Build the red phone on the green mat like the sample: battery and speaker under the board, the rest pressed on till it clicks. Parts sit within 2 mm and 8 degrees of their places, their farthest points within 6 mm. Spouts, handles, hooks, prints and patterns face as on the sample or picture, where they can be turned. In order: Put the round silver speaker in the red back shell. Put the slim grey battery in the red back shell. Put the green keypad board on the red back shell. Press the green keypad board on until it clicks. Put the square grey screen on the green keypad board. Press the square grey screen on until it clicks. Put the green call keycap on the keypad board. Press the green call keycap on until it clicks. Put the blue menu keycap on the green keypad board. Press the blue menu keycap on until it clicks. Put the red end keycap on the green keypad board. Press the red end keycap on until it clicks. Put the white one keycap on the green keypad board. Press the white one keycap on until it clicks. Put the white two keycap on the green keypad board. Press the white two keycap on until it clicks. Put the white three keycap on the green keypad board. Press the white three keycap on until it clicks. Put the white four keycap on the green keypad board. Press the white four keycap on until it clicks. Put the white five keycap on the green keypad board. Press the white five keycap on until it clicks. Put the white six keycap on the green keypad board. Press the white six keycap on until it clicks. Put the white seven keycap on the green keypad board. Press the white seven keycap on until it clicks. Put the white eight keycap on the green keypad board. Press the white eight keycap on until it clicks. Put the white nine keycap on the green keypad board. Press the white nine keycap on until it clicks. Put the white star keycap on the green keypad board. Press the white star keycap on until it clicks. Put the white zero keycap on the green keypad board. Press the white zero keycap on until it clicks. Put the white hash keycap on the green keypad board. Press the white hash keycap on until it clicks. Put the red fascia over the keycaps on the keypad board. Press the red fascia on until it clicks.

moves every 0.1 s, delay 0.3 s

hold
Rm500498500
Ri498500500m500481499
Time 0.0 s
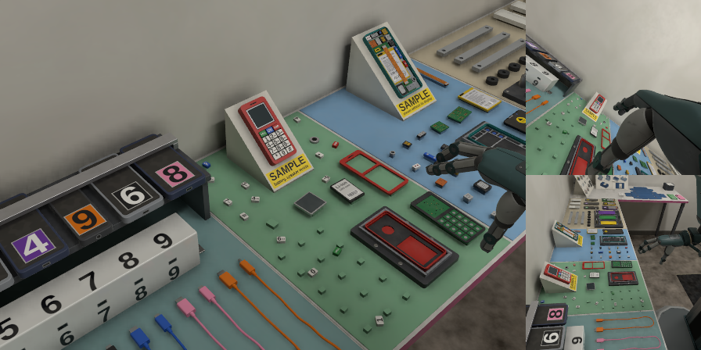C541 R560629381470588538452452573096t515488623i521606624m504606625e575513367

Ri496500500m500456485
Ri495500500m501444462
Rm502458456
Ri498500500m502481468
hold
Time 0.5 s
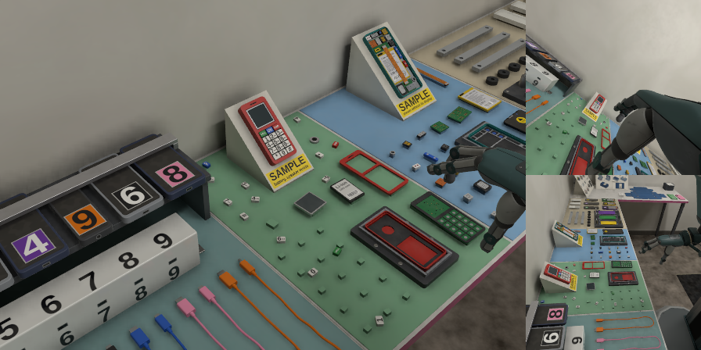C541 R560629381470588537452452573087t515488623i518605624m504574618e575513367

Rm501498493
Rt500501500i499499500m500500495
R499500505498501498500t500511501i499489501
R498500514495501496500t500514501
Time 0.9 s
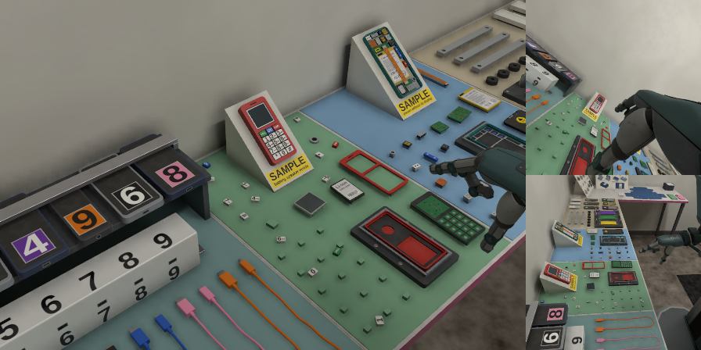C541 R560629381470588537452452573072t515488623i516605624m506544579e575513367

R495501529491503492500t500514499i500485496
R493502546485504487500t500511493i500487489
R492502558480504483500t500513486i501486483
R492502564477503482500t500511485i501489487
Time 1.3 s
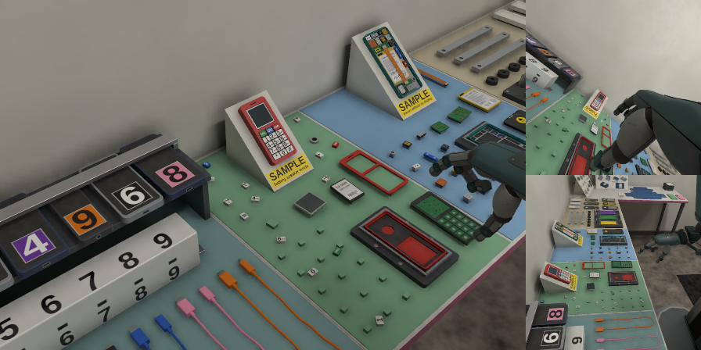C541 R559629385474591534451458576055t515499624i515595625m506544574e577509366

R493502565476502482500t501512488i501490493
R493502563476502484500t501507496i500501500
R495502552480501487500t501512496i501491497m500500498
R498501536486501491500t501504499i501495499m500499500
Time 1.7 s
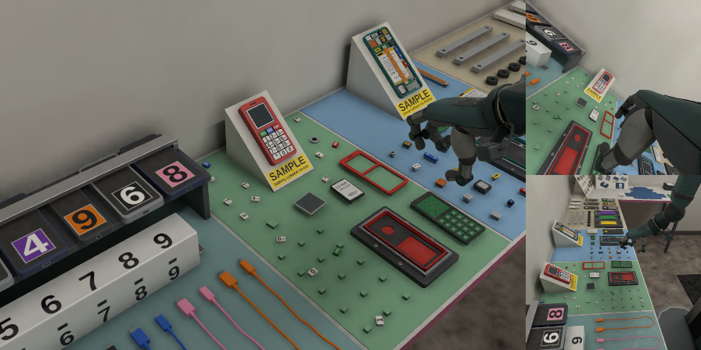C541 R556631408497600507449493586031t516515610i516577609m506544574e586496361

R499501519492500495500m500500501
R500500507i500500501m500500501
hold
Rt500506498i501493497m500500499
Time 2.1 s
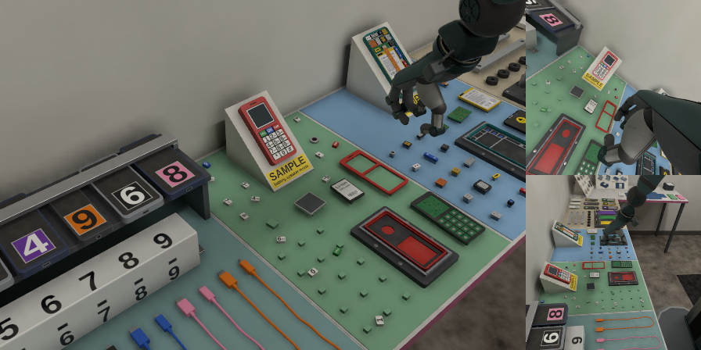C541 R554631427514597481452523584017t517524606i517569607m506543574e588502367

Rt501516494i503484492m500500497
Rt500500501i500501500m500500501
Rt500495502i499507503m500500501
Rt499491503
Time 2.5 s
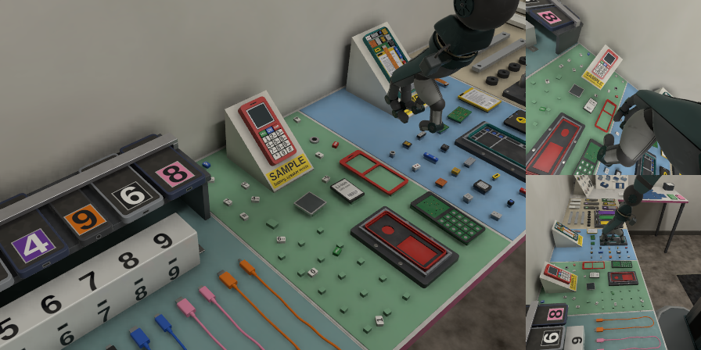C541 R555631427515597480451524584014t517526605i518566606m506543574e588503368

hold
hold
hold
hold
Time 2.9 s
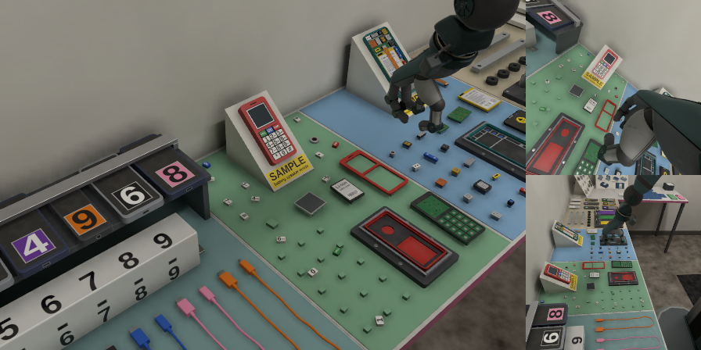C541 R555631427515597480451524584016t517525606i517569607m506543574e588503368

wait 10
B498500496
B491500483
B482501465
R503499499 B473501448
B468502439
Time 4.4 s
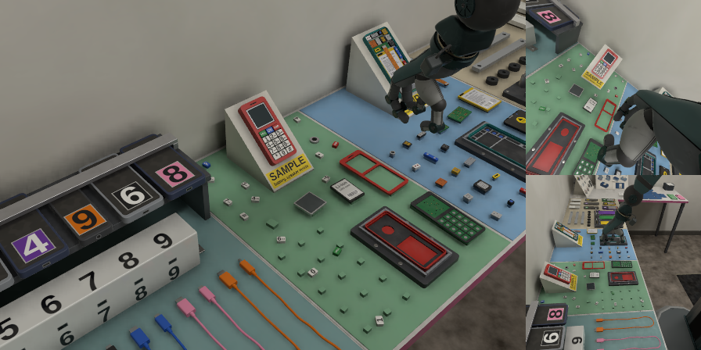C541 R556632428514597480452524584017t517524606i517569607m506543574e588503368

R501500500 B465502434
R500500500 B466502436
B471502445
B478501458
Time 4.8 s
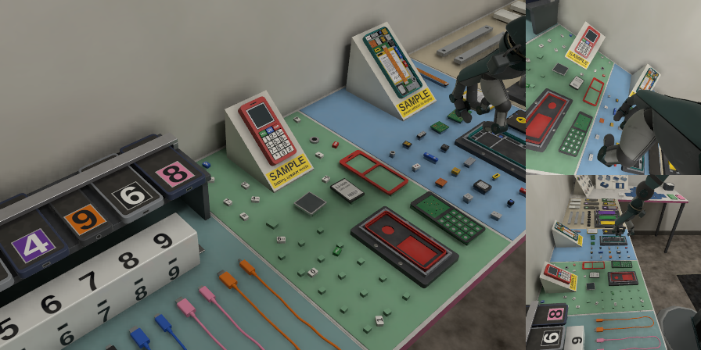C541 R584631427511597478466524591017t517524606i517569607m506543574e604503364

B487501476
R498501501 B499500489
R498501501 B515500485
B531499470
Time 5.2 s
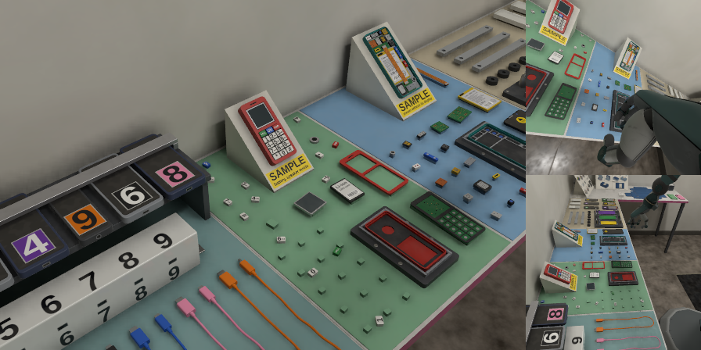C541 R610631422508597477480524595017t517524606i517569607m506543574e623503356

B545498455
R502502504 B552498447
B554498447
B547498452
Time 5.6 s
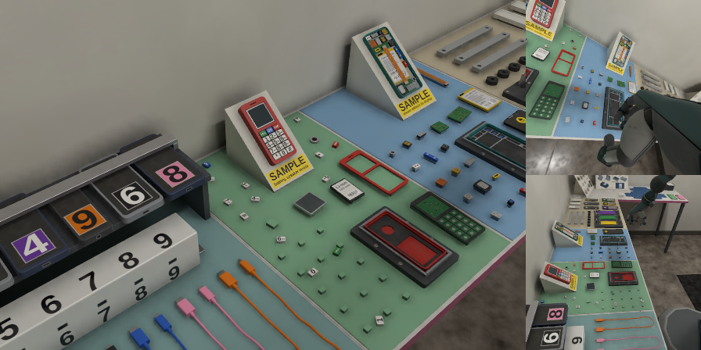C541 R617631431506597477485524596017t517524606i517569607m506543574e626503362

B535499464
R500499498 B518500482
R498497496 B509500502
B511500522
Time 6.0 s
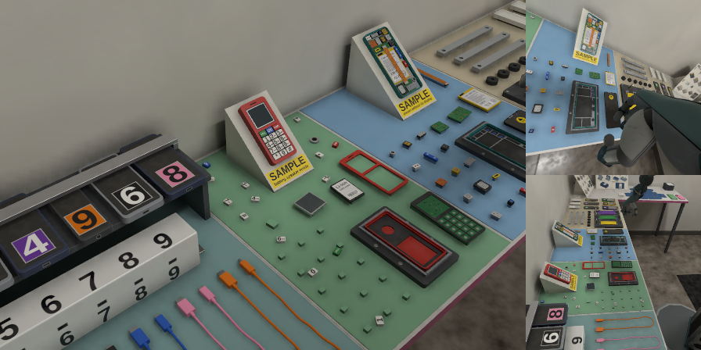C541 R637632454503597475500525597017t517524606i517569607m506543574e635503384

B522501541
R499503504 B533501555
B539502562
B539502564
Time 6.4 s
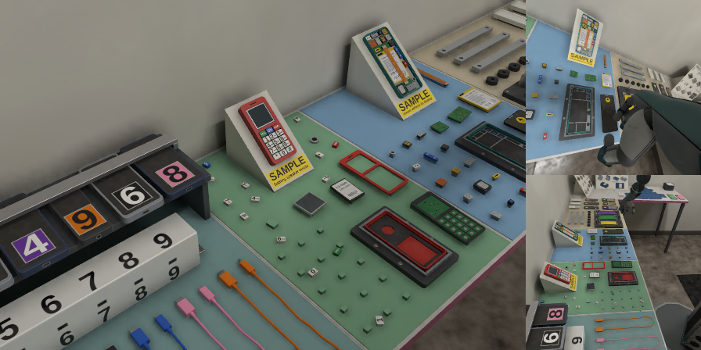C541 R633631458503597476497524597017t517524606i517569607m506543574e636503390

B536502560
B529501548
B520501533
B509500515
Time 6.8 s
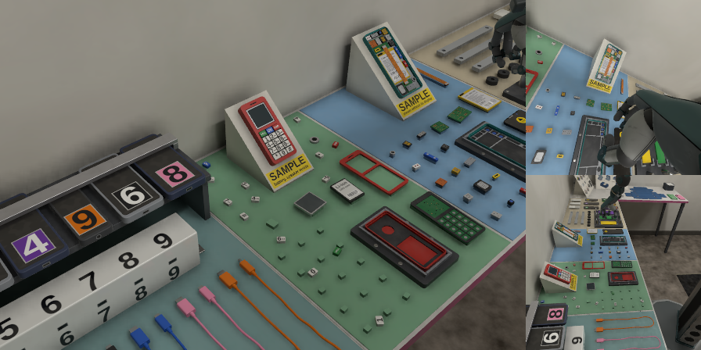C541 R602632472508597477480524595017t517524606i517569607m506543574e618503404

R502498498
hold
hold
hold
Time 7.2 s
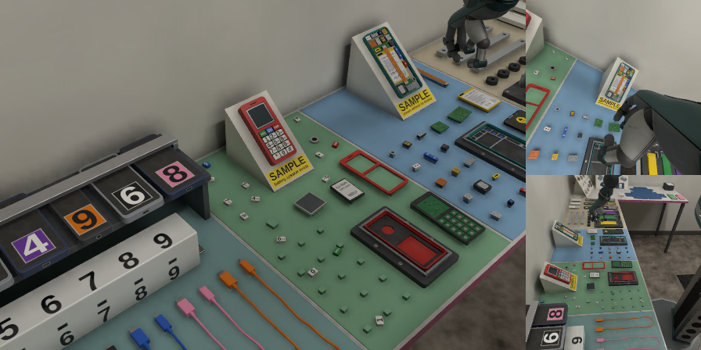C541 R588632476510597477472524593017t517524606i517569607m506543574e607503411

hold
hold
hold
hold
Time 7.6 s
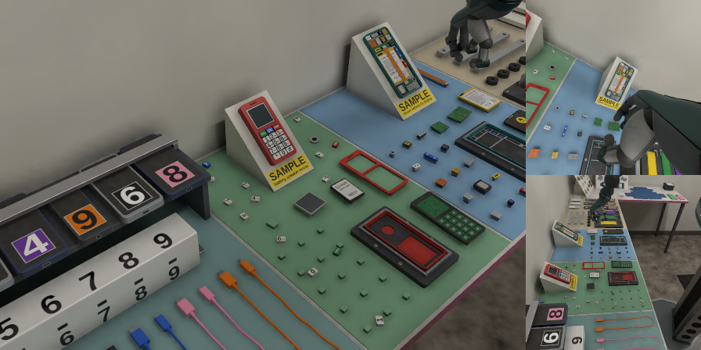C541 R588632476510597477473524593017t517524606i517569607m506543574e607503411

hold
R500499500
Re501502496
Re501504494
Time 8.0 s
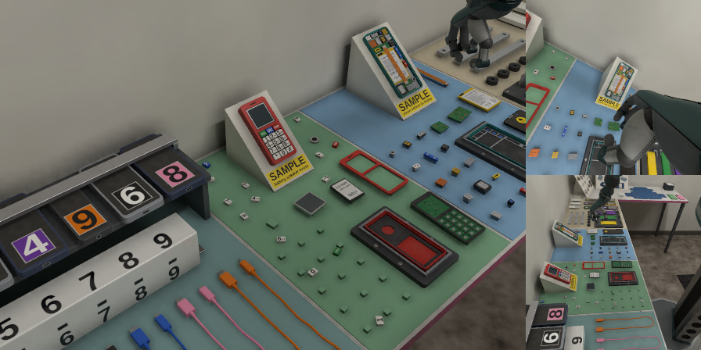C541 R588631476509597477473524593017t517524606i517569607m506543574e607503411

Re502506492
Re502505492
Re502506493
R500500500e501504495
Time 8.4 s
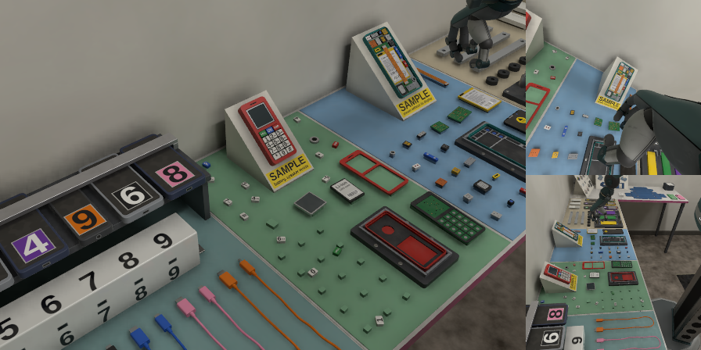C541 R588631476509597478473524593017t517524606i517569607m506543574e607504410

Re501503497
hold
hold
hold
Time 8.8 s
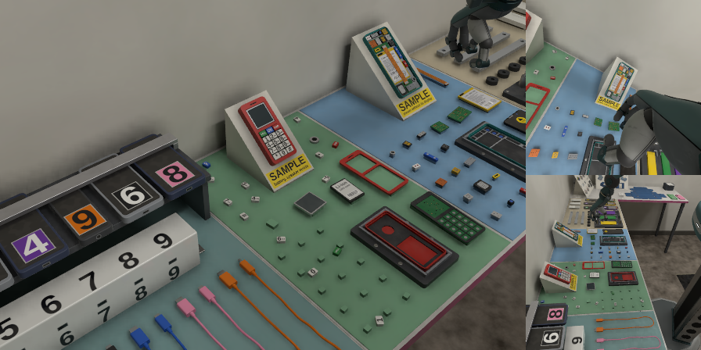C541 R588631476509597478473524593017t517524606i517569607m506543574e608506407

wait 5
Rt502501501i499502501
Rt521512503i499515507m500500511
Rt541530498i501539509m498520541
Rt547548485i505560496m497570549
Rt529558471i507556483m498603519
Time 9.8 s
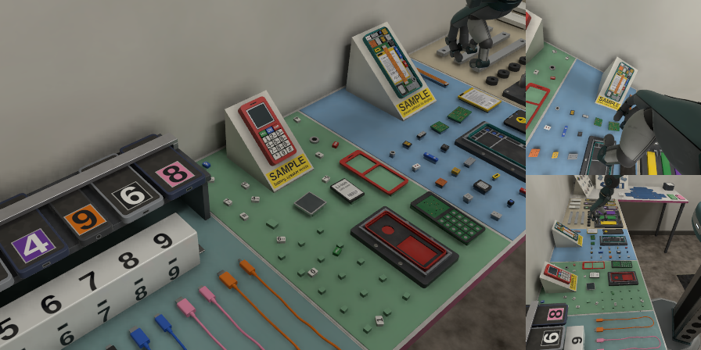C541 R588631476509597477473524593017t517524606i517570608m506543574e608506406

Rt500555467i509535481m500586491
Rt488536477i506511491
Rt492515488i504501498m501511491
Rt496499503i502493506m501485510
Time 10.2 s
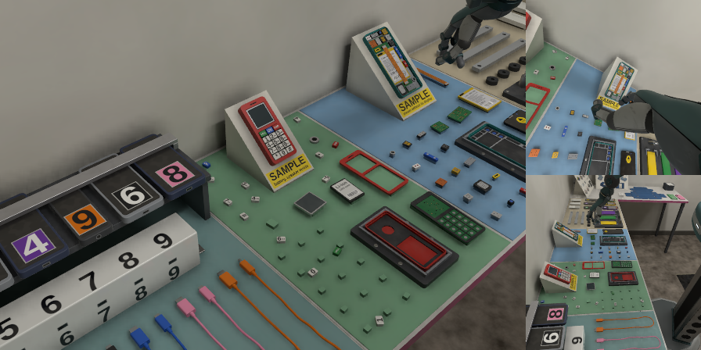C541 R588631476509597477473524593034t569568597i520629609m503605627e608506406

Rt494490512i502485514m501435518
Rt486483518i502479517m501399486
Rt477482515i502477515m501415449
Rt479486509m501457441
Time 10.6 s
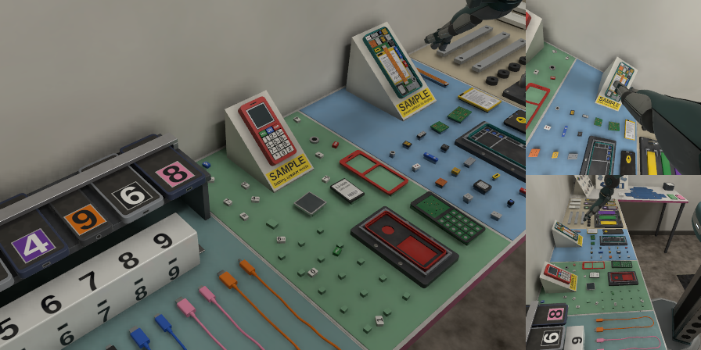C541 R588631476509597478473524593025t560602574i527639601m504644610e608506406

Ri500491504
Rt495497501i500496502m500499488
Rt500497501m500500496
R498501499t500498500m500500498
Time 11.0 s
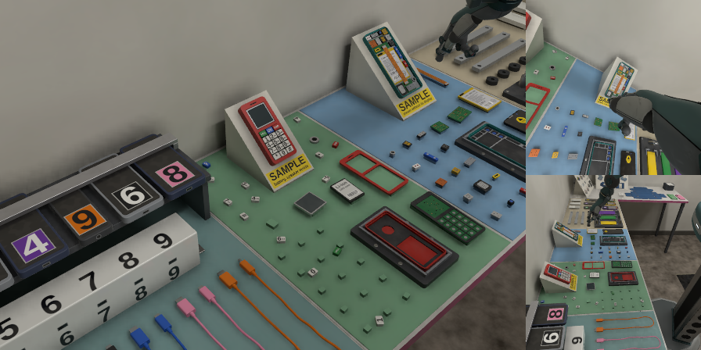C541 R588631476509597477473524593000t538583594i529614619m506541577e608506406

R493505495501499500500
R484512488502497501500
R472521479504494501500
R462528473505492502500
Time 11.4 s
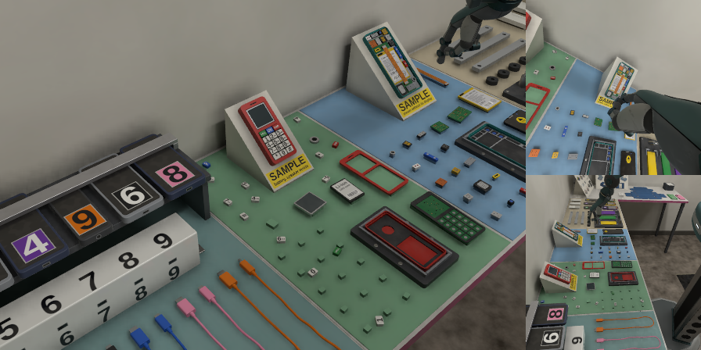C541 R588632476509597477473524593000t533579595i529610621m506540565e608507406

R457532470505491502500
R456534468505491503500
R455534468505490503500
R455534467505490504500
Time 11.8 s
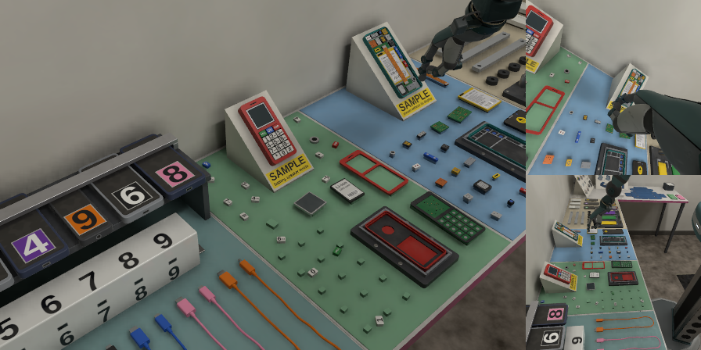C541 R577640469509598483465519592000t533578594i529610621m506540564e601509406

R454534467505490504500
R455534467505490504500
R456533469505490505500
R461529472504492504500
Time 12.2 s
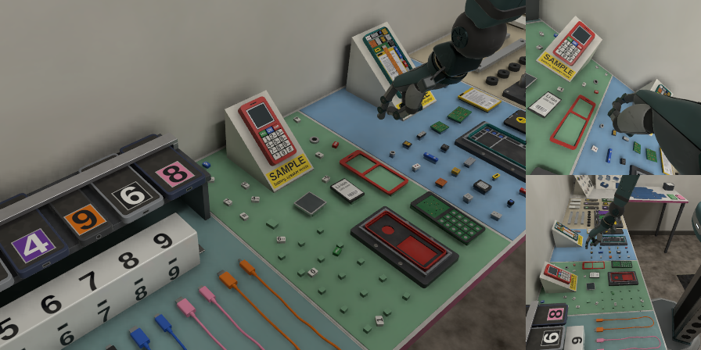C541 R559654456507599491452511587000t533578594i529610621m506540564e589517407

R471521479502494503500
R482512487501496502500
R491505494
hold
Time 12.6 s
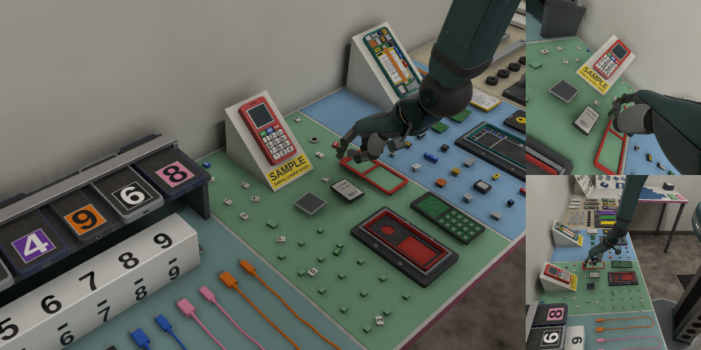C541 R542668444502600499440502580000t533578594i529610621m506540564e575529405

hold
hold
hold
hold
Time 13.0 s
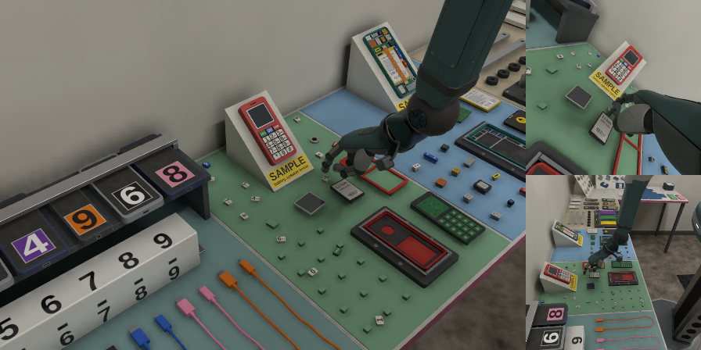C541 R537671440500600499437501578000t533578594i529610621m506540564e572533404

hold
R500504500
R499508500
R498511500
R498511500
R499508500501500501500
R500505500
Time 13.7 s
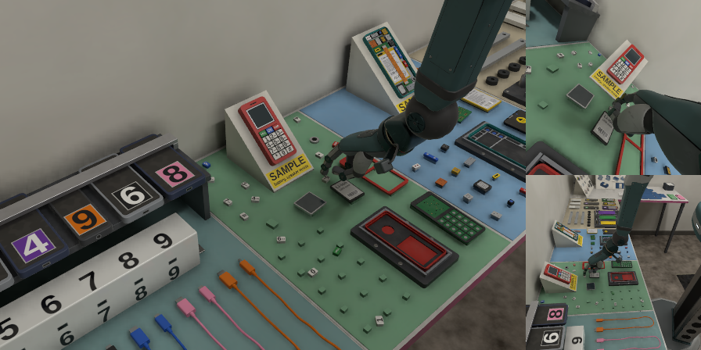C541 R537673440500600499437501577000t533578594i529610621m506540564e571534404

R503503500500500500500
R506502501
R509501502500502499500
R512501504
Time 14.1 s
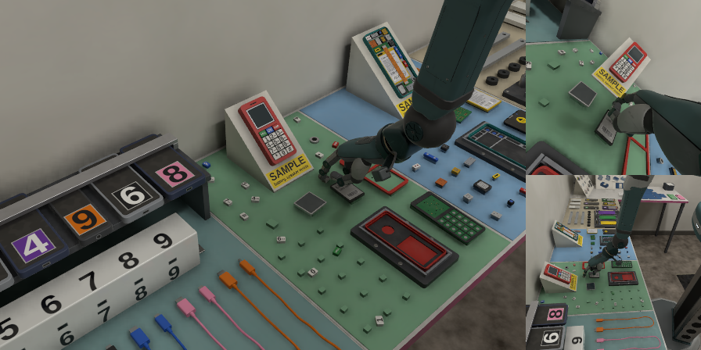C541 R536676440499600500437499578000t533578594i529611621m506540564e571538404

R513501504499503499500i498497501
R512500504499503500500
R509496503
R506491502
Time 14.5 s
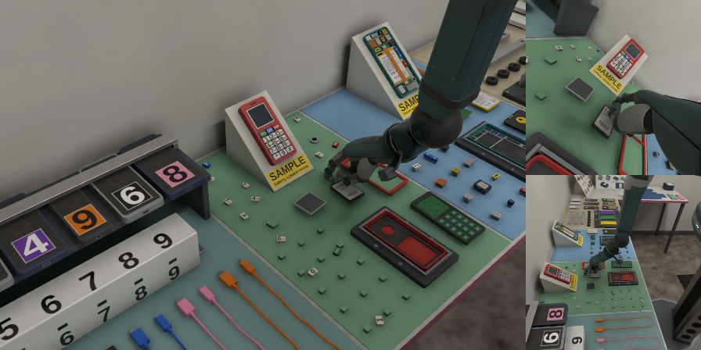C541 R540676441500600501438499579000t533578594i530612621m506540564e572538405

R503488501
R501488501i501501500
R501493500
hold
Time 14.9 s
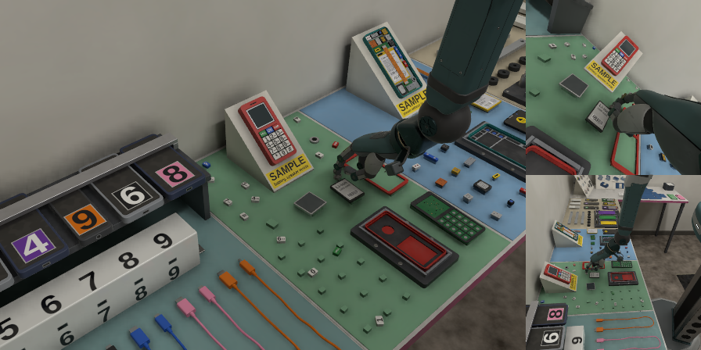C541 R543673442500600500440500580000t533578594i528609622m506540564e574536406

R500499500500500500500
hold
hold
hold
hold
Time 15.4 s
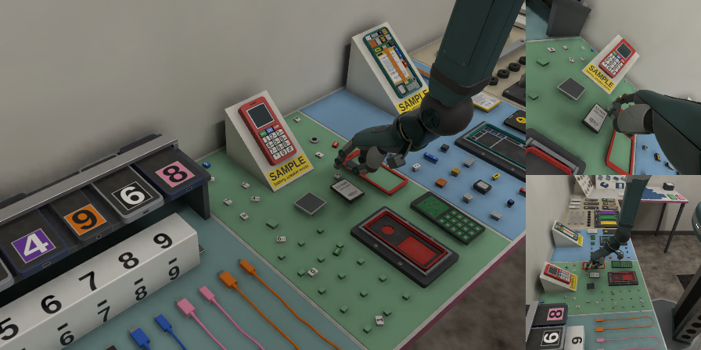C541 R543671442500600500440500580000t533578594i529610622m506540564e575532406

R493500494500498500500
R483500485500495500500
R469500471500491500500
R456500463500487500500
R449500468500487500500
R447500482500490500500
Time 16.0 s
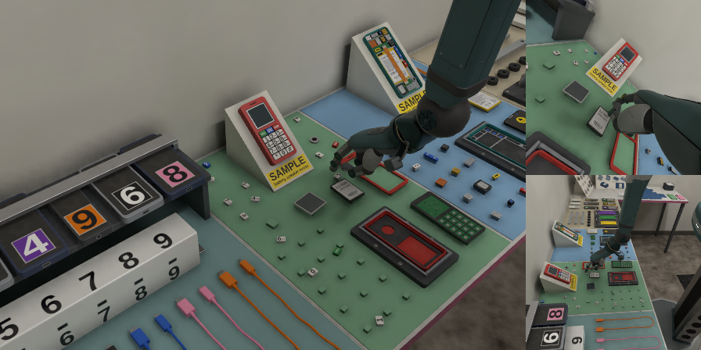C541 R540671439500600500438500578000t533578594i529610622m506540564e573532404

R446500506499494500500
R449500525
R459500528
R473499521
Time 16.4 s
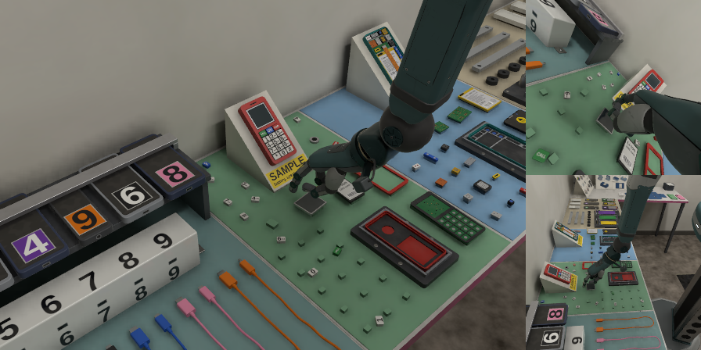C541 R520671428500600500425500566000t533578594i529610622m506540564e562534395

R487499511501500501500
R496499504
hold
hold
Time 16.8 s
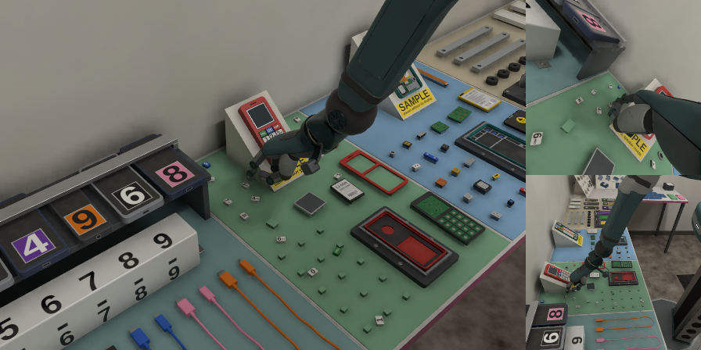C541 R503671437501600499424501565000t533578594i529610622m506540564e560541395

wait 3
R501504501
R502508501
R502511501
R502511501
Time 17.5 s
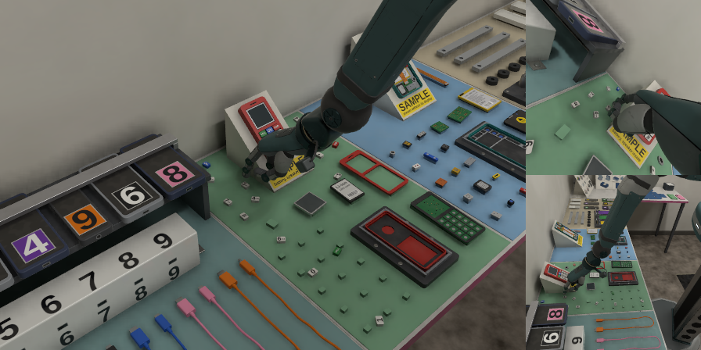C541 R502671438500600500424500565000t533578594i529610622m506540564e559542395

R501508500
R501505500
R498503499
R496502498
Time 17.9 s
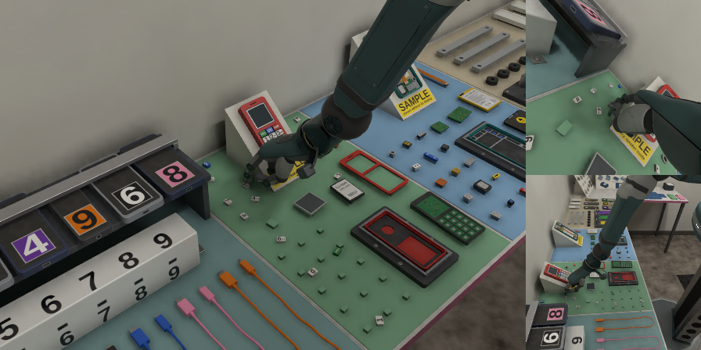C541 R503675439500600500424500565000t533578594i529610622m506540564e559546395

R493502497499499499500i500499500
R490502496499498499500
R489501495500498499500
R489501494500497499500
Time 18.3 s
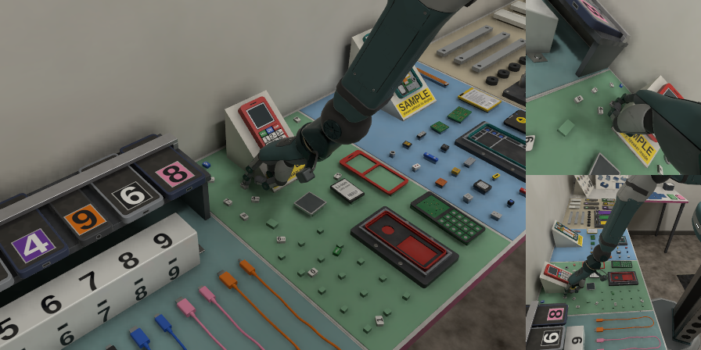C541 R501676439499600500424499565000t533578594i528611621m506540564e559547395

R490501494
R491500495i501499501
R494495497499499500500i501498501
R497490499
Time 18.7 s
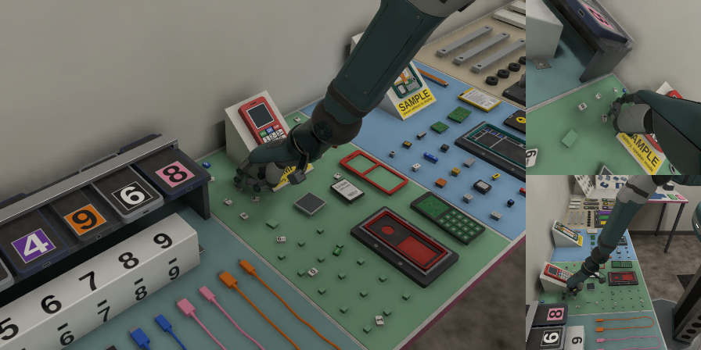C541 R497676437500600501422499562000t533578594i528610621m506540564e557548393

R499488500i500499500
R500489500i500501500
R500494500
R500498500
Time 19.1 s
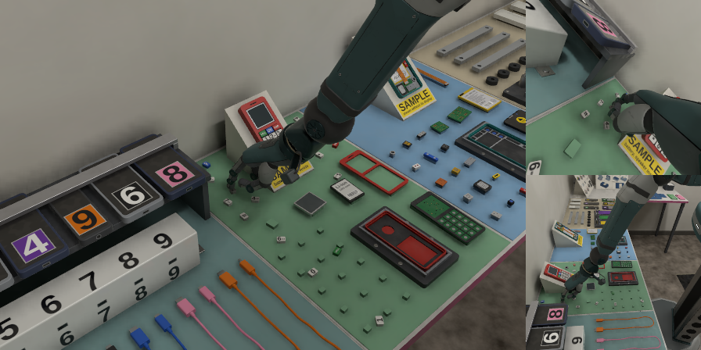C541 R495674436500600500421500562000t533578594i529609622m506540564e557546392

hold
hold
R500499500500500500500
hold
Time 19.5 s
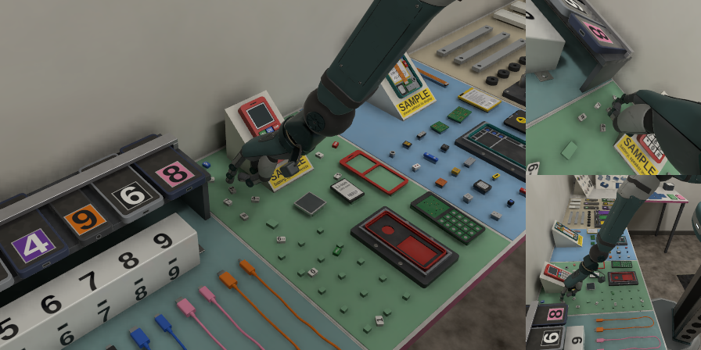C541 R495671436500600500421500562000t533578594i529610622m506540564e557544392

R500500500
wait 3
R500500492500499500500
R500500484500497500500
R500499480500497500500
R501500481500497500500
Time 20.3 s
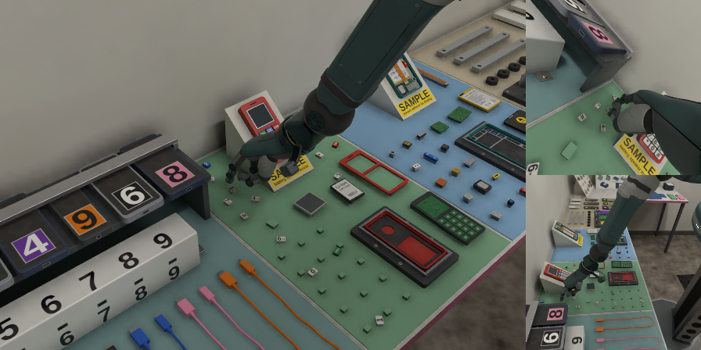C541 R495671436500600500421500562000t533578594i529610622m506540564e557544392

R501501488
hold
hold
hold
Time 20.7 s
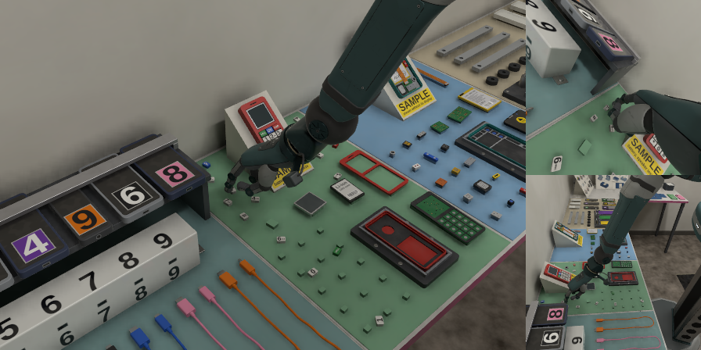C541 R495671428500600500419500559000t533578594i529610622m506540564e555541389

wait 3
R502503500
R503507499
R503510499
R503511500
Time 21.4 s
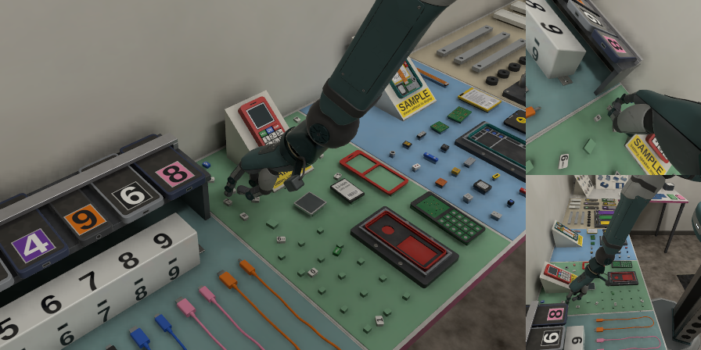C541 R495671427500600500419500558000t533578594i529610622m506540564e555541389

R502509500
R500505501
R498503501i500502499
R496502503
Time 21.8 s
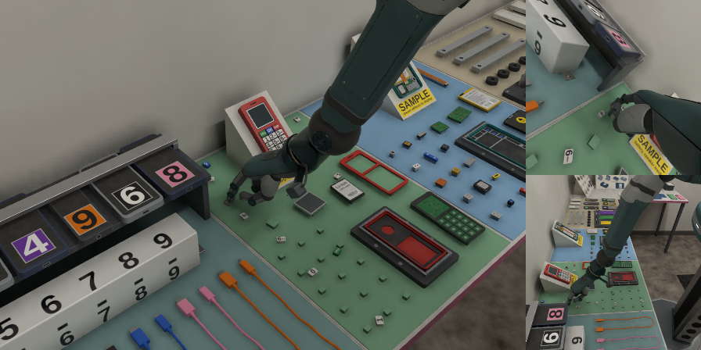C541 R496675427500600500419500558000t533578594i529610622m506540564e555544390

R496497503
R497492503i499499500
R498487502i499497500
R500487501
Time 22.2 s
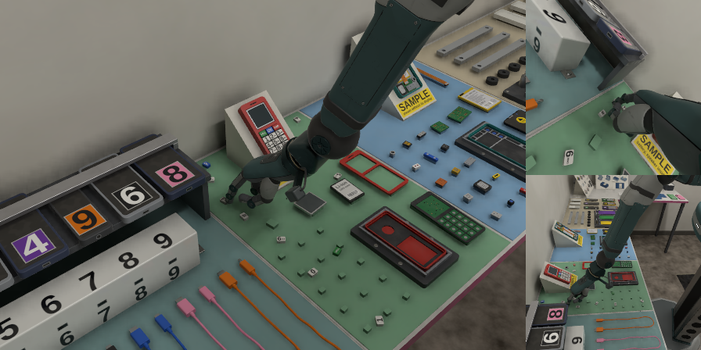C541 R495676428500600500419499558000t533578594i529612621m506540564e555546390

R500491500i500499500
hold
hold
hold
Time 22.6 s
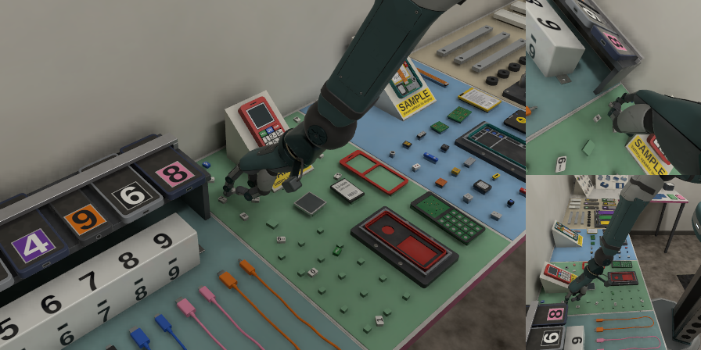C541 R494672428500600500419500558000t533578594i528609621m506540564e555542389

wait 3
R497500507500501500500
R492499514
R486500525500502500500
R482500533500503500500
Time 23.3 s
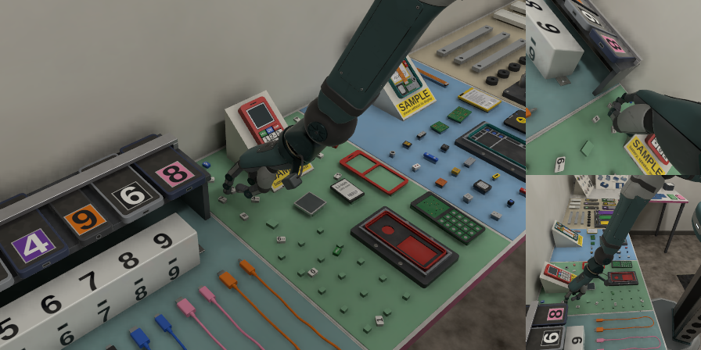C541 R494671428500600500419500558000t533578594i529610621m506540564e555542389

R484500531
R489500522
R495499511500501501500
hold
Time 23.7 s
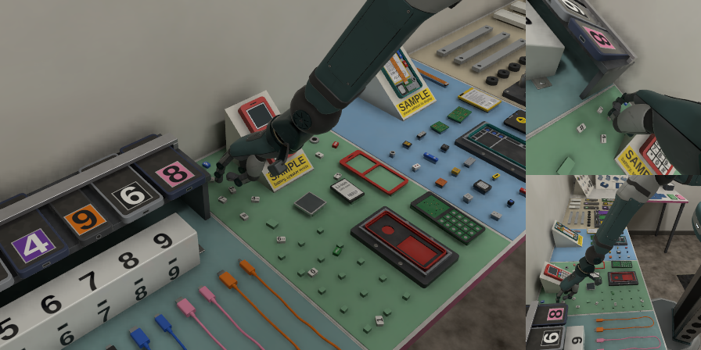C541 R489671438500600500420500561000t533578594i529610621m506540564e556548392

R500499501
hold
hold
hold
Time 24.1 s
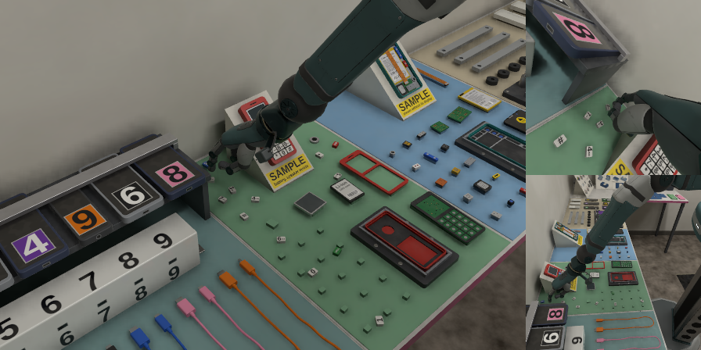C541 R486671444500600500422500562000t533578594i529610621m506540564e556552393

hold
R501504501500500500500
R502508501
R503511501
R503511501
R502509501
R500505501
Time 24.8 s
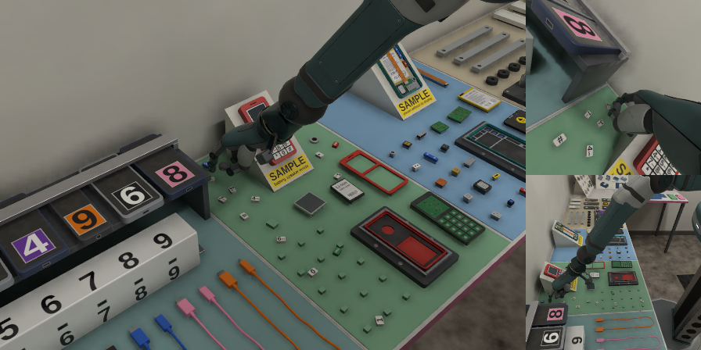C541 R486672444500600500422500562000t533578594i529610621m506540564e556553393

R498503499i500499501
R496502496500499500500
R493502494500498499500
R492501493500498499500
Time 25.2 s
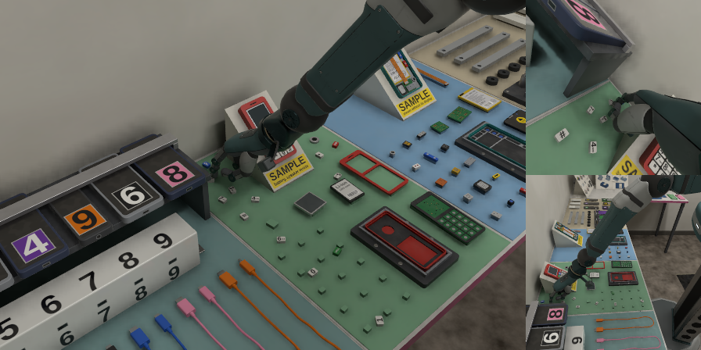C541 R487676444500600500422500562000t533578594i529610621m506540564e556556394

R494497493
R496492495499499499500i501498501
R497488498
R499487499
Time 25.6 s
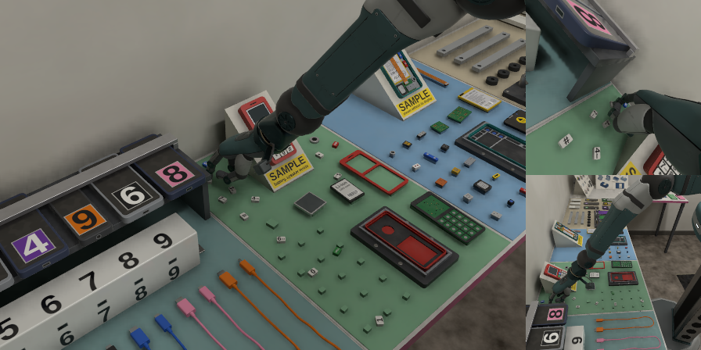C541 R484676443499600501421499561000t533578594i528611621m506540564e556557392

R500491500500500500500i500501500
Ri500501499
hold
hold
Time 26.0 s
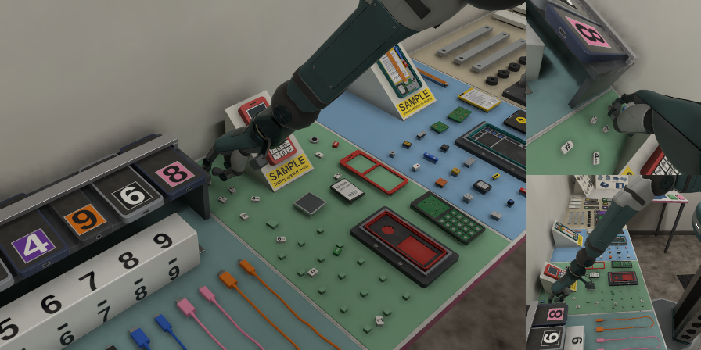C541 R483672441500600500420500560000t533578594i529609622m506540564e555553392

hold
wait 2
R498498513501498496500
R496496527501495492500
R495496535501494490500
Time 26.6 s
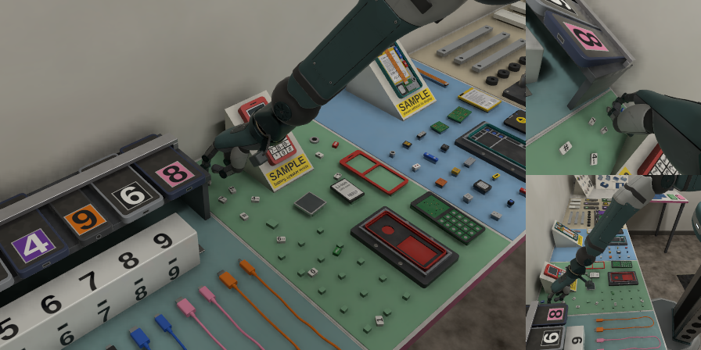C541 R483671441500600500420500560000t533578594i529610621m506540564e555553392

R496496534501494491500
R498497522501496495500
hold
hold
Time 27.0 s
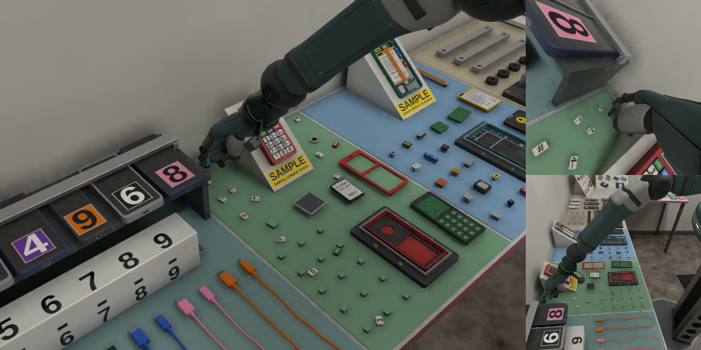C541 R482670450509600501417507555000t533578594i529610621m506540564e557560394

R500499500500500500500
hold
hold
hold
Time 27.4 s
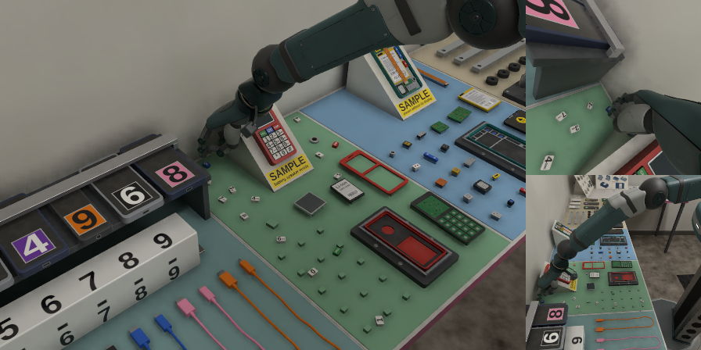C541 R481669456514599502415511552000t533578594i529610621m506540564e558567395

R500504502
R500508503
R501511504
R501511503
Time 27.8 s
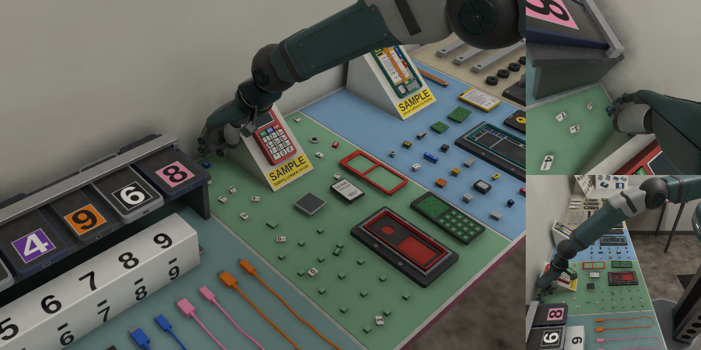C541 R481669456514599502415511552000t533578594i529610621m506540564e558567395

R500508502
R500505501
R502503498
R504502495
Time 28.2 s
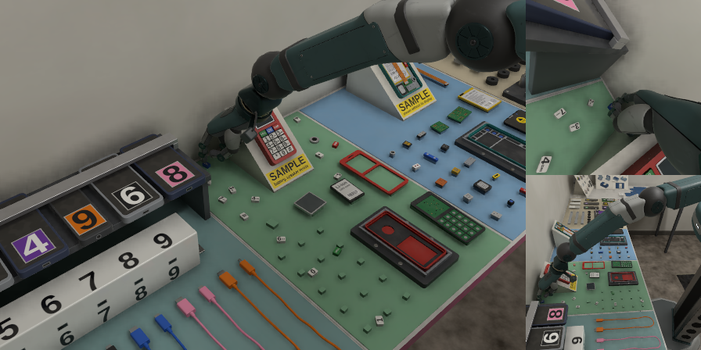C541 R481673457514599502416511552000t533578594i529610621m506540564e559574395

R507502492i500499501
R509502490i500498501
R509502489
R510502488i500496502
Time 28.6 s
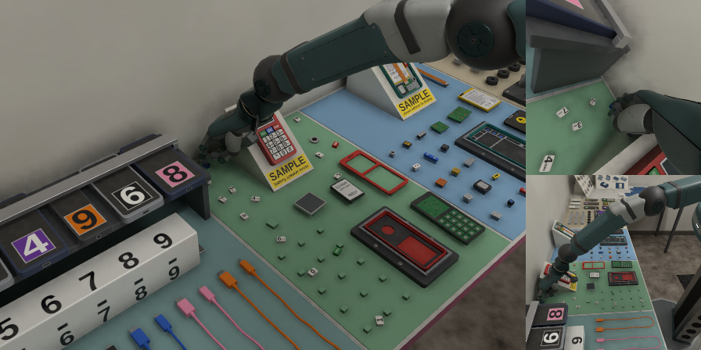C541 R482674456513599502416510553000t533578594i529612620m506540564e559573395

R510501488i500496502
R510501488499499499500
R509501489
R508500490
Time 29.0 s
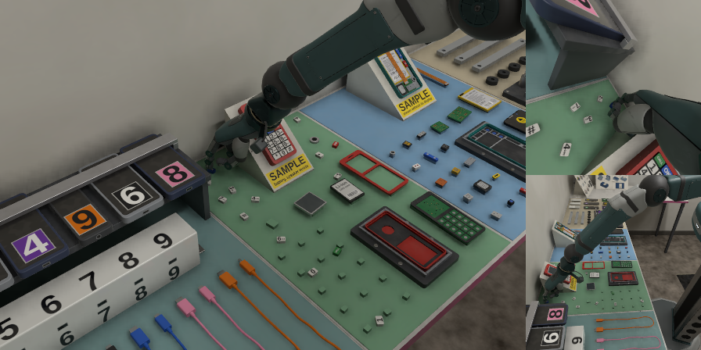C541 R485674452513599503415510552000t533578594i529612621m506540564e558564395

R506496494
R504491497
R502488499
R501489500i500501499
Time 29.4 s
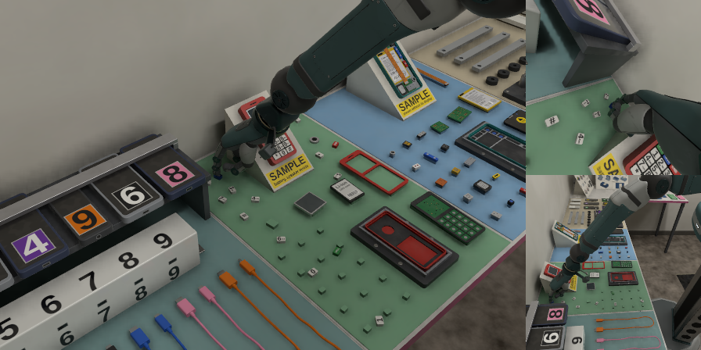C541 R489674448513599502415510552000t533578594i528610622m506540564e557558395

R500493500
hold
hold
hold
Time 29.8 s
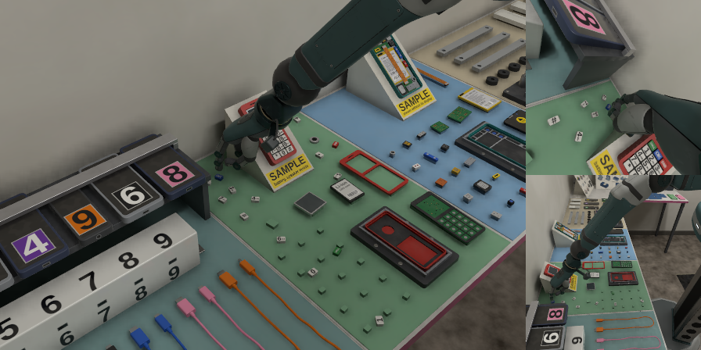C541 R489669447514599502415511552000t533578594i529609622m506540564e557552394

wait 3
R505494496500501500500
R511486492499503501500
R521475487498506502500
R531469485497508503500
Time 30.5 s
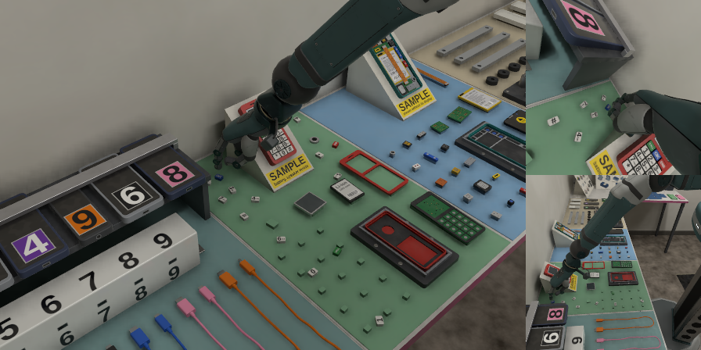C541 R489669447514599502415511552000t533578594i529609621m506540564e557552394

R541473494498510504500
R549482507499512504500
R555492520501514505500
R556498528502514505500
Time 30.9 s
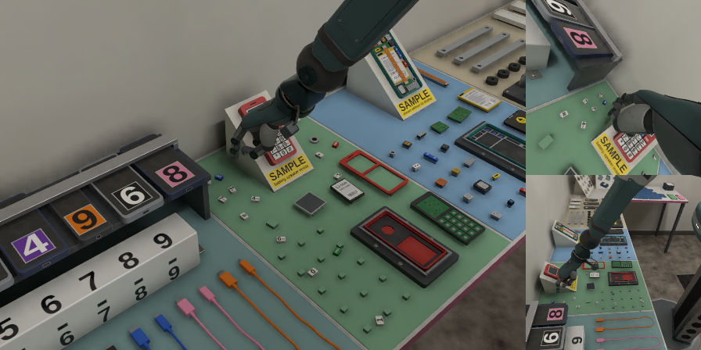C541 R499658442510599498420509559000t533578594i529609621m506540564e560537394

R547504533502513504500
R532509538502511503500
R510517544501507501500
R491524548500504500500
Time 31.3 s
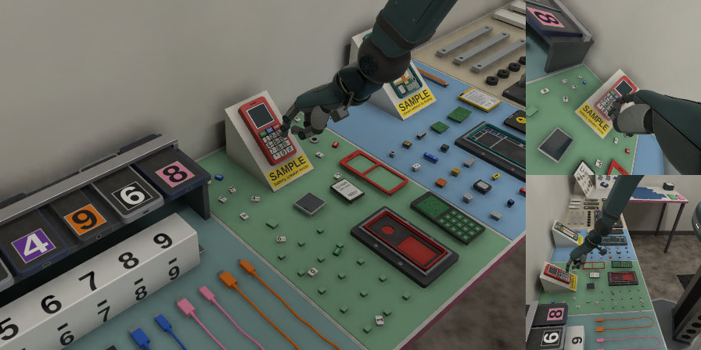C541 R521656450502600499432502574000t533578594i529609621m506540564e570526398

R480527549500502500500
R478526546
R482519535501501501500
R488512523
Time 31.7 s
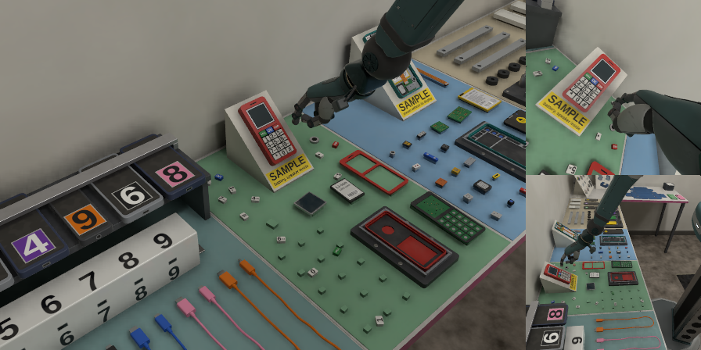C541 R522663468500600499440501580000t533578594i529609621m506540564e573536406

R493506511
hold
hold
R500499500
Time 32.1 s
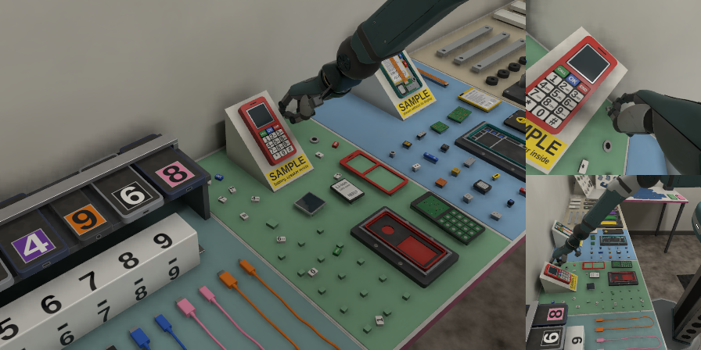C541 R516671482500600500441500581000t533578594i529609621m506540564e573555409

hold
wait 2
R500504501
R499508502
R499511502
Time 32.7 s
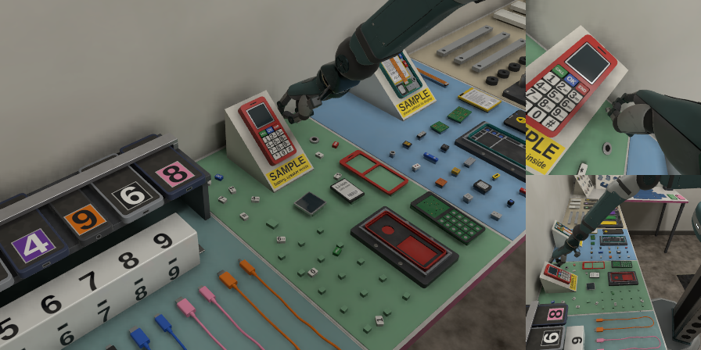C541 R515671482500600500441500581000t533578594i529609621m506540564e573557409

R500511501
R500509501
R501506500500500500500
R502503498
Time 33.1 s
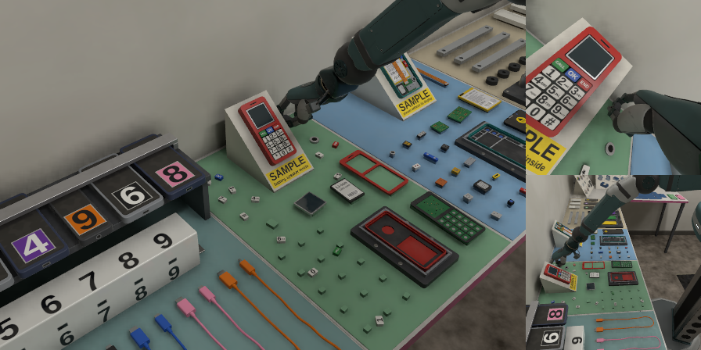C541 R515674482500600500441500581000t533578594i529609621m506540564e573561409

R505502496
R509502494
R511501492
R512501491499501499500
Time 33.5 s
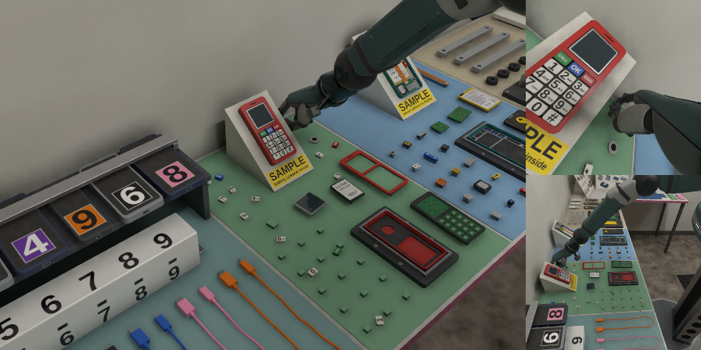C541 R515676482500600501441499581000t533578594i529611621m506540564e573563409

R512501491
R512501491i500497502
R512500491
R509496494i500496502
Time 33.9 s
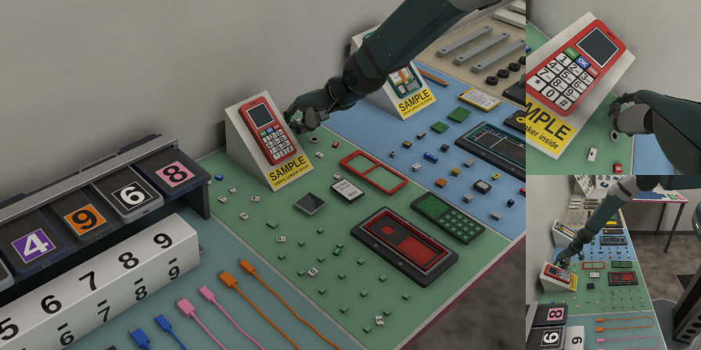C541 R519676479500600501442499581000t533578594i529612620m506540564e573558410

R505492497i500498501
R502488499
R501488500
R501492501i500501499
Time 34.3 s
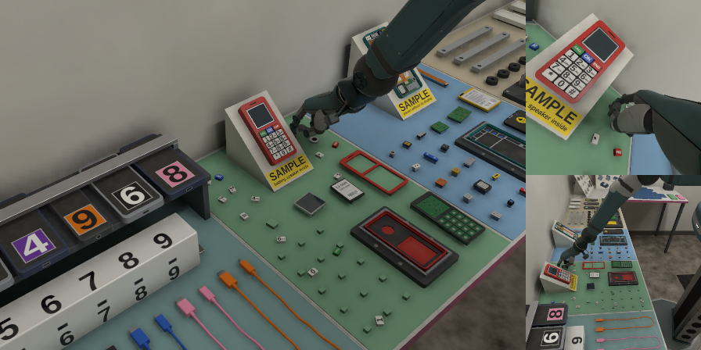C541 R523675476500600501442500581000t533578594i529609622m506540564e574553410

hold
R500500500
hold
hold
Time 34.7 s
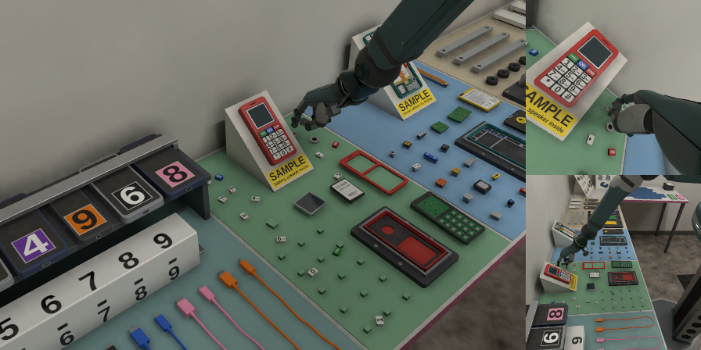C541 R524671476501600500442500581000t533578594i529609622m506540564e574549410

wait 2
R501499513500502501500
R502499526500503501500
R503500532500504500500
R503500531500503500500
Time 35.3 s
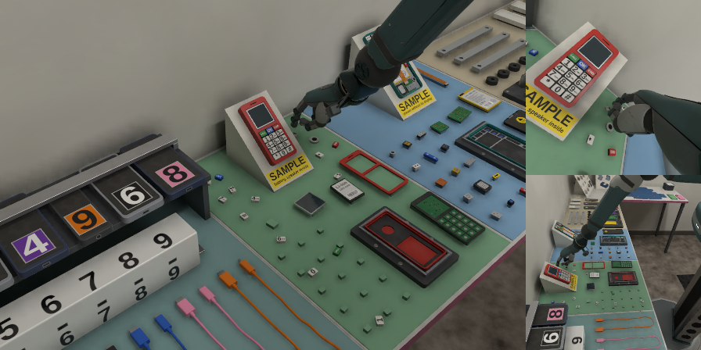C541 R523671476501600500442500581000t533578594i529610621m506540564e574549410

R502500520
hold
R501500501
hold
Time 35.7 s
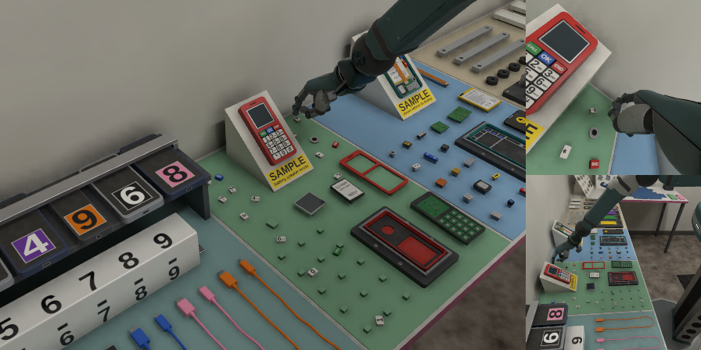C541 R524671488500600500446500584000t533578594i529610621m506540564e577557412

hold
hold
hold
R500504501
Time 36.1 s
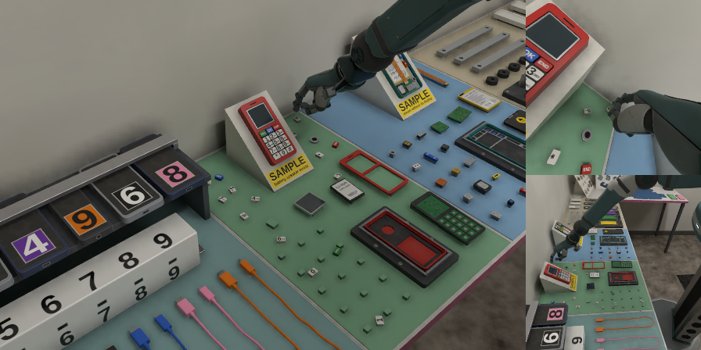C541 R525671490500600500446500584000t533578594i529610621m506540564e578558413

R499508501
R499511502
R500510502
R501509501
R500505500
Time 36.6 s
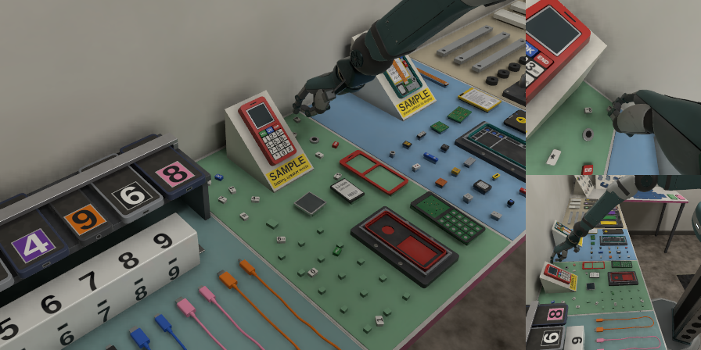C541 R524673490500600500446500584000t533578594i529610621m506540564e578560413

R502503497
R504502495
R506502492499501500500i500498501
R508501490i500497501
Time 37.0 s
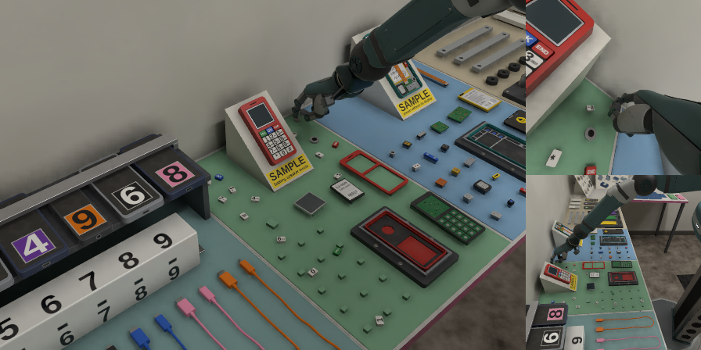C541 R524676490500600501446500584000t533578594i529611621m506540564e578564412

R510501489i499496502
R510501489i499496502
R509501489i499496502
R509500490
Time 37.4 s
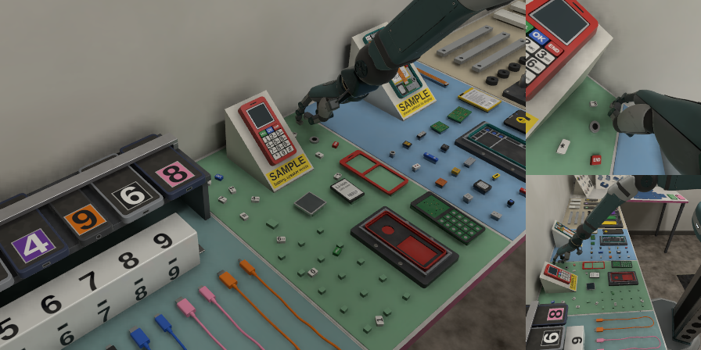C541 R527676487499600500447499585000t533578594i529612621m506540564e578561413

R507496493i500497501
R504492496
R502488499
R501488500i500501499
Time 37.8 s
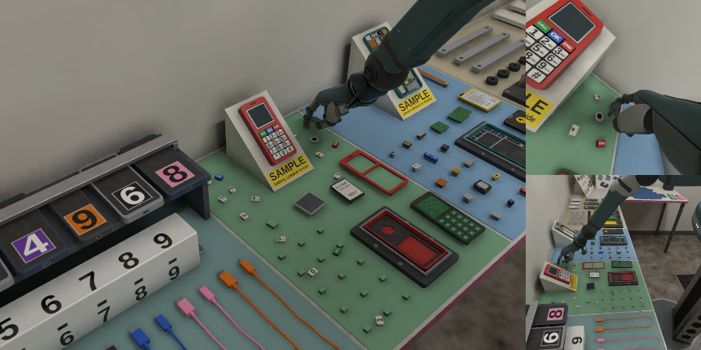C541 R530675483499600501447499585000t533578594i528610622m506540564e578556413

R500492500500500500500
Ri500502499
hold
hold
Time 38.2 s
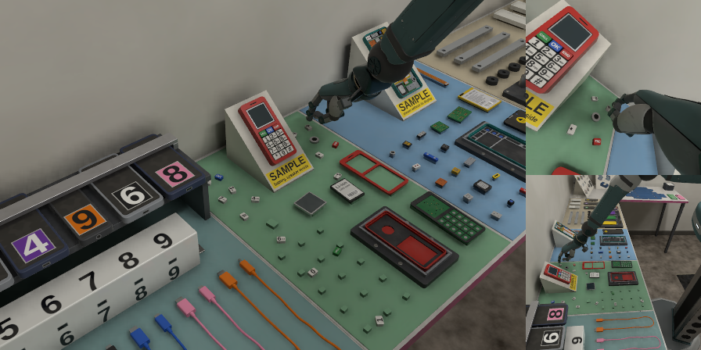C541 R531671482500600500447500585000t533578594i529608622m506540564e578551413

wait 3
Rt500498502
Rt499484516i496499501m500500501
Rt494457530i491498502m500501505
Rt489431529i490496503m501501506
Rt486429515i491496502m501503508
Rt487448501m500503506
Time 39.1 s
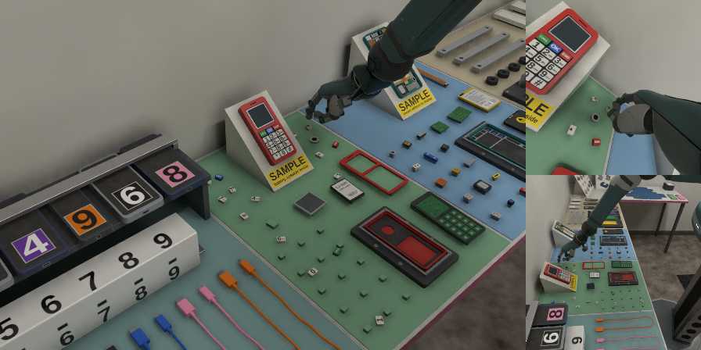C541 R531671482500600500447500585000t533575598i528610621m506540564e578550413

Rt492472495m500502504
hold
hold
R495500501500499500500t499513501i499489502
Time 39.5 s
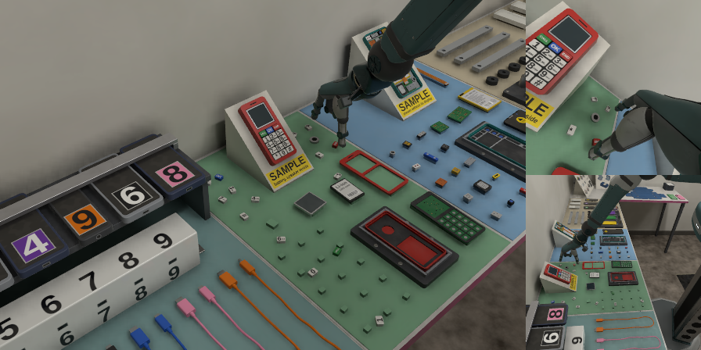C541 R531671482500600500447500585059t519500626i516606624m506543573e578550413

R488500502t499516499
R482505503500498500500t500515496i500486499
R479509503500497500500t500511489i500489493
R486507502t501512484i500489488
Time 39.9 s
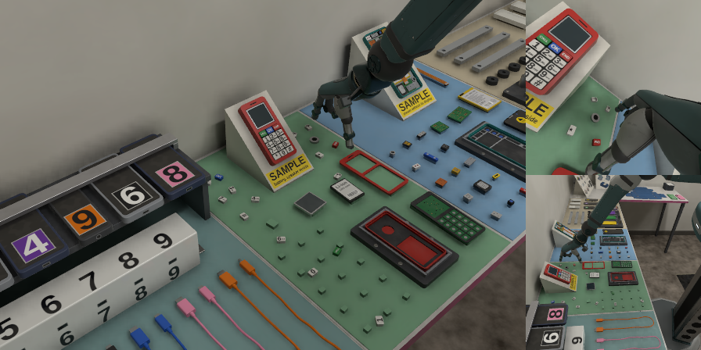C541 R530671482500600500447500585067t516491624i515603625m506543574e578550412

Rt501511487i501489484
Rt501513492i501490489
R500499500t501510497i502490494
Rt500505499i501490498
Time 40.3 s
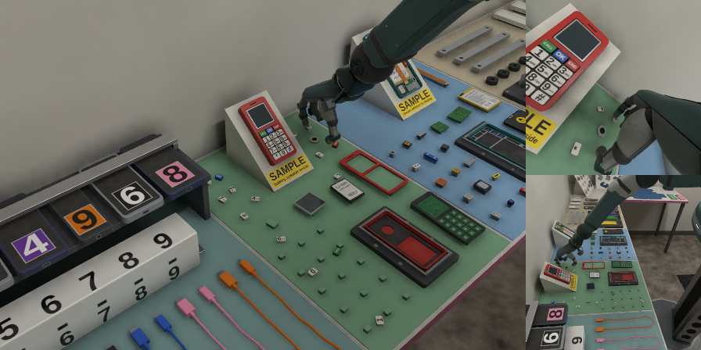C541 R523674483500600500444501583038t516511614i515585619m506543574e576557411

Ri501494499
Rt500504500i500495500
Rt500499499i500497499
R500502500t501510496i502487495m500500497
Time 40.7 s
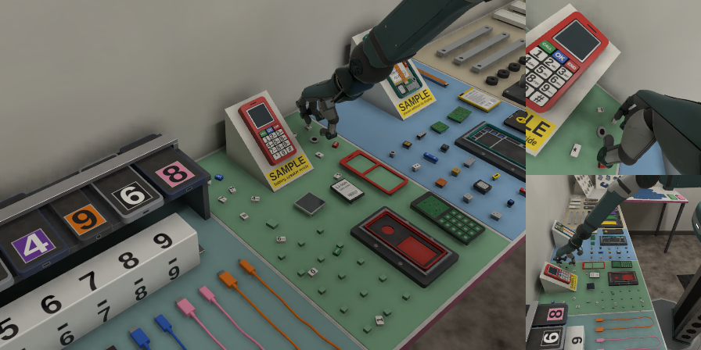C541 R523673484500600500444500583019t517524607i517572608m506543574e576557411

R500503500t500502500i500499500m500501500
R500503500t501502501m500500501
Rt500498502
hold
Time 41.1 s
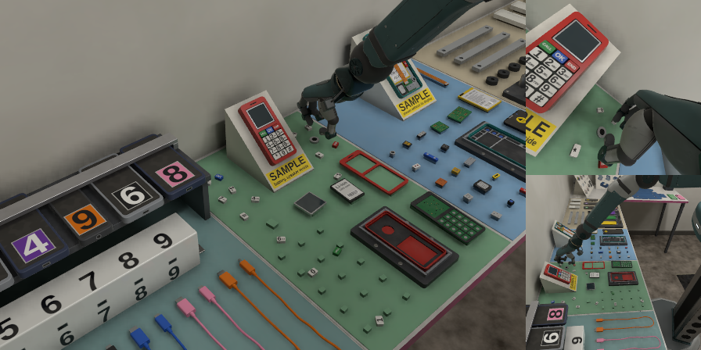C541 R523673484500600500444500583013t517526605i518564606m506543574e576557411

hold
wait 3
R499506499502496498500
R498512498503493497500
R498514498502494497500
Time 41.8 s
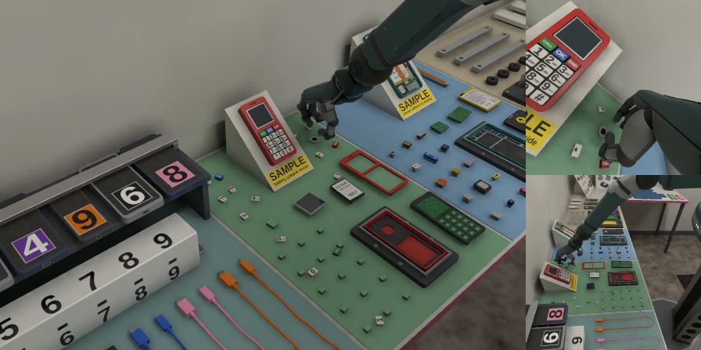C541 R523674484500600500444500583012t517528606i517566607m506543575e576558411

R499511499501497498500
R500506499
hold
hold
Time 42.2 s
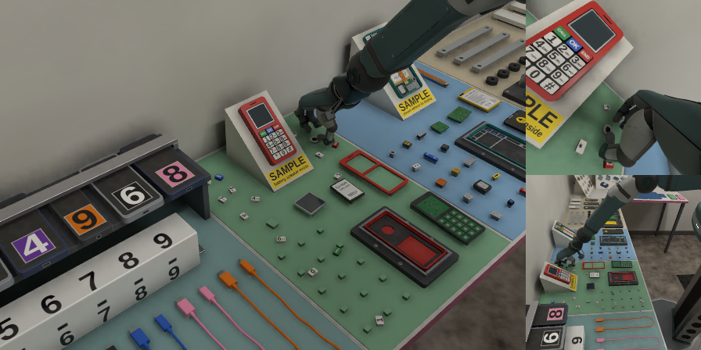C541 R522678483503600503439500579012t517528606i517566607m506543575e575562411

Rt501505500i501495500
hold
R500500500
Rt500501500i500498500
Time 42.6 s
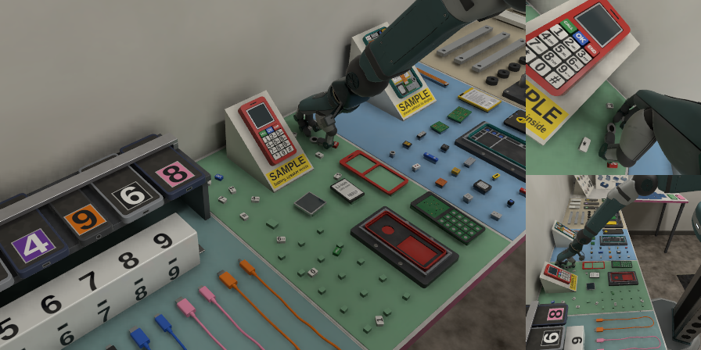C541 R522680483504600503438500579012t517528606i517566608m506543575e575563411

Rt500499499i500498499m500500499
Rt500500499m500500497
Rt500502499i500497499
Rt500503499m500500497
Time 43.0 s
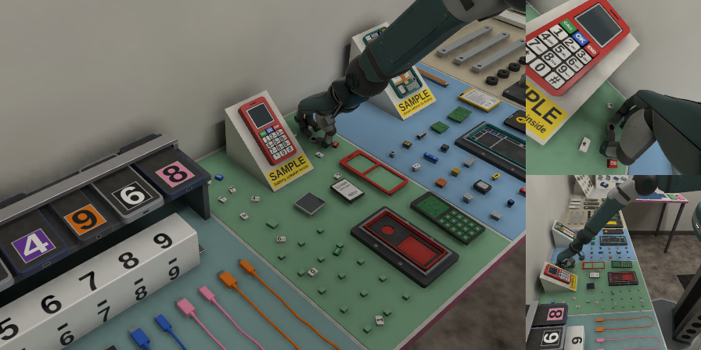C541 R522680483504600503438500579007t518531607i518562608m506543574e575563411

Rm500500497
Rm500500497
Rm500500497
Rm500500497
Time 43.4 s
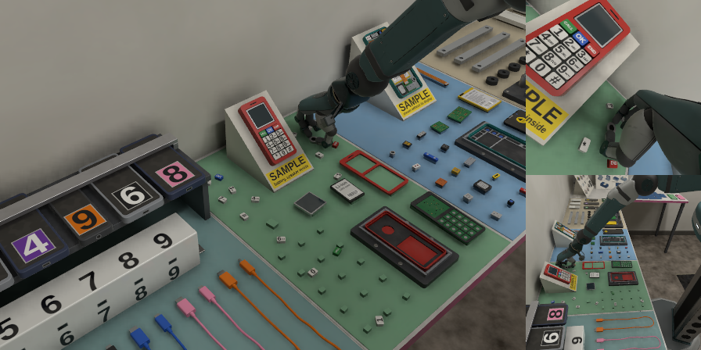C541 R522680483504600503438500579007t518531607i518562608m506543571e575563411

R501498499
R502494497
R508488488
R515483477i501496499m500501500
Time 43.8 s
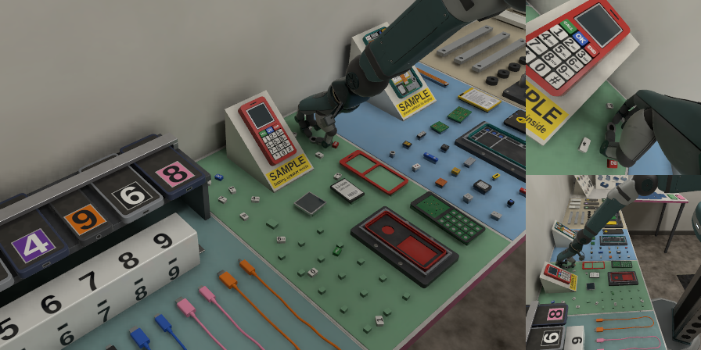C541 R522680483504600503438500579007t518531607i518562608m507543567e575563411

R524482464
R529483455
R528486449500499500500
R525490445501498501500
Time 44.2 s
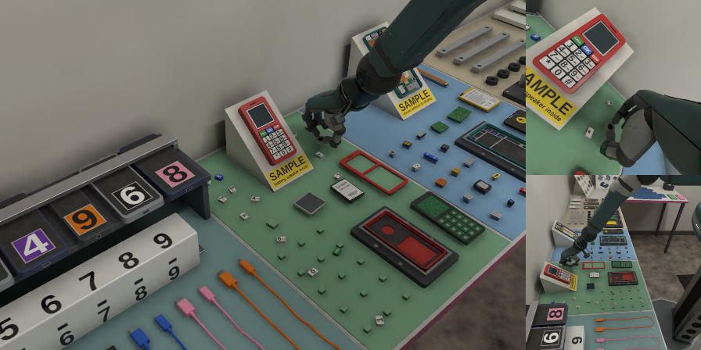C541 R527674476504600504438499579007t518531607i518561608m506544567e575554411

R521495442502497501500
R519498440502496502500
R517500439502495502500
R516502439502495502500
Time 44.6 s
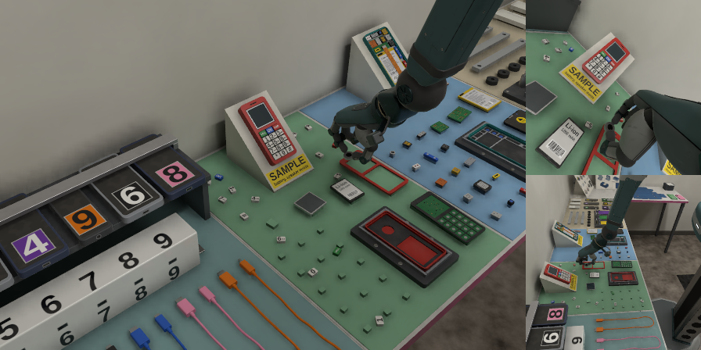C541 R538669455502600505437497577007t518531607i518561608m506544567e576536408

R515505442502495502500
R513507449502495502500
R509509463501496501500
R505510477500497501500
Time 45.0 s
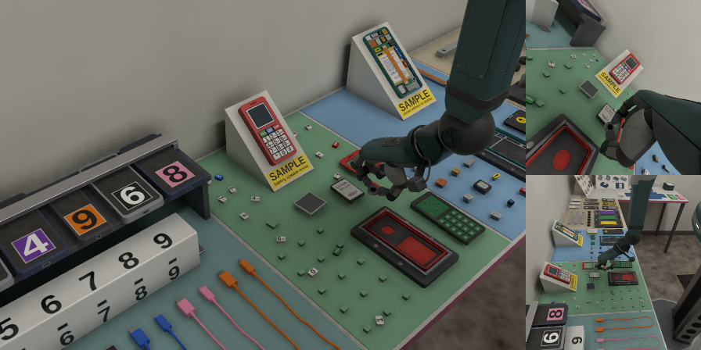C541 R545669430498600509432492573007t518531607i518561608m506544567e572531403

R501507489
hold
R500500500
hold
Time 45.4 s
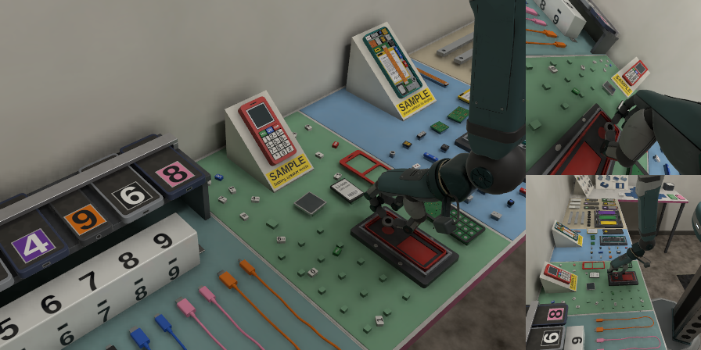C541 R549673416496599511428490569007t518531607i518561608m506544567e568535401

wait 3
R500503501
R501507502501500500500
R501508502
R501506501
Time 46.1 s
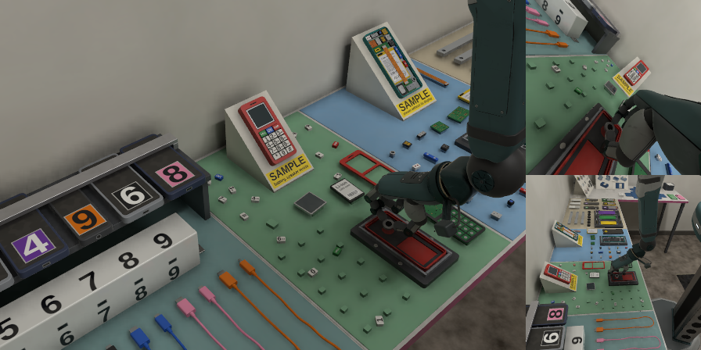C541 R549673416496599511428490569007t518531607i518561608m506544567e567536401

R501503500
Ri500497498
Rt500501500i500499500
Rt500499500i500501500
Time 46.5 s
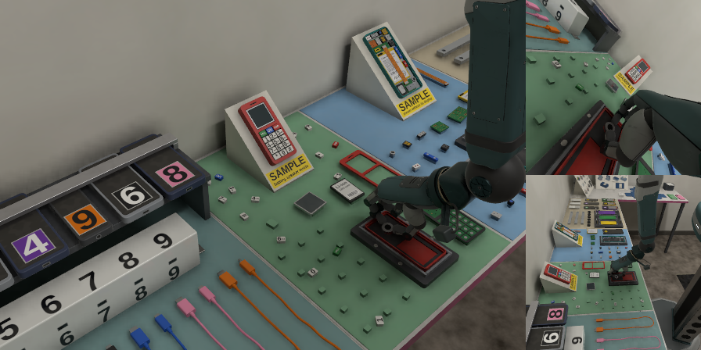C541 R549676417496599512428489569007t518531607i518561608m506544567e567539402

Rt500496500i500503500
hold
Rt500499500i500503500m500499503
Rm500499505
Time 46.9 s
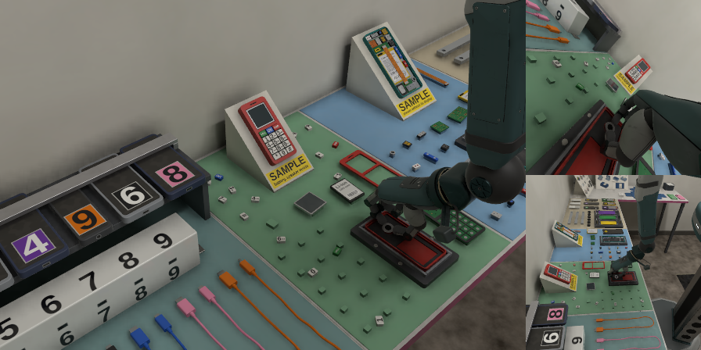C541 R549676417496599512428489569007t518531607i518562608m506544567e567539402

Rm500500505
R500499500m500500504
Rm500500503
hold
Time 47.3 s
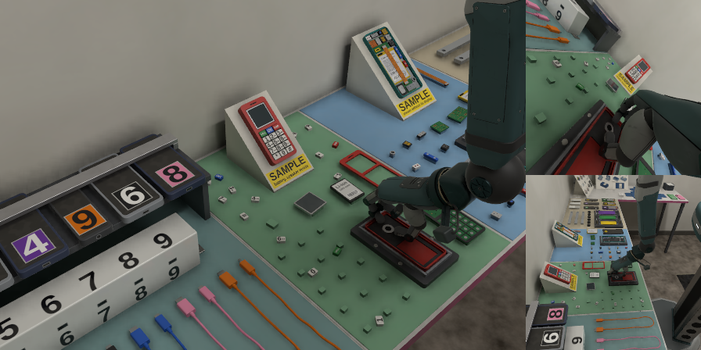C541 R549676416496599512428489569011t518529607i518565608m506543570e567539402

hold
R500495500t499490500i498511499
R500490501t496482508i497518507
R497488505499501500500
R493490512498502500500t498490505
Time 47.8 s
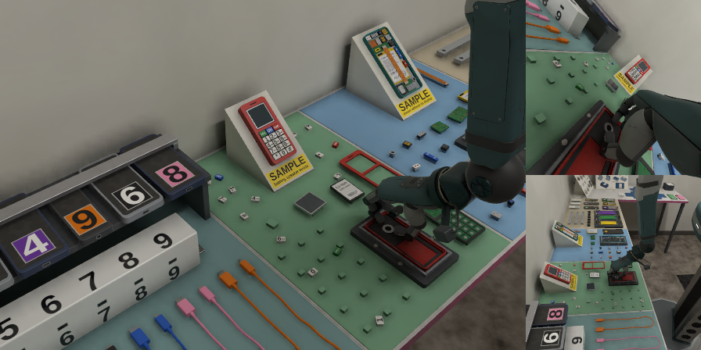C541 R549676416496599512428489569010t518529607i518565608m506543574e567539402

R486490527496505500500t500496501
R479491539494507500500
R475497547493508500500
R476504546493508500500
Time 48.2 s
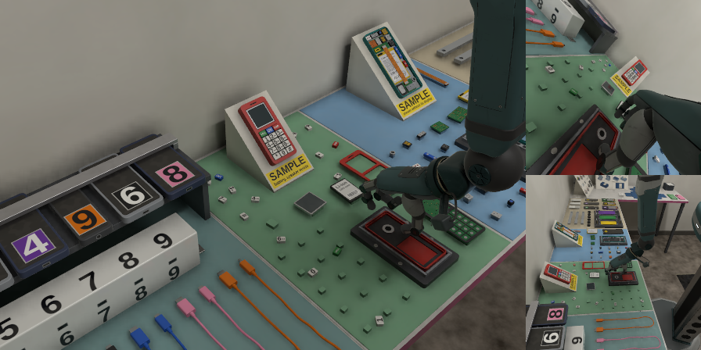C541 R548671419496599510429490570036t514512614i515583615m506543574e568534401

R482507536495506500500
R488508523497504500500
R495505510
R499502503
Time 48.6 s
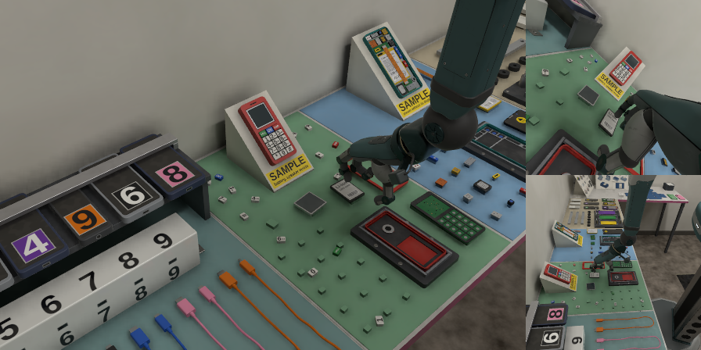C541 R538670436497600501437497578038t515511614i515583615m506543574e571532403

R501500500500500500500
hold
hold
R500500500
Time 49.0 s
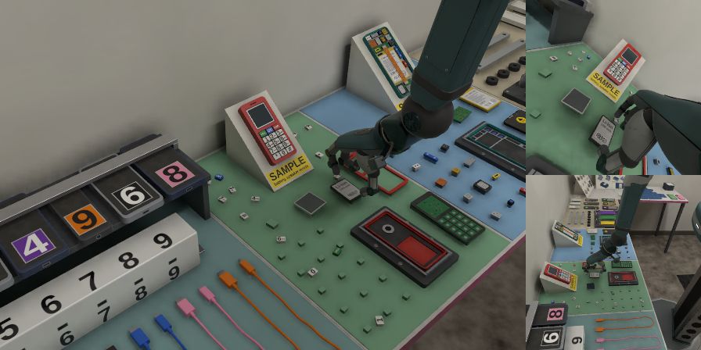C541 R535673442497600498440500580038t515511614i515583615m506543574e571535404

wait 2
R499503500
R499507499
R498511498
R498512498
R499509499
R500505500
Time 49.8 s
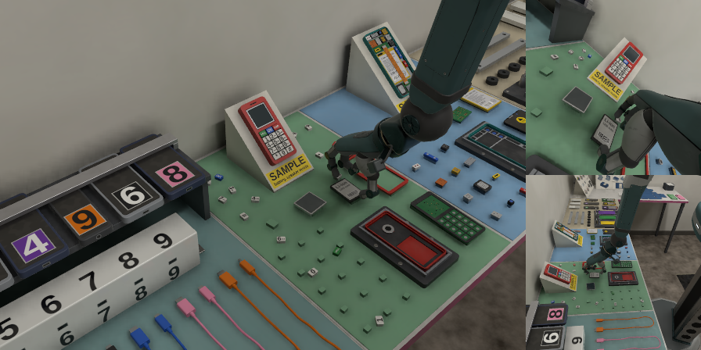C541 R535675442497600498440500580038t515511614i515583615m506543574e571537404

hold
R500501500
Rt501503496i501496493
Rt501505493
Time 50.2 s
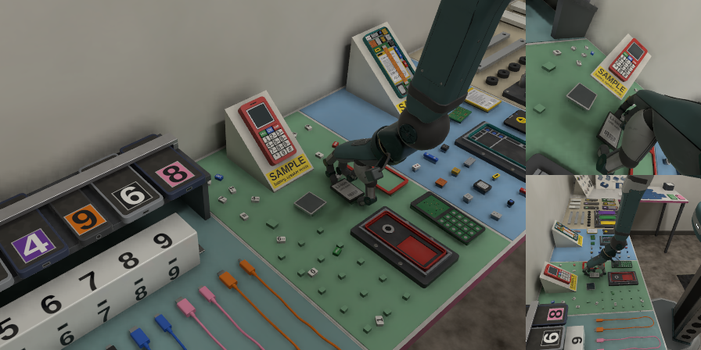C541 R534678441497600498440500580038t515511614i515583615m506543574e570540405

Rt501505494i501496494
Rt499500501i499500501
Rt499501503i500496501m500500499
Rt499504503i500493501m500500497
Rt501507500i501492499
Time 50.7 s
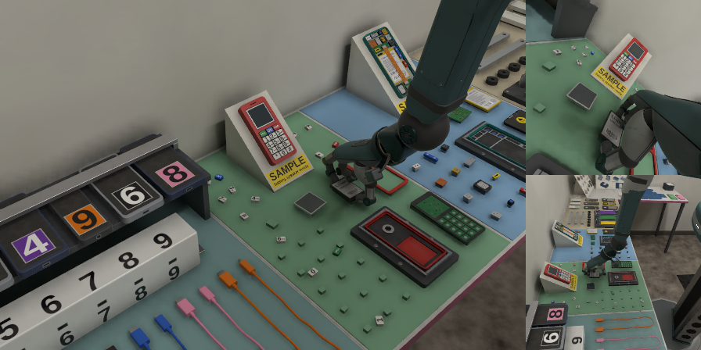C541 R534678441497600498440500580032t516515608i516580609m506543574e570540405

Rt501508498i501494498m500500497
Rt501508498m500500497
R500500500500500500500m500500497
Rt500506499m500500497
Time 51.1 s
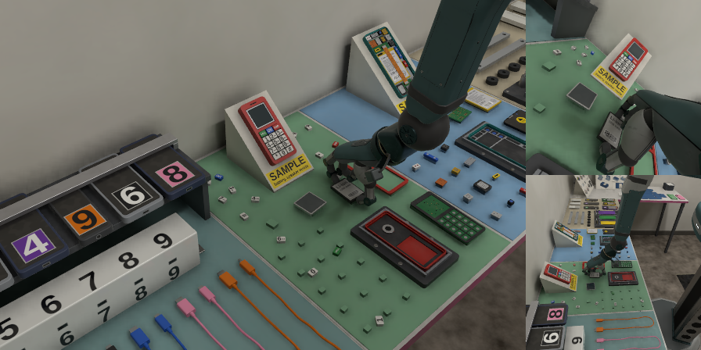C541 R534678441497600498440500580032t515514611i515578610m506543571e570540405

R500499500m500500497
R501495499
R504491495m500500497
R513484484
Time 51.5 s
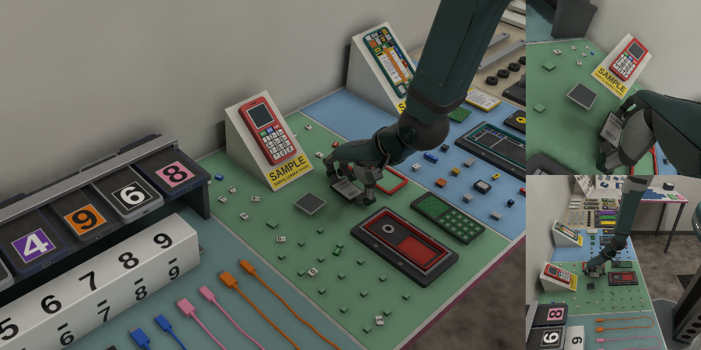C541 R534678441497600498440500580032t515514611i516579610m507544568e570540405

R522479471
R530482457499499499500m500501498
R533489447498498498500
R533498444497497498500
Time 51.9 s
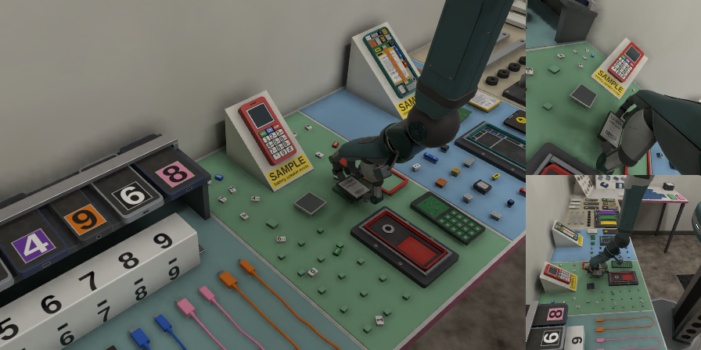C541 R538673437497600498440500580032t515514611i516579610m507544564e571536404

R530505446497497498500
R522509459498497498500
R514510474
R507508487499499499500
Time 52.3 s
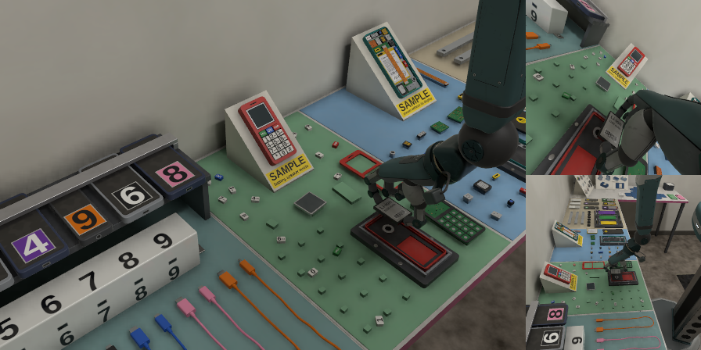C541 R551670415499600496437503578032t515514611i516579610m507545563e571528401

hold
hold
hold
hold
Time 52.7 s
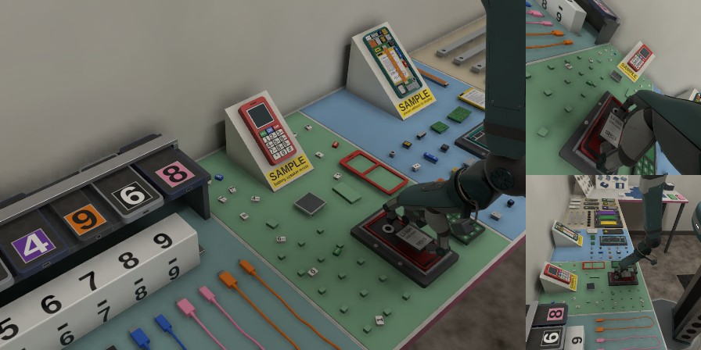C541 R557673406501600494435505576032t515514611i516579610m507545563e568532400

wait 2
R500503500502499501500
R500506499503498501500
R500507499503498501500
R500506500
hold
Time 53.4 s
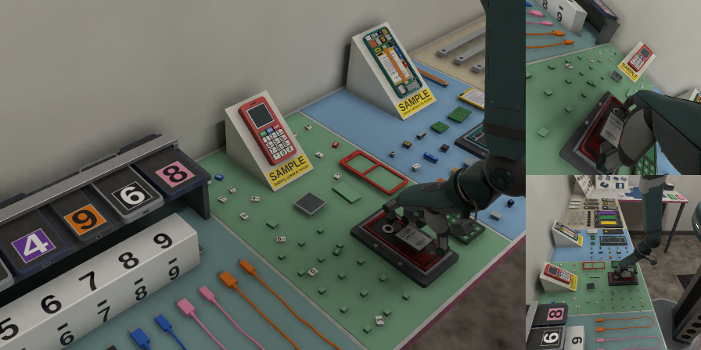C541 R557674406500600496435503576032t515514611i516579610m507545563e567534400

Rt500505499i500495499
Rt500502500i500498500
R500499500t500499502i500501502
Rt500497505i500503505
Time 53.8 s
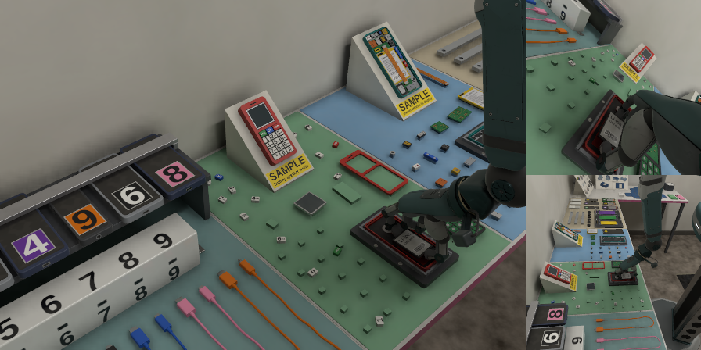C541 R557676406500600498434501575032t515514611i516579610m507545563e567536401

hold
Rt499499503
hold
R500502500
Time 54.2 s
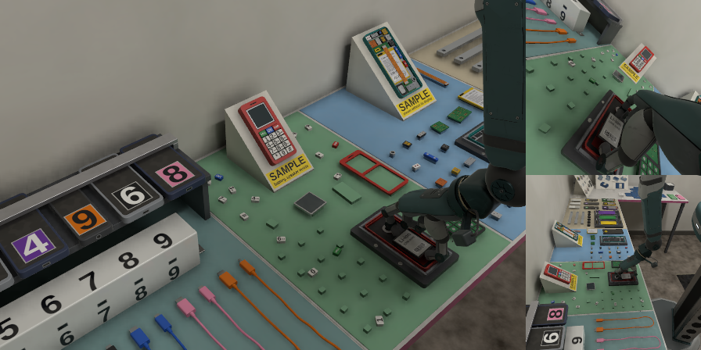C541 R557675406499600498434501575035t515513613i515580612m507545563e567536401

R501501500t499499500i500502501
R501500500t500499500
R500500500i500502501
R500498500t501499500i500502501
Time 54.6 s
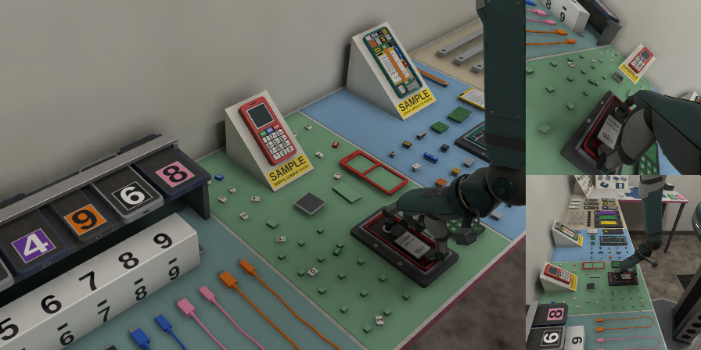C541 R557675406499600498434501575036t514512616i516581614m507545563e567536401

R500495500
R500491500t501500499i500501501m500499502
R500489500t500500499m500499506
R500488500m500499508
R500490500t500499500m500499507
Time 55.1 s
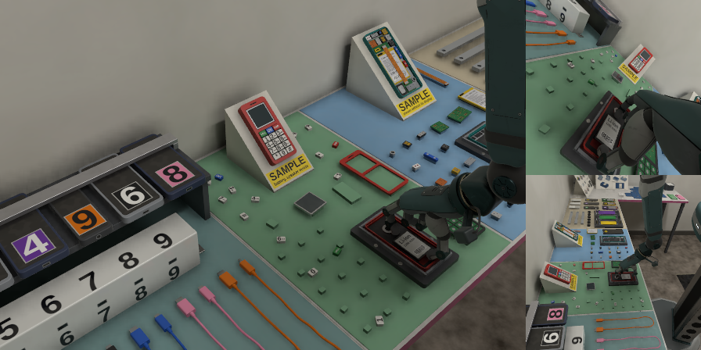C541 R557674406499600498434501575038t515511615i516582615m507545563e567534400

R500494500t500499500m500500505
Rm500501504
hold
hold
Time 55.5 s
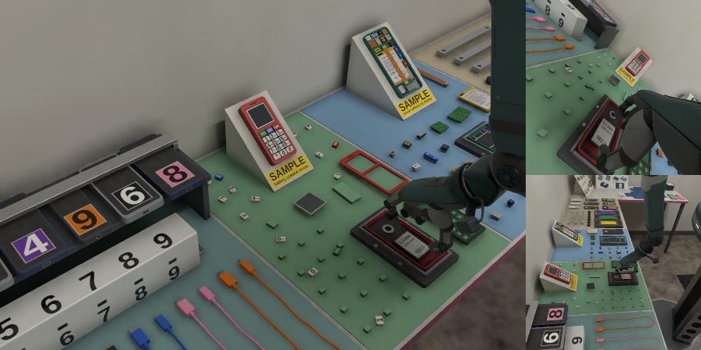C541 R557669406499600498434501575037t515511615i516583616m507543571e569529399

hold
Rt504502501i500504500m500500501
Rt529516502i501515501m499499515
Rt550537494i504537497m497529546
Rt552557478i507547489m497581544
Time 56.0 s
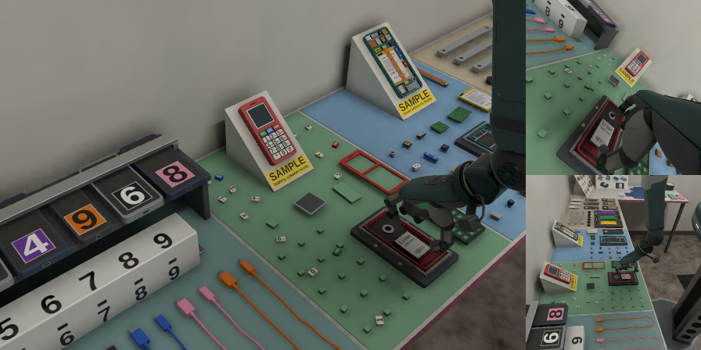C541 R557669406500600498434501575038t515510615i516583616m507544574e569529399

Rt527568464i509538486m499602515
Rt497561462i507521487m501578487
Rt482540476i504509492
Rt487516491i502503497m500508494
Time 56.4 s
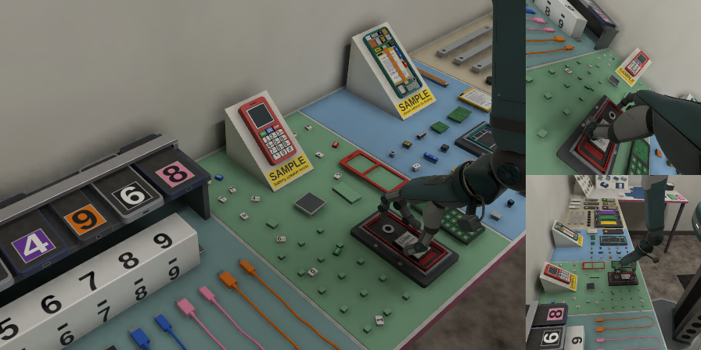C541 R557669406500600498434502575038t564541611i519618614m504570620e569529399

Rt492500505i502494506m500477513
Rt491489514i502482515m500420512
Rt483483517i503477516m501397472
Rt476481514m501422445
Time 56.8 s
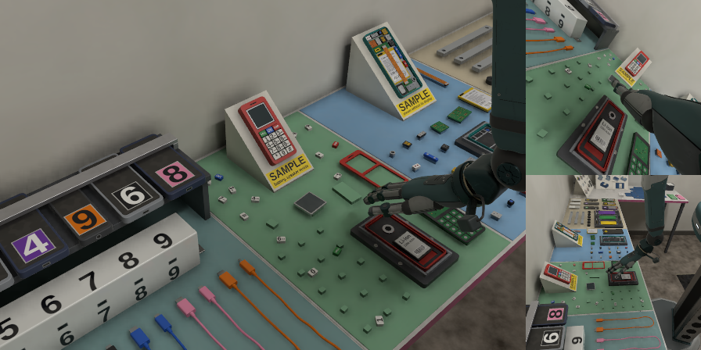C541 R557669406500600498434501575027t562601574i526640601m504647608e569529399

Rt482488507i501489506m501469448
Rt490492504i500492504m500496477
Rt497498500m500500493
Rt499498500m500501494
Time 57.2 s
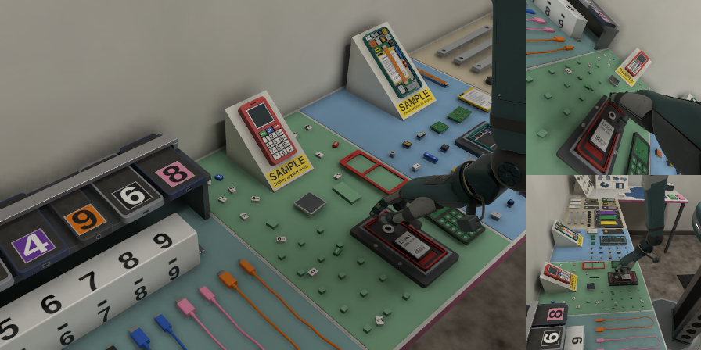C541 R557669406500600498434502575000t544586592i529618617m505543592e569529399

R505500496
R514500490
R525501483501501500500t499499500
R535503476502502500500
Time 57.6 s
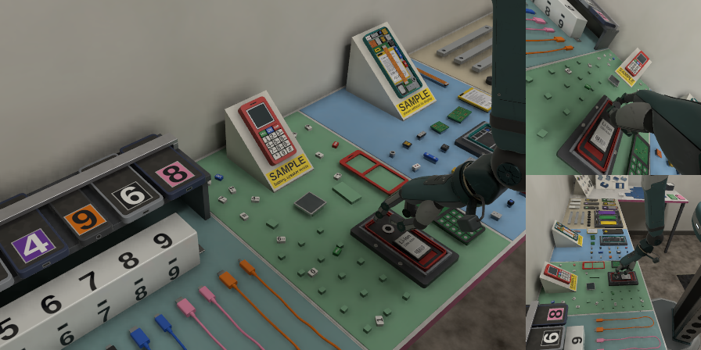C541 R557669406500600498434501575000t534579595i529610621m505540567e569529399

R534505476
R524509483501501500500
R513510492
R506509497
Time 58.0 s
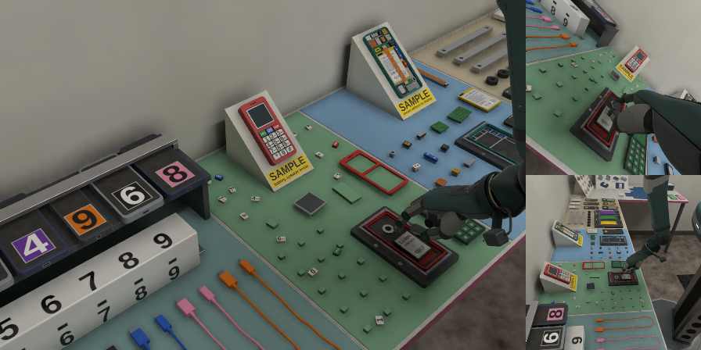C541 R566669399499600499435500576000t533578595i529610621m505541564e569533401

R502505500
R501502500500501500500
R502502500
R504501499
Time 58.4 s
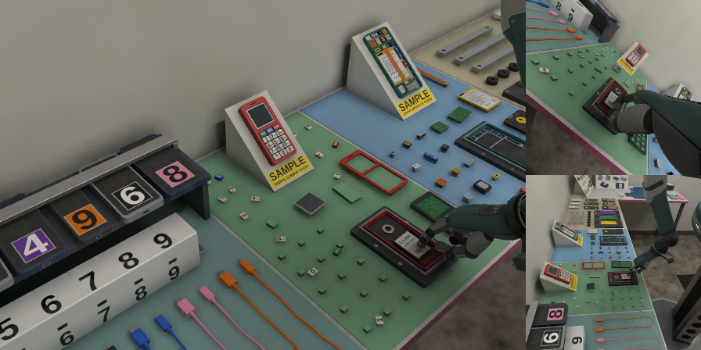C541 R573673394500600500436500577000t533578595i529610621m505541564e570541404

R504501498i499498501
R504501497
R504501497i498497501
R504501497i498496501
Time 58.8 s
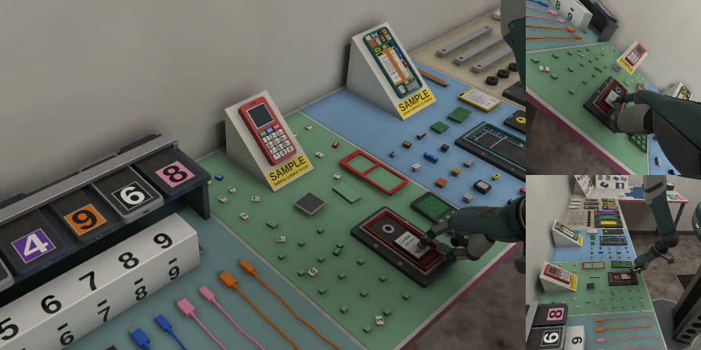C541 R574673394499600501436499577000t533578595i530612621m505541564e570542405

R504499497
R503495497i499495502
R502491499
R501488500i500500501
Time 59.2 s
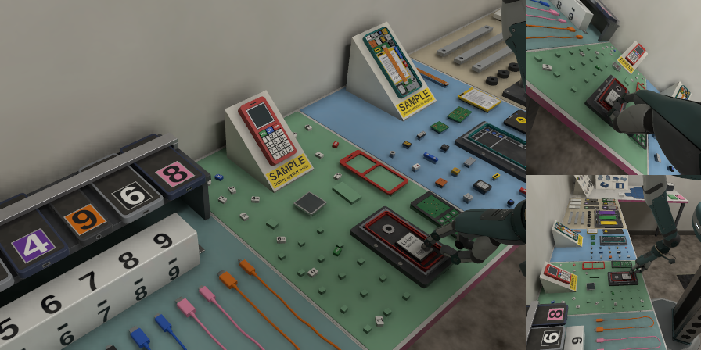C541 R575673393499600501436499577000t533578595i529612620m505541564e570543405

R501489500i501502499
Ri501502499
hold
hold
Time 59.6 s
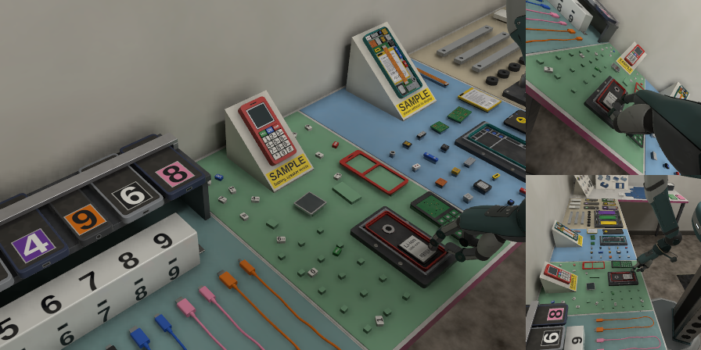C541 R576670392500600501436499577000t533578595i528608622m505541564e570540405

hold
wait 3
R500500508500501499500
R500500517501502499500
R500501534503502497500
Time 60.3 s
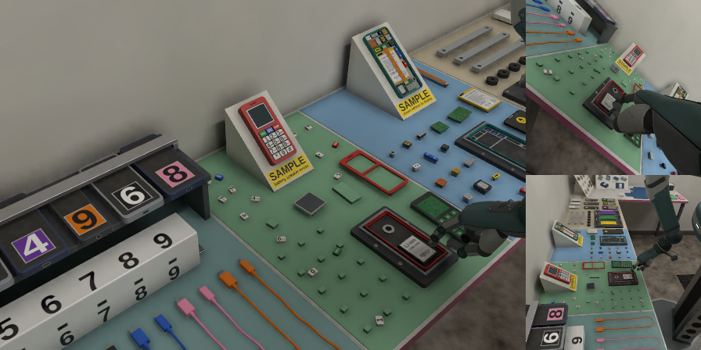C541 R576669392500600500436500577000t533578595i529609621m505541564e571538405

R501502547504502496500
R502503556505502495500
R502503556505501495500
R502502545504500496500
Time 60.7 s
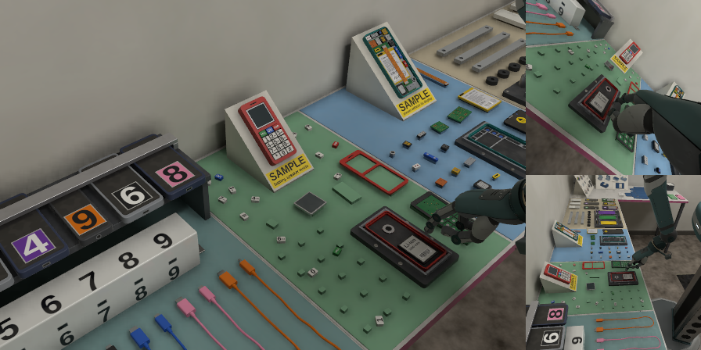C541 R576669402503600503438499579000t533578595i529609621m505541564e575535407

R502501529503499497500
R501501514
hold
hold
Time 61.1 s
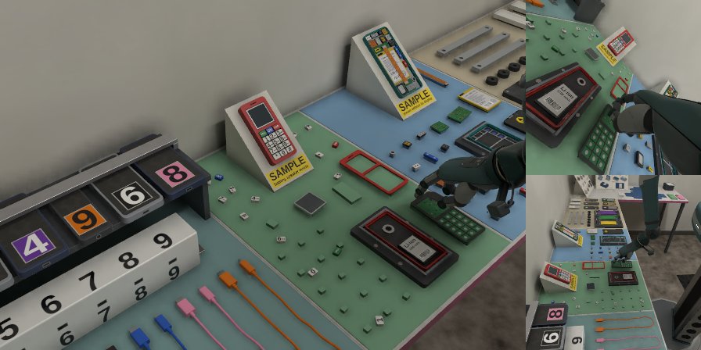C541 R576670423509599509439499579000t533578595i529610621m505541564e584531411

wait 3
Rt500492510i499504498m500500505
Rt500461529i497511494m500508528
Rt491420529i494516489m499538549
Rt485400505i494516488m499574543
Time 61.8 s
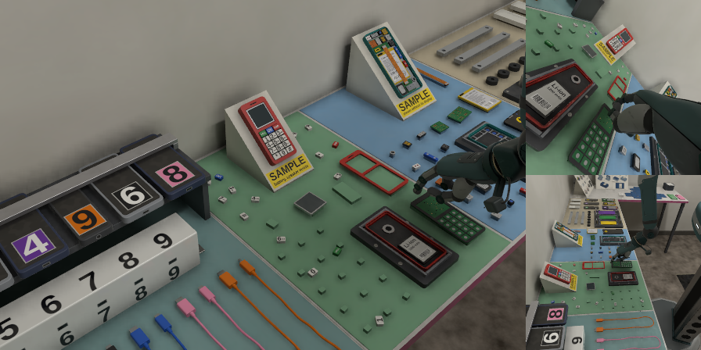C541 R577670425510599510439498579000t533578595i529610621m505541564e586531412

Rt485422487m499582517
Rt494455480i498505495
Rt495483488m500526491
Rt497494495
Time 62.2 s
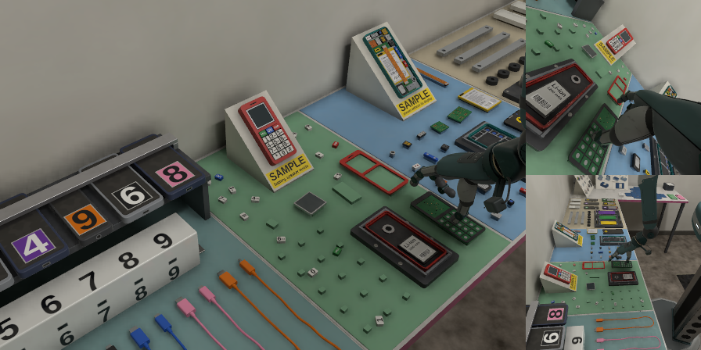C541 R577670425510599510439498579075t526509627i523625612m504573613e586531412

Rt498498498
hold
Rt497500498
R503498501499503501500t498500499
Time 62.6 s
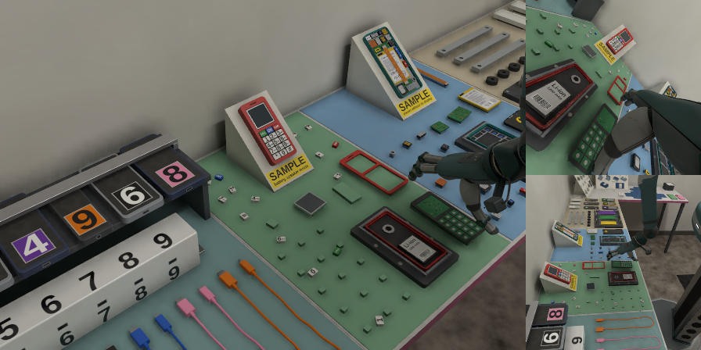C541 R577670425510599510439498579096t517464608i522629607m504630609e586531412

R506496503498506503500
R513494506496514506500
R521494509494523510500
R523495509493524510500
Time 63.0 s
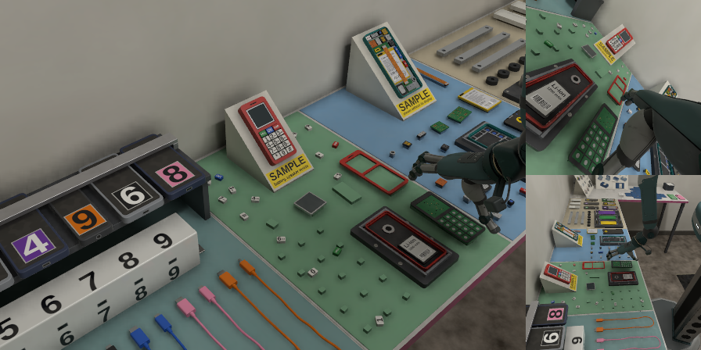C541 R577670425509599509441498581096t515464607i522629607m504631608e587530412

R519497508495519508500
R511499505498511504500
R505500502
hold
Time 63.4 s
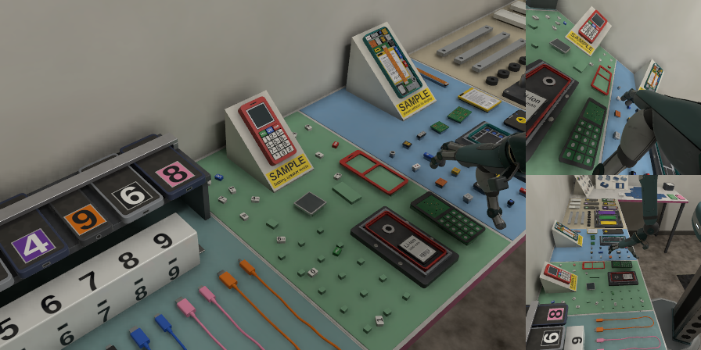C541 R584668428499600500463499593096t515464606i522629607m504631608e593528414

hold
hold
R500500500500500500500
hold
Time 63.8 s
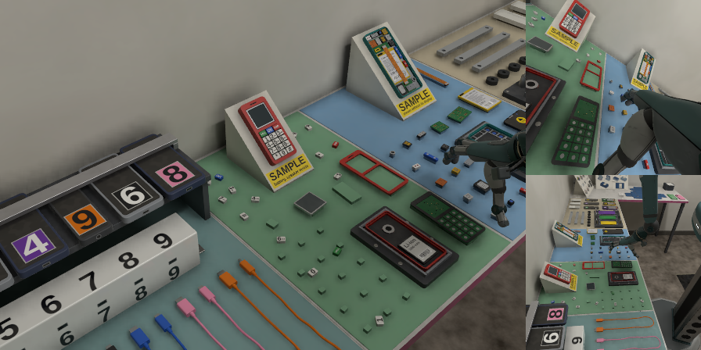C541 R586668429495600499472500596096t515464606i522629607m504631608e596528415

hold
R496500498501496498500
R491501496502490496500
R483504493504482492500
R477506491506477490500
R479506491506479491500
R485505493505485494500
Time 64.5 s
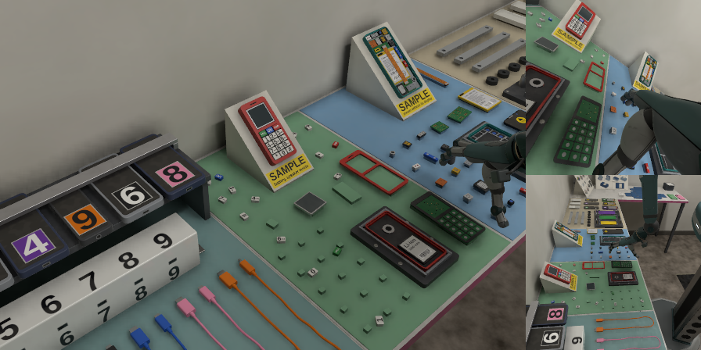C541 R585668428498600500466499594096t515464606i522629607m504631608e594528415

R492502496503492497500
hold
hold
hold
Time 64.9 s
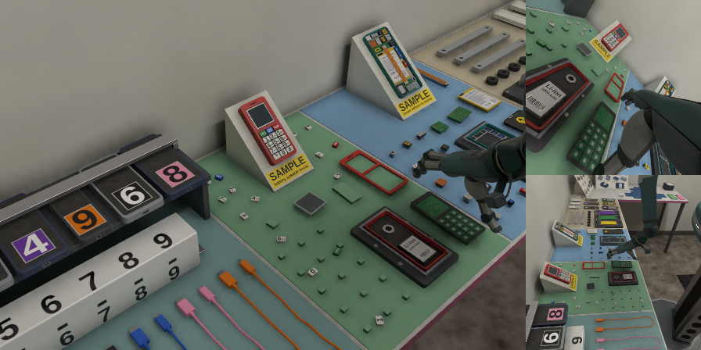C541 R577670425509599509441498581096t515464606i522629607m504631608e586531412

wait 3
R499504500t500505505i500495505m500494505
R499509499500499500500
R499514498
R498516499t500503503i500497503m500497502
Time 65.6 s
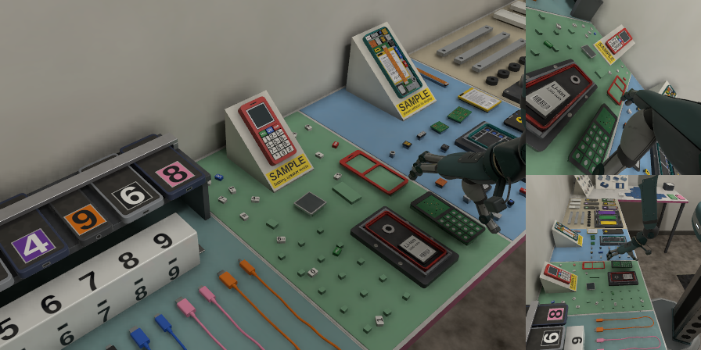C541 R577670425509599510439498579096t515464606i522629607m504631608e586531412

R499513499t500501500i500498501m500499500
R499507500i500498501m500499501
R500503500i500498501
R500501500t500503502i500497502m500498501
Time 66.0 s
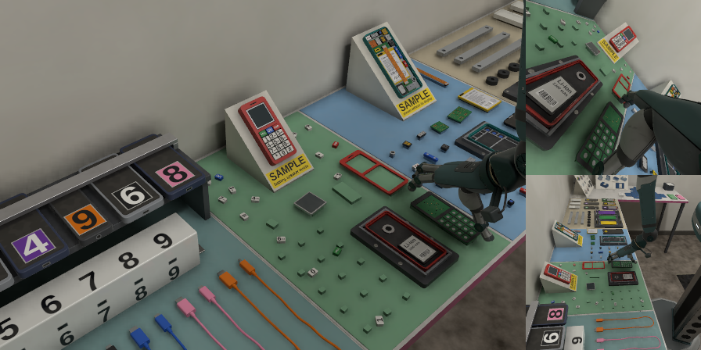C541 R576675424509599510438498579096t515469612i521625612m504624613e584537413

Rt500501501i500501499m500499500
Rt500501501i500499500m500499500
Ri500497503m500496504
Rt500507505i500491507m500491507
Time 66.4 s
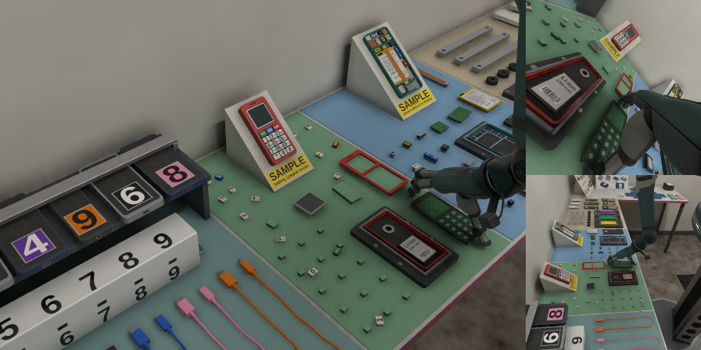C541 R576678424509599510438498579096t515470612i521621614m504623614e584539414

Rt500504504i500501499m500501500
Rt500505503i500499500m500500499
Rt500501501i500496503m500496503
Rt500501500i500497502m500495503
Rt500503501i500496503m500495503
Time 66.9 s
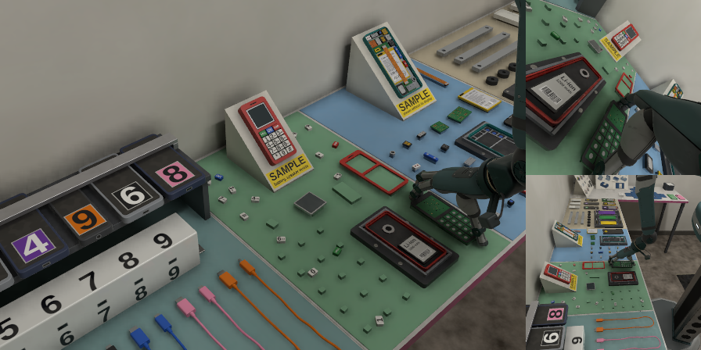C541 R576677424509599510438498579096t515475616i521617617m504617619e584539414

Rt500505502i500499500m500499500
Rt500504501i500497501m500499500
Rt500506502i500495502m500497501
Rt500508503i500493503m500496501
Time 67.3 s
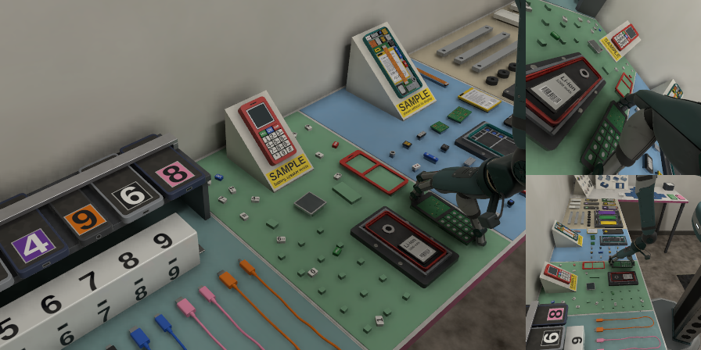C541 R576677424509599510438498579096t515476617i521615618m504615620e584539414

hold
Ri500493503m500496501
hold
hold
R500498500
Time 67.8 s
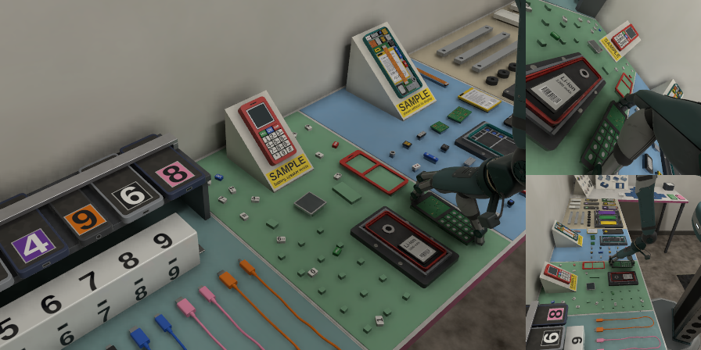C541 R576677424509599510438498579096t515479618i521614619m504614620e584539414

R500495500
R499492499
R496490497499499500500
R486486490498499502500
R474482482497498505500
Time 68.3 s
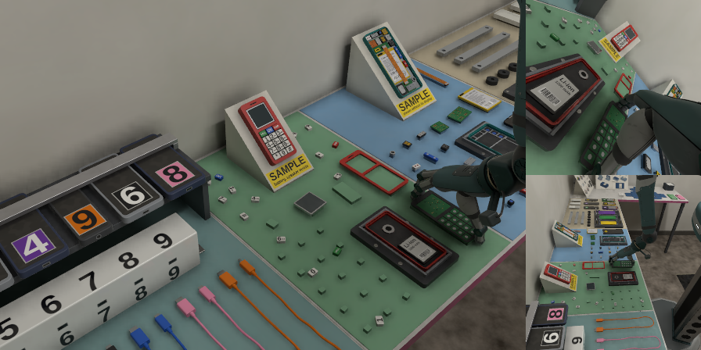C541 R576676424509599510438498579096t515479618i522614619m504614620e584538413

R462487473495498507500
R456495468493497507500
R463502473494498506500
R474504481496498504500
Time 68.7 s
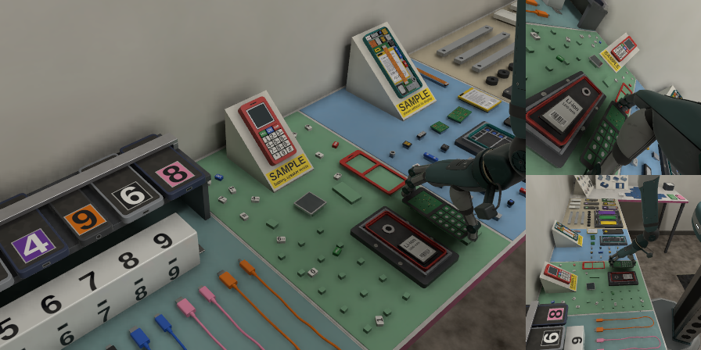C541 R568670419504600507437497577096t515479618i522614619m504614620e580532409

R486503490498499503500
hold
R499500499
R500500499
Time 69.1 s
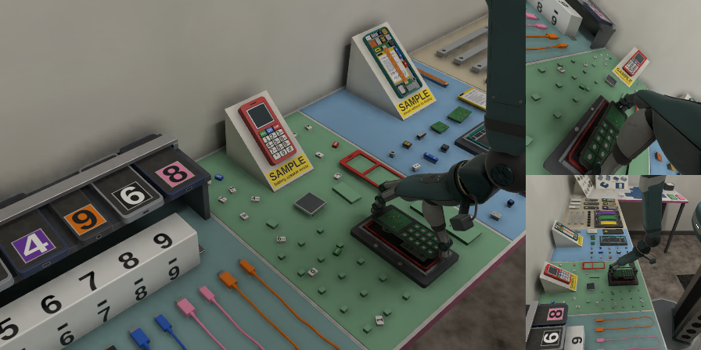C541 R555671409497600500434499576096t515479618i522614619m504614620e569531401

hold
hold
Rt500506502i499494502m500495501
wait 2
R501501500
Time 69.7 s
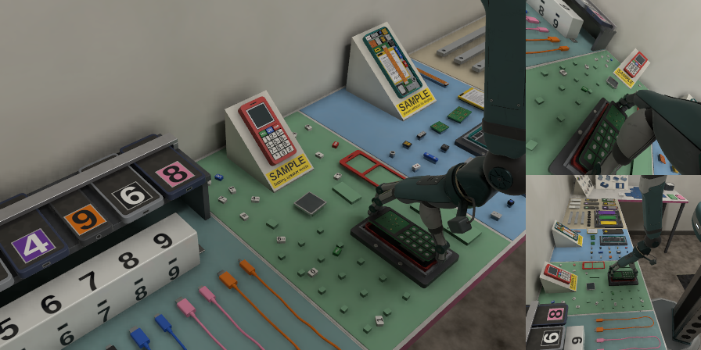C541 R554671408496600499435498576096t515479618i522614619m504614620e568532400

R501503500
R501505500
R500505500
R500504500
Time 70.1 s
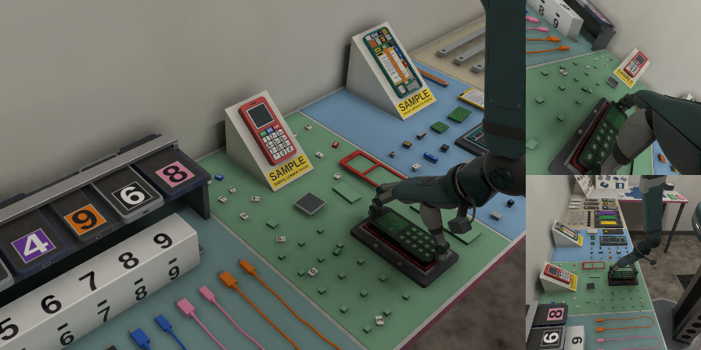C541 R554671408496600499435498576096t515479618i521614619m504614620e568532400

R500503500
hold
Rt498504502i500495502m500497502
Rt500501501i500498501m500499501
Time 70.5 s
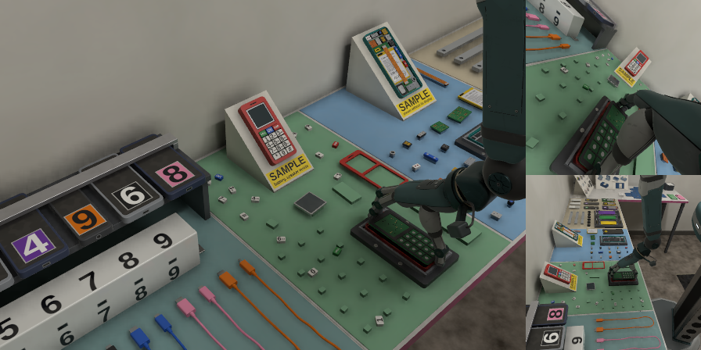C541 R554673408496600500435498576096t515479618i521614619m504614620e567534400

Rt500499499i500501499m500501499
R501501499499500499500t501498498i500504497m500503497
Rt503496498i500504497m500504497
Rt499497498m500503498
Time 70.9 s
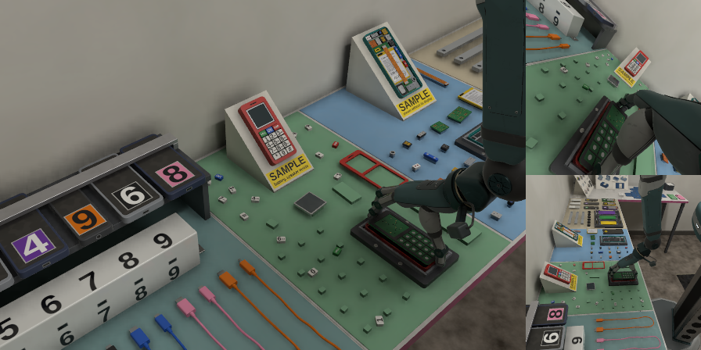C541 R554673408496600500435497576096t515478618i521614619m504615620e567534400

Rt500498499m500502499
Rt499499499
Ri500501499m500501499
Rm500501499
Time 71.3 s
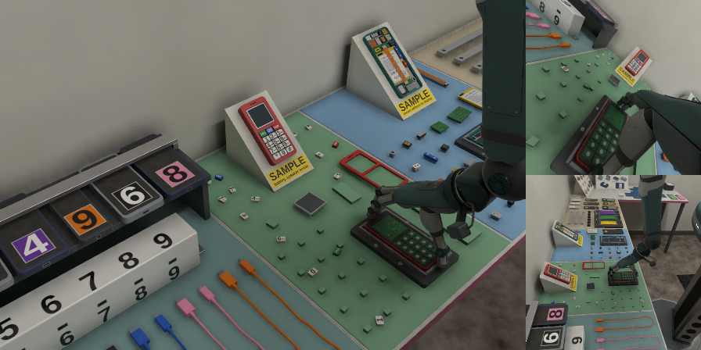C541 R554673408497600499435498576096t516474616i521618616m504619617e567534400

Ri500502499m500501499
R500496500i500501500m500501500
R500493500t500502501i500496503m500496504
R500493500t500512508i500489508m500489508
R500494501i500488507m500488507
R500495500i500487507m500487505
R500496500t500508503i500486504m500488502
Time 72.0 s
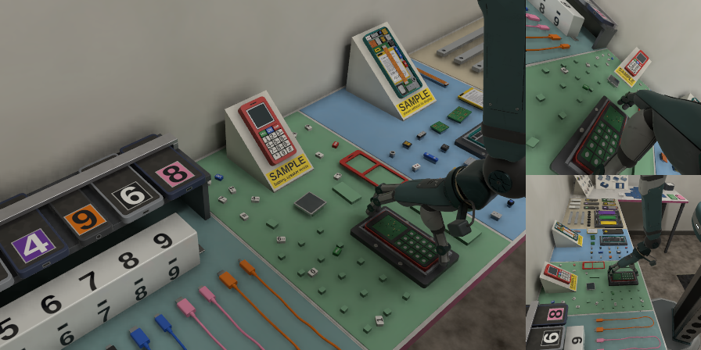C541 R554672408497600499435498576096t516474615i521619616m504620617e568533400

Rt500506502m500490501
R500499500i500498501m500494501
Ri500499500
hold
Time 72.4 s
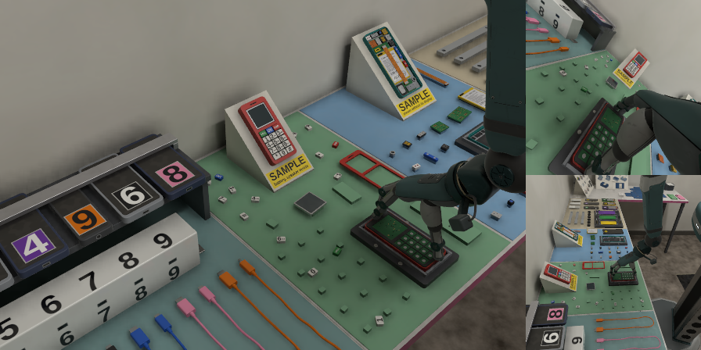C541 R554670408497600499435498576096t516486622i521604625m504604624e568530399

Rt500505501
Rt500507501m500499500
Rt500503501m499500500
Rt500501500m500501500
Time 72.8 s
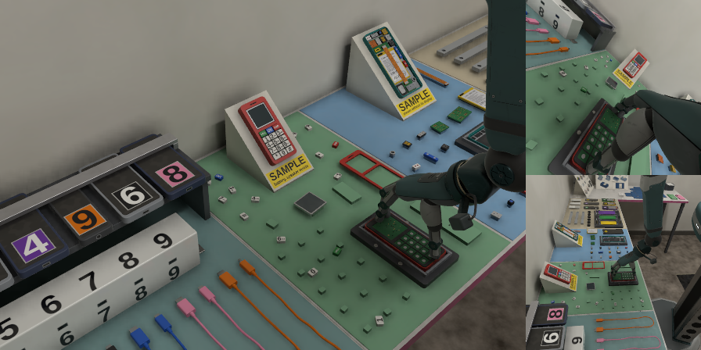C541 R554669408497600499435498576093t516491624i521598626m504598625e568530399

Rm500501500
hold
hold
hold
R499501499500500501500
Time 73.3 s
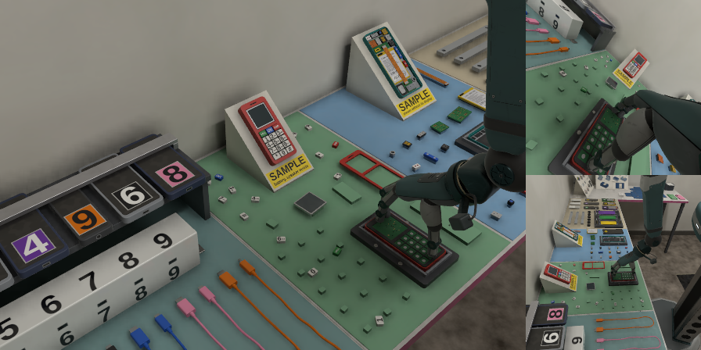C541 R554669408497600499435498576088t516496625i521598625m504599625e568530399

R498501499
R498502499501500501500
R499504499
R499506499
R500508500
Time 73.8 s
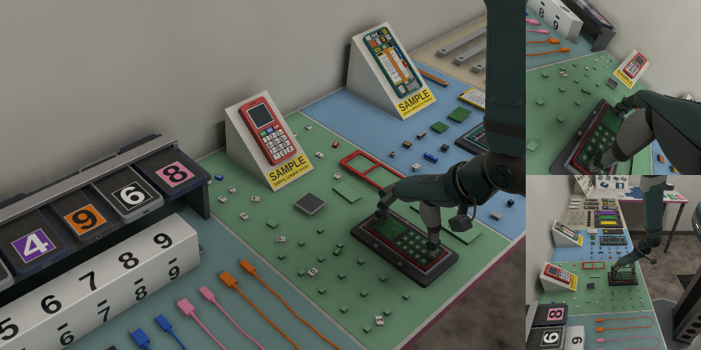C541 R554670408496600499435498576088t516496625i521598625m504599625e568531399

R500511499
R500514499t500501500
R501516499
hold
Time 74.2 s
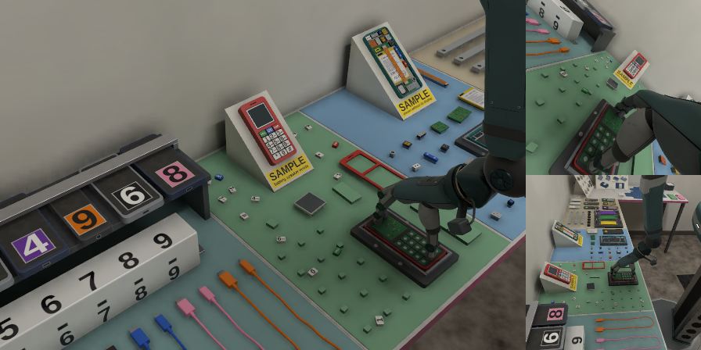C541 R553671408495600500435497576089t515494624i521598625m504598625e567532399

R501515497t499504501
Rt499504501m499503501
Rt499505501
R501513497m499504501
R501505497m499504502
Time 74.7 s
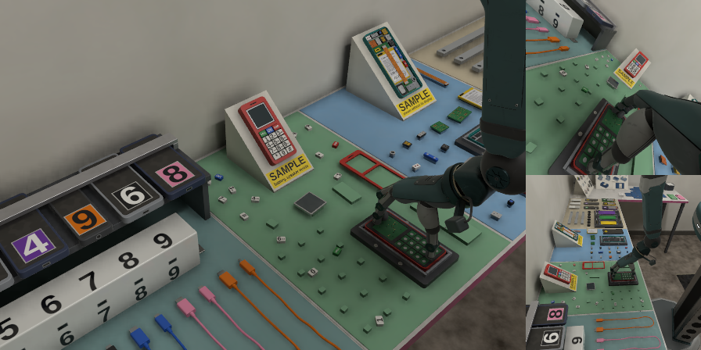C541 R553671409497600499435499576090t516493624i521598625m505597624e568532400

R501496498t499505501m499504502
R499492499
R499491499t499500500
R500492499t500498500m500498499
R500493500
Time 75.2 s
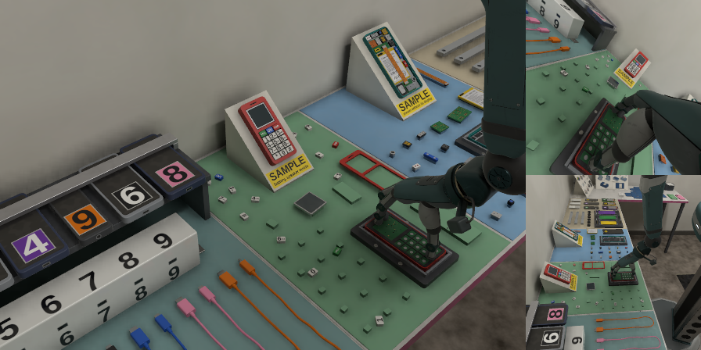C541 R554670408496600499435498576087t515497625i521598625m504599626e568531399

R500495500500500500500
hold
hold
hold
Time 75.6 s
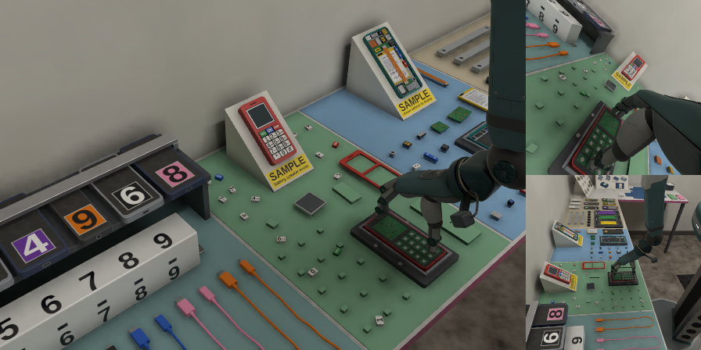C541 R554667408495600500435497576088t515496625i521598625m504599626e568528398

hold
Rt500499500i499501500m500494499
Rt500496499i497504499m500472492
Rt500494499i495506499m501451472
Rt500493498i495503499m502454455
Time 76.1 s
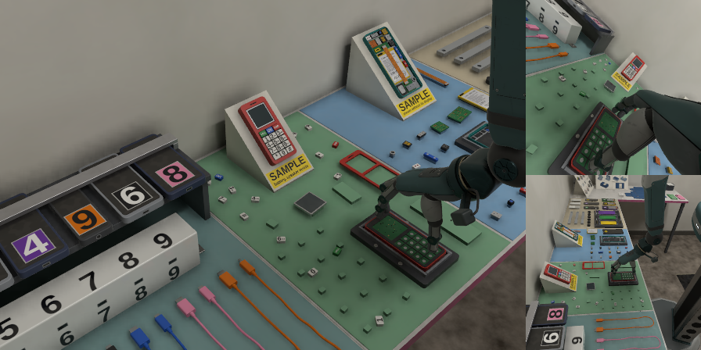C541 R554666408495600500435497576088t515496625i521598625m504599625e569527398

Ri498501500m500474460
Ri498502499m501492476
hold
Rm501500496
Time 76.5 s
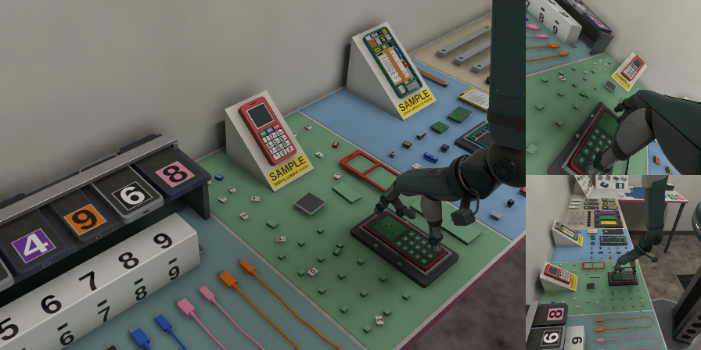C541 R554666408495600500435497576071t515489623i517603625m505547590e569527398

Rm500500498
R499500501t500511502i499491502
R494500504t501517500i500482497
R487499509500499500500t501517497
R474499519500498499500t500512492i500488489
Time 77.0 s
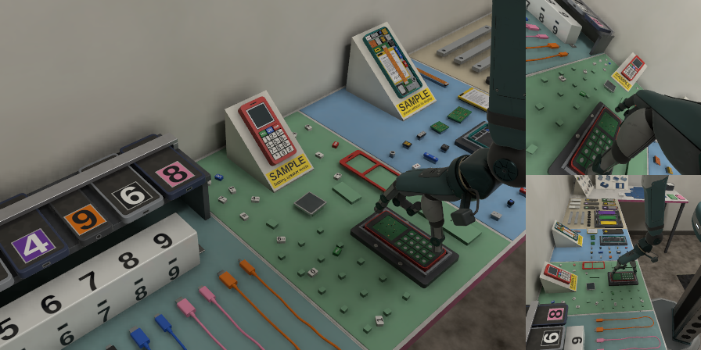C541 R554666408495600500435497576072t515488623i516605624m506544574e569527398

R462500527499497499500t500512484i500490485
R454504533499497499500t501517493i500489498m500500499
R451507535t499500499i500498495m501500500
R452508535500498499500t500500495i501500496
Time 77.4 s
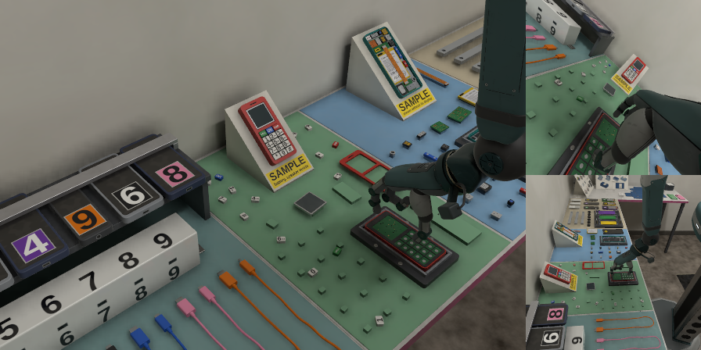C541 R548666412496600500433498575043t516507621i515586620m506544574e568526397

R455508532500498499500t500509495i502489494m500500499
R466509524500498500500t500498497i500501497m499500500
R478509516500499500500t500504500i501495497
R490506508t500495498i499506499m500500501
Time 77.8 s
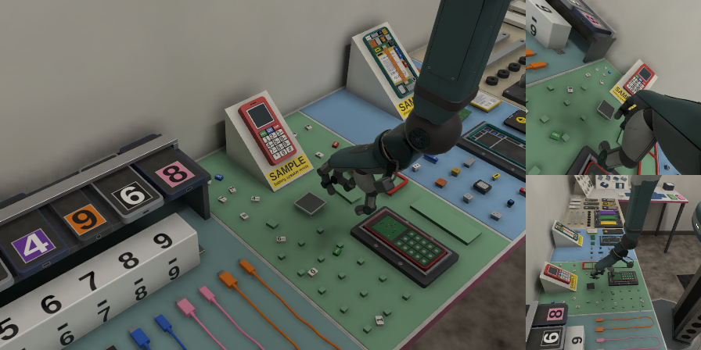C541 R528669426498600498431500572031t516515613i516578611m507544574e565530396

R497503502
hold
hold
Ri500501500
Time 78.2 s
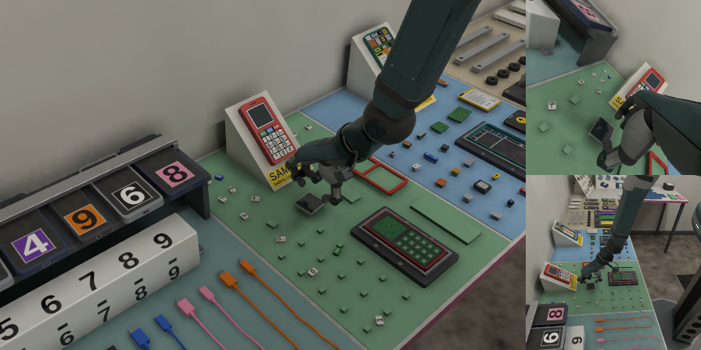C541 R517672434499600498429501571025t516518609i517574607m506544574e563536397

hold
hold
hold
R500501500
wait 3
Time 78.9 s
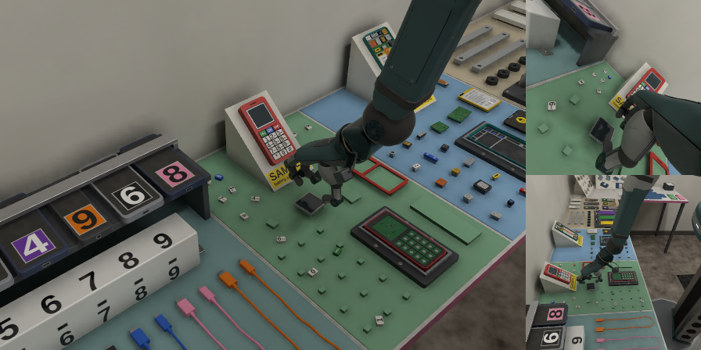C541 R517672433498600498429500571030t516516607i516578608m506544574e563537397

R500506499
R499512497500499500500
R499513497
R499510499
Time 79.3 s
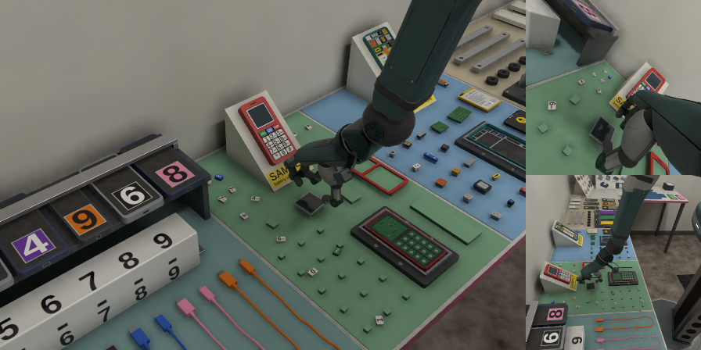C541 R517673433498600498429500571030t516516607i516578608m506544574e563537397

R500506500
R500502500
hold
Rt501503499i501495500
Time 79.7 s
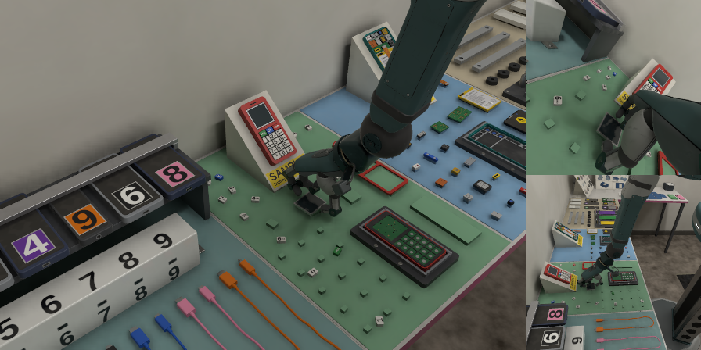C541 R517678433498600498429500570030t516516607i516578608m506544574e562541397

Rt501504499
Ri500495500
Rt500505500i500495500
Ri500495500
Rt499500500i500498500
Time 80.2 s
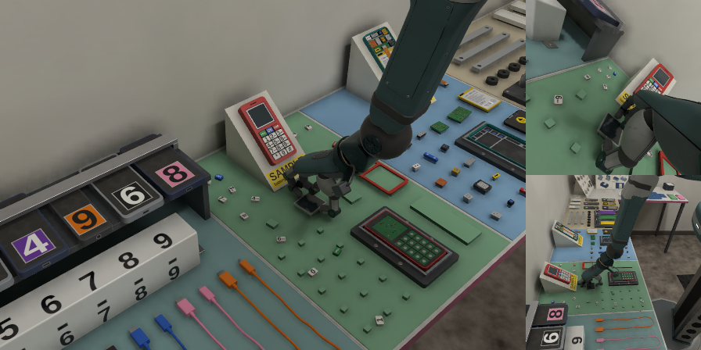C541 R517678432498600498429500570027t516518607i517575608m506544574e562542397

Rt500500499i500498499m500500499
Rt500502498i501497498m500500497
Rt501503499
Rt500504499i500496499m500500497
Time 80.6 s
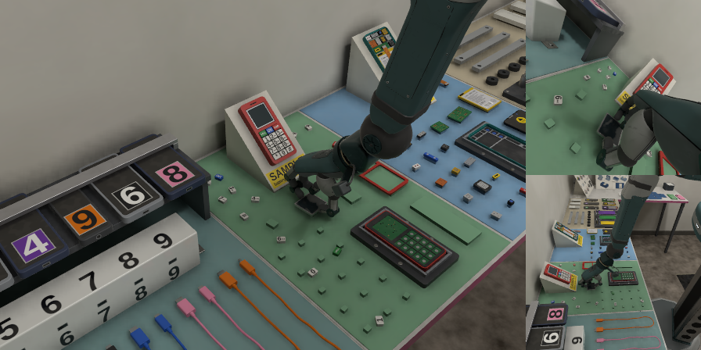C541 R517678433498600498429500570023t516520607i517572608m506544574e562542397

Rm500500497
Rt500503499m500500497
Rm500500497
R500499500
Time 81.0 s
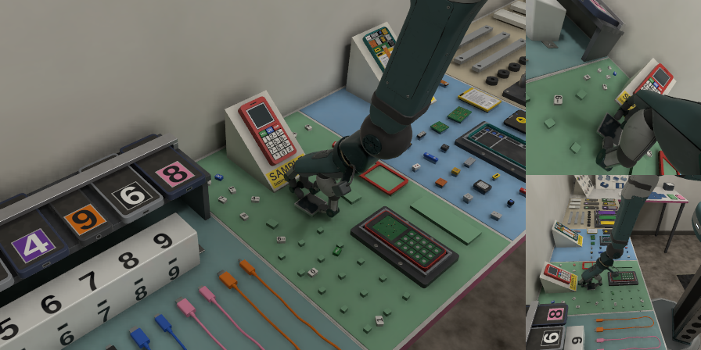C541 R517678433498600498429500570023t517520607i517572607m506544571e562542397

R501497499m500500497
R503493497
R512486490
R523480482
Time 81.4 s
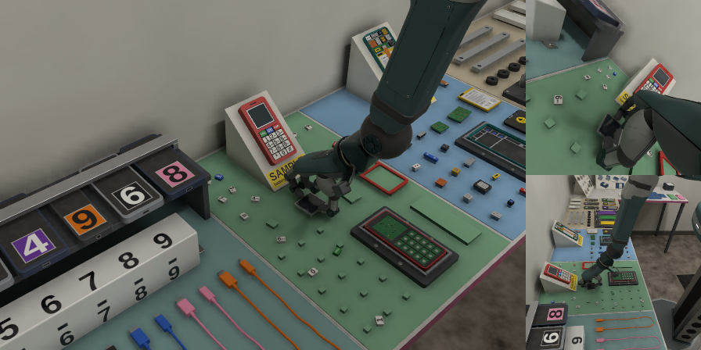C541 R517678432498600498429500570023t517520607i517572608m506544568e562542397

R537482475500502500500
R547487472500503500500
R552495473499505500500
R551501477499506500500
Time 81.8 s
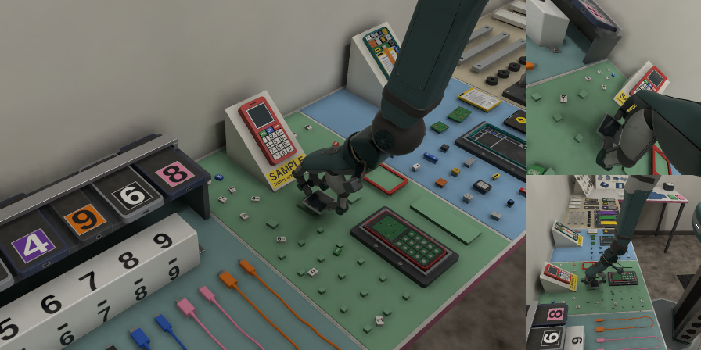C541 R522673429498600498429500570023t517520607i517572608m506544565e563535396

R540505484499506500500
R526506491499504500500
R513505495
hold
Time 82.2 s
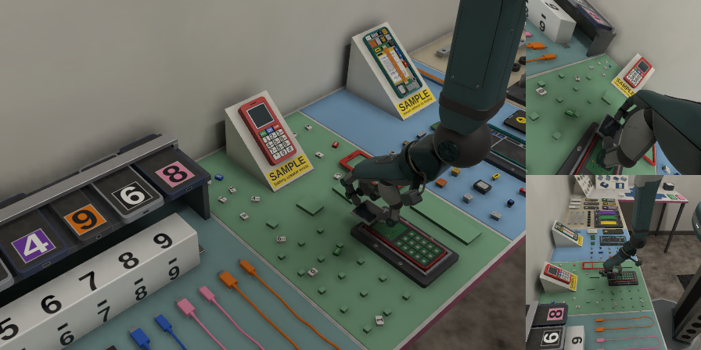C541 R542670418497600498434500575023t517520607i517572608m506544565e567529398

hold
hold
hold
hold
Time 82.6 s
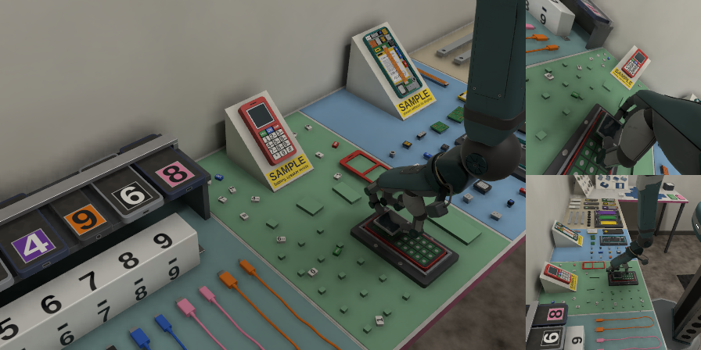C541 R549671415497600497436500577023t517520607i517572608m506544565e569531400

hold
R500503501501499500500
R500506502
R500507501
R500506500
R500504500
Rt500502499i501496499m500501499
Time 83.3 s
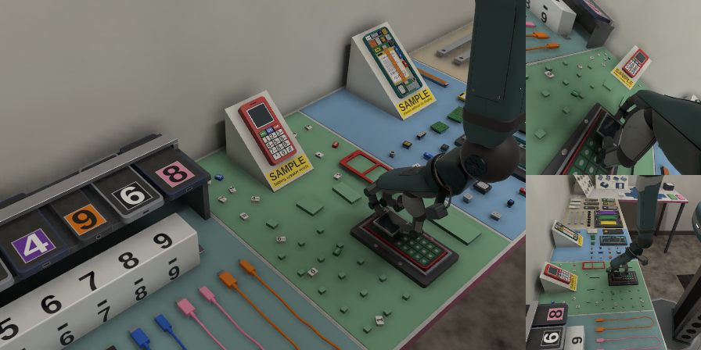C541 R549673415497600498436500577023t517520607i517572608m506544565e568532400

Rt500501500i500499500m500500499
Rt500499500i500501500m500499500
Rt499497500i499503500m500499501
hold
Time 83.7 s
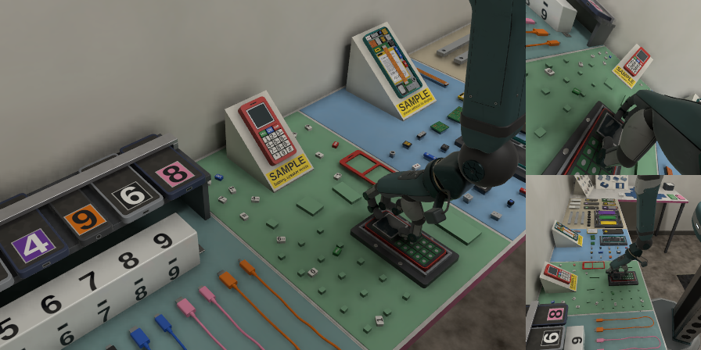C541 R549674415497600498436500577023t517520607i517572608m506544565e568534401

Rt500499500m500500503
Ri500501500m500500505
R501499500m500500506
R500498500m500500505
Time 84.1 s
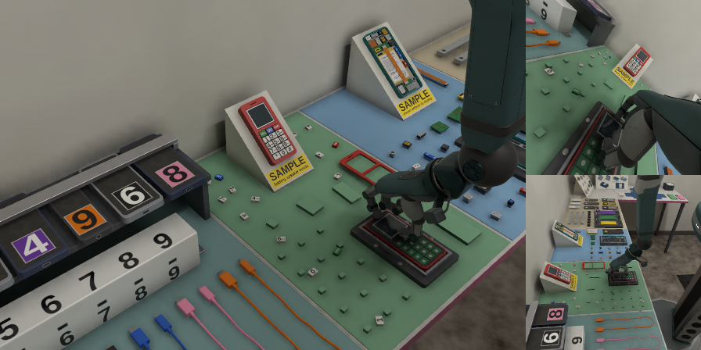C541 R549674415497600498436500577027t516518607i516575608m506543566e568534401

R500498500m500500504
hold
hold
R501499500501499499500
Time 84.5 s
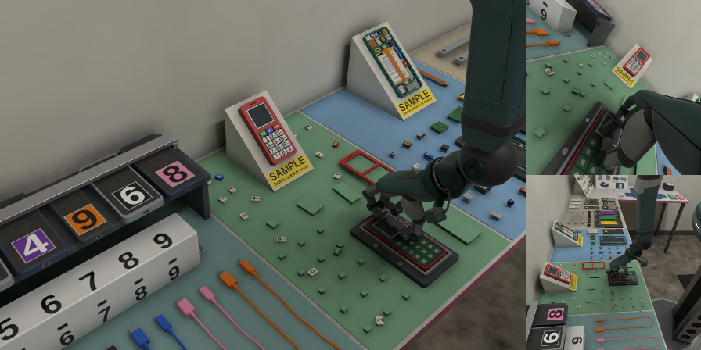C541 R549674415497600498436500577026t517518607i516575608m506543572e568534401

R502497500501498499500t500505500i501495500
R501497501
Ri500495500
R500500500i500496500
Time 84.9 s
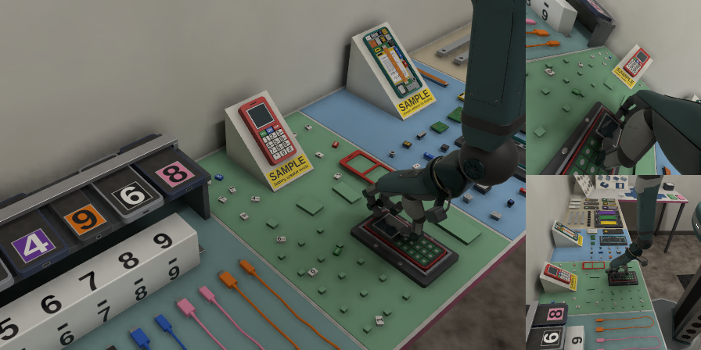C541 R549673415498600499435500576026t517518607i516575608m506543574e568533401

hold
R500501500t500502500
R500503500t500501500
R500505500t500504498i501494498m500500499
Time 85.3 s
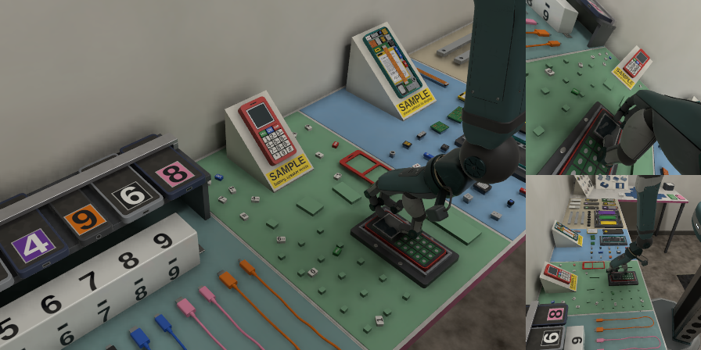C541 R549673416498600499435500576018t517523607i517569608m506543574e569532401

R500506500t500502500i500499500m500500501
R501507500t501504499i501495499m500500499
R501508500t501508498i501494498m500500497
R501510500t501506499i501495499
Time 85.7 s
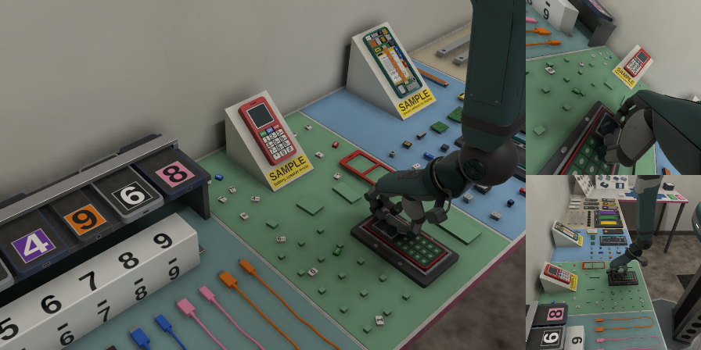C541 R549674416498600499435500576014t517526606i518566607m506543573e568534401

R501511499t501503500i500498500m500500497
R501510499i499501502m500500497
Rt500499502i499503502m500500497
Rt500498503i499503503m500500497
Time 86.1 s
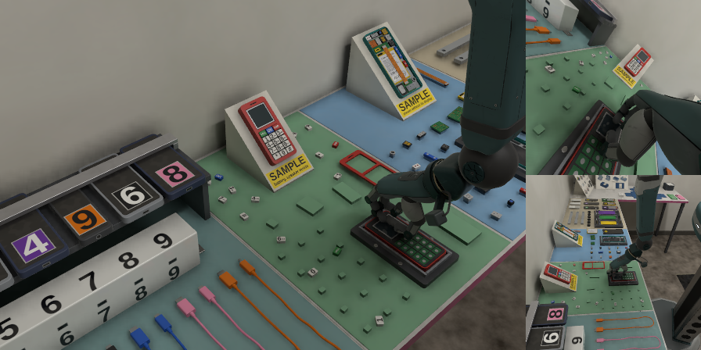C541 R549675416498600499435499576007t517531603i518562604m506543571e568535401

Ri499503503m500501498
Rt500497503m500501500
R500507500t501500502i500498502m500500502
R500500499t502510499i502489498
R500494499t503520492i504481491m500500499
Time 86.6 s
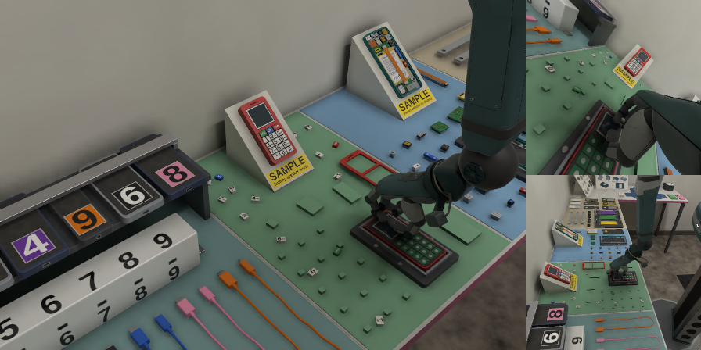C541 R549675416498600500435499576007t517531603i518563604m506544567e568535401

R498492499500499499500t504526485i505476485m500500497
R493492497499497498500t499493503i498508506m500500506
R483495493498494497500m500500507
R484498494499495498500t499492504i498509505
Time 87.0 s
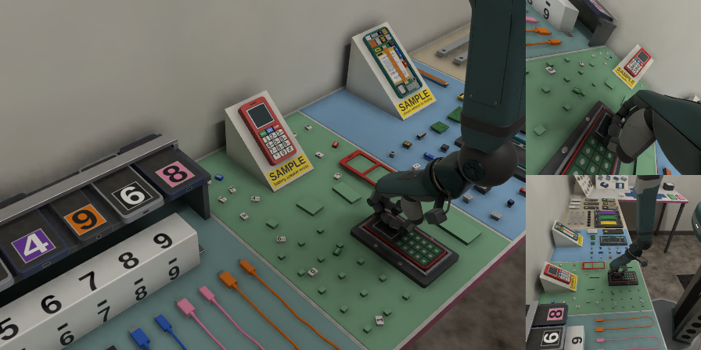C541 R549674415498600499434500576000t519540601i520553602m506544568e568534401

hold
hold
hold
R493500497499498499500
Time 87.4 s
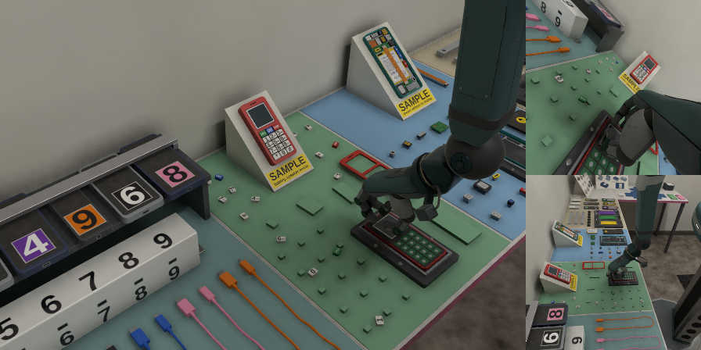C541 R544672413501600498430503571003t518534605i518560608m506544574e566531397

R484500493498494497500
R469501488497490495500
R459504485497487493500
R464505486497489494500
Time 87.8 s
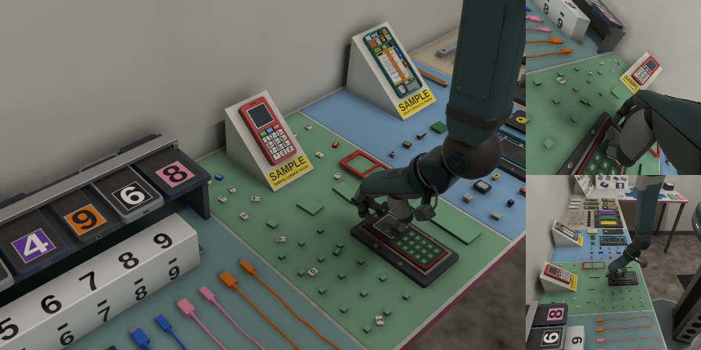C541 R542672413502600497428504570005t517533606i518561608m506544574e566530397

R476505490498493496500
R488503494
R496501497500499500500
R499500499
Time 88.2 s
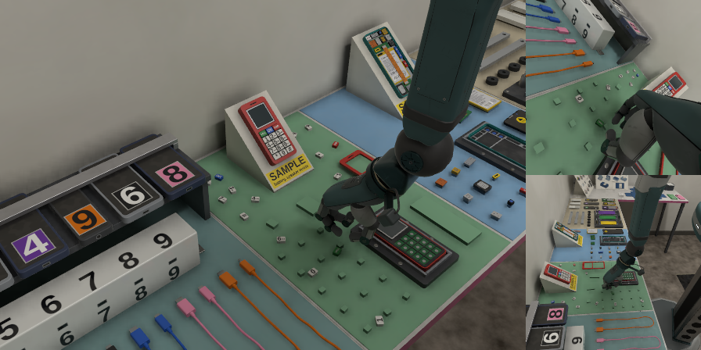C541 R529674407512599494419513557005t517533606i518561608m506544574e559530390

hold
hold
hold
hold
R499506499
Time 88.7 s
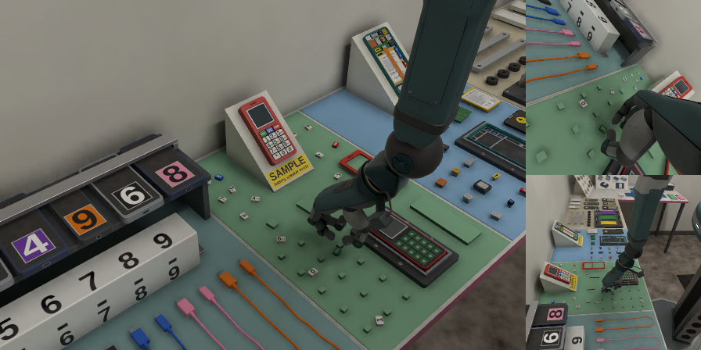C541 R527674406513599494418514556005t517533606i518561608m506544574e558531388

R499512498500499500500
R499514498
R499511499
R500506499
R500502500
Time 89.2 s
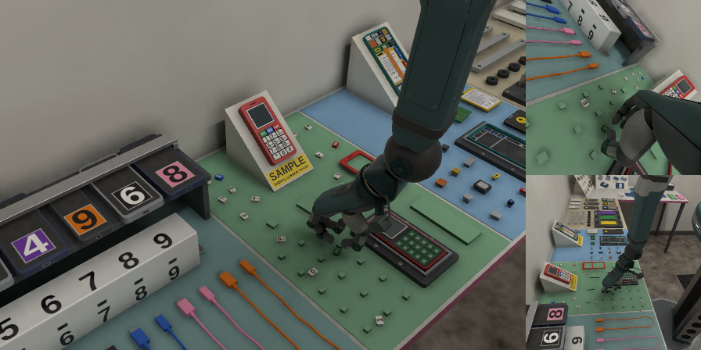C541 R527677406513599494418514555005t517533606i518561608m506544574e557535388

hold
Rt500505500i500495500
hold
hold
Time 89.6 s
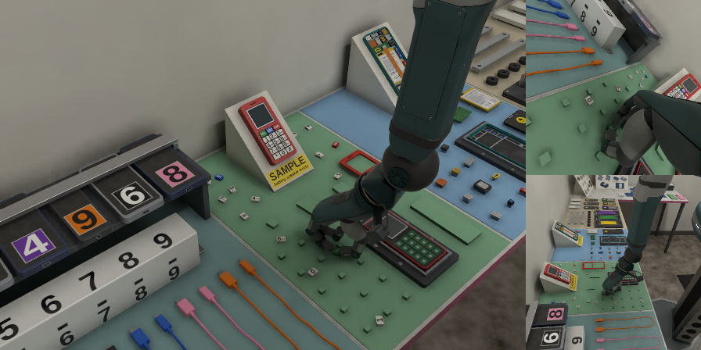C541 R526680406513599494418514555005t517533606i518561608m506544574e556536389

Rt500500501i501495500
Rt500499499i500498499
Rm500500497
Rt500502498i500497498
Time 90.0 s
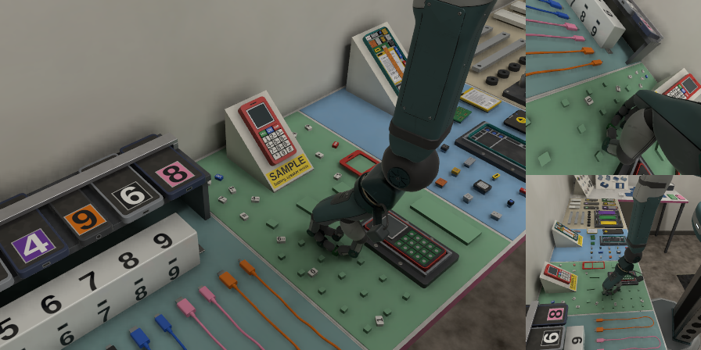C541 R526679406513599494418514555000t517536607i518558608m506544574e556536389

Rm500500497
Rm500500497
hold
hold
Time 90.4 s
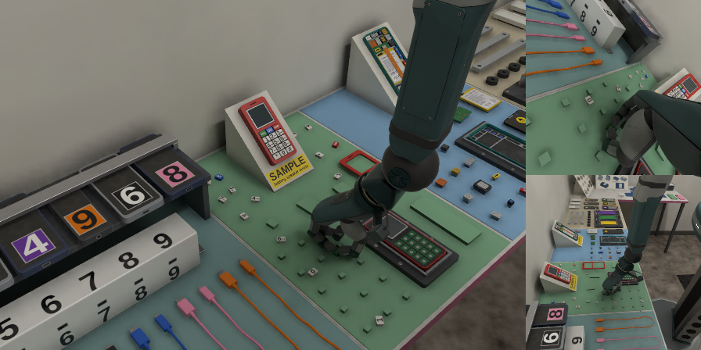C541 R526680406513599494418514555000t517535606i519556608m506544571e556536389

R502496499m500500499
R505491497
R517486491500501501500
R531483487500504502500
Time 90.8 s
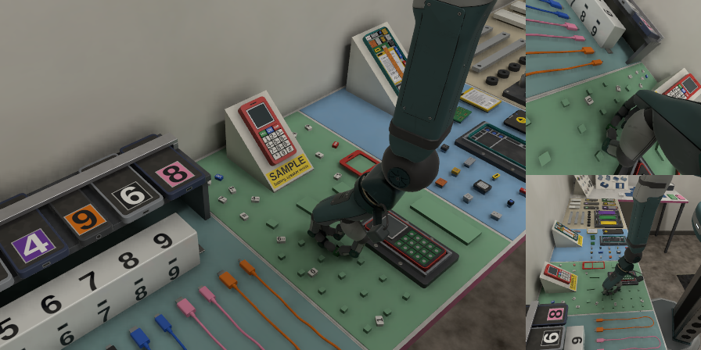C541 R526679406513599494418514555000t517535606i519556608m507544569e556536389

R545485495501512506500
R552490506502519510500
R545496512502519510500
R532499512502515508500
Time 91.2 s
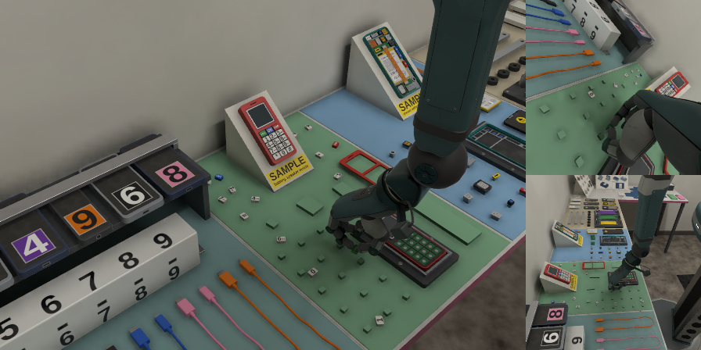C541 R535673402510599494420512559000t517535606i519556608m507544568e558531388

R517500508501509504500
hold
hold
hold
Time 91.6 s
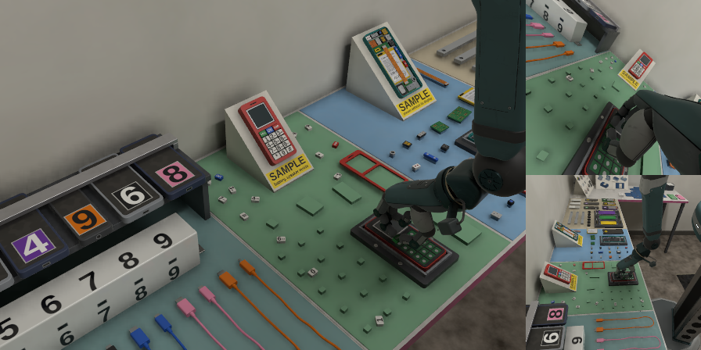C541 R551671406495600496436500577000t517535606i519556608m507544568e565532397

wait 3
R500503501
R501506501
R501507501
R500505501
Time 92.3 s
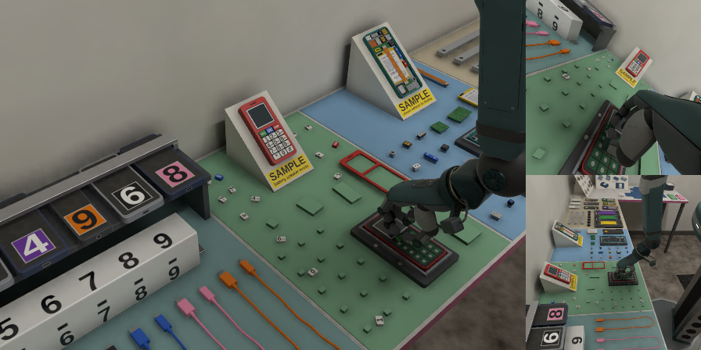C541 R552672407495600495437500577000t517535606i519556608m507544568e566532398

hold
Rt501502499i500499499
Rt500501500i500499500
Rt500499500i500501500
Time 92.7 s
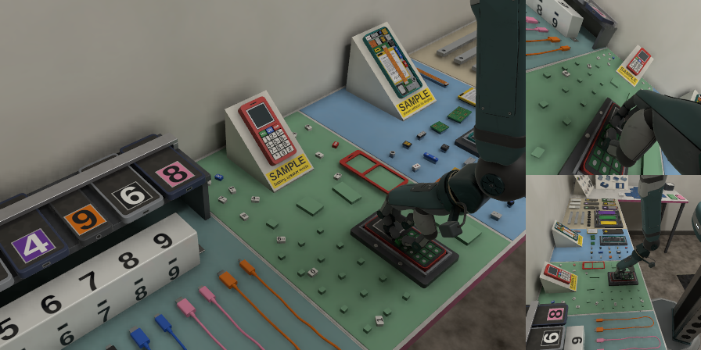C541 R552674407495600496437500577000t517535606i519556608m507544568e566534399

Rt500496501i500504500
hold
Rt500499500i499504500m500500502
Rm500500504
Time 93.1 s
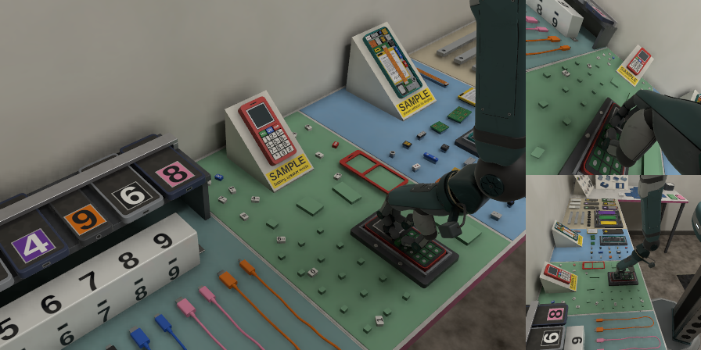C541 R552674407495600496437500577000t517535606i519556608m507544568e566535399

R501498499
R502496498
R505495496499500499500m500500501
R508496494m500500502
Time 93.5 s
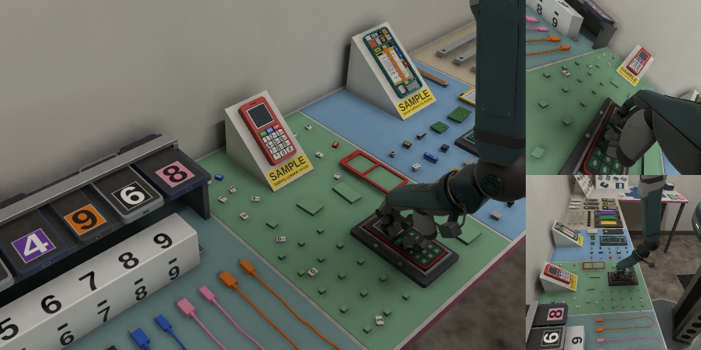C541 R552674407495600496437500577005t517532606i518561608m507544570e566535399

R506498495499500499500
hold
hold
hold
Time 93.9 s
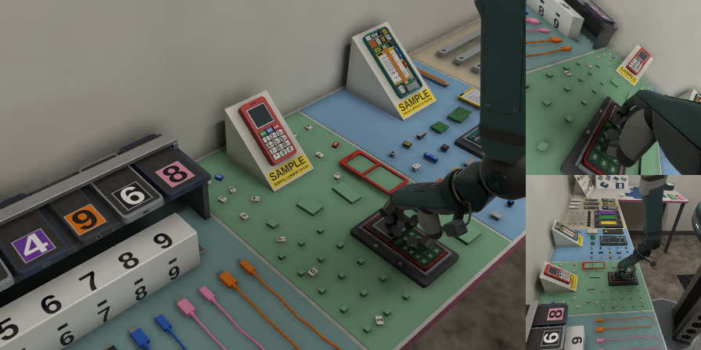C541 R554672405496600495437502577005t517533606i518561608m507544573e567533399

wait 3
R503500498
R505501496499501499500
R504502497
R502503499
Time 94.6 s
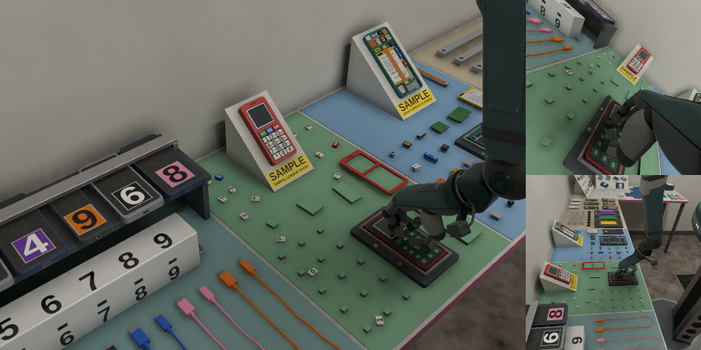C541 R554672405496600494437502577005t517533606i518561608m507544574e567533399

R501505500
R500506500
R501508499
R501510498
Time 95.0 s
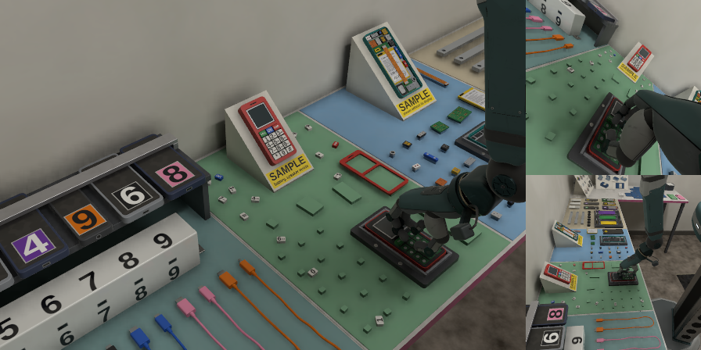C541 R556673404497600493437503578005t517533606i518561608m507544574e567533399

R502511497
R502512497i499503504
Ri499503505
Ri498504507
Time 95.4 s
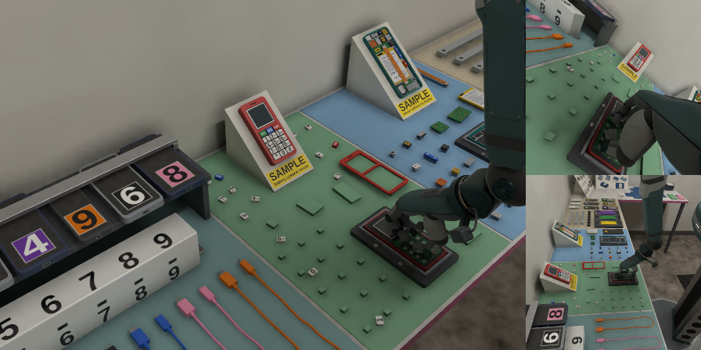C541 R555674404496600494437502578004t517533606i519559604m507544574e566535400

R502510497i498505508
Ri498505509
Ri498506509
R502507498t500497500i497510509
R501499498i497511509
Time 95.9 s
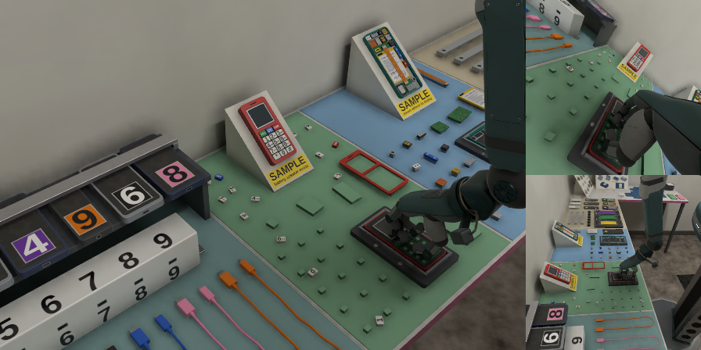C541 R555675404495600495438501578004t517533606i519559604m507544574e566536400

R499494500i497512508
R496494503499498498500
R489495508500497498500
R476497515501495499500i499503500
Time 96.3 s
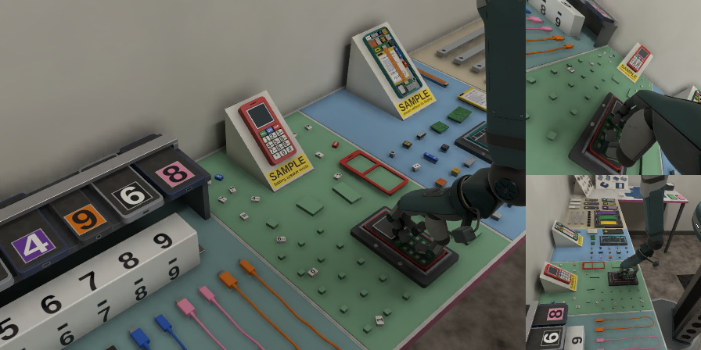C541 R556673403496600494437502578008t517531606i517563610m507544574e566534399

R463498521502493498500i501496496
R452500527503491498500i501493495
R447501531504490498500
R445502532504490498500i501497497
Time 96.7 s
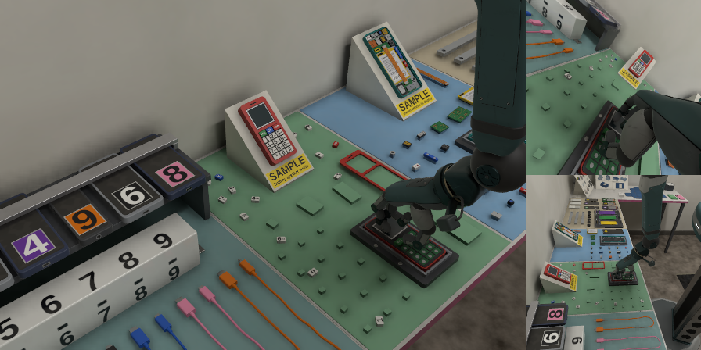C541 R549672408498600495433503575013t517530606i516571613m507544574e566531397

R445502531504491498500
R445502531504492499500i500499499
R445502530504492499500
R445503531504492498500
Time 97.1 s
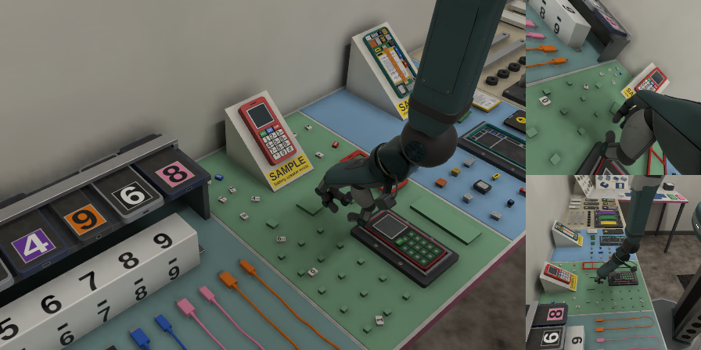C541 R527672421502600500424502565009t517530606i518565608m507544574e563532394

R446503531504492498500
R446503531504492499500
R446502532504493500500
R449502533503495500500
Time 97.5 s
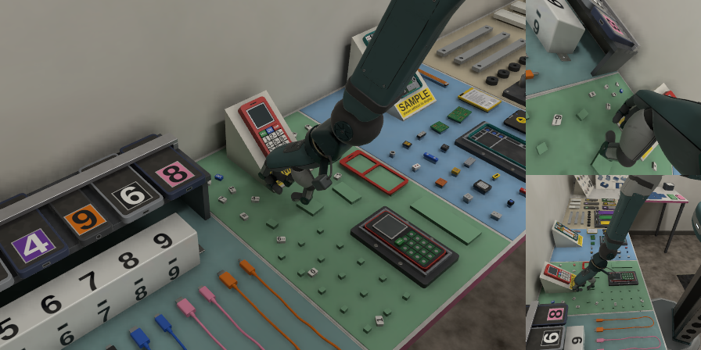C541 R504673434505600505417502555009t517530606i518564608m507544574e559540393

R456502530502497500500
R469501522
R481500514
hold
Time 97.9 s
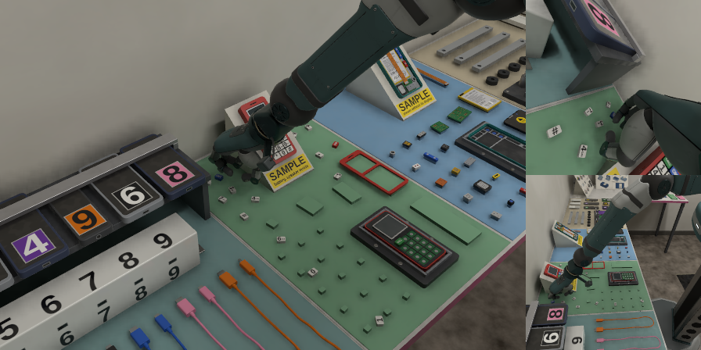C541 R482674448507599510412501548009t517530606i518564608m507544574e556557393

R498501502
hold
hold
hold
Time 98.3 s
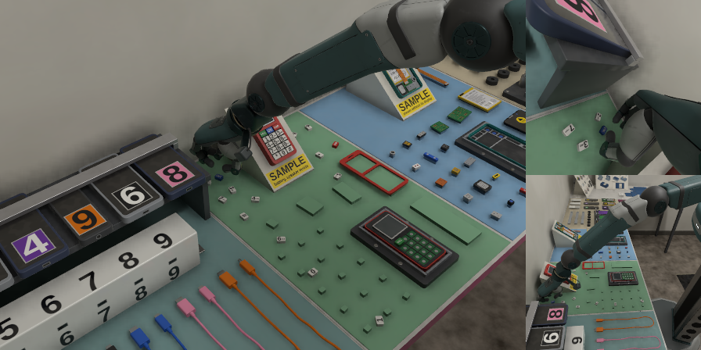C541 R475674453507599511412501547009t517530606i518564608m507544574e557572392

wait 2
R500506500
R500512500
R500514500
R500511500
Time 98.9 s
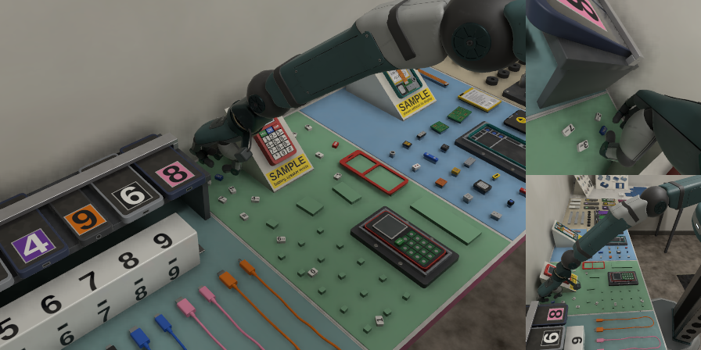C541 R475674453506599511412500547009t517530606i518564608m507544574e557572392

R501507500
hold
hold
Rt500504500i500495500
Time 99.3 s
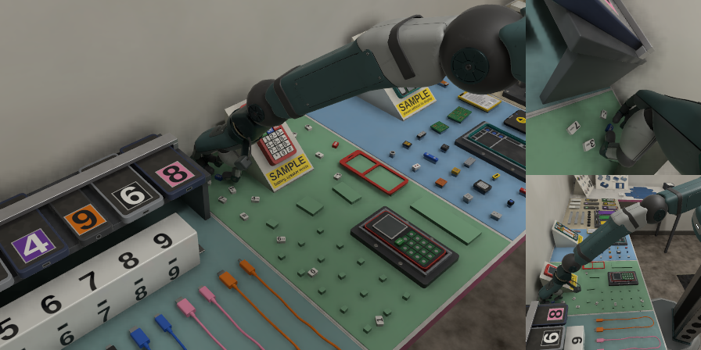C541 R475679453506599511412500547009t517530606i518564608m507544574e558580391

hold
Rt500504500
Ri500495500
Rt500498500i500499500
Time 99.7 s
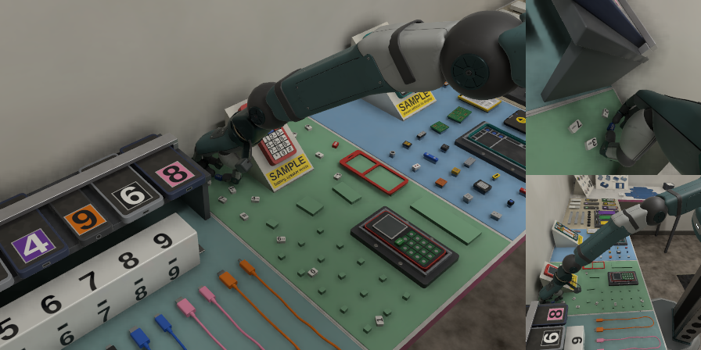C541 R475680453506599511412500547006t517531606i518562608m507544574e558581391

Rt500499499i500498499m500500498
Rm500500497
Rt501503499i501498499m500500497
Rm500500497
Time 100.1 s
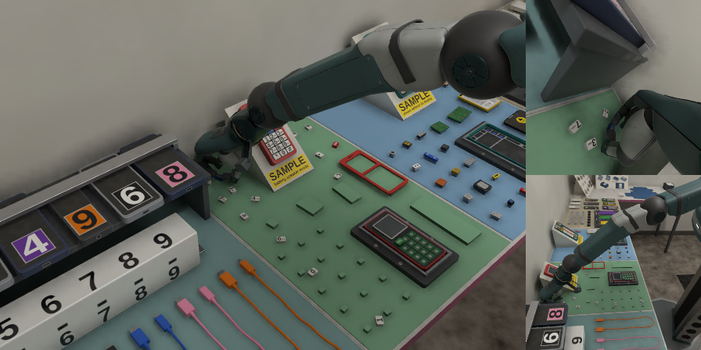C541 R475680453506599511412500547005t517532606i518559608m507544574e558580391

Rm500500497
hold
R500500500t500501500
R501498499i500498499
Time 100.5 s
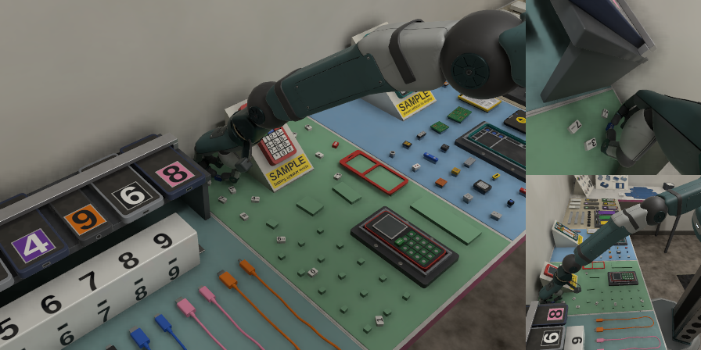C541 R475679453506599511412500547003t518533606i519559608m507544570e558580391

R503494498
R511488491
R521483484
R535484477501499500500
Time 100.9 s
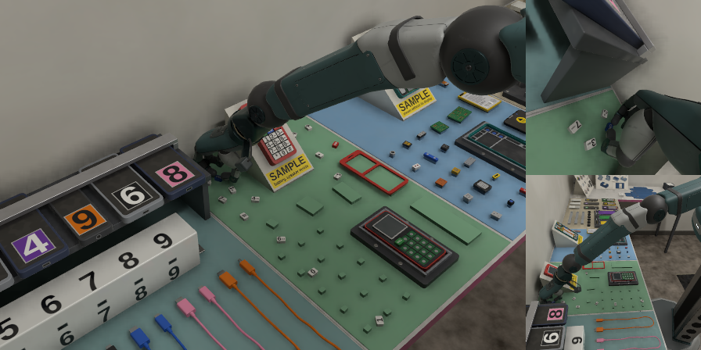C541 R475679453506599511412500547003t518533606i519558608m507544568e558579391

R546489474503497499500
R553494475504496497500
R556499477504495497500
R555504479505496497500
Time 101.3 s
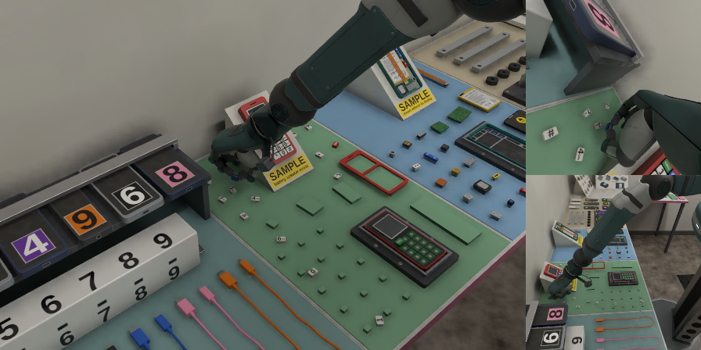C541 R486673445506599513411499546003t518533606i519558608m507544568e556558393

R550508481505496497500
R537512486504495496500
R522514492505494497500
R511512496509489496500
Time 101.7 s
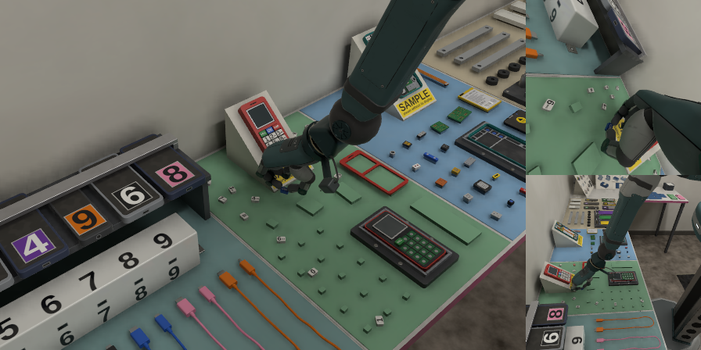C541 R508673436508598521409498541003t518533606i519558607m507544568e559541394

R504508497514483495500
R501504497515484496500
R500503498512487497500i500498500
R500502500507493498500i500499500
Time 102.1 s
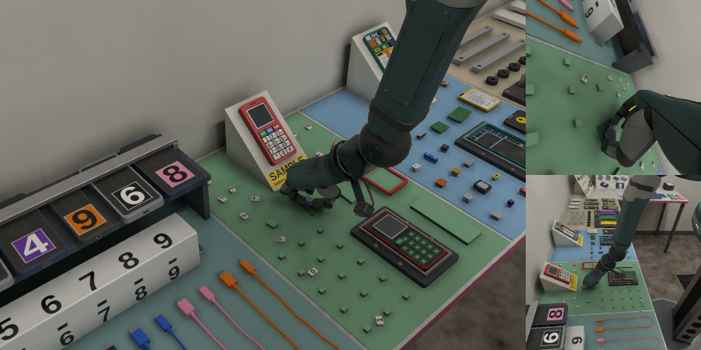C541 R516677433509594533404499528003t518533606i519558607m507544568e560542395

R500501500t500499500i500501500
Rt500496501i500503500
R500501500500500500500t500495501i500505500
hold
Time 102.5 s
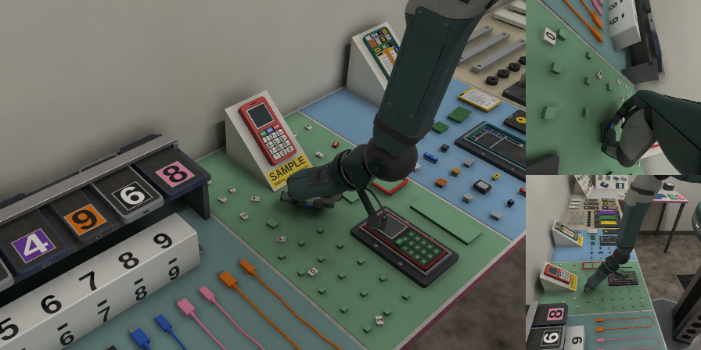C541 R516677433506588547401500513003t517533606i518559608m507544568e559544394

Rt500497500
hold
Rt500498499i499502500
Rt500499500
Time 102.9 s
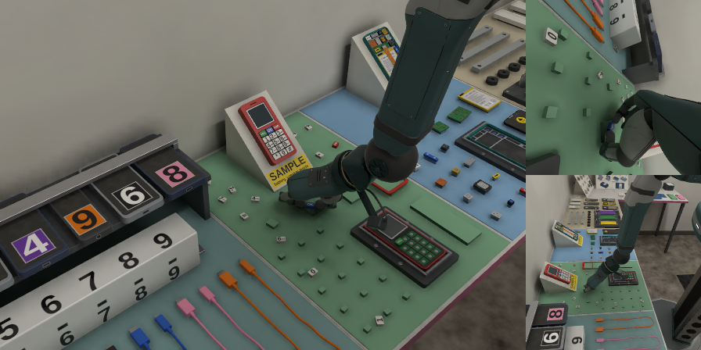C541 R516678433506588547401500513009t517529607i519563607m507544568e559544394

Rt500501500
hold
Ri500501501
Ri500500501
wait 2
R500500501495505501500
R500500501489512503500i501500500
R501500502481521506500
R501499503476530509500
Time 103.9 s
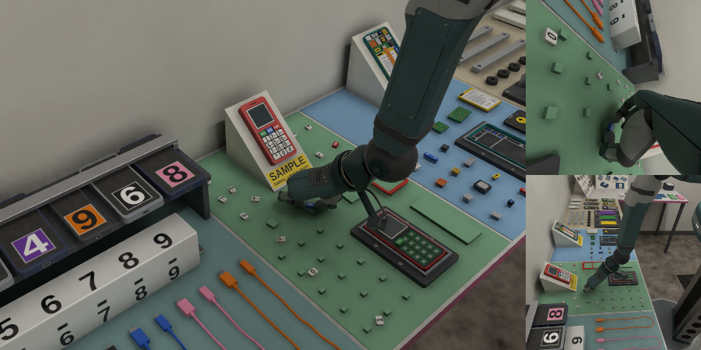C541 R516678433506588547401500513010t517529606i518564607m507544568e559544394

R501499503475535512500
R502500502477537515500i499501500m500500502
R502500501479538518500m500500504
R503500501481538521500m500500505
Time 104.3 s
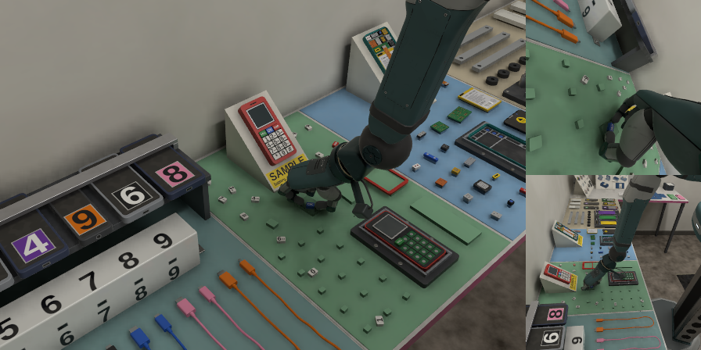C541 R516678433508597522409499540010t517529606i519564607m507544568e560542395

R503501501485536524500
R504501500488533526500
R503501500491525522500t500502499i500498499m499500500
R502501500494516516500t500505500i500496500m499500501
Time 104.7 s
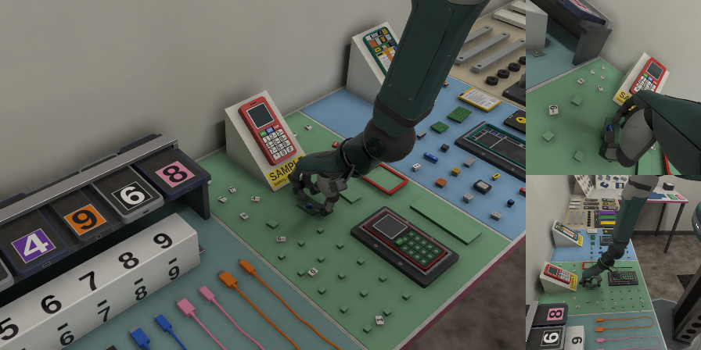C541 R516678432486599491443499582010t517529606i518565607m507544572e562543398

R501500500497508509500
Ri500496501m500500501
Rt500502500i500495500
hold
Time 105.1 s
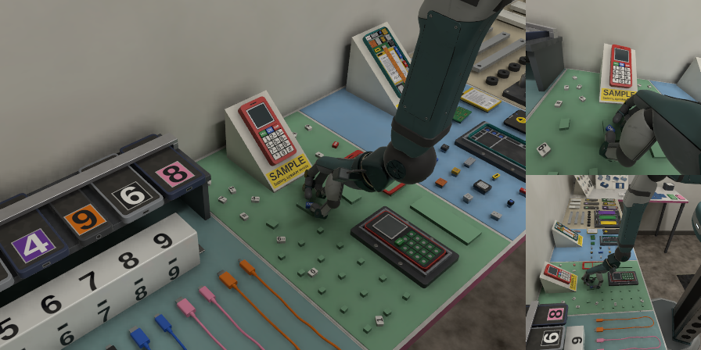C541 R516678432453587489477500597008t517531606i518563607m506544573e562547399

Rt500502500i501495500
Rt500497500i500495500
Ri500495500
Rt500500499i500499499m500500499
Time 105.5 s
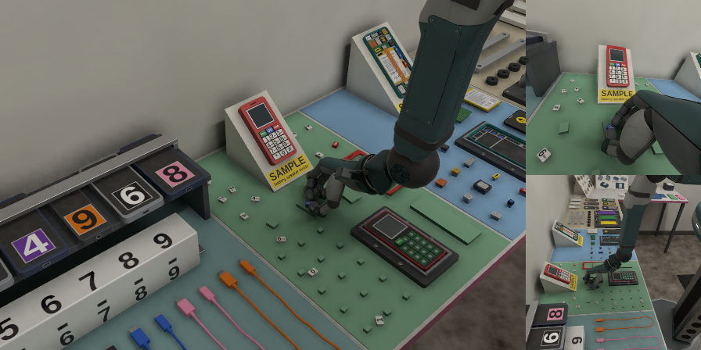C541 R516678432450586489480500598002t517534606i518558608m506543574e562547399

Rm500500497
R500500501500499499500t500504500i500499499
R499500501502496495500m500500497
R499500500503491490500m500500497
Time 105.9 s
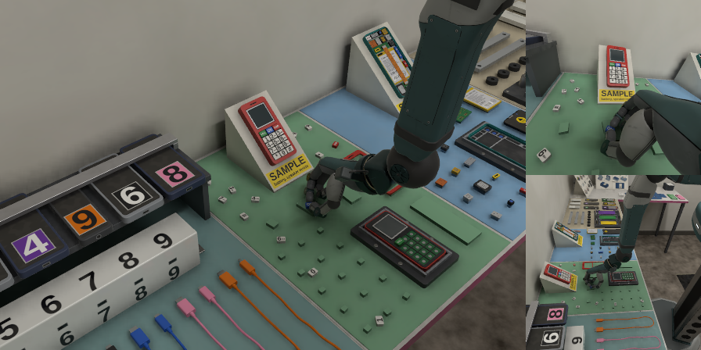C541 R516678432450586489479500598001t517533606i519555608m506543574e562547399

R498500500506483484500
R497499500509476479500m500500498
R497500499511472478500
R497500499511471480500
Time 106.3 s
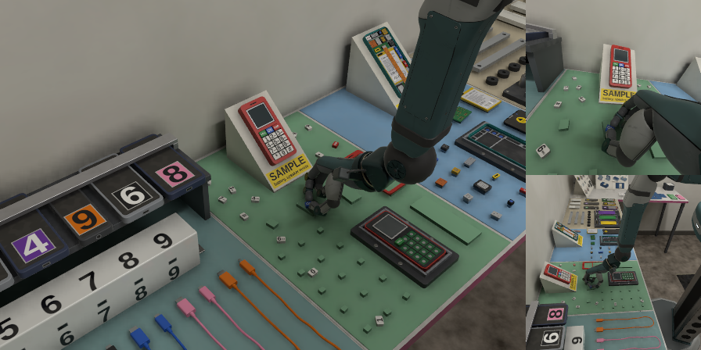C541 R516678432457589488473500596000t517534607i519555608m506544570e562546399

R498500499510477485500
R499501499507484491500
R499501499504492496500
R500501499501497498500
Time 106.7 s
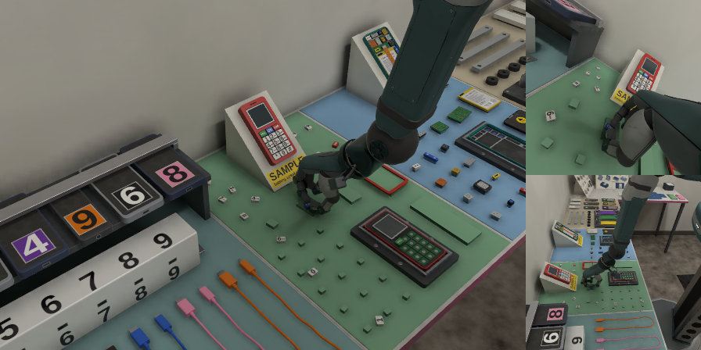C541 R516678432489599493439499580000t517534607i519555608m506544568e562542397

hold
hold
hold
Rt500501499i500499499
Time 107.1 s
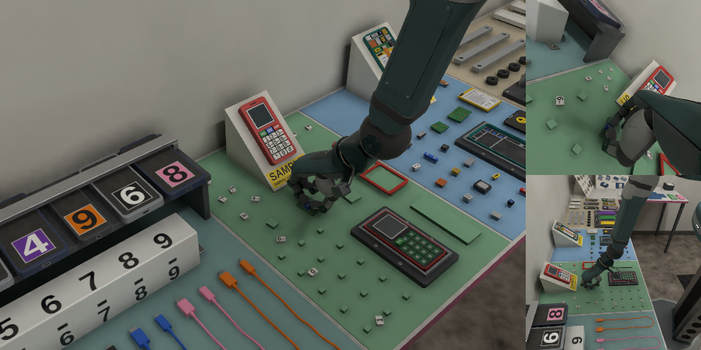C541 R516678432499600498428500569000t517534607i519556608m506544568e561542397

Rt501500500i500499500
Rt500498500i500502500
R500501500t500495500i499505500
Rt500495501
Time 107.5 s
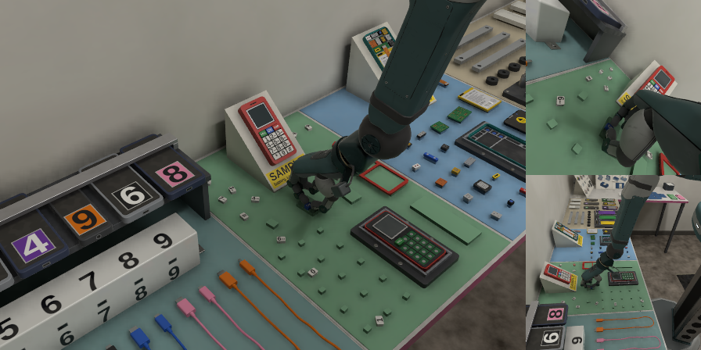C541 R516678432499600498428500569000t517534606i519556608m506544568e561542397

Rt500498500i499505500m500500501
Rt500501500m500500502
Rm500499503
Rm500499503
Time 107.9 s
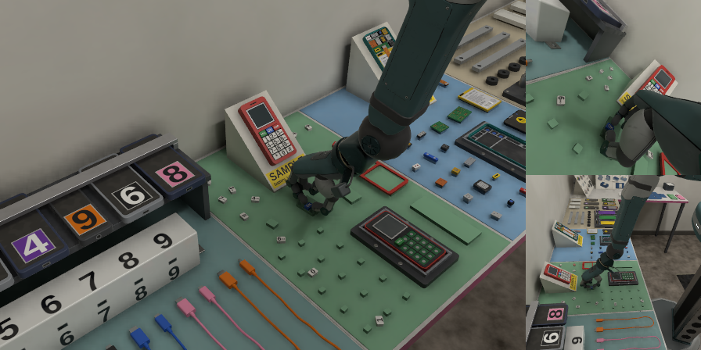C541 R516678432499600498428500569007t517530607i518560608m506544568e561542397

Rm500500502
Rm500500502
hold
Rm500501502
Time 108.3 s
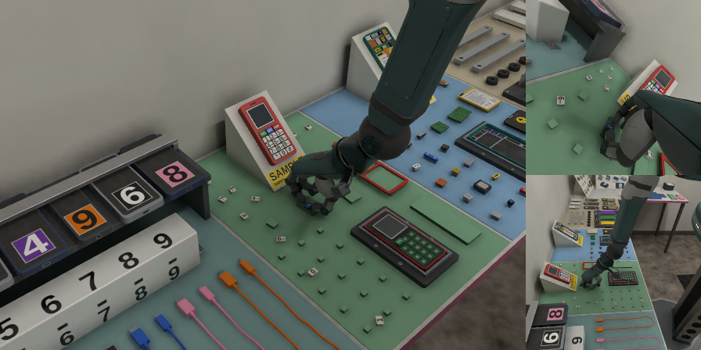C541 R516678432499600498428500569007t517531607i518562608m506543572e561542397

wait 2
R500500499t500502499i500498499
R499500497m500500498
Rt500505500i501495500m500500501
Rm500500501
Ri500495500
Rt500502500i500495500
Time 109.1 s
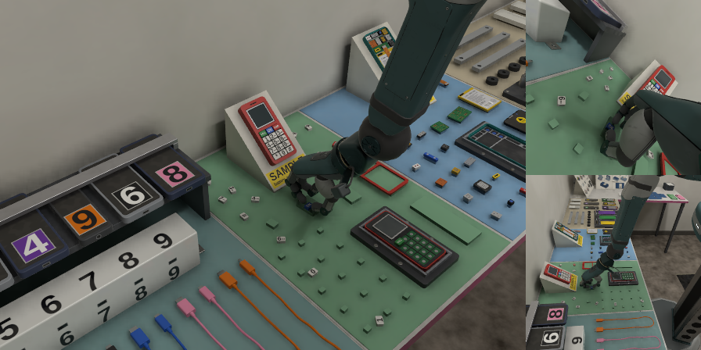C541 R516678431499600498428500569005t518532606i518561607m506544574e561542397

Rt500498499i500499499
Rt500499499i500499499m500500497
Rt500502499i500497499
Ri500498499m500500497
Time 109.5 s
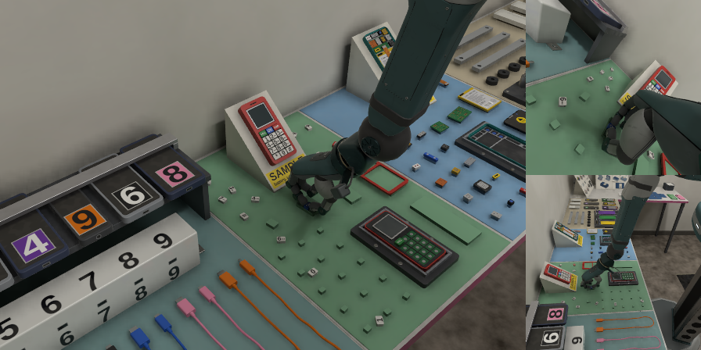C541 R516678431498600498428500569000t517536607i518557608m506544574e561542396

Rm500500497
Rm500500497
R500499500
R501497499
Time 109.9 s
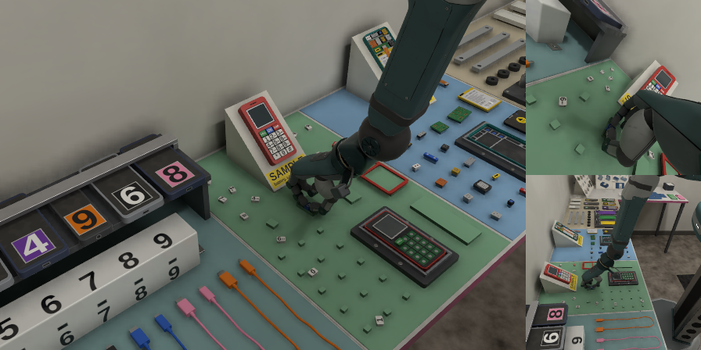C541 R516678431498600498428500569000t517535606i519556608m507544571e561542396

R503494497
R509488492
R518482485
R531482477500501500500
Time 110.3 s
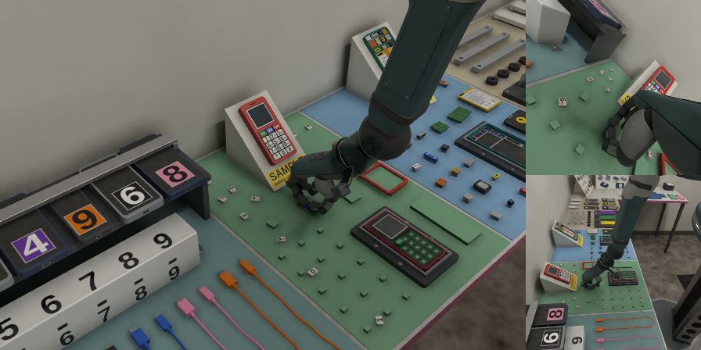C541 R516677431498600498428500569000t517535606i519556608m507544569e561541396

R541485472500502500500
R548492472500503500500
R552497474499505500500
R551502476499506500500
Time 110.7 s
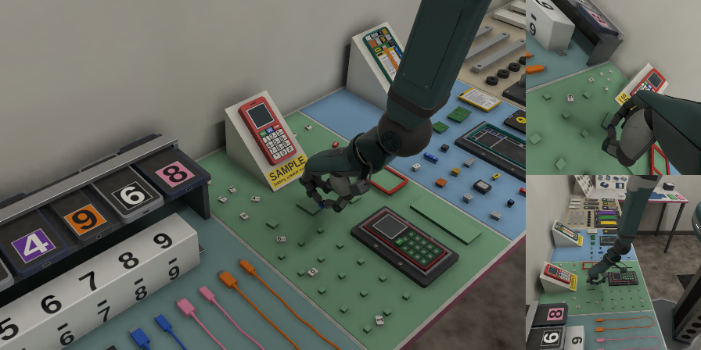C541 R524671425498600498428500570000t517535606i519556608m507544569e563533395

R546505480499506500500
R534508485500504500500
R522508491500503500500
R511505496
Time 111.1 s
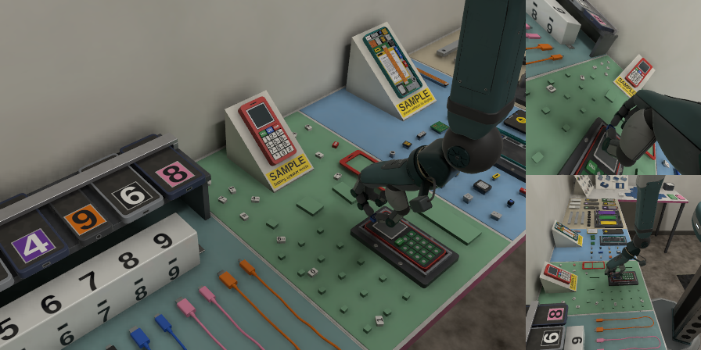C541 R547669413497600498434500575000t517535606i519556608m507544569e568529398

hold
hold
hold
hold
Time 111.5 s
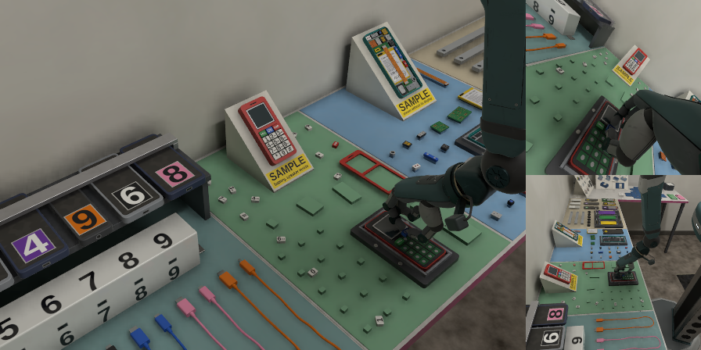C541 R555672409497600498436500577000t517535606i519556608m507544569e569532401

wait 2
R499502499
R499505499
R499506500
R500504500
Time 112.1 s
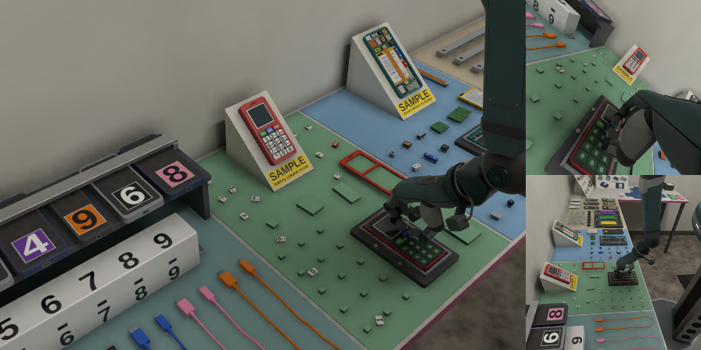C541 R555672410497600498436500577000t517535606i519556608m507544569e569532401

R500502500
Ri500499500
Rt500501500
Rt500499500i500501500
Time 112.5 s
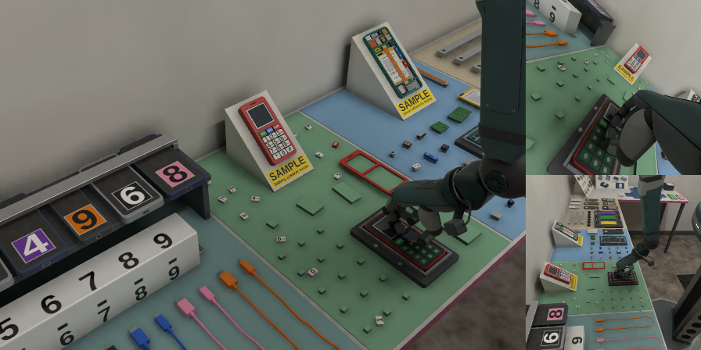C541 R554674409497600498436500577000t517535606i519556608m507544569e568534401

Rt500496501i500503500
hold
Rt500498500i499504500m500500502
Rm500500504
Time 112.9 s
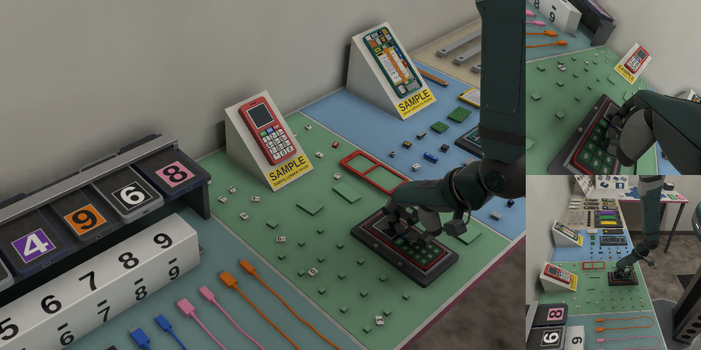C541 R554674409497600498436500577000t517535606i519557608m507544569e568535401

R501498499m500500504
R502495499
R505495496499500499500m500500502
R508496494498501498500
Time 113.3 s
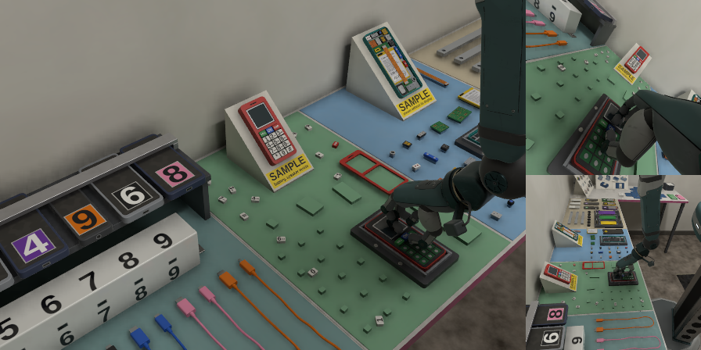C541 R554674409497600498436500577005t517532607i518561608m507543571e568535401

R506498495
hold
R501500500
hold
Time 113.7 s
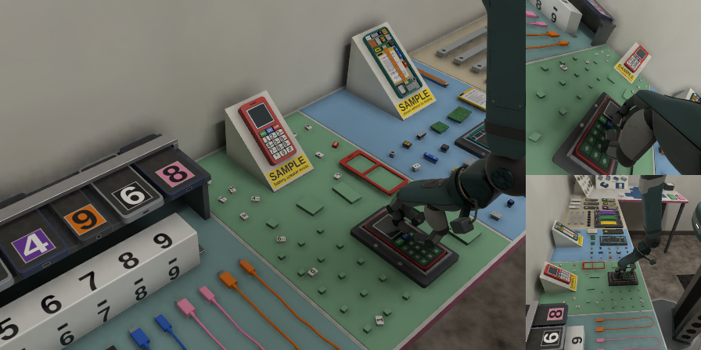C541 R557672408498600496437502578005t517532606i518562608m507543574e569533401

hold
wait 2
R503501498499500499500
R505501497
R504502497
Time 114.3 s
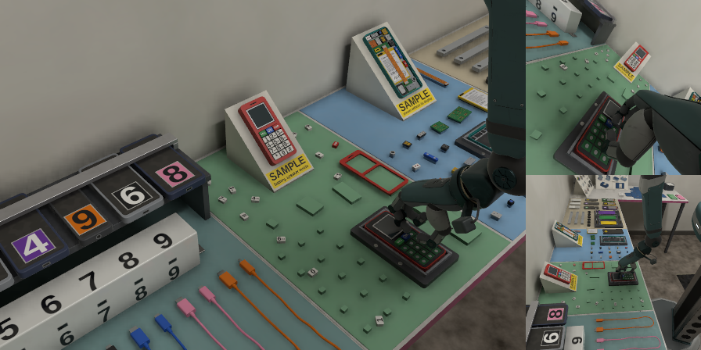C541 R557672407498600496437502578005t517532606i518562608m507543574e569532401

R502503499
R501505500
R501506500
R501507499
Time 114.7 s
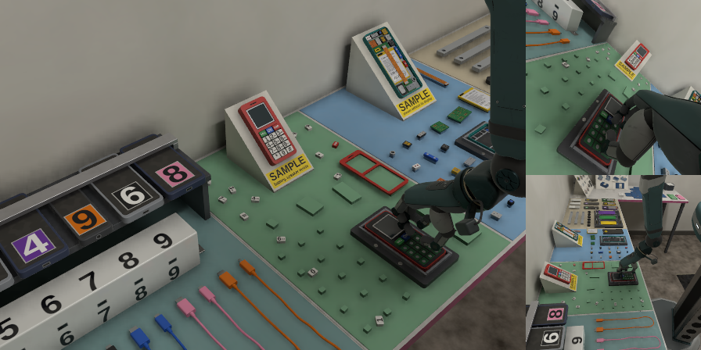C541 R559673406499600495437503578005t517532606i518562608m507543574e569533401

R501510498
R502511498
R502512497i499502504
Ri499503506
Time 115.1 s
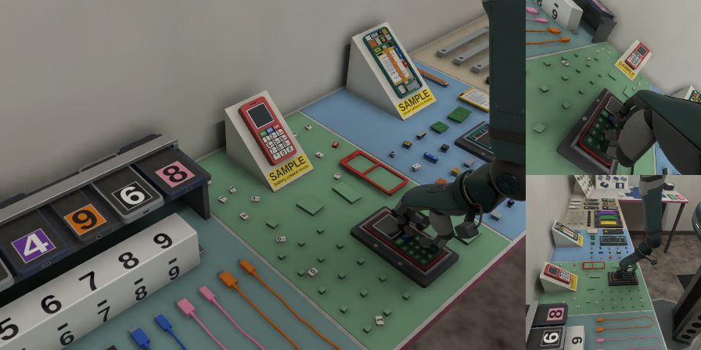C541 R558674407499600496437502578005t517532606i518560605m507543574e569534402

hold
Ri498504508
Ri498504509
Ri498506507
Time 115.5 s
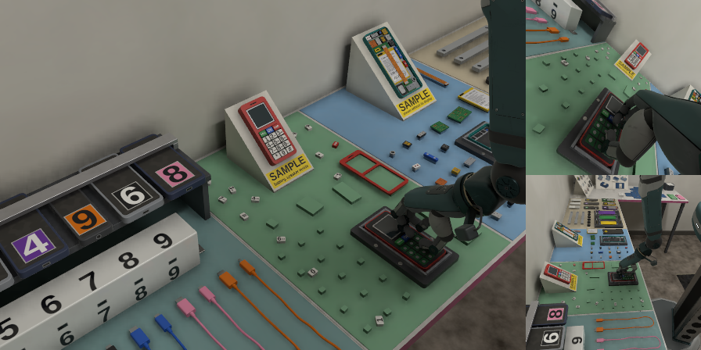C541 R558675407497600496438501578004t517532606i519560603m507543574e568536402

R502504498i499504506
R501495499i499504506
R499493502i499503505
R498493506500499498500i499503503
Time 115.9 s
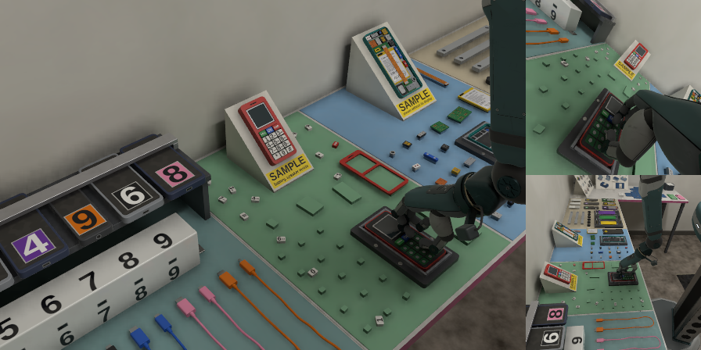C541 R559674407497600496438501578005t517532606i518560605m507543574e568535402

R495495518502498498500i500499498
R489497530504497497500
R484500543505495496500i501498497
R481502552506494496500
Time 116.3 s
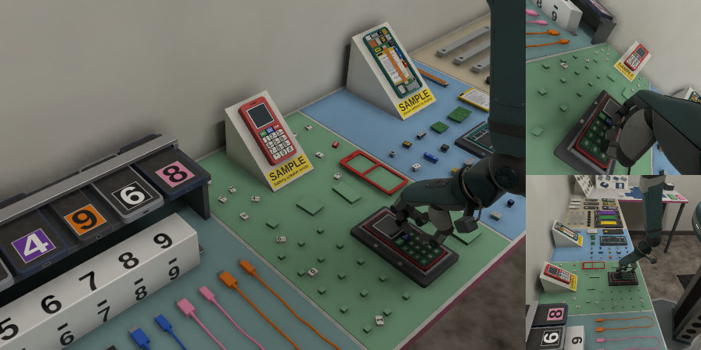C541 R558672408500600496437503577007t517532606i517564611m507543574e569532401

R480503556507493495500
R480503557507493495500
R479504557507492495500
R480504557508492495500
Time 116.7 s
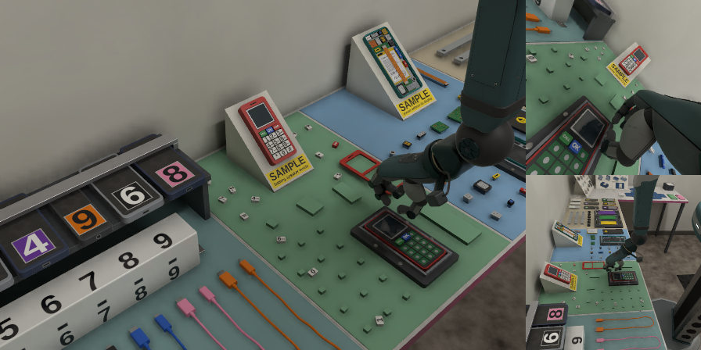C541 R551672427505600504431501573006t517532607i518562608m507543574e573531403

R480504557508492495500
R480504556507492495500
R480504554507492495500
R481504551507492495500
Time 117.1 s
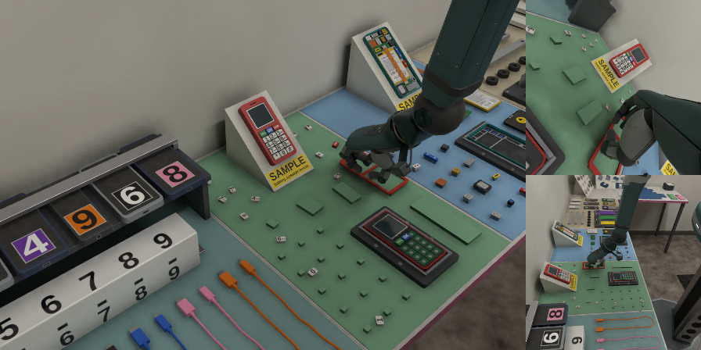C541 R542674451512598515423500564006t517532607i518562608m507543574e575536407

R485503540506494496500
R490502527504496498500
R495501513503498499500
R499500504
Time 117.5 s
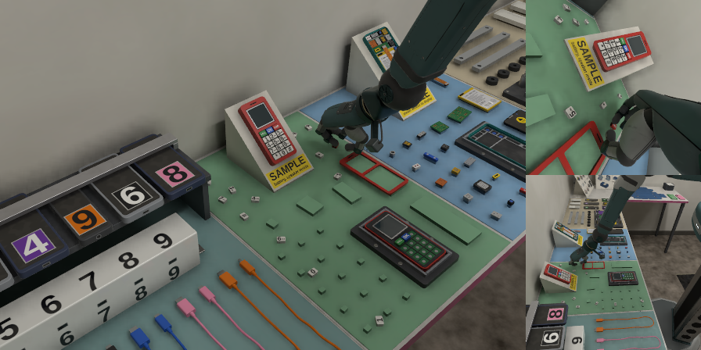C541 R534675476518595526416501555006t517532607i518562608m507543574e576549411

hold
R500500500
hold
hold
hold
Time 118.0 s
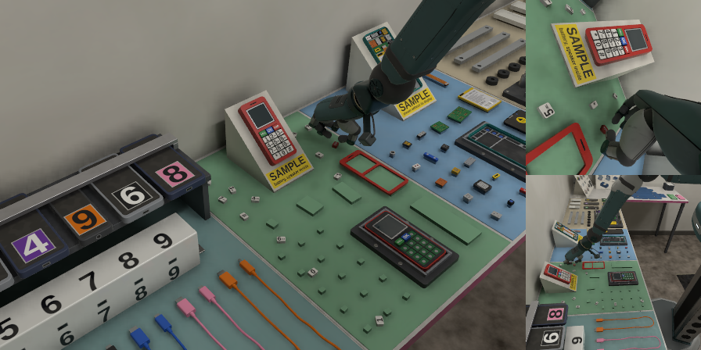C541 R533675479518594529415500553006t517532607i518562608m507543574e576551411

R501504500
R501509500
R501510501
R501508500t500504500i500495500
R501505500
Ri500495500
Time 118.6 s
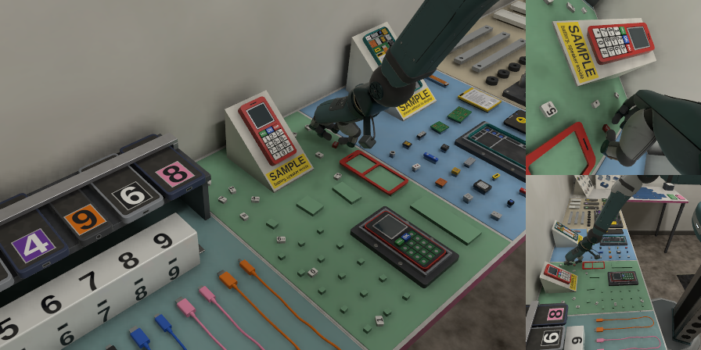C541 R533677479518594529415500553006t517532607i518562608m507543574e576553411

R500500500i501495500
Rt500498499i500499499
Rt501499498i501498498m500500498
R500501500499501501500t501501498i501497498m500500497
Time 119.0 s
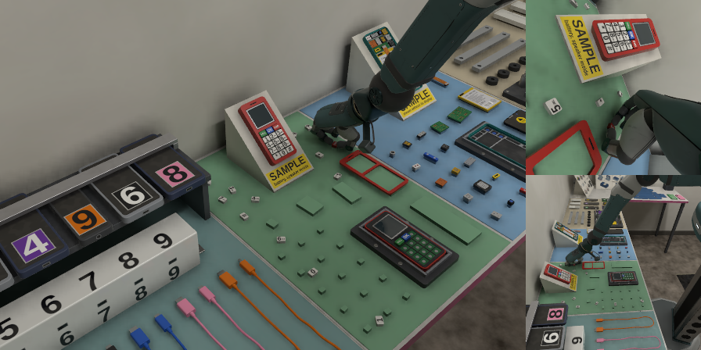C541 R533679479518594529415500553001t517535607i518558608m507543574e576555412

R500500501496506503500t500503499i500498499m500500497
R501500501492512506500i500498500m500500497
R501500502488521511500t500502500m500500497
R502500502485527514500
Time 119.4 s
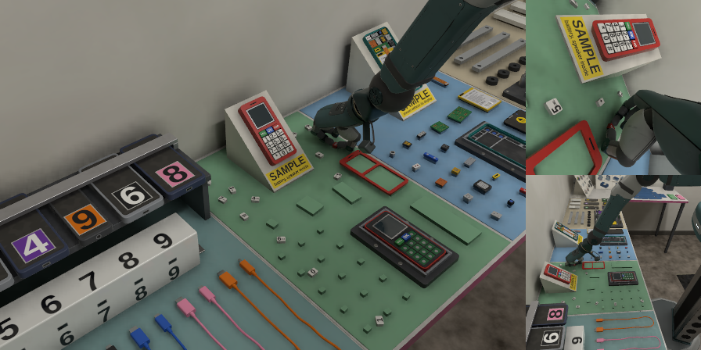C541 R533680479518594529416500554001t518534606i519556607m507544572e576555412

R502500502487524513500
R501500501492518510500
R501501500496510505500
hold
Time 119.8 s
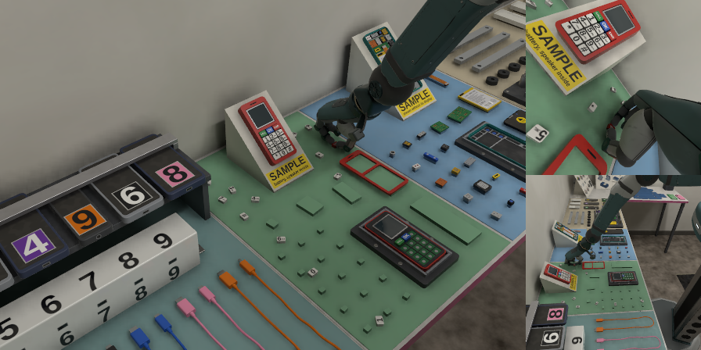C541 R533680479509599509433499574000t518535606i519556608m507544569e578555413

R500501500500500500500
hold
R500501500
hold
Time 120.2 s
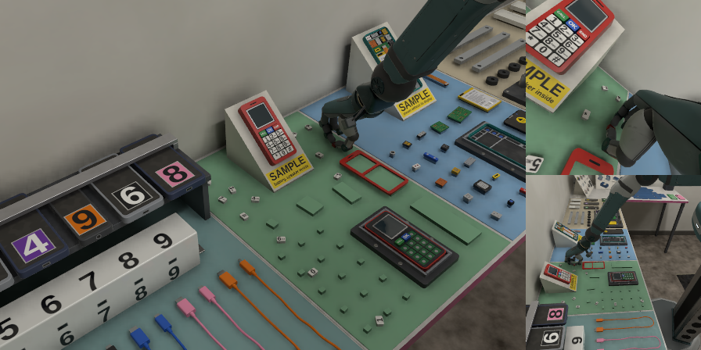C541 R533679479501600500447500585000t518535606i519556608m507544568e578555413

hold
R501498499
R502494497
R507489488
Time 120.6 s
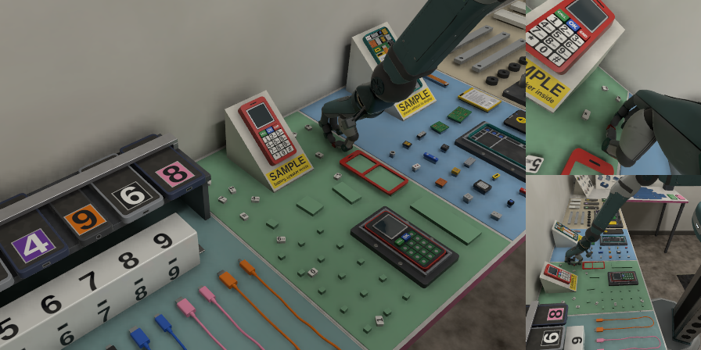C541 R533679479501600500446500584000t518535606i519556608m507544568e578555413

R514484478
R522482465
R526483456
R526486449
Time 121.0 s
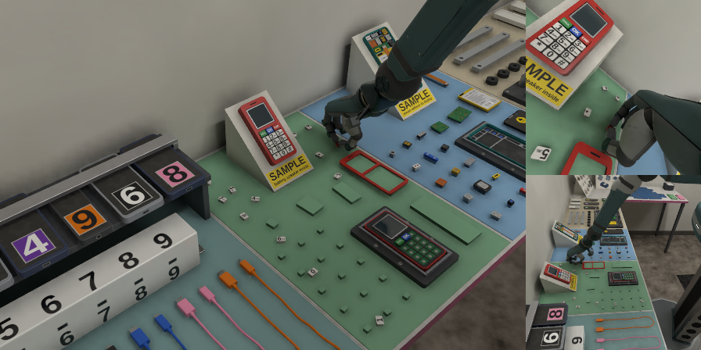C541 R535676476501600500446500584000t518535606i519556608m507544568e578551413

R524490446499499500500
R520495443499497500500
R516498441499496500500
R514500441499496500500
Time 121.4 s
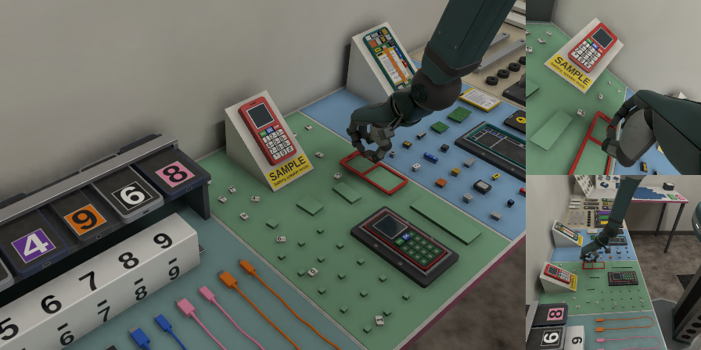C541 R547669454500600501446499584000t518535606i519556608m507544568e580533409

R514501442499496500500
R514503444499495500500
R512505448499495500500
R508507461499496500500
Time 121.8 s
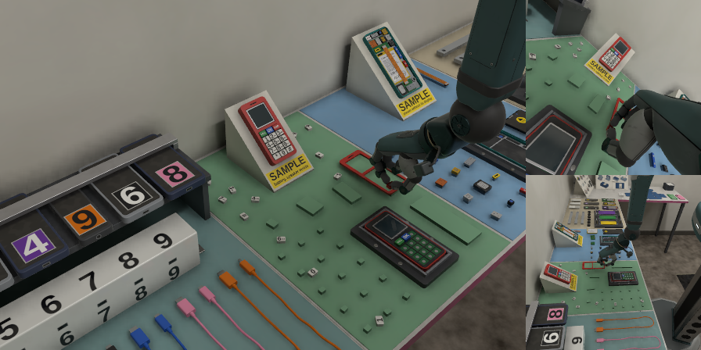C541 R553669433500600500442500581000t518535606i519556608m507544568e577529406

R505507476
R502505489500499500500
hold
hold
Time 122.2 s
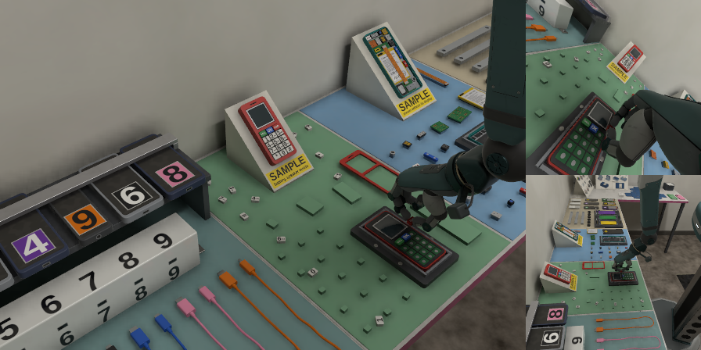C541 R558671414500600500437500578000t518535606i519556608m507544568e572530403

R499500500499500500500
hold
R500500500500500500500
hold
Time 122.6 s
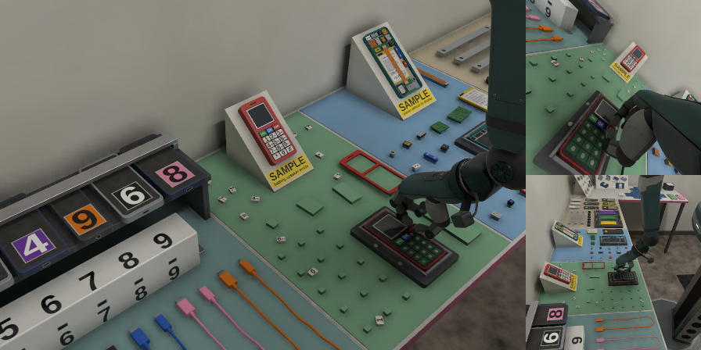C541 R558672412499600500436500577000t518535606i519556608m507544568e571532403

hold
R500502499
R500505499
R499506499
R499504500
R500502500
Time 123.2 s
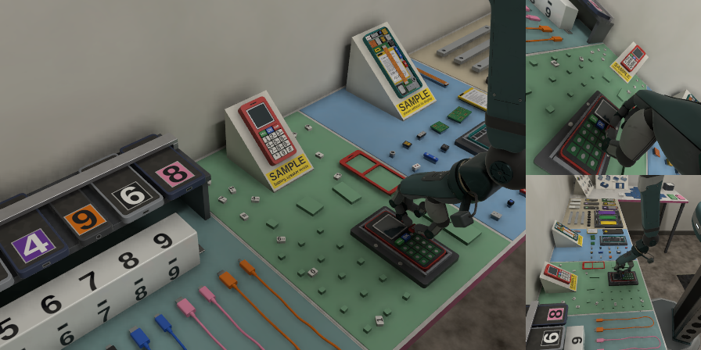C541 R558672412499600499436500577000t518535606i519556608m507544568e571532402

hold
Rt500501500i500499500
Rt500499500i500501500
Rt500496501i500504500
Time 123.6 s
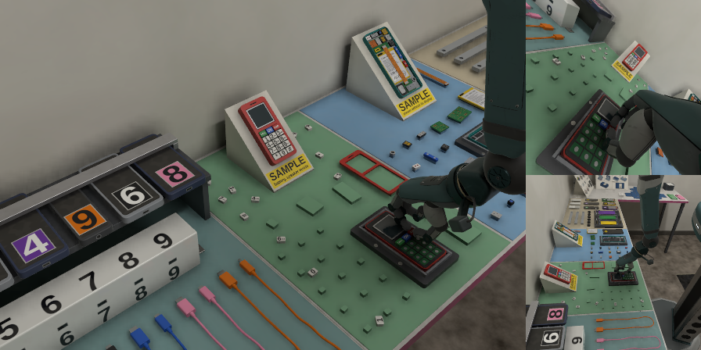C541 R557674412499600499436500577000t518535606i519556608m507544568e570534403

Rt500496500
Rt500499500i499504500m500500503
Rm500500504
R500498500m500500505
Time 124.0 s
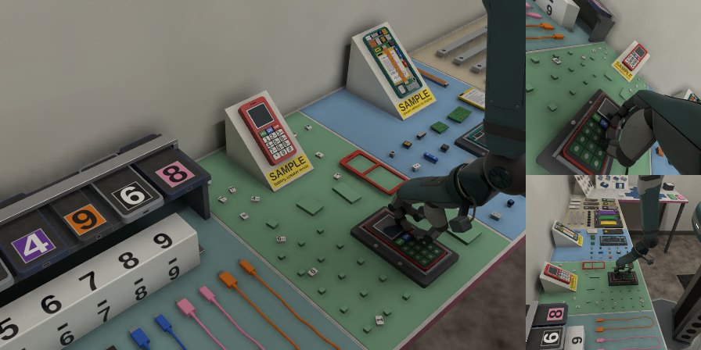C541 R558674412499600499436500577002t518534606i519557608m507544568e570534403

R501495499i500501500m500500502
R505495496499501499500m500500502
R509496494498501499500
R507498496
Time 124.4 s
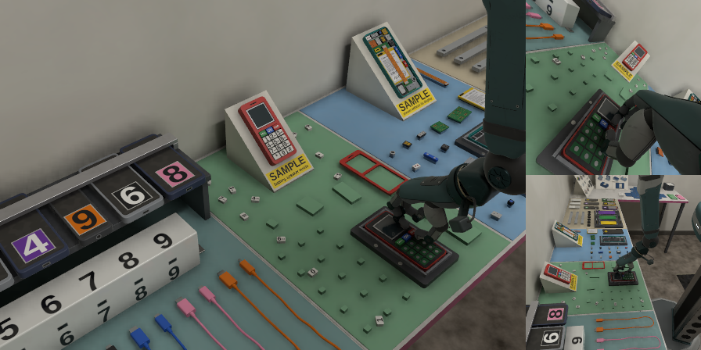C541 R558674412499600499436500577005t518533606i518561608m507543572e570534403

hold
hold
hold
hold
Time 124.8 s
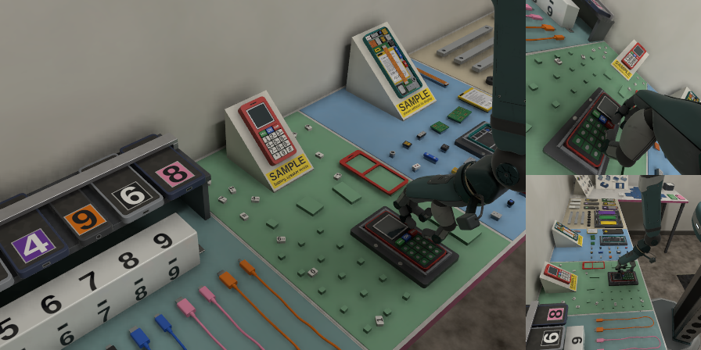C541 R560672410500600498437502578005t518533606i518562608m507543574e571532403

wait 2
R504500497499500499500
R506501496
R505502497
R502504499
R501505500
R500505500
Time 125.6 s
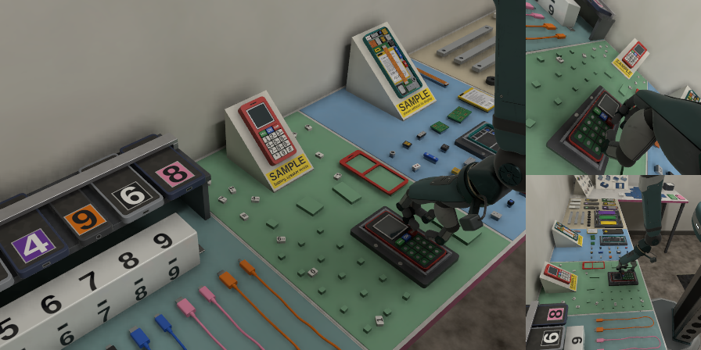C541 R561672409501600497437503578005t518533606i518562608m507543574e572532403

R501507499
R501509498
R502511498
R502512497i499502503
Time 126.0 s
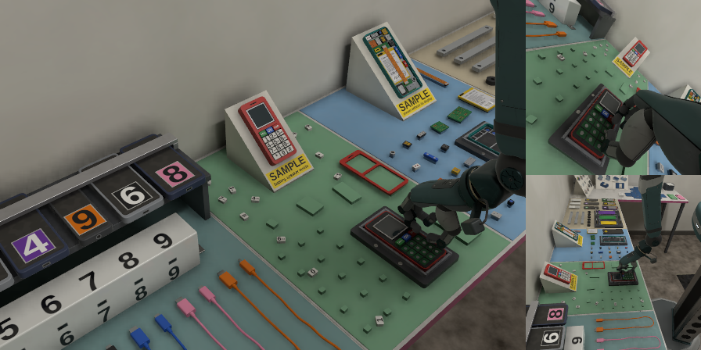C541 R562674409501600497437503578005t518533606i518561607m507543574e571534404

Ri499502505
R503510497498500498500i499503506
Ri498503507
Ri498503508
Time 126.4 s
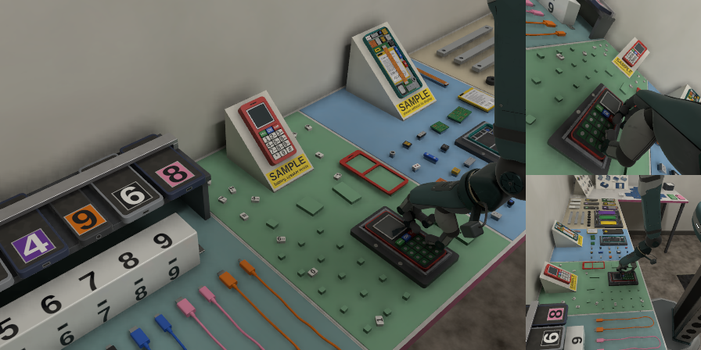C541 R562675409500600498438501578004t518533606i519560604m507543574e571535404

Rt500498500i498506509
R502503498i498507509
R501495498
R499493498499498498500i498507507
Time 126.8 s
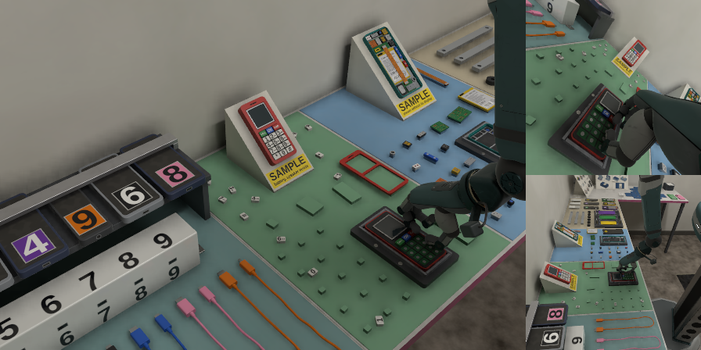C541 R562675409500600498438501579004t518533606i519560604m507543574e571535404

R497494496500497499500
R490497483501492499500i499503501
R481500468501486499500i501498496
R473503455502481499500i501496494
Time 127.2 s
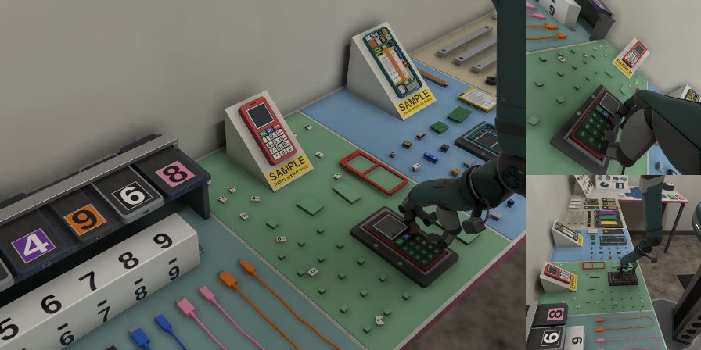C541 R561672408501600497437503578008t518531606i517565612m507543574e571532403

R468506447503478500500
R467508445503476500500
R468507446502477500500i500499499
R473506456502481501500
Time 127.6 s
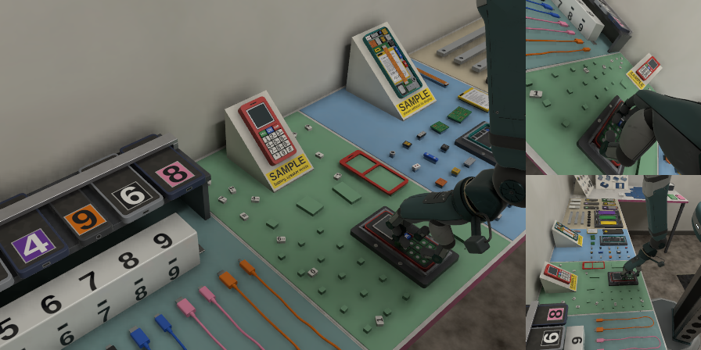C541 R555672397503600499424502565009t518531606i517565610m507543574e562533395

R481504469501487501500
R490502482
R496500492499498500500
hold
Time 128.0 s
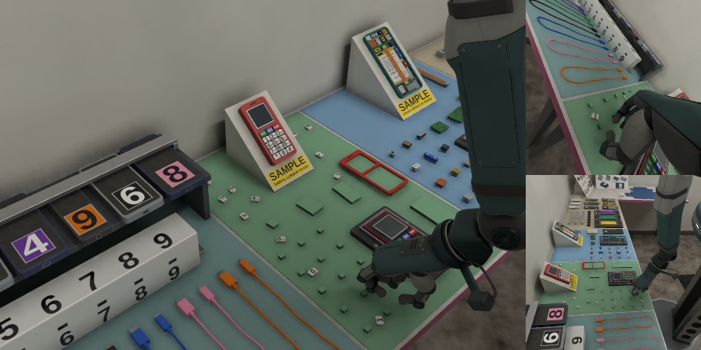C541 R542675377502600504408500538008t518531606i518563608m507543574e549537377

hold
hold
hold
hold
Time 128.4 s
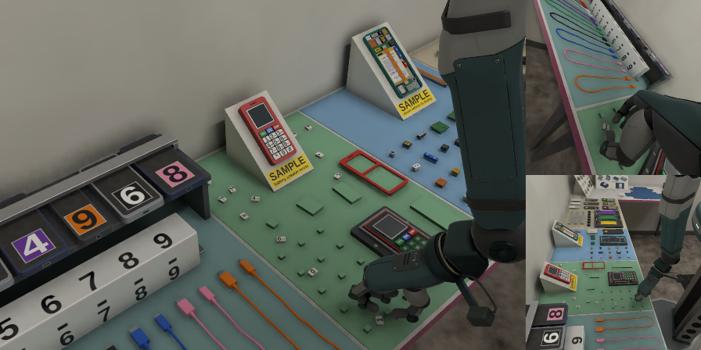C541 R540675372502600504406500533008t518531606i518563608m507543574e547537372

R498505500
R496509500500499500500
R496510499
R498508500
R500505500
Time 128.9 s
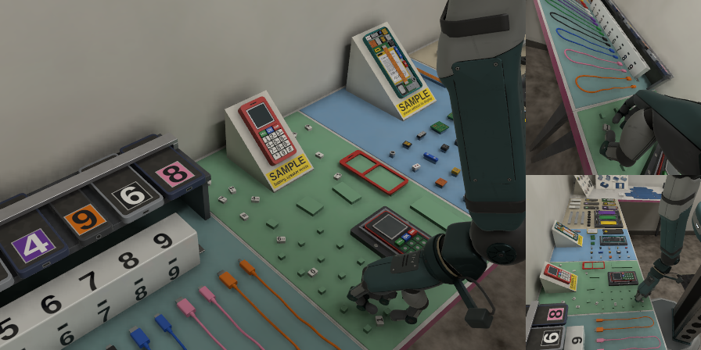C541 R539677372502600504405500533008t518531606i518563608m507543574e547538372

hold
hold
R500500500t500504500i501495500
hold
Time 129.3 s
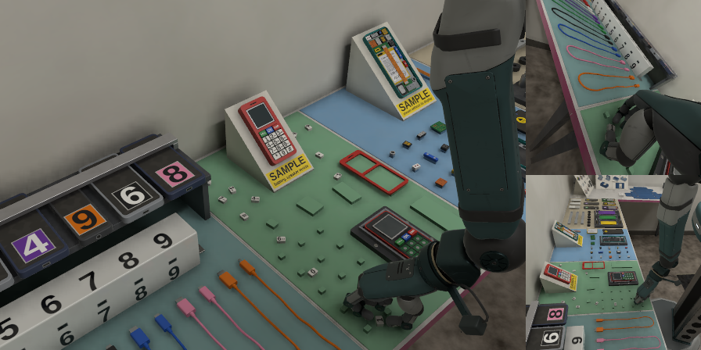C541 R538679372502600504405500532008t518531606i518563608m507543574e546541372

Rt500504500i501495500
Ri500495500
Rt500502500i500495500
Rt500499500i500499500
Rt500500499i500499499m499500499
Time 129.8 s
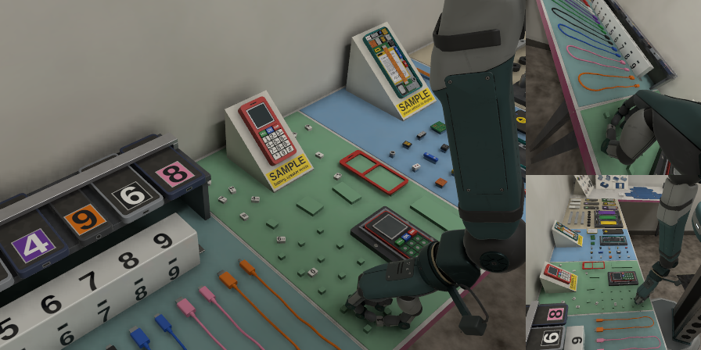C541 R538680372502600504405500532001t518535607i519558608m507543574e546541372

Rm500500497
Rt500502499i500497499
Rm500500497
Rm500500497
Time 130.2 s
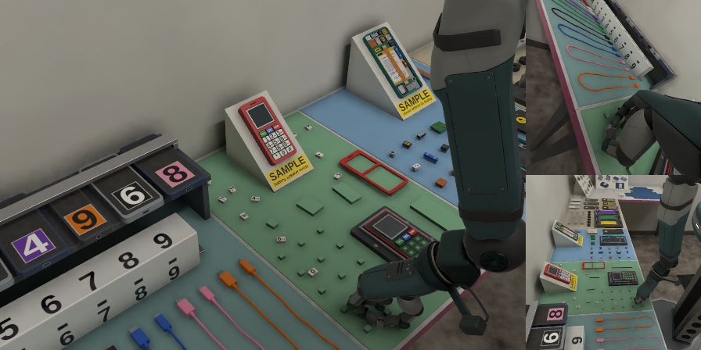C541 R538679372502600504405500532000t518534606i519556608m506543573e546541372

hold
hold
R500496501
R501491503500501501500
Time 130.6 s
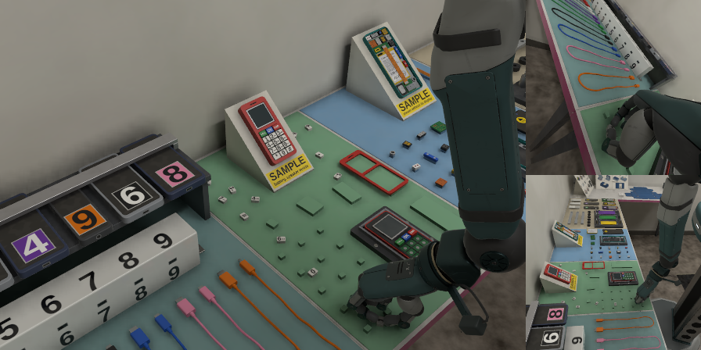C541 R538679372502600504405500532000t518534606i519556608m507543569e546541372

R506482511499505501500
R511476521498511501500
R517478536497518502500
R523486548496524502500
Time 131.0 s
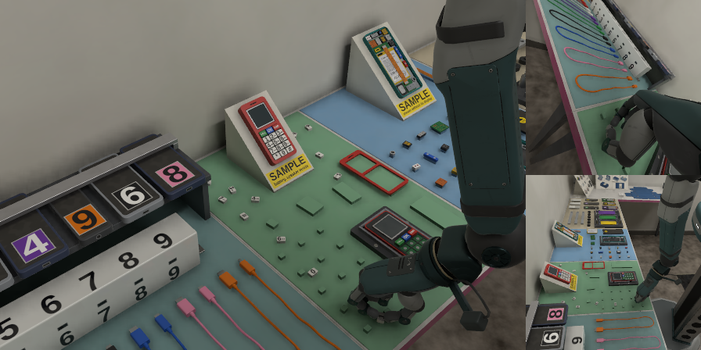C541 R539677373501600504406500533000t518534606i519556608m507543569e546539372

R526496555495526503500
R526503554496525503500
R521506542497519503500
R514507528498513502500
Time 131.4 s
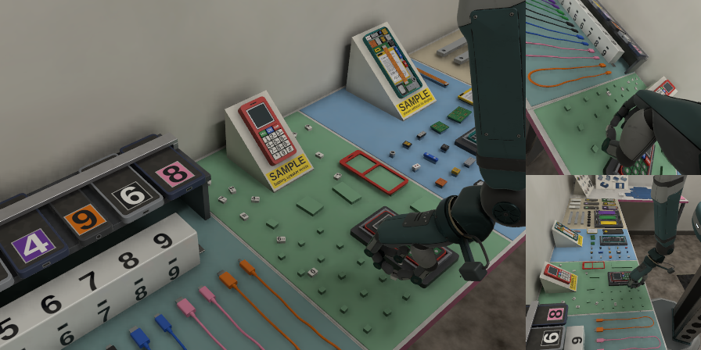C541 R547669391498600498422500562000t518534606i519556608m507543569e558531388

R508505514
R504502506
R502500502501500500500
hold
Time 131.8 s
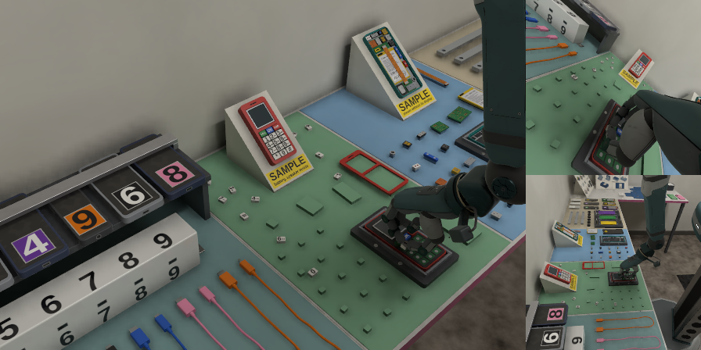C541 R553672403494600495436500577000t518534606i519556608m507543569e565532397

hold
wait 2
R500502500
R499504501
R499505501
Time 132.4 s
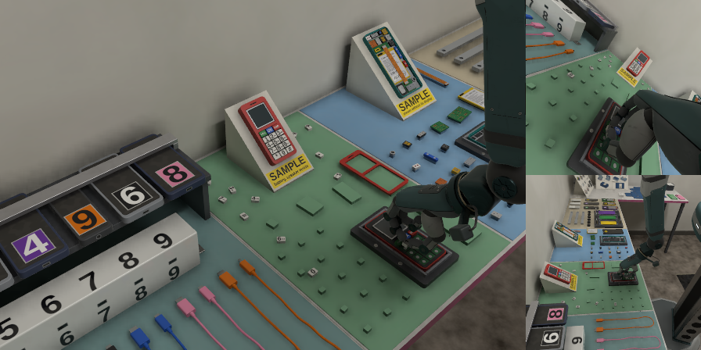C541 R553672404494600496436500577000t518534606i519556608m507543569e566533398

R500505500
hold
hold
Rt500501500i500499500
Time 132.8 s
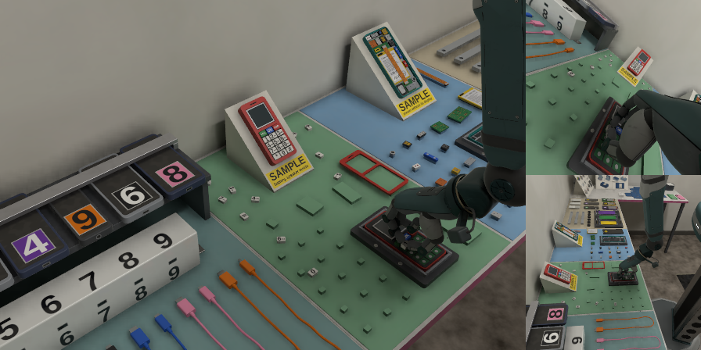C541 R553673404494600496436500577000t518534606i519556608m507543569e565534398

Rt500499500i500501500
Rt500496500i500504500
hold
Rt500499500
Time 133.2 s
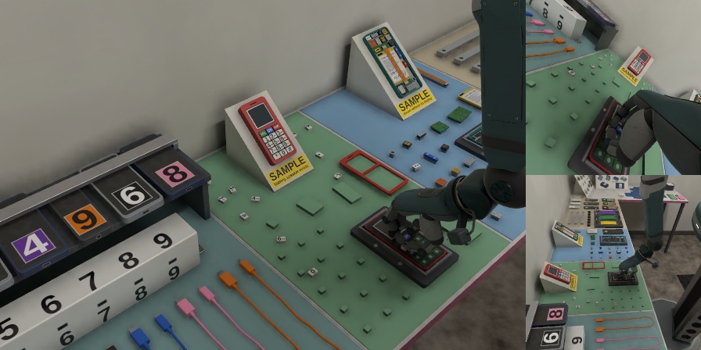C541 R553674404494600496436500577000t518534607i519556608m507543569e565535399

Ri499502500
R500498500
R501495499499500500500
R506496497498501499500i500502500m500500502
R509498495498501498500
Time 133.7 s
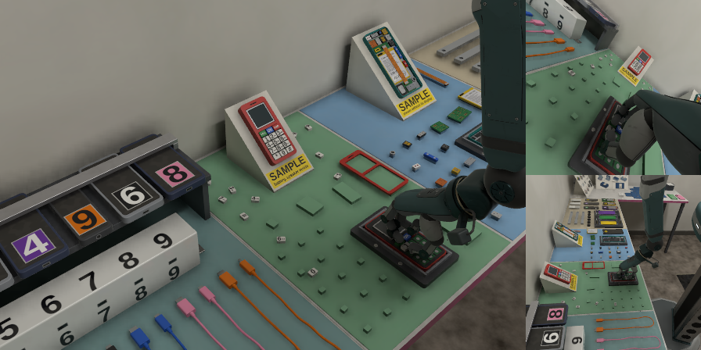C541 R553674404494600496436500577005t517532606i519559608m507543569e565535399

R507499496i500501500m500500502
Rm500500504
hold
hold
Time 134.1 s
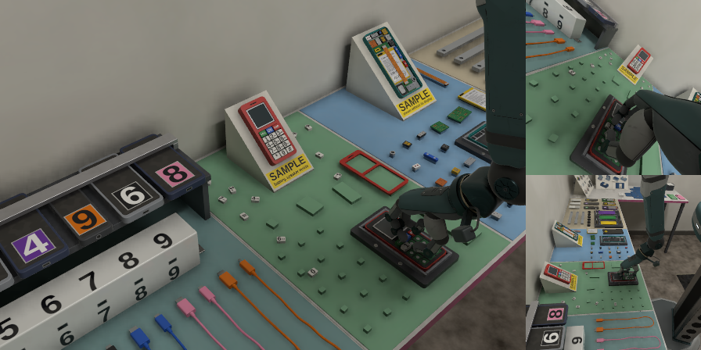C541 R555672403496600494437502578005t518532606i518561608m507543570e566533399

hold
hold
hold
R503500498
R505501496499500499500
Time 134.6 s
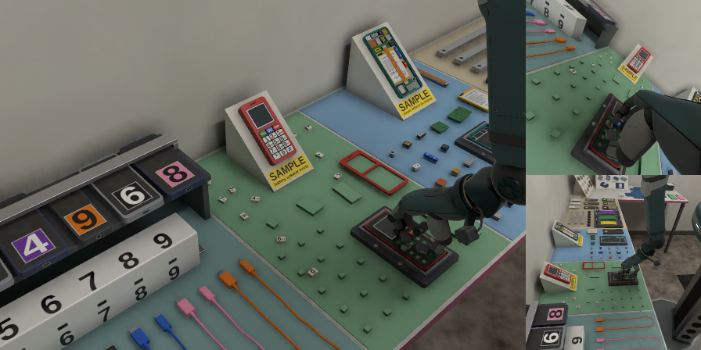C541 R556672402496600494437502577005t518532606i518562608m507543574e566533399

R505502497
R502503499
R501505500
R500506499
R501507499
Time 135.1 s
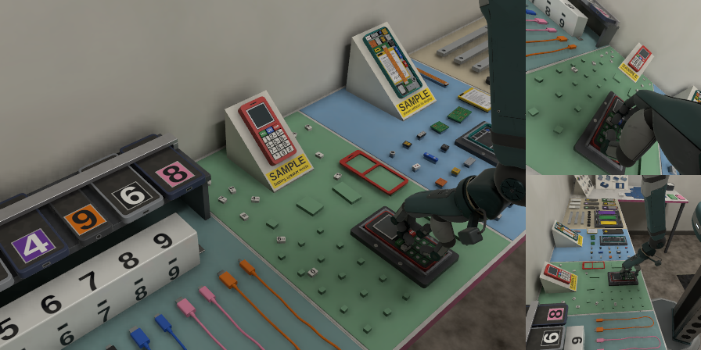C541 R557673401497600493437503578005t518532606i518562608m507543574e566533399

R502510498
R502511498
R502512497i499501504
hold
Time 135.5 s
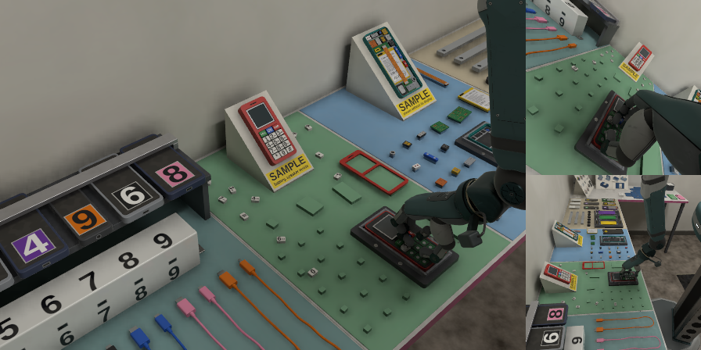C541 R557674401496600494437503578005t518532606i518561606m507543574e566535399

Ri499502506
Ri499503507
Ri498503508
hold
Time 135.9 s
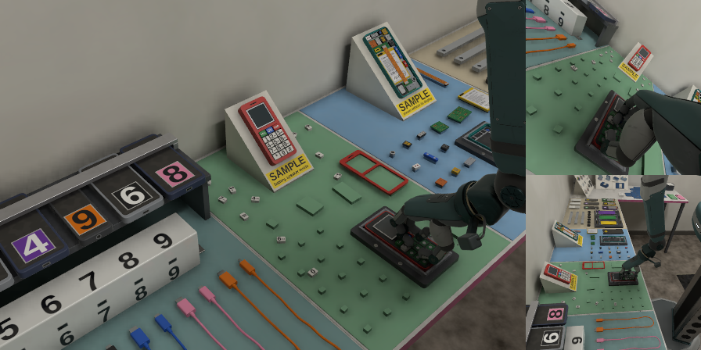C541 R557675402495600495437501578004t518532606i519560604m507543574e566537400

Ri498504509
hold
Ri498505509
Ri498506508
Ri498506508
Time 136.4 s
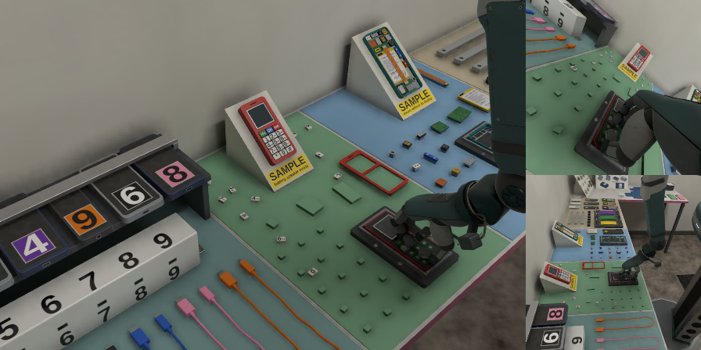C541 R557674402495600495438501578004t518532606i518560605m507543574e566536399

Ri498507508
hold
Ri498507508
Ri498508508
hold
R502511497t500498500i497512508
R502502498i497512508
R500495500t500498500i497512507
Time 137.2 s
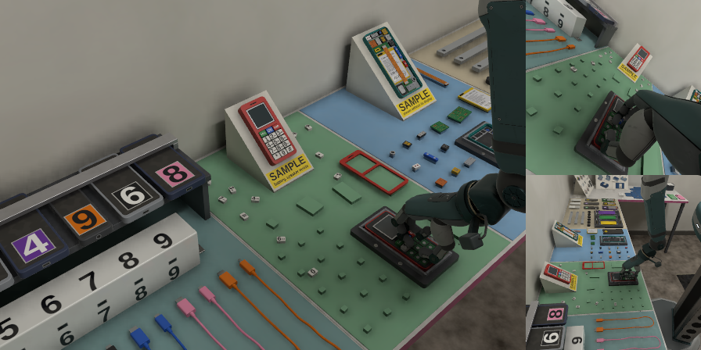C541 R557674401494600495437500578005t518532606i518560607m507543574e566536399

R496495503499499498500i498511505
R489496507500498499500
R475497514500496499500i499504500
R461497520500495499500i501497497
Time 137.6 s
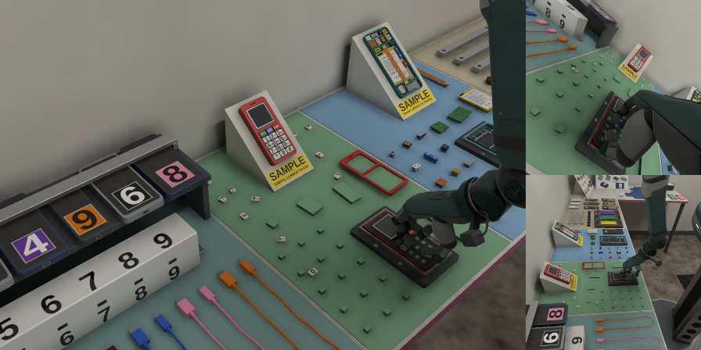C541 R557672401496600494437503578010t517530606i516568613m507543574e566534399

R450499525501495500500i502493495
R444500528501495501500i502492495
R441501529501495501500
R441500530501496501500
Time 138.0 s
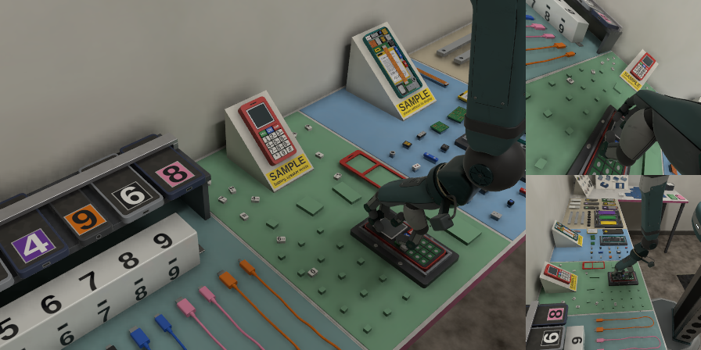C541 R545671407498600494433503574012t517530606i516571612m507543574e565530396

R442500529501497501500i500499499
R442501529501497501500
R441501530501497501500
R442501530501497501500
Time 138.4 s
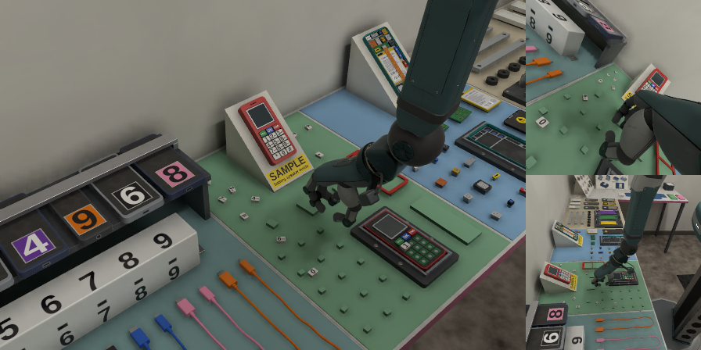C541 R521671420497600495428502570009t517530606i518564608m507543574e561532393

R442501530501498502500
R443501529
R447501527499501503500
R456502524497507505500
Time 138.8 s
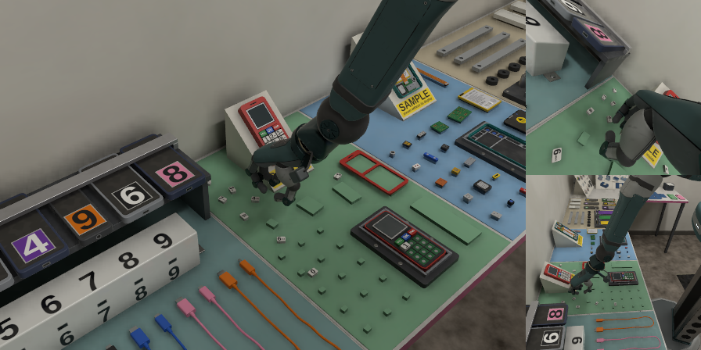C541 R496672432497600495425501566009t517530606i518564608m507543574e557541392

R469505518491517509500
R482507513486525513500
R490508509483529515500
R495507507483529514500
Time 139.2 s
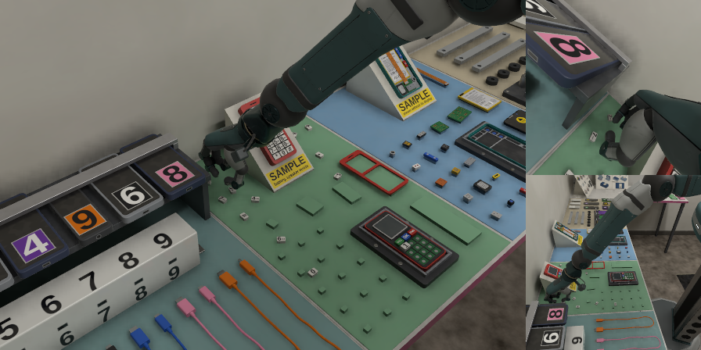C541 R475672443492599492430500571009t517530606i518564608m507543574e555558391

R497506505487522511500
R498504503492514507500
hold
R500500501499502501500
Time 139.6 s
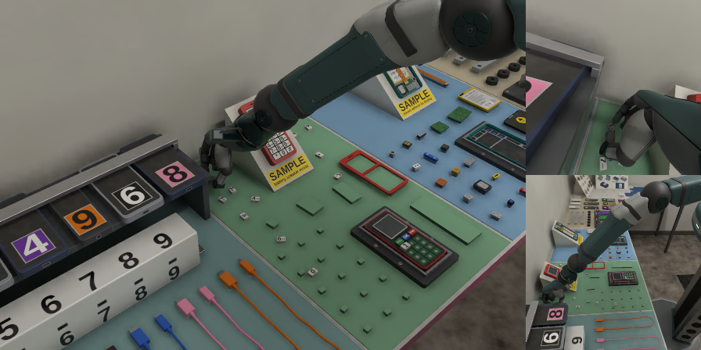C541 R470675445467592477462509592009t517530606i518564608m507543574e555568391

hold
hold
hold
hold
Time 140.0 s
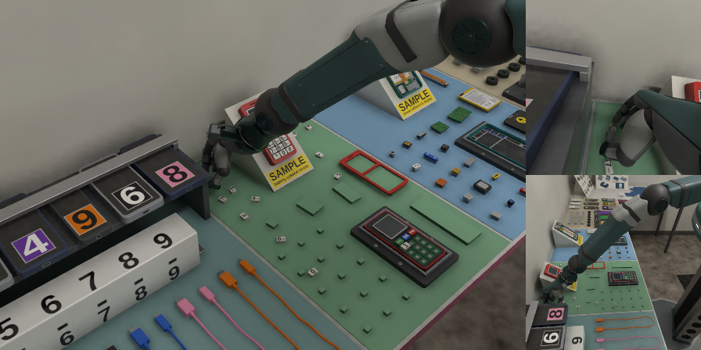C541 R469675446461589476470513594009t517530606i518564608m507543574e556570391

hold
R499504504
R497508507
R498511506
R499509503
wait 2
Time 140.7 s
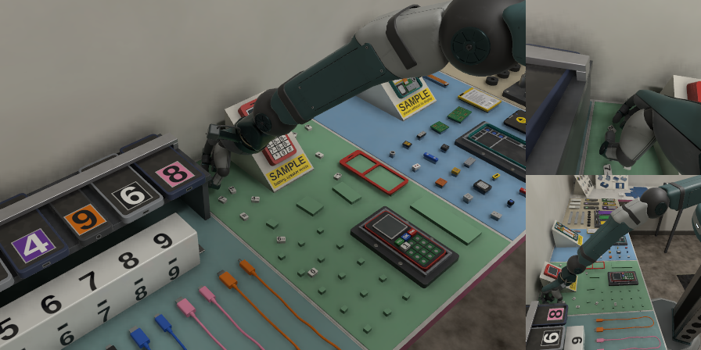C541 R469677447461589476470513594009t517530606i518564608m507543574e557575391

hold
Rt500504500i500495500
hold
Rt500504500i501495500
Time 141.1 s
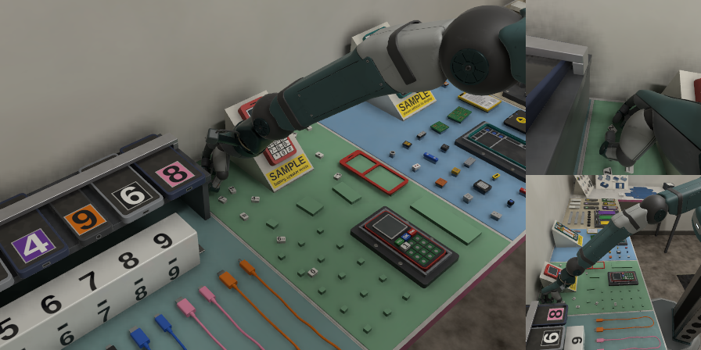C541 R468679448461589476470513594009t517530606i518564608m507543574e557579391

Ri501495500
Rt500502500i501495500
Rt500502500i500495500
Rt500501500i500497500
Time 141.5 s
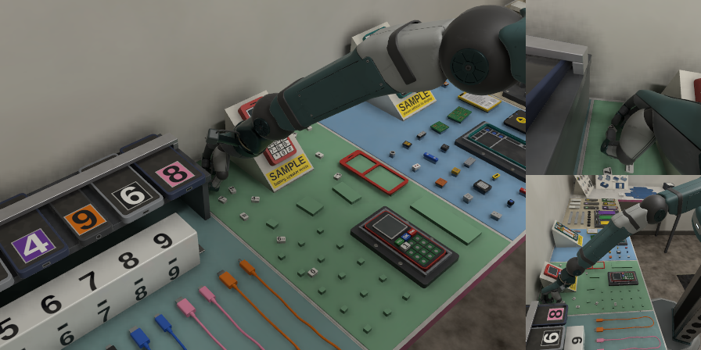C541 R468679448461589476470512594002t518534606i518559608m507543574e557579391

Rt500500499i500498499m500500499
Rm500500497
Rt501503498i501497498
Rm500500497
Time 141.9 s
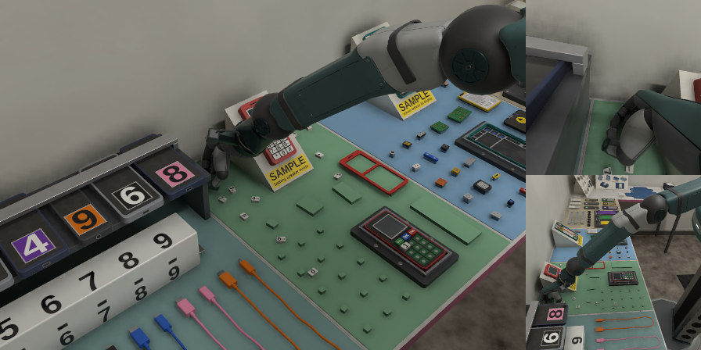C541 R468679448461589476470512595000t517534607i519556609m507543574e557579391

Rm500500497
Rt500503499
hold
R501497499
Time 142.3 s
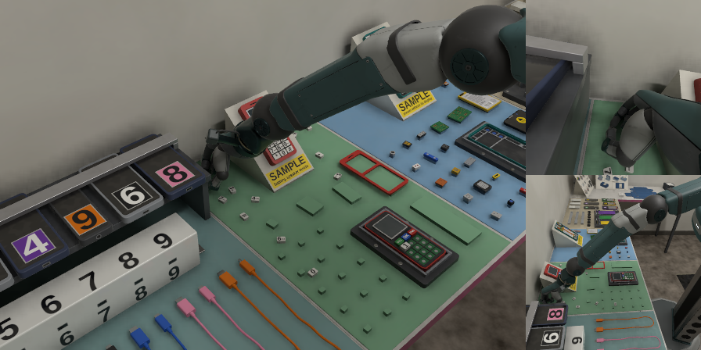C541 R468679448461589476470512594000t518534607i519555608m507543570e557579391

R502493497
R507486488
R516482477500499500500
R526480468501498500500
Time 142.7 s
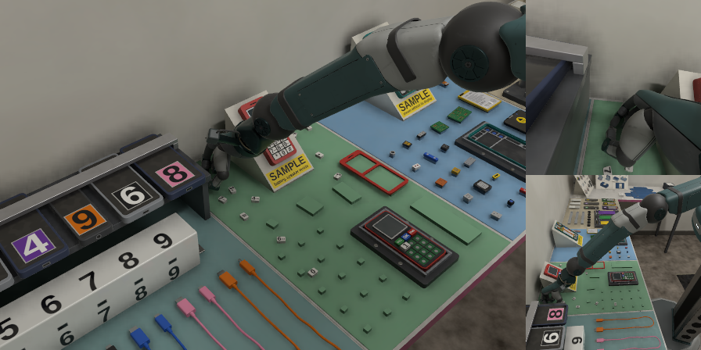C541 R469679448461589476470512594000t518534607i519555608m507543569e557578391

R535482465501498500500
R544488474502498500500
R551494486504499499500
R556498495505500499500
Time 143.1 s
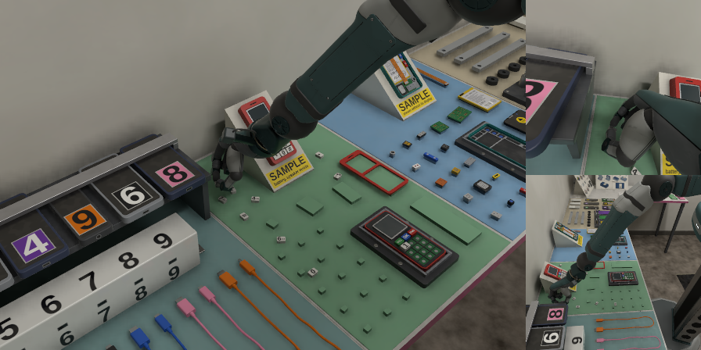C541 R477671438461589476468511594000t517534607i519555608m507543569e555558391

R557501498505501499500
R554507499505502499500
R547514500504502499500
R533519500504500498500
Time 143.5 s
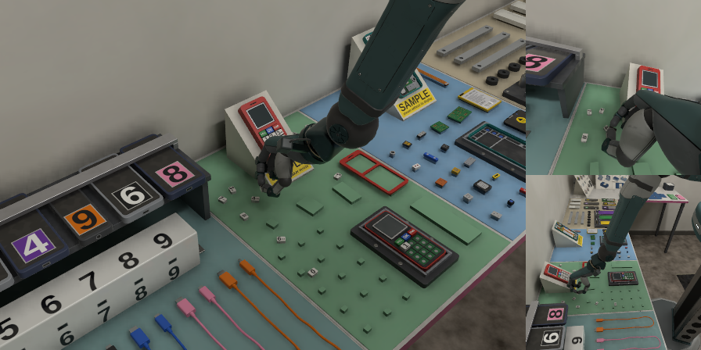C541 R498669433461590481467505594000t517534607i519555608m507543569e558542393

R518520501503497496500
R506514500505490491500
R500508500507482485500
R497502500510475482500
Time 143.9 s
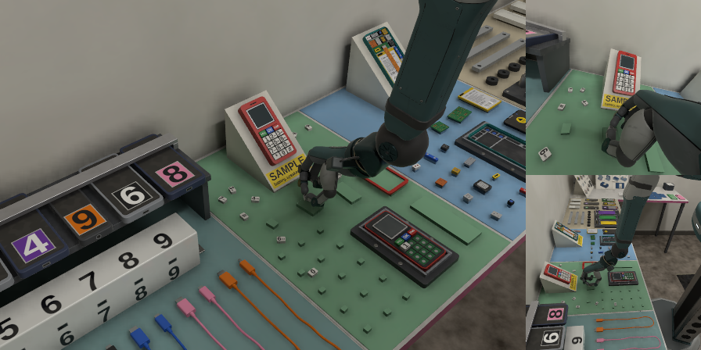C541 R515675433463592487468500595000t517534607i519555608m507543569e563542398

R498500499511473482500
R498501499509478486500
R498501499507484491500
R499501499504492496500
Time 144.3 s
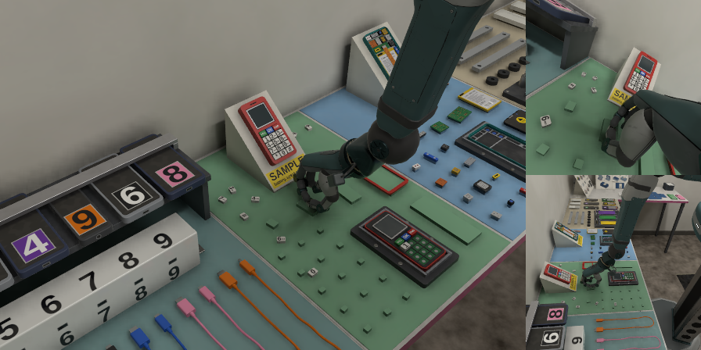C541 R516678433486599492443499582000t518534607i519555608m507543569e562543398

hold
R500501500500500500500
hold
hold
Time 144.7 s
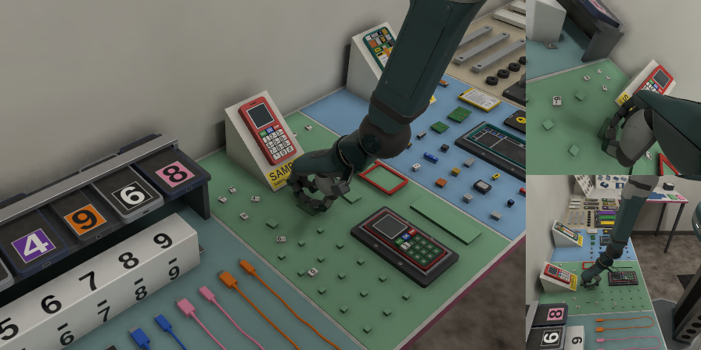C541 R516678433498600499428500570000t518534606i519555608m507543569e562542397

R501498499
R503494497
R511487490
R520481483
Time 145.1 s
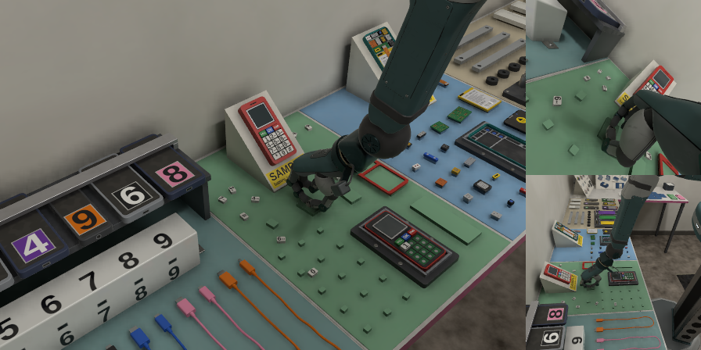C541 R516678433498600499428500569000t518534607i519555608m507543569e562542397

R533482474499501500500
R543486469499502500500
R549492467499503500500
R551498468499504500500
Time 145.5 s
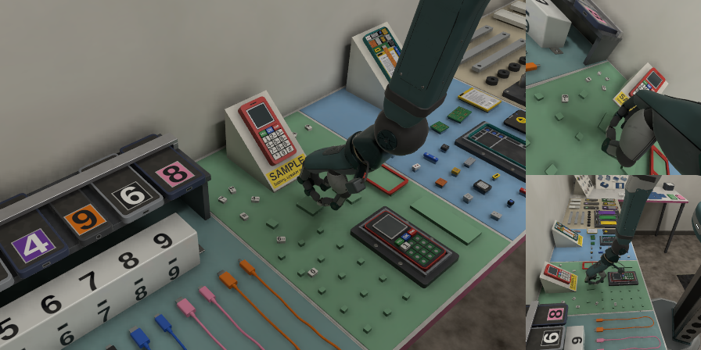C541 R522672428498600499428499570000t518534607i519555608m507543569e563536396

R551503469499505500500
R547505473499505500500
R535507480499504500500
R522507487500503500500
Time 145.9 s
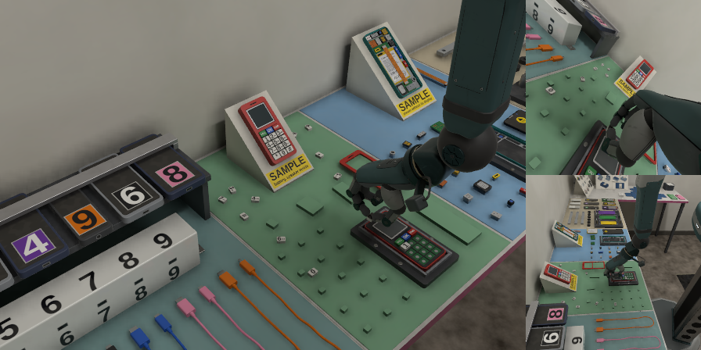C541 R543669414498600498432500573000t518534607i519555608m507543569e566528396

R510505494
hold
hold
hold
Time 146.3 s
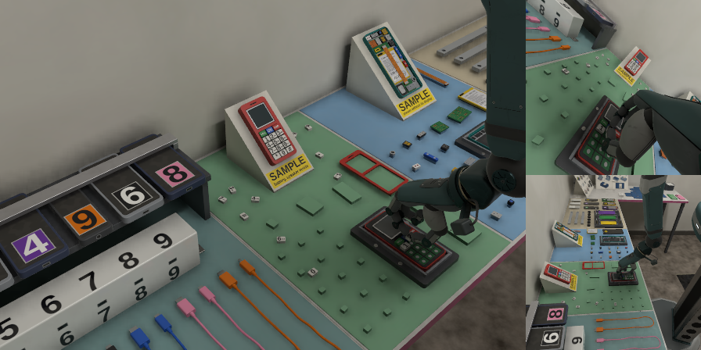C541 R556672406497600498436500577000t518534607i519555608m507543569e568532400

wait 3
R500502500
R500504500
R500504500
R500504500
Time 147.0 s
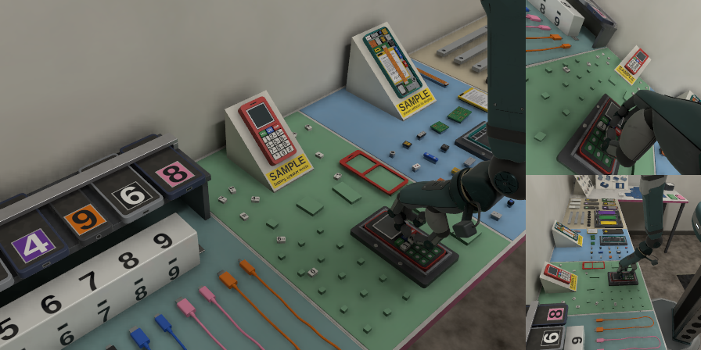C541 R556672406497600498436500577000t518534607i519555608m507543569e568533400

hold
Rt501502499i500498500
Rt500501500i500499500
Rt500499500i500501500
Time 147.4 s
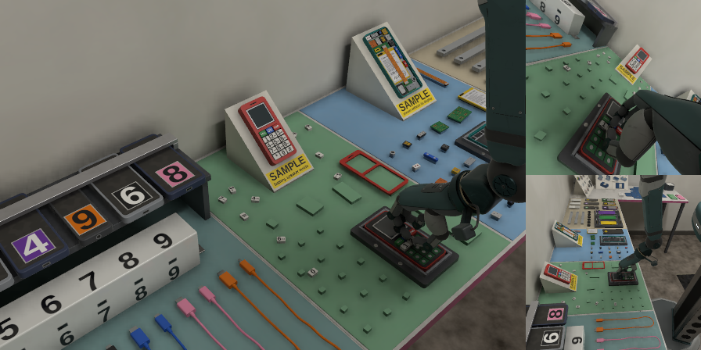C541 R556673406497600498436500577000t518534607i519555608m507543569e567534400

Rt500496500i500504499
Ri500504500
Rt500499500i499505500m500500501
Rm500500503
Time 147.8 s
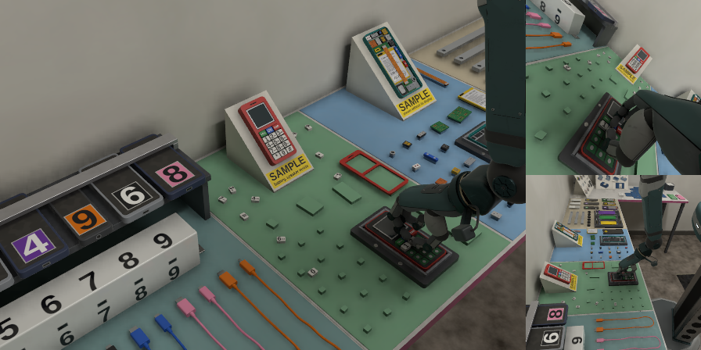C541 R556674406497600498436500577000t518534607i519555608m507543569e567535400

R500498500i499503500
R501495500499501500500
R506496497499501499500m500500502
R510498495498501499500
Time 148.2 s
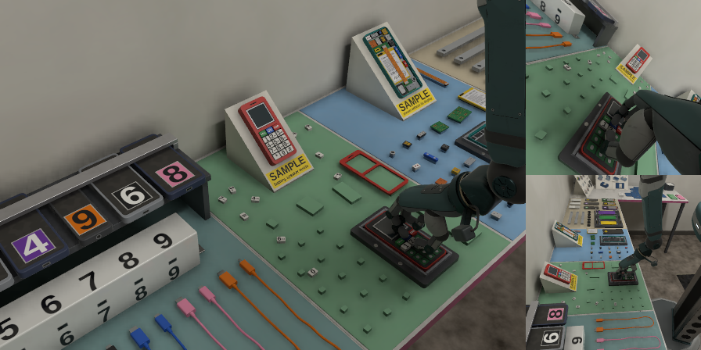C541 R556674406497600498436500577005t518532607i518560608m507543570e567535400

R508499496499501499500m499500502
hold
hold
hold
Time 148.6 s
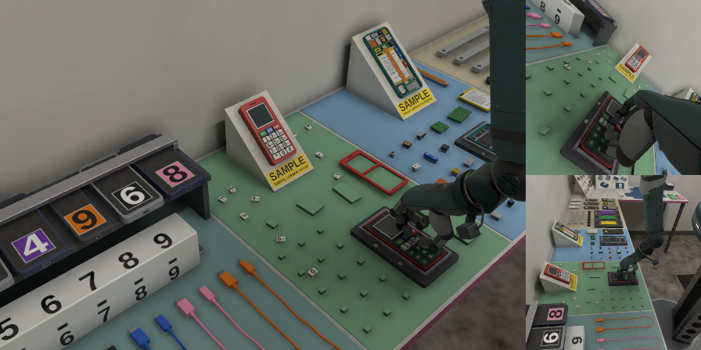C541 R558672405498600496437502577006t518532607i518562608m507543572e568533401

Ri500499500
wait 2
R503500498499500499500
R506501496499501499500
R505502497
R502503499
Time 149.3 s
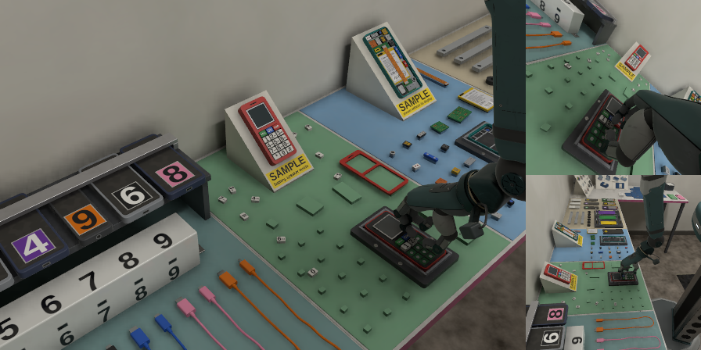C541 R559672405498600496437502578005t518532607i518562608m506543574e569533401

R501505500
R501506499
R501507499
R502510498
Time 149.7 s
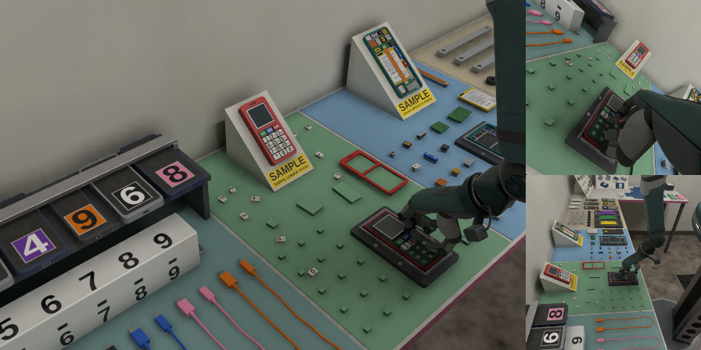C541 R561673404499600495438503578005t518532607i518561608m506543574e569534401

R502511498
R502512497i499501503
Ri499502505
hold
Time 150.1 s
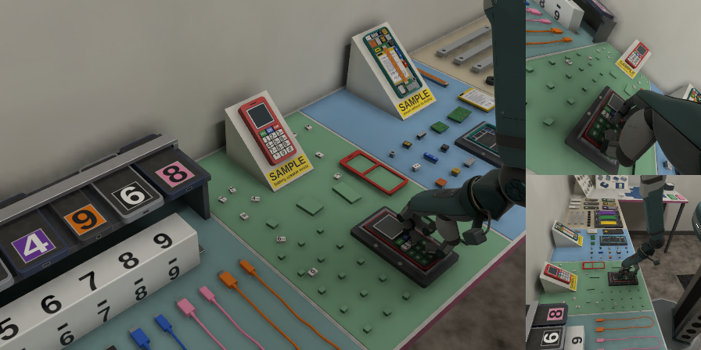C541 R560674404498600496438502578005t518532607i519561605m506543574e568536402

Ri499503507
Ri498503508
hold
R503508497t500497500i498508509
R502500498i498509509
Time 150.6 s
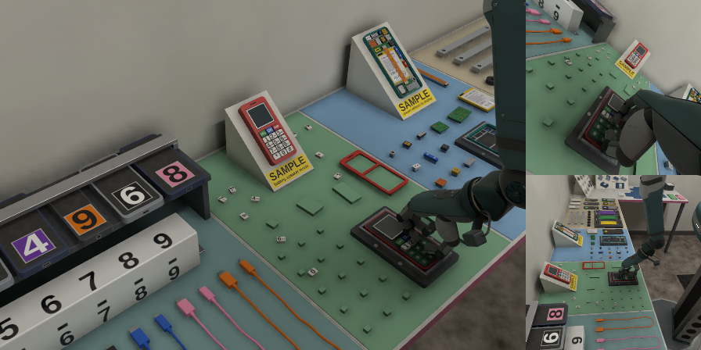C541 R560675404497600496438501578005t518532607i519560604m506543574e568536402

R500494499i498510508
R496493502i498509505m500500501
R489495507499499499500
R474496513498499500500i500502499
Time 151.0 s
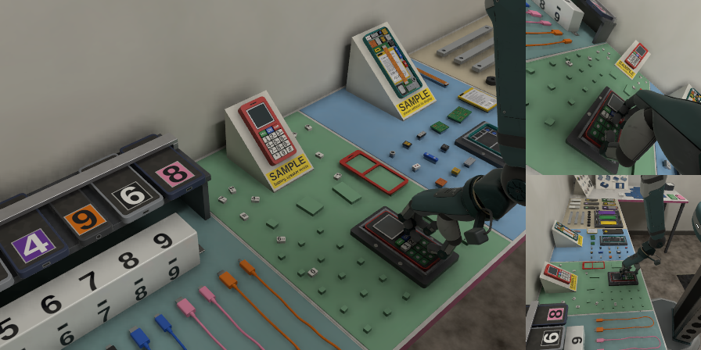C541 R561673404498600496438502578008t518530607i518563610m506543574e568535402

R459498519497499500500i501496496
R447499524496500501500i501494495
R441500527496500501500
R439500527496501501500
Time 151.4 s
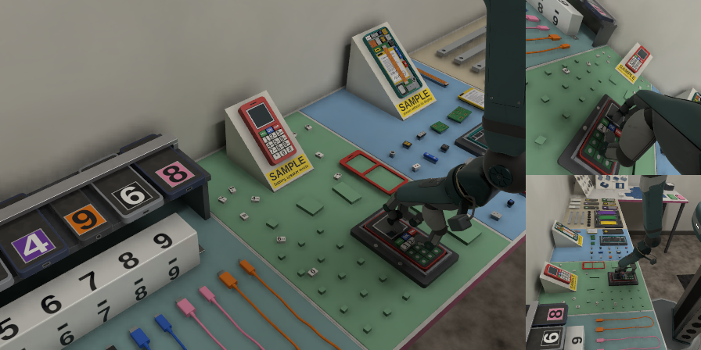C541 R553671407498600493437504577013t518529607i516570613m506543574e568531399

R439501527496502501500
R439501527496502501500
R439501527496502501500
R439501528496503502500
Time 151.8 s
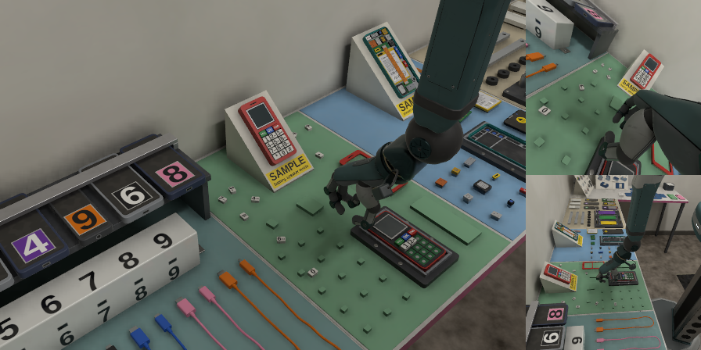C541 R528671418497599487437509577010t518529607i517565608m506543574e564530395

R441502529497503502500
R444505530498502501500
R451508529499501501500
R464509523500501501500
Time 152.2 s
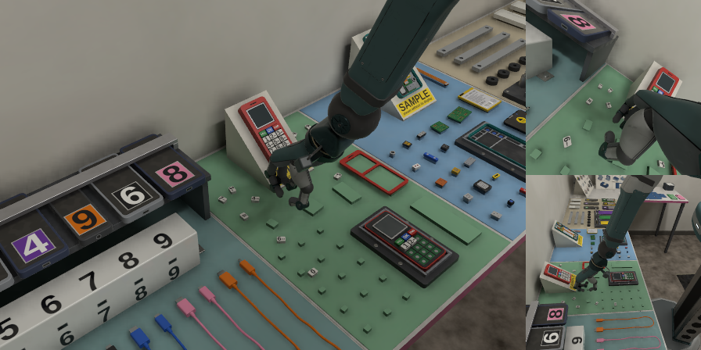C541 R503672430495598481440513579010t518529607i517565608m506543574e559538393

R478507516
R491503508
hold
hold
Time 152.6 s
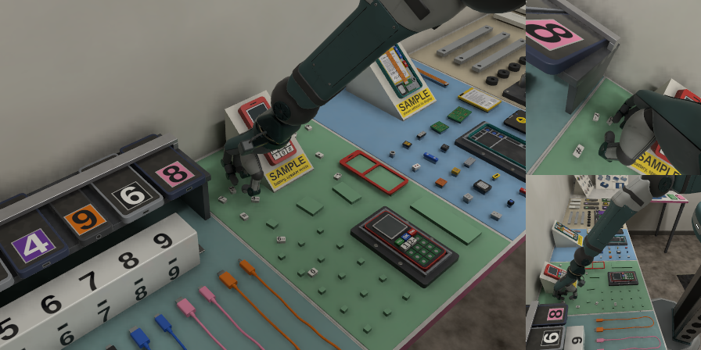C541 R484675440495598478441515579010t518529607i517565608m506543574e556555393

hold
hold
hold
hold
R498505503
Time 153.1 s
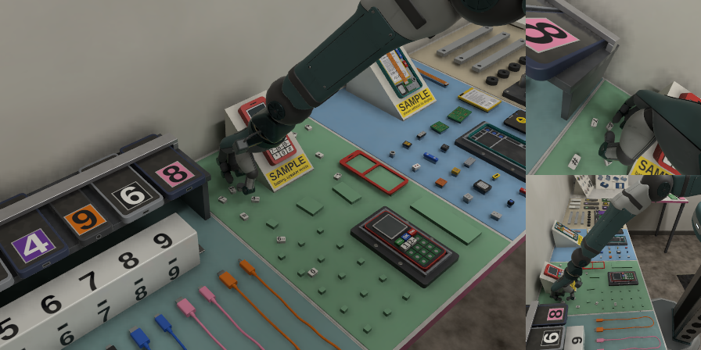C541 R483675441494598479441514580010t518529607i517565608m506543574e556559393

R496509506
R496511505
R497509503
hold
hold
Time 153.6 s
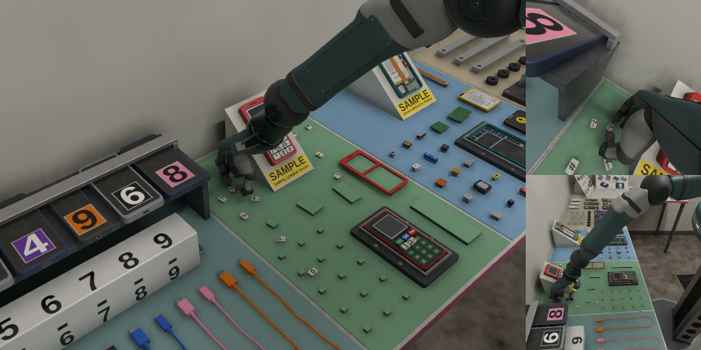C541 R482678443494598479441514580010t518529607i517565608m506543574e556562393

hold
Rt500503500i501494500
hold
hold
Rt500503500i501494500
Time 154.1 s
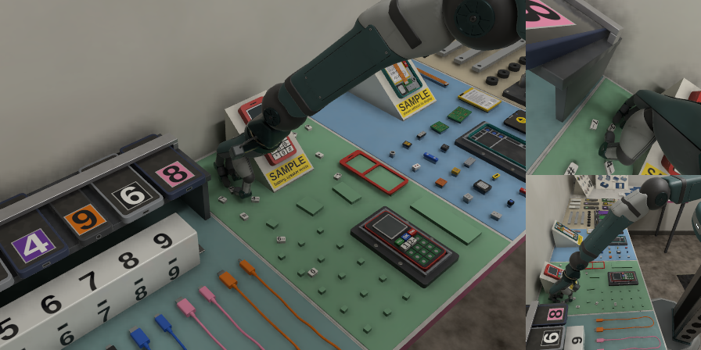C541 R481679443494598479441513580010t518529607i517565608m506543574e556566393

Ri501494500
Ri500497500
Rt500500498i500498498m500500499
Rm500500497
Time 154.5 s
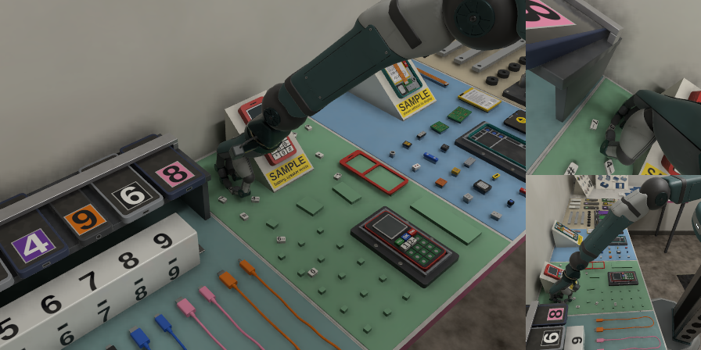C541 R481679443494598479441513580003t518532607i519558609m506543574e556566393

Rt500503498i500496498
Rm500500497
Rm500500497
hold
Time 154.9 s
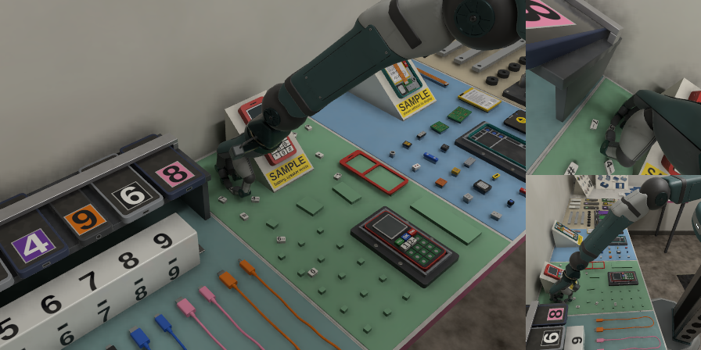C541 R481679443494598479441514580004t518532606i519557608m506543573e556566393

hold
R501497500
R504494498
R513490490
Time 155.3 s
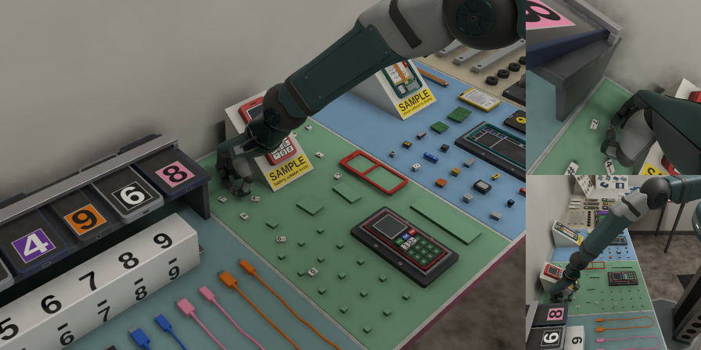C541 R481679443494598479441513580003t518532607i518557609m506543569e556566393

R525487481
R536486473
R544488467
R547489465
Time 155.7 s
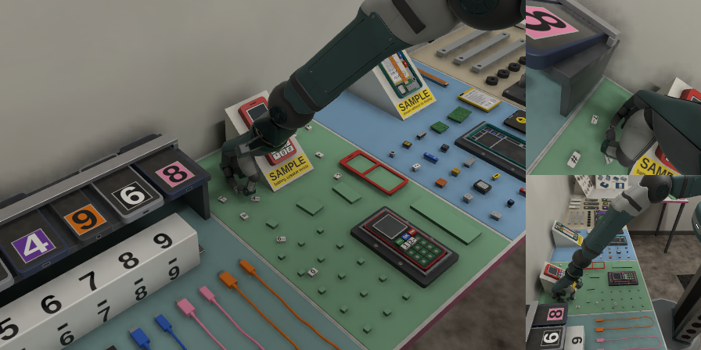C541 R485677440494598479441513580003t518532607i518558609m506543569e556560393

R546489467
R541491481502499500500
R534495497506498501500
R523505515509496501500
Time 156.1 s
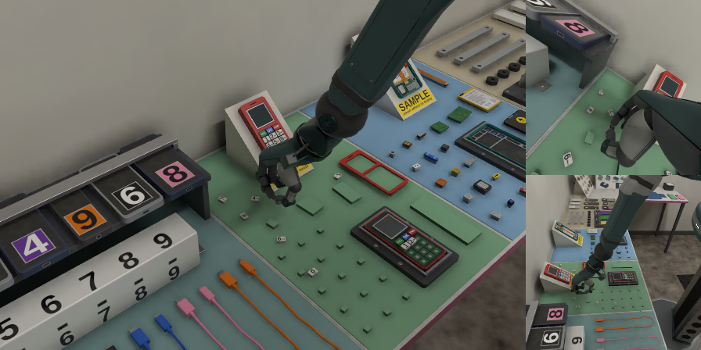C541 R503671427494598480441513580003t518532607i518558609m506543569e558541392

R513515526510495501500
R506520522508494499500
R502519511507492497500
R500512503509485493500
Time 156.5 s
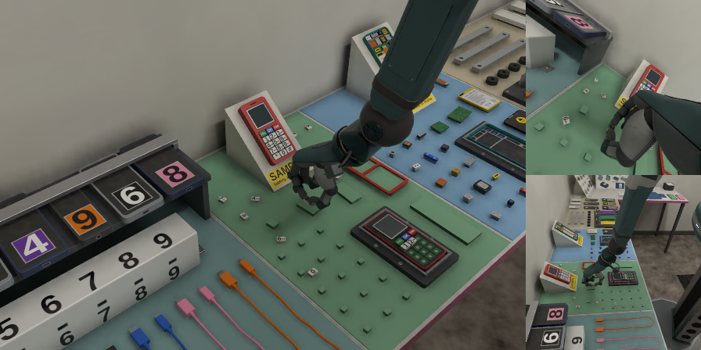C541 R515671428492599489438504578003t518532607i518558609m506543569e561534394

R500506499512477490500
R499502498516472488500
R499502497519470488500
R500502496521470490500
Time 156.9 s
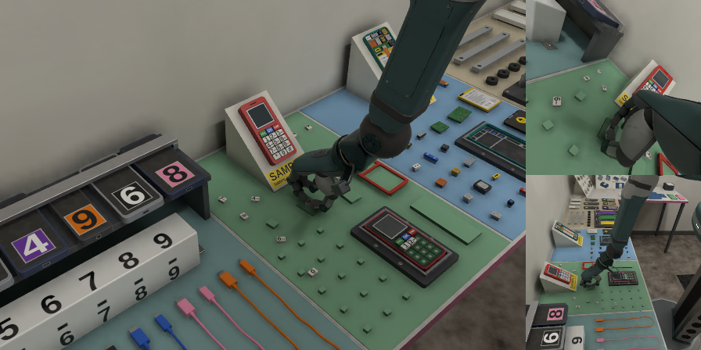C541 R516677433500600501425499567003t518533607i518558609m506543569e562542397

R500502496522473492500
R500502497518479494500
R501502498513486496500t500501499i501496498m500501499
R501502498507493498500t500501500i500499500m500500499
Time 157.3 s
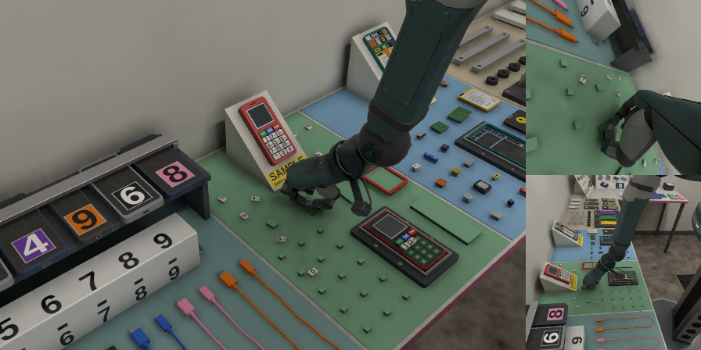C541 R516677433509595531405499530003t518533607i518558609m506543569e560542395

Rt500499500i500501500m500500501
Rt500496500i500503500m500499501
Rt500494501i499506500
Rt500493500i499509499m500500502
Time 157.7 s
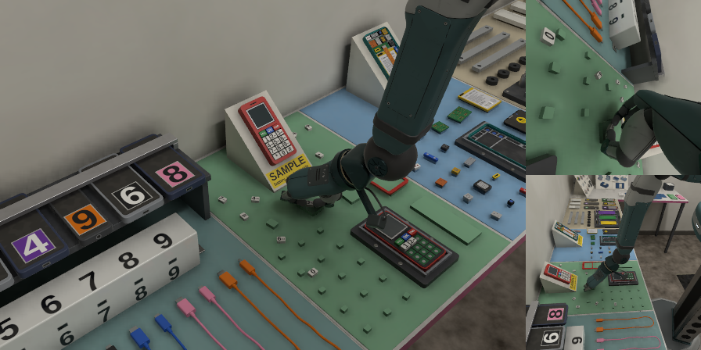C541 R516677433506588548401500513003t518533607i518558609m506544568e559544394

Rt500498500i499509500
Rt500501499i499507499m500500502
Rm500500503
Ri500498499
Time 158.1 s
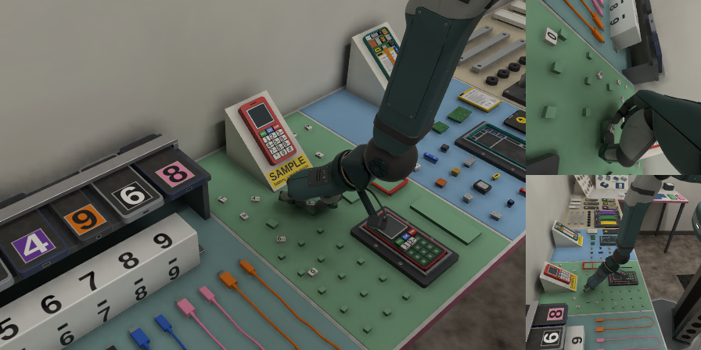C541 R516677433506588548401500513012t517526607i518564608m506543570e559544394

Ri501496500m500501500
Ri501496500m500500497
Rt500501500
Ri500498500m500500497
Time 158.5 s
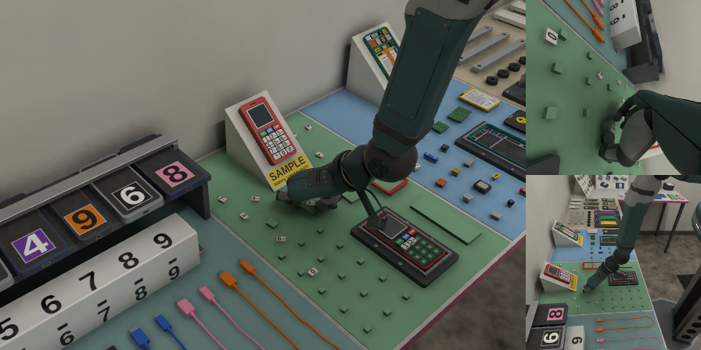C541 R516678433506588547401500513012t517528606i517567607m506543573e559544394

hold
Ri499501501m500500504
Rm500500505
R500500501499501500500
R500500502495505501500
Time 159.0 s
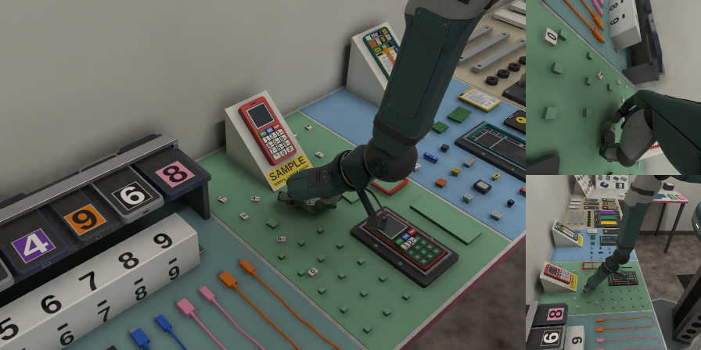C541 R516678433506588547401500513009t517529606i518564607m506543569e559544394

R501500503490512503500i500501501
R502499503482521506500
R502499504476530509500
R502500504475535512500
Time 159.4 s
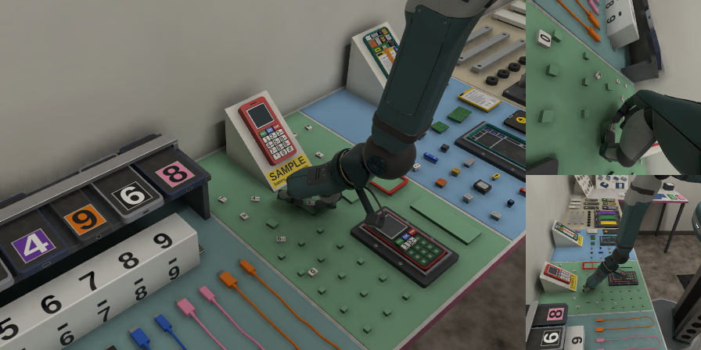C541 R516678433507590543402500518010t517529606i518565608m506543574e559544394

R502500502477537515500i500500499
R502500501479538519500
R502500501481538522500
R503501501484536524500
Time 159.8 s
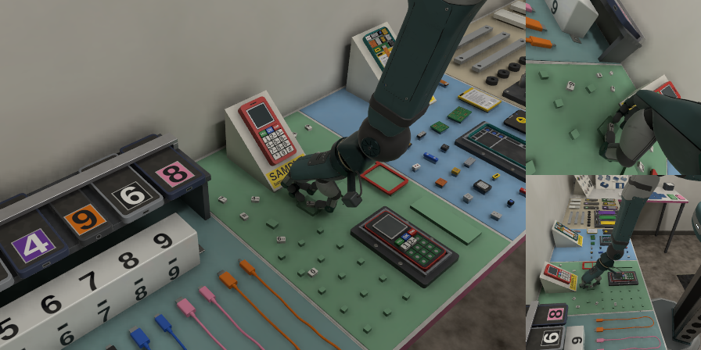C541 R517678433504600508418499558010t517529606i518566608m506543574e561542396

R503501501487532525500
R503500501491525522500t500502500i500498500m500500499
R503501500494517516500t500504500i500496500m500501500
R501501500498508509500t500504500i500495500
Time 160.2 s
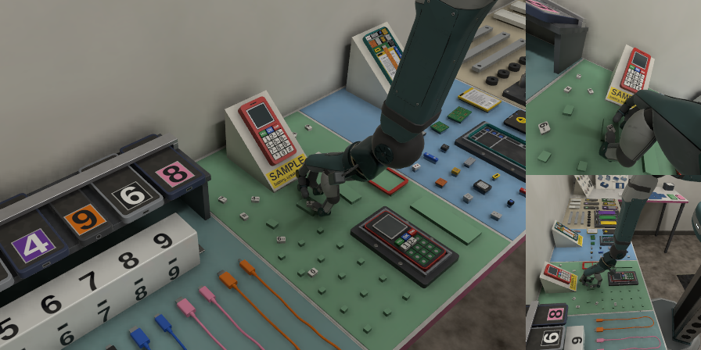C541 R516678433471595488460499592010t517529606i518566607m506543574e562544398

Rt500503500i500495500m500500501
R500500500t500502500i500495500
Ri500495500
Rt500502500i500495500
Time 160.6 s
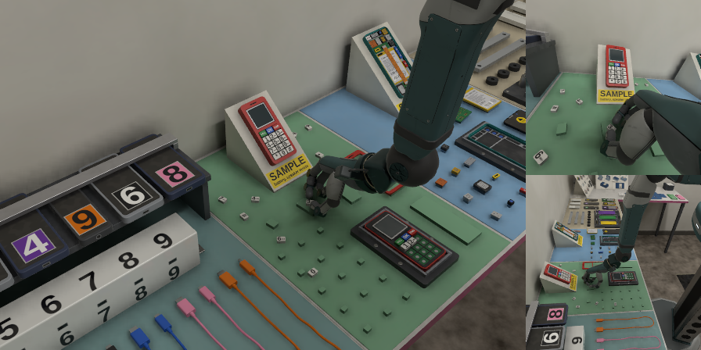C541 R516678433450586490480500598005t517533606i518562608m506544574e563547400

Rt500497500i500495500
Ri501495500
Rt500500499i500499499m500500499
Rt500503499i500500498m500500497
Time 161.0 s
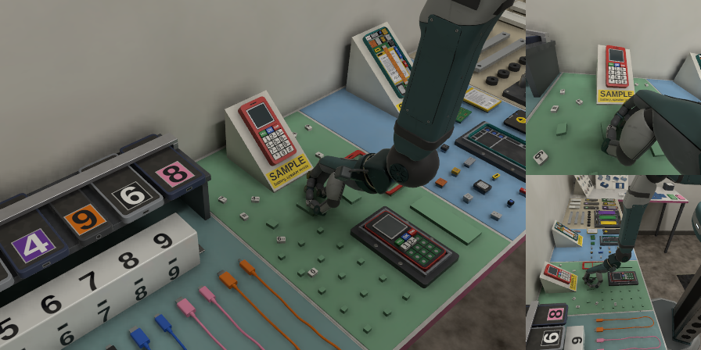C541 R516678433450586490480500598000t517535606i518557608m506543574e563548400

R500500500500499499500i500500499
R500500500501496495500i500498499m500500497
R499499500503490490500t500501500m500500497
R498499500506482483500
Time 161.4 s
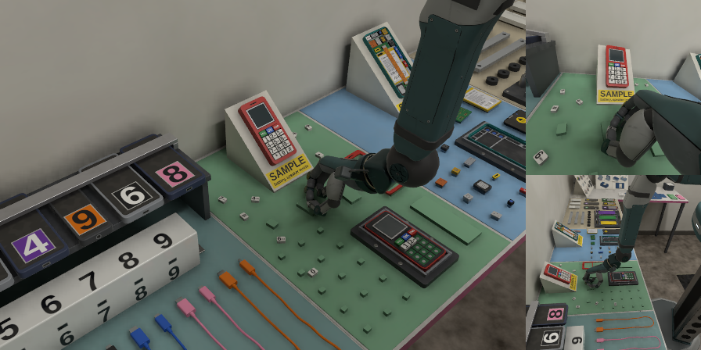C541 R516678433450586490480500598001t517534606i519555608m506543572e563548400

R497499500509474478500m500500498
R497500499512470477500
R497500499513470480500
R498500499511475485500
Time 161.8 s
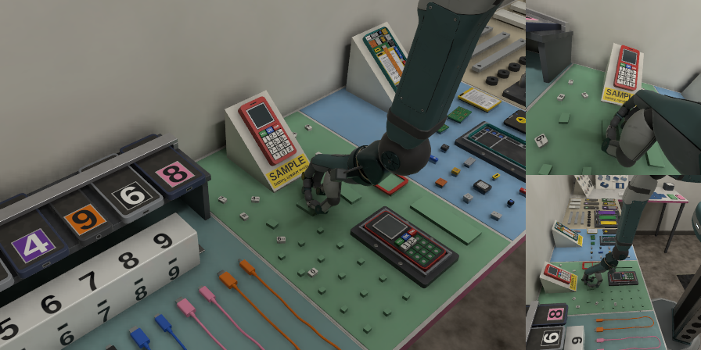C541 R516678433469594488461499592000t518534606i519556608m506543569e563545399

R498500499508482490500
R499501499504491495500
hold
hold
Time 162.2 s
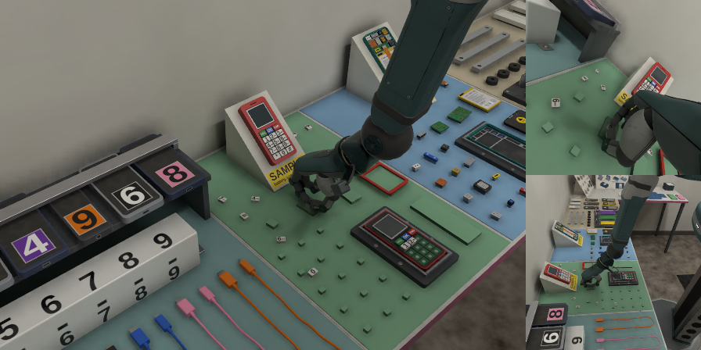C541 R517678433498600498429500570000t518534606i519556608m506544569e562542397

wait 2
R501498499
R503493497
R511486490
R522481482
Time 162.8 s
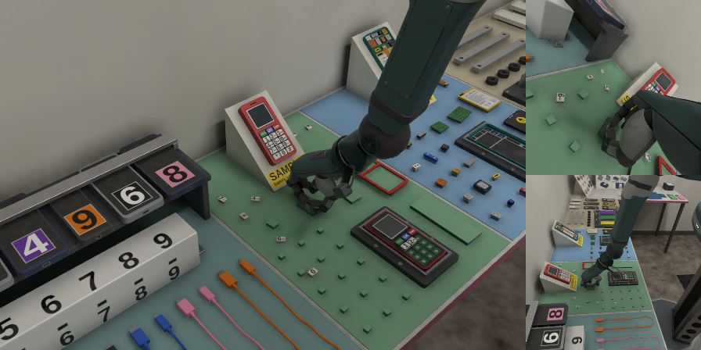C541 R516678433500600501425500567000t518534606i519556608m506543569e561542397

R536482475500502500500
R546486472499503500500
R553493472499505500500
R557498474499506500500
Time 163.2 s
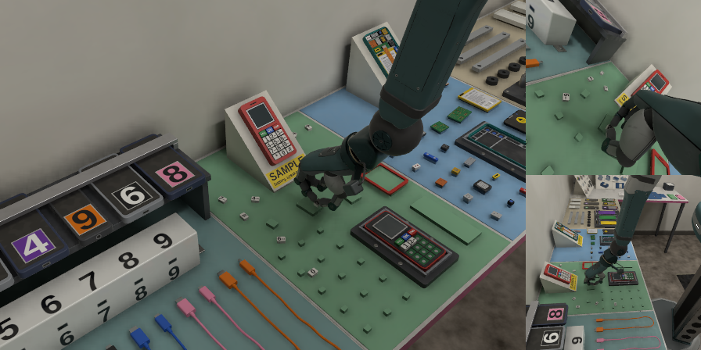C541 R521673429500600501426500567000t518534606i519555608m506543569e563535396

R557503476499507500500
R551505479500507500500
R538507484500505500500
R525507490500504500500
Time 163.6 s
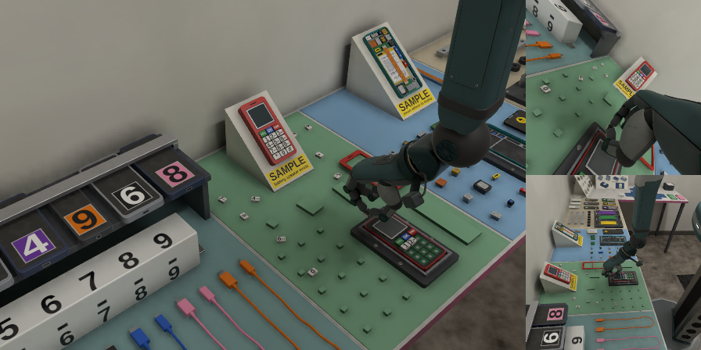C541 R542669417500600500430500572000t518534606i519555608m506543568e567528397

R512505496
hold
hold
hold
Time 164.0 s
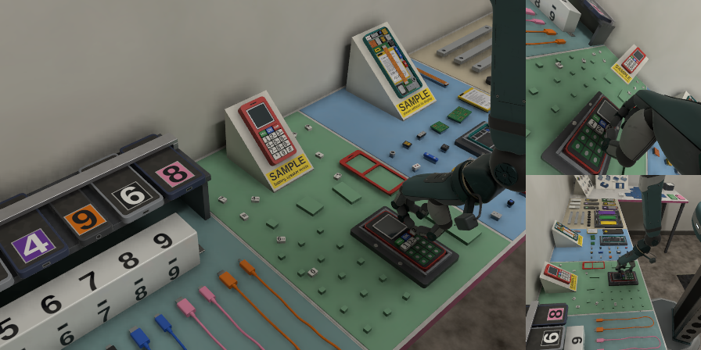C541 R559671410499600500436499577000t518534606i519555608m506543568e571532402

hold
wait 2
R500502500
R500504500
R501505500
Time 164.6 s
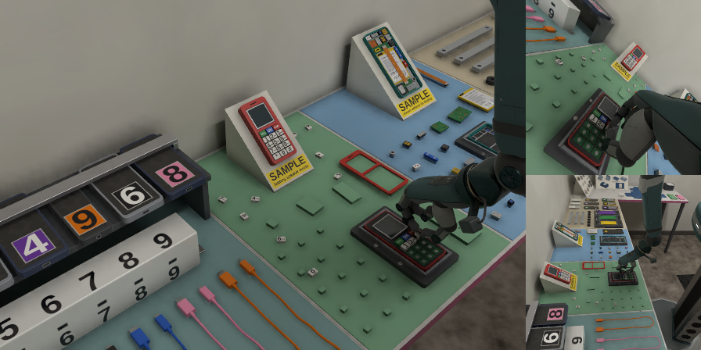C541 R560672410499600500436500577000t518534606i519555608m506543568e571533403

R501504500
hold
R500501500i500499499
Ri500499500
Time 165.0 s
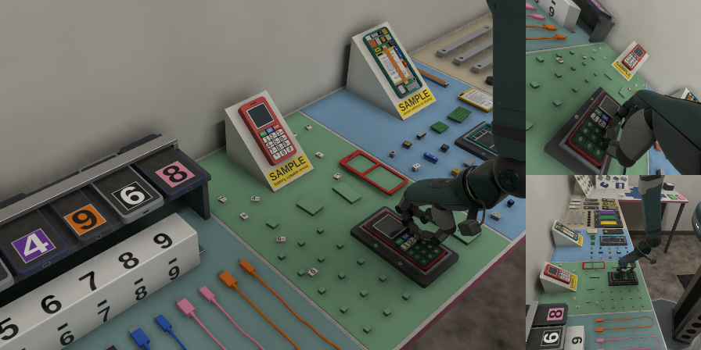C541 R560673410499600500436500577000t518534606i519555608m506543568e571534403

Rt500499500i500501500
Rt500496500i499503500
Rt500496501i499504500
Rt500499500
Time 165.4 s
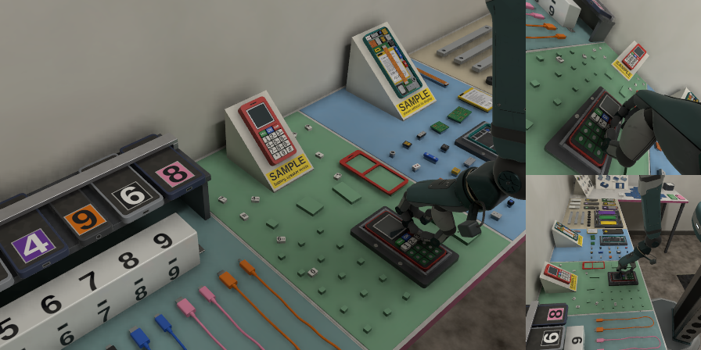C541 R560674410499600500436499577000t518534607i519555608m506543568e571535403

hold
R500498500499500499500
R501495499i500502501
R505495496499500499500i500503500m500500502
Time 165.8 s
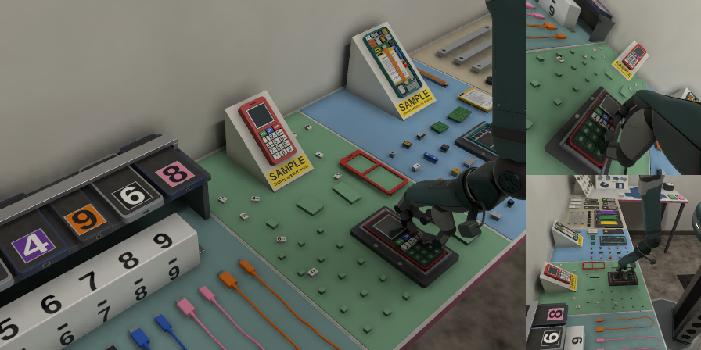C541 R560674410499600500436500577005t518531607i518559607m506543568e571535403

R508497494499501499500i500502500
R506499496499501499500m500500504
Rt500501500m500500504
hold
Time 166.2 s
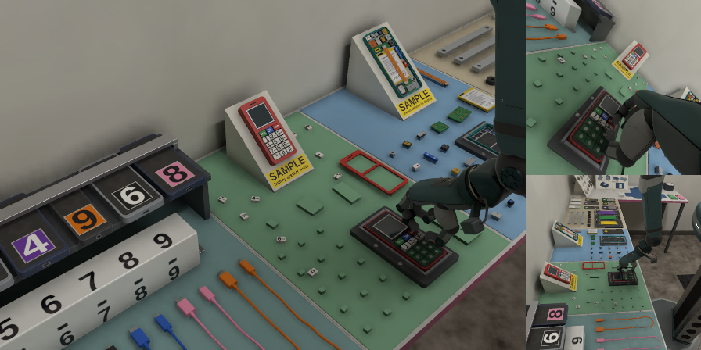C541 R561672409501600498437502577006t518532606i518561608m506543569e571533403

hold
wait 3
R503500497
R506501495499500499500
R505502496
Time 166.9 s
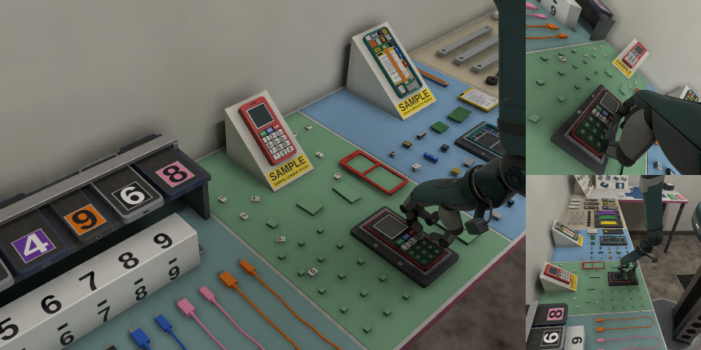C541 R562672408501600498437502578005t518533606i518562608m506543574e571533403

R502503499
R500505500
R500506500
R501507499
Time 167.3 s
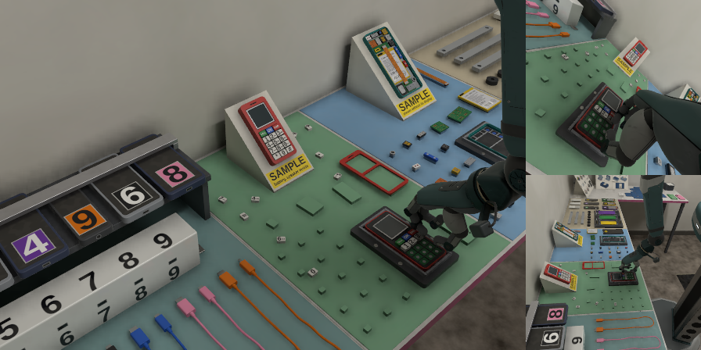C541 R564673406502600497437504578005t518533606i518562608m506543574e572533403

R502509498
R502511497
R502512497i499502504
R503511497i499502505
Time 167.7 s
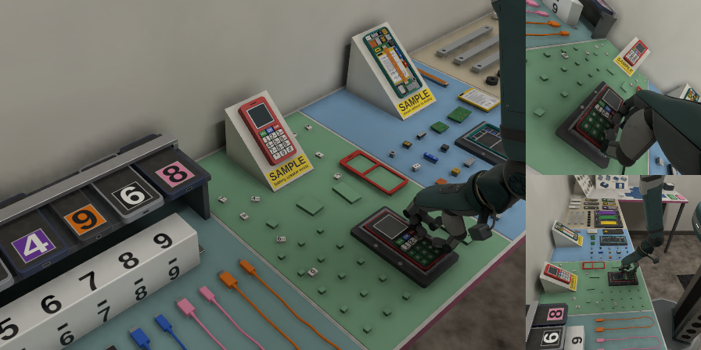C541 R564674407501600498437503578004t518533606i519560605m506543574e571535404

Ri499502507
Ri498503507
Ri498503508
R503511497i498504508
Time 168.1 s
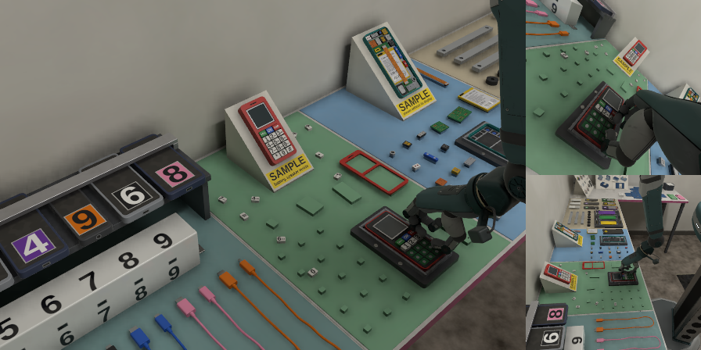C541 R564675407500600498437501578004t518533606i519560604m506543574e571536404

R503507497t500497500i498508508
R502498498i498509508
R500494500t500497500i498509507
R496494503500498498500i498508505
R488495506501495498500i499506502
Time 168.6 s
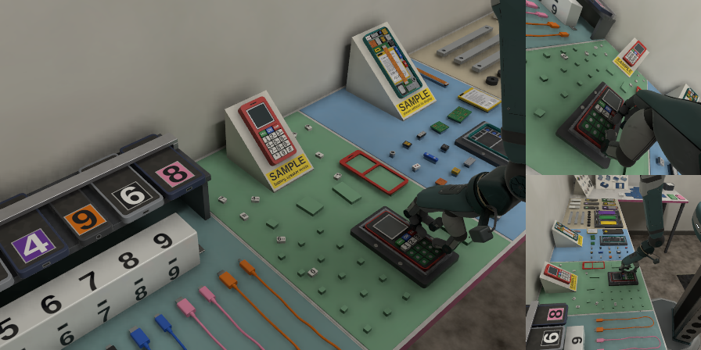C541 R564674406500600498437502578006t518532606i518562607m506543574e571535404

R474496510503490497500i500502499
R460497514505485497500i501496496
R449499518507482496500i501495495
R443501519508481496500i501495496
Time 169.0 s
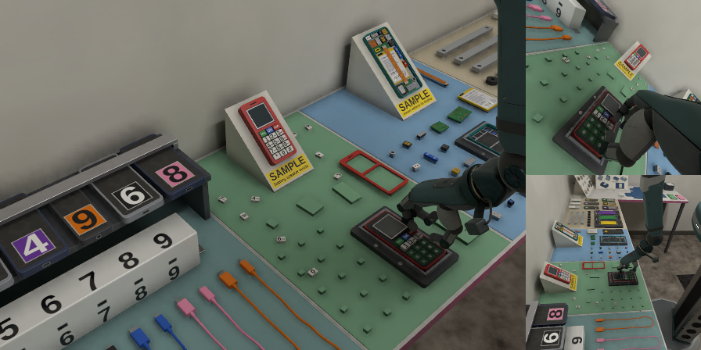C541 R560671408503600499433503574012t518530606i516570613m506543574e571532402

R441501520509481496500
R441501519509481497500
R441501519509482497500
R442502519509483497500
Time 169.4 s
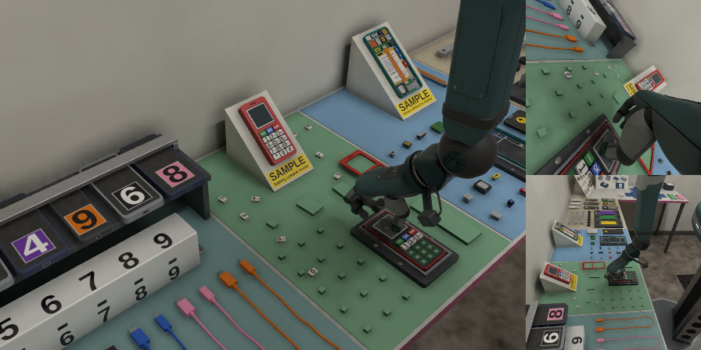C541 R539671416508599510416501555010t518529606i517565608m506543574e565530396

R442502520509484497500
R444504522508487498500
R448507524506491499500
R458508523503495499500
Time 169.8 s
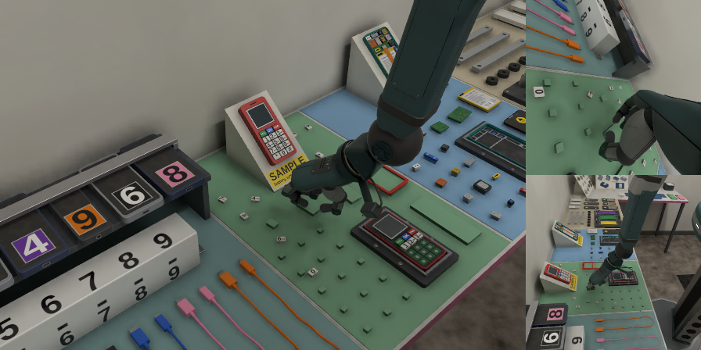C541 R515672425508596525405500532010t518529606i518565608m506543574e559535391

R471507518
R483505511
R493503505
R498501501501500501500
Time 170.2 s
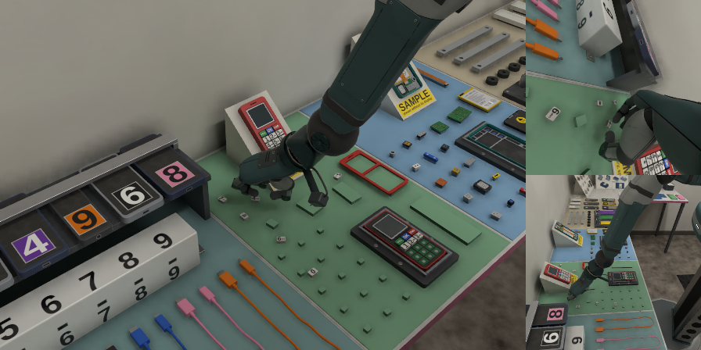C541 R495674435508594533402501520010t518529606i518565608m506543574e555545390

hold
hold
hold
hold
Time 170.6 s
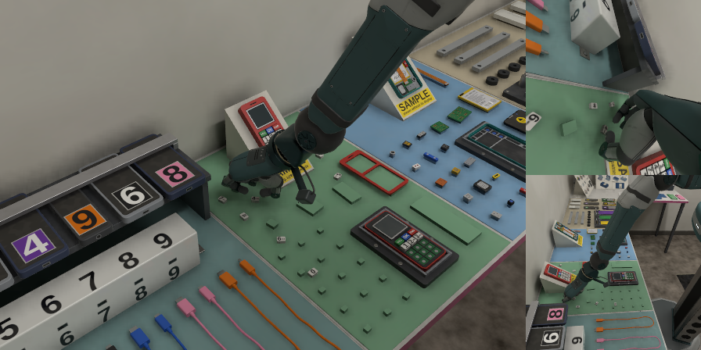C541 R492675437507594533402500520010t518529606i518565608m506543574e555550390

hold
R501504501
R502508501
R502510501
R501508501
R500504501
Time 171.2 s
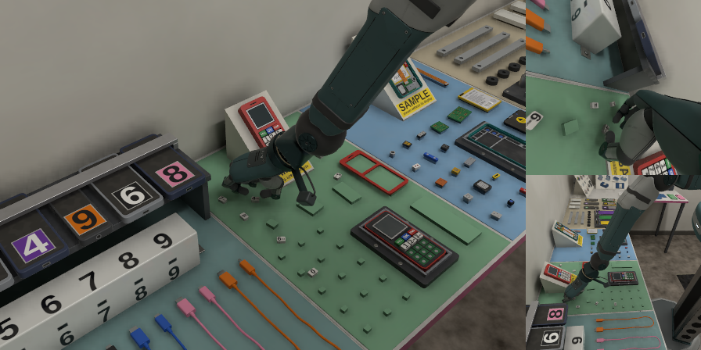C541 R492677437507594533402500520010t518529606i518565608m506543574e555550390

hold
hold
Rt500503500i501495500
hold
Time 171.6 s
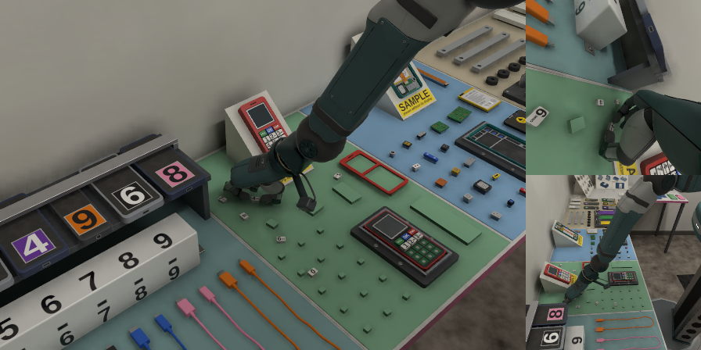C541 R492679438507594534402500520010t518529606i518565608m506543574e555553391

Rt500503500i501495500
Rt500503500i500495500
Ri500495500
Rt500498499i500499499
Rt500500498i500499498m500500498
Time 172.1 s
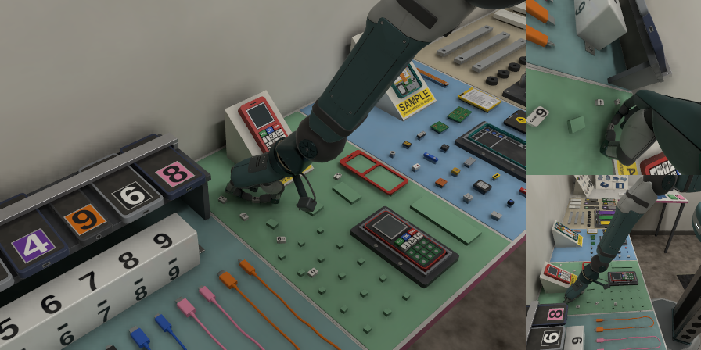C541 R492679438507594534402500520004t518532607i519560608m506543574e555553391

Rm500500497
Rt500502500i500498500m500500497
Rm500500497
R500501500
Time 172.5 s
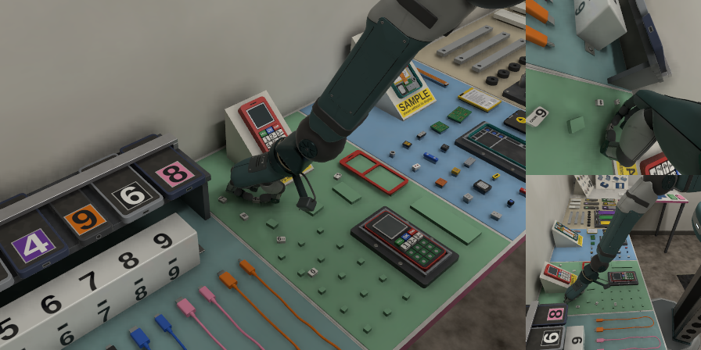C541 R492679438507594534402500520004t517532606i518558607m506543573e555553391

R500501500i500497499m500500498
R501499500
R504496499
R515493497502499500500
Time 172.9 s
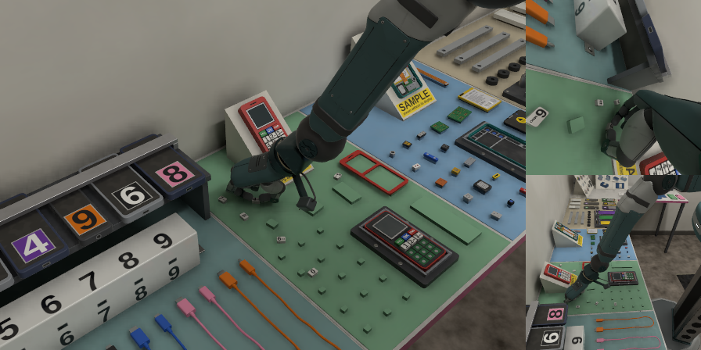C541 R492679438507594534402500520003t517533606i518558608m507543569e555553391

R528491495505497500500t500502499
R542493492507496499500
R549496490508496498500
R542501491507496498500
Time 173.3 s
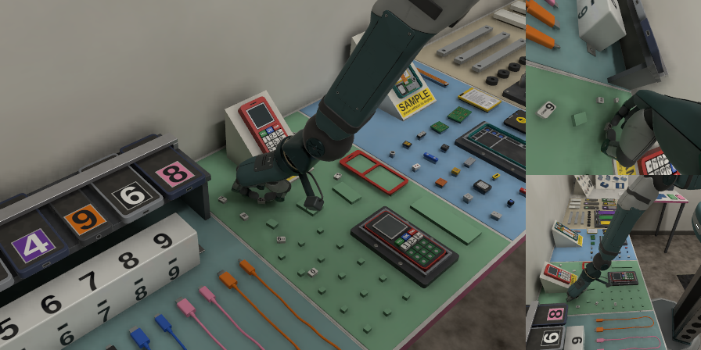C541 R496677437507593536402500519003t517533606i518557608m507543569e555550391

R531504494506497499500
R516506498
R506506500
Rt500501500i500499500
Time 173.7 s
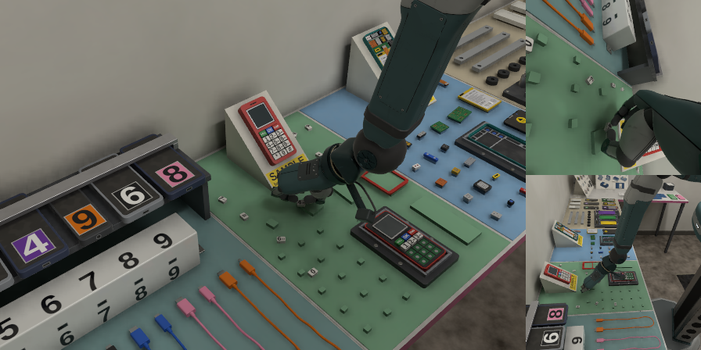C541 R514676433506589546401500514002t517533607i518557608m507543568e558543393

Rt501499500i500501500
Rt501496501i500503500
Rt500494501i499506500
Rt500493501i499508500m500500502
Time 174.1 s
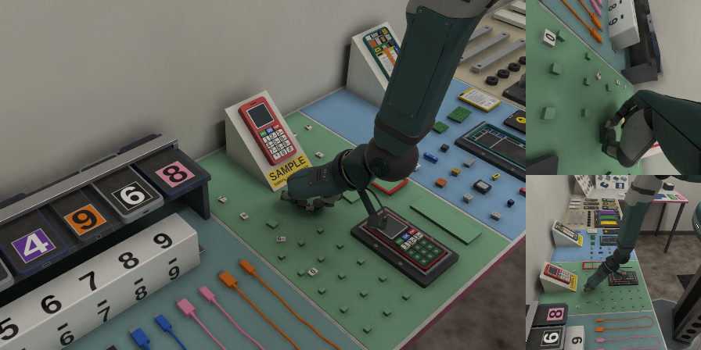C541 R516677433506588547401499513002t517533606i518558608m507543568e559544394

R500500500m500500504
Rt500497500i500502500m500500505
hold
hold
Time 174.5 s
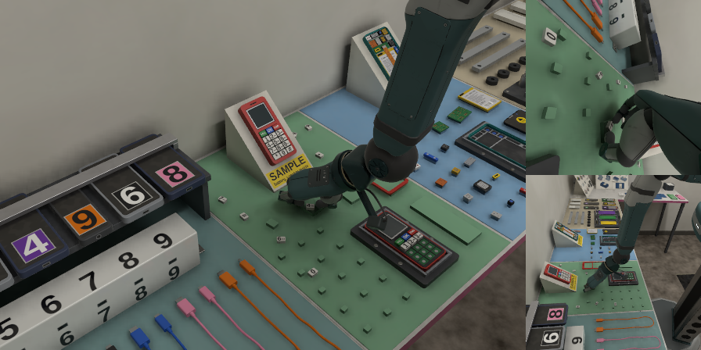C541 R516678433506588547401500513013t517527607i517565608m507543570e559544394

Rt501502499
Rt500502499i500498499
Rt500502499m500500497
Rt500502500
Ri500501501m500500501
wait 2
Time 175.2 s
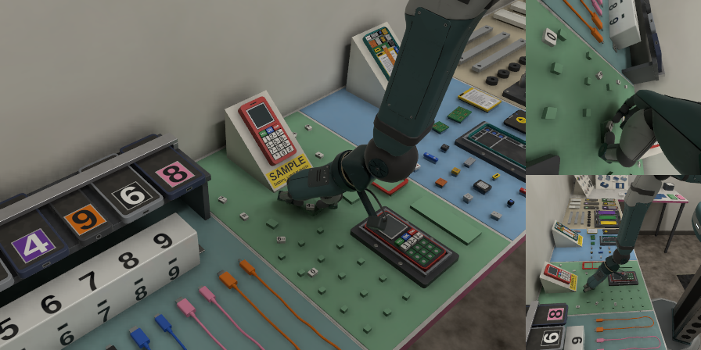C541 R516678433506588547401500513011t517528606i518564607m507543573e559544394

R500500499495505501500
R500500499489511503500
R501499500481521506500
R501499500476529509500
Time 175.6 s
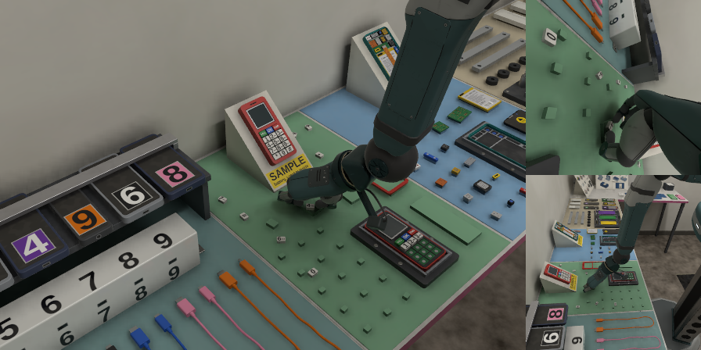C541 R516678433506588547401500514010t517529606i518565608m507543574e559544394

R501499501475535512500
R502500502476537515500
R502500502479538518500
R503501501482537521500
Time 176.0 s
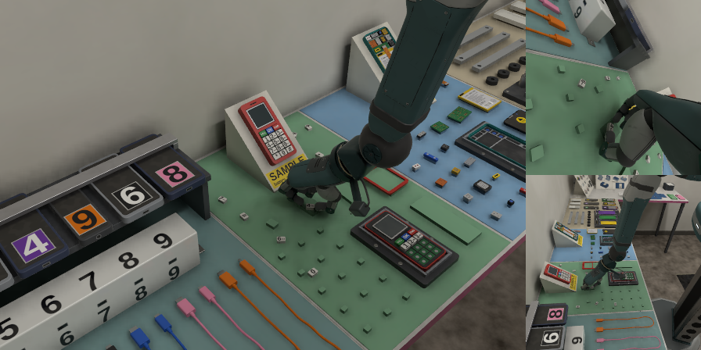C541 R516678431506599512415498552010t518529606i518565608m507543574e560542396

R503501500484536524500
R503501500487533525500i500499500
R503501500491525522500t500502500i500498499m500500499
R502500501494516516500t500504500i500495500m500500501
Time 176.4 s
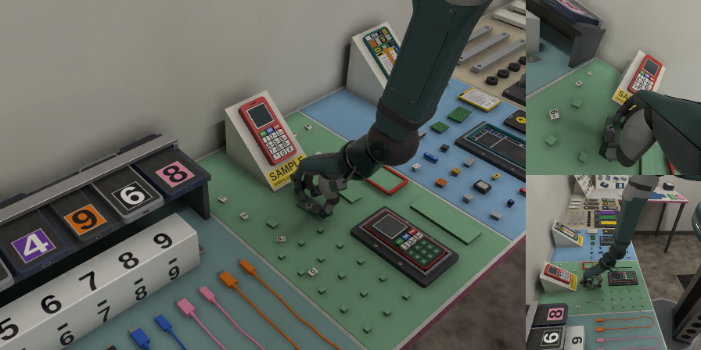C541 R516678431481598490448499586010t518529606i518565608m507543574e562542397

R501500500497508508500t500504500
Rt500503500i500496500m500500501
Rt500502500i501495500
Rt500502500i501495500
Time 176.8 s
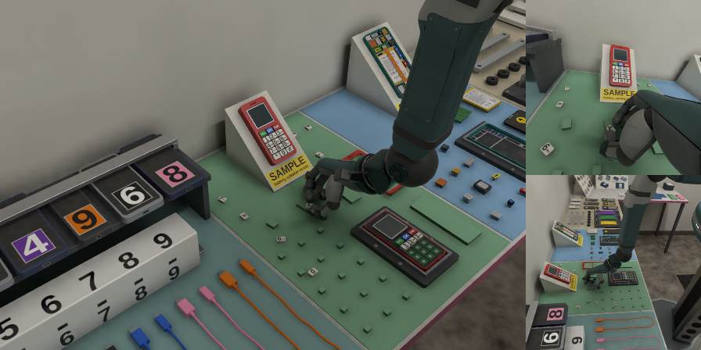C541 R516678431451587489478500598006t518532606i518562608m507543574e562547399

Rt500502500i501495500
Rt500503500i500495500
Rt500499499i500499499
Rt500500499i500498498m500500497
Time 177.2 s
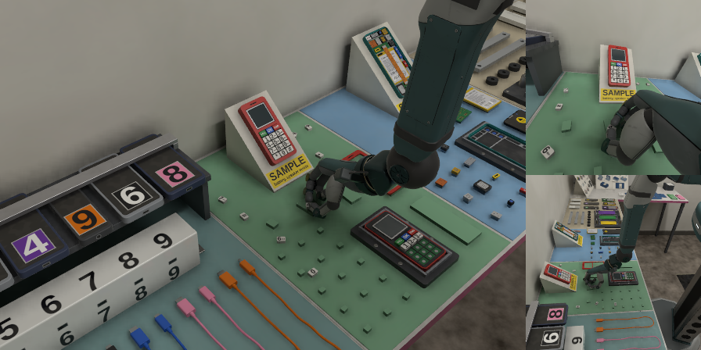C541 R516678431450586489479501598000t518535606i519557608m507543575e562547399

R500501500501496496500
R499500500503491491500t500503499i500498499m500500497
R498499500506484485500m500500497
R497499500508478481500
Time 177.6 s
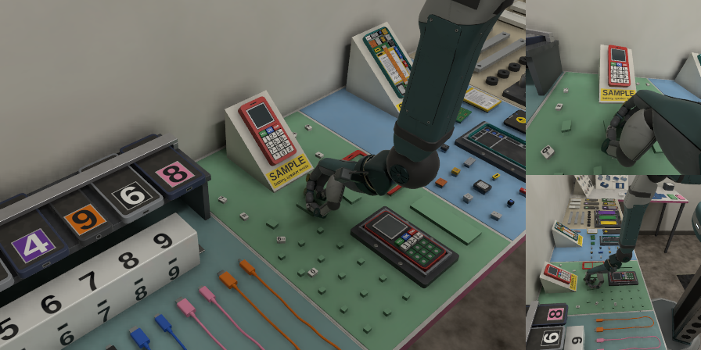C541 R516678431451586489478500598001t517534606i519555608m507543573e562547399

R497500500510474479500m500500497
R498500499510474481500
R498500499509479486500
R499500499506485491500
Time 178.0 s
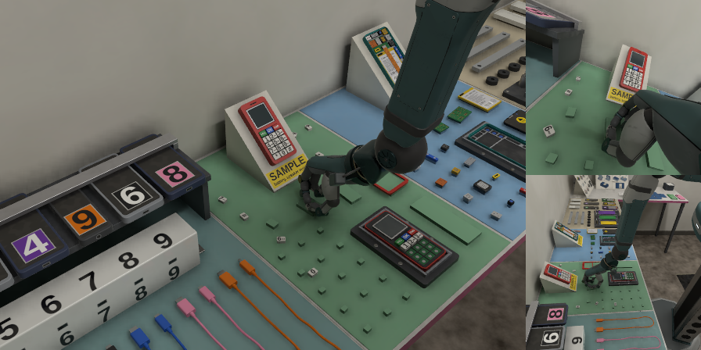C541 R516678431475596488455499589000t517534606i519556608m507543570e562544398

R500500499503492496500
R500501500
R500501500500500500500
hold
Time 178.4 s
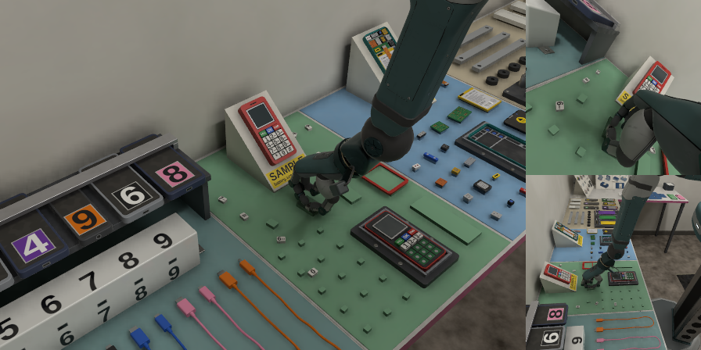C541 R516678431496600495432500573000t517534606i519556608m507543568e561542397

hold
R501498499
R504494497
R512489490
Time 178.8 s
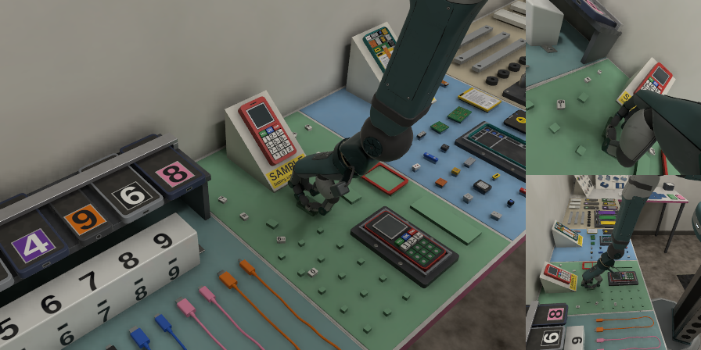C541 R516678431496600496431500573000t517534606i519556608m507543568e561542397

R522485481
R533485471
R542486464
R547490462500501500500
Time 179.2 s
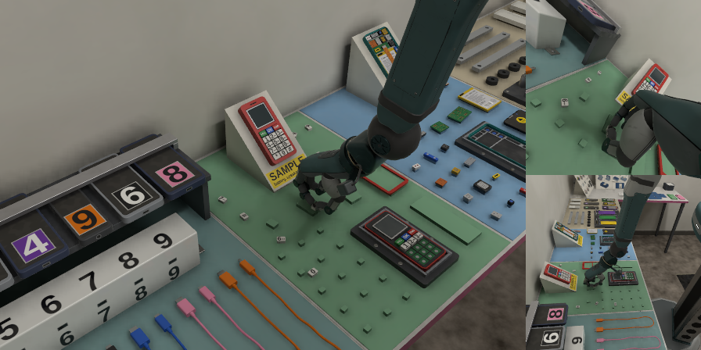C541 R520675428496600496431500573000t517534606i519556608m507543568e562539396

R550493463499502500500
R549499466499504500500
R546504470499504500500
R534507479499503500500
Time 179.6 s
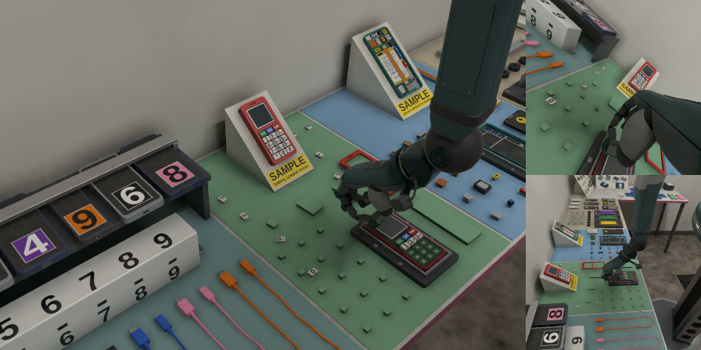C541 R540669412495600496433500574000t517534606i519556608m507543568e565529395

R521507487499502500500
R510505494
hold
R500500500500500500500
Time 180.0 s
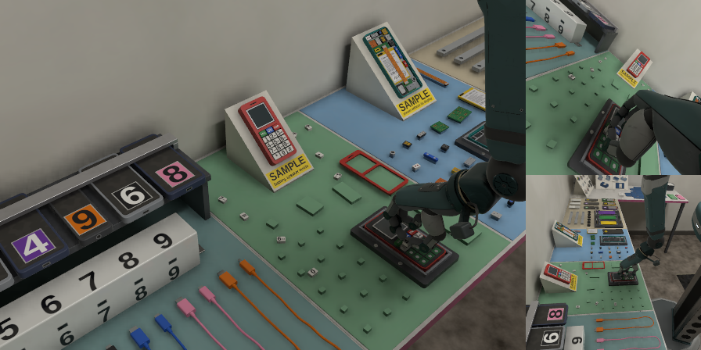C541 R554671403495600495436500577000t517534606i519556608m507543568e566531397

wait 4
R500502501
R499505501
R499506501
R500505500
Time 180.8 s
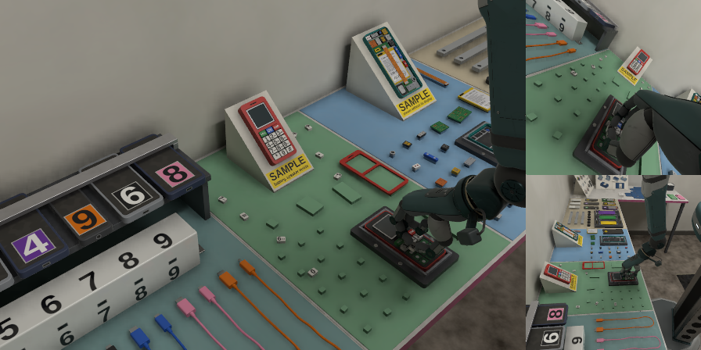C541 R556672401495600495436500577000t517534606i519556608m507543568e566533398

hold
Rt500502499
Rt500501500i500499500
Rt500499500i500501500
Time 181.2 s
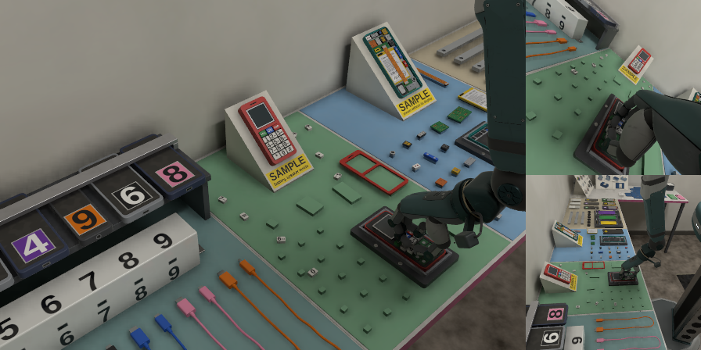C541 R555674402495600495436500577000t517534606i519556608m507543568e565535399

Rt500496500i500504500
hold
Rt500499500
hold
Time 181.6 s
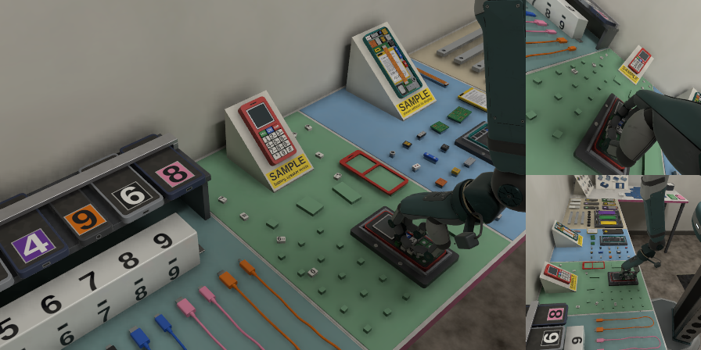C541 R555674402495600495436500577000t517534606i519556608m507543568e565535399

R500498500i499501500
R501495499
R505496497499500499500i499502500m500500502
R509498494
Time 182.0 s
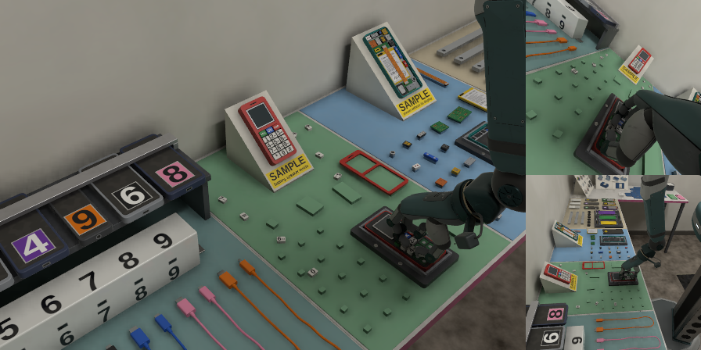C541 R555674402495600495436500577004t517532606i519559608m507543568e565536399

R507499495499500499500i500501500m500500505
Rm500499503
Rm500500502
Rm499501502
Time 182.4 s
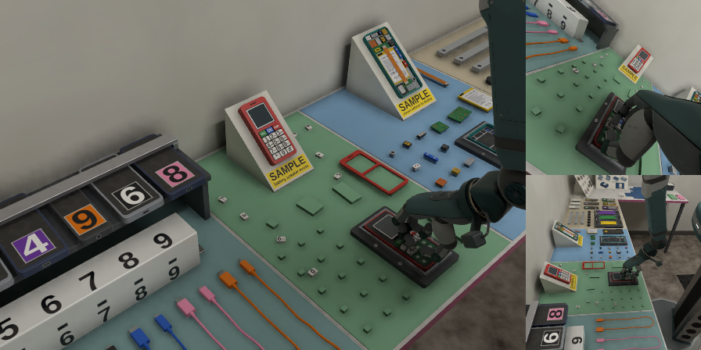C541 R558672400496600494436502577005t517532606i518561608m507543570e566534399

hold
hold
Rm500500501
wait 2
R504501498499501499500
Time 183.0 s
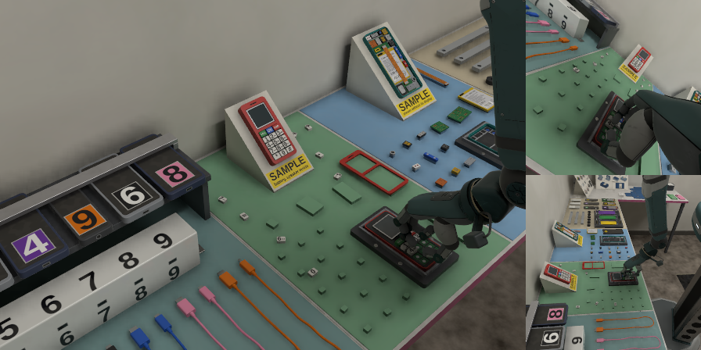C541 R558672400496600494436502577005t517532606i518561608m506543574e566534399

R506501497
R505502497
R502503499
R501505500
R500506500
R501507499
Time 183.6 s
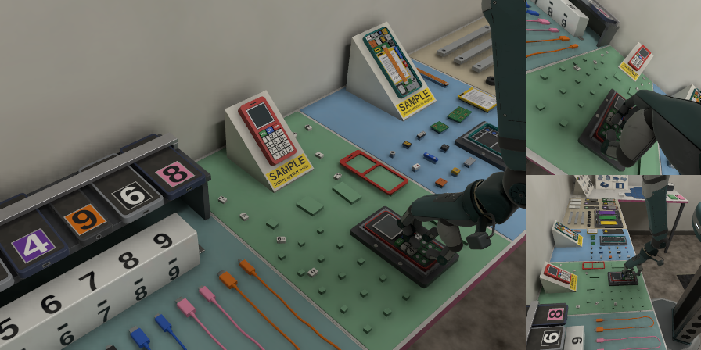C541 R559673399497600493437503578005t517532606i518561608m506543574e566534399

R501509498
R502511498i499501503
R502512497
R503511497i499502505
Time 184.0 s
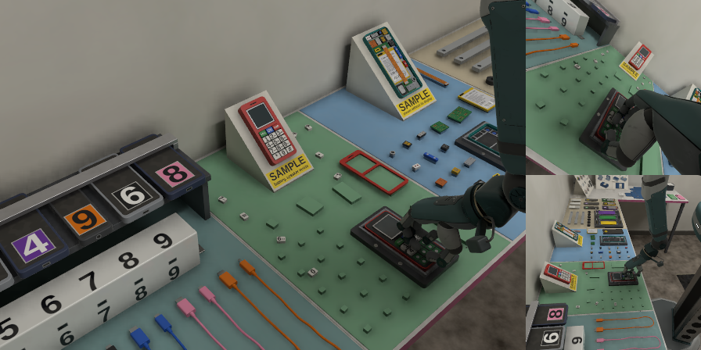C541 R559674399496600494437503578005t517532606i518560606m506543574e566536399

Ri498503506
Ri498503507
Ri498504508
Ri498506507
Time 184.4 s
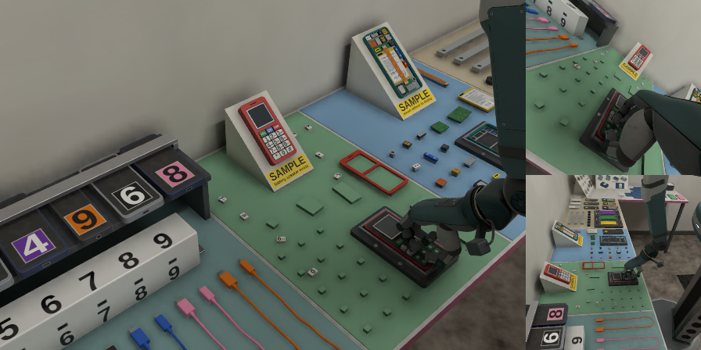C541 R559675399495600495437501578004t517532606i519560604m506543574e565538400

R502504498i499503505
R501495499i499503505
R499492503i499502504
R497493507
R492495520501499498500i500499499
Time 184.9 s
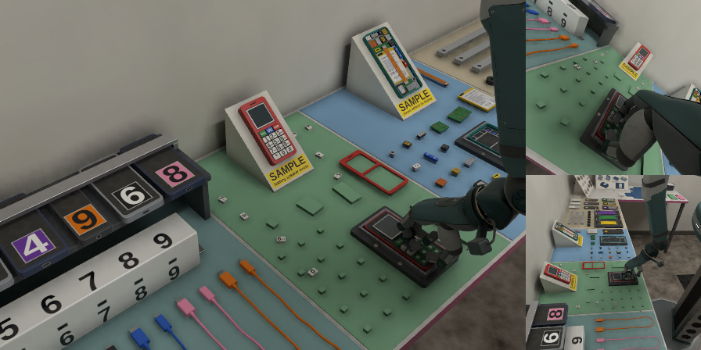C541 R559674399496600494437502578005t517532606i518561607m506543574e566537399

R484497537503499498500
R478499552504498497500
R475500560504497497500
R473500563505497497500i500500499
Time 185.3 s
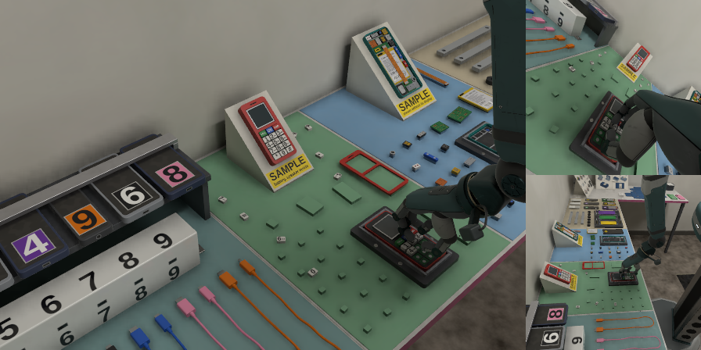C541 R557671405498600495437503577006t517532606i518563609m506543574e567532399

R473501563505496497500
R472505561504497497500
R470508558503497498500
R474509545
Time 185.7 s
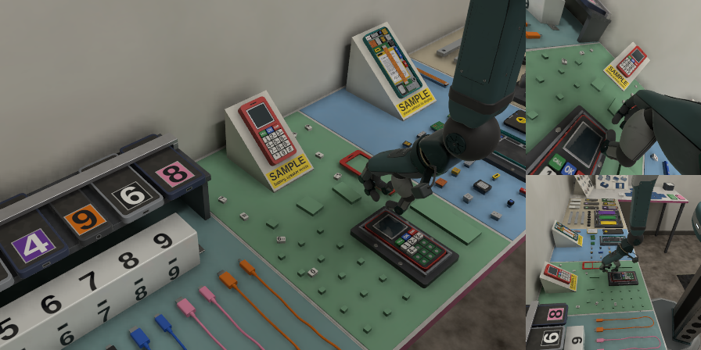C541 R546672429503600501434501575006t517532606i518562608m506543574e572531403

R481508530
R489505515501500500500
R496502506
hold
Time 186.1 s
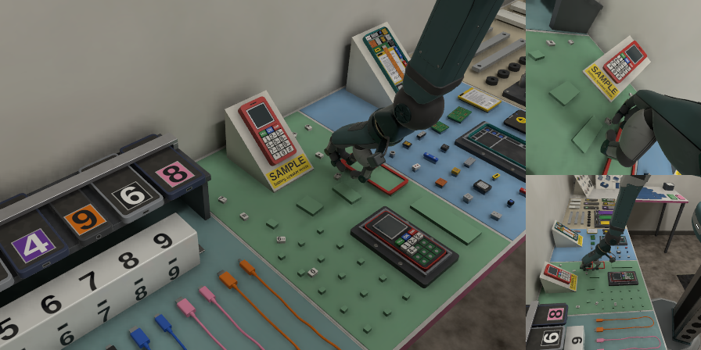C541 R534675452506600504432501573006t517532606i518562608m506543574e572540406

hold
hold
hold
hold
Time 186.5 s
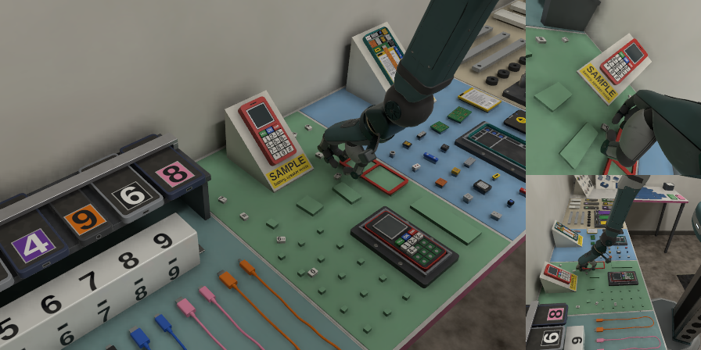C541 R533676454506600505431500573006t517532606i518562608m506543574e572541407

R498504500
R496509500500500500500
R496510500
R498508500
R499504499
hold
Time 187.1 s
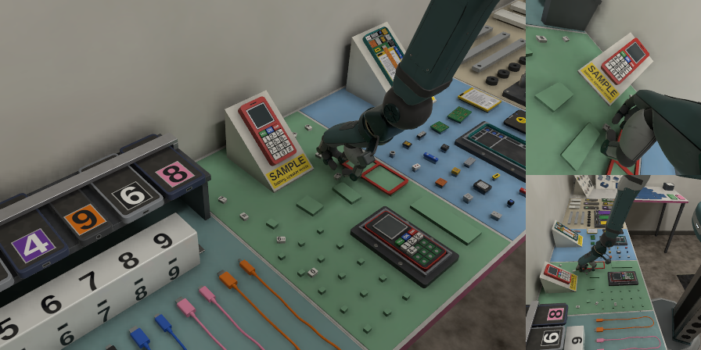C541 R532677454506600505431500573006t517532606i518562608m506543574e572543407

hold
Rt500505500i500495500
hold
hold
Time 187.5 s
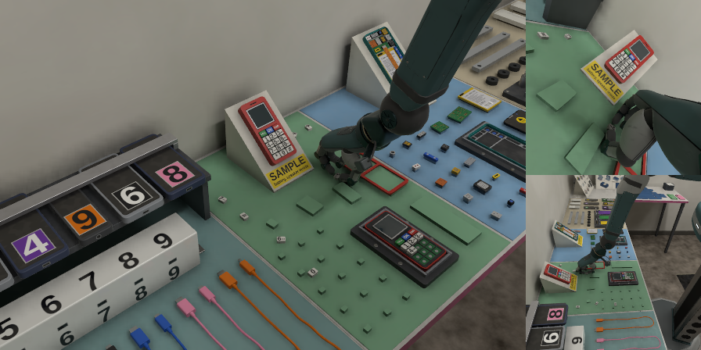C541 R531680454505600505431500573006t517532606i518562608m506543574e571545407

Ri500495500
Rt500497499i500499499
R500501500500500500500t501498499i501498498m500500498
Rt501500499i501498498m500500497
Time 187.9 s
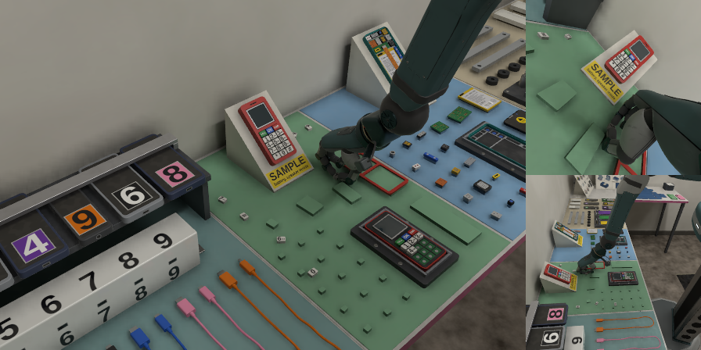C541 R531679454505600505431500573000t517536606i518559608m506543574e571545407

Rm500500497
Ri500498500m500500497
Rm500500497
hold
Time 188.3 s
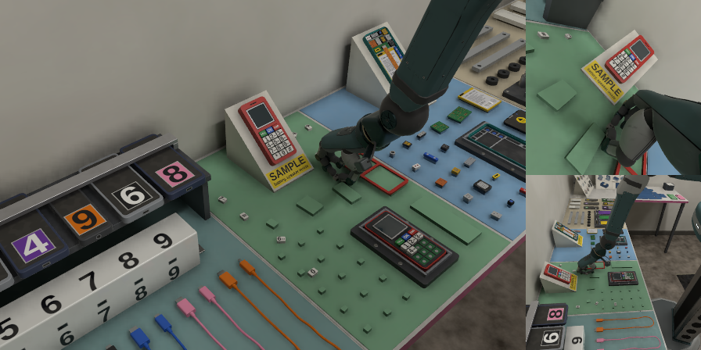C541 R531680454505600505431500573000t518535606i519557607m506543572e571545407

R501500500
R501497499
R501494496499501501500
R504491484497505504500
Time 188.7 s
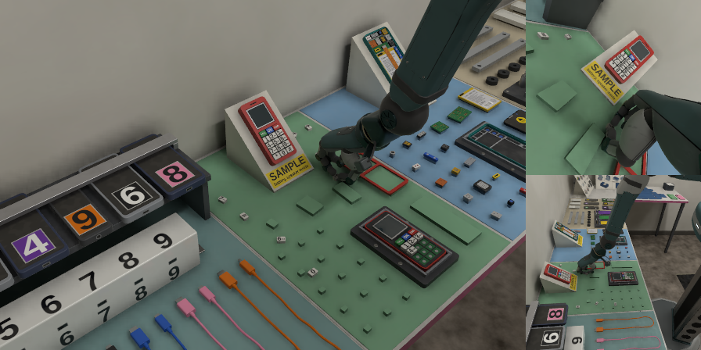C541 R531680454505600505431500573000t518535606i519556607m506544569e571545407

R507491473495510507500
R508496473494511508500
R506503480494512508500
R504506490493517511500
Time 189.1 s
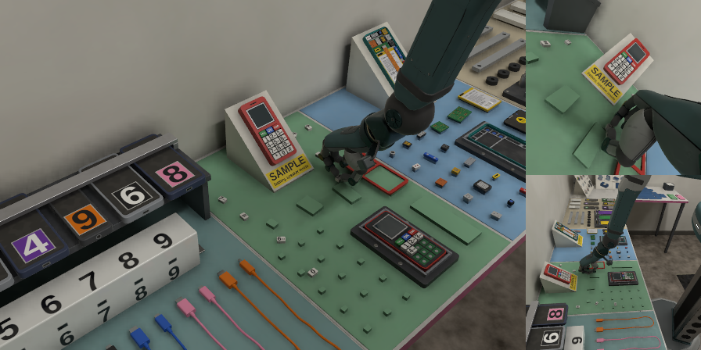C541 R532677449502600502435500576000t518535606i519556607m506543569e571542406

R503505497492523516500
R503502500492527521500
R503501500492529524500
R503502499494528527500
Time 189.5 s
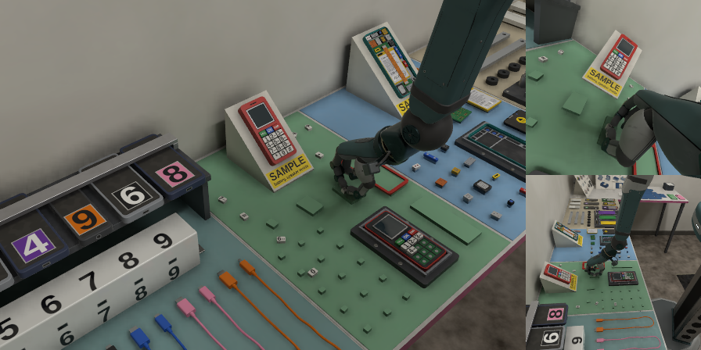C541 R534678442486599494453499588000t518535606i519556607m506543569e571540405

R503502499497525529500t499502499i500498499m500500499
R503502499499518524500
R502501500499512517500t500502500
R500501500500506509500t500501500i500499500m500500501
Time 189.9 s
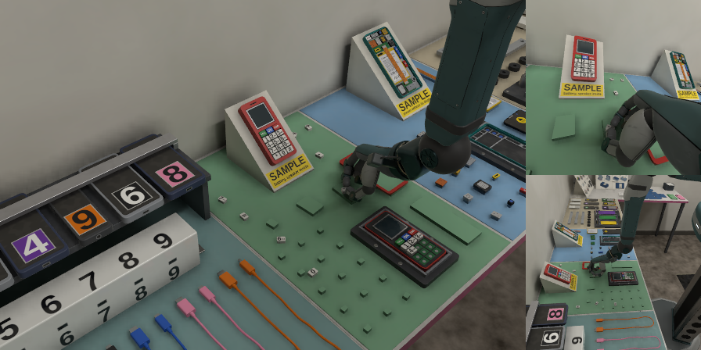C541 R534678442450587497492499600000t518535606i519556607m506543569e571545407

Rt501499500i500501500m500500501
Rt501496500i500503500
R500500500500500500500t500494500i499506500
Ri499508500m500500502
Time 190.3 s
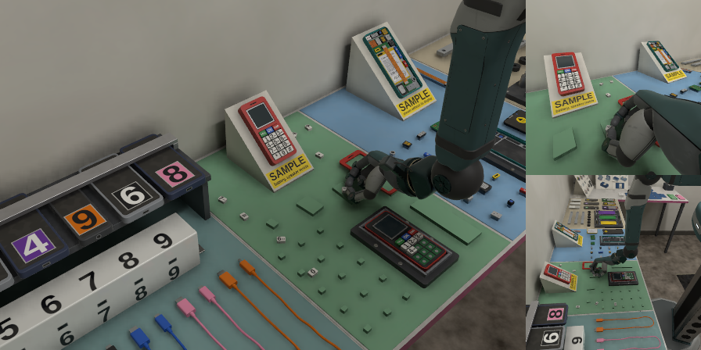C541 R534677442433574505507500600000t518535606i519556608m506543568e571553408

Rm500499503
Rm500499503
Rm500500503
Rm500501503
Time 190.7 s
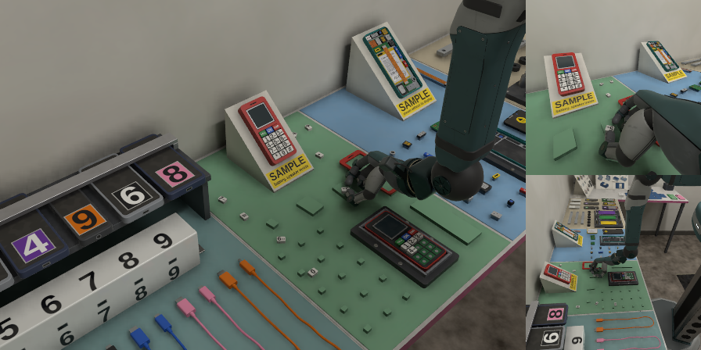C541 R534678442433574505507500600009t518529606i518563608m506543570e571553408

Rm500501502
hold
hold
hold
R499500500500496493500
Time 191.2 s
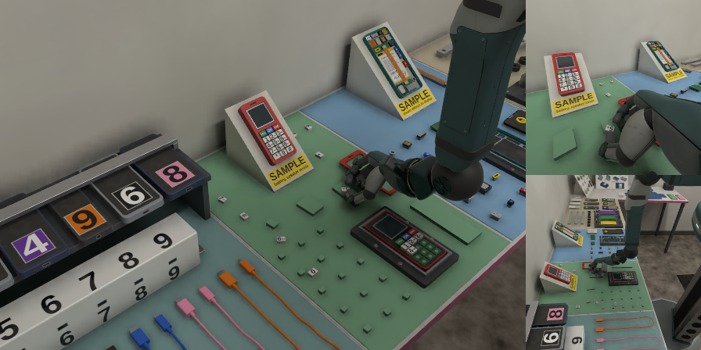C541 R533678442433574505507500600011t518529606i518565608m506543574e571553408

R497499500501490485500
R494498501502481476500
R493498501504473469500
R495498500507467468500
R497499500510464470500
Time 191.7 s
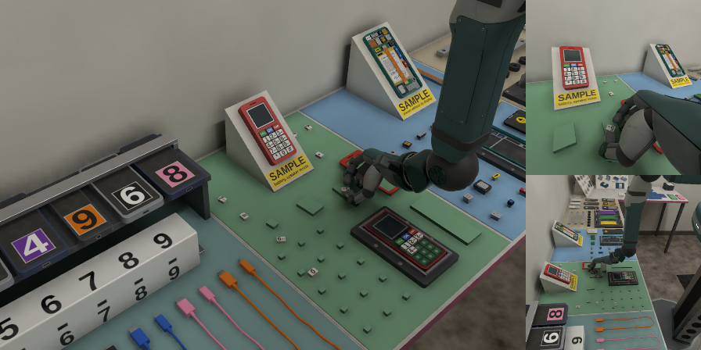C541 R533678442444583499497499600011t518529606i518565608m506543574e571550408

R497499500514461473500
R497499498517460475500
R498499498520461479500
R499500497523462482500
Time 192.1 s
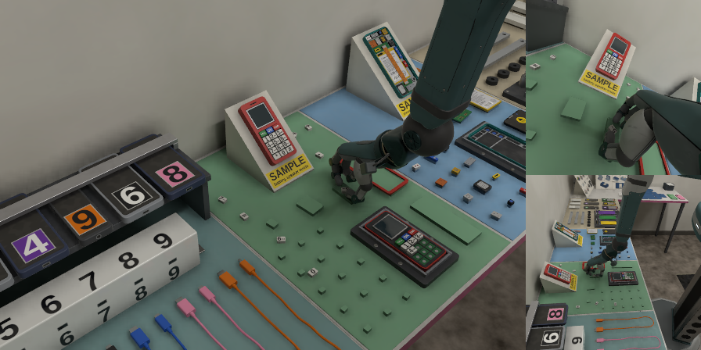C541 R533678442488599495451498587011t518529606i518565608m506543574e570542405

R499501497527463484500
R499501497529466487500
R500501497525475491500
R501501497518484495500t500505500i501495500
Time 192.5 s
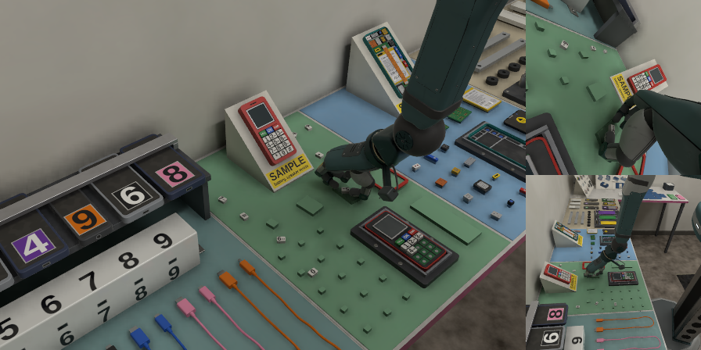C541 R533678442512596527411498546011t518529606i518565608m506543574e568541403

R500501499509492498500
R500501500503497499500i500495500
Ri500495500
Ri499500500
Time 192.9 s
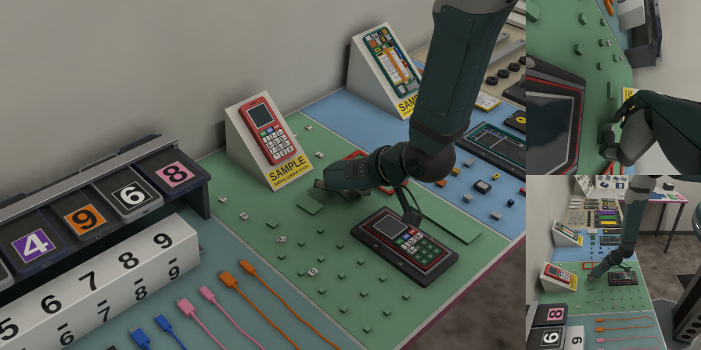C541 R533677442509581559401500515008t517530606i518563608m506543574e566545402

Rt500502500i500501500
Rt500503500
Rt500503500
Rt500503500
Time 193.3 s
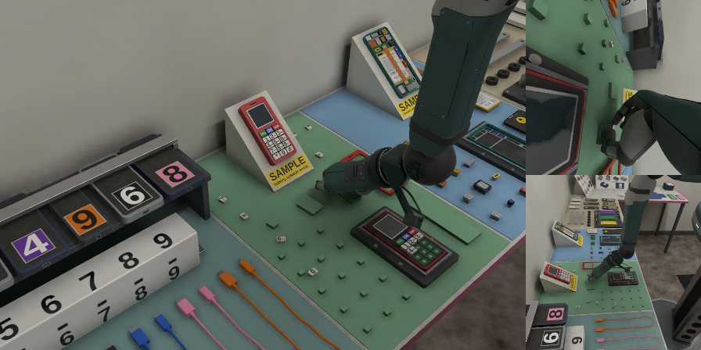C541 R533677442508580560401500514003t517533606i518560608m506543574e565546402

Rt501499500i500498500
R500500500499501500500t501500500i500497499m500500498
R500500501494505502500m500500497
R501500501488510503500m500500497
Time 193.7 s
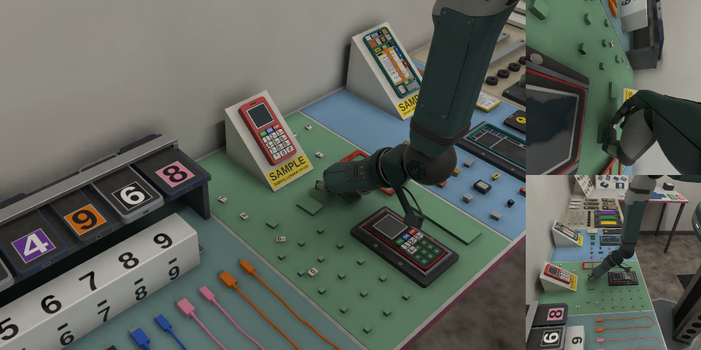C541 R533677442508580560401500514002t517536606i518561608m506544574e565546402

R502500502481518506500m500500497
R502500503475526509500m500500497
R502499504474531512500
R502499503477533514500
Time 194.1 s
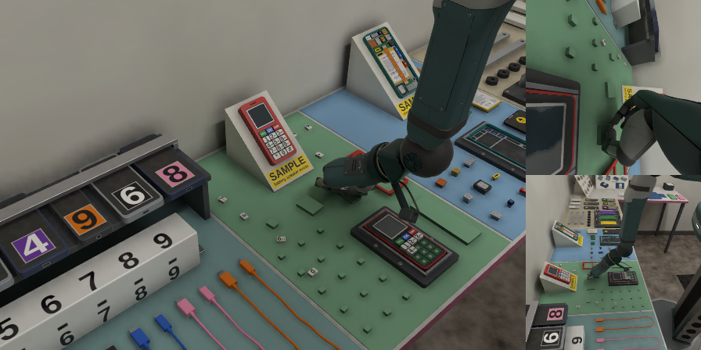C541 R533678442511587549403499524002t517535606i518560608m506544571e566544402

R503499503480534516500
R504499503482535518500
R504500502485535520500
R504501501487534522500
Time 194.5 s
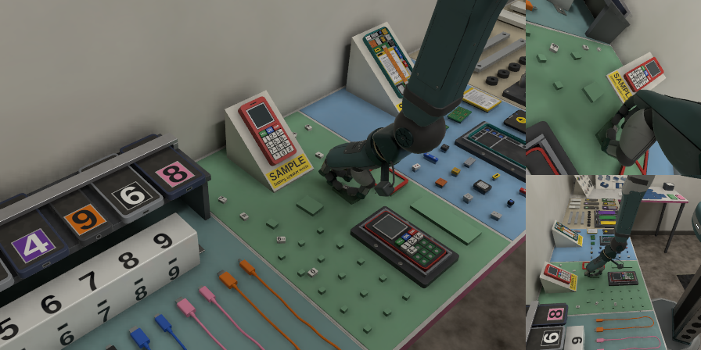C541 R534678442507599510423499564003t518534606i518560607m506544569e569540404

R505501500490533525500
R505501500492531526500t500502499
R505501500495524523500
R503501500497516517500
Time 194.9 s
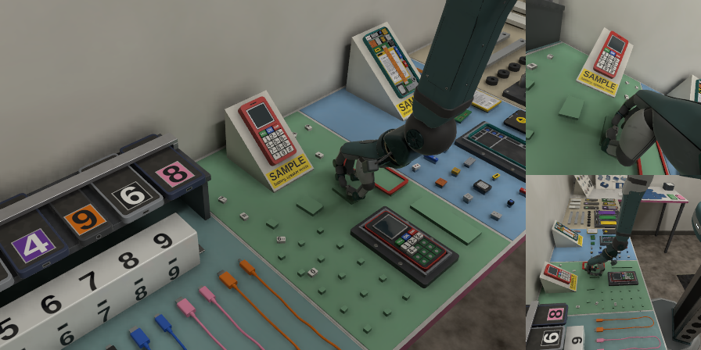C541 R534678442477597492464499593002t518535606i518559607m506544569e571541406

R502501500499508509500t500499500i500501500m500500502
R500500500t500495501i500504501
Rt500493501i499506500m500500502
Ri499505500m500500502
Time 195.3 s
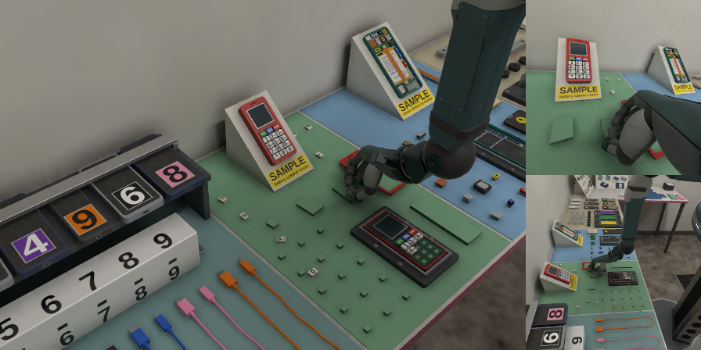C541 R534678442448585497495500600000t518536606i518559607m506544569e572547407

Rm500500503
hold
Rm500500502
hold
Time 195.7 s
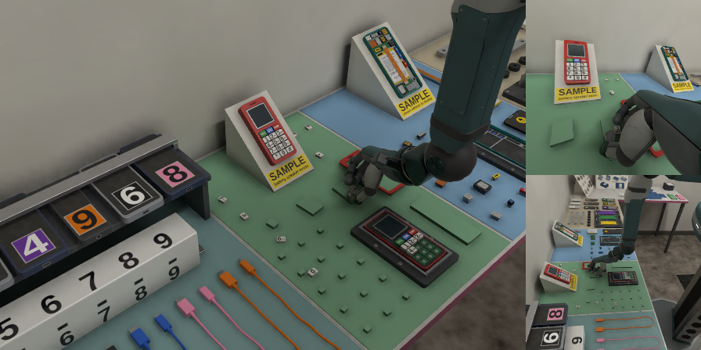C541 R534678442447585498496500600010t518530606i518565607m506543572e572547408

Rm500500501
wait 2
R501497500500499499500t500502499i500499500
R501495501501497496500t500505498i501496498m500500498
R502493502503490489500t500502499i500498499m500501500
R504492502505484483500t500505498i501495498m500500498
R505493502506478478500t500498501i500501501m500500502
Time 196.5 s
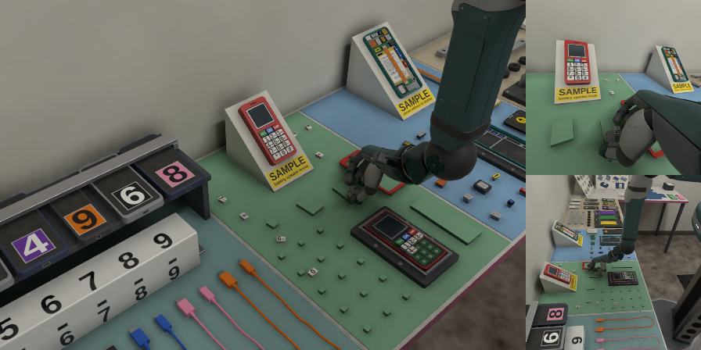C541 R535677442448586497495500600009t518530606i518565607m506543574e572547407

R505494503506476477500
R504496503504480482500
R503498501502486488500
R501499500501493494500
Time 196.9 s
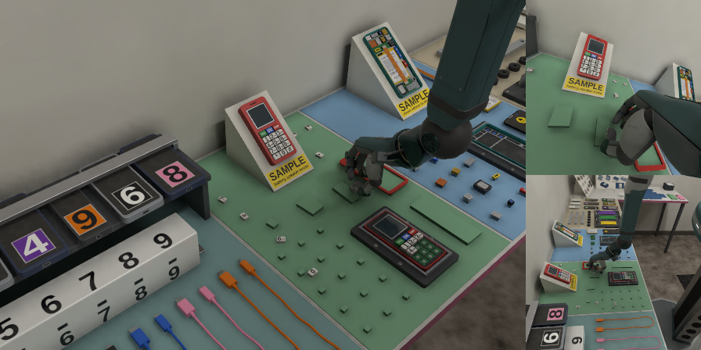C541 R537675443473596494469497595005t518533605i518562606m506543573e573540407

hold
hold
hold
hold
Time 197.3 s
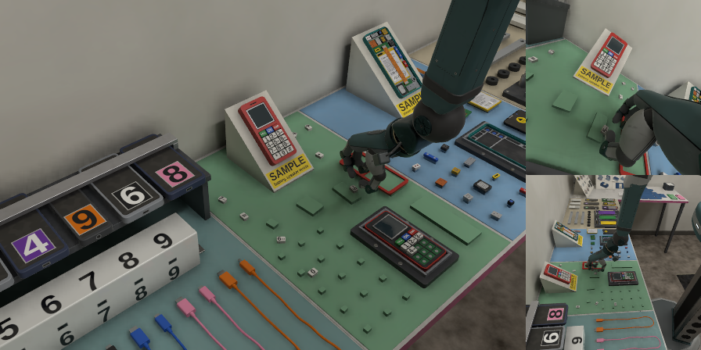C541 R539674443489599494453500588008t518531606i518564607m506543575e573537406

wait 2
R498504499500499500500
R496508498
R496510498
R498508498t500505500i500496500
R499505499
Ri500496500
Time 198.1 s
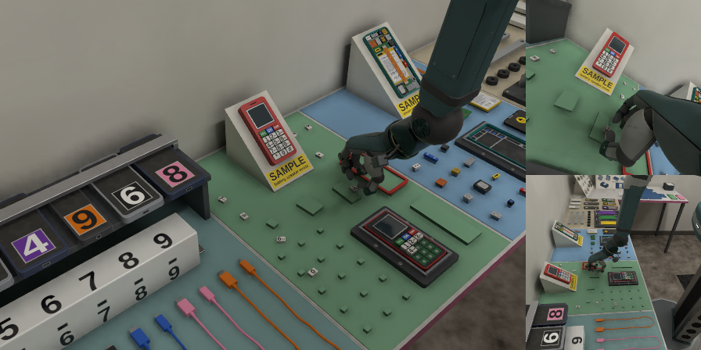C541 R538676443489599494453500588008t518530606i518564607m506543575e573538406

Ri501496500
Rt500498500i500499500m500500499
Rt500499499i500499499m500500497
R500500500500501500500t500501499i500498499
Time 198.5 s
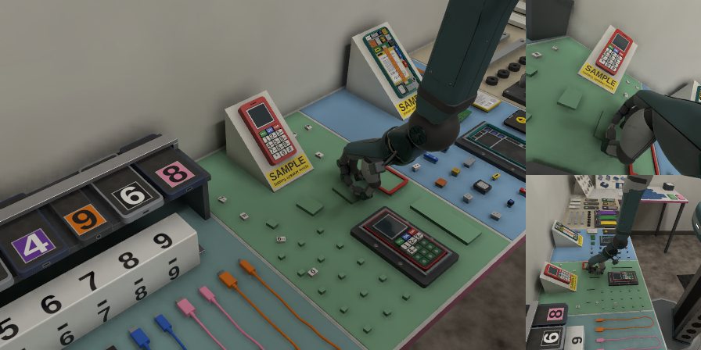C541 R537678442489599494453500588003t518534606i518561607m506543575e572540406

R499500500498506504500m500500497
R498500500496513510500m500500497
R497501499494522519500m500500497
R496501498494527525500i500498499
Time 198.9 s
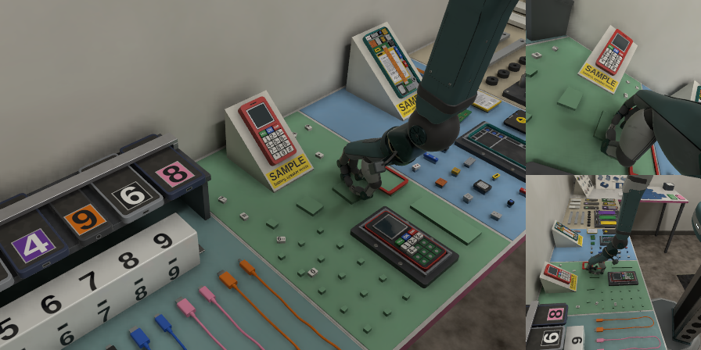C541 R537678442489599494453500588003t518533606i518559607m507543572e572540406

R497501498495524524500
R498501499496517518500i500498500
R499501500498509510500t500501500i500499500
Rt500499500i500501500
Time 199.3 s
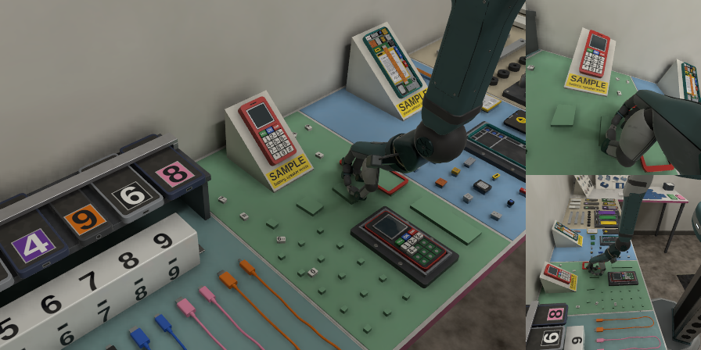C541 R535678442463593493479499598003t518534606i518559607m507543569e572544407

Rt500496501i500504500
Rt500495500i500505500
Rt500497500i499504500m500500502
Ri499503500m500500503
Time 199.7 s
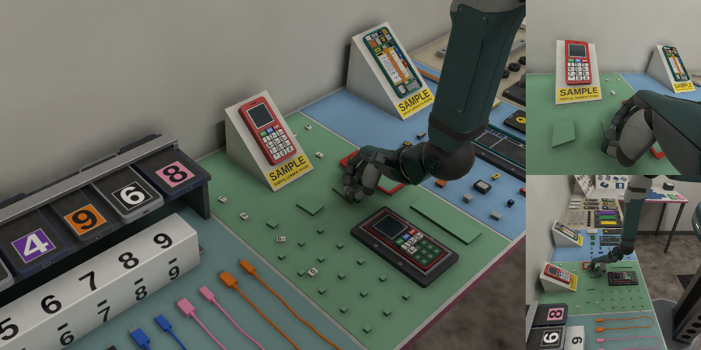C541 R534678442447585497495500600003t518533606i518559608m507543569e571547407

Rm500500504
Rm500500503
Rm500500502
hold
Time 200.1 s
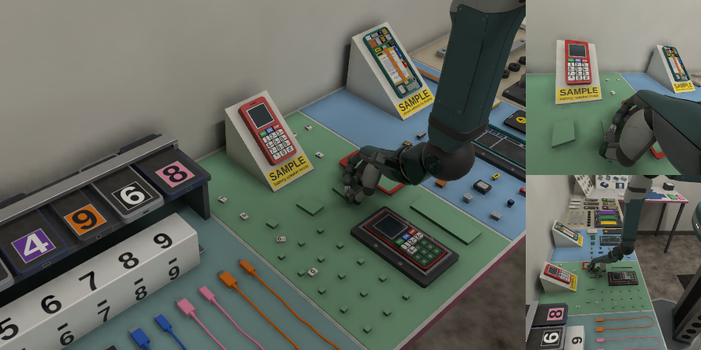C541 R534678442447585497495500600010t518529606i518564608m507543570e571547407

Rm500500501
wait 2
R499500500502493493500
R498499500503485484500
R497498501506474475500
R497499500510465470500
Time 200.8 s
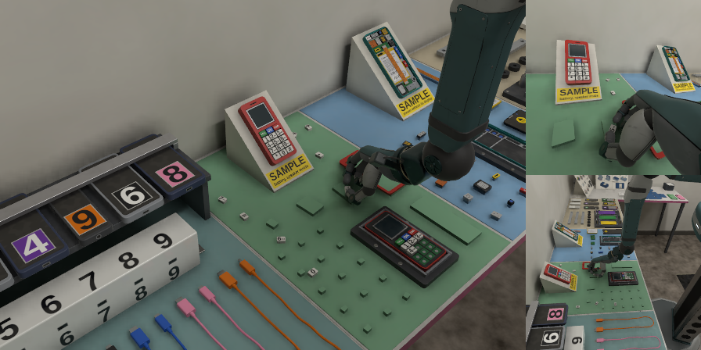C541 R534678442447585497495500600010t518529606i517565608m507543574e571547407

R497499500514458469500
R497499499518456472500
R498499498522456476500
R498500497525459480500
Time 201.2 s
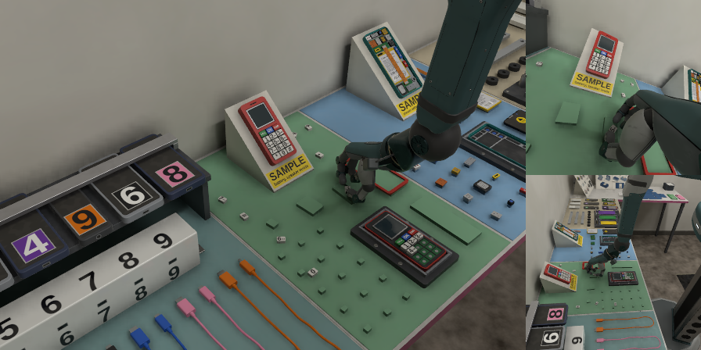C541 R534678442479598493461498592010t518529606i517565608m507543574e571542406

R499500497522467485500t500502499i500498499m500500499
R499500498517477490500t500505500i501495500m499500500
R500500499510488495500
R500501499i500496500
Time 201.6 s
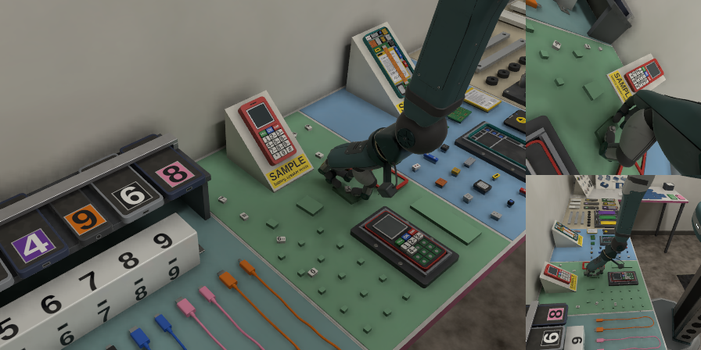C541 R534678442512597522414498551010t518529606i517565608m507543574e568541403

Ri500495500
R500500500t500501500i500495500
Rt500502500i501495500
Rt500503500i501495500
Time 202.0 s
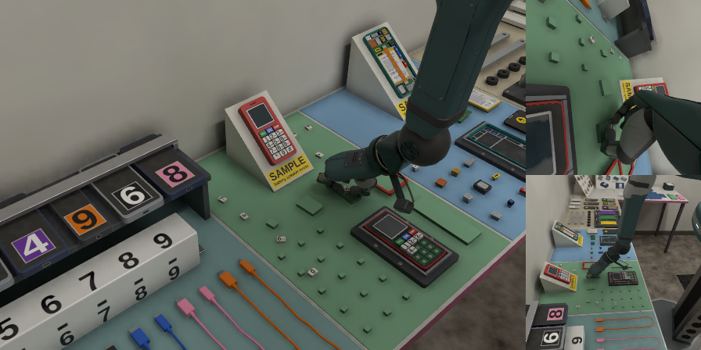C541 R534678442513590541405500531003t518534606i518561608m506543574e567542403

Rt500499499i500498499
R500501500499501500500t500500499i500498498m501501498
R500501500496504502500t500502499i500497498m501500497
R500500501492509504500
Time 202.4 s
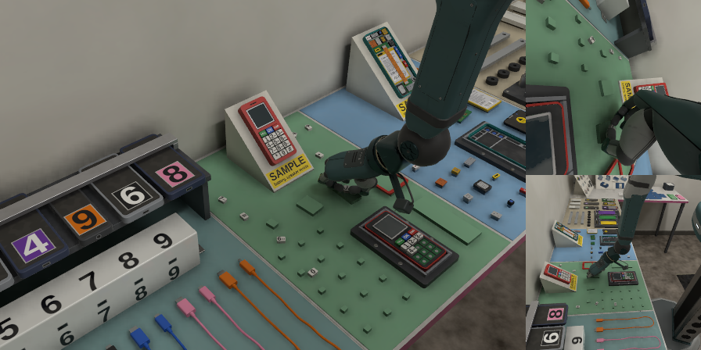C541 R534677443513590541405500532000t518535607i519557609m506543574e567542403

R501500502487517507500m500500497
R501500503482524510500
R501500503481528512500
R501500503483528513500m500500499
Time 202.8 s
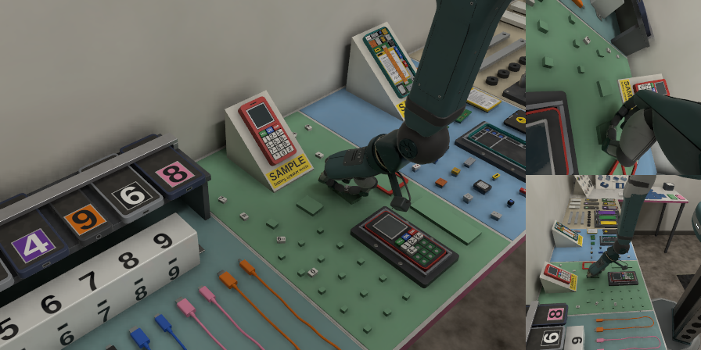C541 R534678442513593534407499538000t517535606i519556608m507543571e567541403

R502500502488523511500
R502500501493515508500
R501500501496508504500
hold
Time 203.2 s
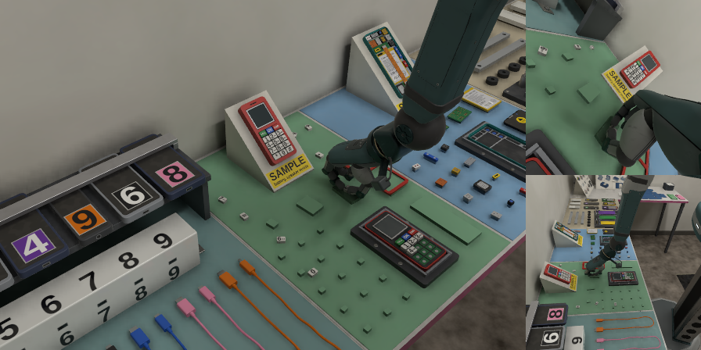C541 R534678442503600504431500572000t517535606i519556608m507544569e570540405

R500501500
hold
hold
R501498499
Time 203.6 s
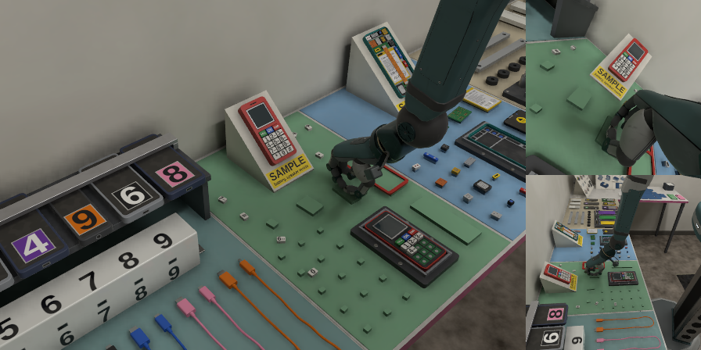C541 R534678442498600498439500579000t517535606i519556608m507543569e570540405

R503494497
R508487490
R515482482
R523482469
R528486459500499500500
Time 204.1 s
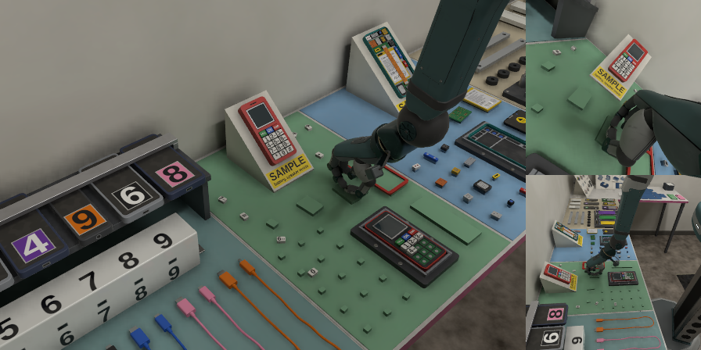C541 R535677442498600498439500579000t517535607i519556608m507543569e570539405

R529491452
R528497450499498501500
R527502450
R525505454499498500500
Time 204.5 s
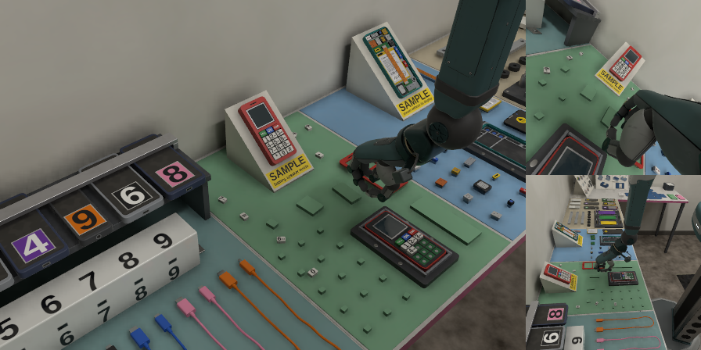C541 R543670430498600499438500579000t517535607i519556608m507543569e572530402

R518507466499498500500
R511507479
R505505490
hold
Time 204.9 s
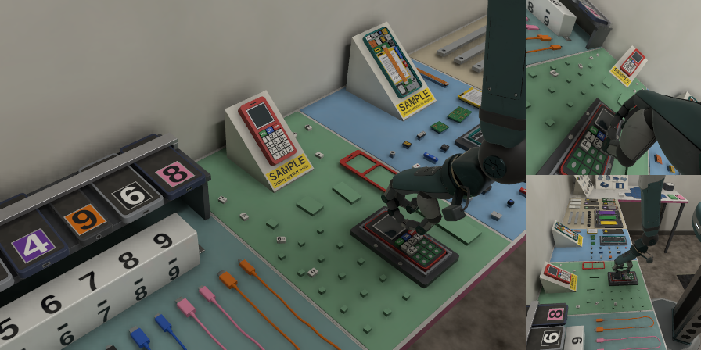C541 R555670410497600498436500577000t517535607i519556608m507543569e569530400

hold
hold
hold
hold
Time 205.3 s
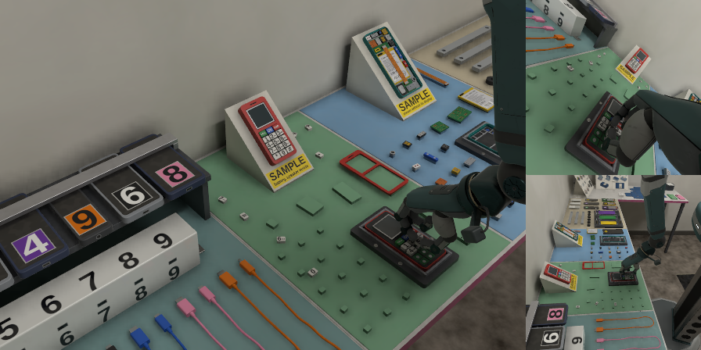C541 R558672404497600497436500577000t517535607i519556608m507543569e568533400

Rt501502499i500499500
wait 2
R500502500
R499504501
R499505501
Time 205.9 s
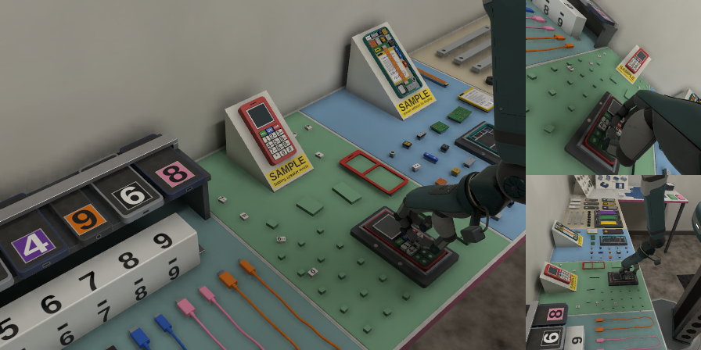C541 R558672404497600497436500577000t518535606i518556608m507543569e568533400

R500504500
Rt501503499i501498499
Rt500502499i500498499
Rt500501500i500499500
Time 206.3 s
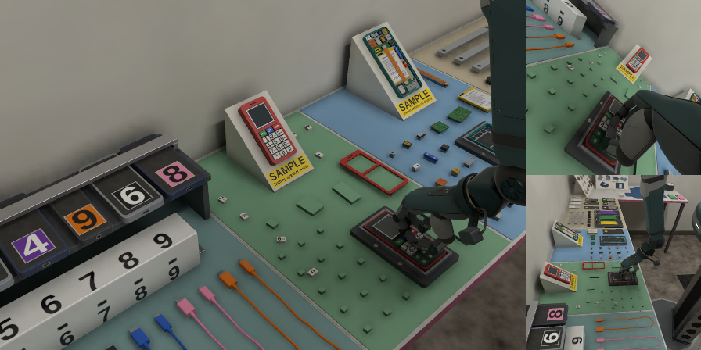C541 R558673404497600497436500577000t518535606i518556608m507543569e567535400

Rt500499500i500501500
Rt500496500i500504500
Rt500496501
Rt500498500i499503500
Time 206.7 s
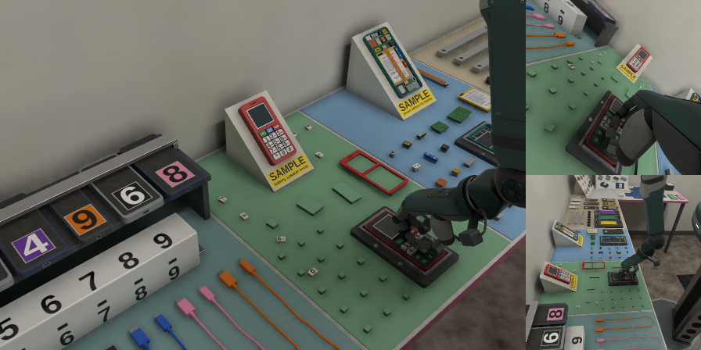C541 R558674404497600497436500577000t518535606i518556608m507543568e567535400

hold
R501498500
R502496499
R506496497499500499500i500502500m500500502
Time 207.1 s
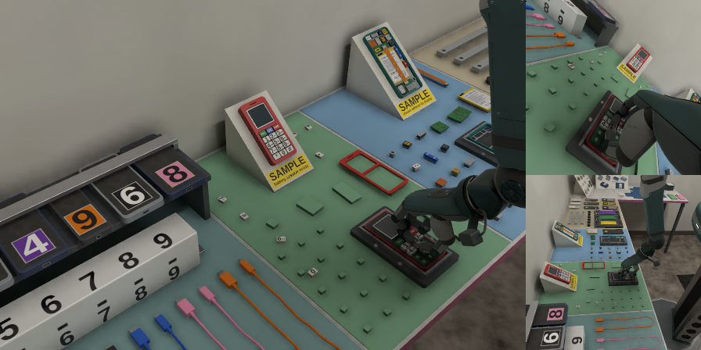C541 R558674404497600497436500577005t518532607i518560608m507543568e567535400

R510498495499501498500
R508499496499501499500i500501500m500500502
Rm500500504
hold
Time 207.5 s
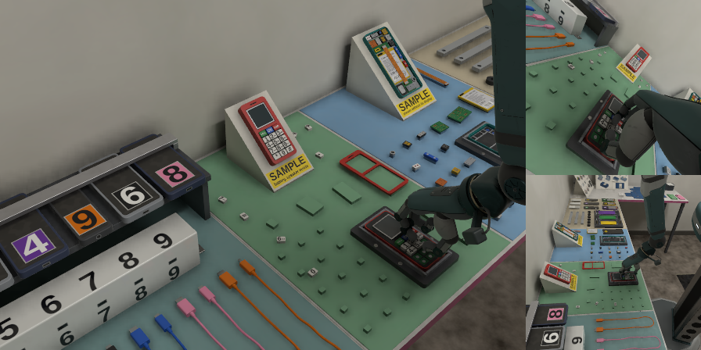C541 R559672403498600497436501577005t518532607i518561608m507543569e568534400

hold
hold
hold
hold
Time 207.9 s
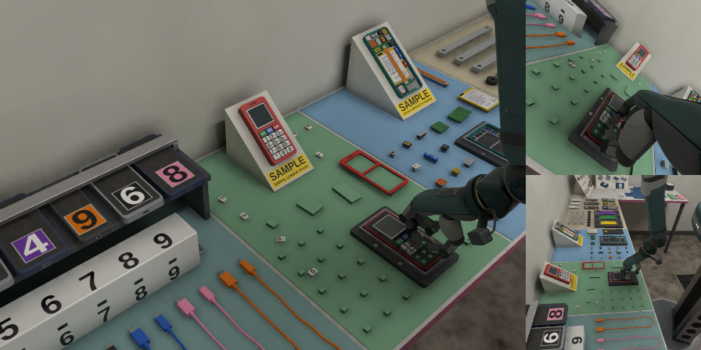C541 R561672402498600496436502577005t518532606i518562608m507543574e568534401

R504500499499501499500
R506501497
R505502498
R502503499
R500505499
R500506499
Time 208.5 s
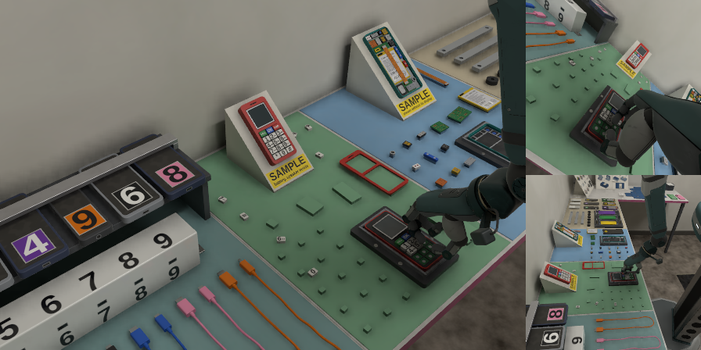C541 R562672402499600495437503578005t518532606i518562608m507543574e569534401

R501507499
R502510498
R502511498
R502512497
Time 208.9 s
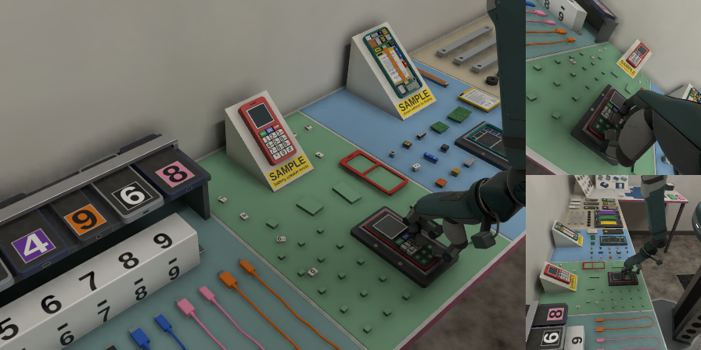C541 R562674402499600496437503578005t518532606i518561607m507543574e568535402

Ri499501505
Ri499502506
Ri499503507
R503511497
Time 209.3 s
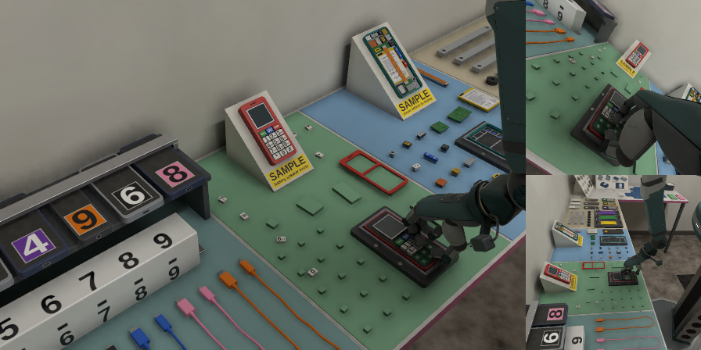C541 R562675402497600496438501578005t518532606i519560604m507543574e568537402

R503510497t499497500i498507508
R502503498i498508508
R501495499i498509508
R497493501499498498500t500499500i498508506
R492493503500496498500
R477496505502490496500
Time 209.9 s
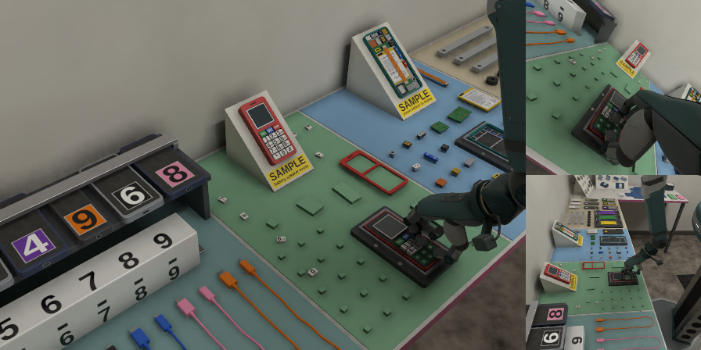C541 R563674401498600496437502578008t517530606i518562608m507543574e568536402

R459498507503483494500i501497497
R444502509505477493500i501495495
R435504510506475493500
R432505510506475493500
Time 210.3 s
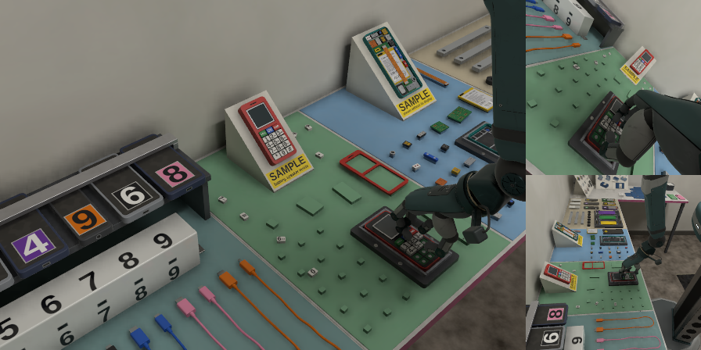C541 R553672403504600498427504568012t517529606i516569612m507543574e565531397

R432505509507476493500
R433505509507477494500
R435505509507479494500
R449503507505483495500
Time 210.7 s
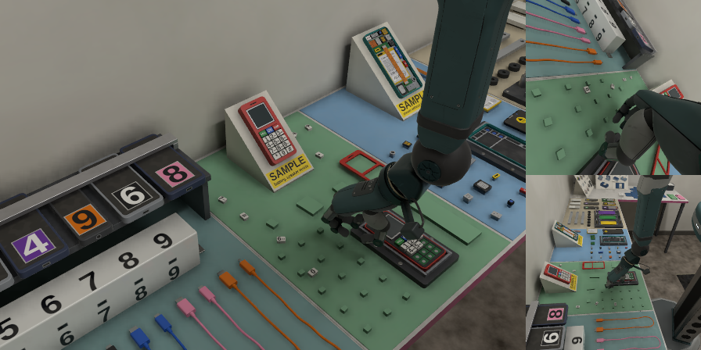C541 R530673408513599509410508543010t517529606i517565608m507543574e559531390

R465502504504489497500
R481501501502494500500
R493501499501498500500
R499500499
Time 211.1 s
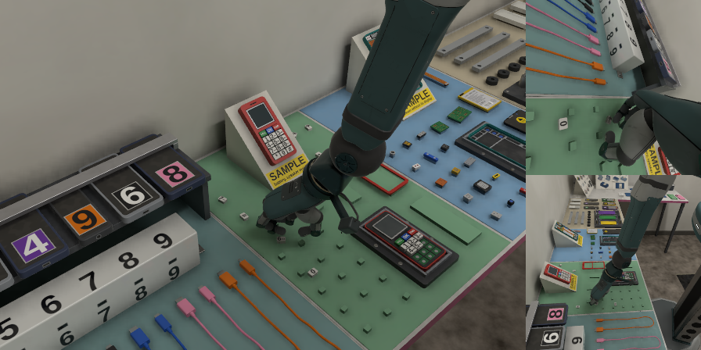C541 R506675412517596521402514517010t517529606i517565608m507543574e553537384

hold
hold
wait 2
R500504501
R501509502
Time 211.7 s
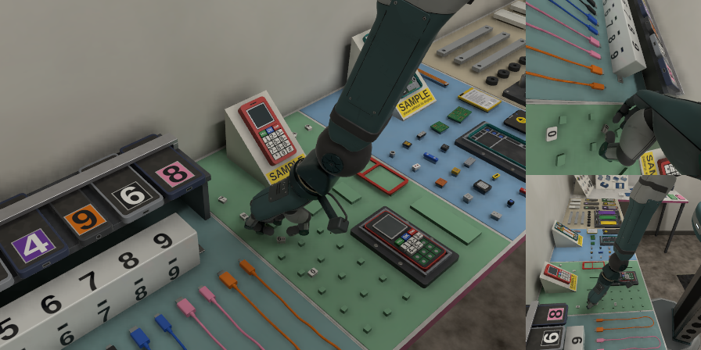C541 R503675412517596523402514514010t517529606i517565608m507543574e552538383

R501510502500501500500
R501509501
hold
hold
Rt500503500i500495500
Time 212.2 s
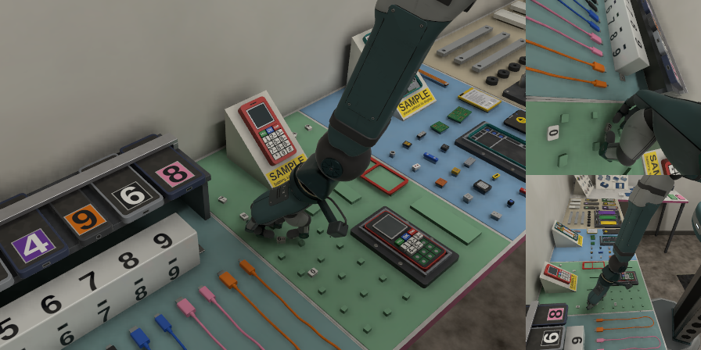C541 R503678413517596523402514515010t517529606i517565608m507543574e552541383

hold
Rt500503500i501495500
Rt500503500i501495500
Ri501495500
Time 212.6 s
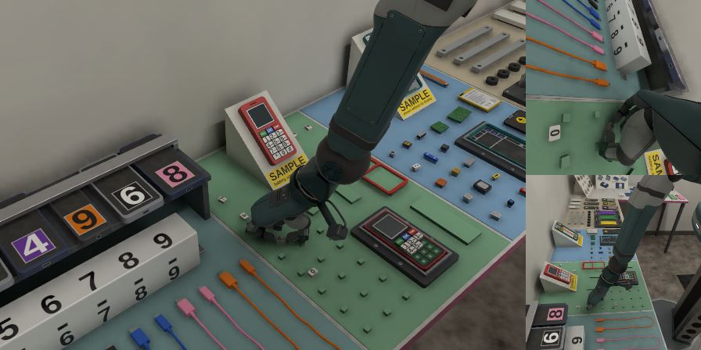C541 R503679413517596523402513515009t517530606i518564608m507543574e551542383

Rt500503500i500495500
Rt500500499i500499499
R500501500i500498498m500500498
Rt501501498m500500497
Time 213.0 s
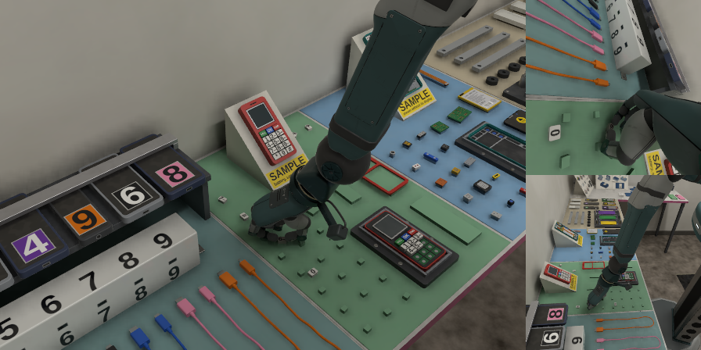C541 R503679413517596523402513515003t517533607i519558608m507543574e551542383

Rt501503499i501497499m500500497
Rm500500497
hold
hold
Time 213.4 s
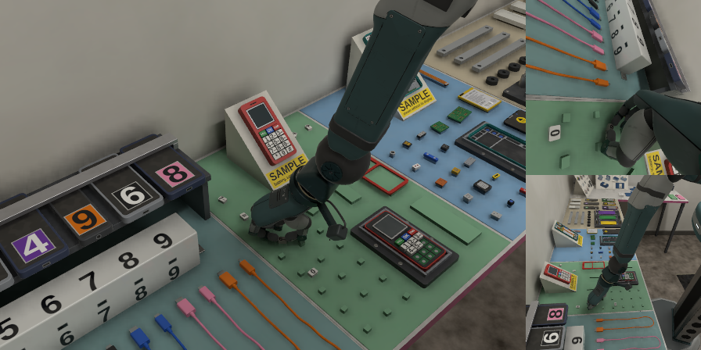C541 R503679413517596523402514515003t517532607i518558608m507543572e551542383

R502497502501500501500
R505493507503500501500
R515491522508498504500
R525492537513498506500
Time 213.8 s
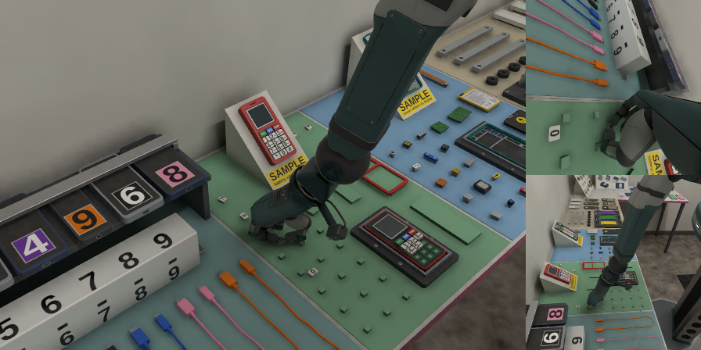C541 R503679413517596523402513515003t518533607i519558608m507543569e551542383

R530497542516498506500
R528501539516498505500
R518505525511499503500
R507506511t500502499i500498499m500500499
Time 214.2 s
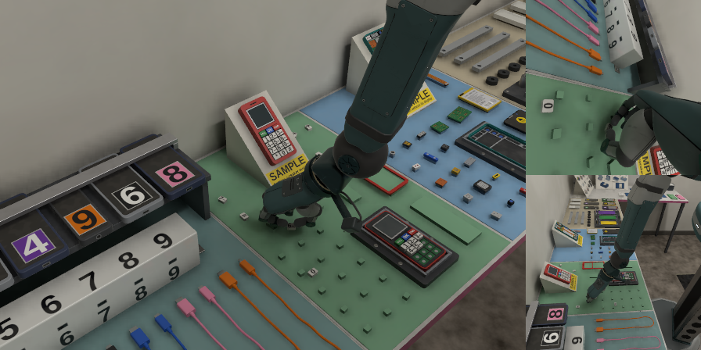C541 R509676421511594533401507514003t518533607i519557608m507543569e555540388

Rt500501500i500499500
R501503501t500499500i500501500m500500501
Rt501496500i500503500m500500501
Rt501493502i500506500
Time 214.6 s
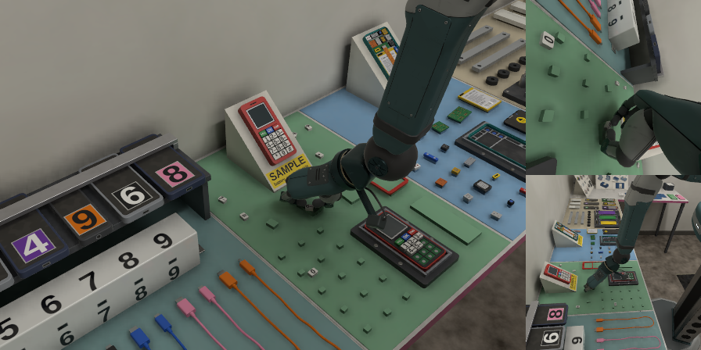C541 R516677433506588547401499513002t518533607i519557608m507543569e558543394

Rt500493501i499508500m500500502
Ri498509500m500500503
Rt499497500m500500504
Rt499499499i499501500
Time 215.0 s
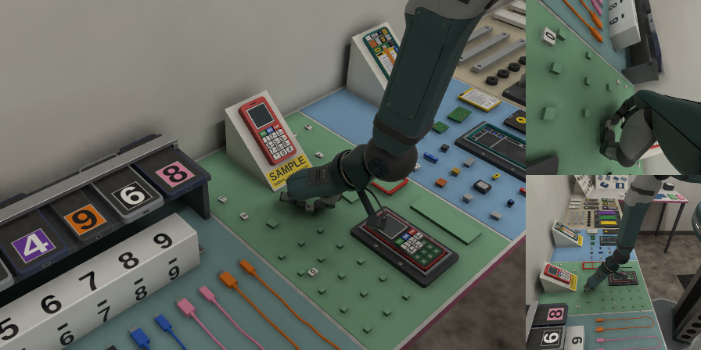C541 R516677433506588547401500513007t518530607i519559607m507543570e559544394

Ri500498500
Rt500501500
Rt500503500i500498500
Rt501503500
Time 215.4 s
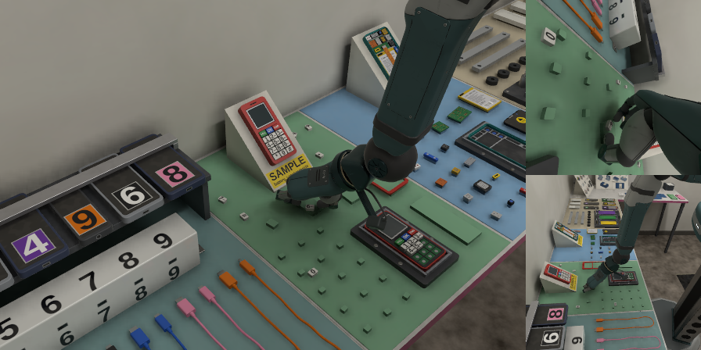C541 R516678433506588547401500513014t517526606i517567608m507543574e559544394

hold
Ri500499500
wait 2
R501499499493507502500
R501499497485515504500
R501499498477526508500
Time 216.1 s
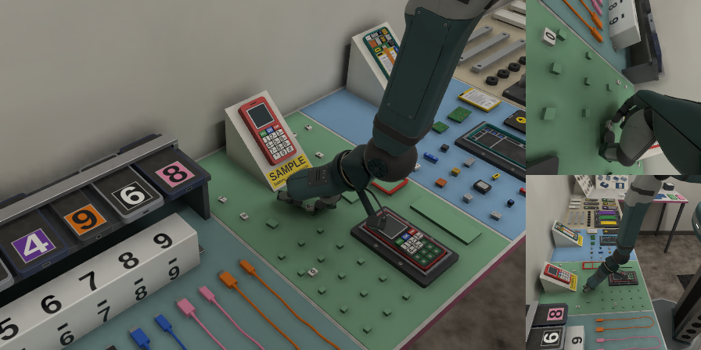C541 R516678433506588547401500513010t518529606i517565608m507543574e559544394

R501500499472536512500
R501500501472542517500
R502500502475544521500
R503500501478543525500
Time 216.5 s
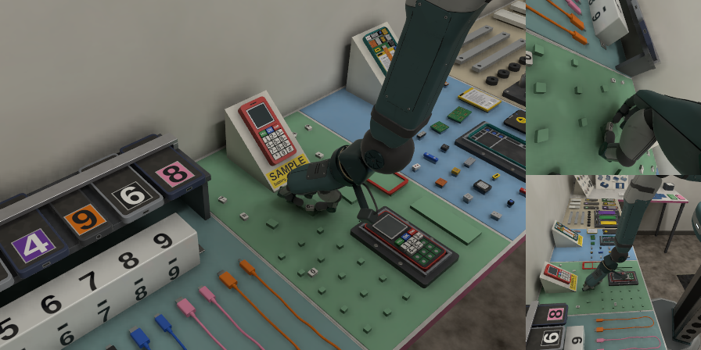C541 R516678431508596528406498534010t518529606i518565608m507543574e559542395

R503501501481540527500
R503501501486532524500t500502499i501498499m499500499
R502501500492522519500t500504500i501495500m499500501
R502500500496511511500
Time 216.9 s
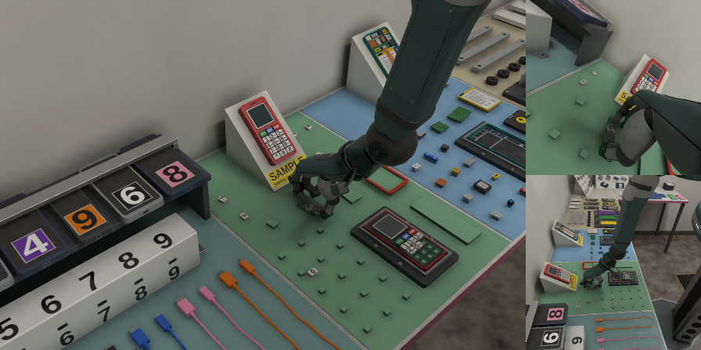C541 R516678430484598491444498583010t518529606i518565608m507543574e561542397

Rt500503501i500496501m500500501
Rt500502500i500495500
Rt500502500i500495500
Rt500502500i501495500
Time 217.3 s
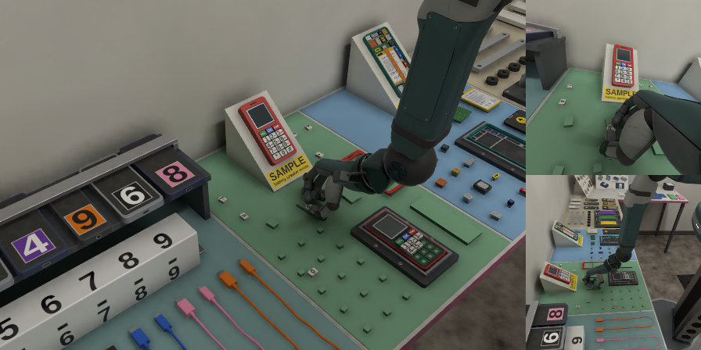C541 R516678430454588488475500597005t518532606i518561608m506543574e562546398

Rt500503500i501495500
Rt500499499i500499499
R500500500500499499500t500501498i500499498m500500498
R499500500502496496500m500500497
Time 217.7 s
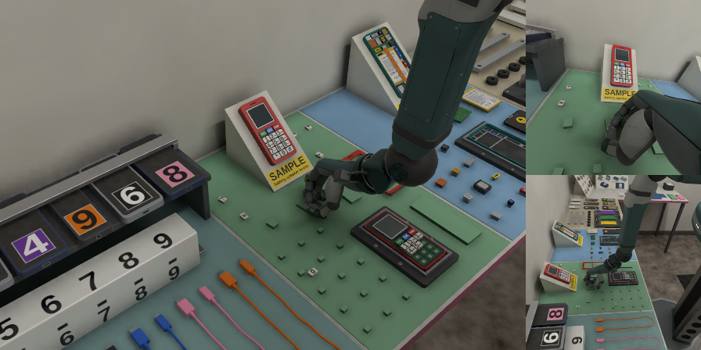C541 R516678430454588488475500597001t518534606i519556608m506543574e562546399

R498500500504490491500t500503499i500497499m500500497
R498500500507482484500m500500497
R498499499509476480500t500502500m500500497
R497500499511472479500
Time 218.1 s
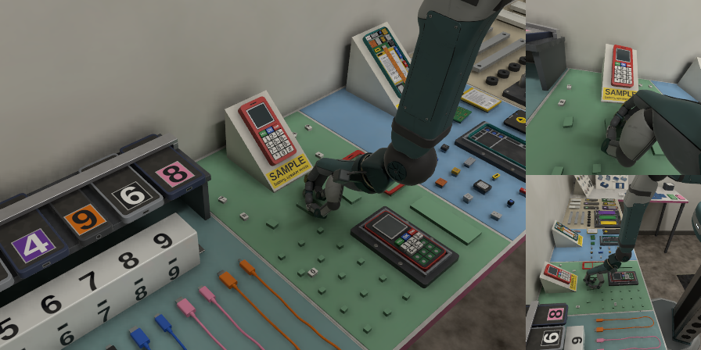C541 R516678430456589488473500596000t518534606i519556608m506543573e562546398

R497500499512471481500
R498500499511477486500
R499501499508484491500
R500501499504492496500
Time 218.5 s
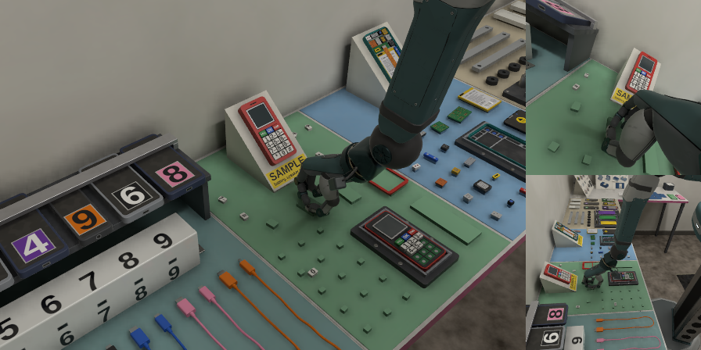C541 R516678430484598491444499583000t518534606i519555608m506543569e561542397

hold
R500501499500500500500
hold
R500501500
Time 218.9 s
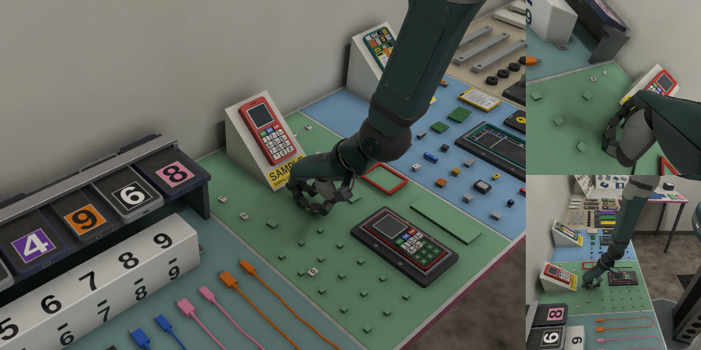C541 R516678430500600501425500566000t518534606i519555608m506543569e561541396

hold
hold
R501497499
R504493497
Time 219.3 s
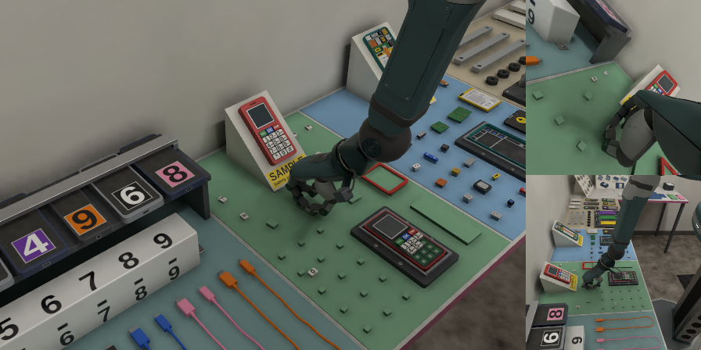C541 R516678430500600501424500565000t518534606i519555608m506543569e561541396

R512486490
R524481482
R537481475500502500500
R548486471499503500500
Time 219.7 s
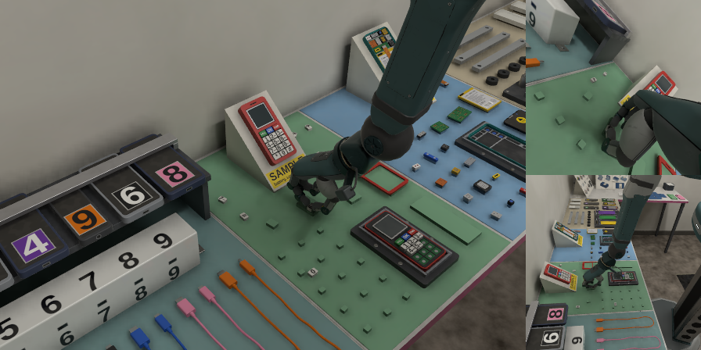C541 R517676429500600501424500566000t518534607i519555608m506543569e561540396

R555493472499505500500
R559499474499507500500
R558503476499508500500
R553505478499507500500
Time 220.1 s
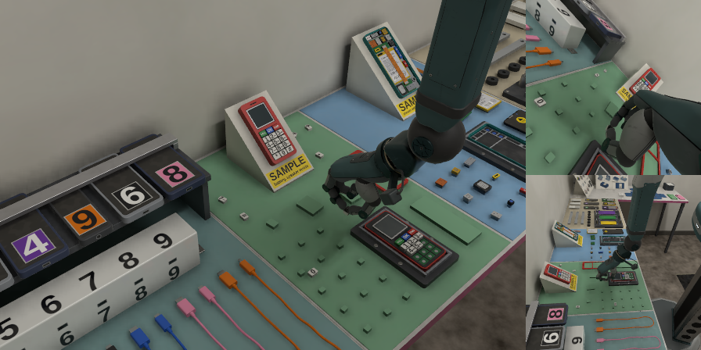C541 R534669419500600501427500568000t518534607i519555608m506543569e564530395

R541507484500506500500
R527508490500504500500
R513505496
hold
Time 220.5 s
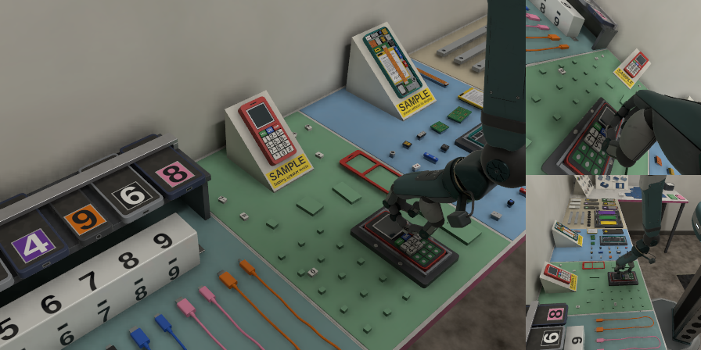C541 R557670409499600500434500575000t518534607i519555608m506543569e569530400

hold
hold
hold
hold
R500500500
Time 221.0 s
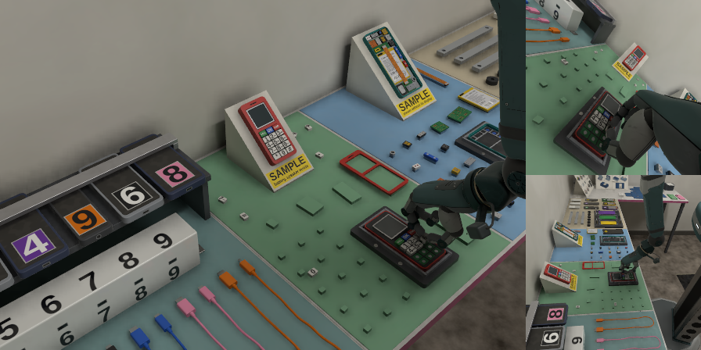C541 R562672407499600500436500577000t518534607i519555608m506543569e570533403

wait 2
R500502500
R500505500
R500505500
R500504500
R500503500
Ri500499500
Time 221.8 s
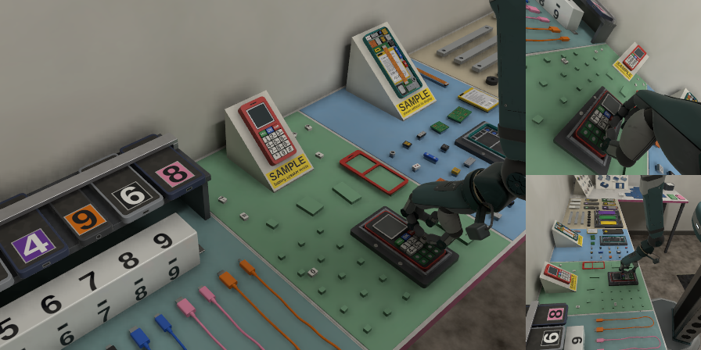C541 R561673407499600500436500577000t518534607i519555608m506543569e570534403

R500501500499501500500t500501499
Rt500499500i500501500
R500501500500500500500t500496500i499504500
Rt500495501
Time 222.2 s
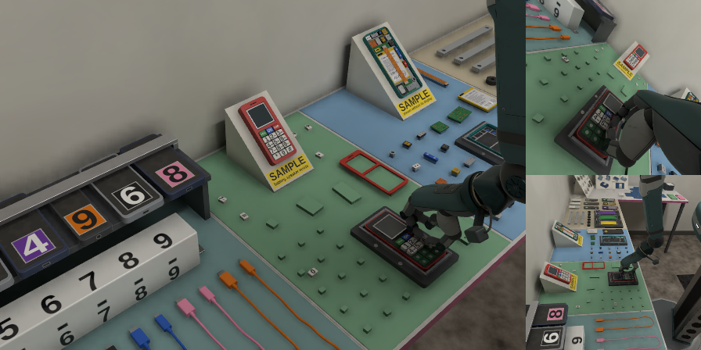C541 R561674407499600500436500577000t518534607i519555608m506543569e570535403

Rt500498500i499504501
R500500500t500501500
R501498500i499503501
R502496500
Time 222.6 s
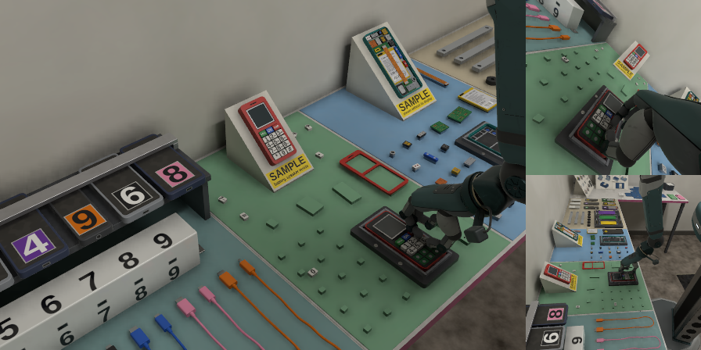C541 R561674407499600499436500577005t518531607i519557607m506543569e570535403

R506496497499501499500i499503500m500500501
R509497494498501498500i500502500m500500502
R507499495t500501500m500499503
Rm500499503
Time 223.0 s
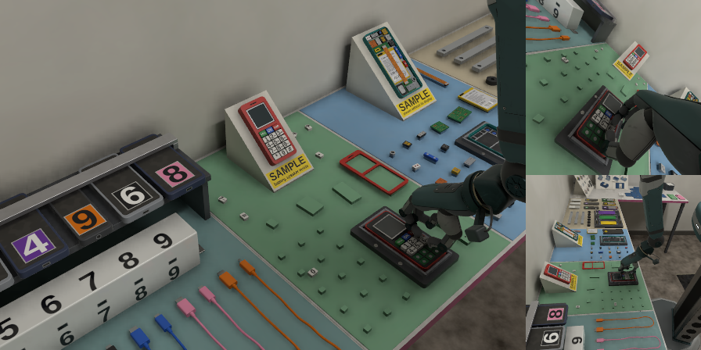C541 R562673407499600500436500577005t517531607i518560608m506543569e570535403

Rm500500502
Rm500501503
Rm500501502
hold
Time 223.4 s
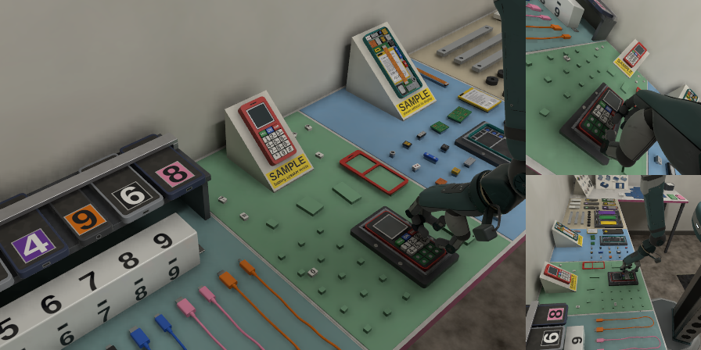C541 R564672405501600498437502578005t518532607i518562608m506542572e571534403

hold
R503500498499501500500
R506501496
R505502497
R502503499
R501505500
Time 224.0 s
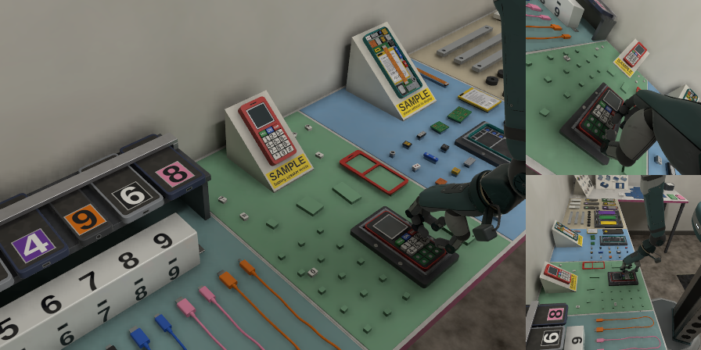C541 R564672405501600497437503578005t518532607i518562608m506543574e571534403

R501506500
R501508499499500499500
R502510498499500499500i500500501
R502511497i499500502
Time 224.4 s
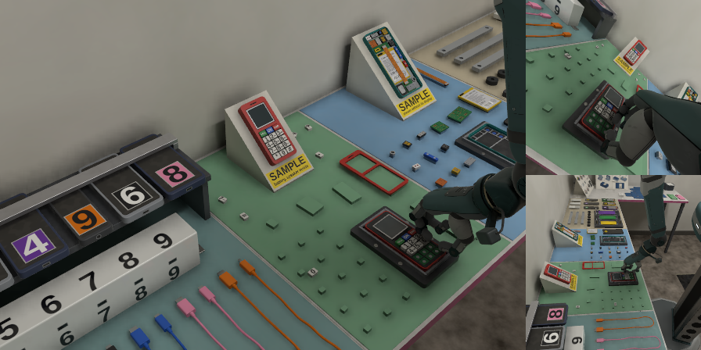C541 R566673404501600497438503578005t518532607i518562608m506543574e571535404

R503512497i499501504
R503512497
Ri499501506
Ri499502507
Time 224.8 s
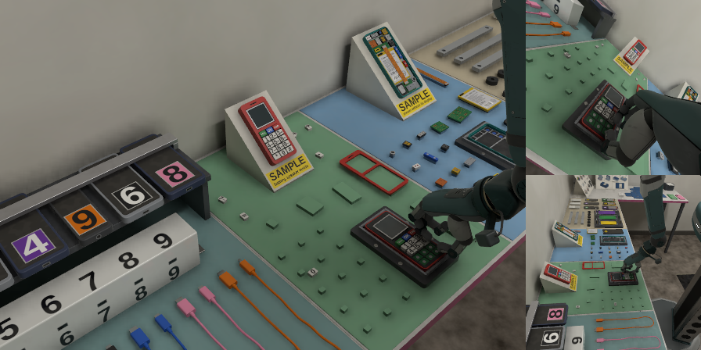C541 R565674405500600498438502578005t518533607i518561604m506543574e571536404

Ri498502508
Rt500498499i498505508
R503505497i498507508
R502496498t500498500i498507508
R499493500i498507507
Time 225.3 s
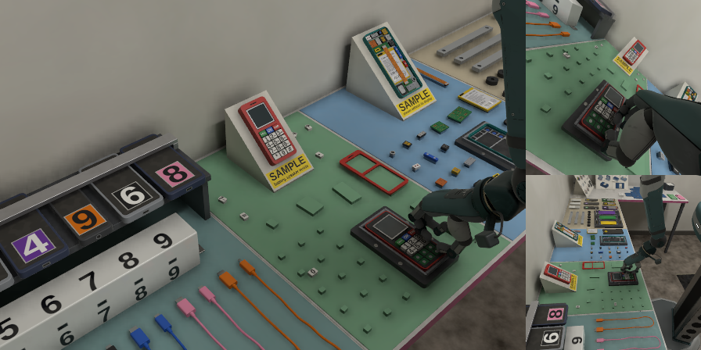C541 R565675405499600498438501579004t517533607i519560604m506543574e571537404

R495494503500498499500
R484496508500497499500i499504501
R469497513500495500500i500500498
R455499517500493500500i501497496
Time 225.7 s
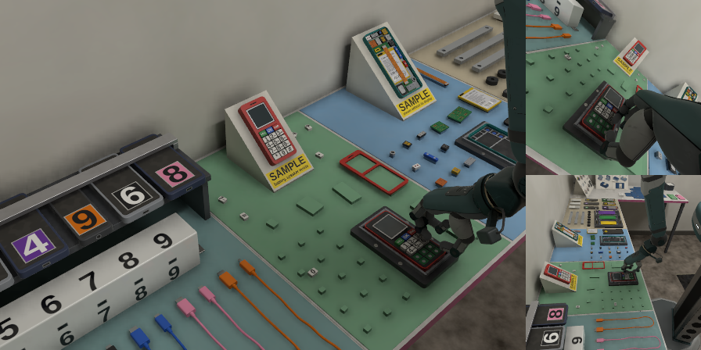C541 R565672404501600497438503578008t517531606i517565612m506543574e571534403

R446501520501492500500i501496496
R442502522501493500500i501497497
R441503522500493501500
R440503522501494501500
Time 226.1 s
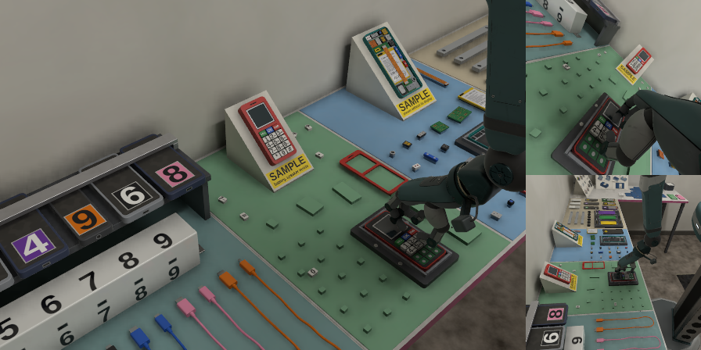C541 R554671409501600497433503574010t517530607i517567611m506543574e568531399

R440503522501495501500
R441503522501495501500
R441503522501495501500
R441503521501496501500
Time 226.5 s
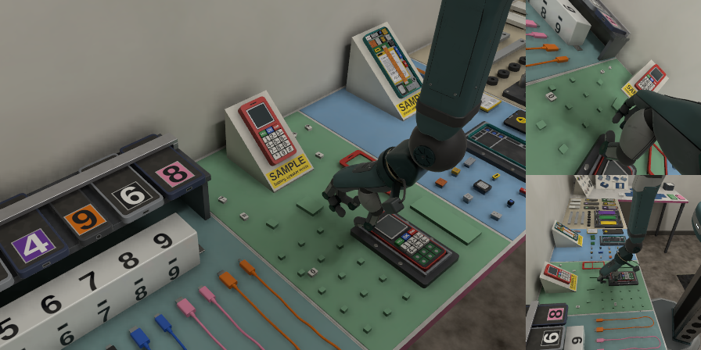C541 R529673418501600498425502567008t518530607i518564608m506543574e562532394

R441503522501497501500
R443503522501497501500
R445503521501497501500
R456503516501498501500
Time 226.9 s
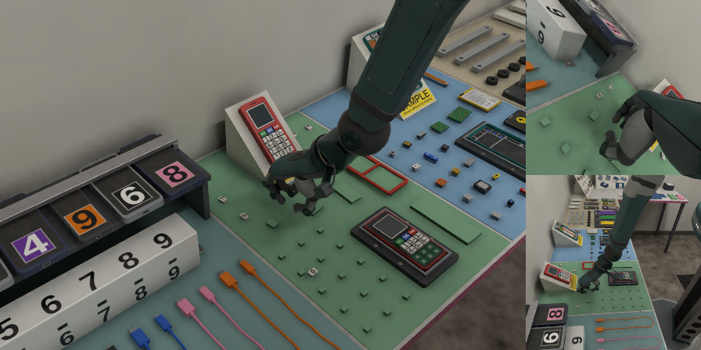C541 R504674428501600499421501561008t518530607i518564608m506543574e557541392

R469502511501498501500
R484501506
hold
hold
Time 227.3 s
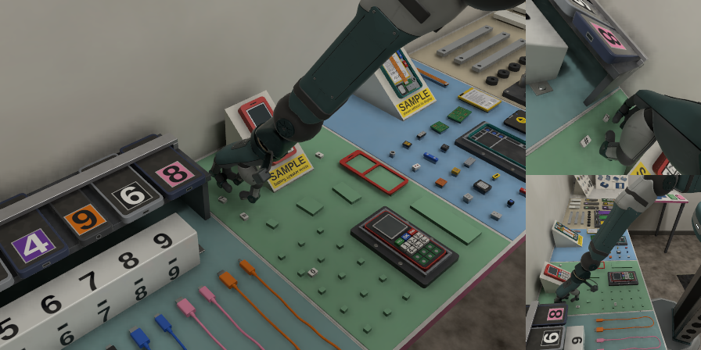C541 R482675436501600499419501558008t518530607i518564608m506543574e554555390

hold
hold
hold
hold
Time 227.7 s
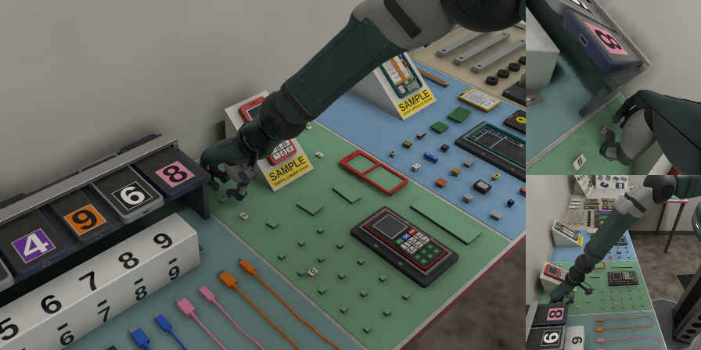C541 R478675437500600500418500557008t518530607i518564608m506543574e553559389

R499505499
R498509498
R499510498
R500508499
hold
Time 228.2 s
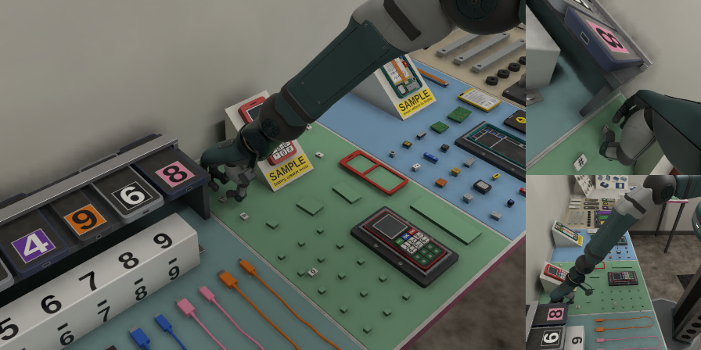C541 R477677437500600500418500557008t518530607i518564608m506543574e553560389

R500502500
hold
Rt500503500i500494500
hold
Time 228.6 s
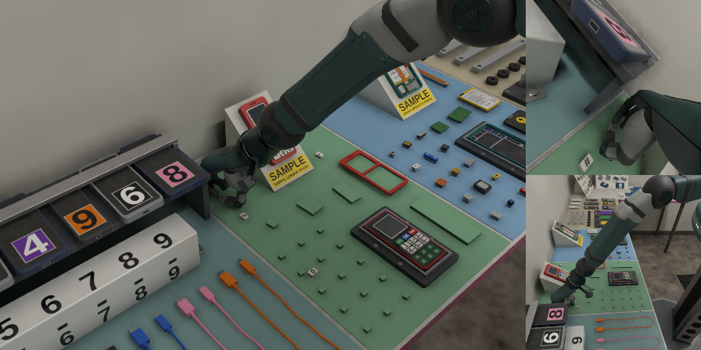C541 R477679437500600500418500557008t518530607i518564608m506543574e553563389

Rt500503500i501494500
Rt500503499i501494499
Rt500499499i500498499
Rt500500498i500498498m500500498
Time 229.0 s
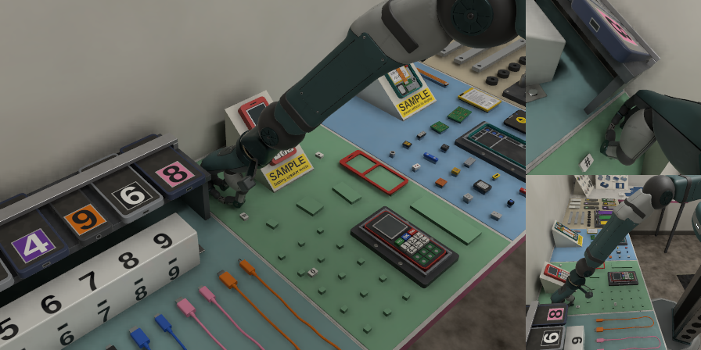C541 R477680437500600500418500557004t518533607i518560609m506543574e553563389

Rt500502499i500497498m500500497
Rm500500497
Rm500500497
R500500500m500500497
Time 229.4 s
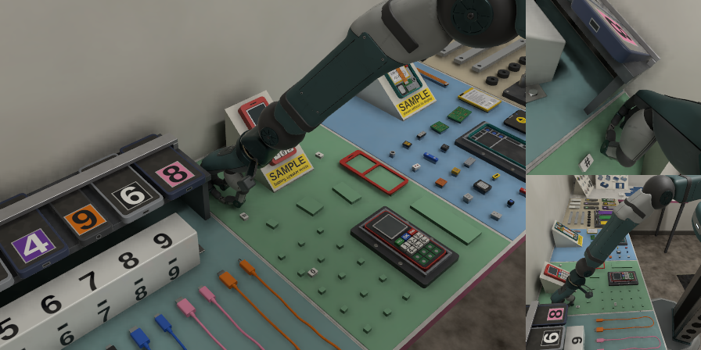C541 R477680437500600500418500557004t517532606i518558608m506543572e553563389

hold
R500499500
R501496500
R510493499
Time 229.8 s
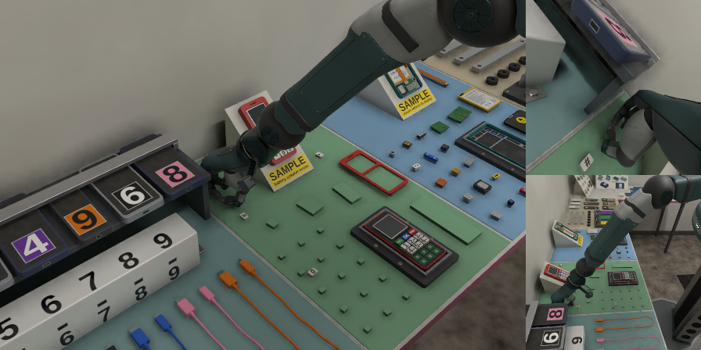C541 R477679437500600500418500557003t517533607i518558608m506543569e553563389

R524491498502499499500
R539493496503498498500
R551495494504498497500
R558497493504498497500
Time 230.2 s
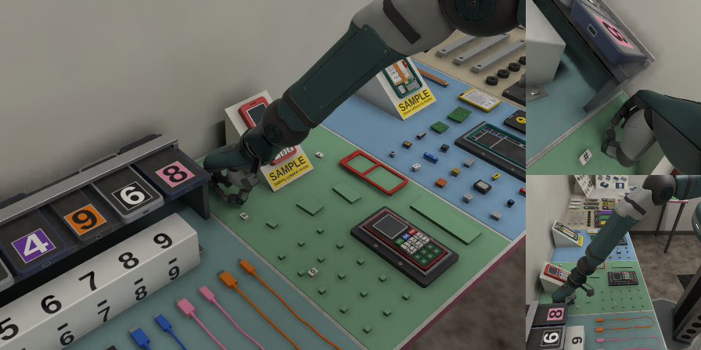C541 R480678437500600501418500557003t517533607i518558608m506543569e553560389

R560498494504499497500
R552501495504499496500
R541504496503498497500
R525506497505494496500
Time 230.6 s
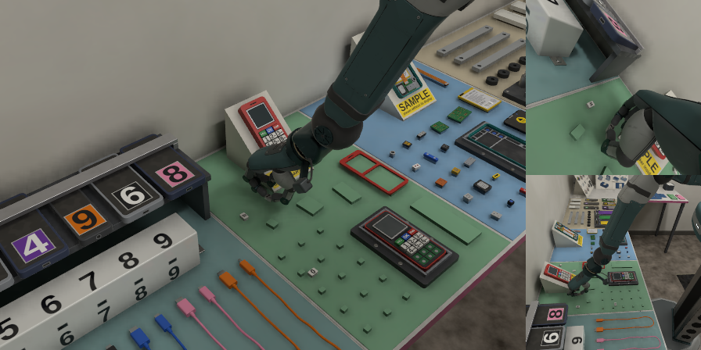C541 R501676434503600507416499555003t517533607i518558608m506543569e557546393

R511506498509487495500
R503505499514480493500
R500503498519476492500
R500502497519477493500
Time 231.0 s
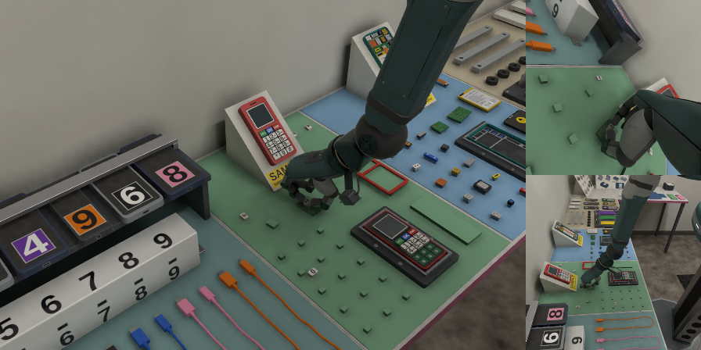C541 R516677433507599515413499549003t517533607i518558608m506543569e561541396

R500502497516483495500
R500502498510490498500i500498499
R500502499504496499500t501500500i500499500
Rt500497500i499502500
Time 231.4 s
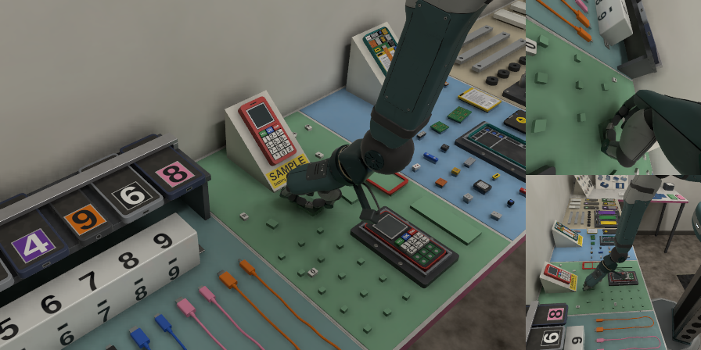C541 R516677433508591541402500519003t517533606i518558608m506543569e559543395

R500501500500500500500t500495500i499504500
Rt500493502i499508500m500500501
Rt500496500i499508500m500500502
Rt501500500i499507500m500500504
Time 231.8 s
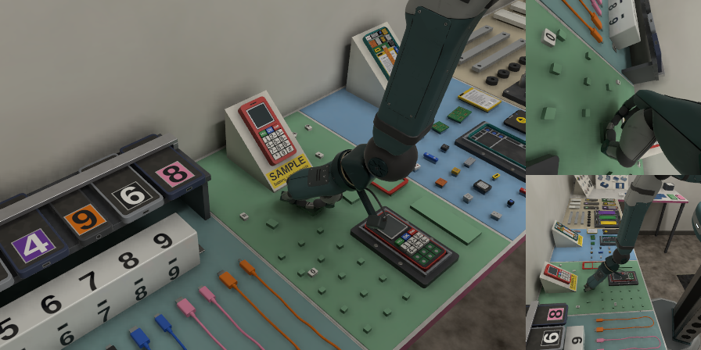C541 R516677433506588547401500513006t517531606i518559608m506543569e559544394

Rm500500504
Rt500501500i500501500m500500504
Rt500502499i501497499m500500501
Rm500500497
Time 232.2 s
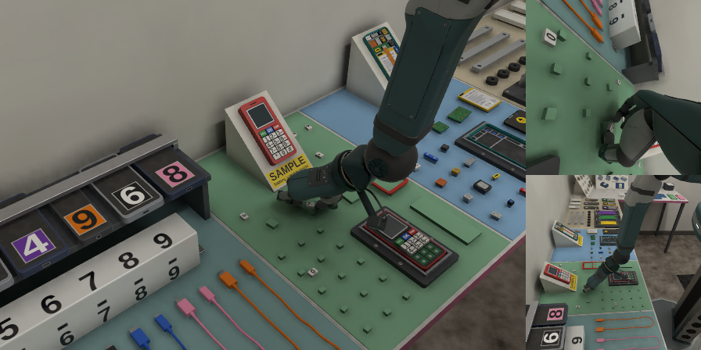C541 R516678433506588547401500513013t517528607i517567608m506543571e559544394

Ri500497499
Rm500500497
Rt500498501i500501501m500500503
Rt500499501i500501501
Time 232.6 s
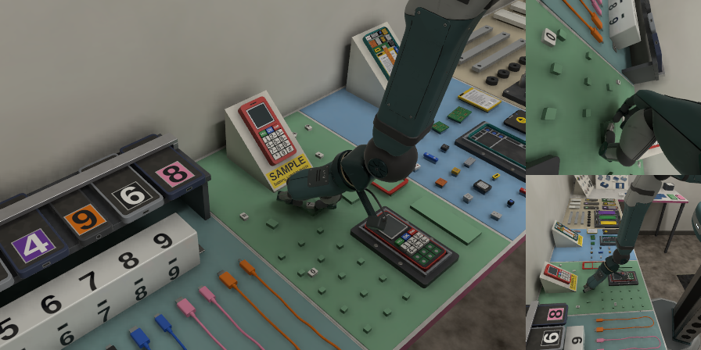C541 R516678433506588547401500513010t518529606i518565607m506543572e559544394

hold
hold
R500500501495505501500
R501500501489511503500
R501499502482521506500
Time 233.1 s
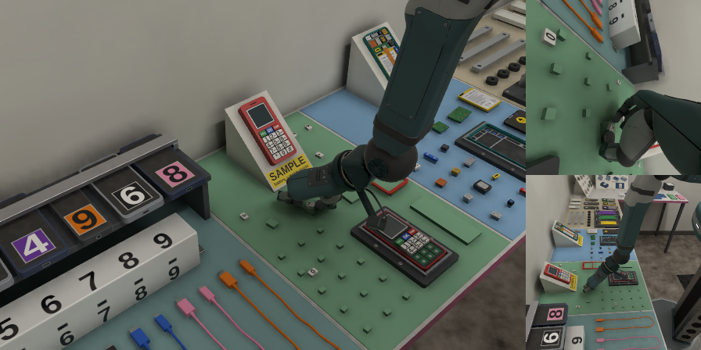C541 R516678433506588547401500513010t518529606i518565607m506543574e559544394

R501499502476530509500
R501499503475535512500
R502500502476537515500
R502500501479538518500
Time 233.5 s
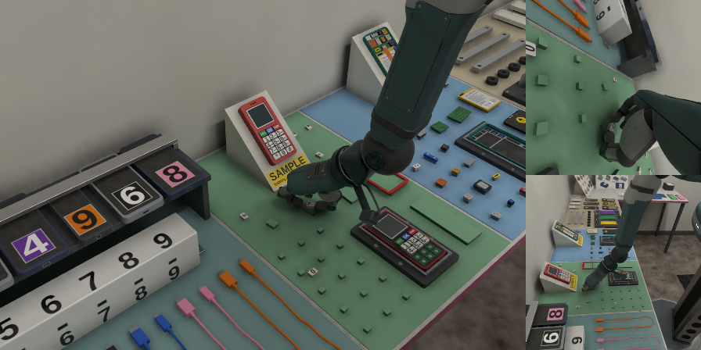C541 R516678433508594532404499529010t517529607i518565608m506543574e559543395

R503501501482537521500
R504501501485536524500
R504501501487533526500t500501500
R502500500491525522500t500503499i500498499m500500499
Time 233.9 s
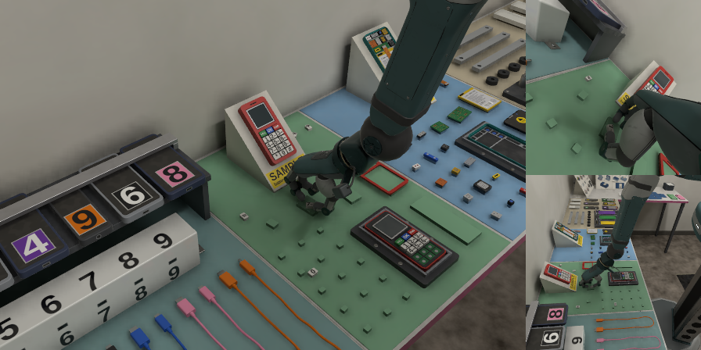C541 R516678432494600496433499574010t518529607i518566608m506543574e562542397

R502501500494516516500t500505500i500495500m500500501
R501501500497508508500
R501500500499503503500i500496500m500500501
Ri501495500
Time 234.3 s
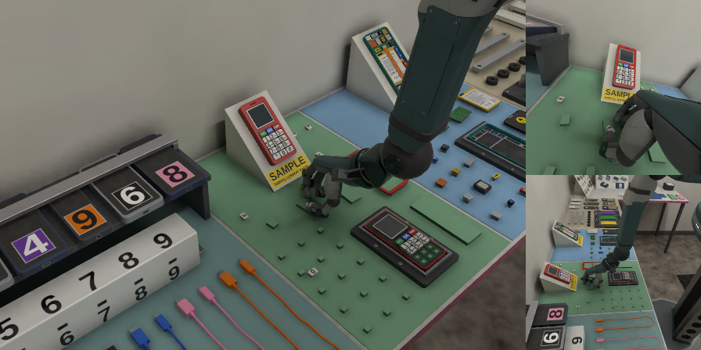C541 R516678432457590488473500596009t518530606i518565607m506543574e562546399

Rt500501500
Rt500502500i500495501
Rt500503500i500495500
Ri499500500
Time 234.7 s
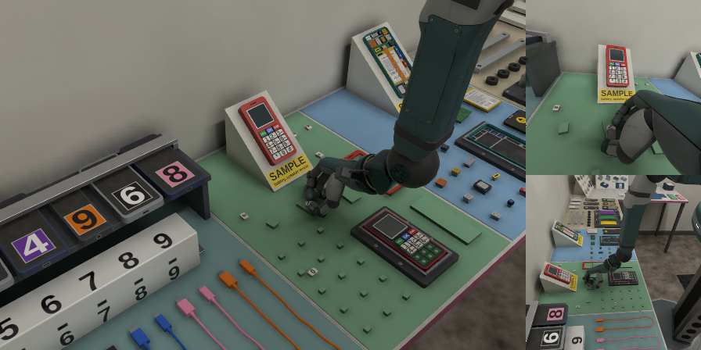C541 R516678432450586489480501598002t518534607i518560608m506543574e562547399

Rt500500498i500498498m500500499
Rm500500497
R500501501500499499500t501501498i501496498
R499500501502496496500t500502499i500497499m500500497
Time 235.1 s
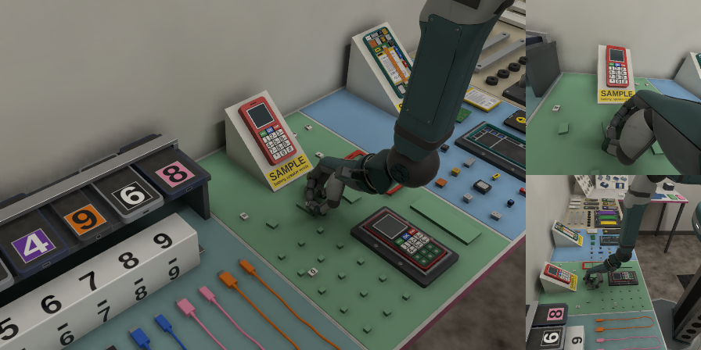C541 R516677432450586489480500598000t517535607i518556609m506543574e562547399

R499499500503492492500t500502500m500500497
R498499500505485485500
R497500500508478480500
R497500499510474479500
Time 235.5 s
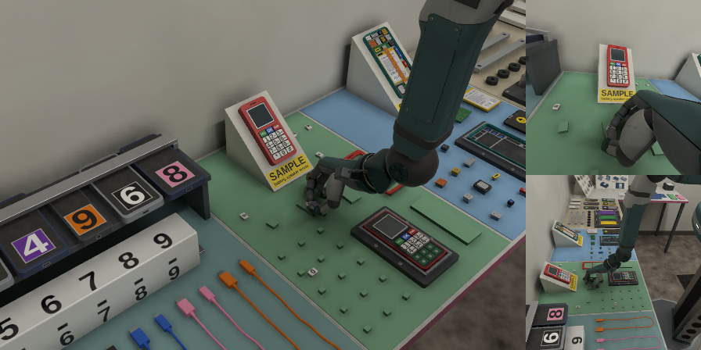C541 R516678432452587489477500597000t518534606i519556608m507543572e562547399

R498500499510474481500
R497500499509479486500
R498500499506485491500
R499501499503492496500
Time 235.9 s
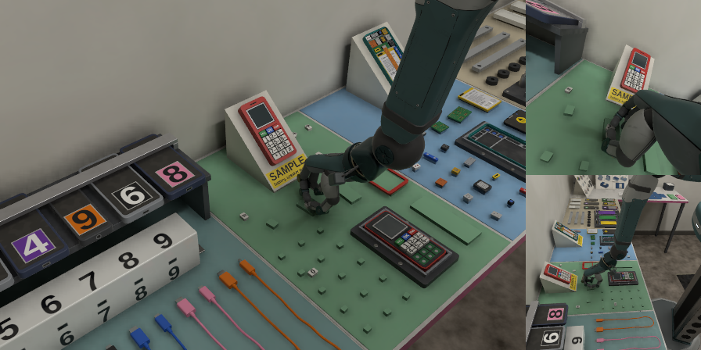C541 R516678432479597489451499587000t518534606i519556608m507543569e562543398

R500501500
R500501500500500500500
hold
hold
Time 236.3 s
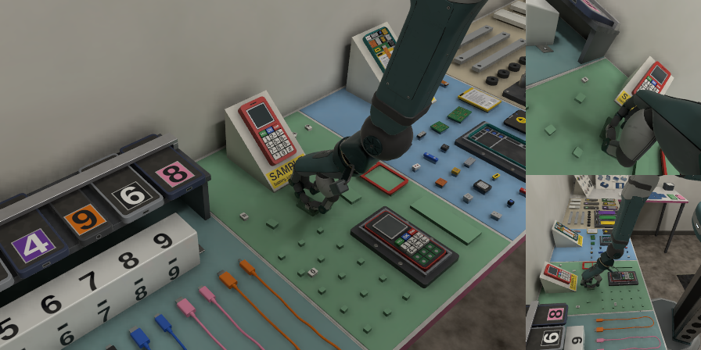C541 R516678432495600496432500573000t518534606i519556608m507543569e561542397

R501497499
R504494497
R514489488
R525485478
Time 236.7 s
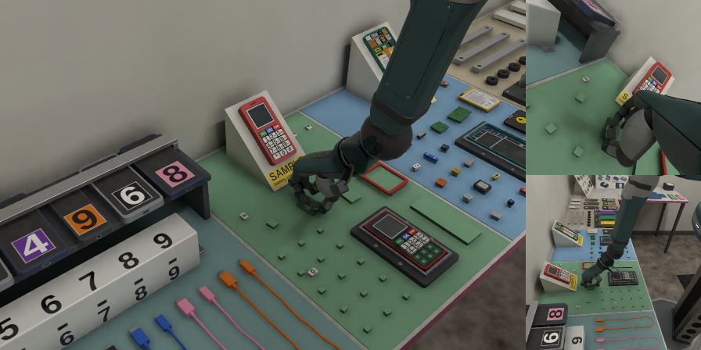C541 R516678432496600496432500573000t518534606i519556608m507543569e561542397

R536484468
R544486462
R549490460500501500500
R551495460499502500500
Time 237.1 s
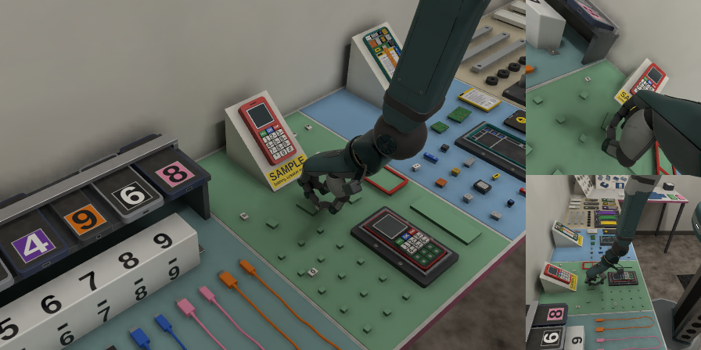C541 R522674427495600496432500573000t518534607i519555608m507543569e563536396

R551500462499503500500
R547504466499503500500
R536507475499503500500
R522508485
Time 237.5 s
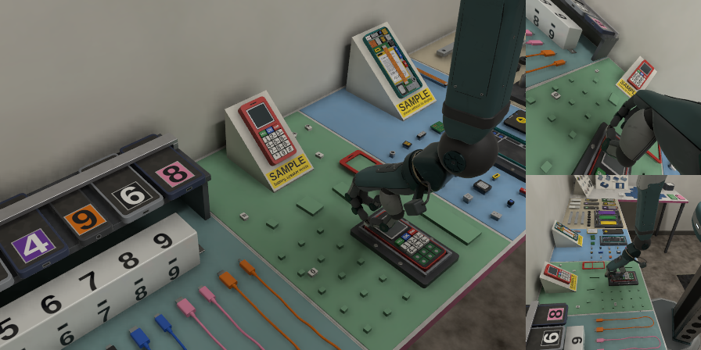C541 R542669411495600496433499574000t518534607i519555608m507543569e565529395

R510506493
R503502498
hold
hold
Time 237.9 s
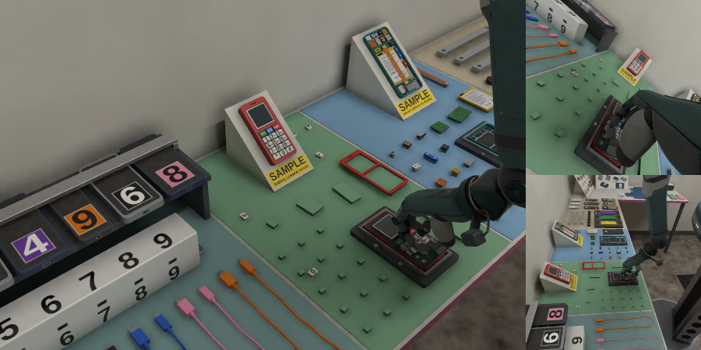C541 R557671400494600496436500577000t518534607i519555608m507543569e565534398

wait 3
R500502500
R500504500
R500505500
R500504500
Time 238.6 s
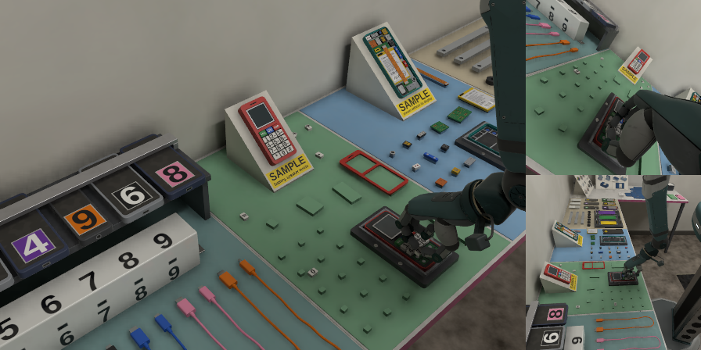C541 R558672399495600496436500577000t518534607i519555608m507543569e565535398

R500502500t500503498m500501499
Rt500502499i500499500
Rt500501500m500500499
Rt500499500i500501500m500499501
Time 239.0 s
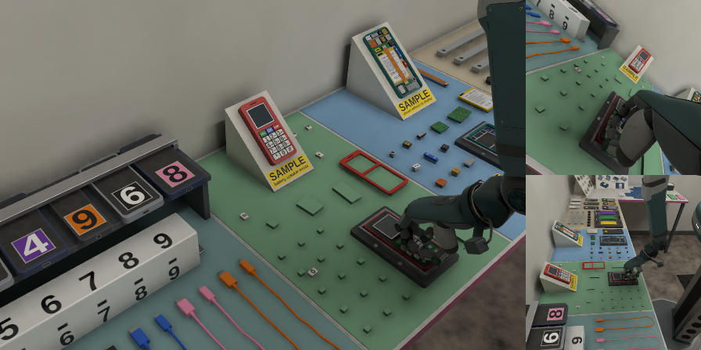C541 R558674399495600495436500577000t518534607i519555608m507543569e565536399

Rt500496501i500503500
Rt500496500i499504500
Rt500499500
hold
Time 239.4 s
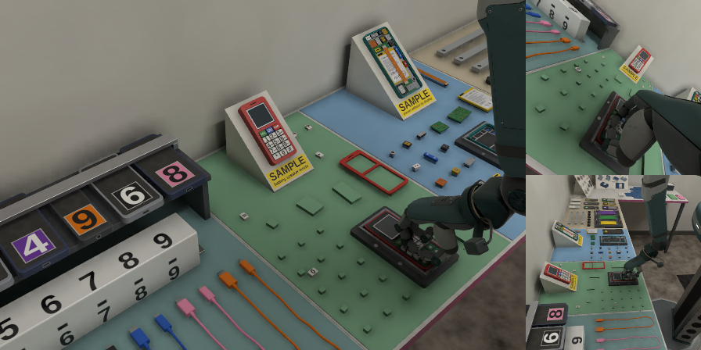C541 R558674399495600496436500577001t517534607i519555608m507544568e565536399

Ri500501500
hold
R501498500i500501500
R502496499
R505496496499500499500i500502500m500500502
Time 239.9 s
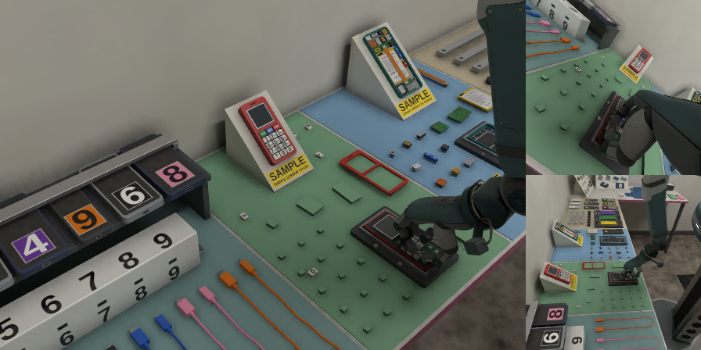C541 R558674399495600496436500577004t517532607i518559608m507543569e565536399

R508497494498501498500m500500503
R507499496m500501504
hold
hold
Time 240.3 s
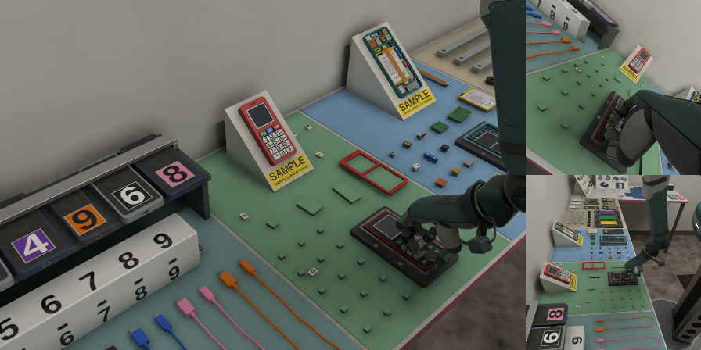C541 R559672398496600495436501577005t517532607i518561608m507543570e565535399

hold
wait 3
R495501503500503503500
R491502506500505505500
R493503505500504504500
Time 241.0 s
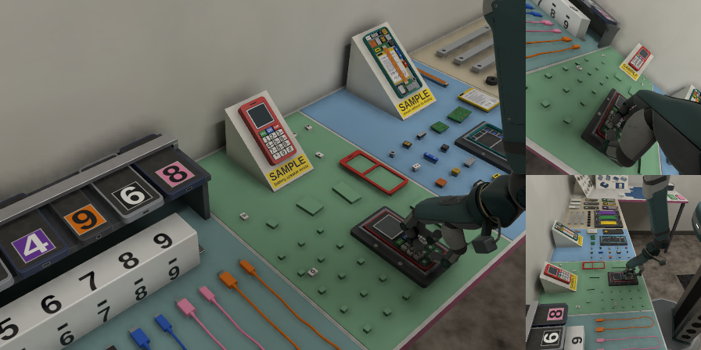C541 R560672398496600494437503577006t517532607i518561608m507544574e566535399

R498503502
R500503500
hold
hold
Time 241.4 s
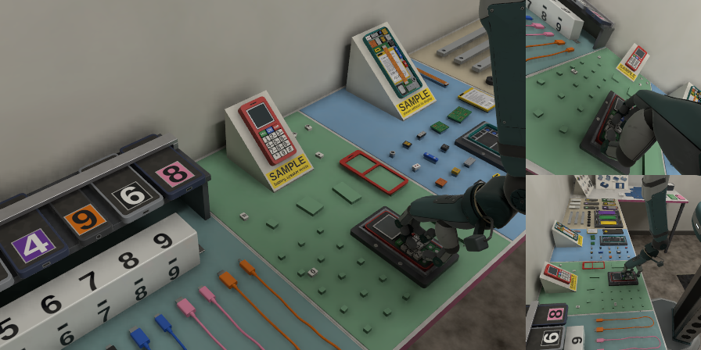C541 R558673399491599494440500580006t517532607i518562608m507544574e565536399

Rt500505499i500495500
hold
Rt500501500i500499500
Rt500502499i500499499m500500499
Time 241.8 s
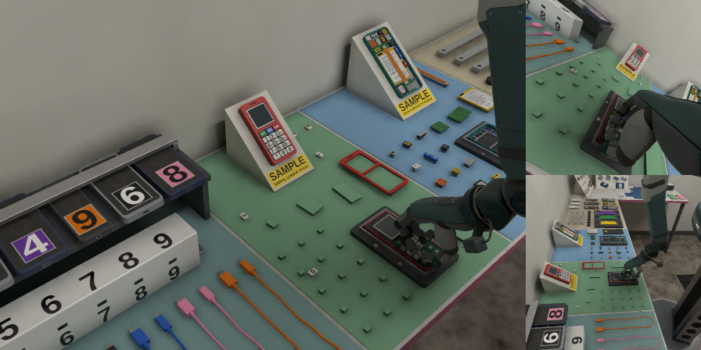C541 R558674399491599494441500580006t517532607i518561608m507544574e565537399

Rm500500497
hold
Rm500500497
Rt500502499i500498499m500500497
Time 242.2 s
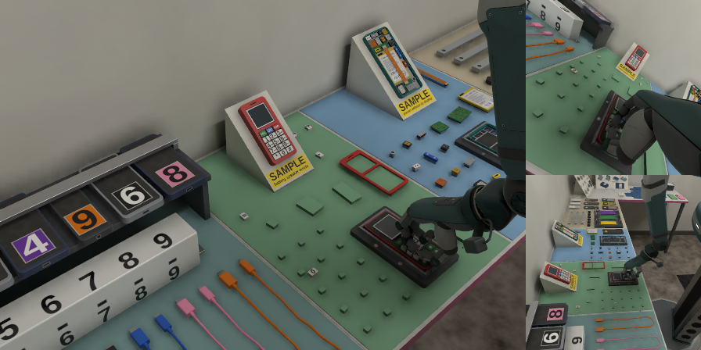C541 R558674399491599494440500580000t517536606i518558607m507544573e565537399

Rm500500497
Rm500500497
hold
hold
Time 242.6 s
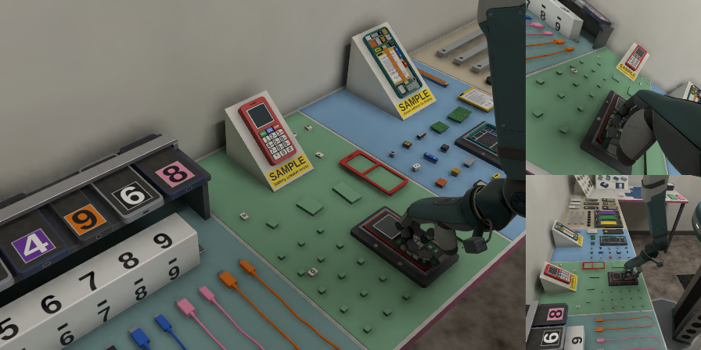C541 R558674399491599494440500580000t517536606i518558607m507544569e565537399

Ri500499500
Rt500501500
Rt500499500i500501500
Rt500497500i500502500
hold
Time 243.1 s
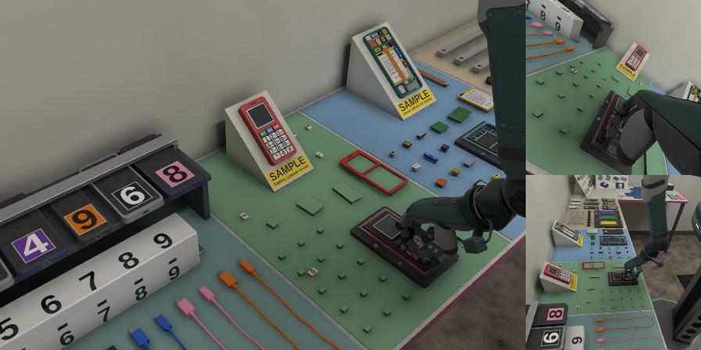C541 R558674399491599494440500580000t517536606i518558607m507544567e565537399

Ri499502500m500500503
Rm500500504
Ri500501500
hold
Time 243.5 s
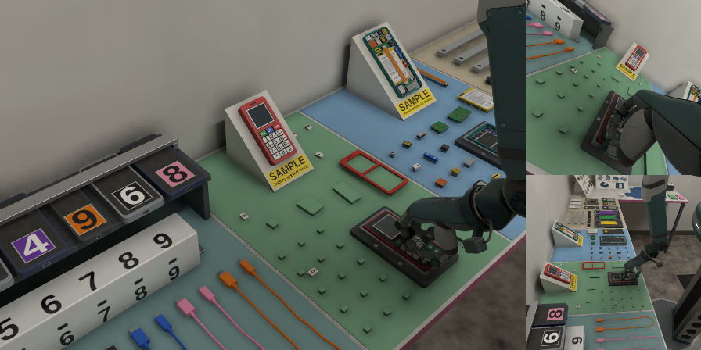C541 R558674399491599494440500580003t517534606i518559607m507544567e565537399

R500498500501497498500
R501495499502494496500
R505495496501496496500m500500501
R508497494499499498500m500500502
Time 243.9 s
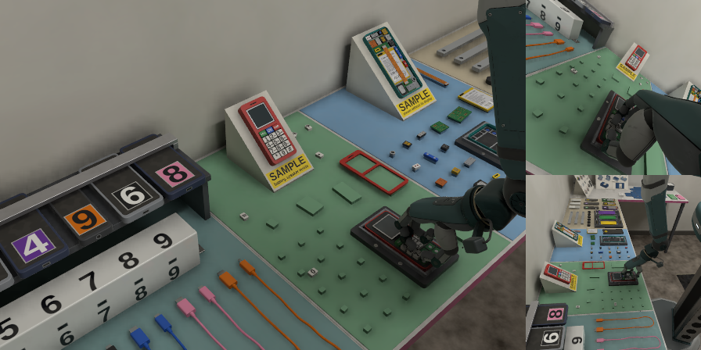C541 R558674399491599494440500580004t517533606i518561607m507544571e565537399

R507499495m499500503
Ri500501501
hold
hold
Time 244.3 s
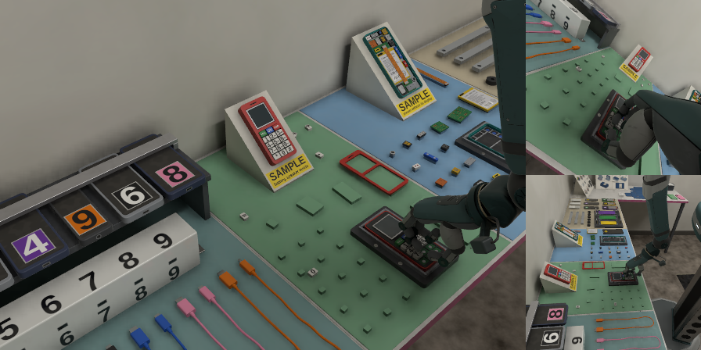C541 R560672398496600494437502577004t517533606i518561607m507544572e565535399

Rt500499501
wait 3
Rm500500501
hold
hold
R503500499499500499500
R505501498
R504502498
R502503499
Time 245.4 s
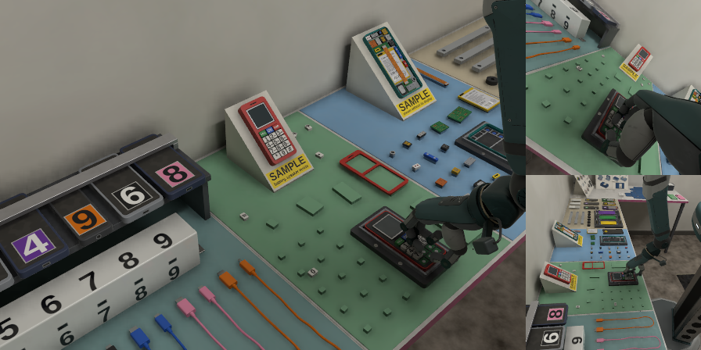C541 R560672397496600494437502577005t517532607i518562608m506544574e566535399

R501504500
R501506500
R501508499
R501509498i499500501
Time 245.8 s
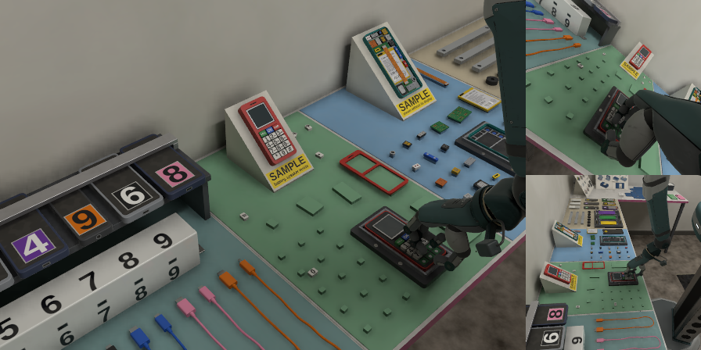C541 R562673397497600493437503577005t517532607i518562608m506544574e566536399

R501510498i499501502
R502511498
R503511497i499502505
Ri498503506
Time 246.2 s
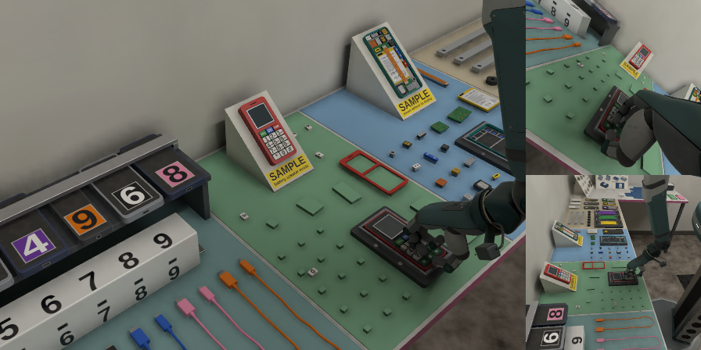C541 R561674397496600494437502578005t517532607i518560605m506544574e565538400

Ri498503507
Ri498504508
hold
R502507498t500497500i497509508
R501499499i497510508
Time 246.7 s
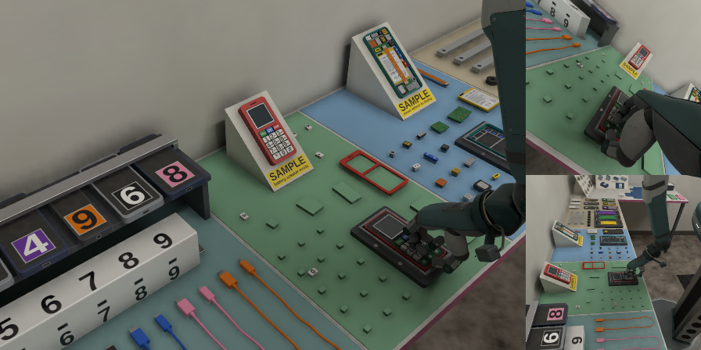C541 R561675397495600495437501578004t517533607i519560604m506544574e565539400

R500493501i497510508
R498493505499501499500i497509505
R495495514499505501500i498506502
R488496529498511505500i499502499
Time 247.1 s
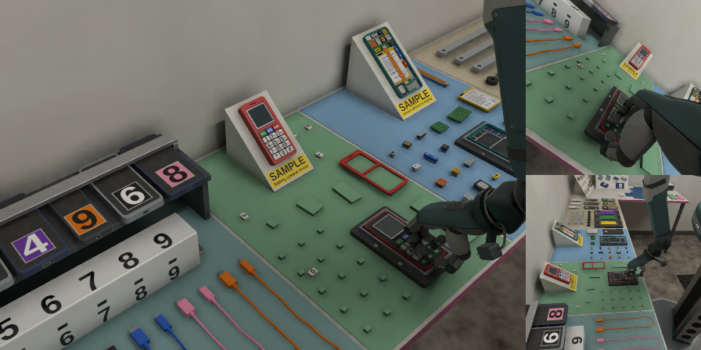C541 R562673396496600494437502578009t517530607i517564610m506544574e565537399

R481497543497515508500i501496496
R476499553497518510500i501494495
R474501558497519512500i501495496
R474502560498519513500
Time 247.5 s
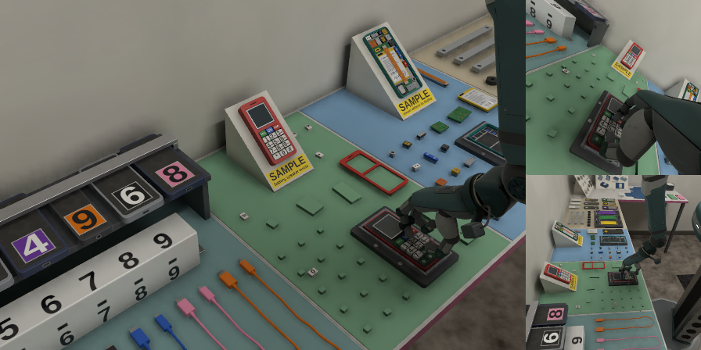C541 R558671405491599492445501584013t517529607i516571612m506544574e568533400

R474502560498519514500
R474502560498518514500
R474502560498517514500
R474502560498516514500
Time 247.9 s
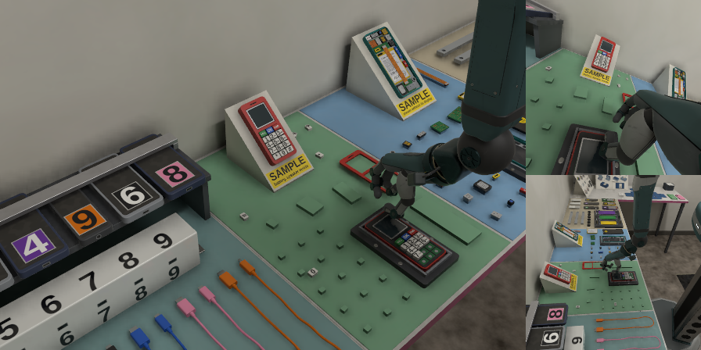C541 R545671429472596493470498595010t517529607i517566608m506544574e572534405

R472503560498514513500
R471504558498511510500
R469505556499507507500
R467507554500504504500
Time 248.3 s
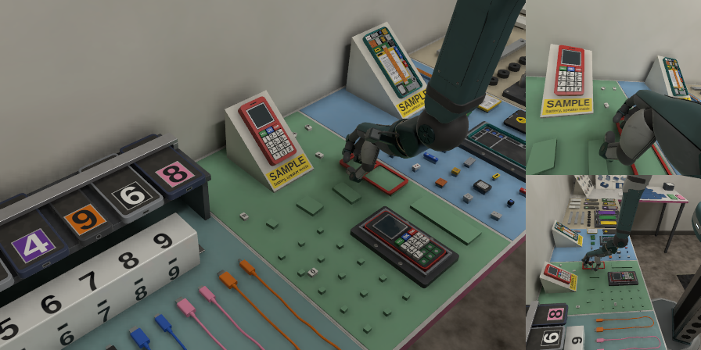C541 R533672454452588498494499600010t517529607i517566608m506544574e575541408

R469508547
R477506535
R486503521
R495501509
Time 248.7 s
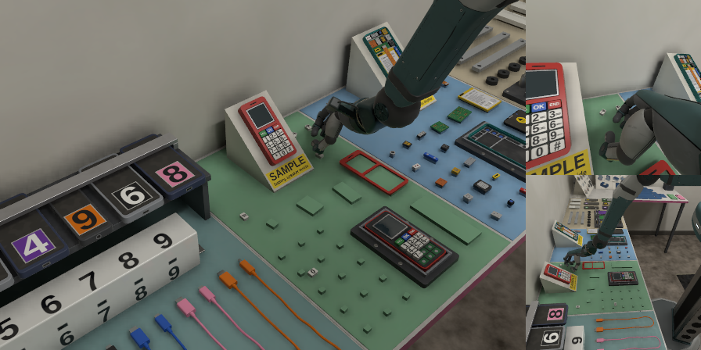C541 R518674477444583501504501600010t517529607i517566608m506544574e575554411

hold
R501501500
hold
hold
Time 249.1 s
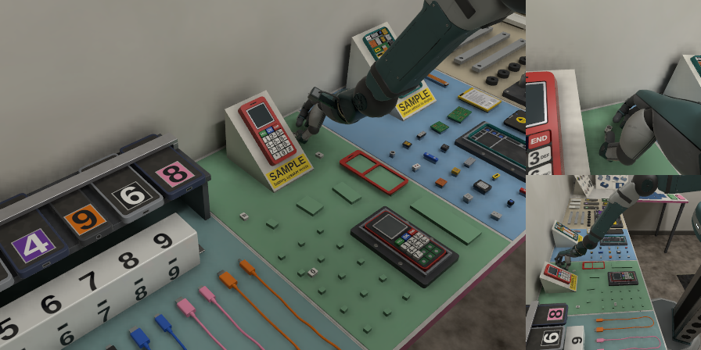C541 R513675484444583502504501600010t517529607i517566608m506544574e575564411

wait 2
R499500500502495495500t500498499
R498500501505489490500t500500499i500498499m500500498
R496500502508482482500t500499499i500499499m500500499
R495501503510476477500t500501499i500498499m500500498
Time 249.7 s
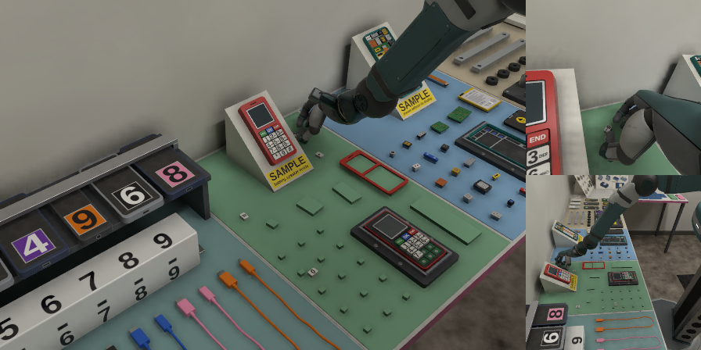C541 R513675484445583502503500600010t517529607i517566608m506544574e575564411

R495501503511472474500t500500501i500500501m500500501
R495501502511470474500t500502500i500498500m501500500
R494501502511469474500m500500498
R495503501511469476500t501500500i500499500m500500501
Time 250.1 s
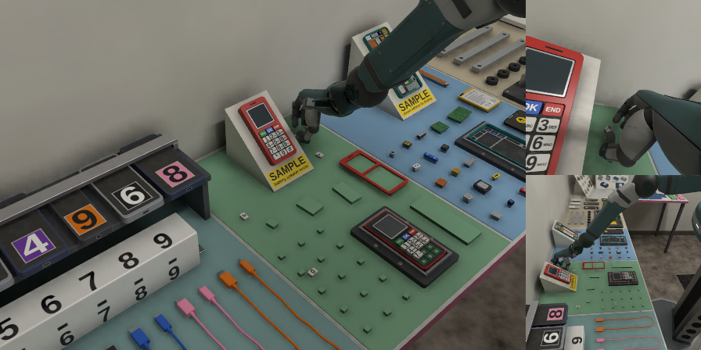C541 R512676485469595500473491596010t517529605i518564607m506544573e574565410

R495504500509473480500t500500501
R497506500507478484500
R498505500504487491500
R500505500t500505500i500495500
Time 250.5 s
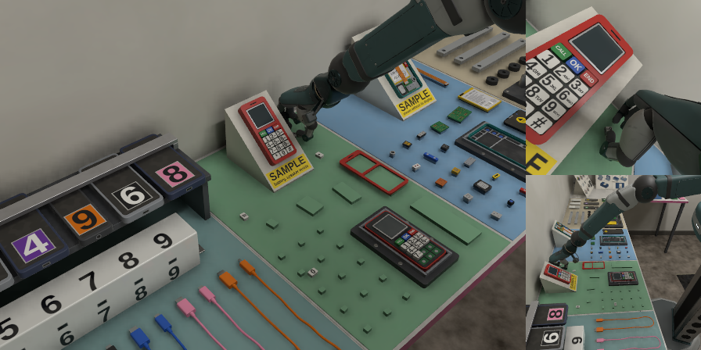C541 R512677486503599510432495573008t518530606i518563608m506543573e573569409

R500503500500499500500
R500501500500500500500i500495500
R500500500i501495500
Rt500501500i501495500
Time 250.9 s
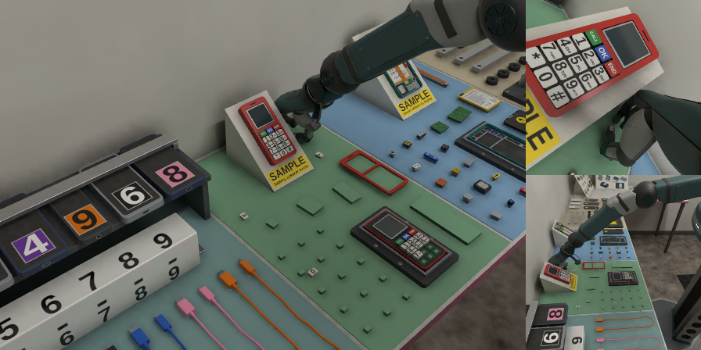C541 R511680487512598516421500561006t517532607i518562608m506543574e573574407

Ri500499500
Rt500499499i500499499m500500499
Rt501500498m500500497
Rt501502499i501497499
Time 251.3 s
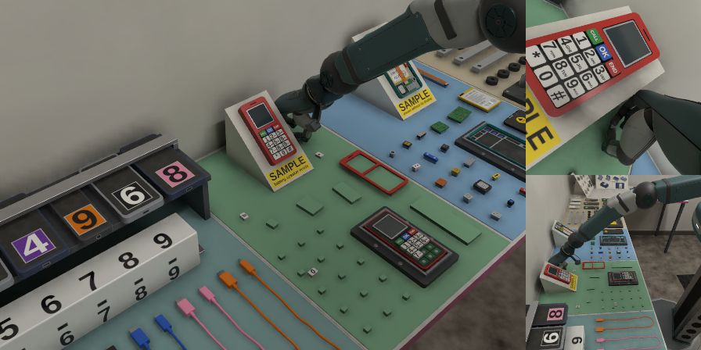C541 R511680487512598516421500561001t517535607i519557608m506543574e573575407

Ri500497499m500500497
Rm500500497
Rt500502499
hold
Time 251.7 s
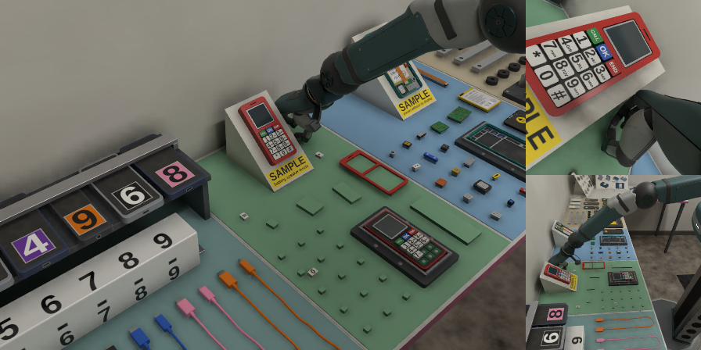C541 R511680487512598516421500561001t518534606i519556608m506544571e573575407

Rm500500499
R501497499
R503493497499502501500
R510487487497508505500
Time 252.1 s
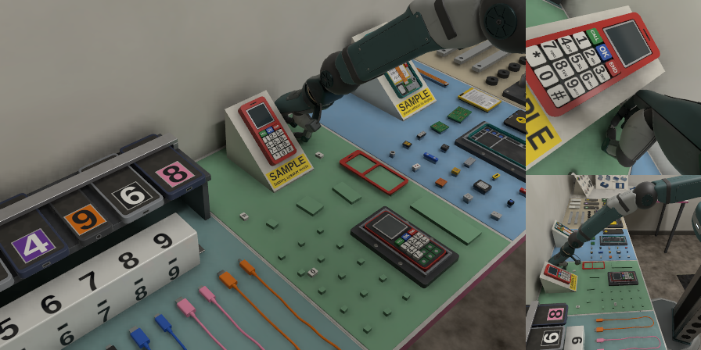C541 R511680487512598516421500561000t518534606i519556608m506544569e573575407

R519483475494513508500
R527484462493514508500
R530488453494511507500
R529494447496504503500
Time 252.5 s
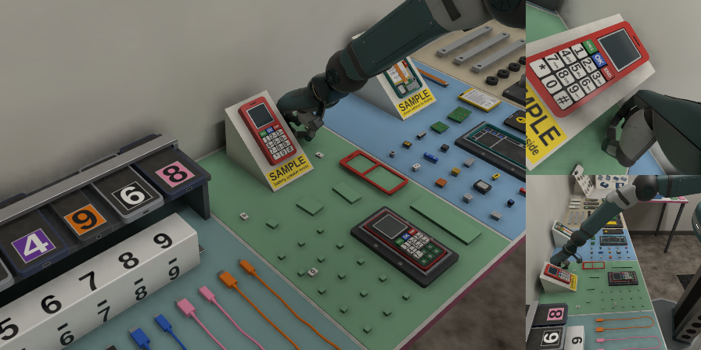C541 R514676483509599512426498567000t518534606i519556608m506544568e572567408

R525498444499497499500
R523502444500494497500
R521506448500494497500
R516512460499497498500
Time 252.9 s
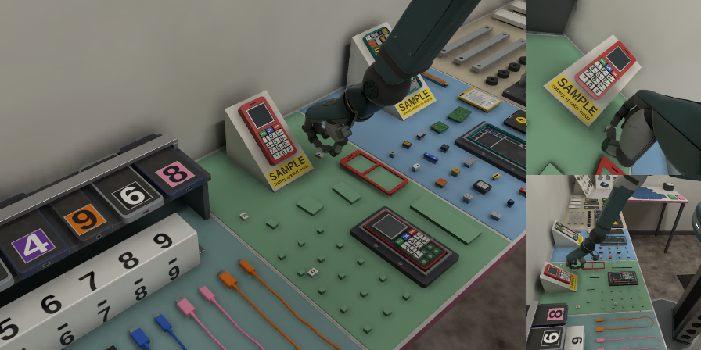C541 R526672463502600505434497575000t518534606i519556608m506544568e572545408

R510515474497501500500
R505513488494510505500
R502507497491519511500
R502503500490526516500
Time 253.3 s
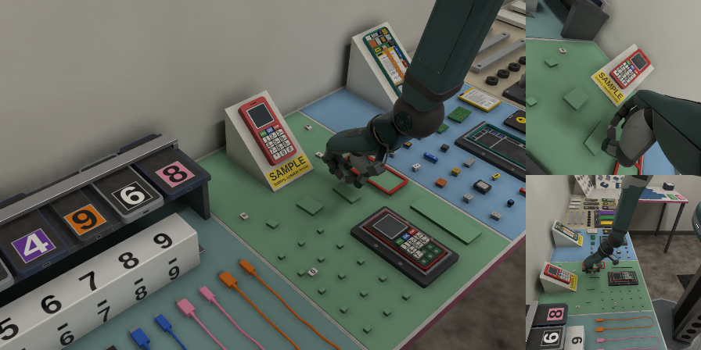C541 R534675444504600506429499571000t518534606i519556608m506544568e571538404

R503502500489529519500
R503501501491530522500
R503501501492529525500
R503502500495527527500
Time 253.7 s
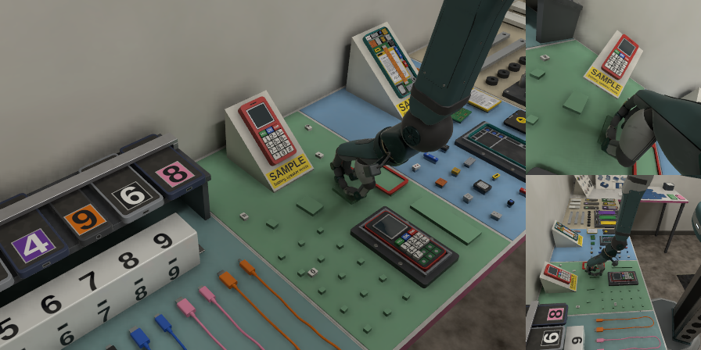C541 R534678442486599494453499588000t518534606i519556608m506544568e571541405

R503502499497524528500
R503502499499518524500
R502502499499512517500t500501500
R501501500500506509500i500499500
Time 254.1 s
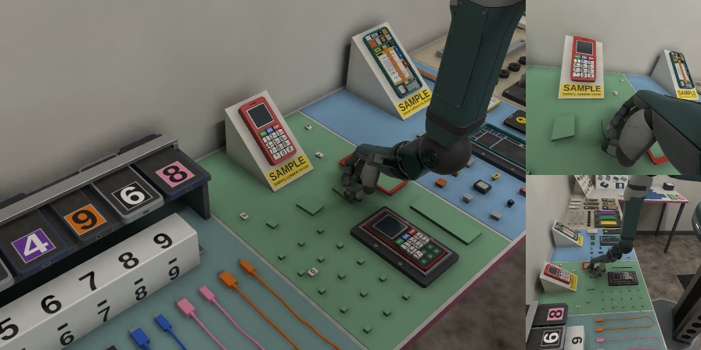C541 R534678442450586497492499600000t518535606i519556608m506544568e571545407

Rt500499500i500501500
Rt500497500i500504500
Rt500494500i499506500
Rt500494501i499509500m500500502
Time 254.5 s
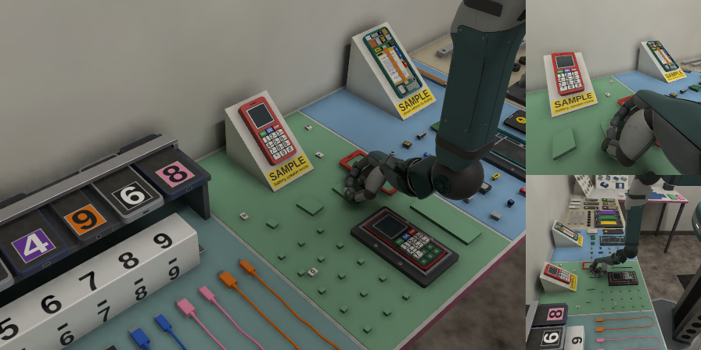C541 R534677442433574505508500600000t518534606i519556608m506544568e571553408

Rt500497500i499506500m500499503
Rm500500505
hold
hold
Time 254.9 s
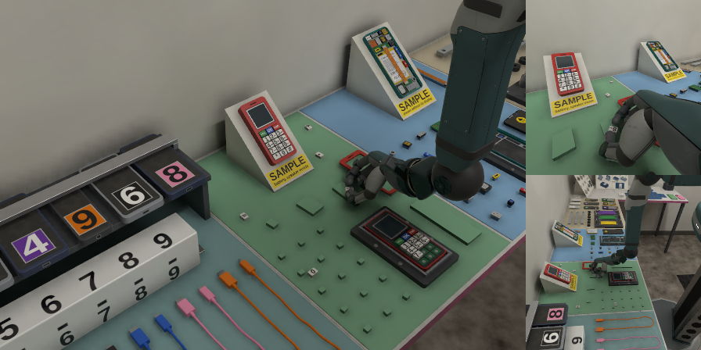C541 R534678442433574505508500600010t518528607i518563608m506544569e571553408

Rm500500501
Rm500500501
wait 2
R500499500500496493500
R500499500501490485500
R498498500502482476500
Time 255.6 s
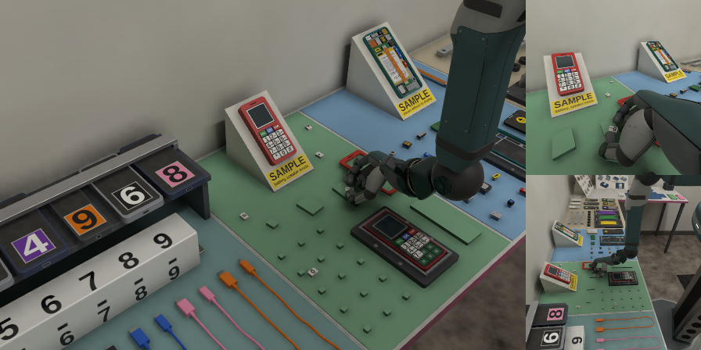C541 R534678442433574505507500600011t518528606i517565608m506543574e571553408

R498499500504474469500
R497498501507467467500
R497498500510464469500
R497498499513462472500
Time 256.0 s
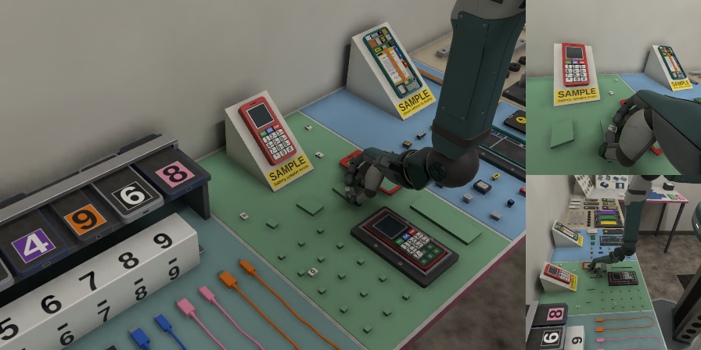C541 R534678442448586498493498600011t518528606i517565608m506543574e572547407

R498499499516461476500
R498500498520461479500
R498500498523461481500
R499501497527463484500
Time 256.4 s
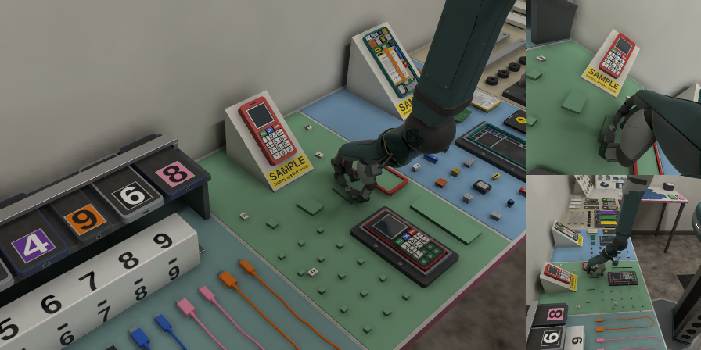C541 R535678442493600497445498584011t518528606i517565608m506543574e571541405

R500501497529467487500i500499500
R500501497525475491500t500501500
R500501497518484494500t500505500i501495500
R500501498509492497500i501495500
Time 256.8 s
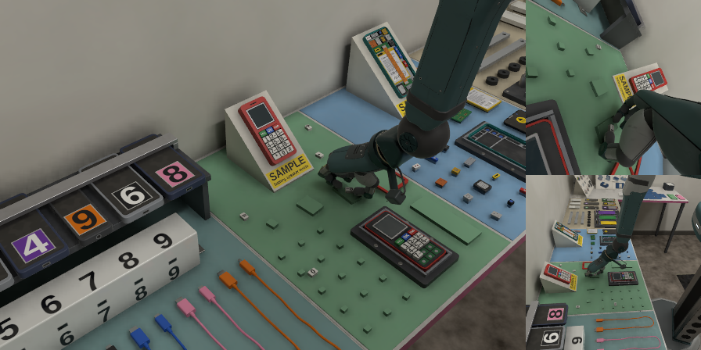C541 R535678442513594532409499541011t518528606i517565608m506543574e568541403

Ri501495500
R501501500500500500500t500502500i501495500
Ri501495500
Rt499502500i500495500
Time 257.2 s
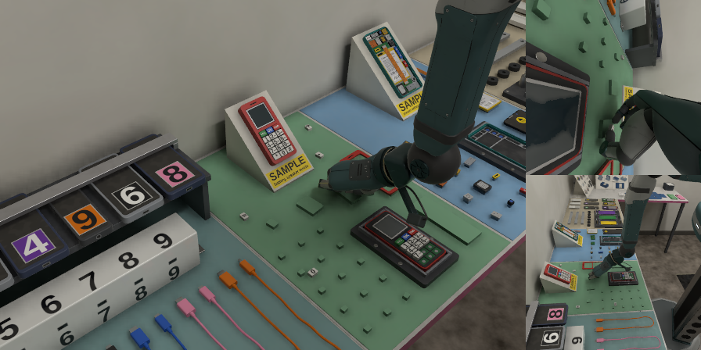C541 R535677442509580559401500515006t518532606i518562608m506543574e566545402

Rt500499499i500498499
Rt500500498i500498498m500500498
R501502500499501500500t501502498i501497498m500500497
R501501501494505501500t500503499m500500497
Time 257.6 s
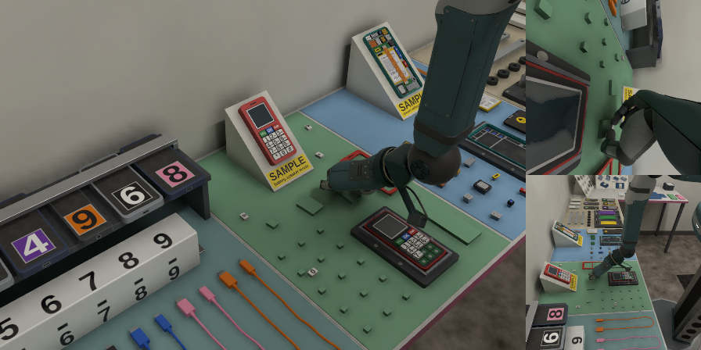C541 R534677442509580560401500515003t518533607i519559609m506543574e566545402

R501501501488510503500t500502500m500500497
R501501503480519507500m500500497
R501500503475526509500
R501500503474531512500
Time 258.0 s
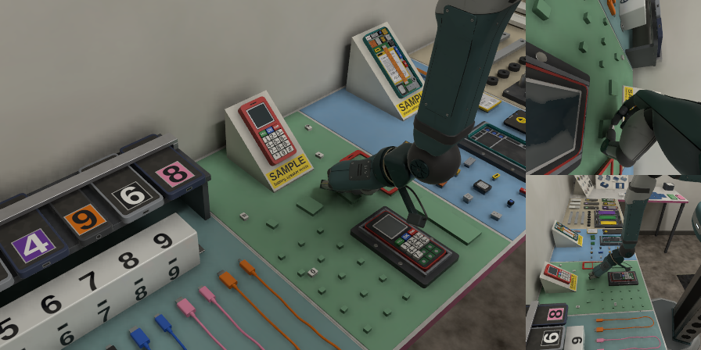C541 R535677442510582557402500517003t518533606i519559608m506543571e566545402

R500499503476533514500
R501499503479535516500
R502499503482535518500
R503500502485535521500
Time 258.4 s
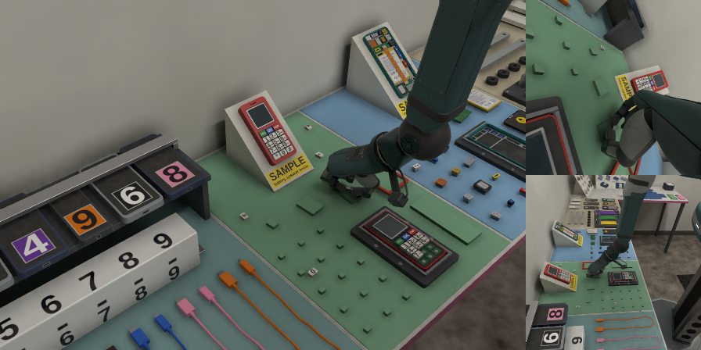C541 R535678442512596524413499549003t518533607i519558608m506543569e569541403

R503501501488534523500
R504501500490533525500
R504501500492530526500t501502499
R503501500495523522500t500501500i500498500
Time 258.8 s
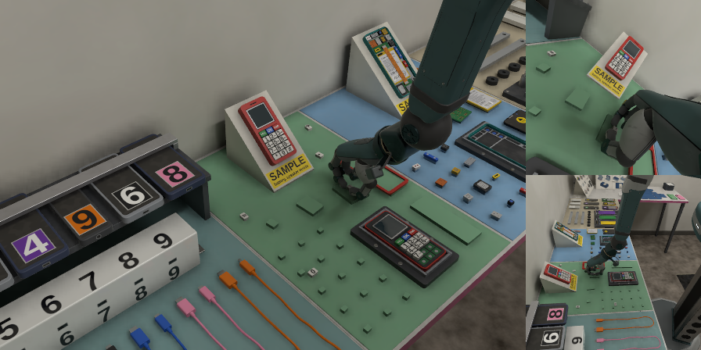C541 R535678442491599495448499586003t518533607i519558608m506543569e571540405

R502501500497516517500t500501500
R501500500499508509500t499499500i499502500m500500501
Rt500496500i499507500m500500502
Rt500494501i499509500m500499504
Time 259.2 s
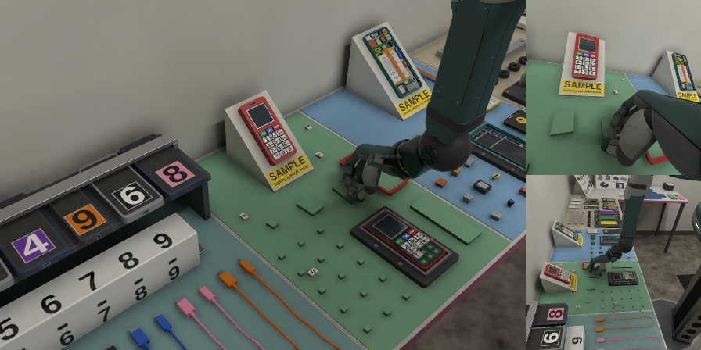C541 R535678442452588496491500600000t518535606i519555607m506543569e572546407

R501500500500500500500i499508501
Ri499504501m500500502
R500500500t500499500m500501502
hold
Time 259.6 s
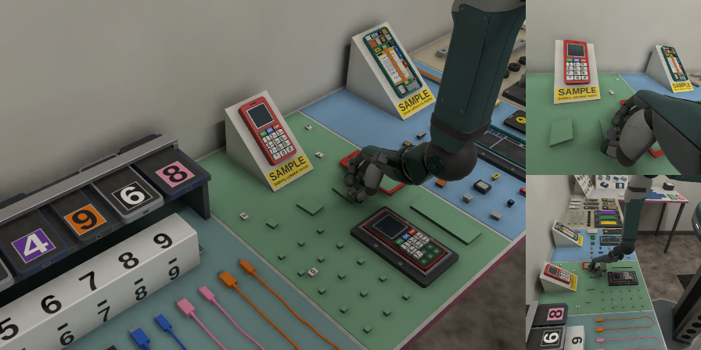C541 R535678442447585498496500600005t518532606i518561607m507543571e572547408

hold
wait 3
R499500497501493493500
R497500493503484485500
R496499492507473476500
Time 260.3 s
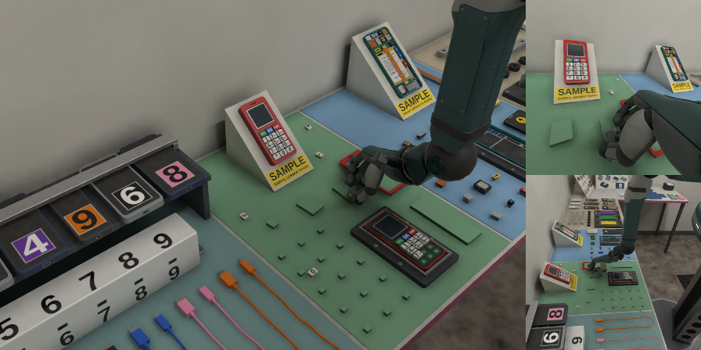C541 R535678442447585498496500600010t518529606i517565608m507543574e572547408

R496499493510464470500
R496498496514458469500
R497499497518456472500
R497499498523456476500
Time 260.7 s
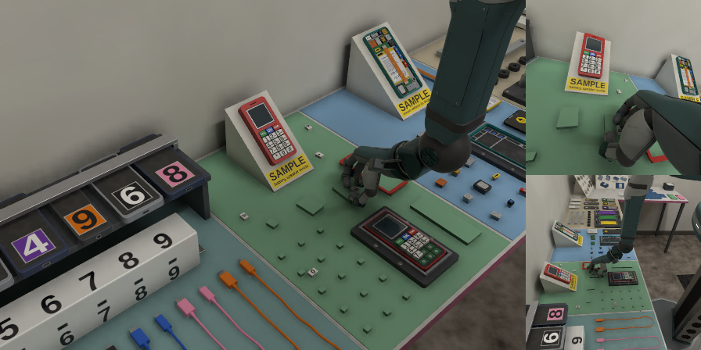C541 R535678439466594493475498597010t518529606i517565608m507543574e571543406

R498500497525458480500t500501500i500499500
R499501497522467485500
R499501497517477490500t500505500i501495500
R500500499510488495500i501495500
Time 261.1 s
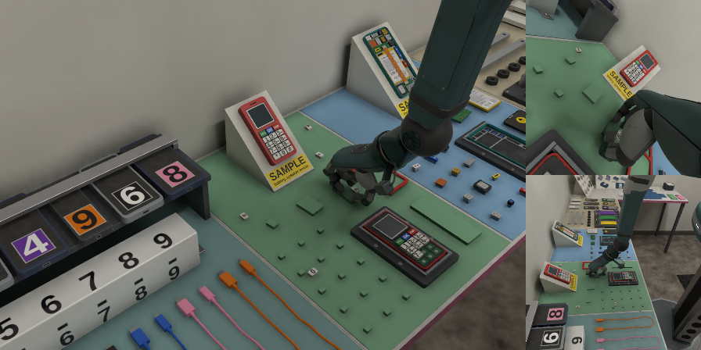C541 R535678439507599512422498563010t518529606i517565608m507543574e569540403

Ri501495500
R500500500i501495500
Rt500501500i500495500
Rt500502500i500495500
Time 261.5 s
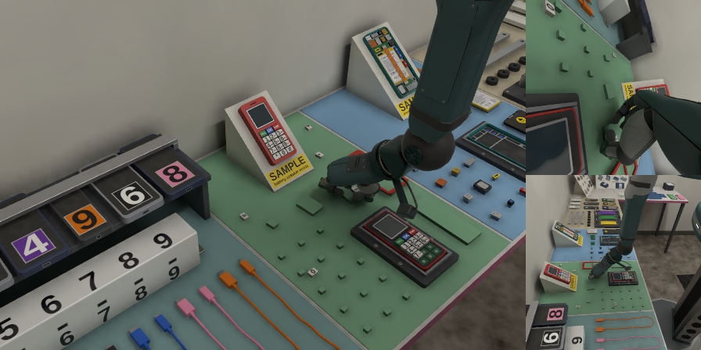C541 R535678439513591540405500531005t518533607i518561608m507543574e566541402

Rt500503500i500494500
Rt500503500i501494499
Rt500503500
Rt500503500
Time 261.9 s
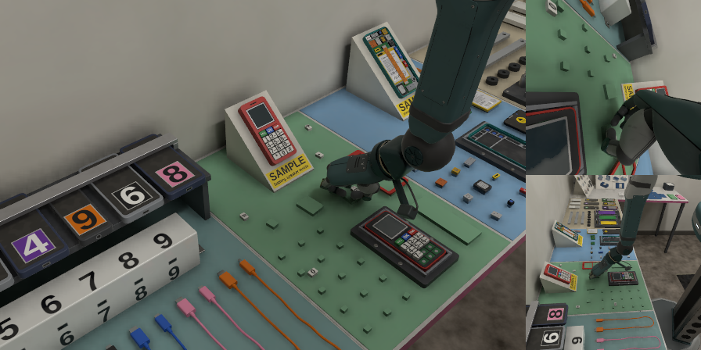C541 R534677439513590541405500530000t518535607i518557608m507543574e566541402

Rt500504500
R500500500496504502500t500504500
R500500501492510504500t500500499
R500500503486518507500t500502498i500497499m500500499
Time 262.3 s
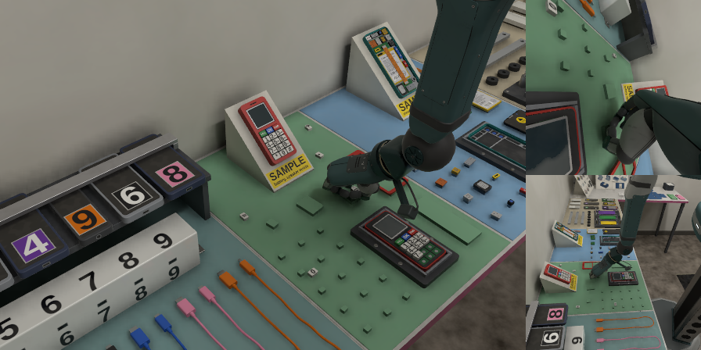C541 R535678439513591540405500531000t518538607i519552608m507543574e566541402

R501500504482524510500m500500497
R501500503481528512500
R502500502483528513500m500500497
R501500502488523511500m500500497
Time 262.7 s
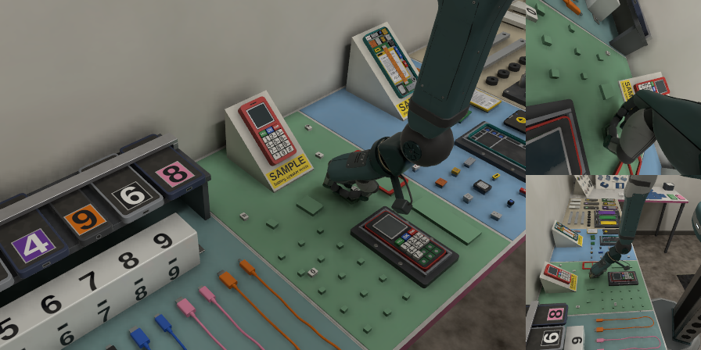C541 R535678439513595528410499544000t517539607i519551608m507543574e567540402

R501500502492515508500
R501500501496508504500
hold
hold
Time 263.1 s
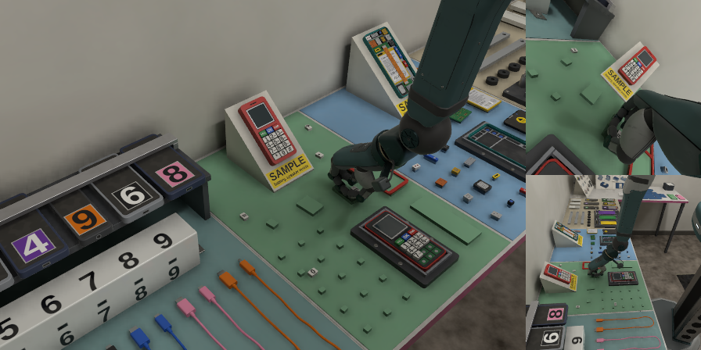C541 R535678439501600502433500574000t517539606i519551608m507544570e569540404

hold
hold
R504497504497503499500t500501499i500499499
R508494509494506498500t500497500i499505500m500500502
R511494513491509498500t500492500i498511500m500499504
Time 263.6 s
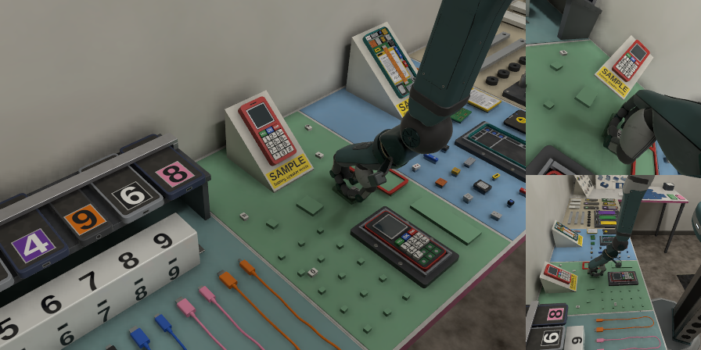C541 R535678439498600498438500579000t517539606i519551608m507544569e570540404

R513495515490511497500t500491502i498512500
R509497511493508498500t500493501i499509500m499500503
R504499505497503499500t500497500
Rm500501502
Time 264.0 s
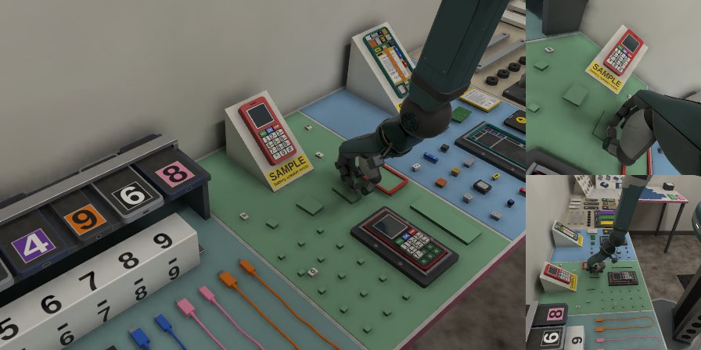C541 R538676442500599489447509584000t517535606i518558608m507543571e572538405

R501500500
hold
hold
hold
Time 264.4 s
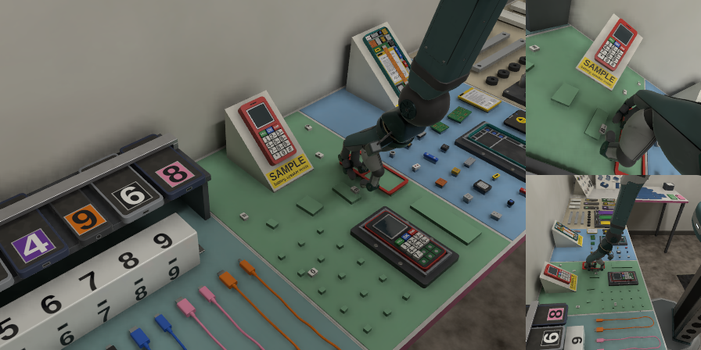C541 R540676444501599484451514586009t517530607i518564608m506543574e574537407

R500498498503499501500
R500495495505497502500
R500495492508495503500
R500497491510494504500
R500499494507496503500
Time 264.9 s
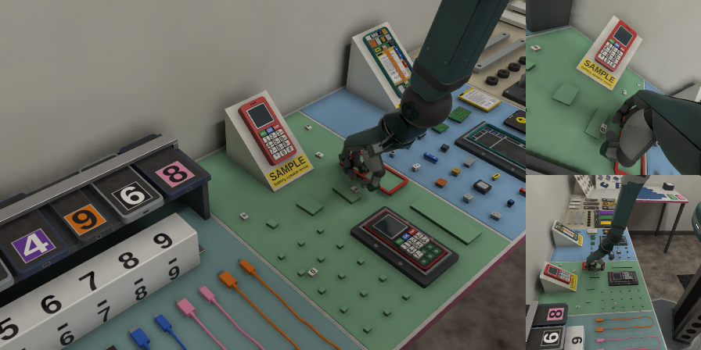C541 R540675444500599487450511586009t517530607i518564608m507544574e574536407

hold
R500500499
hold
hold
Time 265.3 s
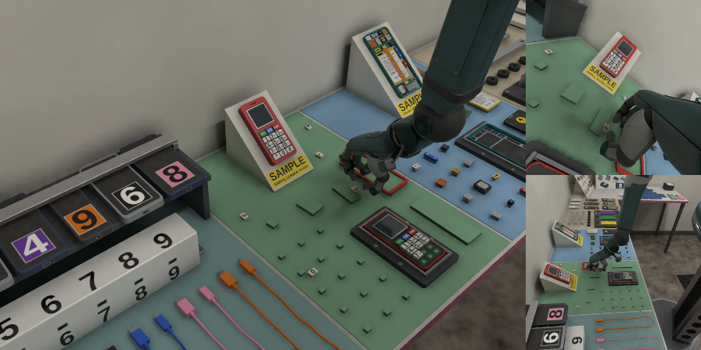C541 R540674442496600497444500583009t517530607i518564608m507544574e573536406

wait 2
R498504501
R495508501
R495510501500499500500
R497508500
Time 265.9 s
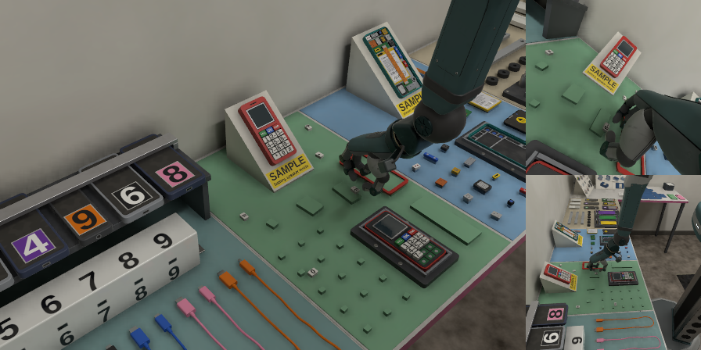C541 R540674441496600497444500583009t517530607i518564608m507544574e573536406

R499505500
hold
hold
Rt500505500i500495500
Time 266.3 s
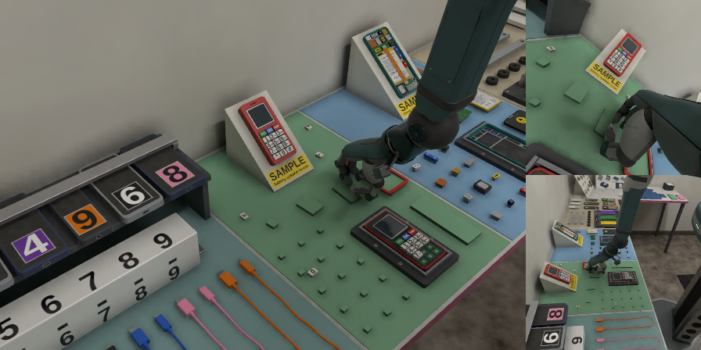C541 R538678442496600497443500582009t517530607i518564608m507544574e572540406

hold
Ri501495500
Ri501495500
Rt500498499i500498499m500500499
Rt501499498m500500497
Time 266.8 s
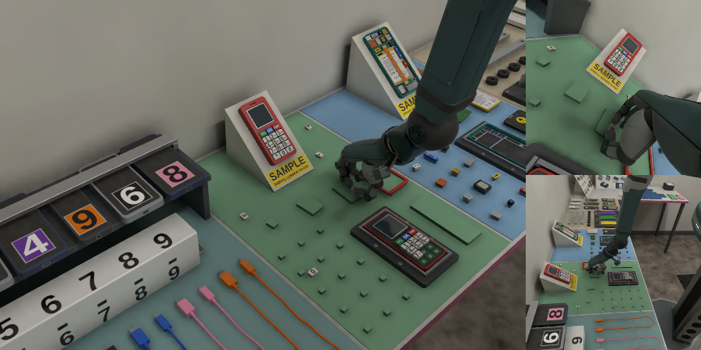C541 R538678442496600497443500582003t517534607i518561608m507544574e572540406

Rt501502498i500497498
Ri500498499m500500497
Rt500502500m500500497
hold
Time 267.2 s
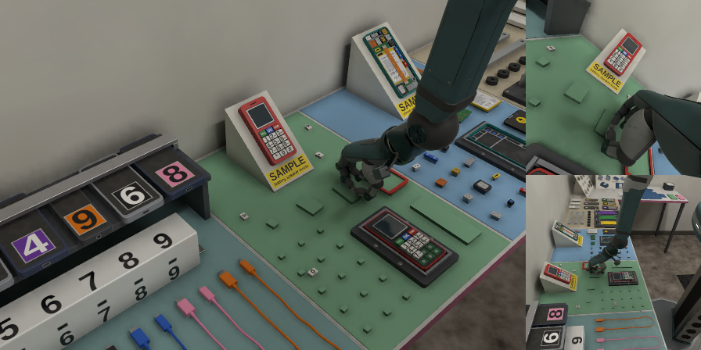C541 R538678442496600497443500582004t517533606i518559608m507544573e572540406

Rm500500498
R500500500
R500497500500501501500
R498494500499503502500
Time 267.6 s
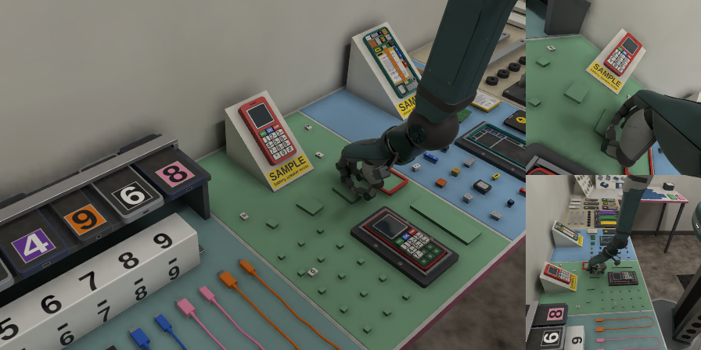C541 R538678442496600497443500582003t518533606i518559608m507544569e572540406

R494494501497508506500
R491497501495513509500
R493503501494515511500
R496507501495517513500
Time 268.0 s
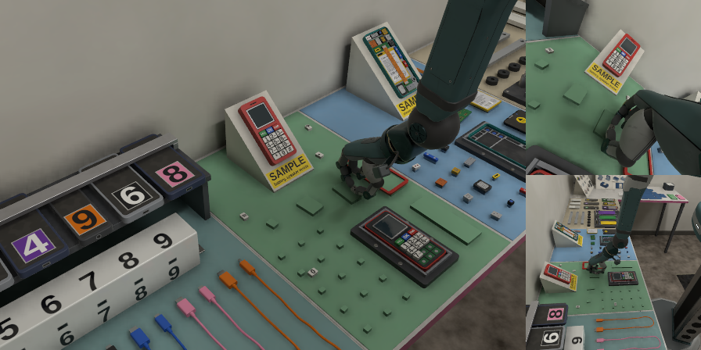C541 R538677442495600497445500583003t518533606i518559608m507544569e572539406

R500506500495522518500
R502503500494525523500
R503502499496522521500
R502501499497515516500
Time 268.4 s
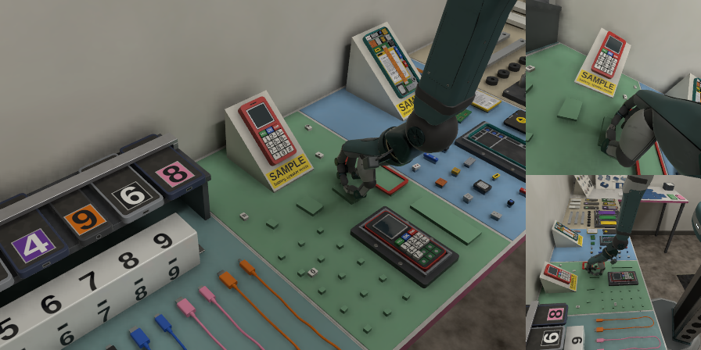C541 R534677442478597492463500593003t518533606i518559608m507544569e571541406

R501501499499508509500t500501500i500499500
Rt500499500i500501500
Rt500496500i500503500
Rt500494502i499505500
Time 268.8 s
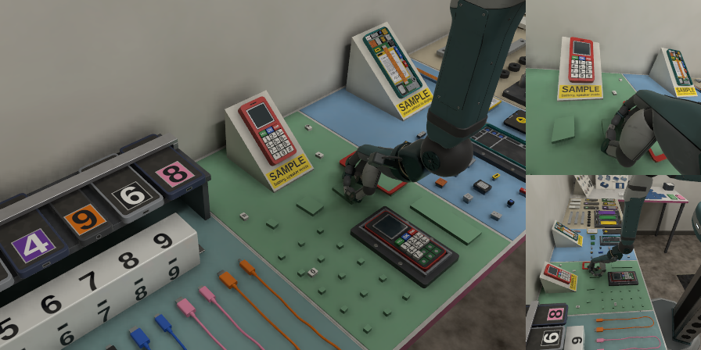C541 R534678442450586496493500600003t518533606i518559608m507544569e571546407

Rt500497500i499505500m500500501
Rm500500503
Rm500500504
Rm500500504
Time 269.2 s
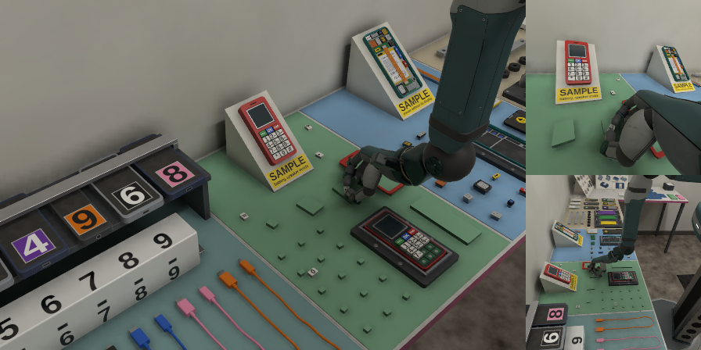C541 R534678442447585498495500600008t518530607i518562608m507544569e571547407

hold
hold
Rm499500501
hold
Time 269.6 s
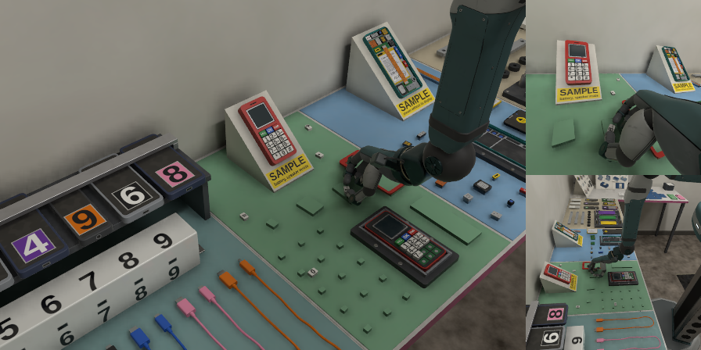C541 R534678442447585498495500600010t518529606i517565608m507544573e571547407

hold
R499499500501493493500
R497499500503485484500
R495499501507474475500
R496499500510464470500
R496498499514459469500
R497499499518456472500
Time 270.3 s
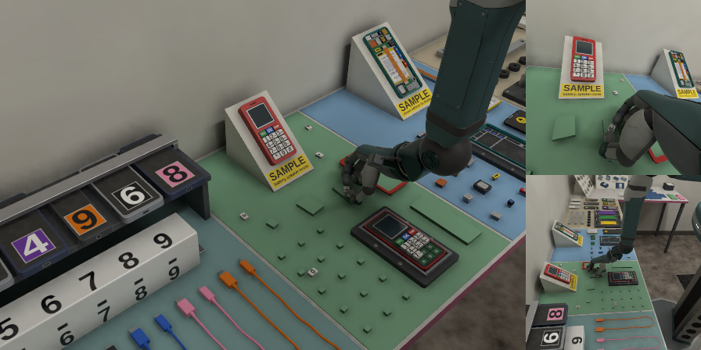C541 R534678442457590495485499599010t518529606i517565608m506543574e571545407

R498499498522456476500
R498500497525458480500
R499500497523467485500t500502499i500498499m500500499
R499501498517477490500t500505500i501495500m500500501
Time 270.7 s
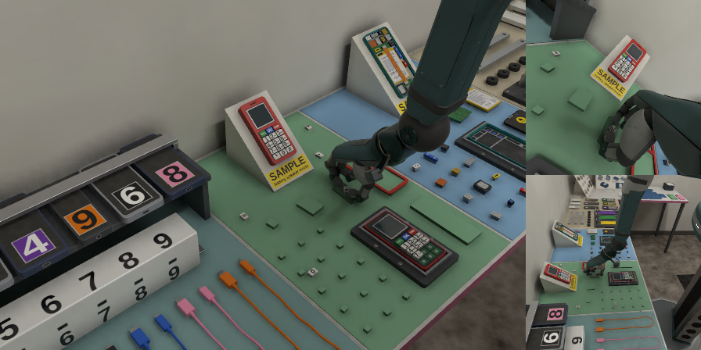C541 R534678442500600503434498575010t518529606i517565608m506543574e570541404

R500500499509488495500
Ri501495500m500500501
R500500500i500495500
Rt500501500i500495500
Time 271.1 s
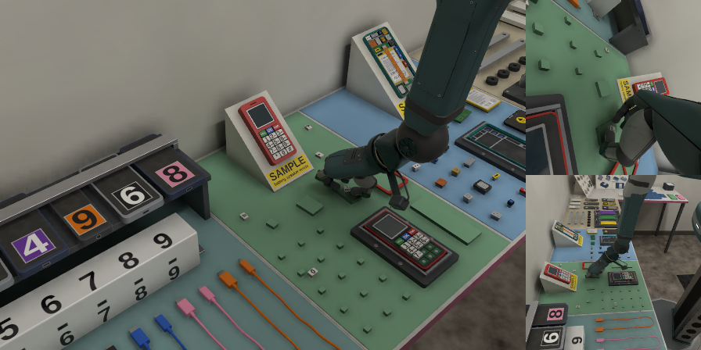C541 R534678442513592537406500535008t518531606i518563607m506543573e567542403

R500500500500500500500t500502500i500495500
Rt500499499i500499499
Rt500500499m500500498
R500501500499501501500t500501499i500498499m500500497
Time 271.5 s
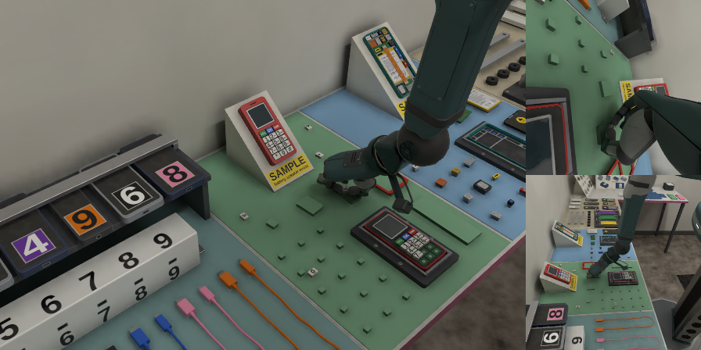C541 R534677442513591540405500531001t518534606i518558608m506543574e567542402

R500500500496505502500m500500497
R501500501492509504500m500500497
R501500503487517507500t500502500i500498499m500500497
R501500503482524510500i500497499
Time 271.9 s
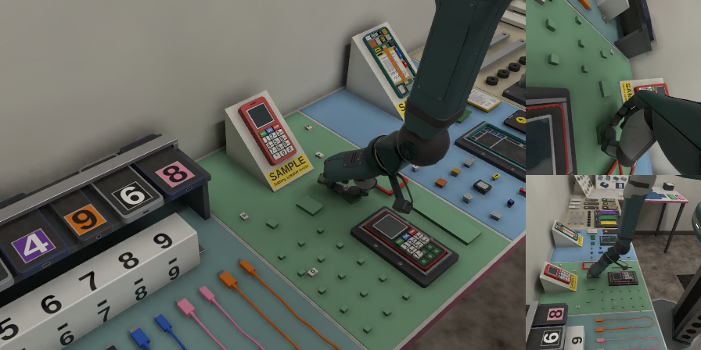C541 R534678442513591540405500532001t518534606i519556607m506543573e567542402

R501500503481528512500
R501500502483528513500
R501500502488523511500
R501501501492516508500
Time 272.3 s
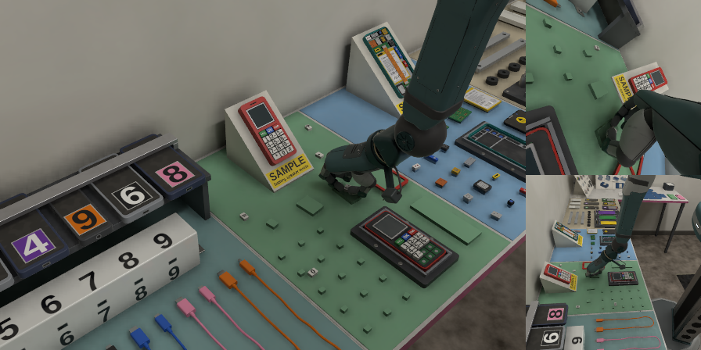C541 R534678442511597520415499553000t517534606i519556608m506543569e568541403

R501501500496508504500
hold
hold
hold
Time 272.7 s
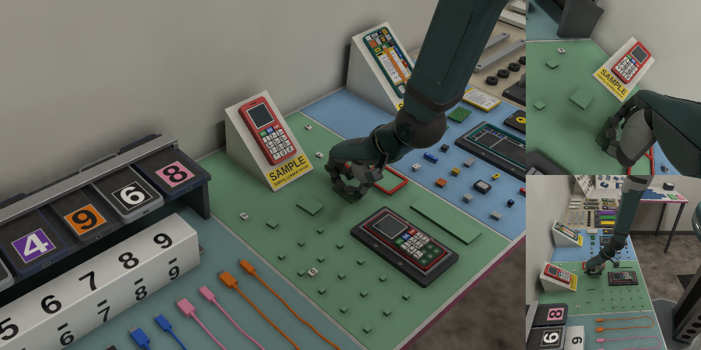C541 R534678442499600499437500578000t517534606i519556608m506543569e570540405

hold
Rt500501499i500499499
Rt499500500i500499500
Rt500498500i500502500
Rt500495501i499504500
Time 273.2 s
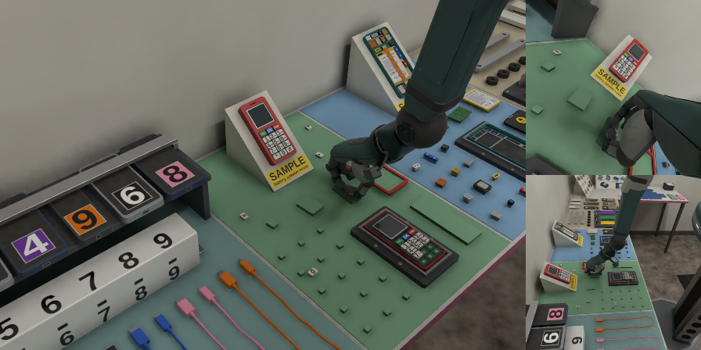C541 R534678442498600498439500579000t517534606i519556608m506543569e570540405

Rt500494501i499505500
Rt500499500i499506500m500500502
hold
Ri500502500m500500502
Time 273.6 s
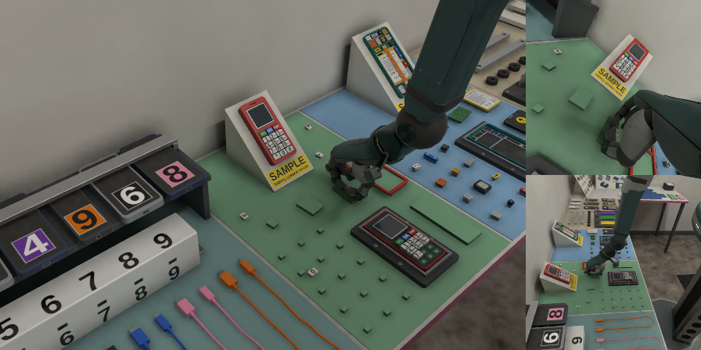C541 R534678442498600498439500579006t517530607i518559608m506543569e570540405

Rt501501500m500500502
Rm500500502
Rm500500502
Rm500500502
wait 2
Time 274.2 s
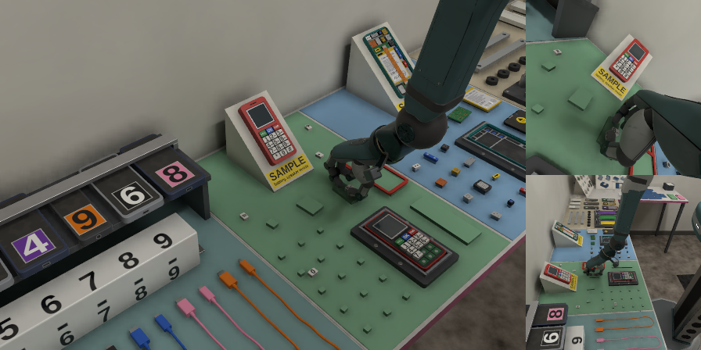C541 R534678442498600498439500579007t518531607i518563608m506543572e570540405

R503500503500501500500i500499500
R506500504t500505500i500495500
R505500503500501500500
Ri501494500
Ri501494500
Rt500497499i500499499
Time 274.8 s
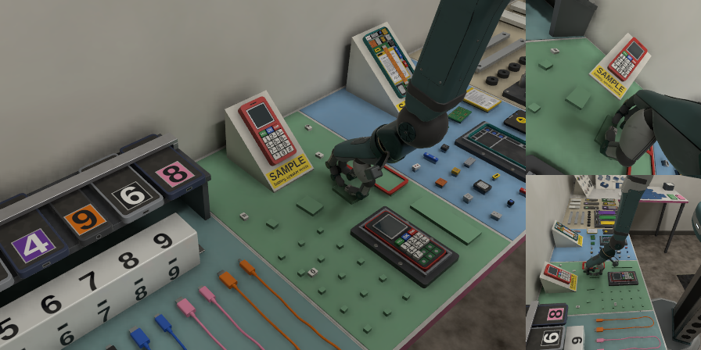C541 R535678443498600498440500580005t518532607i518562608m506543574e571540405

Rt500499499i500498498m500501499
Rt500500498m500500498
Rt500502499i500497499m500500497
Rm500500497
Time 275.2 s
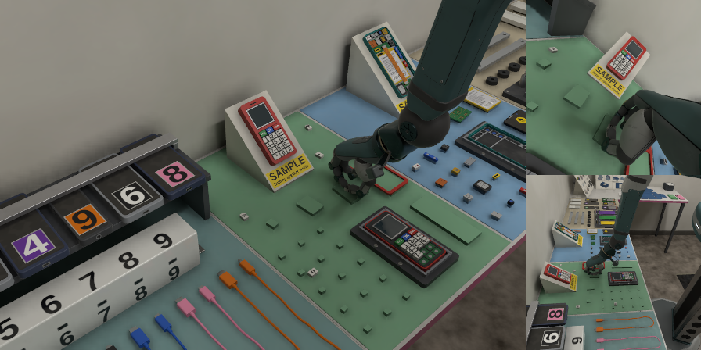C541 R535678443498600498440500580000t518535607i519557609m506543574e571540405

Rm500500497
hold
R500500500
R501497499
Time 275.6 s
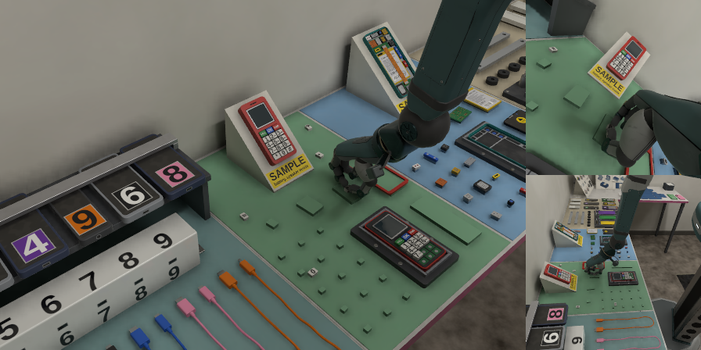C541 R535678443498600498440500580000t518534606i519556608m506543571e571540405

R503494497
R510490488
R518486478
R527485466
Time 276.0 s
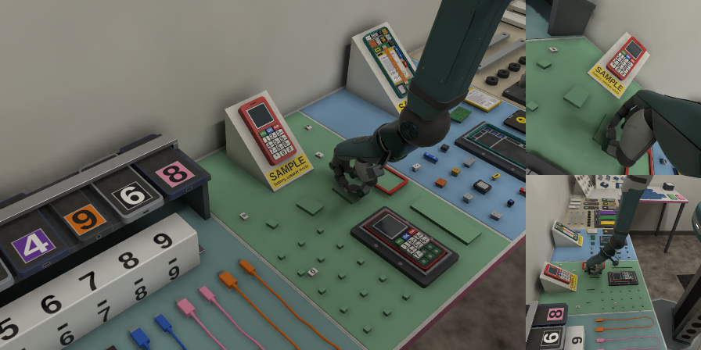C541 R535677443498600498440500580000t518534606i519556608m506543569e571540405

R534486457
R534489450
R531493447499499500500
R527499447499498500500
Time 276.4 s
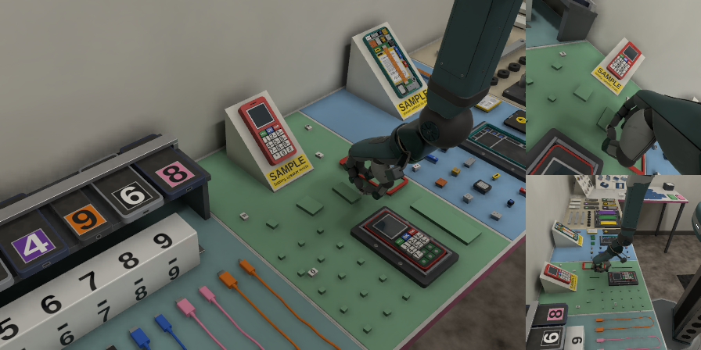C541 R542672434498600499440500580000t518534606i519556608m506543569e572533404

R522504452499497501500
R516507463
R510508477499498500500
R504505489
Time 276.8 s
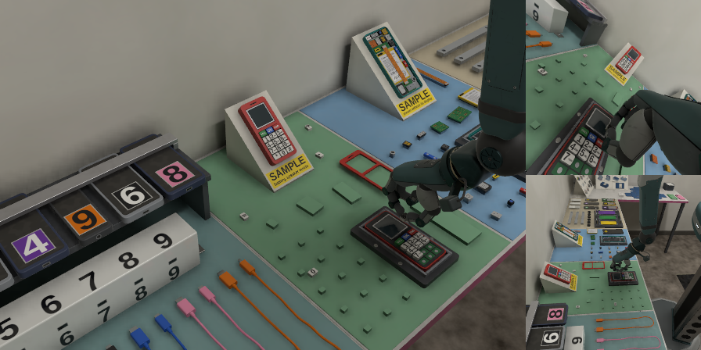C541 R556669413497600498439500579000t518534606i519556608m506543569e571529402

R501502496
hold
hold
hold
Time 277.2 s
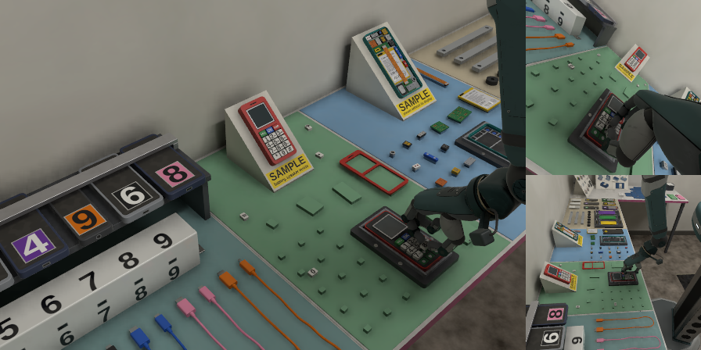C541 R561672402497600497436500577000t518534606i519556608m506543569e568534401

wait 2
R500502501
R501504501
R501505501
R501504501
R500503501
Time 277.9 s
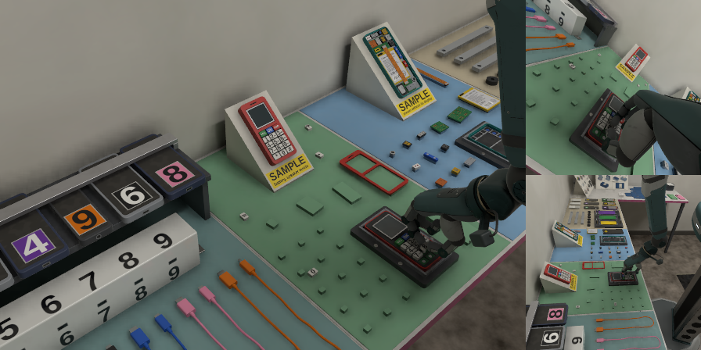C541 R561672402497600497436500577000t518534606i519556608m506543569e568534401

Ri500499499
R500500500t500501500
Rt500499500i500501500
Rt500497500i499504501
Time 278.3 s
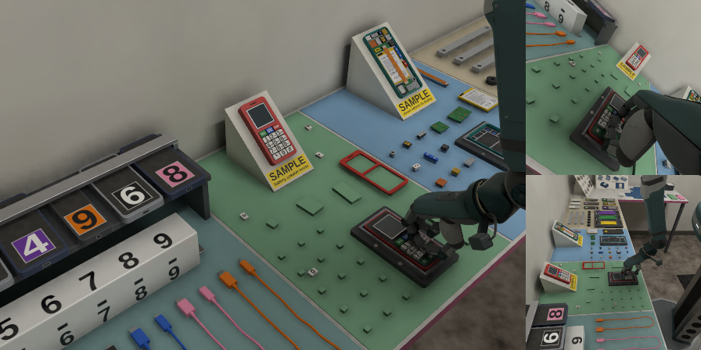C541 R561674402497600497437500577000t518534606i519556608m506543569e568536401

Rt500496500
Rt500499500i500503500
Ri500502500
R501498500
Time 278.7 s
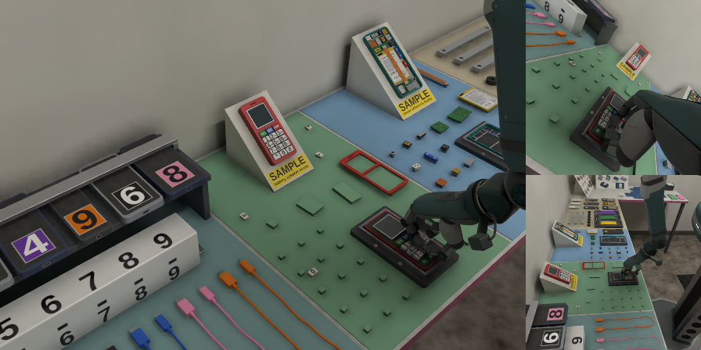C541 R561674402497600497437500577002t518533606i519557607m506543569e568536401

R502495499500500500500
R505496496i499502500m500500502
R508498494499500499500m500500504
R506499495i500501500m500499503
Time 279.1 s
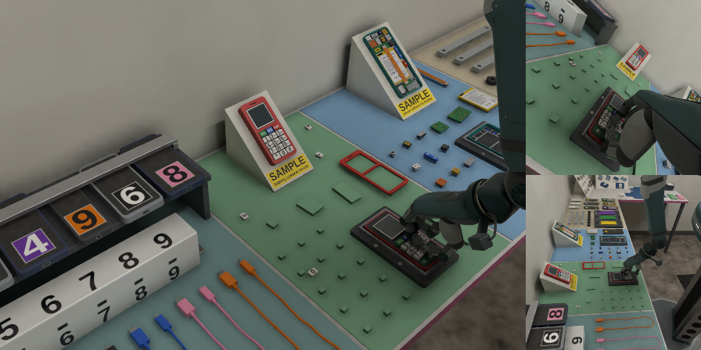C541 R561673402497600497437500577004t518532606i518560608m506543569e568536401

R502499498499500499500m500500502
Rm500501502
Rm500501502
hold
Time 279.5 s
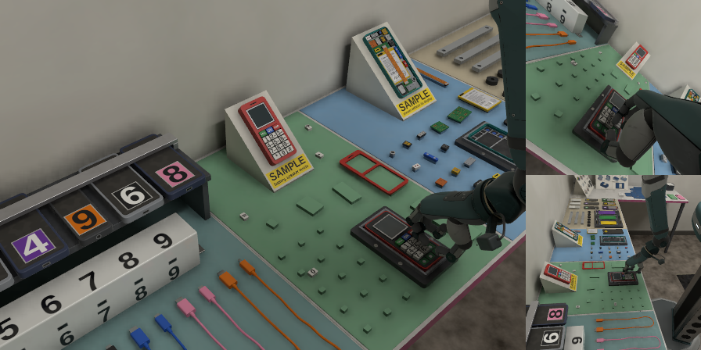C541 R563672401498600497437501577005t518532606i518562608m506543572e568535401

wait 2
R503501498
R505501496499501499500
R504502497
R502503499
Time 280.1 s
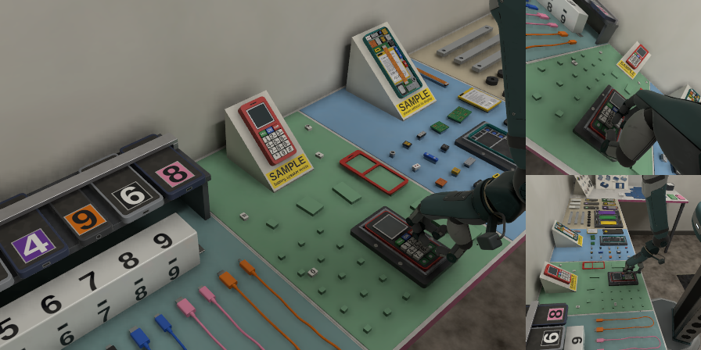C541 R563672400499600496437502577005t518532606i518562608m506544574e568534401

R501505499
R500506499
R500507499
R501509499
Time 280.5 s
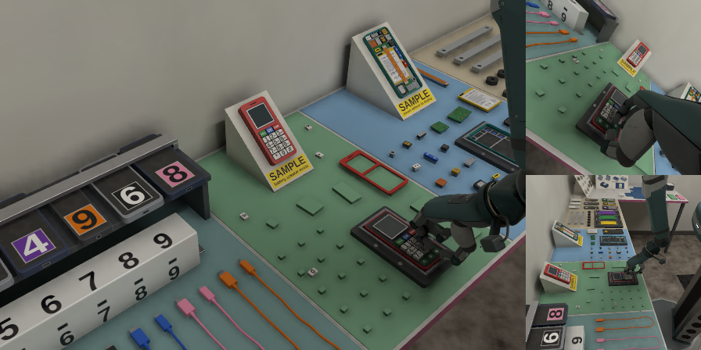C541 R565673399499600495437503578005t518532606i518562608m506544574e568536402

R502511498
R502511497i499502504
R502511497
Ri498503507
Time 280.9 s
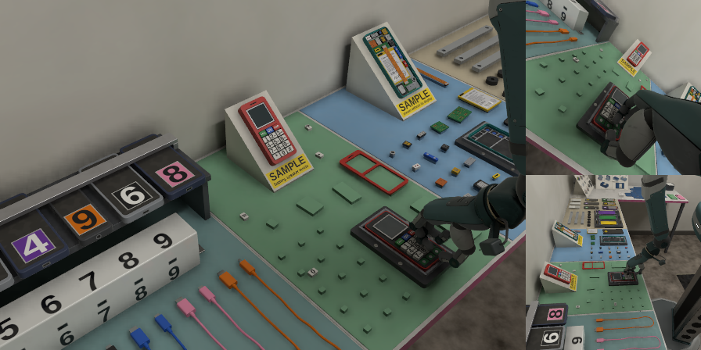C541 R565674399498600496437502578005t518532606i519560605m506544574e568537402

hold
Ri498504508
R502510497t500498500i498507508
R502503498i497508509
R501495499i497509509
R499493502i498509507
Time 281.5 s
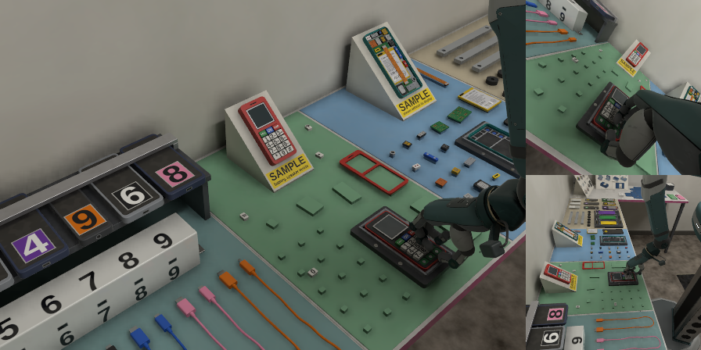C541 R564675400497600496438501578004t518532606i519560604m506544574e568538402

R497494507
R492496518500501499500
R487497530500502500500i501497497
R480499543501503500500i501495495
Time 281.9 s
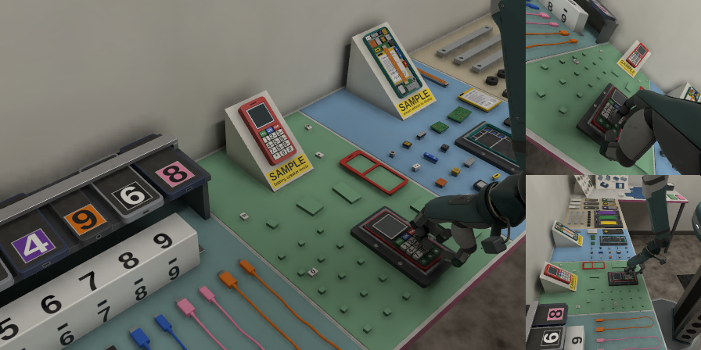C541 R564672399499600495437503578009t518530606i517566612m506544574e568535401

R477501552501503500500i501495495
R475502557501503500500
R475502557501503500500
R475503556501502500500
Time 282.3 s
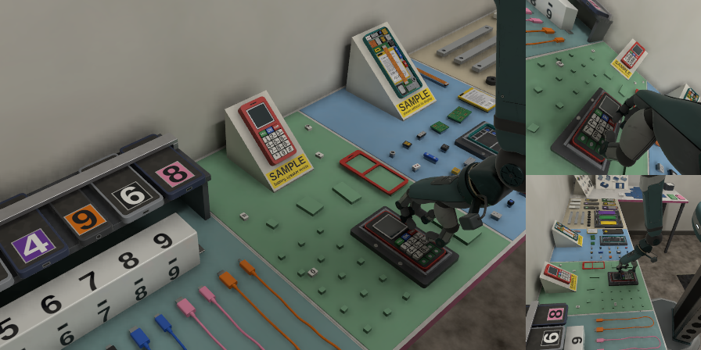C541 R559671411499600496439503580010t518530606i517567611m506544574e571531403

R475503557501502500500
R475503557501502500500
R475502557
R475503556501501500500
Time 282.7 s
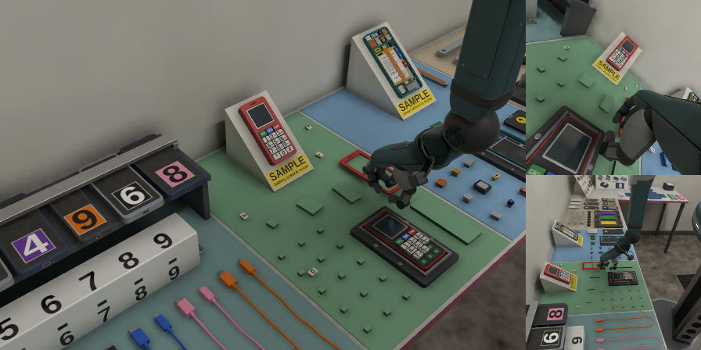C541 R548672434499600497443502582009t518530606i517565608m506544574e575532405

R475503556502501500500
R475503556
R474502556502501501500
R475503555
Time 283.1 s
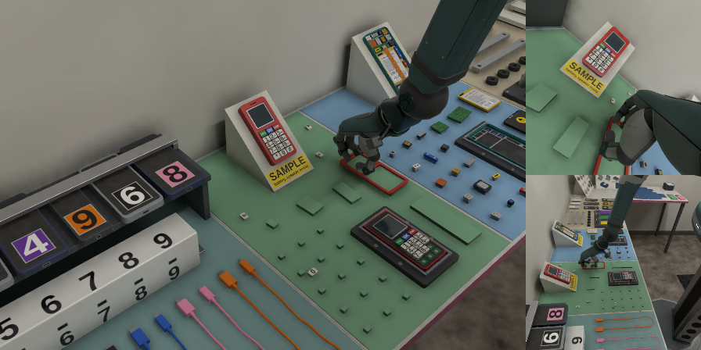C541 R537674458500600497445502583009t518530606i517565608m506544574e576540409

R477503552501501500500
R482502541
R488501527
R494501514502500501500
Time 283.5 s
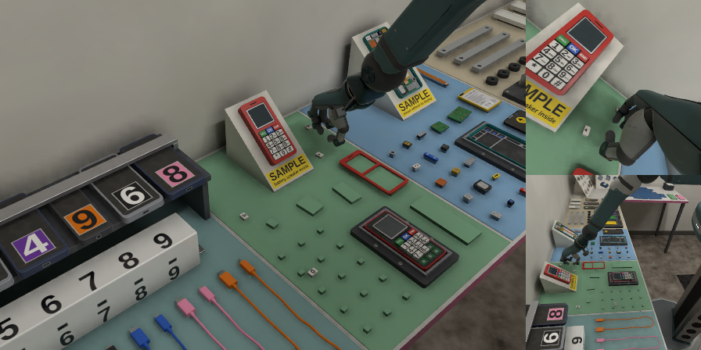C541 R526675481500600499446501584009t518530606i517565608m506544574e577555412

hold
hold
hold
hold
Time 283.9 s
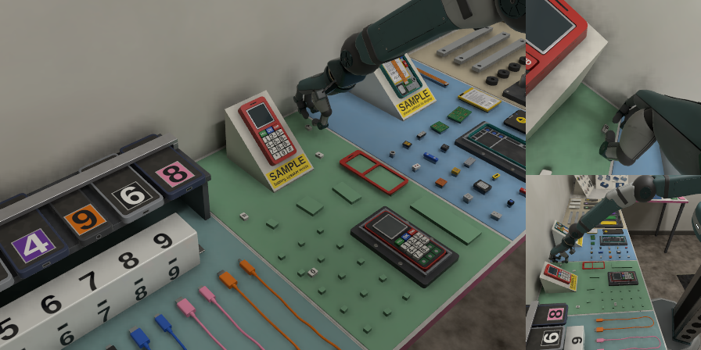C541 R521675494500600499446501584009t518530606i517565608m506544574e578571412

hold
hold
R498505499
R497509498
R498511498
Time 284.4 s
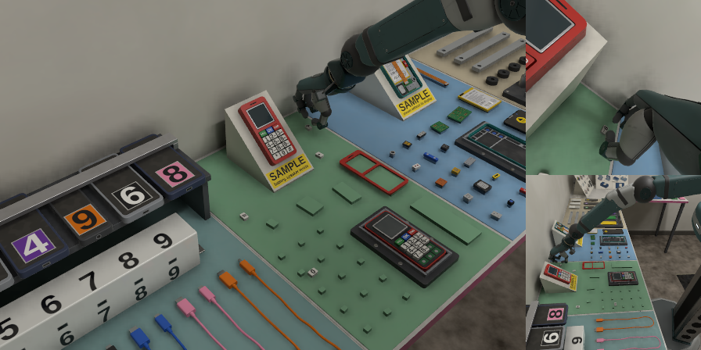C541 R521675494500600500446500584009t518530606i517565608m506544574e578571412

R499508499
hold
hold
R500500500t500503500i501495500
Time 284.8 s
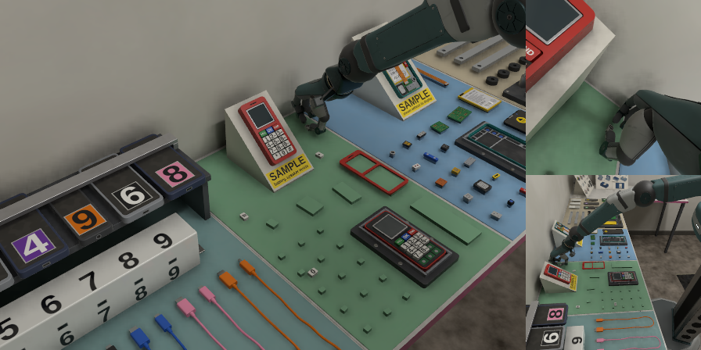C541 R520679494500600500446500584009t518530606i517565608m506544574e578575411

hold
Ri501495500
Rt500502500i500495500
Rt500502500i500495500
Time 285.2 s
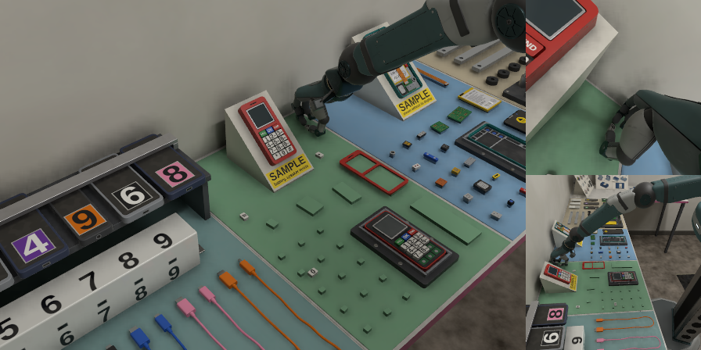C541 R520680493500600500446500584007t518531606i518562608m506544574e578576410

Rt500499500i500499499
Rt500500499i500499498m500500498
Rt500501499i501497498m500500497
Rt500503499m500500497
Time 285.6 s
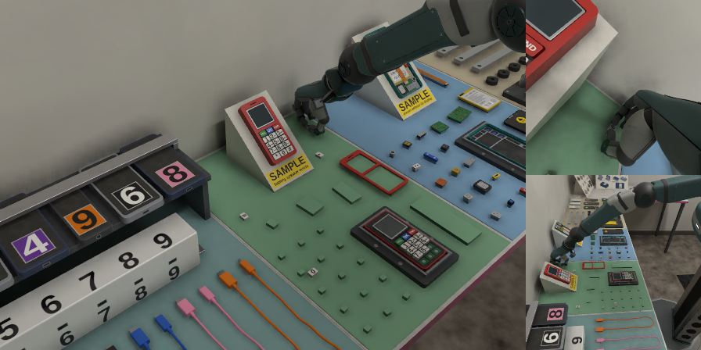C541 R520679493500600500446500584003t518533607i518558609m506544574e578576410

Rm500500497
Rm500500497
hold
R501497499
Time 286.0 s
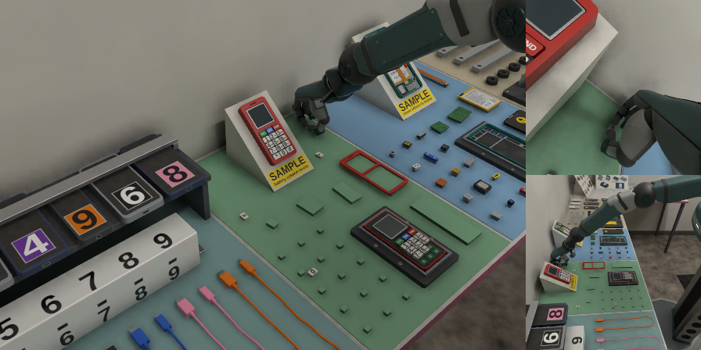C541 R520680493500600500446500584003t518533606i519558608m506544571e578576411

R502492496
R509486486500499500500
R516483472500499499500
R519484457501497498500
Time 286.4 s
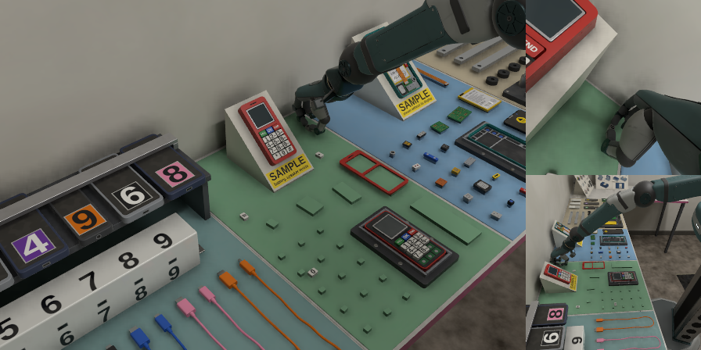C541 R520679493500600500446500584003t518533607i519558608m506544569e578575411

R518490447501494497500
R515495440502491496500
R512499438503489496500
R511501437503487496500
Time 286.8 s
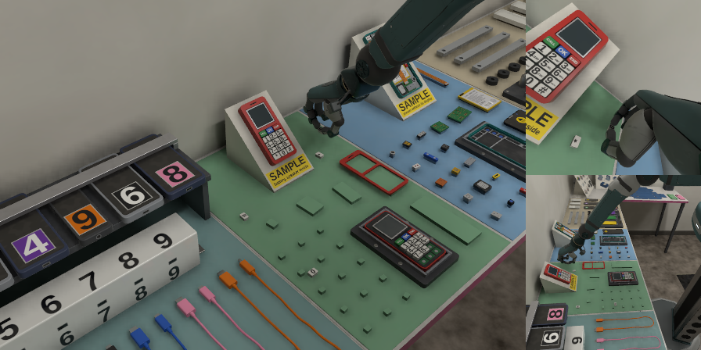C541 R526673480501600502443499582003t517533607i519558608m506544569e576555412

R510504440502487495500
R508509451502489496500
R505514463502490497500
R502514479505488495500
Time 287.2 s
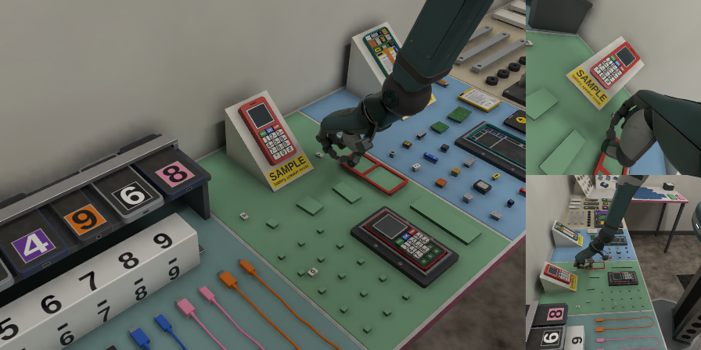C541 R532672455505600507430499572003t517533607i519558608m506544569e573539407

R499510490509483493500
R499506496515478491500
R499503496519475490500
R499503496517478492500
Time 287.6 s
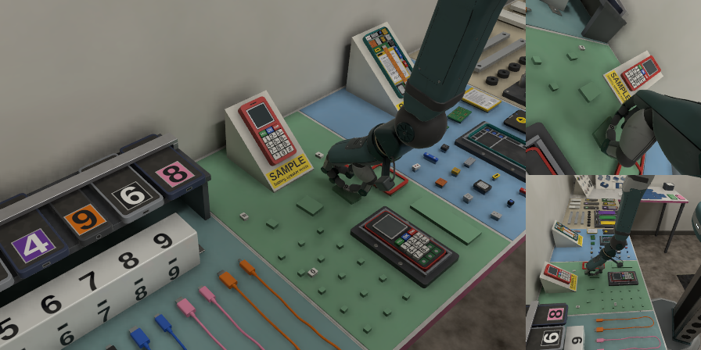C541 R534677442510598515419499559003t517533607i519558608m506544569e569539404

R500502498513485494500i500497499
R500501500507492497500t500501500i500499500
Rt500499500i500501500
R500501500t500496500i500503500
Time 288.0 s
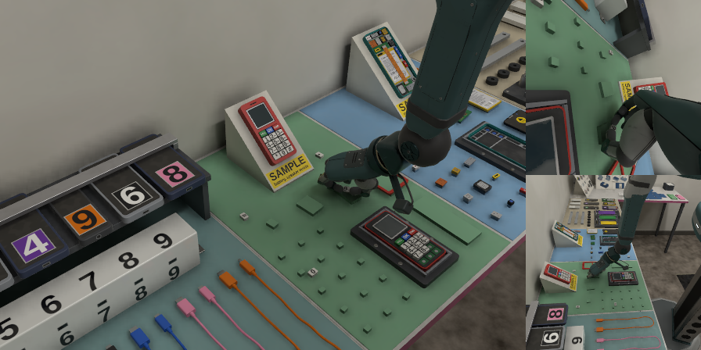C541 R534677442513590542405500530003t517533606i519559608m506544569e567542402

Rt500494500i500506500
Rt500496500
Rt500499500
Ri499503500
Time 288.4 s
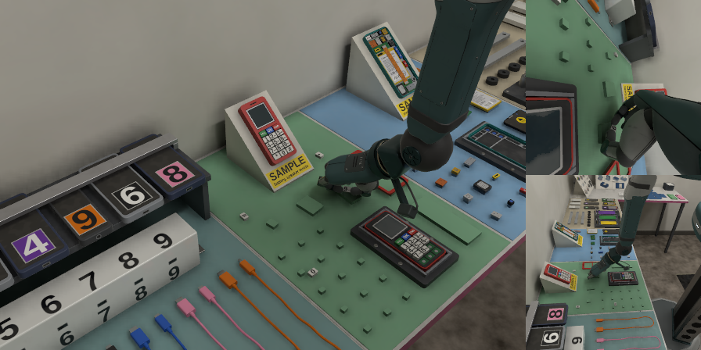C541 R534677442512588546403500526006t517531606i519560608m506544569e566542402

Ri499503501
hold
Ri500500501
Ri500499500
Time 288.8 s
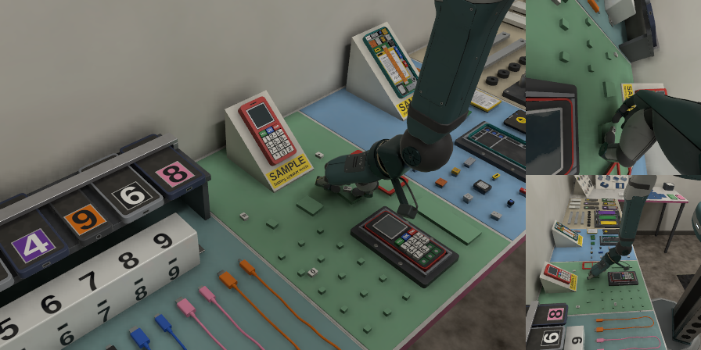C541 R534678442512588546403500526011t517529606i518565608m506544569e566543402

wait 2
R501500503494507503500
R502499506487516506500
R503499508479528511500
R503499508474537516500i500501500m500500501
R503499505475542521500m500500503
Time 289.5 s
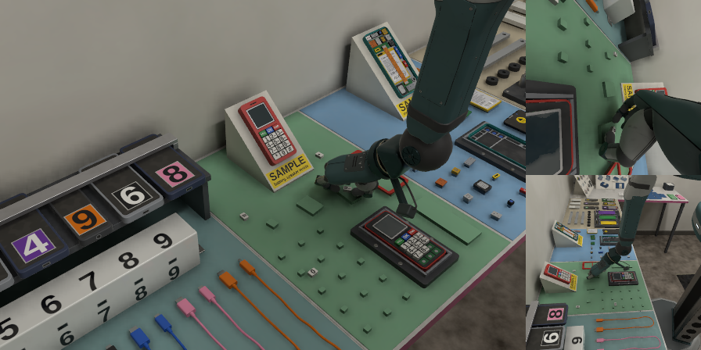C541 R534678442513590543404500530011t517529606i518565608m506544569e567542402

R503500503478544524500m500500504
R503501501482544528500m500500504
R503501501486541530500i500499499m500500503
R503500500491532527500t500502500i500497499m500500501
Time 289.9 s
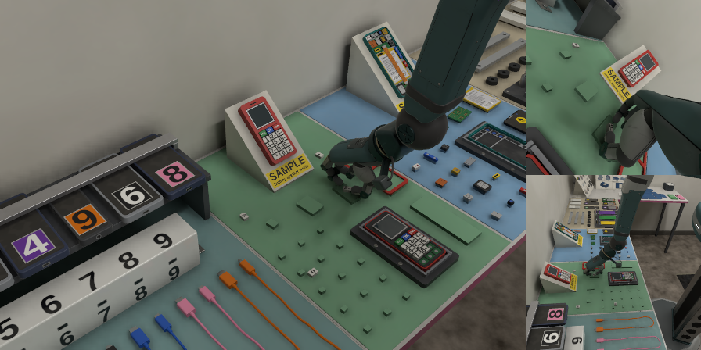C541 R535678443503600506430498572011t517529606i518565608m506544570e570540405

R503501499494522520500t500505500i500495500m500500501
R501500500497511511500
R501500500499504504500i500495500
Rt500502500i501495500
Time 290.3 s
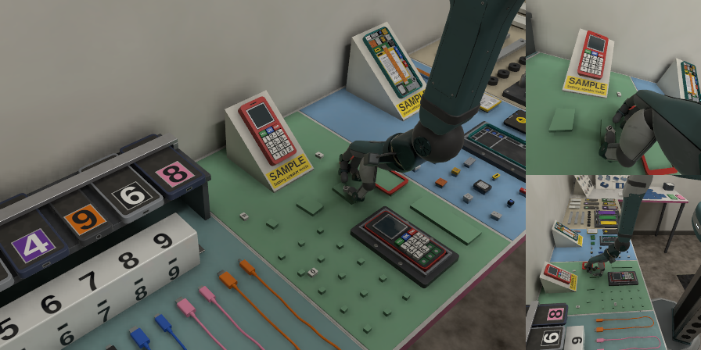C541 R534678443462592494481499598010t517529606i518564607m506543574e572544407

Ri501495500
Rt500502500i500495500
Rt500503500i500495500
Rt500499499i500499499
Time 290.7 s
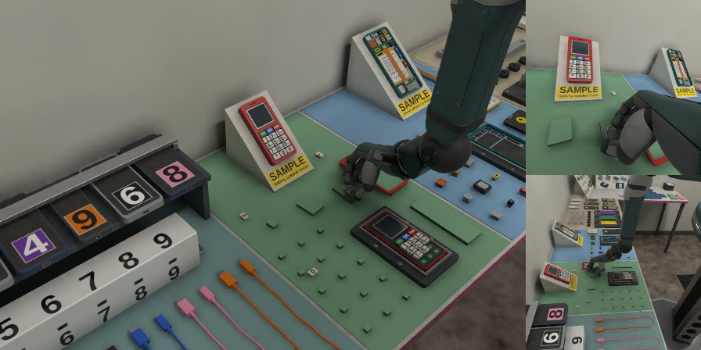C541 R534677443453588495491500600002t517534606i518559608m506543574e572545407

R500501500t501501498i501498498m500500498
Rm500500497
R500500500501499499500t500503499i500497499m500500497
R499500500501495496500m500500497
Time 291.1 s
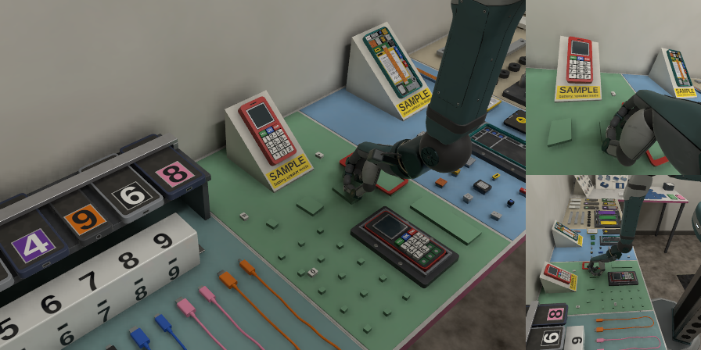C541 R534677443453588496491500600000t517534607i518555609m506543574e572545407

R499500500502491491500m500500497
R498500500504483484500t500502499
R497500500506475478500
R497500500508471477500
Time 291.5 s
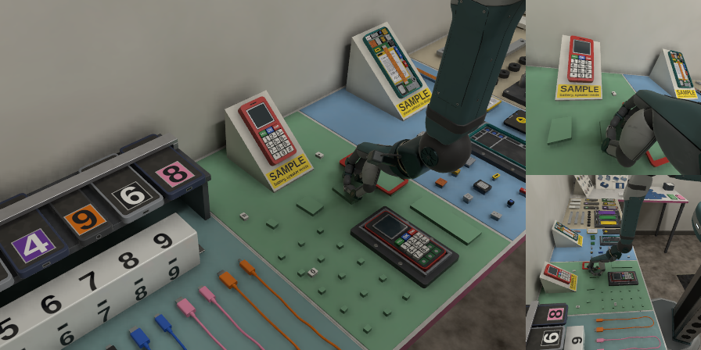C541 R534678443455589495488500599000t518534606i519555608m507543571e572545407

R497500499509471480500
R498500499508477485500
R498500499506484490500
R499501500503492495500
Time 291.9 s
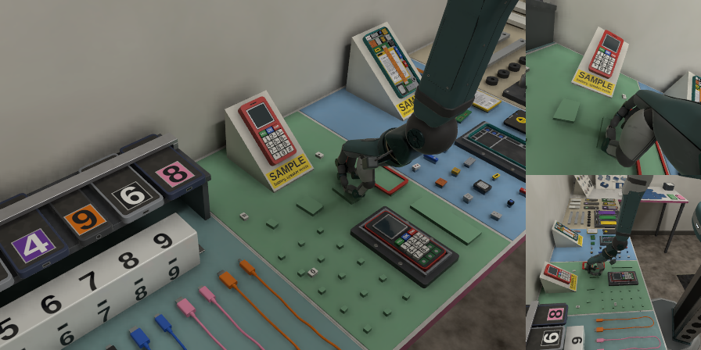C541 R534678443483598493457499590000t518534606i519555608m507544569e571541406

hold
hold
R500501500500500500500
hold
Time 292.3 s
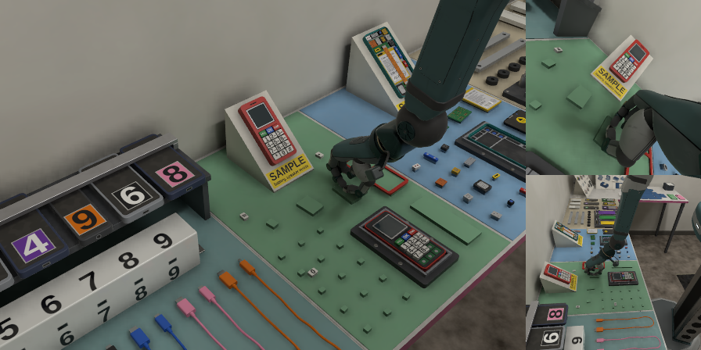C541 R534678443500600500436500577000t518534606i519555608m507543569e570540405

hold
R501498499
R503494496
R510489488
R518486478
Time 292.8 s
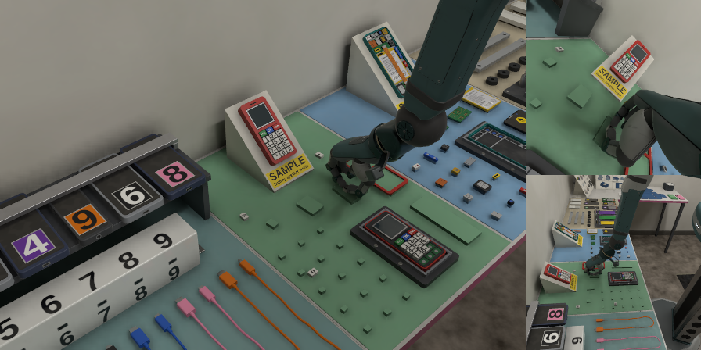C541 R534678443501600500436500576000t518534606i519555608m507543569e570540405

R528485466
R534486458
R537490453
R537494452
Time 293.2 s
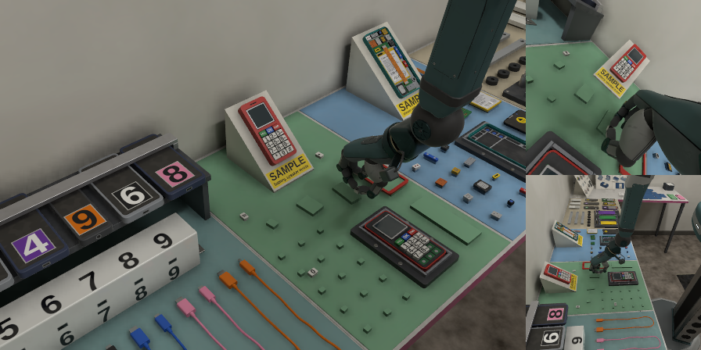C541 R542672434500600501436500577000t518534606i519555608m507543569e572533403

R535499453499501501500
R531503456
R522507467
R514508480
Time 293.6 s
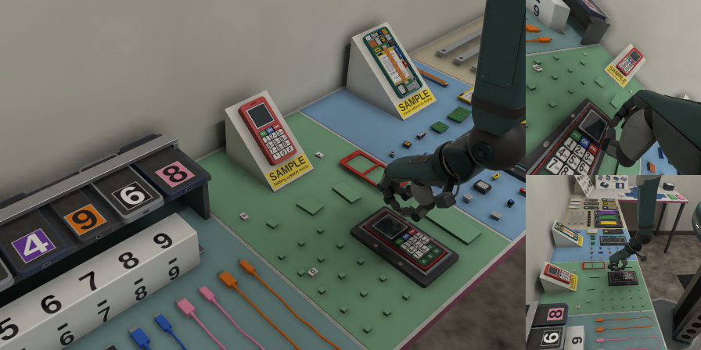C541 R555669417500600501436500577000t518534606i519555608m507543569e572529402

R506505491
R502502497
hold
R500500500
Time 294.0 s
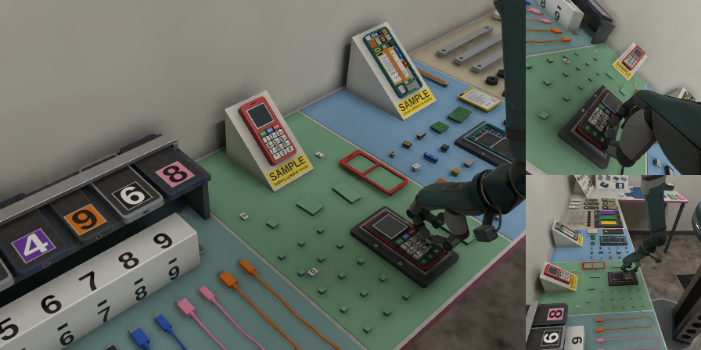C541 R564672405499600500436499577000t518534606i519555608m507543569e571533403

hold
hold
R500500500500500500500
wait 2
R500502500
R500504501
R500505501
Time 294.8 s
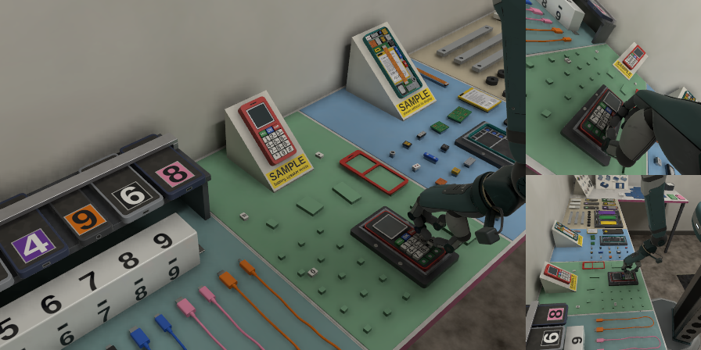C541 R564672405499600500436500577000t518534606i519555608m507543569e570534403

R500504500
R500503500
Rt499501499
Rt500501500i500499500
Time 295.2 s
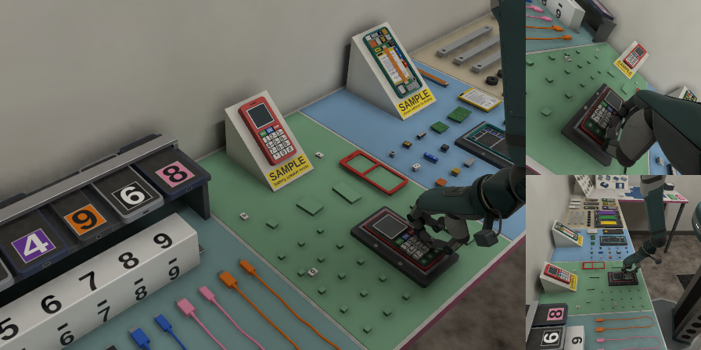C541 R564673405499600500436500577000t518534606i519555608m507543569e570536403

Rt500499500i500501500
Rt500496500i499504500
Rt500495501i499505500
Rt500499500
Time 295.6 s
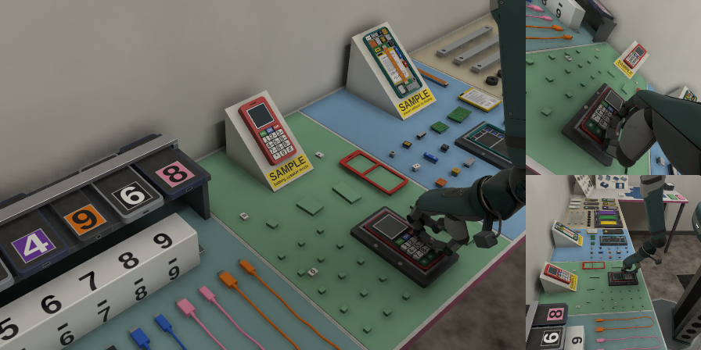C541 R564674405499600500436500577000t518534607i519555608m507543569e570536403

hold
R500497500
R501495499i499502501
R505496497499500499500i499503501m500500502
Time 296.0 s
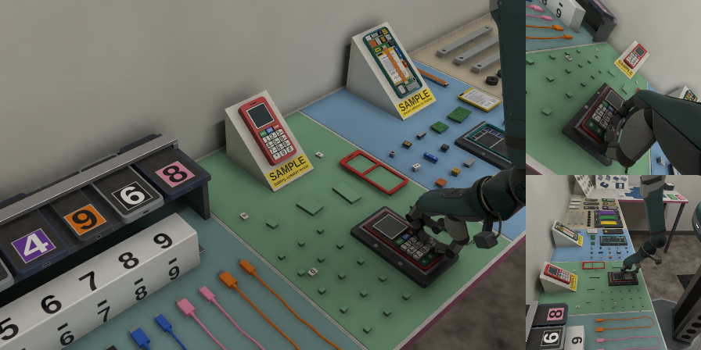C541 R564674405499600500436500577006t518530607i518559607m507543569e570536403

R509498495498501498500t500501500i500502500
R508499495m500499503
Ri500500499m500500502
Rm500500503
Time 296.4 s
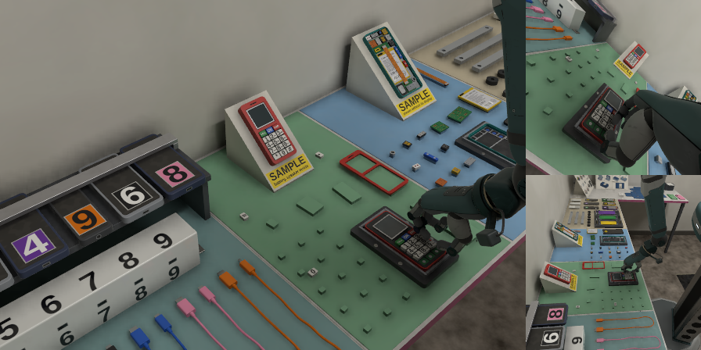C541 R565672404500600499436501577006t518532607i518561609m507543569e570535403

hold
hold
Rm500501501
hold
hold
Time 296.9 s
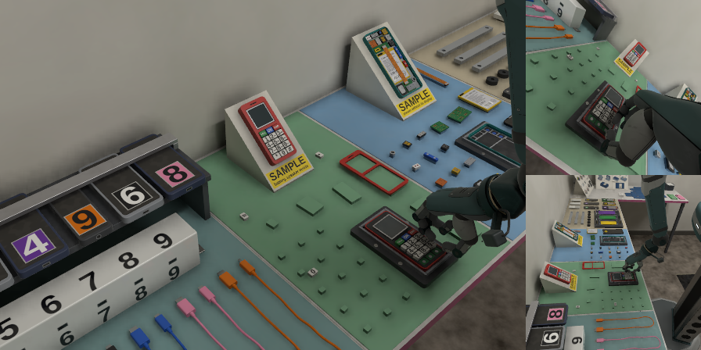C541 R566672403501600498437502578005t518532607i518562608m507543573e571534404

R495501504500502502500
R492502506499505504500
R493503505499504504500
R497504502
R500503500
hold
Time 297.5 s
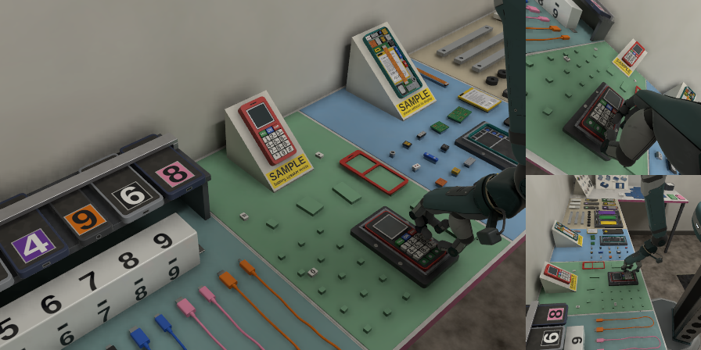C541 R564673405497600497440501580005t518532607i518562608m507544574e571535404

R500501500
Rt500505500i501495500
R500500500500500500500
hold
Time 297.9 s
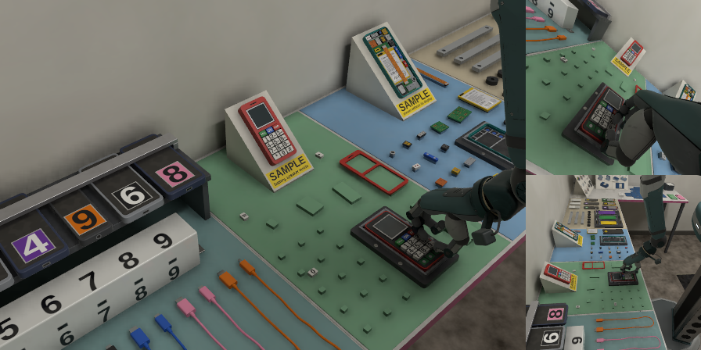C541 R564674405496600497441500580005t518532607i518562608m507544574e570536404

Rt500498499i499500500
Rt500499498i500499499m500500499
Rt500501498i500498499m500500497
hold
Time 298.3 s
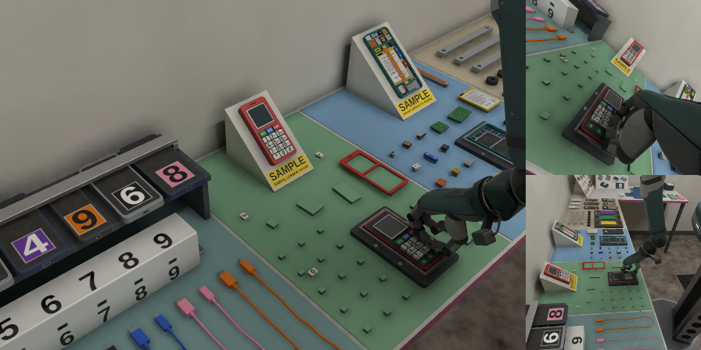C541 R564674405496600497441500580000t518536607i519558608m507544574e570536404

Rm500500497
Rt500502500i500499500m500500497
Ri500499500m500500497
Ri500499500m500500497
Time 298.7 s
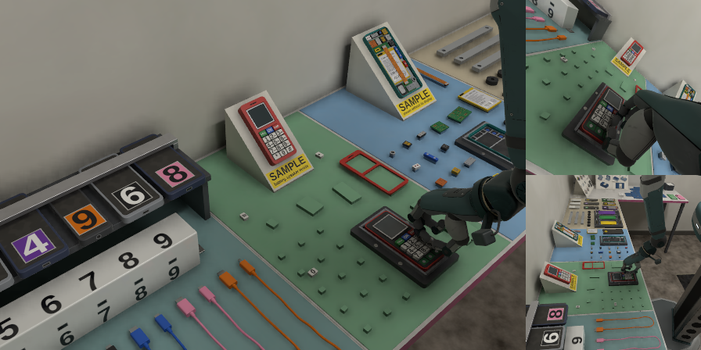C541 R564674405496600497441500580000t518536605i519556607m507544571e570537404

Ri500499500m500500497
hold
Rt501500500i500501501m500500501
Rt500498500i499504501m500498504
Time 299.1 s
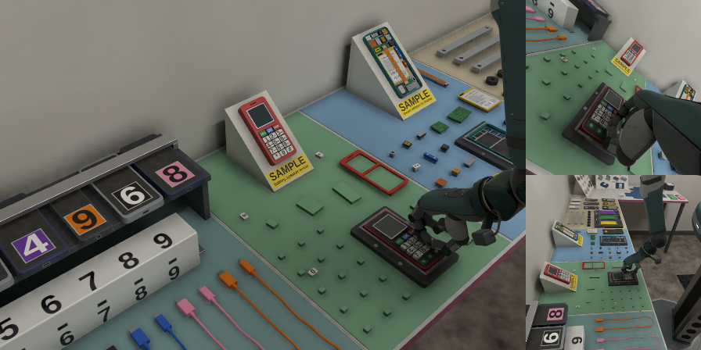C541 R564674405496600497441500580000t518537606i519555607m507544568e570537404

Rt500496501i499506501m500498505
Ri499506501m500498504
Ri499505501m499500502
Rm499501502
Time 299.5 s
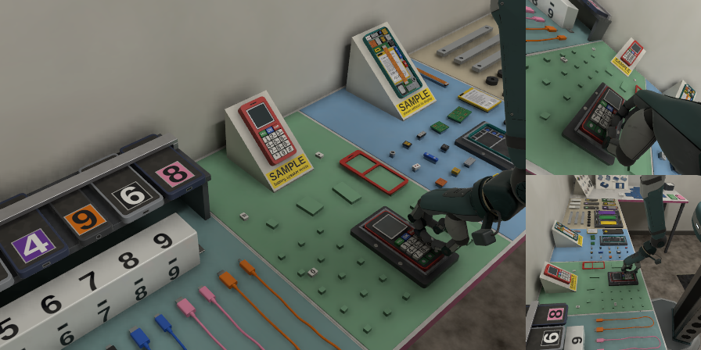C541 R564674405496600497441500580000t518536606i519557607m507543569e570537404

Rt500499500
Rm500501502
R500498500501497498500
R501495500502494497500
R505495497501496497500
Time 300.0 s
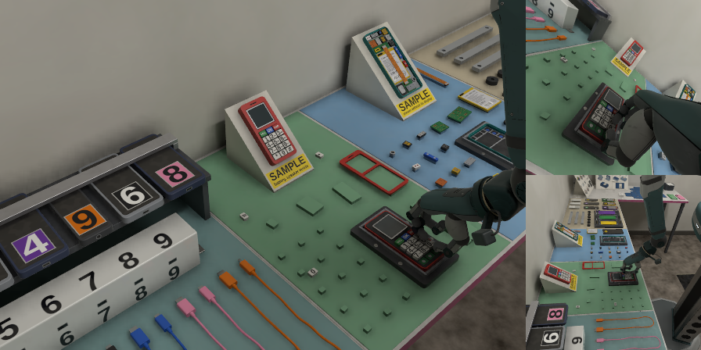C541 R564674405496600497441500580004t518533606i518562608m506543573e570536404

R509497494499499498500i500499500
R507499495
R503500498
hold
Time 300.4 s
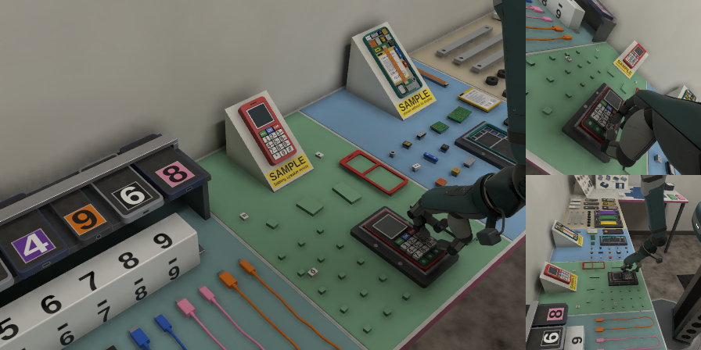C541 R565672404500600499437501577005t518533606i518563608m506543574e571535403

hold
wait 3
R495501504499502502500
R491502507499504504500
R493504506500504504500
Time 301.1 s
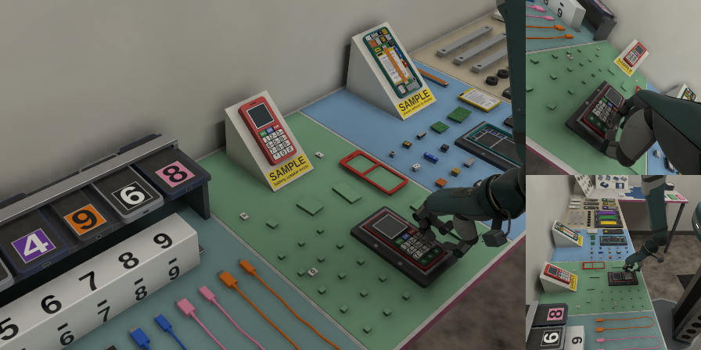C541 R566672403501600498437502578005t518532606i518562608m506543574e571534404

R498504502
R500503500500500500500
hold
R500501500i500499500
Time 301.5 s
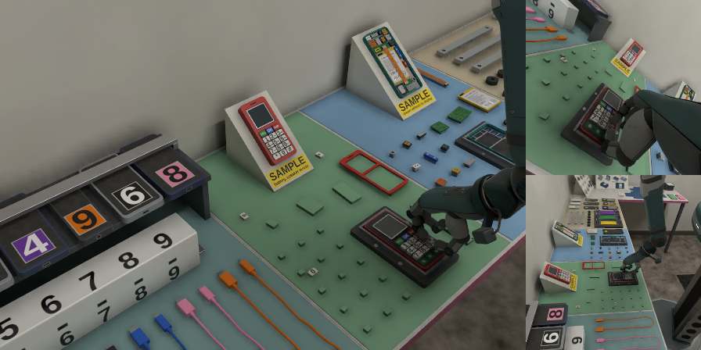C541 R564673405496600498440500580005t518532606i518562608m506543574e571536404

Rt500505500i501495500
hold
Rt500504500
Rt500499500i499500500
Rt500499499i500499499m500500499
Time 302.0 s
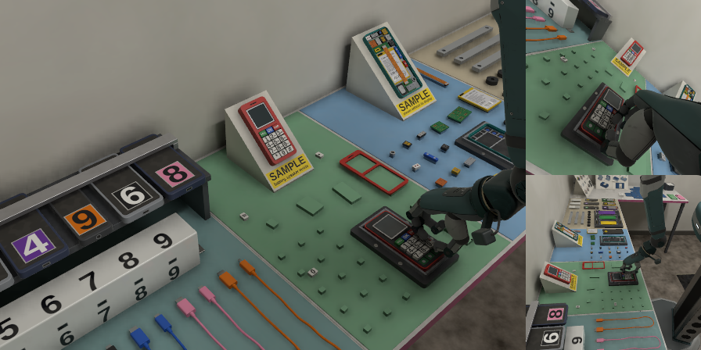C541 R564674405497600498440500580004t518533607i518561608m506543574e570536404

Rt500500499i500497499m500500497
Rt500501499
Rt500502499m500500497
Ri500498500m500500497
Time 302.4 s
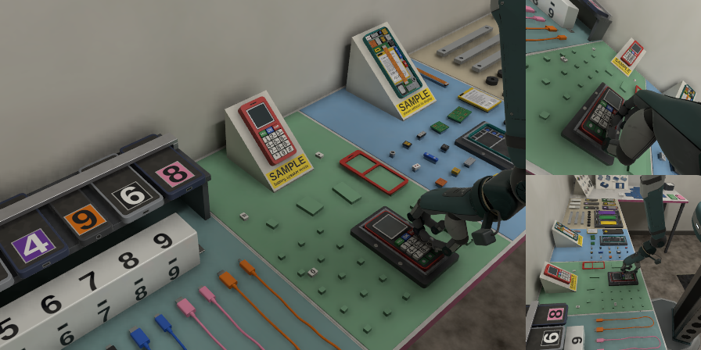C541 R564674405497600498440500580000t518535606i518558607m506543574e570536404

Rm500500497
Rt500502499m500500497
Ri500499500m500501498
hold
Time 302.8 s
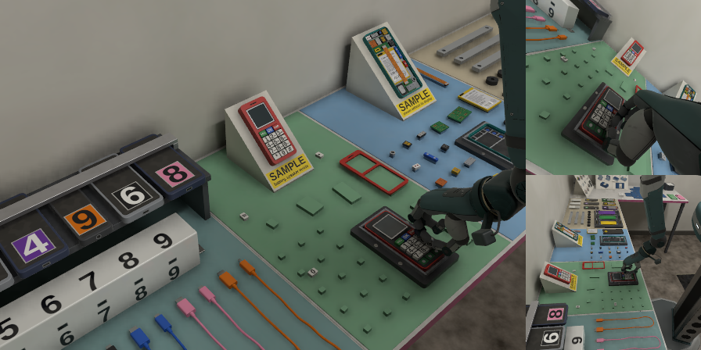C541 R564674405497600498440500580000t517536606i519555607m506543570e570537404

Rt501501500i500501500m500500501
Rt500498500i499504501m500499504
Rt500497501i499507501m500498505
Rt500496501i499507501
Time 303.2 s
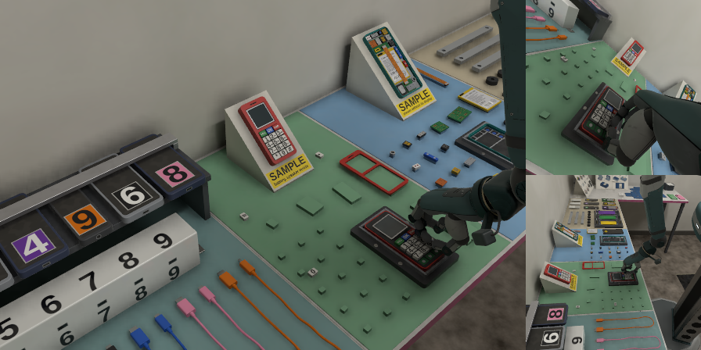C541 R564674405497600498440500580000t517536606i519554607m506544567e570536404

Ri499506501m500500502
Rm500501502
hold
hold
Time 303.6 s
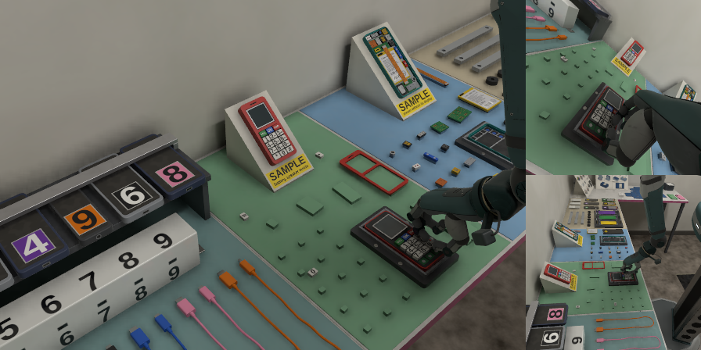C541 R564674405497600498440500580002t518534606i518560607m506542571e570536404

R500498500501497499500i500501501m500501501
R500495499502495497500
R504495496501496497500i500499501
R509497494499499498500i500499500
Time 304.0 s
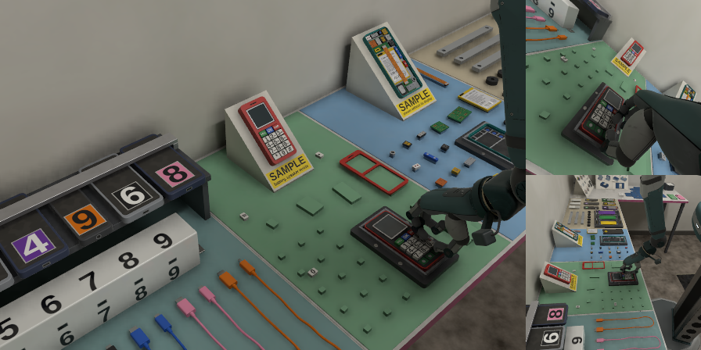C541 R564674405497600498440500580005t518532607i518562607m506543573e570536404

R508499495
Ri500499499
hold
hold
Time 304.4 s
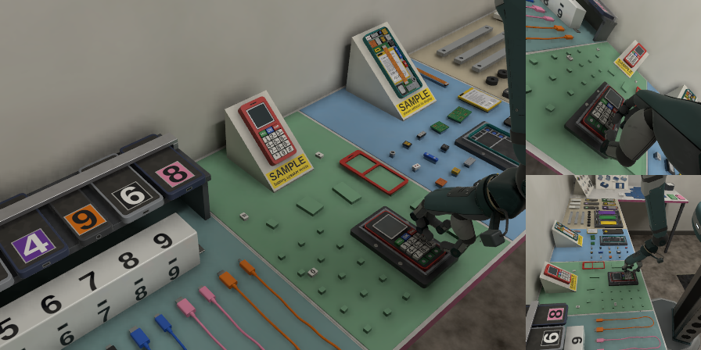C541 R566672403501600498437502577006t518532607i518562609m506544574e571535403

hold
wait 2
R495501504499503502500
R491502507499505504500
R493504505
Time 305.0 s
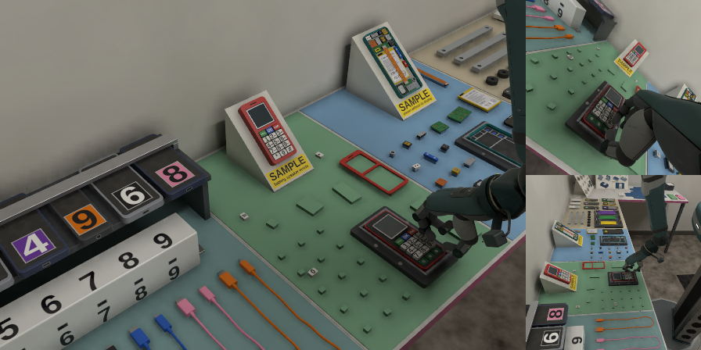C541 R566672403501600498437502577006t518532607i518562608m506544574e571535404

R498504502500501501500
R500503500
hold
R500501500
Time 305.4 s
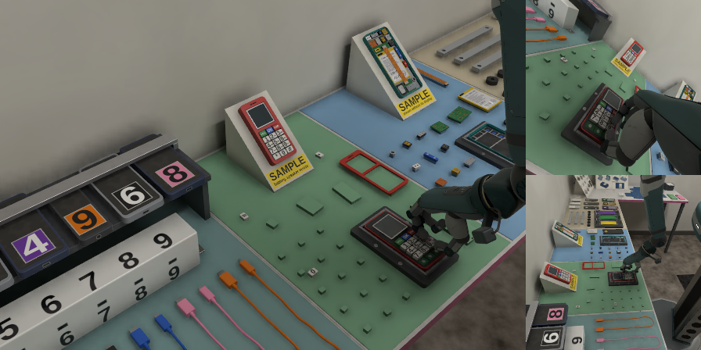C541 R564673405497600497440500580006t518532607i518562608m506544574e571535404

Rt500505499i501495500
Rt500505500
hold
Rt500501500
Rt500499499
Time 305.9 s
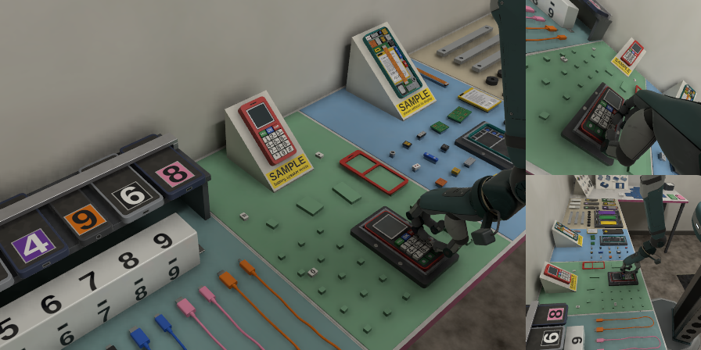C541 R564674405497600497440500580003t518534606i518560607m506544574e570536404

Rt500500498i500499499m500500497
Rt500501498i500497499
Rm500500497
Rm500500497
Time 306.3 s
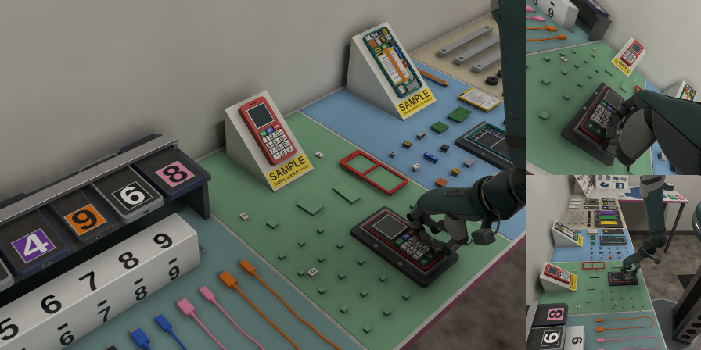C541 R564674405497600497440500580000t518536606i519557607m506544574e570536404

Rt500502499m500500497
Rm500500498
Rt500501500i500499500m500500501
Rt500499500i500501500m500500502
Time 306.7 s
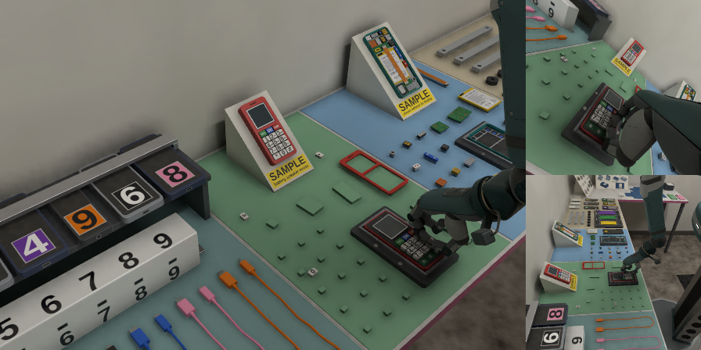C541 R564674405497600497440500580000t518535606i519556607m507544570e570536404

Rt500497500i500503500
hold
Rt500499500
hold
hold
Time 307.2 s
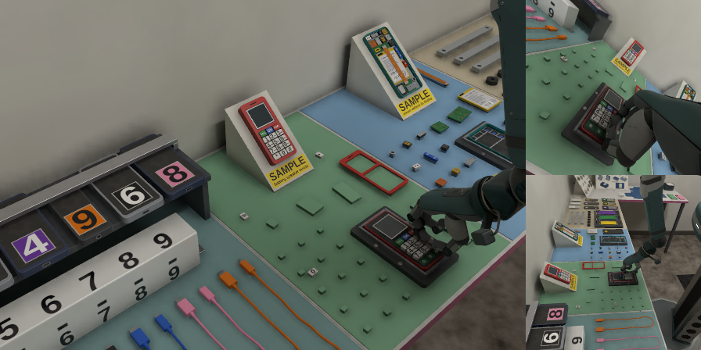C541 R564674405497600497440500580002t518534606i519557607m507544570e570536404

Ri499501501
R500497500501497499500
R501495499502495497500i499502501
R505495496501496497500m500500501
R508497494499499498500m500500502
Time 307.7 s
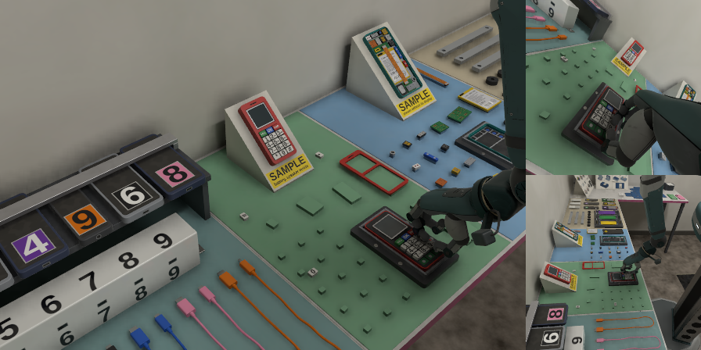C541 R564674405497600498440500580003t518533606i518559607m507544570e570537404

R507499496i500501500
Rt500499501m500500502
Rm500500502
hold
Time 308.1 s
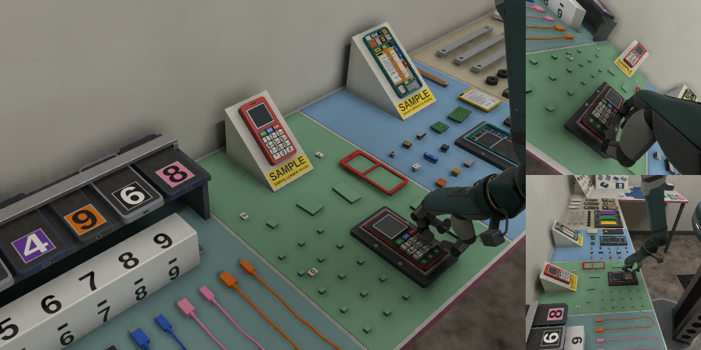C541 R566672403501600498437502577004t518533606i518561608m507544572e571534403

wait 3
R503500498499500499500
R505501496
R504502497
R502503499
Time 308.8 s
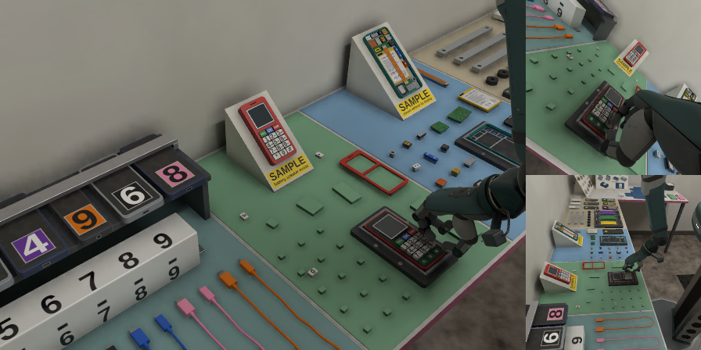C541 R566672403501600498437502578005t518532607i518561608m507544574e571534404

R501505500
R501506499
R501507499
R501509498
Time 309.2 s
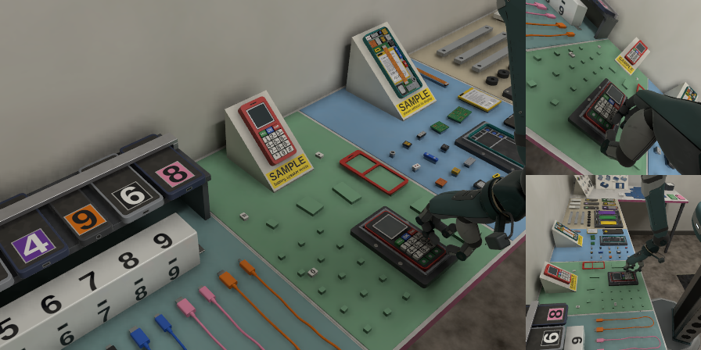C541 R568673402502600497437503578005t518532607i518561607m507544574e571536404

R501511498
R502512498499500499500i499501504
R502511497i499502505
Ri499503507
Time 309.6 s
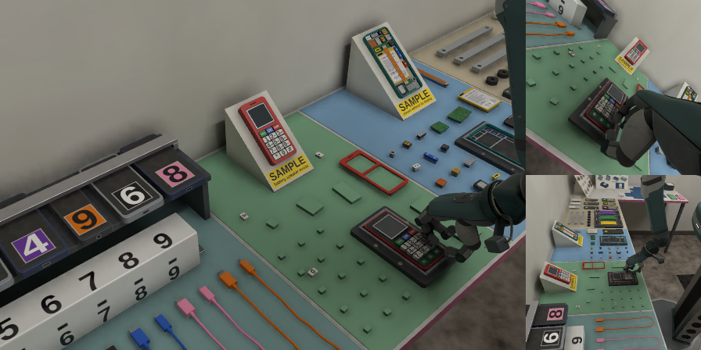C541 R568674402501600498437502578005t518532607i518561605m507544574e571537404

hold
Ri498503508
Ri498504509
hold
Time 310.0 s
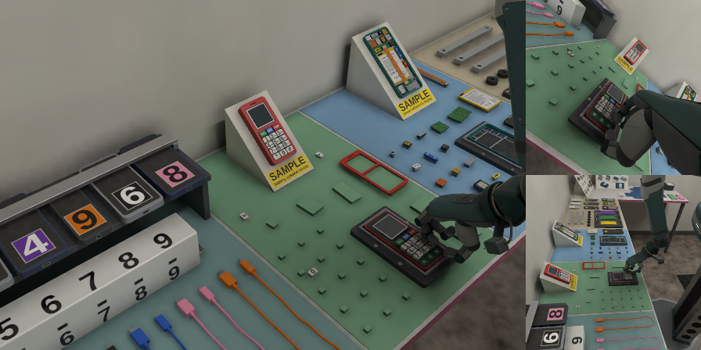C541 R568675402500600499438501578005t518532607i519560604m507544574e571538405

Ri498505509
R503511497t500498500i498508509
R502504498i498509508
R501496499t500498500i498510508
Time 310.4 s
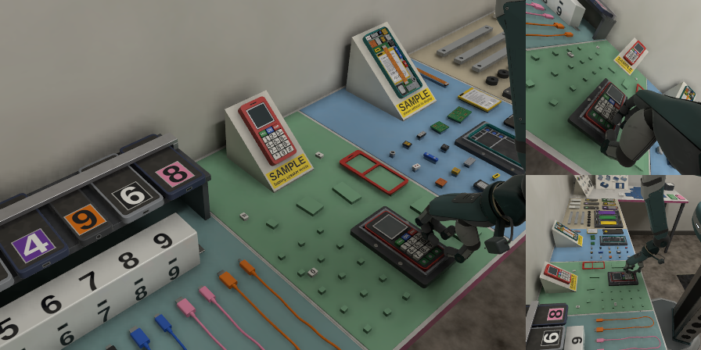C541 R567674402499600499438500578004t518532607i518560606m507544574e571538404

R498494503i498509506
R496495508499499498500
R489497519499499498500i499505500
R480497531499499498500i500501498
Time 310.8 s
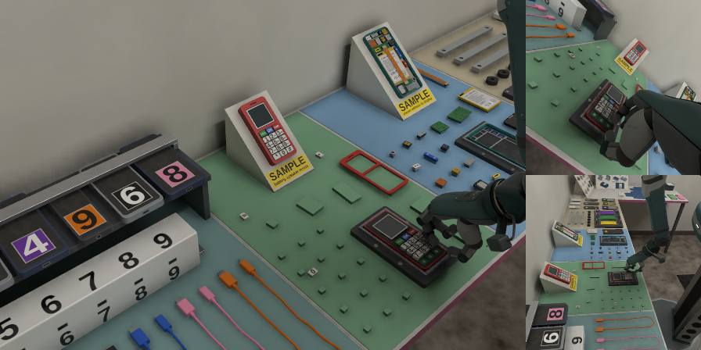C541 R568672402501600498437502578009t517530606i517564612m507544574e571536404

R472499543499499497500i501497496
R468501551499499497500i501494495
R467502554500498497500i501495496
R466502553500498497500
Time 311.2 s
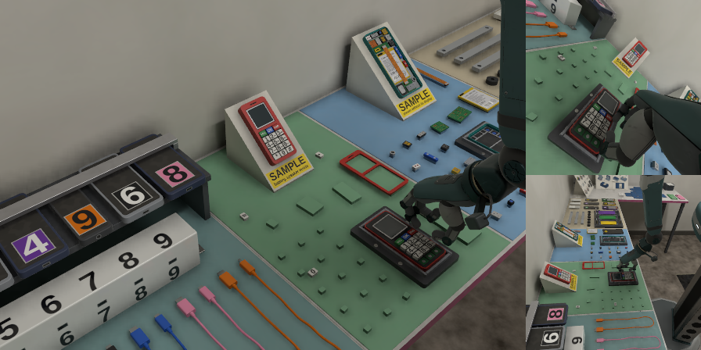C541 R562671411504600497436505577012t517530607i516570612m507544574e572531403

R465503553500498498500
R466503553500498498500
R466503553500498497500
R466503553500498497500
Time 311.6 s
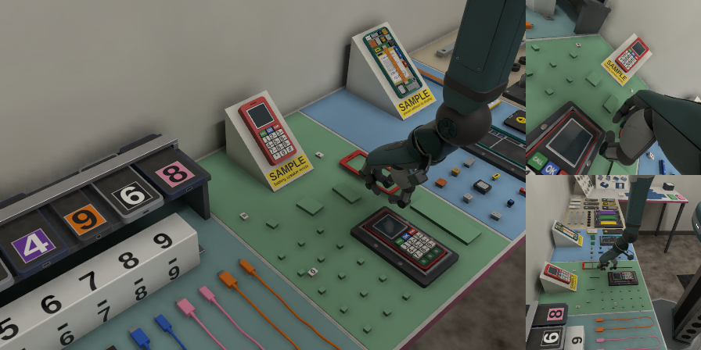C541 R546672436509600496435509575009t518530607i518564608m507544574e574531405

R467502552500498498500
R469502549500498498500
R476501538500498498500
R484501525
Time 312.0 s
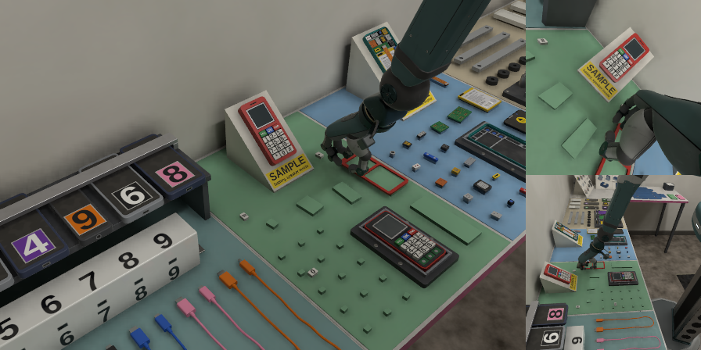C541 R533674455513599495433512573009t518530607i518564608m507544574e573538407

R491500513
hold
hold
hold
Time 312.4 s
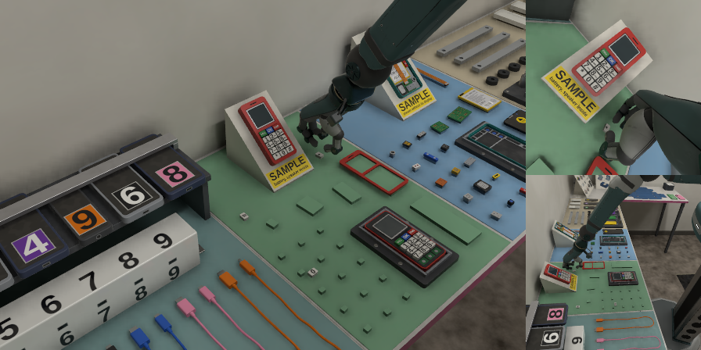C541 R524674469515599494432515572009t518530607i518564608m507544574e573550409

hold
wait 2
R501507500
R501513500
R501514500
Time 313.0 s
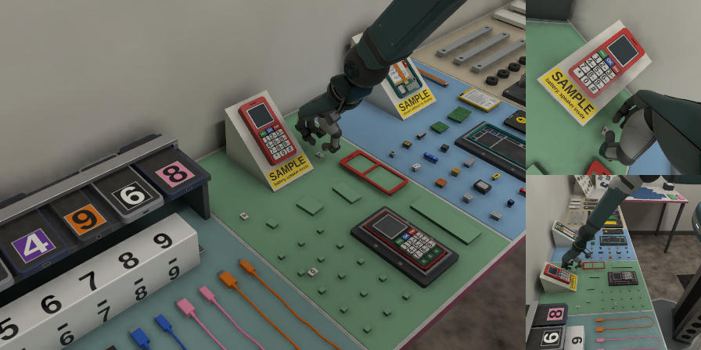C541 R524674470515599495432514572009t518530607i518564608m507544574e572551409

R501510500
R501506500
hold
hold
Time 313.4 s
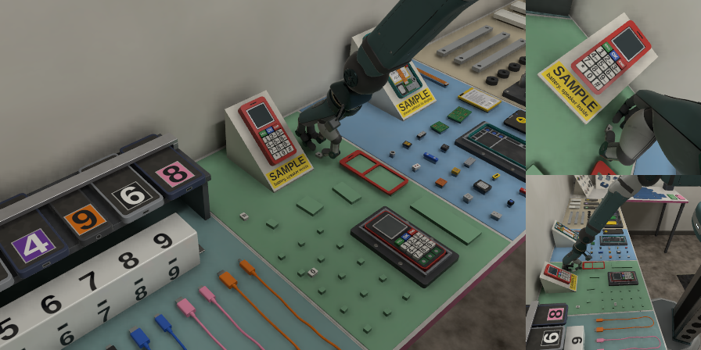C541 R524678470515599495432514572009t518530607i518564608m507544574e572554409

Rt500503500i500495500
hold
Ri501495500
Rt500503500i501495500
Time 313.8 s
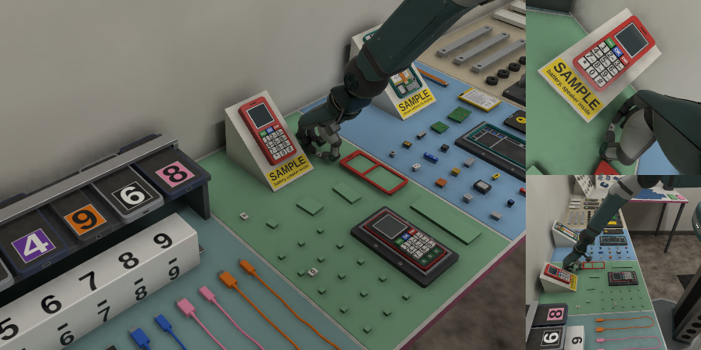C541 R524679470515599495432514572009t518530607i518564608m507544574e572556409

Ri500495500
Rt500498500i500499500
R500501500t500500498i500499498m500500499
Rm500500497
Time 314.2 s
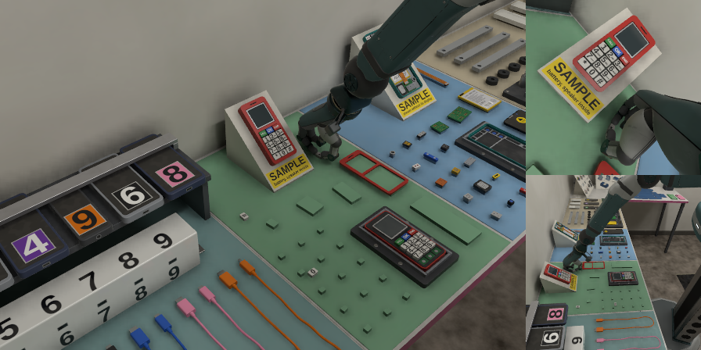C541 R524679470515599495432514572003t518533607i518559608m507544574e572556409

Rt500503499i500498499
Rm500500497
Rm500500497
hold
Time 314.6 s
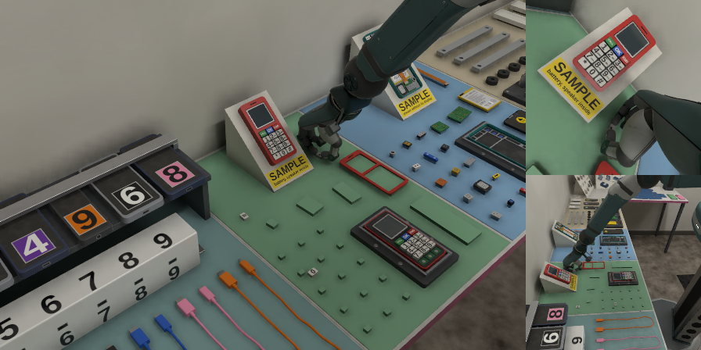C541 R524680470515599495432514572004t517532606i518558607m507544572e572556409

hold
R501497499
R503494496
R510493486
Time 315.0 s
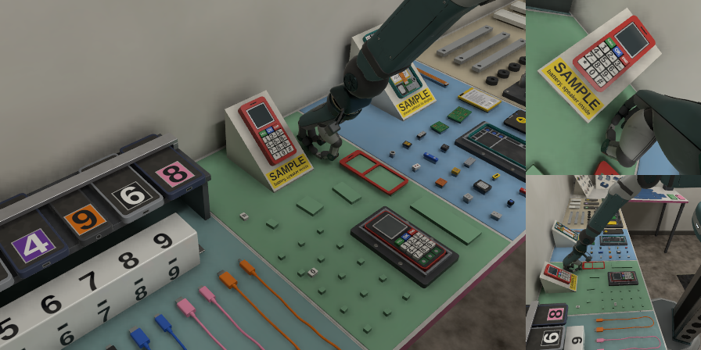C541 R524679470515599495432514572003t517533606i518559608m507544569e572556409

R517493473501501501500
R520494458502503505500
R519496449502506508500
R515499450502507510500
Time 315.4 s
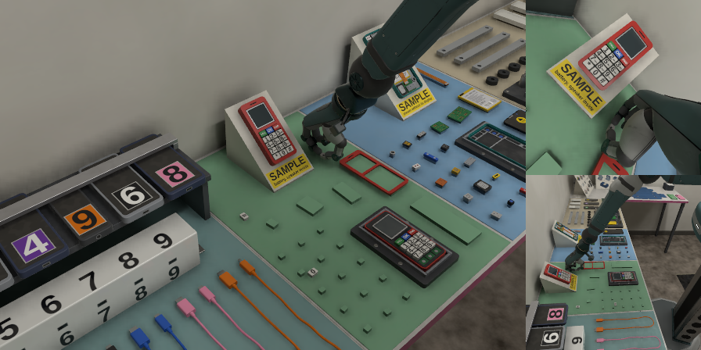C541 R527677466515599495432513572003t517533607i518558608m507544569e573551409

R510501458501508510500
R505504475498510510500
R503506490496514511500
R502505498493521515500
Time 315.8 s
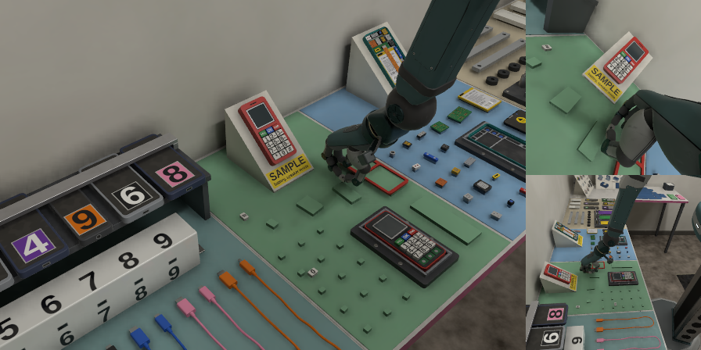C541 R534676446502600498437503578003t517533607i518558608m507544569e572540406

R502503500491527519500
R502502500491529523500
R503502499493527524500
R503502499496520520500
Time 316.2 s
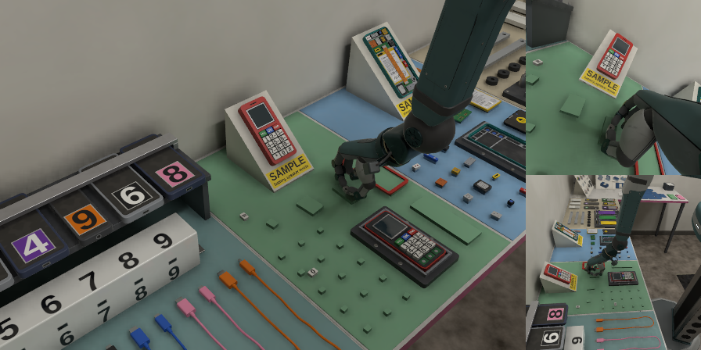C541 R534678442482598493458499591003t517533606i518559608m507544569e571541405

R502501500498513514500t500501499
R501501500499507507500t500501500i500499500
Rt500499500i500501500
R500500500500500500500t500496500i500503500
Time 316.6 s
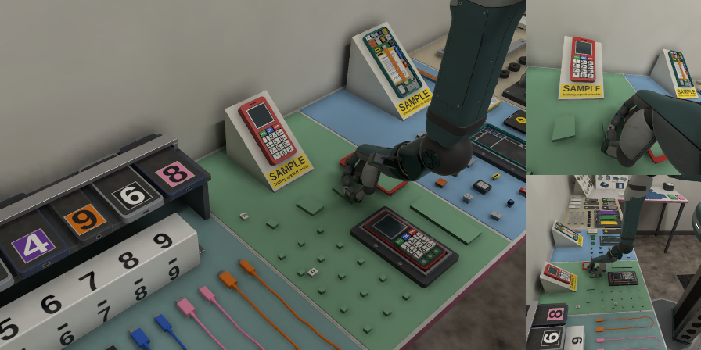C541 R534678442451587496491500600003t517533606i518559608m507544569e571545407

Rt500494502i500505500
Rt500497500i499506500m500500501
Ri499504500m500500503
Rm500500504
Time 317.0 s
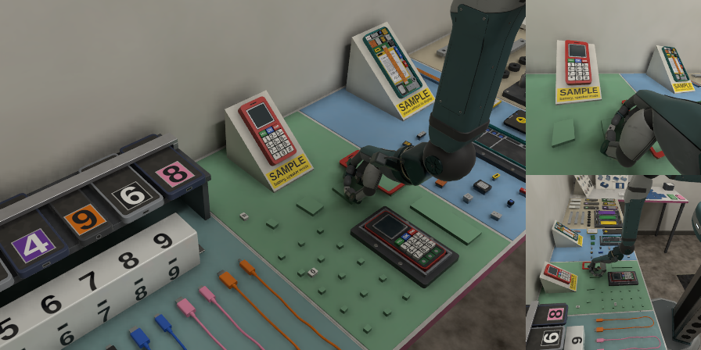C541 R534678442447585497495500600006t517531606i518560608m507544569e571547407

Rm500500504
hold
hold
hold
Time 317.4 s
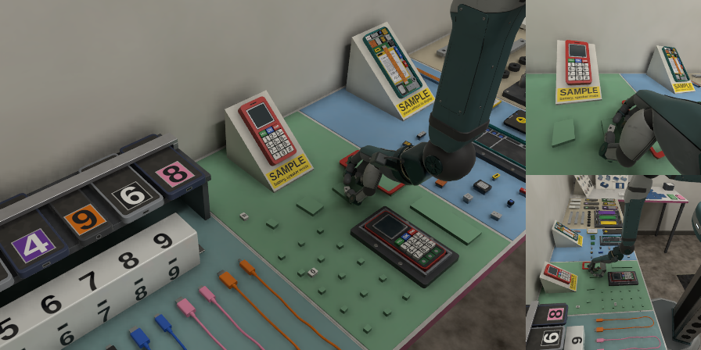C541 R534678442447585497495500600011t517529607i517565608m507544573e571547407

Rm499500501
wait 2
R499500500501493493500
R497500500503485484500
R496499500507474476500
R496499500510464470500
R496498499514459469500
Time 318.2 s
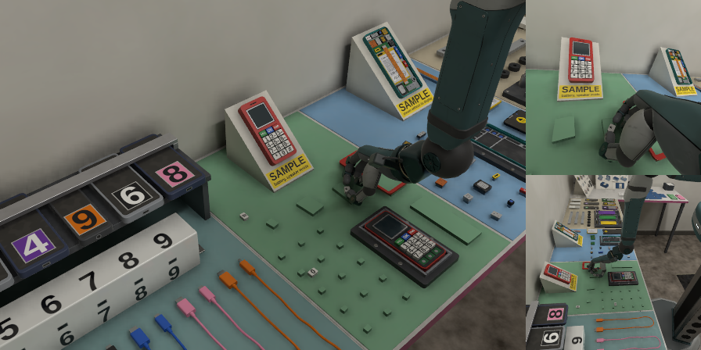C541 R534678442454589495489499599011t517529606i517565608m506544574e571546407

R497499499518456472500
R498499498522456476500
R498500497525458480500i500499500
R499500497523467485500t500503499i500497499m500500499
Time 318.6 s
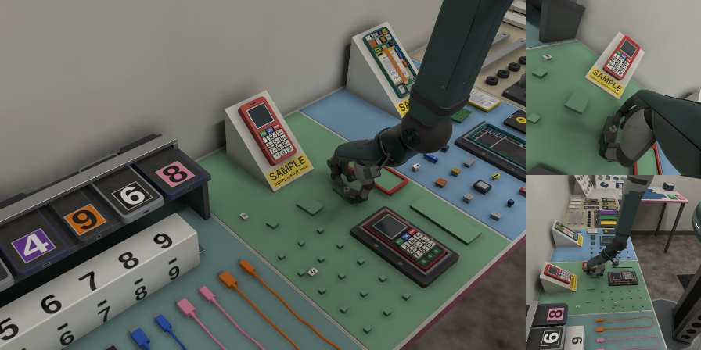C541 R534678441496600499440498580011t517529606i517565608m506544574e570541405

R499501498517477490500t500505500i500495500m501500500
R500500499509488495500i501495500
Ri500495500m500500501
R500500500i501495500
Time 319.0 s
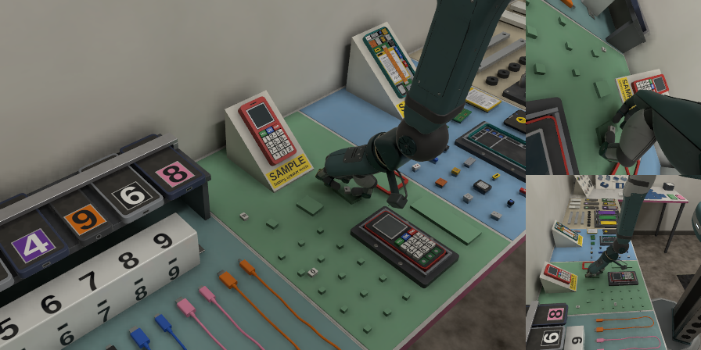C541 R534678442513593535407499537009t517530606i518564608m506543574e568541403

Rt500501500i500495500
Rt500502500i500495500
Rt500499500i500499500
Rt500500499i500499499m500500498
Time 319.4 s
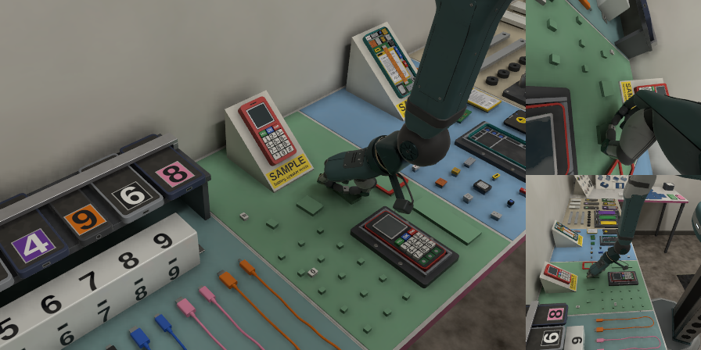C541 R534677442513590540405500531002t517534606i518558608m506543574e567542402

Rm500500497
R500500501496505502500t501502499i501497499m500500497
R500500501491511504500m500500497
R501500502485519508500m500500497
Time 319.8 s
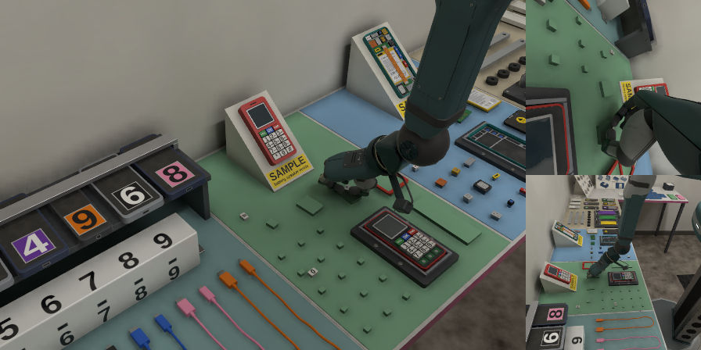C541 R534678442513591540405500531001t517534606i519556608m506543573e567542402

R501500503482526511500t500502499
R501500503481530514500
R502500503483530514500
R502500502487525512500
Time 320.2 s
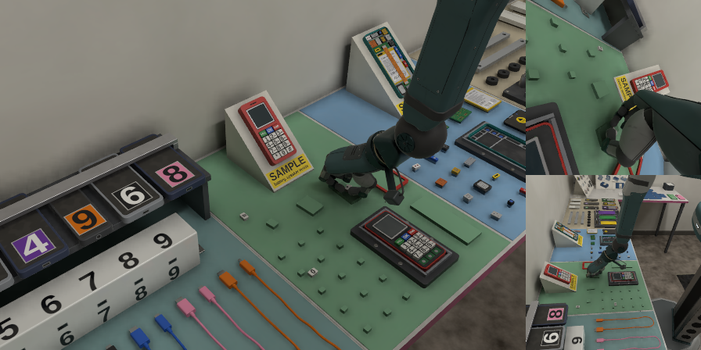C541 R534678442512597523413499550000t518534606i519555608m506543569e568541403

R501500501492517509500
R501500500496509505500
hold
hold
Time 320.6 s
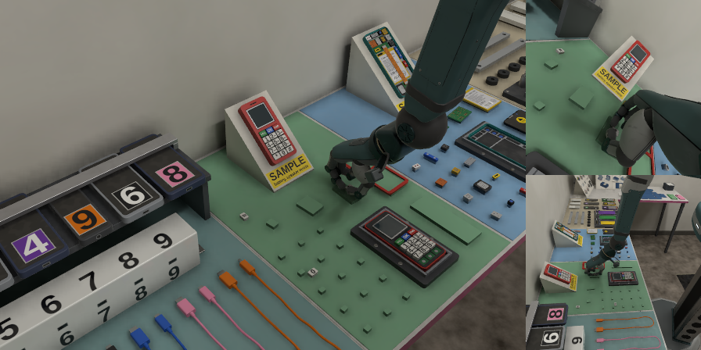C541 R534678442498600498439500579000t518534606i519555608m506543569e570540405

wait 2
Ri500499499
Rt499500500i500499500
Rt500498500i500502500
Rt500495501i500504500
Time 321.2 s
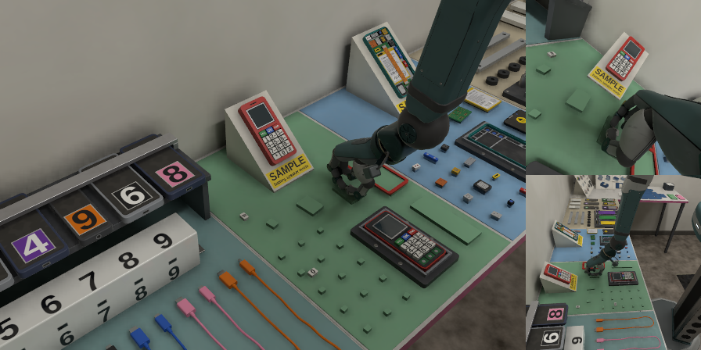C541 R534678442495600497443500582000t518534606i519555608m506543569e570540405

Rt500495500i499506500
Rt500499500i499506500m500500503
Rm500500504
Rm500500504
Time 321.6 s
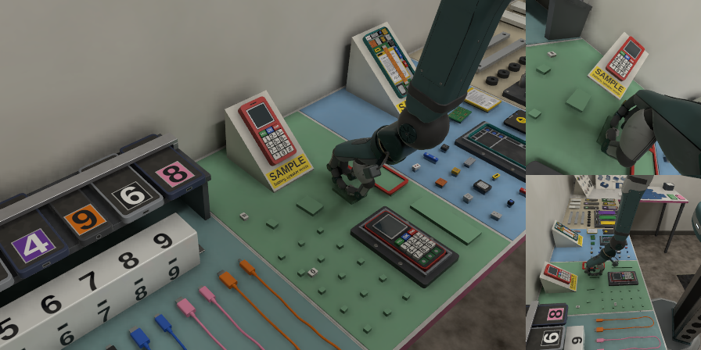C541 R534678442495600497443500582003t517532606i519557608m506543569e570540405

Rm500500503
hold
hold
hold
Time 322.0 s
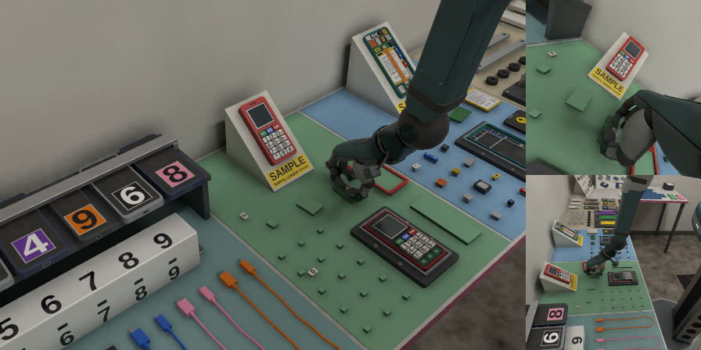C541 R534678442495600497443500582007t517531606i518563608m506543573e570540405

R503500502t500501500i499499499
R506500504501500499500t500505500i500494500
R505500503i500495500
Ri500495500
Ri501494500
Rt500496500i500497500
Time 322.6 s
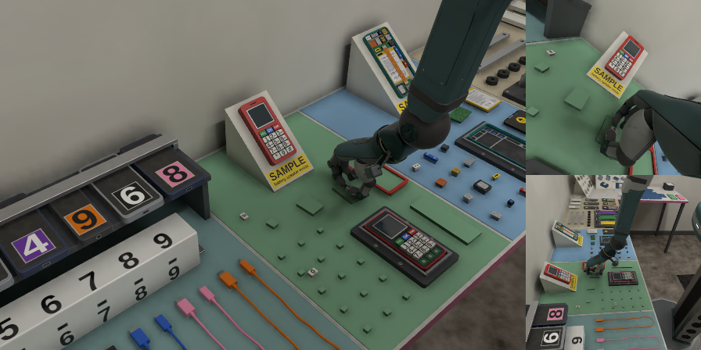C541 R535678443496600497443500582003t517534606i518560608m506543574e571540406

R501500501t500498499i500498498m500500499
Rt500500499m500500497
R500500500t500503499i500498498
Ri500498500m500500497
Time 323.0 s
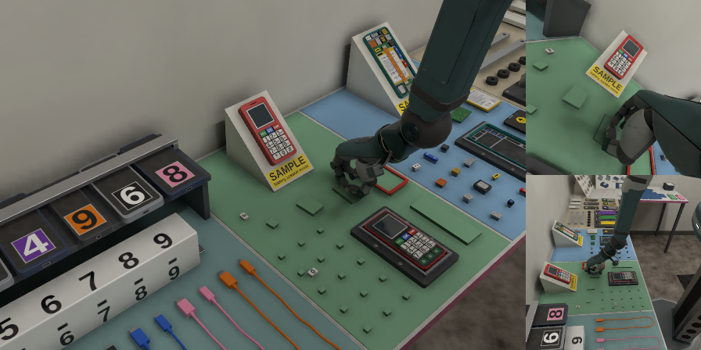C541 R535678443496600497443500582000t517535607i518557609m506543574e571540406

Rm500500497
hold
hold
R501497499
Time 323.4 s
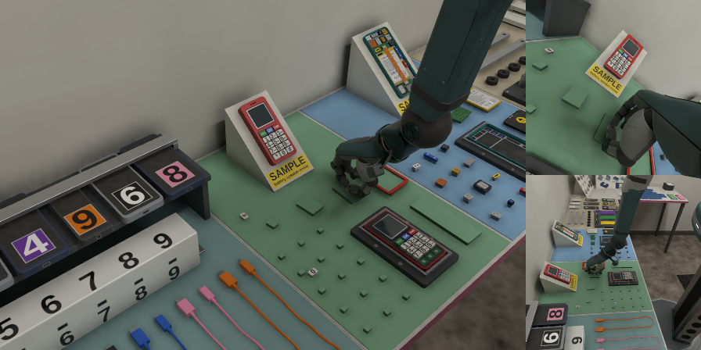C541 R536678443496600497443500582000t517534606i519556607m506543571e571540406

R503493496
R510486487
R519481475i501497498m500501499
R525482462500499500500
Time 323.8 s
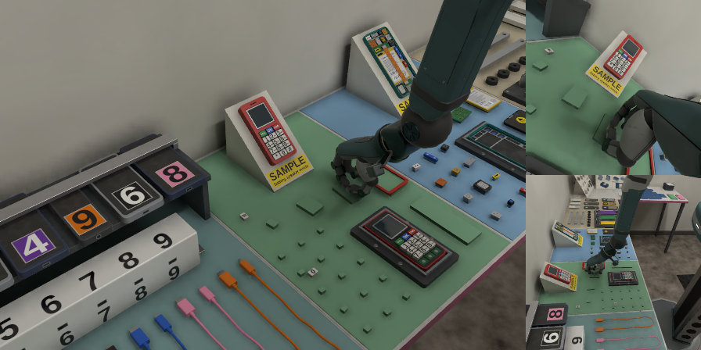C541 R536677443496600497443500582000t517534606i519556608m506543569e571540406

R528487451
R528493444499498500500
R526498441499497501500
R524503441499496501500
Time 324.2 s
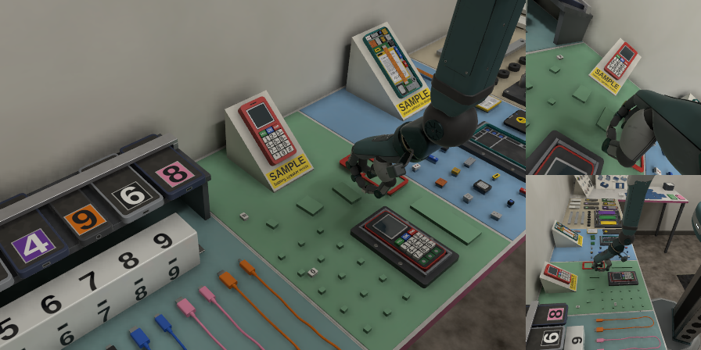C541 R544670431495600498442499582001t517534606i519555608m506544568e572530403

R522505445499496500500
R517507459499496500500
R510507474
R504505487499499500500
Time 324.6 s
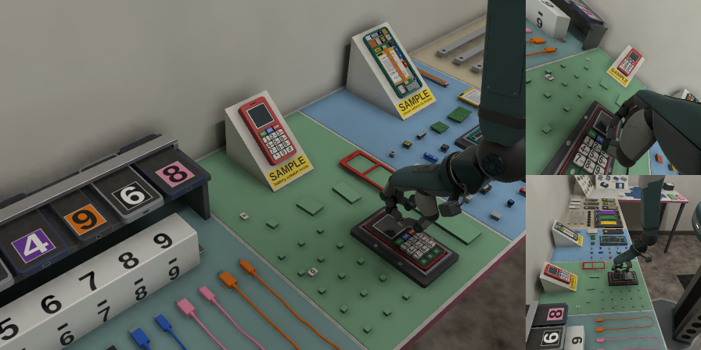C541 R554669409494600497439499579001t517534606i519555608m506544568e569530400

R501502495
hold
hold
hold
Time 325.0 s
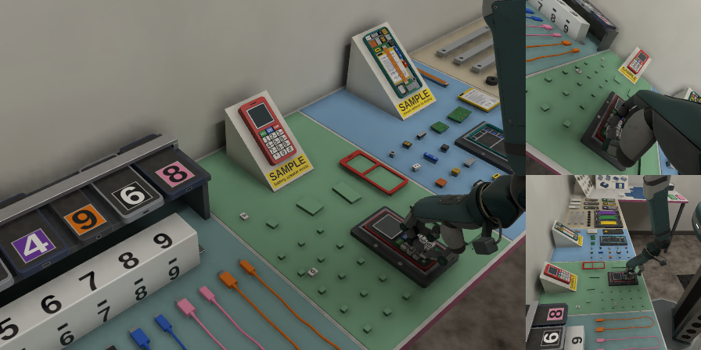C541 R559671397494600496436500577001t517534606i519555608m506544568e565535398

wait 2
R500503500
R500505500
R500505500
R500504500
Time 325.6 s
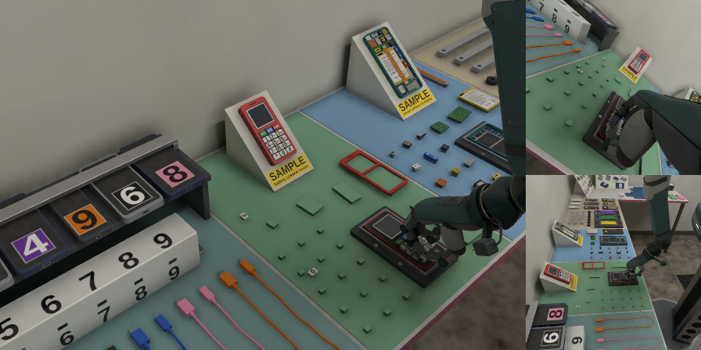C541 R559672397494600495436500577001t517534606i519555608m506544568e565535398

hold
Rt501502499i500498499
Rt500501500i500499500
Rt500499500i500501500
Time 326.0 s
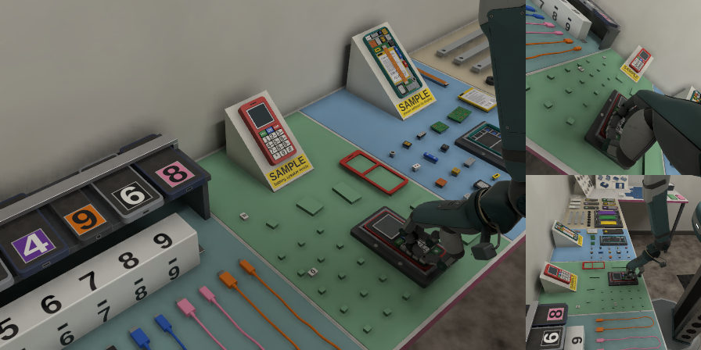C541 R559674397494600495436500577001t517534606i519555608m506544568e564537398

Rt500496501i500503500
Rt500496500i500504500
Rt500499500i499505500m500500503
Rm500499504
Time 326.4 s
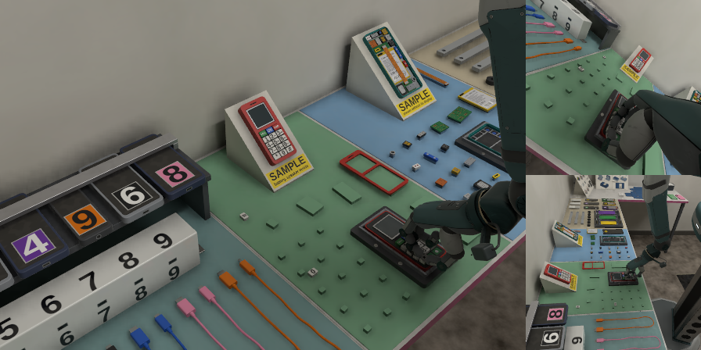C541 R559674397494600495436500577001t517534606i519556608m506544568e564537399

R501498500m500499505
R502496499
R506496497499500499500m500500502
R509498495499501498500
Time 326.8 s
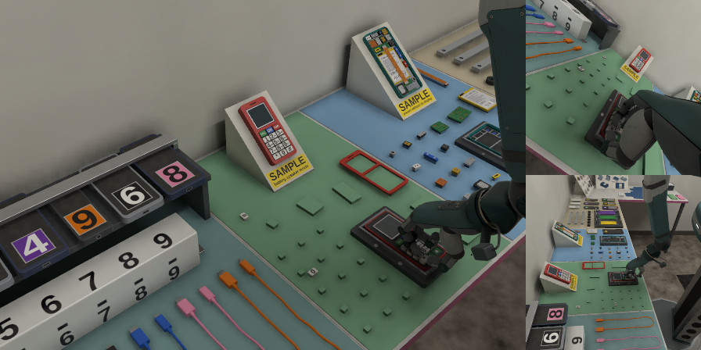C541 R559674397494600495436500577005t517532607i518561608m507544571e564537399

R507499496499501499500
Rm500500501
hold
hold
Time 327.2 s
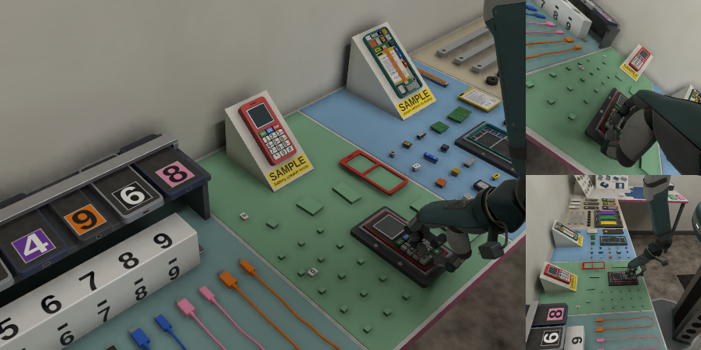C541 R562672395496600494436502577005t517532607i518561608m507543573e565536399

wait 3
R503500498499500499500
R505501496
R505502497
R502503499
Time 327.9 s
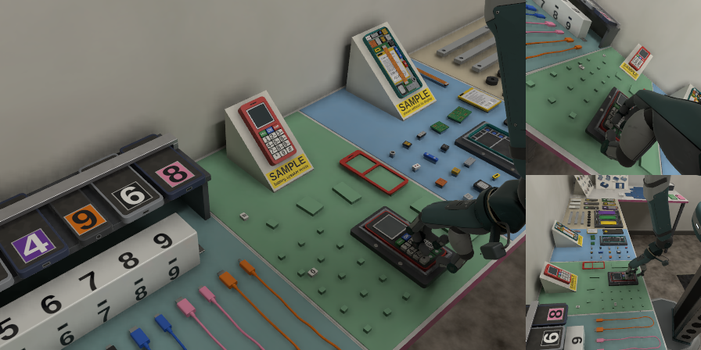C541 R562672395496600494437502577005t517532607i518561608m507543574e565536399

R501505500
R501506500
R501507499
R501509498
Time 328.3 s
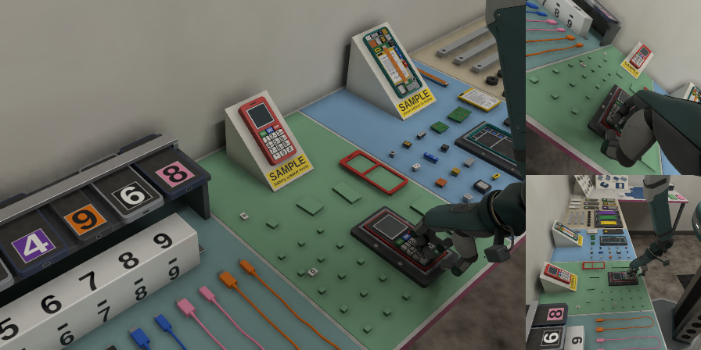C541 R564673394497600493437503577005t517532607i518561608m507543574e565537399

R502511498i499501503
R503512497
R503511497i499503506
hold
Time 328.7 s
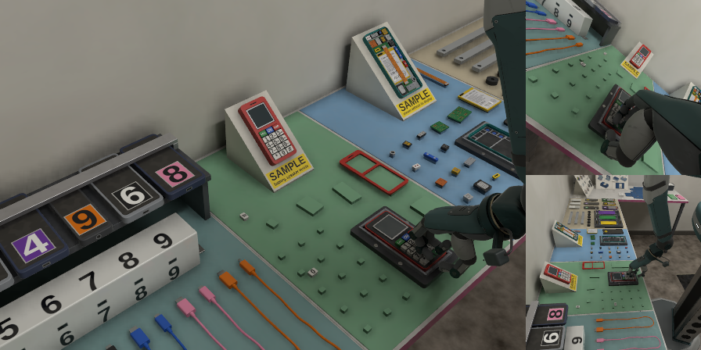C541 R563675394496600494437502578005t517532607i519560604m507543574e565539400

Ri498504507
Ri498504508
Ri498505509
Ri498505509
Ri498506509
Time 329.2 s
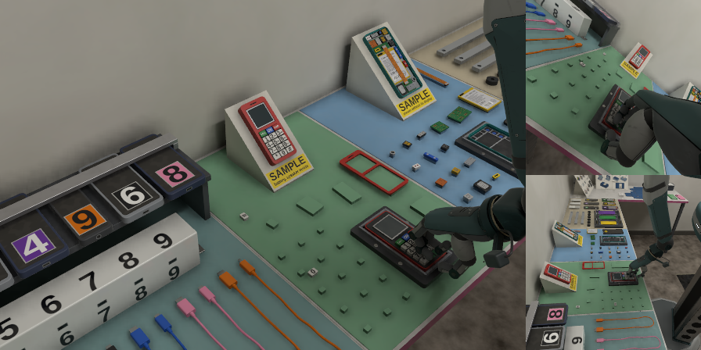C541 R563675395494600495437501578004t517532607i519560604m507543574e565540400

R503507498i497507509
R502498498i497508509
R499494499i498508508
R494494501i498507505
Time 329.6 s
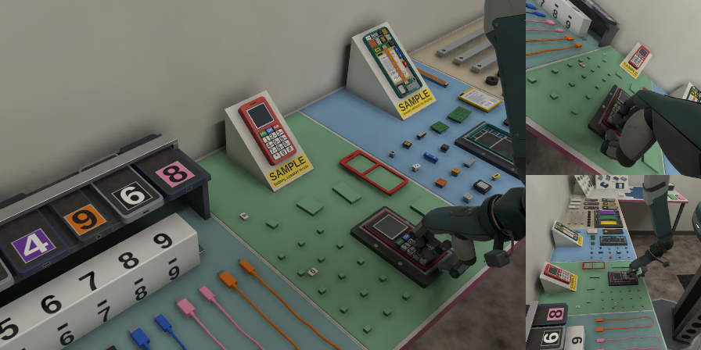C541 R563674395494600495437500578004t517532607i518560606m507543574e565540400

R483497501498500502500i499505502
R465500501497500505500i499502499
R450503500496501507500i501497496
R440505499495502509500i501495495
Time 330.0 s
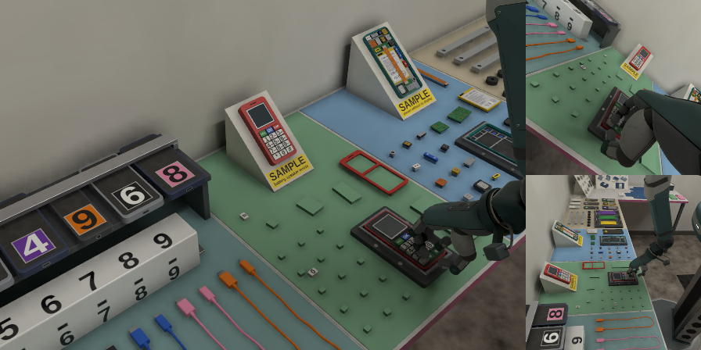C541 R562672394496600493437503577008t517532607i516567614m507543574e565536398

R436506499494503510500i501496495
R436507499494503510500i501497497
R445506498495503509500
R460504498496503507500
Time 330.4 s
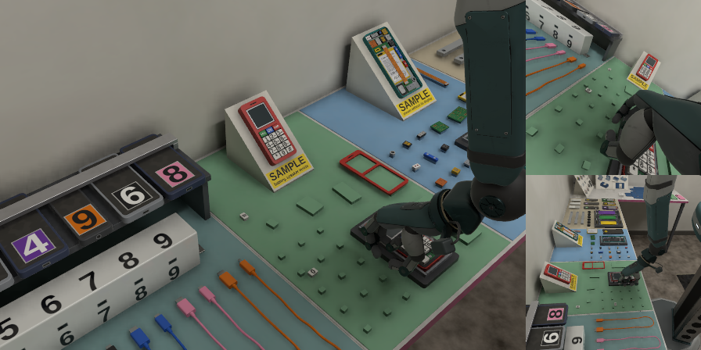C541 R540673394484598487438501578007t517532607i517564610m507543574e558535390

R477502499497502504500
hold
hold
hold
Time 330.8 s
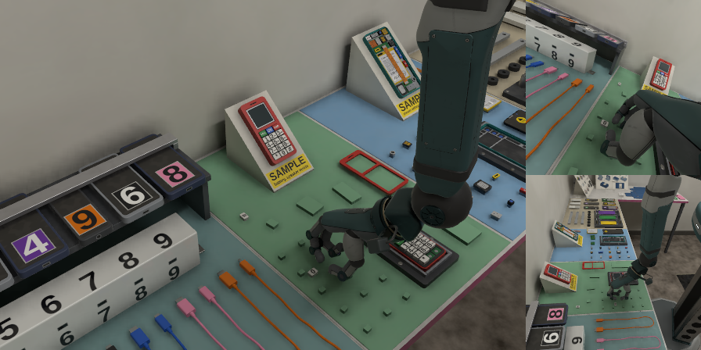C541 R519675393473594481441500581006t517532607i518562608m507543574e552538383

hold
hold
R500500500
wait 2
R496505501
R492509502
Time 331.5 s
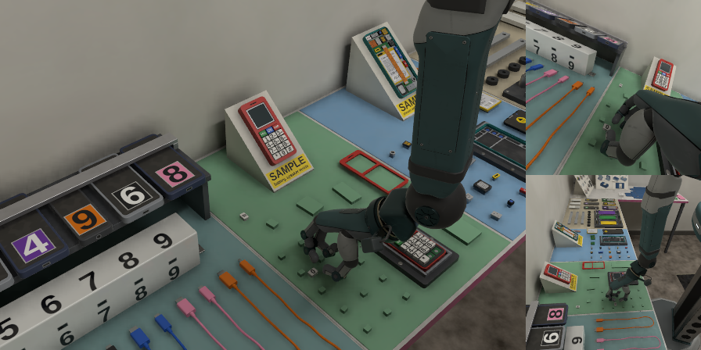C541 R518675393472594480442500581006t517532607i518562608m507543574e552539382

R493510501
R496508501
hold
R500502500
hold
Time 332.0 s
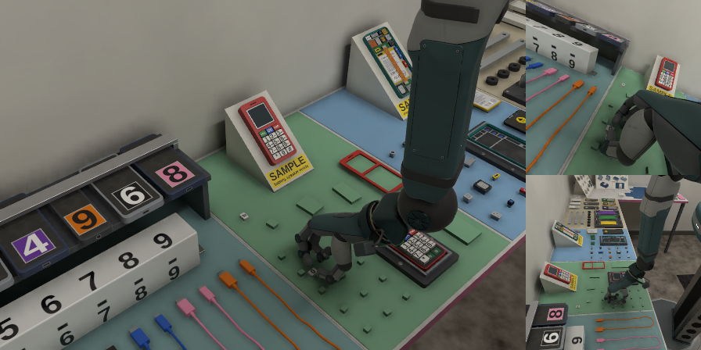C541 R515678394473594480441500581006t517532607i518562608m507543574e551542382

R500500500t500503500i500495500
hold
Rt500503500i500495500
R500500500500500500500t500503500i501495500
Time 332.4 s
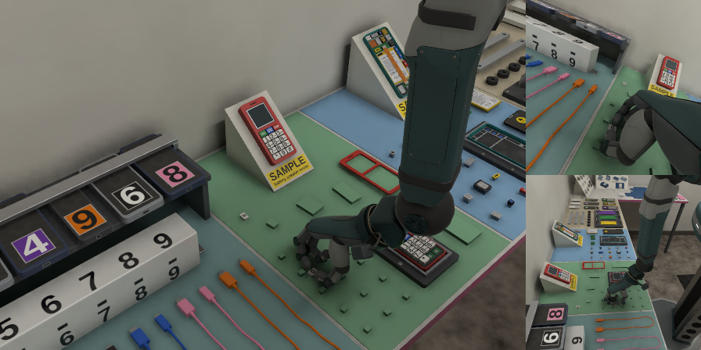C541 R515680394472594480441500581006t517532607i518562608m507543574e550543382

Ri501495500
Rt500498499i500499499
Rt500500498i500498498m500500498
Rm500500497
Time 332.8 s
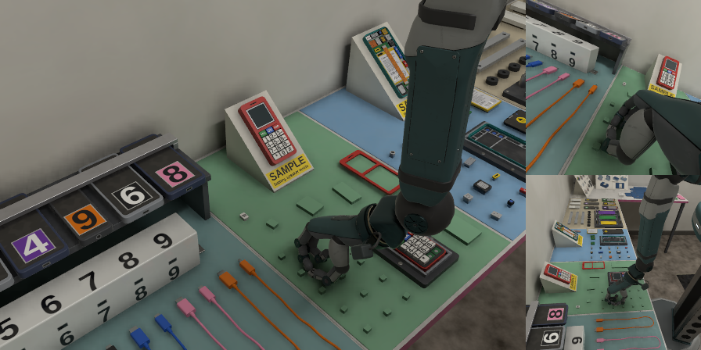C541 R515679394472594480441500581000t517535607i518557608m507543574e550543382

Rt500502499i500498499m500500497
Rm500500497
Rm500500497
hold
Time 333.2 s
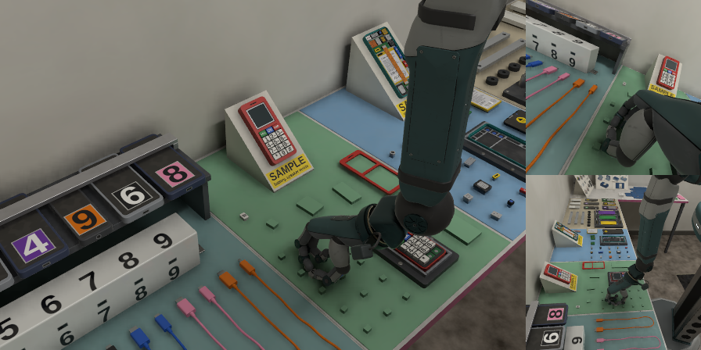C541 R515679394472594480441500581000t517534606i519556608m507543573e550543382

hold
R501495501
R503489502500501500500
R513480506500504501500
R524474512499507502500
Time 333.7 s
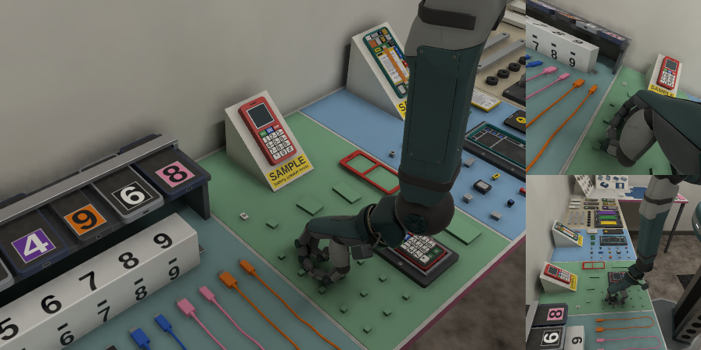C541 R515679394472594480441500581000t517534606i519556608m507543569e550543382

R538479519499512503500
R549489524498516503500
R556497528498519504500
R558500529498520504500
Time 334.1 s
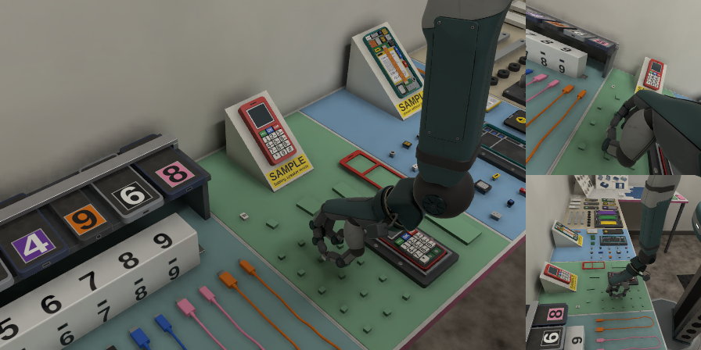C541 R522671397469593482448499585000t517534606i519556608m507543569e554536384

R559501529499521504500
R559502529499522504500
R559503529499522504500
R557506529500522504500
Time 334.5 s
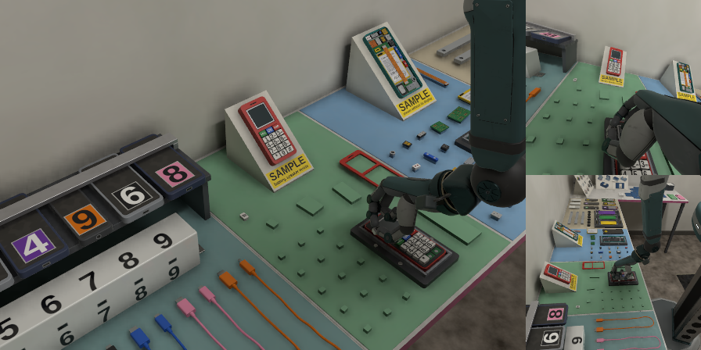C541 R544669409460591489473500596000t517534606i519556608m507543569e564535397

R549513524500519504500
R538521519500516504500
R523521511501513506500
R512516505503511510500
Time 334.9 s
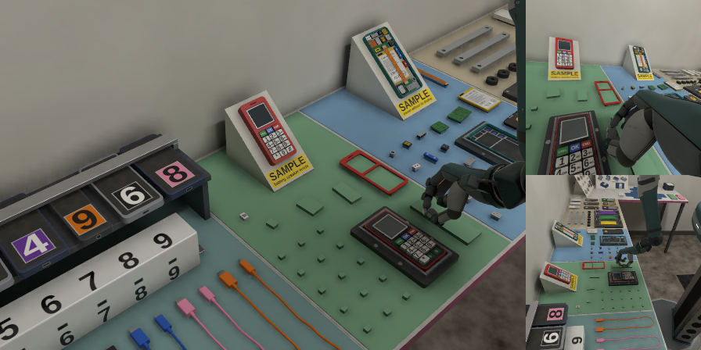C541 R567670421452588502504500600000t517534606i519556608m507543569e579540411

R505509501504510512500
R503504500503509512500
R501501500502506508500t500501500i500499500
Rt500499500i500501500
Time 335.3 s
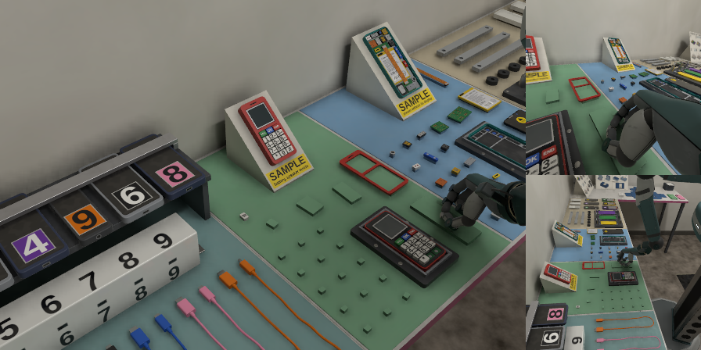C541 R575678425444582513522500598000t517534606i519556608m507543569e588552418

Rt500496501i500503500
R500500500500500500500t500494501i499506500
Rt500493500i499509500m500500502
Rt500498500i499506500m500500504
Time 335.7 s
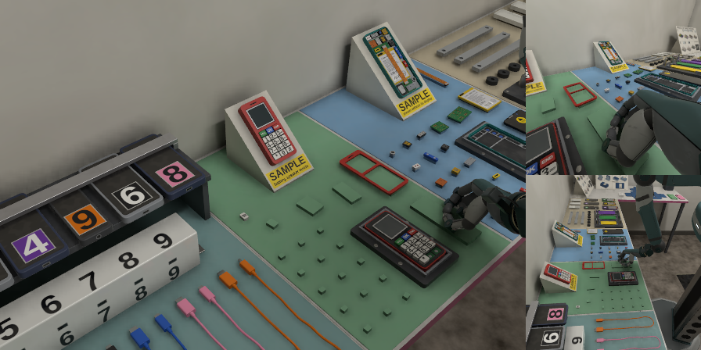C541 R575678425437576518528500596001t517534606i519556608m507543569e588558418

Rm500500504
Rm500500503
hold
hold
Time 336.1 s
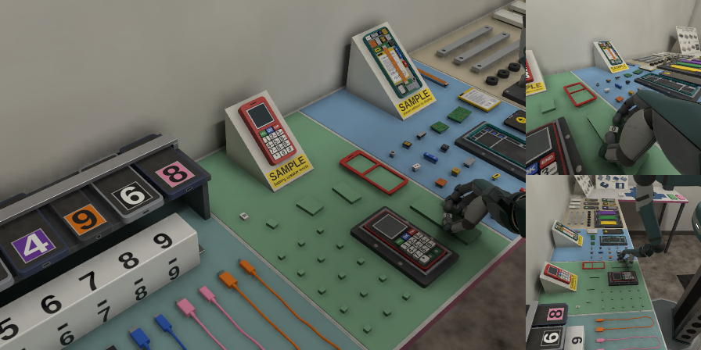C541 R575678425437576519528500596011t517528607i518565608m507543571e588559418

Rm500501501
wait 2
R500500500499496494500
R499499500497490486500
R498499501497482477500
R498499501497473470500
R498498501500467468500
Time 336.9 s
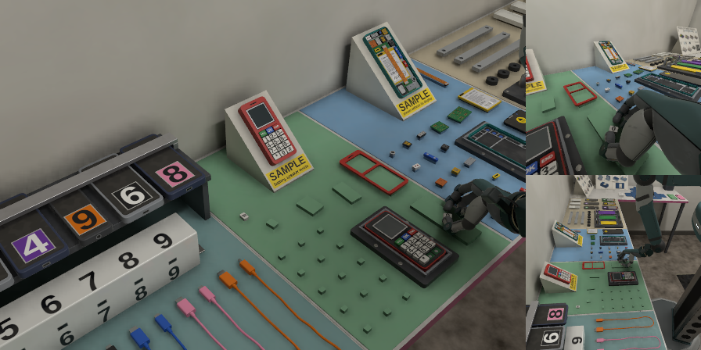C541 R575678425439578517526500596010t517529607i517565608m507544574e588557418

R497498501503464469500
R497499500507462471500
R497500499510461474500
R497500499514461476500
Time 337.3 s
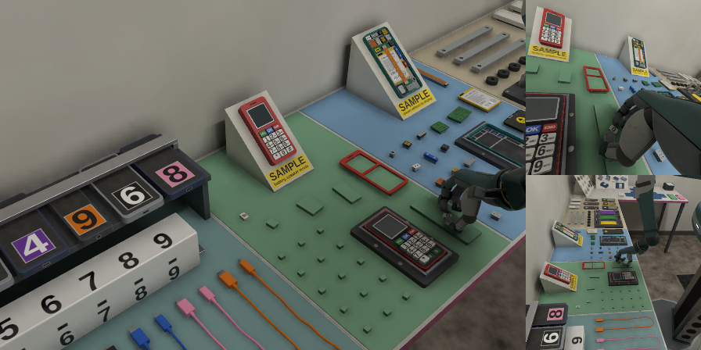C541 R575678425471596499491498600010t518529607i517565608m507544574e587544416

R497500498518461478500
R499500497522463480500
R499501497524467482500
R499501497520475487500
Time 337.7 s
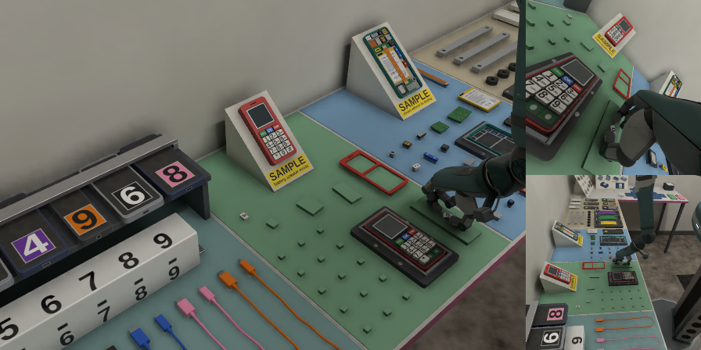C541 R576678425509599509439499579010t517529607i517565608m507544574e584539414

R500501497515484491500t500505500i501495500
R500502498508492496500
R501502499503497498500
Ri500495500
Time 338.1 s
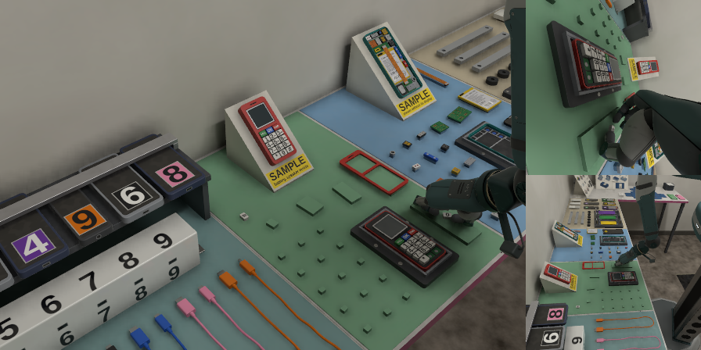C541 R576677426521586546410499543010t517529607i517565608m507544574e580545413

Ri500495500
Rt500501500i501495500
Rt500502500i501494500
Rt500499499i500498499
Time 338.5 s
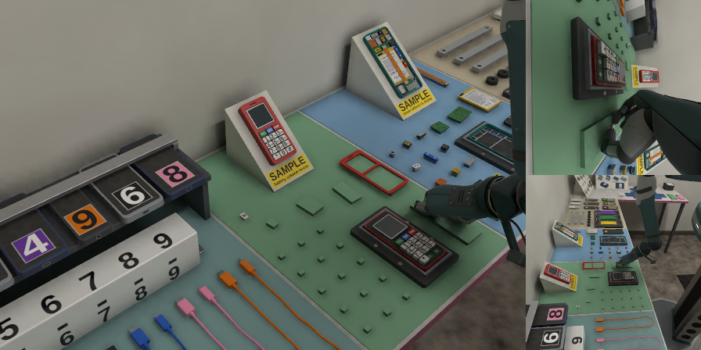C541 R575677426521581554406500535004t517534607i518562608m507544574e579548413

R502502499498501501500t500500498i500497498m500500498
R502502500494505503500m500500497
R501501501489511505500t501502499m500500497
R502501502483519510500m500500497
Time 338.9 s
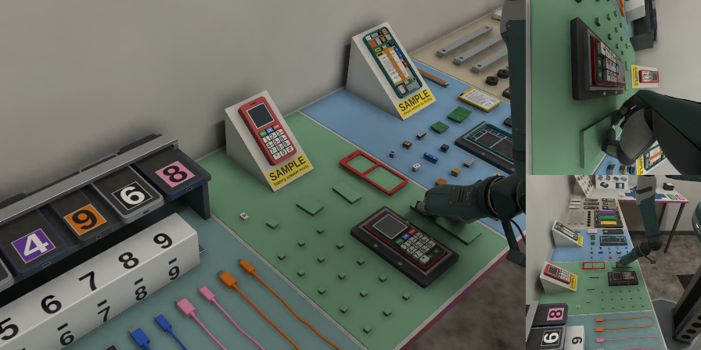C541 R575677426520581554406500535003t517534607i518560609m507544574e579548412

R502500503479527514500m500500497
R502500503478531516500i500498500
R502500503480533518500
R502499502484534520500
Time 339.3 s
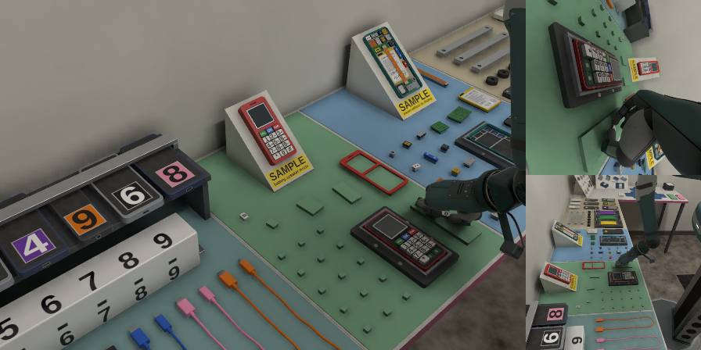C541 R576678425521590539413499549003t518533606i518559607m507544571e580544413

R502499502487535521500
R503500501490535522500
R504501500493534524500
R504501500496533526500
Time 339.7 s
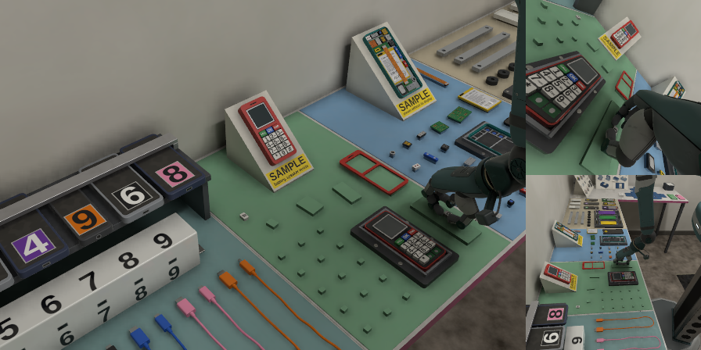C541 R576678425506600505445499583003t518533606i518559608m507544569e585539414

R504501500498530526500
R503501499500523522500i500498499
R502501499501516516500
R501500499501508509500t499499500i500501500m500500501
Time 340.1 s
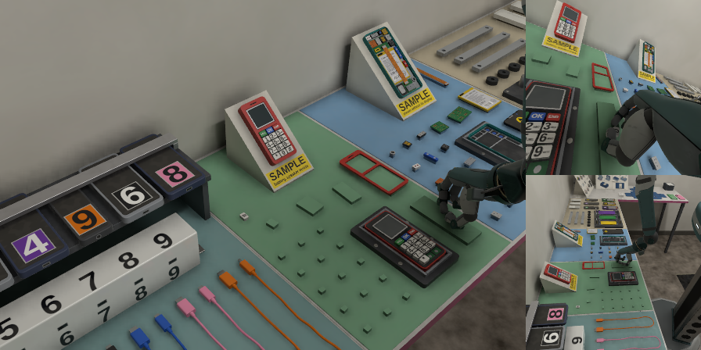C541 R576678425471596498492499600001t518535606i518558607m507544569e587543416

R501500500t499495501i499506501m499499503
Rt499493502i499508501m499500505
Rt500494501m500499504
Rt500497500m500500502
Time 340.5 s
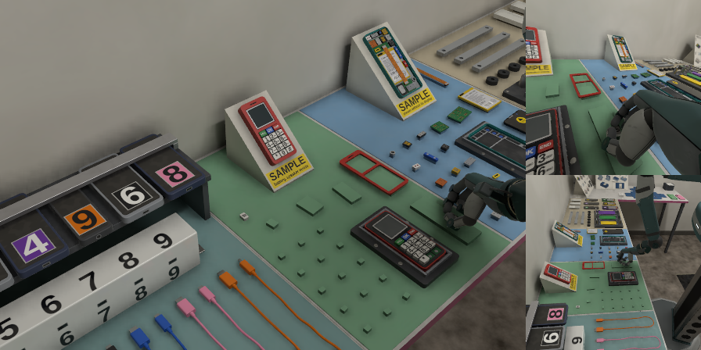C541 R575678425450586508517500599000t518535605i519557607m507544569e588551418

Rm500500501
Ri500501500
hold
hold
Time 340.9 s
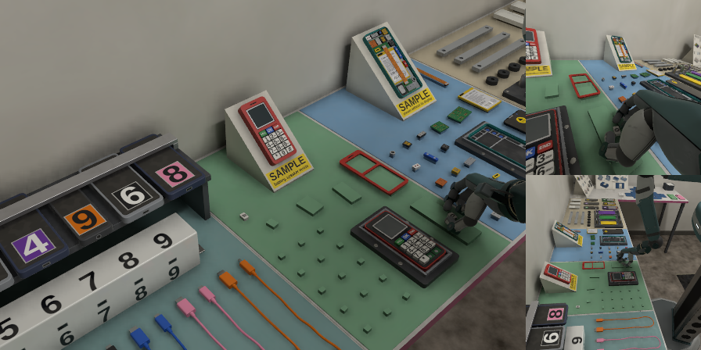C541 R576678425450586509517500599010t518529606i518565608m506543574e588551418

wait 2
R498499496499493493500
R495499493499484485500
R493499492501473476500
R493500494504463470500
R495499497508458468500
R496499498511456470500
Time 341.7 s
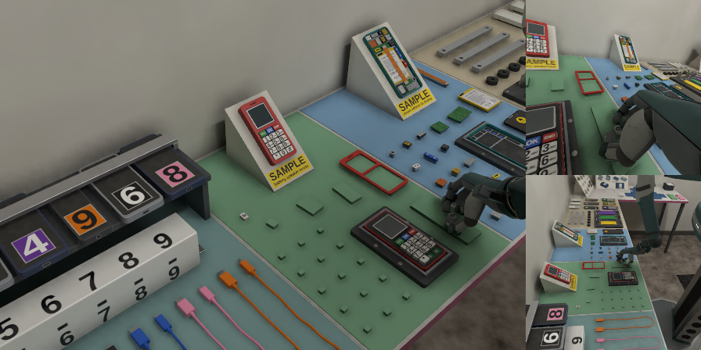C541 R575678423458591503507500600011t518529606i518565608m506543574e587548417

R497499498516456473500
R497500497520458476500i500499500
R498501497518466481500t500502499i500497499m500500499
R499501498514477487500t500504500i500495500m500500501
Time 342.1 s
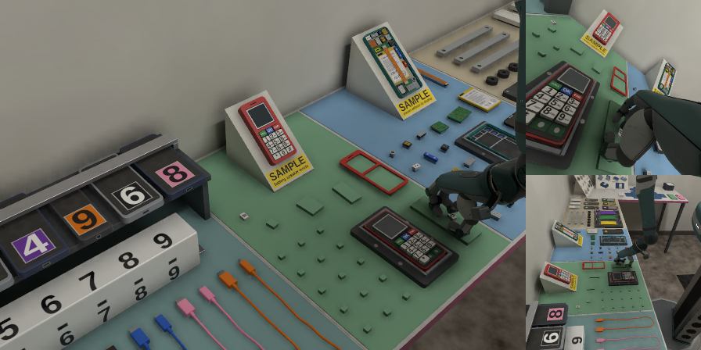C541 R575678422500600502450498587011t518529606i518565608m506543574e583540413

R499500499508488494500t500505500i500495500
Ri500495500
Ri501495500
R501501500500500500500t500502500i501495500
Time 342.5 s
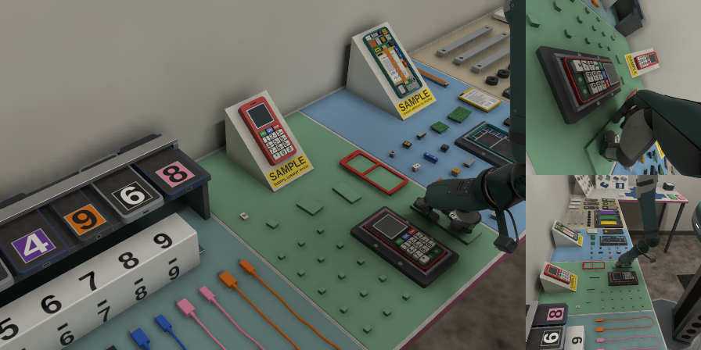C541 R575678422520593532415500552008t518530606i518563608m506543573e579542412

Rt500502500i501495500
Rt500497500i500495500
Ri500495500
Rt500499500i500499500
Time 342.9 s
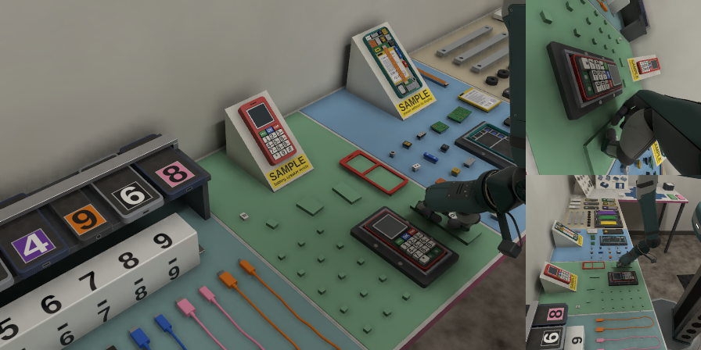C541 R575678422520591536413500549001t518534606i519558608m506543575e579543412

Rt500503499i500499499m500500498
Rm500500497
Rm500500497
R500500500t500502500i500499500m500500497
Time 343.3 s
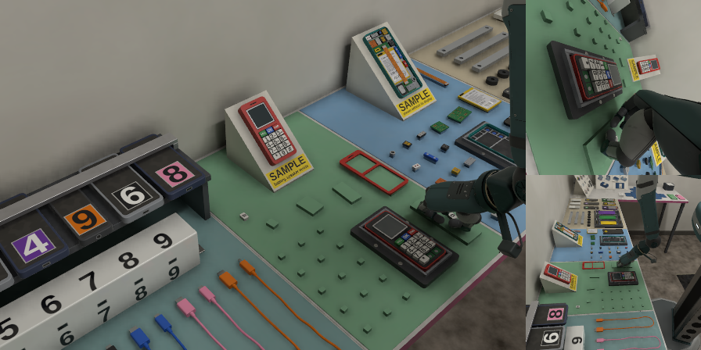C541 R575678422520591536413500549001t517532606i519554608m506543575e579543412

Rm500500497
Ri500499500
Ri500499500m500500498
R500500500500501500500t500501500i500499500
R500500500497504502500i500499500
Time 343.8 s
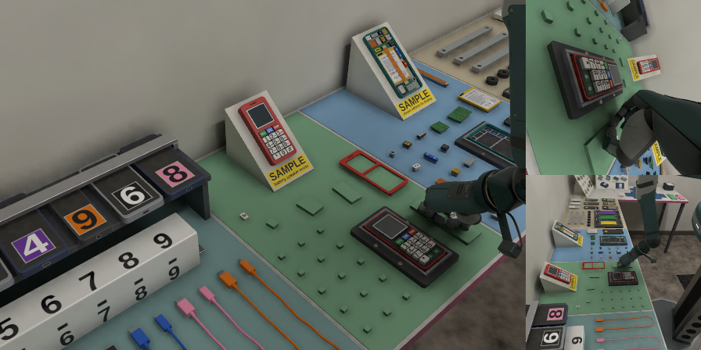C541 R575678422520591535413500549000t518537606i519553607m506543570e579543412

R500500501493510505500t500501500i500499500
R501500502488518509500t500501500i500499500
R502500503485525513500i500499500
R502500503485528515500t500501500i500499500
R502500502487528515500t500501500
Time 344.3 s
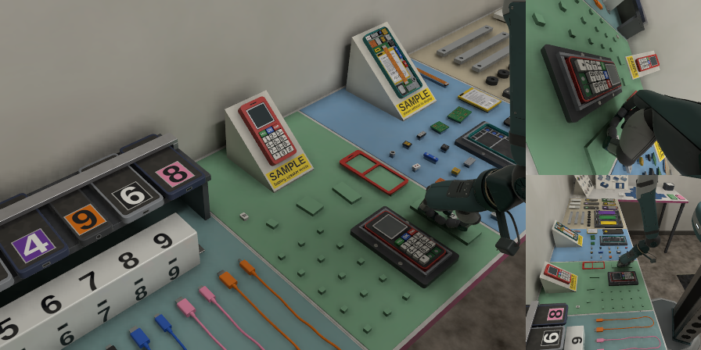C541 R575678422519594530416500555000t518537606i519552607m506543568e579542412

R502500501491523512500i500499500
R501499501494515509500t500502500
R501500500497508505500i500498499
R501500500
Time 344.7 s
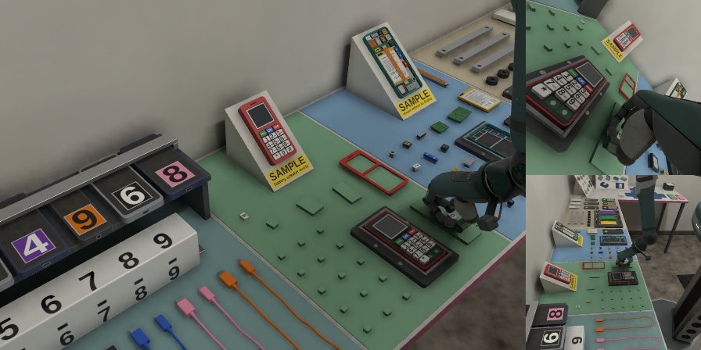C541 R575678422506600504443500582000t518538606i519551607m506543568e583539413

R500500500500500500500
hold
hold
hold
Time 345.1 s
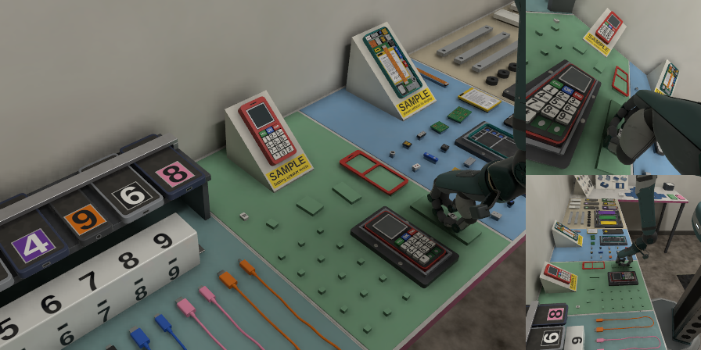C541 R575678422498600499456500590000t518539606i519551607m506543568e584539414

R502497501500502501500t500501499i500499499
R504494503499507504500t500497500i499505500m500500502
R509492507497516509500t500493501i499511501m500500505
R514492511496524514500t500491502i498512501
R514494510497523514500t500493501
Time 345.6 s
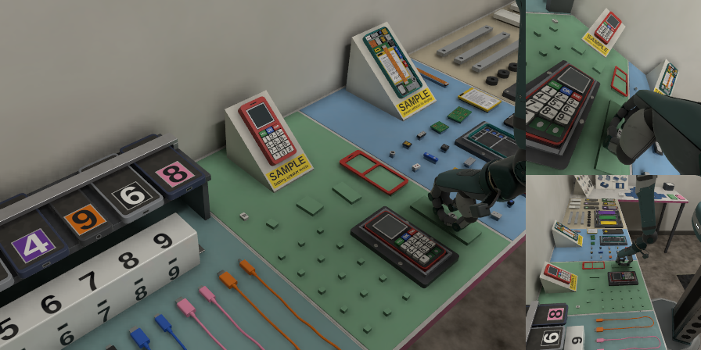C541 R575677422497600498458500591000t518539606i519551607m506543568e584539414

R511496507497518510500t500497500m500500502
R506498504498510505500t500499499
R502500502500503502500
hold
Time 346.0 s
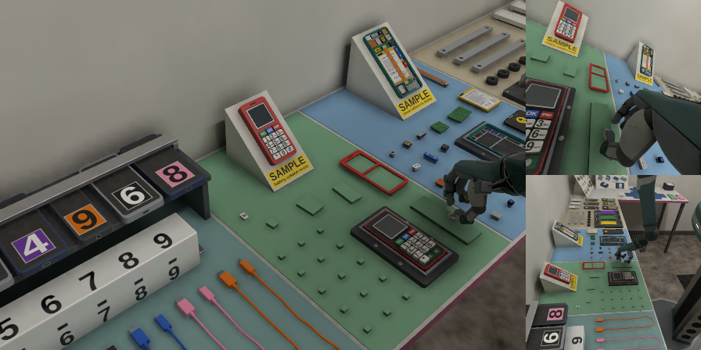C541 R579674426478598497487500599008t517530607i518563608m506543573e589538416

hold
hold
hold
hold
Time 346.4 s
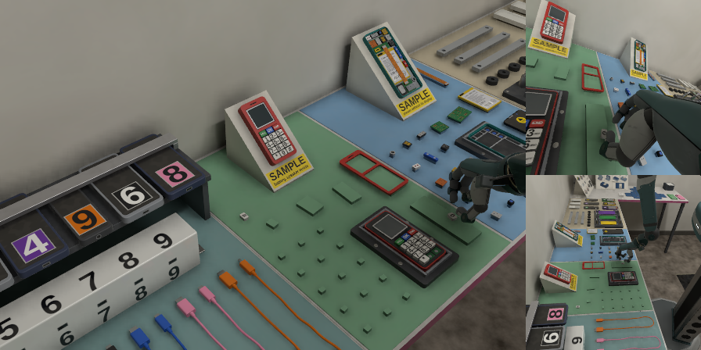C541 R580674426475597498492500600009t517530606i518564608m506543574e591538417

R501496501501497497500i500501499
R503492502502492493500
R506489505504482485500
R508488507505474479500
R507490507505475480500
R505493504504481486500
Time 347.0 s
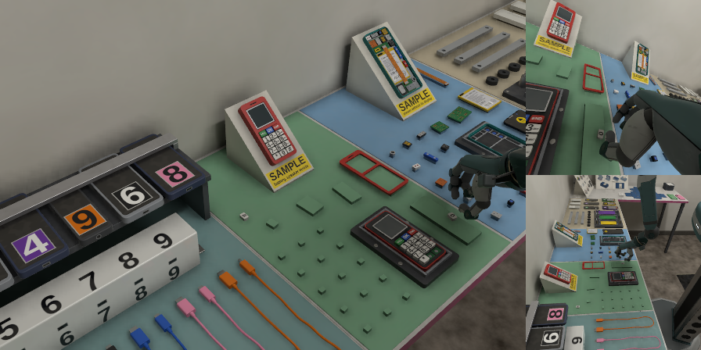C541 R581672427482598498484499599009t517530606i518565607m506543574e592536416

R503497502502490492500
hold
hold
R500500500500500500500
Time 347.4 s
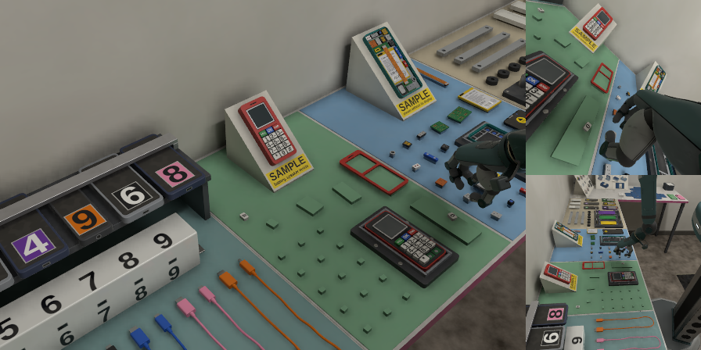C541 R585669430507600503453500588009t517530606i518565607m506543574e593529415

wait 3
R499499499500501501500i500499500
R497500497499502502500
R494505493498505505500
R491511489497508508500
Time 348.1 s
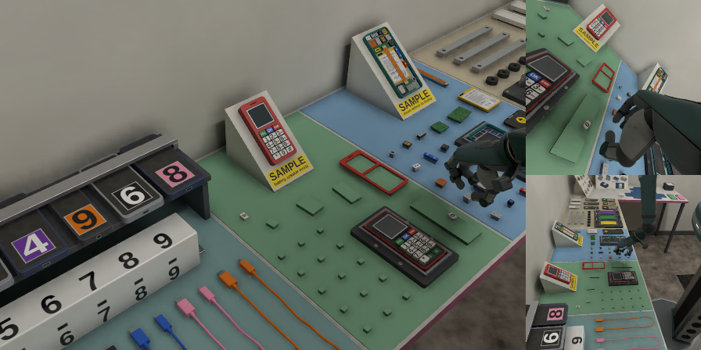C541 R585669430508600503452501588009t517530606i518565607m506543574e594528415

R491514488497508508500
R492512490497506506500
R495507494498504504500
hold
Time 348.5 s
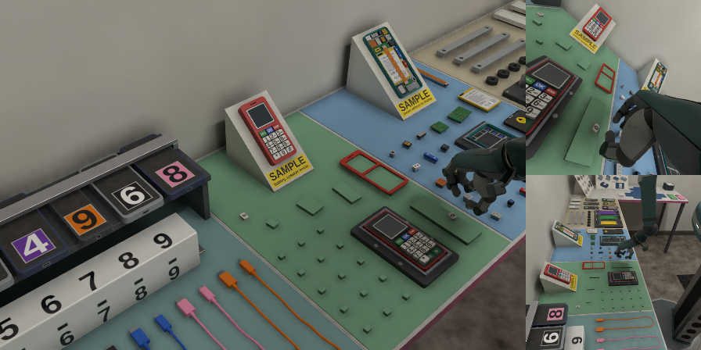C541 R582671426500600500460500592009t517530606i518564607m506543574e591531415

hold
R500500500
hold
hold
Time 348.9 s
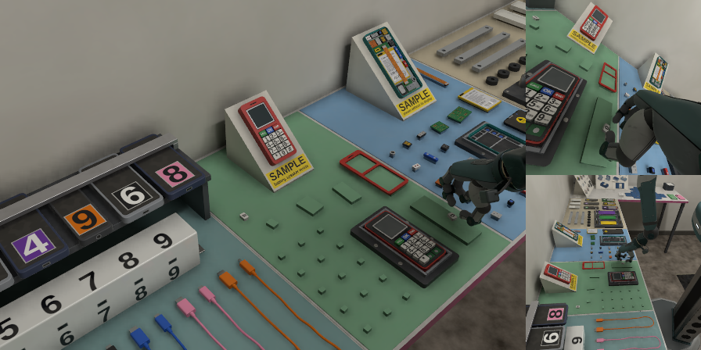C541 R580674424495600498464500593009t517530606i518564607m506543574e589535415

hold
R498504501500499500500
R496508501
R496510501500499500500
R497508501t500505500i500496501
R499505500
Ri500495500
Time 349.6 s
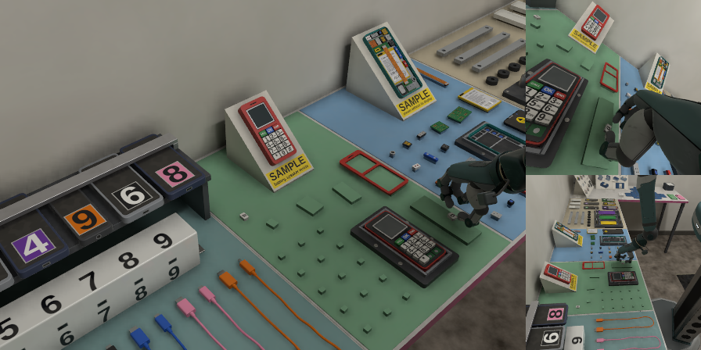C541 R579676424496600498463500593009t517530606i518564607m506543574e588537415

R500500500i501494500
Rt500498499i500499499
Rt500499499i500498498m500500498
Rm500500497
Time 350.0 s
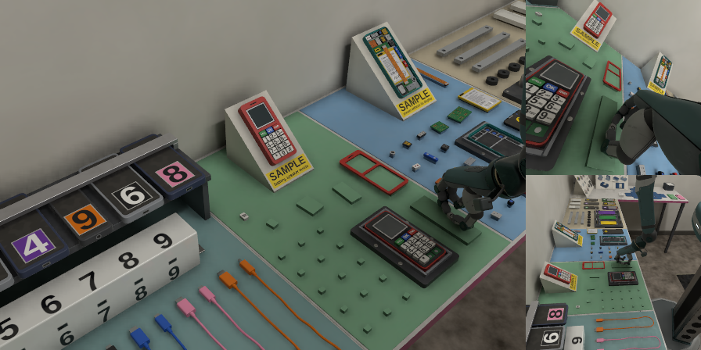C541 R578678424495600498463500593003t518534606i518561608m506543574e587539416

R500500500499504503500t500502499i500497499m500500497
R499500500498510507500m500500497
R498500500497518514500m500500497
R498501500497524519500
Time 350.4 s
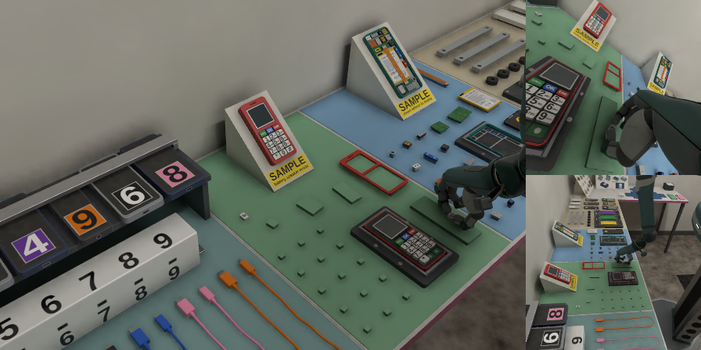C541 R578678424495600498463500593004t517532606i518559607m507543573e588539415

R498501500498527523500
R498502500499525524500m500501499
R498502500500519520500
R499501500501512514500t500501500i500498499
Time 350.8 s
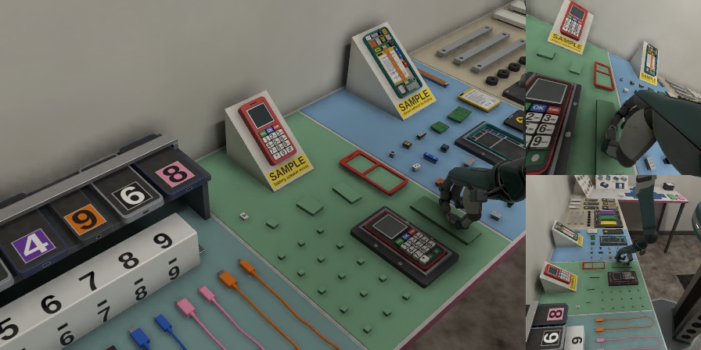C541 R577678424477597497486499599003t517533606i518559608m507543569e588542416

R500500500501506507500i500499500m500499500
Rt500499500i500501500m500499501
Rt500496500i500503500
R500501500500500500500t500495500i500505500
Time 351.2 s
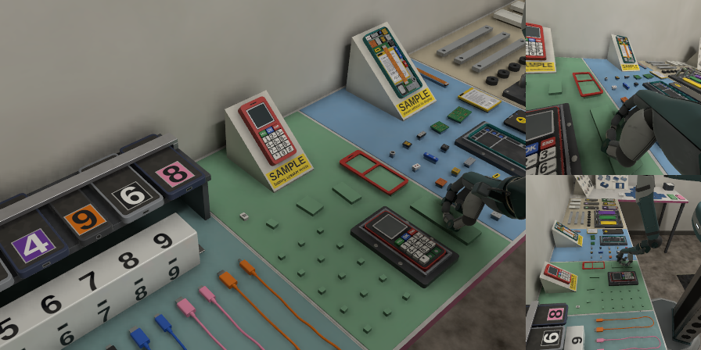C541 R575678425451587507515500599003t518533606i518559608m507544568e588550418

Rt500497500i499505500m500500501
R500500500m500500503
Rm500500504
Rm500500504
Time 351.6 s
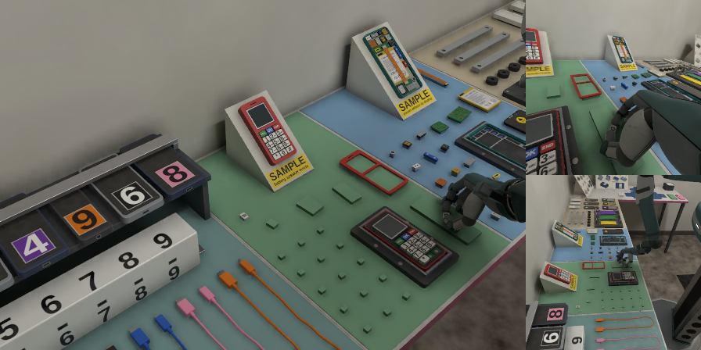C541 R575678425450586508516500599009t517529606i518562608m507543569e588551418

hold
hold
hold
hold
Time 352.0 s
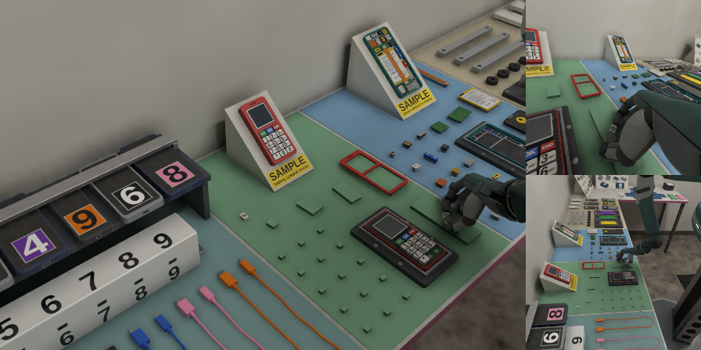C541 R575678425450586508516500599010t518529606i517565608m507543573e588551418

hold
R499499500500493493500
R498499501500485485500
R497499501501474475500
R497499500503465469500
R497499500507459468500
R497499499511456470500
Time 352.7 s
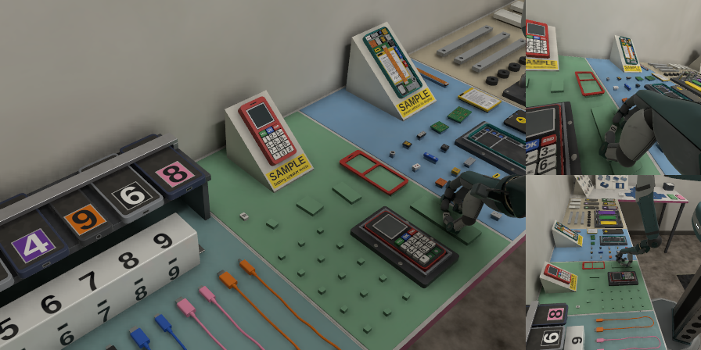C541 R575678425458591504506499600010t518529606i517565608m507543574e587547417

R497499499516456472500
R497500498519458475500i500499499
R498501498518467481500t500502500i500497499m500501499
R499501498514477488500t500504500i501495500m500501501
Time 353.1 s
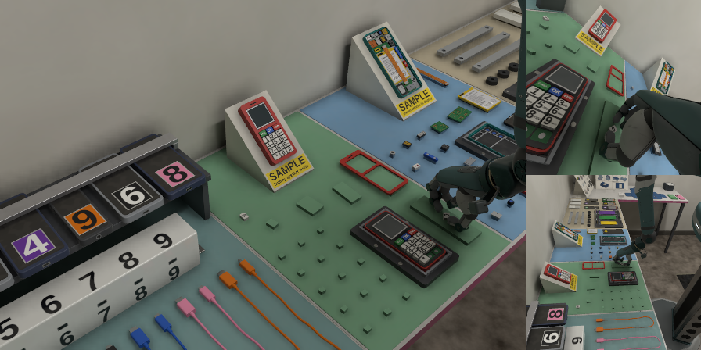C541 R575678425501600503452498587010t518529606i517565608m507543574e585539414

R500500498508488494500t500505500
Ri500496500
Ri500495500
Rt500502500i500495500
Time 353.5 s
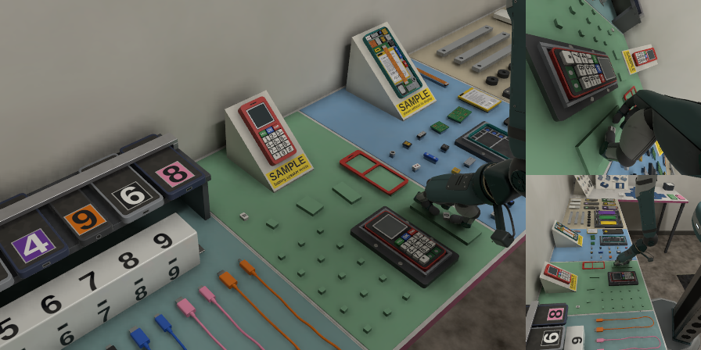C541 R575678425521592532416500554008t518531606i518562607m507544573e581542413

R500500500500500500500t500502500i501495500
Rt500499499i500499499
Rt500500499i500499498m500500497
R500501500499501500500t500501499i500497498
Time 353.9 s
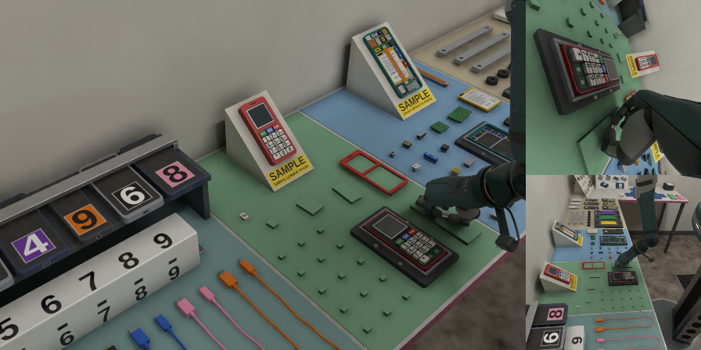C541 R575678425521591535414500551002t518534606i518558608m507544574e581542413

R500500501497505502500t500502500m500500497
R500500501493510505500i500498500m500500497
R501500502489518509500m500500497
R501500503486525513500
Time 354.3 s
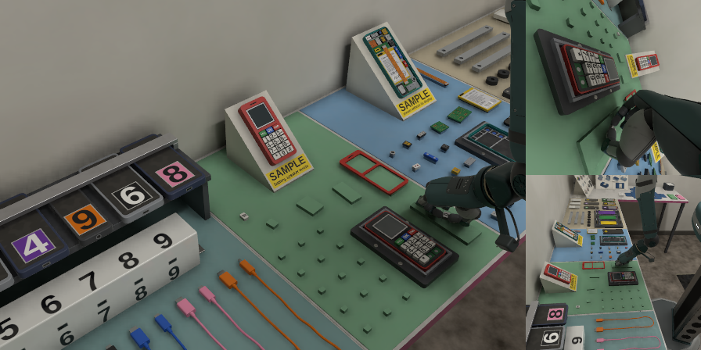C541 R575678425521591535414500551001t517534606i519556607m507544572e581542413

R502500503485528516500t500502499i500498499
R502500502487528516500
R502500502491522513500
R501500501494515509500
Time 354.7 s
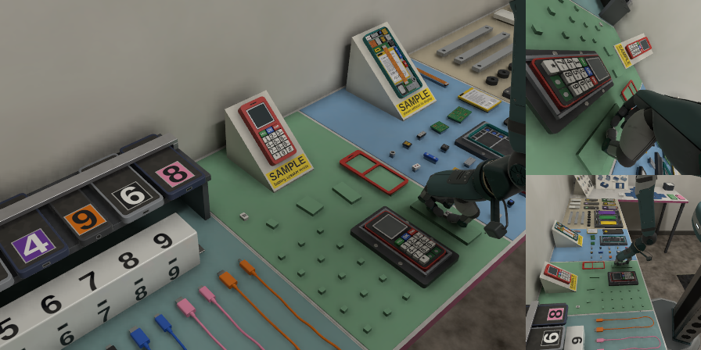C541 R575678425515597516429499570001t517534606i519556608m507544569e583539413

R501500500497508504500
hold
hold
hold
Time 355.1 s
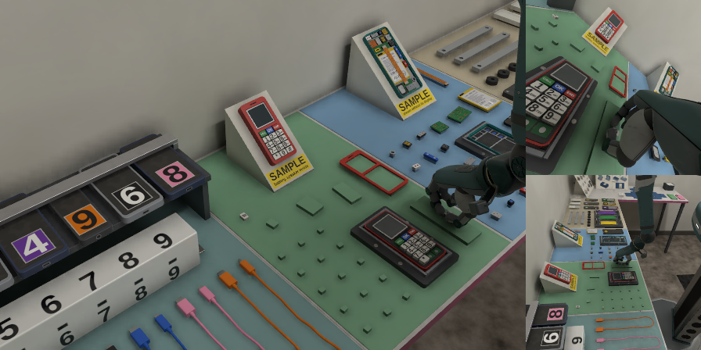C541 R575678425498600499457500590000t517534606i519556608m507544569e585538414

hold
Ri500499500
Rt499500500i500499500
Rt500498500i500502500
Rt500495501i499505500
Rt500496500i499506500
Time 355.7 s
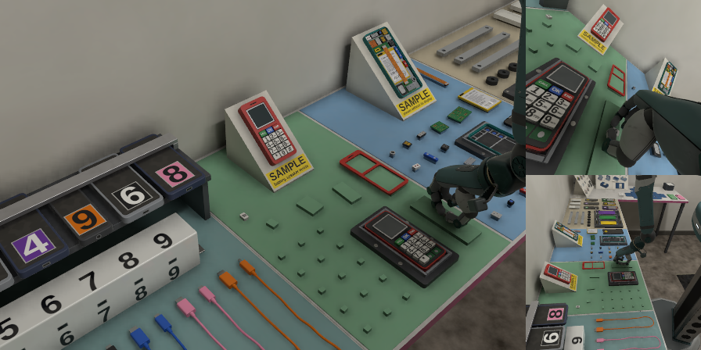C541 R575678425498600499457500590000t517534606i519556608m507544569e586538414

Rt500499500i499505500m500500502
Rt501501500m500499503
Rm499500504
Rm499500503
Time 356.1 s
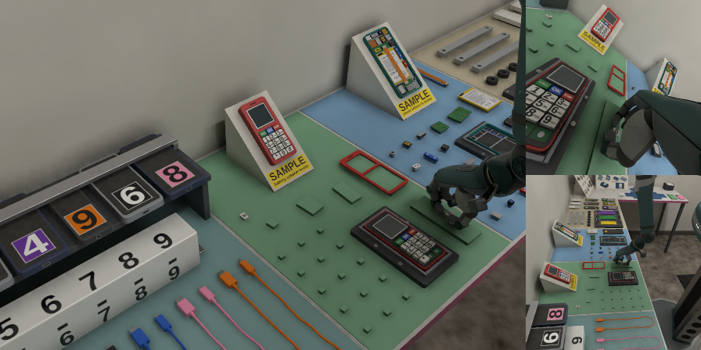C541 R575678425498600499457500590006t517531607i518560608m507544569e586538414

hold
Rm500500502
hold
hold
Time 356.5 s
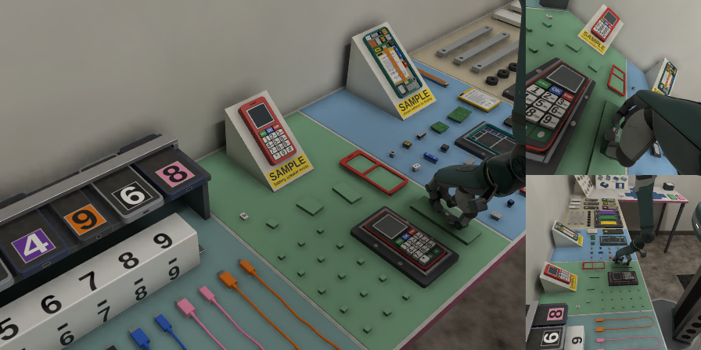C541 R575678425498600499457500590007t518532607i518563608m506543573e586538414

R504500502500501500500i500499500
R507500503500502500500t500505500i501495500
hold
R502500501500501500500i501495500
Ri500495500
Rt500497499i500499499
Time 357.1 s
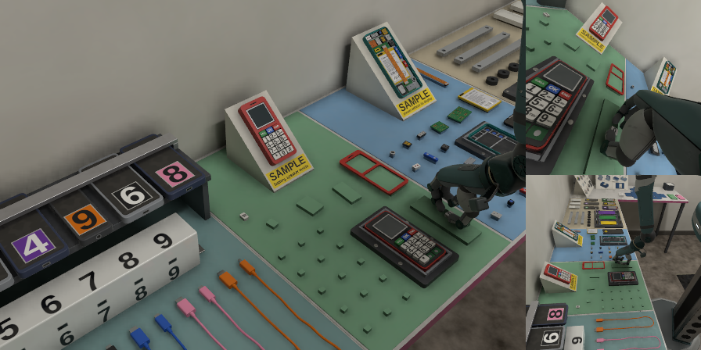C541 R577678426498600499458500591005t518532607i518562608m506543574e587538415

Rt500499498i500498498m500500498
Rm500500497
Ri500498499m500500497
Rt500501500m500500497
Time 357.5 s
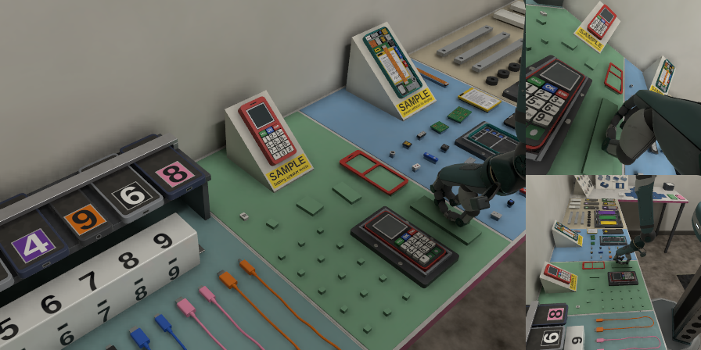C541 R577678426498600499459500591000t518535607i518557609m506543574e587538415

Rm500500497
hold
R500499500
R499496499m500500499
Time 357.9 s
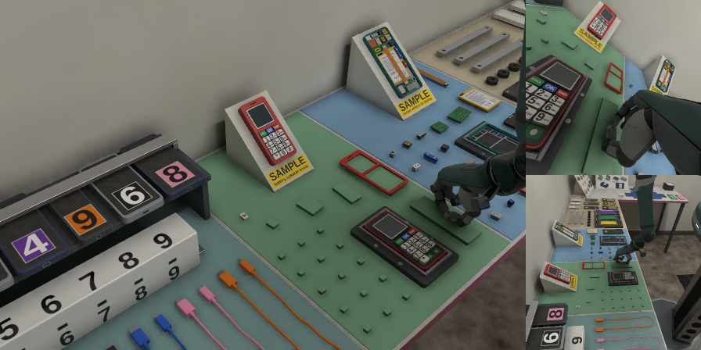C541 R577678426498600499459500591001t518534605i519556607m506544571e587538415

R497492495500499500500t500501500i500498500
R490487482500495500500
R482485467500491500500
R473489453500486501500t500502499i500498499
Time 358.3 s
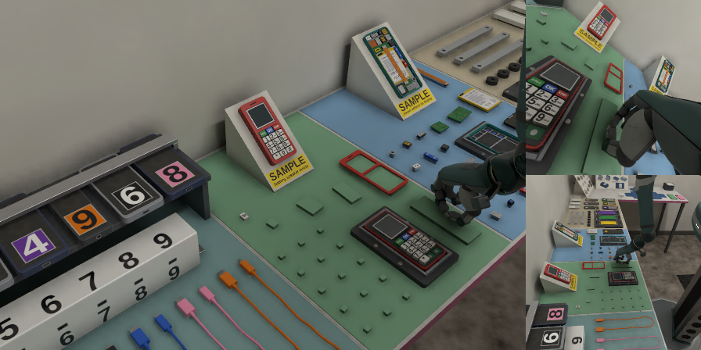C541 R577677426498600499459500591000t518535606i519556607m506544569e587538415

R470495447500484501500
R474499455499486501500
R482500468499490501500
R490500484
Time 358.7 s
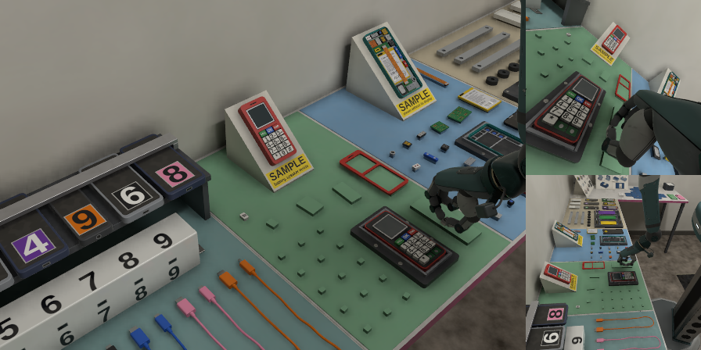C541 R570672414498600499448500586000t518534606i519556608m506544568e579534409

R496500494
hold
hold
hold
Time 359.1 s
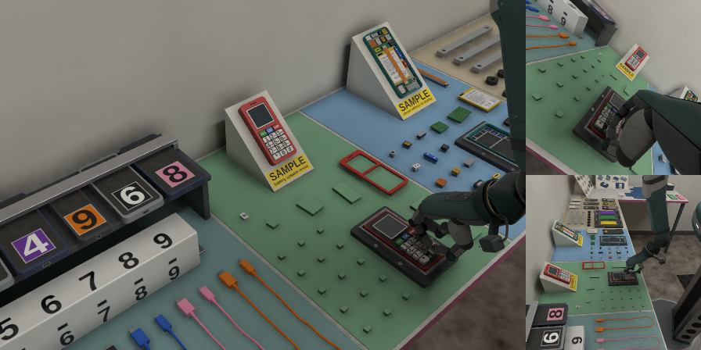C541 R563672400497600498436500577000t518535606i519556608m506544568e568535401

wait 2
R500502500500499500500
R500504499
R500505499
R500504500
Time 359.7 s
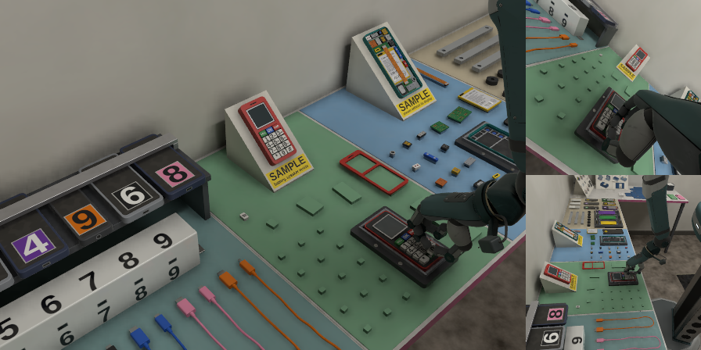C541 R563672400497600498436500577000t517535606i519556608m506544568e567535401

hold
R500501500
Rt500501500i500499500
Rt500499500i500501500
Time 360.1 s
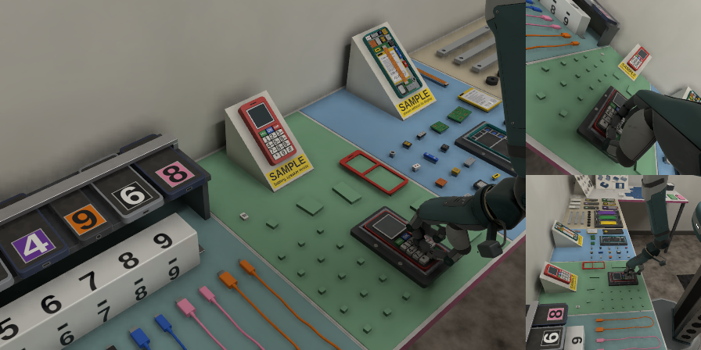C541 R562674399497600498436500576000t517535606i519556608m506544568e567537401

Rt500496501i500504500
Rt500496500
Rt500499500
hold
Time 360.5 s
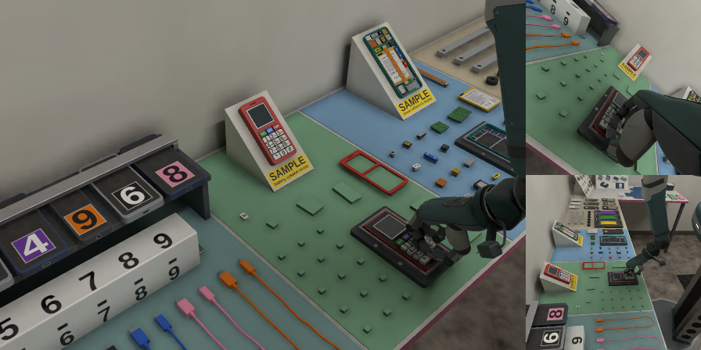C541 R562674399497600498436500576001t517534606i519556608m506544568e567537401

R500498500
R502495500
R506495497499501499500i499502500m500500502
R509497495498501498500m500500504
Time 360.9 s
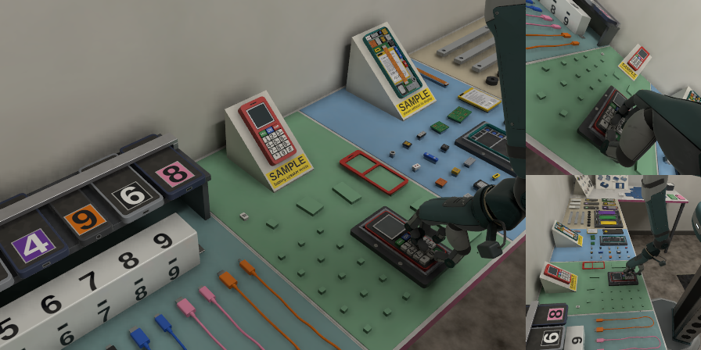C541 R562674399497600498436500576004t517532606i519560608m506544568e567537401

R507499496m500500505
Rm500500502
Rm500500502
hold
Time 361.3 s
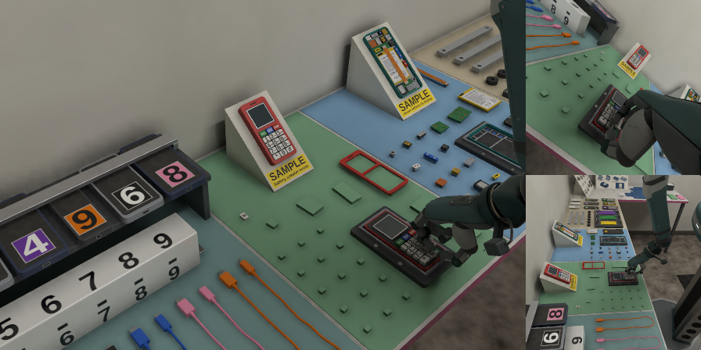C541 R565672398499600496436502577005t517533606i518562608m506543571e568536401

R500500500m500500502
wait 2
R503501498
R506501497499501499500
R505502498
R502503499
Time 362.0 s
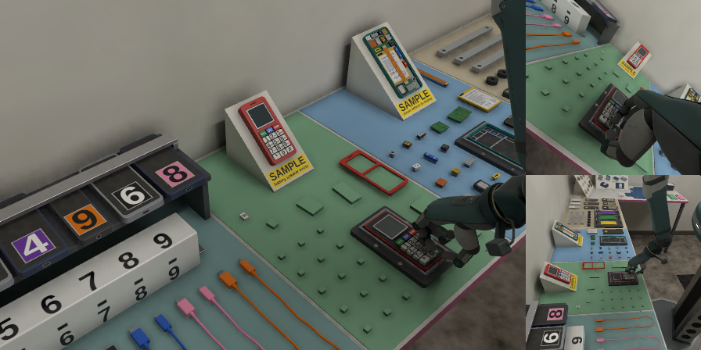C541 R565672398499600496436502577005t517532606i518562608m506543574e568536401

R501505499
R500506499
R501507499
R501509499
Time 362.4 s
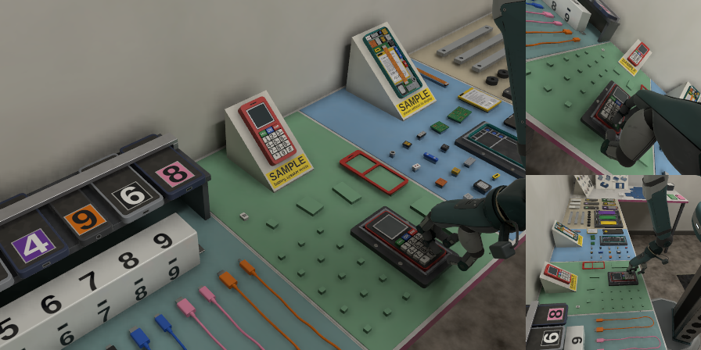C541 R567673397499600495437503578005t517532606i518562608m506543574e568537402

R501511498
R502511498i499501504
R502511497
Ri499502507
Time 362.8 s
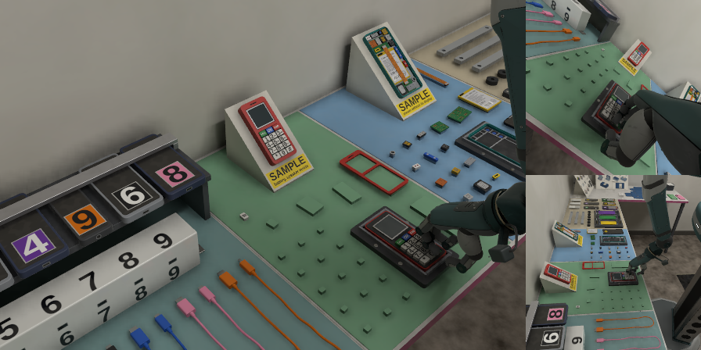C541 R567675397498600496437502578004t517532606i519560604m506543574e568539402

Ri498503507
Ri498504508
R503509497t500497500i498508508
R502501497i498509509
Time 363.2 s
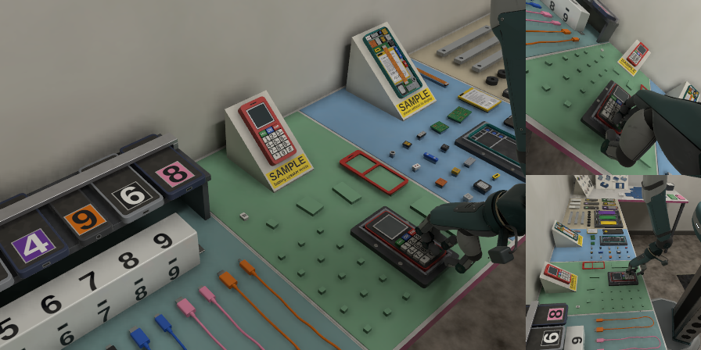C541 R566675397497600497437501578004t517533606i519559604m506543574e568540402

R501494499
R497493502499499498500i498508506
R492494505499499499500
R478495509499498501500
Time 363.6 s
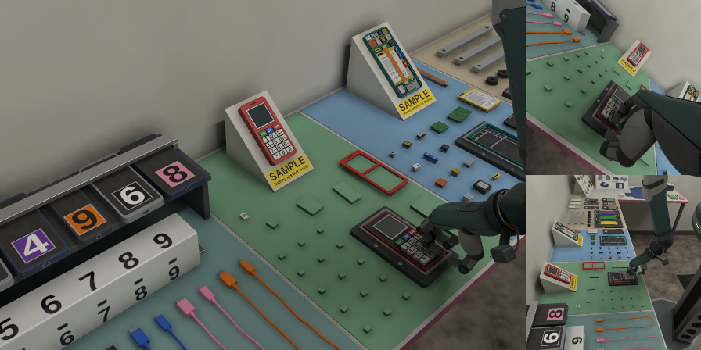C541 R567673396498600496437502578008t517530606i518563609m506543574e568538402

R463497514499498503500i501497496
R450500519498499504500i501495495
R443502522498500504500
R440502523498500504500
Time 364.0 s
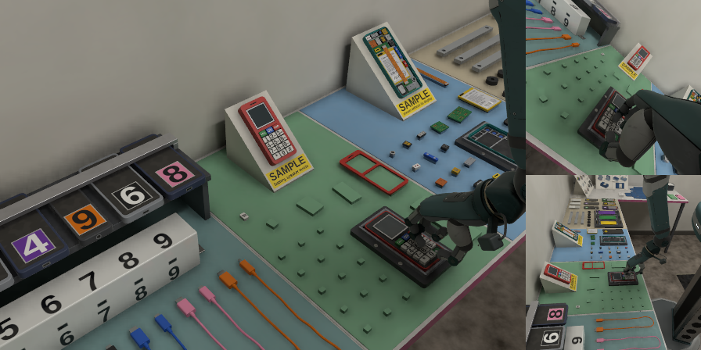C541 R560671399498600495436503576012t517530606i516570613m506543574e567533400

R439502523498501505500i500499499
R439502523498502505500
R440503522497502505500
R441502522497502505500
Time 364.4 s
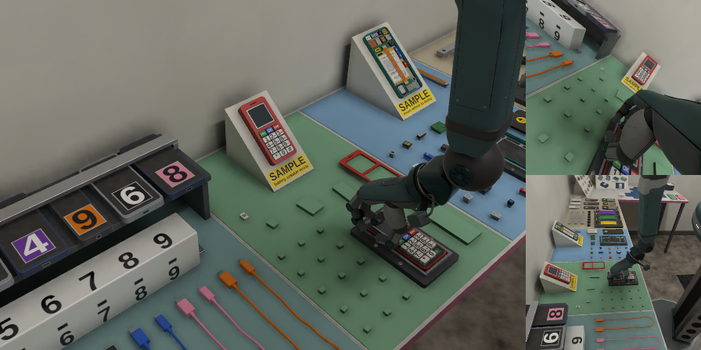C541 R536672408492599491435502576010t518529606i517565608m506543574e563531394

R441502523498503505500
R442502523498503505500
R446503521498503504500
R459502516498502503500
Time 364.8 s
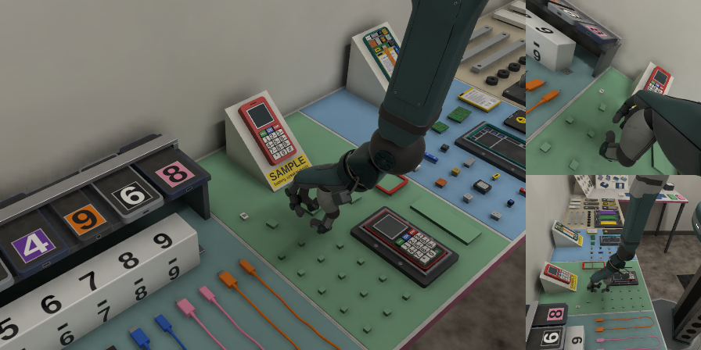C541 R508673419485598487438500578009t517530606i517565608m506543574e557538390

R473501510499502503500
R487500506500501502500
hold
hold
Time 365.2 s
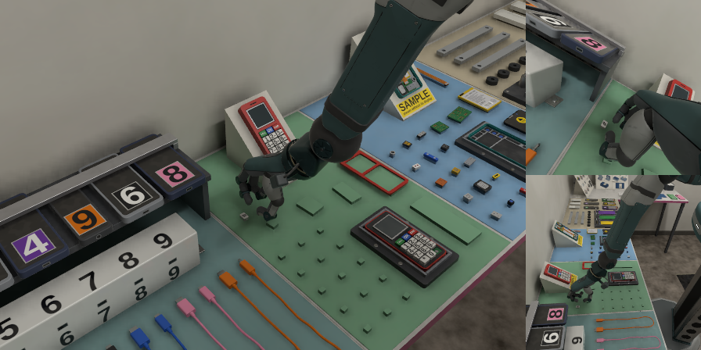C541 R490674425480597485440501580009t517530606i517565608m506543574e554545389

hold
hold
hold
hold
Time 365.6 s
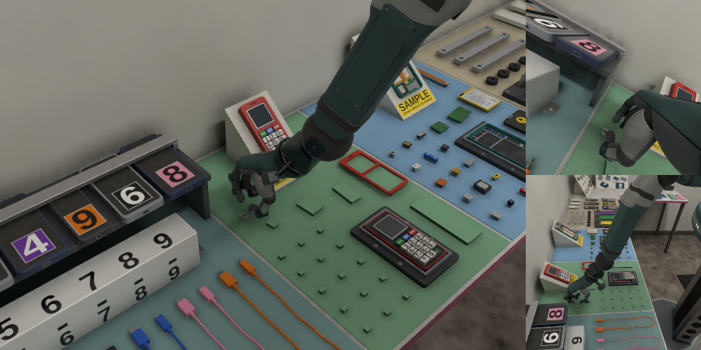C541 R488674426479597485441500581009t517530606i518565608m506543574e554547389

R499504499
R498507498
R497511497500499500500
R497512497
R498510498
R500506499
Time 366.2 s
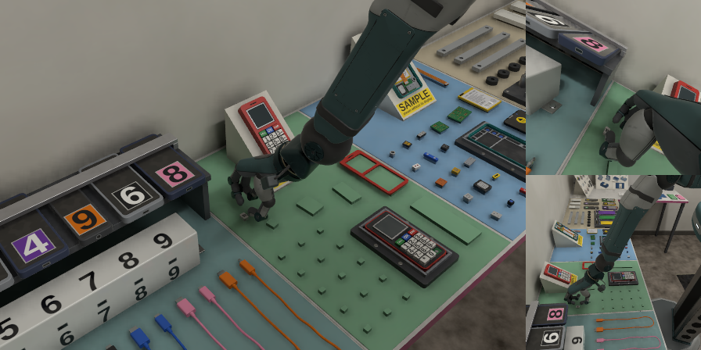C541 R488676426479597485441500580009t517530606i517565608m506543574e554548389

R500502500
hold
Rt500504500i501495500
hold
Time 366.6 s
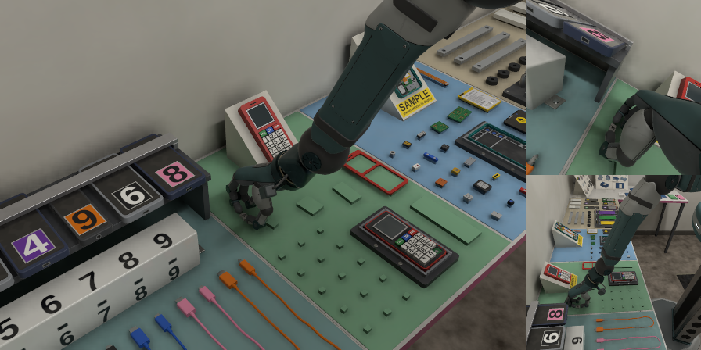C541 R487679425479597485440500580009t517530606i518565608m506543574e553552388

Rt500504500i501495500
Ri500495500
Rt500502500i500495500
Rt500498499i500499499
Rt500500499i500499498m500500498
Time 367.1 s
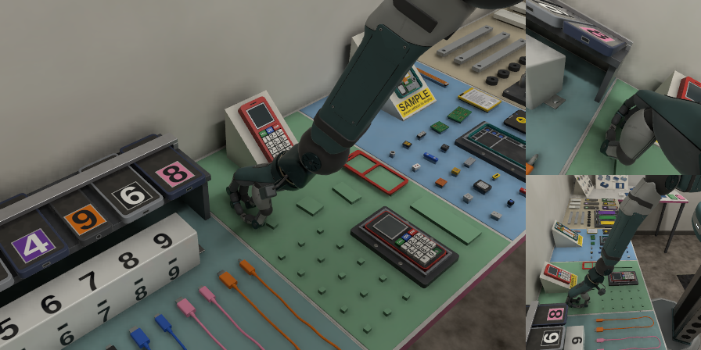C541 R487679425479597485440500580004t517533606i518560608m506543574e553552388

Rm500500497
Rt500503499i500497499m500500497
Rm500500497
Rm500500497
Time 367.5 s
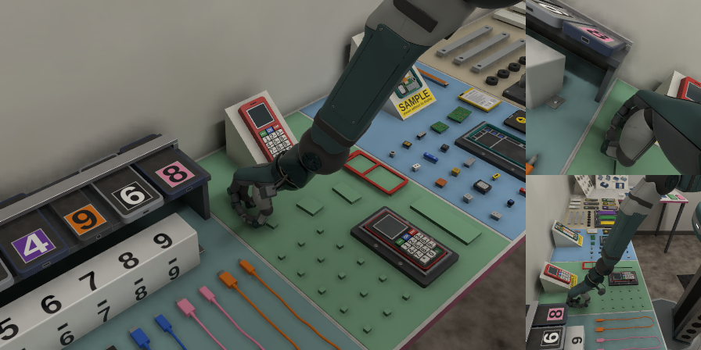C541 R487679425479597485440500580004t517532606i518558608m506543574e553552388

hold
R501497501
R504495501500501500500
R516492504499505502500
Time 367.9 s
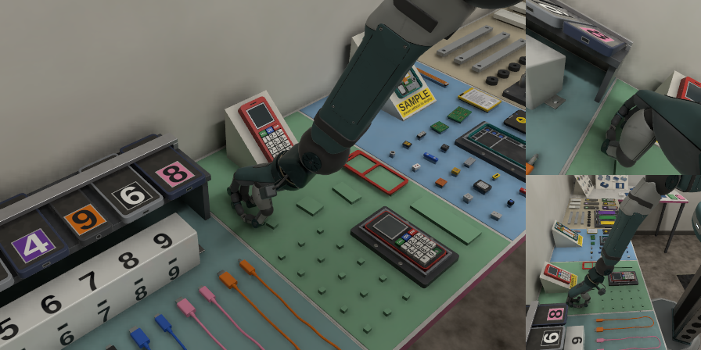C541 R487679425479597485440500580003t517533606i518559608m507543570e553552388

R530492508498510504500
R544494512496514506500
R552496514496517507500
R551499513496516507500
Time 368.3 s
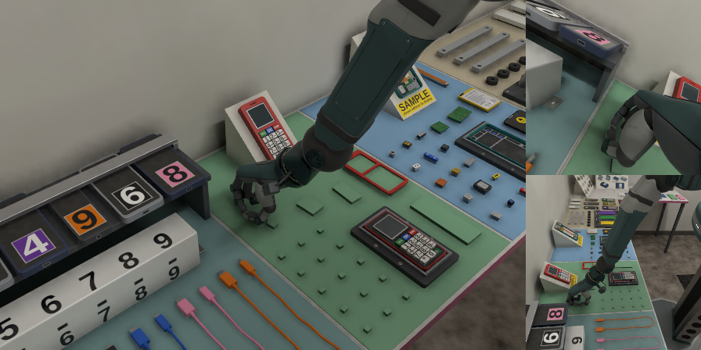C541 R490677426478596485442500582003t517533606i518559608m507543569e554549389

R544502511497514506500
R528505507497512507500
R514507504497511508500
R505506501497509509500
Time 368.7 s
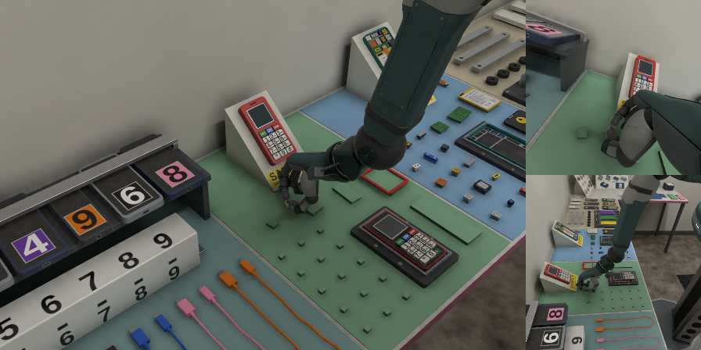C541 R509675431465593486462499592003t517533606i518559608m507543569e560544396

R502504500498508509500t500501499i500498499
R501501500499505506500t500501500i500499500
Rt500499500i500501500
Rt500496500i500503500
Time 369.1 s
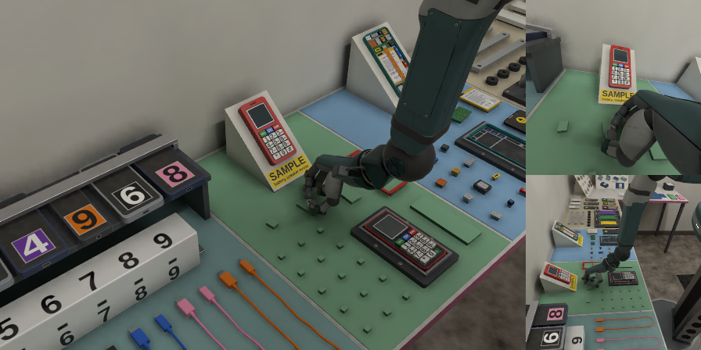C541 R516677433453588489477500597003t517533606i518559608m507543569e563547399

Rt499494500i499505500
Rt500497500i499506500m500500501
Rm500500503
Rm500500504
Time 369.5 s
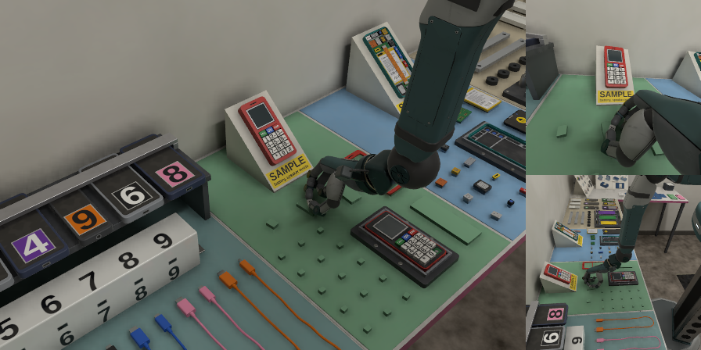C541 R516678433448585490481500598005t517532606i518560608m507543569e563548400

Rm500500504
hold
hold
hold
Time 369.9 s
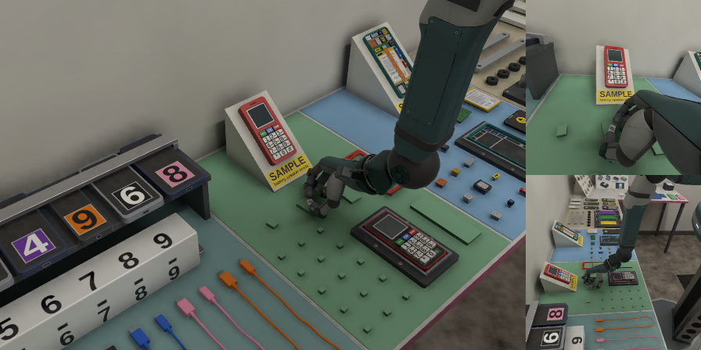C541 R516678433448585490481500598011t517529606i517565608m507543571e563548400

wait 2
R499500500502495495500
R498499499504489488500
R497499499507480481500
R497499499510472475500
R497499500514466474500
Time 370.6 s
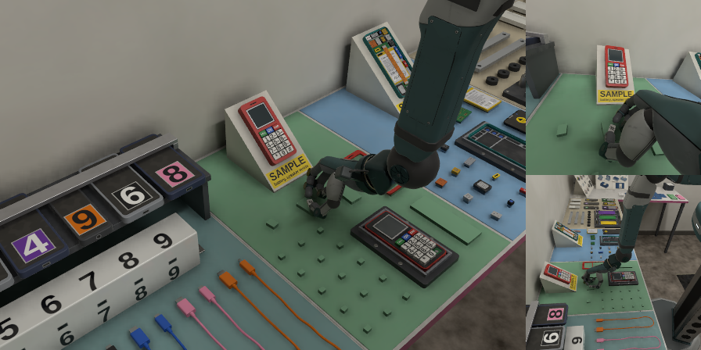C541 R516678433451586490479499598011t517529606i517566608m507543574e563548399

R497499499516463476500
R497499498519462479500
R498499497522462482500
R499500498524463486500
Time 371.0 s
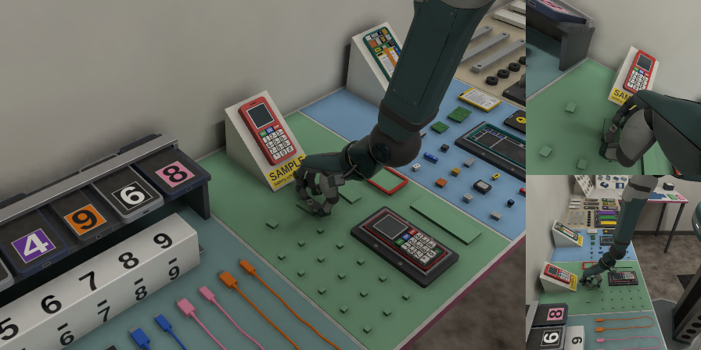C541 R516678432484598491444498583011t517529606i517566608m507543574e562543398

R499500497525466488500i500499499
R500501497521474492500t500502499i500497498m500500499
R500501498515483495500t500505500i501495500m500500501
R500500499508492498500
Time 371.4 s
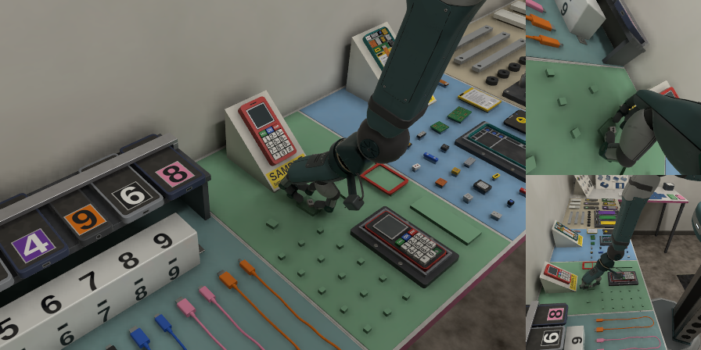C541 R516678433508597521409499541011t517529606i517566608m507543574e560542395

R500500500503497500500i500496501
Ri500495500
Rt500501500i500495500
Rt500502500i501495500
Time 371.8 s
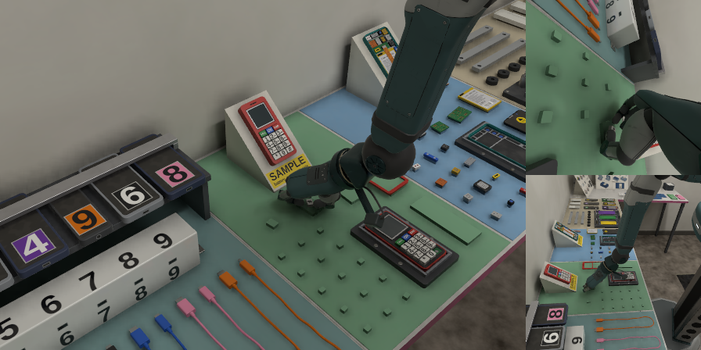C541 R516677433507589545401500515005t517533606i518562608m507543574e559544394

Rt500503500i501495500
Rt500499499i500499499m500500499
R501501500499501500500t500500499i500498498m500500498
R501501500496504501500t500502499i500497498m500500497
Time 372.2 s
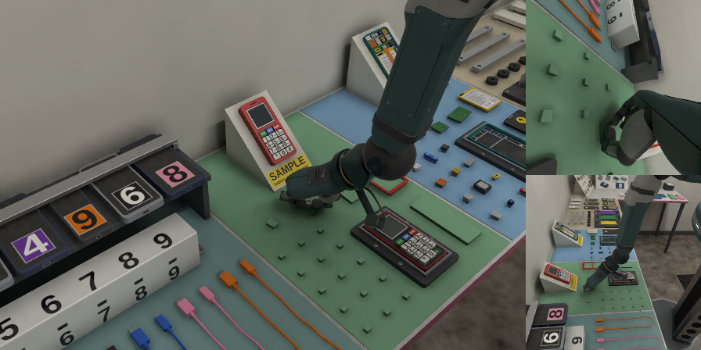C541 R516677433506589546401500514001t517534606i518557608m507543575e559544394

R500500501491509502500m500500497
R500500502485517504500m500500497
R500500503480524507500t501502499m500500497
R501500504480527509500
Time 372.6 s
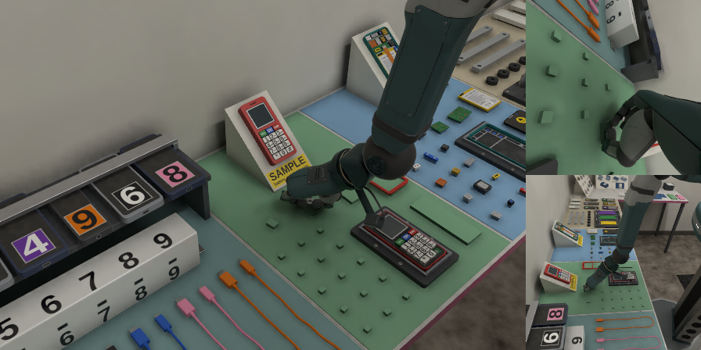C541 R516678433507590543401499517000t517534606i519556607m507543573e559544394

R501500503481528510500
R501500502486522508500
R501500501491515506500
R501500501496508503500
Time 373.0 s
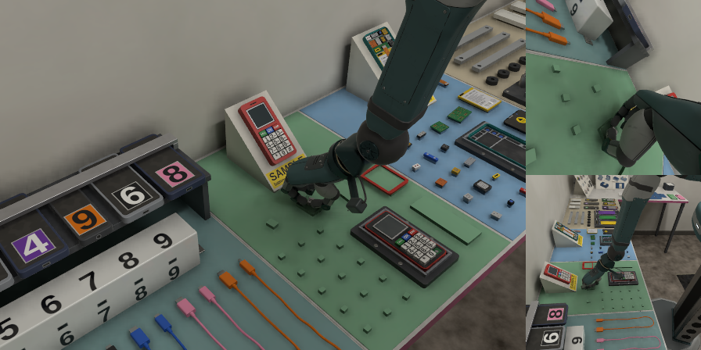C541 R516678433508598517411499546000t517535606i519556608m507543569e560542396

hold
hold
R500500500500500500500
hold
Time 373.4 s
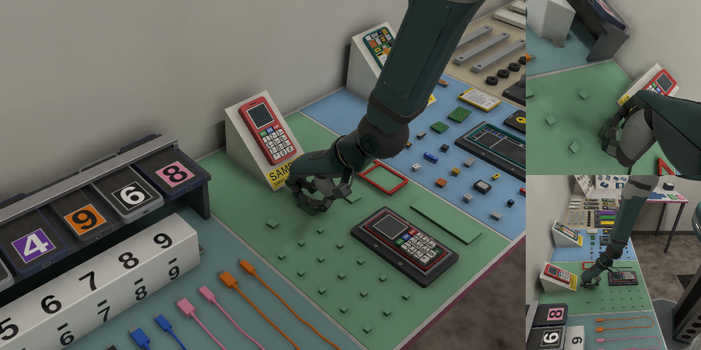C541 R516678433501600501425500566000t518535606i519556608m507543569e561542397

hold
Rt500501500i500499500
Rt500500499i500499500
Rt500498500i500502500
Rt500495502i499505500
Rt500496501i499506500
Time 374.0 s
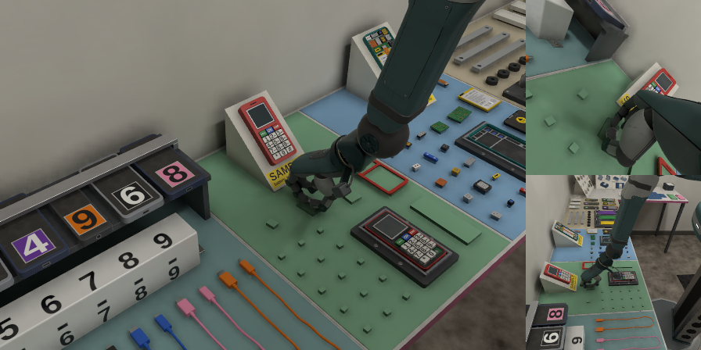C541 R516678433501600501425500566000t518534606i519556608m507543569e561542397

Rt500499500i499505500m500500502
hold
Rm500500504
Rm500500504
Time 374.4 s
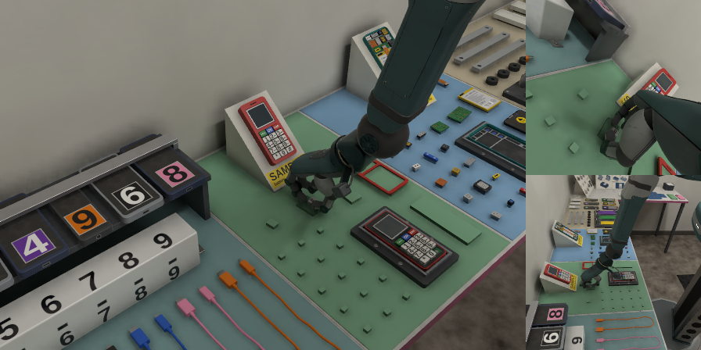C541 R516678433501600501425500566006t518531607i518560608m507543569e561542397

Rm500500502
Rm499501502
hold
hold
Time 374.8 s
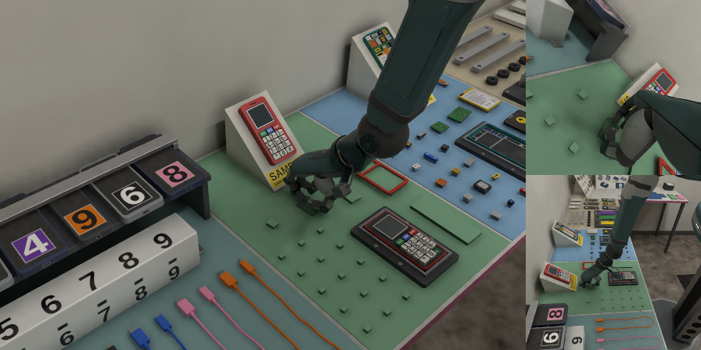C541 R516678433501600501425500566007t518531606i518563608m507543573e561542397

R503500502500501500500t500502499i500498499m500500499
R505500504499502501500m500500497
R504500503499502501500t500505500i501495500m501500500
Rm500500501
R500500500500500500500i501496501m500500502
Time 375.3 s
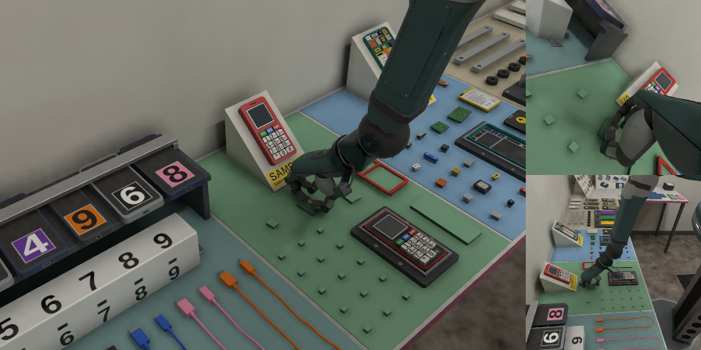C541 R517678433501600500426500567006t518532606i518562608m506544574e561542397

Ri500495500
Rt500497500i500499500
Rt500499499i500498498m500500499
Rm500500497
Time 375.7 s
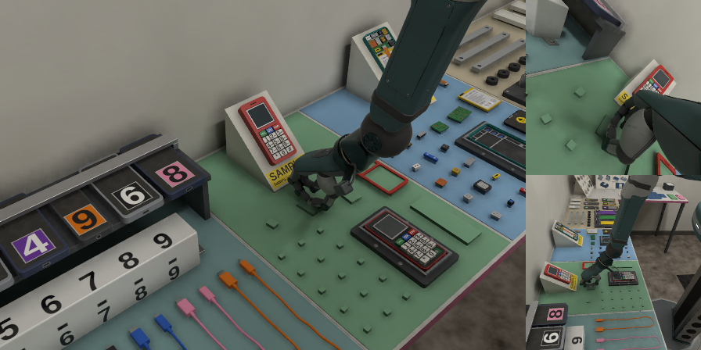C541 R517678434500600500427500568000t518536606i519558608m506543574e562542398

Rt500502499i500498499
Rm500500497
Rm500500497
hold
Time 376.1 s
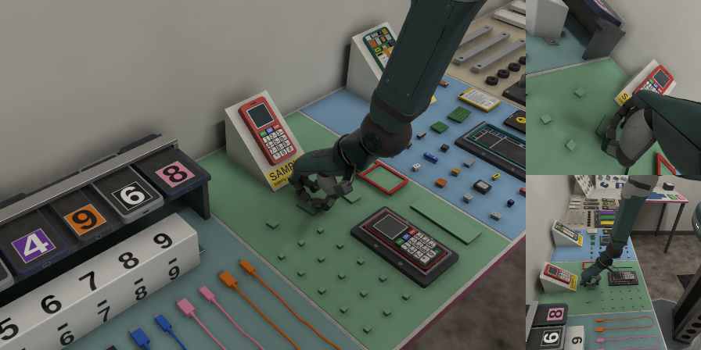C541 R517678434500600500427500568001t518534606i519556607m506544572e562542398

hold
R501497500i500498500
R503494498
R510490491
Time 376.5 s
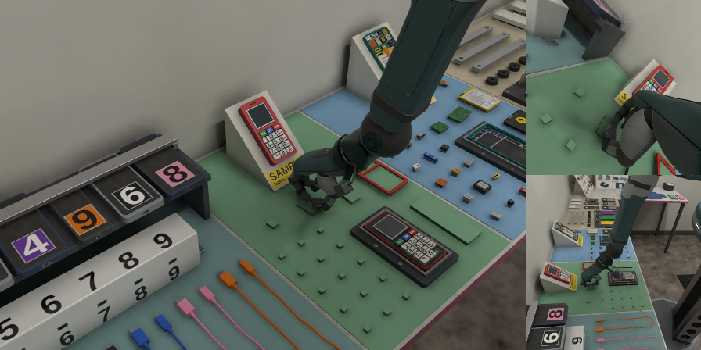C541 R517678434500600500427500568000t518535606i519556607m506544569e562542398

R519487482
R530486472
R538486466
R545489464500501500500
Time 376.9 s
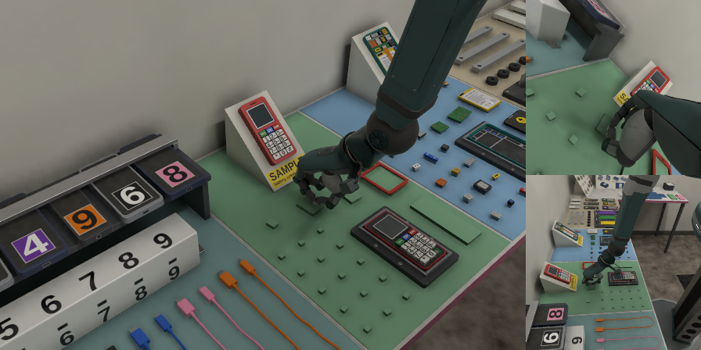C541 R520675431500600500427500568000t518535606i519556608m506543569e562539397

R547492466500502500500
R550496469499504500500
R552500472499505500500t500503499i501497498
R551503475499506500500
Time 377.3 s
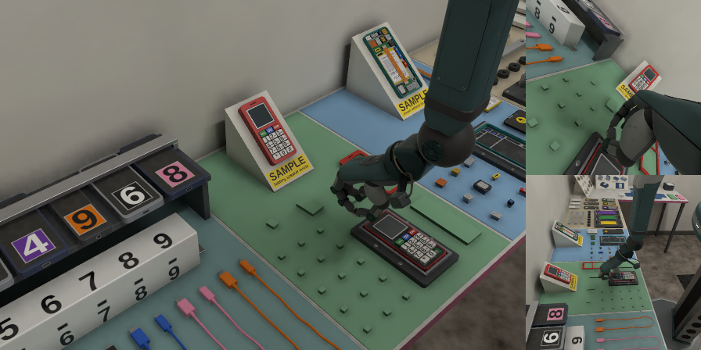C541 R537670417500600501427499569000t518535606i519556608m506543569e565530396

R546505478499506500500
R533507484500504499500
R521507490500503499500
R510505496
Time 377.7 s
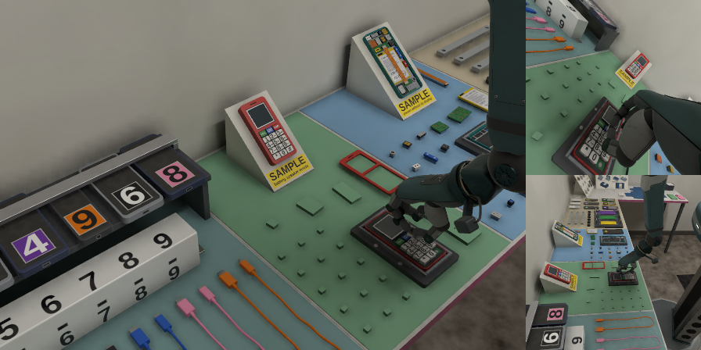C541 R558669406499600500433500574000t518535606i519556608m506543569e568530399

R504502499
hold
hold
hold
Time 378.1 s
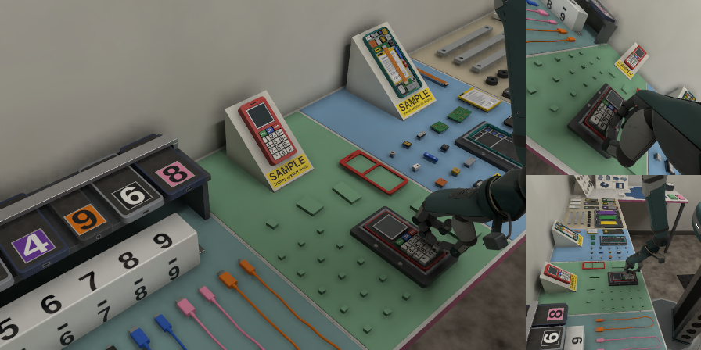C541 R565672402500600500436500577000t518535606i519556608m506543569e570535403

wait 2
R500502500
R500504500
R500505500
R499504500
hold
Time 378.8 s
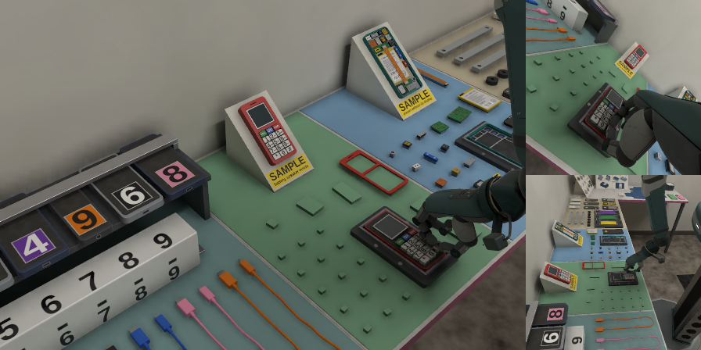C541 R566672402500600500436500577000t518535606i519556608m506543569e570535403

R500501500t501502499i500498499
Rt500501500i500499500
Rt500499500i500501500
R500500500500500500500t500496500i500504500
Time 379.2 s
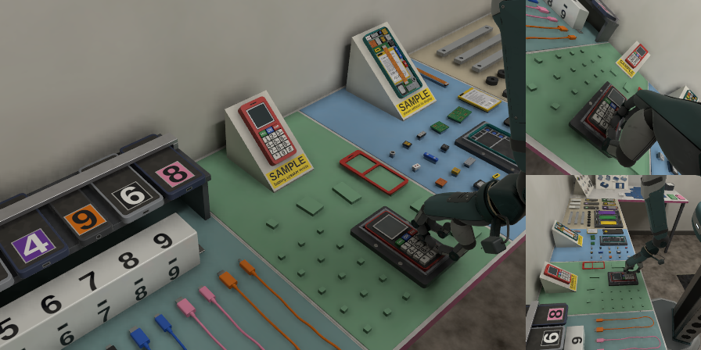C541 R565674402500600499436500576000t517535606i519556608m506543569e570537403

Rt500496501
Rt500499500
hold
R501498500
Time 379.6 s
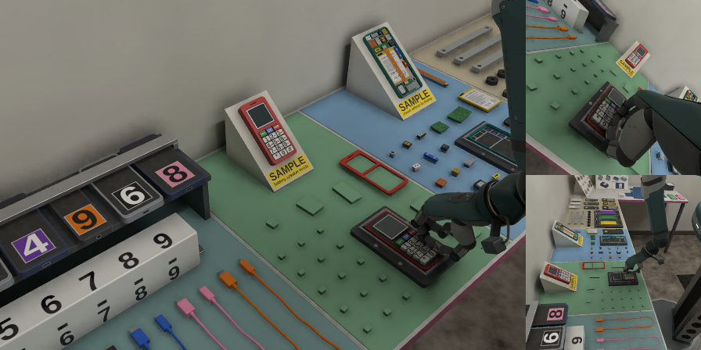C541 R565674402500600500436500576003t518532606i519558607m506543569e570537403

R502496499
R506496497499501499500i499502500m500500502
R509497495498501499500m500500504
R507498496499501499500m500500504
hold
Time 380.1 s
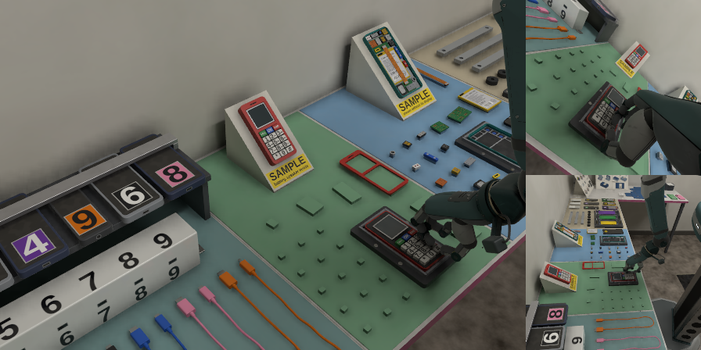C541 R566673402500600500436500577004t518532606i519560608m506543569e570536403

Rm500500502
hold
hold
hold
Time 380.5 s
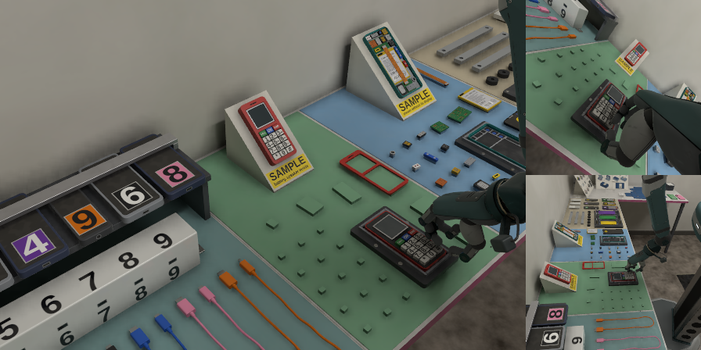C541 R568672401501600498437502577005t518532606i518562608m506543573e571535404

hold
R503501498499500499500
R505501497499501499500
R504502498
R502503499
R501505500
R501506500
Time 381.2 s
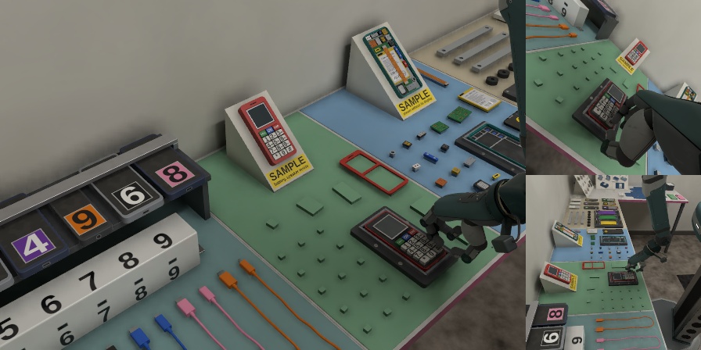C541 R569672400502600497437503578005t518532606i518562608m506543574e571535404

R501507499
R501509498
R502511498i499501502
R502511497i499501504
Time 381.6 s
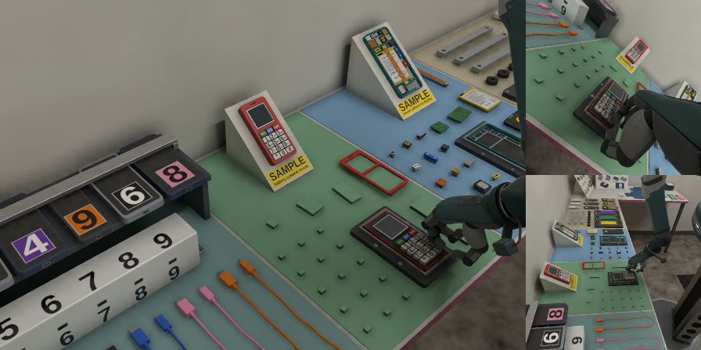C541 R570674400502600497437503578005t518532606i518561606m506543574e571537405

R503511497
Ri499502507
hold
Ri498503508
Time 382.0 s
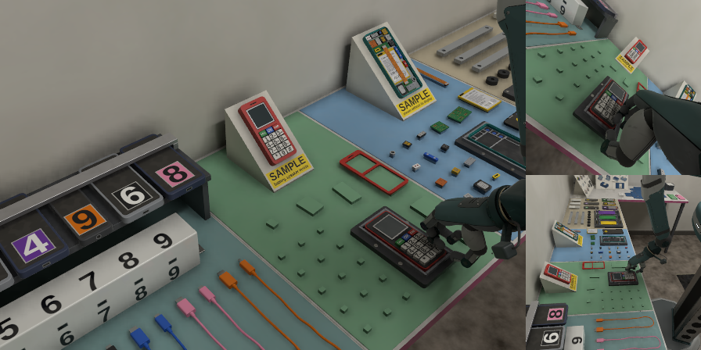C541 R569675400500600498437501578004t518532606i519560603m506543574e571539405

Ri498504509
R503511496i498505509
Ri498505509
R503507497i498506509
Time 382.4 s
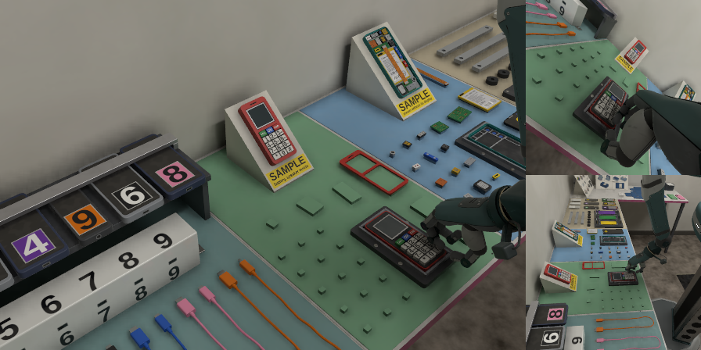C541 R569675400500600499438501578004t518532606i519560604m506543574e571539405

R502498498
R500495503i498506507
R497497511
R491498525501500498500i499504502
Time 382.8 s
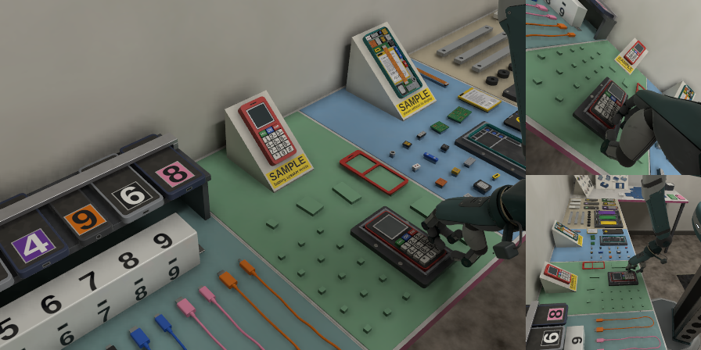C541 R570674400500600499438501578005t518532606i518560608m506543574e571538405

R485499540502500498500i500503500
R481499551503500498500i500500498
R479498557504499498500i501497495
R478498560504499498500i501496495
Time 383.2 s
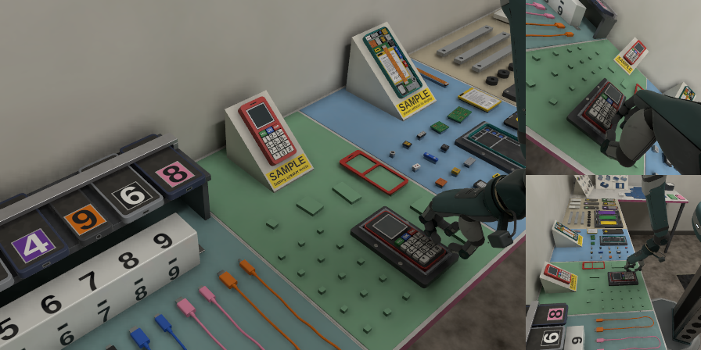C541 R568672404502600498437503578006t518532606i517564613m506543574e572534404

R477499561504498498500
R478499559504498498500
R479499556504498498500
R483498548503498498500
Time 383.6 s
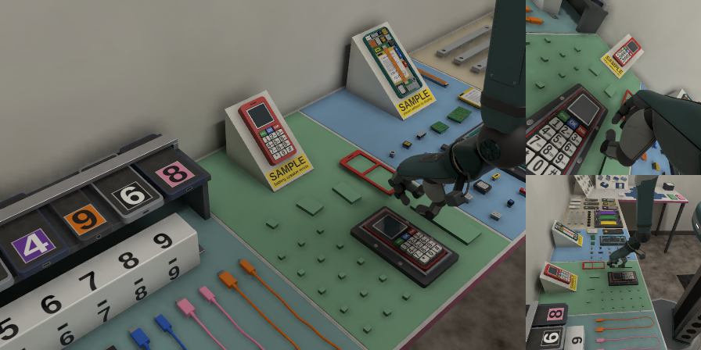C541 R559672427505600503437501577006t518532606i518563609m506543574e577530407

R488499534502498499500
R493499520502499500500
R497500508
hold
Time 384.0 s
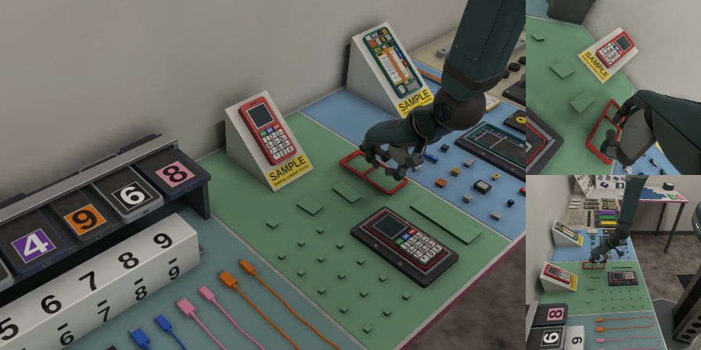C541 R550671450508599508434500576005t518532606i518562608m506543574e579533409

hold
hold
hold
hold
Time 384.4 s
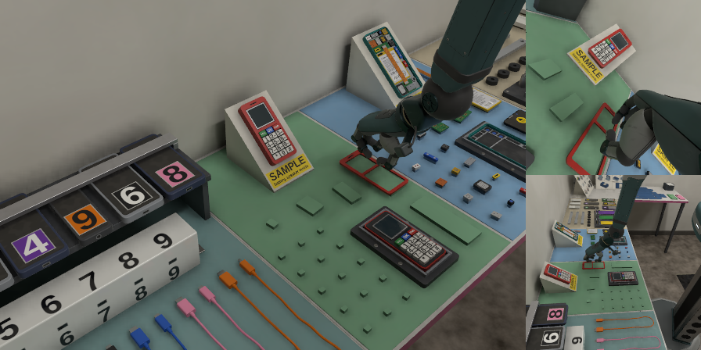C541 R548671456508599509434498575005t518532606i518562608m506543574e580535410

Rt500496504i499508504m500501505
Rt500475516i497528509m499510522
Rt499448512i498551505m497544540
Rt496441498i502552498m498578531
Rt495456487i503539490m501577511
Rt497478486i504520491m499550493
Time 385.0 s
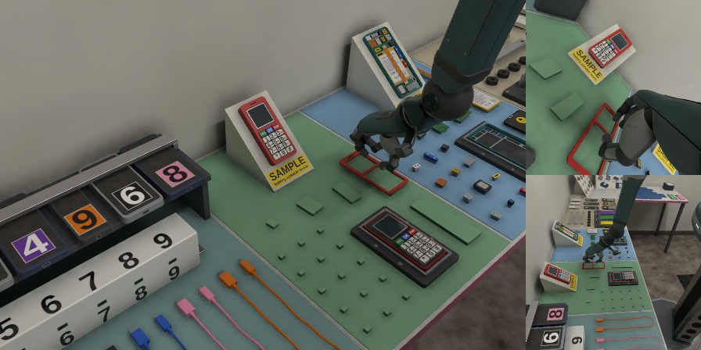C541 R548671456508599510434498575029t518519617i516579616m505547588e580535410

Rt501492492i503509495
Rt502497496
Rt501502503i501496504m500496504
R500504500t500503503i500499501m500499501
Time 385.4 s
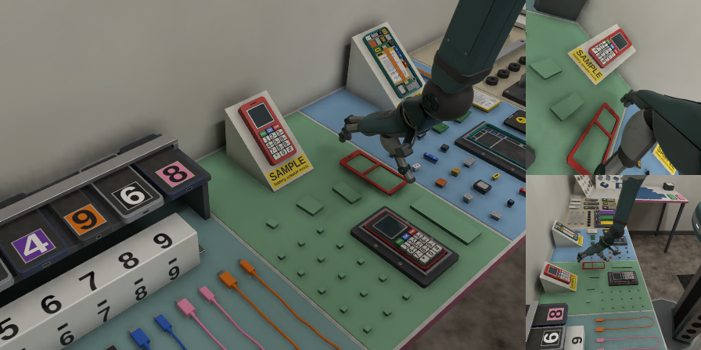C541 R548671456508599510434498575096t514466609i520628608m505628610e580535410

R499509499500499500500t500505504i500497501m500499500
R499513499t500501501i500499501m500499500
R499515499t500502500i500497502
R499513499t500504502i500495503m500497502
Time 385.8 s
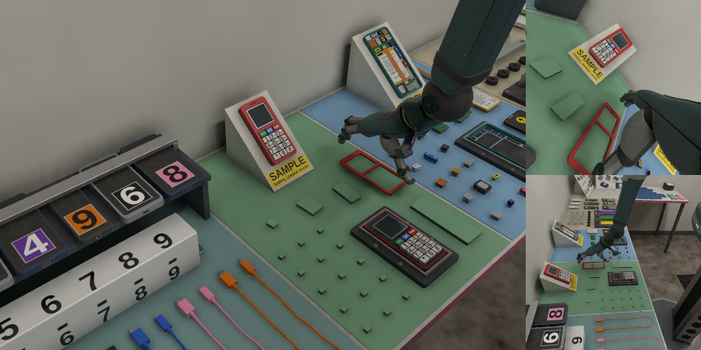C541 R548672455508599510434498575096t515467610i521627609m504628610e580535410

R499508500t500500499i501500500m500501500
R500503500t500502501i500500501m500501500
Rt500498500m500499502
R500500500t500499500i499500500m500499500
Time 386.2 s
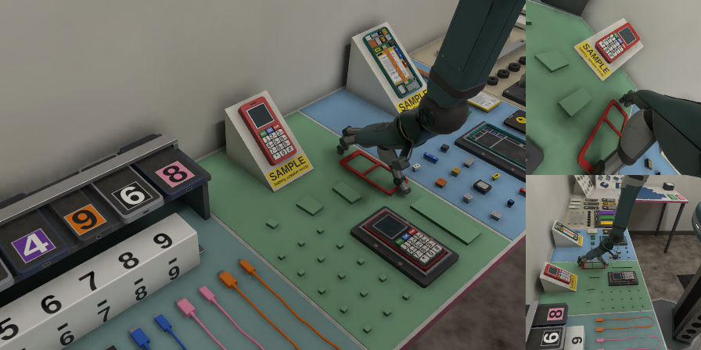C541 R548678455508599510433498575096t515470611i521623611m504626611e579540411

Rt500499501i500495504m500496504
Rt500506505i500495504m500489508
Rt500510506m500490508
Ri500494504m500495504
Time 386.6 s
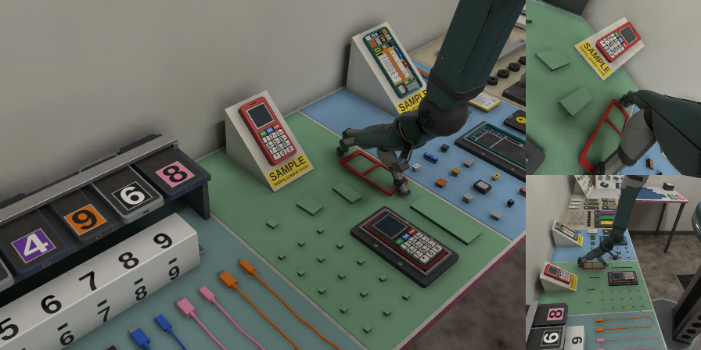C541 R548678455508599510433498575096t515469611i521625612m504626612e578541411

Rt500501501i500499501m500499500
Rt500498498i500497501m500498500
Rt500499499i500496501m500497500
Rt500503501i500494503m500495502
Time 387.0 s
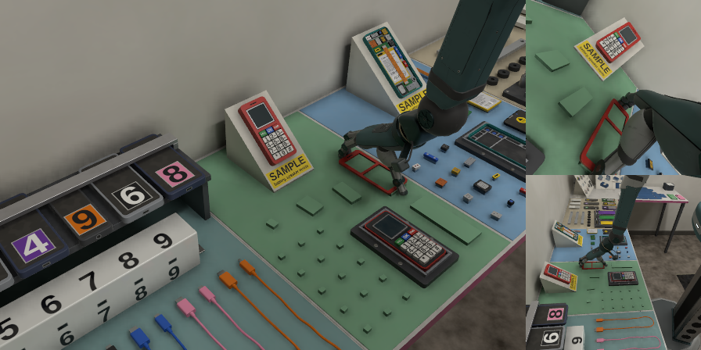C541 R548678455508599510433498574096t515475616i521619616m504619618e578541411

Rt500507504
Rt500508504i500495503m500495502
Rt500508504i500494503m500494503
hold
Rt500508503i500493503
Rm500494502
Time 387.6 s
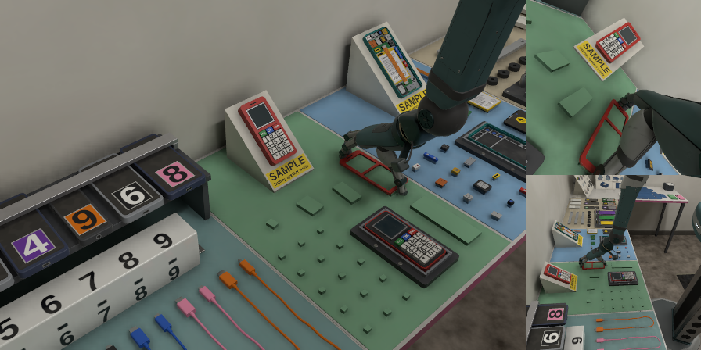C541 R548678455508599510433498574096t515476616i521617618m504617619e578541411

hold
R501499500
R501497500
R501494499
R503492496
R509490486
R516487474
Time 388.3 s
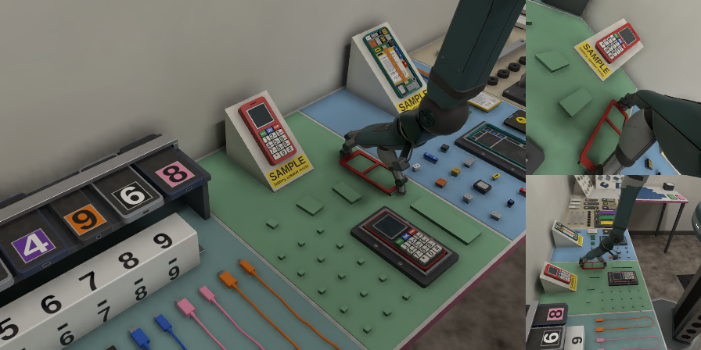C541 R548677455508599510433498574096t516478617i521617617m504617620e578540411

R523487460
R525488451
R517492446498500502500
R505495443496501504500
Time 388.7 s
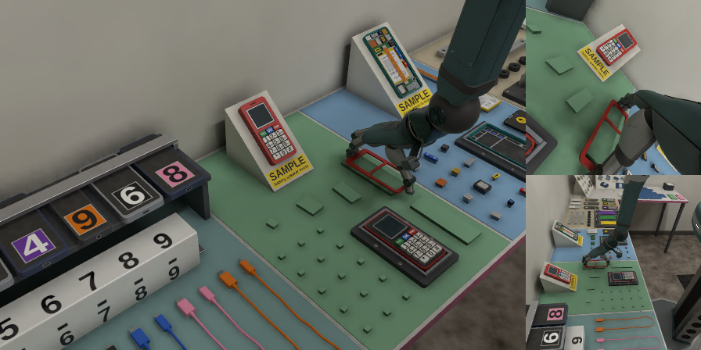C541 R553672447508599510433498574096t516478617i521617617m504617620e579532409

R494499443494501506500
R488501447493501507500t498505502m501493502
R488503458494501505500
R491503473496500504500
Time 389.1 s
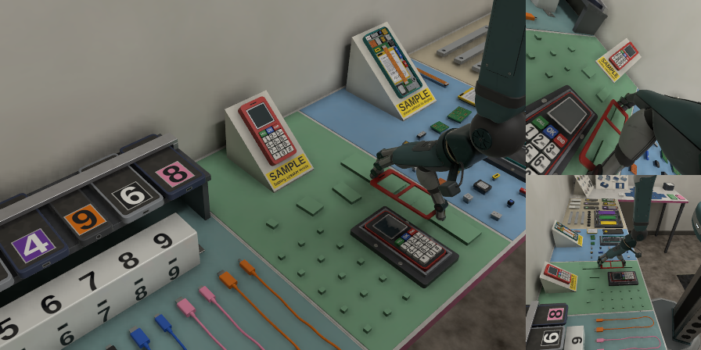C541 R558669424504600506434498575096t516478617i521617617m504617620e574529404

R495502486
hold
hold
hold
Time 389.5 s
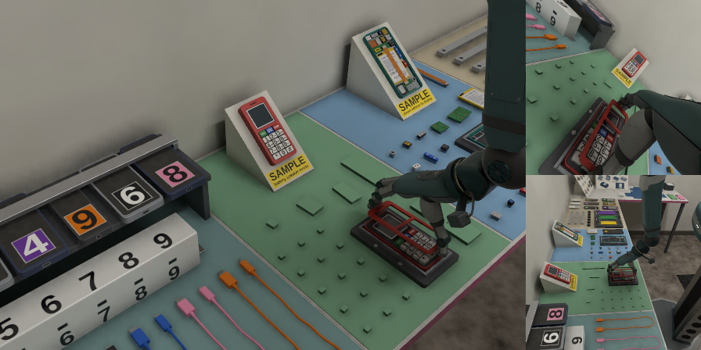C541 R554670410497600500435498576096t515478617i521617617m505617620e569531400

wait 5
R500503500
R500506500
R500507500t500505502m499493502
R500507500
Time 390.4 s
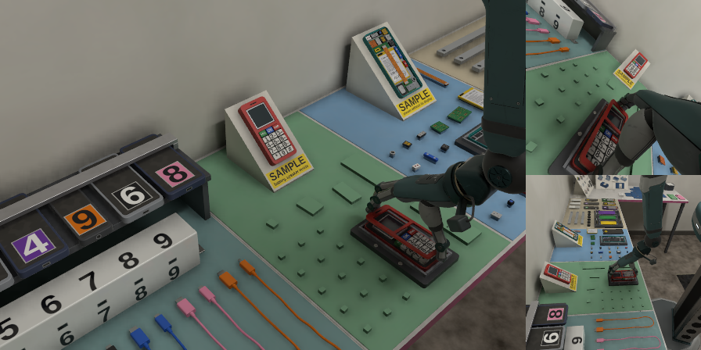C541 R553670408496600499434498575096t515478617i521617617m505617620e568531399

R500505500
R500504500
hold
Rt497505502i500495502m500495501
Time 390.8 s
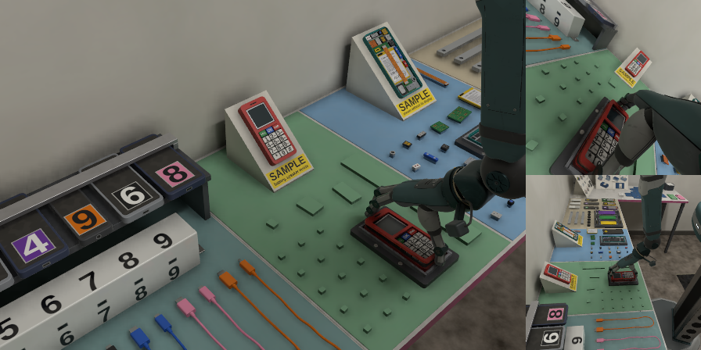C541 R553673408496600499434498575096t515477617i521617618m504617620e567534400

Rt500501501i500498501m500498501
Rt500499499i500501499m500501499
Rt500497498i500503498m500503498
Rt502495496i500505496m500505496
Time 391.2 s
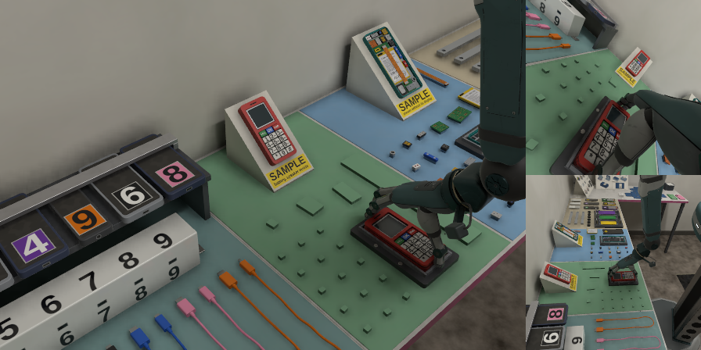C541 R553673408496600500434498575096t515477617i521617618m504617620e567535400

Rt496494496i500505496m500506494
Rt499496497i500503498m500504496
Rt499499499
Ri500499500m501500500
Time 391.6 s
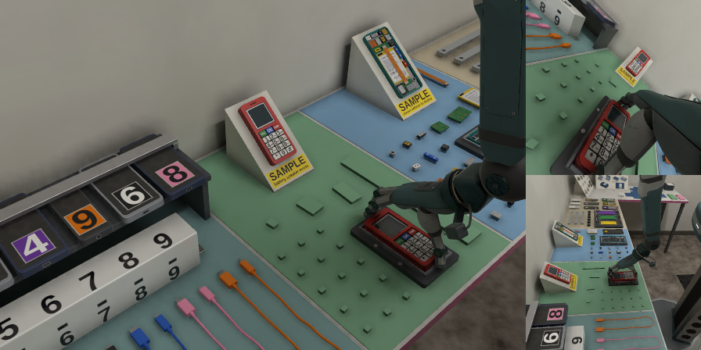C541 R553674408496600499434498575096t516474615i521620615m504620618e567535400

Rt501501501
R500499500m500499501
R500496500
R500493500t500503502i500496504m500494504
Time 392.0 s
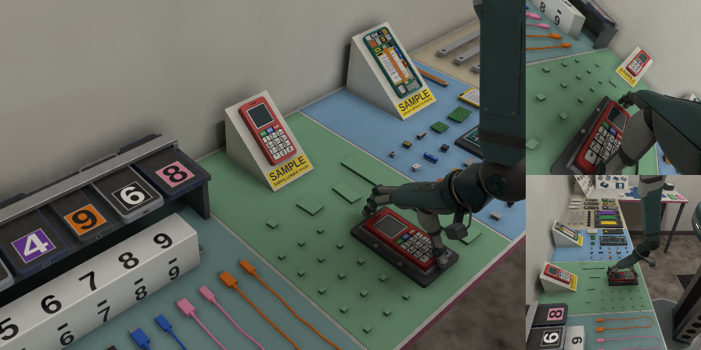C541 R553674408496600499434498575096t514471612i521622613m504624614e567535400

R501490500t500510506i500490507m500488508
R501490500t500511507i500489508m500488508
R500492500t500509505i500487508m500488507
R500495500i500493504m500495503
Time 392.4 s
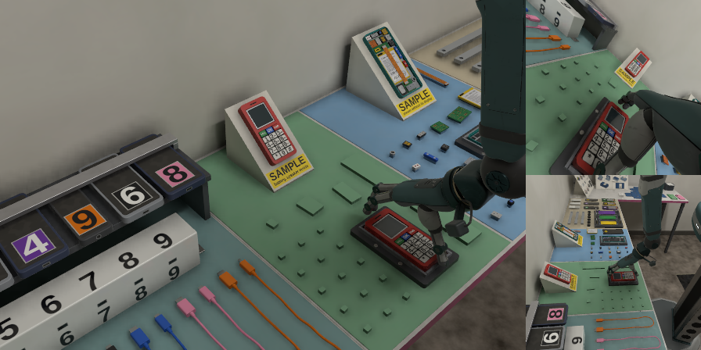C541 R553672408496600499434498575096t515472614i521621615m504620617e567533400

R500497500t500503501i500494503m500495502
Rt500505503
Rt500499500i500498501m500497501
Rt500503500i500496501m500497501
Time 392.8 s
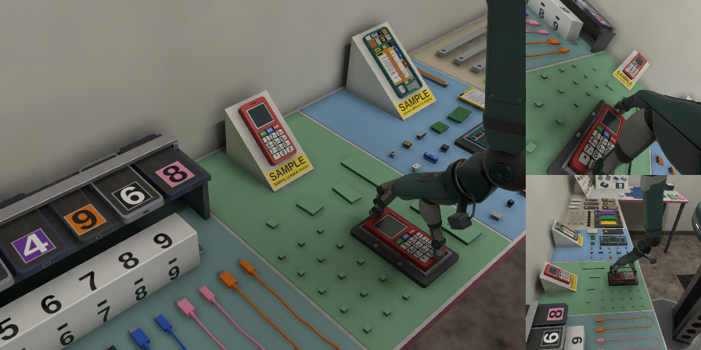C541 R553669408496600500434498575096t515483620i521607624m504608624e568530399

Rt500503501i500501500m500500501
Rt500505502i500499500m500499500
Rt500507503i500498501m500498500
Rt500500501i500501499m500501499
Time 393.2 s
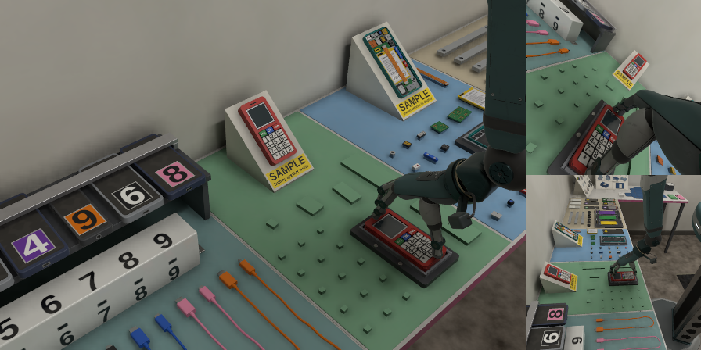C541 R553669408496600499434498575096t515487622i521602625m504604626e568529399

Rt500499500i500503499
hold
R500500499i500501500
R500501498
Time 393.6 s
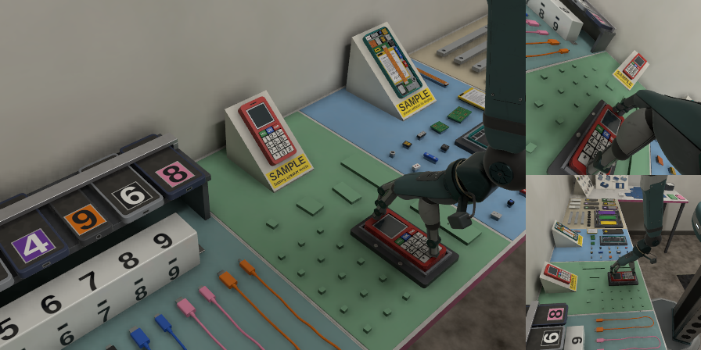C541 R553669408496600499434498575096t515490624i521602625m504604625e568529399

R499502498501500501500
R499504499
R500506499
R500508500500500500500i500501500
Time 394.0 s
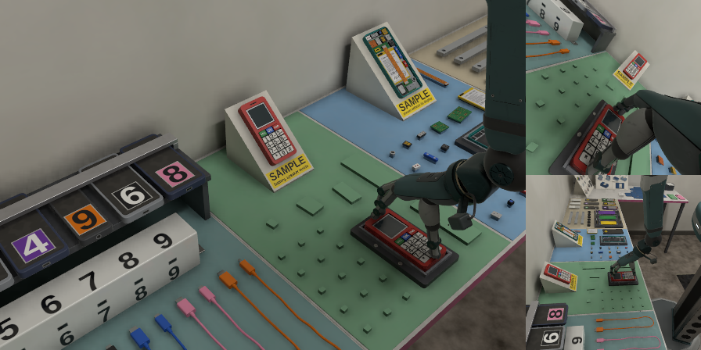C541 R553669408496600499434498575096t515489623i521605624m504606625e568530399

R500510499
R500513499t501501500m500500501
R500515499t501502501
hold
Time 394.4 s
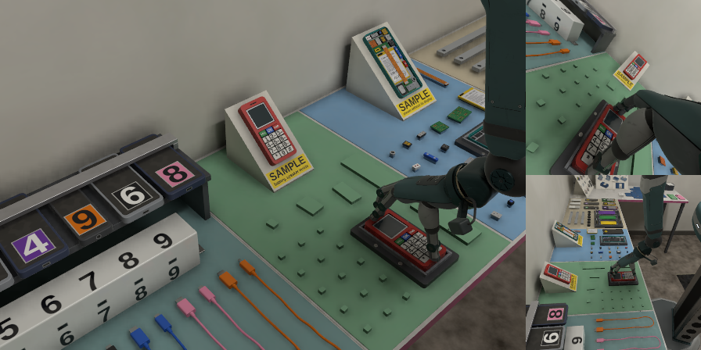C541 R553670408495600501434496575096t515487623i521605624m504605624e567532399

Rt501504501m499501502
hold
Rt500505502m498501503
R500513498
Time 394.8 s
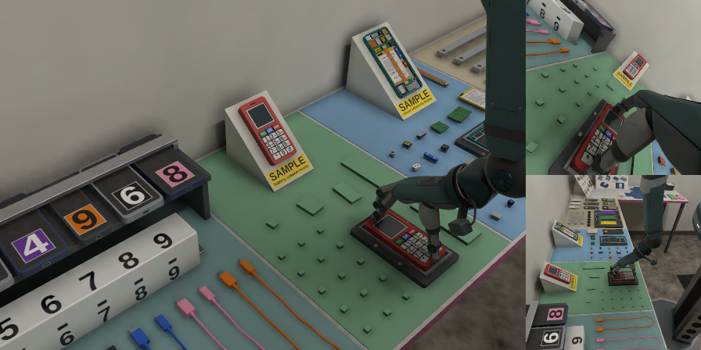C541 R553670408495600501434496575096t515486622i521604625m505605624e567532399

R500505498t500506502
R499496499m497501502
R499490500
R500484500t500501500i500503499m499502499
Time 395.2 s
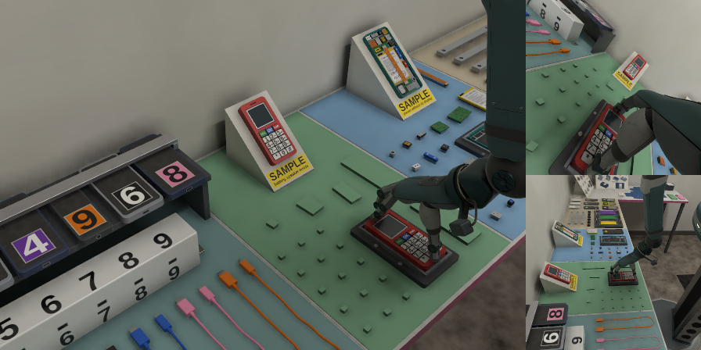C541 R554670408495600502434495575096t516487623i521604625m505606625e567532399

R508477504500502499500t499488495i500516491m501514491
R516472511500505499500t499478489i500523485m501524482
R527471520499508498500t500475483i500521485
R535474526499510497500t499483487i500516487
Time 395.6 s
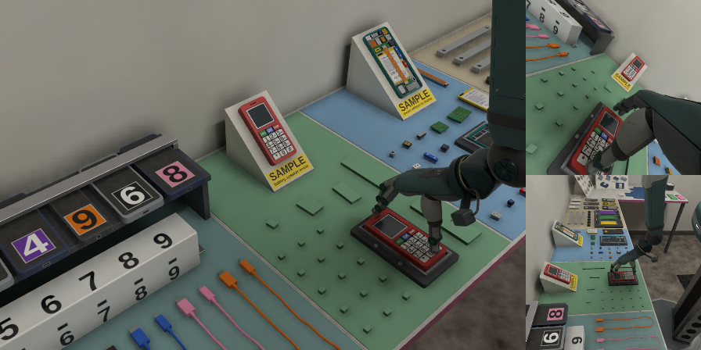C541 R554665408496600500434497575096t516491624i521606624m503607626e569527398

R532480523500509497500i500506494m501504496
R524487516500506498500t500498497
R513494509
R505498504500501499500
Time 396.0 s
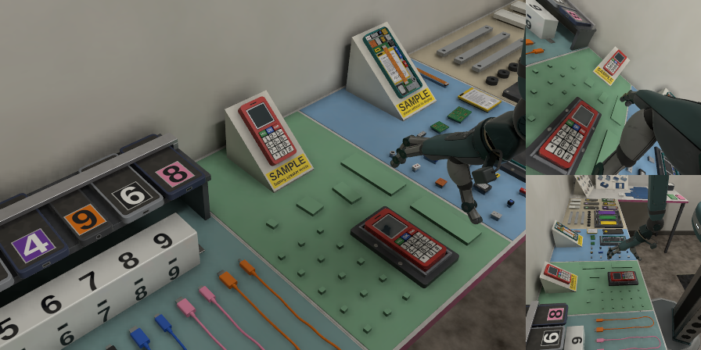C541 R565654416499600500444499583096t515465608i521630608m503630609e580515399

hold
hold
hold
hold
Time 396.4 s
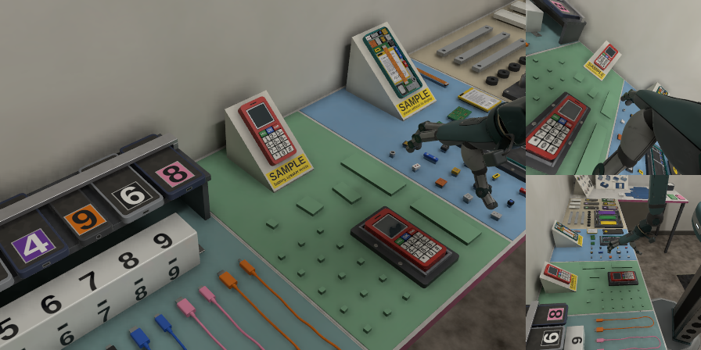C541 R570651419500600500447500585096t515464606i521630608m504631608e586510400

hold
R496503497500499500500t500506506i500487510m500489509
R491506494500498501500t500512510i500486511m500487510
R483511488500495502500i500486510m500487510
R476515484501493502500t500509506i500486509m500487508
R473518481500492502500t500506503i500488506m500488507
R473518480500492502500t500504502i500492504m500493504
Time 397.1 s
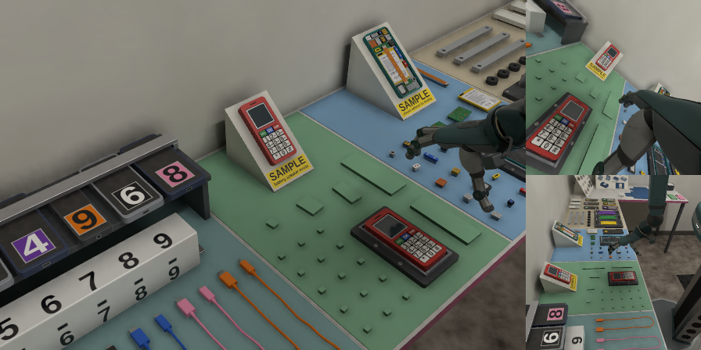C541 R568652418500600500446500584096t515469611i521621615m504623615e584512400

R477517484500494502500t500504502i500495502m500495503
R483517488500496502500t500505503m500497501
R491516493t500508504
R497514497500499501500t500504502i500497501m500498500
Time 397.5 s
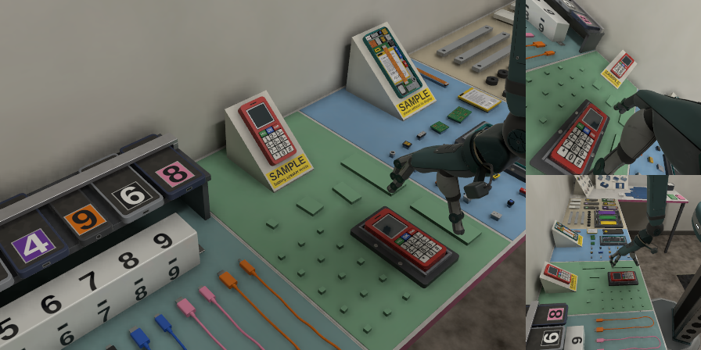C541 R558659411498600500437498578096t515479618i521605625m504609624e574520398

R499511499t500518503i500486503m500491501
R500509499t500502502i500501500m500500501
R500506500t500510503i500496501m500497501
R500503500t500494500i500508498m500504500
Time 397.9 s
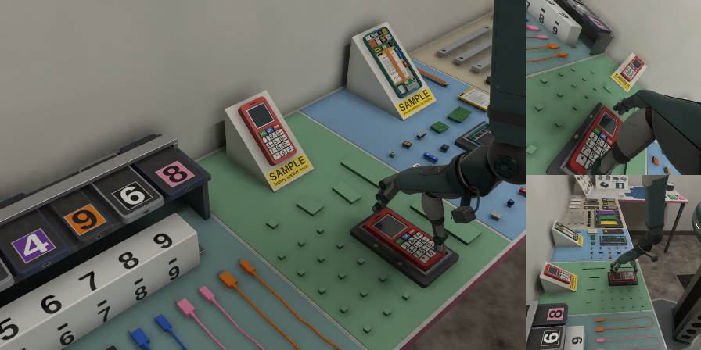C541 R553666408496600500434497575096t515486622i521605625m504606625e569527398

R500501500
hold
hold
hold
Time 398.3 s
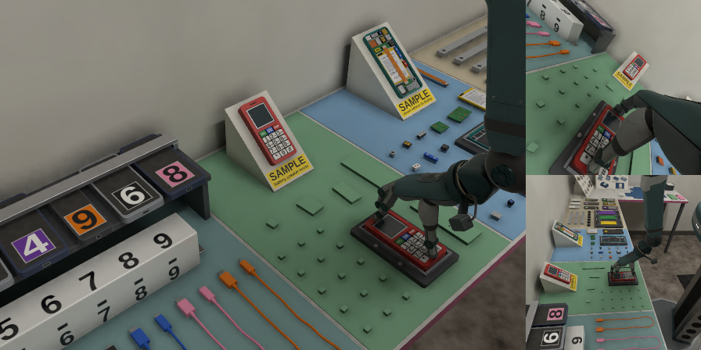C541 R553669408496600500434497575092t515493625i521598626m504603626e568530399

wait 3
R500501500
R500502500
R500504500
R500506500
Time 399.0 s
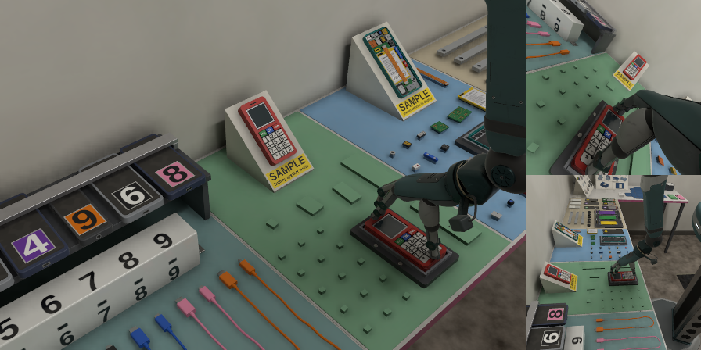C541 R553669408495600500434497575096t515488623i521604625m504605626e568530399

R500508500
R500511500
R500513500m499501500
R501515499t500503501
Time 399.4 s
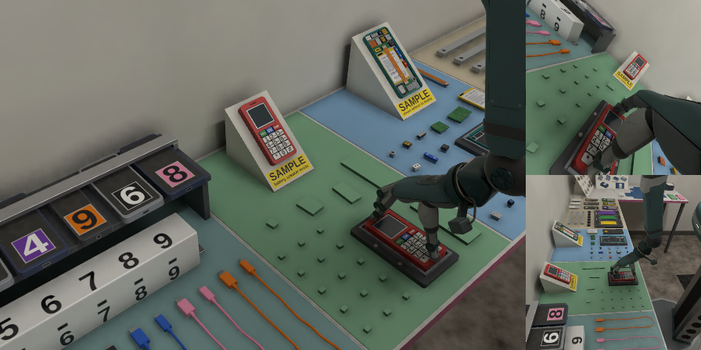C541 R553670408495600501434496575096t515487623i521604625m505605625e567531399

Rm498502501
Rt499505502
R500514499m498502502
Rt499506502m497503502
hold
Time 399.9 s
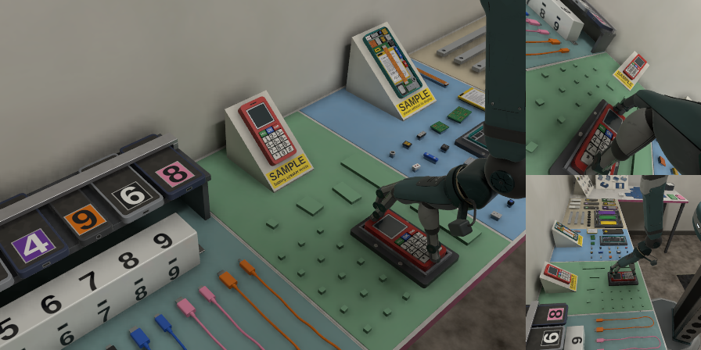C541 R553670408495600501434496575096t516486622i521604625m505605624e567532399

Rt499507502
R500513499t498504501i500503499m496506501
R500510499
R499507500t498502499i500504498m496509499
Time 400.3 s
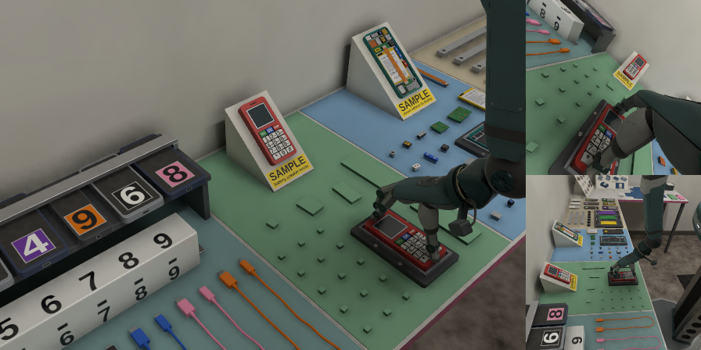C541 R553670408495600502434495575096t516486622i521604625m505605624e567532399

R499505500
R499503500t498500498i500503498m497508498
R500500499t498500499m500502499
R500498499t498498498i500507496m501502498
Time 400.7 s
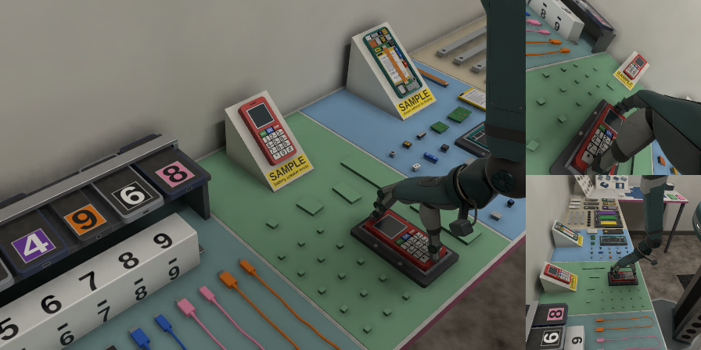C541 R553670408495600501434496575096t516487622i521607624m503608625e567532399

R500495500t499497498i500507496m503498499
R500492500t500494497i500509495m502501497
R500489500t501495498i500507495
R502485501500500500500t501495499i501508494m501504496
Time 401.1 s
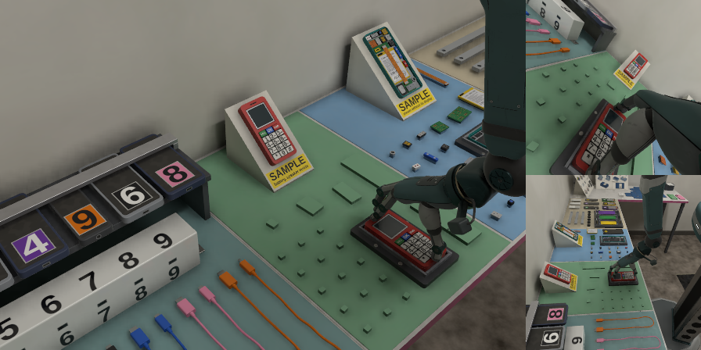C541 R553670408496600500434497575096t514485620i521606624m502615623e567532399

R509479506500502499500t501489495i501518486m500515488
R518473512500505499500t499485490i500516487m500515488
R528472520500508498500t498488490m500511491
R535475525499510497500t500494493
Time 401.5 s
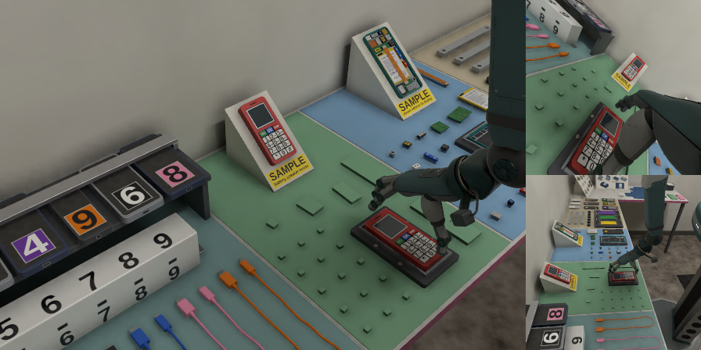C541 R553665408496600500434497575096t514480618i521613620m504616620e569527398

R532482523499509497500t501497496
R523488516500506498500
R512494508500503499500
hold
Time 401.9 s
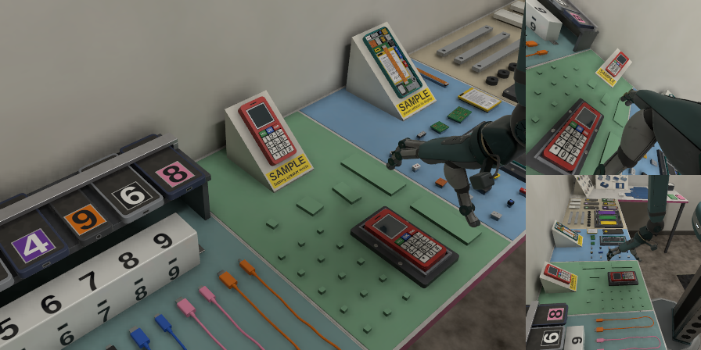C541 R564654415498600500442499582096t514465608i521629607m504630608e580514400

hold
hold
hold
hold
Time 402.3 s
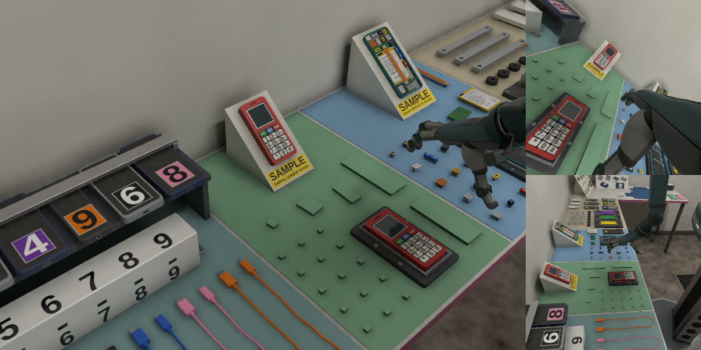C541 R570651419500600500447500585096t515464606i521629607m504630608e586510400

hold
hold
hold
hold
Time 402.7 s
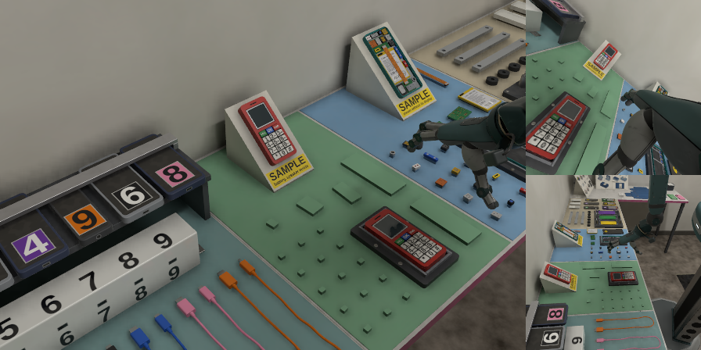C541 R570651419500600500447500585096t515464606i521629607m504630608e586510401

hold
hold
hold
hold
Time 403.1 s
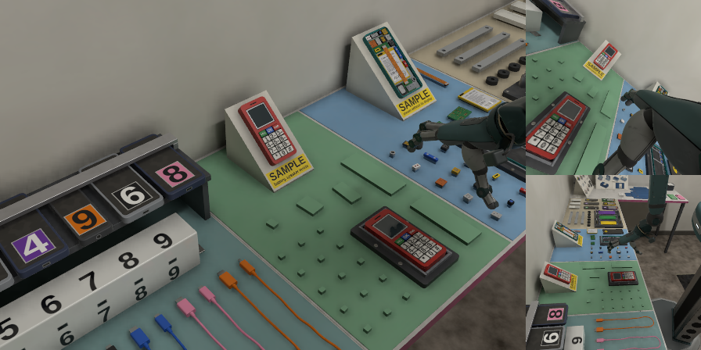C541 R570651419500600500447500585096t515464606i521629607m504630608e586510401

done
